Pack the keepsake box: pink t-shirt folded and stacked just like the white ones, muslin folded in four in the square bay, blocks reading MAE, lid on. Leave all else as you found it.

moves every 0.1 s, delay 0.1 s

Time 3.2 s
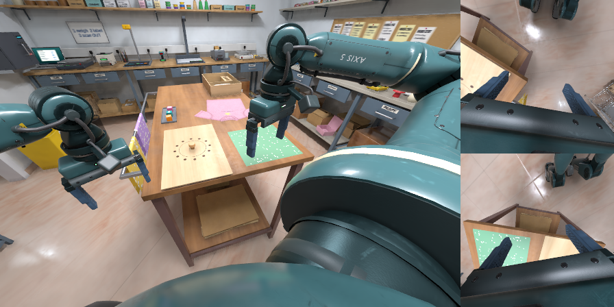C540 R522563332501600500424501436110e594519317 L430583310500600499424500435110e391529246 E459540

hold
E490500
E465498
E431497
E402496
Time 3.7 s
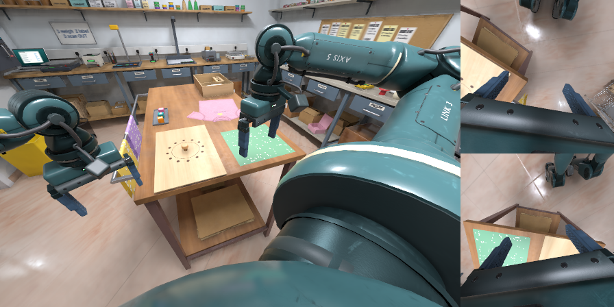C540 R514563334501600500429501429110e587519325 L423583304501600499429500429110e390530237 E454539

E387495
E390495
E413496
E447498
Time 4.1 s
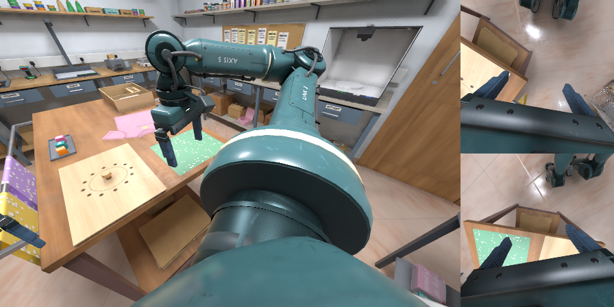C539 R464564330501600500469501405110e534520355 L397583262501600500469500405110e398530188 E427538

hold
hold
hold
hold
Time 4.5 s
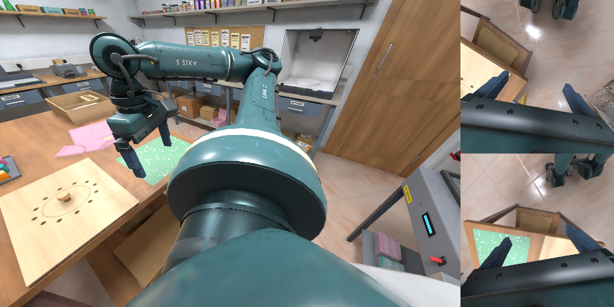C538 R451564325501600501481501402110e517520359 L394583249501600500482500402110e404530175 E420538

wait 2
R500499500 L500499500
R500495500e500495500 L500495500e500495500
R500488500e500488500 L500488500e500488500
R500481500e500481500 L500481500e500482500
R500476500e500476499 L500476500e500477500
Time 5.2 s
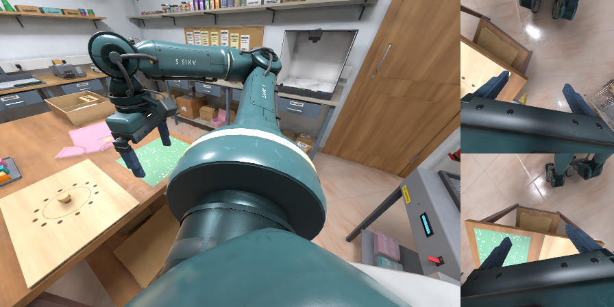C538 R451563325501600501481501402110e517520359 L394583249501600500482500402110e405530175 E420538

R500475500e500476499 L500475500e500477500
R500477500e500478499 L500477500e500478500
R500480500e500480500 L500480500e500480500
R500480500e500480500 L500480500e500480500
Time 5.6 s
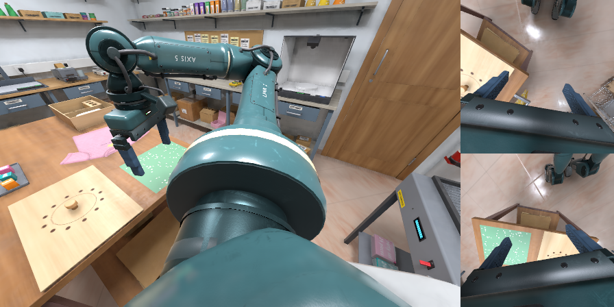C538 R451562325501600501481501402110e517519358 L394581249501600500482500402110e405529175 E420538

R500481500e500480500 L500481500e500480500
R500481500e500481500 L500481500e500480500
R500484500e500483501 L500484500e500483500
R500490500e499488502 L500490500e499487500
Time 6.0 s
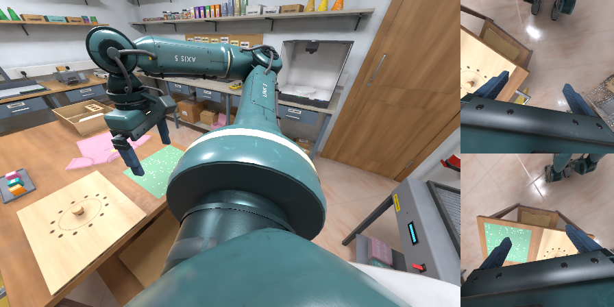C538 R451562325501600501481501402110e517519358 L394581249501600500482500402110e405529175 E420538

hold
L500500500
hold
hold
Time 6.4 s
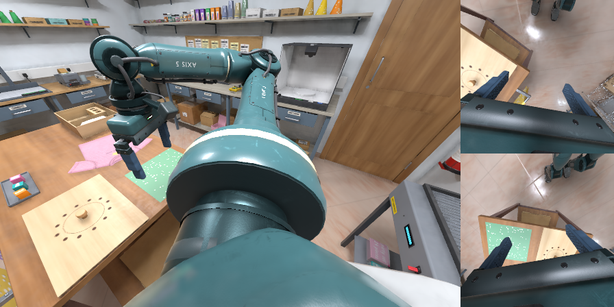C538 R451564325501600500481501402110e517520359 L394584249501600500482500402110e404531175 E420538

hold
E506501
E525504
E554509
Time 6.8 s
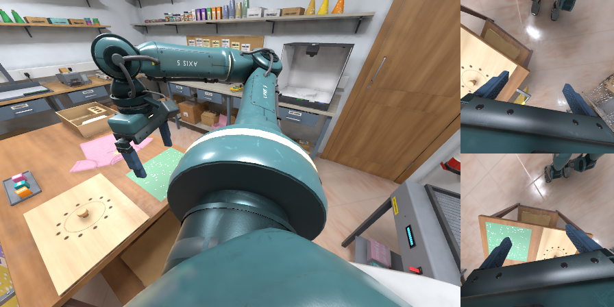C539 R453564325501600501480501402110e519520359 L394583251501600500480500402110e404530177 E421538

E587515
E616520
E636523
E646525
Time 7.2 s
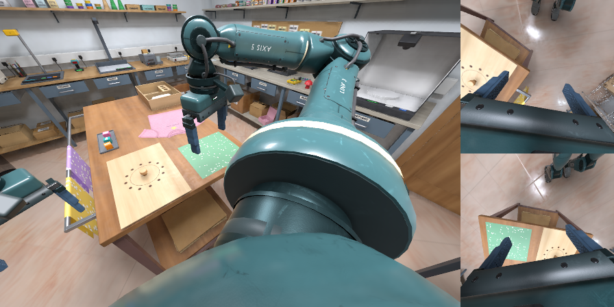C542 R493563335501600500444501417110e566519341 L410582288501600499444500417110e391529216 E443542

E644525
E631522
E607518
E575513
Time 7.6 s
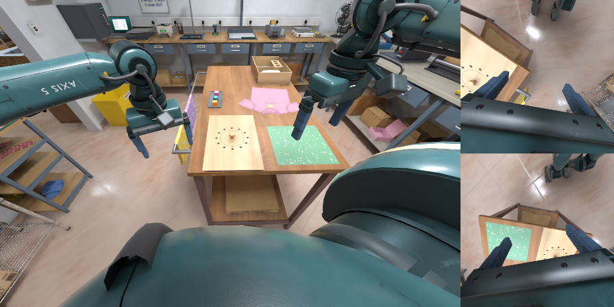C548 R555560319501600499406501465110e618517281 L461580329500600499407500464110e403527281 E479548

hold
hold
hold
hold
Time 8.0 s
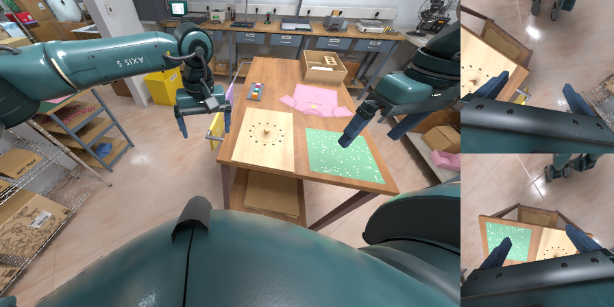C550 R571560306501600499401501483110e626516257 L480579334500600499401500483110e415526299 E490550

hold
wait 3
B499498500
B499496500
B498493500
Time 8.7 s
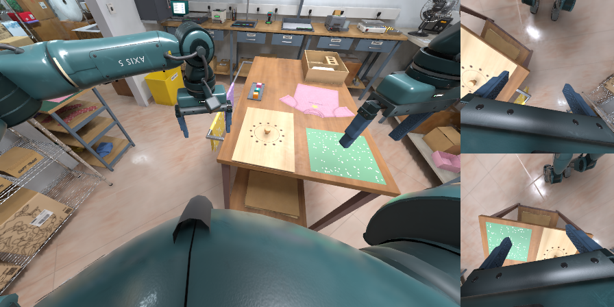C550 R572560306501600499401501484110e626516257 L481579334500600499401500484110e415526299 E490550

B497490500
B496488500
B495486500
B495484500
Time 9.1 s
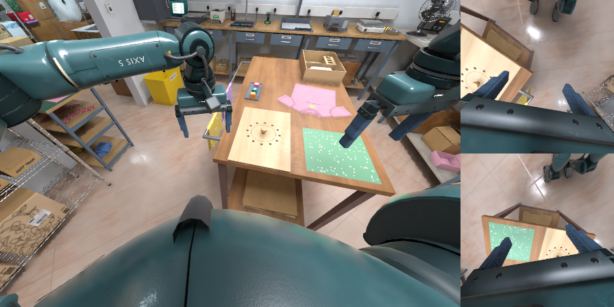C550 R571560306501600499401501484110e625516257 L481579334500600499401500484110e414526299 E490550

B494482500
B493479500
B493477500
B492475500
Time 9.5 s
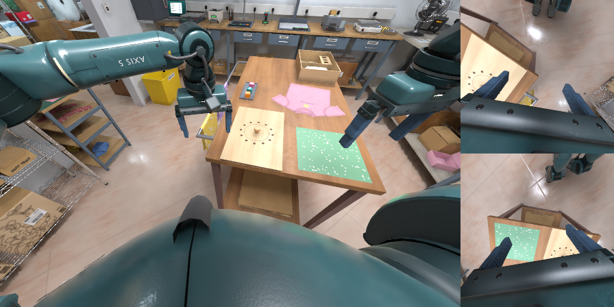C550 R572560306501600499401501484110e625516257 L481579334500600499401500484110e414526299 E490550

B491473500
B491472500
B491471500
B490469500
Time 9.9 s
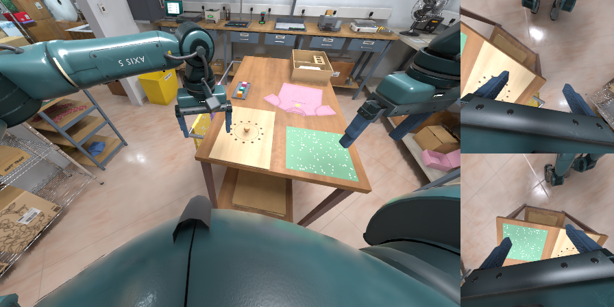C550 R571560306501600499401501484110e624516257 L481579334500600499401500484110e413526299 E490550

B489467500
B489465500
B488464500
B488464500
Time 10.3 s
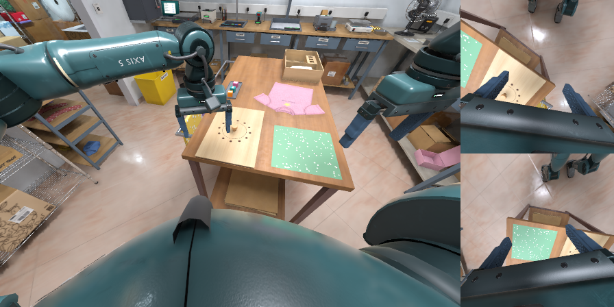C550 R571560306501600499401501484110e624516257 L481579334500600499401500484110e413526300 E490550

B488463500
B488462500
B488462500
B487461499
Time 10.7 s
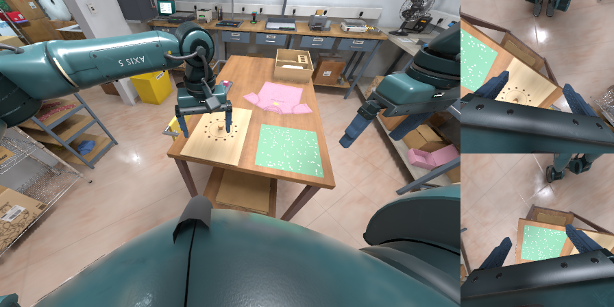C550 R571560306501600499401501484110e624516257 L481579334500600499401500484110e413526299 E490550

B487461499
B487461500
B488462500
B488461500
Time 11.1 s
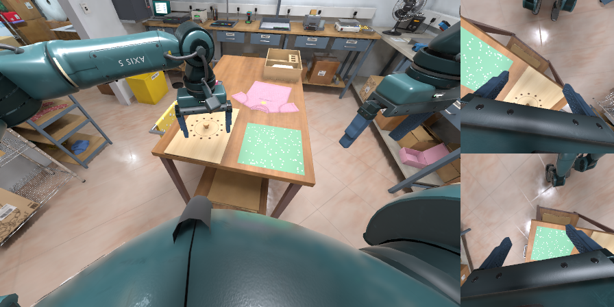C550 R571560306501600499401501484110e624516257 L481579334500600499401500484110e413526300 E490550

B488461500
B488462500
B488463500
B488464500
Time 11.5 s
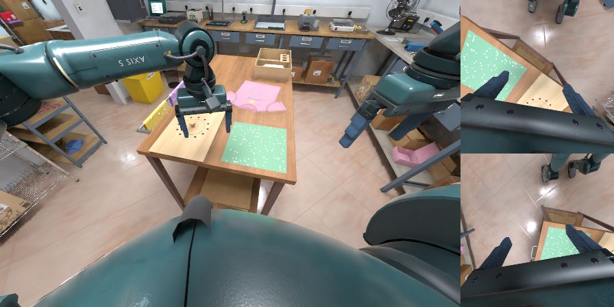C550 R571560306501600499401501484110e624516257 L481579334500600499401500484110e413526299 E490550

B488465500
B489466500
B490467500
B490469500
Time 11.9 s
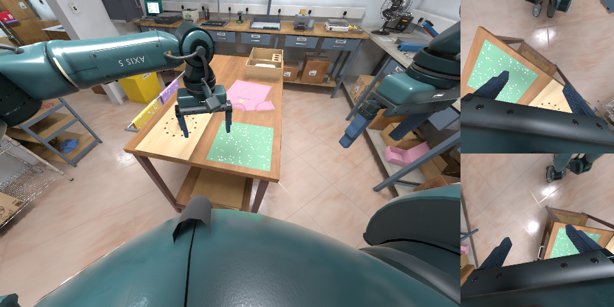C550 R571560306501600499401501484110e624516257 L481579334500600499401500484110e413526299 E490550

B490470500
B491472500
B491474500
B492476500
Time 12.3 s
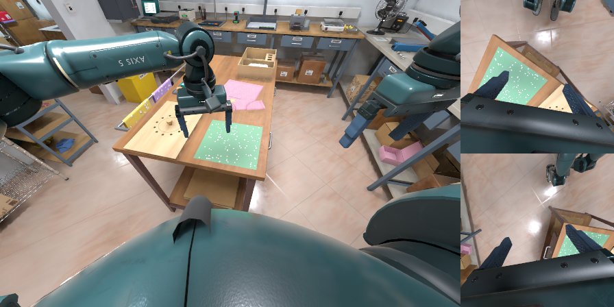C550 R571560306501600499401501484110e624516257 L481579334500600499401500484110e413526300 E490550

B493477500
B494479500
B494482500
B495484500
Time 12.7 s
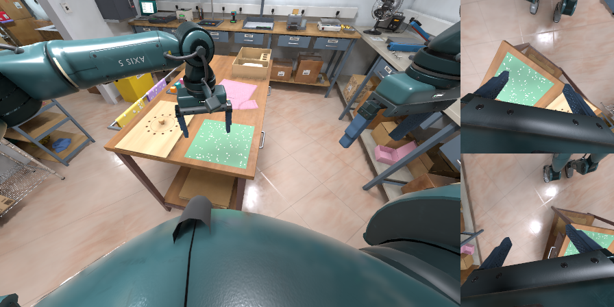C550 R571560306501600499401501484110e625516257 L481579334500600499401500484110e414526299 E490550

B495487500
B496489500
B497491500
B498494500
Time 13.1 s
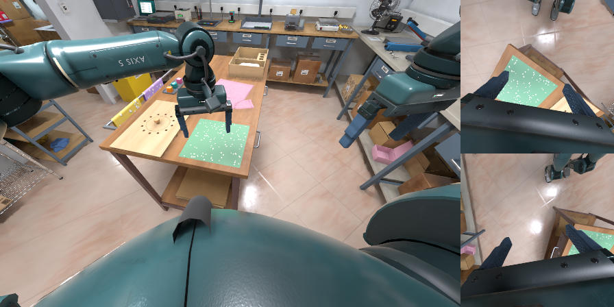C550 R571560306501600499401501484110e625516257 L481579334500600499401500484110e414526299 E490550

B499496500
hold
B500499501
B500497503
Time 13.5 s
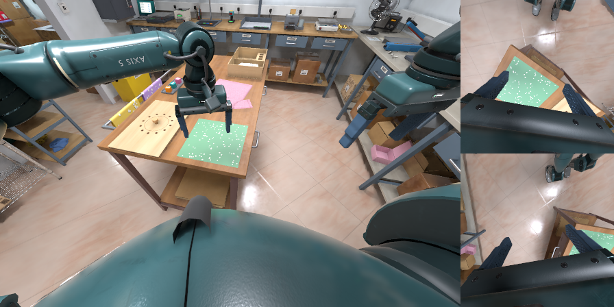C550 R571560306501600499401501484110e626516257 L481579334500600499401500484110e415526299 E490550

B500495505
B500492508
B500490510
B500488512
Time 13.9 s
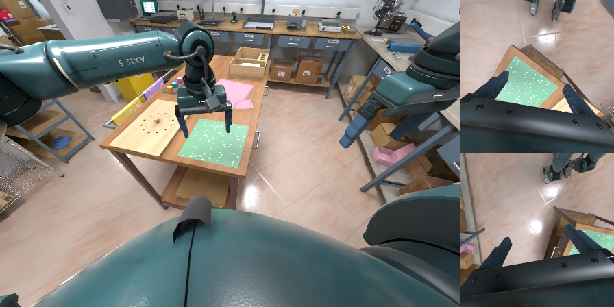C550 R571560306501600499401501484110e626516256 L481579334500600499401500484110e415526299 E490550

B500487514
B500485516
B500482518
B501480520
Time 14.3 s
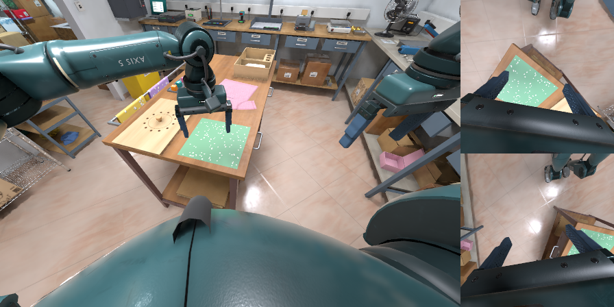C550 R571560306501600499401501484110e625516256 L481579334500600499401500484110e415526300 E490550

B501479522
B501477524
B500475526
B500474527
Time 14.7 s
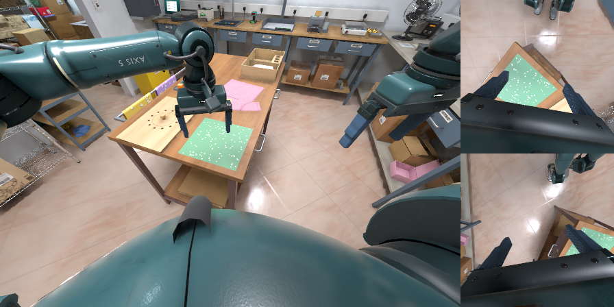C550 R572560306501600499401501484110e625516255 L481579334500600499401500484110e414526300 E490550

B501472528
B501470530
B501469532
B501468534
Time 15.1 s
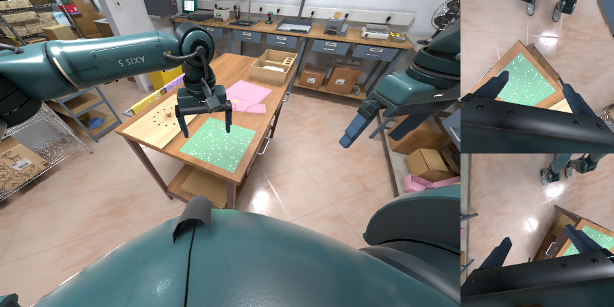C550 R571560306501600499401501484110e625516255 L481579334500600499401500484110e414526300 E490550

B501467535
B501466535
B501464536
B502463538
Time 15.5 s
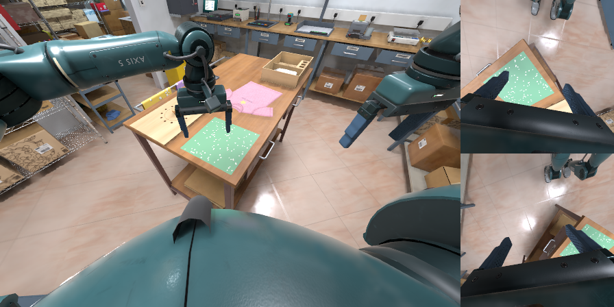C550 R571560306501600499401501484110e625516254 L481579334500600499401500484110e414526300 E490550

B502463539
B501463539
B501462539
B502461540
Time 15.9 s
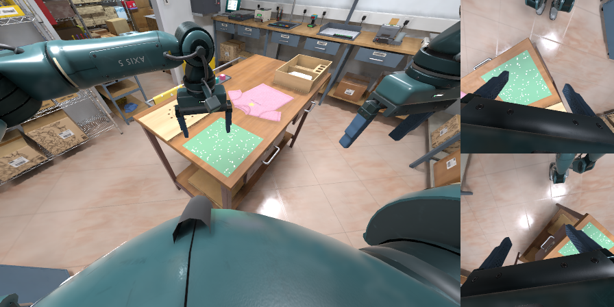C550 R571560306501600499401501484110e625516254 L481579334500600499401500484110e414526300 E490550

B502461541
B501461541
B501460541
B502460540
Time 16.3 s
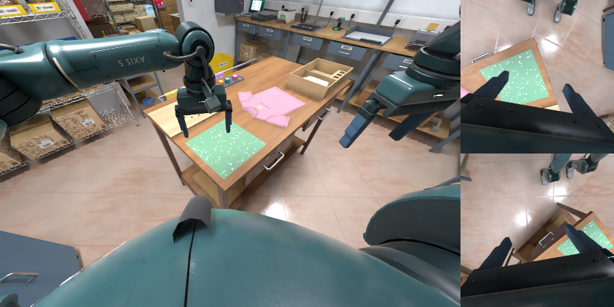C550 R571560306501600499401501484110e624516254 L481579334500600499401500484110e414526300 E490550

B502461540
B501461540
B501462540
B502462540
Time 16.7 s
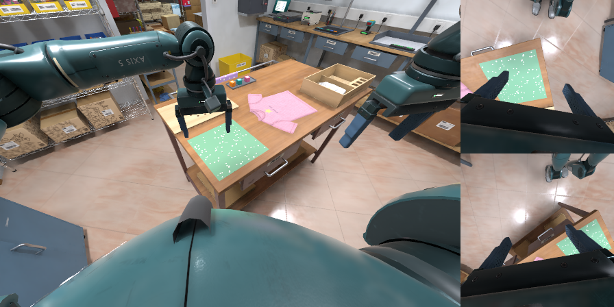C550 R571560306501600499401501484110e624516254 L481579334500600499401500484110e414526300 E490550

B502463539
B501463538
B501464537
B501465536
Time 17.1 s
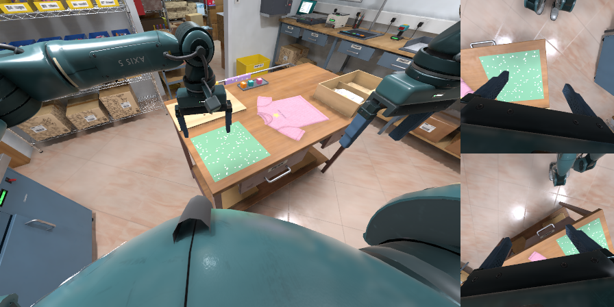C550 R571560306501600499401501484110e624516254 L481579334500600499401500484110e414526300 E490550

B501466535
B501467534
B501468533
B501470532
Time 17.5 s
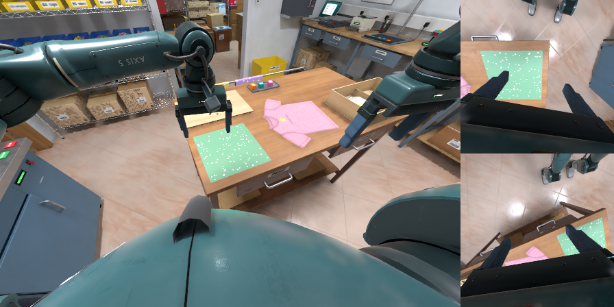C550 R571560306501600499401501484110e625516255 L481579334500600499401500484110e414526300 E490550

B501471530
B501472528
B501474526
B501476525
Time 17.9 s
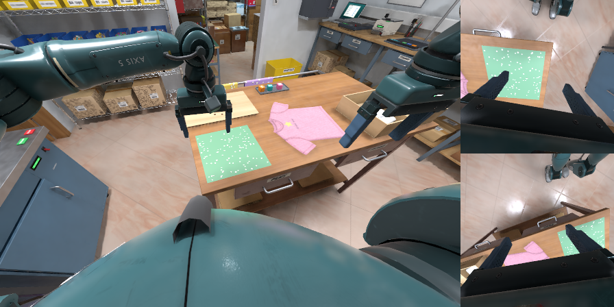C550 R571560306501600499401501484110e625516255 L481579334500600499401500484110e414526300 E490550

B500478524
B500480521
B500481519
B500483517
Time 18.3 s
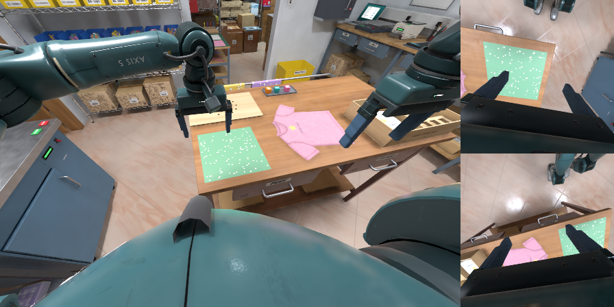C550 R571560306501600499401501484110e625516256 L481579334500600499401500484110e414526300 E490550

B500485516
B501487514
B501489511
B500492508
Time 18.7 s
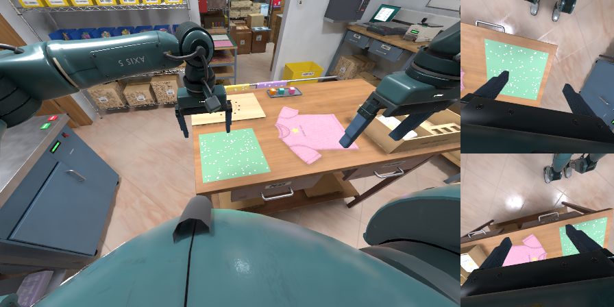C550 R571560306501600499401501484110e626516256 L481579334500600499401500484110e415526299 E490550

B500494507
B500495505
hold
hold
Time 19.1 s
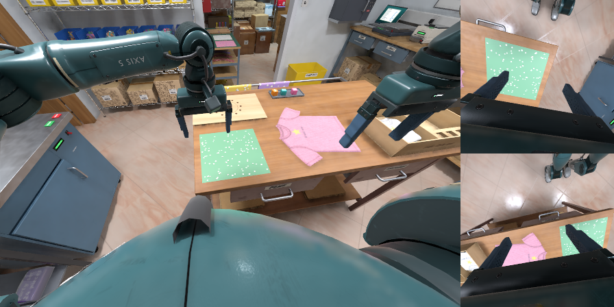C550 R571560306501600499401501484110e626516257 L481579334500600499401500484110e415526299 E490550

B500498500
B500496500
B501493500
B501491500
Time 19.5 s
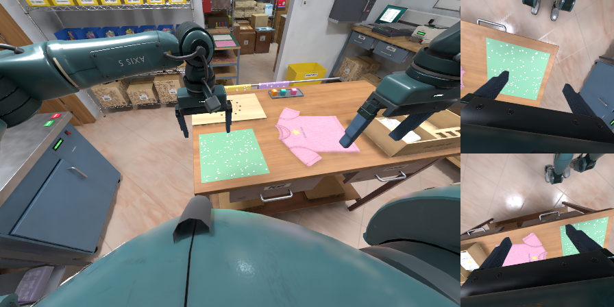C550 R571560306501600499401501484110e626516257 L481579334500600499401500484110e415526299 E490550

B502489500
B502487500
B502485500
B502483500
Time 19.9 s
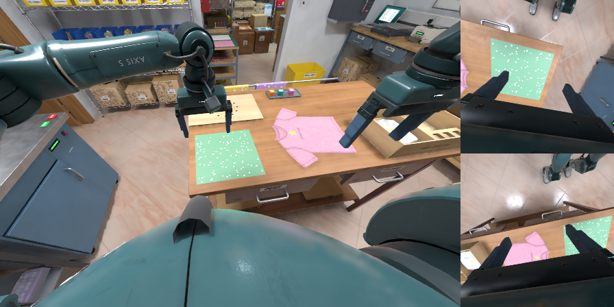C550 R572560306501600499401501484110e625516256 L481579334500600499401500484110e414526299 E490550

B503481500
B503479501
B503477501
B503475500
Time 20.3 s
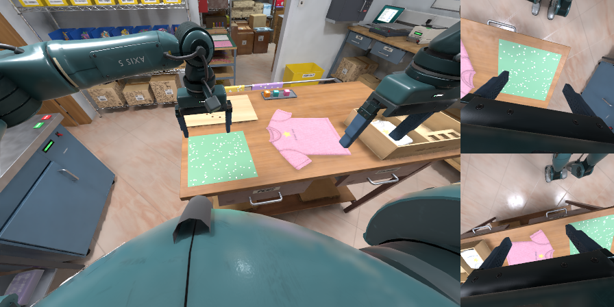C550 R571560306501600499401501484110e625516256 L481579334500600499401500484110e414526299 E490550

B503474499
B504472500
B504471500
B504469500
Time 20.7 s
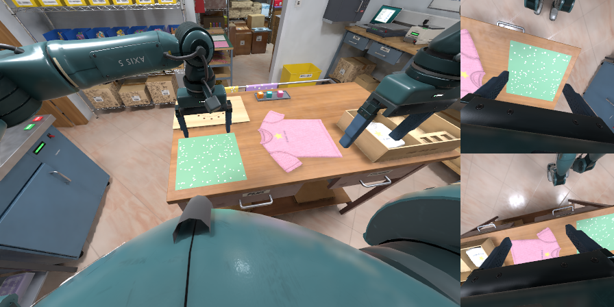C550 R571560306501600499401501484110e625516256 L481579334500600499401500484110e413526299 E490550

B504468500
B505467500
B505465500
B505464500
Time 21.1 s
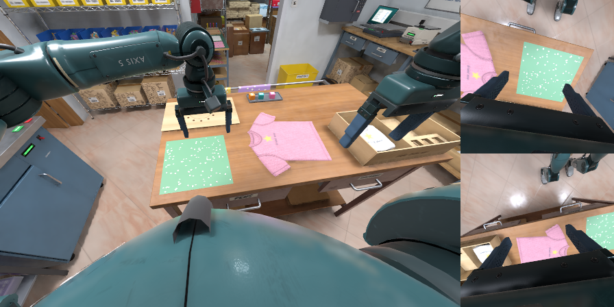C550 R571560306501600499401501484110e624516256 L481579334500600499401500484110e413526299 E490550

B505464500
B505463500
B505462500
B505462500
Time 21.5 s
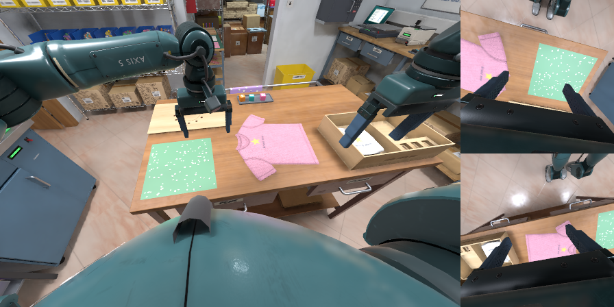C550 R571560306501600499401501484110e624516256 L481579334500600499401500484110e413526299 E490550

B505461500
B505461500
B506461500
B506461500
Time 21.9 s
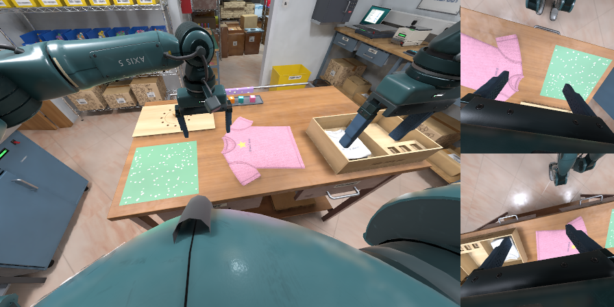C550 R571560306501600499401501484110e624516256 L481579334500600499401500484110e413526299 E490550

B505461500
B505461501
B505461501
B505462500
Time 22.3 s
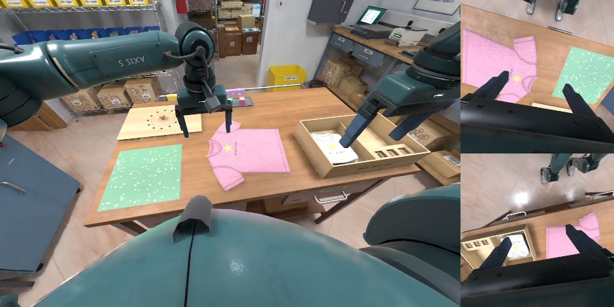C550 R571560306501600499401501484110e624516256 L481579334500600499401500484110e413526299 E490550

B505462499
B505463500
B505464500
B505465500
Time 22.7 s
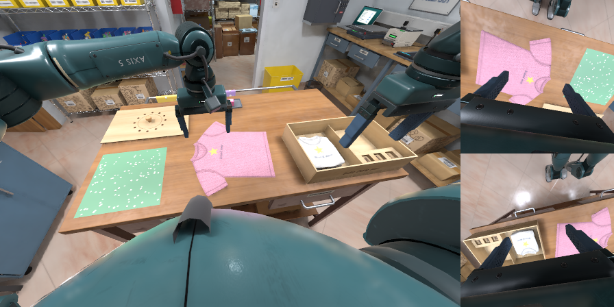C550 R571560306501600499401501484110e624516256 L481579334500600499401500484110e413526299 E490550

B505465500
B505467500
B504468500
B504469500
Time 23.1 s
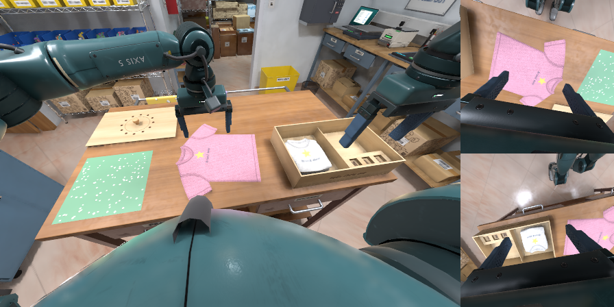C550 R571560306501600499401501484110e624516256 L481579334500600499401500484110e413526299 E490550

B504471500
B504473500
B504474500
B503476500
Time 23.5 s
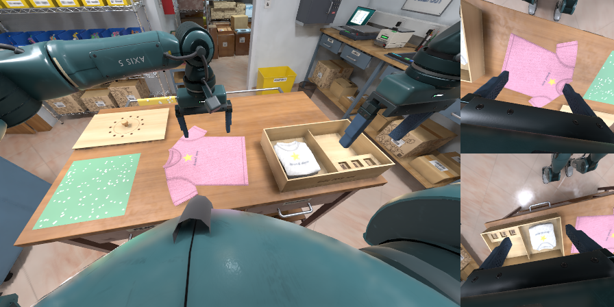C550 R571560306501600499401501484110e625516256 L481579334500600499401500484110e413526299 E490550

B503478500
B503480500
B503481500
B502483500
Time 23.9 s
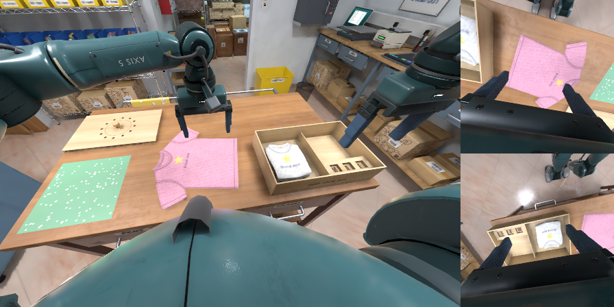C550 R571560306501600499401501484110e625516256 L481579334500600499401500484110e414526299 E490550

B502485500
B502487500
B501490500
B501492500
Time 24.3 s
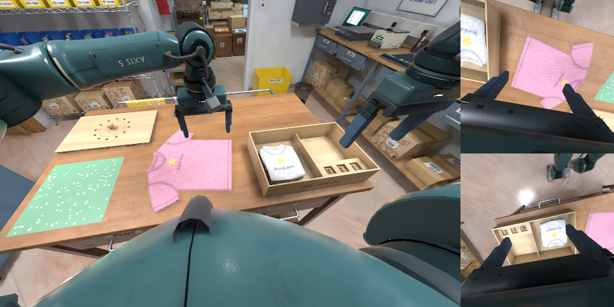C550 R571560306501600499401501484110e625516256 L481579334500600499401500484110e414526299 E490550

B501494500
B500496500
hold
hold
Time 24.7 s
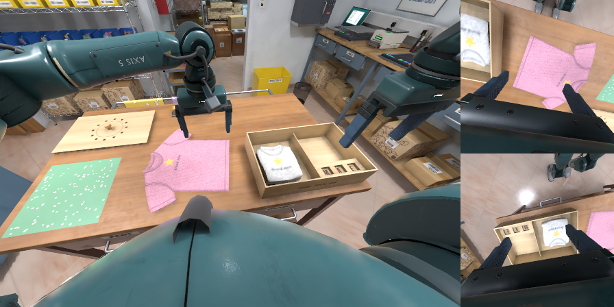C550 R571560306501600499401501484110e626516256 L481579334500600499401500484110e415526299 E490550

hold
hold
hold
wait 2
R491501502500504500460 L495500500500497500460
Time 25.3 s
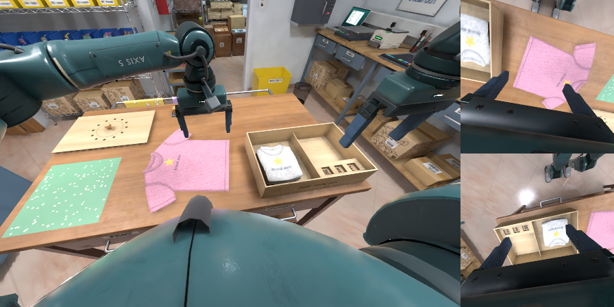C550 R571560306501600499401501484110e626516257 L481579334500600499401500484110e415526299 E490550

R480502505500508500460 L489500499500494500460
R469504508500511500460 L481501498500491500460
R462505509500514500460 L476502498500489500460
R460507510500516501460 L476504498500488500460
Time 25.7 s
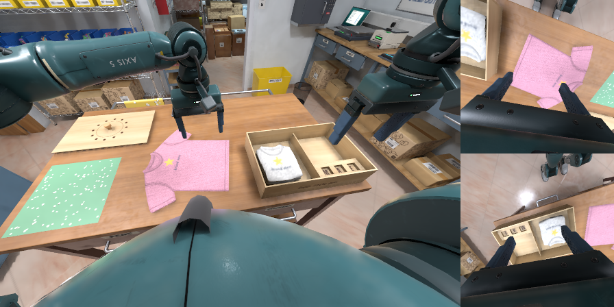C550 R564561308501600499400501494089e620503260 L476579334500600499403500475090e411526298 E490550

R460509510501516501466 L477505498500487500465
R462511510501516501500 L477505499500487500500
R463512510500516501500e468482528 L477505499500487500500
R464512509500516502500e473494531 L478507498500487500500
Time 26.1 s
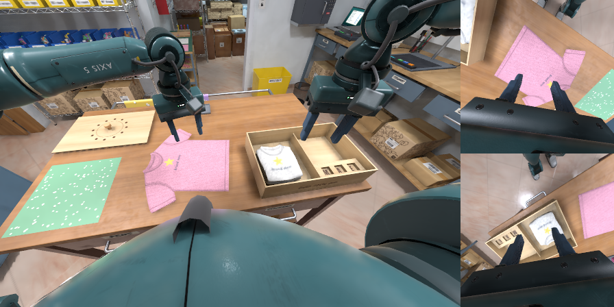C550 R547565313502600500402502518053e604487272 L465581333500600499410500457054e402527294 E490550

R465513509500517502500e477501533 L478508498500487500500
R468514509501517501500e478506533 L479508498500488500500
R469515509501516501500e478509531 L479509499500488500500
R470516509500516501500e479512530 L479510499500487500500
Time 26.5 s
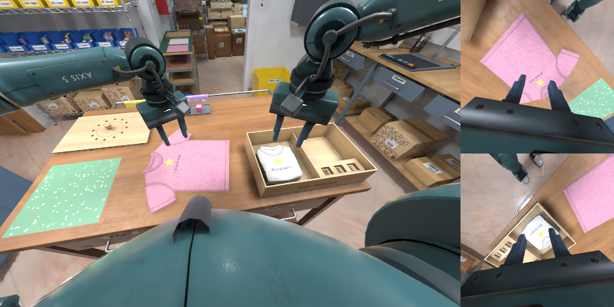C550 R531571317501600499409501542046e593486287 L456585332500600500420500440046e395529289 E490550

R471517509500516501500e479514529 L480510499500487500500
R473517509501516501500e482519528 L480511499500487500500
R475518508501516501500e488530530 L480511499500488500500
R476519508500516501500e492539531 L481511499500488500500
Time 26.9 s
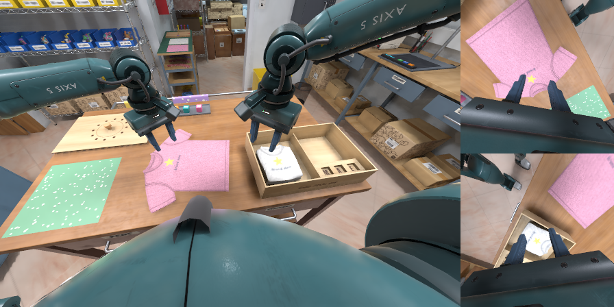C550 R518578321500600500422500563046e584492300 L446589332500600500434500425046e389531285 E490550

R478519508500517500500e493549531 L482512500500487500500
R483516507500514500500e496545524 L481513500500487500500
R492509504500507501500e498525511 L482511500500488500500
R498502500 L490506499500493500500
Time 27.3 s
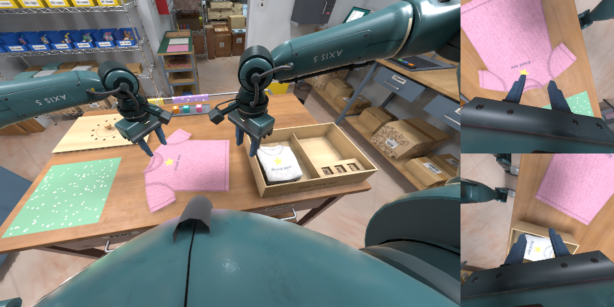C550 R509586324500600500439501579046e580511312 L438595332500600500450500414046e384534280 E490550

L497502499
hold
R500500500500500500500
R500500500
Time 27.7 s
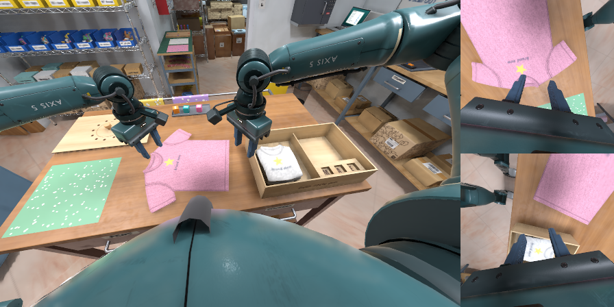C550 R508587324500600500440500580046e581513313 L435596332500600500455500411046e382534279 E490550

R501500501
R504499502501501499500
R507498505502502499500
R511498507502503498500
R515496509502503497500e506491494
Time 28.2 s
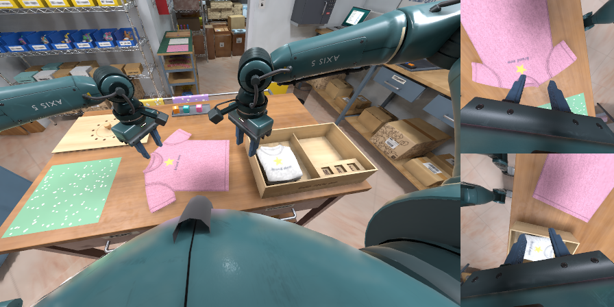C550 R510586325501600501442499581046e581512313 L435596332500600500455500411046e383534279 E490550

R518494511503504497500e507488492
R521493513504505497500e509488490
R526493514504506496500e511488488
R529491515504507496500e512487487
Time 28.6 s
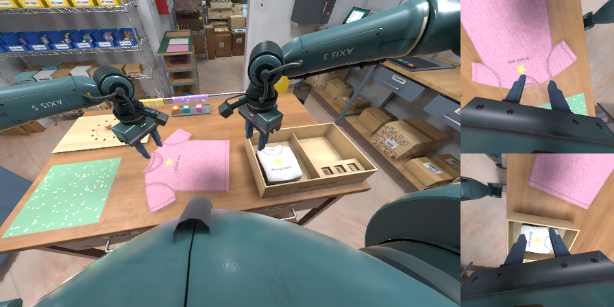C550 R518584330505600506447498585046e585508309 L435596332500600500455500411046e383534279 E490550

R532489515505508496500e514487485
R536487514505509495500e515487483
R539486513505510495500e516487481
R541485512505510496500e518487478
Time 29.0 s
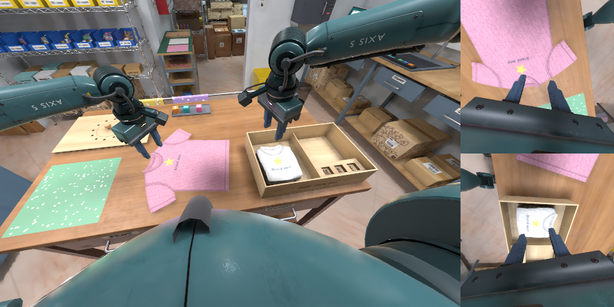C550 R532579337513599511458495590046e591502302 L435596332500600500455500411046e382534279 E490550

R544485510505511497500e519489476
R545485507504512497500e520491474
R546485505504512497500e520493473
R547486502504512498500e521495472
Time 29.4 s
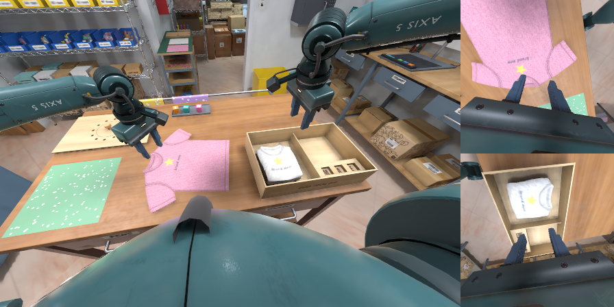C550 R552572341520597515473490596046e600497291 L435596332500600500455500411046e382534279 E490550

R546487498503513500500e522498470
R544490494503513501500e521501470
R542494492502512501500e520505471
R539497490501512503500e520509471
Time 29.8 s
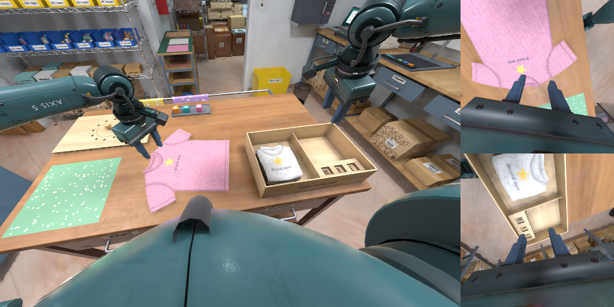C550 R572567340523596516492485599046e610497278 L435596332500600500455500411046e382534279 E490550

R535500488501512504500e519513473
R531504486500510505500e518516474
R525508486499509506500e517519477
R519512487499508507500e516522480
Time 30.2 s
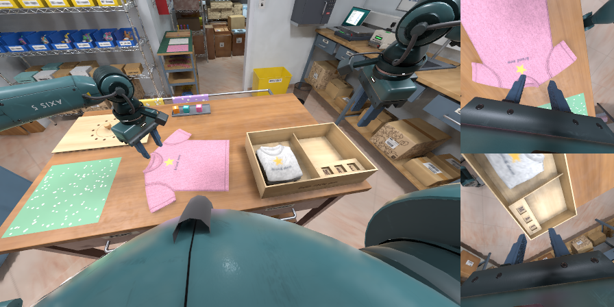C550 R588567335519597514510484598046e619503265 L435596332500600500455500411046e382534279 E490550

R513515488499506508500
R507517489498505508500e512526488
R500518490497503508500e510528493
R494519492497501509500e509530495
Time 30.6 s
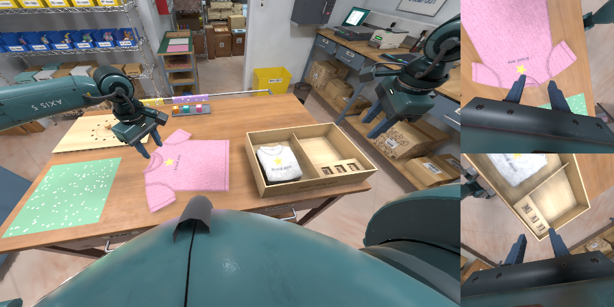C550 R594573329508599511522487597046e625514257 L435596332500600500455500411046e382534279 E490550

R489518495498499509500e507529498
R484517497498498508500e505529503
R480517498497496507500e503528508
R476515499497494507500e501526513
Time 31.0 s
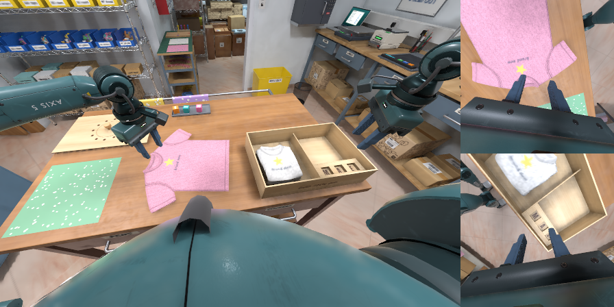C550 R589581327494600508523494597046e628527257 L435596332500600500455500411046e382534279 E490550

R474512501498493506500e499523514
R473509502499493505500e497520517
R472508502498492504500
R472506503499491503500e494516522
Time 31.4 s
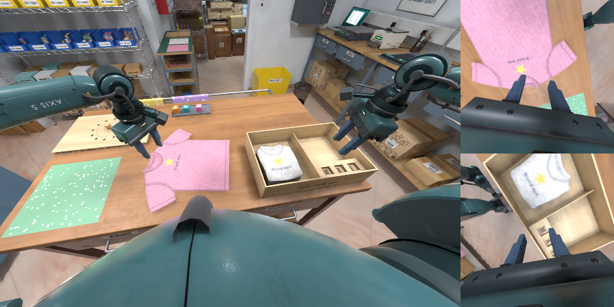C550 R578587327484599503513499599046e628537263 L435596332500600500455500411046e382534279 E490550

R473504503499490502500e494507521
R473501502500490500500e493501522
R476500502500491499500e492499522
R478499502500491499500e492499520
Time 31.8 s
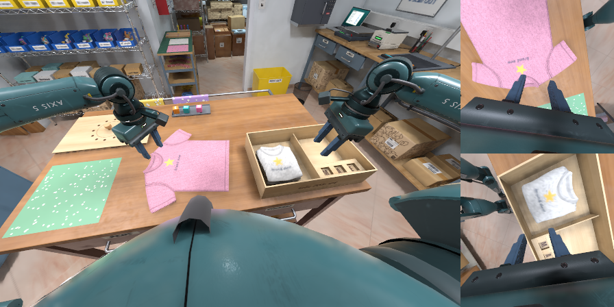C550 R565589328482598499498501600046e625543273 L435597332500600500455500411046e382534279 E490550

R480498501501491498500e491499519
R482497501501491497500e492495518
R485497501501492497500e491493517
R487496502501493496500e492493516
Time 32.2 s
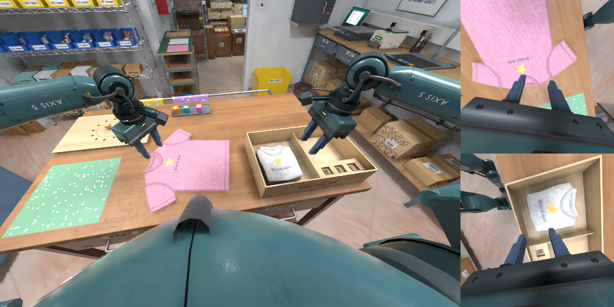C550 R556588329485599497485500599046e621541282 L435596332500600500455500411046e382534279 E490550

R489496501501493496500e492491515
R491497501501494496500e492492513
R493497501502495496500e493492510 Le500500500
R495497501501495496500e494492508
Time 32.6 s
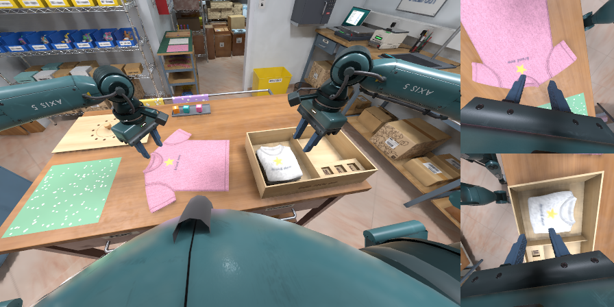C550 R551587330492600498474500597046e617538288 L435596332500600500455500411046e383534279 E490550

R496497501501496496500e495492507
R497497501501497497500e495493506
R498497501501497497500
R498498501
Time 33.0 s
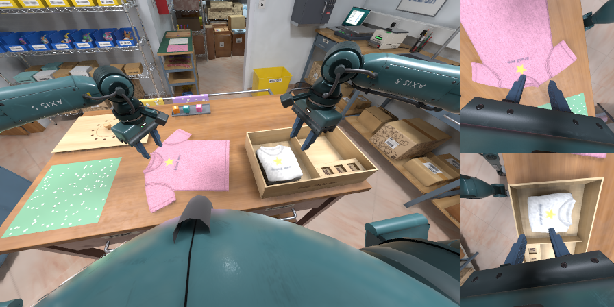C550 R550585330497600499468500595046e615534291 L435596332500600500455500411046e383535279 E490550

R498499501501499499500e498495502
hold
hold
R489500499500501500500 L499500500500498500500
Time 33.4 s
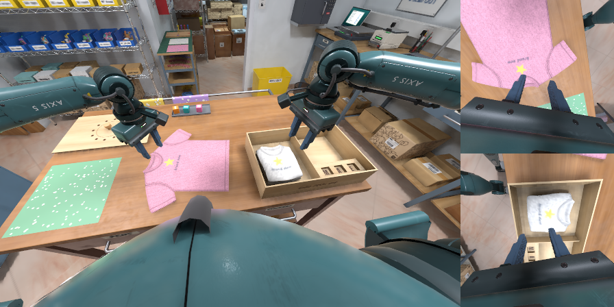C550 R549585330500600500466500594046e614533292 L435596332500600500455500411046e382535279 E490550

R476500499500502500500 L498501500500497500500
R463502500499504500500 L495502500501495500500
R455505500499506500500 L494504500501493500500
R454508499500506500500 L493506500500493500500
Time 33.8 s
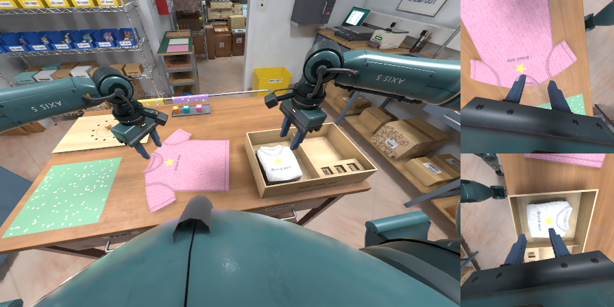C550 R539585330500600500470500595046e608532300 L434597332500600500459500409046e382535278 E490550

R456510499500506500500e465498526 L492507500500493500500
R459511499500506500500 L492508500500493500500
R462512500500506500500 L492510500500493500500
R465514500500506500500 L492512500500492500500
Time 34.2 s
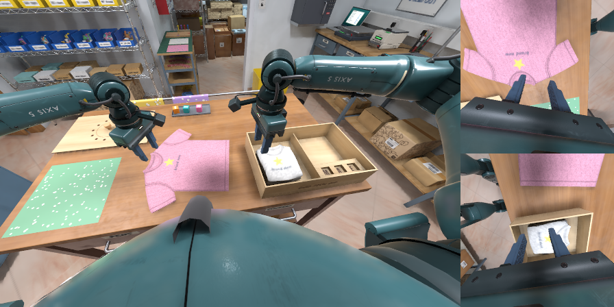C550 R520589330501600499479501598046e592532312 L431600332500600500470500405046e380536277 E490550

R468516500500506501500 L492512500500492500500
R471517500501506501500 L491512500500493500500
R474519501501506500500 L491513500500493500500
R477524501500505500500 L490517500500493500500e497504496
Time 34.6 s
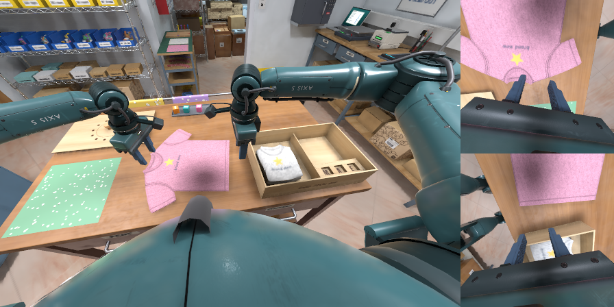C550 R505596330500600500488500599046e579535318 L427605332500600500481500402046e379539275 E490550

R479531501500504501500 L489520501500492500500e497503496
R481537501500504501500 L488523501500492500500e498507497
R484539501500505500500 L488524500500493500500
R488533501500504500500e486515501 L490521500500494500500
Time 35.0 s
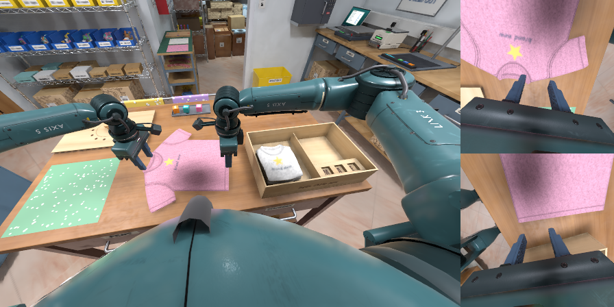C550 R496609331500600499495501600046e568542321 L422613332500600500493500400046e378541274 E490550

R492524500501502500500e491510500 L493515500501496500500
R497513500501501501500e496505500 L497508500501498500500
L499502500500499500500
R500500500500500500500
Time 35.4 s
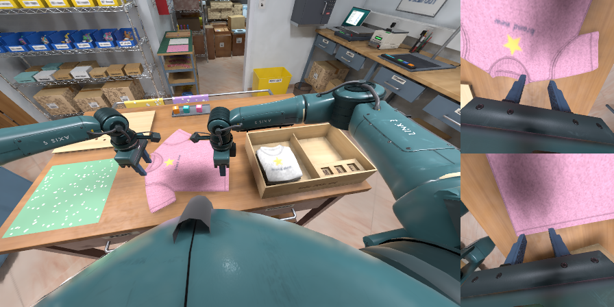C550 R492621331500600500500500600046e564548322 L419621332500600501500501400046e378544273 E490550

hold
R500500500 L500501500
R501503500 L501504499
R501508500 L501508499
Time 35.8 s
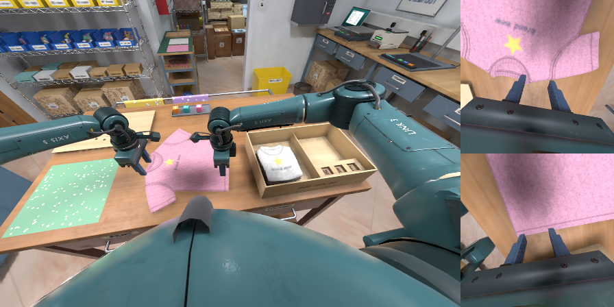C550 R492621331500600500500500600046e564547322 L419621332500600501500501400046e378544273 E490550

R502513500 L501513498
R502516499 L501516498
R502518499 L501517498
R502517500 L502517498
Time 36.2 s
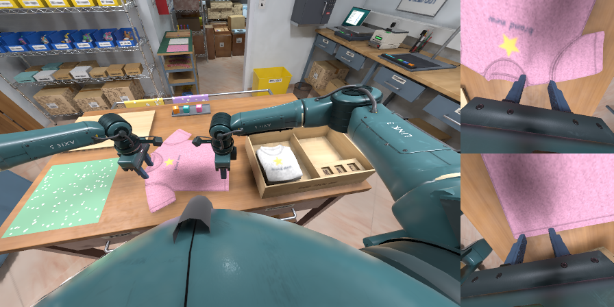C550 R493626331500600500500500600046e564550321 L419626331500600500500500400046e378546274 E490550

R502514500500501500500 L501514499
R501509500 L500510499
R501505499 L500505499
hold
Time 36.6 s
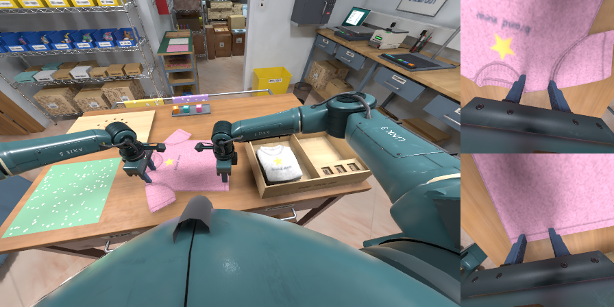C550 R493632331500600500500500600046e563553321 L420632330500600500500500400046e379549274 E490550

R500500500
hold
L500500500
R500501500 L500502500
R500503500 L500503500
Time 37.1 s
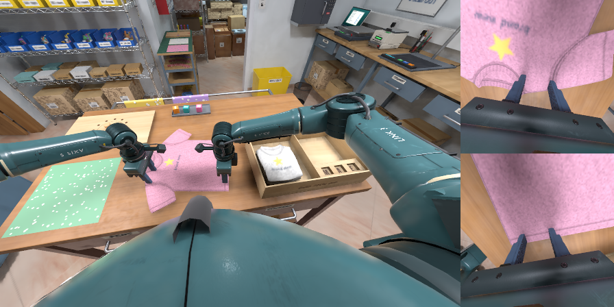C550 R493633331500600500500500600046e563554321 L420633330500600500500500400046e379549274 E490550

hold
hold
hold
R500501500 L501501500
R500502500 L500502500
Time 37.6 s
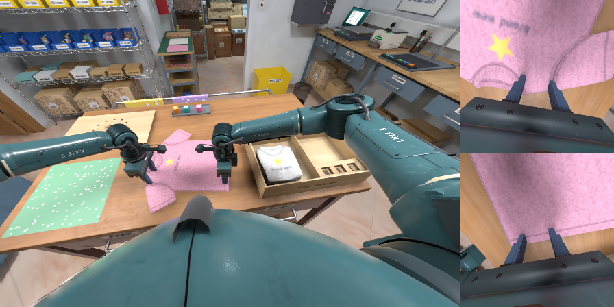C550 R493633331500600500500500600046e563554320 L420633330500600500500500400046e379549274 E490550

L500502500
hold
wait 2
R500501501 L500501500
R500502501 L500502500
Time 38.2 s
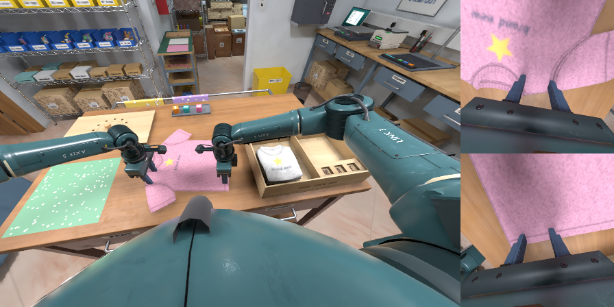C550 R493634331500600500500500600046e563554320 L420634330500600500500500400046e379550274 E490550

R500502500
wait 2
L500501501
R500502500 L500502501
hold
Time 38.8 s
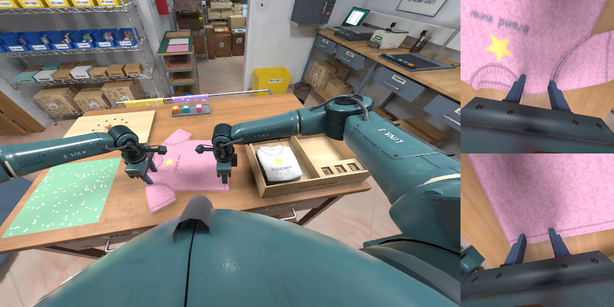C550 R493634331500600500500500600046e563554320 L420635330500600500500500400046e380550274 E490550

hold
L500502500
L500503500
R500503500
hold
hold
hold
hold
hold
L500504500
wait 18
R500503500500500500490 L500504500500500500490
R500503500500500500490 L500504500500500500490
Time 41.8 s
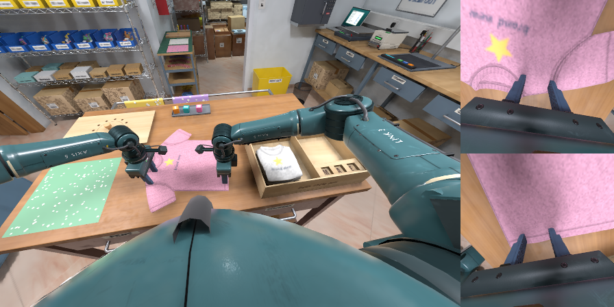C550 R493634331500600500500500600046e563555321 L420635330500600500500500400046e380550275 E490550

R501503500500500500490 L500504500500500499490
R501503500500500500490 L499504500500500500490
R500503500500500500490 L499504500500500500490
R500503500500500500490 L499504500500500500490
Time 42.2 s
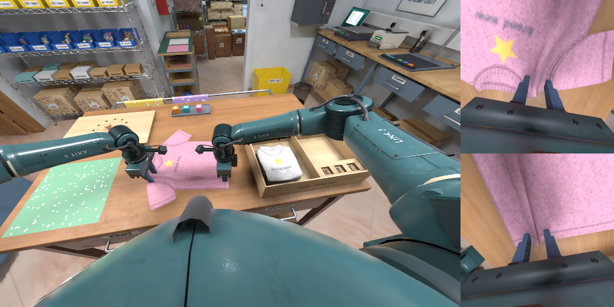C550 R493634331500600500500500600026e563555321 L420635330500600500500500400027e380550275 E490550

R500503500500500500490 L499504500500500500490
R501503501500500500492 L499504500500500500491
R501503501500500500494 L499504500500500500492
hold
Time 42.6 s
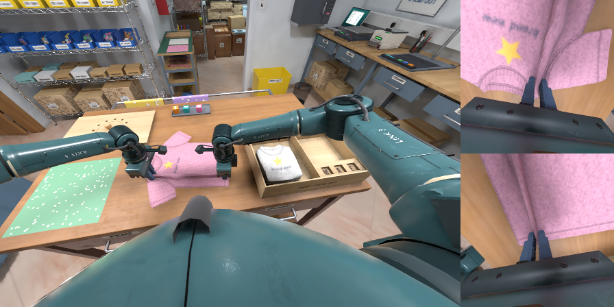C550 R493634331500600500500500600008e563555321 L420635331500600500499500400007e380550275 E490550

L499504499
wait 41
R501497500 L499498499
R501490500 L499491499
R500482500 L500482500500500500495
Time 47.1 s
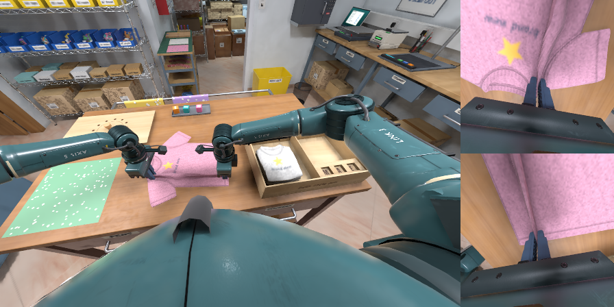C550 R493634331500600500500500600005e563554320 L420635330500600500499500400006e380550274 E490550

R500476500 L501475500
R500473500 L501473500
R501474500 L500474500
R501475500 L500474500
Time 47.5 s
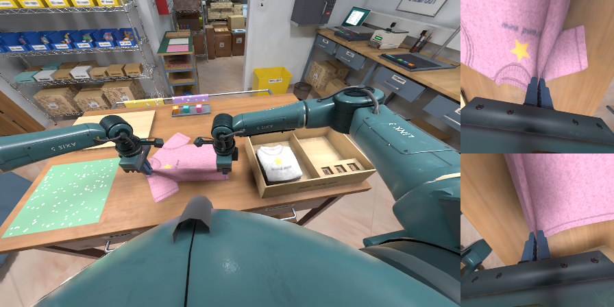C550 R493624331500600500500500600005e565549321 L420625330500600500499500400004e378546273 E490550

R501474499499501500500 L502474499499501500500
R503475497499502500500 L503475499500502500500
R503476494500502500500 L504475499500502500500
R504476492500502499500 L504476498500502500500
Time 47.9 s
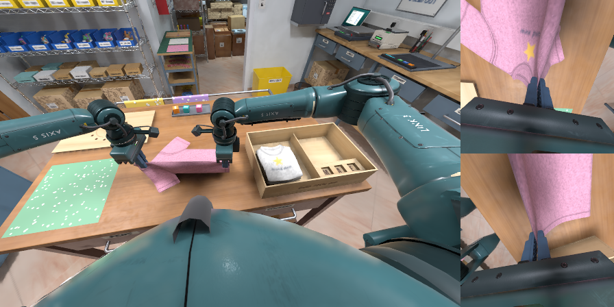C550 R494613330500600500502500600005e567544321 L421613330500600500498500400004e377541272 E490550

R504475490500502499500 L505476497500502500500
R504476489500502500500 L505476496500502500500
R505476488500502500500 L506476497499502500500
R505476488500502500500e507484498 L506476496499502501500e501487501
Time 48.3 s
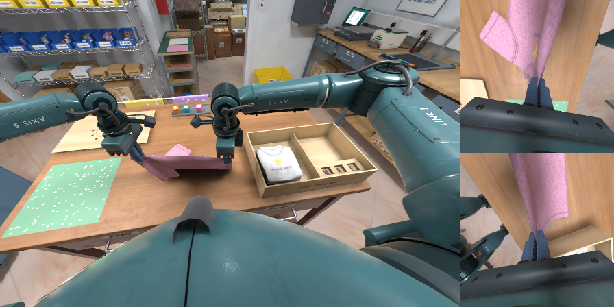C550 R496602326500600500505500600005e570538321 L423602329500600500495500400004e376537271 E490550

R505476489500502500500 L506476496500503500500e500486499
R504476489499503500500 L504475496500503500500
R503475490 L503475496500502500500
R503475492500502500500 L502476496
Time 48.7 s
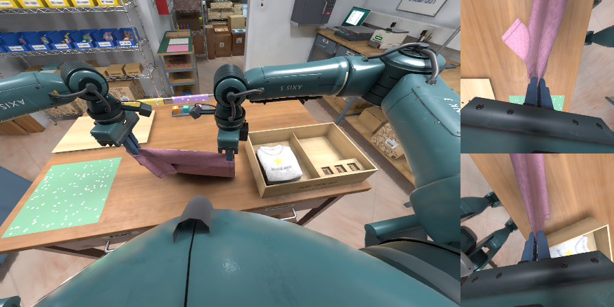C550 R498590321500600500509500600005e573532320 L425591327500600500491500400004e376532271 E490550

R502475493 L501475496500501500500
R501475494 L501474496
R500474495 L501474496
R500474495 L500475496
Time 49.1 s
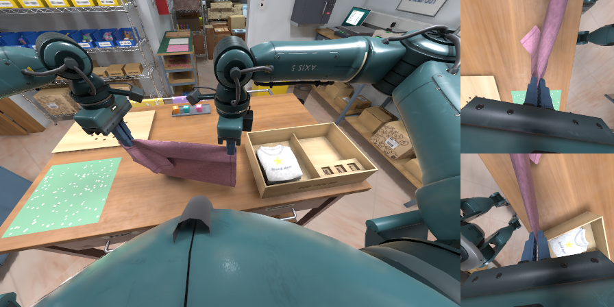C550 R499579318500600501511499599005e574526319 L426579326500600500489500401004e376528270 E490550

R500474496 L500474496
R499474496 L499474495
R499475496 L499475495
R499479497 L499479497
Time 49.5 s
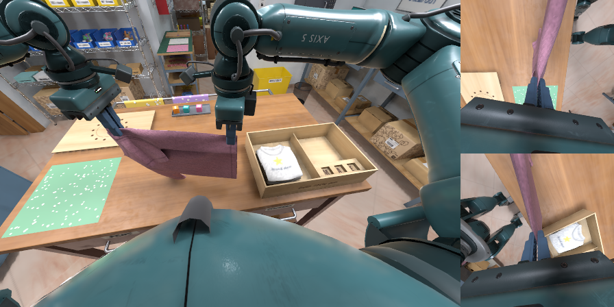C550 R499567316500600500511500599005e573520318 L426568324500600500489500401004e376524269 E490550

R499485499 L499485498
R499493500 L499493499
hold
R500500500 L500500500
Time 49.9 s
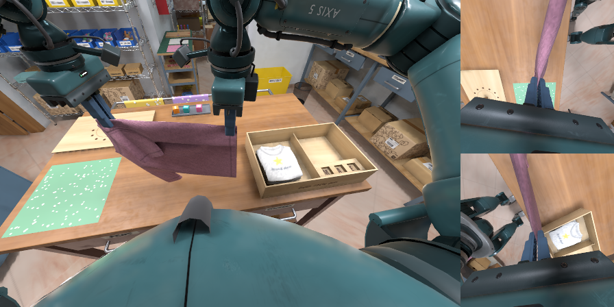C550 R498560315500600500511500599005e572517317 L426561323500600500489500401004e376521268 E490550

hold
hold
hold
hold
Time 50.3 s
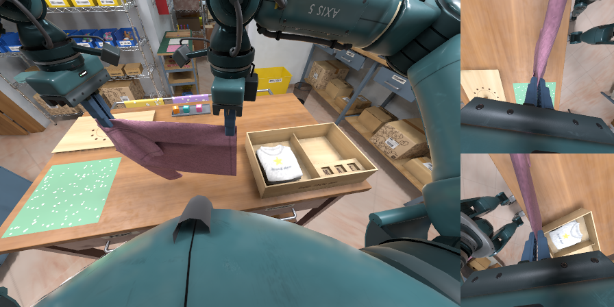C550 R498560315500600500511500599005e572517317 L426561323500600500490500401004e376521268 E490550

hold
hold
hold
hold
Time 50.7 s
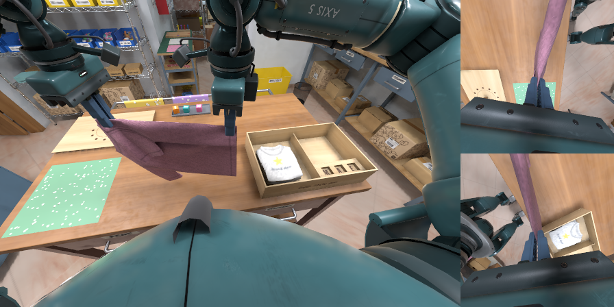C550 R498560315500600500511500599005e572517317 L426561323500600500489500401004e376521268 E490550

hold
R501504503 L500503503
R501508507 L501507507
R501512511499500500500 L502512511
R502514513 L502515514
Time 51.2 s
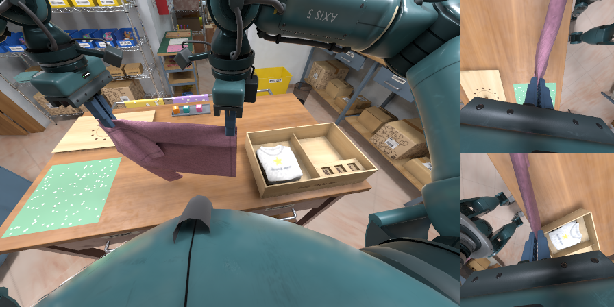C550 R498562316500600500511500599005e573518318 L426562324500600500490500401004e377522269 E490550

R502515515 L501515515e506501509
R502515515 L501514515
R502514515 L502514516
R502514515 L502515516
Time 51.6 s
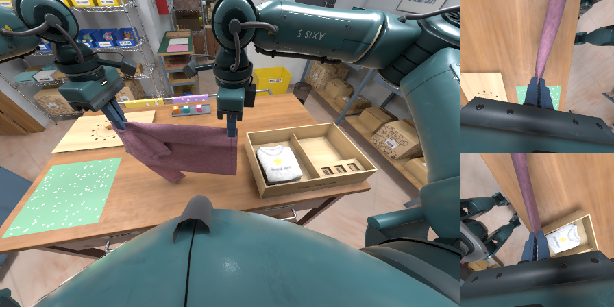C550 R499569323500600499511501599005e574522318 L427569330500600500489500401004e379523273 E490550

R502514516 L502514516
R502514516 L501514516
R501514516 L501514516
R501514516 L502514516
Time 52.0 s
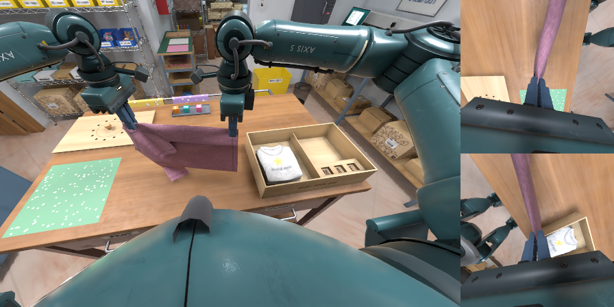C550 R500575330500600499510501599005e574526319 L427576337500600500490500401004e382526278 E490550

R502514516 L502513516
R502514516 L502513516
R501514516 L501514516
R501513516 L501514516
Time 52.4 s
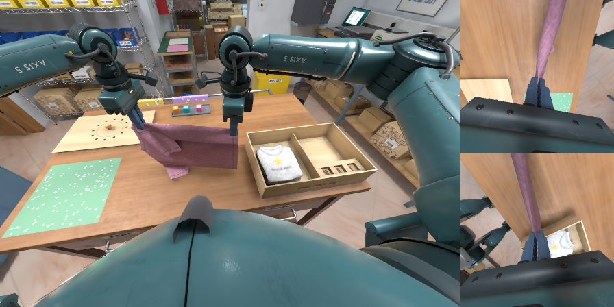C550 R501582337500600499510501599005e574530319 L428582345500600500489500401004e387529283 E490550

R501513516 L502513516
R502514516 L502513516
R502514516 L502513516
R501514516 L501514516
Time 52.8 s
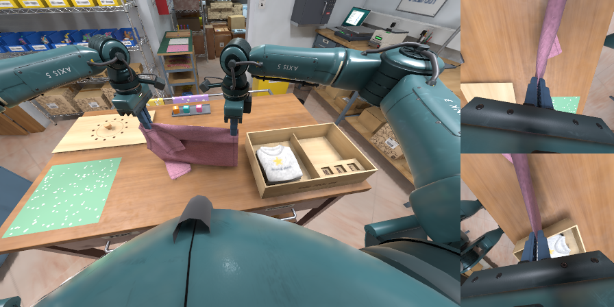C550 R502588344500600499510501599005e573533320 L429588352500600500489500401004e391532287 E490550

R501514516 L501514516
R502513516e496503501 L502514516
R502514516 L502514516
R501513516 L501513516
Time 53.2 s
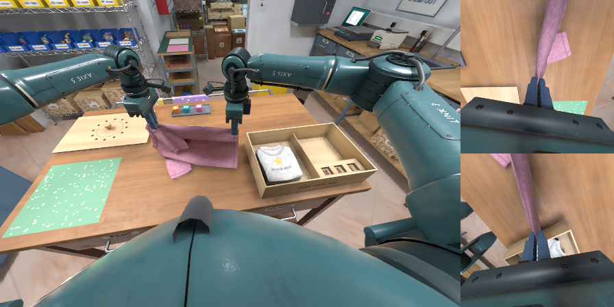C550 R502594351500600499510501599005e571536321 L430595359500600500490500401004e397535292 E490550

R501514516 L501514516
R502513516 L502513516
R502511512 L502510513
R501507509 L501507509
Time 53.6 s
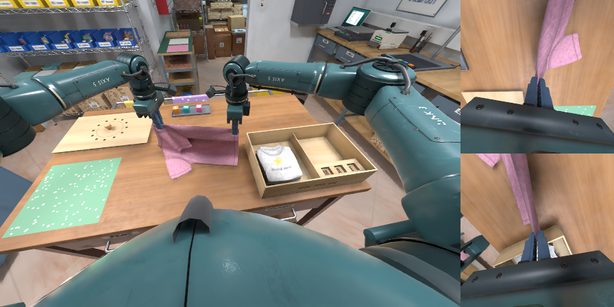C550 R503600358500600499510501599005e568539321 L431601366500600500490500401004e405539296 E490550

R500503505 L500504504
hold
hold
hold
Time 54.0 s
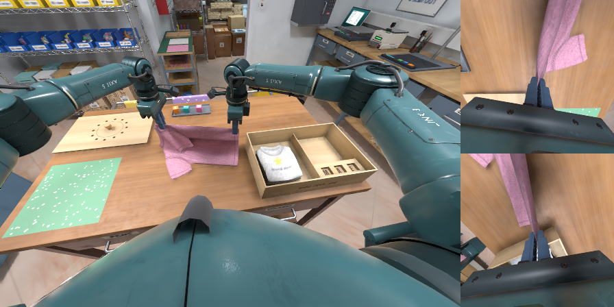C550 R503602361500600499510501599005e567540322 L431603368500600500489500401004e408540297 E490550

hold
R500501497502500499500 L499501498501500500500
R499503494504500499500 L499502495503500500500
R499505491505500500500 L499504492505500500500
R499506490506500500500 L499506489506500499500
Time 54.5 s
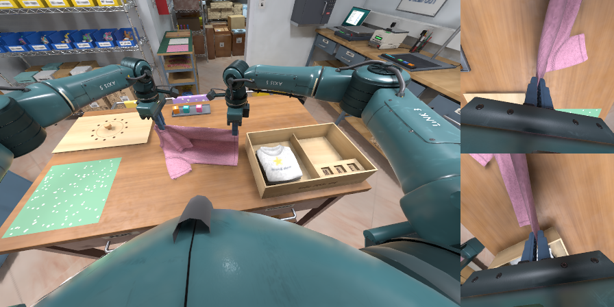C550 R503603359501600502510498599005e567540321 L431603367500600502489502401004e405540296 E490550

R499507489507500499500 L498507488507500499500
R499507489508500499500 L498507489507500499500
R499507489507500499500 L499507489507500499500
R499507489506500499500 L499507489506501499500
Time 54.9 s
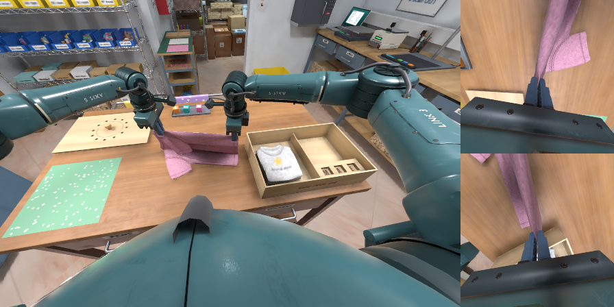C550 R503606355502599513510487599005e571540321 L430606362501599513490513401004e395541290 E490550

R499507489506500500500 L499507489506501499500
R499508488506500500500 L499508489506500499500
R499509488505501499500 L499508489505500499500
R499509489505501499500 L498509489505500499500
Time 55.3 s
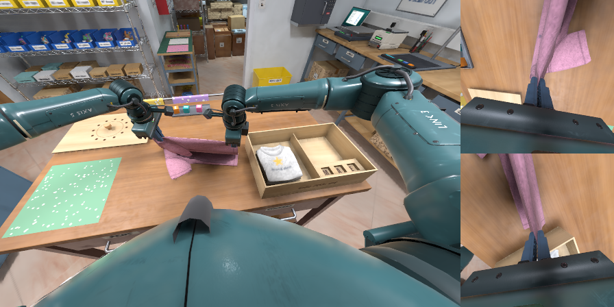C550 R502609350502597523510477597005e572541320 L429610357502597522489522403004e387542284 E490550

R499509490505500499500 L498509489505500500500
R499508490506500500500 L499509490506500500500
R499509489506500500500 L499509490506500499500
R499509490505500499500 L499509490505500499500
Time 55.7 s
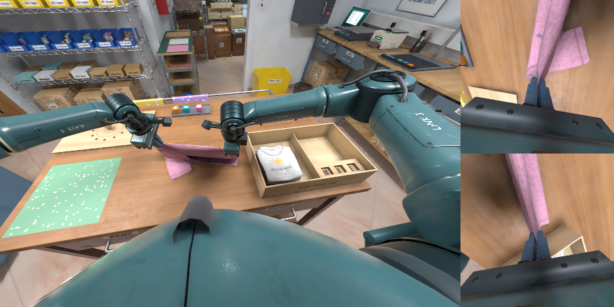C550 R501613345503595531510469594005e572542320 L429613353503595530489530405004e382544279 E490550

R499508492504500499500 L499507492504500499500e494500493
R500506494503500500500e496500501 L500505494503500500500
Re499499500
hold
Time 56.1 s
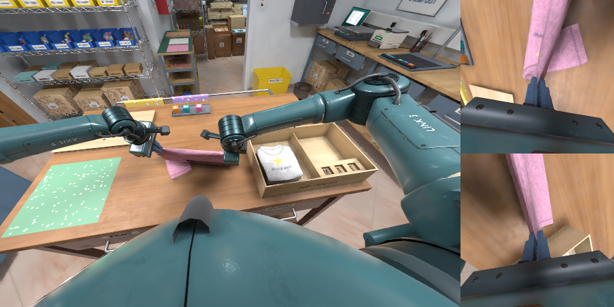C550 R501616341504593537510463592005e571543321 L429616349504593536490537407004e379544275 E490550

hold
hold
hold
hold
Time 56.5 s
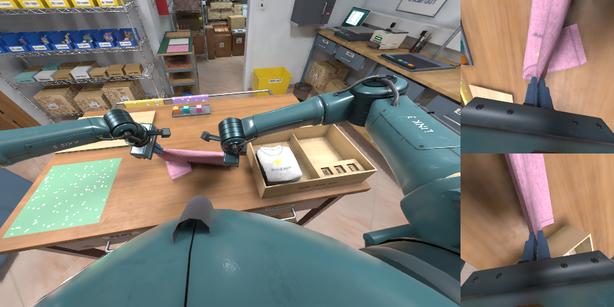C550 R501617341504593537510463592005e571544320 L429617349504593536490537407004e379544275 E490550

L500500500
R500500500
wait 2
R500501498501500499500 L499501498501500500500
R499503496502500499500 L499503496503500500500
R499505494503500500500 L499506494504500499500
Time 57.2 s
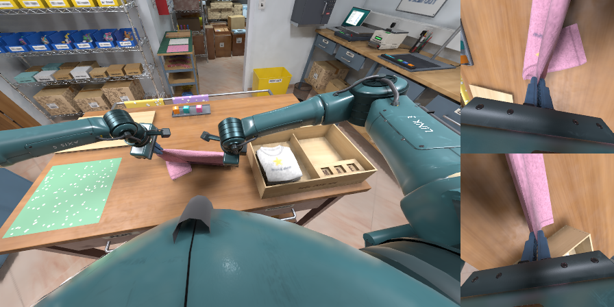C550 R501617341504593538510462592005e570544320 L428617348504593537490537408004e379544274 E490550

R499507492504500500500 L499507492504500499500
R499508490505500499500 L499508491505500499500
R499508490505500499500 L498509490505499500500
R499509490505500499500 L499509490505500500500
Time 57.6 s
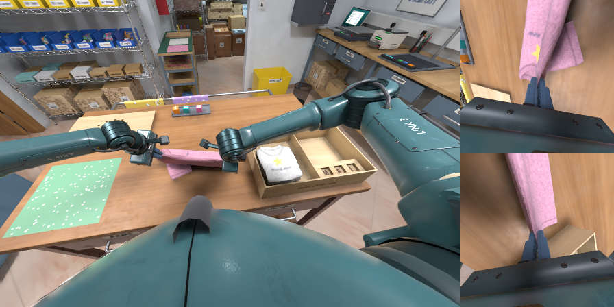C550 R501620337505590543509457590005e568546321 L428620345505590543490543410004e376547270 E490550

R499508491505500500500 L499509491505500499500
R499508491504500500500 L499508491505500499500
R499509490504500500500 L499509490505500500500
R499509490504500499500 L499509491505500500500
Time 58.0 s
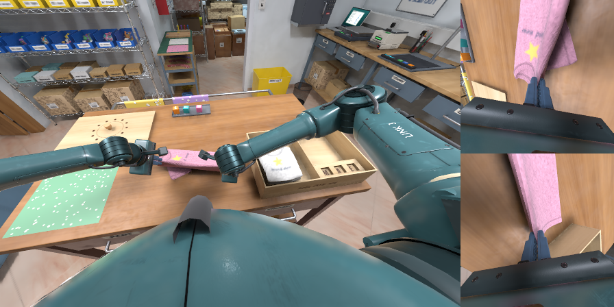C550 R500624333505587549509450586005e566550321 L427624341505587549491550414004e373549266 E490550

R500509490504500499500 L499509491504500499500
R499509491505499500500 L499509491504500499500
R499509491504500500500 L499509491504500500500
R499508492503500499500 L499508492504500500500
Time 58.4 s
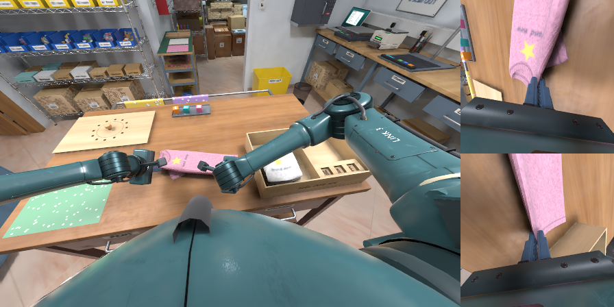C550 R500628329506583555508444583005e563554321 L427628337506583555491556417004e372553261 E490550

R500506494503500499500 L500506494
R500503497 L500503497
R500501499 L500501499501500500500
hold
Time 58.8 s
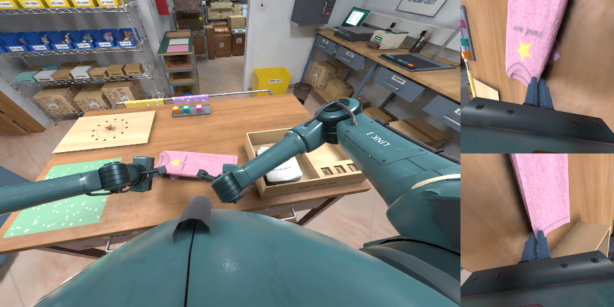C550 R500630326507581559508441580005e560557320 L427631334506581558491559419004e371555259 E490550

hold
R500501499501500500513 L499501500501500500513
R500502499502500500500
R500503499502500501500 L500502499502500499500
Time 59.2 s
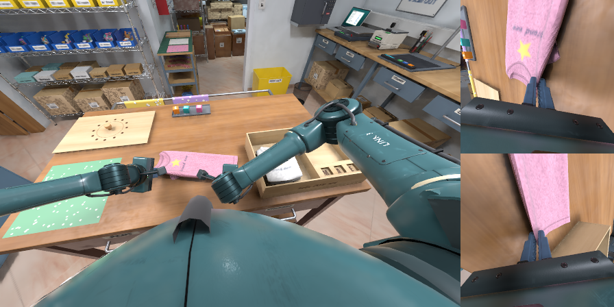C550 R499631326507580559508441580011e560557320 L427631334506580559491560420011e371555258 E490550

R500503499502500501500 L500502499
L500502499501500500500
hold
hold
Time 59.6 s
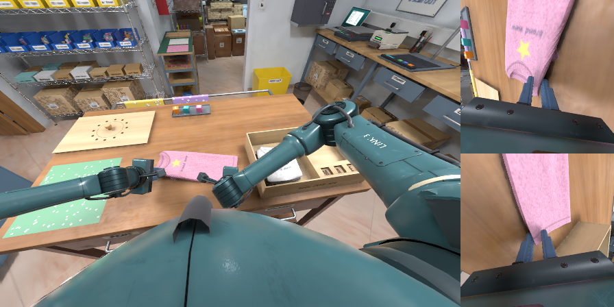C550 R499632326506579561508439578018e559558320 L427632333507579561492561421017e371556257 E490550

hold
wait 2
R500498497 L500497497
R500495493499500500500 L499494493499500500500
R499491490 L499491490
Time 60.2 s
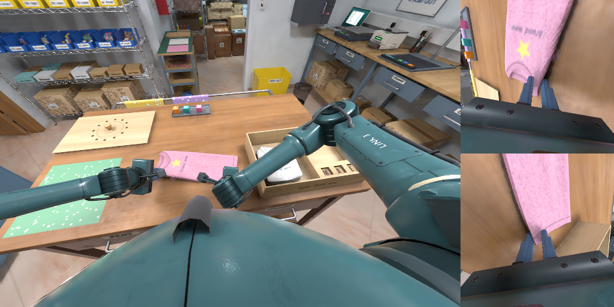C550 R499631325506579561508439579018e559558320 L427632333507579561492561421017e370556257 E490550

R499488489498500500500 L499489488498500500500
R499487490496500500500e499491503 L499487490496500500500
R499486492495500500500 L499487492495500501500
R499486493494500500500 L499486493493500501500
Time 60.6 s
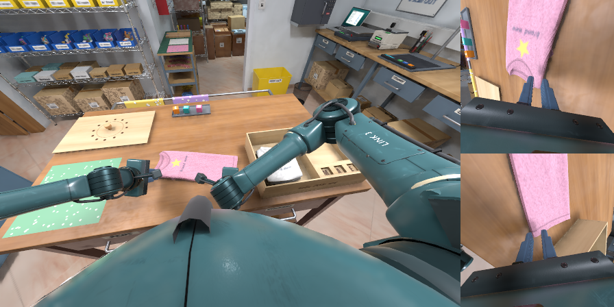C550 R499626321506581558509442581018e559555321 L426626328507581558492559419017e368553254 E490550

R500485494492500501500 L499485494492500501500
R500485494492500501500 L499485495492500501500
R500484496493500501500 L500484495492500501500
R499484496492500501500 L500483496492500501500e499486504
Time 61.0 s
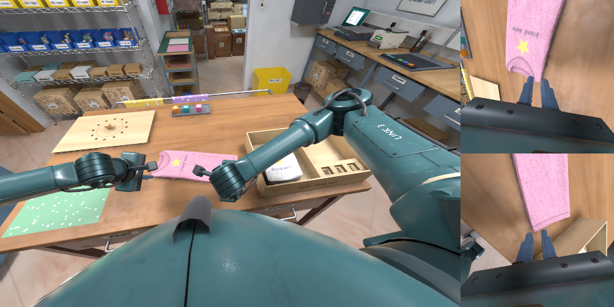C550 R499619318505587549509451587018e562551321 L426619326505587549491549413017e368548254 E490550

R499483497492500500500 L500484497493500501500e500486505
R500486498494500500500 L499487498494500501500
R500490498496500501500 L500490499496500500500
L500494500498500500500
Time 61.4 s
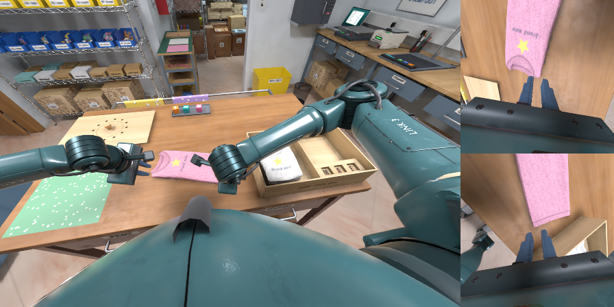C550 R499612316504592539510461591018e565547321 L426613324504592539490539409017e368543256 E490550

R500498500499500500500
hold
hold
B500500501
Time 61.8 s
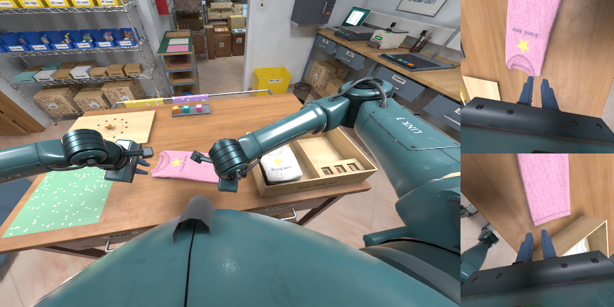C550 R499611316503593537510463592018e566546321 L426611324504593538490538408017e368542256 E490550

B502499509
B506497524
B510495540
B514493552
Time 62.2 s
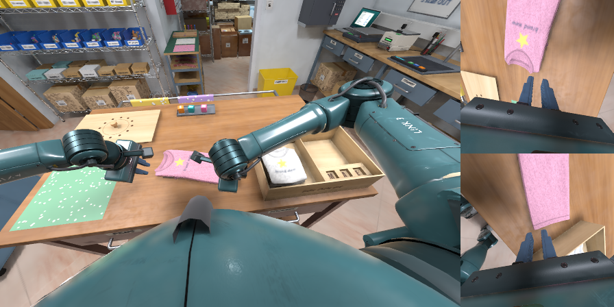C550 R498611316503593537510463592018e567546320 L426611324504593538490538408017e368542258 E490550

B516492561
B516492565
B516492565
L500500499 B515493559
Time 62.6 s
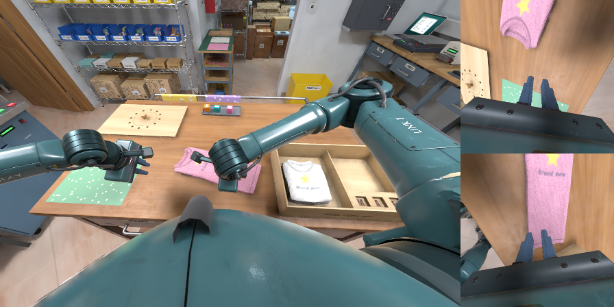C550 R499611316503593537510463592018e568546319 L426611324504593538490538408017e368542259 E490550

B513494549
B509495536
R500500500 B505497521
hold
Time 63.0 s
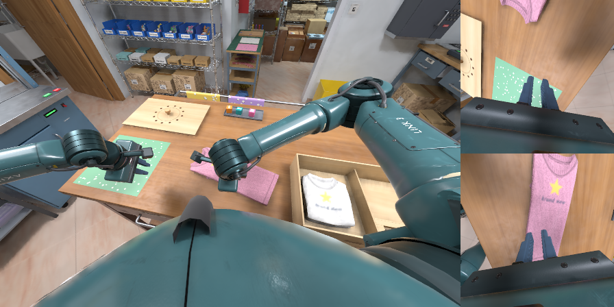C550 R499611316503593537510463592018e567546320 L426611324504593538490538408017e368542257 E490550

hold
hold
hold
hold
R502500507498497500529 L507500500499499498529
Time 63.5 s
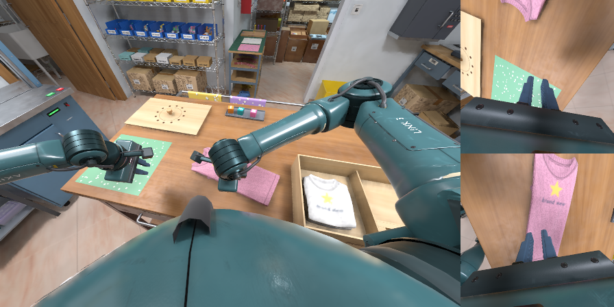C550 R498611316503593537510463592018e566546321 L426611324504593538490538408017e368542256 E490550

R504500514495494500500 L515500499498497497500
R507501521491492501500 L524501498497495495500
R509501526489489501500 L530501498496494494500
R509500528489488501500 L531502499496494493500
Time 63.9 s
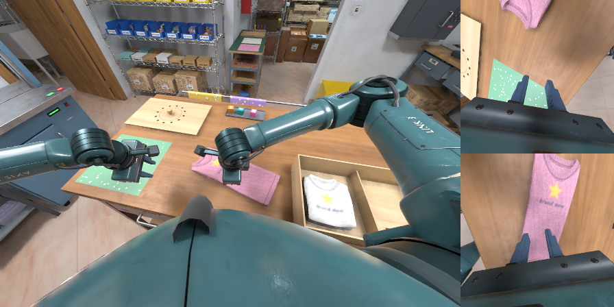C550 R500611322500595530502470595036e572545320 L432611323507593535496536407039e370543260 E490550

R508501526489488501500 L530502499496494493500
R508501524488487500500 L530502498496494493500
R507501522488487500500 L530503499496494493500
R506501519489488501500 L530503500497493493500e512505517
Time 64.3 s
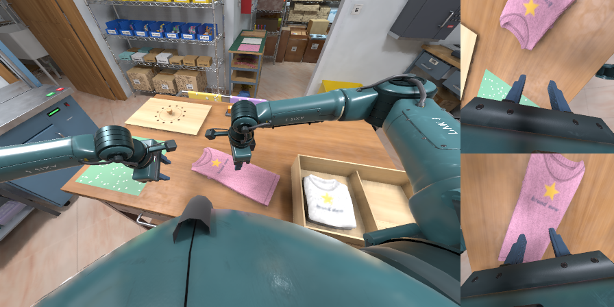C550 R504611333496599512484488598047e580543318 L446612323513594530508529405046e375546269 E490550

R505501516489488501500 L529502499497493493500e512503516
R504501513489488501500 L528502499496494493500
R503501510490487502500 L527503500496493493500
R502502508493487503500 L526504501498489493500
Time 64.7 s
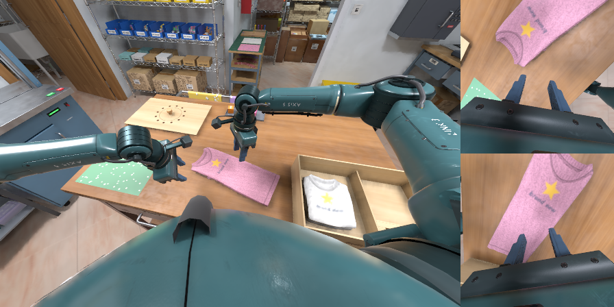C550 R507612341493600493467505594047e579544318 L459613322520594526521522405046e381548276 E490550

R502503507496487505500 L525504501499485494500
R501504507497487506500 L525504501499484495500
R501505507497487506500 L524504502499484495500
R500506506497487506500 L523505502499484495500
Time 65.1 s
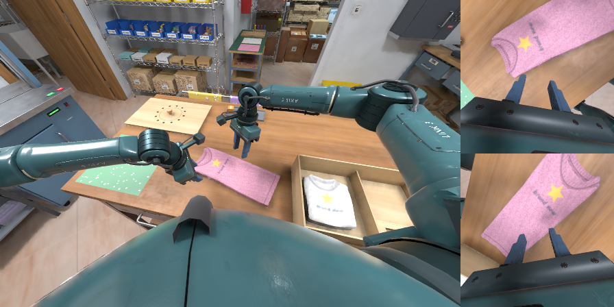C550 R507613344489598483448509585047e578547318 L470615323523593528542517411046e388554282 E490550

R500506505497487506500 L523506502499484495500
R500508505498487506500 L523507502499484495500
R500509504498487506500 L522507502499484495500
R500509503497487506500 L522507502499484495500e520512509
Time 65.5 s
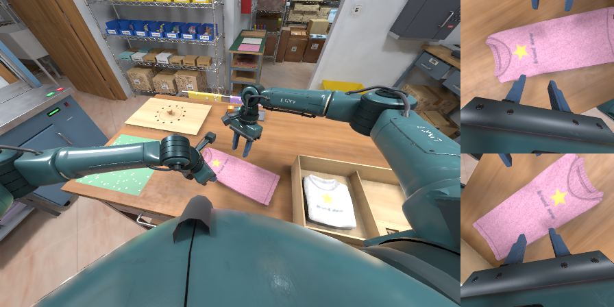C550 R507616347484596475431507572047e577550318 L481618323522592532564511424046e396560287 E490550

R500510502497487505500 L522508503499484495500
R499510502497487505500 L521509503499485495500
R498511501497487506500 L519508503499485495500
R499509501498490505500 L515506502499488496500
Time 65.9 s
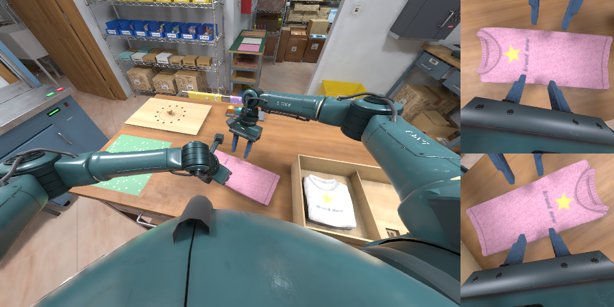C550 R507620348482593467417503556047e573554318 L490622324521591536581504442046e406566290 E490550

R500506500498493503500 L511505501499491497500
R499503500 L506503501
R499501500
L500500500500500500500
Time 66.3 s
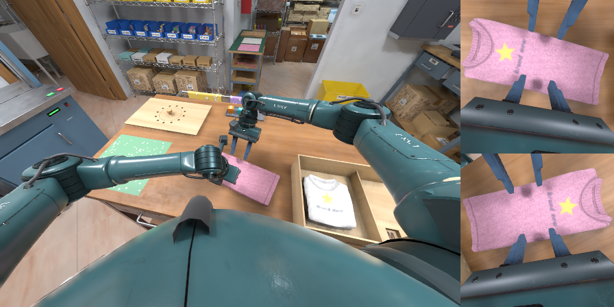C550 R507623348481591462411500546047e571557318 L495624325520591537589500454046e411570291 E490550

hold
R501501500 L500501500
R501508498 L500508499
R502516497500499500500 L500516498
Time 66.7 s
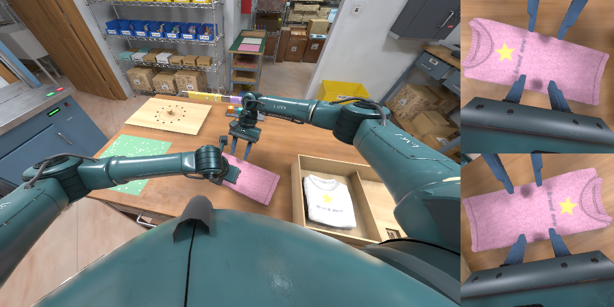C550 R507624348481591463411500546047e571557318 L495624325520591537589500454046e411570291 E490550

R502519496 L500519498
R502518496 L500517498
R501510498 L500510498
R500503500
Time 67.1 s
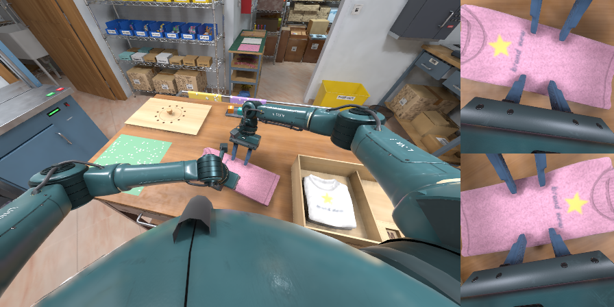C550 R508632346481591462411501546047e571560317 L495632324520591537589500454046e412574289 E490550

hold
hold
R500503500 L500503500
R500506500 L500506500
R500505500 L500505500
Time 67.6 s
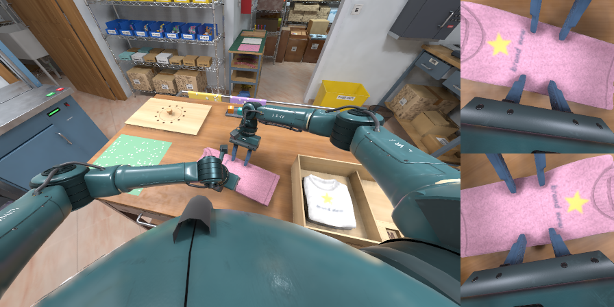C550 R508632346481591462411500546046e570561317 L495633324520591537589500454046e412575289 E490550

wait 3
R500502500
hold
hold
R501502500500500500490 L500502500500500501490
R500503500500500500490 L500502500500500501490
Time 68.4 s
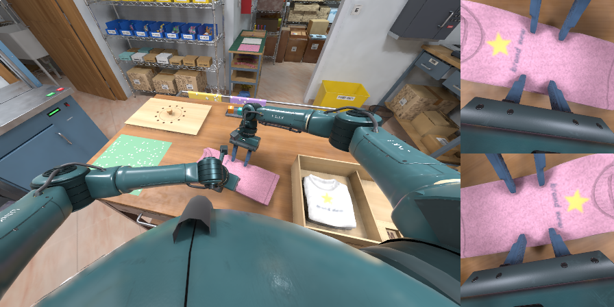C550 R508633346481591462411500546046e570561317 L495633324520591538589500454046e412575289 E490550

R500503500500500500490 L499502500500500500490
R500503500500500500490 L499502501500500500490
R501503499500500500490 L499502501499500500490
R501503499500500500490 L500502500499500500490
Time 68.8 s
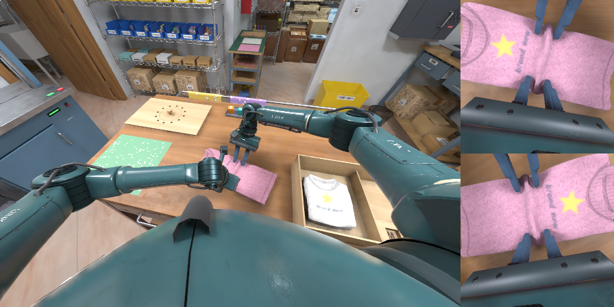C550 R508633346481591463411500545027e570562317 L495634324520590538589500454026e412575289 E490550

R501503500500501500490 L500502500500500500490
R500503500500501500491 L500502500500500500491
R500503500500500500492 L500502500500500500492
R501503500500500500495
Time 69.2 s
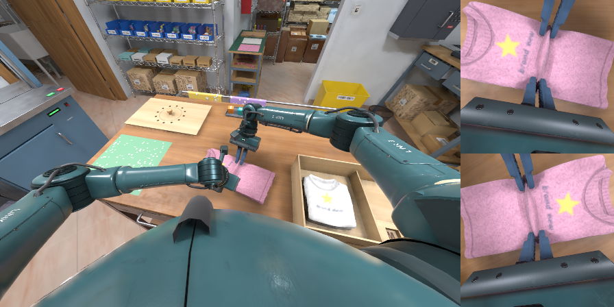C550 R508633346480591463411499546009e570562317 L495634324520590538589500454008e412575289 E490550

R501503500500500500495
hold
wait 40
R501498500 L499498500
R501493500 L499492500
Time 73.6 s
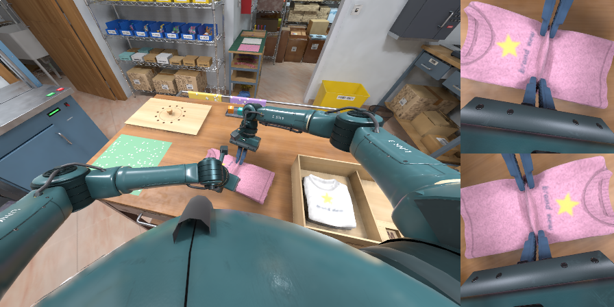C550 R508633346480591463411499546007e570562317 L495633324520590538589500454007e412575289 E490550

R500486500 L500486501499500501495
R500480500 L500481500e500489506
R500478500 L501479499500500500500e498488506
R500479500 L500479500e498489505
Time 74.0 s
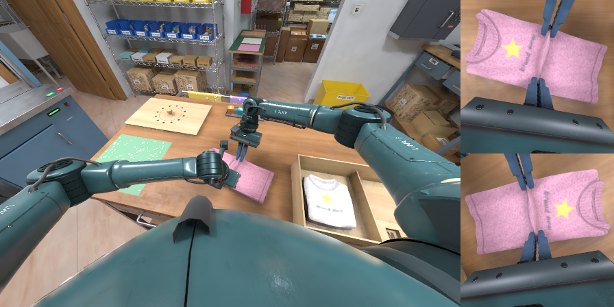C550 R508626346480591463411499546006e572559317 L495627324519591537589500454003e411572290 E490550

R500479500 L500479500
R500478500 L500479500
R500478500e503487502 L500479500
R500479500e503486502 L500479500
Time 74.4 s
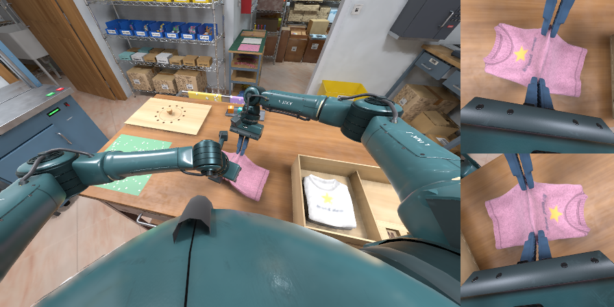C550 R508616346480591463411499546006e574554318 L495617324519591538589500454003e411568292 E490550

R500479500 L500479500
R500479500 L501479499500501500500
R499478500500501500500 L501479499
R499478500 L501478500
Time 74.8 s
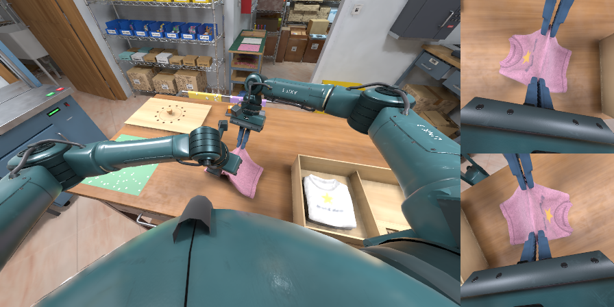C550 R508607346480591463411499546006e576549318 L495607324520591538588500453003e411563294 E490550

R500479500 L500479500
R500479500 L500479500
R500479500 L500480499500501500500
R500480500499502500500 L500480499500502500500
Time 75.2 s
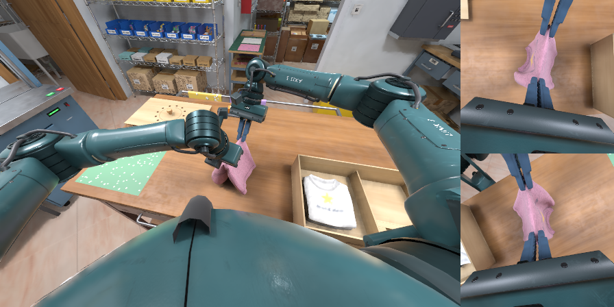C550 R508597346480591463412499547006e577545319 L496598324520591537588500453003e411558296 E490550

R500480500499506500500 L499480501500505500500
R500480500500509500500 L497480502500509500500
R500480500500511500500 L495480503500511500500
R499481499500512500500 L492481505500512500500
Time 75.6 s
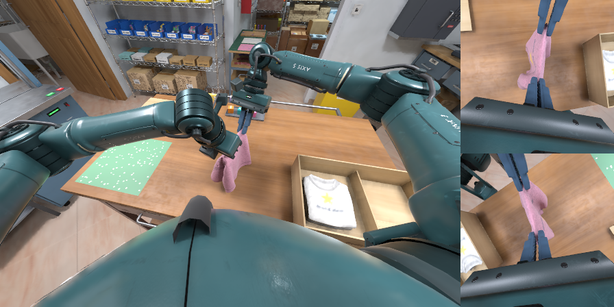C550 R508588346476591465417500555006e578541318 L495589324523591535583500444003e410554296 E490550

R500482499500512500500 L490482507500511500500
R500483499500511500500 L489482507500511500500
R500484499500511500500 L490484507500512500500
R499484499499512500500 L491485507500512500500
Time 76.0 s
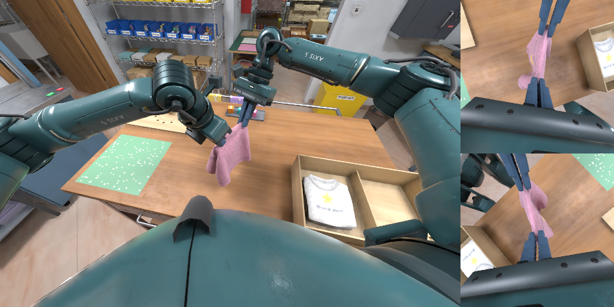C550 R508580346471591470428500569006e583538317 L490581327529591531572500430003e404549295 E490550

R499486499499513501500 L492486507500512500500
R499487499500513500500 L492487507500513500500
R498487499500512500500 L492488507500513500500
R498487499500513500500 L492487507500513500500
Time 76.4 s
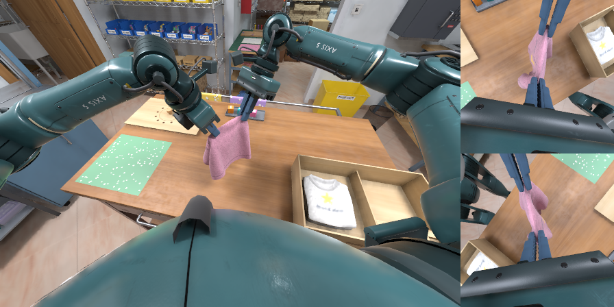C550 R507574345465591476443500582006e586535315 L487574331535590524557500418003e401547293 E490550

R498488498500513500500 L492488508500513501500
R497489498500513500500 L492489508500512501500
R497490498500513500500e506490496 L492490508500512500500
R497490498500513501500 L492490508500513500500
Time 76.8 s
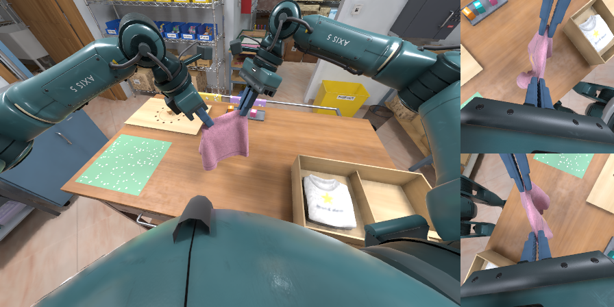C550 R506569344461591484460500592006e589533314 L483569334538591517540500408003e399545293 E490550

R497491497500513501500 L493491508500513500500
R497492498499512500500 L494492508500513500500
R497494499499510500500 L494494508500510500500
R497497498500507500500 L495496506500507500500
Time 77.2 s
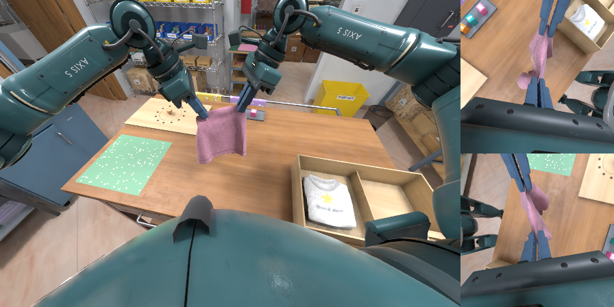C550 R504565344458590491478500598006e591529312 L480566338542591509521500402003e400543293 E490550

R499498499
R500499500500501500500
L500500500
hold
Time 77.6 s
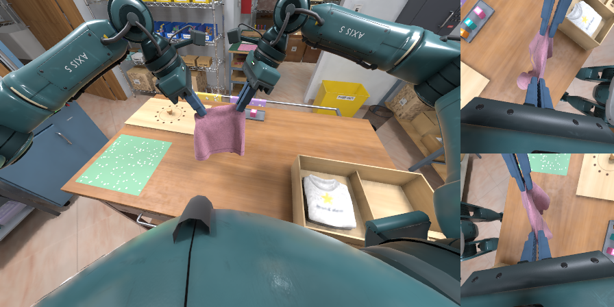C550 R504565343458591493483500599006e592529312 L479565339542591507517500401003e401543293 E490550

hold
hold
hold
hold
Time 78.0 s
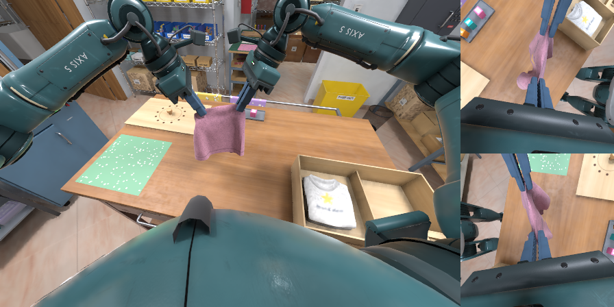C550 R504565343458591493483500599006e592529312 L479565339542591507517500401003e401543293 E490550

hold
hold
hold
hold
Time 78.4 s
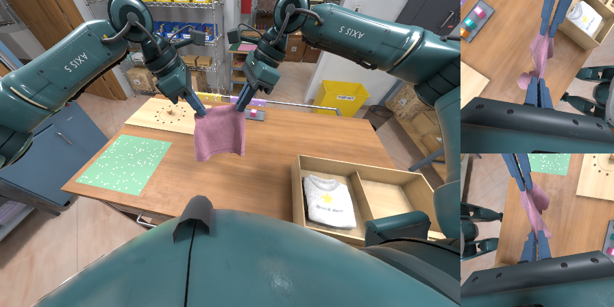C550 R504565343458591493483500599006e592529312 L479565339542591507517500401003e401543293 E490550

hold
hold
hold
hold
hold
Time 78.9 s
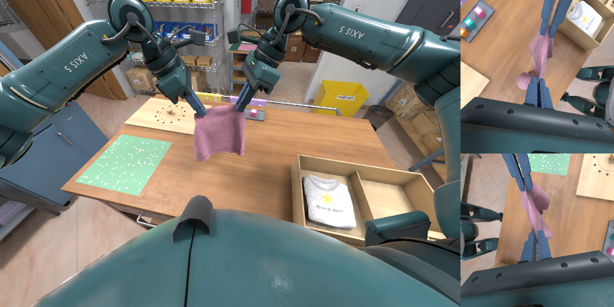C550 R504565343458591493483500599006e592529312 L479565339542591507517500401003e401543293 E490550

hold
R499492503 L499492504
R498484506 L499485507
R498481508 L499482508500501501500
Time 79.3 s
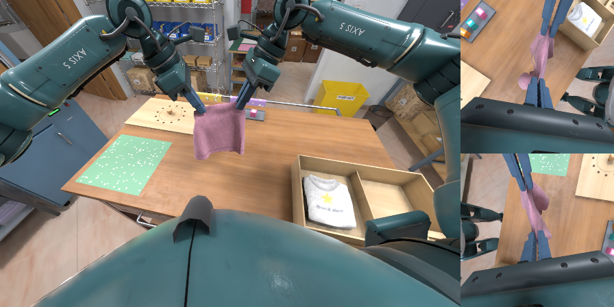C550 R504562344458590493483500599006e591528312 L479562340542590507517500402003e401542294 E490550

R499484508 L498484508
R499490504 L499490505
hold
hold
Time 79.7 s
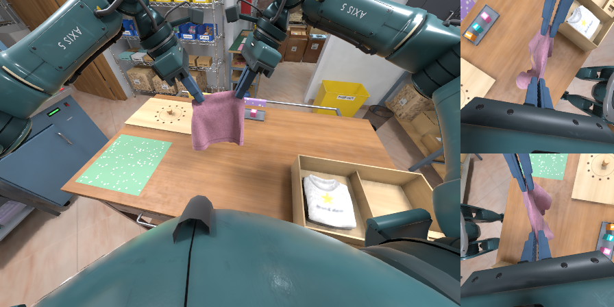C550 R503556347458591493483500599006e588525313 L478557343541591507516500401003e404538295 E490550

hold
R500500501
hold
R500500500 B499499498
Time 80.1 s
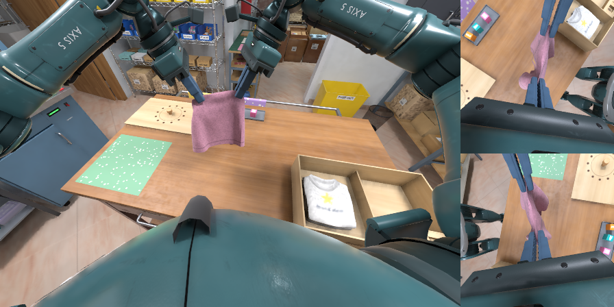C550 R503556347458591493483500599006e588525313 L478557343541591507517500401003e404538295 E490550

B498496496
B498495495
hold
B499499499
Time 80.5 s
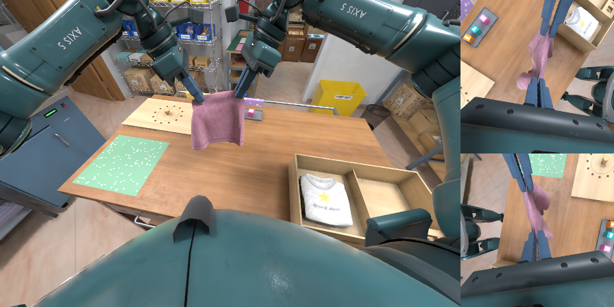C550 R503556347458591493483500599006e588525313 L478557343541591507517500401003e403538295 E490550

hold
hold
B500499499
B500498498
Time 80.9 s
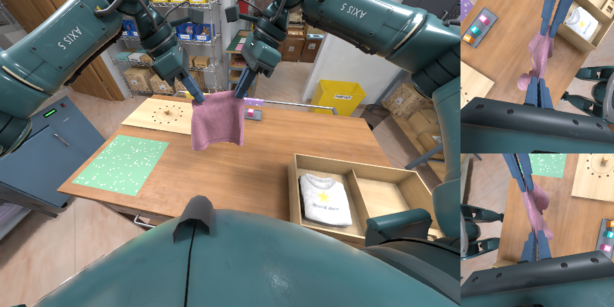C550 R503556347458591493483500599006e588525313 L478557343541591507517500401003e404538295 E490550

B499498498
B499498498
B499498498
B499497497
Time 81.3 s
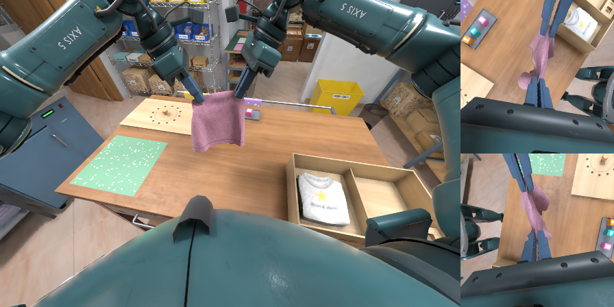C550 R503556347458591493483500599006e588525313 L478557343541591507517500401003e403538295 E490550

B499497497
B498497497
B498497497
B498496497
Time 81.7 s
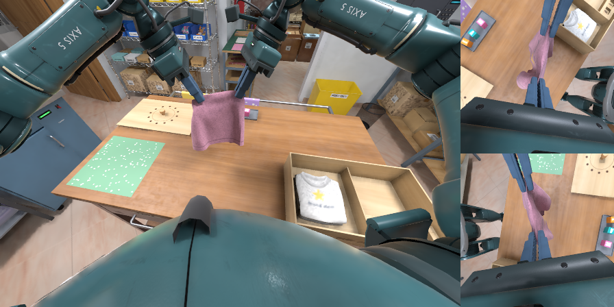C550 R503556347458591493483500599006e588525313 L478557343541591507517500401003e403538295 E490550

B499496496
B498496496
B498496496
B498496496
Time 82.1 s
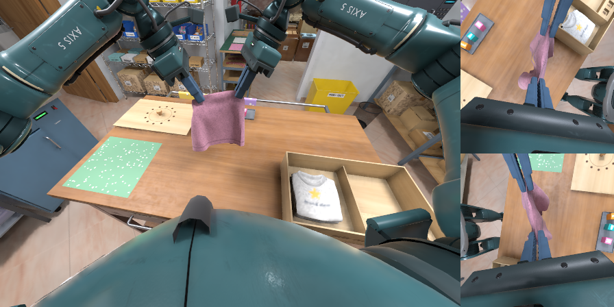C550 R503556347458591493483500599006e588525313 L478557343541591507517500401003e403538295 E490550

hold
B503506506
B505511511
hold
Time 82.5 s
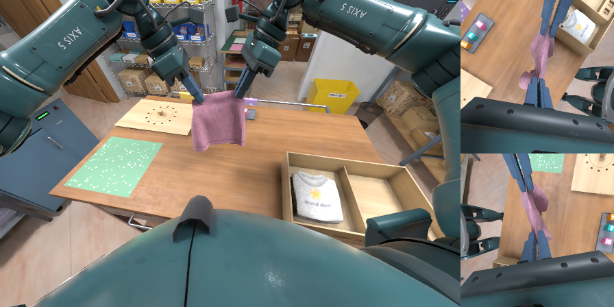C550 R503556347458590493483500599006e588525313 L478557343541591507517500401003e404538296 E490550

hold
hold
hold
hold
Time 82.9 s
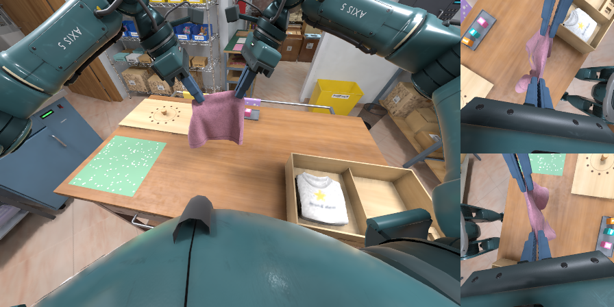C550 R503556347458590493483500599006e587525313 L478557343541591507516500401003e403538295 E490550

hold
hold
hold
hold
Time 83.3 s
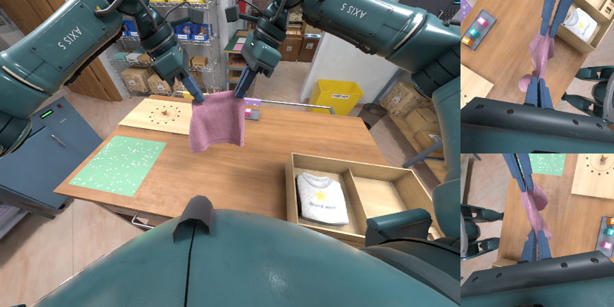C550 R503556347458591493483500599006e588525313 L478557343541591507517500401003e403538295 E490550

hold
hold
hold
hold
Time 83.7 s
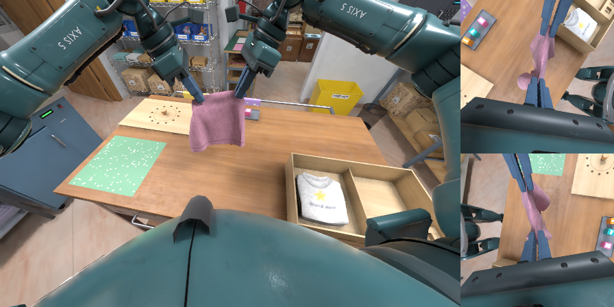C550 R503556347458591493483500599006e588525313 L478557343541591507517500401003e404538295 E490550

hold
hold
B500501501
B501503503
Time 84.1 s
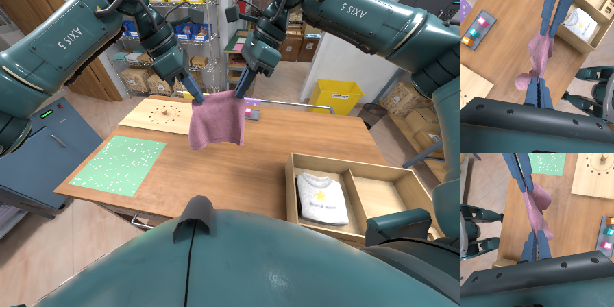C550 R503556347458591493483500599006e588525313 L478557343541591507517500401003e404538295 E490550

B502504504
B502504504
B500500500
hold
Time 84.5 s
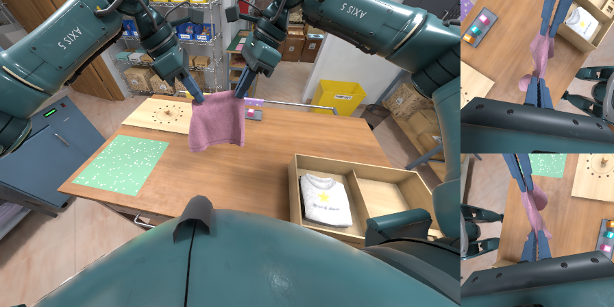C550 R503556347458591493483500599006e589525313 L479557343541591507517500401003e404538295 E490550

hold
hold
hold
hold
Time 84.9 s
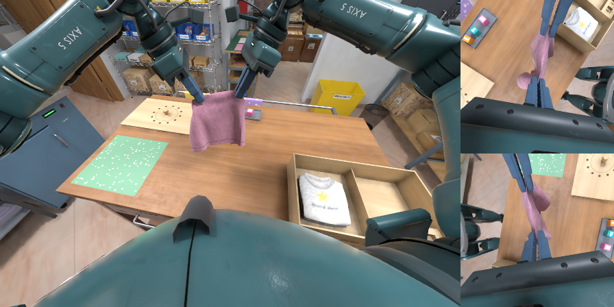C550 R503556347458591493483500599006e588525313 L478557343541591507517500401003e404538295 E490550

hold
hold
hold
hold
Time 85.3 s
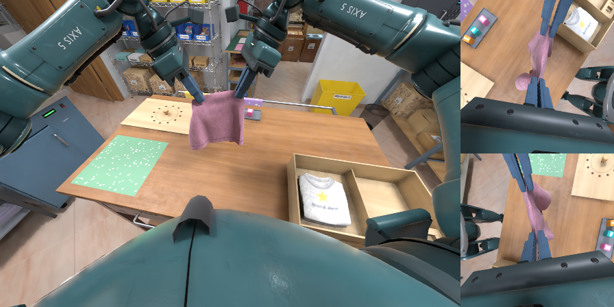C550 R503556347458591493483500599006e588525313 L478557343541591507517500401003e404538295 E490550

hold
hold
hold
hold
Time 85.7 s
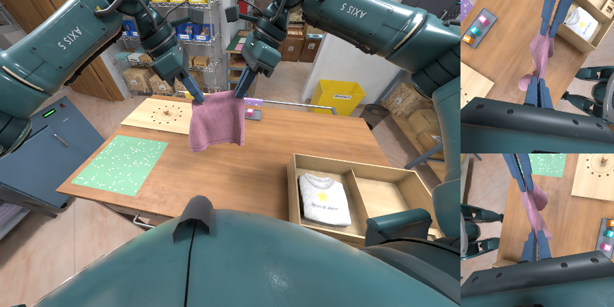C550 R503556347458591493483500599006e588525313 L478557343541591507517500401003e404538295 E490550

hold
hold
hold
hold
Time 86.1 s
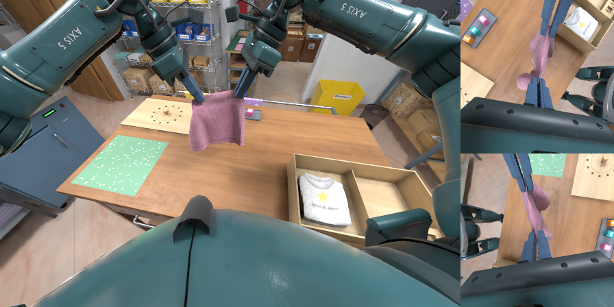C550 R503556347458591493483500599006e588525313 L478557343541591507517500401003e404538295 E490550

hold
hold
hold
hold
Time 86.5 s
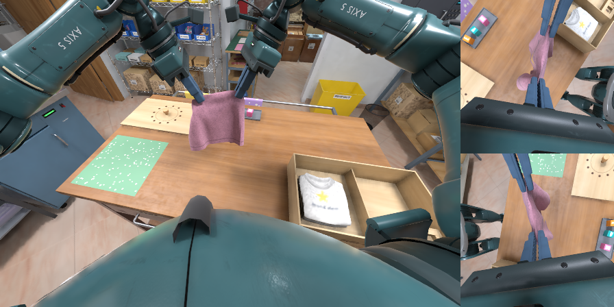C550 R503556347458591493483500599006e588525313 L478557343541591507517500401003e404538295 E490550

hold
hold
hold
hold
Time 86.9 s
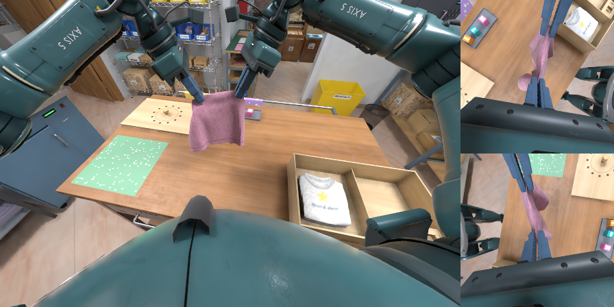C550 R503556347458591493483500599006e588525313 L478557343541591507517500401003e404538295 E490550

hold
hold
hold
hold
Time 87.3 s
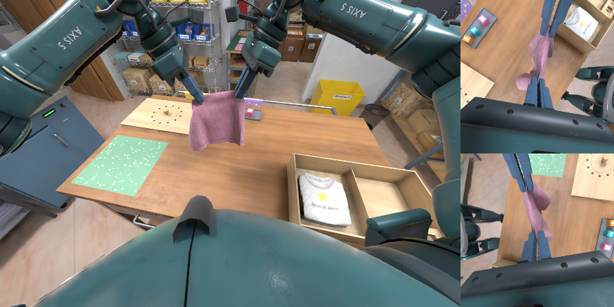C550 R503556347458591493483500599006e588525313 L478557343541591507517500401003e404538295 E490550

hold
hold
hold
hold
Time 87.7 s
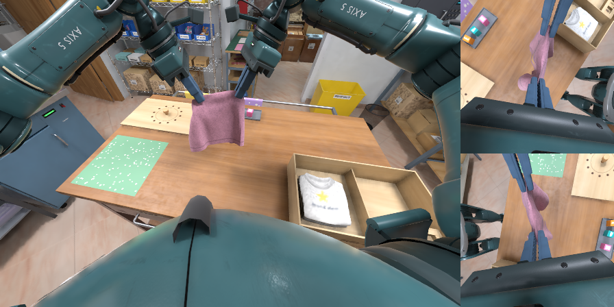C550 R503556347458591493483500599006e588525313 L478557343541591507517500401003e404538295 E490550

hold
hold
hold
hold
B497502500
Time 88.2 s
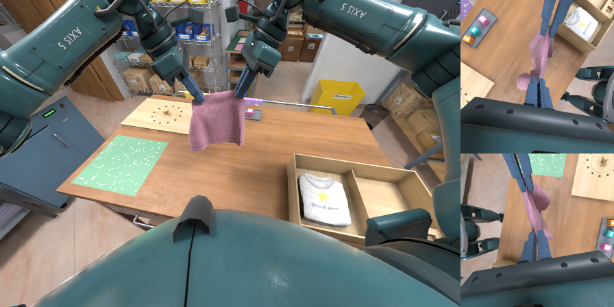C550 R503556347458591493483500599006e588525313 L478557343541591507517500401003e404538295 E490550

B487508500
B474515500
B466519500
B468518500
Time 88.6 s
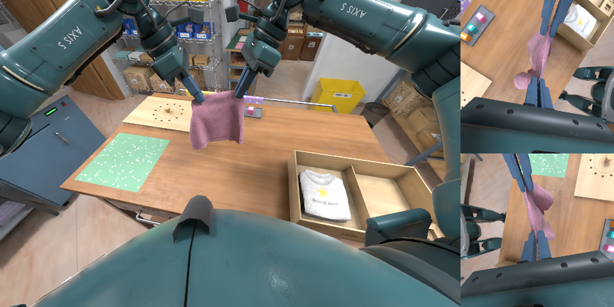C551 R503557347458590492483500599006e588525312 L478558342541591506517499401003e403538294 E490550

B478512500
B492503499
B500495497
B501490493
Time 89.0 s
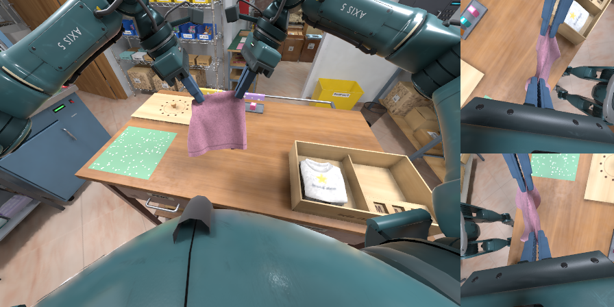C550 R503556347458591493483500599006e589525314 L479557343541591507517500401003e404538296 E490550

B499486488
B497483483
B496479480
B495475477
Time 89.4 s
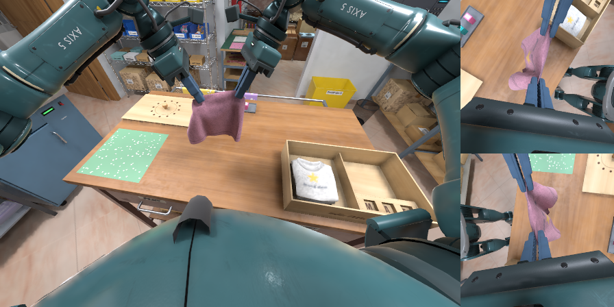C550 R503556347458591493483500599006e588525313 L478557343541591507517500401003e404538295 E490550

B495471474
B494469471
B493467469
B493465468
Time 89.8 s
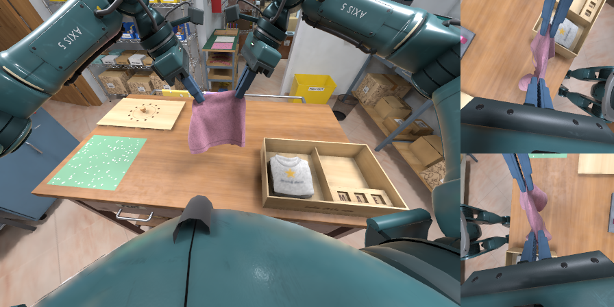C550 R503556347458591493483500599006e588525313 L478557343541591507517500401003e404538295 E490550

B493464468
B493465468
B493466468
B494467469
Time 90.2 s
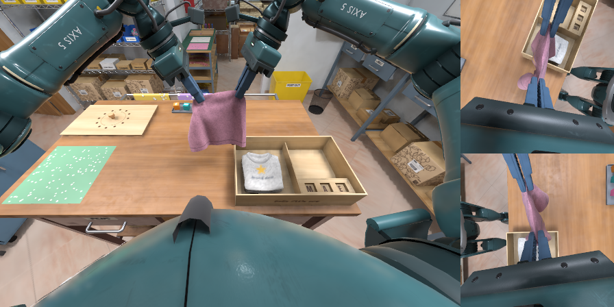C550 R503556347458590493483500599006e588525313 L478557343541591507517500401003e403538295 E490550

B494468470
B495470473
B495474476
B496478479
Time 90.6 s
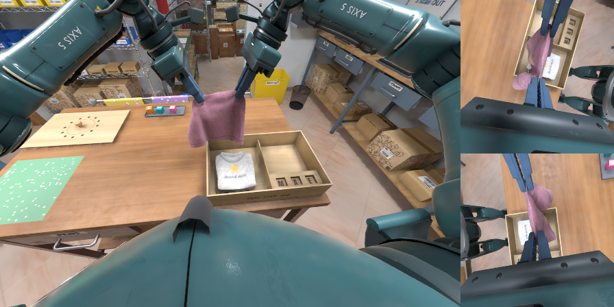C550 R503556347458590493483500599006e588525313 L478557343541591507517500401003e403538295 E490550

B497481482
B498485487
B498490491
B499495495
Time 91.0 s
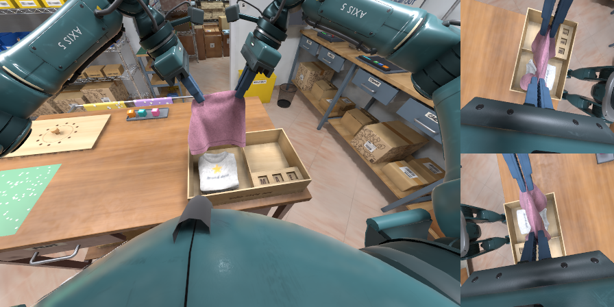C550 R503556347458590493483500599006e588525313 L478557343541591507517500401003e403538295 E490550

hold
hold
hold
hold
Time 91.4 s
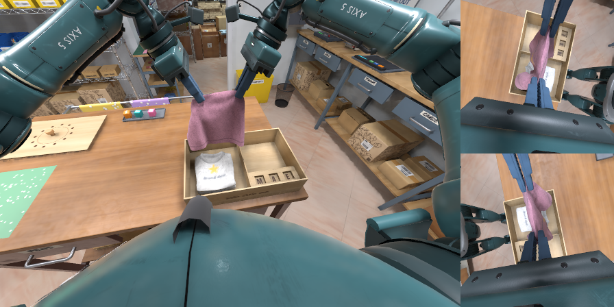C550 R503556347458591493483500599006e588525313 L478557343541591507517500401003e404538295 E490550

hold
hold
hold
hold
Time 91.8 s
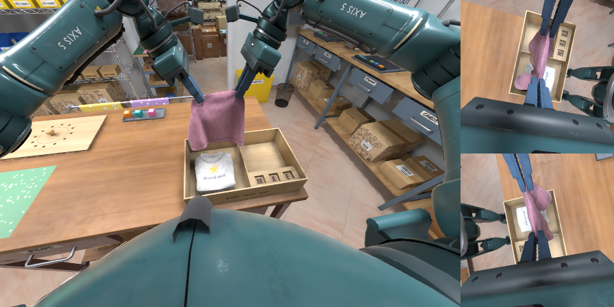C550 R503556347458591493483500599006e588525313 L478557343541591507517500401003e404538295 E490550

hold
hold
hold
hold
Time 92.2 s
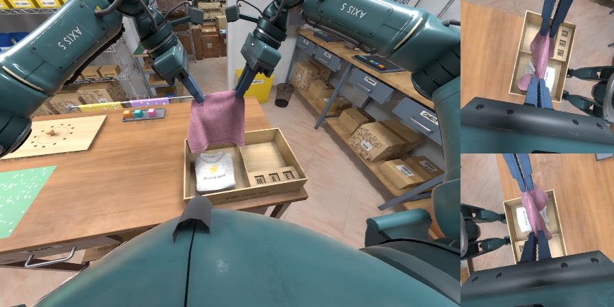C550 R503556347458591493483500599006e588525313 L478557343541591507517500401003e404538295 E490550

hold
hold
hold
R496500504501500500500 L496500504501500500500
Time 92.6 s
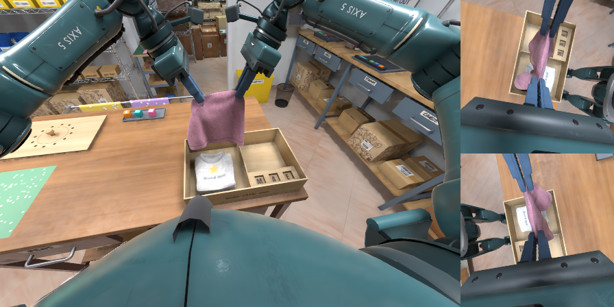C550 R503556347458591493483500599006e588525313 L478557343541591507517500401003e404538295 E490550

R492500509502500500500 L492500509502500500500
R487501514503500501500 L487501514503500500500
R485502517504500501500 L485502517504500501500
R485502519504501501500 L485502518504500501500
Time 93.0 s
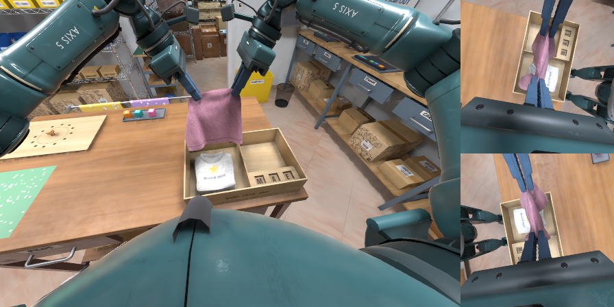C550 R500557350458590495483497598006e585525315 L475557346541591509517503401003e403538295 E490550

R485503519504501501500 L485502519504500501500
R486504519505500501500 L486503519505500501500
R488504518505500501500 L488504519505500501500
R490504518504501500500 L489504518504500500500
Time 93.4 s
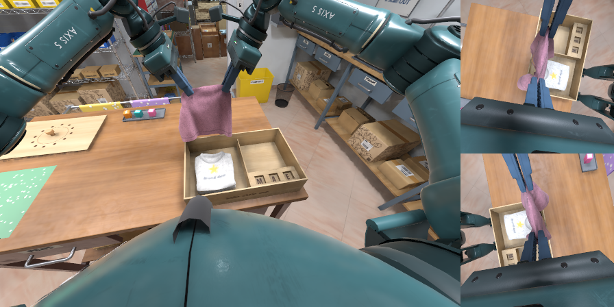C550 R493558359457590501483491598006e578526318 L469558355540590515516509402003e402538294 E490550

R491504519504501500500 L491504518504500500500
R493505519505500501500 L493505519505500501500
R495506519504500501500 L495506519504500501500
R496507521504500501500 L496507520504500501500
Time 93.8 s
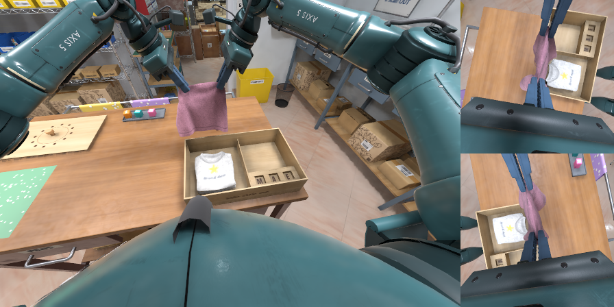C550 R490560367456590507483484597006e572526319 L465561363539590521516516403003e403538295 E490550

R496509522504500501500 L496509522504500501500
R496511522504501501500 L496511522504500500500
R496513521504501501500 L497512521504500500500
R497515517503500500500 L497514518504499501500
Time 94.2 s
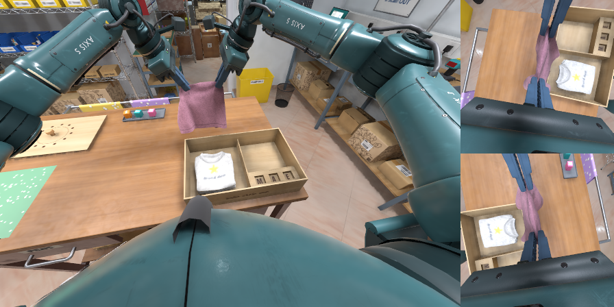C550 R488564377455589512484479596006e567529321 L463565372539589526516521404003e406539297 E490550

R497516513503500500500 L498516513503499501500
R499518507503500501500 L499518507502500500500
R500519502503500501500 L499519503502500500500
R500520499 L500520499502500501500
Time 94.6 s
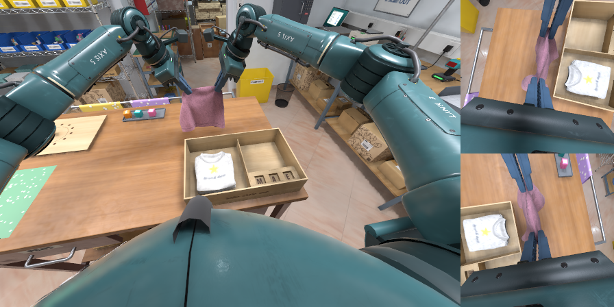C550 R487571383455588516484475595006e565533322 L462572378538588530516525405003e409542297 E490550

R501520498501500500500 L501521497502500500500
R501517494501500500500 L501517494
R502513490 L501513490501500500500
R503510484501500500500 L503511484
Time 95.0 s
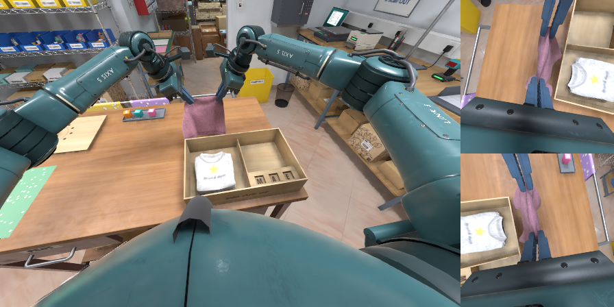C550 R487580381454587517484472595006e568537321 L462581377538587532516528405003e406547295 E490550

R504510480 L504510479
R505509478e519500495 L504508478501500500500
R504508478501500501500e518498495 L504508478
R503508479 L503509479
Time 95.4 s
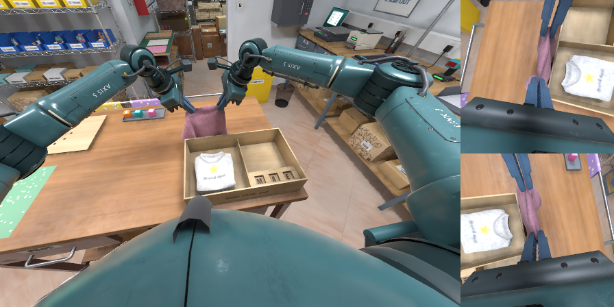C550 R488585373454587518484471594006e575538320 L464585369537587533516529406003e399551291 E490550

R504509480501500500500 L503509480501500500500
R504509481501500500500 L503509481
R503509481 L504509481501501501500
R503508481501500500500 L504508481
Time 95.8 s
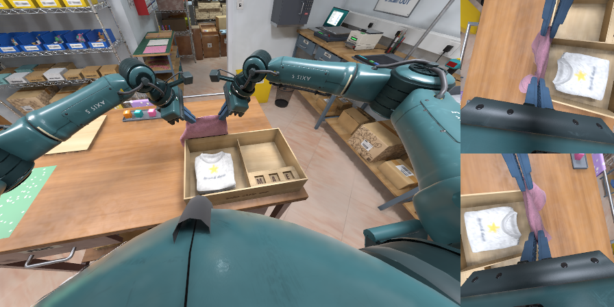C550 R490588364454586520484469594006e582538317 L465589359537586535517530406003e394554287 E490550

R504508482 L504508481501500500500
R503507485501500500500 L502507485
R501504489 L502505489501500500500
R501502494
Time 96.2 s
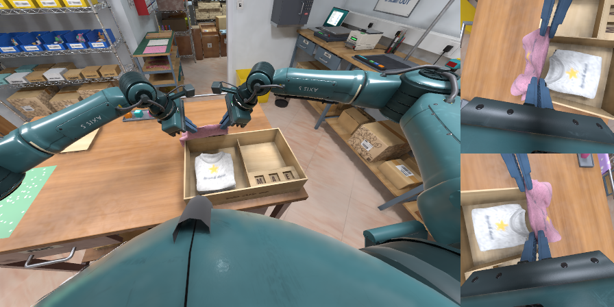C550 R491592356453586522484468593006e586540315 L467592352537586536516532407003e390556284 E490550

hold
L500500500
hold
hold
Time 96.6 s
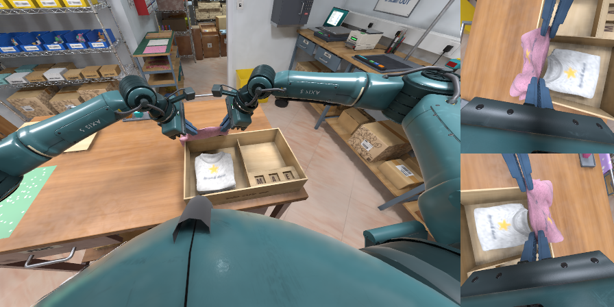C550 R492592354454586522484468593006e587540315 L467593350537586536516533407003e390557283 E490550

hold
hold
R499495504499500500500 L499494504499500500500
R498489509498500500500 L498488509497500500500
R498482513496500500500 L498482513495500499500
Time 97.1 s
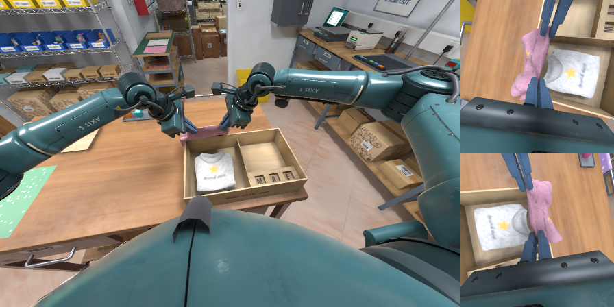C550 R491591356454586521484469594006e586539315 L466591352537586535516531406003e390556284 E490550

R498477514495500499500 L498477514494500499500
R497474512494500499500 L498475512494500499500
R498475509494500499500 L498475509494500499500
R499475505494500499500 L498474504494500499500
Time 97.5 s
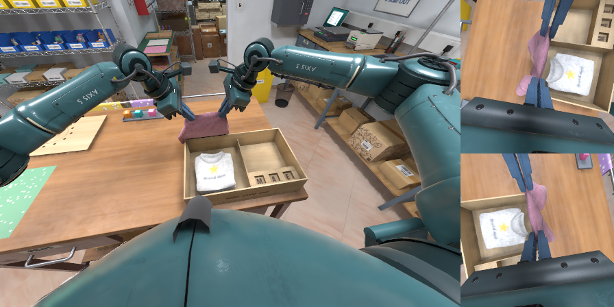C550 R490581361455588513484477596006e581536317 L465581357538588527516522404003e395551288 E490550

R499475500494500499500 L499474500494500499500
R498474497493500499500 L499474497493500499500
R498474493492500498500 L498474494492500499500
R497474490492500498500 L497475490492500499500
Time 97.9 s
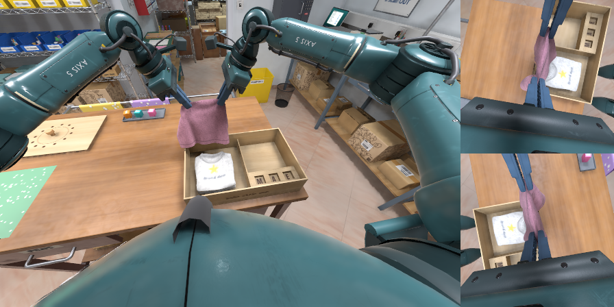C550 R490569361456590504483487598006e577531319 L465570357540590518517512402003e398544292 E490550

R497475487492500499500 L497475487493500498500
R497479487494500499500 L497480487494500499500
R498485490496500499500 L498486490495500500500
R499493494497500499500 L499493495
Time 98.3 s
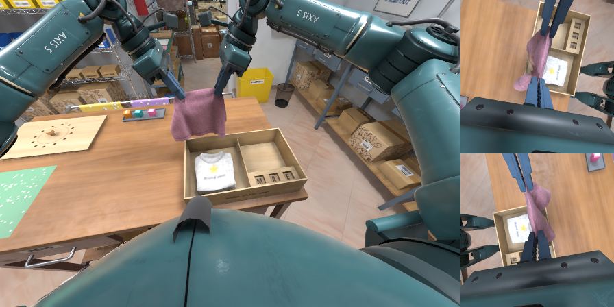C550 R488559356458591495483498598006e573526319 L463560352541591509517502401003e399539293 E490550

hold
L500500500
hold
hold
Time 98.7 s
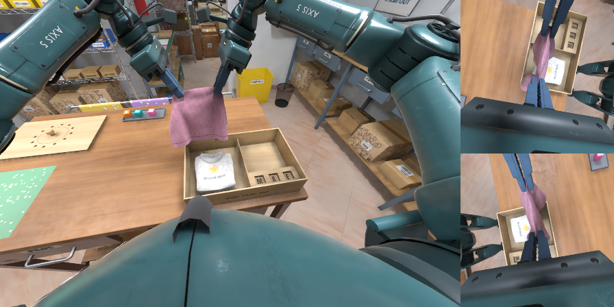C550 R488558355458591493483500599006e572525319 L463559351541591508517500401003e399538293 E490550

hold
B500501500
B500504500
B500509500
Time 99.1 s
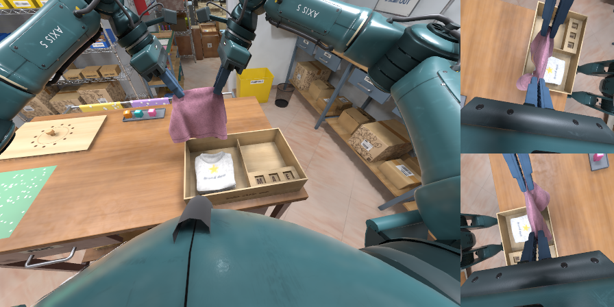C550 R488558355458591493483500599006e572525319 L463559351541591508517501401003e399538293 E490550

B500514500
B500518500
B500523500
B500527500
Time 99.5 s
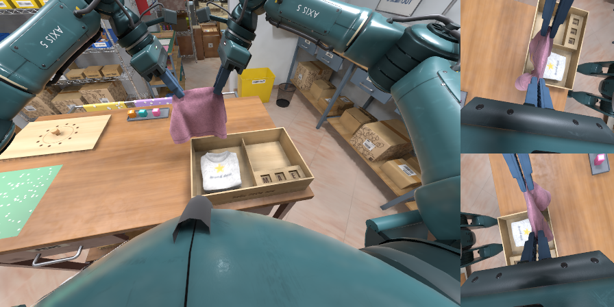C550 R488558355458591493483500599006e574525319 L463559351541591508517501401003e400538293 E490550

B500530501
B500532501
B500533500
B499535500
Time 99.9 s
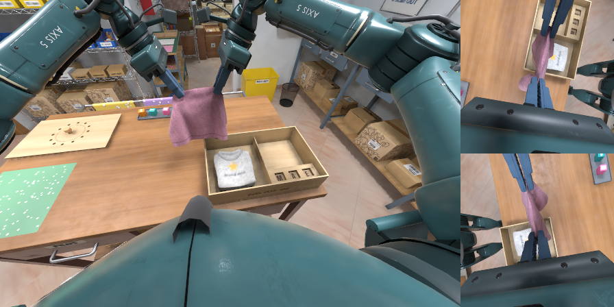C550 R488558355458591493483500599006e574525320 L463559351541591508517501401003e401538293 E490550

B499536500
B500536500
B500534500
L500500500 B500533500
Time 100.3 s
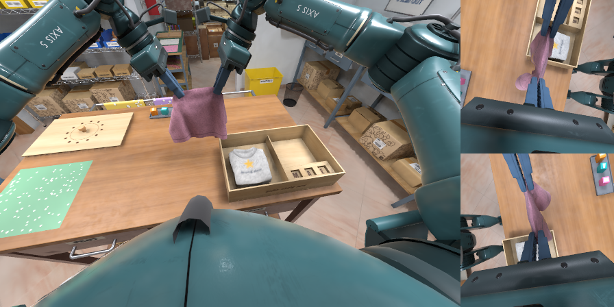C550 R488558355458591493483500599006e575525320 L463559351541591508517501401003e401538293 E490550

B500530500
B500527500
B500524501
B500520501
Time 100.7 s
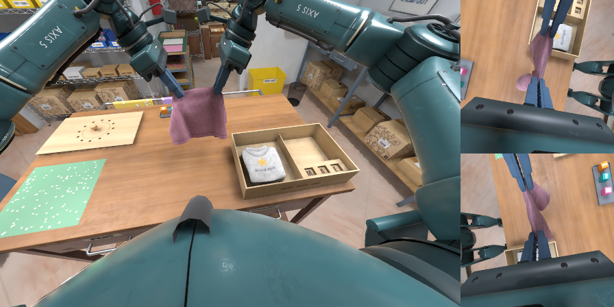C550 R488558355458591493483500599006e574525319 L463559351541591508517501401003e400538293 E490550

B500516500
B500511500
B500506500
B500503500
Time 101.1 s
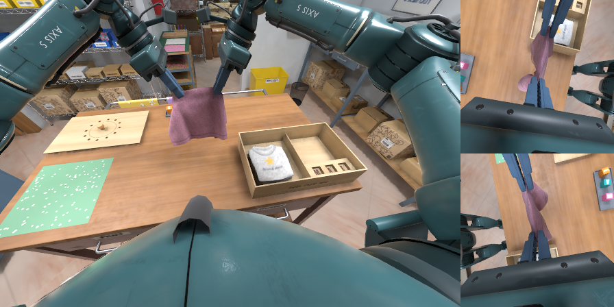C550 R488558355458591493483500599006e573525319 L463559351541591508517501401003e399538293 E490550

B502506500
B504512500
B506519500
B508526500
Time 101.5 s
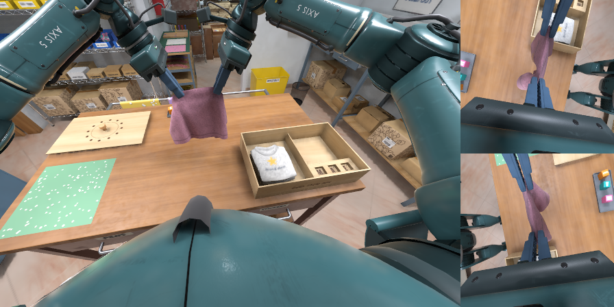C550 R488558355458591493483499599006e573525319 L463559351541591508517501401003e399538292 E490550

B510530500
B511532500
B511533500
B510532500
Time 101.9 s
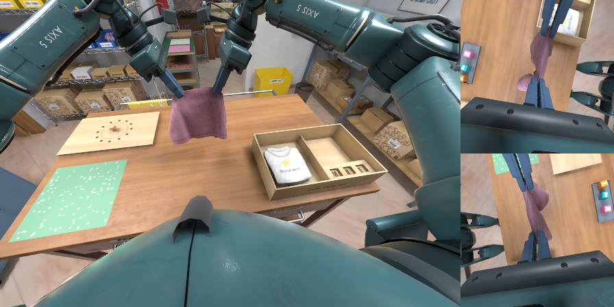C550 R488558355458591493483500599006e574525319 L463559351541591508517501401003e401538292 E490550

B509529500
B508525500
B507519500
B505513500
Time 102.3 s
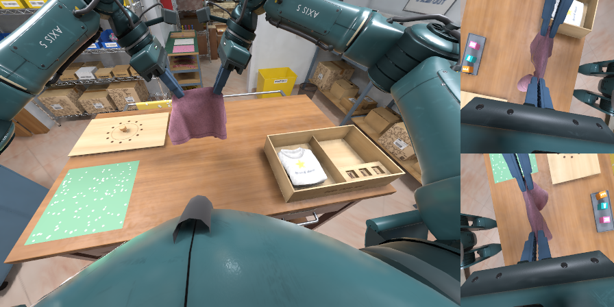C550 R488558355459591493483500599006e574525319 L463559351541591508517500401003e400538292 E490550

B502507500
hold
hold
hold
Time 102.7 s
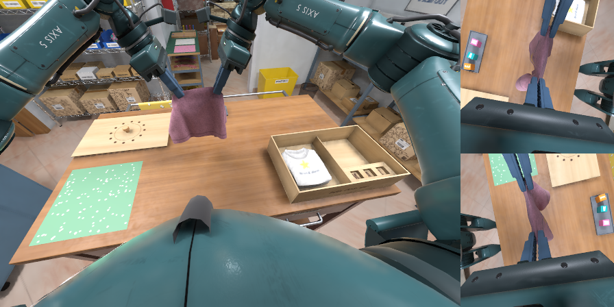C550 R488558355458591493483500599006e572525319 L463559351541591508517501401003e399538293 E490550

hold
hold
R500500500
hold
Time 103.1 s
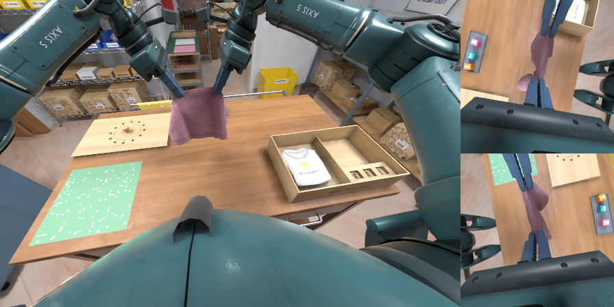C550 R488558355458591493483500599006e573525319 L463559351541591508517501401003e399538292 E490550

hold
hold
hold
hold
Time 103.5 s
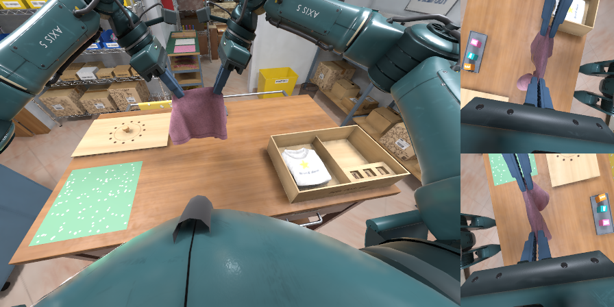C550 R488558355458591493483500599006e572525319 L463559351541591508517501401003e399538292 E490550

hold
hold
hold
hold
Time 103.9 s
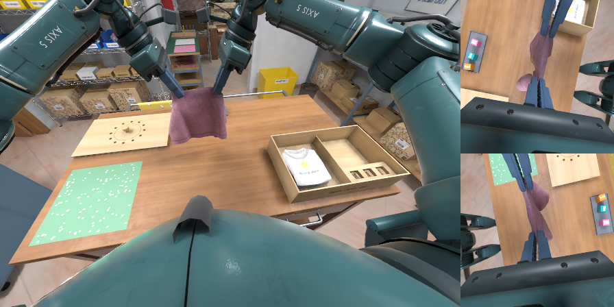C550 R488558355458591493483500599006e572525319 L463559351541591508517501401003e399538292 E490550

hold
hold
hold
hold
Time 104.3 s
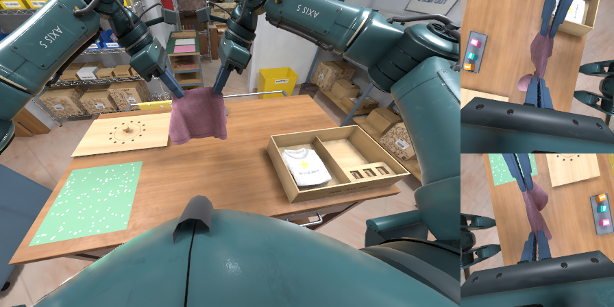C550 R488558355458591493483500599006e572525319 L463559351541591508517501401003e399538292 E490550

hold
hold
hold
hold
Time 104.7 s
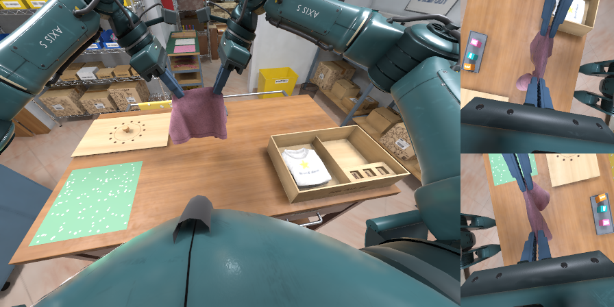C550 R488558355458591493483500599006e572525319 L463559351541591508517501401003e399538292 E490550

R504502500500498500500 L505502498500498500500
R509504500500495500500 L510504495500495500500
R514507499500493500500 L516507491500493500500
R517509498500491500500 L520509489500491499500
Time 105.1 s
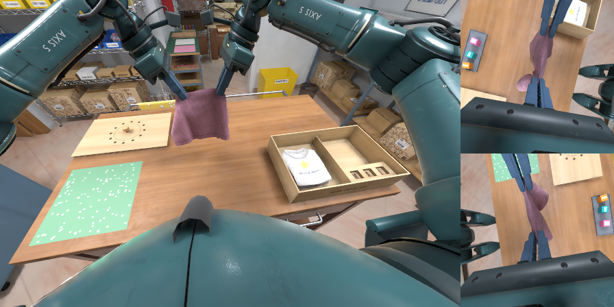C550 R491559355459591491478499598006e574526319 L466560349541591510522501402003e399538292 E490550

R519509497500489500500 L521510488500490499500
R519509496499489500500 L521510488500489500500
R518510496499490499500 L521509488499489500500
R517510496500490499500 L521510488499490499500
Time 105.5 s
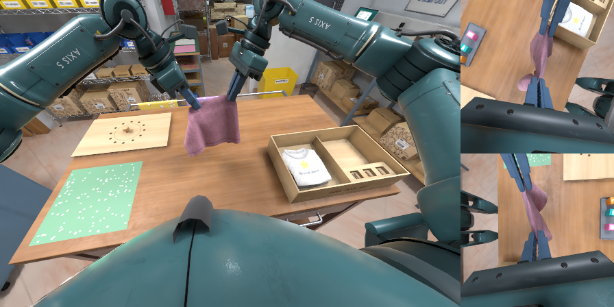C550 R499564354461591484463500593006e579529318 L476564344539591516537501407003e399541292 E490550

R516510495500490500500 L520510487500490499500
R515510494500489500500 L519510487500490500500
R515510494500489500500 L518510487500490500500
R514510494500490500500 L519510486500490500500
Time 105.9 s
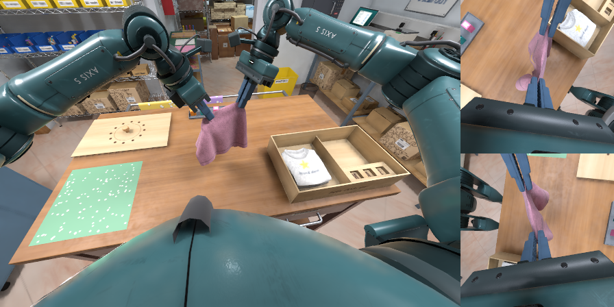C550 R506568351464591478448500586006e583532317 L485569338536591522551500414003e401542294 E490550

R513510493500490500500 L518510485500490500500
R512510492500490499500 L518510485500490499500
R511510491500490499500 L518510484500490499500
R512511490500491500500 L519511482499491500500
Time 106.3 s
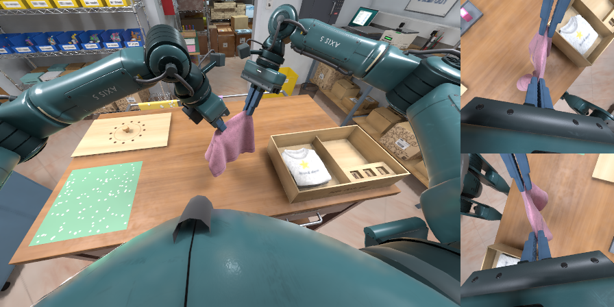C550 R512573348468591473436500577006e586535315 L493573331533590527564500423003e405543296 E490550

R513510487500491500500 L520510479499491500500
R512510485500491500500 L521510478500491500500
R512510484500491500500 L520510477500491500500
R512510484500491500500 L520511477500491500500
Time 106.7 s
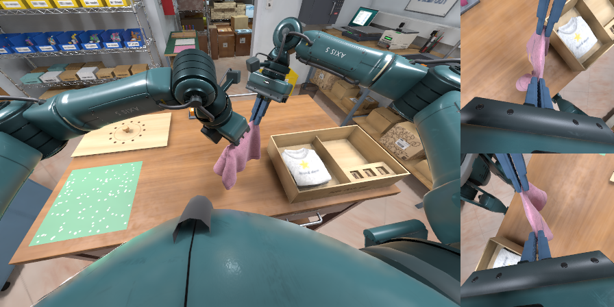C550 R517577342472591469426500567006e590538313 L502578322528591531574500433003e412544299 E490550

R511510483499491500500 L520510477500491500500
R511511483499491500500 L519510478500491500500
R510511484500491500500 L516511480500491500500
R509511486500491500500e509500494 L515511482500491500500
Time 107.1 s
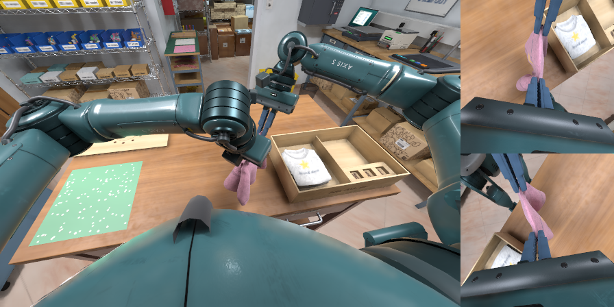C550 R522582334476591465417500556006e595540310 L510582312524590535583500444003e423545302 E490550

R507511487500491500500e506499496 L513512484500492500500
R506511490500491500500e504504497 L510512487499492500500
R505512493500492499500 L506512491499491500500
R502513496500492500500 L503513495500492500500
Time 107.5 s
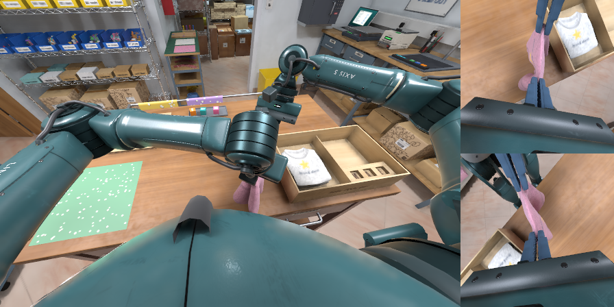C550 R525587329481591462410500545006e598541308 L515588306519591538589500455003e432548303 E490550

R496515500500495500500 L496515499500495500500
R490515504 L489515504
R482516507 L482516508
R478517509 L478517510
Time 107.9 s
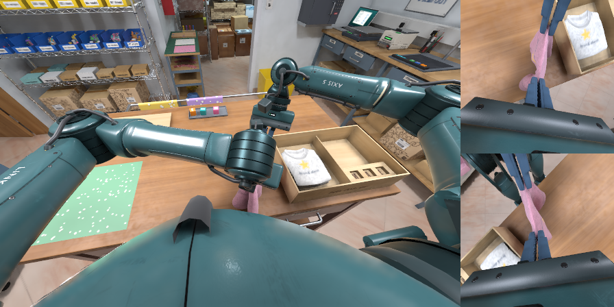C550 R522594329483590461408500539006e595544310 L512594306516591539592500461003e432551303 E490550

R477517510 L477518510
R477517510 L478517509
R479518508500500499500 L480517508500500498500
R481518507499500498500 L481517508499500497500
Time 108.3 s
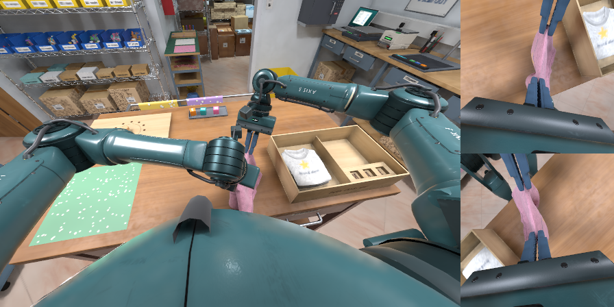C550 R512602333484590460408501539006e586548315 L503602310517591539592500461003e421555300 E490550

R482517508499500497500 L481517508499500497500
R483517508500500497500 L482517508499500497500
R483517507500500497500 L483517508499500497500
R482517507499500497500 L483517507498500497500
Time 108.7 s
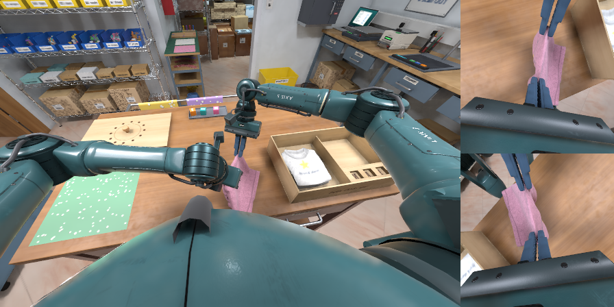C550 R505609337488591459408506539006e575551318 L495610314521590537592495461003e409559295 E490550

R482518507499500497500 L483518507498500497500
R483518507499500496500 L483518507499500496500
R484519506498500496500 L483518507499500495500
R484519507498500496500 L483518507498500495500
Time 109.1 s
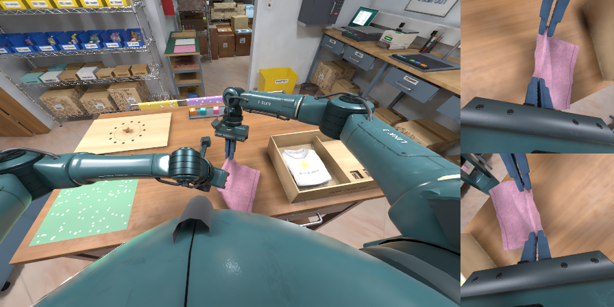C550 R497617340493590457409512539006e562555320 L487618317526590535591489461003e400562289 E490550

R484519507499500495500 L484518507498500496500
R485518506499500495500 L485518507498500496500
R488515505499500496500 L488515506498500496500e489501490
R492511504 L491511503499500497500e492499493
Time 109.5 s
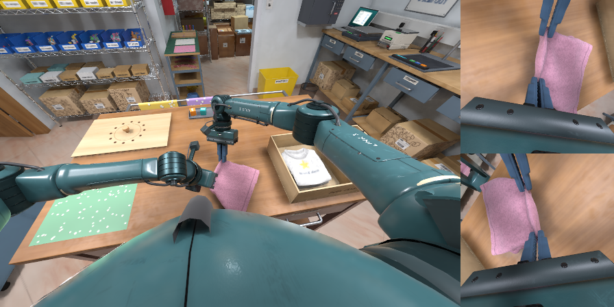C550 R490626343499589454410519539006e546558320 L480626320532589532590481461003e392565282 E490550

R496505502500500499500 L495505502
R499501500
hold
R500500500
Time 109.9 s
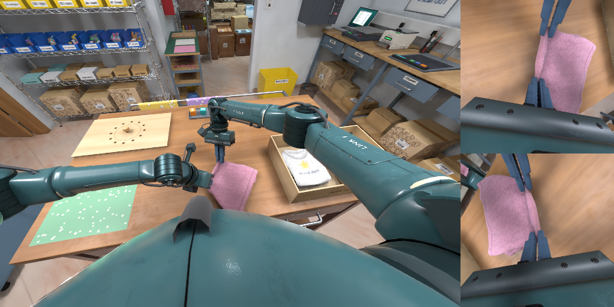C550 R488628344501589454410521539006e540559319 L478628321534589532590480461003e390565280 E490550

L500500500
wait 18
R499502500499500499515 L500501500499500499517
R498503501499500498500 L499503501499499498500
R497503500499500498500 L498504501499499497500
R498503500499500498500 L498503501499500497500
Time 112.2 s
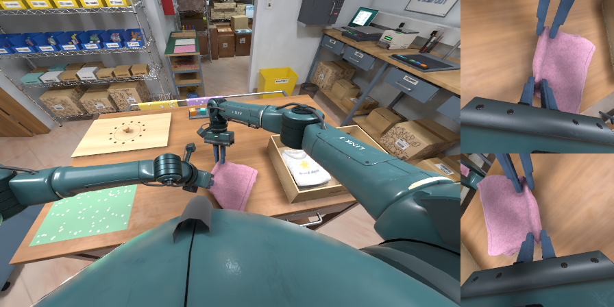C550 R488628344502588453410522538020e538560318 L478629321535588531590478462019e390565279 E490550

R499502500
L499501500
hold
L500500500
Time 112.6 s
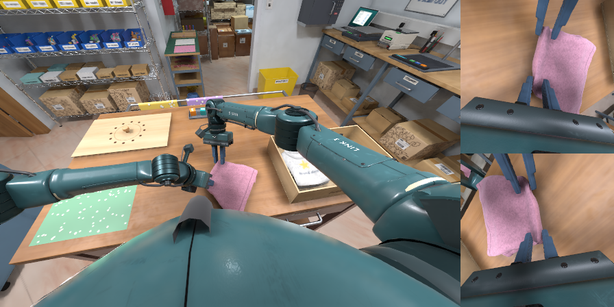C550 R487629344503588452411524538021e535560318 L477630321537588530589475462020e389566278 E490550

hold
R499499501 L500499501
R497494501 L498494501
R494488501500500501500 L496488502500500501500
R492482502 L494482503500500502500
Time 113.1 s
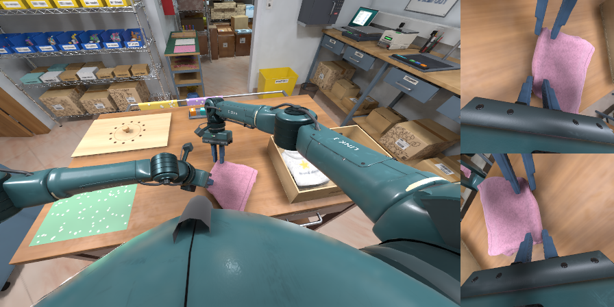C550 R486627344503588453411524538021e534560318 L477628321537588530589476462020e388565278 E490550

R491478504501500502500 L492478504500500502500
R494479505504500502500 L490479502500501503500
R498482506507502501500 L490482500499502505500
R501484508510503500500 L490485497498503507500
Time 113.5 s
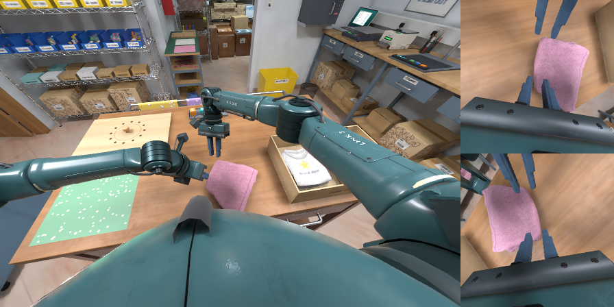C550 R483618346501590456410520540021e535555319 L473619323533589530590480461020e386560279 E490550

R503485510513504500500 L489486496497504508500
R507486510514505500500 L488487495496504508500
R510487510514505500500 L489488494496504509500
R513488511515505500500 L489489492497504509500
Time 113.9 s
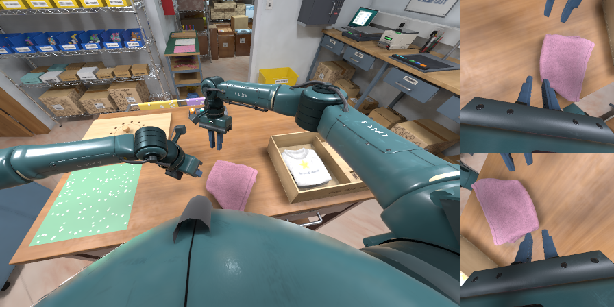C550 R486612350499597475413512549021e546549322 L468613321524594524589488457020e386553280 E490550

R516489512515505500500 L488490491497504509500e501486504
R519490512514505500500e528485500 L487493490496504509500e499486503
R521492512514504500500 L488494489496504508500
R519494509511503500500 L490496490497503507500
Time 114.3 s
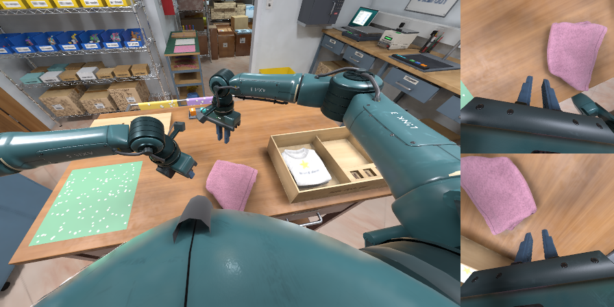C550 R493607356498600498417500556021e559543322 L463608317512598518587498451020e386547282 E490550

R515497506508503500500 L493498492498502505500
R508499504 L496500496
hold
hold
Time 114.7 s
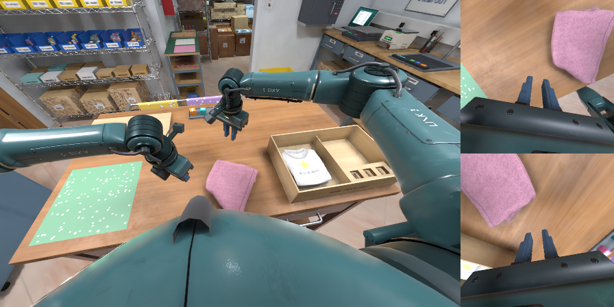C550 R499606358498600508419494559021e566540322 L460607314507598516586502449020e385545282 E490550

hold
R507501496498499500522 L507501497500500500522
R515502492495498501500 L514502493499499500500
R522503488492496503500 L521504490499498501500
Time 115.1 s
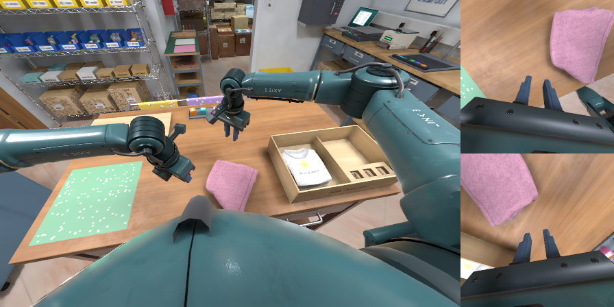C550 R501606357498600506419495558029e568540321 L462608313507599516586502449029e386545282 E490550

R526505484490495503500 L526505488499498501500
R526506482489495503500 L528506488499498500500
R523507483489496503500 L528507488499497500500
R518508483488496503500 L528508488498497500500
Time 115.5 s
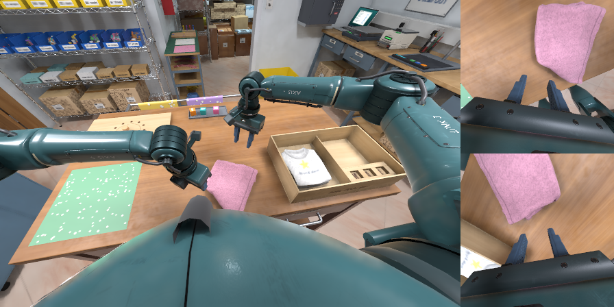C550 R511608349493599491415499553043e578542318 L473610308506599514588502452042e395548289 E490550

R513508483489495503500 L528508489498498500500
R509509483492496503500 L527509491499498500500
R506510483494497503500 L528510491499498500500e528507512
R505512484495497503500 L528511490499498500500
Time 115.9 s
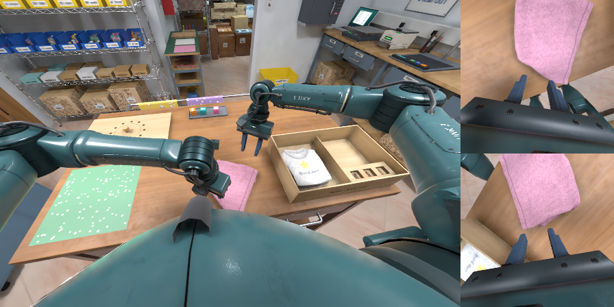C550 R517612342489596476412502547043e584546316 L486614303505599512589501455042e407552295 E490550

R504514485496497503500 L528512491499498500500
R504515486496497503500 L527513492499498500500
R503515486496497503500 L526513493499499500500
R502513489497498502500 L521511494499499500500
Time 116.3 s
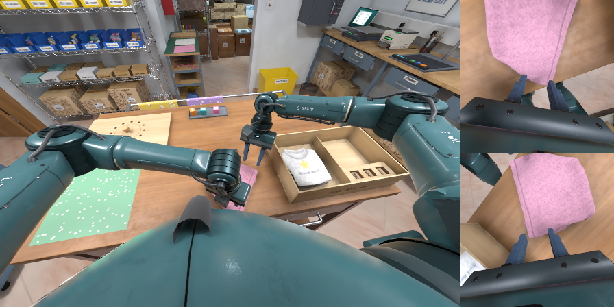C550 R518618335486594469410501543043e588550313 L498620299504599510591501458042e420557299 E490550

R501510493498498501500 L515508496499499500500
R500506496 L507504498
hold
hold
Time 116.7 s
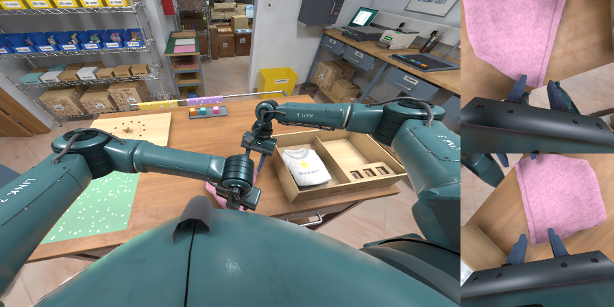C550 R519622332485593466409500541043e589553312 L503623297504599509591500459042e427560300 E490550

L500500500
hold
R501503501 L501503500
R501506501 L501507500
R502510500 L500511501
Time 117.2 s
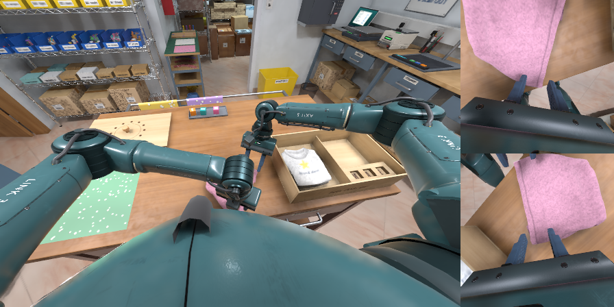C550 R519623332485593466409500541043e589553312 L503623297504599509591500459042e427560300 E490550

R502513500499501501500 L500514501
R502515500 L500515501
R502514501 L501514500
R502511500 L500511500
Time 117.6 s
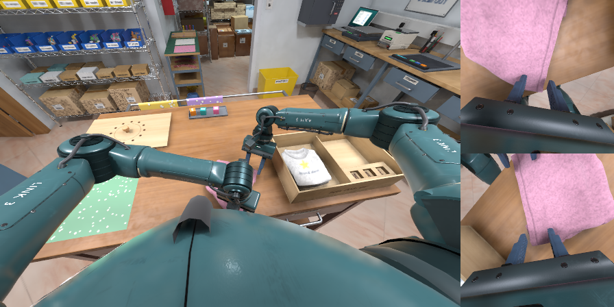C550 R520628332484593465409500541043e588556312 L504629298504599509591500459042e428563299 E490550

R502508500 L500508501
R501505500 L500505501
L500502500500500499500
R500500500
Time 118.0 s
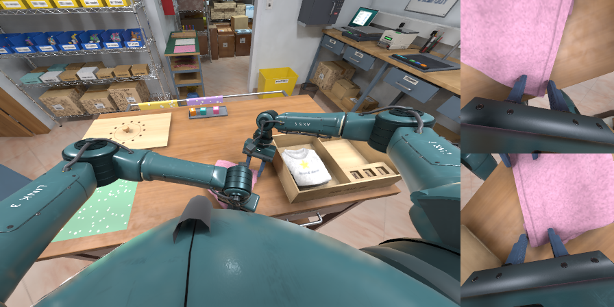C550 R520632332484593466409500541043e588557311 L504633298504599509591500459042e428565298 E490550

hold
hold
R500503500 L500503500
R500506500 L500506500
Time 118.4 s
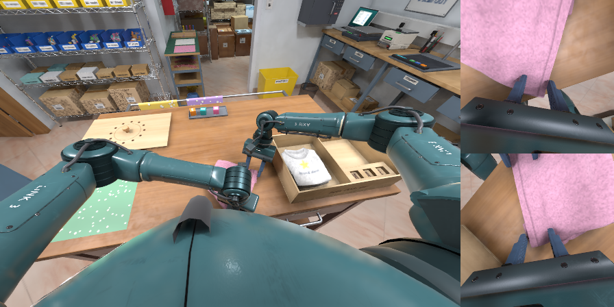C550 R520632332484593466409500541043e588557311 L504633298505599509591500459042e427565298 E490550

R500505500 L500505500
hold
hold
R500502500 L500502500
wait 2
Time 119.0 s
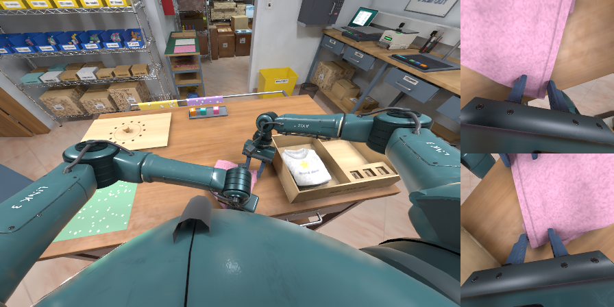C550 R520633333484593466409499541043e588558312 L504634298505599510591500459042e428566298 E490550

R501502500500500499490 L500503500500500500490
R501502500500500499490 L500502500500500500490
R500502500500500500490 L500502500499500500490
R500502499499500500490 L500502500499500500490
R501502499499500499490 L500502499500500499490
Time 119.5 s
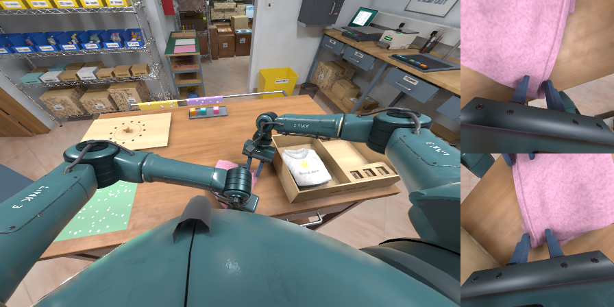C550 R520633333484593466409499541032e588558312 L504634298504599510591500459033e428566298 E490550

R501502499500500499490 L500502500500500499490
R501502499500500499490 L500502500499499500490
R501502499500500500491 L501502500499499500490
R501501500499500500493 L501502499500500500493
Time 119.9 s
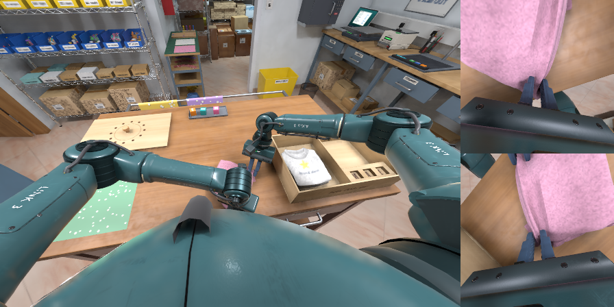C550 R520633333484593466409500541011e588558312 L504634298504599510591500459013e428566298 E490550

R501501500499500499495 L500502499500500500493
hold
hold
hold
R500502500500500500490 L500502500499500500490
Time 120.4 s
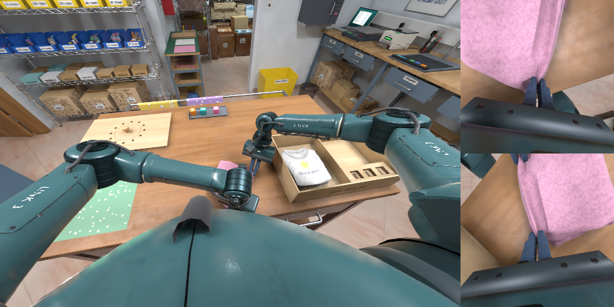C550 R520633333484592465409500541006e588558312 L504634298504599510591500459006e428566298 E490550

hold
hold
hold
hold
R500496500 L499496500500501500500
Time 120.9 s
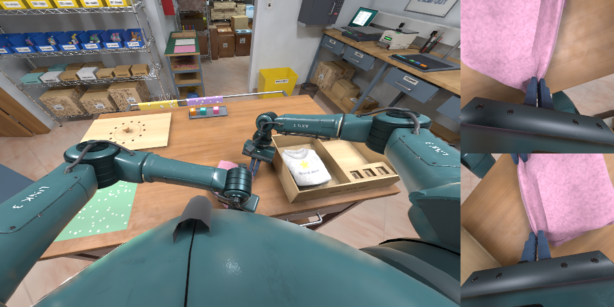C550 R520633333484592465409500541005e588558312 L504634298504599510591500459005e428566298 E490550

R499489500 L498489500
R498480500500501500500e503488502 L498481501500501500500
R497475501500502500500 L497474501500502500500
R496473501500502500500 L496472502500502500500
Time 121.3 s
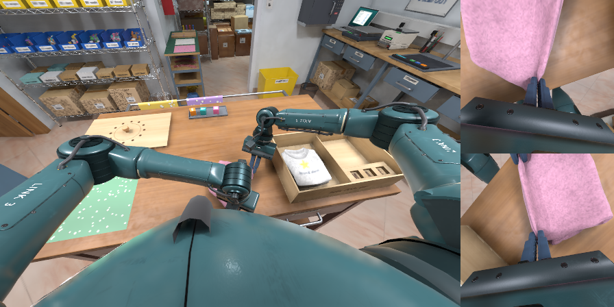C550 R520627333484593466409500542005e588555312 L503628298505599510591500458005e427563299 E490550

R496473502500502500500 L496473502
R495473502 L495473502e494483503
R494473502 L493473503e493481503
R492473503 L493474503
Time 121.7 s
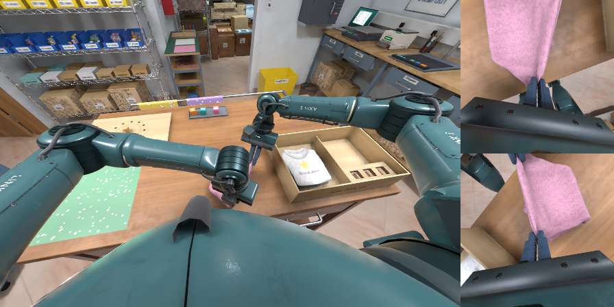C550 R518615333483593466410500544005e589550312 L501615299505599510590500456005e424557300 E490550

R491474503 L492474503
R491473504 L491473504
R491473504 L491474504500501500500
R490474504 L490475504
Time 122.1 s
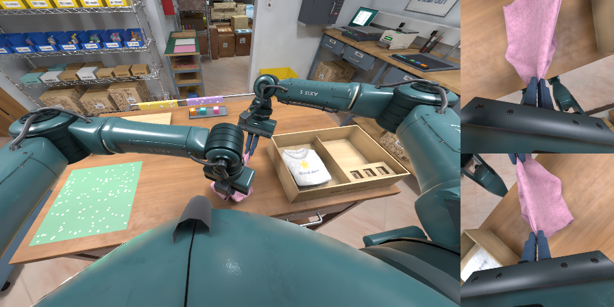C550 R514603335483593466410500544005e587545314 L497603301505599510590500456005e420549301 E490550

R490474505 L490474504
R490475505501501500500 L489475504501500501500
R490475505502501501500 L489475505502501502500
R490475505502501502500 L489475505502502502500
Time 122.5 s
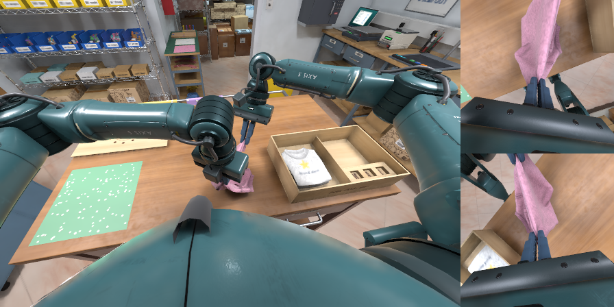C550 R509591337483593467411499545005e584541316 L493592303505599511590501456005e416543300 E490550

R490475505503502502500 L488475506503502501500
R489475505503502501500e494486502 L487475506503502502500
R489475505503502501500e493484502 L487475506503502502500
R489475506503502502500 L487476506503502502500
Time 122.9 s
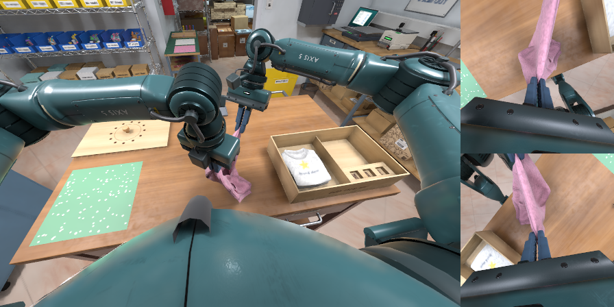C550 R505581340480594472412495547005e581536317 L487581306503599515588505453005e412536299 E490550

R489476505503502502500 L486476507503502502500
R488476506504502502500 L486476508504502502500
R488476506504502501500 L485477507503502502500
R488477506503502501500 L485477507503502502500e488480491
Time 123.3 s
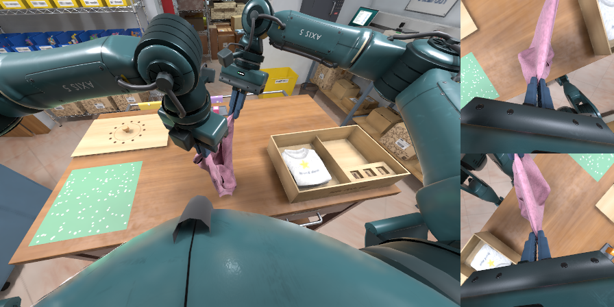C550 R500569342477595478413490549005e578530318 L481570309501598520586510450005e407529297 E490550

R488478507503502502500 L485478508503502501500e487474488
R487478508503502502500 L485478509503502502500e488479489
R487478508503503503500 L484479509503502503500e491486491
R486479509504503503500 L484479510504502503500e491483489
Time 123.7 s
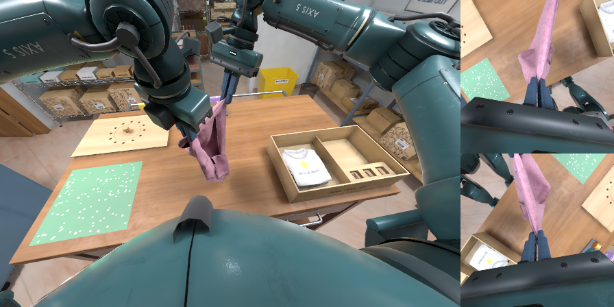C550 R494559346474595483415486551005e572525319 L474560313499597525585514448005e402520292 E490550

R486480509504502503500 L484479511504502503500e491479487
R485480510503502504500 L483480511503502503500e491484488
R484481511503502504500 L482481512503502504500
R484481512504502503500 L482481513503502504500e493489490
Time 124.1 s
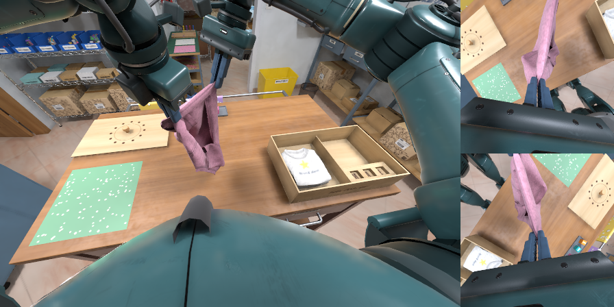C550 R488550350468594488418479553005e567520320 L467551318496595530582520447005e398513287 E490550

R484481512504502503500 L482481513504502504500e493484487
R484482512503502504500 L482481513504502504500e492486487
R484483512503502504500 L482482514503501503500e494491490
R486486511503502503500 L485486512502501502500e495496494
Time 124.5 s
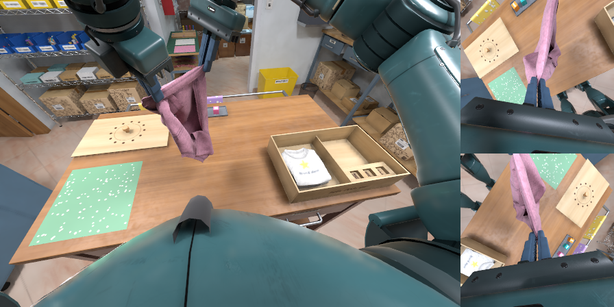C550 R481542356464593494421472554005e560516320 L459542324491593535579528446004e394508282 E490550

R490491508503502502500 L489490508502501502500
R495495504 L494495504
hold
hold
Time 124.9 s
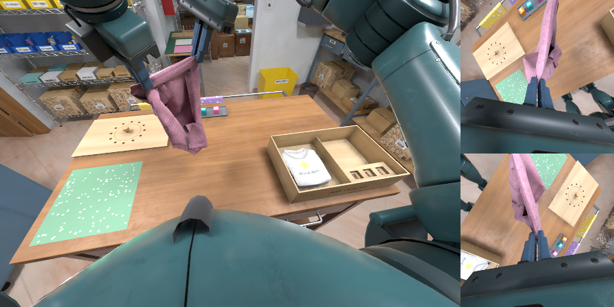C550 R477538359461592498423469555005e555514319 L455539327490592537578530445004e393507280 E490550

hold
hold
hold
hold
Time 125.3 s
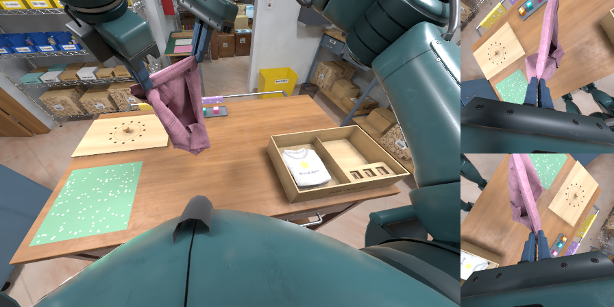C550 R477538358461592498423469555005e555514319 L455539327490592537578530445004e393507280 E490550

hold
hold
hold
hold
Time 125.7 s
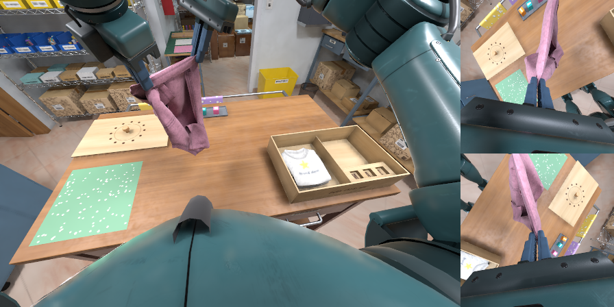C550 R477538358461592498422469555005e555514319 L455539327490592537578530445004e393507280 E490550

hold
hold
hold
hold
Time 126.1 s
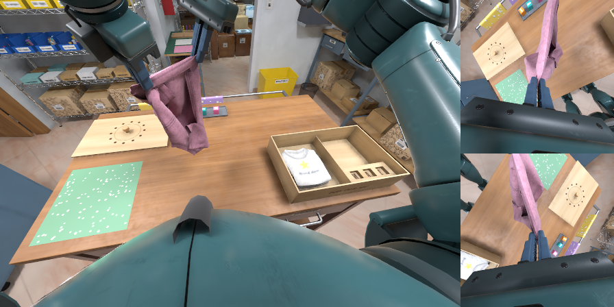C550 R477538358461592498423469555005e555514319 L455539327490592537578530445004e393507280 E490550

hold
hold
hold
hold
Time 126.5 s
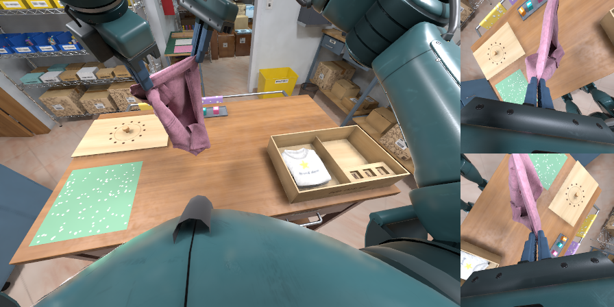C550 R477538358461592498423469555005e555514319 L455539327490592537578530445004e393507280 E490550

hold
hold
hold
L499499499500500500540
L498497497500500500540
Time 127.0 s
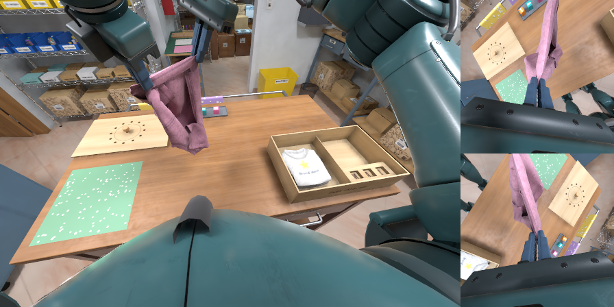C550 R477538358461592498423469555005e555514319 L455539327490592537578530445004e393507280 E490550

L498496496500500500540
L498497497500500500540
L497497497500500500532
L497497497
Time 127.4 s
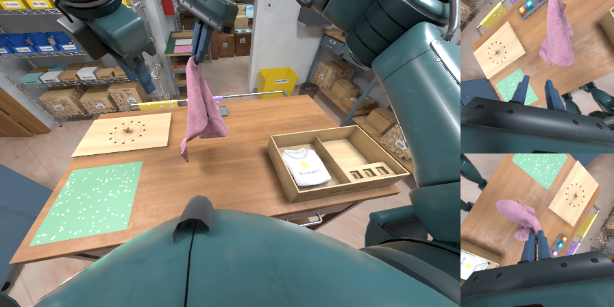C550 R477538359461592498422469555005e555514319 L454538325490592537578530445037e392506279 E490550

hold
L500500499
hold
hold
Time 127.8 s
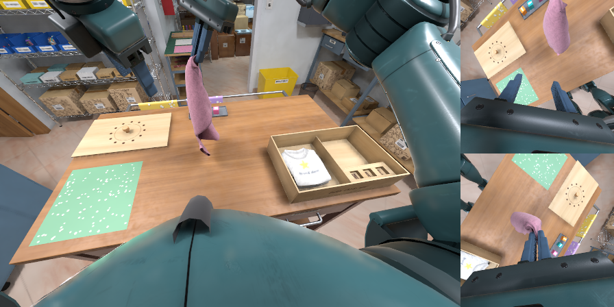C550 R477538359461592498422469555005e555514319 L453537325490592537578530445060e391506278 E490550

hold
hold
hold
hold
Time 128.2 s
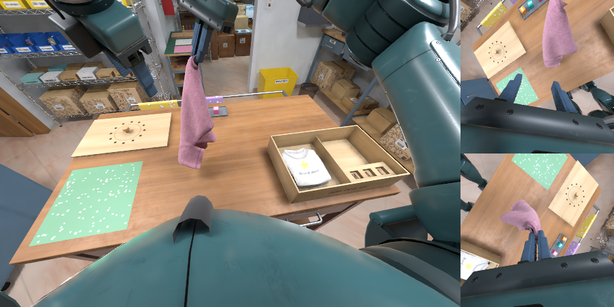C550 R477538358461592498422469555005e555514319 L453537325490592537578530445060e391506278 E490550

hold
L495499498
L489499495e491496488
L482498492e486494481
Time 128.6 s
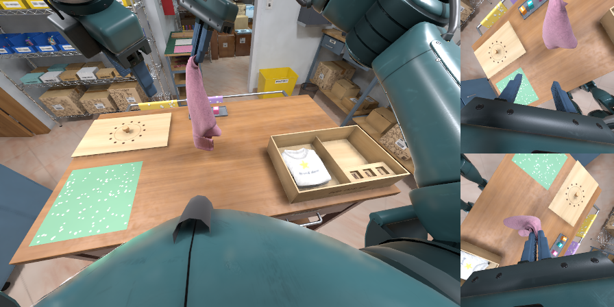C550 R477538358461592498423469555005e555514319 L452537324490592537578530445060e391506278 E490550

L478497490501500501500e483499480
L476497489e483503481
L477497490
L481498492
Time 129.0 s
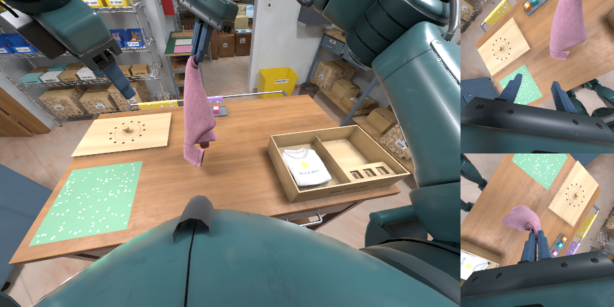C550 R477538358461592498423469555005e555514319 L443536320489592538578531446060e384505270 E490550

L487499495
L493499497
hold
hold
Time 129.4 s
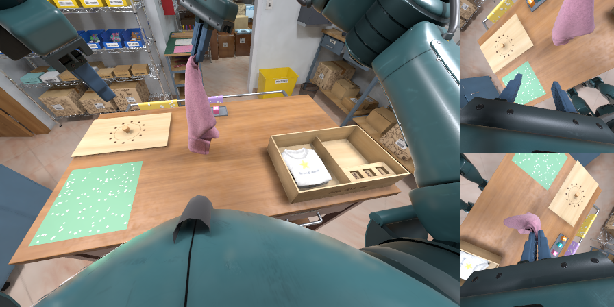C550 R477538359461592498423469555005e555514319 L437535318489592538578531446060e379507265 E490550

hold
hold
hold
hold
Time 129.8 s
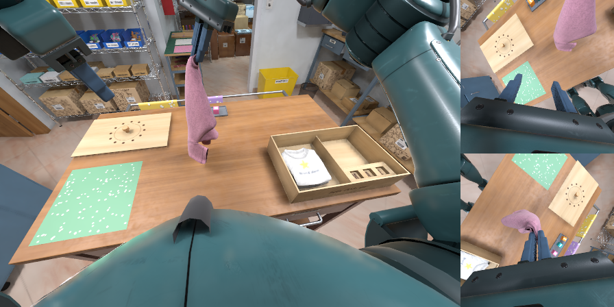C550 R477538358461592498423469555005e555514319 L437535318489592537578531446060e379507265 E490550

hold
hold
hold
hold
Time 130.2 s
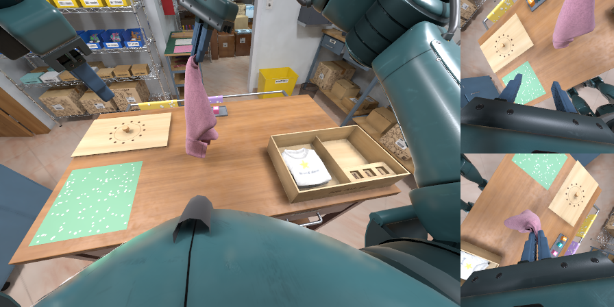C550 R477538358461592498422469555005e555514319 L437535318489592537578531446060e379507265 E490550

hold
hold
hold
hold
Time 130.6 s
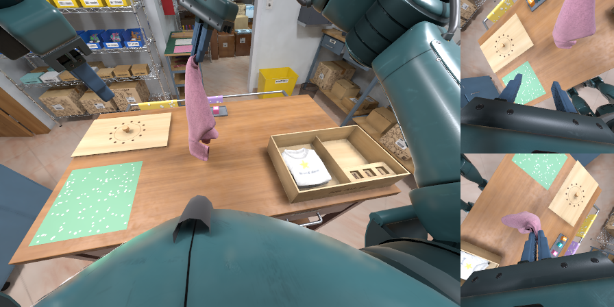C550 R477538358461592498422469555005e555514319 L437535318489592537578531446060e379507265 E490550

hold
hold
hold
hold
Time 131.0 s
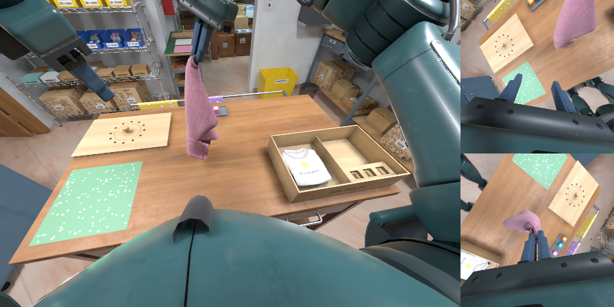C550 R477538358461592498422469555005e555514319 L437535318489592537578531446060e379507265 E490550

hold
hold
hold
hold
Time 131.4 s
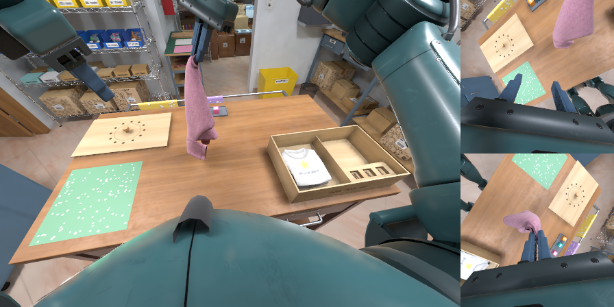C550 R477538358461592498422469555005e555514319 L437535318489592537578531446060e379507265 E490550

hold
hold
hold
hold
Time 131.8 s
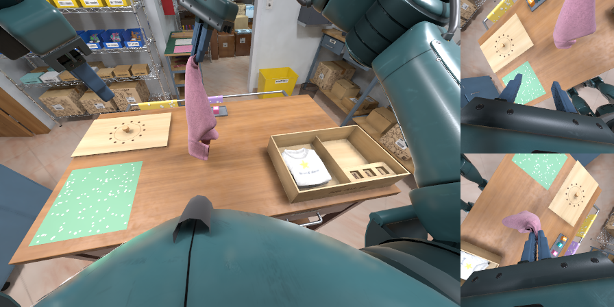C550 R477538358461592498422469555005e555514319 L437535318489592537578531446060e379507265 E490550

hold
hold
hold
hold
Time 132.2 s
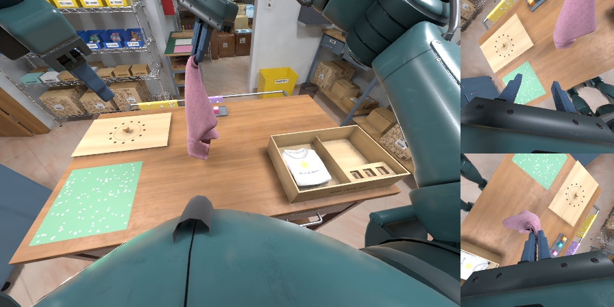C550 R477538358461592498422469555005e555514319 L437535318489592537578531446060e379507265 E490550

hold
hold
hold
hold
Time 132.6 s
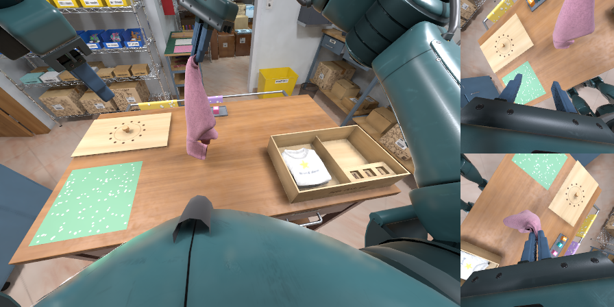C550 R477538358461592498423469555005e555514319 L437535318489592537578531446060e379507265 E490550

hold
hold
hold
hold
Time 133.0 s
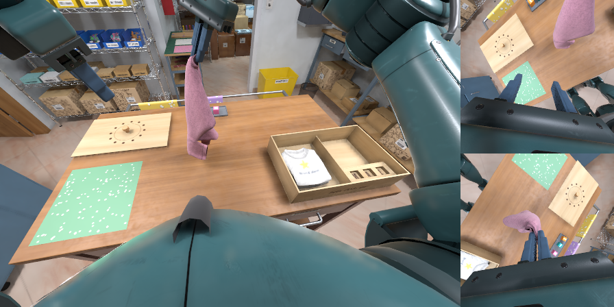C550 R477538358461592498422469555005e555514319 L437535318489592537578531446060e379507265 E490550

hold
hold
hold
hold
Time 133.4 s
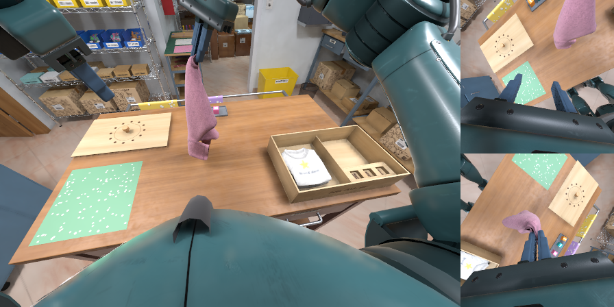C550 R477538358461592498422469555005e555514319 L437535318489592537578531446060e379507265 E490550

hold
R500500496498500500500 L494504498498501498484
R499500491495501500500 L487509495497502496500
R497500484493501500500 L480514492496502494500
R496500480492501500500 L477517489495503493500
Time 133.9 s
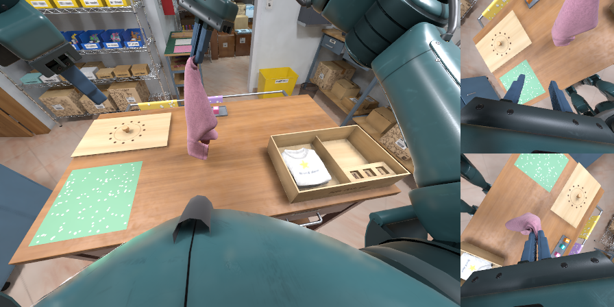C550 R477538356461592493423472557005e555514319 L433538316494594535578526443045e377510262 E490550

R496500478492501500500 L477519488494504492500
R495500477491501500500 L478519489494503492500
R494500477491502500500 L481519489495503492500
R493500476491502500500 L483519489495503492500
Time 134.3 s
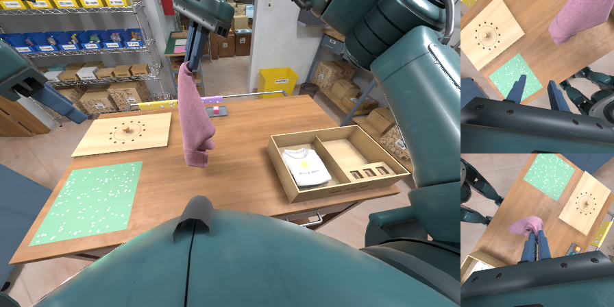C550 R474538346461590482424479562005e556515319 L423546311507596526577512438044e368520252 E490550

R492500475492501500500 L486518489495503493500
R491500474494501500500 L489518490495503495500
R488500472496501500500 L490519490
R486501470 L490519490498501500500
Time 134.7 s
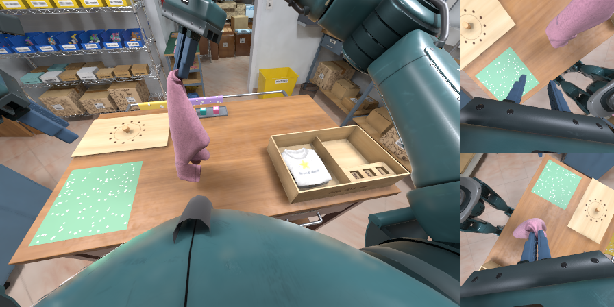C550 R470538334461588474425486565005e556517320 L417554306517597519575500434044e364527242 E490550

R483502466 L491519489498501501500
R481503465e494493498 L492520489499501502500
R482503469e492494498 L493519490499501501500
R484503473 L494518491499501501500
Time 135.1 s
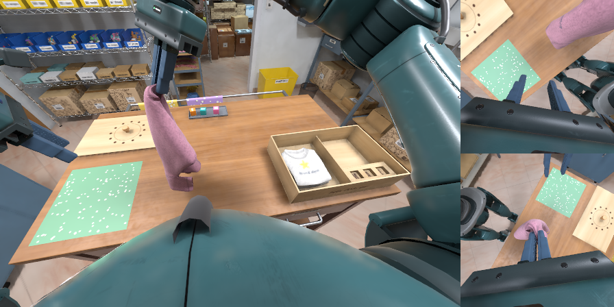C550 R463539320461588473425487565005e554515320 L413563302516597517574500433044e363531235 E490550

R488505481 L496517493499501501500
R494506489 L498517495499501501500
R501508498500499498500 L500516496499501501500
R506511505499499497500 L501514497499501501500
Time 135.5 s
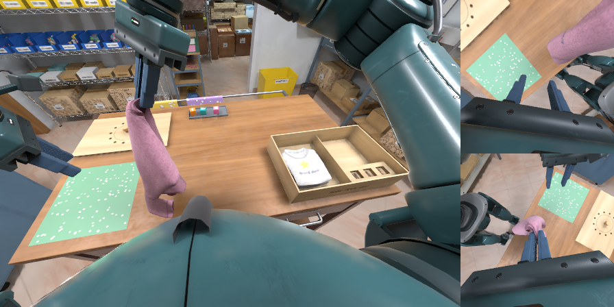C550 R458542312461588473425487565005e551515319 L412571299515598515573500431044e362533231 E490550

R510516511499500496500 L502513497499501501500
R514519515499500496500 L502514497
R517521518500499496500 L502513498500501500500
R519523520500499496500 L503512498499501500500
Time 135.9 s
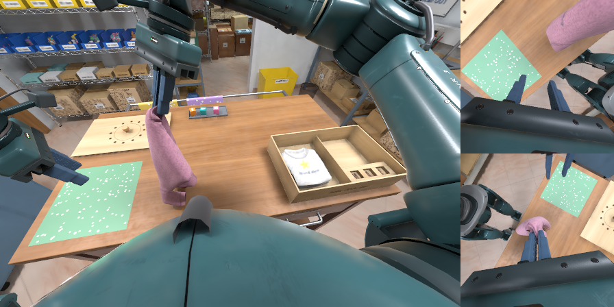C550 R463549318467590472424492564005e553518320 L413577297514598514572500431044e362535230 E490550

R521524522500500496500 L503512499499501501500
R521525522499500495500 L503512499
R521525521499499495500 L503511499
R520523520500499496500 L503511500499501500500
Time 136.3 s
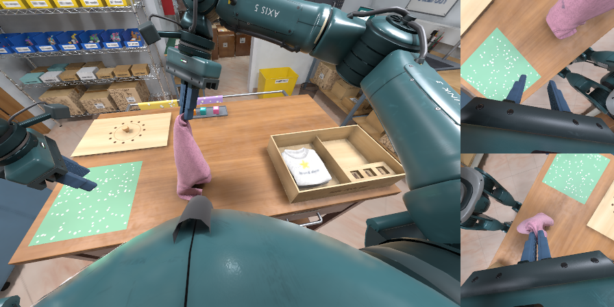C550 R473560327473592470423498563005e557523321 L414582296513598513571500430044e362536230 E490550

R518521519 L504511500499501501500e500499504
R517521517500500499500 L504511500e501497503
R517520516 L505510501
R517520516 L505510501
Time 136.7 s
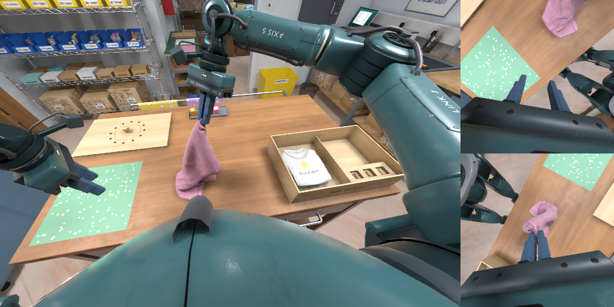C550 R481570335476592470422500563005e562528322 L416587297512599512570500429044e362536231 E490550

R517519517 L505511501
R516519517 L506511501499501500500
R516519517 L507510501
R517520516 L507510501500500501500
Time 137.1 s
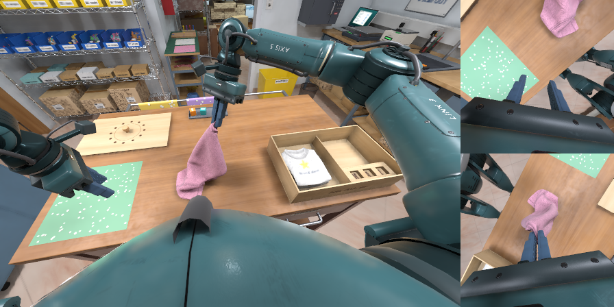C550 R488578342476592470422500563005e566533322 L418592297512599511570499428044e362536234 E490550

R517519516 L507510501
R518519517 L508510501
R517519516 L509509501
R517519516 L509509502499501500500
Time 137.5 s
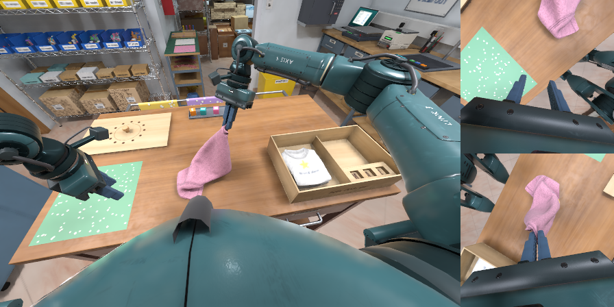C550 R496587349476592470422500563005e569538321 L422597297511599511570500429044e363537238 E490550

R517519517e502504500 L509509502
R518520516 L510509502
R518519516 L511509502500500501500
R518519516 L511508502
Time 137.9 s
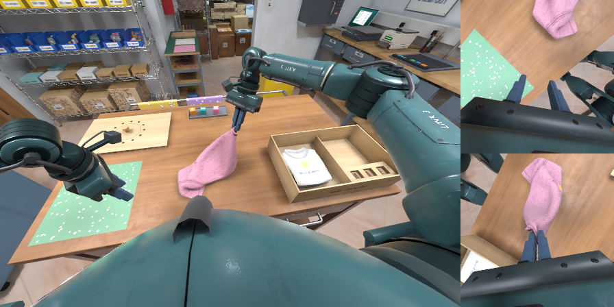C550 R504595356476592470422500563005e571540321 L426600298511599510569499428044e364538243 E490550

R518518516 L511508502
R517518515 L511508501
R514515512 L509506501
R510510509 L506504501
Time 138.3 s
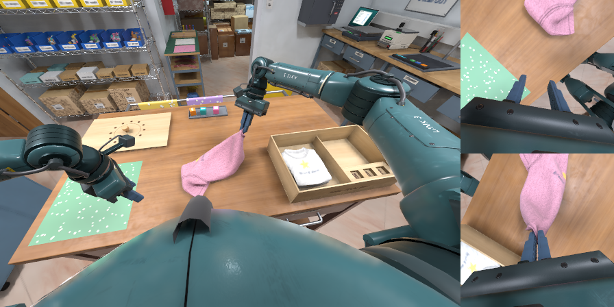C550 R512604363476592470422500563005e571544320 L431604299510599510569500428044e365539249 E490550

R505505505 L503502501
L501501500
hold
hold
hold
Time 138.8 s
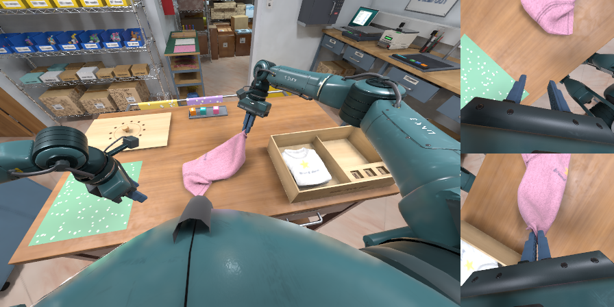C550 R514606365476592470422500563005e570546321 L432605299510599510569500428044e366540251 E490550

L506502503499501501494
L514504505
L521506508498501501500
L526508510498502502500e517502536
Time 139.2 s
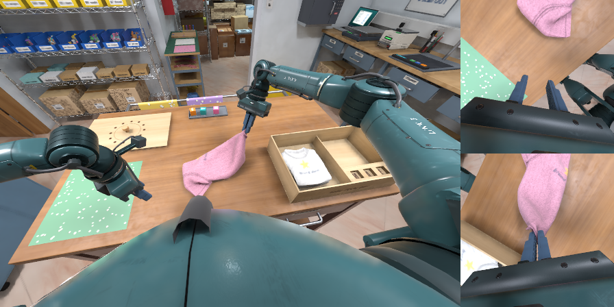C550 R514606365476592470422500563005e570546321 L436606301510599508569500427038e367540255 E490550

L528510511498502502500e519501537
L527512511499502502500
L526513511499502502500
L525513511498502502500
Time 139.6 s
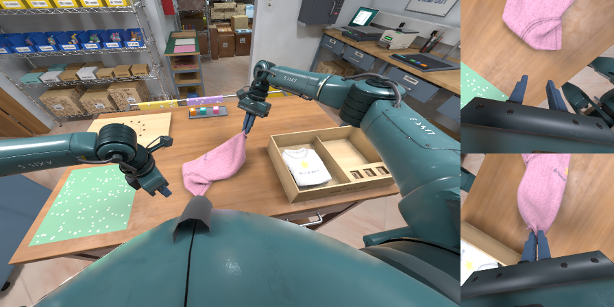C550 R514606365476592470422500563005e570546320 L448611305506600506566500425038e376542271 E490550

L524514511498502502500
L524516511498502502500
L523518511498502502500
L521519511498501503500
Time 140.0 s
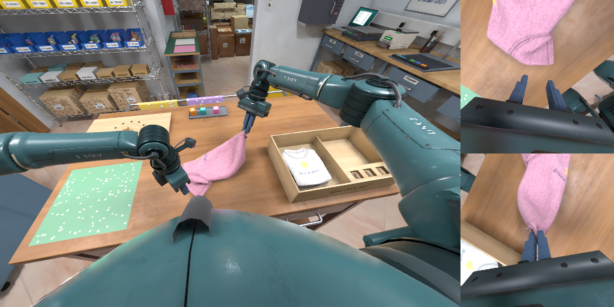C550 R514606365476592470422500563005e570546321 L459618310503600502564499423038e387546283 E490550

L517516508499501502500
L512511506500501501500
L506506503
hold
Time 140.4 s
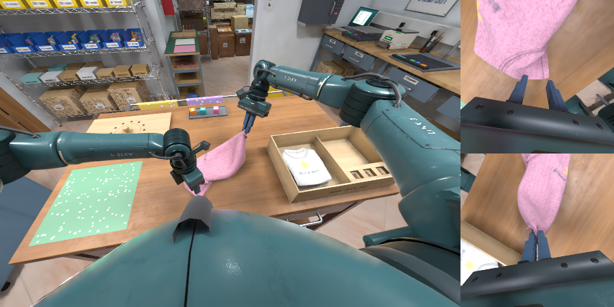C550 R514606365476592470422500563005e570546321 L466624313500600500563500422038e397550290 E490550

L500500500500500500500
hold
L500501500
L500509501
L501517501
L502521501
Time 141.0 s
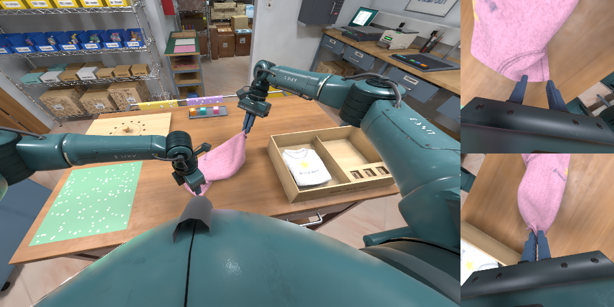C550 R514606365476592470422500563005e570546321 L466627314500600500563500422038e398551290 E490550

L501519501
L500512500
L500504500
hold
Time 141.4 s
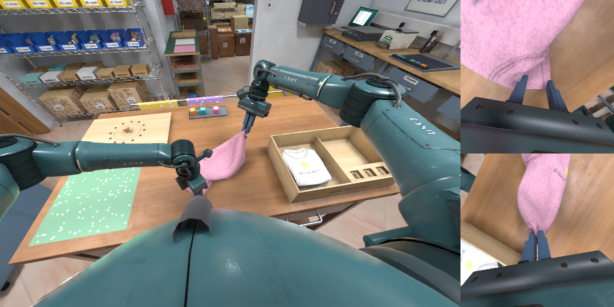C550 R514606365476592470422500563005e570546321 L466634314500600500563500422038e399556290 E490550

hold
L500503500
L500506500
hold
hold
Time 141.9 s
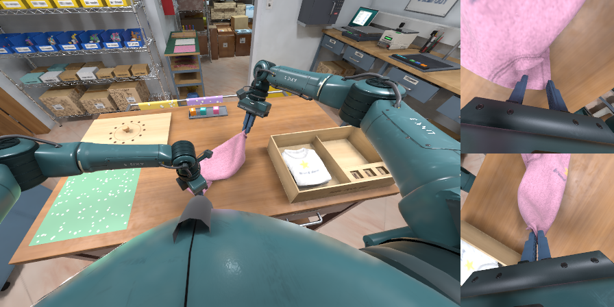C550 R514606365476592470422500563005e570546321 L466635314500600500563500422038e399556291 E490550

L500503500
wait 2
L500503500500500500490
L500503500500500500490
L500503500500500500490
L499503500500500500490
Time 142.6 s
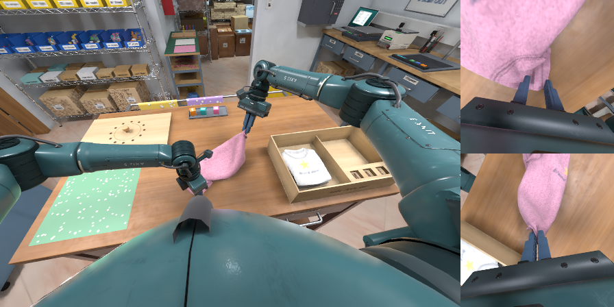C550 R514606365476592470422500563005e570546321 L467635314500600500563500422029e399556291 E490550

L499503499500500500490
L499503499500500500491
L500503499500500500493
L499503500500500501495
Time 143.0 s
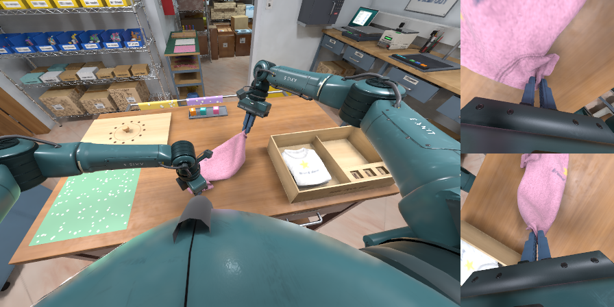C550 R514606365476592470422500563005e570546321 L467635314500600500563500422010e399556290 E490550

L499503500
hold
hold
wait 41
R499499500 L498497499500500499500e497495499
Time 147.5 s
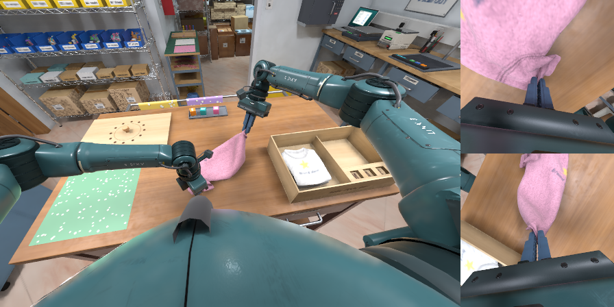C550 R514606365476592470422500563005e570546321 L467635314500600500562500422004e399556291 E490550

R499498500 L496490499
R498496500 L494481498502499498500
R497494499500501499500 L493475497502499497500
R497493499 L492472498502500497500
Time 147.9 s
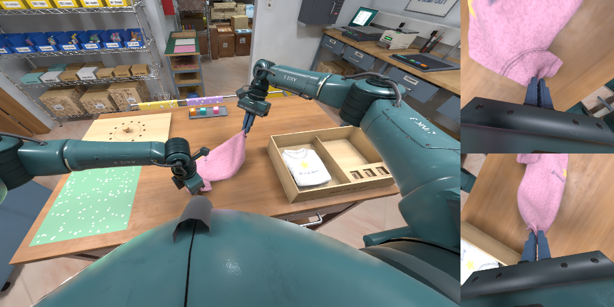C550 R513605365476592470422500563005e570545321 L465629313502600502563500422004e396553289 E490550

R497493500 L492473499502500498500
R497492500501500500500 L492473498502499498500
R497491500 L493473498502499497500
R497489500500501500500 L493472499503499497500
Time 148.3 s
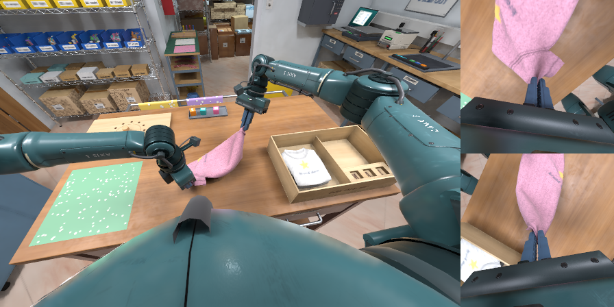C550 R512601365477593471423500563005e569544321 L461617313507600505564500423004e389547285 E490550

R496488501501502501500 L492472500503499498500
R496487501501503502500 L492473501504499499500
R497487501501503502500 L492473500504499499500e489483490
R496485502501503501500 L492472500504498499500
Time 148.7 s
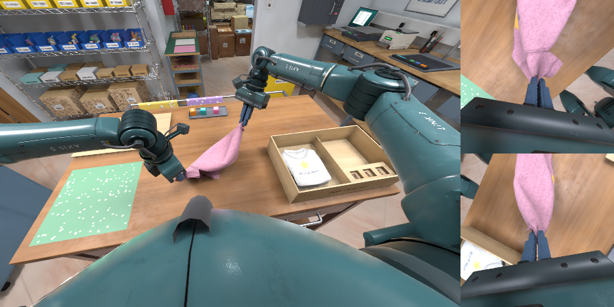C550 R510596365474593473425498566005e570541321 L458604313510599511565502424004e384542280 E490550

R496483502502503501500 L493472501504498499500
R495481502502503502500 L492472502504499498500
R496481502501503502500 L492473501504499498500
R496481503501503501500 L492473502504498499500
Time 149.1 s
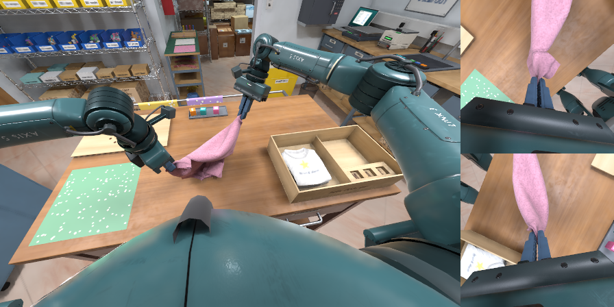C550 R508588366471593477428494569005e572538320 L454591313512598518567505426004e379535275 E490550

R495481503501503501500 L492473502504498499500
R494479503502503502500 L491473502503499500500
R493478503502502503500 L489473502503500501500
R492479504503501503500 L489474503504500502500
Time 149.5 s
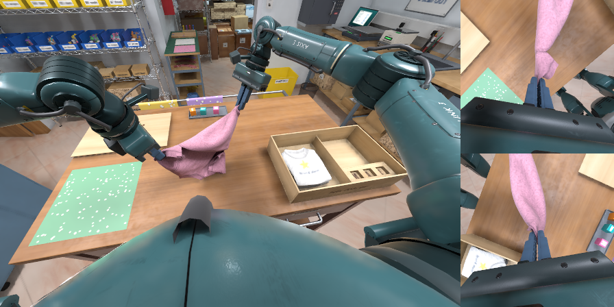C550 R506579368467593481431491572005e571535320 L450579314512596524568509428004e376530271 E490550

R491478505503501503500 L489474504504500503500
R490477506503501503500 L488474506503500503500
R489476506503501503500 L487475507503500503500e499487494
R488474507504500503500 L487475508503500503500
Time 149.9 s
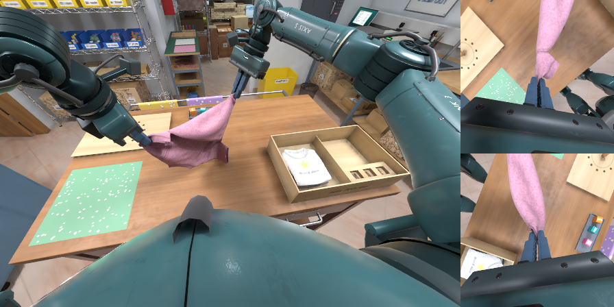C550 R502569370463592485432484572005e569531321 L445567317509595529568516428004e374526267 E490550

R487474507504500503500 L486475508503501503500
R486473508503501503500 L486475509503501504500
R486473508503501503500 L486477509503500504500
R489478507503501503500 L489481508503500503500
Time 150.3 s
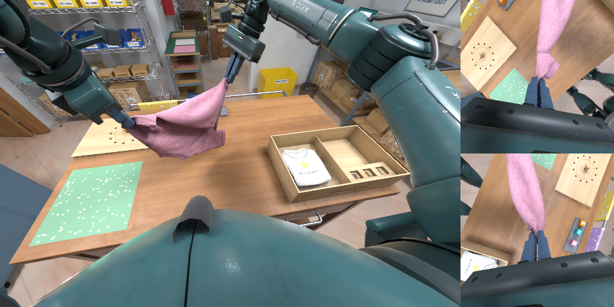C550 R496557373459591490434478571005e564526321 L439556320504594533566523428004e374522265 E490550

R492485505502500502500 L492486505
R496492503501500501500 L496492503501500501500
R499497501
hold
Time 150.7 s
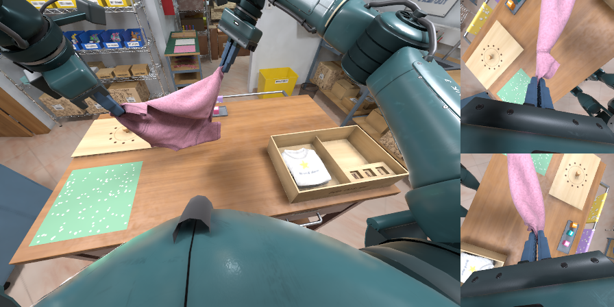C550 R493551375457590492434475571005e559522321 L436551322502593535566526429004e374520264 E490550

hold
hold
hold
hold
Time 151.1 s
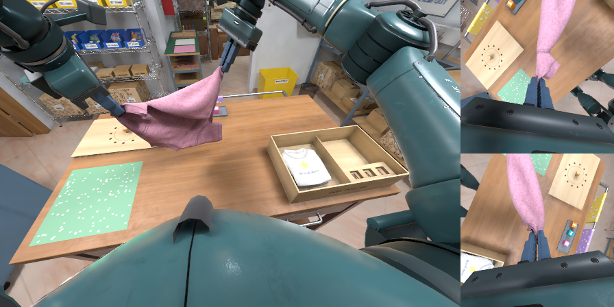C550 R493551375457590492434475571005e559522321 L436551322502593536565526429004e374520264 E490550

hold
hold
hold
hold
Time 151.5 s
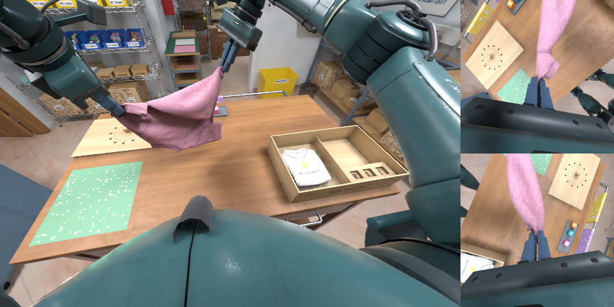C550 R493551375457590492434475571005e559522321 L436551322502593536565526429004e374520264 E490550

hold
hold
hold
hold
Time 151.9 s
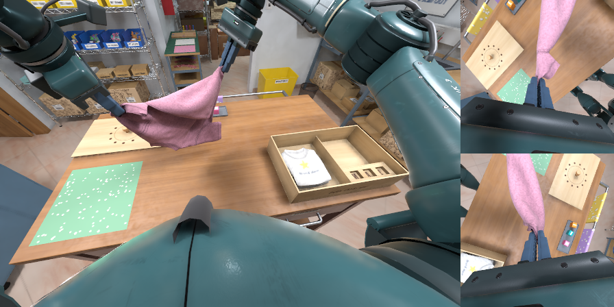C550 R493551375457590492434475571005e559522321 L436551322502593536565526429004e374520264 E490550

hold
hold
hold
hold
hold
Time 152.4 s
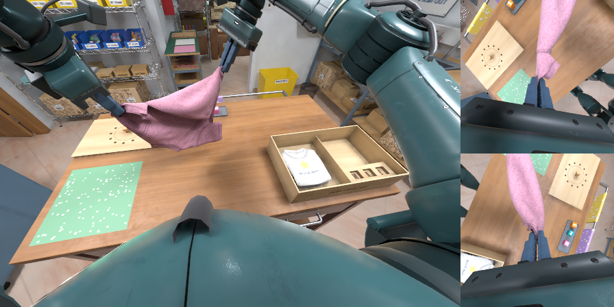C550 R493551375457590492434475571005e559522321 L436551322502593536565526429004e374520264 E490550

hold
hold
hold
hold
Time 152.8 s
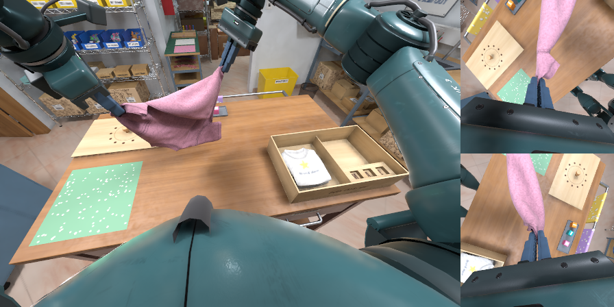C550 R493551375457590492434475571005e559522321 L436551322502593536565526429004e374520264 E490550

R493500508503501501500 L493500508500500501500
R486501517505501502500 L486501517500500503500
R480502524507502503500 L479502525501499504500
R478504529510503504500 L476503530501498505500
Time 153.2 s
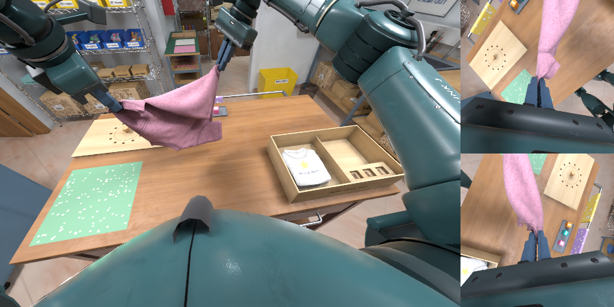C550 R489551380455589497436470570005e555522321 L432552328499593536565528429004e374520265 E490550

R479505528511503505500 L477505528501499506500
R482506525511503505500 L480506524501499507500e505499507
R486507521511503505500 L483507520501498507500e505497506
R489507518512503505500 L486507517501499506500
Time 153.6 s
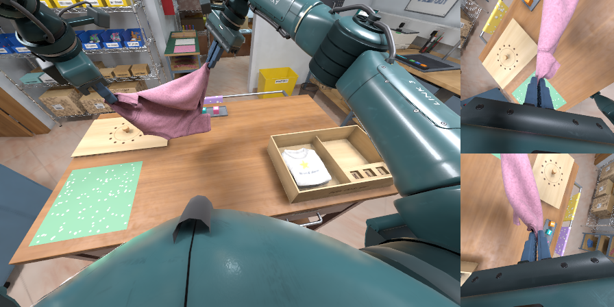C550 R481554392449585513441455567005e545523321 L422554339490593537563534431004e376520268 E490550

R492508515511503504500 L490508513501499506500
R494510511510502504500 L493510508501499506500
R497512505508501503500 L497513503500499505500
R502514500505501502500 L501515499
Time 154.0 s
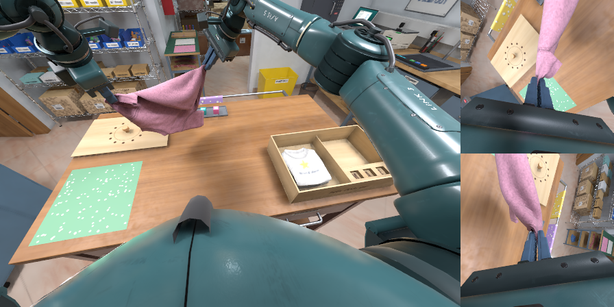C550 R477558397445579528446441560005e549527322 L418558344481591537561540432004e378521270 E490550

R507519495 L506519494499499500500
R510523491499500499500 L509523490498500498500
R512524490e520506500 L511524489497500498500
R512522489498500499500 L511523488497500498500
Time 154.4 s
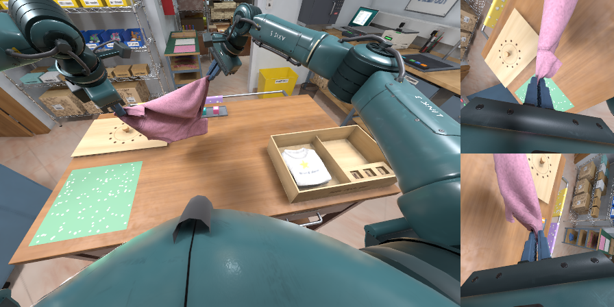C550 R480567395445578530446440559005e558532322 L421567341481592535562539431004e377524271 E490550

R513521488498500498500 L512521488497500497500
R513520488498500498500 L512520487497500497500
R512518488498500498500 L513518487497500497500
R513518487498500498500 L513518487497500497500
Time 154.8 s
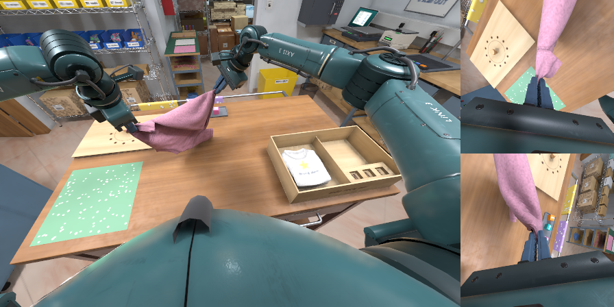C550 R486577389447581527445443561005e567535321 L426578336485594530563533430004e377528271 E490550

R514518486498500498500 L514518486497500498500
R515518486498500499500 L514518485497500498500
R515517486498500499500 L514517486497500497500
R514517485498500498500 L515517485497500497500
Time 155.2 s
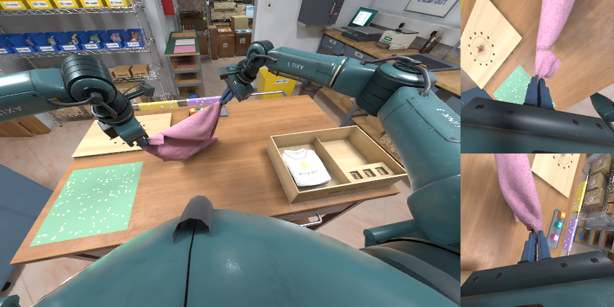C550 R492585383449583525444446563005e575538320 L433585329488596526564527428004e377531272 E490550

R514517485498500498500 L515517485497500497500
R514517485498500498500 L515517485497500497500
R514517485498500498500 L514517485497500497500
R514518486498500498500 L514518485497500497500
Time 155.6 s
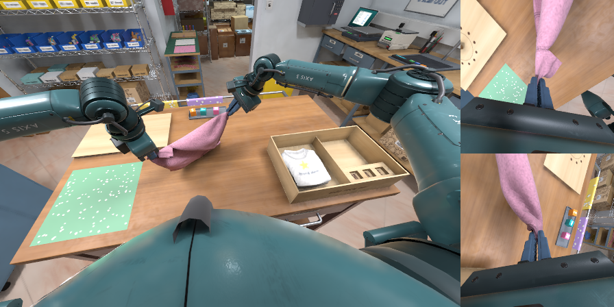C550 R498592376452585523442450565005e582540317 L439593322493597522565521427004e378534274 E490550

R514518486498500498500 L514518486497501498500
R514518486498500499500 L513518487497501498500
R514518487498500499500 L513518487498500498500e504506505
R513518487e510503495 L514519486498500498500
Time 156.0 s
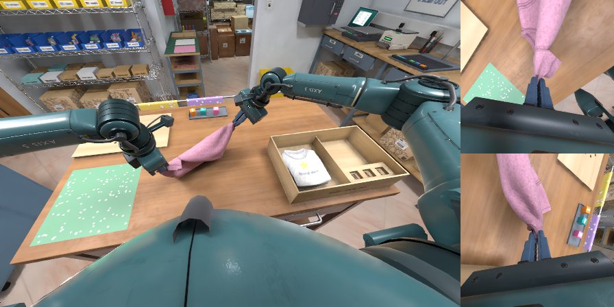C550 R504600370454586520441453566005e588543314 L445601316496598518566516426004e379538275 E490550

R512519486498500498500e512502493 L513518487498500498500
R513518487e511505493 L513518486498500498500
R513519487499500499500e512506492 L513519486498500498500
R513519487499500499500 L512519487498500498500
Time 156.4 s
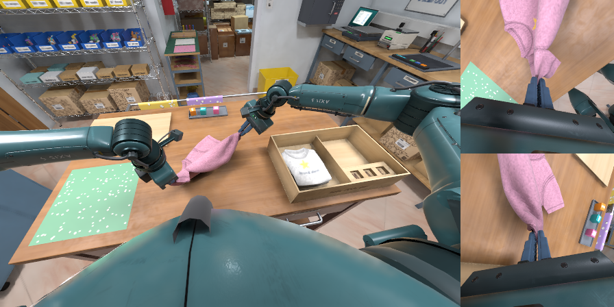C550 R510608363455588518440456567005e594544311 L451609310499599515566512426004e382542278 E490550

R513519487498500498500 L513519487498500498500
R512519487 L513518486498500498500
R513519487499500499500 L513518487498500498500
R514519487499500499500 L513518487498500498500
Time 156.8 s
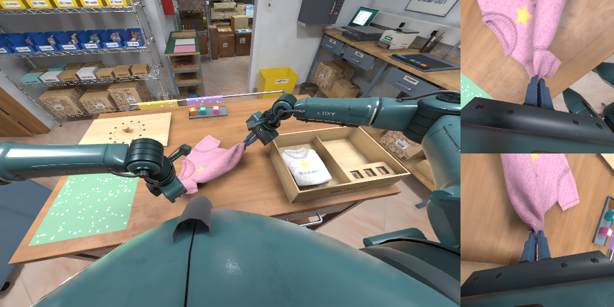C550 R516616357457589517439458568005e598547308 L457617304501599512566508426004e384547280 E490550

R514519487498500499500 L513519487498500498500
R513519487498500498500 L513519487498500498500
R513519487 L514519487498500498500
R513517488499500499500 L513518488497500498500
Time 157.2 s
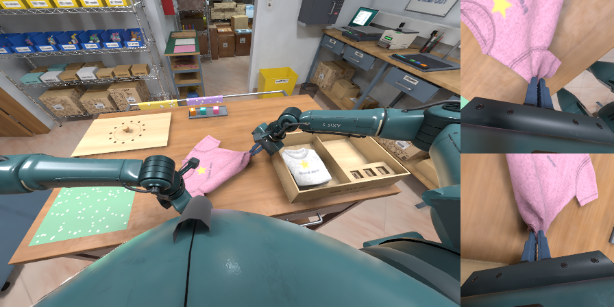C550 R522625351459590515439461569005e602549304 L463625298504600509567504425004e387553282 E490550

R511515490 L511514490498500498500
R509512492499500499500 L508510493499500498500
R506508496
L501501499
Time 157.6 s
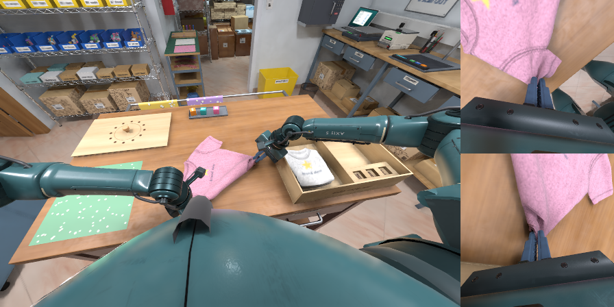C550 R526630348461591514438463569005e604551302 L467631294507600506567500425004e391559283 E490550

hold
hold
hold
R501501500497500499500 L501499501500500500520
R500501500494501496500 L500499501
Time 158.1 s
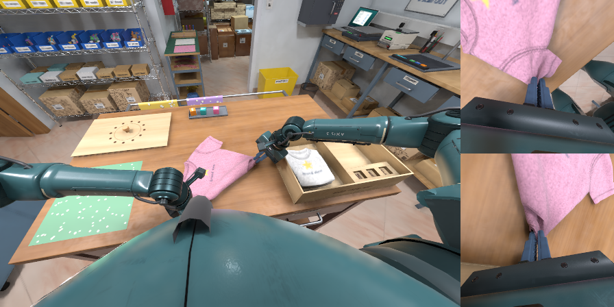C550 R526630348461591513438464569005e604551302 L467631294507600506567500425004e391559283 E490550

R498499501493501494500 L500499500499500501500
R497498500492501493500 L499499500e502495503
R497498500492502493500 L499498500
R498499500493502493500
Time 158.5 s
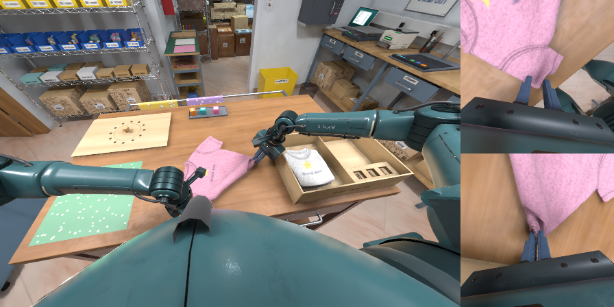C550 R525630347470595503436478574005e600550305 L467631294506600505567500425024e391558283 E490550

R499499500496501496500
hold
hold
R500500500
L500499500500500500522
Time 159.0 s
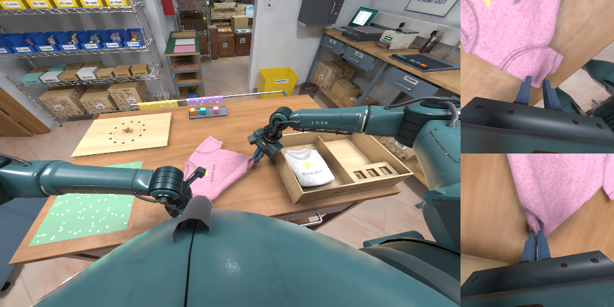C550 R525630348475597499437484576005e596550308 L467630294506600505567500425024e391558284 E490550

R499499500499501497500 L499492500500501501500
R498498500498504494500 L499483500499503502500
R497497500498506490500 L498475502497504503500
R497497500498507488500 L497472504497505504500
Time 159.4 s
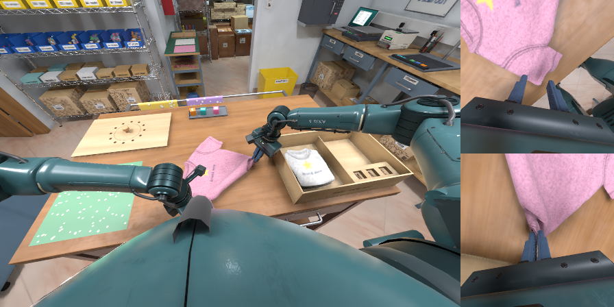C550 R524629348479598498438488578005e594549310 L466627294505600505565500424045e391556284 E490550

R498498500498505490500 L497478507497507504500
R500499500499503493500 L498486511498509503500
R501500500500502496500 L498491519499510501500
R500500500500501499500e497496502 L496494526500511500500
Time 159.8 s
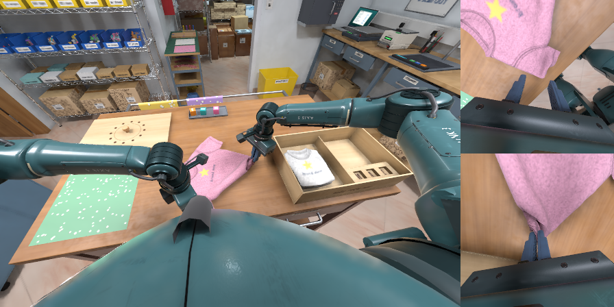C550 R524629348493600496443499582005e588547314 L465617297500600501557501418046e392549287 E490550

L495495533500512500500
L495495537500512500500
L495496539500511500500
L495497540500511500500
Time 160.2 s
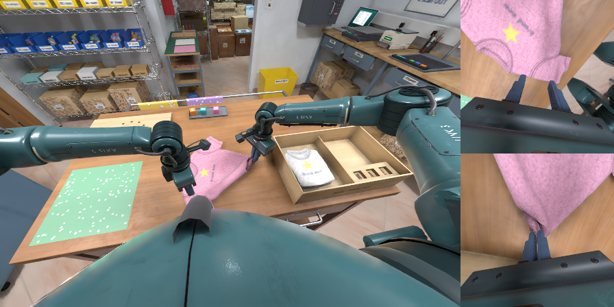C550 R524629348494600497444500583005e587546314 L463615311500600500541500409046e393546288 E490550

L496498539501511500500
L496499537501512500500
L497502534500512501500
L498505532500511501500
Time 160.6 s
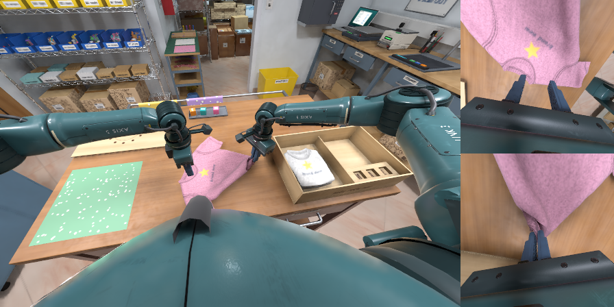C550 R524629348494600497444500583005e587546314 L461614329500600500524500403046e398545291 E490550

L498508532501511500500
L498511532501511500500
L499514531501511500500
L500516529501511500500
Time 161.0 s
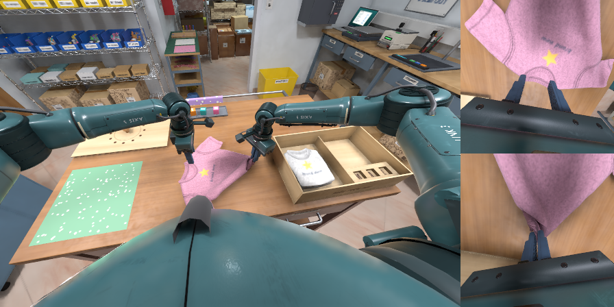C550 R524629348494600497444500583005e587547314 L461617343500600500507500400046e405547295 E490550

L500514524500509500500
L500510517500506500500
L500506508501503500500
L500502502
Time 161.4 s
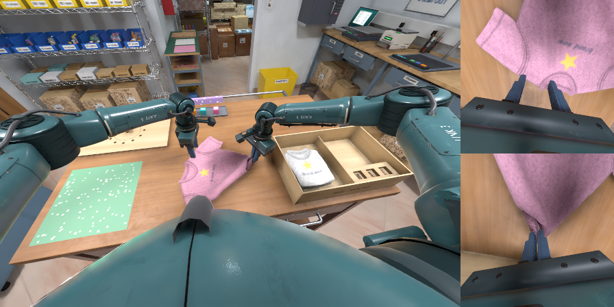C550 R524629348494600496444500583005e587547314 L461623354500600499494499400046e413551298 E490550

hold
hold
L500503501
L500507501
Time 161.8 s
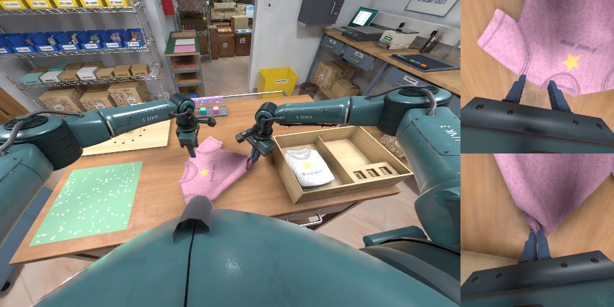C550 R524629348494600496444500583005e587547314 L461624354500600500493500400046e414551298 E490550

L501511501
L501514501
L501515500
L501514501
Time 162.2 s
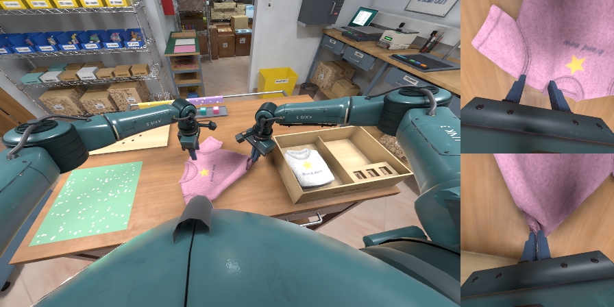C550 R524629348494600496444500583005e587547314 L461629355500600500493500400046e415553299 E490550

L500512501
L500509500
L500504500
hold
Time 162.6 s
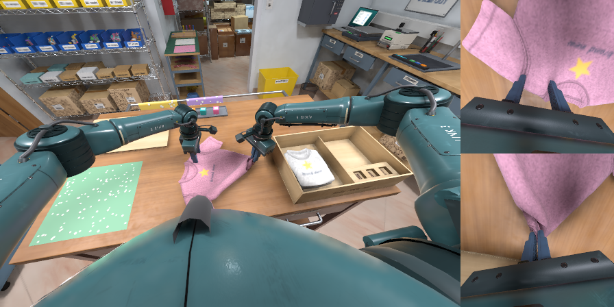C550 R524629348494600496444500583005e587547314 L461634355500600500493500400046e417556298 E490550

hold
L500503500
L500506500
L500505500
hold
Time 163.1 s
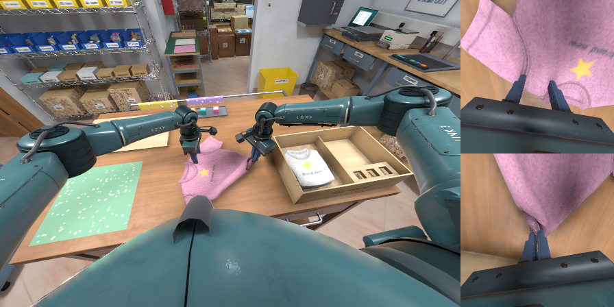C550 R524629348494600496444500583005e587547314 L461635355500600500493500400046e417557298 E490550

hold
L500502500
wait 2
L500502500500500500490
L500502500500500500490
L500502500500500500490
L500502500500500500490
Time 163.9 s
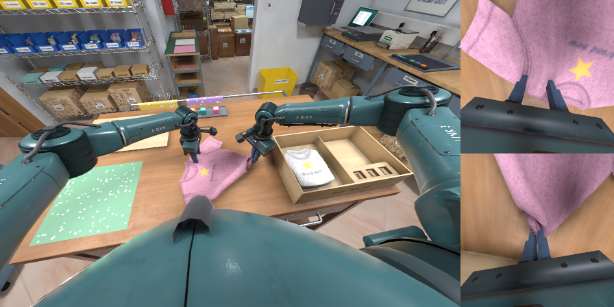C550 R524629348494600497444499583005e587547314 L461635355500600500493500400036e417557298 E490550

L500502500500500500490
L500502500500500500490
L500502500500500500490
L500502500500500500492
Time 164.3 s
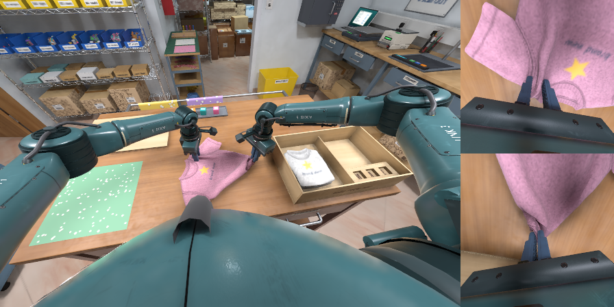C550 R524629348494600497444499583005e587547314 L461635355500600500493500400017e418557299 E490550

L500502500500500500492
hold
hold
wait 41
R500497500500498500500 L499496498
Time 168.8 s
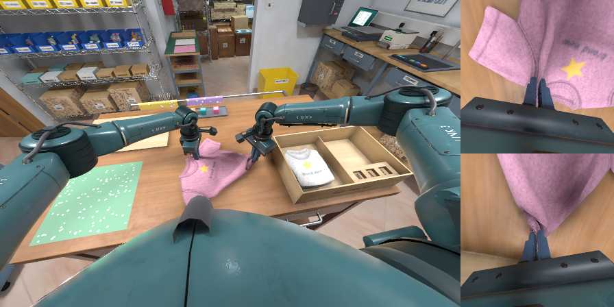C550 R524629348494600497444499583005e587547314 L461635355500600500493500400006e418557299 E490550

R499493499501495501500 L499489497
R498488497502491502500 L497480497500501500495
R498485496503489502500 L496473495
R498483496503489502500 L496472493
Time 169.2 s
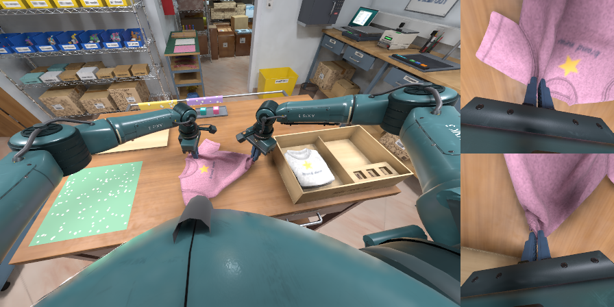C550 R523626347493600498438497578005e589545313 L460631354500600500492500400005e415554298 E490550

R497482495503488502500 L496473492
R497481495503488502500 L496474492
R498481494503488502500 L496474490
R498480493504489502500 L496475489500499500500e486483495
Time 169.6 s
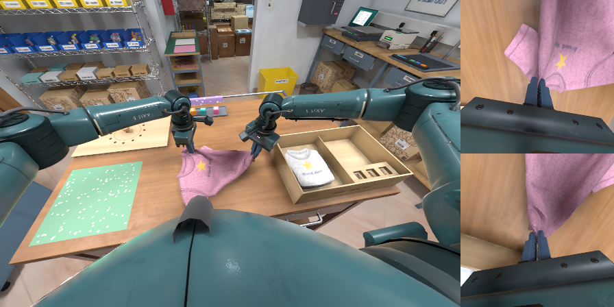C550 R522618345489599501425491565005e592542312 L458618351500600500492500400004e408548297 E490550

R497479492505489502500 L496476487500498500500
R496477490505488503500 L496477485499498500500
R496477489504488503500 L495478484499498500500
R496477489504489502500 L495477483500497500500
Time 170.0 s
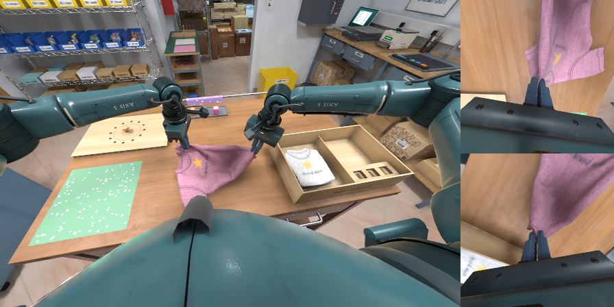C550 R521608341485599506415484550005e596538309 L457607345500600500494500400004e402541294 E490550

R496476488505489502500e508488494 L496477482500497500500
R497476487505488503500 L496478482
R497476487504488503500 L496478482499498500500
R497476488504489503500 L496478482499497500500
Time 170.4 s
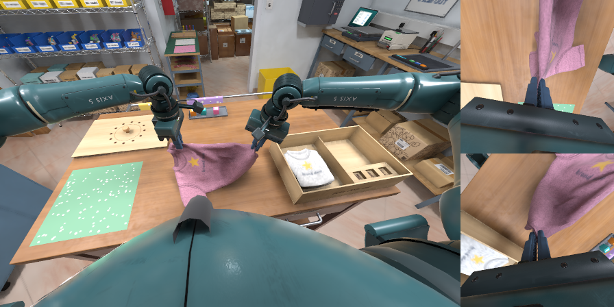C550 R519598336480597510408477533005e600534306 L455598337500600501498501400004e396536291 E490550

R497476489505489502500 L497477483
R497476488504490502500 L497477483500498500500
R498477488503491502500 L497477483500497500500
R498477489503492502500 L498478483
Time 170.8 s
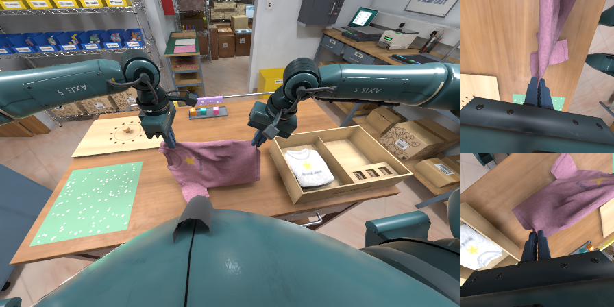C550 R517587330474596513405472516005e604531303 L453587329500600500502500400004e391531287 E490550

R498477489503492501500 L498478484499498500500
R498477488503493501500 L498477484499498500500
R498477488503493502500e503490494 L498477483500498500500
R499477489503492502500e504490493 L499477483500498500500
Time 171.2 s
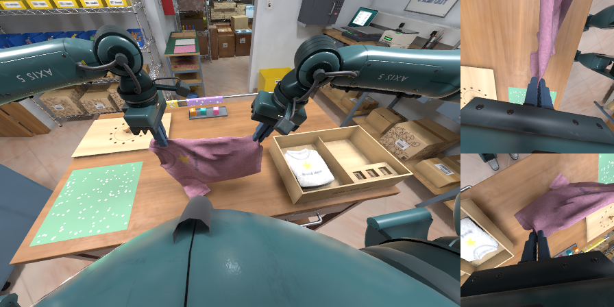C550 R517576325470594515405470503005e606528301 L452577322500600500505500400004e388527283 E490550

R499477488503492501500 L499477483500497500500
R499477488503493501500 L499477483
R498478488503493502500 L499478484499498500500
R499482491502494501500 L499482487499498501500
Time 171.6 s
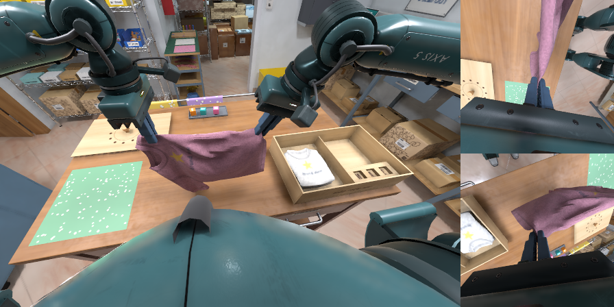C550 R516565320466593516406468491005e608523298 L451566315500600501508501400004e386522280 E490550

R500487494501496501500 L499488491
R500494497 L500494495500499500500
hold
hold
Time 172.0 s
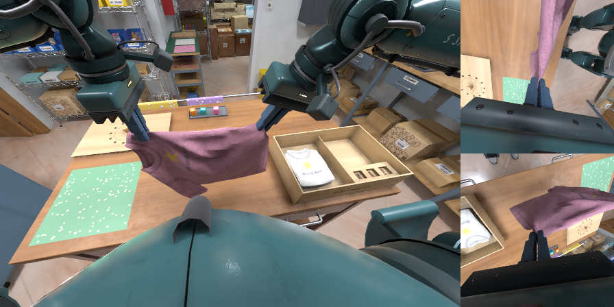C550 R516560317464592515407466484005e608522297 L451560310500600500510500401004e385519278 E490550

L500500501
hold
hold
hold
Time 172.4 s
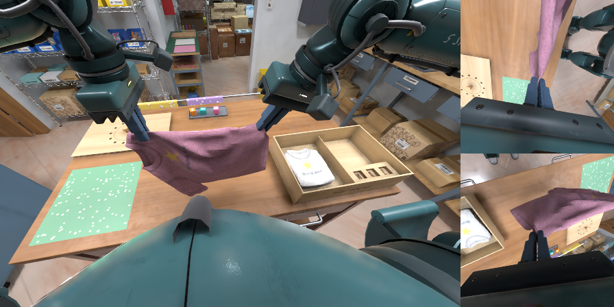C550 R516560317464592515407466484005e608522297 L451560310500600500510500401004e385519278 E490550

hold
hold
hold
hold
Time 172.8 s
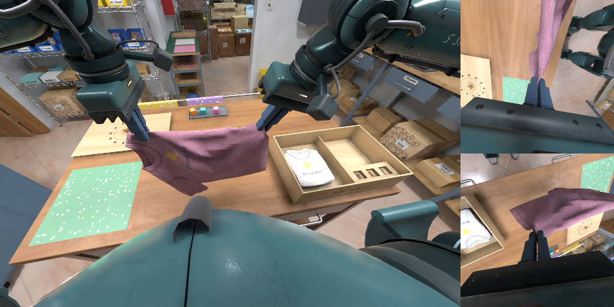C550 R516560317464592515407466484005e608522297 L451560310500600500510500401004e385519278 E490550

hold
hold
hold
hold
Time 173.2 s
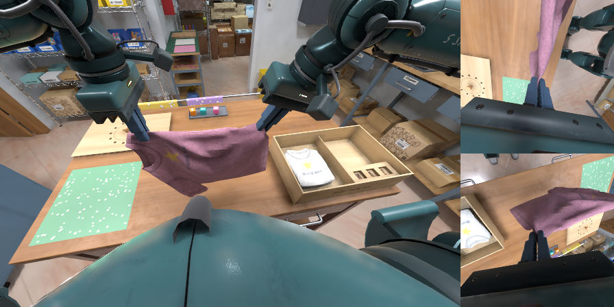C550 R516560317464592515407466484005e608522297 L451560310500600500510500401004e385519278 E490550

hold
hold
hold
hold
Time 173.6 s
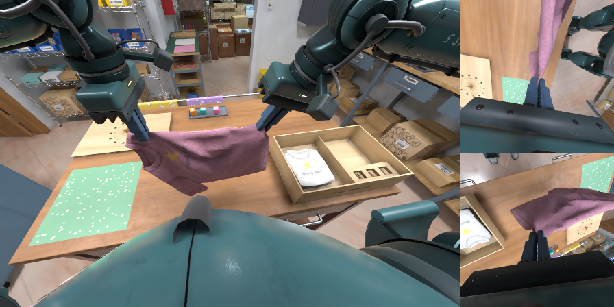C550 R516560317464592515407466484005e608522297 L451560310500600500510500401004e385519278 E490550

hold
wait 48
R501504495501499500500 L500504496
R502509491 L500510491e496501496
R503515488 L500516488
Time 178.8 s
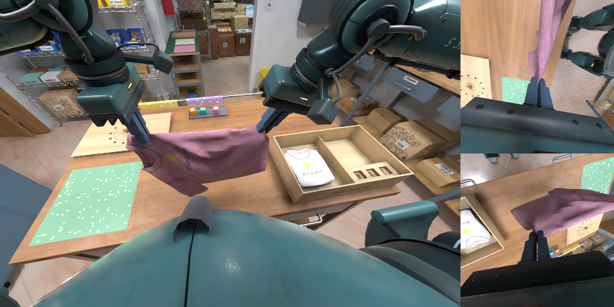C550 R516561316464592516407466483005e609522296 L451561309500600500510500401004e385519278 E490550

R503520489 L500519489
R503523495 L500523495
R501524500498500499500 L499524501500501500500
R500525504e500506502 L499525505
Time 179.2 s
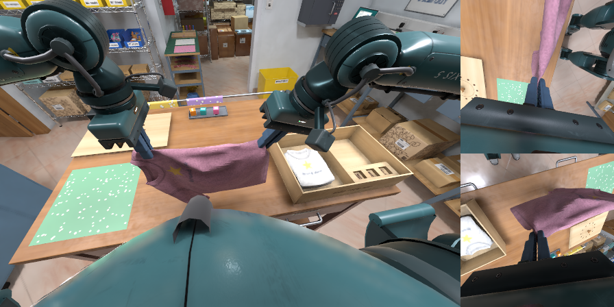C550 R517570312464592516407466483005e611526295 L451571306500600500510500401004e383522277 E490550

R499526506498500500500 L499525507
R500525508497501500500 L499525509
R500525509 L498525510500501500500
R499524509498500500500 L498524511
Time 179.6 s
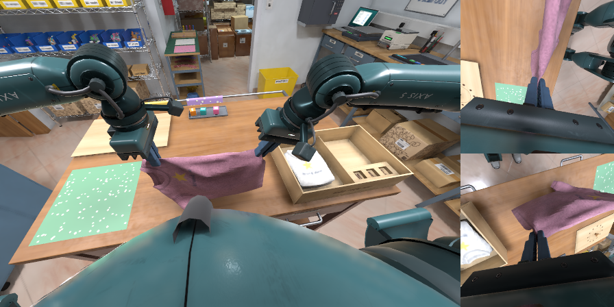C550 R517581315465593512407466486005e610530296 L451582309500600500509500400004e382528278 E490550

R499522510498500499500 L499522512499501499500
R499520511498501499500 L499520513
R499519513 L498520514499500500500
R498518514499501499500 L498518516498501500500e505506506
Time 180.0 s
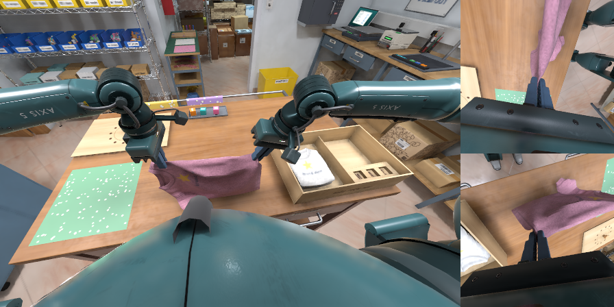C550 R517591320466593509406467488005e609534299 L450592314500600498508498400004e383533280 E490550

R498518516499501499500 L498517518498501500500e508505508
R498517517499501499500e494505507 L498517519
R498516518498501499500e492503508 L498517520498501500500
R498517519e491503509 L498517520
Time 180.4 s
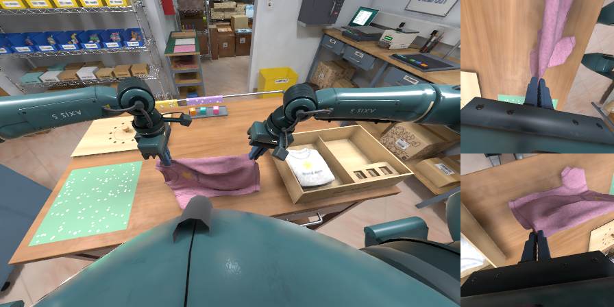C550 R516599327467594508406468490005e606537302 L449600322500600495507495400004e386537283 E490550

R498518519499501499500 L498517521499500500500
R498516518499501499500 L498516521498500500500
R498517517499501499500 L498517520498501500500
R498517517499500499500 L498518519499501500500
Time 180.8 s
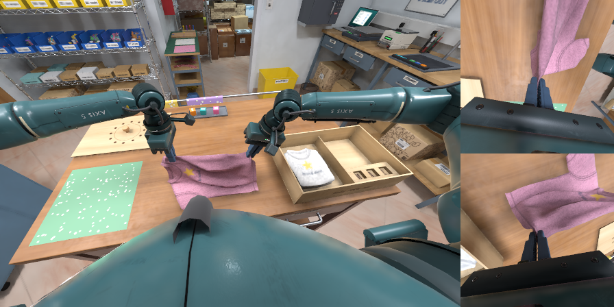C550 R515607335469595506405469492005e601539306 L448608332500600492506492401004e391540287 E490550

R498517517498500499500 L498518519499501500500
R498518517498501499500 L499517518498500499500
R498518517499501498500 L499517518498500499500
R498517517499500498500 L498518518498500500500
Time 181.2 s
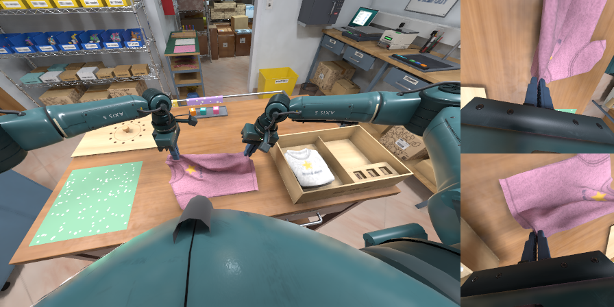C550 R514615343470595503405471494005e596543309 L447616340501599489505489401004e397545291 E490550

R498517517499500498500 L498518518
R498518517499501498500 L498518518498501500500
R498518517499501498500 L498518518498501500500
R498518517499501498500 L498518518498500500500
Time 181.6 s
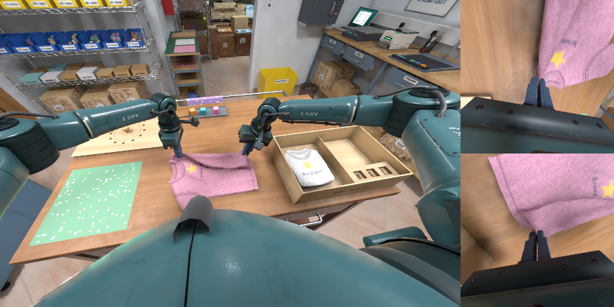C550 R513623351473596502404474495005e590547313 L447624348501599485503485401004e405550295 E490550

R498517517499500498500 L498517518
R498514514499500499500 L499514514499501500500
R498509509 L499510510
R499505504
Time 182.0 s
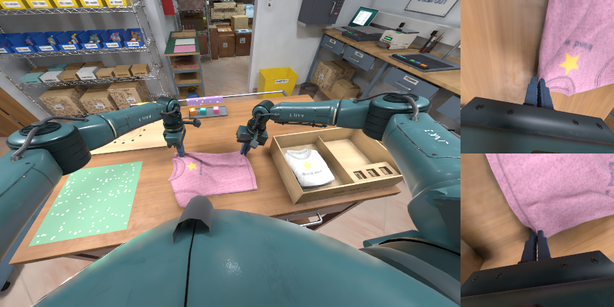C550 R512630357475597500403475496005e583551315 L446631355501598483503483402004e416554298 E490550

R500502501500500499500 L500501501
hold
hold
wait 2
R501499501500500500517
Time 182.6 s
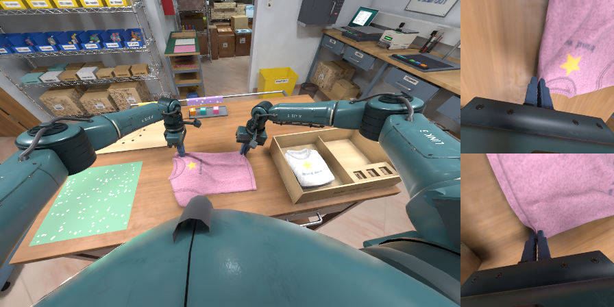C550 R512631358476597500403476496005e582552316 L446632356501599483503483401004e418555299 E490550

hold
hold
R501500500
hold
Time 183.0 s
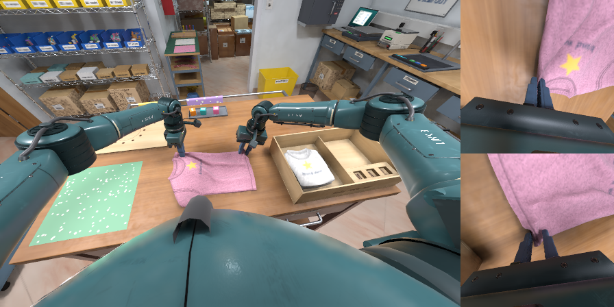C550 R513631358476597500403476496022e582552316 L446632356501599483503483401004e418555299 E490550

hold
hold
R502493500500500500518
R505486500
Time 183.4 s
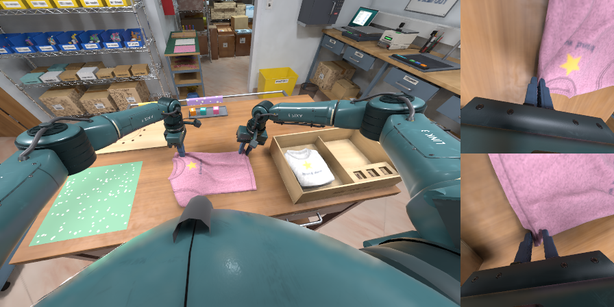C550 R513630358476597500403476496022e582551316 L446632356501599483503483401004e418555299 E490550

R507481501
R507481501500501500500
R505486501499506499500
R501493500498511497500
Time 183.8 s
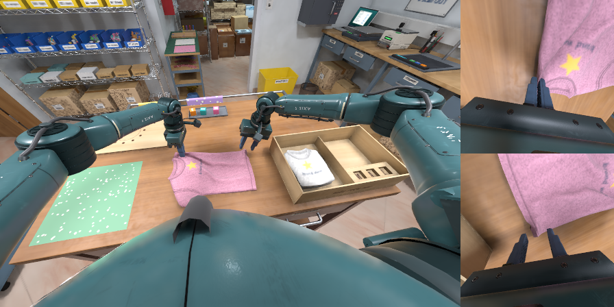C550 R516623359476597500403476498040e585548315 L446632356501599483503483401004e418555299 E490550

R501496500498513496500e496491503
R501497500498514496500
R501497500498515496500
R501498500498515496500
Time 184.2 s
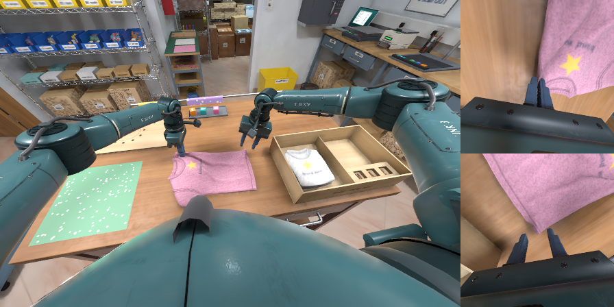C550 R516620359482598502403482519040e585544316 L446631356501599483503483401004e418555299 E490550

R501497501498514496500
R501498500498514496500
R501499500499514496500
R501499500499515496500
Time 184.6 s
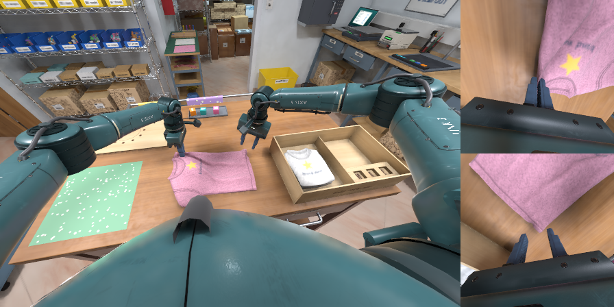C550 R517619359489599502409489541040e582543317 L446631356501599483503483401004e418555299 E490550

R501499500498515496500
R501499500498514496500
R501499500498514496500
R501499500498514496500
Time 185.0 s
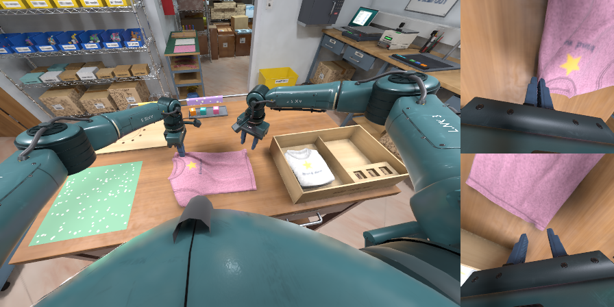C550 R517619359495600501420496560040e580542318 L446631356501599483503483401004e418555299 E490550

R501500500499511497500
R500500500499508498500
hold
R500500500500501500500
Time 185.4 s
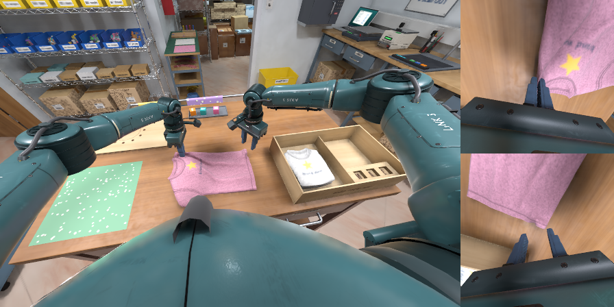C550 R517619359500600500431500572040e577541319 L446631356501599483503483401004e418555299 E490550

hold
hold
R500501500500503500500
R499503501500507500500
R498505502500510500500
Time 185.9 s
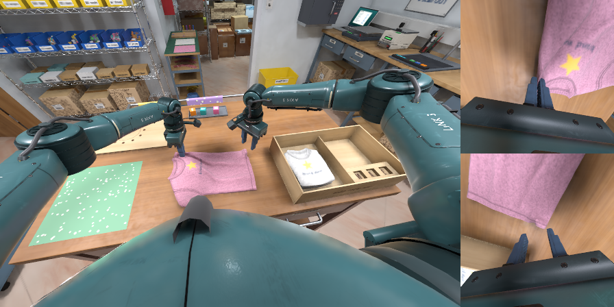C550 R518619359500600500432500574040e577542319 L446631356501599483503483401004e418555299 E490550

R497505502500513500500
R497505502500515500500
R498505502500515500500
R498506502500514500500
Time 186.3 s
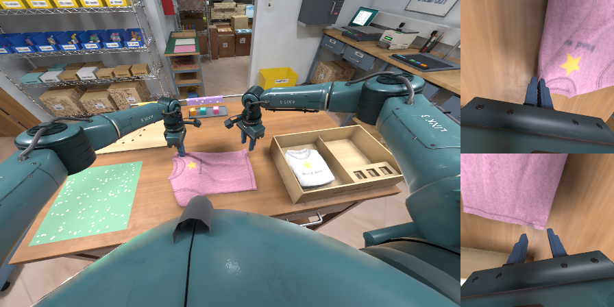C550 R517621360500600500448500585040e575543319 L446631356501599483503483401004e418555299 E490550

R497506502500514500500
R497506502500514500500
R498505503500514500500
R498505503500515500500
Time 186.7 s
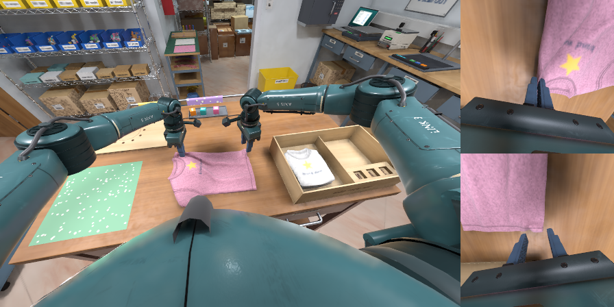C550 R516624361500600500468500595040e574545320 L446631356501599483503483401004e418555299 E490550

R497505502500514500500
R498505501500511500500
R499504501500508500500e498498500
R499502501500504500500
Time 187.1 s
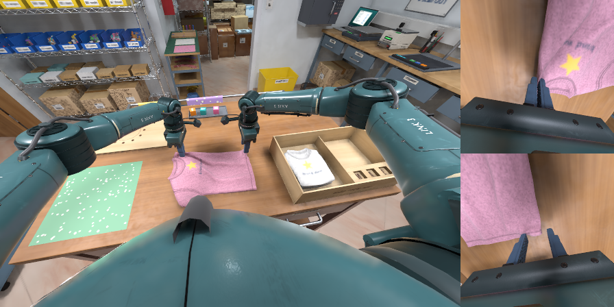C550 R515626361500600500488500599040e572546320 L446631356501599483503483401004e418555299 E490550

hold
R500500500500500500500
hold
R500501500
R500506500
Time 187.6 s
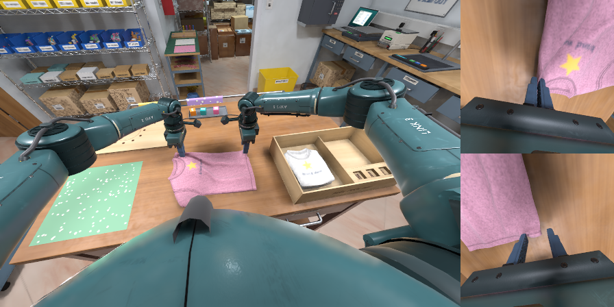C550 R514627362500600500492500600040e571546320 L446632356501599483503483401004e418555299 E490550

R500512500
R500514500
R500513500
R501508500
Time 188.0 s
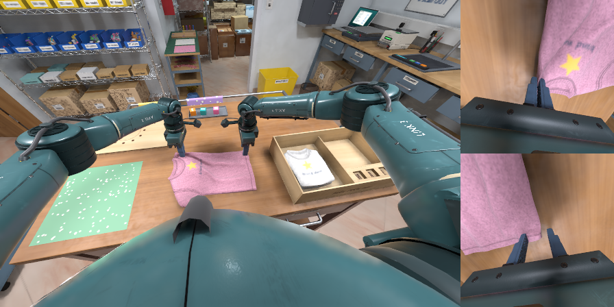C550 R514631362500600500491500600040e570548320 L446632356501599483503483401004e418555299 E490550

R500503500
R500500500
hold
hold
R500503500
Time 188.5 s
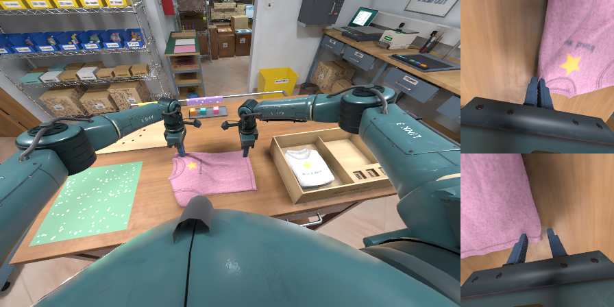C550 R514633362500600500491500600040e570549320 L446632356501599483503483401004e418555299 E490550

R500506500
R500505500
R500503500
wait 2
R500503500500500500460
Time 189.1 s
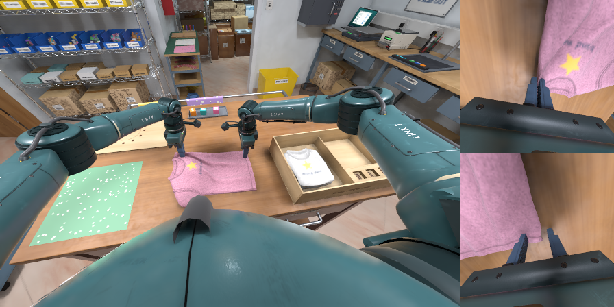C550 R514634362500600500491500600040e569550320 L446632356501599483503483401004e418555299 E490550

hold
hold
hold
hold
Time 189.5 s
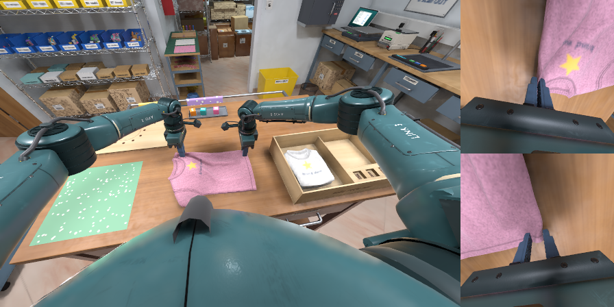C550 R514634362500600500491500600020e569550320 L446632356501599483503483401004e418555299 E490550

hold
hold
hold
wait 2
R501496499 L500495501501499500500
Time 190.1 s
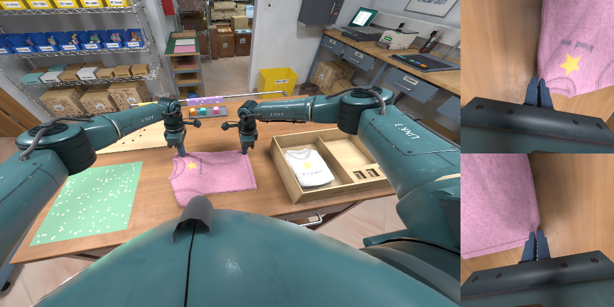C550 R514634362500600500491500600004e569550320 L446632356501599483503483401004e418555299 E490550

R502488498 L500489501502499500500
R502479497 L499482500504499501500
R502471496500501500500 L499476498506499501500
R501469496 L500474497506498500500
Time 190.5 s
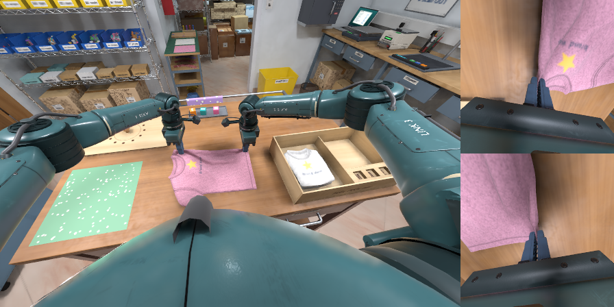C550 R515627361500600500491500600004e572547320 L446626356500599488504488401004e414552298 E490550

R501470496500501500500 L500475497506498500500
R501471495 L500476496506498500500
R501471495 L500475495505498500500
R501472494501498500500 L499474494504497501500
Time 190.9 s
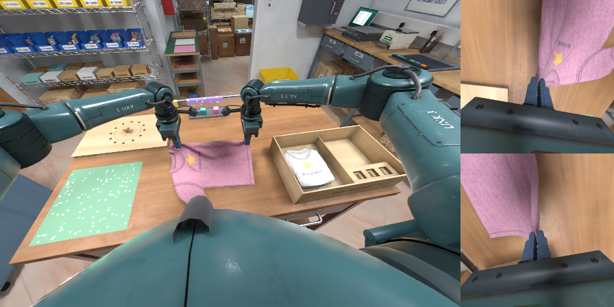C550 R515614359500600500493499600004e576540319 L446614354500600498507498400004e405546295 E490550

R500473493502497500500 L499474491502497501500
R500473492502496500500 L500474488501496500500
R499473492501496500500 L500474485502496500500
R499473492501496500500 L499473483502496500500
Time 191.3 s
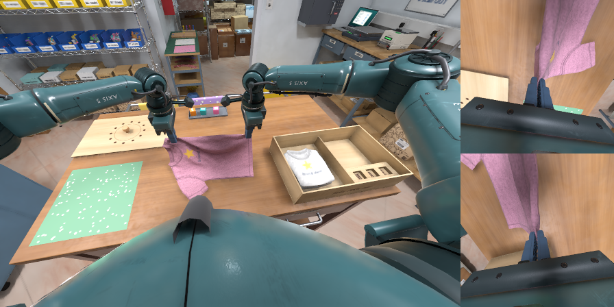C550 R515602355499600503488497599004e580534318 L446603350499600502512502401004e399539292 E490550

R498474491502496500500e506485496 L499473482502496500500
R497475491502496501500e505485496 L500475481501496501500
R497476492502496500500e502486497 L499475480501496501500
R497476494502496500500 L499476480502496500500
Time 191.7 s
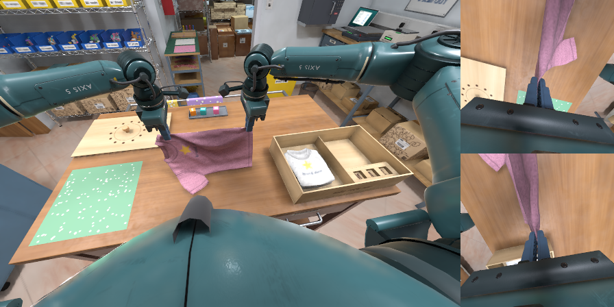C550 R514590352498600506482494598004e582527316 L445591342498600505518505402004e392533288 E490550

R495477495502495500500 L499477481502495500500
R494478498503493500500 L498478482501493500500
R492479501503491501500 L498478483502491500500
R488478504504489501500 L497478482503489500500e492485489
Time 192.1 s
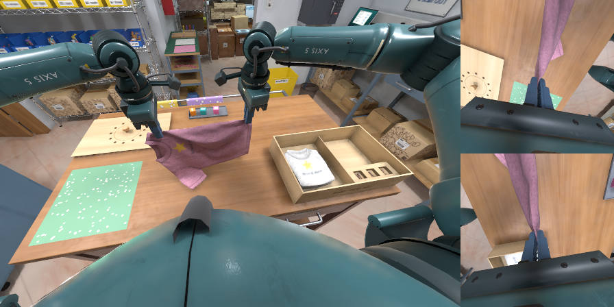C550 R512579350497599510473490596004e582522315 L445580333498600508527509404004e387528283 E490550

R485478507505487501500 L496478481503487500500
R482477510506487501500 L496478481502486500500
R480478512506487501500 L496478481502487500500
R477479513506487501500 L496478481503487501500
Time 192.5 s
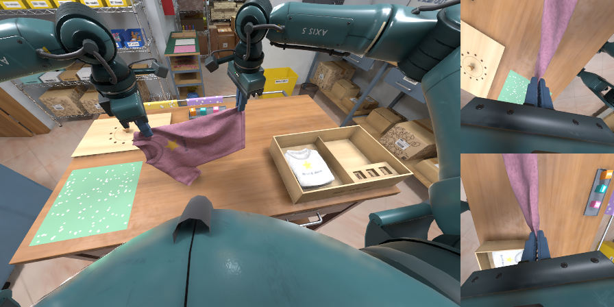C550 R505570354493598517455482588004e579519316 L443570325495599512546513412004e383523278 E490550

R475479513506487501500 L495480482503487501500
R474482514506487501500 L494482483503486500500
R473485514505487502500 L494485484503486500500
R473489512505487502500 L494490485503487500500
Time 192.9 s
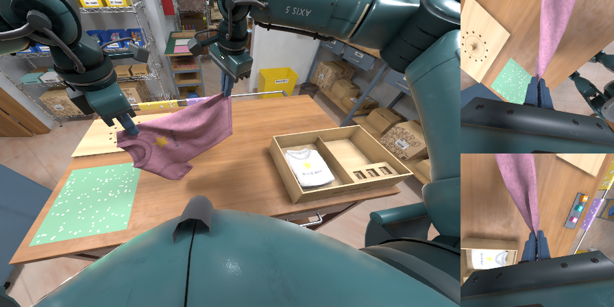C550 R494561360488597523439474575004e570516318 L440561317492598516563518424004e380518273 E490550

R473493510506487501500 L495493487503487500500
R474496508506488502500 L495496489503487501500
R474498507506489504500 L494498490502488502500
R473499506506490505500 L494500490502489502500
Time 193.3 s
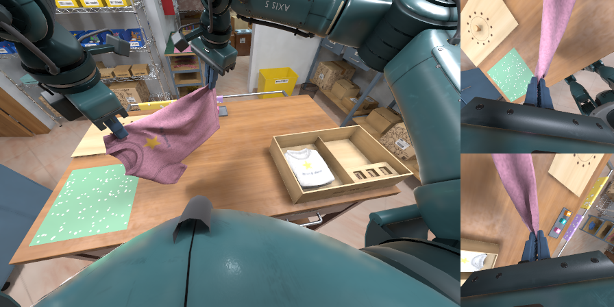C550 R482558365480594528427467560004e561516319 L438559311487597519576522439004e379516269 E490550

R472499505506491506500 L494500490502489503500
R470500505506491506500 L493500491502489503500
R470500505506490505500 L494500491502489502500
R469500504507490505500 L493501492502488502500e499494495
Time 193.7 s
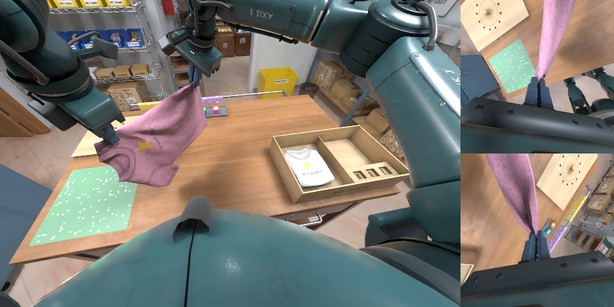C550 R469558367468589532422456545004e556518320 L435559307480596519584527453004e378515268 E490550

R468500503507491505500 L493501492502488503500
R468500503506491505500 L494500492502489503500e501491496
R467501503506490505500 L494501493502489503500e501489495
R466502502506490506500 L493501494503489502500e501491494
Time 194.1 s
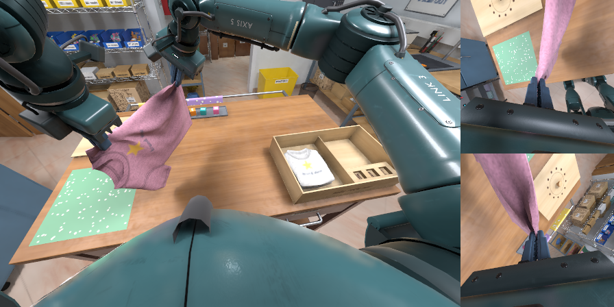C550 R455558369457583535420447529004e548521321 L432559303473594518590532470004e378512266 E490550

R466501501506491506500 L493502494503489502500e501490494
R465502500506491505500 L493502494502489502500e503489495
R466503500506491505500 L494502496502489502500e503492498
R472503500505492504500 L495502498502491502500
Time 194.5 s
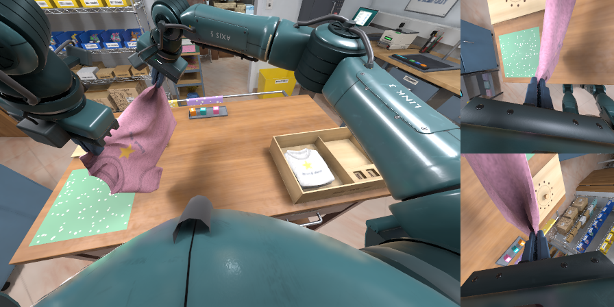C550 R439559369446576535422439512004e538525321 L429560301467593517593536487004e378507263 E490550

R480502499504495503500 L496502499501494502500
R489501499502497502500 L498501499500497501500
hold
hold
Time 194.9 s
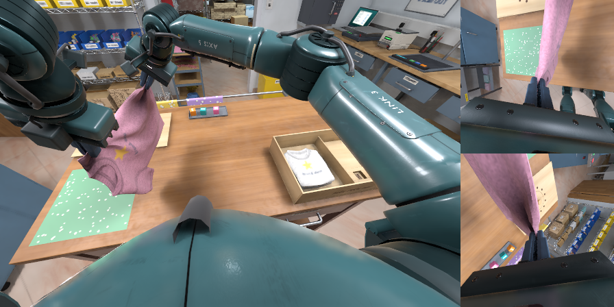C550 R431560369440573534424436504004e532528320 L428560300463592515592538495004e379507263 E490550

hold
hold
hold
hold
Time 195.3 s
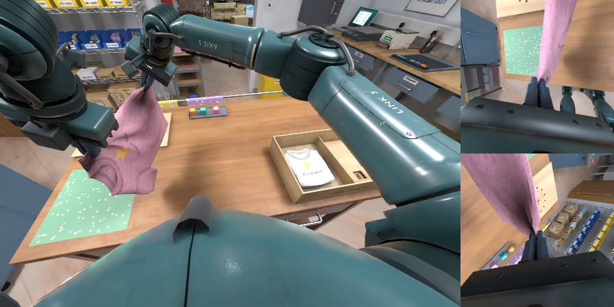C550 R432560369440573534424436504004e532528320 L428560301464592515592538494004e379507263 E490550

hold
hold
hold
hold
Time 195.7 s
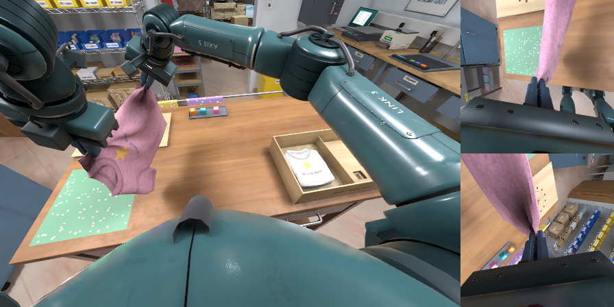C550 R432560369440573534424436504004e532528320 L428560301464592515592538494004e379507263 E490550

hold
hold
hold
hold
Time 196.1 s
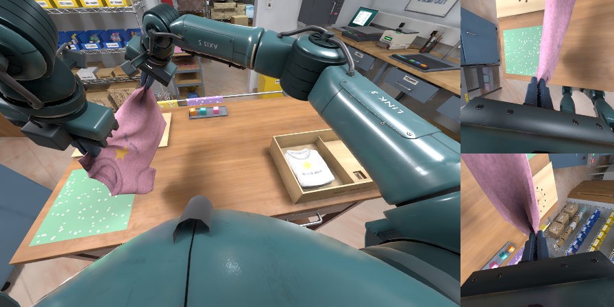C550 R432560369440573534424436504004e532528320 L428560301464592515592538494004e379507263 E490550

hold
hold
hold
hold
hold
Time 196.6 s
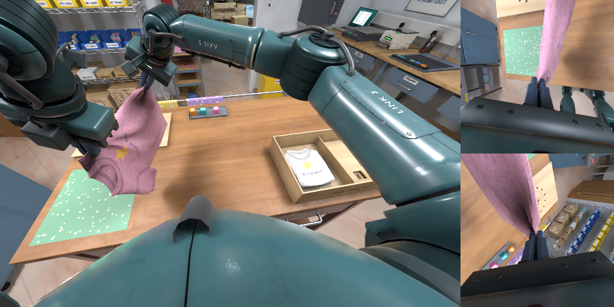C550 R432560369440573534424436504004e532528320 L428560301464592515592538494004e379507263 E490550

hold
R501504501 L503504500501499500500
R503508502500499500500 L506508501501498500500
R505512504500498500500 L510512502500498500500
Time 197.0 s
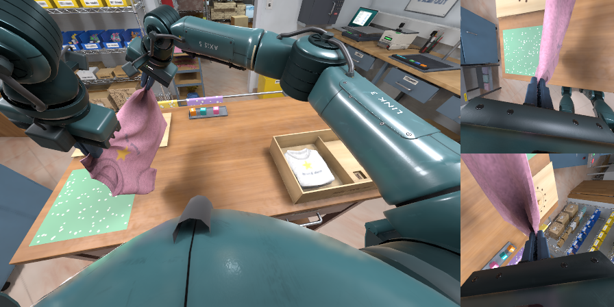C550 R432561370441573534423436504004e532528320 L429562301463592515593538496004e379507264 E490550

R506515504500498500500 L513515502500498500500
R508516504500498500500 L513516502501497500500
R509516503500497500500 L514516502501497499500
R509515502 L515516502500498499500
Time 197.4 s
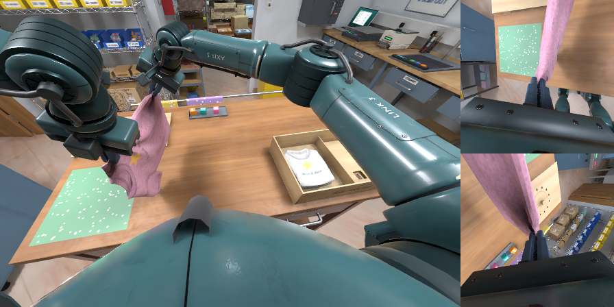C550 R435568371439573532423436501004e535532321 L434568301463592514593538499004e383507270 E490550

R511515502500499499500 L515515502
R513515502 L515515502
R514515502499499499500 L515515502499499499500
R514515502499499498500 L516515502e514502514
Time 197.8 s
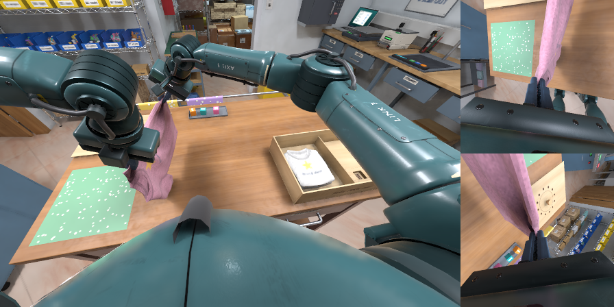C550 R440575372440574530423437500004e540536322 L441575302463592513593537500004e389509278 E490550

R515515502 L516514502
R515514502500499499500 L516513502500500499500
R516514503500499499500 L516514502
R516514502499499498500 L516514502499499499500
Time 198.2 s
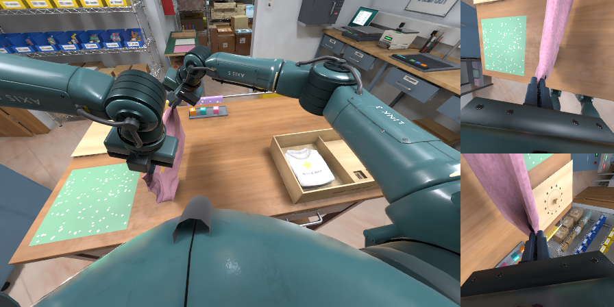C550 R447581373441575529421438499004e545539323 L448581303464593512593536501004e395510284 E490550

R517514502 L517514502
R517514502500499499500e513503501 L517514502500499499500
R516515502500499499500 L516515502500499499500
R516515502499499498500 L516515502
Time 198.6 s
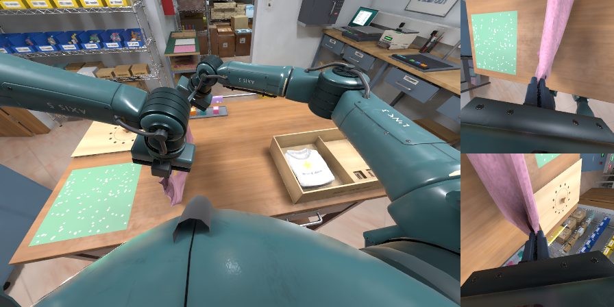C550 R454587374442577528420440499004e551541323 L455588304465593511594535502004e403514290 E490550

R516515502 L516514502499500499500
R516514502499499499500 L516514502499500498500
R515514502 L515515502
R515515502499499499500 L515515501500499499500
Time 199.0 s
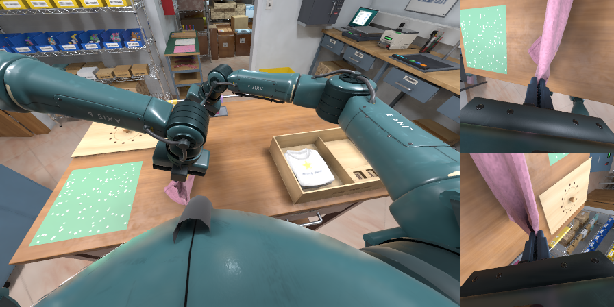C550 R461594374443578526419441499004e557544323 L462595305466594510594534502004e409518295 E490550

R516516501499499498500 L516515501
R516515501 L516515501499500499500
R515515501499500499500 L515515502499500498500
R515516501499499499500 L515515501
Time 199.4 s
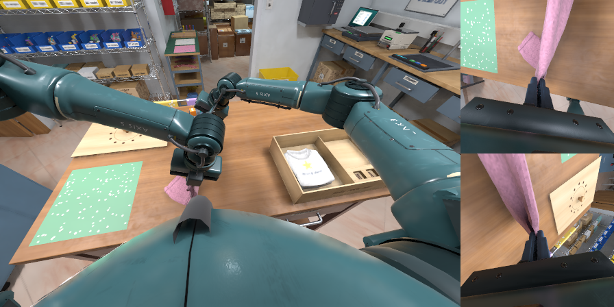C550 R468601375444579524418443499004e561547322 L469601305467594508595533502004e416523299 E490550

R515515502499499499500 L516515501500500499500
R516515501499499499500 L516515501500500499500
R516515501499499499500 L515515501499500498500
R516515501499499499500 L515515501
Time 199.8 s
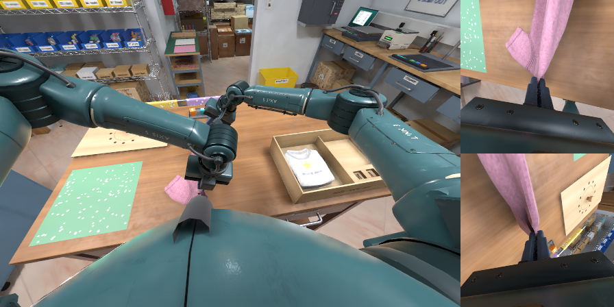C550 R475608375445581522417444499004e566551321 L476608306469595508595531502004e423528302 E490550

R515515501499499498500 L516515501
R516515501 L516515501500499499500
R516515501499500499500 L516515501
R516515501 L516515501500500498500
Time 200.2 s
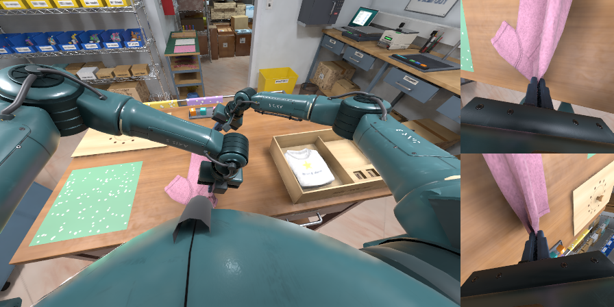C550 R482615375446582520416446499004e569554319 L483615306470595507595530502004e430533303 E490550

R516515501499499499500 L516515500
R516515500 L516514500
R516514501 L516514501499500499500
R516514500 L516514501
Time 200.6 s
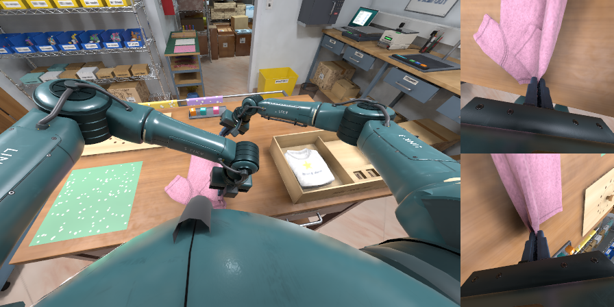C550 R490621376447583519416446499004e573557318 L491622306472596506596528502004e437538304 E490550

R515515500499499500500 L516515500500500498500
R516515501499499499500 L516514500
R516514500499500499500 L515513500500499499500
R513511500 L513511500
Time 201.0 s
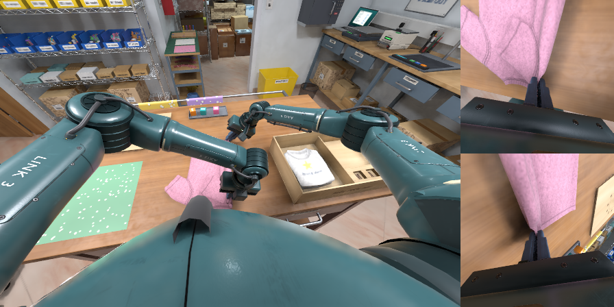C550 R497628376447583517415447499004e576560316 L498628306473596506596527502004e443544304 E490550

R509508500 L509508500500500499500
R505505500 L505504500
hold
hold
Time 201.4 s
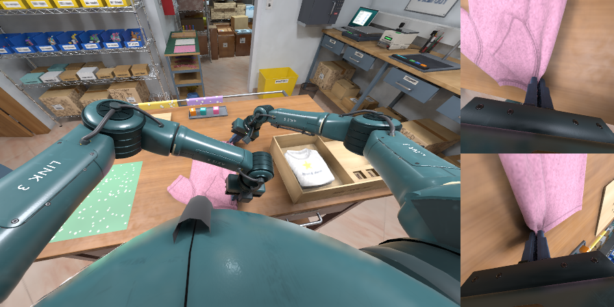C550 R500631375447583517415447499004e578562314 L501631306474596505597526502004e447547303 E490550

hold
hold
R500500500500499500512 L501501500499500502512
R501501501500499501500 L502502500499500505500
R502502501499499502500 L502502499499500506500
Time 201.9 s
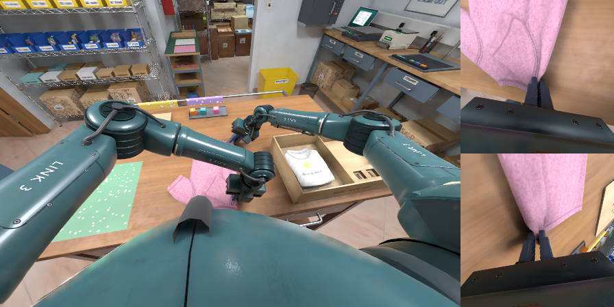C550 R500631376447583517415447499015e578562314 L501631306472596505596528502009e448547303 E490550

R502502501499500502500 L502501499500500505500
R501501500500500501500 L501501500500500503500
hold
hold
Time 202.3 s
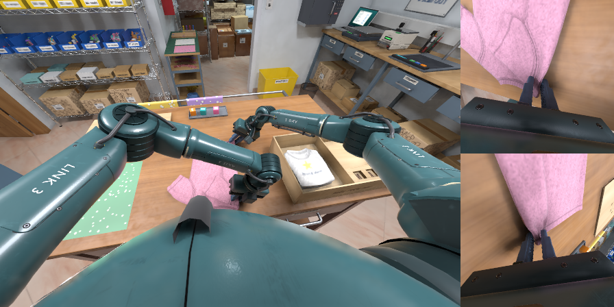C550 R501631376445582516417445499016e578563314 L502632306466594504594534501016e453548302 E490550

hold
R504494500 L505494500500500499500
R509488500500500499500 L510488500500500498500
R512482501500500497500 L512483500500500497500
R511479500500500496500 L510479500500500496500
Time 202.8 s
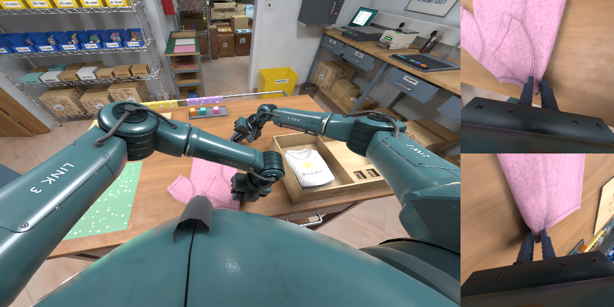C550 R503629376446582516416445499016e581562314 L504629306467594504594533501016e453547302 E490550

R506478501499500495500 L501477501500501494500
R502479500498500494500 L492477501500501492500
R498479500498501493500 L484478501500501491500e465481504
R497480500498501493500e492482507 L479478501500501491500
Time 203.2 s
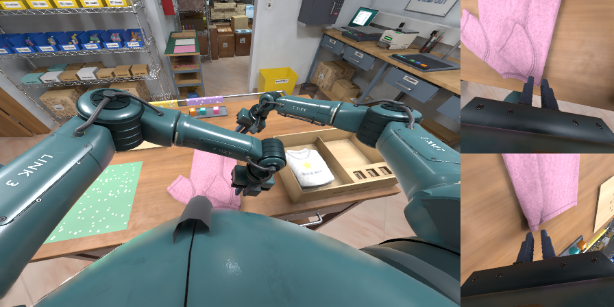C550 R506619376452586515413452499016e582555315 L505619306476597505597524501016e447541304 E490550

R496482501498501493500e491482506 L476479501500501491500
R496484501498501493500 L473482502500501491500
R496488500498500493500 L472487502500501491500
R496490500499500494500 L473491503499501491500
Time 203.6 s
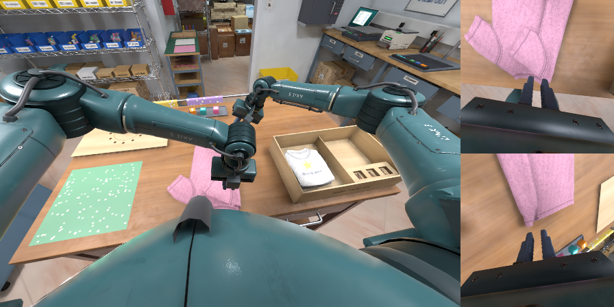C550 R504611376462592513408461502016e578548318 L494610307490599505600510499016e428534303 E490550

R495494500500501495500 L474495503499502494500
R495497500502502496500 L474499503499503498500
R494498500503502497500 L473501504499504500500
R494498500504502497500 L472501504498504500500
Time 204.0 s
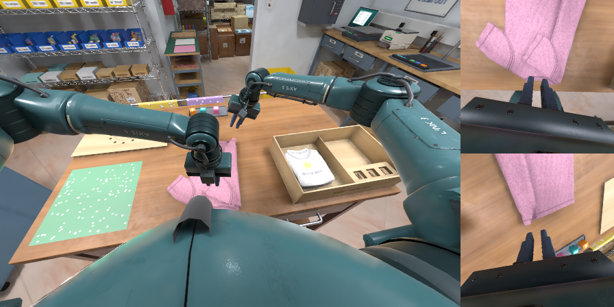C550 R502608376470594514405469504016e575544319 L483607308500600504600500496016e410533298 E490550

R492499500504502497500 L472500505498504500500
R491499500503502497500 L472501506499504500500
R491499500503502497500 L471502506499504501500
R491499499504502497500 L471503507499505501500
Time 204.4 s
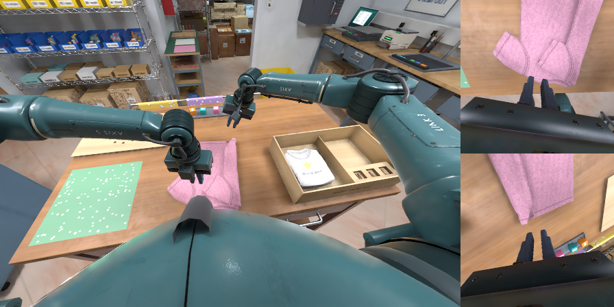C550 R499607376475595520404473505016e571542320 L470608311501600502599499490016e399533293 E490550

R490499499504502498500 L470503508499505500500
R490499499504502498500 L471504507499504500500
R491500499503501498500 L476504506499503500500
R494500499502501498500 L483503505499502500500
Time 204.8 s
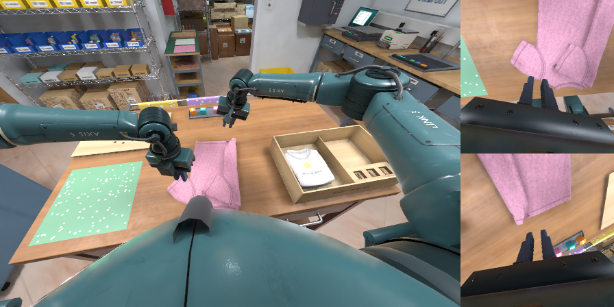C550 R495607376479594526403477507016e568541321 L457609314501600501598500483016e390534286 E490550

R498500500 L491501503
hold
hold
hold
hold
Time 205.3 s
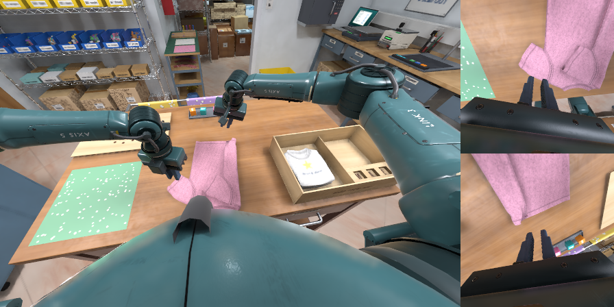C550 R493607376481594528403478507016e566541322 L452610315501600500598499481016e387534284 E490550

R492502500501499499514 L498502499502499500524
R483504500503499497500 L496504499505498500500e495498495
R474507499504499496500 L493507500509496500500e493498493
R469508499506498495500 L491509500511495500500
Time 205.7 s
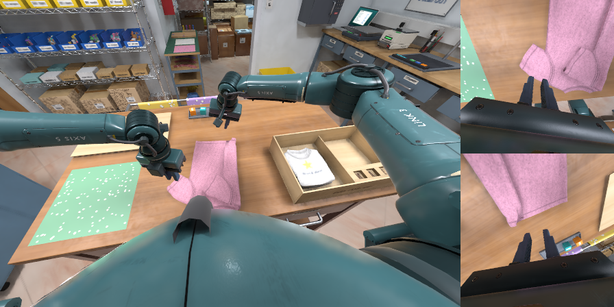C550 R488608376484594531402481505029e562541322 L451611315500600505599500483016e386534283 E490550

R467511500507497494500 L491511500512495500500
R467513500506497495500 L492512501512495499500
R469514499504498495500 L493512503512495499500
R470516498502499494500 L493513504512495499500
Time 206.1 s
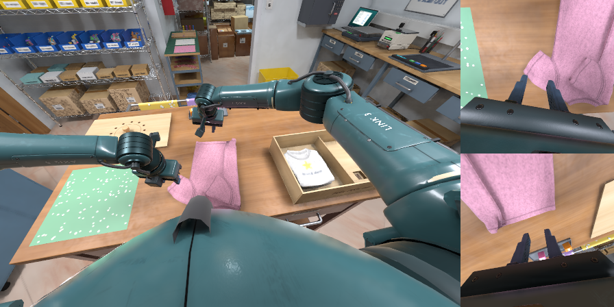C550 R474614376490592538401489500030e546543322 L447617315500597523600502491040e382537278 E490550

R470519498501499494500 L493515504513495499500
R472520498500499495500 L494515505512495499500
R479517498500500496500 L495512506510496499500
R486513499500500497500 L497509504507497499500
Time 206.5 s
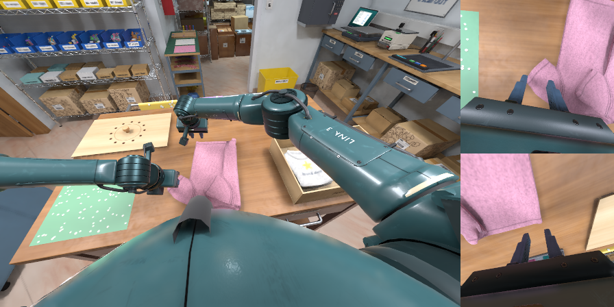C550 R461622375497592538400498499030e526550317 L444623318499591541600501499040e379543275 E490550

R492507499 L499505502504498499500
hold
hold
hold
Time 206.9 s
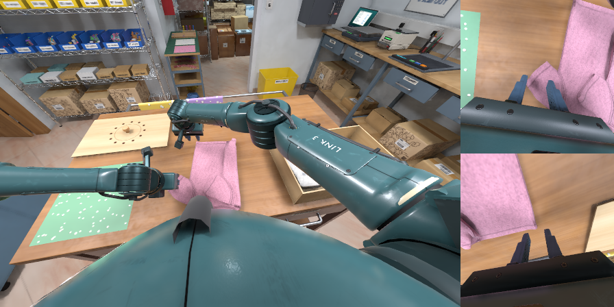C550 R458624375499592539400500499030e518553313 L444625318499589545600500502040e378547273 E490550

R502508503500500499500 L501508500
R504516505 L503515501
R504520505501500500500 L504518502e506508507
R503517505 L504517502e505507506
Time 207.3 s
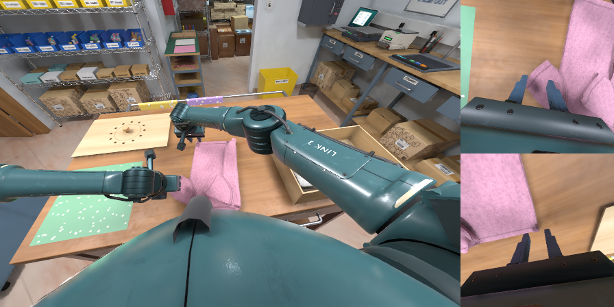C550 R459629376500592539400500499030e516555312 L445629319499589545600500502040e379549274 E490550

R503510503 L502510500
hold
L500500500
hold
R500500500 L500501500
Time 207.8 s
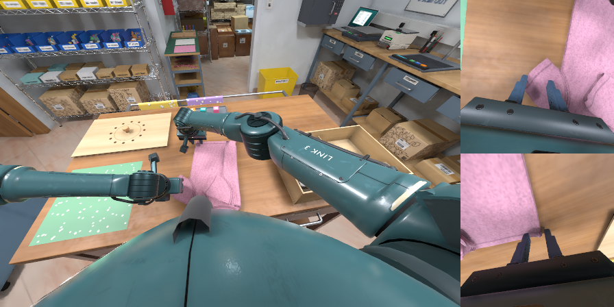C550 R460632377499592539400500499030e515558310 L445633319499589545600500502040e381551276 E490550

R499503500 L500503500
R500506500 L500506500
hold
R500502500 L500502500
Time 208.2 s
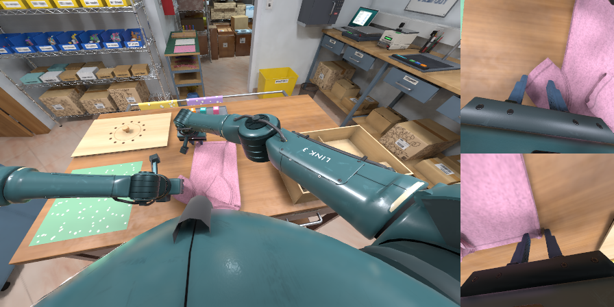C550 R460634377500592540400500499030e514559309 L445634319499589545600500502040e381551276 E490550

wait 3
R500502500
R500503500
L500503500
hold
hold
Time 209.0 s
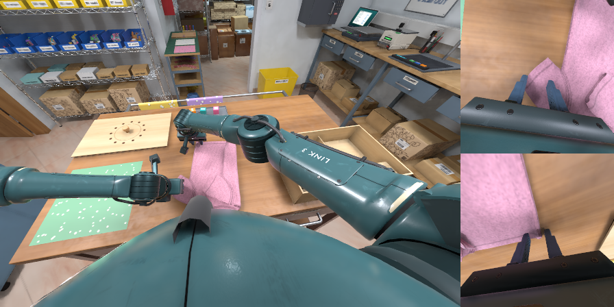C550 R460634378500592540400500499030e513559309 L445634319499589546600501502040e381552276 E490550

R500503500499500500470 L500503500500501500490
L500503500500501500490
L499503500499500499490
L499503500499499499490
L499503500500500500490
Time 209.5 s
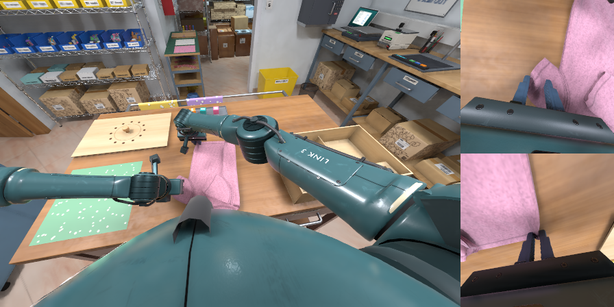C550 R460634378500592539400501499008e513559309 L445634319499589546600500501029e381552276 E490550

L500503500500500500490
L500503500499500500490
L499503500499500500494
L499503500499500500495
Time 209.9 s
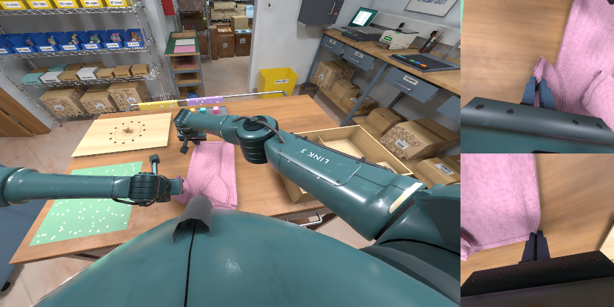C550 R460634378500592539400500499003e513559309 L445634319499589546600500501010e381552276 E490550

hold
hold
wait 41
R499500500500500502500 L501496500500500501500
R500497500500500504500 L504488500500500503500
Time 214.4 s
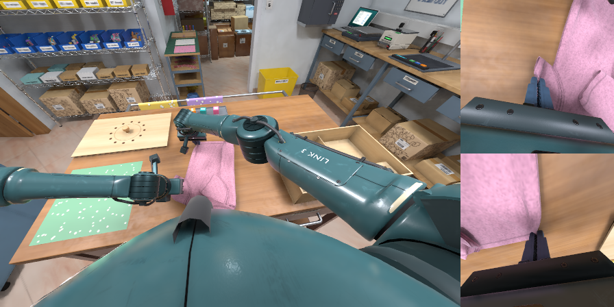C550 R460634378500592539400500499003e513559309 L445634319499589546600500501004e381552276 E490550

R502494500500500507500 L509479501500499504500e509488513
R503491500499500510500 L513474500499499505500
R504491500499499511500 L516475500499500507500
R504492500499499512500 L519480500500500508500
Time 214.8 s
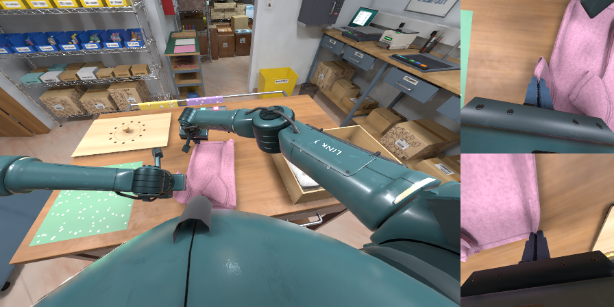C550 R460632377491591539400490499003e523557315 L449626319494589545600506502004e385548281 E490550

R506492500499500513500 L523483501500500509500
R508493500500500513500 L526485501500500510500
R509495501500500513500 L528489500499500510500e541496527
R509497501499500514500 L528495501499499510500e543499524
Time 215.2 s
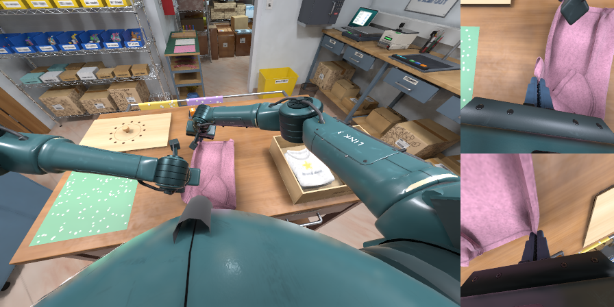C550 R463628377473588539404472498003e539555320 L459618319482587545598519501004e398545292 E490550

R510500500499500514500 L528502501500500510500e545505520
R511502500500500513500 L528508500500500510500e545509516
R510503501500500513500 L527513500500500510500e545512512
R509504501499500513500 L525516501500500510500e544514508
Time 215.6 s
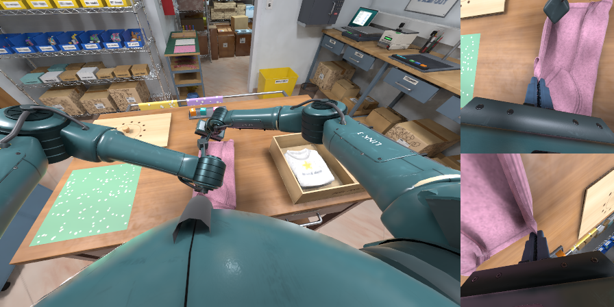C550 R467628377456581538412453498003e552558320 L471618319469584545594534501004e418547300 E490550

R508505500499500511500 L521520501500500509500e539515504
R508506500500500508500 L517522500500500507500e533515501
R507505500501500506500 L512519500500500505500
R505505500500500504500 L508515500500500504500
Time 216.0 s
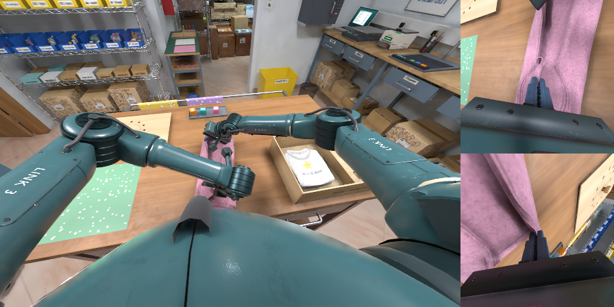C550 R471629377443573538421439499003e561562319 L481626320457579544588547502004e436553302 E490550

R502502501500500502500 L504508500
hold
hold
hold
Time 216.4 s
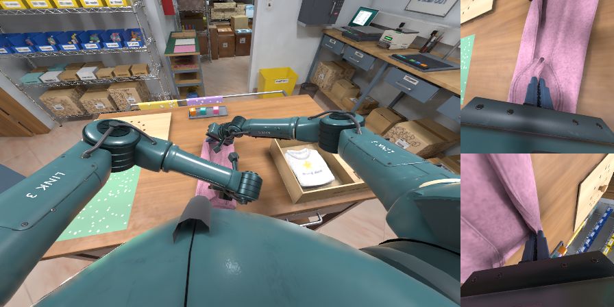C550 R473631377440571538423436499003e563563318 L483630320454577544586550502004e441556302 E490550

hold
R504500500500500502500 L506502500
R508499500500500504500 L511504500500501499500
R507499500 L509503499
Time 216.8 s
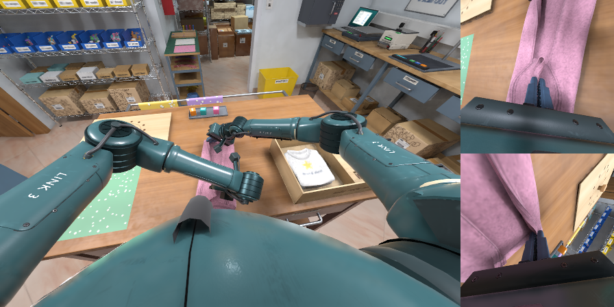C550 R474631377439570538424435499003e564564318 L485631320455577544587550501004e442556302 E490550

hold
hold
hold
hold
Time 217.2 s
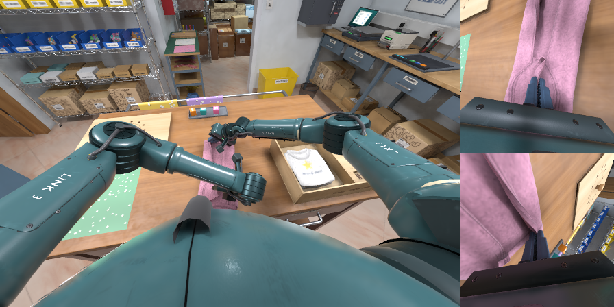C550 R475630377438569538425433499003e566564317 L486631319456578545587549501004e443557302 E490550

R500500500500500501514 L500500500500500500516
hold
hold
hold
hold
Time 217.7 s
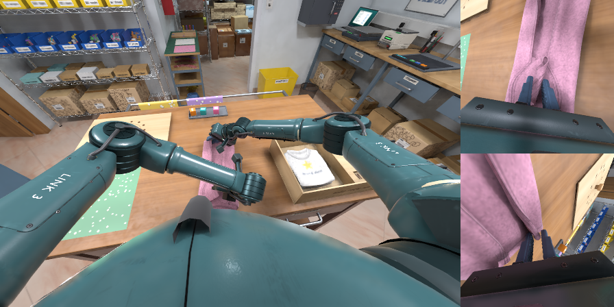C550 R475630377438568538426433499017e566564317 L486631319456578545587549501020e443557302 E490550

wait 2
R508494496 L507493495
R516487492499500500500 L514485490
R523481492497501499500 L516480490498502499500
R525480495495503499500 L513478492496504498500
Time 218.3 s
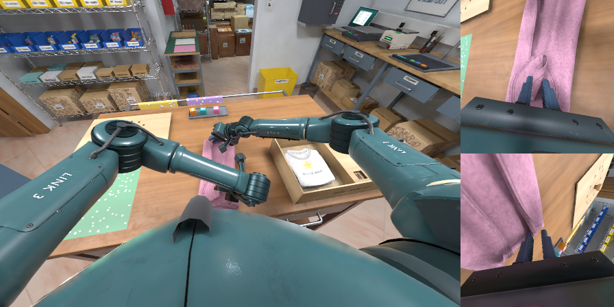C550 R478627376438568538426433499017e571562317 L489628317456578545587549501020e445556302 E490550

R523481499493505499500 L507479496493507496500
R521483501490507498500 L501481500490509493500
R519483502488508497500 L497483503489510492500
R518485502488508497500 L495484505489511493500
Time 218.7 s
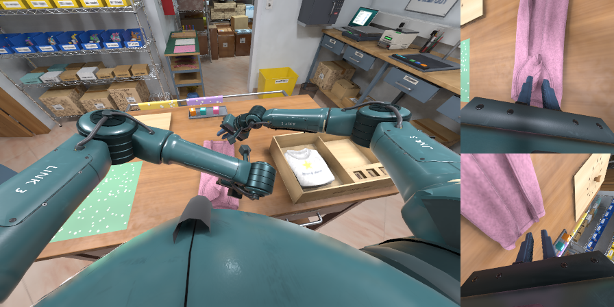C550 R489619375442574535425435512017e580556316 L493618315465585540590543487020e440550303 E490550

R515488502488508498500 L491487509490511493500
R513490502488508498500 L487490513490510493500
R509493501491506498500 L486493514492508494500
R505496500494505498500 L488496512494506496500
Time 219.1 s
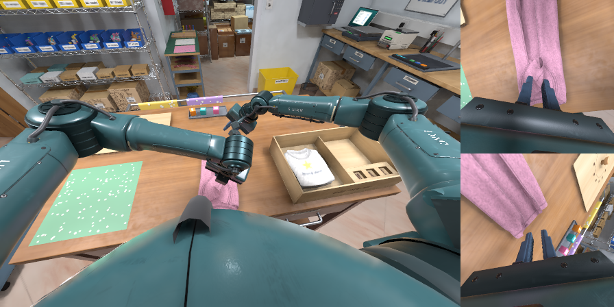C550 R496613375449581527426442533017e582551316 L489612319481594530590529466020e426546302 E490550

R502499500 L493498507497503498500
R501500500499501500500
hold
R500500500
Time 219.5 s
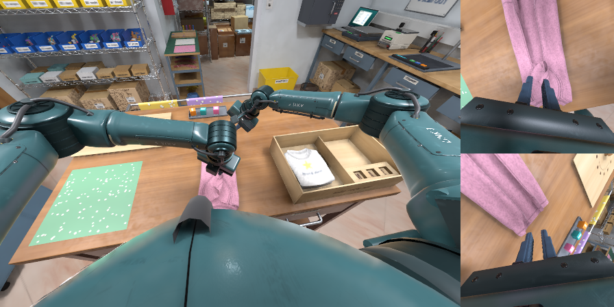C550 R497612375451584525427445540017e582550316 L486611323487596526589523460020e420545301 E490550

hold
B501500500
B503500500
B506500500
B508500500
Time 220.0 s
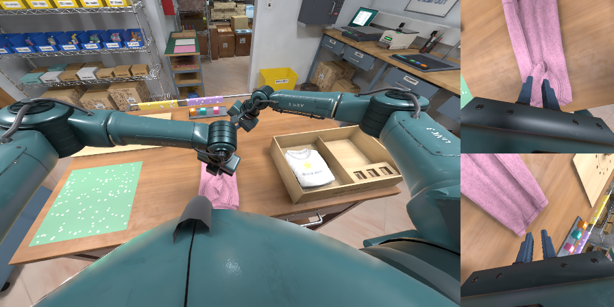C550 R497612375451584525427445540017e582550316 L486611323487596526589523460020e420545301 E490550

B509500500
B509500500
B509500500
B508500500
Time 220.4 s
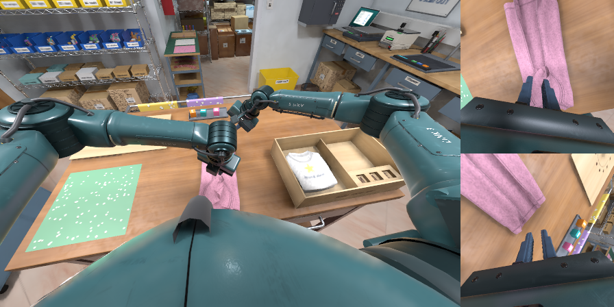C550 R497612375451584525427445540017e582550316 L486611323487596526589523460020e420545301 E490550

B506500500
B503500500
hold
hold
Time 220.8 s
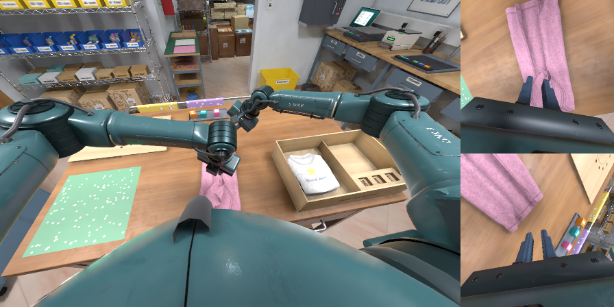C550 R497612375451584525427445540017e582550316 L486611322487596526589523460020e420545301 E490550

hold
hold
hold
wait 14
R502500500498502500519 L497499505499503499516
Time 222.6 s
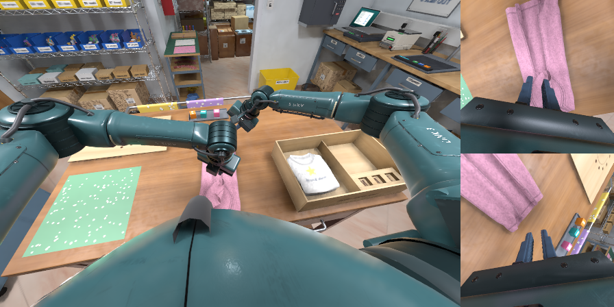C550 R497612375451584525427445540017e582550316 L486611323487596526589523460020e420545301 E490550

R504500500496504501500 L493499510498506497500
R505500501494506501500 L490498516497510496500
R505502500492508501500 L488498520497513495500
R505502500491508501500 L487498521497514494500
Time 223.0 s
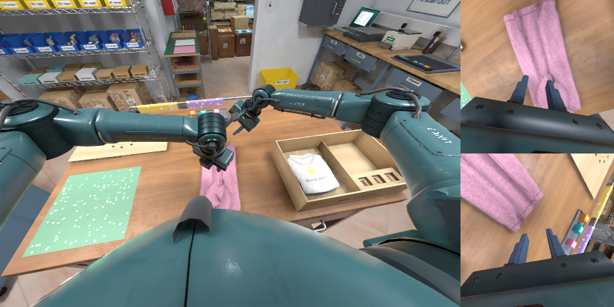C550 R499612375452585523430447549036e582550316 L482611328494597524584518449036e415544300 E490550

R505502500491508501500 L488499521496514494500
R504502499491508501500 L489499520496514494500
R504503499491509501500 L490499519496514494500
R503503500491509501500 L491499519496514495500
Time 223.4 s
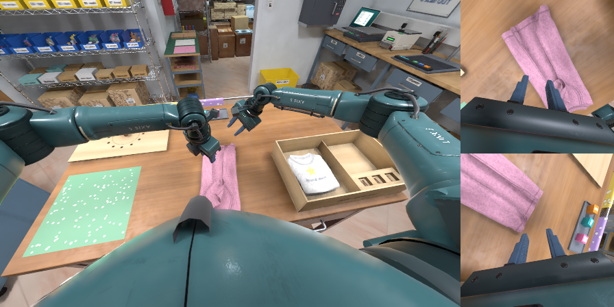C550 R501613375453587517439454565036e581550316 L477610337508598517572507431036e407545296 E490550

R502503500492508501500 L492499519496514495500
R502503499491508501500 L493499519496514494500
R501503499491508501500 L494499519497514494500
R500504499492508501500 L496500519497514494500
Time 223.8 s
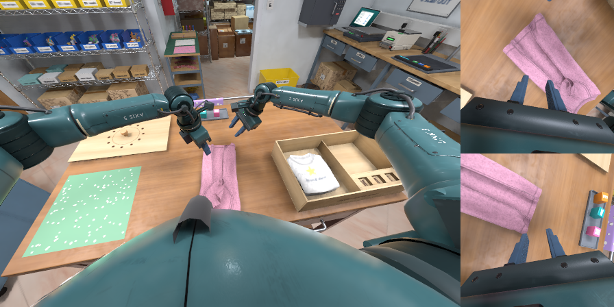C550 R502614375453588511449463578036e580551317 L474610346519598508556496417036e405547295 E490550

R500504499492509501500 L497500518497514495500
R500504499491510501500 L497502519499513496500
R500505499491512500500 L498504520503512495500
R498506498491512499500 L499508519504512495500
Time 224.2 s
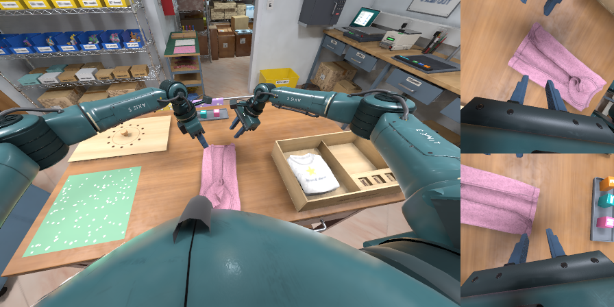C550 R502616375453588506462474589036e578552317 L472611354528596501538490408036e409549297 E490550

R497507497491512498500 L499510519505512495500
R497508496492513499500 L500514519505512495500
R495509496492513499500 L500517519505512496500
R495510495491513499500 L502518519505512496500
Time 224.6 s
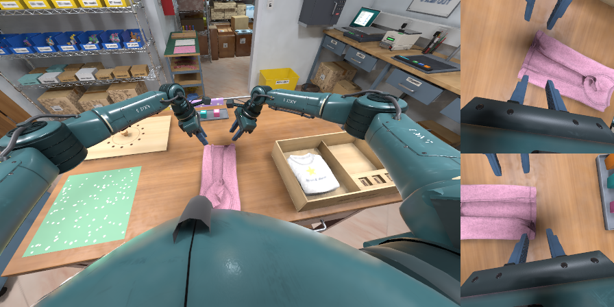C550 R501620373456590503480487597036e575552318 L472616363536593501519494402036e414554298 E490550

R495510495491512499500 L502519518505511495500
R495508496493509499500 L502516514504509496500
R496506497495507499500 L502512510503507498500
R498503498 L501506505
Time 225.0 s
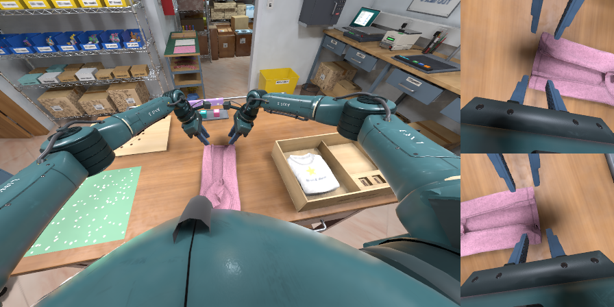C550 R499623371458591500496499600036e572554319 L473623370542591500503499400036e425558300 E490550

L500502502
hold
hold
R500507500499500500500 L500507500499500500500
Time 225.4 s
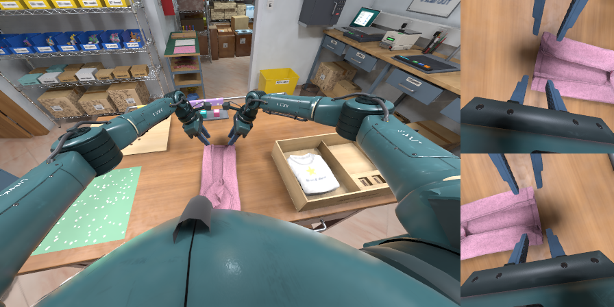C550 R498624371458591499498500600036e571554319 L473625370542591500502500400036e428559300 E490550

R500515500498500500500 L500514501
R500518500498500500500 L501517501498500499500
R501516501498500500500 L500515501
R500509500 L500509500499500500500
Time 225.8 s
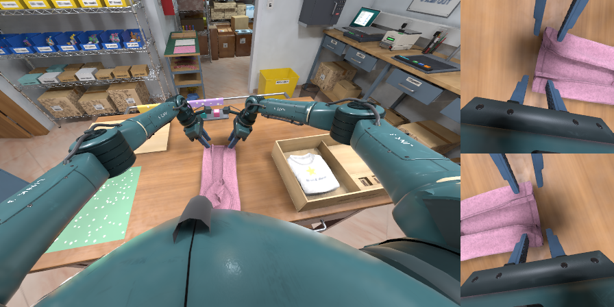C550 R498630371458591497498503600036e569557319 L473630371543590498502497400036e435560300 E490550

R500503500 L500503500
hold
hold
R500504500 L499503501e517498500
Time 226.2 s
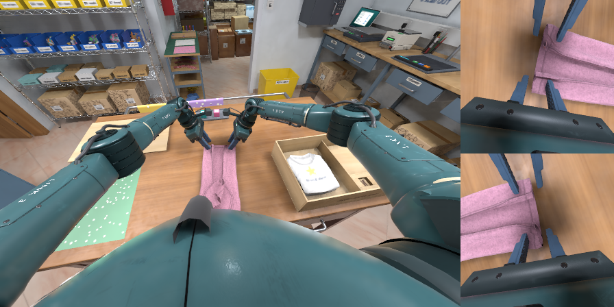C550 R498632371458591496498503600036e567559319 L473632371543590498502497400036e440561301 E490550

R500506500 L500506499e530498501
R500504500 Le522498500
R500501500 L499500500
L499501500
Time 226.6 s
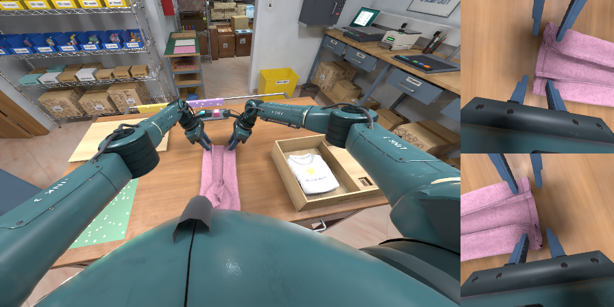C550 R498633371458591496498503600036e567560318 L473634371543590498502497400036e448560300 E490550

hold
hold
hold
hold
R500502500 L500501500e490503500
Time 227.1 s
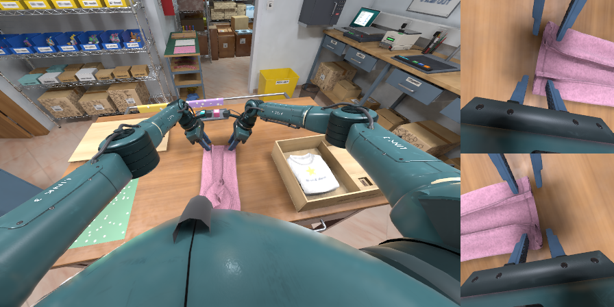C550 R498633371458591496498503600036e567560318 L473634371543590498502497400036e448560300 E490550

R500503500 L500502499e482506501
Le487505501
hold
hold
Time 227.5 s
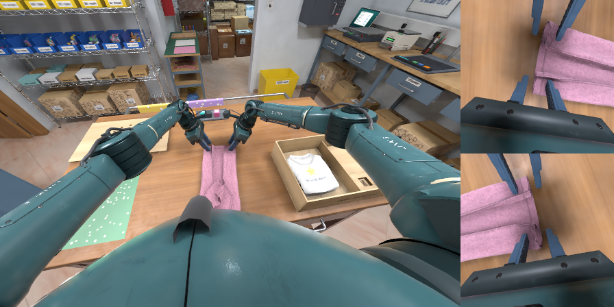C550 R498634371458591496498503600036e567560318 L473634370543590498502497400036e443562300 E490550

L500501500
hold
hold
hold
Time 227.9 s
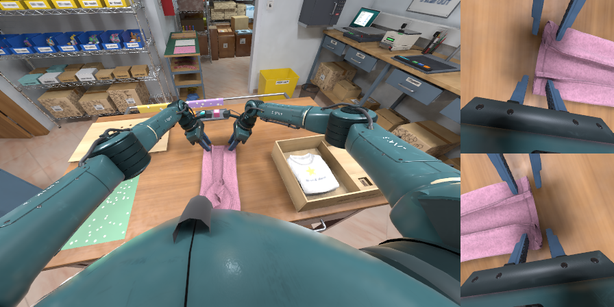C550 R498634371458591496498503600036e567560318 L473634370543590498502497400036e442562300 E490550

L500502500
hold
hold
hold
R500502500500500500464 L500501500500500500464
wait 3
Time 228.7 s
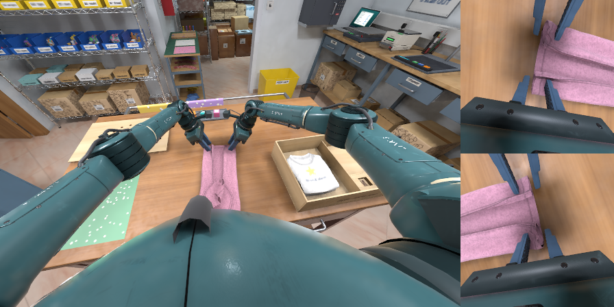C550 R498634371458591496498503600027e567560319 L473634370543590498502497400027e442562300 E490550

hold
hold
L500502501
hold
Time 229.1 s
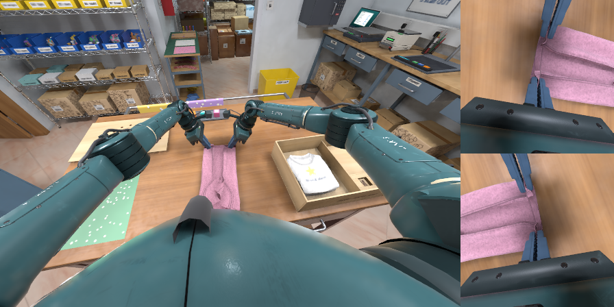C550 R498634371458590496498503600004e567560319 L473634370543590498502497400004e441562300 E490550

hold
hold
hold
R500496498501500500500 L500495500501500500500
R500489495 L500488497502500500500
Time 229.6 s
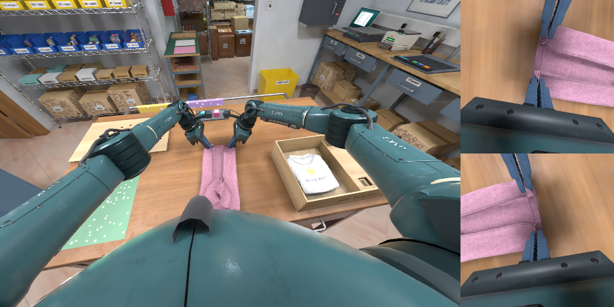C550 R498633371458590497498503600004e567560319 L473634370543590498502497400003e442562300 E490550

R500481492502500500500 L500480492502500500500
R500472487502500500500 L501471487501500500500
R501466482 L501465482501500500500
R501465477500500500500 L501464477
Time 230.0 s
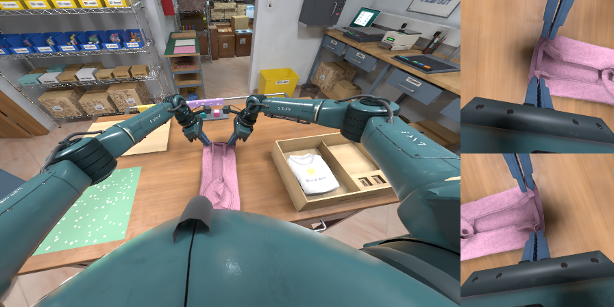C550 R498624366458591499499500600004e574555318 L473624366542591501502500400003e423564298 E490550

R501466474 L501466473
R501470470501500500500 L501470469501500500500
R501475466502500500500 L501474466502500500500
R500479462502500500500 L501478462502501500500
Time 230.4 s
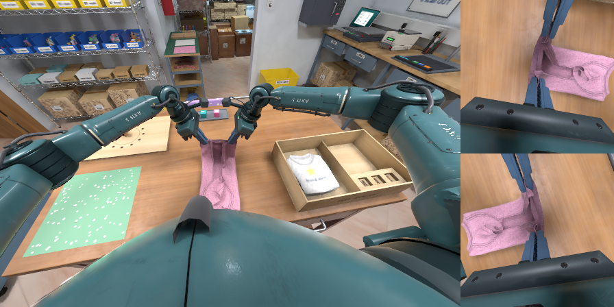C550 R499609354458591501499498600004e584546316 L473610353542591503502502400003e407561293 E490550

R500483461503500500500 L502483460502501499500
R501491460503499500500e516490492 L502491459503500499500
R501500459503499500500e513493493 L502499459504500500500
R501507458504500500500 L501507459504501500500
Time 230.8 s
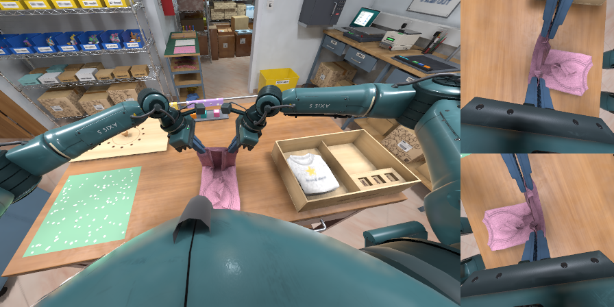C550 R499603336458590506499493600004e592541312 L474604336542590508502507400003e394560286 E490550

R501512459505500500500 L501512459504501500500
R501516461505500500500 L502516461505500500500
R501519464505500500500 L501519464505500500500
R501525466504500500500 L501525467504500500500
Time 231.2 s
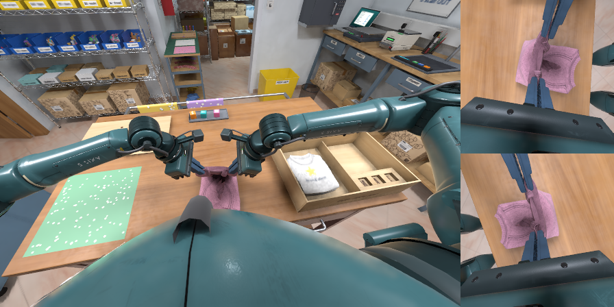C550 R499609318457590513499486599003e596543310 L474610318542590514502515401003e386563277 E490550

R500529469504500500500 L501529470504500500500
R500533472505500500500 L501533472505500500500
R500532476506500500500 L500532476505500500500
R500526483505500500500e494523497 L500526482505500500500
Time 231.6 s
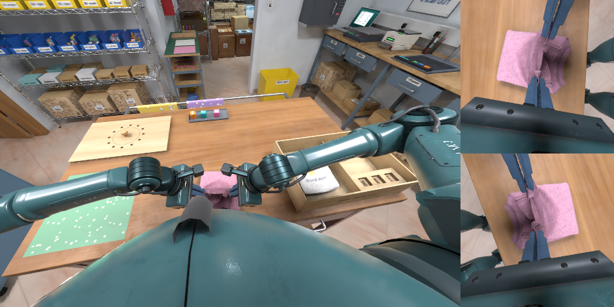C550 R499622304458589519499479598003e594554309 L475623304542588520502522402003e382570267 E490550

R500518490504500500500e496515498 L500518489504500500500
R501509495 L501509495
hold
hold
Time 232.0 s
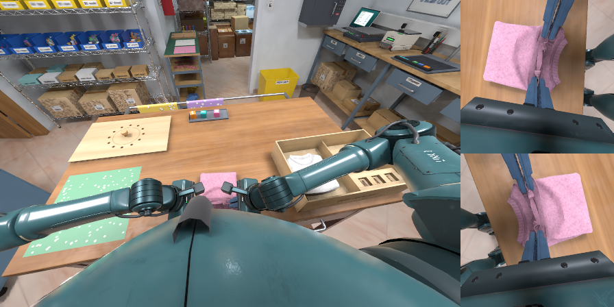C550 R499629300458588523499474597003e592562307 L475629300542587525502526404003e381575262 E490550

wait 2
R500501500 L500500500501500501500
R500503497503499500500 L499503496503500501500
R500505494506499500500 L498505493505500501500
R500503494 L499503495504500500500
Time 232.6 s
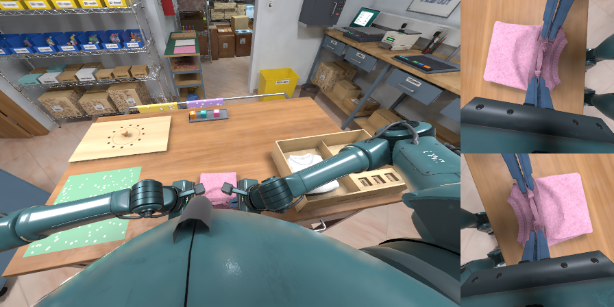C550 R499629300457587524498473596003e592563307 L475630299541587526502528404003e381575261 E490550

L500501498
hold
hold
hold
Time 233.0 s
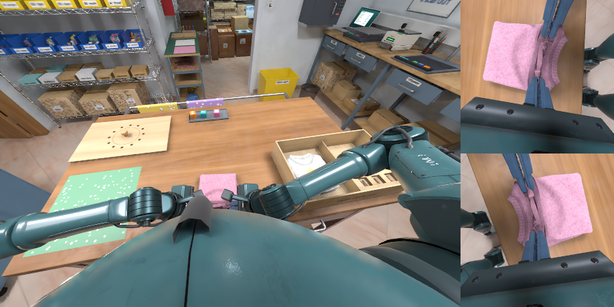C550 R499630298457586527498469595003e592565306 L474631298541586529502531405003e380576259 E490550

R500500501501500500515 L499500500500500500515
hold
R500500500500500500500
hold
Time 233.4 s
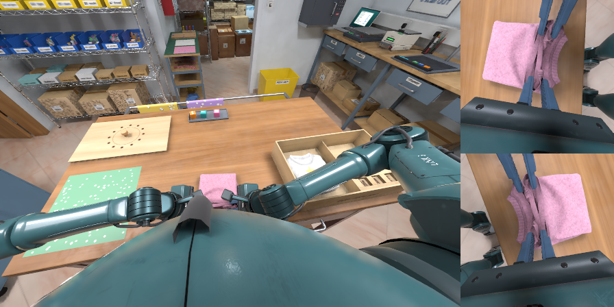C550 R499630299457586528498469595018e592565306 L474631298541586529501531405018e380576259 E490550

R500500500
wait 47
R502494495498500500500 L499494495498500500500
R503488490497500500500 L498488490497500500500
R503483491495500500500 L498484491495500500500
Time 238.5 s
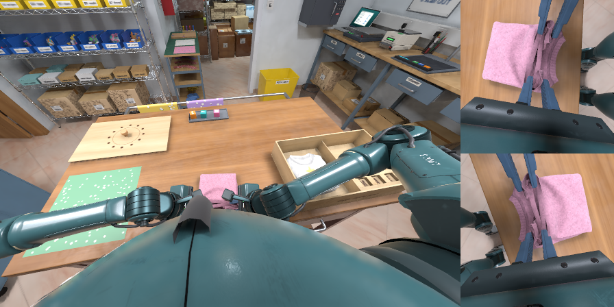C550 R500628297457587526498471596018e592564306 L474629296542587527502529404018e380575259 E490550

R502482495492500500500 L499482494492500500500
R500485502490500499500 L499484502490500500500
R499488508489500499500e502477506 L500488509489500500500
R498491511491500500500 L501492511490501500500
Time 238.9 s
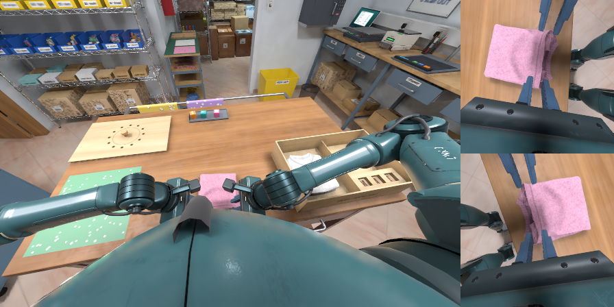C550 R500621296458589515498483598018e594558307 L473622296541589516502517402018e379571262 E490550

R498495512493500501500 L502495511493501500500
R499498508 L501498507
hold
hold
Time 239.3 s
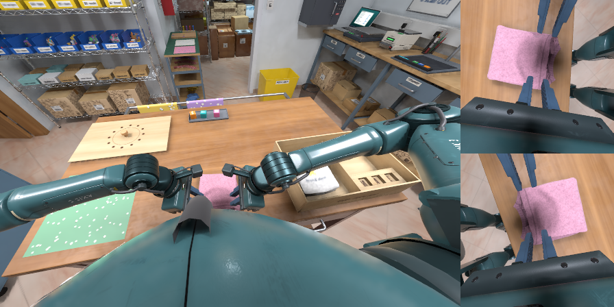C550 R500619300457590507498491600018e595552308 L474620299542591508501509400018e381569267 E490550

L500500500
hold
R500502501 L500502501
R500504503499500499500 L500505503499499500500
R499508506498500499500 L500508506498499500500
R499511508497500500500 L500511509497500499500
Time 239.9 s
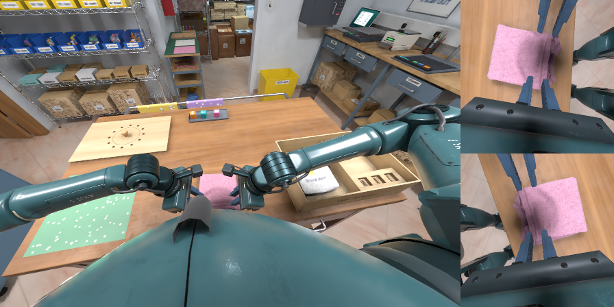C550 R500620301458590507498492600018e595553309 L474621300541591508502508400018e382570268 E490550

R500513509497500500500 L499513510497500499500
R500514510497500500500 L499514510498500500500
R499514510497500500500 L499514510498500500500
R499513510498500500500 L500513510497500500500
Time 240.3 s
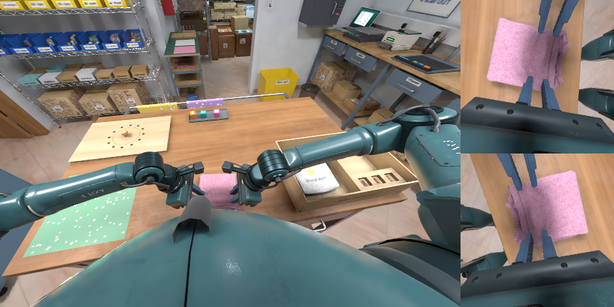C550 R500626305458591503498496600018e594554309 L473626304542591505502504400018e384571269 E490550

R500512509498500500500 L500511509497500500500
R500509507498500500500 L499509507
R500505504 L499506504499500500500
R500502501 L500502502
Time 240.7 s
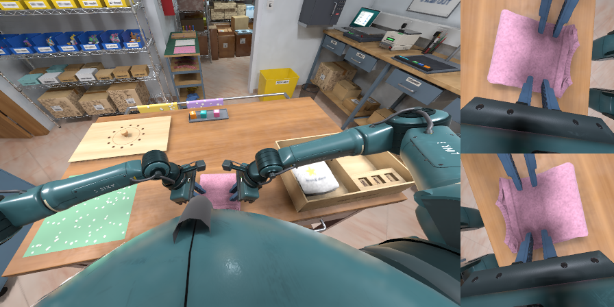C550 R499631308458591500498500600018e593555309 L473631308542591501502500400018e386573270 E490550

hold
hold
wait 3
R500501501 L500501500
R500504501e497498502 L500504500
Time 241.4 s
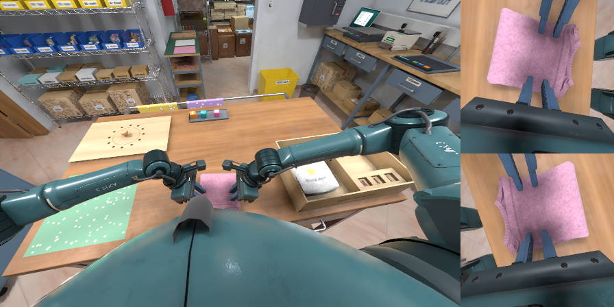C550 R499631309458591499498500600018e593556309 L473632309542591501502500400018e386573271 E490550

R500506500e496500502 L500507500
R500504500 Le499499501
L499504500
R500503500
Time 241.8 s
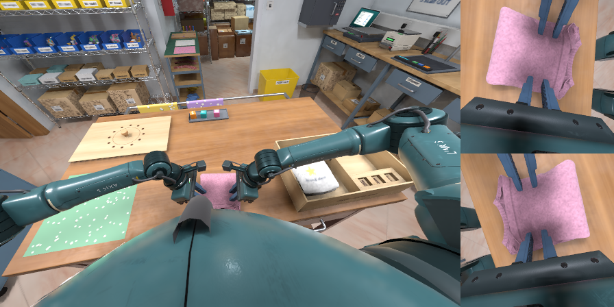C550 R499632309458591500498500600019e592555310 L473633309542591501502500400018e386573271 E490550

hold
hold
R500503498 L500504498500499500500
R501503496 L500504496
R501503493499499499500 L500504492499499500500
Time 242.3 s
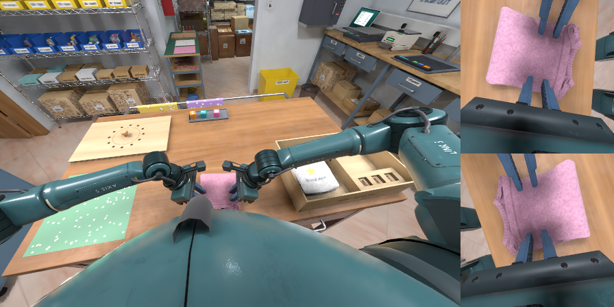C550 R499632309458591500498499600018e592555310 L473633308543590502502501400018e386573271 E490550

R501503491 L501504489
R501503489500498499500 L501504488499499500500
R502503489 L501504488
R502503491499499500500 L500504489499499501500
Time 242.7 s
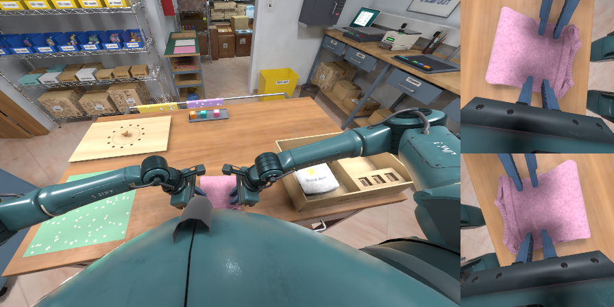C550 R499632305458591499496499600018e592556309 L474633305543590503504501400018e385573269 E490550

R501503494 L500504492
R501503496 L500504495
hold
R501503498 L500504497
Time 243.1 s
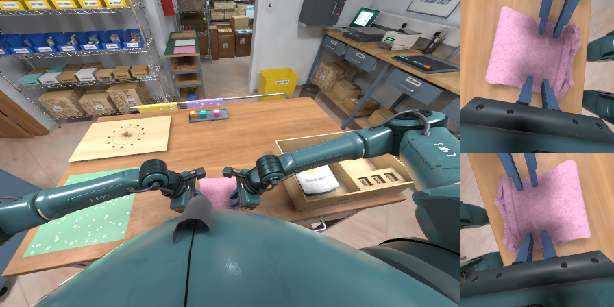C550 R500632304458591499496500600018e593556309 L474633303543590503504501400018e384573268 E490550

hold
R501503498 L500504497
R501503496500499499500 L500504494498499500500
R502503492 L501504491
R502503489499498499500 L501505487499498501500
R502504487499498500500 L501505484499498501500
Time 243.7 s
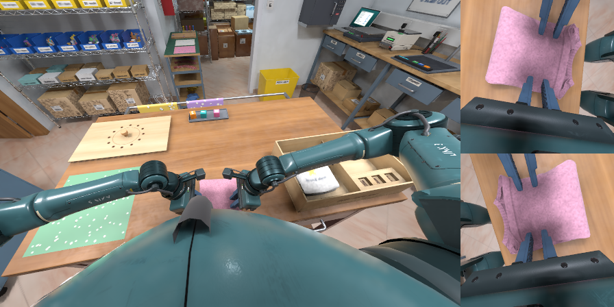C550 R500632302458591499495499600018e593557309 L474633301543590503505501400018e384574267 E490550

R502504485499497500500 L501505482498498500500
R502504485499497499500 L501505481498498500500
R502504485499498499500 L501505482498498501500
R502504484499498499500 L501506482498498501500
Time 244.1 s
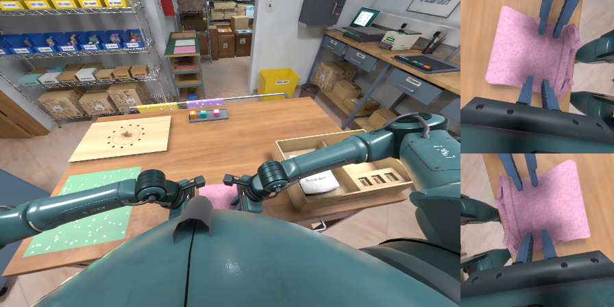C550 R500632297458591497491500600018e594558308 L475633295543590504509501400018e382575264 E490550

R503505485500497499500 L501506481498497500500
R502505485 L501506482
R502505488499498499500e499503500 L501506485498498501500
R502505491e498501501 L501506488
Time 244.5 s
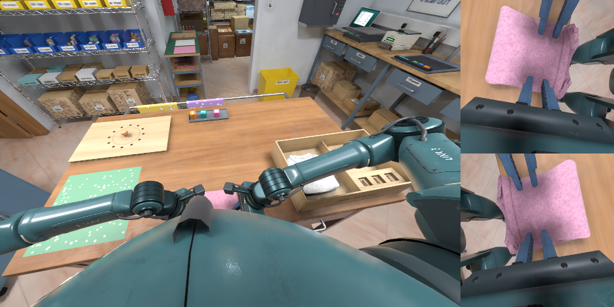C550 R501632291458591496488499599018e594560307 L475633288543590505512500401019e381576261 E490550

R502505494 L500506492
hold
hold
hold
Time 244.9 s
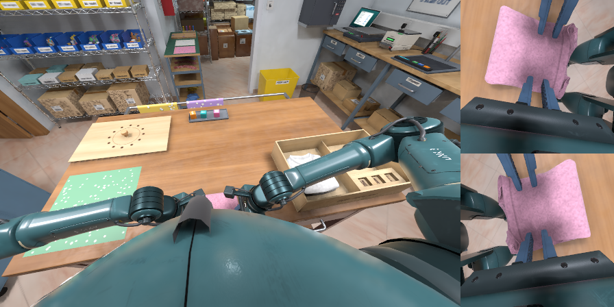C550 R501633289458591495487500599018e594559307 L476633286542590506513500401019e381577260 E490550

R501493498500499499500 L499494497500499501500
R501480498502498500500 L499482496501499502500
R500473500503498501500 L501475498502499501500
R500474500503499500500 L501475499502499501500
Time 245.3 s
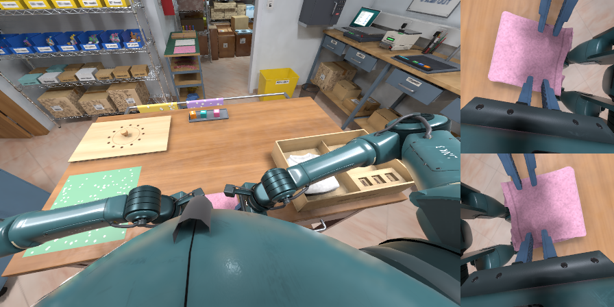C550 R502627289458591496485498599018e595558307 L475627285541591508514502401018e381576260 E490550

R500484501 L500485500502499501500
R500495500 L500495500
hold
hold
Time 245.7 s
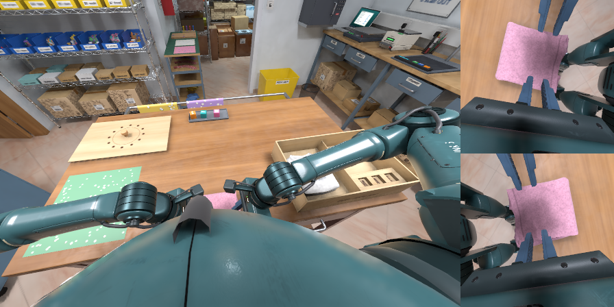C550 R502621289458591497485496599018e595554308 L476622285540591510515504401018e381574262 E490550

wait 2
B498500500
B492500500
L500500500 B483500500
B472500499
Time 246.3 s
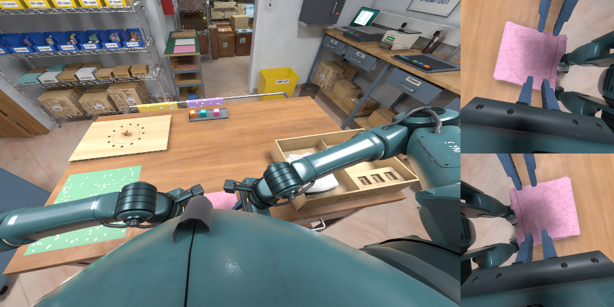C551 R502621288458591497484496599018e595554308 L476622284540591510515504401018e381574262 E490550

B462500499
B454500499
B448500499
B442501498
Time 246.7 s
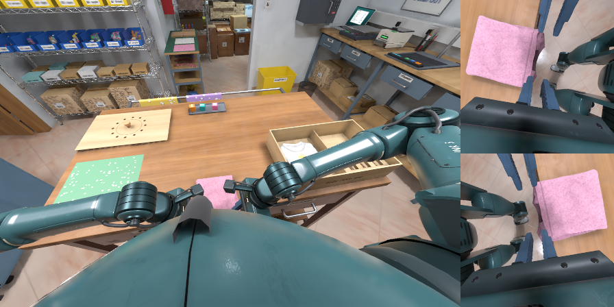C550 R502621289458591497484496599018e595554311 L476622285540591510515504401018e380574265 E490550

B438501498
B435500498
B434500499
B435500499
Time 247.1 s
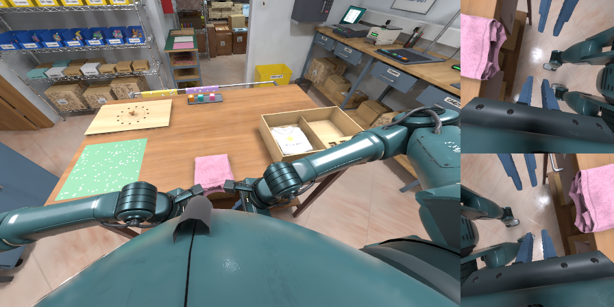C550 R502621289458591497484496599018e595554312 L476622285540591510515504401018e380574266 E490550

B438500498
B442500498
B446501499
B453501499
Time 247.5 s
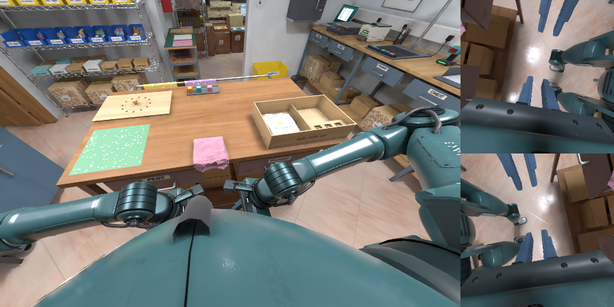C550 R501621289458591497485496599018e595554311 L476622285540591510515504401018e380574265 E490550

B461500499
B470500499
B480500499
B491500500
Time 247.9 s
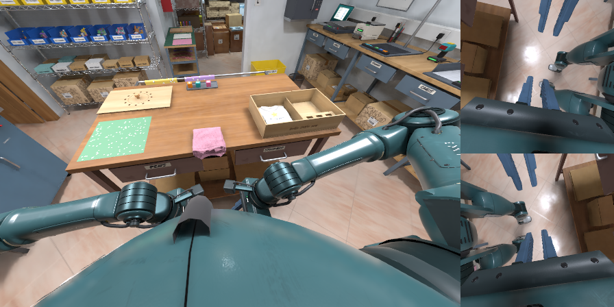C550 R501621289458591498485495599018e595554309 L475622285540591510515504401018e380574263 E490550

hold
hold
hold
hold
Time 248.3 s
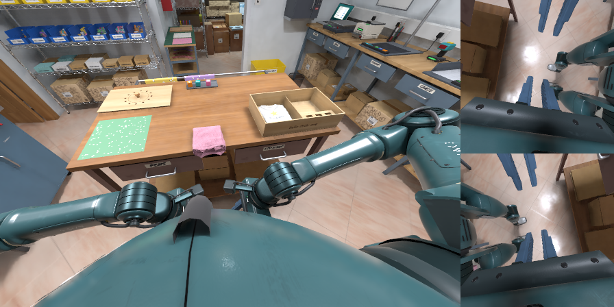C550 R502621289458591497485496599018e595554308 L476622285540591510515504401018e381574262 E490550

hold
hold
R498500510502500500540 L498500510502500500540
R495500522505500501540 L495500521505500501540
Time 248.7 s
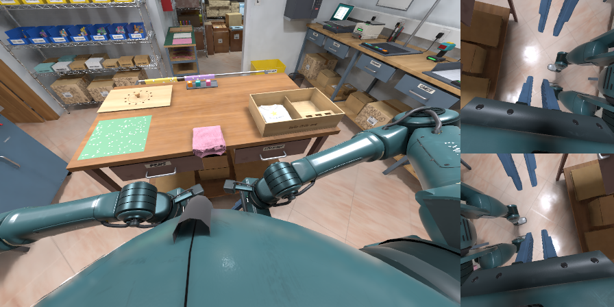C550 R501621289458591498484495599019e595554308 L476622285540591510515505401019e381574262 E490550

R492501533508499502540 L493500532508499501540
R491501540509499502540 L492501540510499501540
R491502543510500502500e495496504 L491502542510500502500
R491502542511500502500e493496505 L491502541511500502500
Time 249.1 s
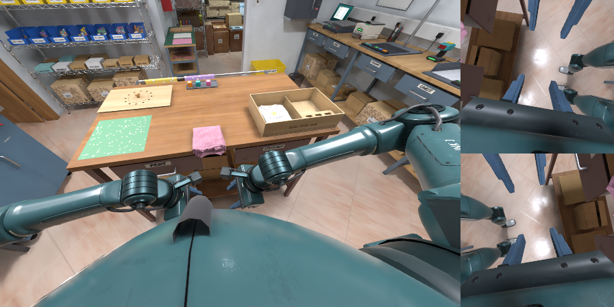C550 R498622305456590508484483597055e594553309 L472622300538590522516517403055e381573263 E490550

R492503540511499502500 L492502540511499501500
R492503538511499502500 L493503538511499501500
R493504536511500503500 L493503536512499502500
R493505535512500503500 L493504534512499502500
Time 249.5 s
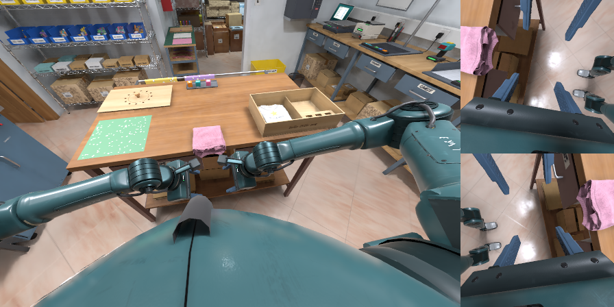C550 R494623322453586523484466593073e592553311 L469624318536585537516534407073e382572265 E490550

R494506534514500503500 L494506533513500502500
R494508533515500503500e495511500 L494508532515500502500e504505501
R494510531515500503500 L494510531515500503500
R495511528514500502500 L494511529514500503500
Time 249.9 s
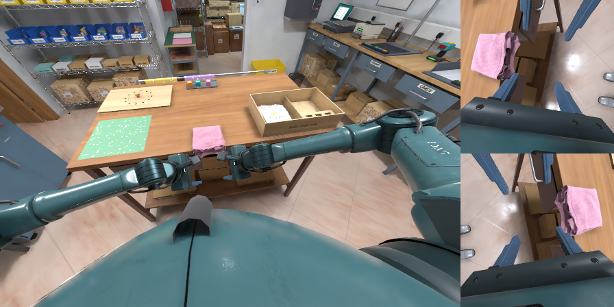C550 R492626338450577540485447583073e590557311 L466627333533577554515553416073e383574266 E490550

R497509520510500502500 L496510520511500502500
R497506512507500502500 L498507512507500501500
R495504507505500502500e501527487 L498504509505499500500
R497504508505500501500e505543475 L499504508505500500500e505509495
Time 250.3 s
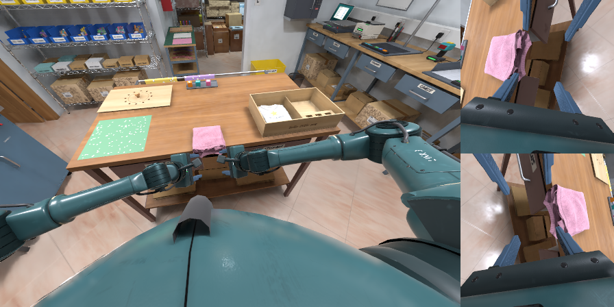C550 R490630346448569550486435575073e588563309 L465631341531569565513565425073e386579265 E490550

R499505508505500501500e503552466 L505502509506501500500e514529484
R500505509505501501500e498554460 L503503509505500501500e526550467
R500505508505501501500e490555454 L497505509505499501500e541559456
R500506509505500501500e482554449 L495506508505499501500e555556453
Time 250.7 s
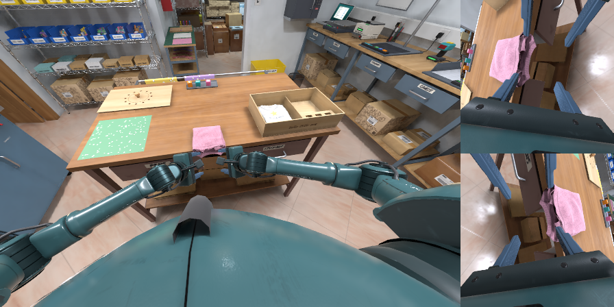C550 R489632349447565555487430570073e588585296 L466632345532564570512570430073e392591258 E490550

R501507509505500501500e474548448 L494507507505499502500e565547457
R503506506504501500500e478531463 L494507504e550529471
R503503502e490512484 L496505501e522511488
Le506502497
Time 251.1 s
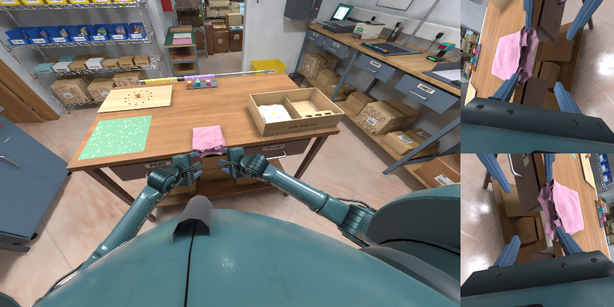C550 R489634352446561558488426566073e579604276 L463635348530561573511574434073e415610241 E490550

hold
hold
hold
R499498506501500500514 L500498504501500500514
R500496512502500501500 L499497510503499500500e507502504
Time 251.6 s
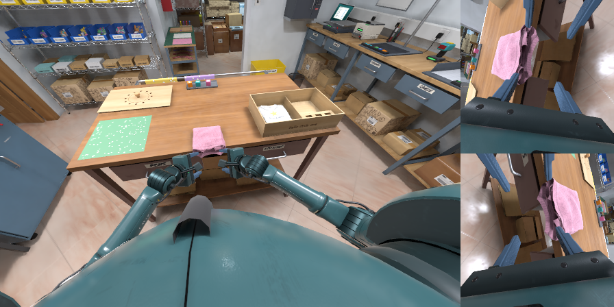C550 R489635352447561559488426566073e579604275 L463635348530561574511574434073e417611240 E490550

R501496517504500501500 L498497516504499501500e512503506
R501496521506501501500 L497496519505500501500e511501509
R499497521506501501500 L497496521506500501500e507499510
R498499520505500501500 L496499520505500501500e504499511
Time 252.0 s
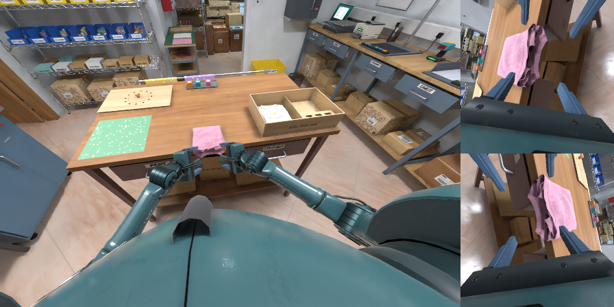C550 R490633359446556563489422561087e577604278 L463634354529557577511578439087e420611243 E490550

R497504519504500501500 L496504518505500501500e502498511
R497509518504500501500e488503503 L497508517504500501500
R497510514504500501500e488504500 L498509514503500501500
R498508509e491503499 L498508510503500500500
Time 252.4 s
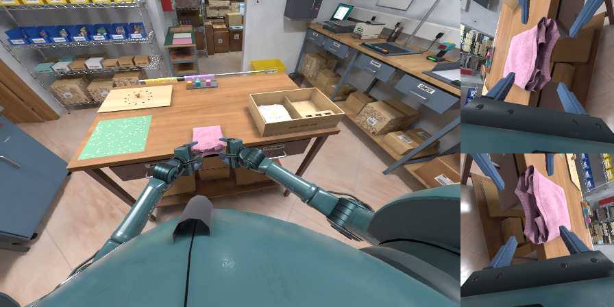C550 R488635368445551566490417556087e573604281 L461635363528551581510583444087e422610248 E490550

R500504504501500500500 L499505504
hold
hold
R500500500
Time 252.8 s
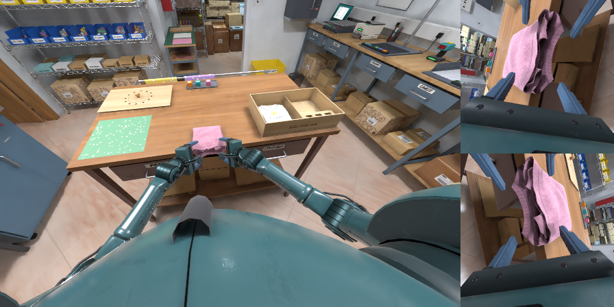C550 R488637370445549567491416554087e571604281 L461637365528549582510584447087e422610249 E490550

hold
hold
R500500501
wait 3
R499498501500500500460 L500499501500500500460
R499497502500500500460 L500498503500500500460
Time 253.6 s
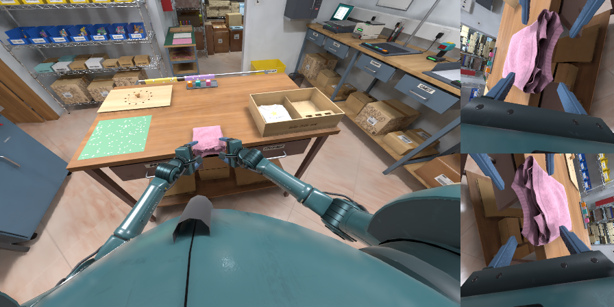C550 R488637371445549567491416554087e571604281 L461638365528549582510584447087e422610249 E490550

R500497502500500500460 L500498503500500500460
R500497502500500500460 L499498502499500500460
R500497502500500500460 L499497502499500500460
R500497502500500500460 L500497502500500500490
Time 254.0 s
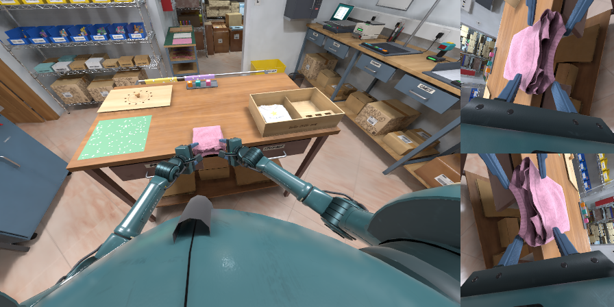C550 R488635372445549567491416554057e571604282 L461637366528550582510584446057e422610250 E490550

R500498502501500500460 L500499501500500500490
R500499501501500500490 L500500500500500500490
R500500500500500500490 L500500500500500500490
R500500500500500500490 L500500500500500500490
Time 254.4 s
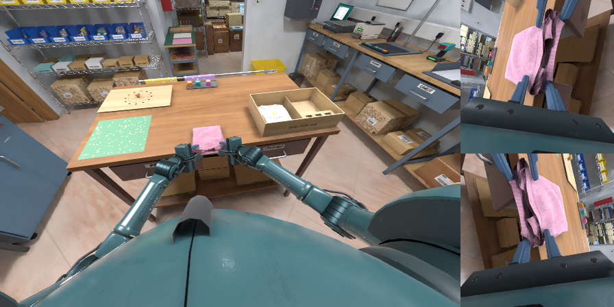C550 R488635372445549568491416553029e571604282 L461636367528550582510584446032e422609251 E490550

R500500500500500500490 L500500500500500500490
R500501500500500500490 L500500500500500500490
R500501499499500500493 L500501500500500500490
R500501500499500499495 L500503499500500500493
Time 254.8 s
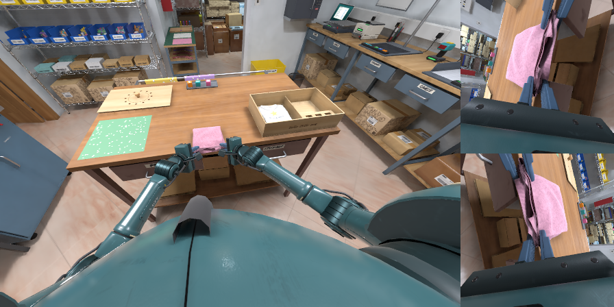C550 R488634372445549568491416553011e571604282 L460635367528549582510584447014e422609251 E490550

L500504499499500500494
hold
hold
R500503501500500500500
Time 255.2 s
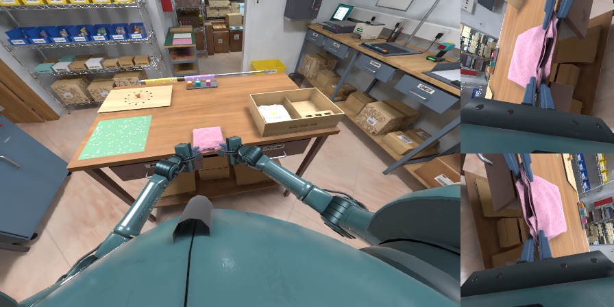C550 R488634372445549568491416553008e571604282 L460635367528548583510584447008e422610251 E490550

hold
hold
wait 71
R500495503496500499500 L499498500495500500500
R500486504492500498500 L499489501491500500500
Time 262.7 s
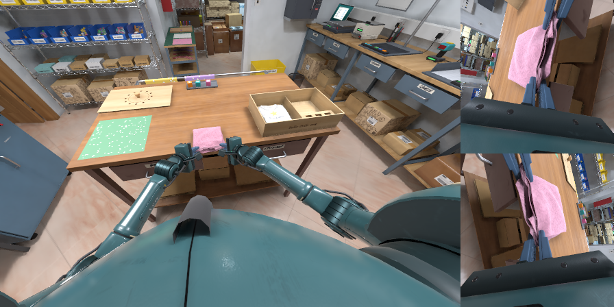C550 R488634372445548568491416553008e571604282 L461635367528548583510584447008e422610251 E490550

R499477506488499498500 L499480504487500498500
R498471507486499497500 L499473507484500497500
R498471509484500497500 L498471509484500497500
R497472511483500497500 L498472511484500497500
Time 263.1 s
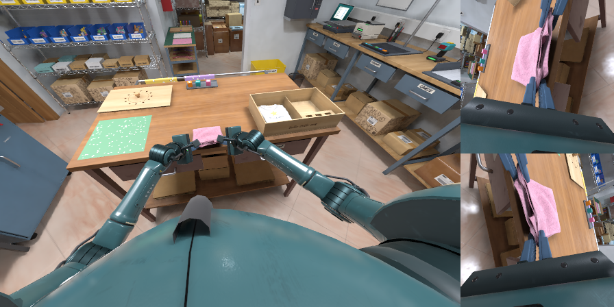C550 R487625375447561559488426566007e572597292 L460627369529562573512573433007e420606259 E490550

R497473510484500497500 L498473511483500497500
R497473508484500497500 L499472510483500497500
R498473506484499497500 L499472507484501497500e507473533
R498471504484499497500 L499471504484501497500
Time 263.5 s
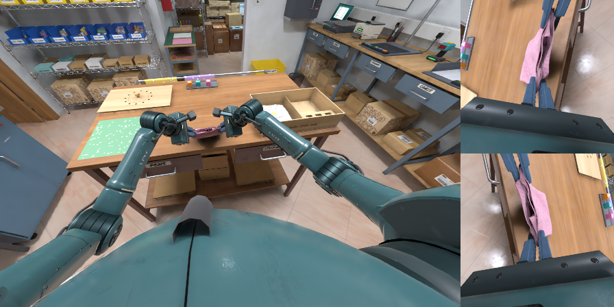C550 R487613379450576541485445582007e566587304 L459614373532577555515553417007e421595275 E490550

R499471501483500497500 L500471502484500497500
R499471500483500497500 L500470501484500497500
R499471500484500497500 L500470500483500497500
R499472497485500497500 L501472498484500498500
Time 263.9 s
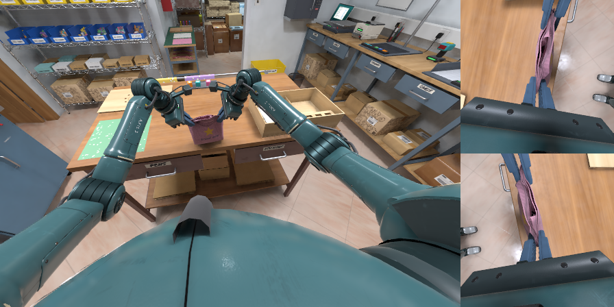C550 R486600380453586520483469593007e558574314 L459601375537586535517531406007e423582288 E490550

R501472490488500498500 L502473491488500498500
R503473482491500498500 L503473483491500498500e494486506
R505474472493500498500 L505473472493500499500e483492500
R507476464493500499500 L506475464493500499500e476494496
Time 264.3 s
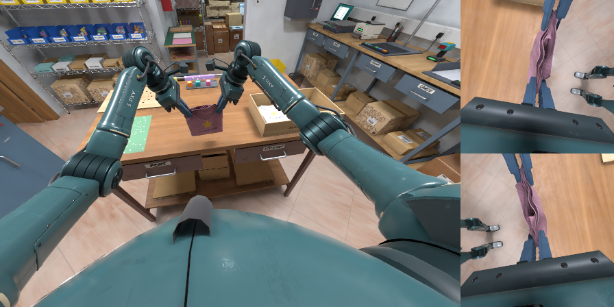C550 R486587376456590504482487598007e554564318 L460588371539590517518511402007e424570295 E490550

R508479460492500499500e517501499 L507479459492500499500e474495494
R508484459493500498500e524495500 L508484458493500499500e473495492
R507489461495500499500e529492499 L508489461495500499500e473497490
R507493462e530492498 L507492463e474497489
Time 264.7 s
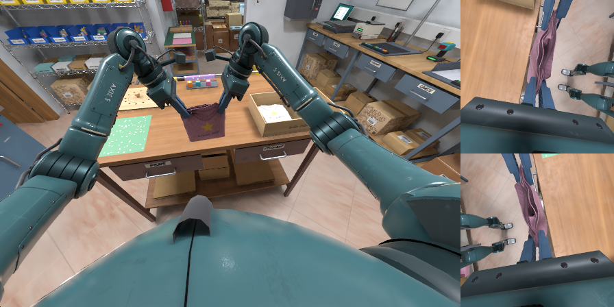C550 R490578359458591495483498598007e561564318 L463579354540591509518501402007e413568293 E490550

R507495463e528495496 L507494463e474497487
R507495462 L508495462e474494487
R507496461 L508496462499501499500e475491488
R507497461 L508497461e476489488
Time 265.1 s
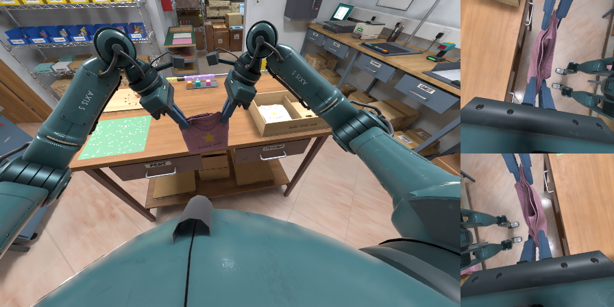C550 R493575342459591493483500599007e573562316 L466576337540591507518500402007e401566288 E490550

R507498461 L508497460e479491488
R507498461e516499495 L508498461e485497489
R506499467e517492496 L507499468
R504500477e513494497 L505500476
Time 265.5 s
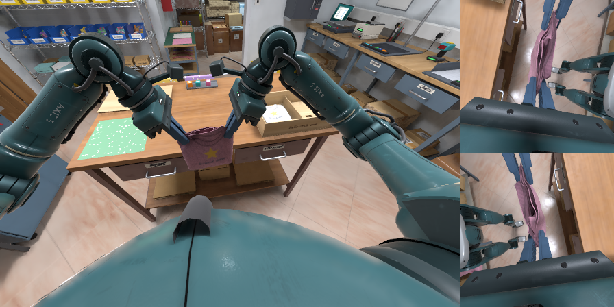C550 R496573324458591493483500599007e580564313 L469574320540591507518499402007e392563283 E490550

R502501488 L503500488
hold
L500500500
hold
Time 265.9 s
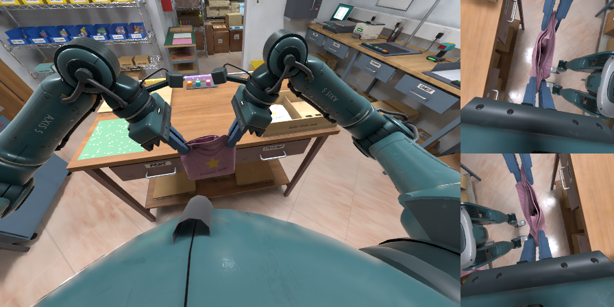C550 R497574318458591493483500598007e583562312 L470574313541591506518499402007e391563282 E490550

hold
hold
hold
hold
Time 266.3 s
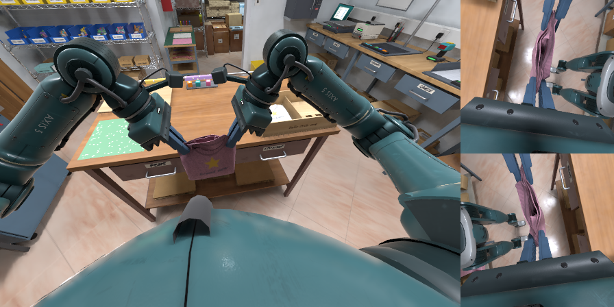C550 R497574318458591493483500598007e583562312 L470574313541591506517499402007e391563282 E490550

hold
hold
hold
hold
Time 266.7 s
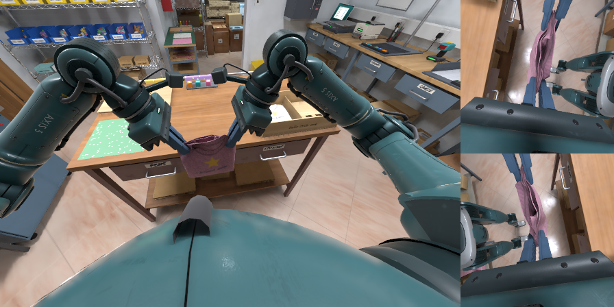C550 R497574318458591492483500598007e583562312 L470574313541591506517499402007e391563282 E490550

hold
hold
hold
hold
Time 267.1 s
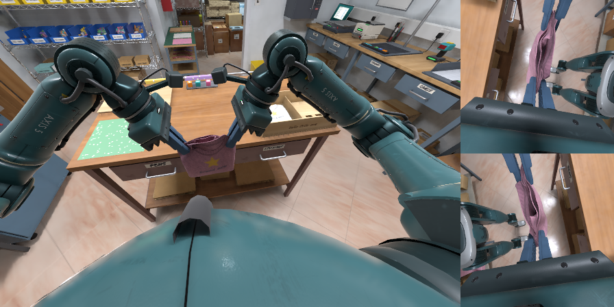C550 R497574318458591492483500598007e583562312 L470574313541591506517499402007e391563282 E490550

hold
hold
hold
hold
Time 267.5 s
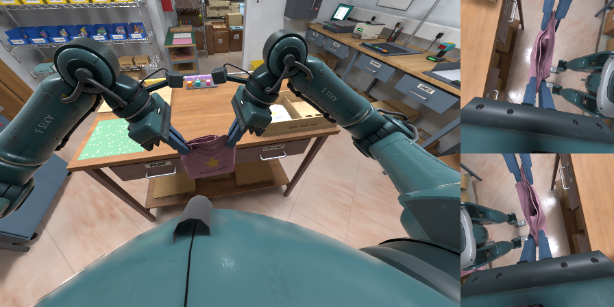C550 R497574318458591492483500598007e583562312 L470574313541591506517499402007e391563282 E490550

hold
hold
hold
hold
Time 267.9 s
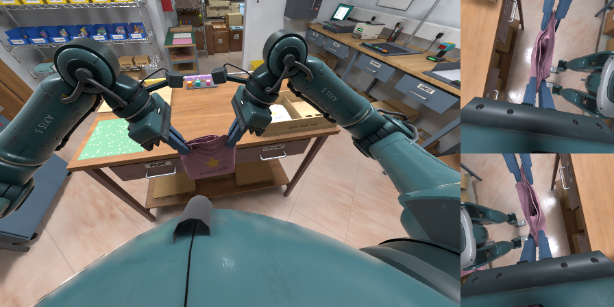C550 R497574318458591492483500598007e583562312 L470574313541591506517499402007e391563282 E490550

hold
hold
hold
hold
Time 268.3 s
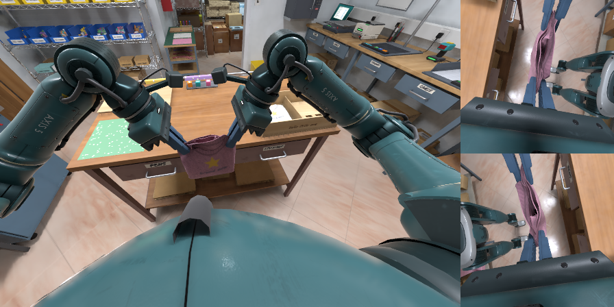C550 R497574318458591493483500598007e583562312 L470574313541591506517499402007e391563282 E490550

hold
hold
hold
hold
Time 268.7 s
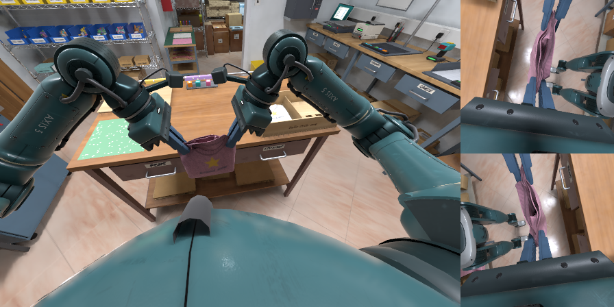C550 R497574318458591493483500598007e583562312 L470574313541591506517499402007e391563282 E490550

hold
hold
hold
hold
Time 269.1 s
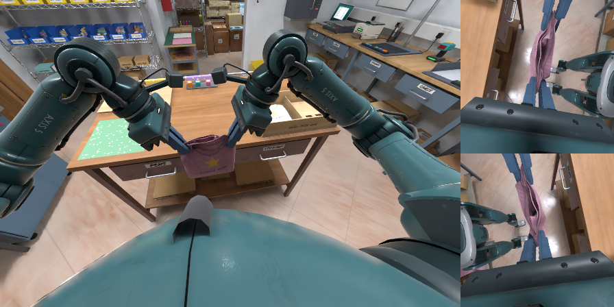C550 R497574318458591492483500598007e583562312 L470574313541591506517499402007e391563282 E490550

hold
hold
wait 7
B501499500
B503497500
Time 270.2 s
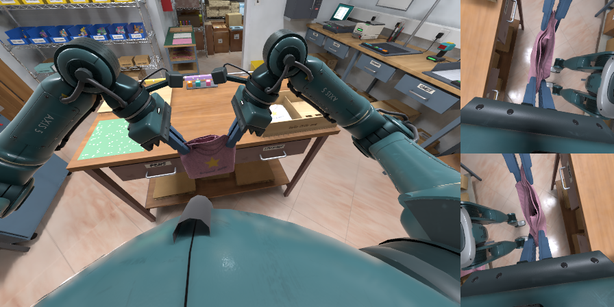C550 R497574318458591493483500598007e583562312 L470574313541591506517499402007e391563282 E490550

B505494500
B508490500
B512487501
B514484501
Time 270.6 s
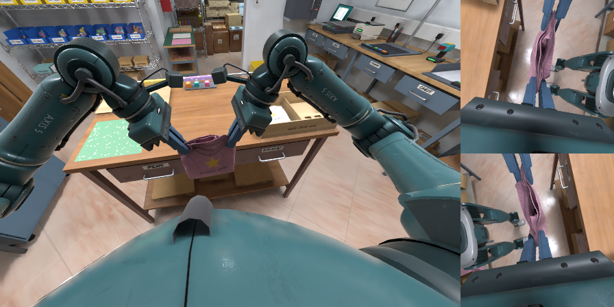C550 R497574318458591493483500598007e583562312 L470574313541591506517499402007e391563281 E490550

B516480501
B519477500
B522475500
B524473501
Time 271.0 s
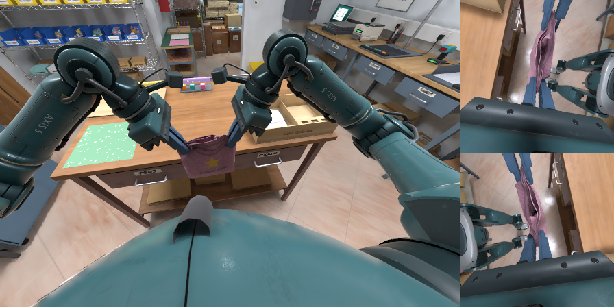C550 R497574318458591493483500598007e582562311 L470574313541591506517499402007e390563280 E490550

B525470501
B527468501
B528466501
B530465501
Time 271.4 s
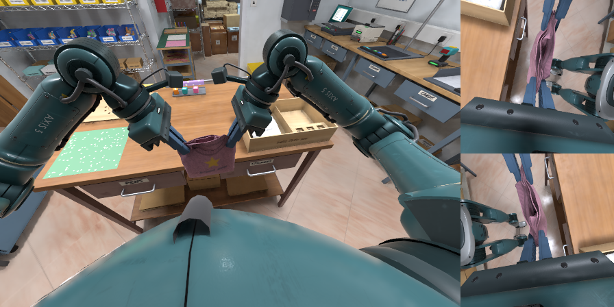C550 R497574318458591493483500598007e582562310 L470574313541591506517499402007e389563280 E490550

B531464501
B531463502
B532462502
B532462501
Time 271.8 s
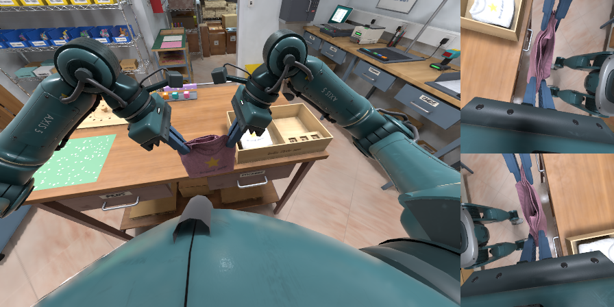C550 R497574318458591492483500598007e582562310 L470574313541591506517499402007e389563280 E490550

B532462501
B532463501
B531464501
B530464501
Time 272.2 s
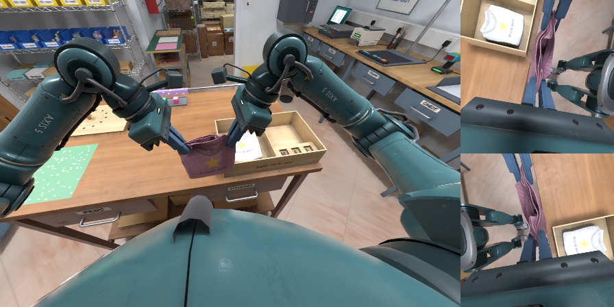C550 R497574318458591492483500598007e582562310 L470574313541591506517499402007e389563279 E490550

B529466501
B527468501
B526469501
B524471501
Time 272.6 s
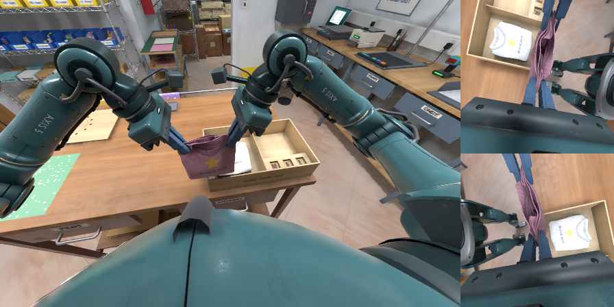C550 R497574318458591492483500598007e582562310 L470574313541591506517499402007e390563280 E490550

B522474501
B520477501
B517480501
B515483500
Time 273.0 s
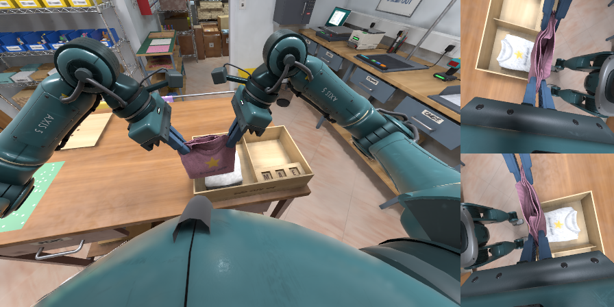C550 R497574318458591492483500598007e582562311 L470574313541591506517499402007e390563280 E490550

L500500499 B512486500
B509489500
B506492500
B503496500
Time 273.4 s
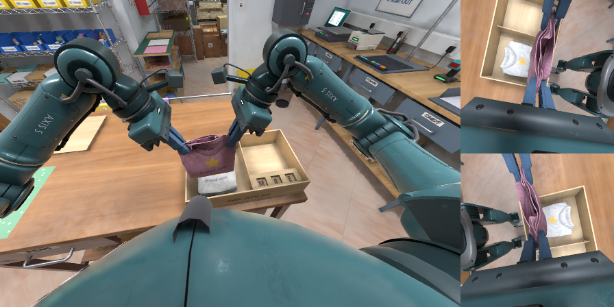C550 R497574318458591492483500598007e583562312 L470574313541591506517499402007e391563281 E490550

hold
hold
hold
hold
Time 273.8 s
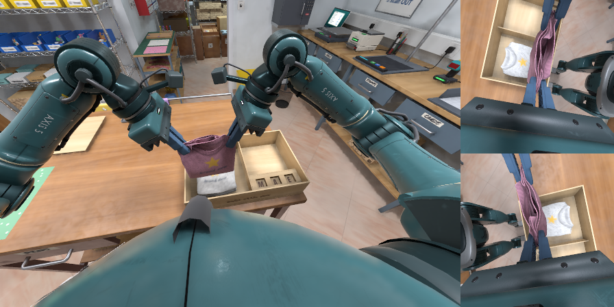C550 R497574318458591493483500598007e583562312 L470574313541591506517499402007e391563282 E490550

hold
hold
hold
hold
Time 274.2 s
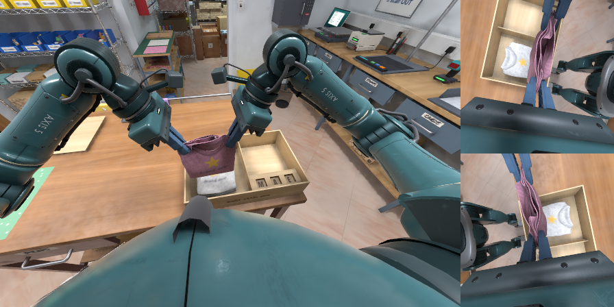C550 R497574318458591493483500598007e583562312 L470574313541591506517499402007e391563282 E490550

hold
hold
hold
hold
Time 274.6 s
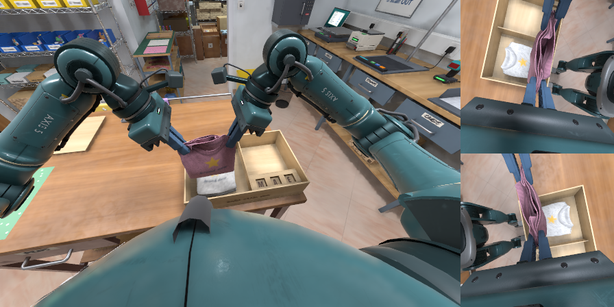C550 R497574318458591493483500598007e583562312 L470574313541591506517499402007e391563281 E490550

hold
hold
R500501499 L500501499
R502505497 L502505497
R504511494 L504511494
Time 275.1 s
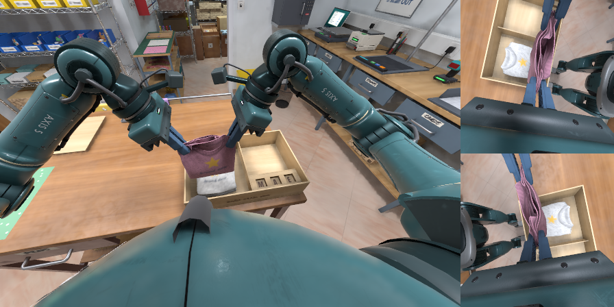C550 R497574318458591493483500598007e583562312 L470574313541591506517499402007e391563281 E490550

R506518491500501500500 L505517492501501500500
R506522490 L506522491501501499500
R504525493 L504525493
R502526497 L502526497
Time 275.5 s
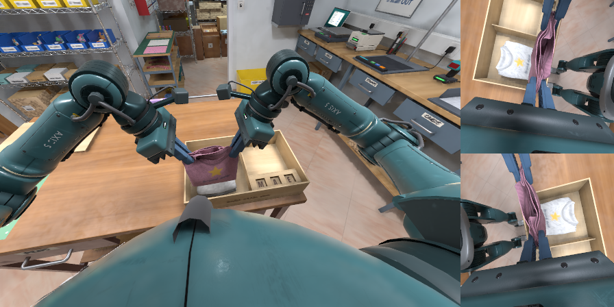C550 R499581314458591493484500599007e588566308 L472581310541591507516500401007e390568279 E490550

R501527500 L501527500
R500525503499501500500 L500525503
R498520511497501499500 L498519512498500499500
R497514520495500499500 L496514520495500499500
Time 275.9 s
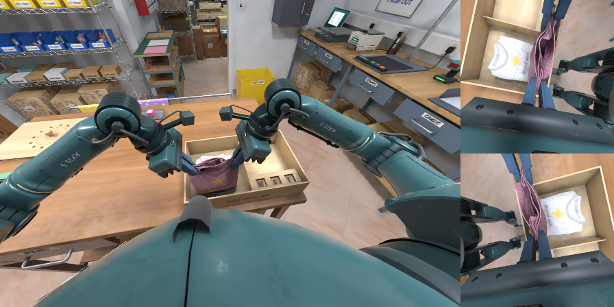C550 R499593314458590493484501599007e590571304 L473593309542591506516499401007e389573274 E490550

R496512524494500499500 L496512524494500499500
R496511525494500499500 L496511525494500499500
R496511524495500499500 L496511523494500499500
R496512522495500499500 L496512522495500499500
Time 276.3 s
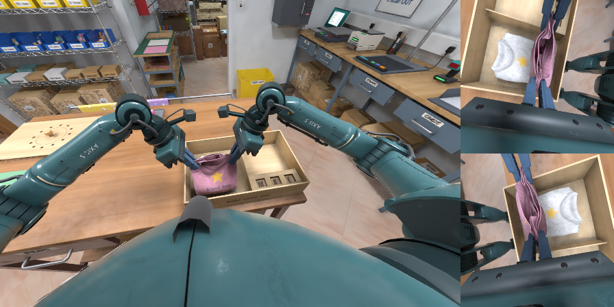C550 R498599324460590485484509598007e586573306 L471599319543590499516491402007e392574276 E490550

R496514521495500499500 L496513522495500499500
R496516520495500499500 L496515521495500499500
R497518519495500499500 L497518519496500499500
R497519517496500499500 L498520517496500499500
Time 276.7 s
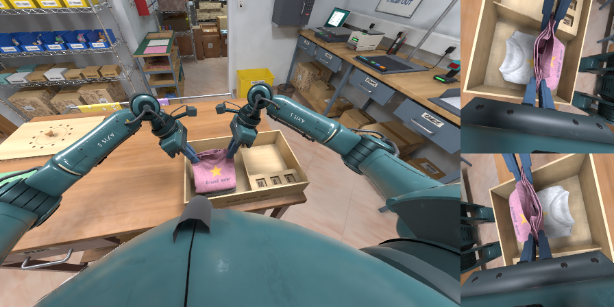C550 R496605334461589477484518597007e580573308 L469605329544589491516482403007e397574280 E490550

R497521515497500500500 L497521515496500500500
R498522514497500500500 L497521513497500500500
R499519510 L498518510
R499513506 L499514506499499500500
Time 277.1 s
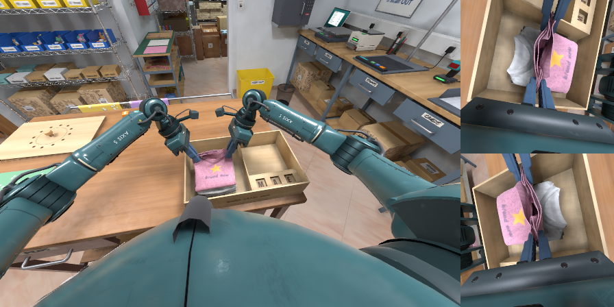C550 R495614341462588472484524596007e574575310 L468614336545588486515477404007e402576283 E490550

R499507502500501500500 L500507503
hold
hold
hold
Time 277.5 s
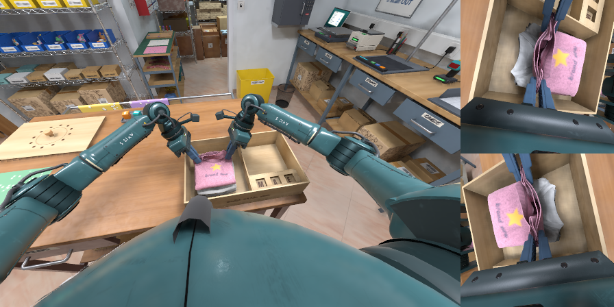C550 R495618342462588472484524596007e573576310 L468618338545588485516476404007e403576283 E490550

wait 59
L500501500
R501503504 L501504504
R502506507 L502506507500501500500
R501505505 L501504505
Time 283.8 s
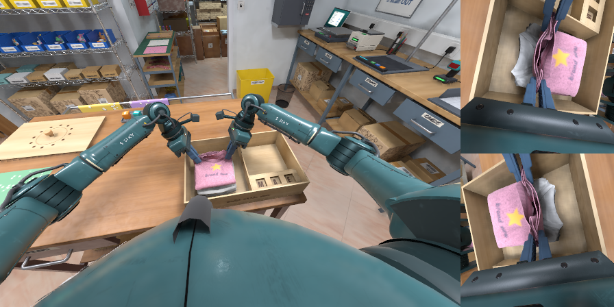C550 R495618343462588472485524596007e573576310 L468619338545588485516476404007e404577284 E490550

R500502502500499499500
hold
hold
hold
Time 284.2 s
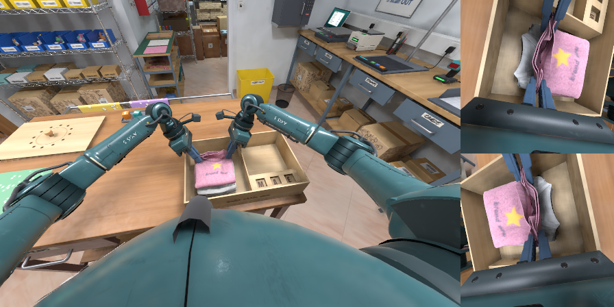C550 R495619344462588471484524596007e572576310 L469620340545588485515476404007e405576284 E490550

hold
hold
R500501500500501500517 L500501500500500500517
hold
hold
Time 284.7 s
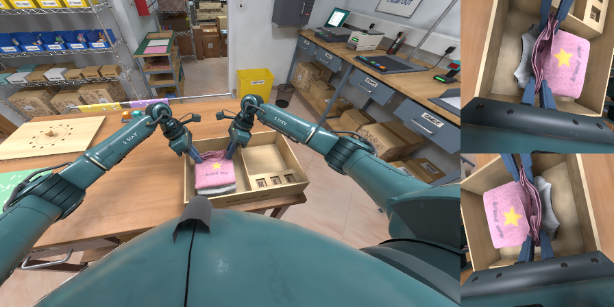C550 R495620344462588472485524596017e572576310 L468620340545588485515476404015e405576284 E490550

hold
hold
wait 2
R499499505 L499499506
R498497512502499501500 L498497512502500500500
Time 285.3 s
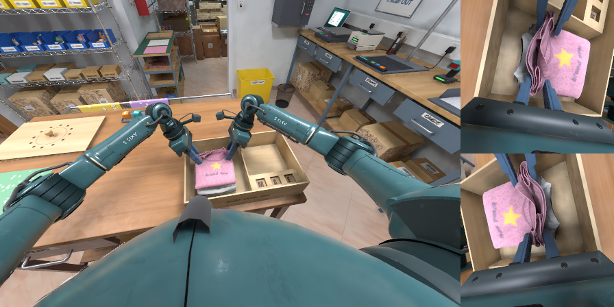C550 R495620344462588472485524596024e572576310 L468620340545588485515476404024e405577284 E490550

R497494519505499501500 L497493518505500501500
R496489522508500501500 L496489522507500501500
R497483516508501501500 L497484517508500501500
R498479509507500501500 L499479509507500501500
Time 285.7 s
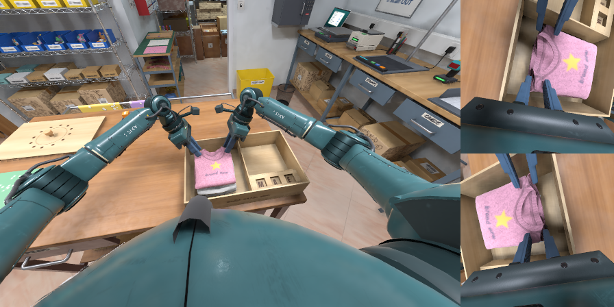C550 R494616352461590479484516597024e569573312 L467616348544589492515484403024e407574287 E490550

R499476504506500501500 L499475503506500501500
R500474501505500501500 L499474501505499501500
R501474499504500501500 L500475498504499501500
R501476496504500501500 L501476495504500501500e495496499
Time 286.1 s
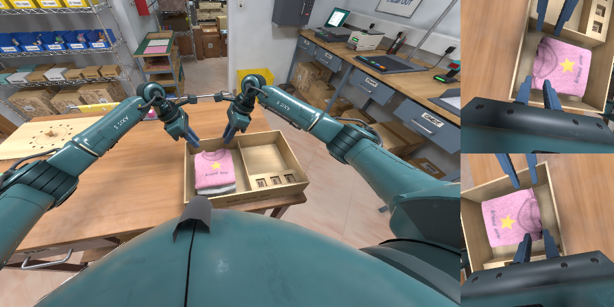C550 R494605354460591487484507598024e572569314 L467605349543590500516493402024e404570288 E490550

R501476492504500501500 L501476493504501501500
R502478490503500501500 L502478490503500501500
R502482491502500500500 L502482491503500500500
R501487493502500500500 L501488493
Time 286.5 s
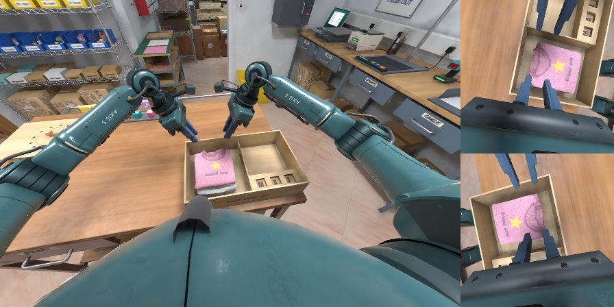C550 R494595351459591492484501599024e576566314 L468595346542591506516499401024e401567287 E490550

R500494496 L500494496
R500498499 L501498499500500500500
hold
L500500500
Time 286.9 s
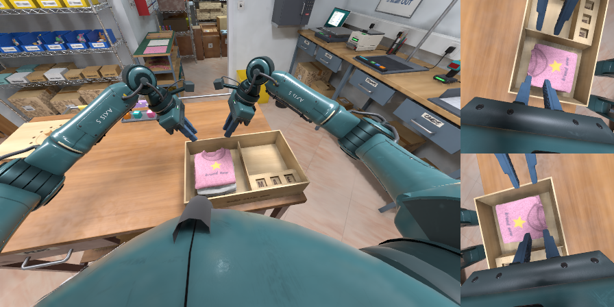C550 R495592349459591493484500599024e577565314 L468593345542591507516500401024e400567287 E490550

hold
B500501500
B500503500
B500505500
B500507500
B500508500
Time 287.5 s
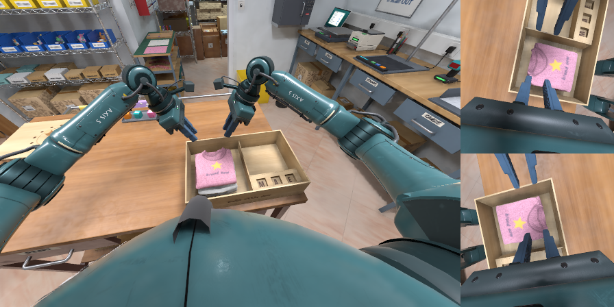C550 R494592349459591493484500599024e577565314 L468593345542591507516500401024e400567286 E490550

B500510500
B500512500
B500514500
B500516500
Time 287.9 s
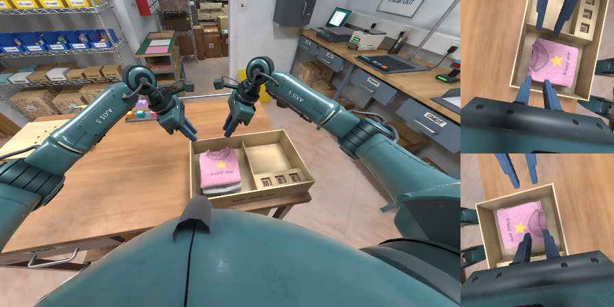C550 R494592349459591493484500599024e577565314 L468593345542591507516500401024e399567286 E490550

B500518500
B500519500
B500520500
B500522499
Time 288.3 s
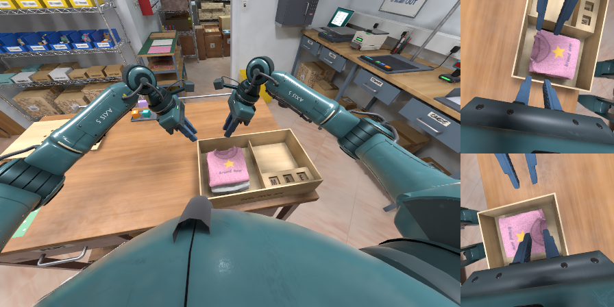C550 R494592349459591493484500599024e577565314 L468593345542591507516500401024e400567287 E490550

B500524499
B500526500
B500527500
B500528500
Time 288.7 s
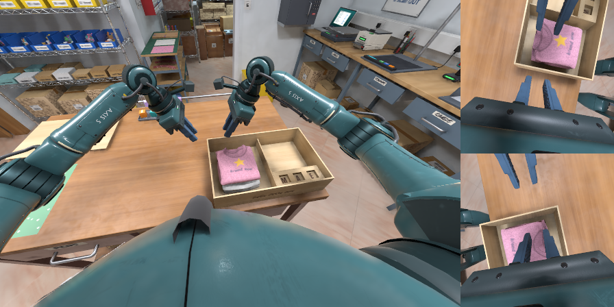C550 R494592349459591493484500599024e577565314 L468593345542591507516500401024e399567286 E490550

B500529500
B500531500
B500532500
B500533500
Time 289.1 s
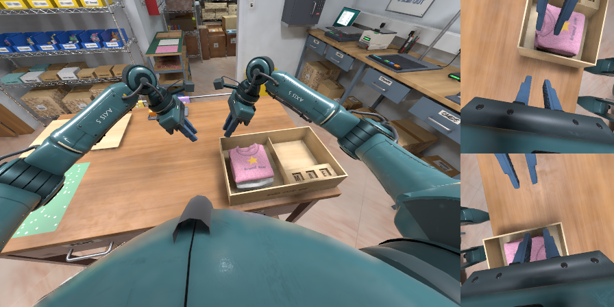C550 R494592349459591493484500599024e577565314 L468593345542591507516500401024e399567286 E490550

B500534500
B500535499
B500536499
B500536500
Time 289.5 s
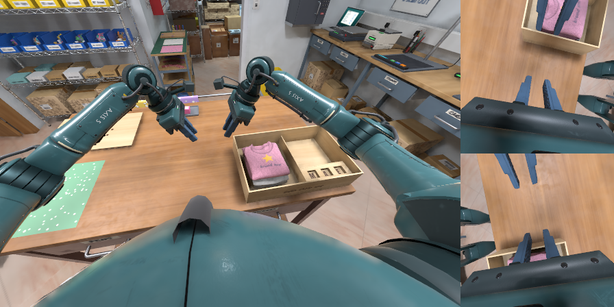C550 R494592349459591493484500599024e577565314 L468593345542591507516500401024e400567287 E490550

B500537500
B500538500
B500539500
B500539500
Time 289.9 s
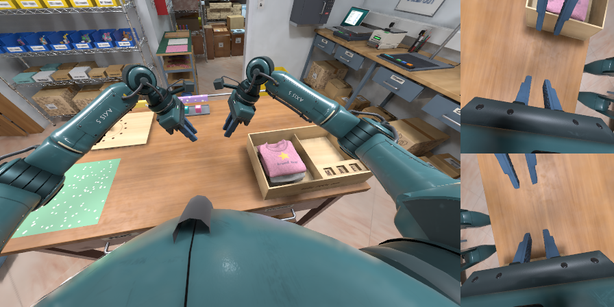C550 R494592349459591493484500599024e577565314 L468593345542591507516500401024e400567286 E490550

B500539499
B500539499
B500539500
B500540500
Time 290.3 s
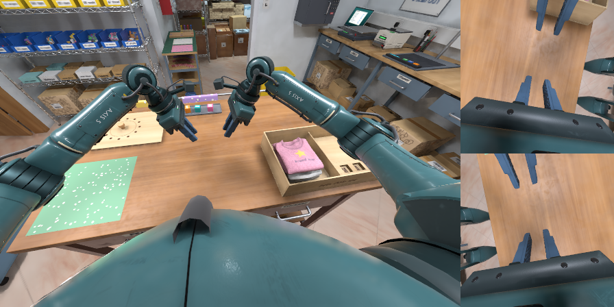C550 R494592349459591493484500599024e577565314 L468593345542591507516500401024e400567287 E490550

B500540500
B500540500
B500539500
B500539499
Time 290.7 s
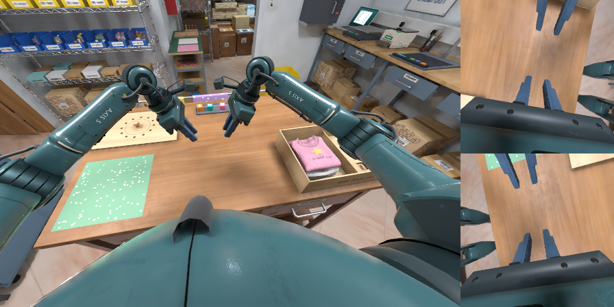C550 R494592349459591493484500599024e577565314 L468593345542591507516500401024e400567287 E490550

B500539499
B500538500
B500538500
B500537500
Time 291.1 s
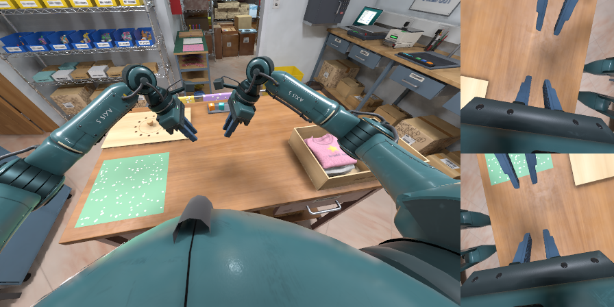C550 R494592349459591493484500599024e577565314 L468593345542591507516500401024e400567287 E490550

B500536500
B500535500
B500535499
B500534499
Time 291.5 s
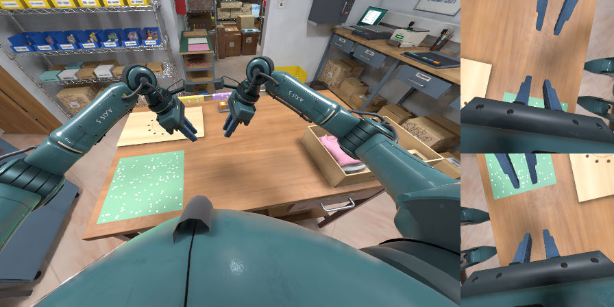C550 R494592349459591493484500599024e577565314 L468593345542591507516500401024e400567287 E490550

B500532500
B500531500
B500530500
B500529500
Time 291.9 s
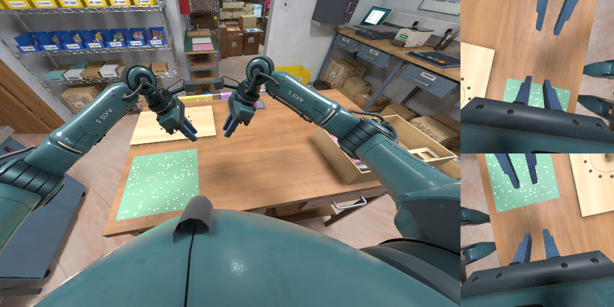C550 R494592349459591493484500599024e577565314 L468593345542591507516500401024e400567287 E490550

B500528500
B500526500
B500524500
B500523500
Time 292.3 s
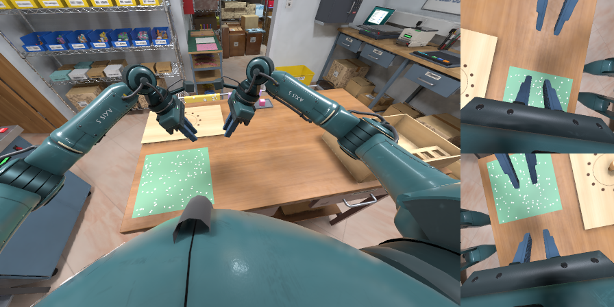C550 R495592349459591493484500599024e577565314 L468593345542591507516500401024e400567287 E490550

B500522500
B500520500
B500518499
B500516499
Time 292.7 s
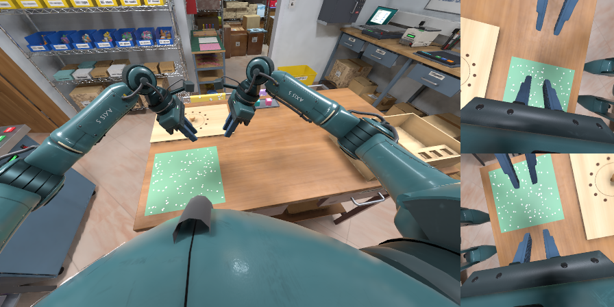C550 R495592349459591493484500599024e577565314 L468593345542591507516500401024e400567287 E490550

B500515500
B500514500
B500511500
B500509500
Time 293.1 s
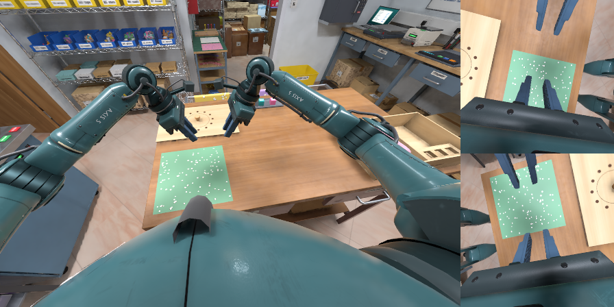C550 R495592349459591493484500599024e577565314 L468593345542591507516500401024e400567287 E490550

B500507500
B500506500
B500504500
hold
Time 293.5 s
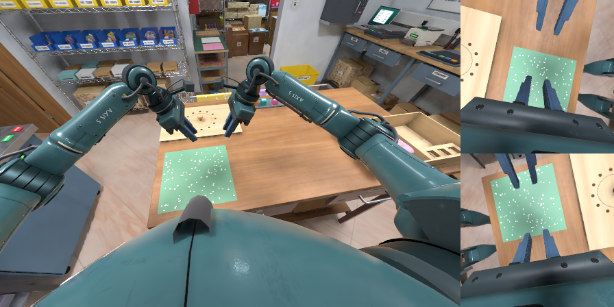C550 R494592349459591493484500599024e577565314 L468593345542591507516500401024e400567287 E490550

hold
R500500501500501500516 L500500499500499500516
R498501504500503499500 L499501496499497501500
R495502507499506499500 L498503492499494501500
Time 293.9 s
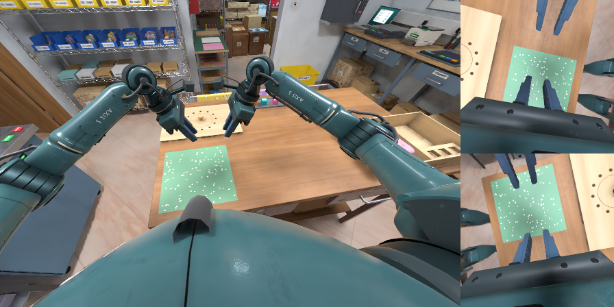C550 R494592349459591493485500599024e577565314 L468593344542591507516500401028e399567286 E490550

R493504511499511498500 L498505487498489502500
R491506515499514497500 L497506484497486502500
R489506516499515497500 L497506483497485502500
R489507515499515497500 L497507483497484503500
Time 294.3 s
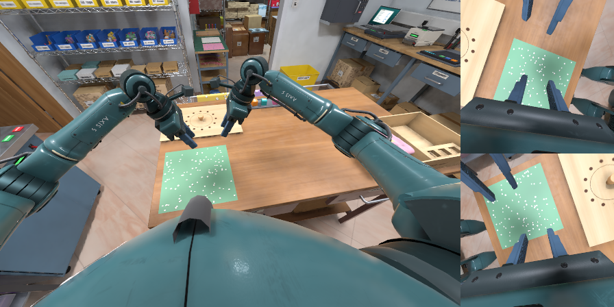C550 R492594354461592498500502600040e573565315 L467594339538592510531498405040e396568283 E490550

R490508513499515497500 L498508483497485503500
R490508512499515497500 L498508483497485503500
R489508512499515497500 L498509484497485503500
R488508511499516497500 L498509485497485503500
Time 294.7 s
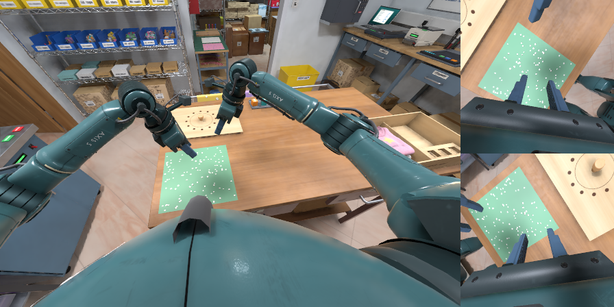C550 R487597360466594505523503597040e566564317 L466598331531594515553496415040e393571280 E490550

R488508509500515497500 L499509485497485503500
R489509507500515497500 L500510485497485502500
R490510506499515497500 L500510486497485502500
R489510505499515497500 L500510487497484503500
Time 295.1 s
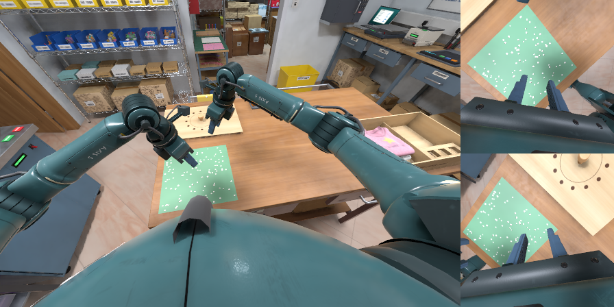C550 R482601365472595511545503589040e558564318 L465602325523596517572495430040e393573278 E490550

R488510503500515498500 L501510488498485502500
R488511502501516499500 L502511489500485501500
R488512502501516500500 L501512488500484501500
R487512502501516501500 L501512488500484501500
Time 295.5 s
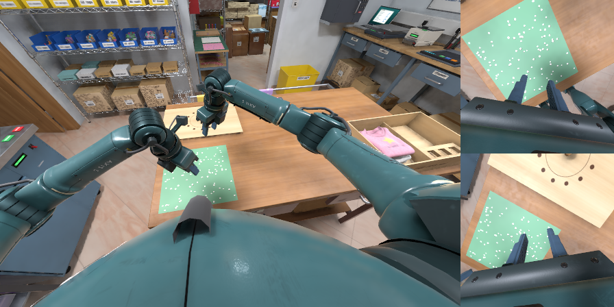C550 R477606366479596517566501576040e551564318 L465606319516597519586496450040e394577276 E490550

R486512501501515500500 L502513490501485500500
R487513501501515500500 L502513490501485500500
R486514501501516500500 L502514489500484501500
R485515500501516500500 L503514490500484501500e506508498
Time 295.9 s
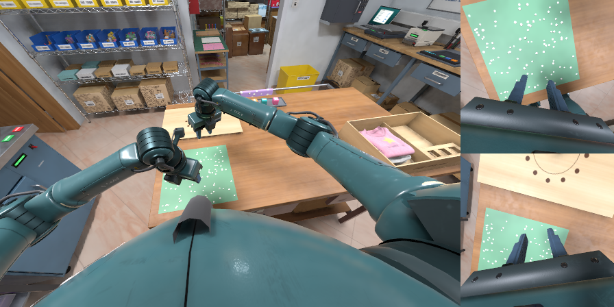C550 R471612367483596523582501558040e544566317 L466612314509597523596497472040e395581273 E490550

R485515499501515500500 L503515491501485501500e503502500
R485515499501515500500 L502516491501485501500e502500502
R485516499501516500500 L503516492500484501500e503500504
R485516498501515500500 L503515492500485500500e504500504
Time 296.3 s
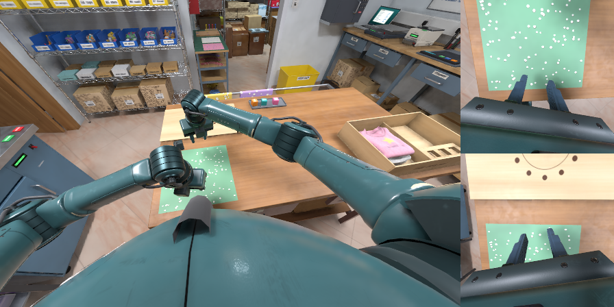C550 R464618367489596527593500536040e535568315 L467619310502597526600499496040e397583273 E490550

R488513498501512500500 L503513494500488500500e504500503
R491509499501509500500 L502509496500491500500e504500503
R495505499 L501505498e502500501
L500502499500499500500
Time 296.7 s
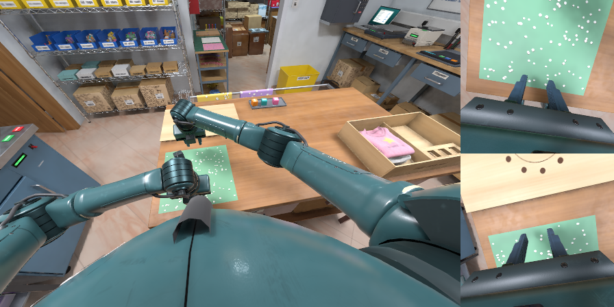C550 R459624367495595530599500517040e526568311 L468625307496597526599500515040e399583275 E490550

hold
hold
R501509501 L500509499
R502518501 L501517499
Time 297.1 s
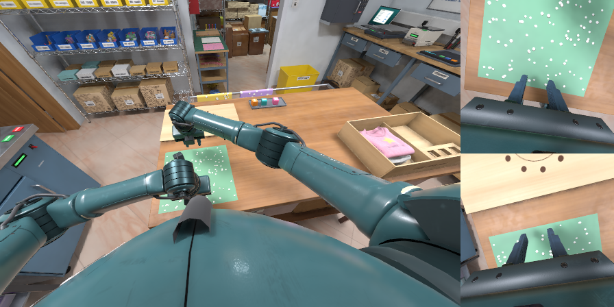C550 R458625367495595530599500517040e525569311 L468625307496597526599500516040e399584274 E490550

R502521500 L501520499500500501500
R501518500 L501519498
R501511500 L501512498
R500503500
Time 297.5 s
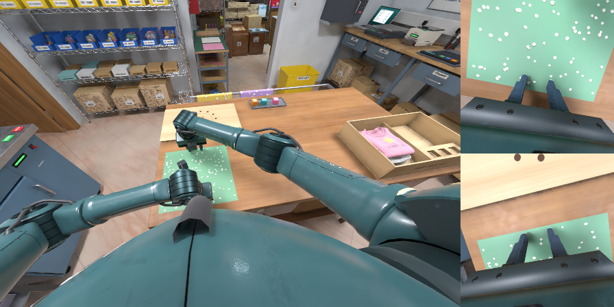C550 R459633367495595530599500517040e524571309 L469634306495597525599501516040e400586272 E490550

hold
R500500500
hold
R500503500 L500503500
R500506500 L500506500
R500505500
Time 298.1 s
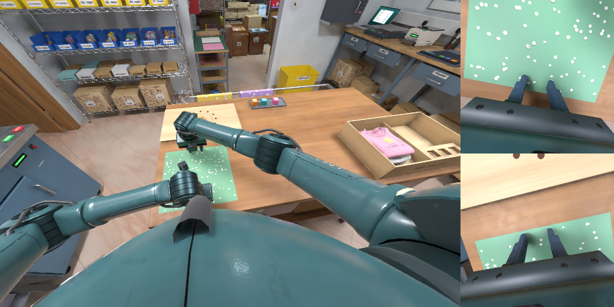C550 R459635367495595530599500517040e524572309 L469635306495597526599501516040e400587272 E490550

L500503500
R500504500500501501500
hold
hold
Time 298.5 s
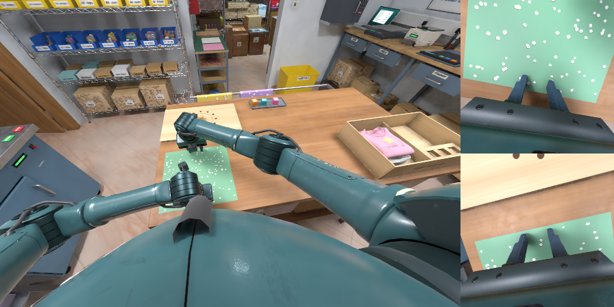C550 R459635367495595531599500516041e524572309 L469635306495596526599501516040e400587272 E490550

R500504500499500500490 L499503500500500500490
R500504500499500500490 L500503500500500500490
R500504500500500500490 L500503500499500500490
R500504500500500500490 L499503500499500500490
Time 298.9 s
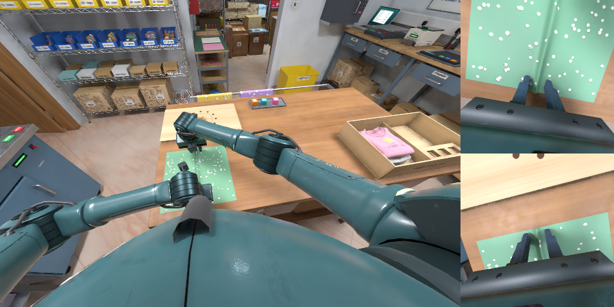C550 R459635367495595531599500516031e523572309 L469635306495596526599501516031e399587272 E490550

R500504500499500501490 L499503500500500500490
R501504500499500501490 L500503500500500500490
R501504500500500500490 L500503500499500500490
R500504500500500500494 L499503500499500500494
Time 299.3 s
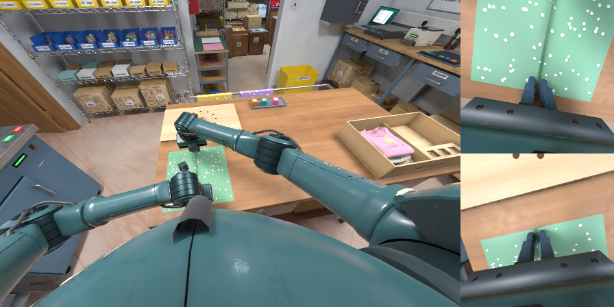C550 R459635367495595531599500516011e524572309 L469635306495596526599500516011e399587272 E490550

R500504500499500500494 L499503500500500500494
R500504500
hold
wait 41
R501497500 L499496500
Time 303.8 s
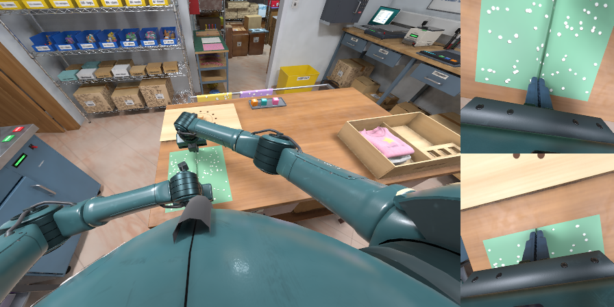C550 R459635367495595531599500517002e524572309 L469635306495596526599500516002e399587272 E490550

R501489500 L499488500
R500477500 L500477501e499489510
R500470499 L501470500e497480517
R500468500 L501468500499500500500e497476519
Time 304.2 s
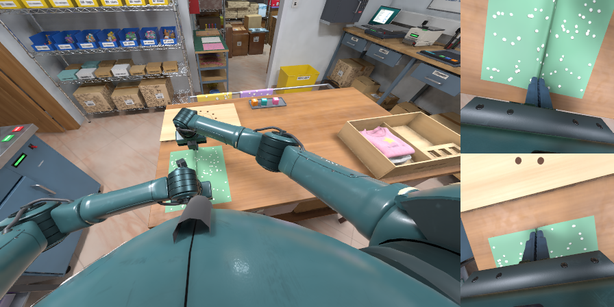C550 R459629366495595530599500516002e526570310 L469630306495597526599500516002e399585273 E490550

R500468501e501491505 L500468500e497474518
R499468500 L499468500e497474516
R499468499 L498469499e496470516
R498469499 L498469499e495465516
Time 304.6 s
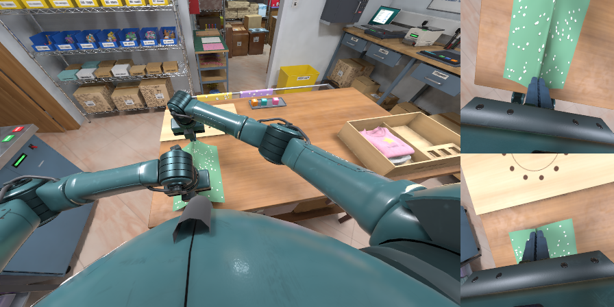C550 R459615367494595530599500516002e527566313 L469615306495597525599500516002e398574281 E490550

R497470500 L498470500e495463514
R497475500 L498475500e495468510
R498482499 L498482499e497480505
R499491499 L499491499e499492502
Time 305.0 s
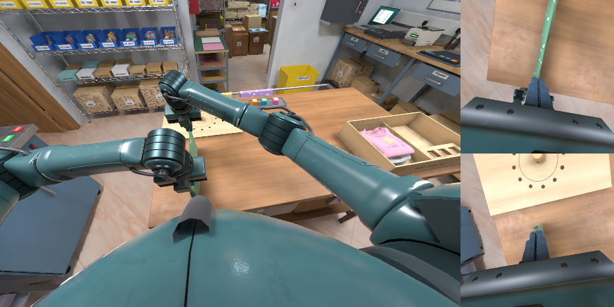C550 R458602366495595530599500516002e527560315 L468602306496597525599500516002e396558287 E490550

hold
hold
hold
hold
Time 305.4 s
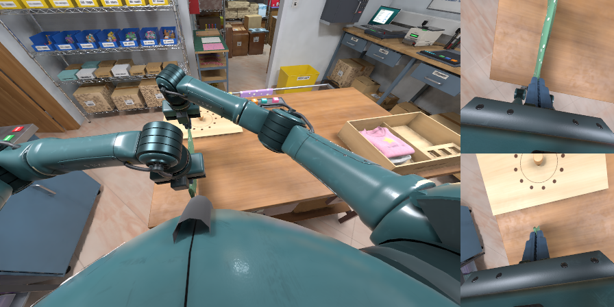C550 R458599366495595530599500516002e526559315 L467600306495597525599500516002e396556288 E490550

hold
hold
hold
hold
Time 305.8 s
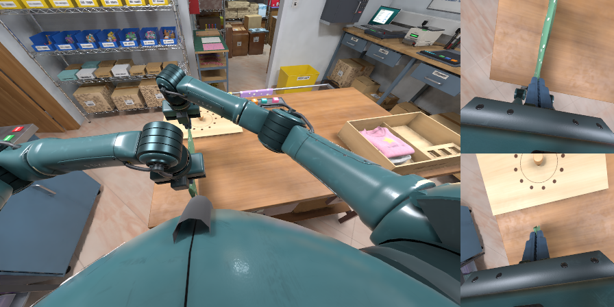C550 R458599366495595530599500516002e526559315 L467600306495597525599500516002e396556288 E490550

R501501501 L501501500
R504506502 L504506501
R509512502 L509512502
R516517503499500503500 L517517503500500503500e521504512
R522519505499500507500 L523519504500500507500e533496521
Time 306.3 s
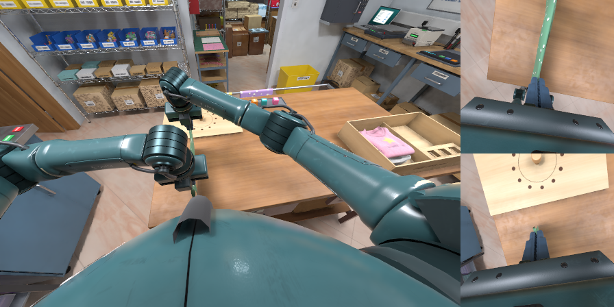C550 R460602367495595530599500516002e528561315 L469602306495597525599501516002e398558289 E490550

R526520506499500510500 L525519504499500509500e541491523
R526520505498500510500 L525520504498500510500e543490521
R524520504498500510500 L524520504498500510500e544497516
R523521504498500510500 L524520504498500510500e545497513
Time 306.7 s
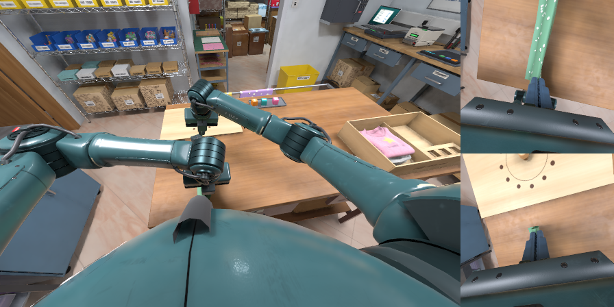C550 R470611368482594528598513516002e543570315 L480611308483596523598514516002e414555298 E490550

R524521504498500510500 L524521504498500510500e545496510
R524521505498500510500 L524520504499500510500e545500506
R524521505498500511500 L523520504499500510500
R523521504499500511500 L523521504498500510500
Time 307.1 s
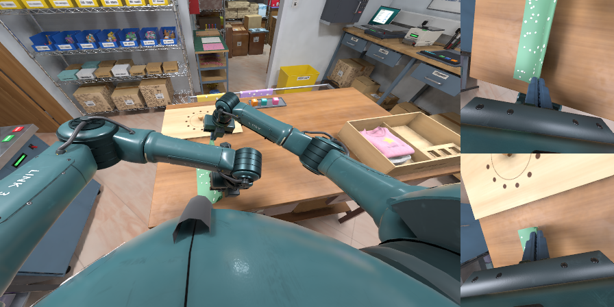C550 R481620370468591526594529516002e558579311 L490621310467592521594530516002e435554302 E490550

R524520504499500511500 L524521504498500510500
R523520504498500510500 L523519504498500510500
R519516504498500508500 L519515503499500508500
R513511503499500506500 L513511502499500505500
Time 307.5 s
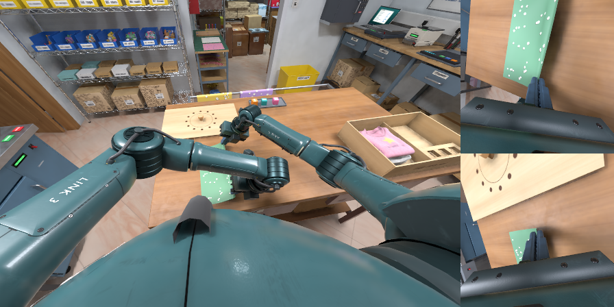C550 R491629372453585523588545515002e569585305 L501630312453586518588545515002e455559299 E490550

R506506501 L506505501500500502500
hold
L500500500
hold
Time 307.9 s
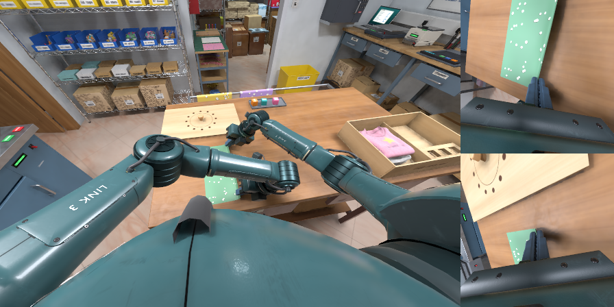C550 R495632373448583523586550514002e572586303 L504633312448584518585550515002e462561297 E490550

R501500500500500500511 L500500500500500500511
hold
R500500500
hold
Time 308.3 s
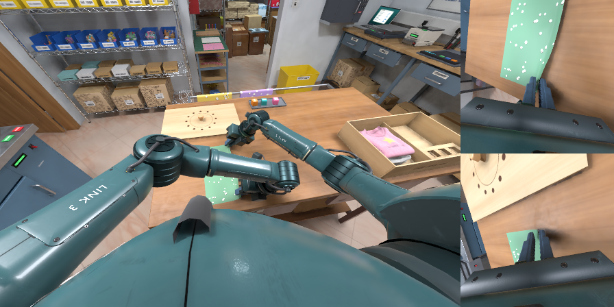C550 R495632373448583523586549514013e572586303 L504633312448584518586550515012e462561297 E490550

hold
hold
R505493501500500499500 L506494501500500499500
R510486502500500497500 L511487502500500497500
R510479502501500493500 L510480501501500493500
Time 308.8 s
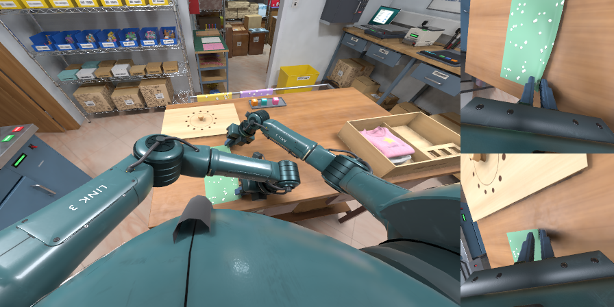C550 R496631373449583523586549514013e573586303 L506632312449584518586549515013e463561297 E490550

R506476501502500489500 L505476500502500489500
R500475500502500488500 L500475501502500487500
R497476499502500488500 L498476500502500488500
R497482499502500489500 L497482500502500490500
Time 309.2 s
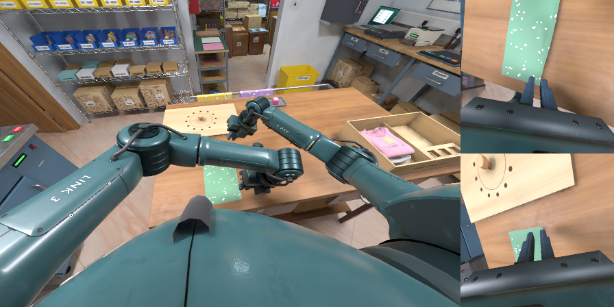C550 R499621373461589525592536515013e573580307 L508621313462590520592535516013e456556300 E490550

R497487500501500492500 L497488500501500493500
R497494500500500496500 L497494500501500496500
L499498500
hold
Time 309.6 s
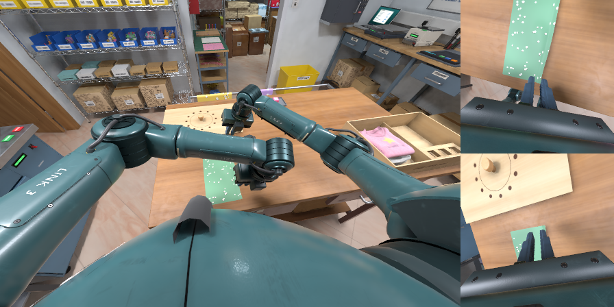C550 R497615373472592527596524516013e569575311 L507615313473594522596524516013e448553302 E490550

hold
R501499498501497499527 L494499499499504499527
R503498496501493498500 L488497499499507498500
R505496495501489498500 L482496499499511496500
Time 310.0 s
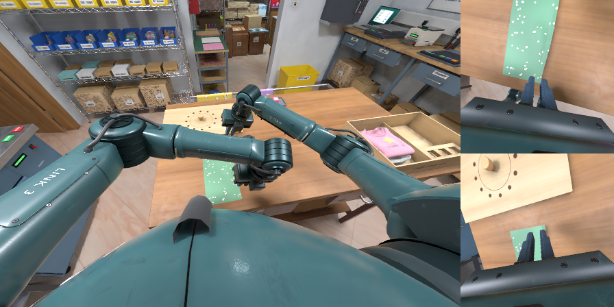C550 R497615373473592527596523518013e569575311 L506615312474594522596523514016e446553302 E490550

R506496493501486497500 L479496499499514495500
R505497492501484497500 L477496500499515494500
R504497492501484497500 L477496501499516494500
R504497492501485497500 L479497501499515495500
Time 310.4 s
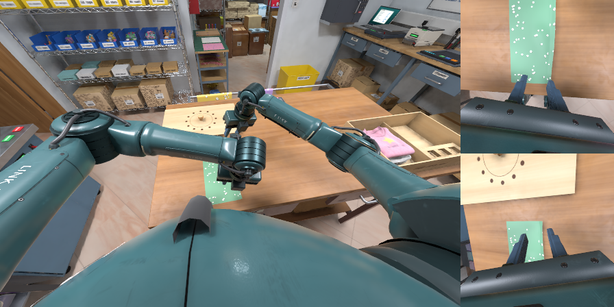C550 R500613370472593522591519537040e573574311 L497613312486596525599515494040e430551303 E490550

R504498491502485497500 L480498502499515495500
R504499491502485497500 L482498503499515494500
R503500491501484497500 L483498504499515494500
R502500491501484496500 L484499505499516495500
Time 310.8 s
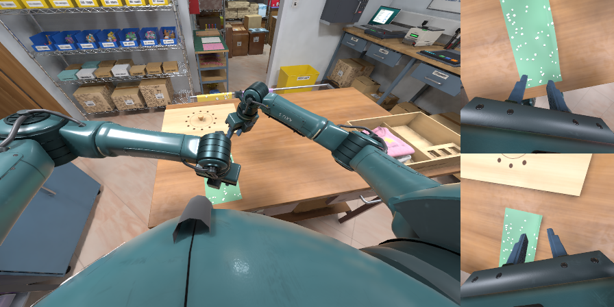C550 R501612366471594518580514558040e576572311 L488612313501597525595506471040e413549299 E490550

R502499490501485497500 L486499505499516495500
R503499490501485497500 L488499506499515494500
R503500490501485497500 L490499506499515494500
R502501490501485497500 L491500507500515495500
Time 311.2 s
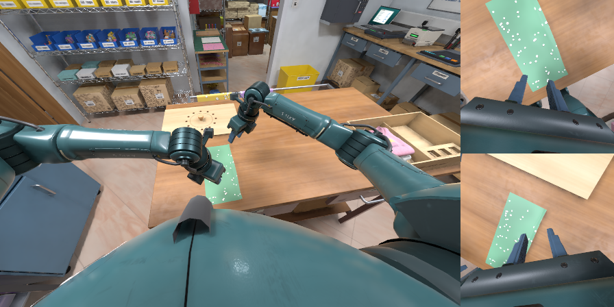C550 R503612361472595513565509576040e578571311 L482612315515596522586498449040e400548293 E490550

R501501489502485497500 L493501508501515495500
R500502489502484499500 L495502509502515495500
R500503489501484500500 L495503510503516496500
R499505488501484500500 L495505512504516496500
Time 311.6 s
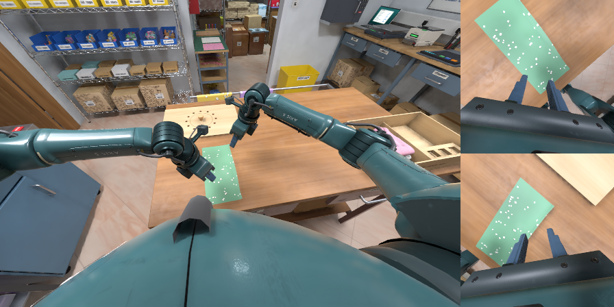C550 R503613357473596509545505589040e579570311 L479612319528594518571492430040e393549288 E490550

R497507487501485500500 L496508513505515496500
R496509487501485499500 L496510514505515496500
R495510487501484499500 L495511516504515496500
R494511486501484500500 L495512517504515496500
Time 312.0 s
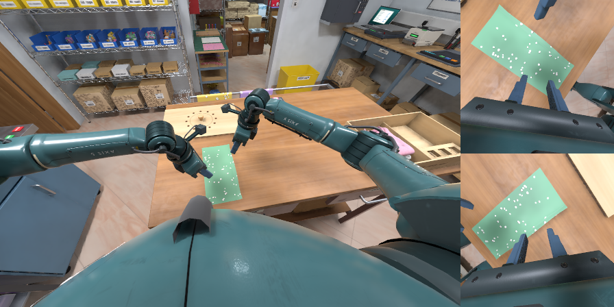C550 R502616351472596503522503597040e580571310 L477615325538591516552494415040e390551285 E490550

R493512486501485500500 L496513517505515496500e501507499
R493514486501485500500 L497515517505516496500e503509500
R493514486501485500500 L497515518505515496500e505511501
R494511489501488500500 L498512515504512496500
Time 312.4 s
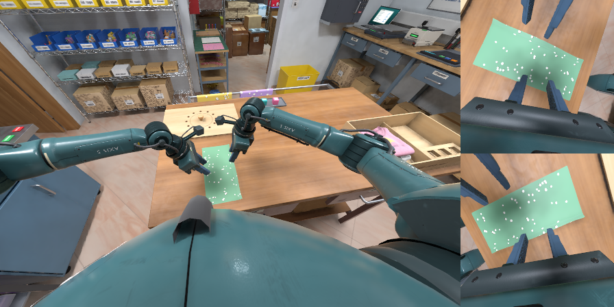C550 R499621345472596498498501600040e579573309 L475622332547588512530497405040e390555284 E490550

R496508492501491500500 L498508510503509497500
R498504495 L499505505
R500501498500499500500
hold
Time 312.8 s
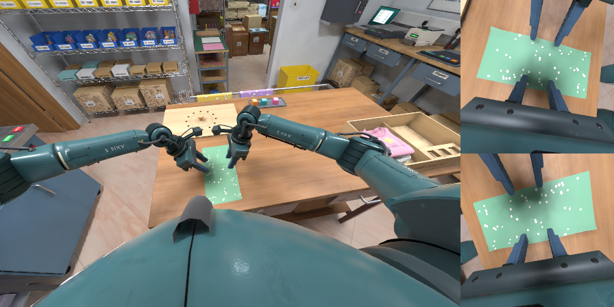C550 R497625341473596496484500599040e578575309 L474626337552585509517500401040e392558284 E490550

hold
R500508500 L500507500500501500500
R501516500 L501514500
R501519500 L502517499
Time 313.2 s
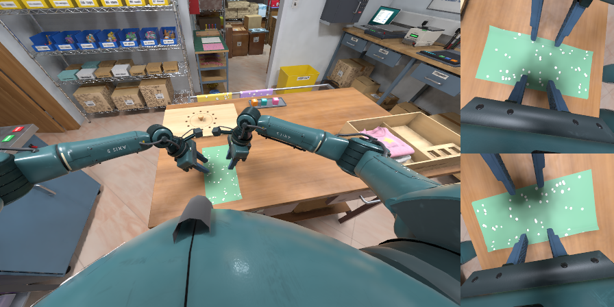C550 R497627341473596496484500599040e578575308 L474628337552585508516500401040e392559284 E490550

R501517500 L501516499
R500510500 L501510499
R500503500
R500500500
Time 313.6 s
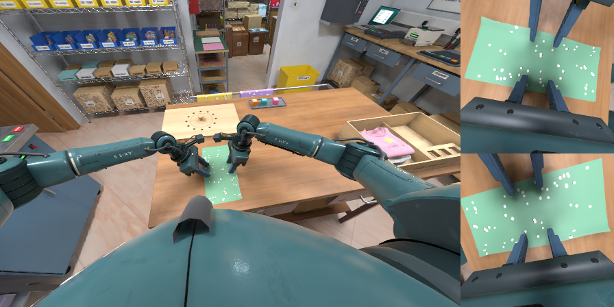C550 R498633341473596496484500599040e578578307 L475633337552585508516500401040e394562284 E490550

hold
R500501500
R500503500 L500503500
R500506500 L500506500
L500505500
hold
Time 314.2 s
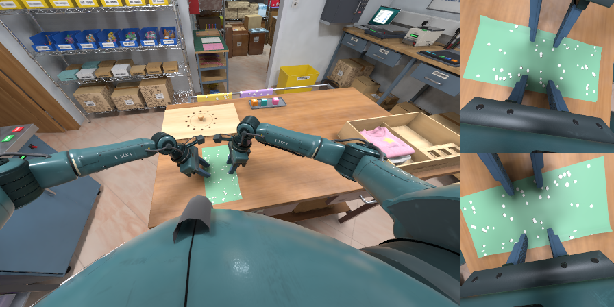C550 R498635341473596496484500599040e578578307 L475635337552585508516500401040e394563284 E490550

hold
hold
R500502500 L500502500
R500503500
L500503500
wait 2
R500503500500500500490 L500503500500500501490
R500503500500500500490 L500503500500500501490
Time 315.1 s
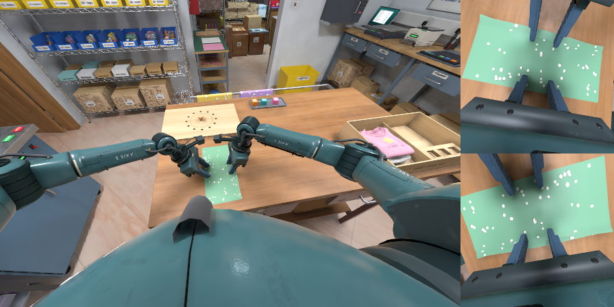C550 R498635341473596496484500599040e578578307 L475635337552585508516500401040e394563284 E490550

R500503500500500500490 L500503501500500500490
R500503500500500500490 L500503501500500500490
R500503501500500500490 L500503500500500500490
R500503501500500500490 L500503500500500500490
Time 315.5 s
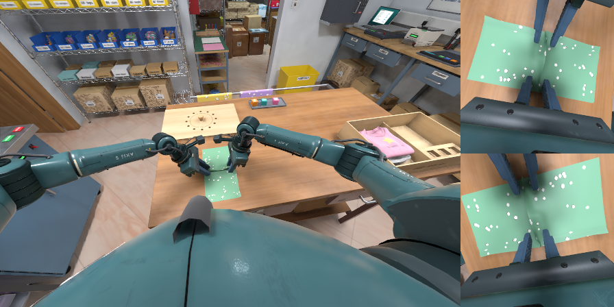C550 R497635341473596496484500599021e578578307 L475635337552585508516500401021e394563285 E490550

R500503500500500500491 L499503500500500501492
R501503500500500499495 L499503500500500501495
hold
R500503500500500500495 L500503500499500500495
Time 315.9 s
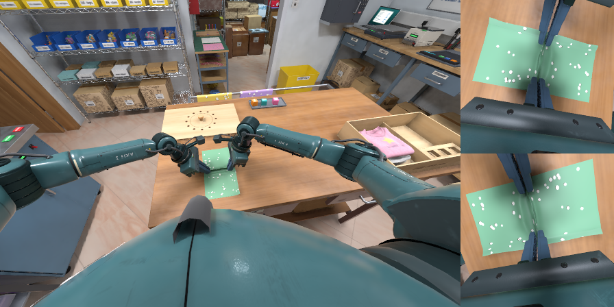C550 R497635341473596496484500599003e578578307 L475635337552585509516500401002e394563285 E490550

hold
hold
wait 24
R501501500 L500501500
R501493500 L500493499
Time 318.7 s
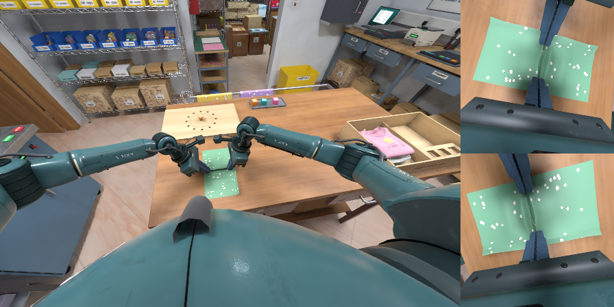C550 R497635341473596496484500599002e578578307 L475635337552585508516500401002e395563285 E490550

R500484501 L500484499
R500478501 L500478500
R501480500 L500479500501499500500
R500488500 L499488500
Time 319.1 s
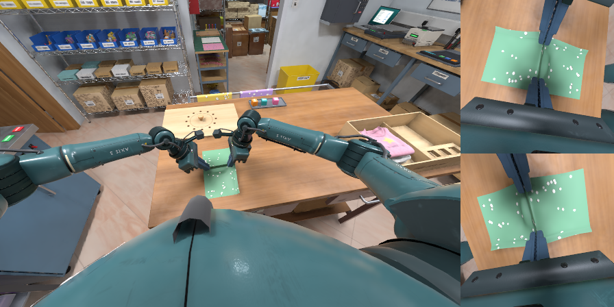C550 R498628341473596496484500599002e579576308 L475628337552585508516500401002e393560284 E490550

L499497500500500500500
R500500500
hold
hold
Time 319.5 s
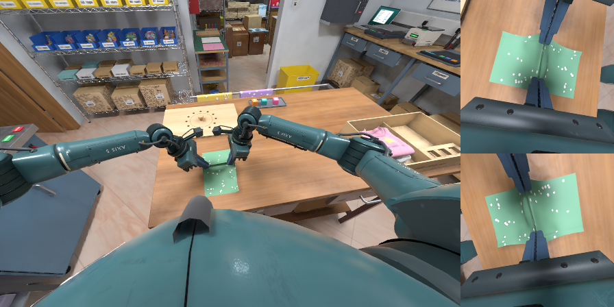C550 R498626341473596496484500599002e579575308 L475626337552585509517500401002e392559284 E490550

hold
L500500500
R500496500 L500496500
R500489500 L500489500
R500480500 L500480500
R500472500499499499500 L501471500
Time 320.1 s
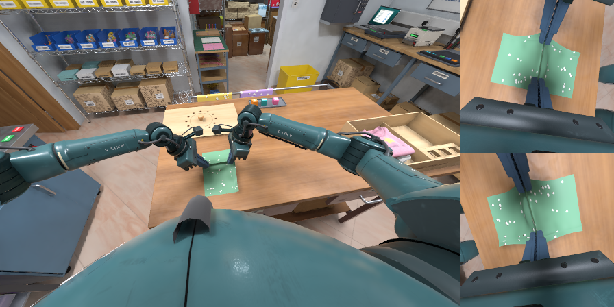C550 R498623341473596496484500599002e579574309 L475624337552585509517500401002e392558284 E490550

R500467500 L500466500e496481502
R500466500500500500500 L500466500e496479502
R500467500 L500467500e497483501
R499467500 L500467500
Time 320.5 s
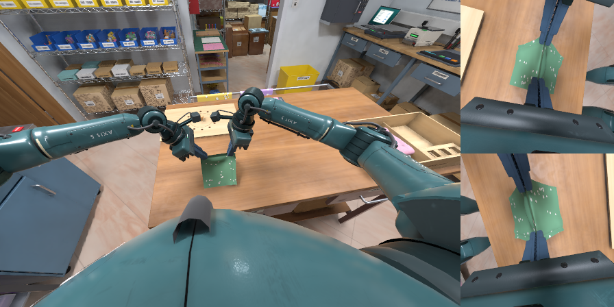C550 R498610341473596495483500599002e579568312 L475609337552585509517500401002e390550285 E490550

R499467501 L500467501
R499467504 L499468504
R499468507 L499468508
R498469510 L499468511
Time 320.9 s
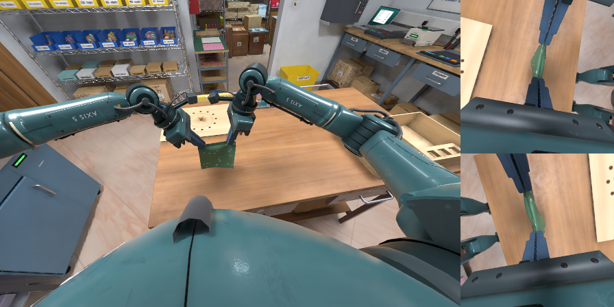C550 R497595342473596495483500599002e578562315 L475595338552585509517500401002e389544285 E490550

R497469513 L498468513
R497469516 L498469515
R497472515 L498473515
R497479511 L498480512
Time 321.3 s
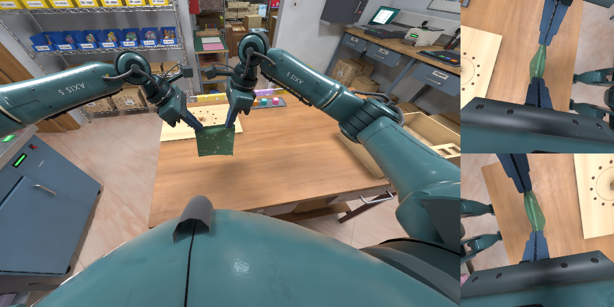C550 R496581348473596495484500599002e573554318 L474580344552585509517500401002e391538287 E490550

R499488508 L499487507
hold
L500499501
R500500500
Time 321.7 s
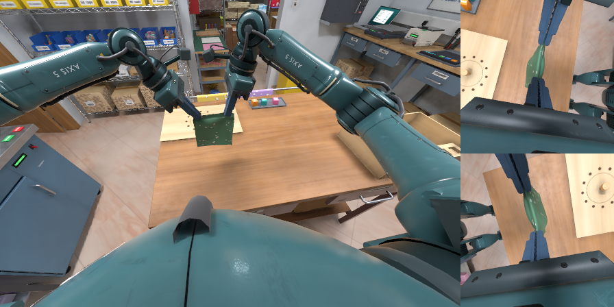C550 R496575351473596495484500599002e571550320 L473574347552585509517500401002e393535289 E490550

hold
hold
hold
hold
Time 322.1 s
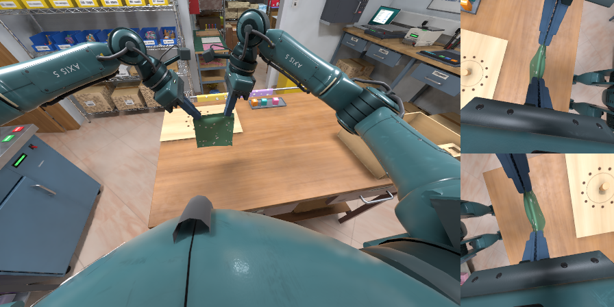C550 R496575351473596495484500599002e571550320 L473574347552585509517500401002e393535289 E490550

hold
hold
hold
hold
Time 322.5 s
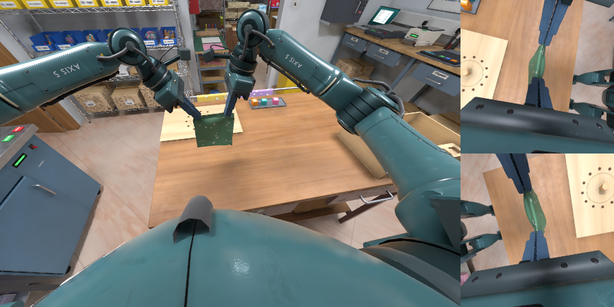C550 R496575351473596495484500599002e571550320 L473574347552585509517500401002e393535289 E490550

hold
hold
hold
B500498500
B500496500
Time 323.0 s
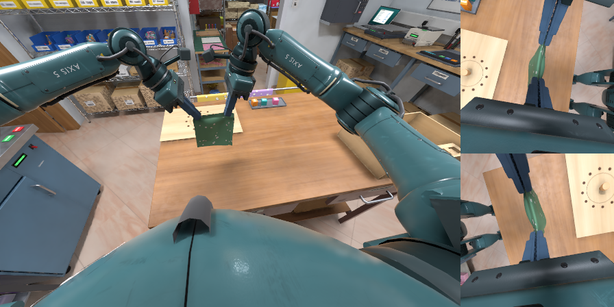C550 R496575351473596495484500599002e571550320 L473574347552585509517500401002e393535289 E490550

B500495500
B500493500
B500491500
B500490500
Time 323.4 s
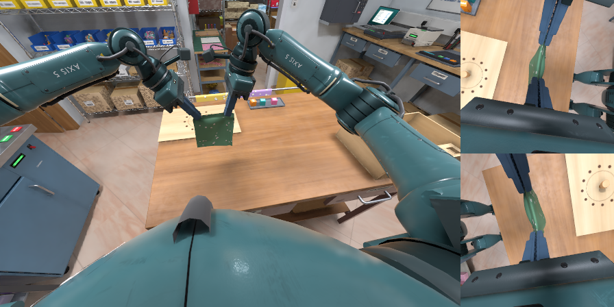C550 R496575351473596495484500599002e570550320 L473574347552585509517500401002e393535289 E490550

B500489500
B500487500
B500486500
B500484500
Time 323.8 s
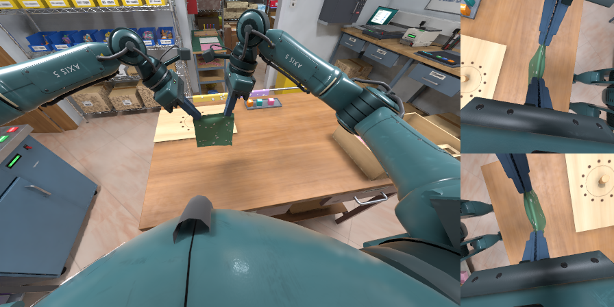C550 R496575351473596495484500599002e570550320 L473574347552585509517500401002e393535289 E490550

B500483500
B500481500
B500480500
B499478500
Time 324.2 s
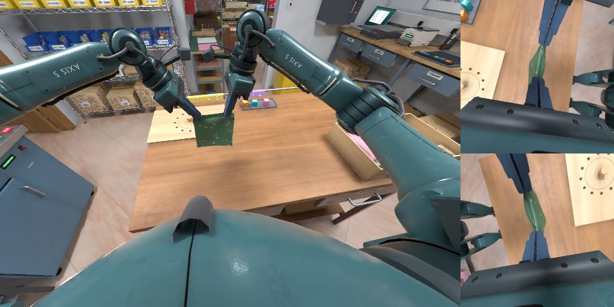C550 R496575351473596495484500599002e570550320 L473574347552585509517500401002e392535289 E490550

B499477500
B500476500
B500475500
B500474500
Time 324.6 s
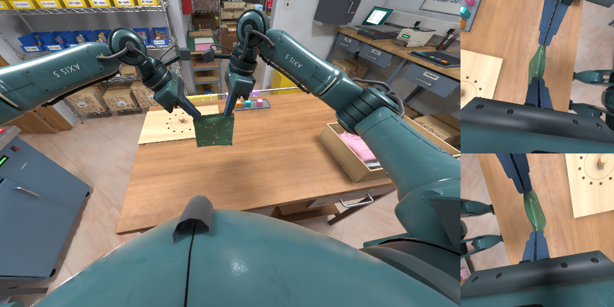C550 R496574351473596495484500599002e569550320 L473574347552585509517500401002e392535289 E490550

B500472500
B500471500
B500470500
B500469500
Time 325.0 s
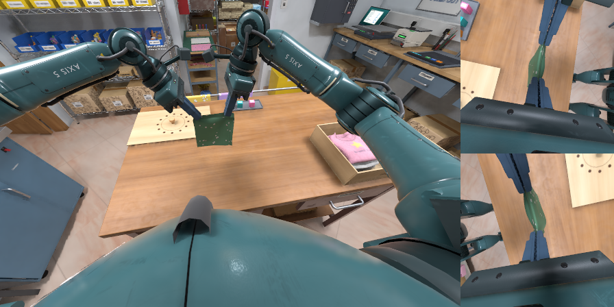C550 R496575351473596495484500599002e569550319 L473574347552585509517500401002e391535288 E490550

B500468500
B500468500
B499467500
B499466500
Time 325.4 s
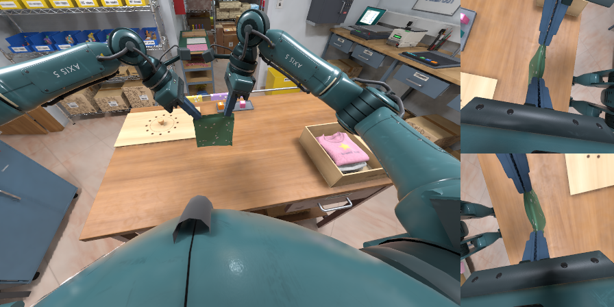C550 R496575351473596495484500599002e569550319 L473574347552585509517500401002e391535288 E490550

B500464500
B500464500
B500463500
B500463500
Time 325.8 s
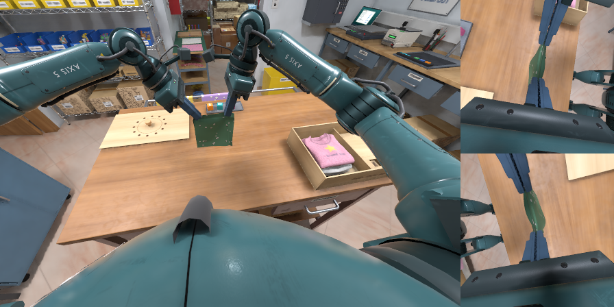C550 R496575351473596495484500599002e568550319 L473574347552585509517500401002e391535288 E490550

B500462500
B500462500
B500461500
B499461500
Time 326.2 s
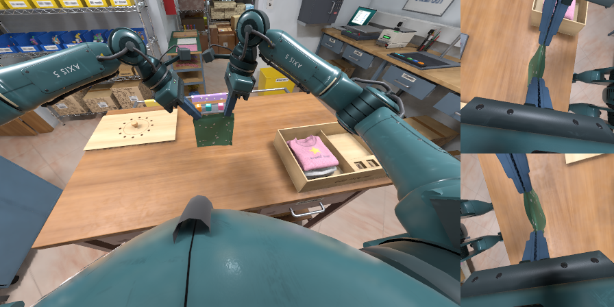C550 R496575351473596495484500599002e568550319 L473574347552585509517500401002e391535288 E490550

B499461500
B500460500
B500460500
B500460500
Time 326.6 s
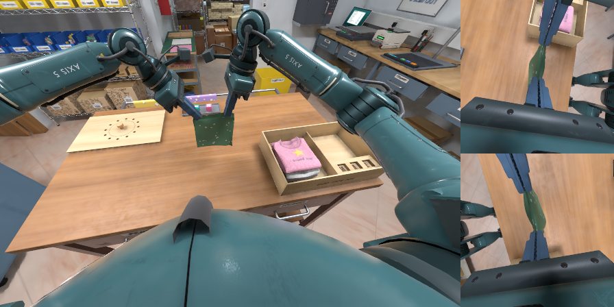C550 R496574351473596495484500599002e568550319 L473574347552585509517500401002e391535288 E490550

B500460500
B500460500
B499460500
B499460500
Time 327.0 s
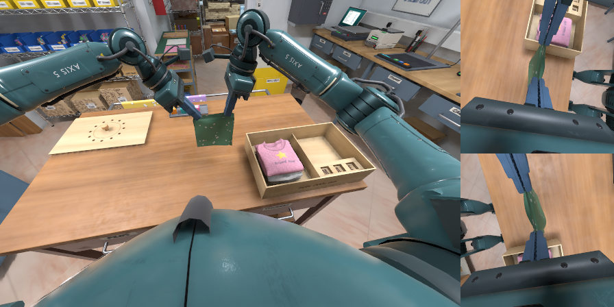C550 R496575351473596495484500599002e568550319 L473574347552585509517500401002e391535288 E490550

B500460500
B500460500
B500461500
B500461500
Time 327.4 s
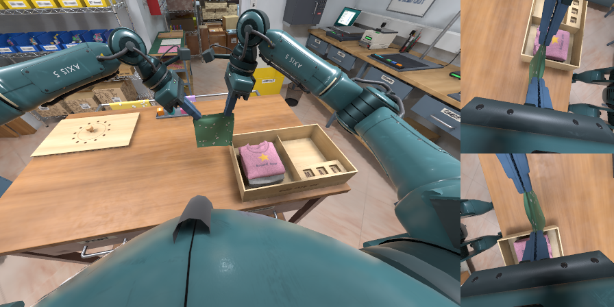C550 R496575351473596495484500599002e568550319 L473574347552585509517500401002e391535288 E490550

B500462500
B500463500
B500463500
B499463500
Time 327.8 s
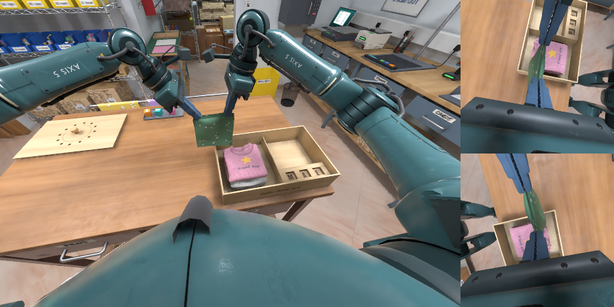C550 R496575351473596495484500599002e569550319 L473574347552585509517500401002e391535288 E490550

B499464500
B500465500
B500465500
B500466500
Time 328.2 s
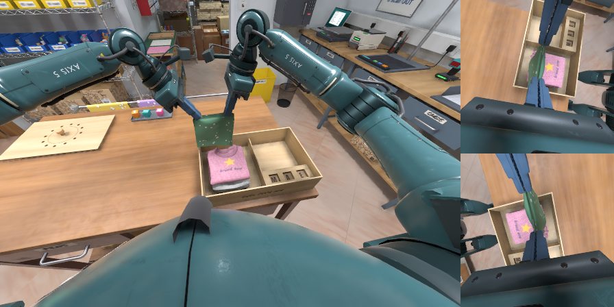C550 R496574351473596495484500599002e569550319 L473574347552585509517500401002e391535288 E490550

B500467500
B500468500
B500469500
B500470500
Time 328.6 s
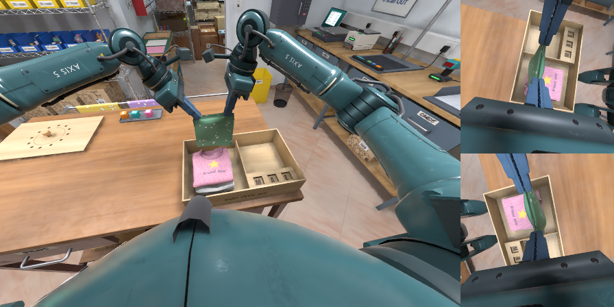C550 R496575351473596495484500599002e569550319 L473574347552585509517500401002e391535288 E490550

B500471500
B499473500
B499474500
B500475500
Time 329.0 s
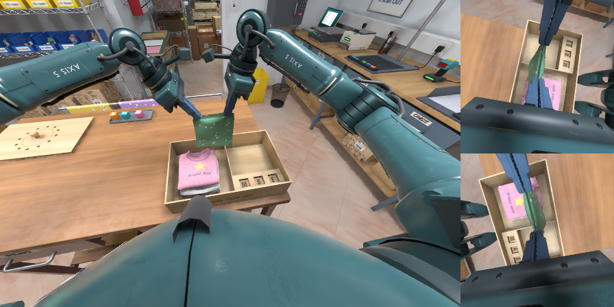C550 R496575351473596495484500599002e569550319 L473574347552585509517500401002e392535288 E490550

B500476500
B500477500
B500478500
B500480500
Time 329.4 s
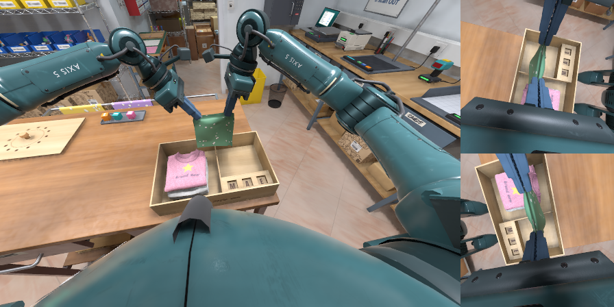C550 R496575351473596495484500599002e569550319 L473574347552585509517500401002e392535288 E490550

B500481500
B500483500
B500484500
B500486500
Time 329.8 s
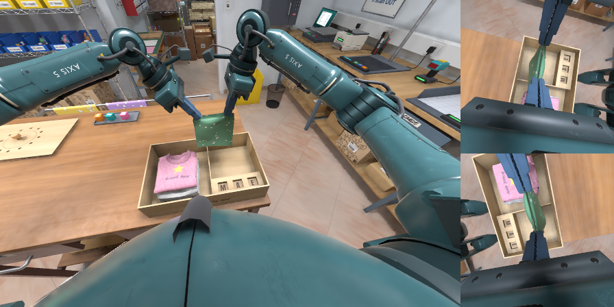C550 R496575351473596495484500599002e570550320 L473574347552585509517500401002e392535288 E490550

B500487500
B500488500
B500490500
B500492500
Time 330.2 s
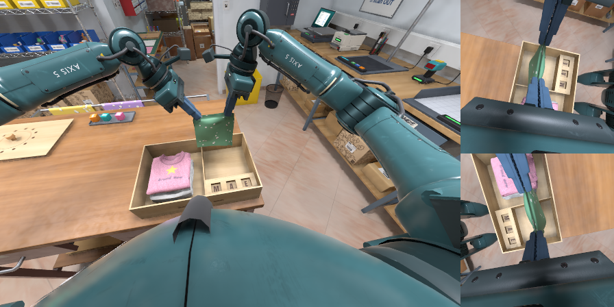C550 R496575351473596495484500599002e570550320 L473574347552585509517500401002e392535289 E490550

B500493500
B500495500
B500496500
hold
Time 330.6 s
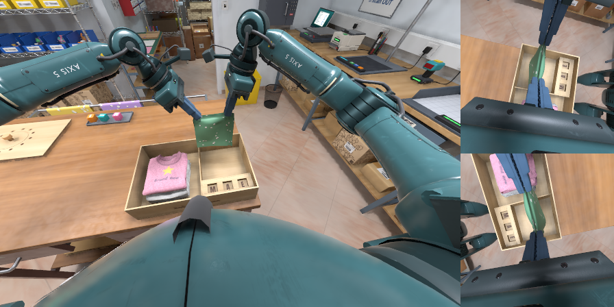C550 R496575351473596495484500599002e570550320 L473574347552585509517500401002e393535289 E490550

hold
hold
hold
R503504506 L502505505
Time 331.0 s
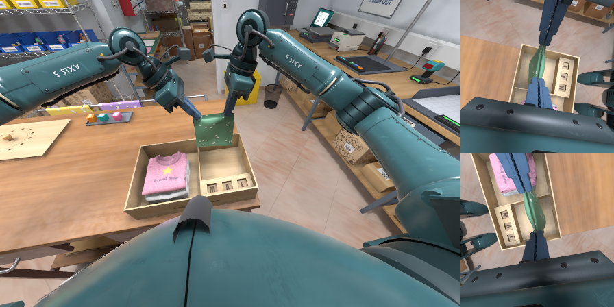C550 R496575351473596495484500599002e571550320 L473574347552585509517500401002e393535289 E490550

R505510512 L504510512
R505517517500499500500 L505517517500499500500
R504522519 L504523519
R501526517 L501527517
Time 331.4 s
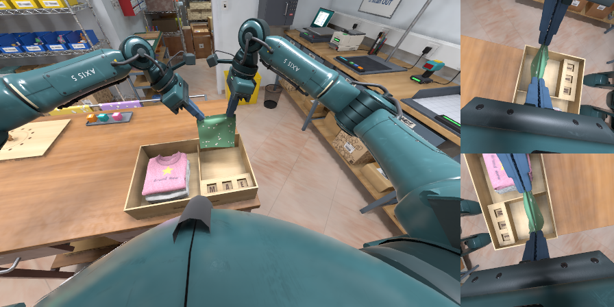C550 R498580357473596495482501598002e570551320 L475580353552585509517500402002e396538291 E490550

R499528515501500501500 L499528515
R498530514 L497529514
R497529513 L497529513
R498523510 L498523511
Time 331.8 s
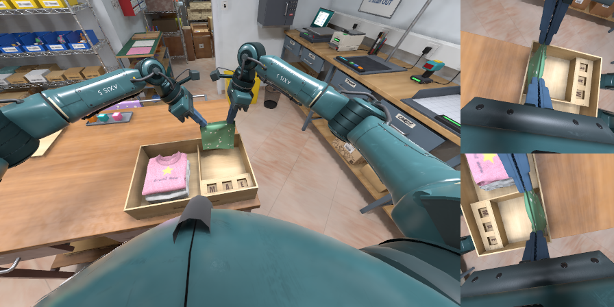C550 R497593364473596495482500598002e569556319 L475593359552585509517500402002e401544294 E490550

R499516507 L499516508
R499508503 L499508503
hold
R500500500 L500500500
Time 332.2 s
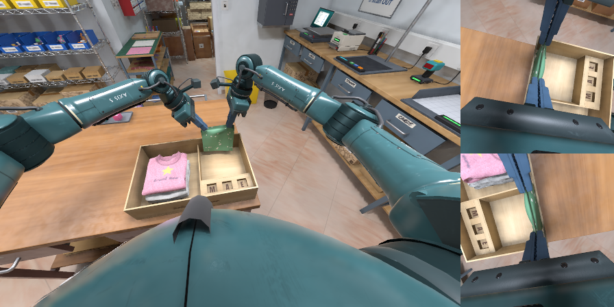C550 R497599366473596495482500598002e566558319 L474599362552585509517500402002e404548295 E490550

hold
hold
hold
hold
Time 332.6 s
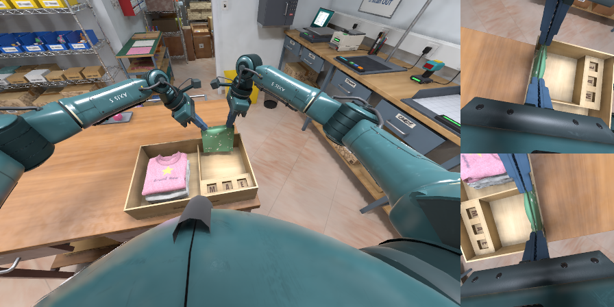C550 R497599366473596495482500598002e566558319 L474599362552585509517500402002e404548295 E490550

hold
hold
hold
hold
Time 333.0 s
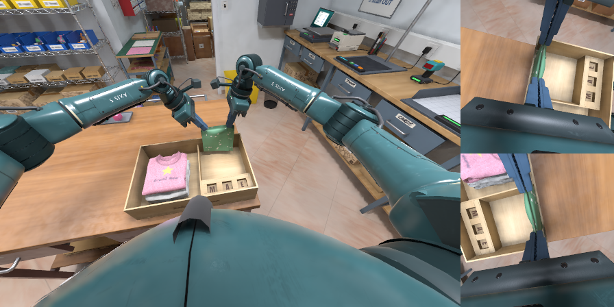C550 R497599366473596495482500598002e566558319 L474599362552585509517500402002e404548295 E490550

hold
R501505501 L500505500
R502511500 L501511499
R503514492 L503514492
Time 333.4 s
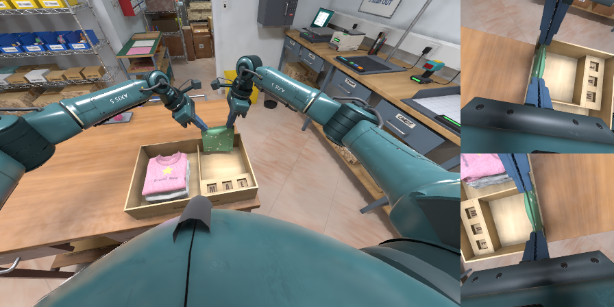C550 R497600366473596495482500598002e566559319 L474600362552585509517500402002e404548295 E490550

R503513483 L504514483
R504513479499500500500 L504513479
R504513478 L504513479499500499500
R504515479 L504515479
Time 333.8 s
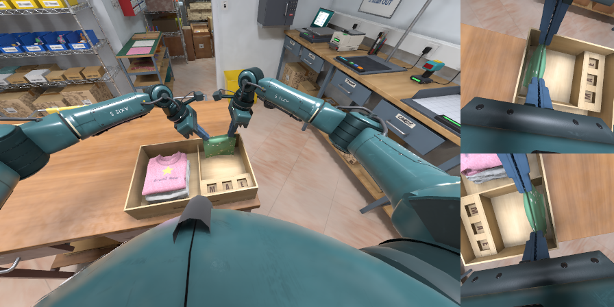C550 R499606359473596495482500598002e571563317 L476606355552585509517500402002e401551293 E490550

R504516480 L503516480
R504516481 L503516480500500500500
R504516481 L503516480
R503516481 L503517481
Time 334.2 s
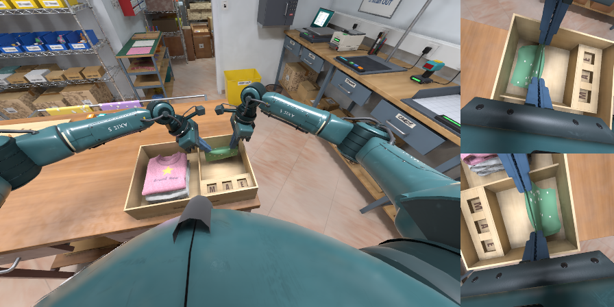C550 R500613350473596495482500598002e577567313 L478613345552585509517500402002e397554289 E490550

R504517481 L504517482
R504518481 L504517482e495503495
R504517482 L503517482
R503517482 L503517481
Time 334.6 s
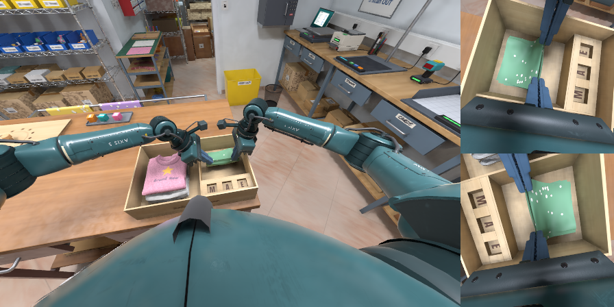C550 R502621341473596495482501598002e582571309 L479621337552585509517500402002e394557286 E490550

R503517482 L503517482
R503514486 L503514486
R502509490 L502509490
R501505495 L501505494
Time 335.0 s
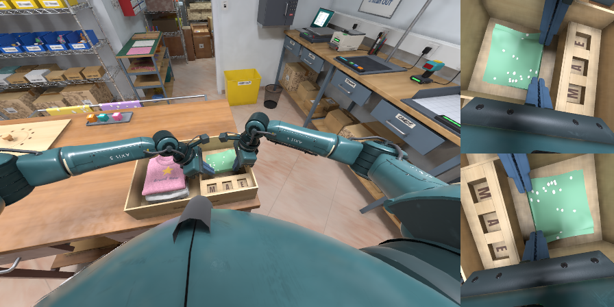C550 R503628334473596494482501598002e585575305 L480628330553585509517499402002e393560284 E490550

hold
L500500500
hold
R500499500501500500514 L500500500500500500514
hold
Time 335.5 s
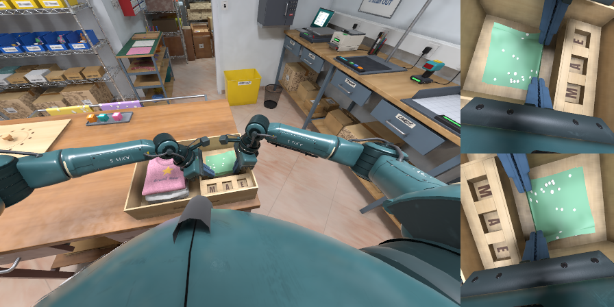C550 R503628333473596494482501598002e586575305 L481629329552585509517499402002e392560284 E490550

L500500500
hold
hold
hold
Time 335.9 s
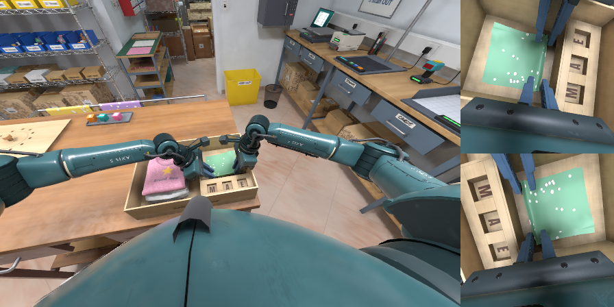C550 R503628333473596495482500598016e586575304 L480629329552585509517499402016e392560284 E490550

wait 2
R500494500 L500493500
R500486499 L500485500
R500477499500500499500 L500477500501500500500
R500471500 L499472500
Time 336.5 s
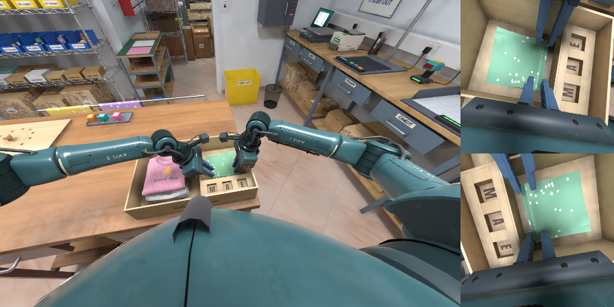C550 R503624333473596495482500598016e586574305 L480624329552585509517500402016e392559284 E490550

R499469501 L499469501
R499469501500500500500 L500469502
R499469503 L500469504
R499470504 L499470504
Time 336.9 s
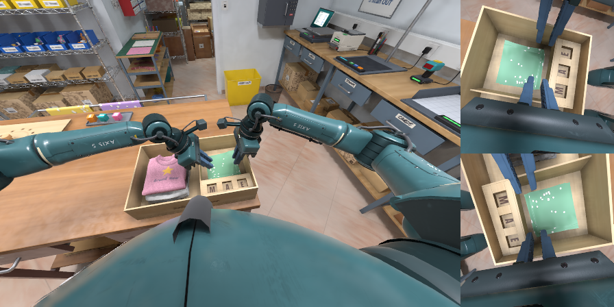C550 R503610334473596496482500598016e586569308 L480610330552585510518500402016e390553284 E490550

R499475504 L499476504
R499483503 L500483503
R500492502 L500491502
R500498501
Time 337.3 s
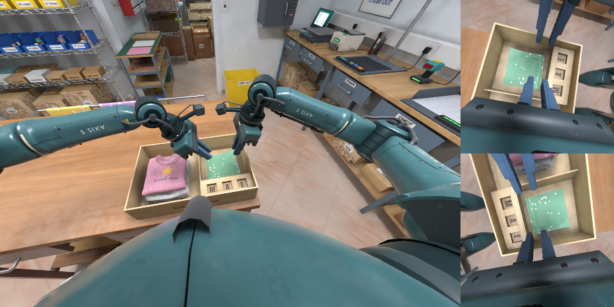C550 R502601335473596496482500598016e585564311 L480601331552585510517500402016e389548285 E490550

hold
hold
L500500500
hold
hold
R501500500
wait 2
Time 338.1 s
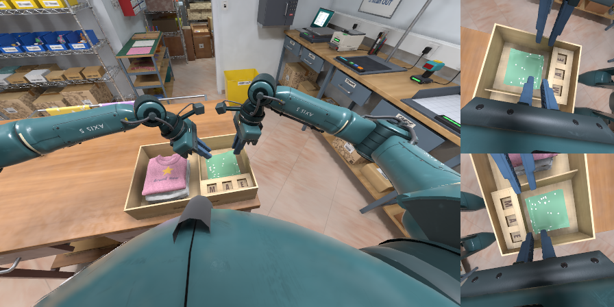C550 R503600336473596495482500598016e585564311 L480600331553585509517500402016e389548285 E490550

hold
B499500498
B497503494
B494506488
B490509480
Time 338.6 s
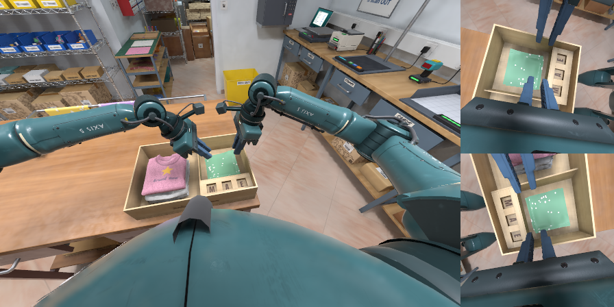C550 R503601336473596495482500598016e585564310 L480600331552585509517500402016e389548284 E490550

B486512473
B483516467
B481519462
R499500500 B478521456
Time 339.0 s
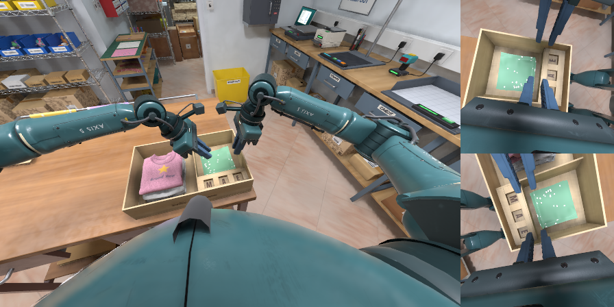C550 R503601336473596495482500598016e585564311 L480600331552585509517500402016e389548285 E490550

B475524450
B473527444
B471529439
B469531436
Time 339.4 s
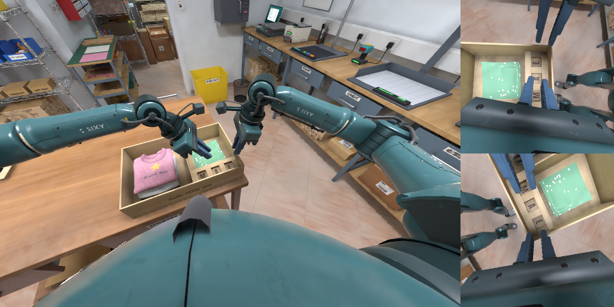C550 R503601336473596495482500598016e585564311 L480600331552585509517500402016e389548285 E490550

B467533432
B465536428
B464537425
B463538422
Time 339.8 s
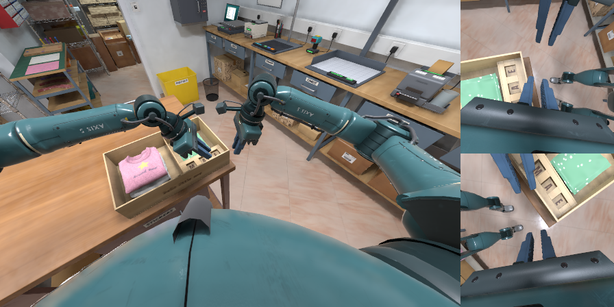C550 R503601336473596495482500598016e585564311 L480600331552585509517500402016e389548285 E490550

B462539420
B462540419
B461541418
B461540418
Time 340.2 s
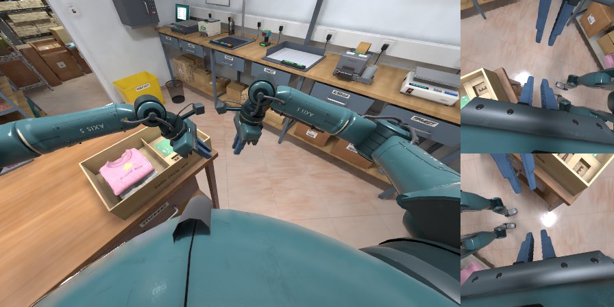C550 R503601336473596495482500598016e585564311 L480600331552585509517500402016e389548285 E490550

B461540418
B462540419
B462540420
B463538422
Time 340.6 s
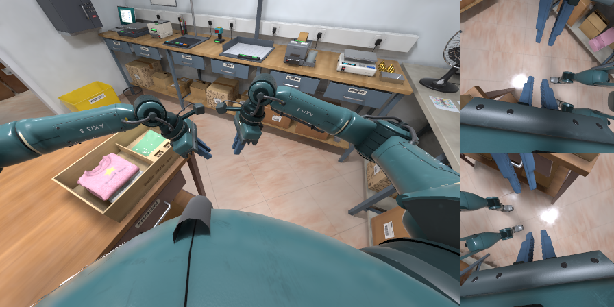C550 R503601336473596496482500598016e585564311 L480600331552585509517500402016e389548285 E490550

B464537425
B465535428
B466534431
B468532435
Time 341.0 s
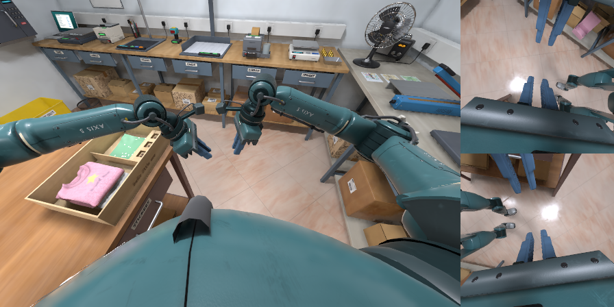C550 R503601336473596496482500598016e585564311 L480600331552585509517500402016e389548285 E490550

B471529439
B473526444
B475524449
B478522455
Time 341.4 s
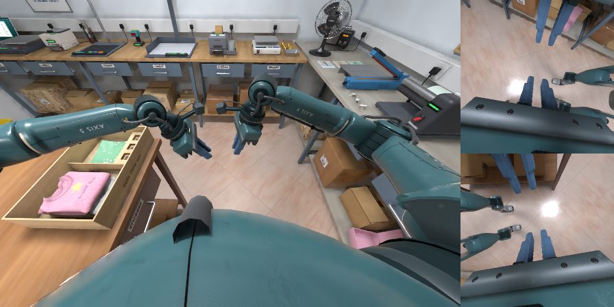C550 R503601336473596496482500598016e585564311 L480600331552585509517500402016e389548285 E490550

B481519461
B484516466
B486512473
B489509479
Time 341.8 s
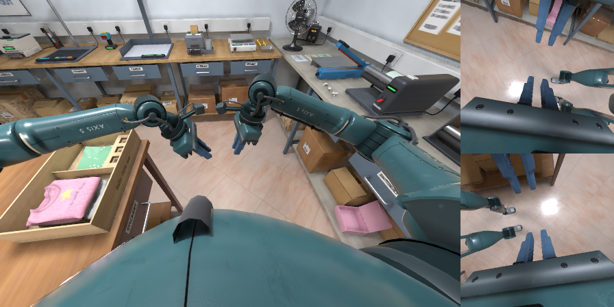C550 R503600336473596496482500598016e585564311 L480600331552585510517500402016e389548285 E490550

B493506486
B497504493
hold
hold
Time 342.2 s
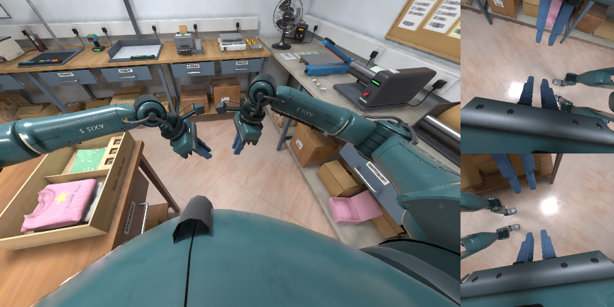C550 R503600336473596496482500598016e585564311 L480600332552585510517500402016e389548285 E490550

hold
hold
hold
hold
B500505500
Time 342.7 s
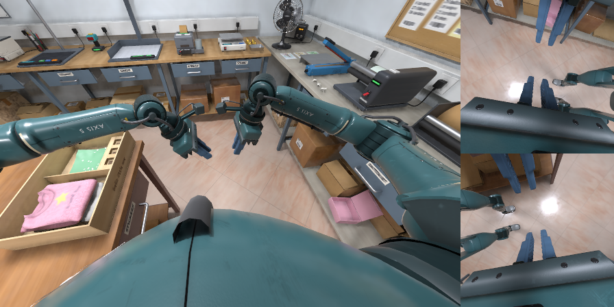C550 R503601336473596495482500598016e585564311 L480600331553585509517500402016e389548285 E490550

B501513500
B502521500
B502523500
B501519500
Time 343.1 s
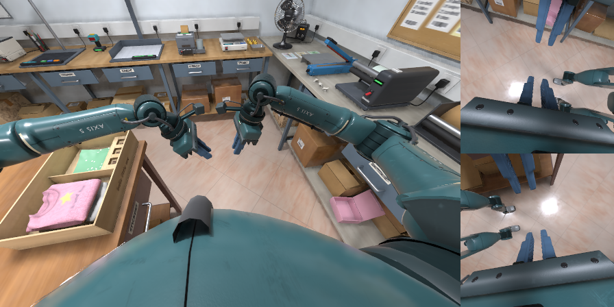C550 R503601336473596495482500598016e585564311 L480600331552585509517500402016e389548285 E490550

B501511500
hold
hold
hold
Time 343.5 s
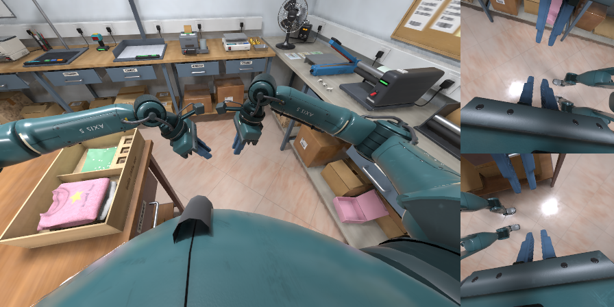C550 R503601336474596495482500598016e585564311 L480600332553584510517500402016e389548285 E490550

hold
hold
hold
hold
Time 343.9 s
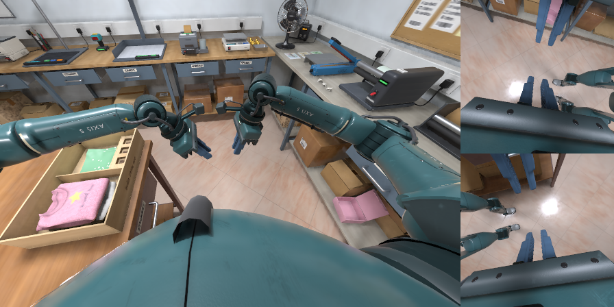C550 R503601336473596495482500598016e585564311 L480600331553585509517500402016e389548285 E490550

L494499498500496501532
L486498496499492501500
L478496493499488502500
L473495491499485502500
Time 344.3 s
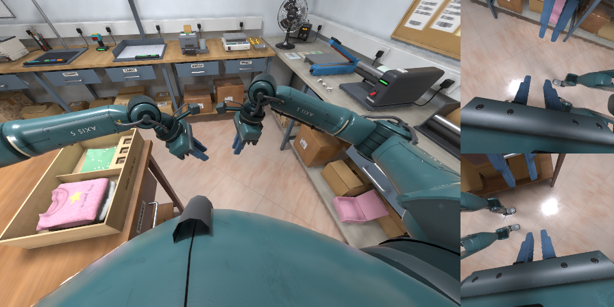C550 R503601336473596495482500598016e585564311 L476600330550585513526500403032e387547283 E490550

L470495490498483502500
L468496489498483503500
L468497489498483503500
L468497488498483503500
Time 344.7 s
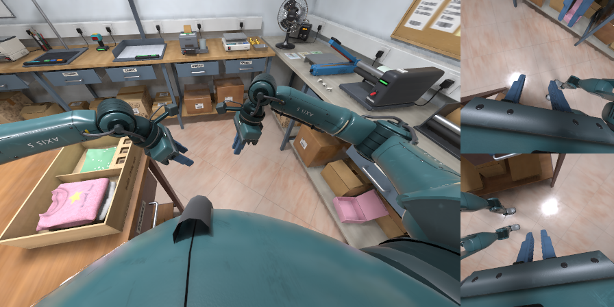C550 R503601336473596495482500598016e585564311 L462598326542588523550499413048e378544273 E490550

L467498487498483503500
L466499487498483503500
L465499486498483502500e486493471
L466499485498484502500
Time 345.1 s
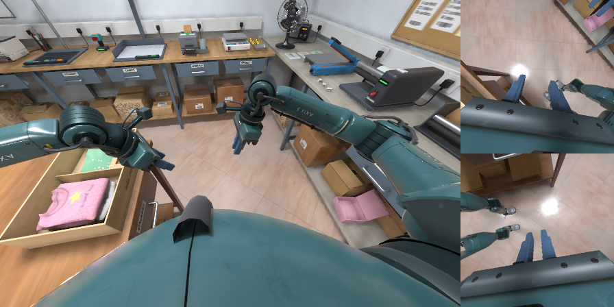C550 R503601336473596495482500598016e585564311 L447597320531590531571500430048e370542261 E490550

L465500484498484501500
L464501484498483501500
L463501483498483500500
L462501482499483500500
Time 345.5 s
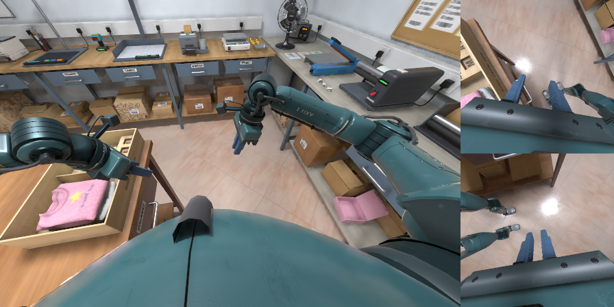C550 R503601336473596495482500598016e585564311 L431597313521591535587499450048e364540246 E490550

L461502482499483501500
L461502481498483501500
L461501480498483500500
L460501479499483500500
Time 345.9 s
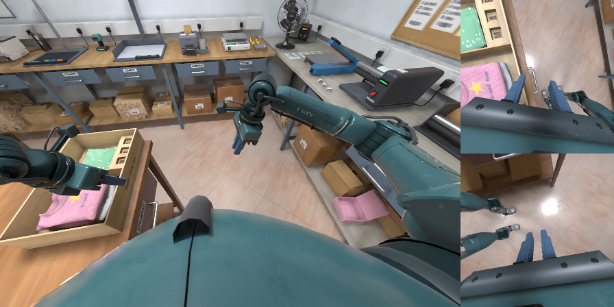C550 R503601336473596495482500598016e585564311 L414597305511592538597499475048e362539228 E490550

L459502478499483500500
L459502478498483500500
L460502478498483500500e508498464
L462502479498484501500e509500468
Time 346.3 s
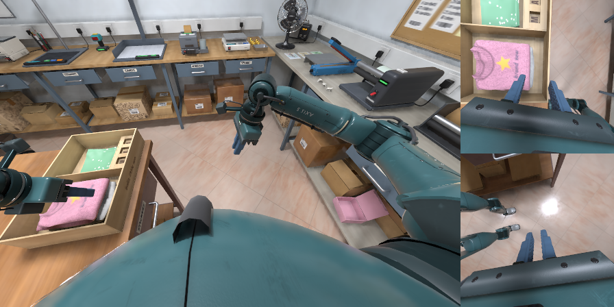C550 R503601336473596495482500598016e585564311 L395598295501593537600498501048e364537209 E490550

L477501486499490501500e505501481
hold
hold
hold
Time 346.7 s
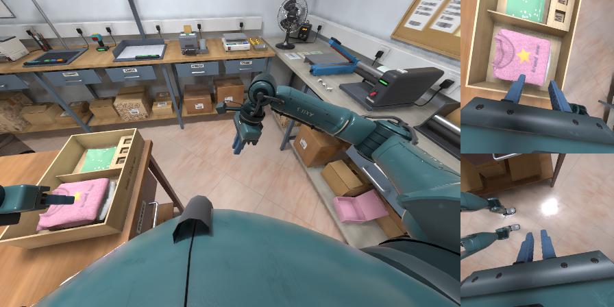C550 R503601336473596495482500598016e585564311 L387598290496593536599499514048e367537200 E490550

hold
hold
L482501490499492500500
L465502479499485500500
L459502474499483500500
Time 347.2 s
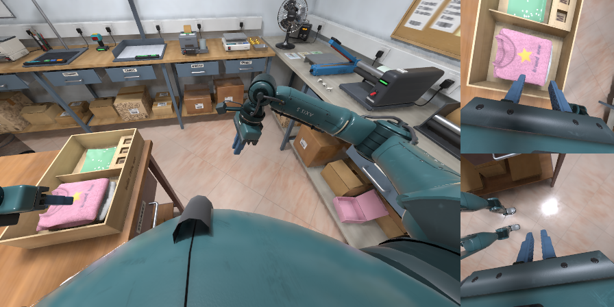C550 R503601336473596495482500598016e585564310 L384598288494593535598500518048e367537198 E490550

L460502474499483500500
L460502475500483500500e513501478
L460502475501484501500e514502478
L460503473501485502500e514499479
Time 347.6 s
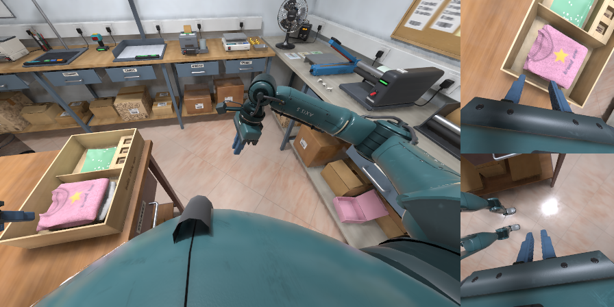C550 R503601336473596495482500598016e585564311 L366599277485594531590500543048e373536186 E490550

L460504471501485502500e513499483
L460504471501485501500e512500484
L460504471501485501500e510500488
L460505470501485502500e509500489
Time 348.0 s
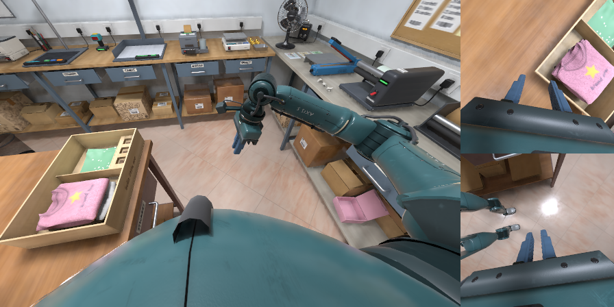C550 R503601336473596495482500598016e585564311 L348601265476593529578501563048e379536178 E490550

L460505469502485502500e509501490
L461505468502484502500e506501494
L461506468501484502500e503502497
L461506468501485502500e501503499
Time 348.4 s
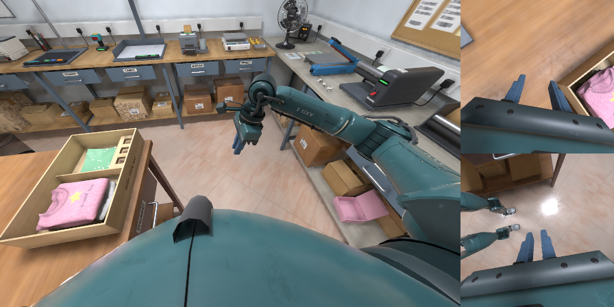C550 R503600336473596495482500598016e585564311 L330603251467591524560501580048e383536174 E490550

L462507468501485502500e500505499
L463507467501485502500
L463507468501485502500
L464509468501485502500
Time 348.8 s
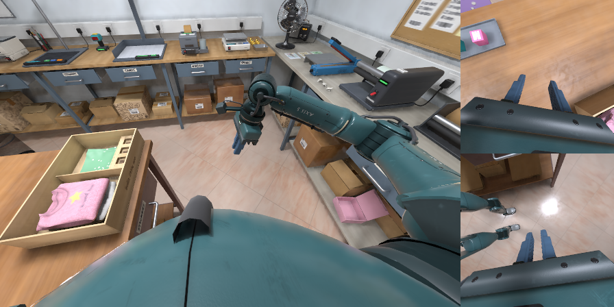C550 R503600336473596495482500598016e585564311 L313606236460590517540500592048e383538173 E490550

L464509468501485502500e494507507
L465510466500485503500e493508508
L466511466500485503500e493507509
L466513466500485503500
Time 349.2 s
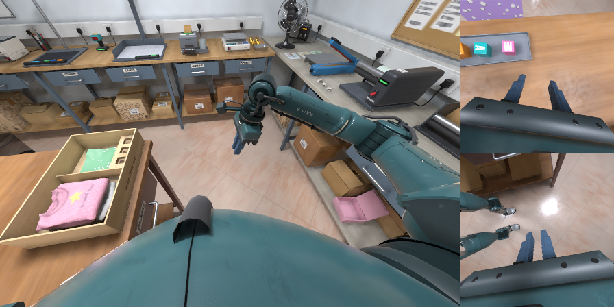C550 R503601336473596495482500598016e585564311 L297610222455589508518500598048e380540176 E490550

L467513467500486503500
L474510473500488502500
L482507481500492502500
L491503491500496501500
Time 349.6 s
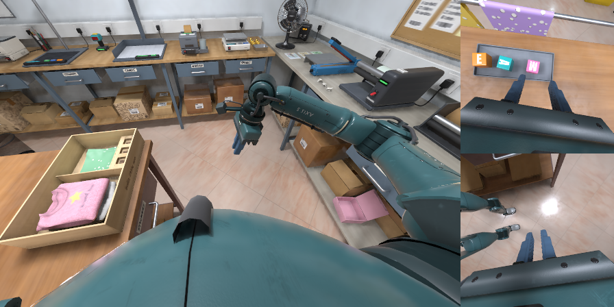C550 R503601336473596495482500598016e585564311 L283616207451587498497500600048e376543182 E490550

hold
hold
L500500500
hold
L498503500
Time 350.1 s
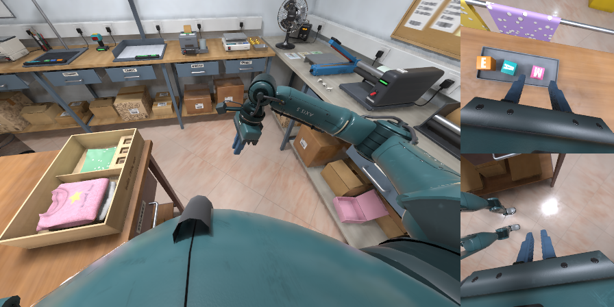C550 R503601336473596495482500598016e585564311 L280616205450587497493500600048e375544184 E490550

L497508501
L494513502
L492518501500501500500e493512513
L491521500e493515515
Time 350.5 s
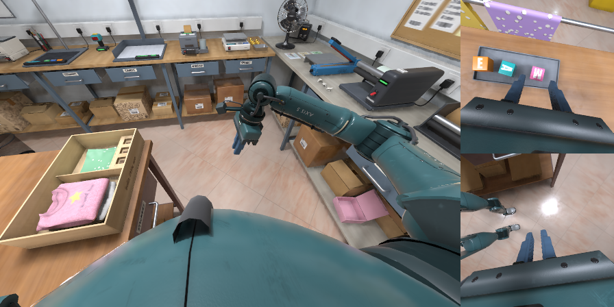C550 R503601336473596495482500598016e585564311 L279620205450587497493500600048e373545187 E490550

L490521499
L490517500
L492513500499500501500
L496508499e498510508
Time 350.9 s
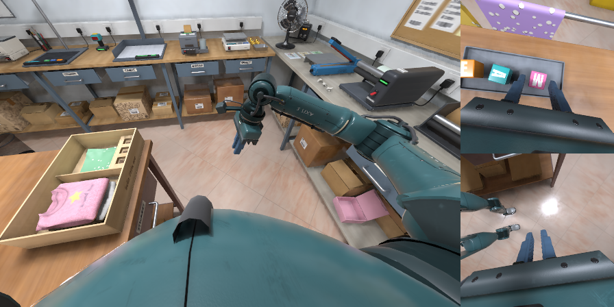C550 R503600336473596495482500598016e585564311 L275628205450587497494500600048e370551194 E490550

hold
L500501499
hold
hold
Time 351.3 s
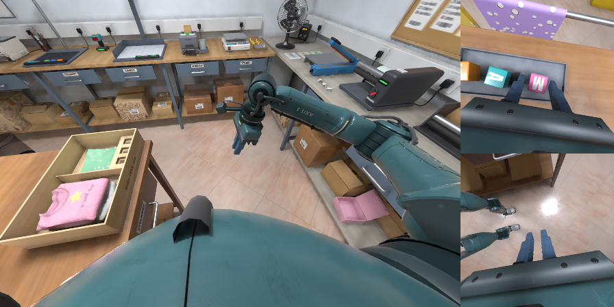C550 R503601336473596495482500598016e585564311 L274631205450586497494501600048e370554197 E490550

L500500500500500500460
L500500500500500500460
L500500500500500500460
L500500500500500500466
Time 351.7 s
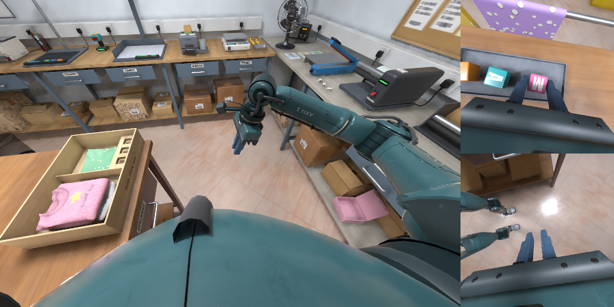C550 R503601336473596495482500598016e585564311 L274631205450586497494501600034e370554197 E490550

hold
hold
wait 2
L502488500
L503476500501501499500
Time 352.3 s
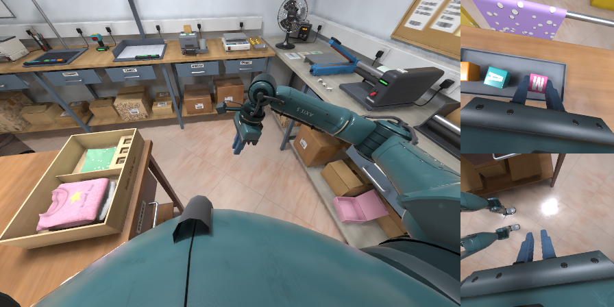C550 R503601336473596495482500598016e585564311 L274630205450586497494500600031e370554197 E490550

L506469501501504499500
L510466504501508500500
L515468511500512500500e516490472
L520474519500516500500e516492475
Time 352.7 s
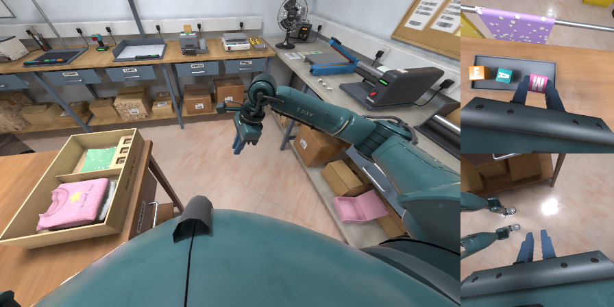C550 R503601336473596495482500598016e585564311 L277616206450587502503500600031e373546188 E490550

L524479524500518500500e515493478
L526483527500518500500
L525488527500518500500
L523491527501519500500
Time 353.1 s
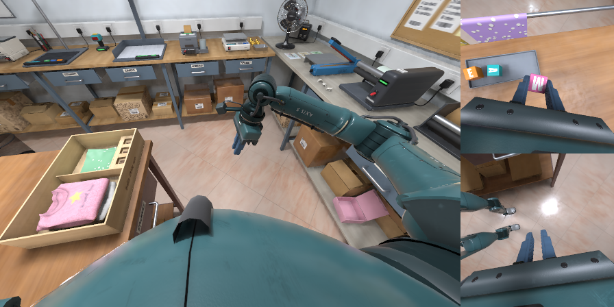C550 R503601336473596495482500598016e585564311 L288607217452587514529500596031e379543178 E490550

L522492527501519500500
L522492528500518500500e506504494
L522493529500518500500e503504497
L521492530500518500500e501501499
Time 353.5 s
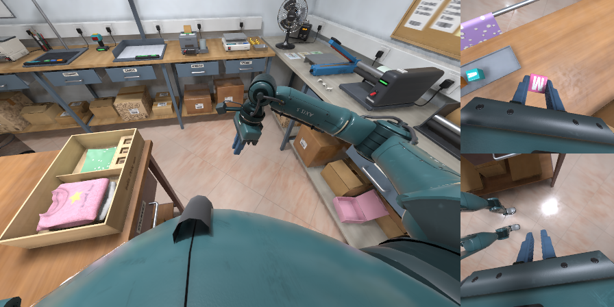C550 R503601336473596495482500598016e585564311 L298603229458586527555500584031e382543174 E490550

L521493530500518500500
L521494531500518500500
L521494531500517500500
L521494531500517499500
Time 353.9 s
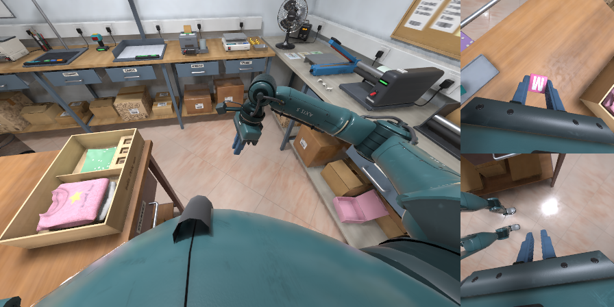C550 R503601336473596495482500598016e585564311 L307600243467587538576500565031e382543174 E490550

L521494532501518499500e494504507
L521495532501518500500e493504508
L520496532500518501500e492503510
L521496532500518500500e491503512
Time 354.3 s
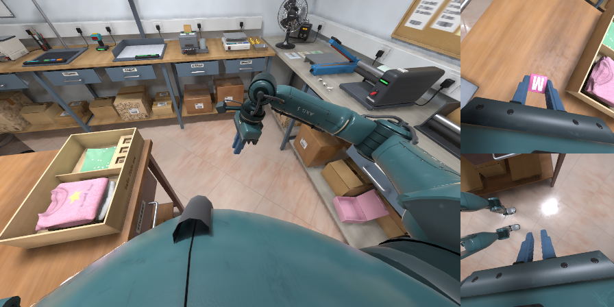C550 R503600336473596495482500598016e585564311 L317597257479586546591500542031e380543177 E490550

L521496531500518500500
L522497531500518500500
L522498532500518500500
L522499531500517500500
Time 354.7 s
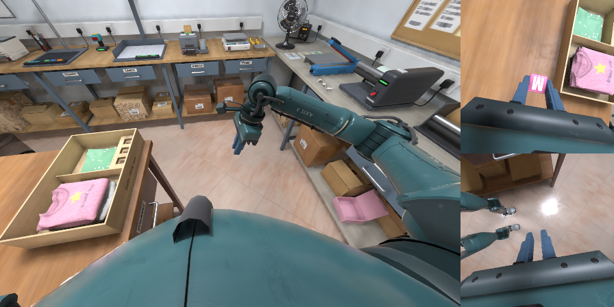C550 R503601336473596495482500598016e585564311 L326597271492586550599500516031e375544183 E490550

L522499530500517500500
L522499529500518500500
L522499530500518500500
L522500530500518500500e489501524
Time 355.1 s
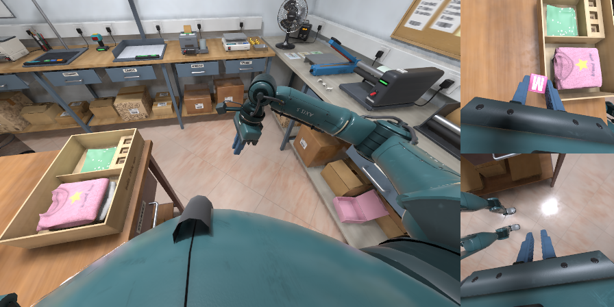C550 R503601336473596495482500598016e585564311 L336596285506587550599500488031e370543191 E490550

L521500530500518500500
L520500530501517500500
L521501529500517500500
L521501530500518501500
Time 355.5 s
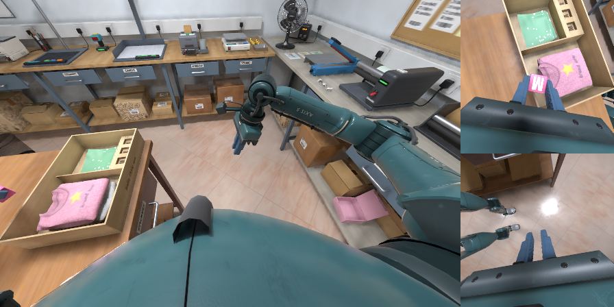C550 R503601336473596496482500598016e585564311 L346597298520586546592500462031e366542203 E490550

L522501530500518501500
L522501530500517500500
L522501529501517500500
L523502529501518500500
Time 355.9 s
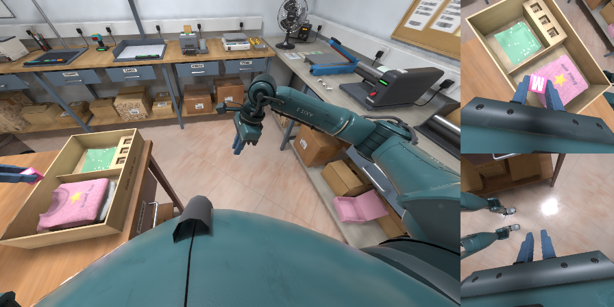C550 R503601336473596495482500598016e585564311 L356597311531586539578500438031e362539218 E490550

L523502528500518500500
L523502528500517500500
L524502528500517501500
L525503528500518501500
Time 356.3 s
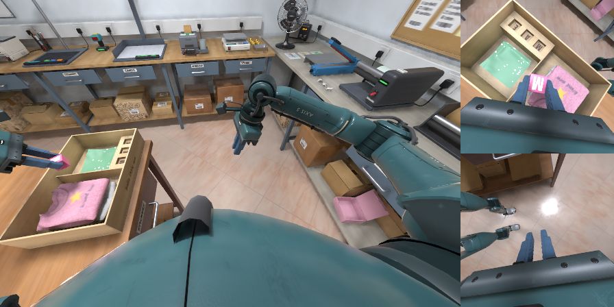C550 R503601336474596495482500598016e585564311 L366598324541586529558500419031e362537234 E490550

L527504527500518500500
L528505526500517500500
L530511525500517501500e515501540
L532519524500516501500e517503541
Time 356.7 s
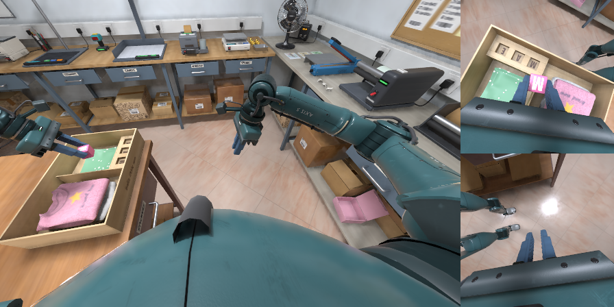C550 R503601336474596495482500598016e585564311 L379601336547586517534500406031e366537252 E490550

L527519520501513500500e516507533
L519516513501509500500e512509522
L510509506
L503503502500501500500
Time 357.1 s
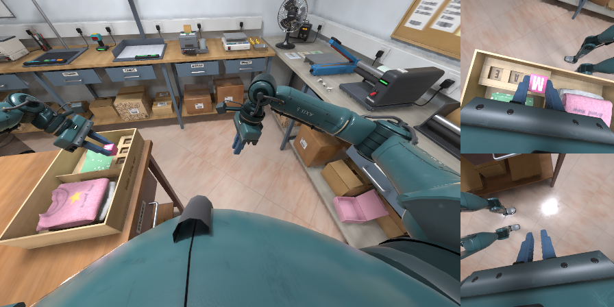C550 R503601336473596495482500598016e585565311 L389609343550586509516500401031e373540267 E490550

L500500500
hold
hold
hold
L500508499
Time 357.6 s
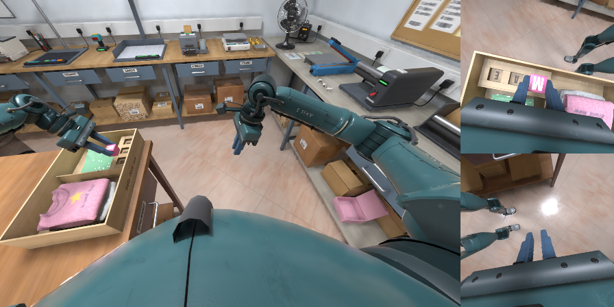C550 R503601336473596495482500598016e585564311 L390609343550586508516500401031e374540268 E490550

L501517499
L501521499
L500519499500499500500
L501511499
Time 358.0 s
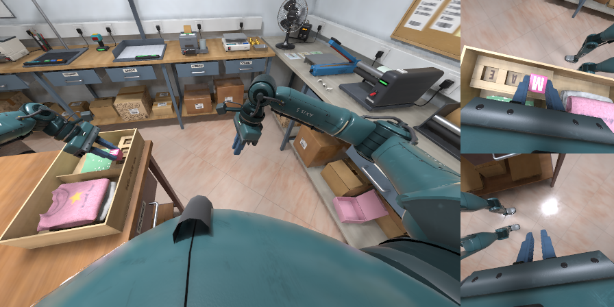C550 R503601336473596495482500598016e585564311 L390616343550586508516500401031e374543268 E490550

L501503500
hold
hold
L500505500
L500511500
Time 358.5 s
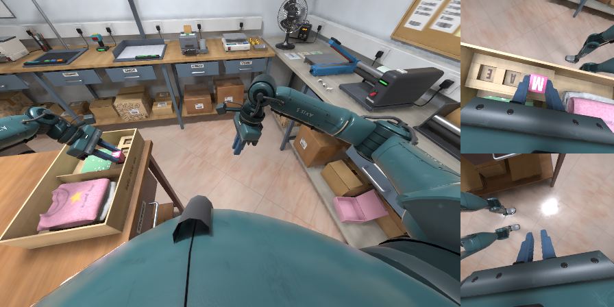C550 R503601336473596495482500598016e585564311 L390618343549586509517500401031e375544269 E490550

L500512501
L500513501
L500514501
hold
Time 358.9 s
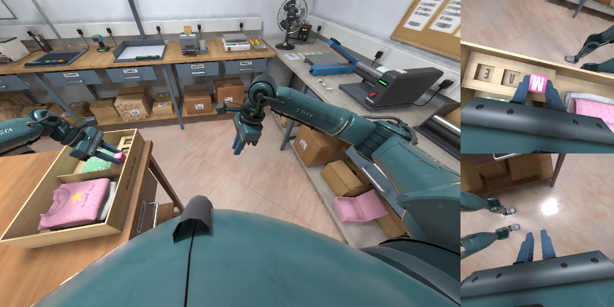C550 R503601336473596496482500598016e585564311 L390620343550586508517500401031e375546271 E490550

hold
L499505501
L499500502500500500500
L499498502
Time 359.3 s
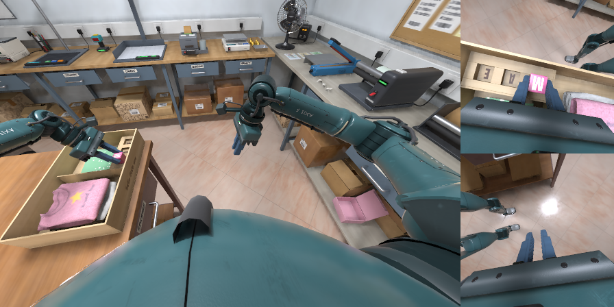C550 R503601336473596496482500598016e585564311 L390620343550586508517499401031e375546270 E490550

hold
hold
hold
L500503500
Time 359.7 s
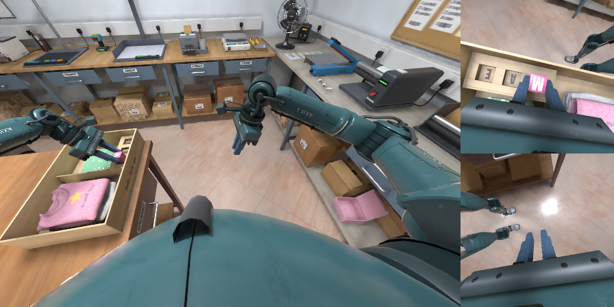C550 R503601336473596495482500598016e585564311 L390619343550586508517500401031e376546270 E490550

L500506499
hold
hold
hold
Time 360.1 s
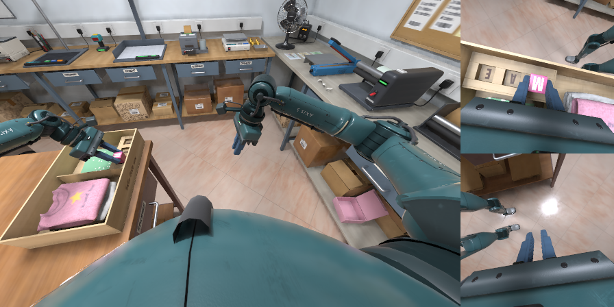C550 R503601336473596496482500598016e585564311 L390620344550586509517500401031e376546270 E490550

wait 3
L501504498
hold
hold
L500501499499501500500
L500500499
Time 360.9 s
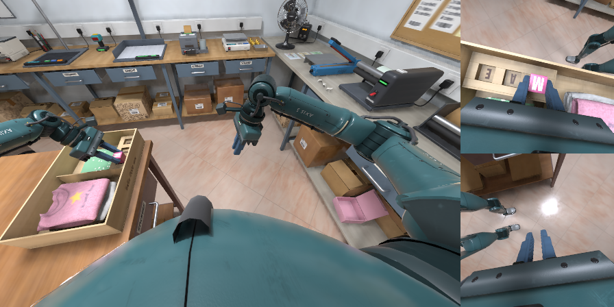C550 R503601336473596495482500598016e585564311 L390620343550586509517501401031e375546270 E490550

L500499499
L500499500500500501500
hold
hold
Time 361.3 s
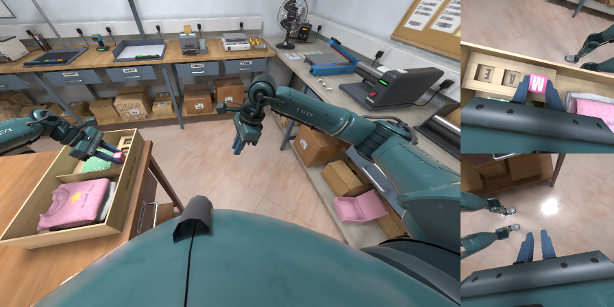C550 R503601336473596495482500598016e585564311 L390620343550586508516500401031e375546270 E490550

L500501500
L500502500
L500503500
L499503500
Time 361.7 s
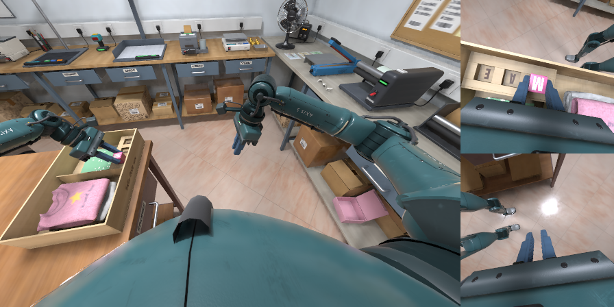C550 R503601336473596495482500598016e585564311 L390620343550586508516500401031e376546270 E490550

hold
hold
hold
L500504500
L500507500
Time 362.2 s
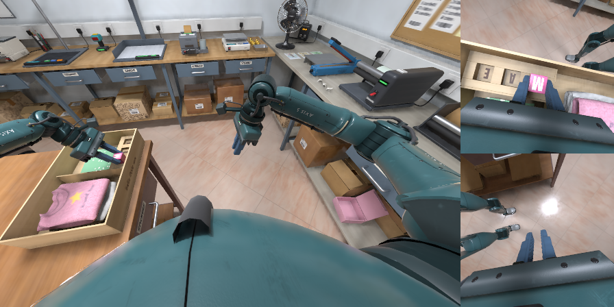C550 R503601336473596495482500598016e585564311 L390621343550586508516500401031e376547270 E490550

L500505500
hold
hold
L500503500500500500511
hold
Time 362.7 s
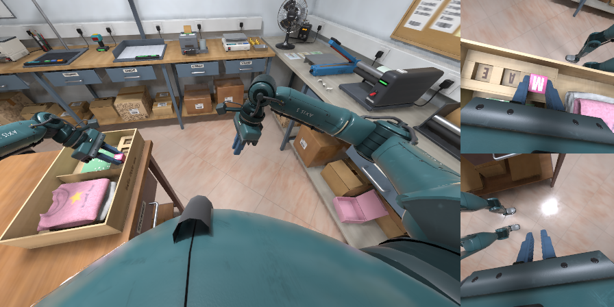C550 R503601336473596495482500598016e585564311 L390622343550586508516500401031e376547270 E490550

hold
hold
hold
hold
hold
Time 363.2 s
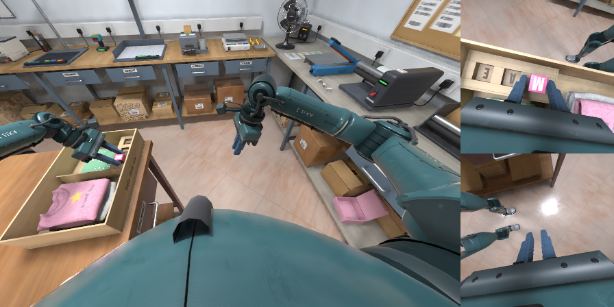C550 R503601336473596495482500598016e585564311 L389622344550586509516500401042e376547271 E490550

L497493498500500500504
L492482497499500501500
L484470495499499504500
L477465490499498507500
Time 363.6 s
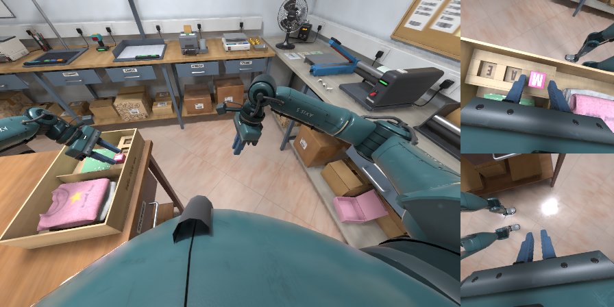C550 R503601336473596495482500598016e585564311 L387617342549587508516500401046e375546269 E490550

Re500500501 L472466482498497509500e486475477
L469470474498496510500e485477470
L468479469498496511500e486482466
L468488467497497511500e488491469
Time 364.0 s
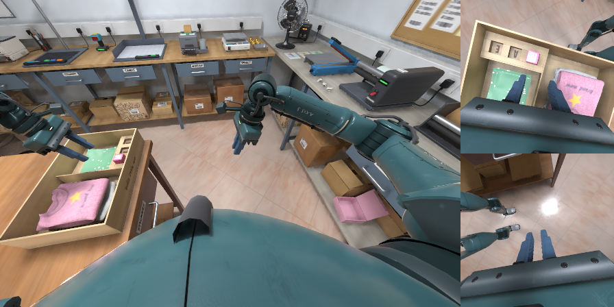C550 R503601336473596495482500598016e585564311 L374602334535593508522501402046e369535259 E490550

L469494467497499509500e491496470
L469497466498500508500
L470498465498501507500
L470498463498502507500
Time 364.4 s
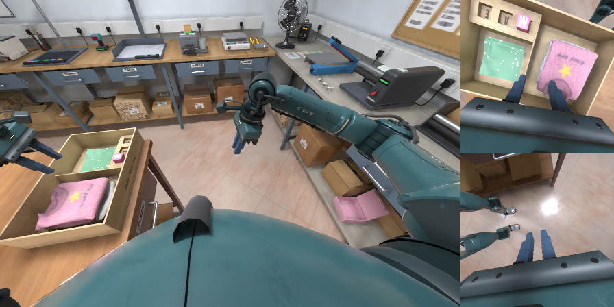C550 R503600336473596495482500598016e585564311 L360599318522597506523501403046e364532245 E490550

L470499462498502508500
L470499461498501508500
L470499460498501508500
L470499459498501508500
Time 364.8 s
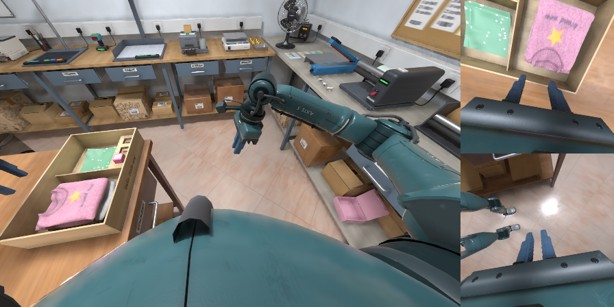C550 R503600336473596495482500598016e585564311 L347598301510599503521501402046e362534230 E490550

L471499458498502507500
L472499459498502507500
L472500458498501508500
L472499457498501508500
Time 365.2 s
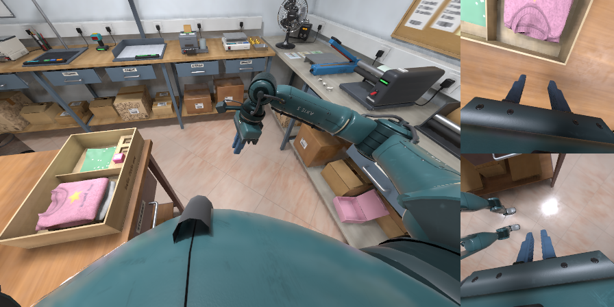C550 R503600336473596495482500598016e585564311 L334598283499600501518501402046e363539215 E490550

L473500457498501508500
L474500458498501508500
L476500459498501508500
L476500459498502508500e511511476
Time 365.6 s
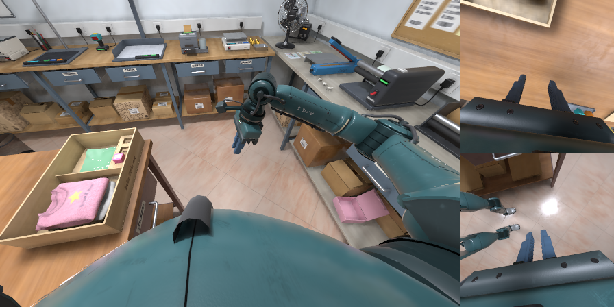C550 R503600336473596495482500598016e585564311 L322597264486599498516501401046e366544202 E490550

L477502457499502508500e513512475
L478504457499503508500e515508473
L479505457499503508500e515507475
L480506456499503508500e516508476
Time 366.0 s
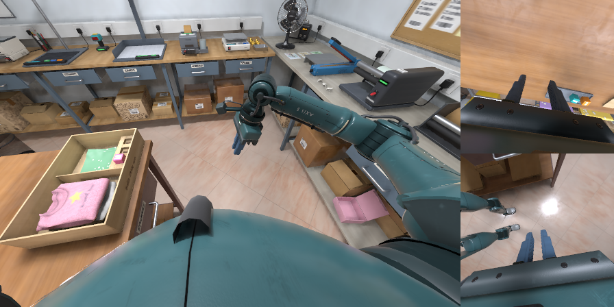C550 R503601336473596495482500598016e585564311 L311599245474597498512501401046e372549190 E490550

L481508456499503508500e517507477
L481510456499503508500e518509479
L481511456499503508500
L482512457499503508500
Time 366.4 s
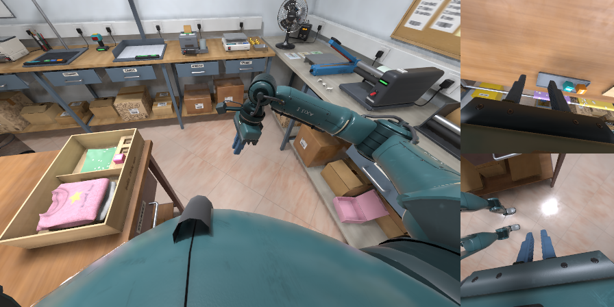C550 R503601336473596495482500598016e585564311 L303603225463593498507501400046e379553180 E490550

L482512458499503508500e516507485
L481513459499502508500e514510489
L480515461500502508500e511509492
L480517462500503508500e508509495
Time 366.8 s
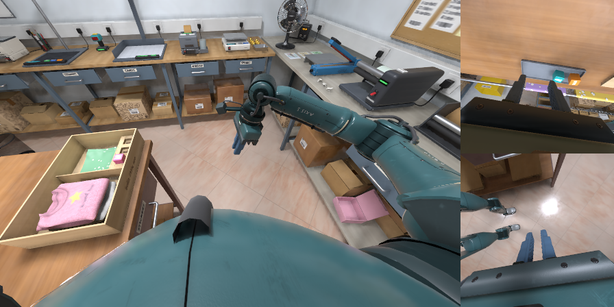C550 R503601336473596495482500598016e585564311 L294608206452588499503500400046e386556173 E490550

L481520464500503507500
L482523466500502506500e500503501
L484521473500502506500e499501502
L488515482499501504500e497505505
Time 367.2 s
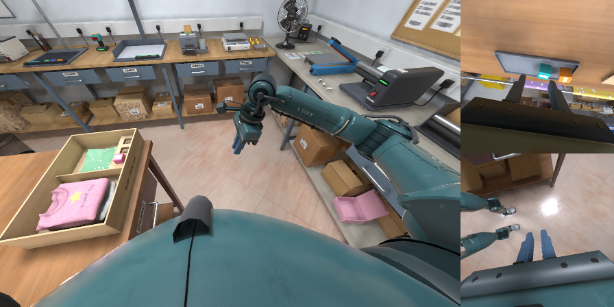C550 R503600336473596495482500598016e585564311 L286618190444583501498500400046e388559172 E490550

L494507492500500502500e499504503
L498502498500500501500
hold
hold
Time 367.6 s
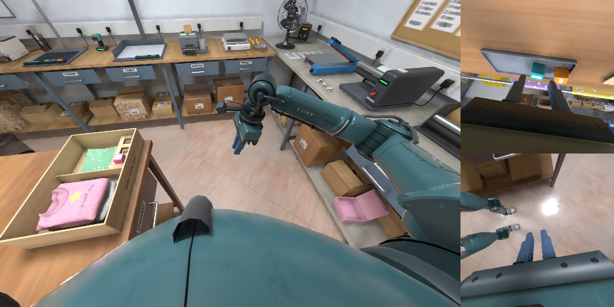C550 R503601336473596495482500598016e585564311 L283621187441581501498500400046e387560173 E490550

L492509499
L485518498
L483522500
L486521500e480502523
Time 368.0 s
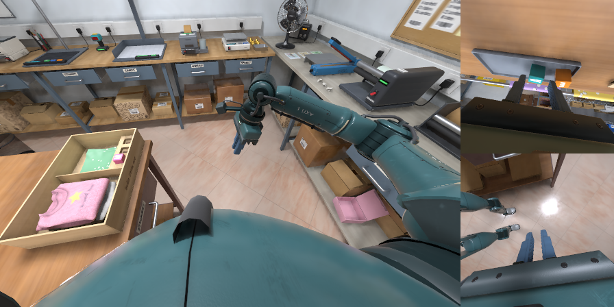C550 R503600336473596495482500598016e585564311 L279626186441581501498500400046e384562177 E490550

L492511499e488495513
L497502499500499500500
hold
hold
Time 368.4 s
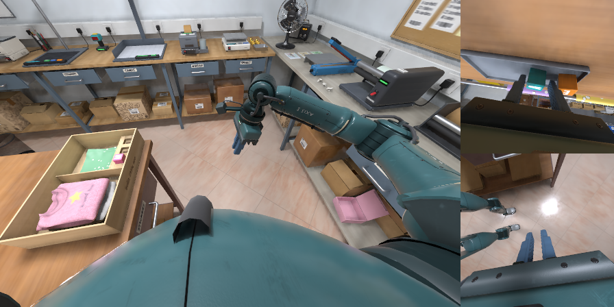C550 R503601336473596495482500598016e585564311 L276630187441581501498500400046e379562184 E490550

L500500499500500500460
L500500499500500500460
L501500500500500500460
L500500500500500500465
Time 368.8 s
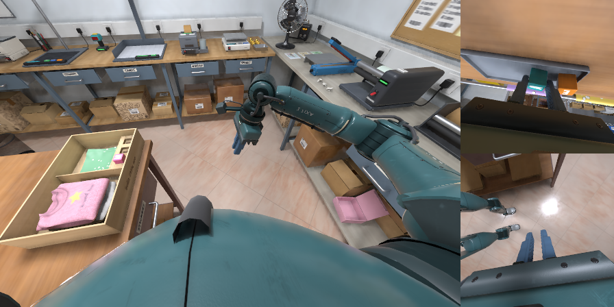C550 R503601336473596495482500598016e585564311 L276630186441581501498500400032e379562184 E490550

L500500500
hold
hold
hold
L500489500
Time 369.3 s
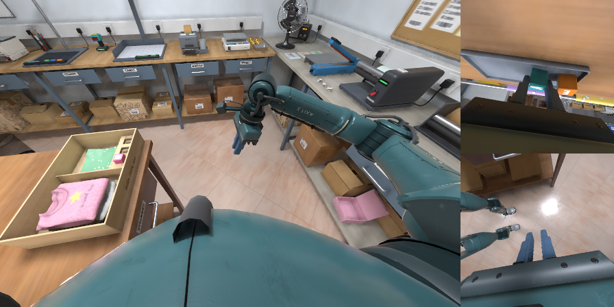C550 R503601336473596495482500598016e585564311 L276630186441581501498500400031e379562184 E490550

L500477500
L501470501500498500500
L503469503500495500500
L509472511500490500500e505479487
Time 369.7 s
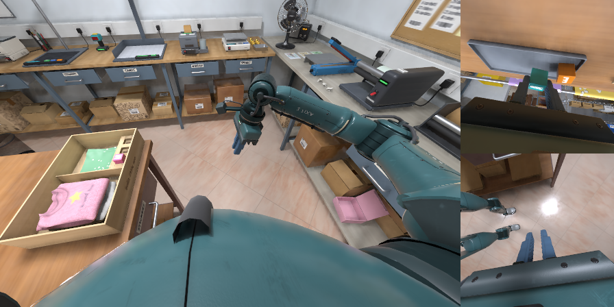C550 R503601336473596495482500598016e585564311 L276622186441581500500500400031e380556180 E490550

L516477520500486500500
L522481528500485500500
L527484535500485499500e503488495
L529487538500485499500e498494501
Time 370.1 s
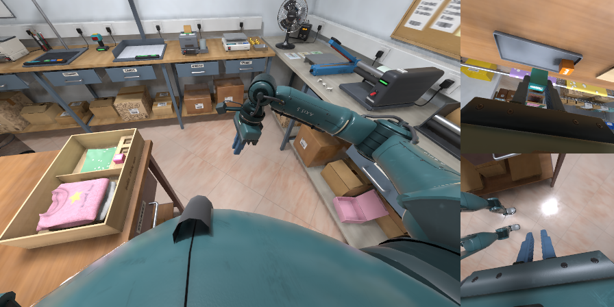C550 R503601336473596495482500598016e585564311 L283611195442581489518500402031e382547175 E490550

L529489538501484500500e496495504
L528491536501484500500e492498509
L527492533500485499500
L526493532500485499500
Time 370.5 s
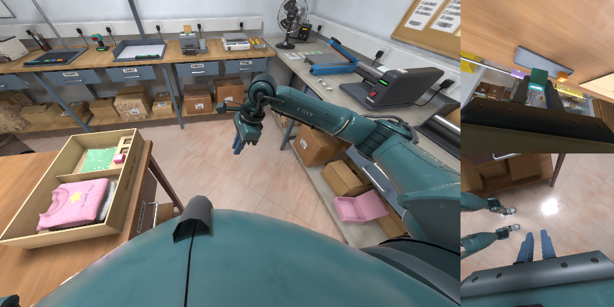C550 R503601336473596495482500598016e585564311 L296606211446581476541500409031e381545176 E490550

L526494532500484499500
L527494532500484499500e485502521
L528494533500485499500e485503523
L528495533500485499500e485500525
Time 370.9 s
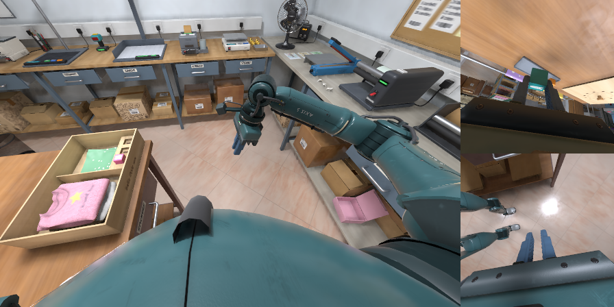C550 R503601336474596495482500598016e585564311 L308602225453581464561500421031e375544184 E490550

L528495532500484500500e485497527
L528495532501484500500e486497528
L529495533500485499500
L529496533500485499500
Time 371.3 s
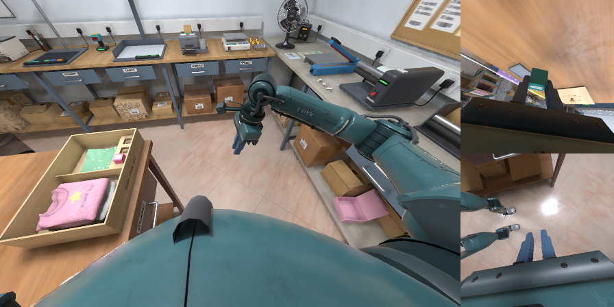C550 R503601336474596495482500598016e585564311 L320600239463581454578500437031e368543196 E490550

L529497533500484500500
L530497533500485500500
L530498532500485499500
L530499532501485499500
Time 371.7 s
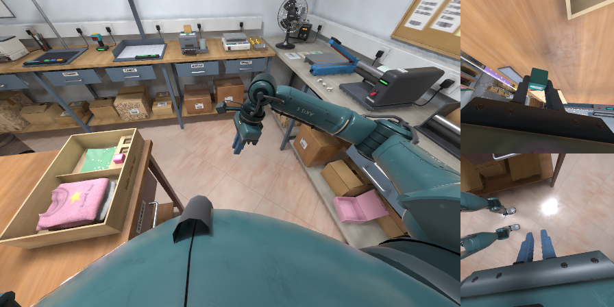C550 R503600336473596495482500598016e585564311 L334598254474581447590500457031e363540212 E490550

L531500533501487500500
L531500533500489500500
L530500533500491500500e501493536
L530501533500492499500e503492535
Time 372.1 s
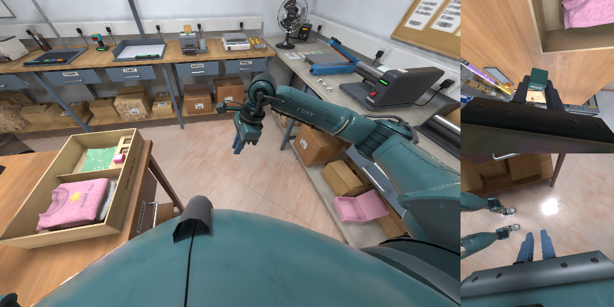C550 R503600336473596495482500598016e585564311 L347598269486581443597500476031e362537227 E490550

L531501534501492499500
L531502534501491500500
L531502533500491500500
L532503532500492500500
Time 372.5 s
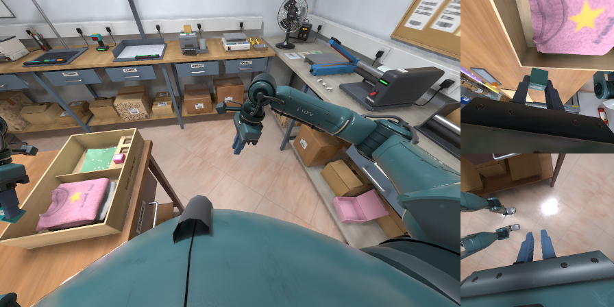C550 R503601336473596495482500598016e585564311 L361599284494581441599500489031e364535243 E490550

L532503533501492500500
L533504533500492499500
L533505533500492499500
L532505533501492500500e517501533
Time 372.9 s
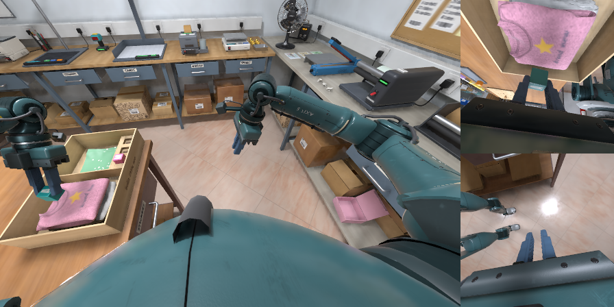C550 R503600336474596496482500598016e585564311 L376600298501581441600500502031e369536259 E490550

L532505532501492500500
L526504526500494500500
L518504518500496500500
L509502509501497500500
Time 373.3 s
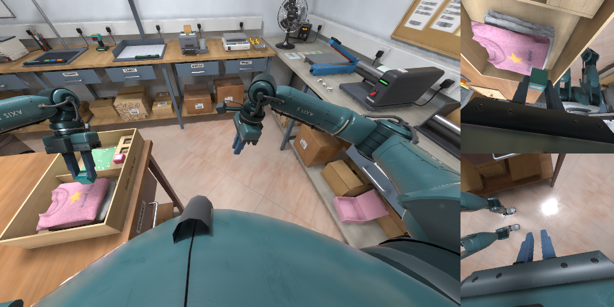C550 R503601336473596495482500598016e585564311 L389602312508581441599500513031e377537272 E490550

L503501502
hold
hold
B501500500
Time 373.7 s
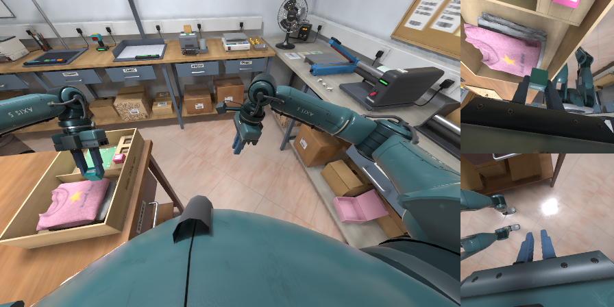C550 R503600336473596495482500598016e585564311 L392603314509581442599500516031e378538274 E490550

B508500500
B522500500
B537500500
B549500500
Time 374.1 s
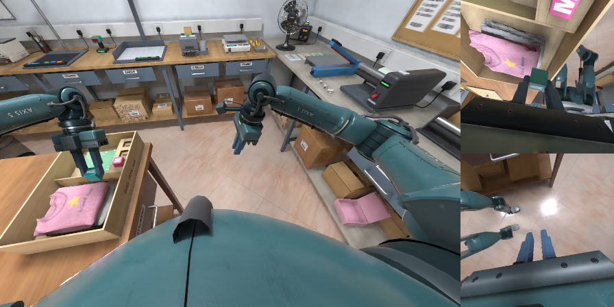C550 R503600336473596496482499598016e585564310 L392603314509581443599500516031e378538273 E490550

B555500499
B555499499
B551499500
B543500500
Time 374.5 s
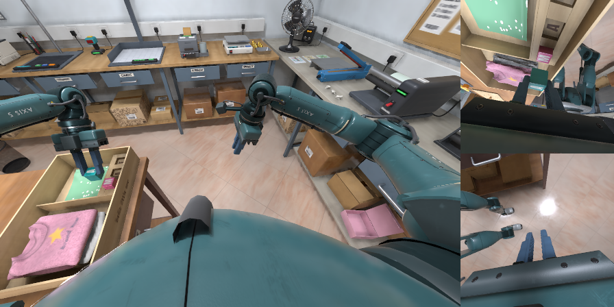C550 R503601336473596495482500598016e586564308 L392603314509581442599500516031e379538271 E490550

L500499499 B531500500
B515500500
hold
hold
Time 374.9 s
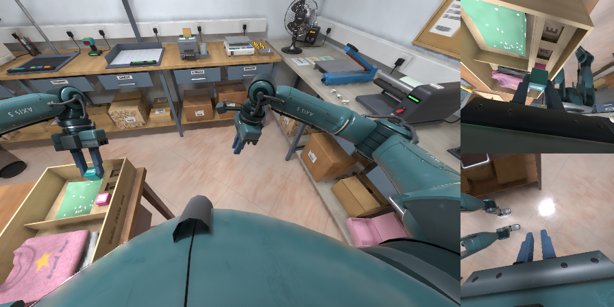C551 R503601335474596495482500598016e585564310 L392603314509581442599500516031e378538273 E490550

hold
hold
hold
hold
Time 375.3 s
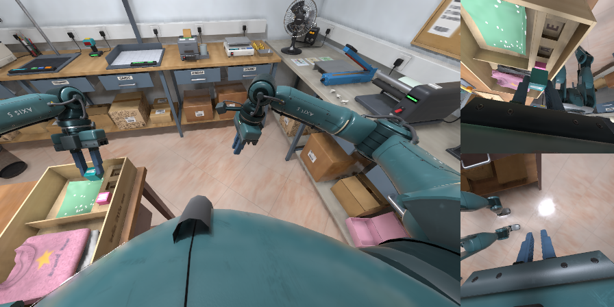C550 R503601336473596495482500598016e585564311 L392603314509581442599500516031e378538274 E490550

hold
L501504500
L502510501
L503515501
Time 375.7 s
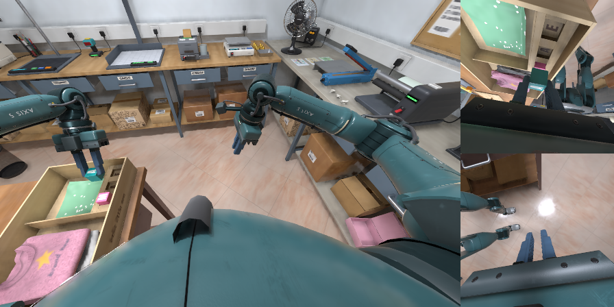C550 R503600336473596495482500598016e585564311 L392604314509581442599500516031e378538274 E490550

L503519501
L503521500
L501520500
L500516500
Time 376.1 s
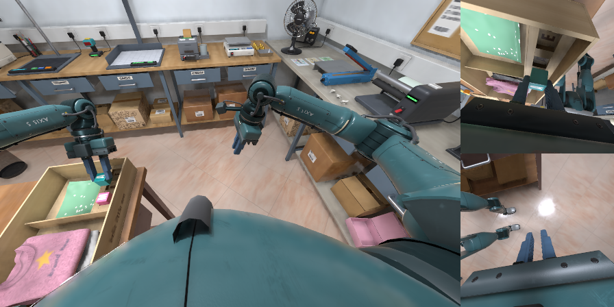C550 R503600336473596495482500598016e585564311 L393613314509581442599500516031e380542276 E490550

L500511500
L500506500
hold
hold
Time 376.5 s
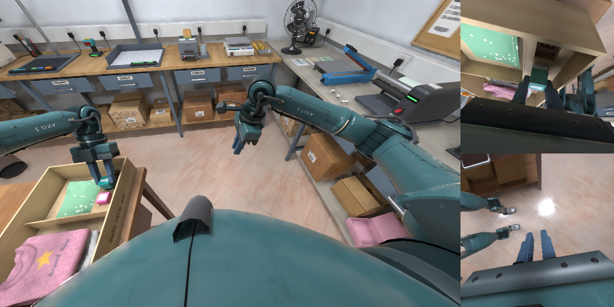C550 R503600336473596495482500598016e585564311 L393617314509581442599500516031e381544277 E490550

hold
L500501501506501502500
L501503502512501503500
L501503502509500501500
L500504501
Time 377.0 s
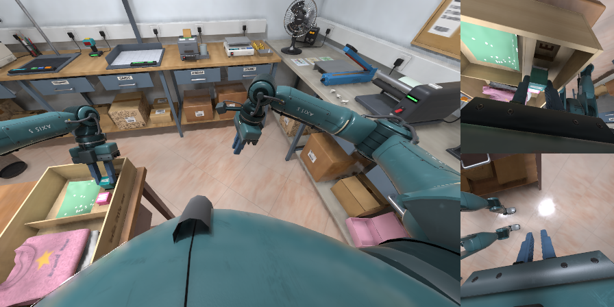C550 R503601336473596495482500598016e585564311 L393617314507586450599501515031e378543273 E490550

hold
L500501499
L500500497
L500500496
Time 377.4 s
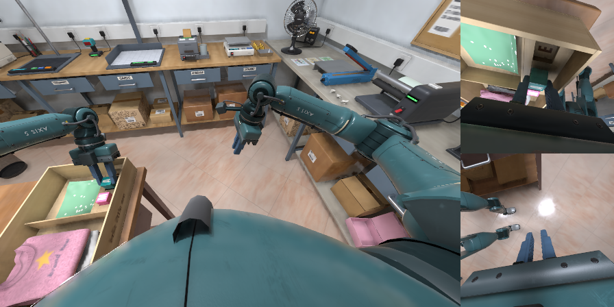C550 R503601336473596495482500598016e585564311 L393619315507587452599500515031e377543272 E490550

hold
hold
L500501501497500500500
L500502501494500499500
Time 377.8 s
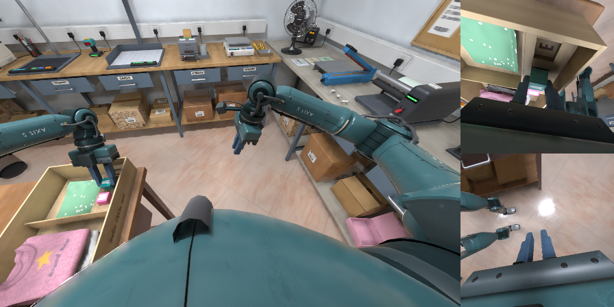C550 R503600336473596495482500598016e585564311 L393619314507587452599500515031e377543272 E490550

L500503502492500499500
L500502502493500499500
L501501501496501499500
L500500500
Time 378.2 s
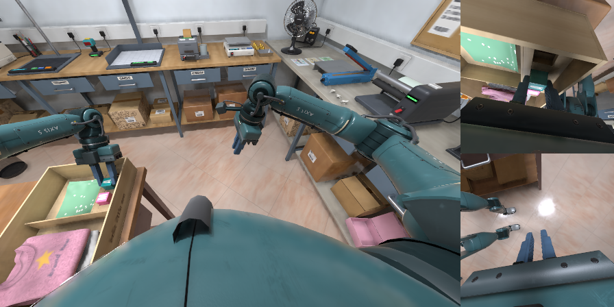C550 R503601336473596495482500598016e585564311 L393620314508582443599500515031e381545277 E490550

L500500500500500500500
hold
hold
L500501500
L500503500
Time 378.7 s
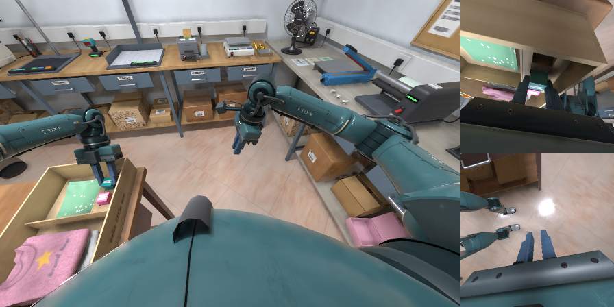C550 R503600336473596495482500598016e585564311 L394620314508581442599500514031e382546278 E490550

L500504501
L500504501
hold
hold
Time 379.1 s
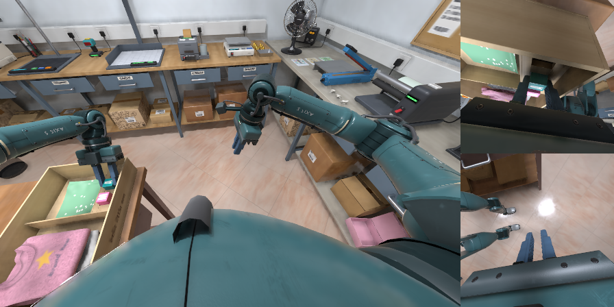C550 R503600336473596495482500598016e585564311 L393621315508581442599500515031e382547278 E490550

L500501501500500500510
L500501501500500500507
L500501500
hold
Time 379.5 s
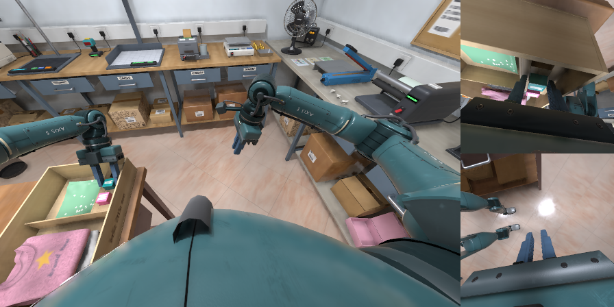C550 R503601336473596495482500598016e585564311 L394621315508581441599500515038e383547278 E490550

hold
hold
L500493501
L499486502
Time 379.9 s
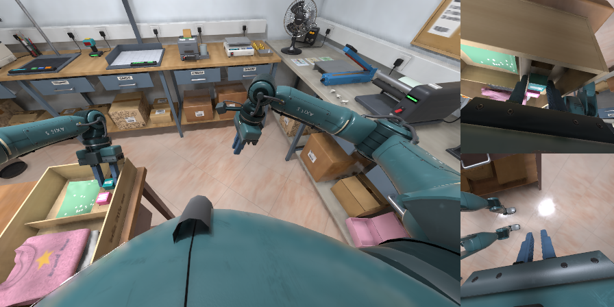C550 R503601336473596495482500598016e585564311 L393621315508581442599500515038e382547278 E490550

L499478503501500500500
L498473502502500500500
L496471500503501501500
L493472498504502501500
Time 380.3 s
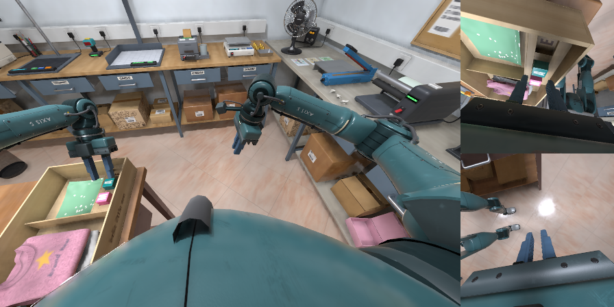C550 R503601336473596495482500598016e585564311 L393611316508582444599500514038e380542277 E490550

L493477498503501500500
L494484498502501500500
L497492499
hold
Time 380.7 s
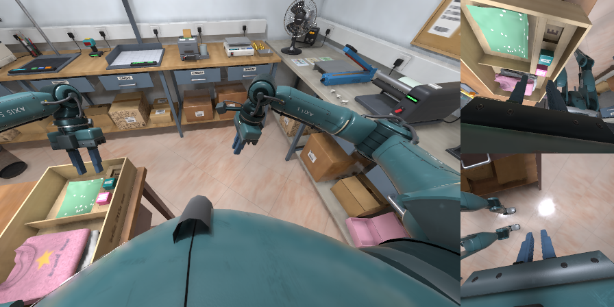C550 R503600336473596495482500598016e585564311 L390602315506585447599500512038e377537272 E490550

L500500500500500500500
hold
B498500500
B491500500
B477500500
B462500499
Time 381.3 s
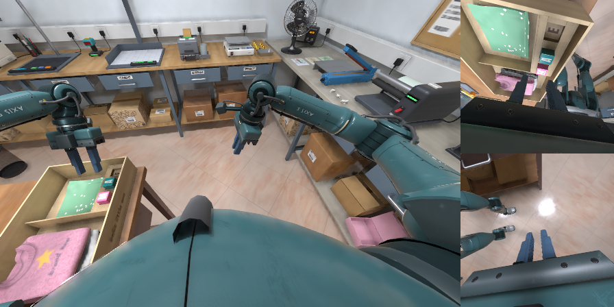C551 R503601335473596495482500598016e585564310 L390602315506585447599500512038e377537271 E490550

B452500499
B447500499
B449500500
B457500500
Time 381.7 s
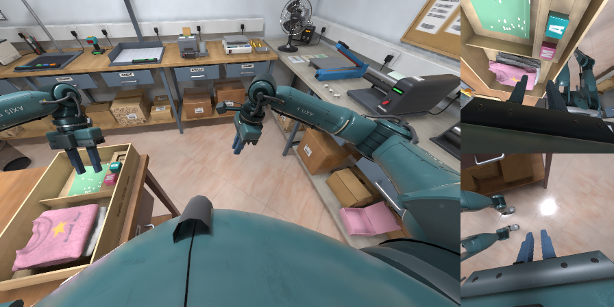C550 R503600336473596495482500598016e585564311 L390602315506585447599500512038e376537272 E490550

B470500499
B486500499
hold
hold
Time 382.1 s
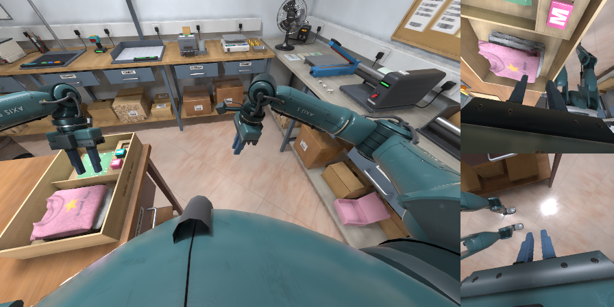C550 R503600336473596496482499598016e585564312 L390601315506585448599500512038e376537273 E490550

hold
hold
hold
hold
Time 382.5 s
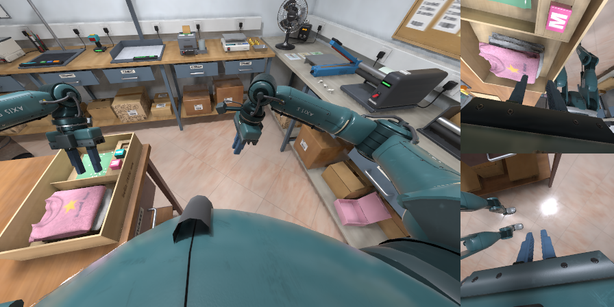C550 R503600336473596495482500598016e585564311 L390602315506585447599500512038e376537272 E490550

L491499493502497501506
L481498485504494503500
L471497476506490504500
L464497470507488505500
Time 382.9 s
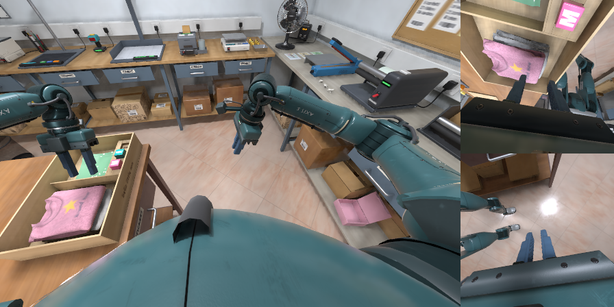C550 R503601336473596495482500598016e585564311 L386601312507586450599502517044e373536267 E490550

L461497466507487506500
L462497466507487506500
L463498465507487506500
L464499465508487506500
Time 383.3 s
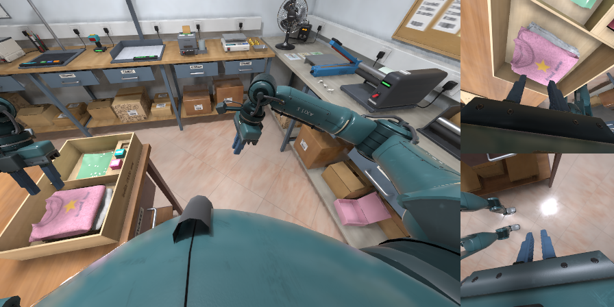C550 R503600336473596495482500598016e585564311 L369600297508592462593507536044e364536245 E490550

L465499463508486506500
L467499463507486506500
L468500462507487506500
L469500461506487507500
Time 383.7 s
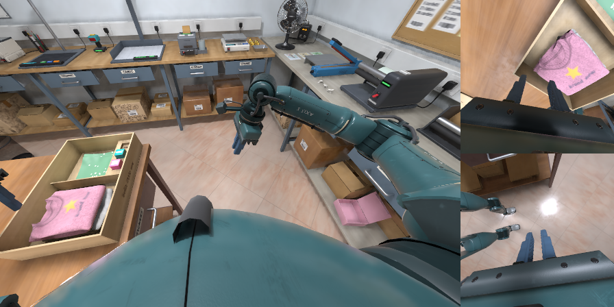C550 R503600336473596495482500598016e585564311 L354599281505597475582510556044e362538222 E490550

L471501460505486507500
L473502458505486507500e513511458
L474502457505486508500e515512459
L475503456504485508500e517510462
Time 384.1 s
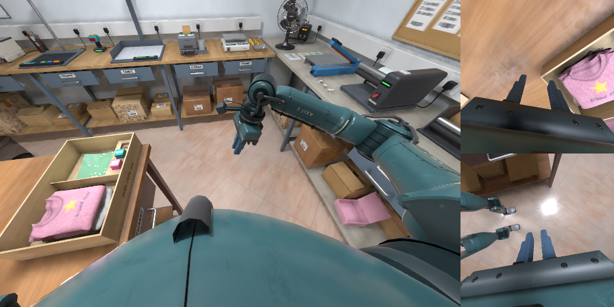C550 R503601336473596495482500598016e585564311 L340600263499599484567512573044e366542201 E490550

L475503454503485507500e518507465
L476503453504486507500e521507465
L477504452504486508500e522509468
L478504452505485508500
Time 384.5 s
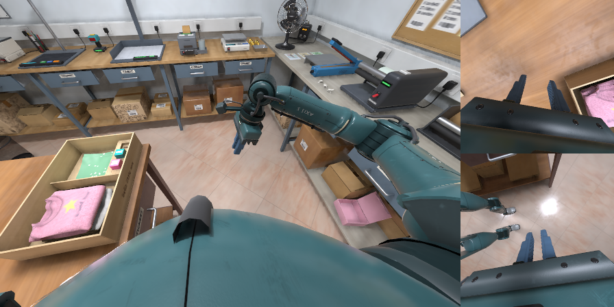C550 R503600336473596495482500598016e585564311 L329601243491599490548514587044e374545185 E490550

L478505452504485508500
L478505452504486508500e520508479
L477506453504486507500
L477506453505485507500
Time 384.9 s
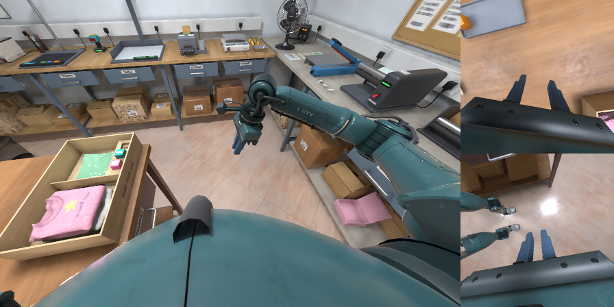C550 R503601336473596495482500598016e585564311 L319603221481598493525511596044e384549173 E490550

L476506454505485508500
L476506455504486509500e511509492
L475508455502488509500e509511495
L474510456501489510500e507510497
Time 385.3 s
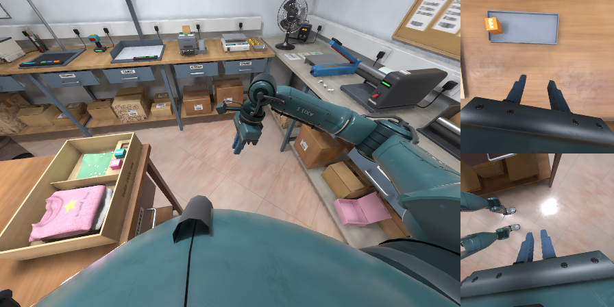C550 R503600336473596495482500598016e585564311 L308605201470595495502506600044e390552168 E490550

L474513456500490511500e504510499
L474516457500490511500e503511501
L473519458500490511500e499513505
L473519460500490511500e497513508
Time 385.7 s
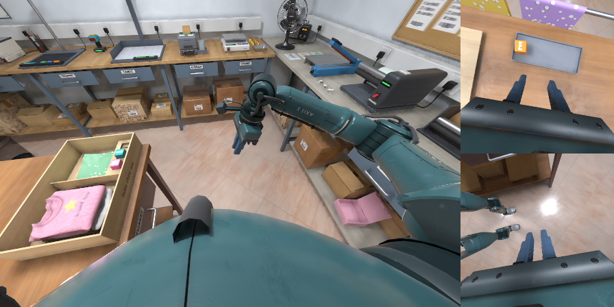C550 R503600336473596495482500598016e585564311 L297611181457590490485503599044e392556168 E490550

L478516468500492509500e495511509
L485511477500495507500
L492505488
L497501497499499501500
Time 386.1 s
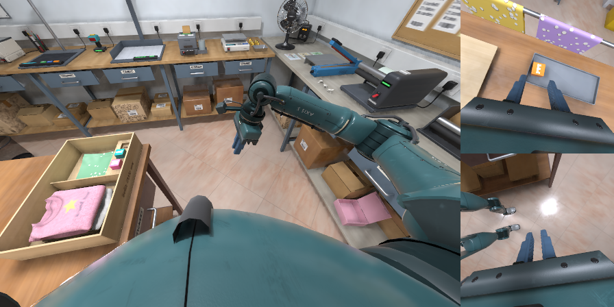C550 R503600336473596495482500598016e585564311 L287618166447584485473500596044e390561171 E490550

hold
L500500501
hold
hold
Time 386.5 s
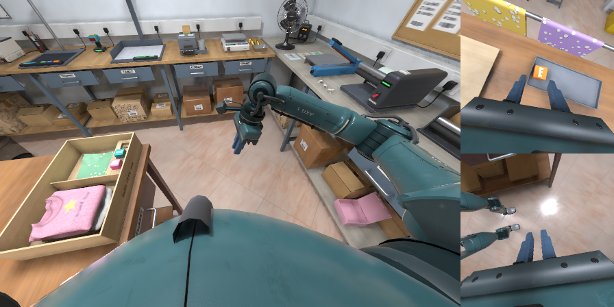C550 R503600336473596495482500598016e585564311 L287618165447583484472500596044e390561171 E490550

L497503501
L493508502
L490513503501501501500
L489516502
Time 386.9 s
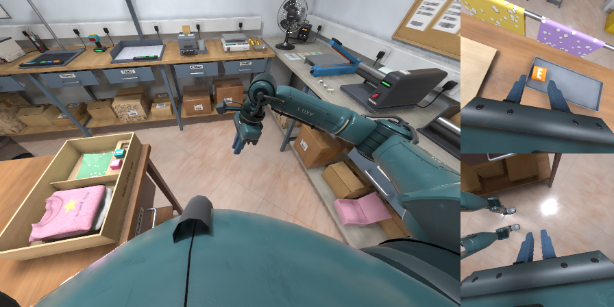C550 R503600336473596495482500598016e585564311 L284621166446583484472500596044e388562173 E490550

L488517500500501500500
L489517499
L492514499
L495510498
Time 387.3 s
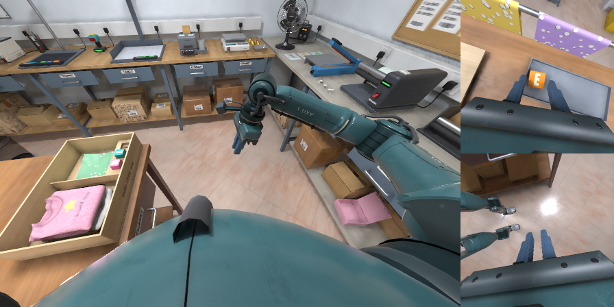C550 R503600336473596495482500598016e585564311 L280629166446583485474500596044e382565181 E490550

L497505498
hold
hold
hold
L501500500500500500460
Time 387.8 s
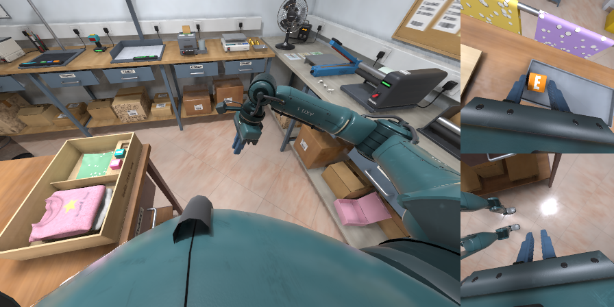C550 R503600336473596495482500598016e585564311 L279630165446583485474500596044e380566185 E490550

L500500500500500500460
L500500500500500500460
hold
hold
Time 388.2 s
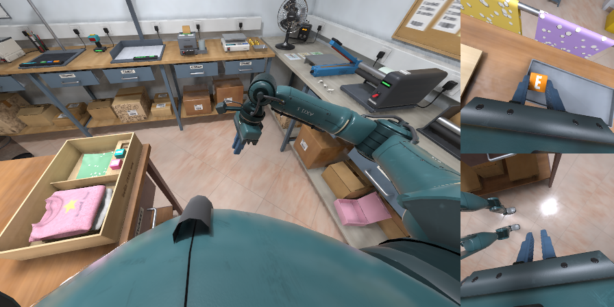C550 R503600336473596495482500598016e585564311 L279630165446583485474500596031e380566185 E490550

hold
L501489500
L503478500
L506472501
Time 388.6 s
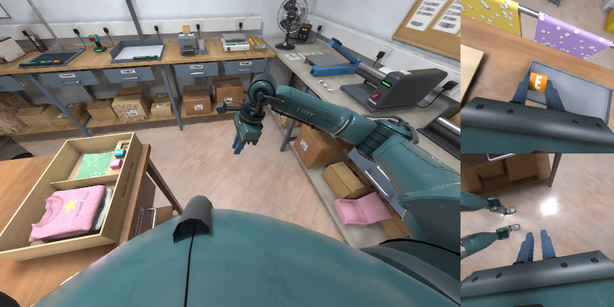C550 R503600336473596495482500598016e585564311 L279627165446583485474500596031e381565183 E490550

L508470504e513490480
L508473511
L509478519
L511481529
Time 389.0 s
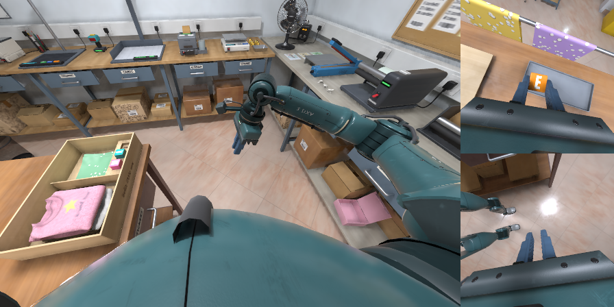C550 R503600336473596495482500598016e585564311 L282615169446583485473500596031e386560175 E490550

L512483538
L512485544e502497497
L512487548e499499501
L512489551e495498504
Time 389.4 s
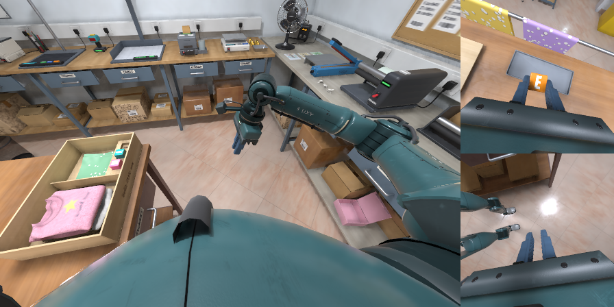C550 R503601336473596495482500598016e585564311 L288607186446583485473500596031e389557171 E490550

L513491551500501500500e492497506
L513492549e491498508
L513493546e490497509
L512495543501501499500e489499511
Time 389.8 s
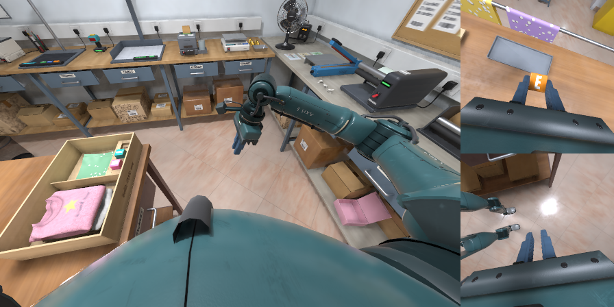C550 R503601336473596495482500598016e585564311 L294603208445582485474500597031e386556173 E490550

L513496541e488498512
L513496541500501500500e487498514
L513496542e486497516
L512496542e485495518
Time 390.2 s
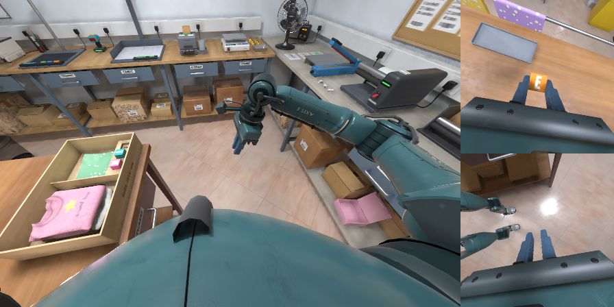C550 R503600336473596495482500598016e585564311 L300602227445583486475500597031e381555178 E490550

L512496542500501499500e484494520
L512496542e484495522
L513497542500501500500
L513497543
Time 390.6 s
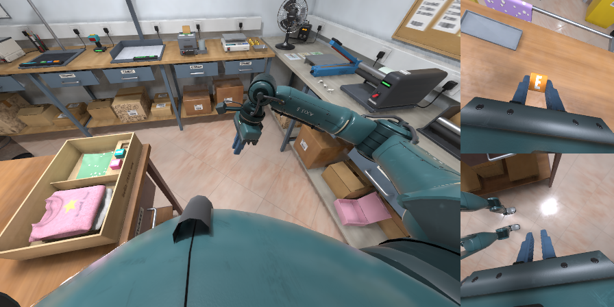C550 R503600336474596495482500598016e585564311 L305600246446583486476500597031e374553187 E490550

L514497542500501500500
L514497542
L513498539501501499500
L508499523
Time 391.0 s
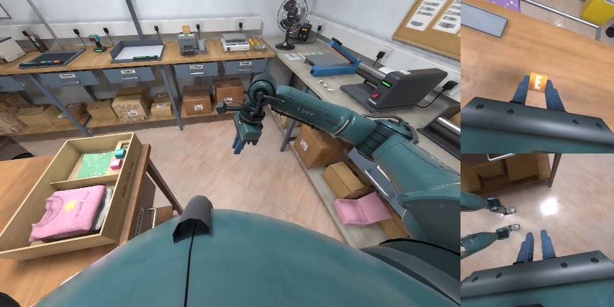C550 R503600336473596495482500598016e585564311 L312599265445583487477500597031e367547200 E490550

L503500507
L500500500500500500500
hold
L501499503
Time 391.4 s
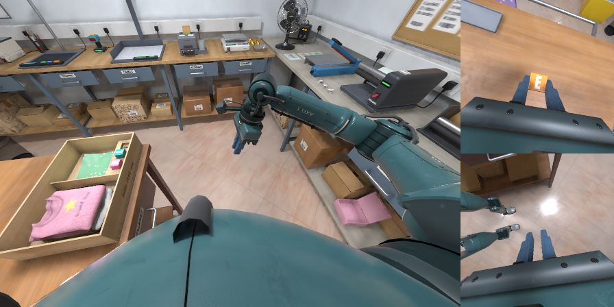C550 R503600336473596495482500598016e585564311 L313599268446583488478500597031e365545204 E490550

L506499518
L512498533500501500500
L516498540
L517499541
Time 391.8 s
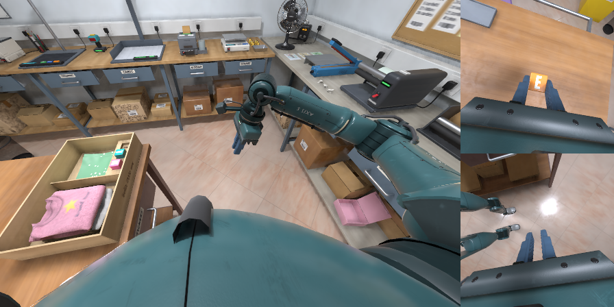C550 R503600336473596495482500598016e585564311 L317598278445583488478500598031e364542211 E490550

L518499540500501500500
L518499538
L519499537
L520499537501501500500
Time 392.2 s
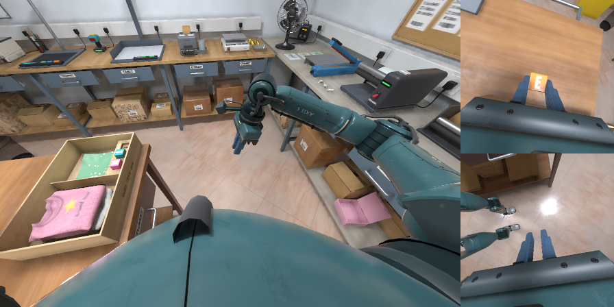C550 R503600336474596495482500598016e585564311 L325598296445583488479500598031e362536228 E490550

L522500537
L523500536e507490536
L524500536
L525499536500501500500
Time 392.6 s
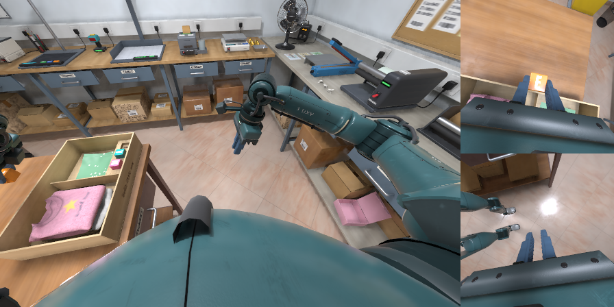C550 R503600336474596495482500598016e585564311 L335598312445583489480499598031e364532244 E490550

L527501535
L528501536
L529502536
L530502535500501499500
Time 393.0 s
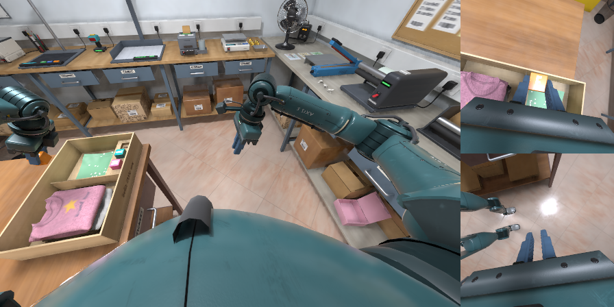C550 R503600336474596496482500598016e585564311 L347598328445583489480500598031e370530261 E490550

L530502533
L530502532
L530503532
L531503531
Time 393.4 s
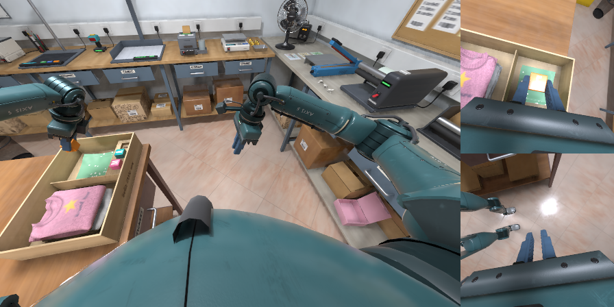C550 R503600336474596496482500598016e585564311 L360600343445583489481500598031e380532276 E490550

L531503529500501501500
L530504527
L530509525501501500500
L529513522
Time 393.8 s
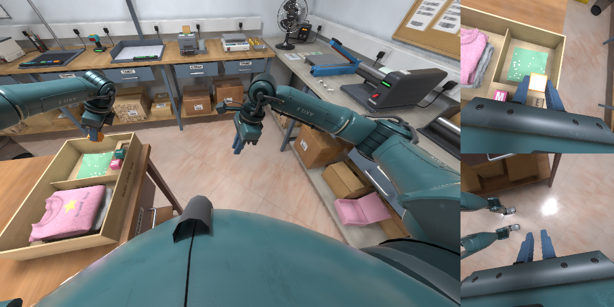C550 R503600336474596495482500598016e585564311 L374602355445583490482500598031e393535288 E490550

L523515517
L517514511
L508508505
L502502502
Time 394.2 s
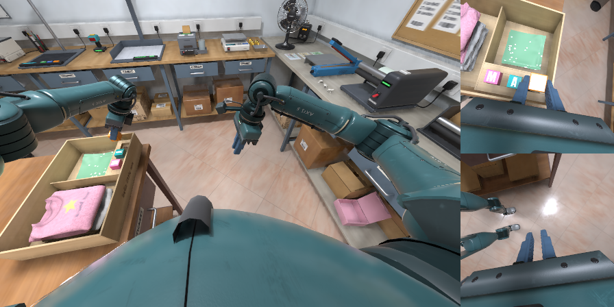C550 R503600336473596495482500598016e585564311 L383608362445583490482500598031e404540295 E490550

hold
hold
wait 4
L499500501
hold
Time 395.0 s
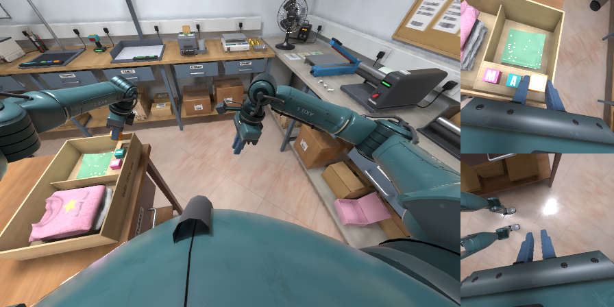C550 R503600336473596495482500598016e585564311 L383608362445583491482499598031e405541296 E490550

hold
hold
L501510500
L502520501499500500500
L502524501
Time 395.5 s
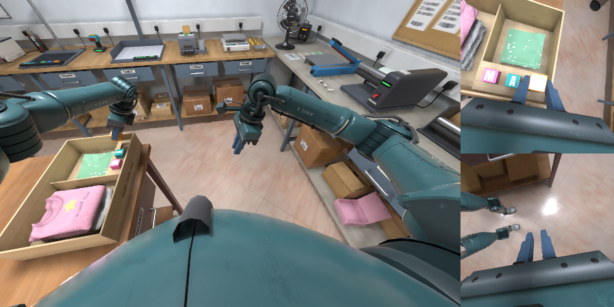C550 R503600336473596495482500598016e585564311 L383609362445583491482499598031e405542296 E490550

L501521501
L500512500
L500504500
hold
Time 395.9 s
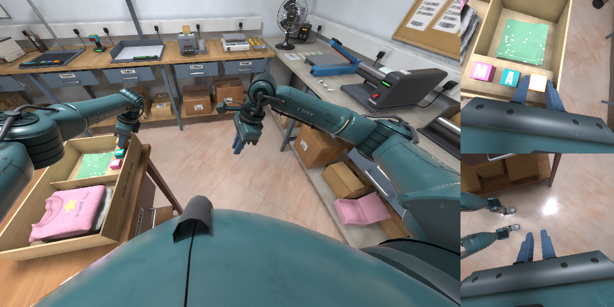C550 R503600336473596495482500598016e585564311 L384618362445583490482500598031e409548297 E490550

hold
L500501500
L500502500
L501503500
L501503500
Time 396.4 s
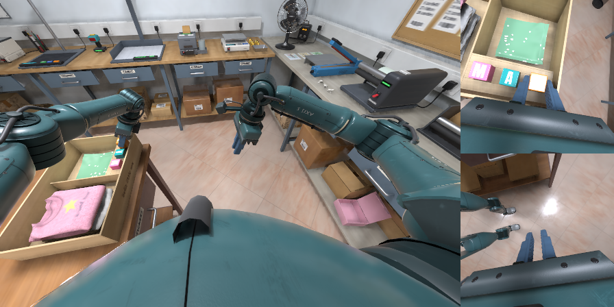C550 R503600336473596495482500598016e585564311 L384619363445583490482500598031e410548297 E490550

hold
L500501500
hold
hold
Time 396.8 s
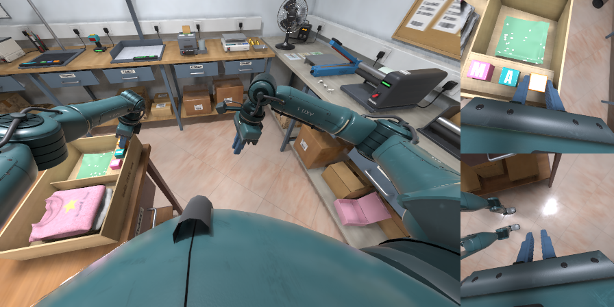C550 R503600336473596495482500598016e585564311 L384620363445583490482500598031e410549297 E490550

L500504500
L500507500
L500506500
hold
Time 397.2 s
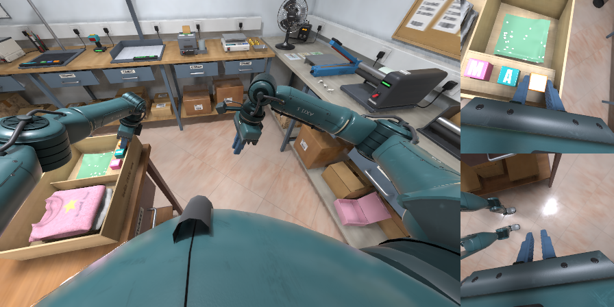C550 R503600336473596495482500598016e585564311 L384622362445583490482500598031e411550298 E490550

hold
L500500500500500499510
L500500500500500499506
hold
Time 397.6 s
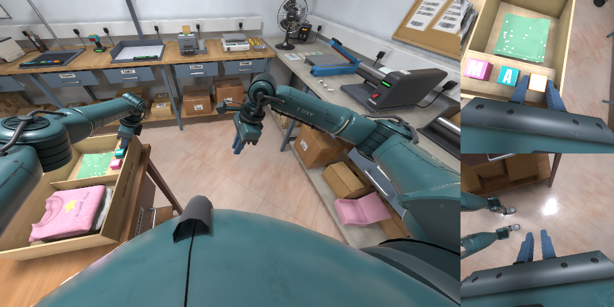C550 R503600336473596495482500598016e585564311 L384622363445583490482501598037e411550298 E490550

hold
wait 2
L500492500
L500482500
L499471499
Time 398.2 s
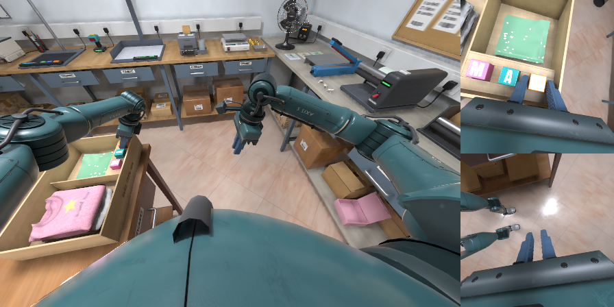C550 R503600336473596495482500598016e585564311 L384619362445583490482500598037e410549297 E490550

L499465497500500498500e485473496
L496465494501500497500
L493469491501500496500
L491474488500500495500
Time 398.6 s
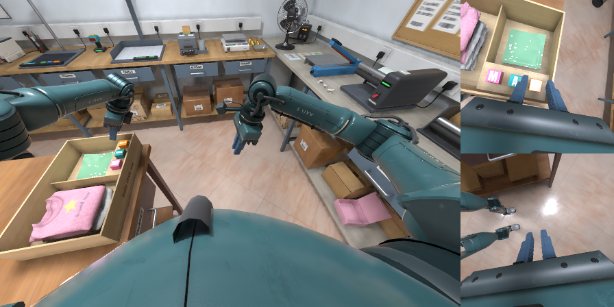C550 R503601336473596495482500598016e585564311 L383605361448585491483500598037e403539295 E490550

L489477485500500494500
L485479481501499494500
L481481478501499495500
L478484474501500495500
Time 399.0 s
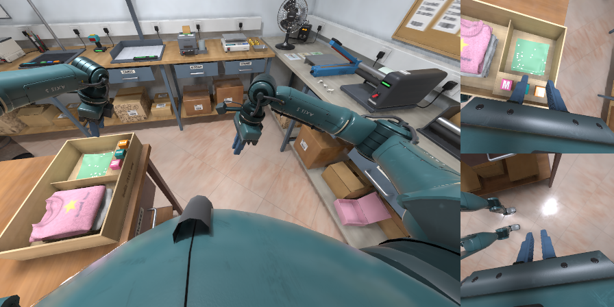C550 R503601336473596495482500598016e585564311 L377595353455589492482500598037e391531287 E490550

L475486471501500494500
L472489467500500494500
L471492466500500495500
L475496471501500496500
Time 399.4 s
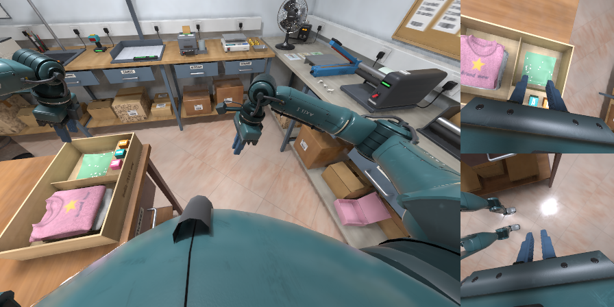C550 R503601336473596495482500598016e585564311 L365589340463593493482500598037e378527272 E490550

L481499478500500497500
L490499488
hold
L500500500500500500500
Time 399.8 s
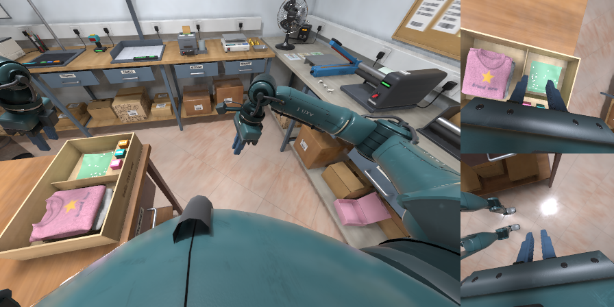C550 R503601336473596495482500598016e585564311 L359588332466594494483501598037e371528261 E490550

hold
hold
B495500500
B485500500
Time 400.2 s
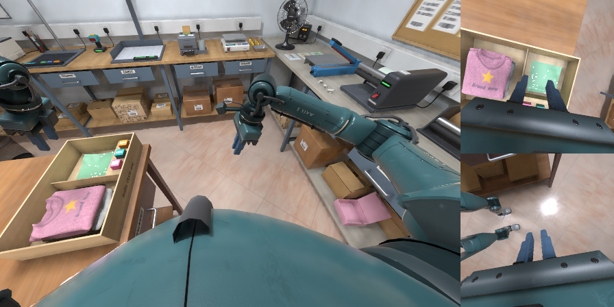C550 R503601336473596495482500598016e585564311 L359588332467594494483500598037e371528261 E490550

B474500500
B463500500
B454500501
B448500501
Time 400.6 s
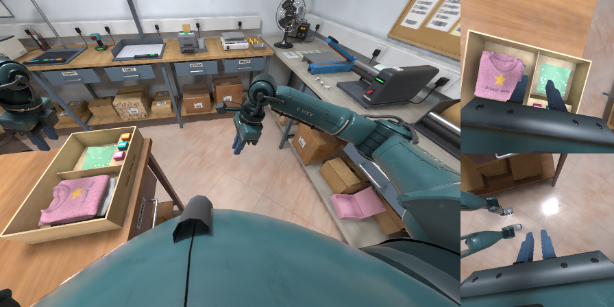C550 R503601336473596495482500598016e585564313 L359588332466594493483501598037e370528264 E490550

B442500500
B438500500
B436500501
B436500501
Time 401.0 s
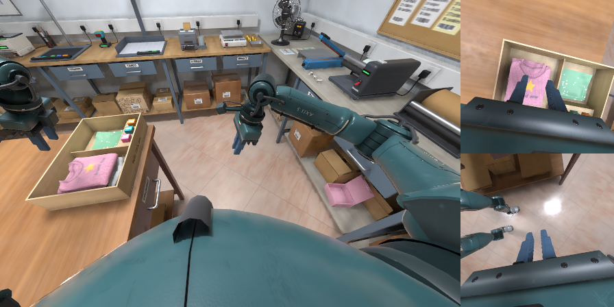C550 R503601336473596495482500598016e584564314 L359588332466594494483501598037e370528265 E490550

B437500500
B441501500
B446501501
B453500501
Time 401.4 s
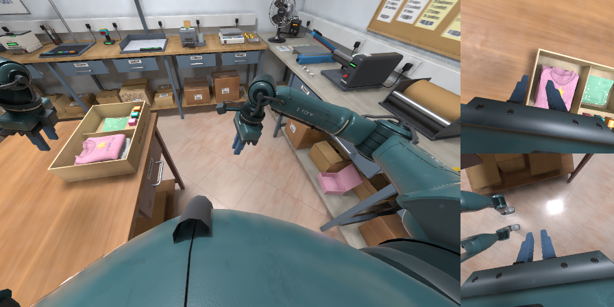C550 R503601336473596496482500598016e585564314 L359588332466594494483500598037e370528265 E490550

B461500500
B471500500
B481500500
B492500500
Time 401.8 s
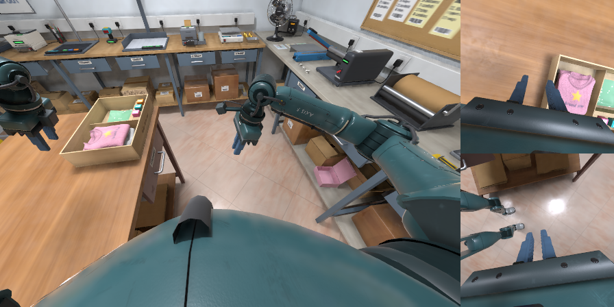C550 R503601336473596496482499598016e585564312 L359588332466594494483500598037e370528263 E490550

hold
hold
hold
hold
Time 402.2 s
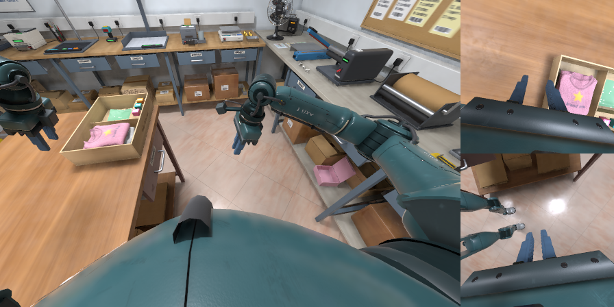C550 R503601336473596495482500598016e585564310 L359588332466594494483501598037e371528261 E490550

L492500491500500500519
L483501482
L475501470500500499500
L469502462
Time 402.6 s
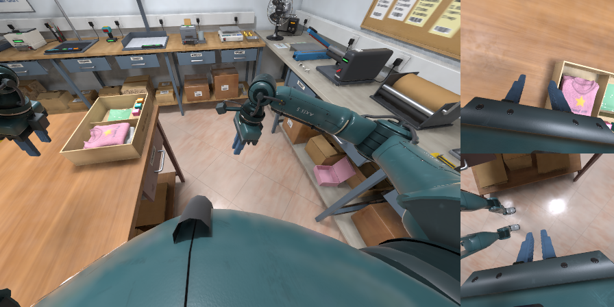C550 R503601336473596495482500598016e585564311 L354588326467594494483501598051e369528257 E490550

L467502459501500499500
L468503458501500499500
L470504458500500498500
L471504458
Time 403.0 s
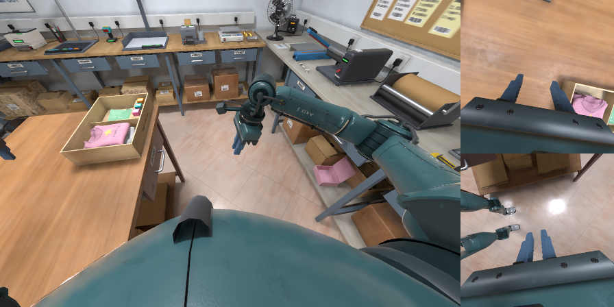C550 R503601336473596495482500598016e585564311 L339589308468595495483500599056e363532239 E490550

L472504457500500499500
L474504457
L476504456500500499500
L477505456500500499500
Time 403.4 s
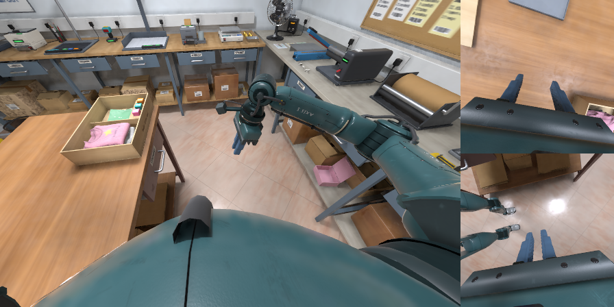C550 R503601336473596495482500598016e585564311 L327591289470595495483500599056e362537221 E490550

L479506456500500499500
L481506456500500499500e509515468
L483506455500500499500
L484506455500500499500
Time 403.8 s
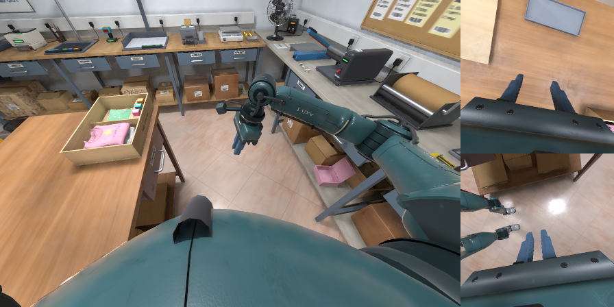C550 R503601336473596495482500598016e585564311 L318593269472596496483500599056e365543206 E490550

L485506454500500499500
L488506454500500499500
L489507453500500499500e515512474
L490507452500500499500e515511476
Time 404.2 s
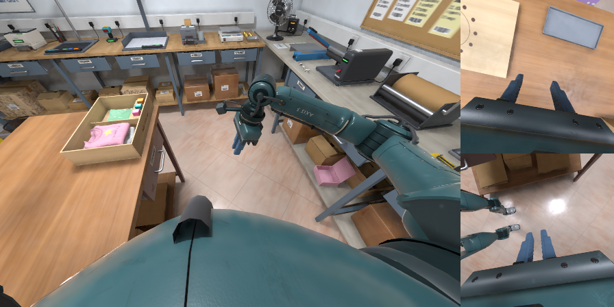C550 R503601336473596495482500598016e585564311 L312596248474596496484500599056e370547193 E490550

L491508450500500499500e515507477
L491508449500500499500e516507478
L492509450500500499500e515506481
L493510450500499499500e514504483
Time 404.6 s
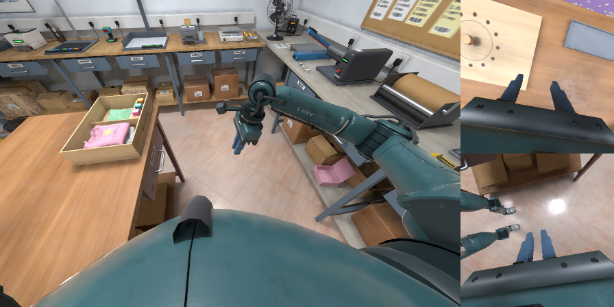C550 R503601336473596495482500598016e585564311 L307599226476597497484499599056e377552182 E490550

L494511450500499499500e515505484
L495511449500500499500e514505486
L496512450500500499500e512504488
L497513452500500499500e511503490
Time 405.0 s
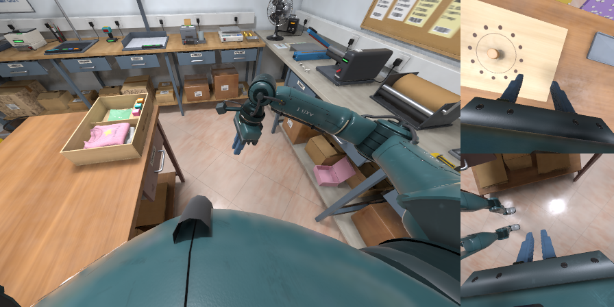C550 R503601336473596495482500598016e585564311 L305604203478597497483500599056e384554174 E490550

L497514453500500499500e508504493
L497516454500500499500e507504495
L499521455e506506496
L499524459e504508499
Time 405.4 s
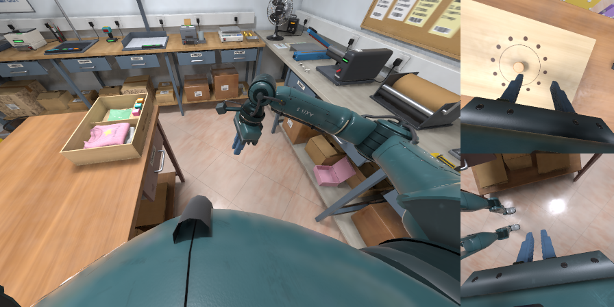C550 R503601336473596495482500598016e585564311 L303611182480598497483499599056e388556171 E490550

L499521467
L500516476
L501508488
hold
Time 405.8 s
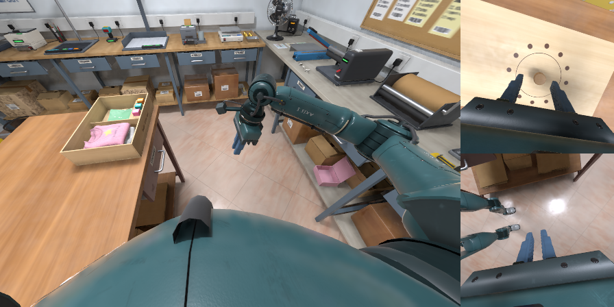C550 R503601336473596495482500598016e585564311 L303619169480598497483499599056e389558171 E490550

L500500500
hold
L500501501
L500504502
L499508504
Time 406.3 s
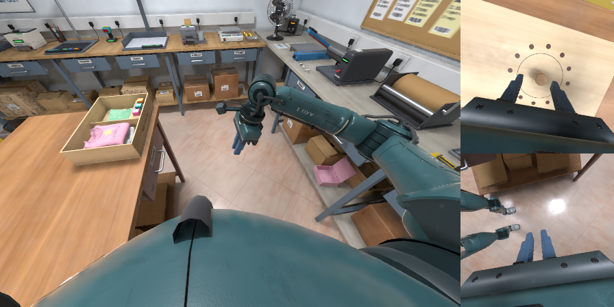C550 R503601336473596495482500598016e585564311 L303619169480598497483500599056e389559171 E490550

L498513505500501500500
L498516505
L499518504500501500500
L500518503
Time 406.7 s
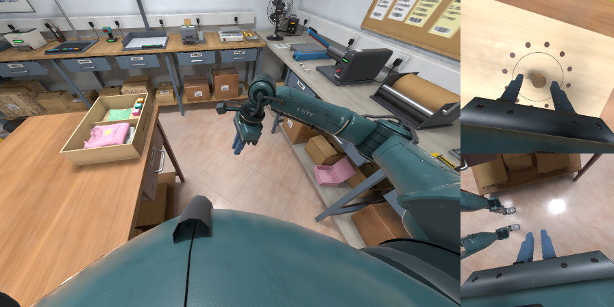C550 R503601336473596495482500598016e585564311 L303625171480598497484500599056e388561173 E490550

L500515502
L499510501
L500505500
hold
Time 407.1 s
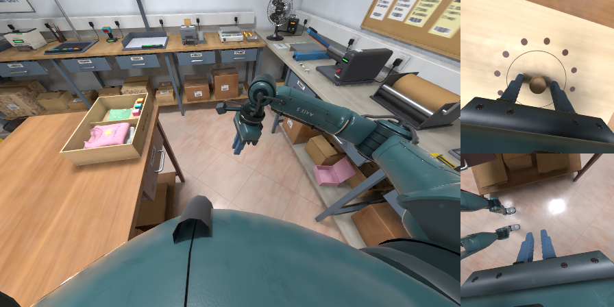C550 R503601336473596495482500598016e585564311 L303632172480598497485500599056e387563175 E490550

hold
L500500500
L500500500500500500460
L500500500500500500460
L500500500500500500460
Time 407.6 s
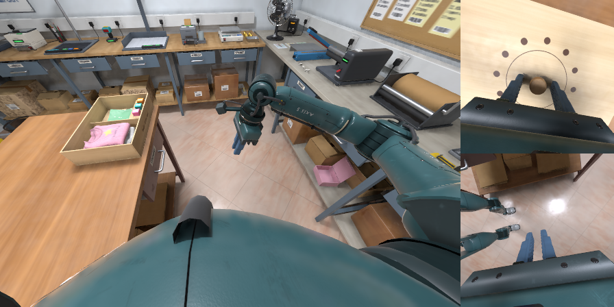C550 R503601336473596495482500598016e585564311 L303632172480598497485500599055e387564175 E490550

L500500500500500500460
L500500500500500500463
hold
hold
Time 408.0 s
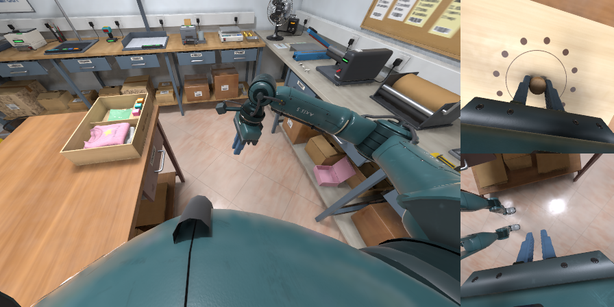C550 R503601336473596495482500598016e585564311 L303632172480598497485500599029e387564175 E490550

hold
L500497500
L500493500
L500488501
L501484501e503497496
L501482500
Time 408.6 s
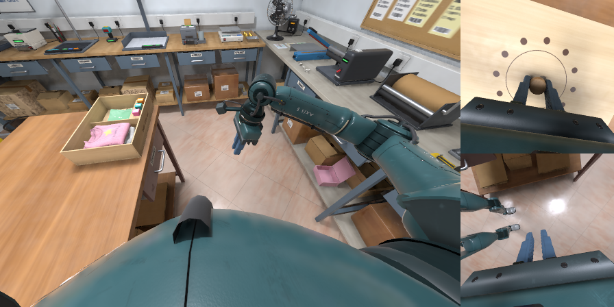C550 R503601336474596495482500598016e585564311 L303630172480598497485500599029e388562174 E490550

L501484500
L501487501
L501491501
L500494500
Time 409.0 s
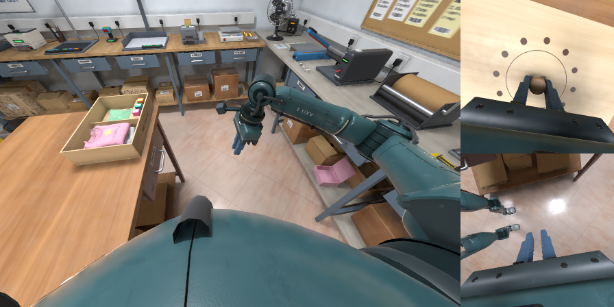C550 R503601336473596495482500598016e585564311 L303623172480598497485500599029e389560172 E490550

hold
L500499500
hold
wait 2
L504493506
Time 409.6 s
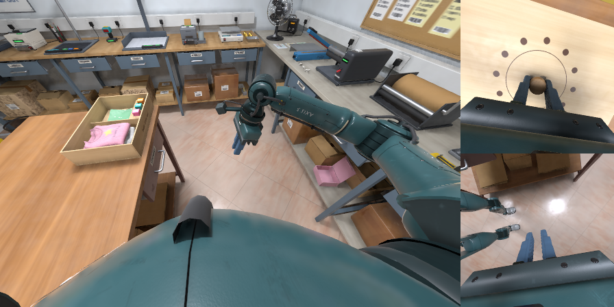C550 R503601336473596495482500598016e585564311 L303622172480598497485500599029e389560172 E490550

L508486513
L513478519
L516474525
L518474527e511495490
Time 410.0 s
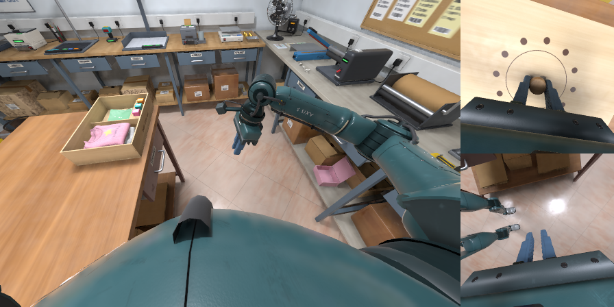C550 R503601336474596495482500598016e585564311 L307617177479598497485500599029e392558169 E490550

L518477528e508497493
L518482529e507496494
L519486529e505498496
L521489529e506500496
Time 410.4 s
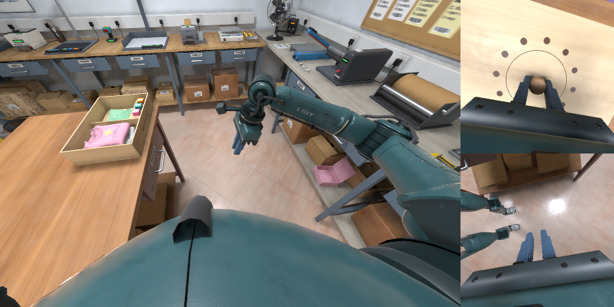C550 R503601336474596495482500598016e585564311 L314607190479598497484500599029e396556165 E490550

L521491531e505501497
L522493531e502501499
L523494532e500500500
L524494531e499501501
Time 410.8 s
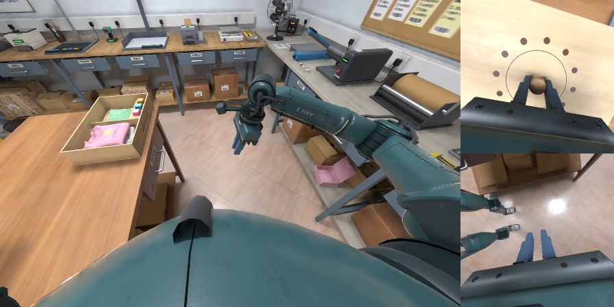C550 R503601336474596495482500598016e585564311 L324603203479598497484500599029e397556164 E490550

L524494532e497500502
L524495532e495501504
L525495533e493503506
L524495533
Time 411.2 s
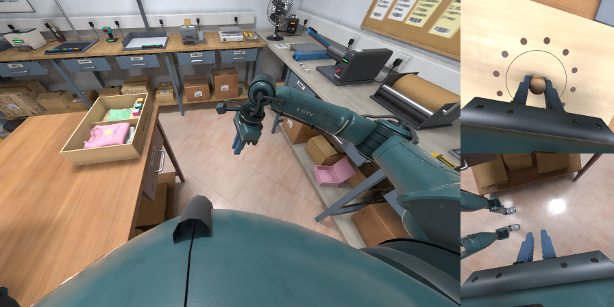C550 R503601336474596495482500598016e585564311 L335601217479598497484500599029e397556164 E490550

L524496533500500500500
L524497533
L523497533e483487510
L523497533e481486513
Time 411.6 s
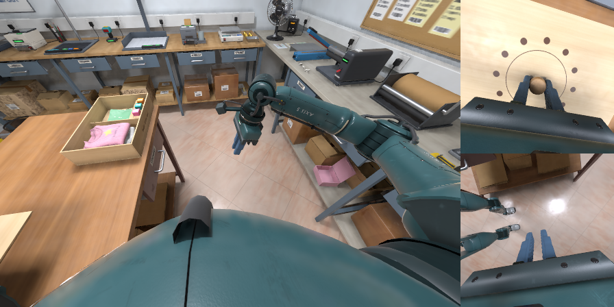C550 R503601336474596495482500598016e585564311 L346600232479598496484500599029e392556168 E490550

L523498533e480493517
L522498534e479498520
L521498534
L520498534
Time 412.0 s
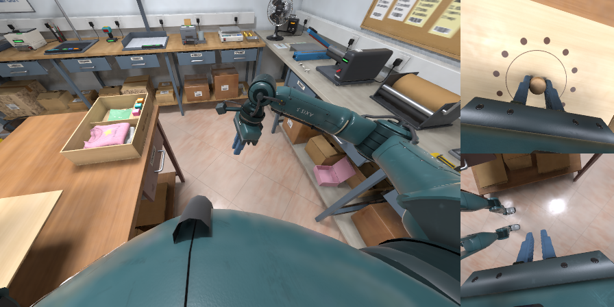C550 R503601336474596495482500598016e585564311 L356599246479598496484500599029e383552176 E490550

L520498534
L520498534
L520498535
L520498535
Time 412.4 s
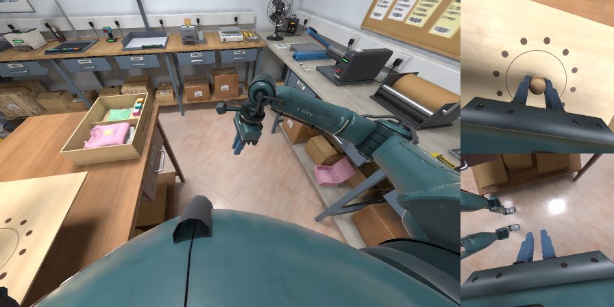C550 R503601336474596495482500598016e585564311 L365599262479598496484500599029e372548189 E490550

L519498533
L515498527
L511498520
L506499510
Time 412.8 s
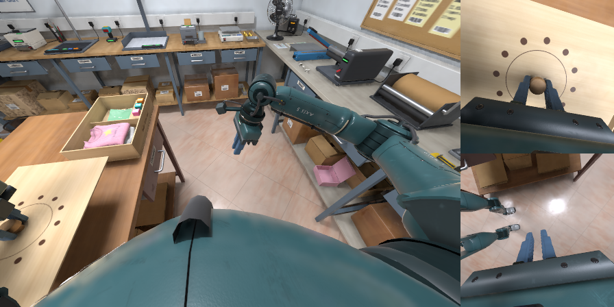C550 R503601336474596495482500598016e585564311 L373599276479598496484500599029e365542205 E490550

hold
hold
B501500500
B506500500
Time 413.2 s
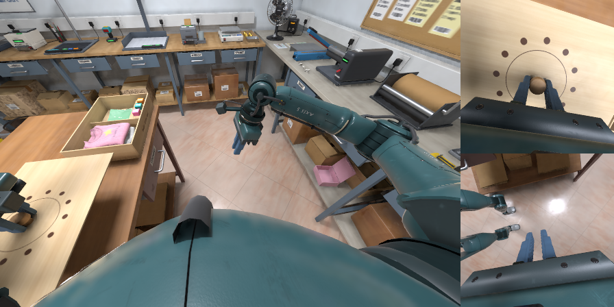C550 R503601336473596495482500598016e585564311 L374599278479598497484500599029e364541209 E490550

B515500500
B525500500
B534500500
B543500500
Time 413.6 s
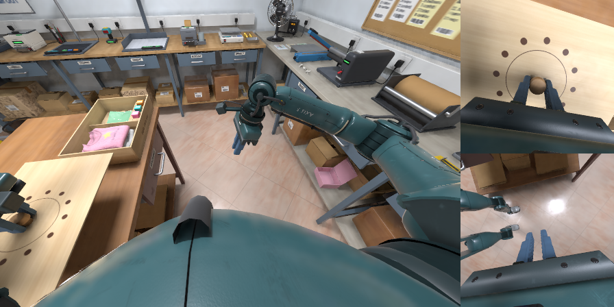C550 R503601336473596496482500598016e585564311 L374599278479598497484500599029e364541209 E490550

B550500500
B556500500
B561500500
B564500500
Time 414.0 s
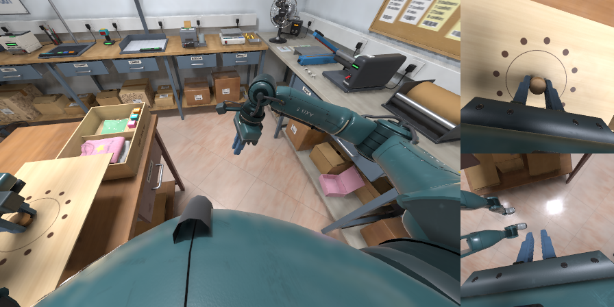C550 R503601336473596496482500598016e585564311 L374599278479598497484500599029e364541208 E490550

B566500499
B565500499
B564500500
B561501500
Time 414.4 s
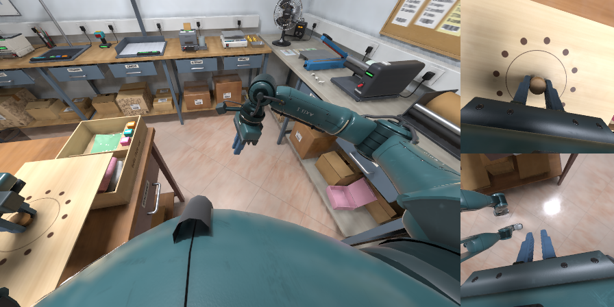C550 R503601336473596495482500598016e585564310 L374599278479598497484500599029e364541208 E490550

B556501500
B549500500
B542500500
B534500500
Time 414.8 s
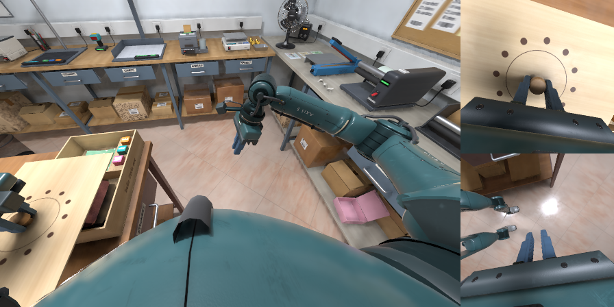C551 R503601335474596495482500598016e585564310 L374599278479598496484500599029e364541208 E490550

B525500500
B515500500
hold
hold
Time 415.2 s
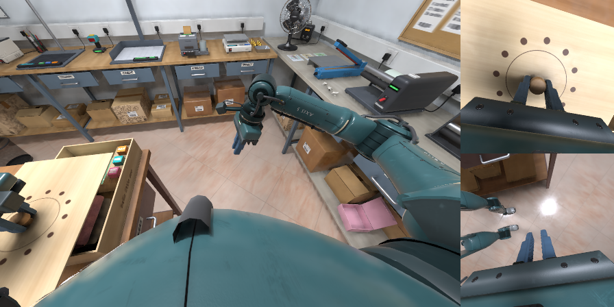C551 R503601335474596495482500598016e585564310 L374599278479598496484500599029e364541208 E490550

hold
hold
hold
hold
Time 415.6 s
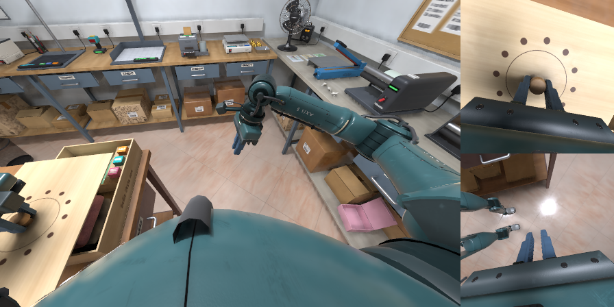C550 R503601336473596495482500598016e585564311 L374599278479598497484500599029e364541208 E490550

hold
L500499506
L500499513
L500500520
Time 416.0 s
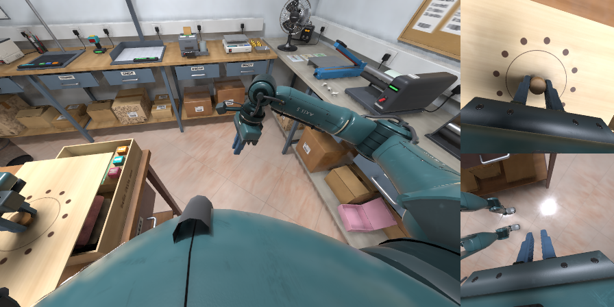C550 R503601336473596495482500598016e585564311 L374599279479598497484500599029e364541210 E490550

L499500525
L499501527
L499502527
L499503526501499500500
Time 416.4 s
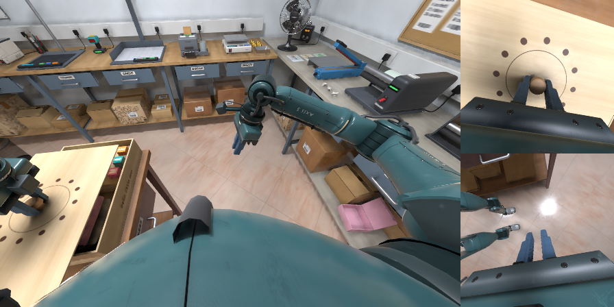C550 R503601336474596495482500598016e585564311 L374600289479598496484500599029e362538221 E490550

L499503525
L499504525
L499507525
L499510523
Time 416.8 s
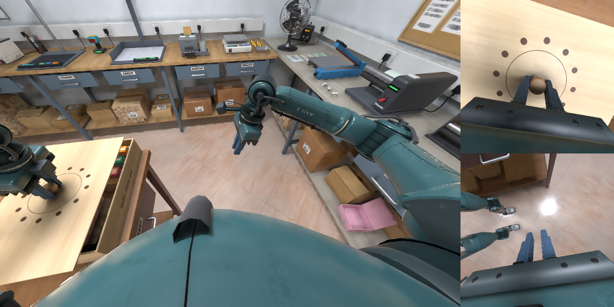C550 R503601336474596495482500598016e585564311 L373602301480598496483500599029e362536232 E490550

L499513519e504496523
L500513512
L500510505
L500506500
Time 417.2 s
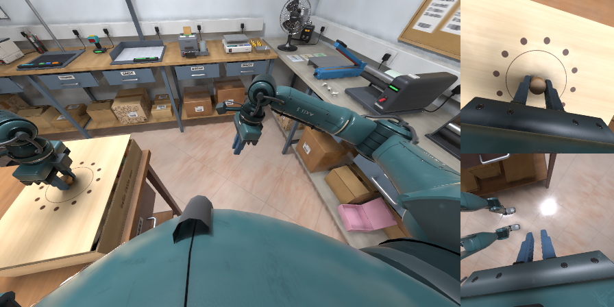C550 R503601336474596495482500598016e585564311 L373608309479598497483500599029e363534242 E490550

hold
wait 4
L501499499
hold
hold
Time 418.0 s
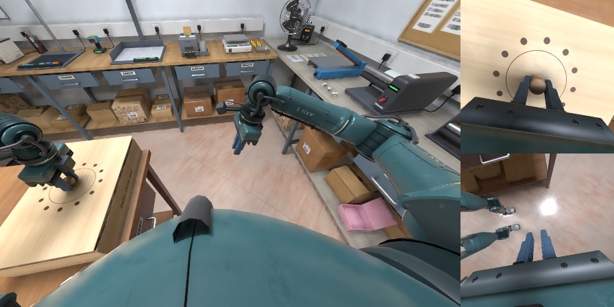C550 R503601336473596495482500598016e585564311 L373610309480598497483500599029e364535242 E490550

hold
L500500500
L500502500
L500504500
L500503500
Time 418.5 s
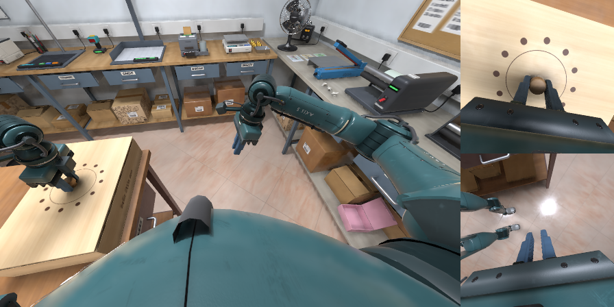C550 R503601336473596495482500598016e585564311 L373611309480598497483500599029e364535242 E490550

L500501500
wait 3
L499500499
hold
hold
L499500500
hold
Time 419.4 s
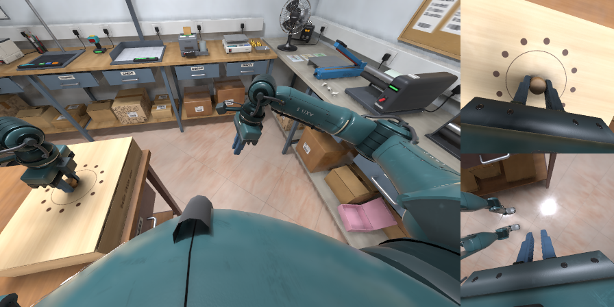C550 R503601336473596495482500598016e585564311 L372612309479598497483500599029e363535242 E490550

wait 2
L500499500500500500500
hold
L501501500
L501502500
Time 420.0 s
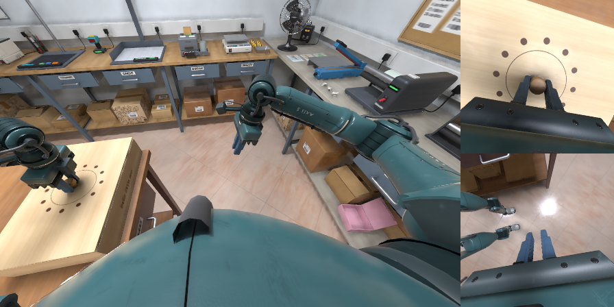C550 R503601336473596495482500598016e585564311 L372612309479598497483500599029e364536242 E490550

L500502500
L500502500
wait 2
L500504500
L500506500
L500508500
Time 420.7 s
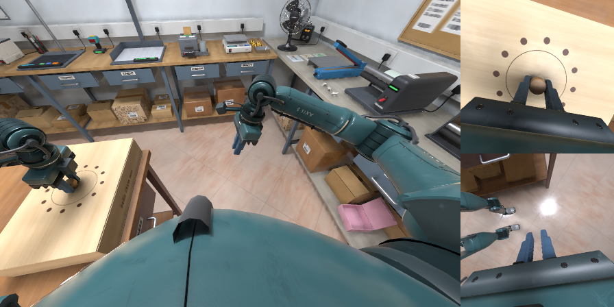C550 R503601336473596495482500598016e585564311 L372613309479598497483500599029e363536243 E490550

L500509500
hold
hold
L500506500
L500503500
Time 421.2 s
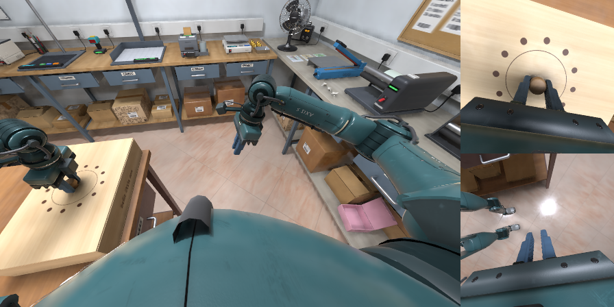C550 R503601336473596496482500598016e585564311 L372613310479598497483499598029e363536243 E490550

L500499500
L500496500
hold
hold
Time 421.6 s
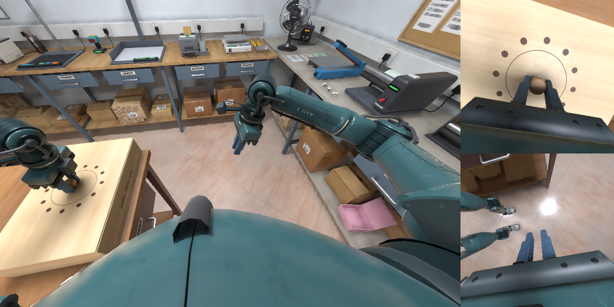C550 R503601336473596495482500598016e585564311 L372612309480598497483500598029e364536242 E490550

hold
hold
L501502500
L501505500
L500507500
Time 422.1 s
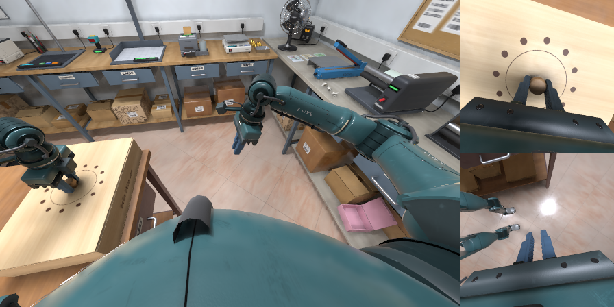C550 R503601336473596495482500598016e585564311 L372612309480598497483500599029e364536242 E490550

L500510500
L500514500
L500517500
hold
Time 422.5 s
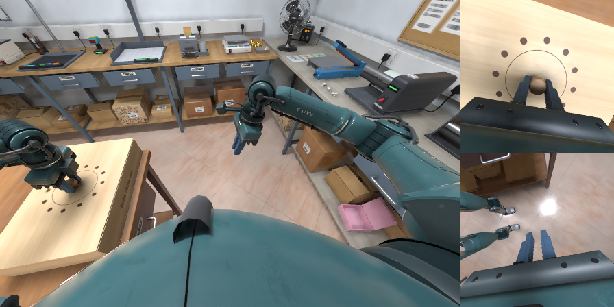C550 R502601336473596496482500598016e585564311 L372613310479598497483499599029e363536244 E490550

L500516500
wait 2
L500512500
L500508500
L500503500
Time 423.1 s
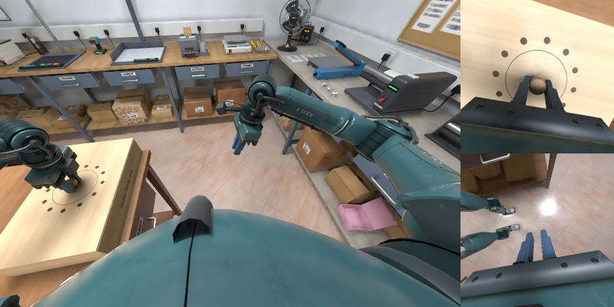C550 R503601336473596496482500598016e585564311 L372613310478598496483500599029e363536244 E490550

L500500500
L500499500
hold
hold
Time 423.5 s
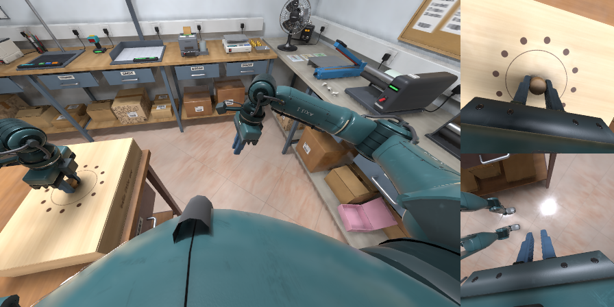C550 R503601336473596495482500598016e585564311 L372613309479598497483500599029e364536242 E490550

hold
L500500500500500500521
hold
hold
hold
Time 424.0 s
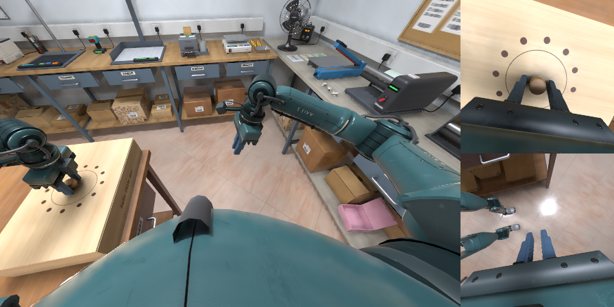C550 R503601336473596495482500598016e585564311 L372613309480598497483500599046e363536243 E490550

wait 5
L500501500
hold
hold
L501492500500500500530
L501482500
L503474500
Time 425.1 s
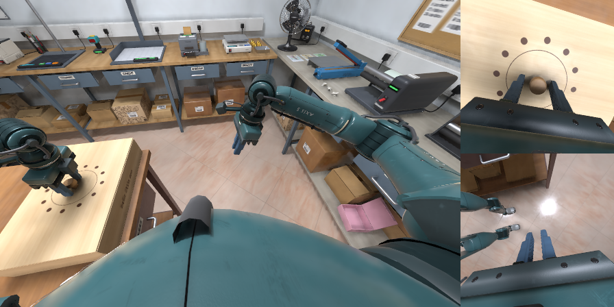C550 R503601336473596495482500598016e585564311 L372612309480598496483500599053e364536242 E490550

L506469499
L512469499499500501500
L518471499499500502500e502490506
L525474500500500502500e503487509
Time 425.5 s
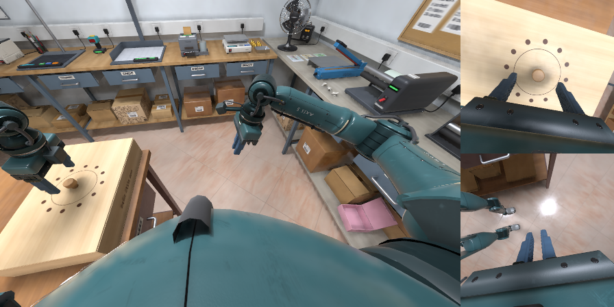C550 R503601336473596495482500598016e585564311 L375599309479598496483500599080e363534241 E490550

L530476499500500502500e504488512
L533478499499500502500e504492515
L535481499499500502500e506491519
L534485498
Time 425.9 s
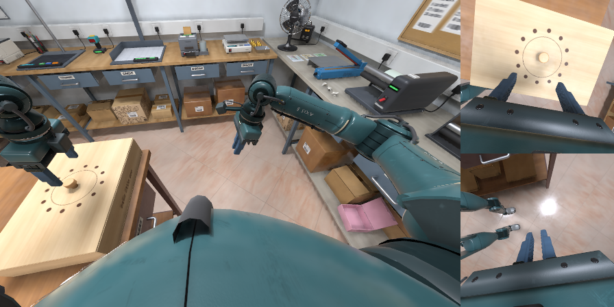C550 R503601336473596495482500598016e585564311 L388588309476597496483500599080e365529246 E490550

L533487498500500502500
L533489498499499502500
L534490498499499502500
L536492498
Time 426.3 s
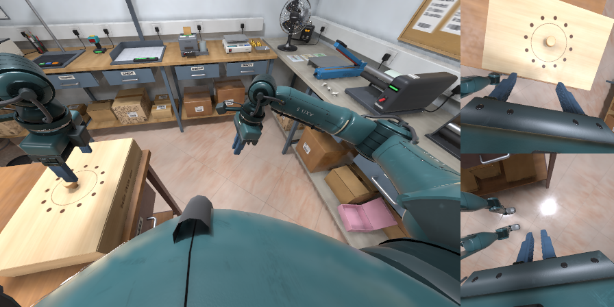C550 R503601336473596495482500598016e585564311 L403581308472596495482500598080e368524255 E490550

L536493498499500501500
L529496498499500501500e514489521
L521498498500500501500
L511499499
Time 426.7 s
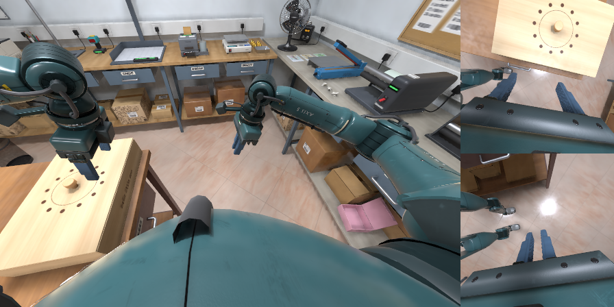C550 R503601336473596495482500598016e585564311 L418578307470595494482500598080e374520265 E490550

hold
hold
hold
hold
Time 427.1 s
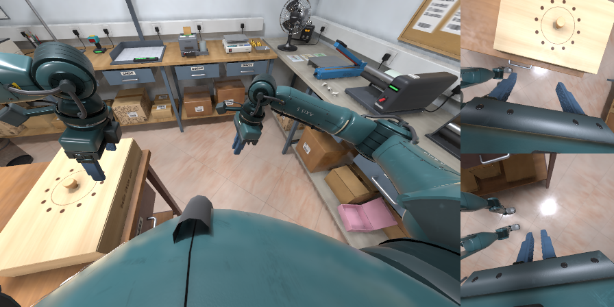C550 R503601336473596495482500598016e585564311 L421578306470595495482500598080e376519267 E490550

hold
hold
hold
hold
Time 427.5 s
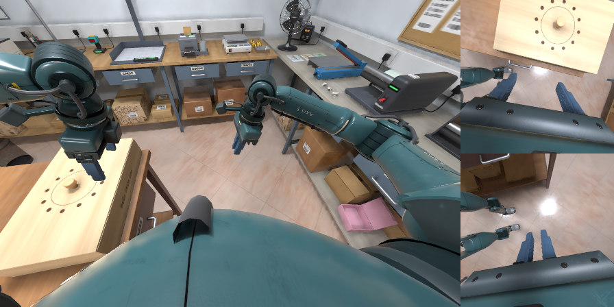C550 R503601336473596495482500598016e585564311 L421578306470595495482500598080e376519267 E490550

hold
hold
hold
hold
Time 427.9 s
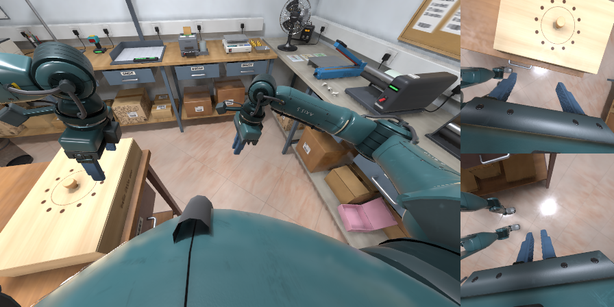C550 R503601336473596495482500598016e585564311 L421578306470595495482500598080e376519267 E490550

done
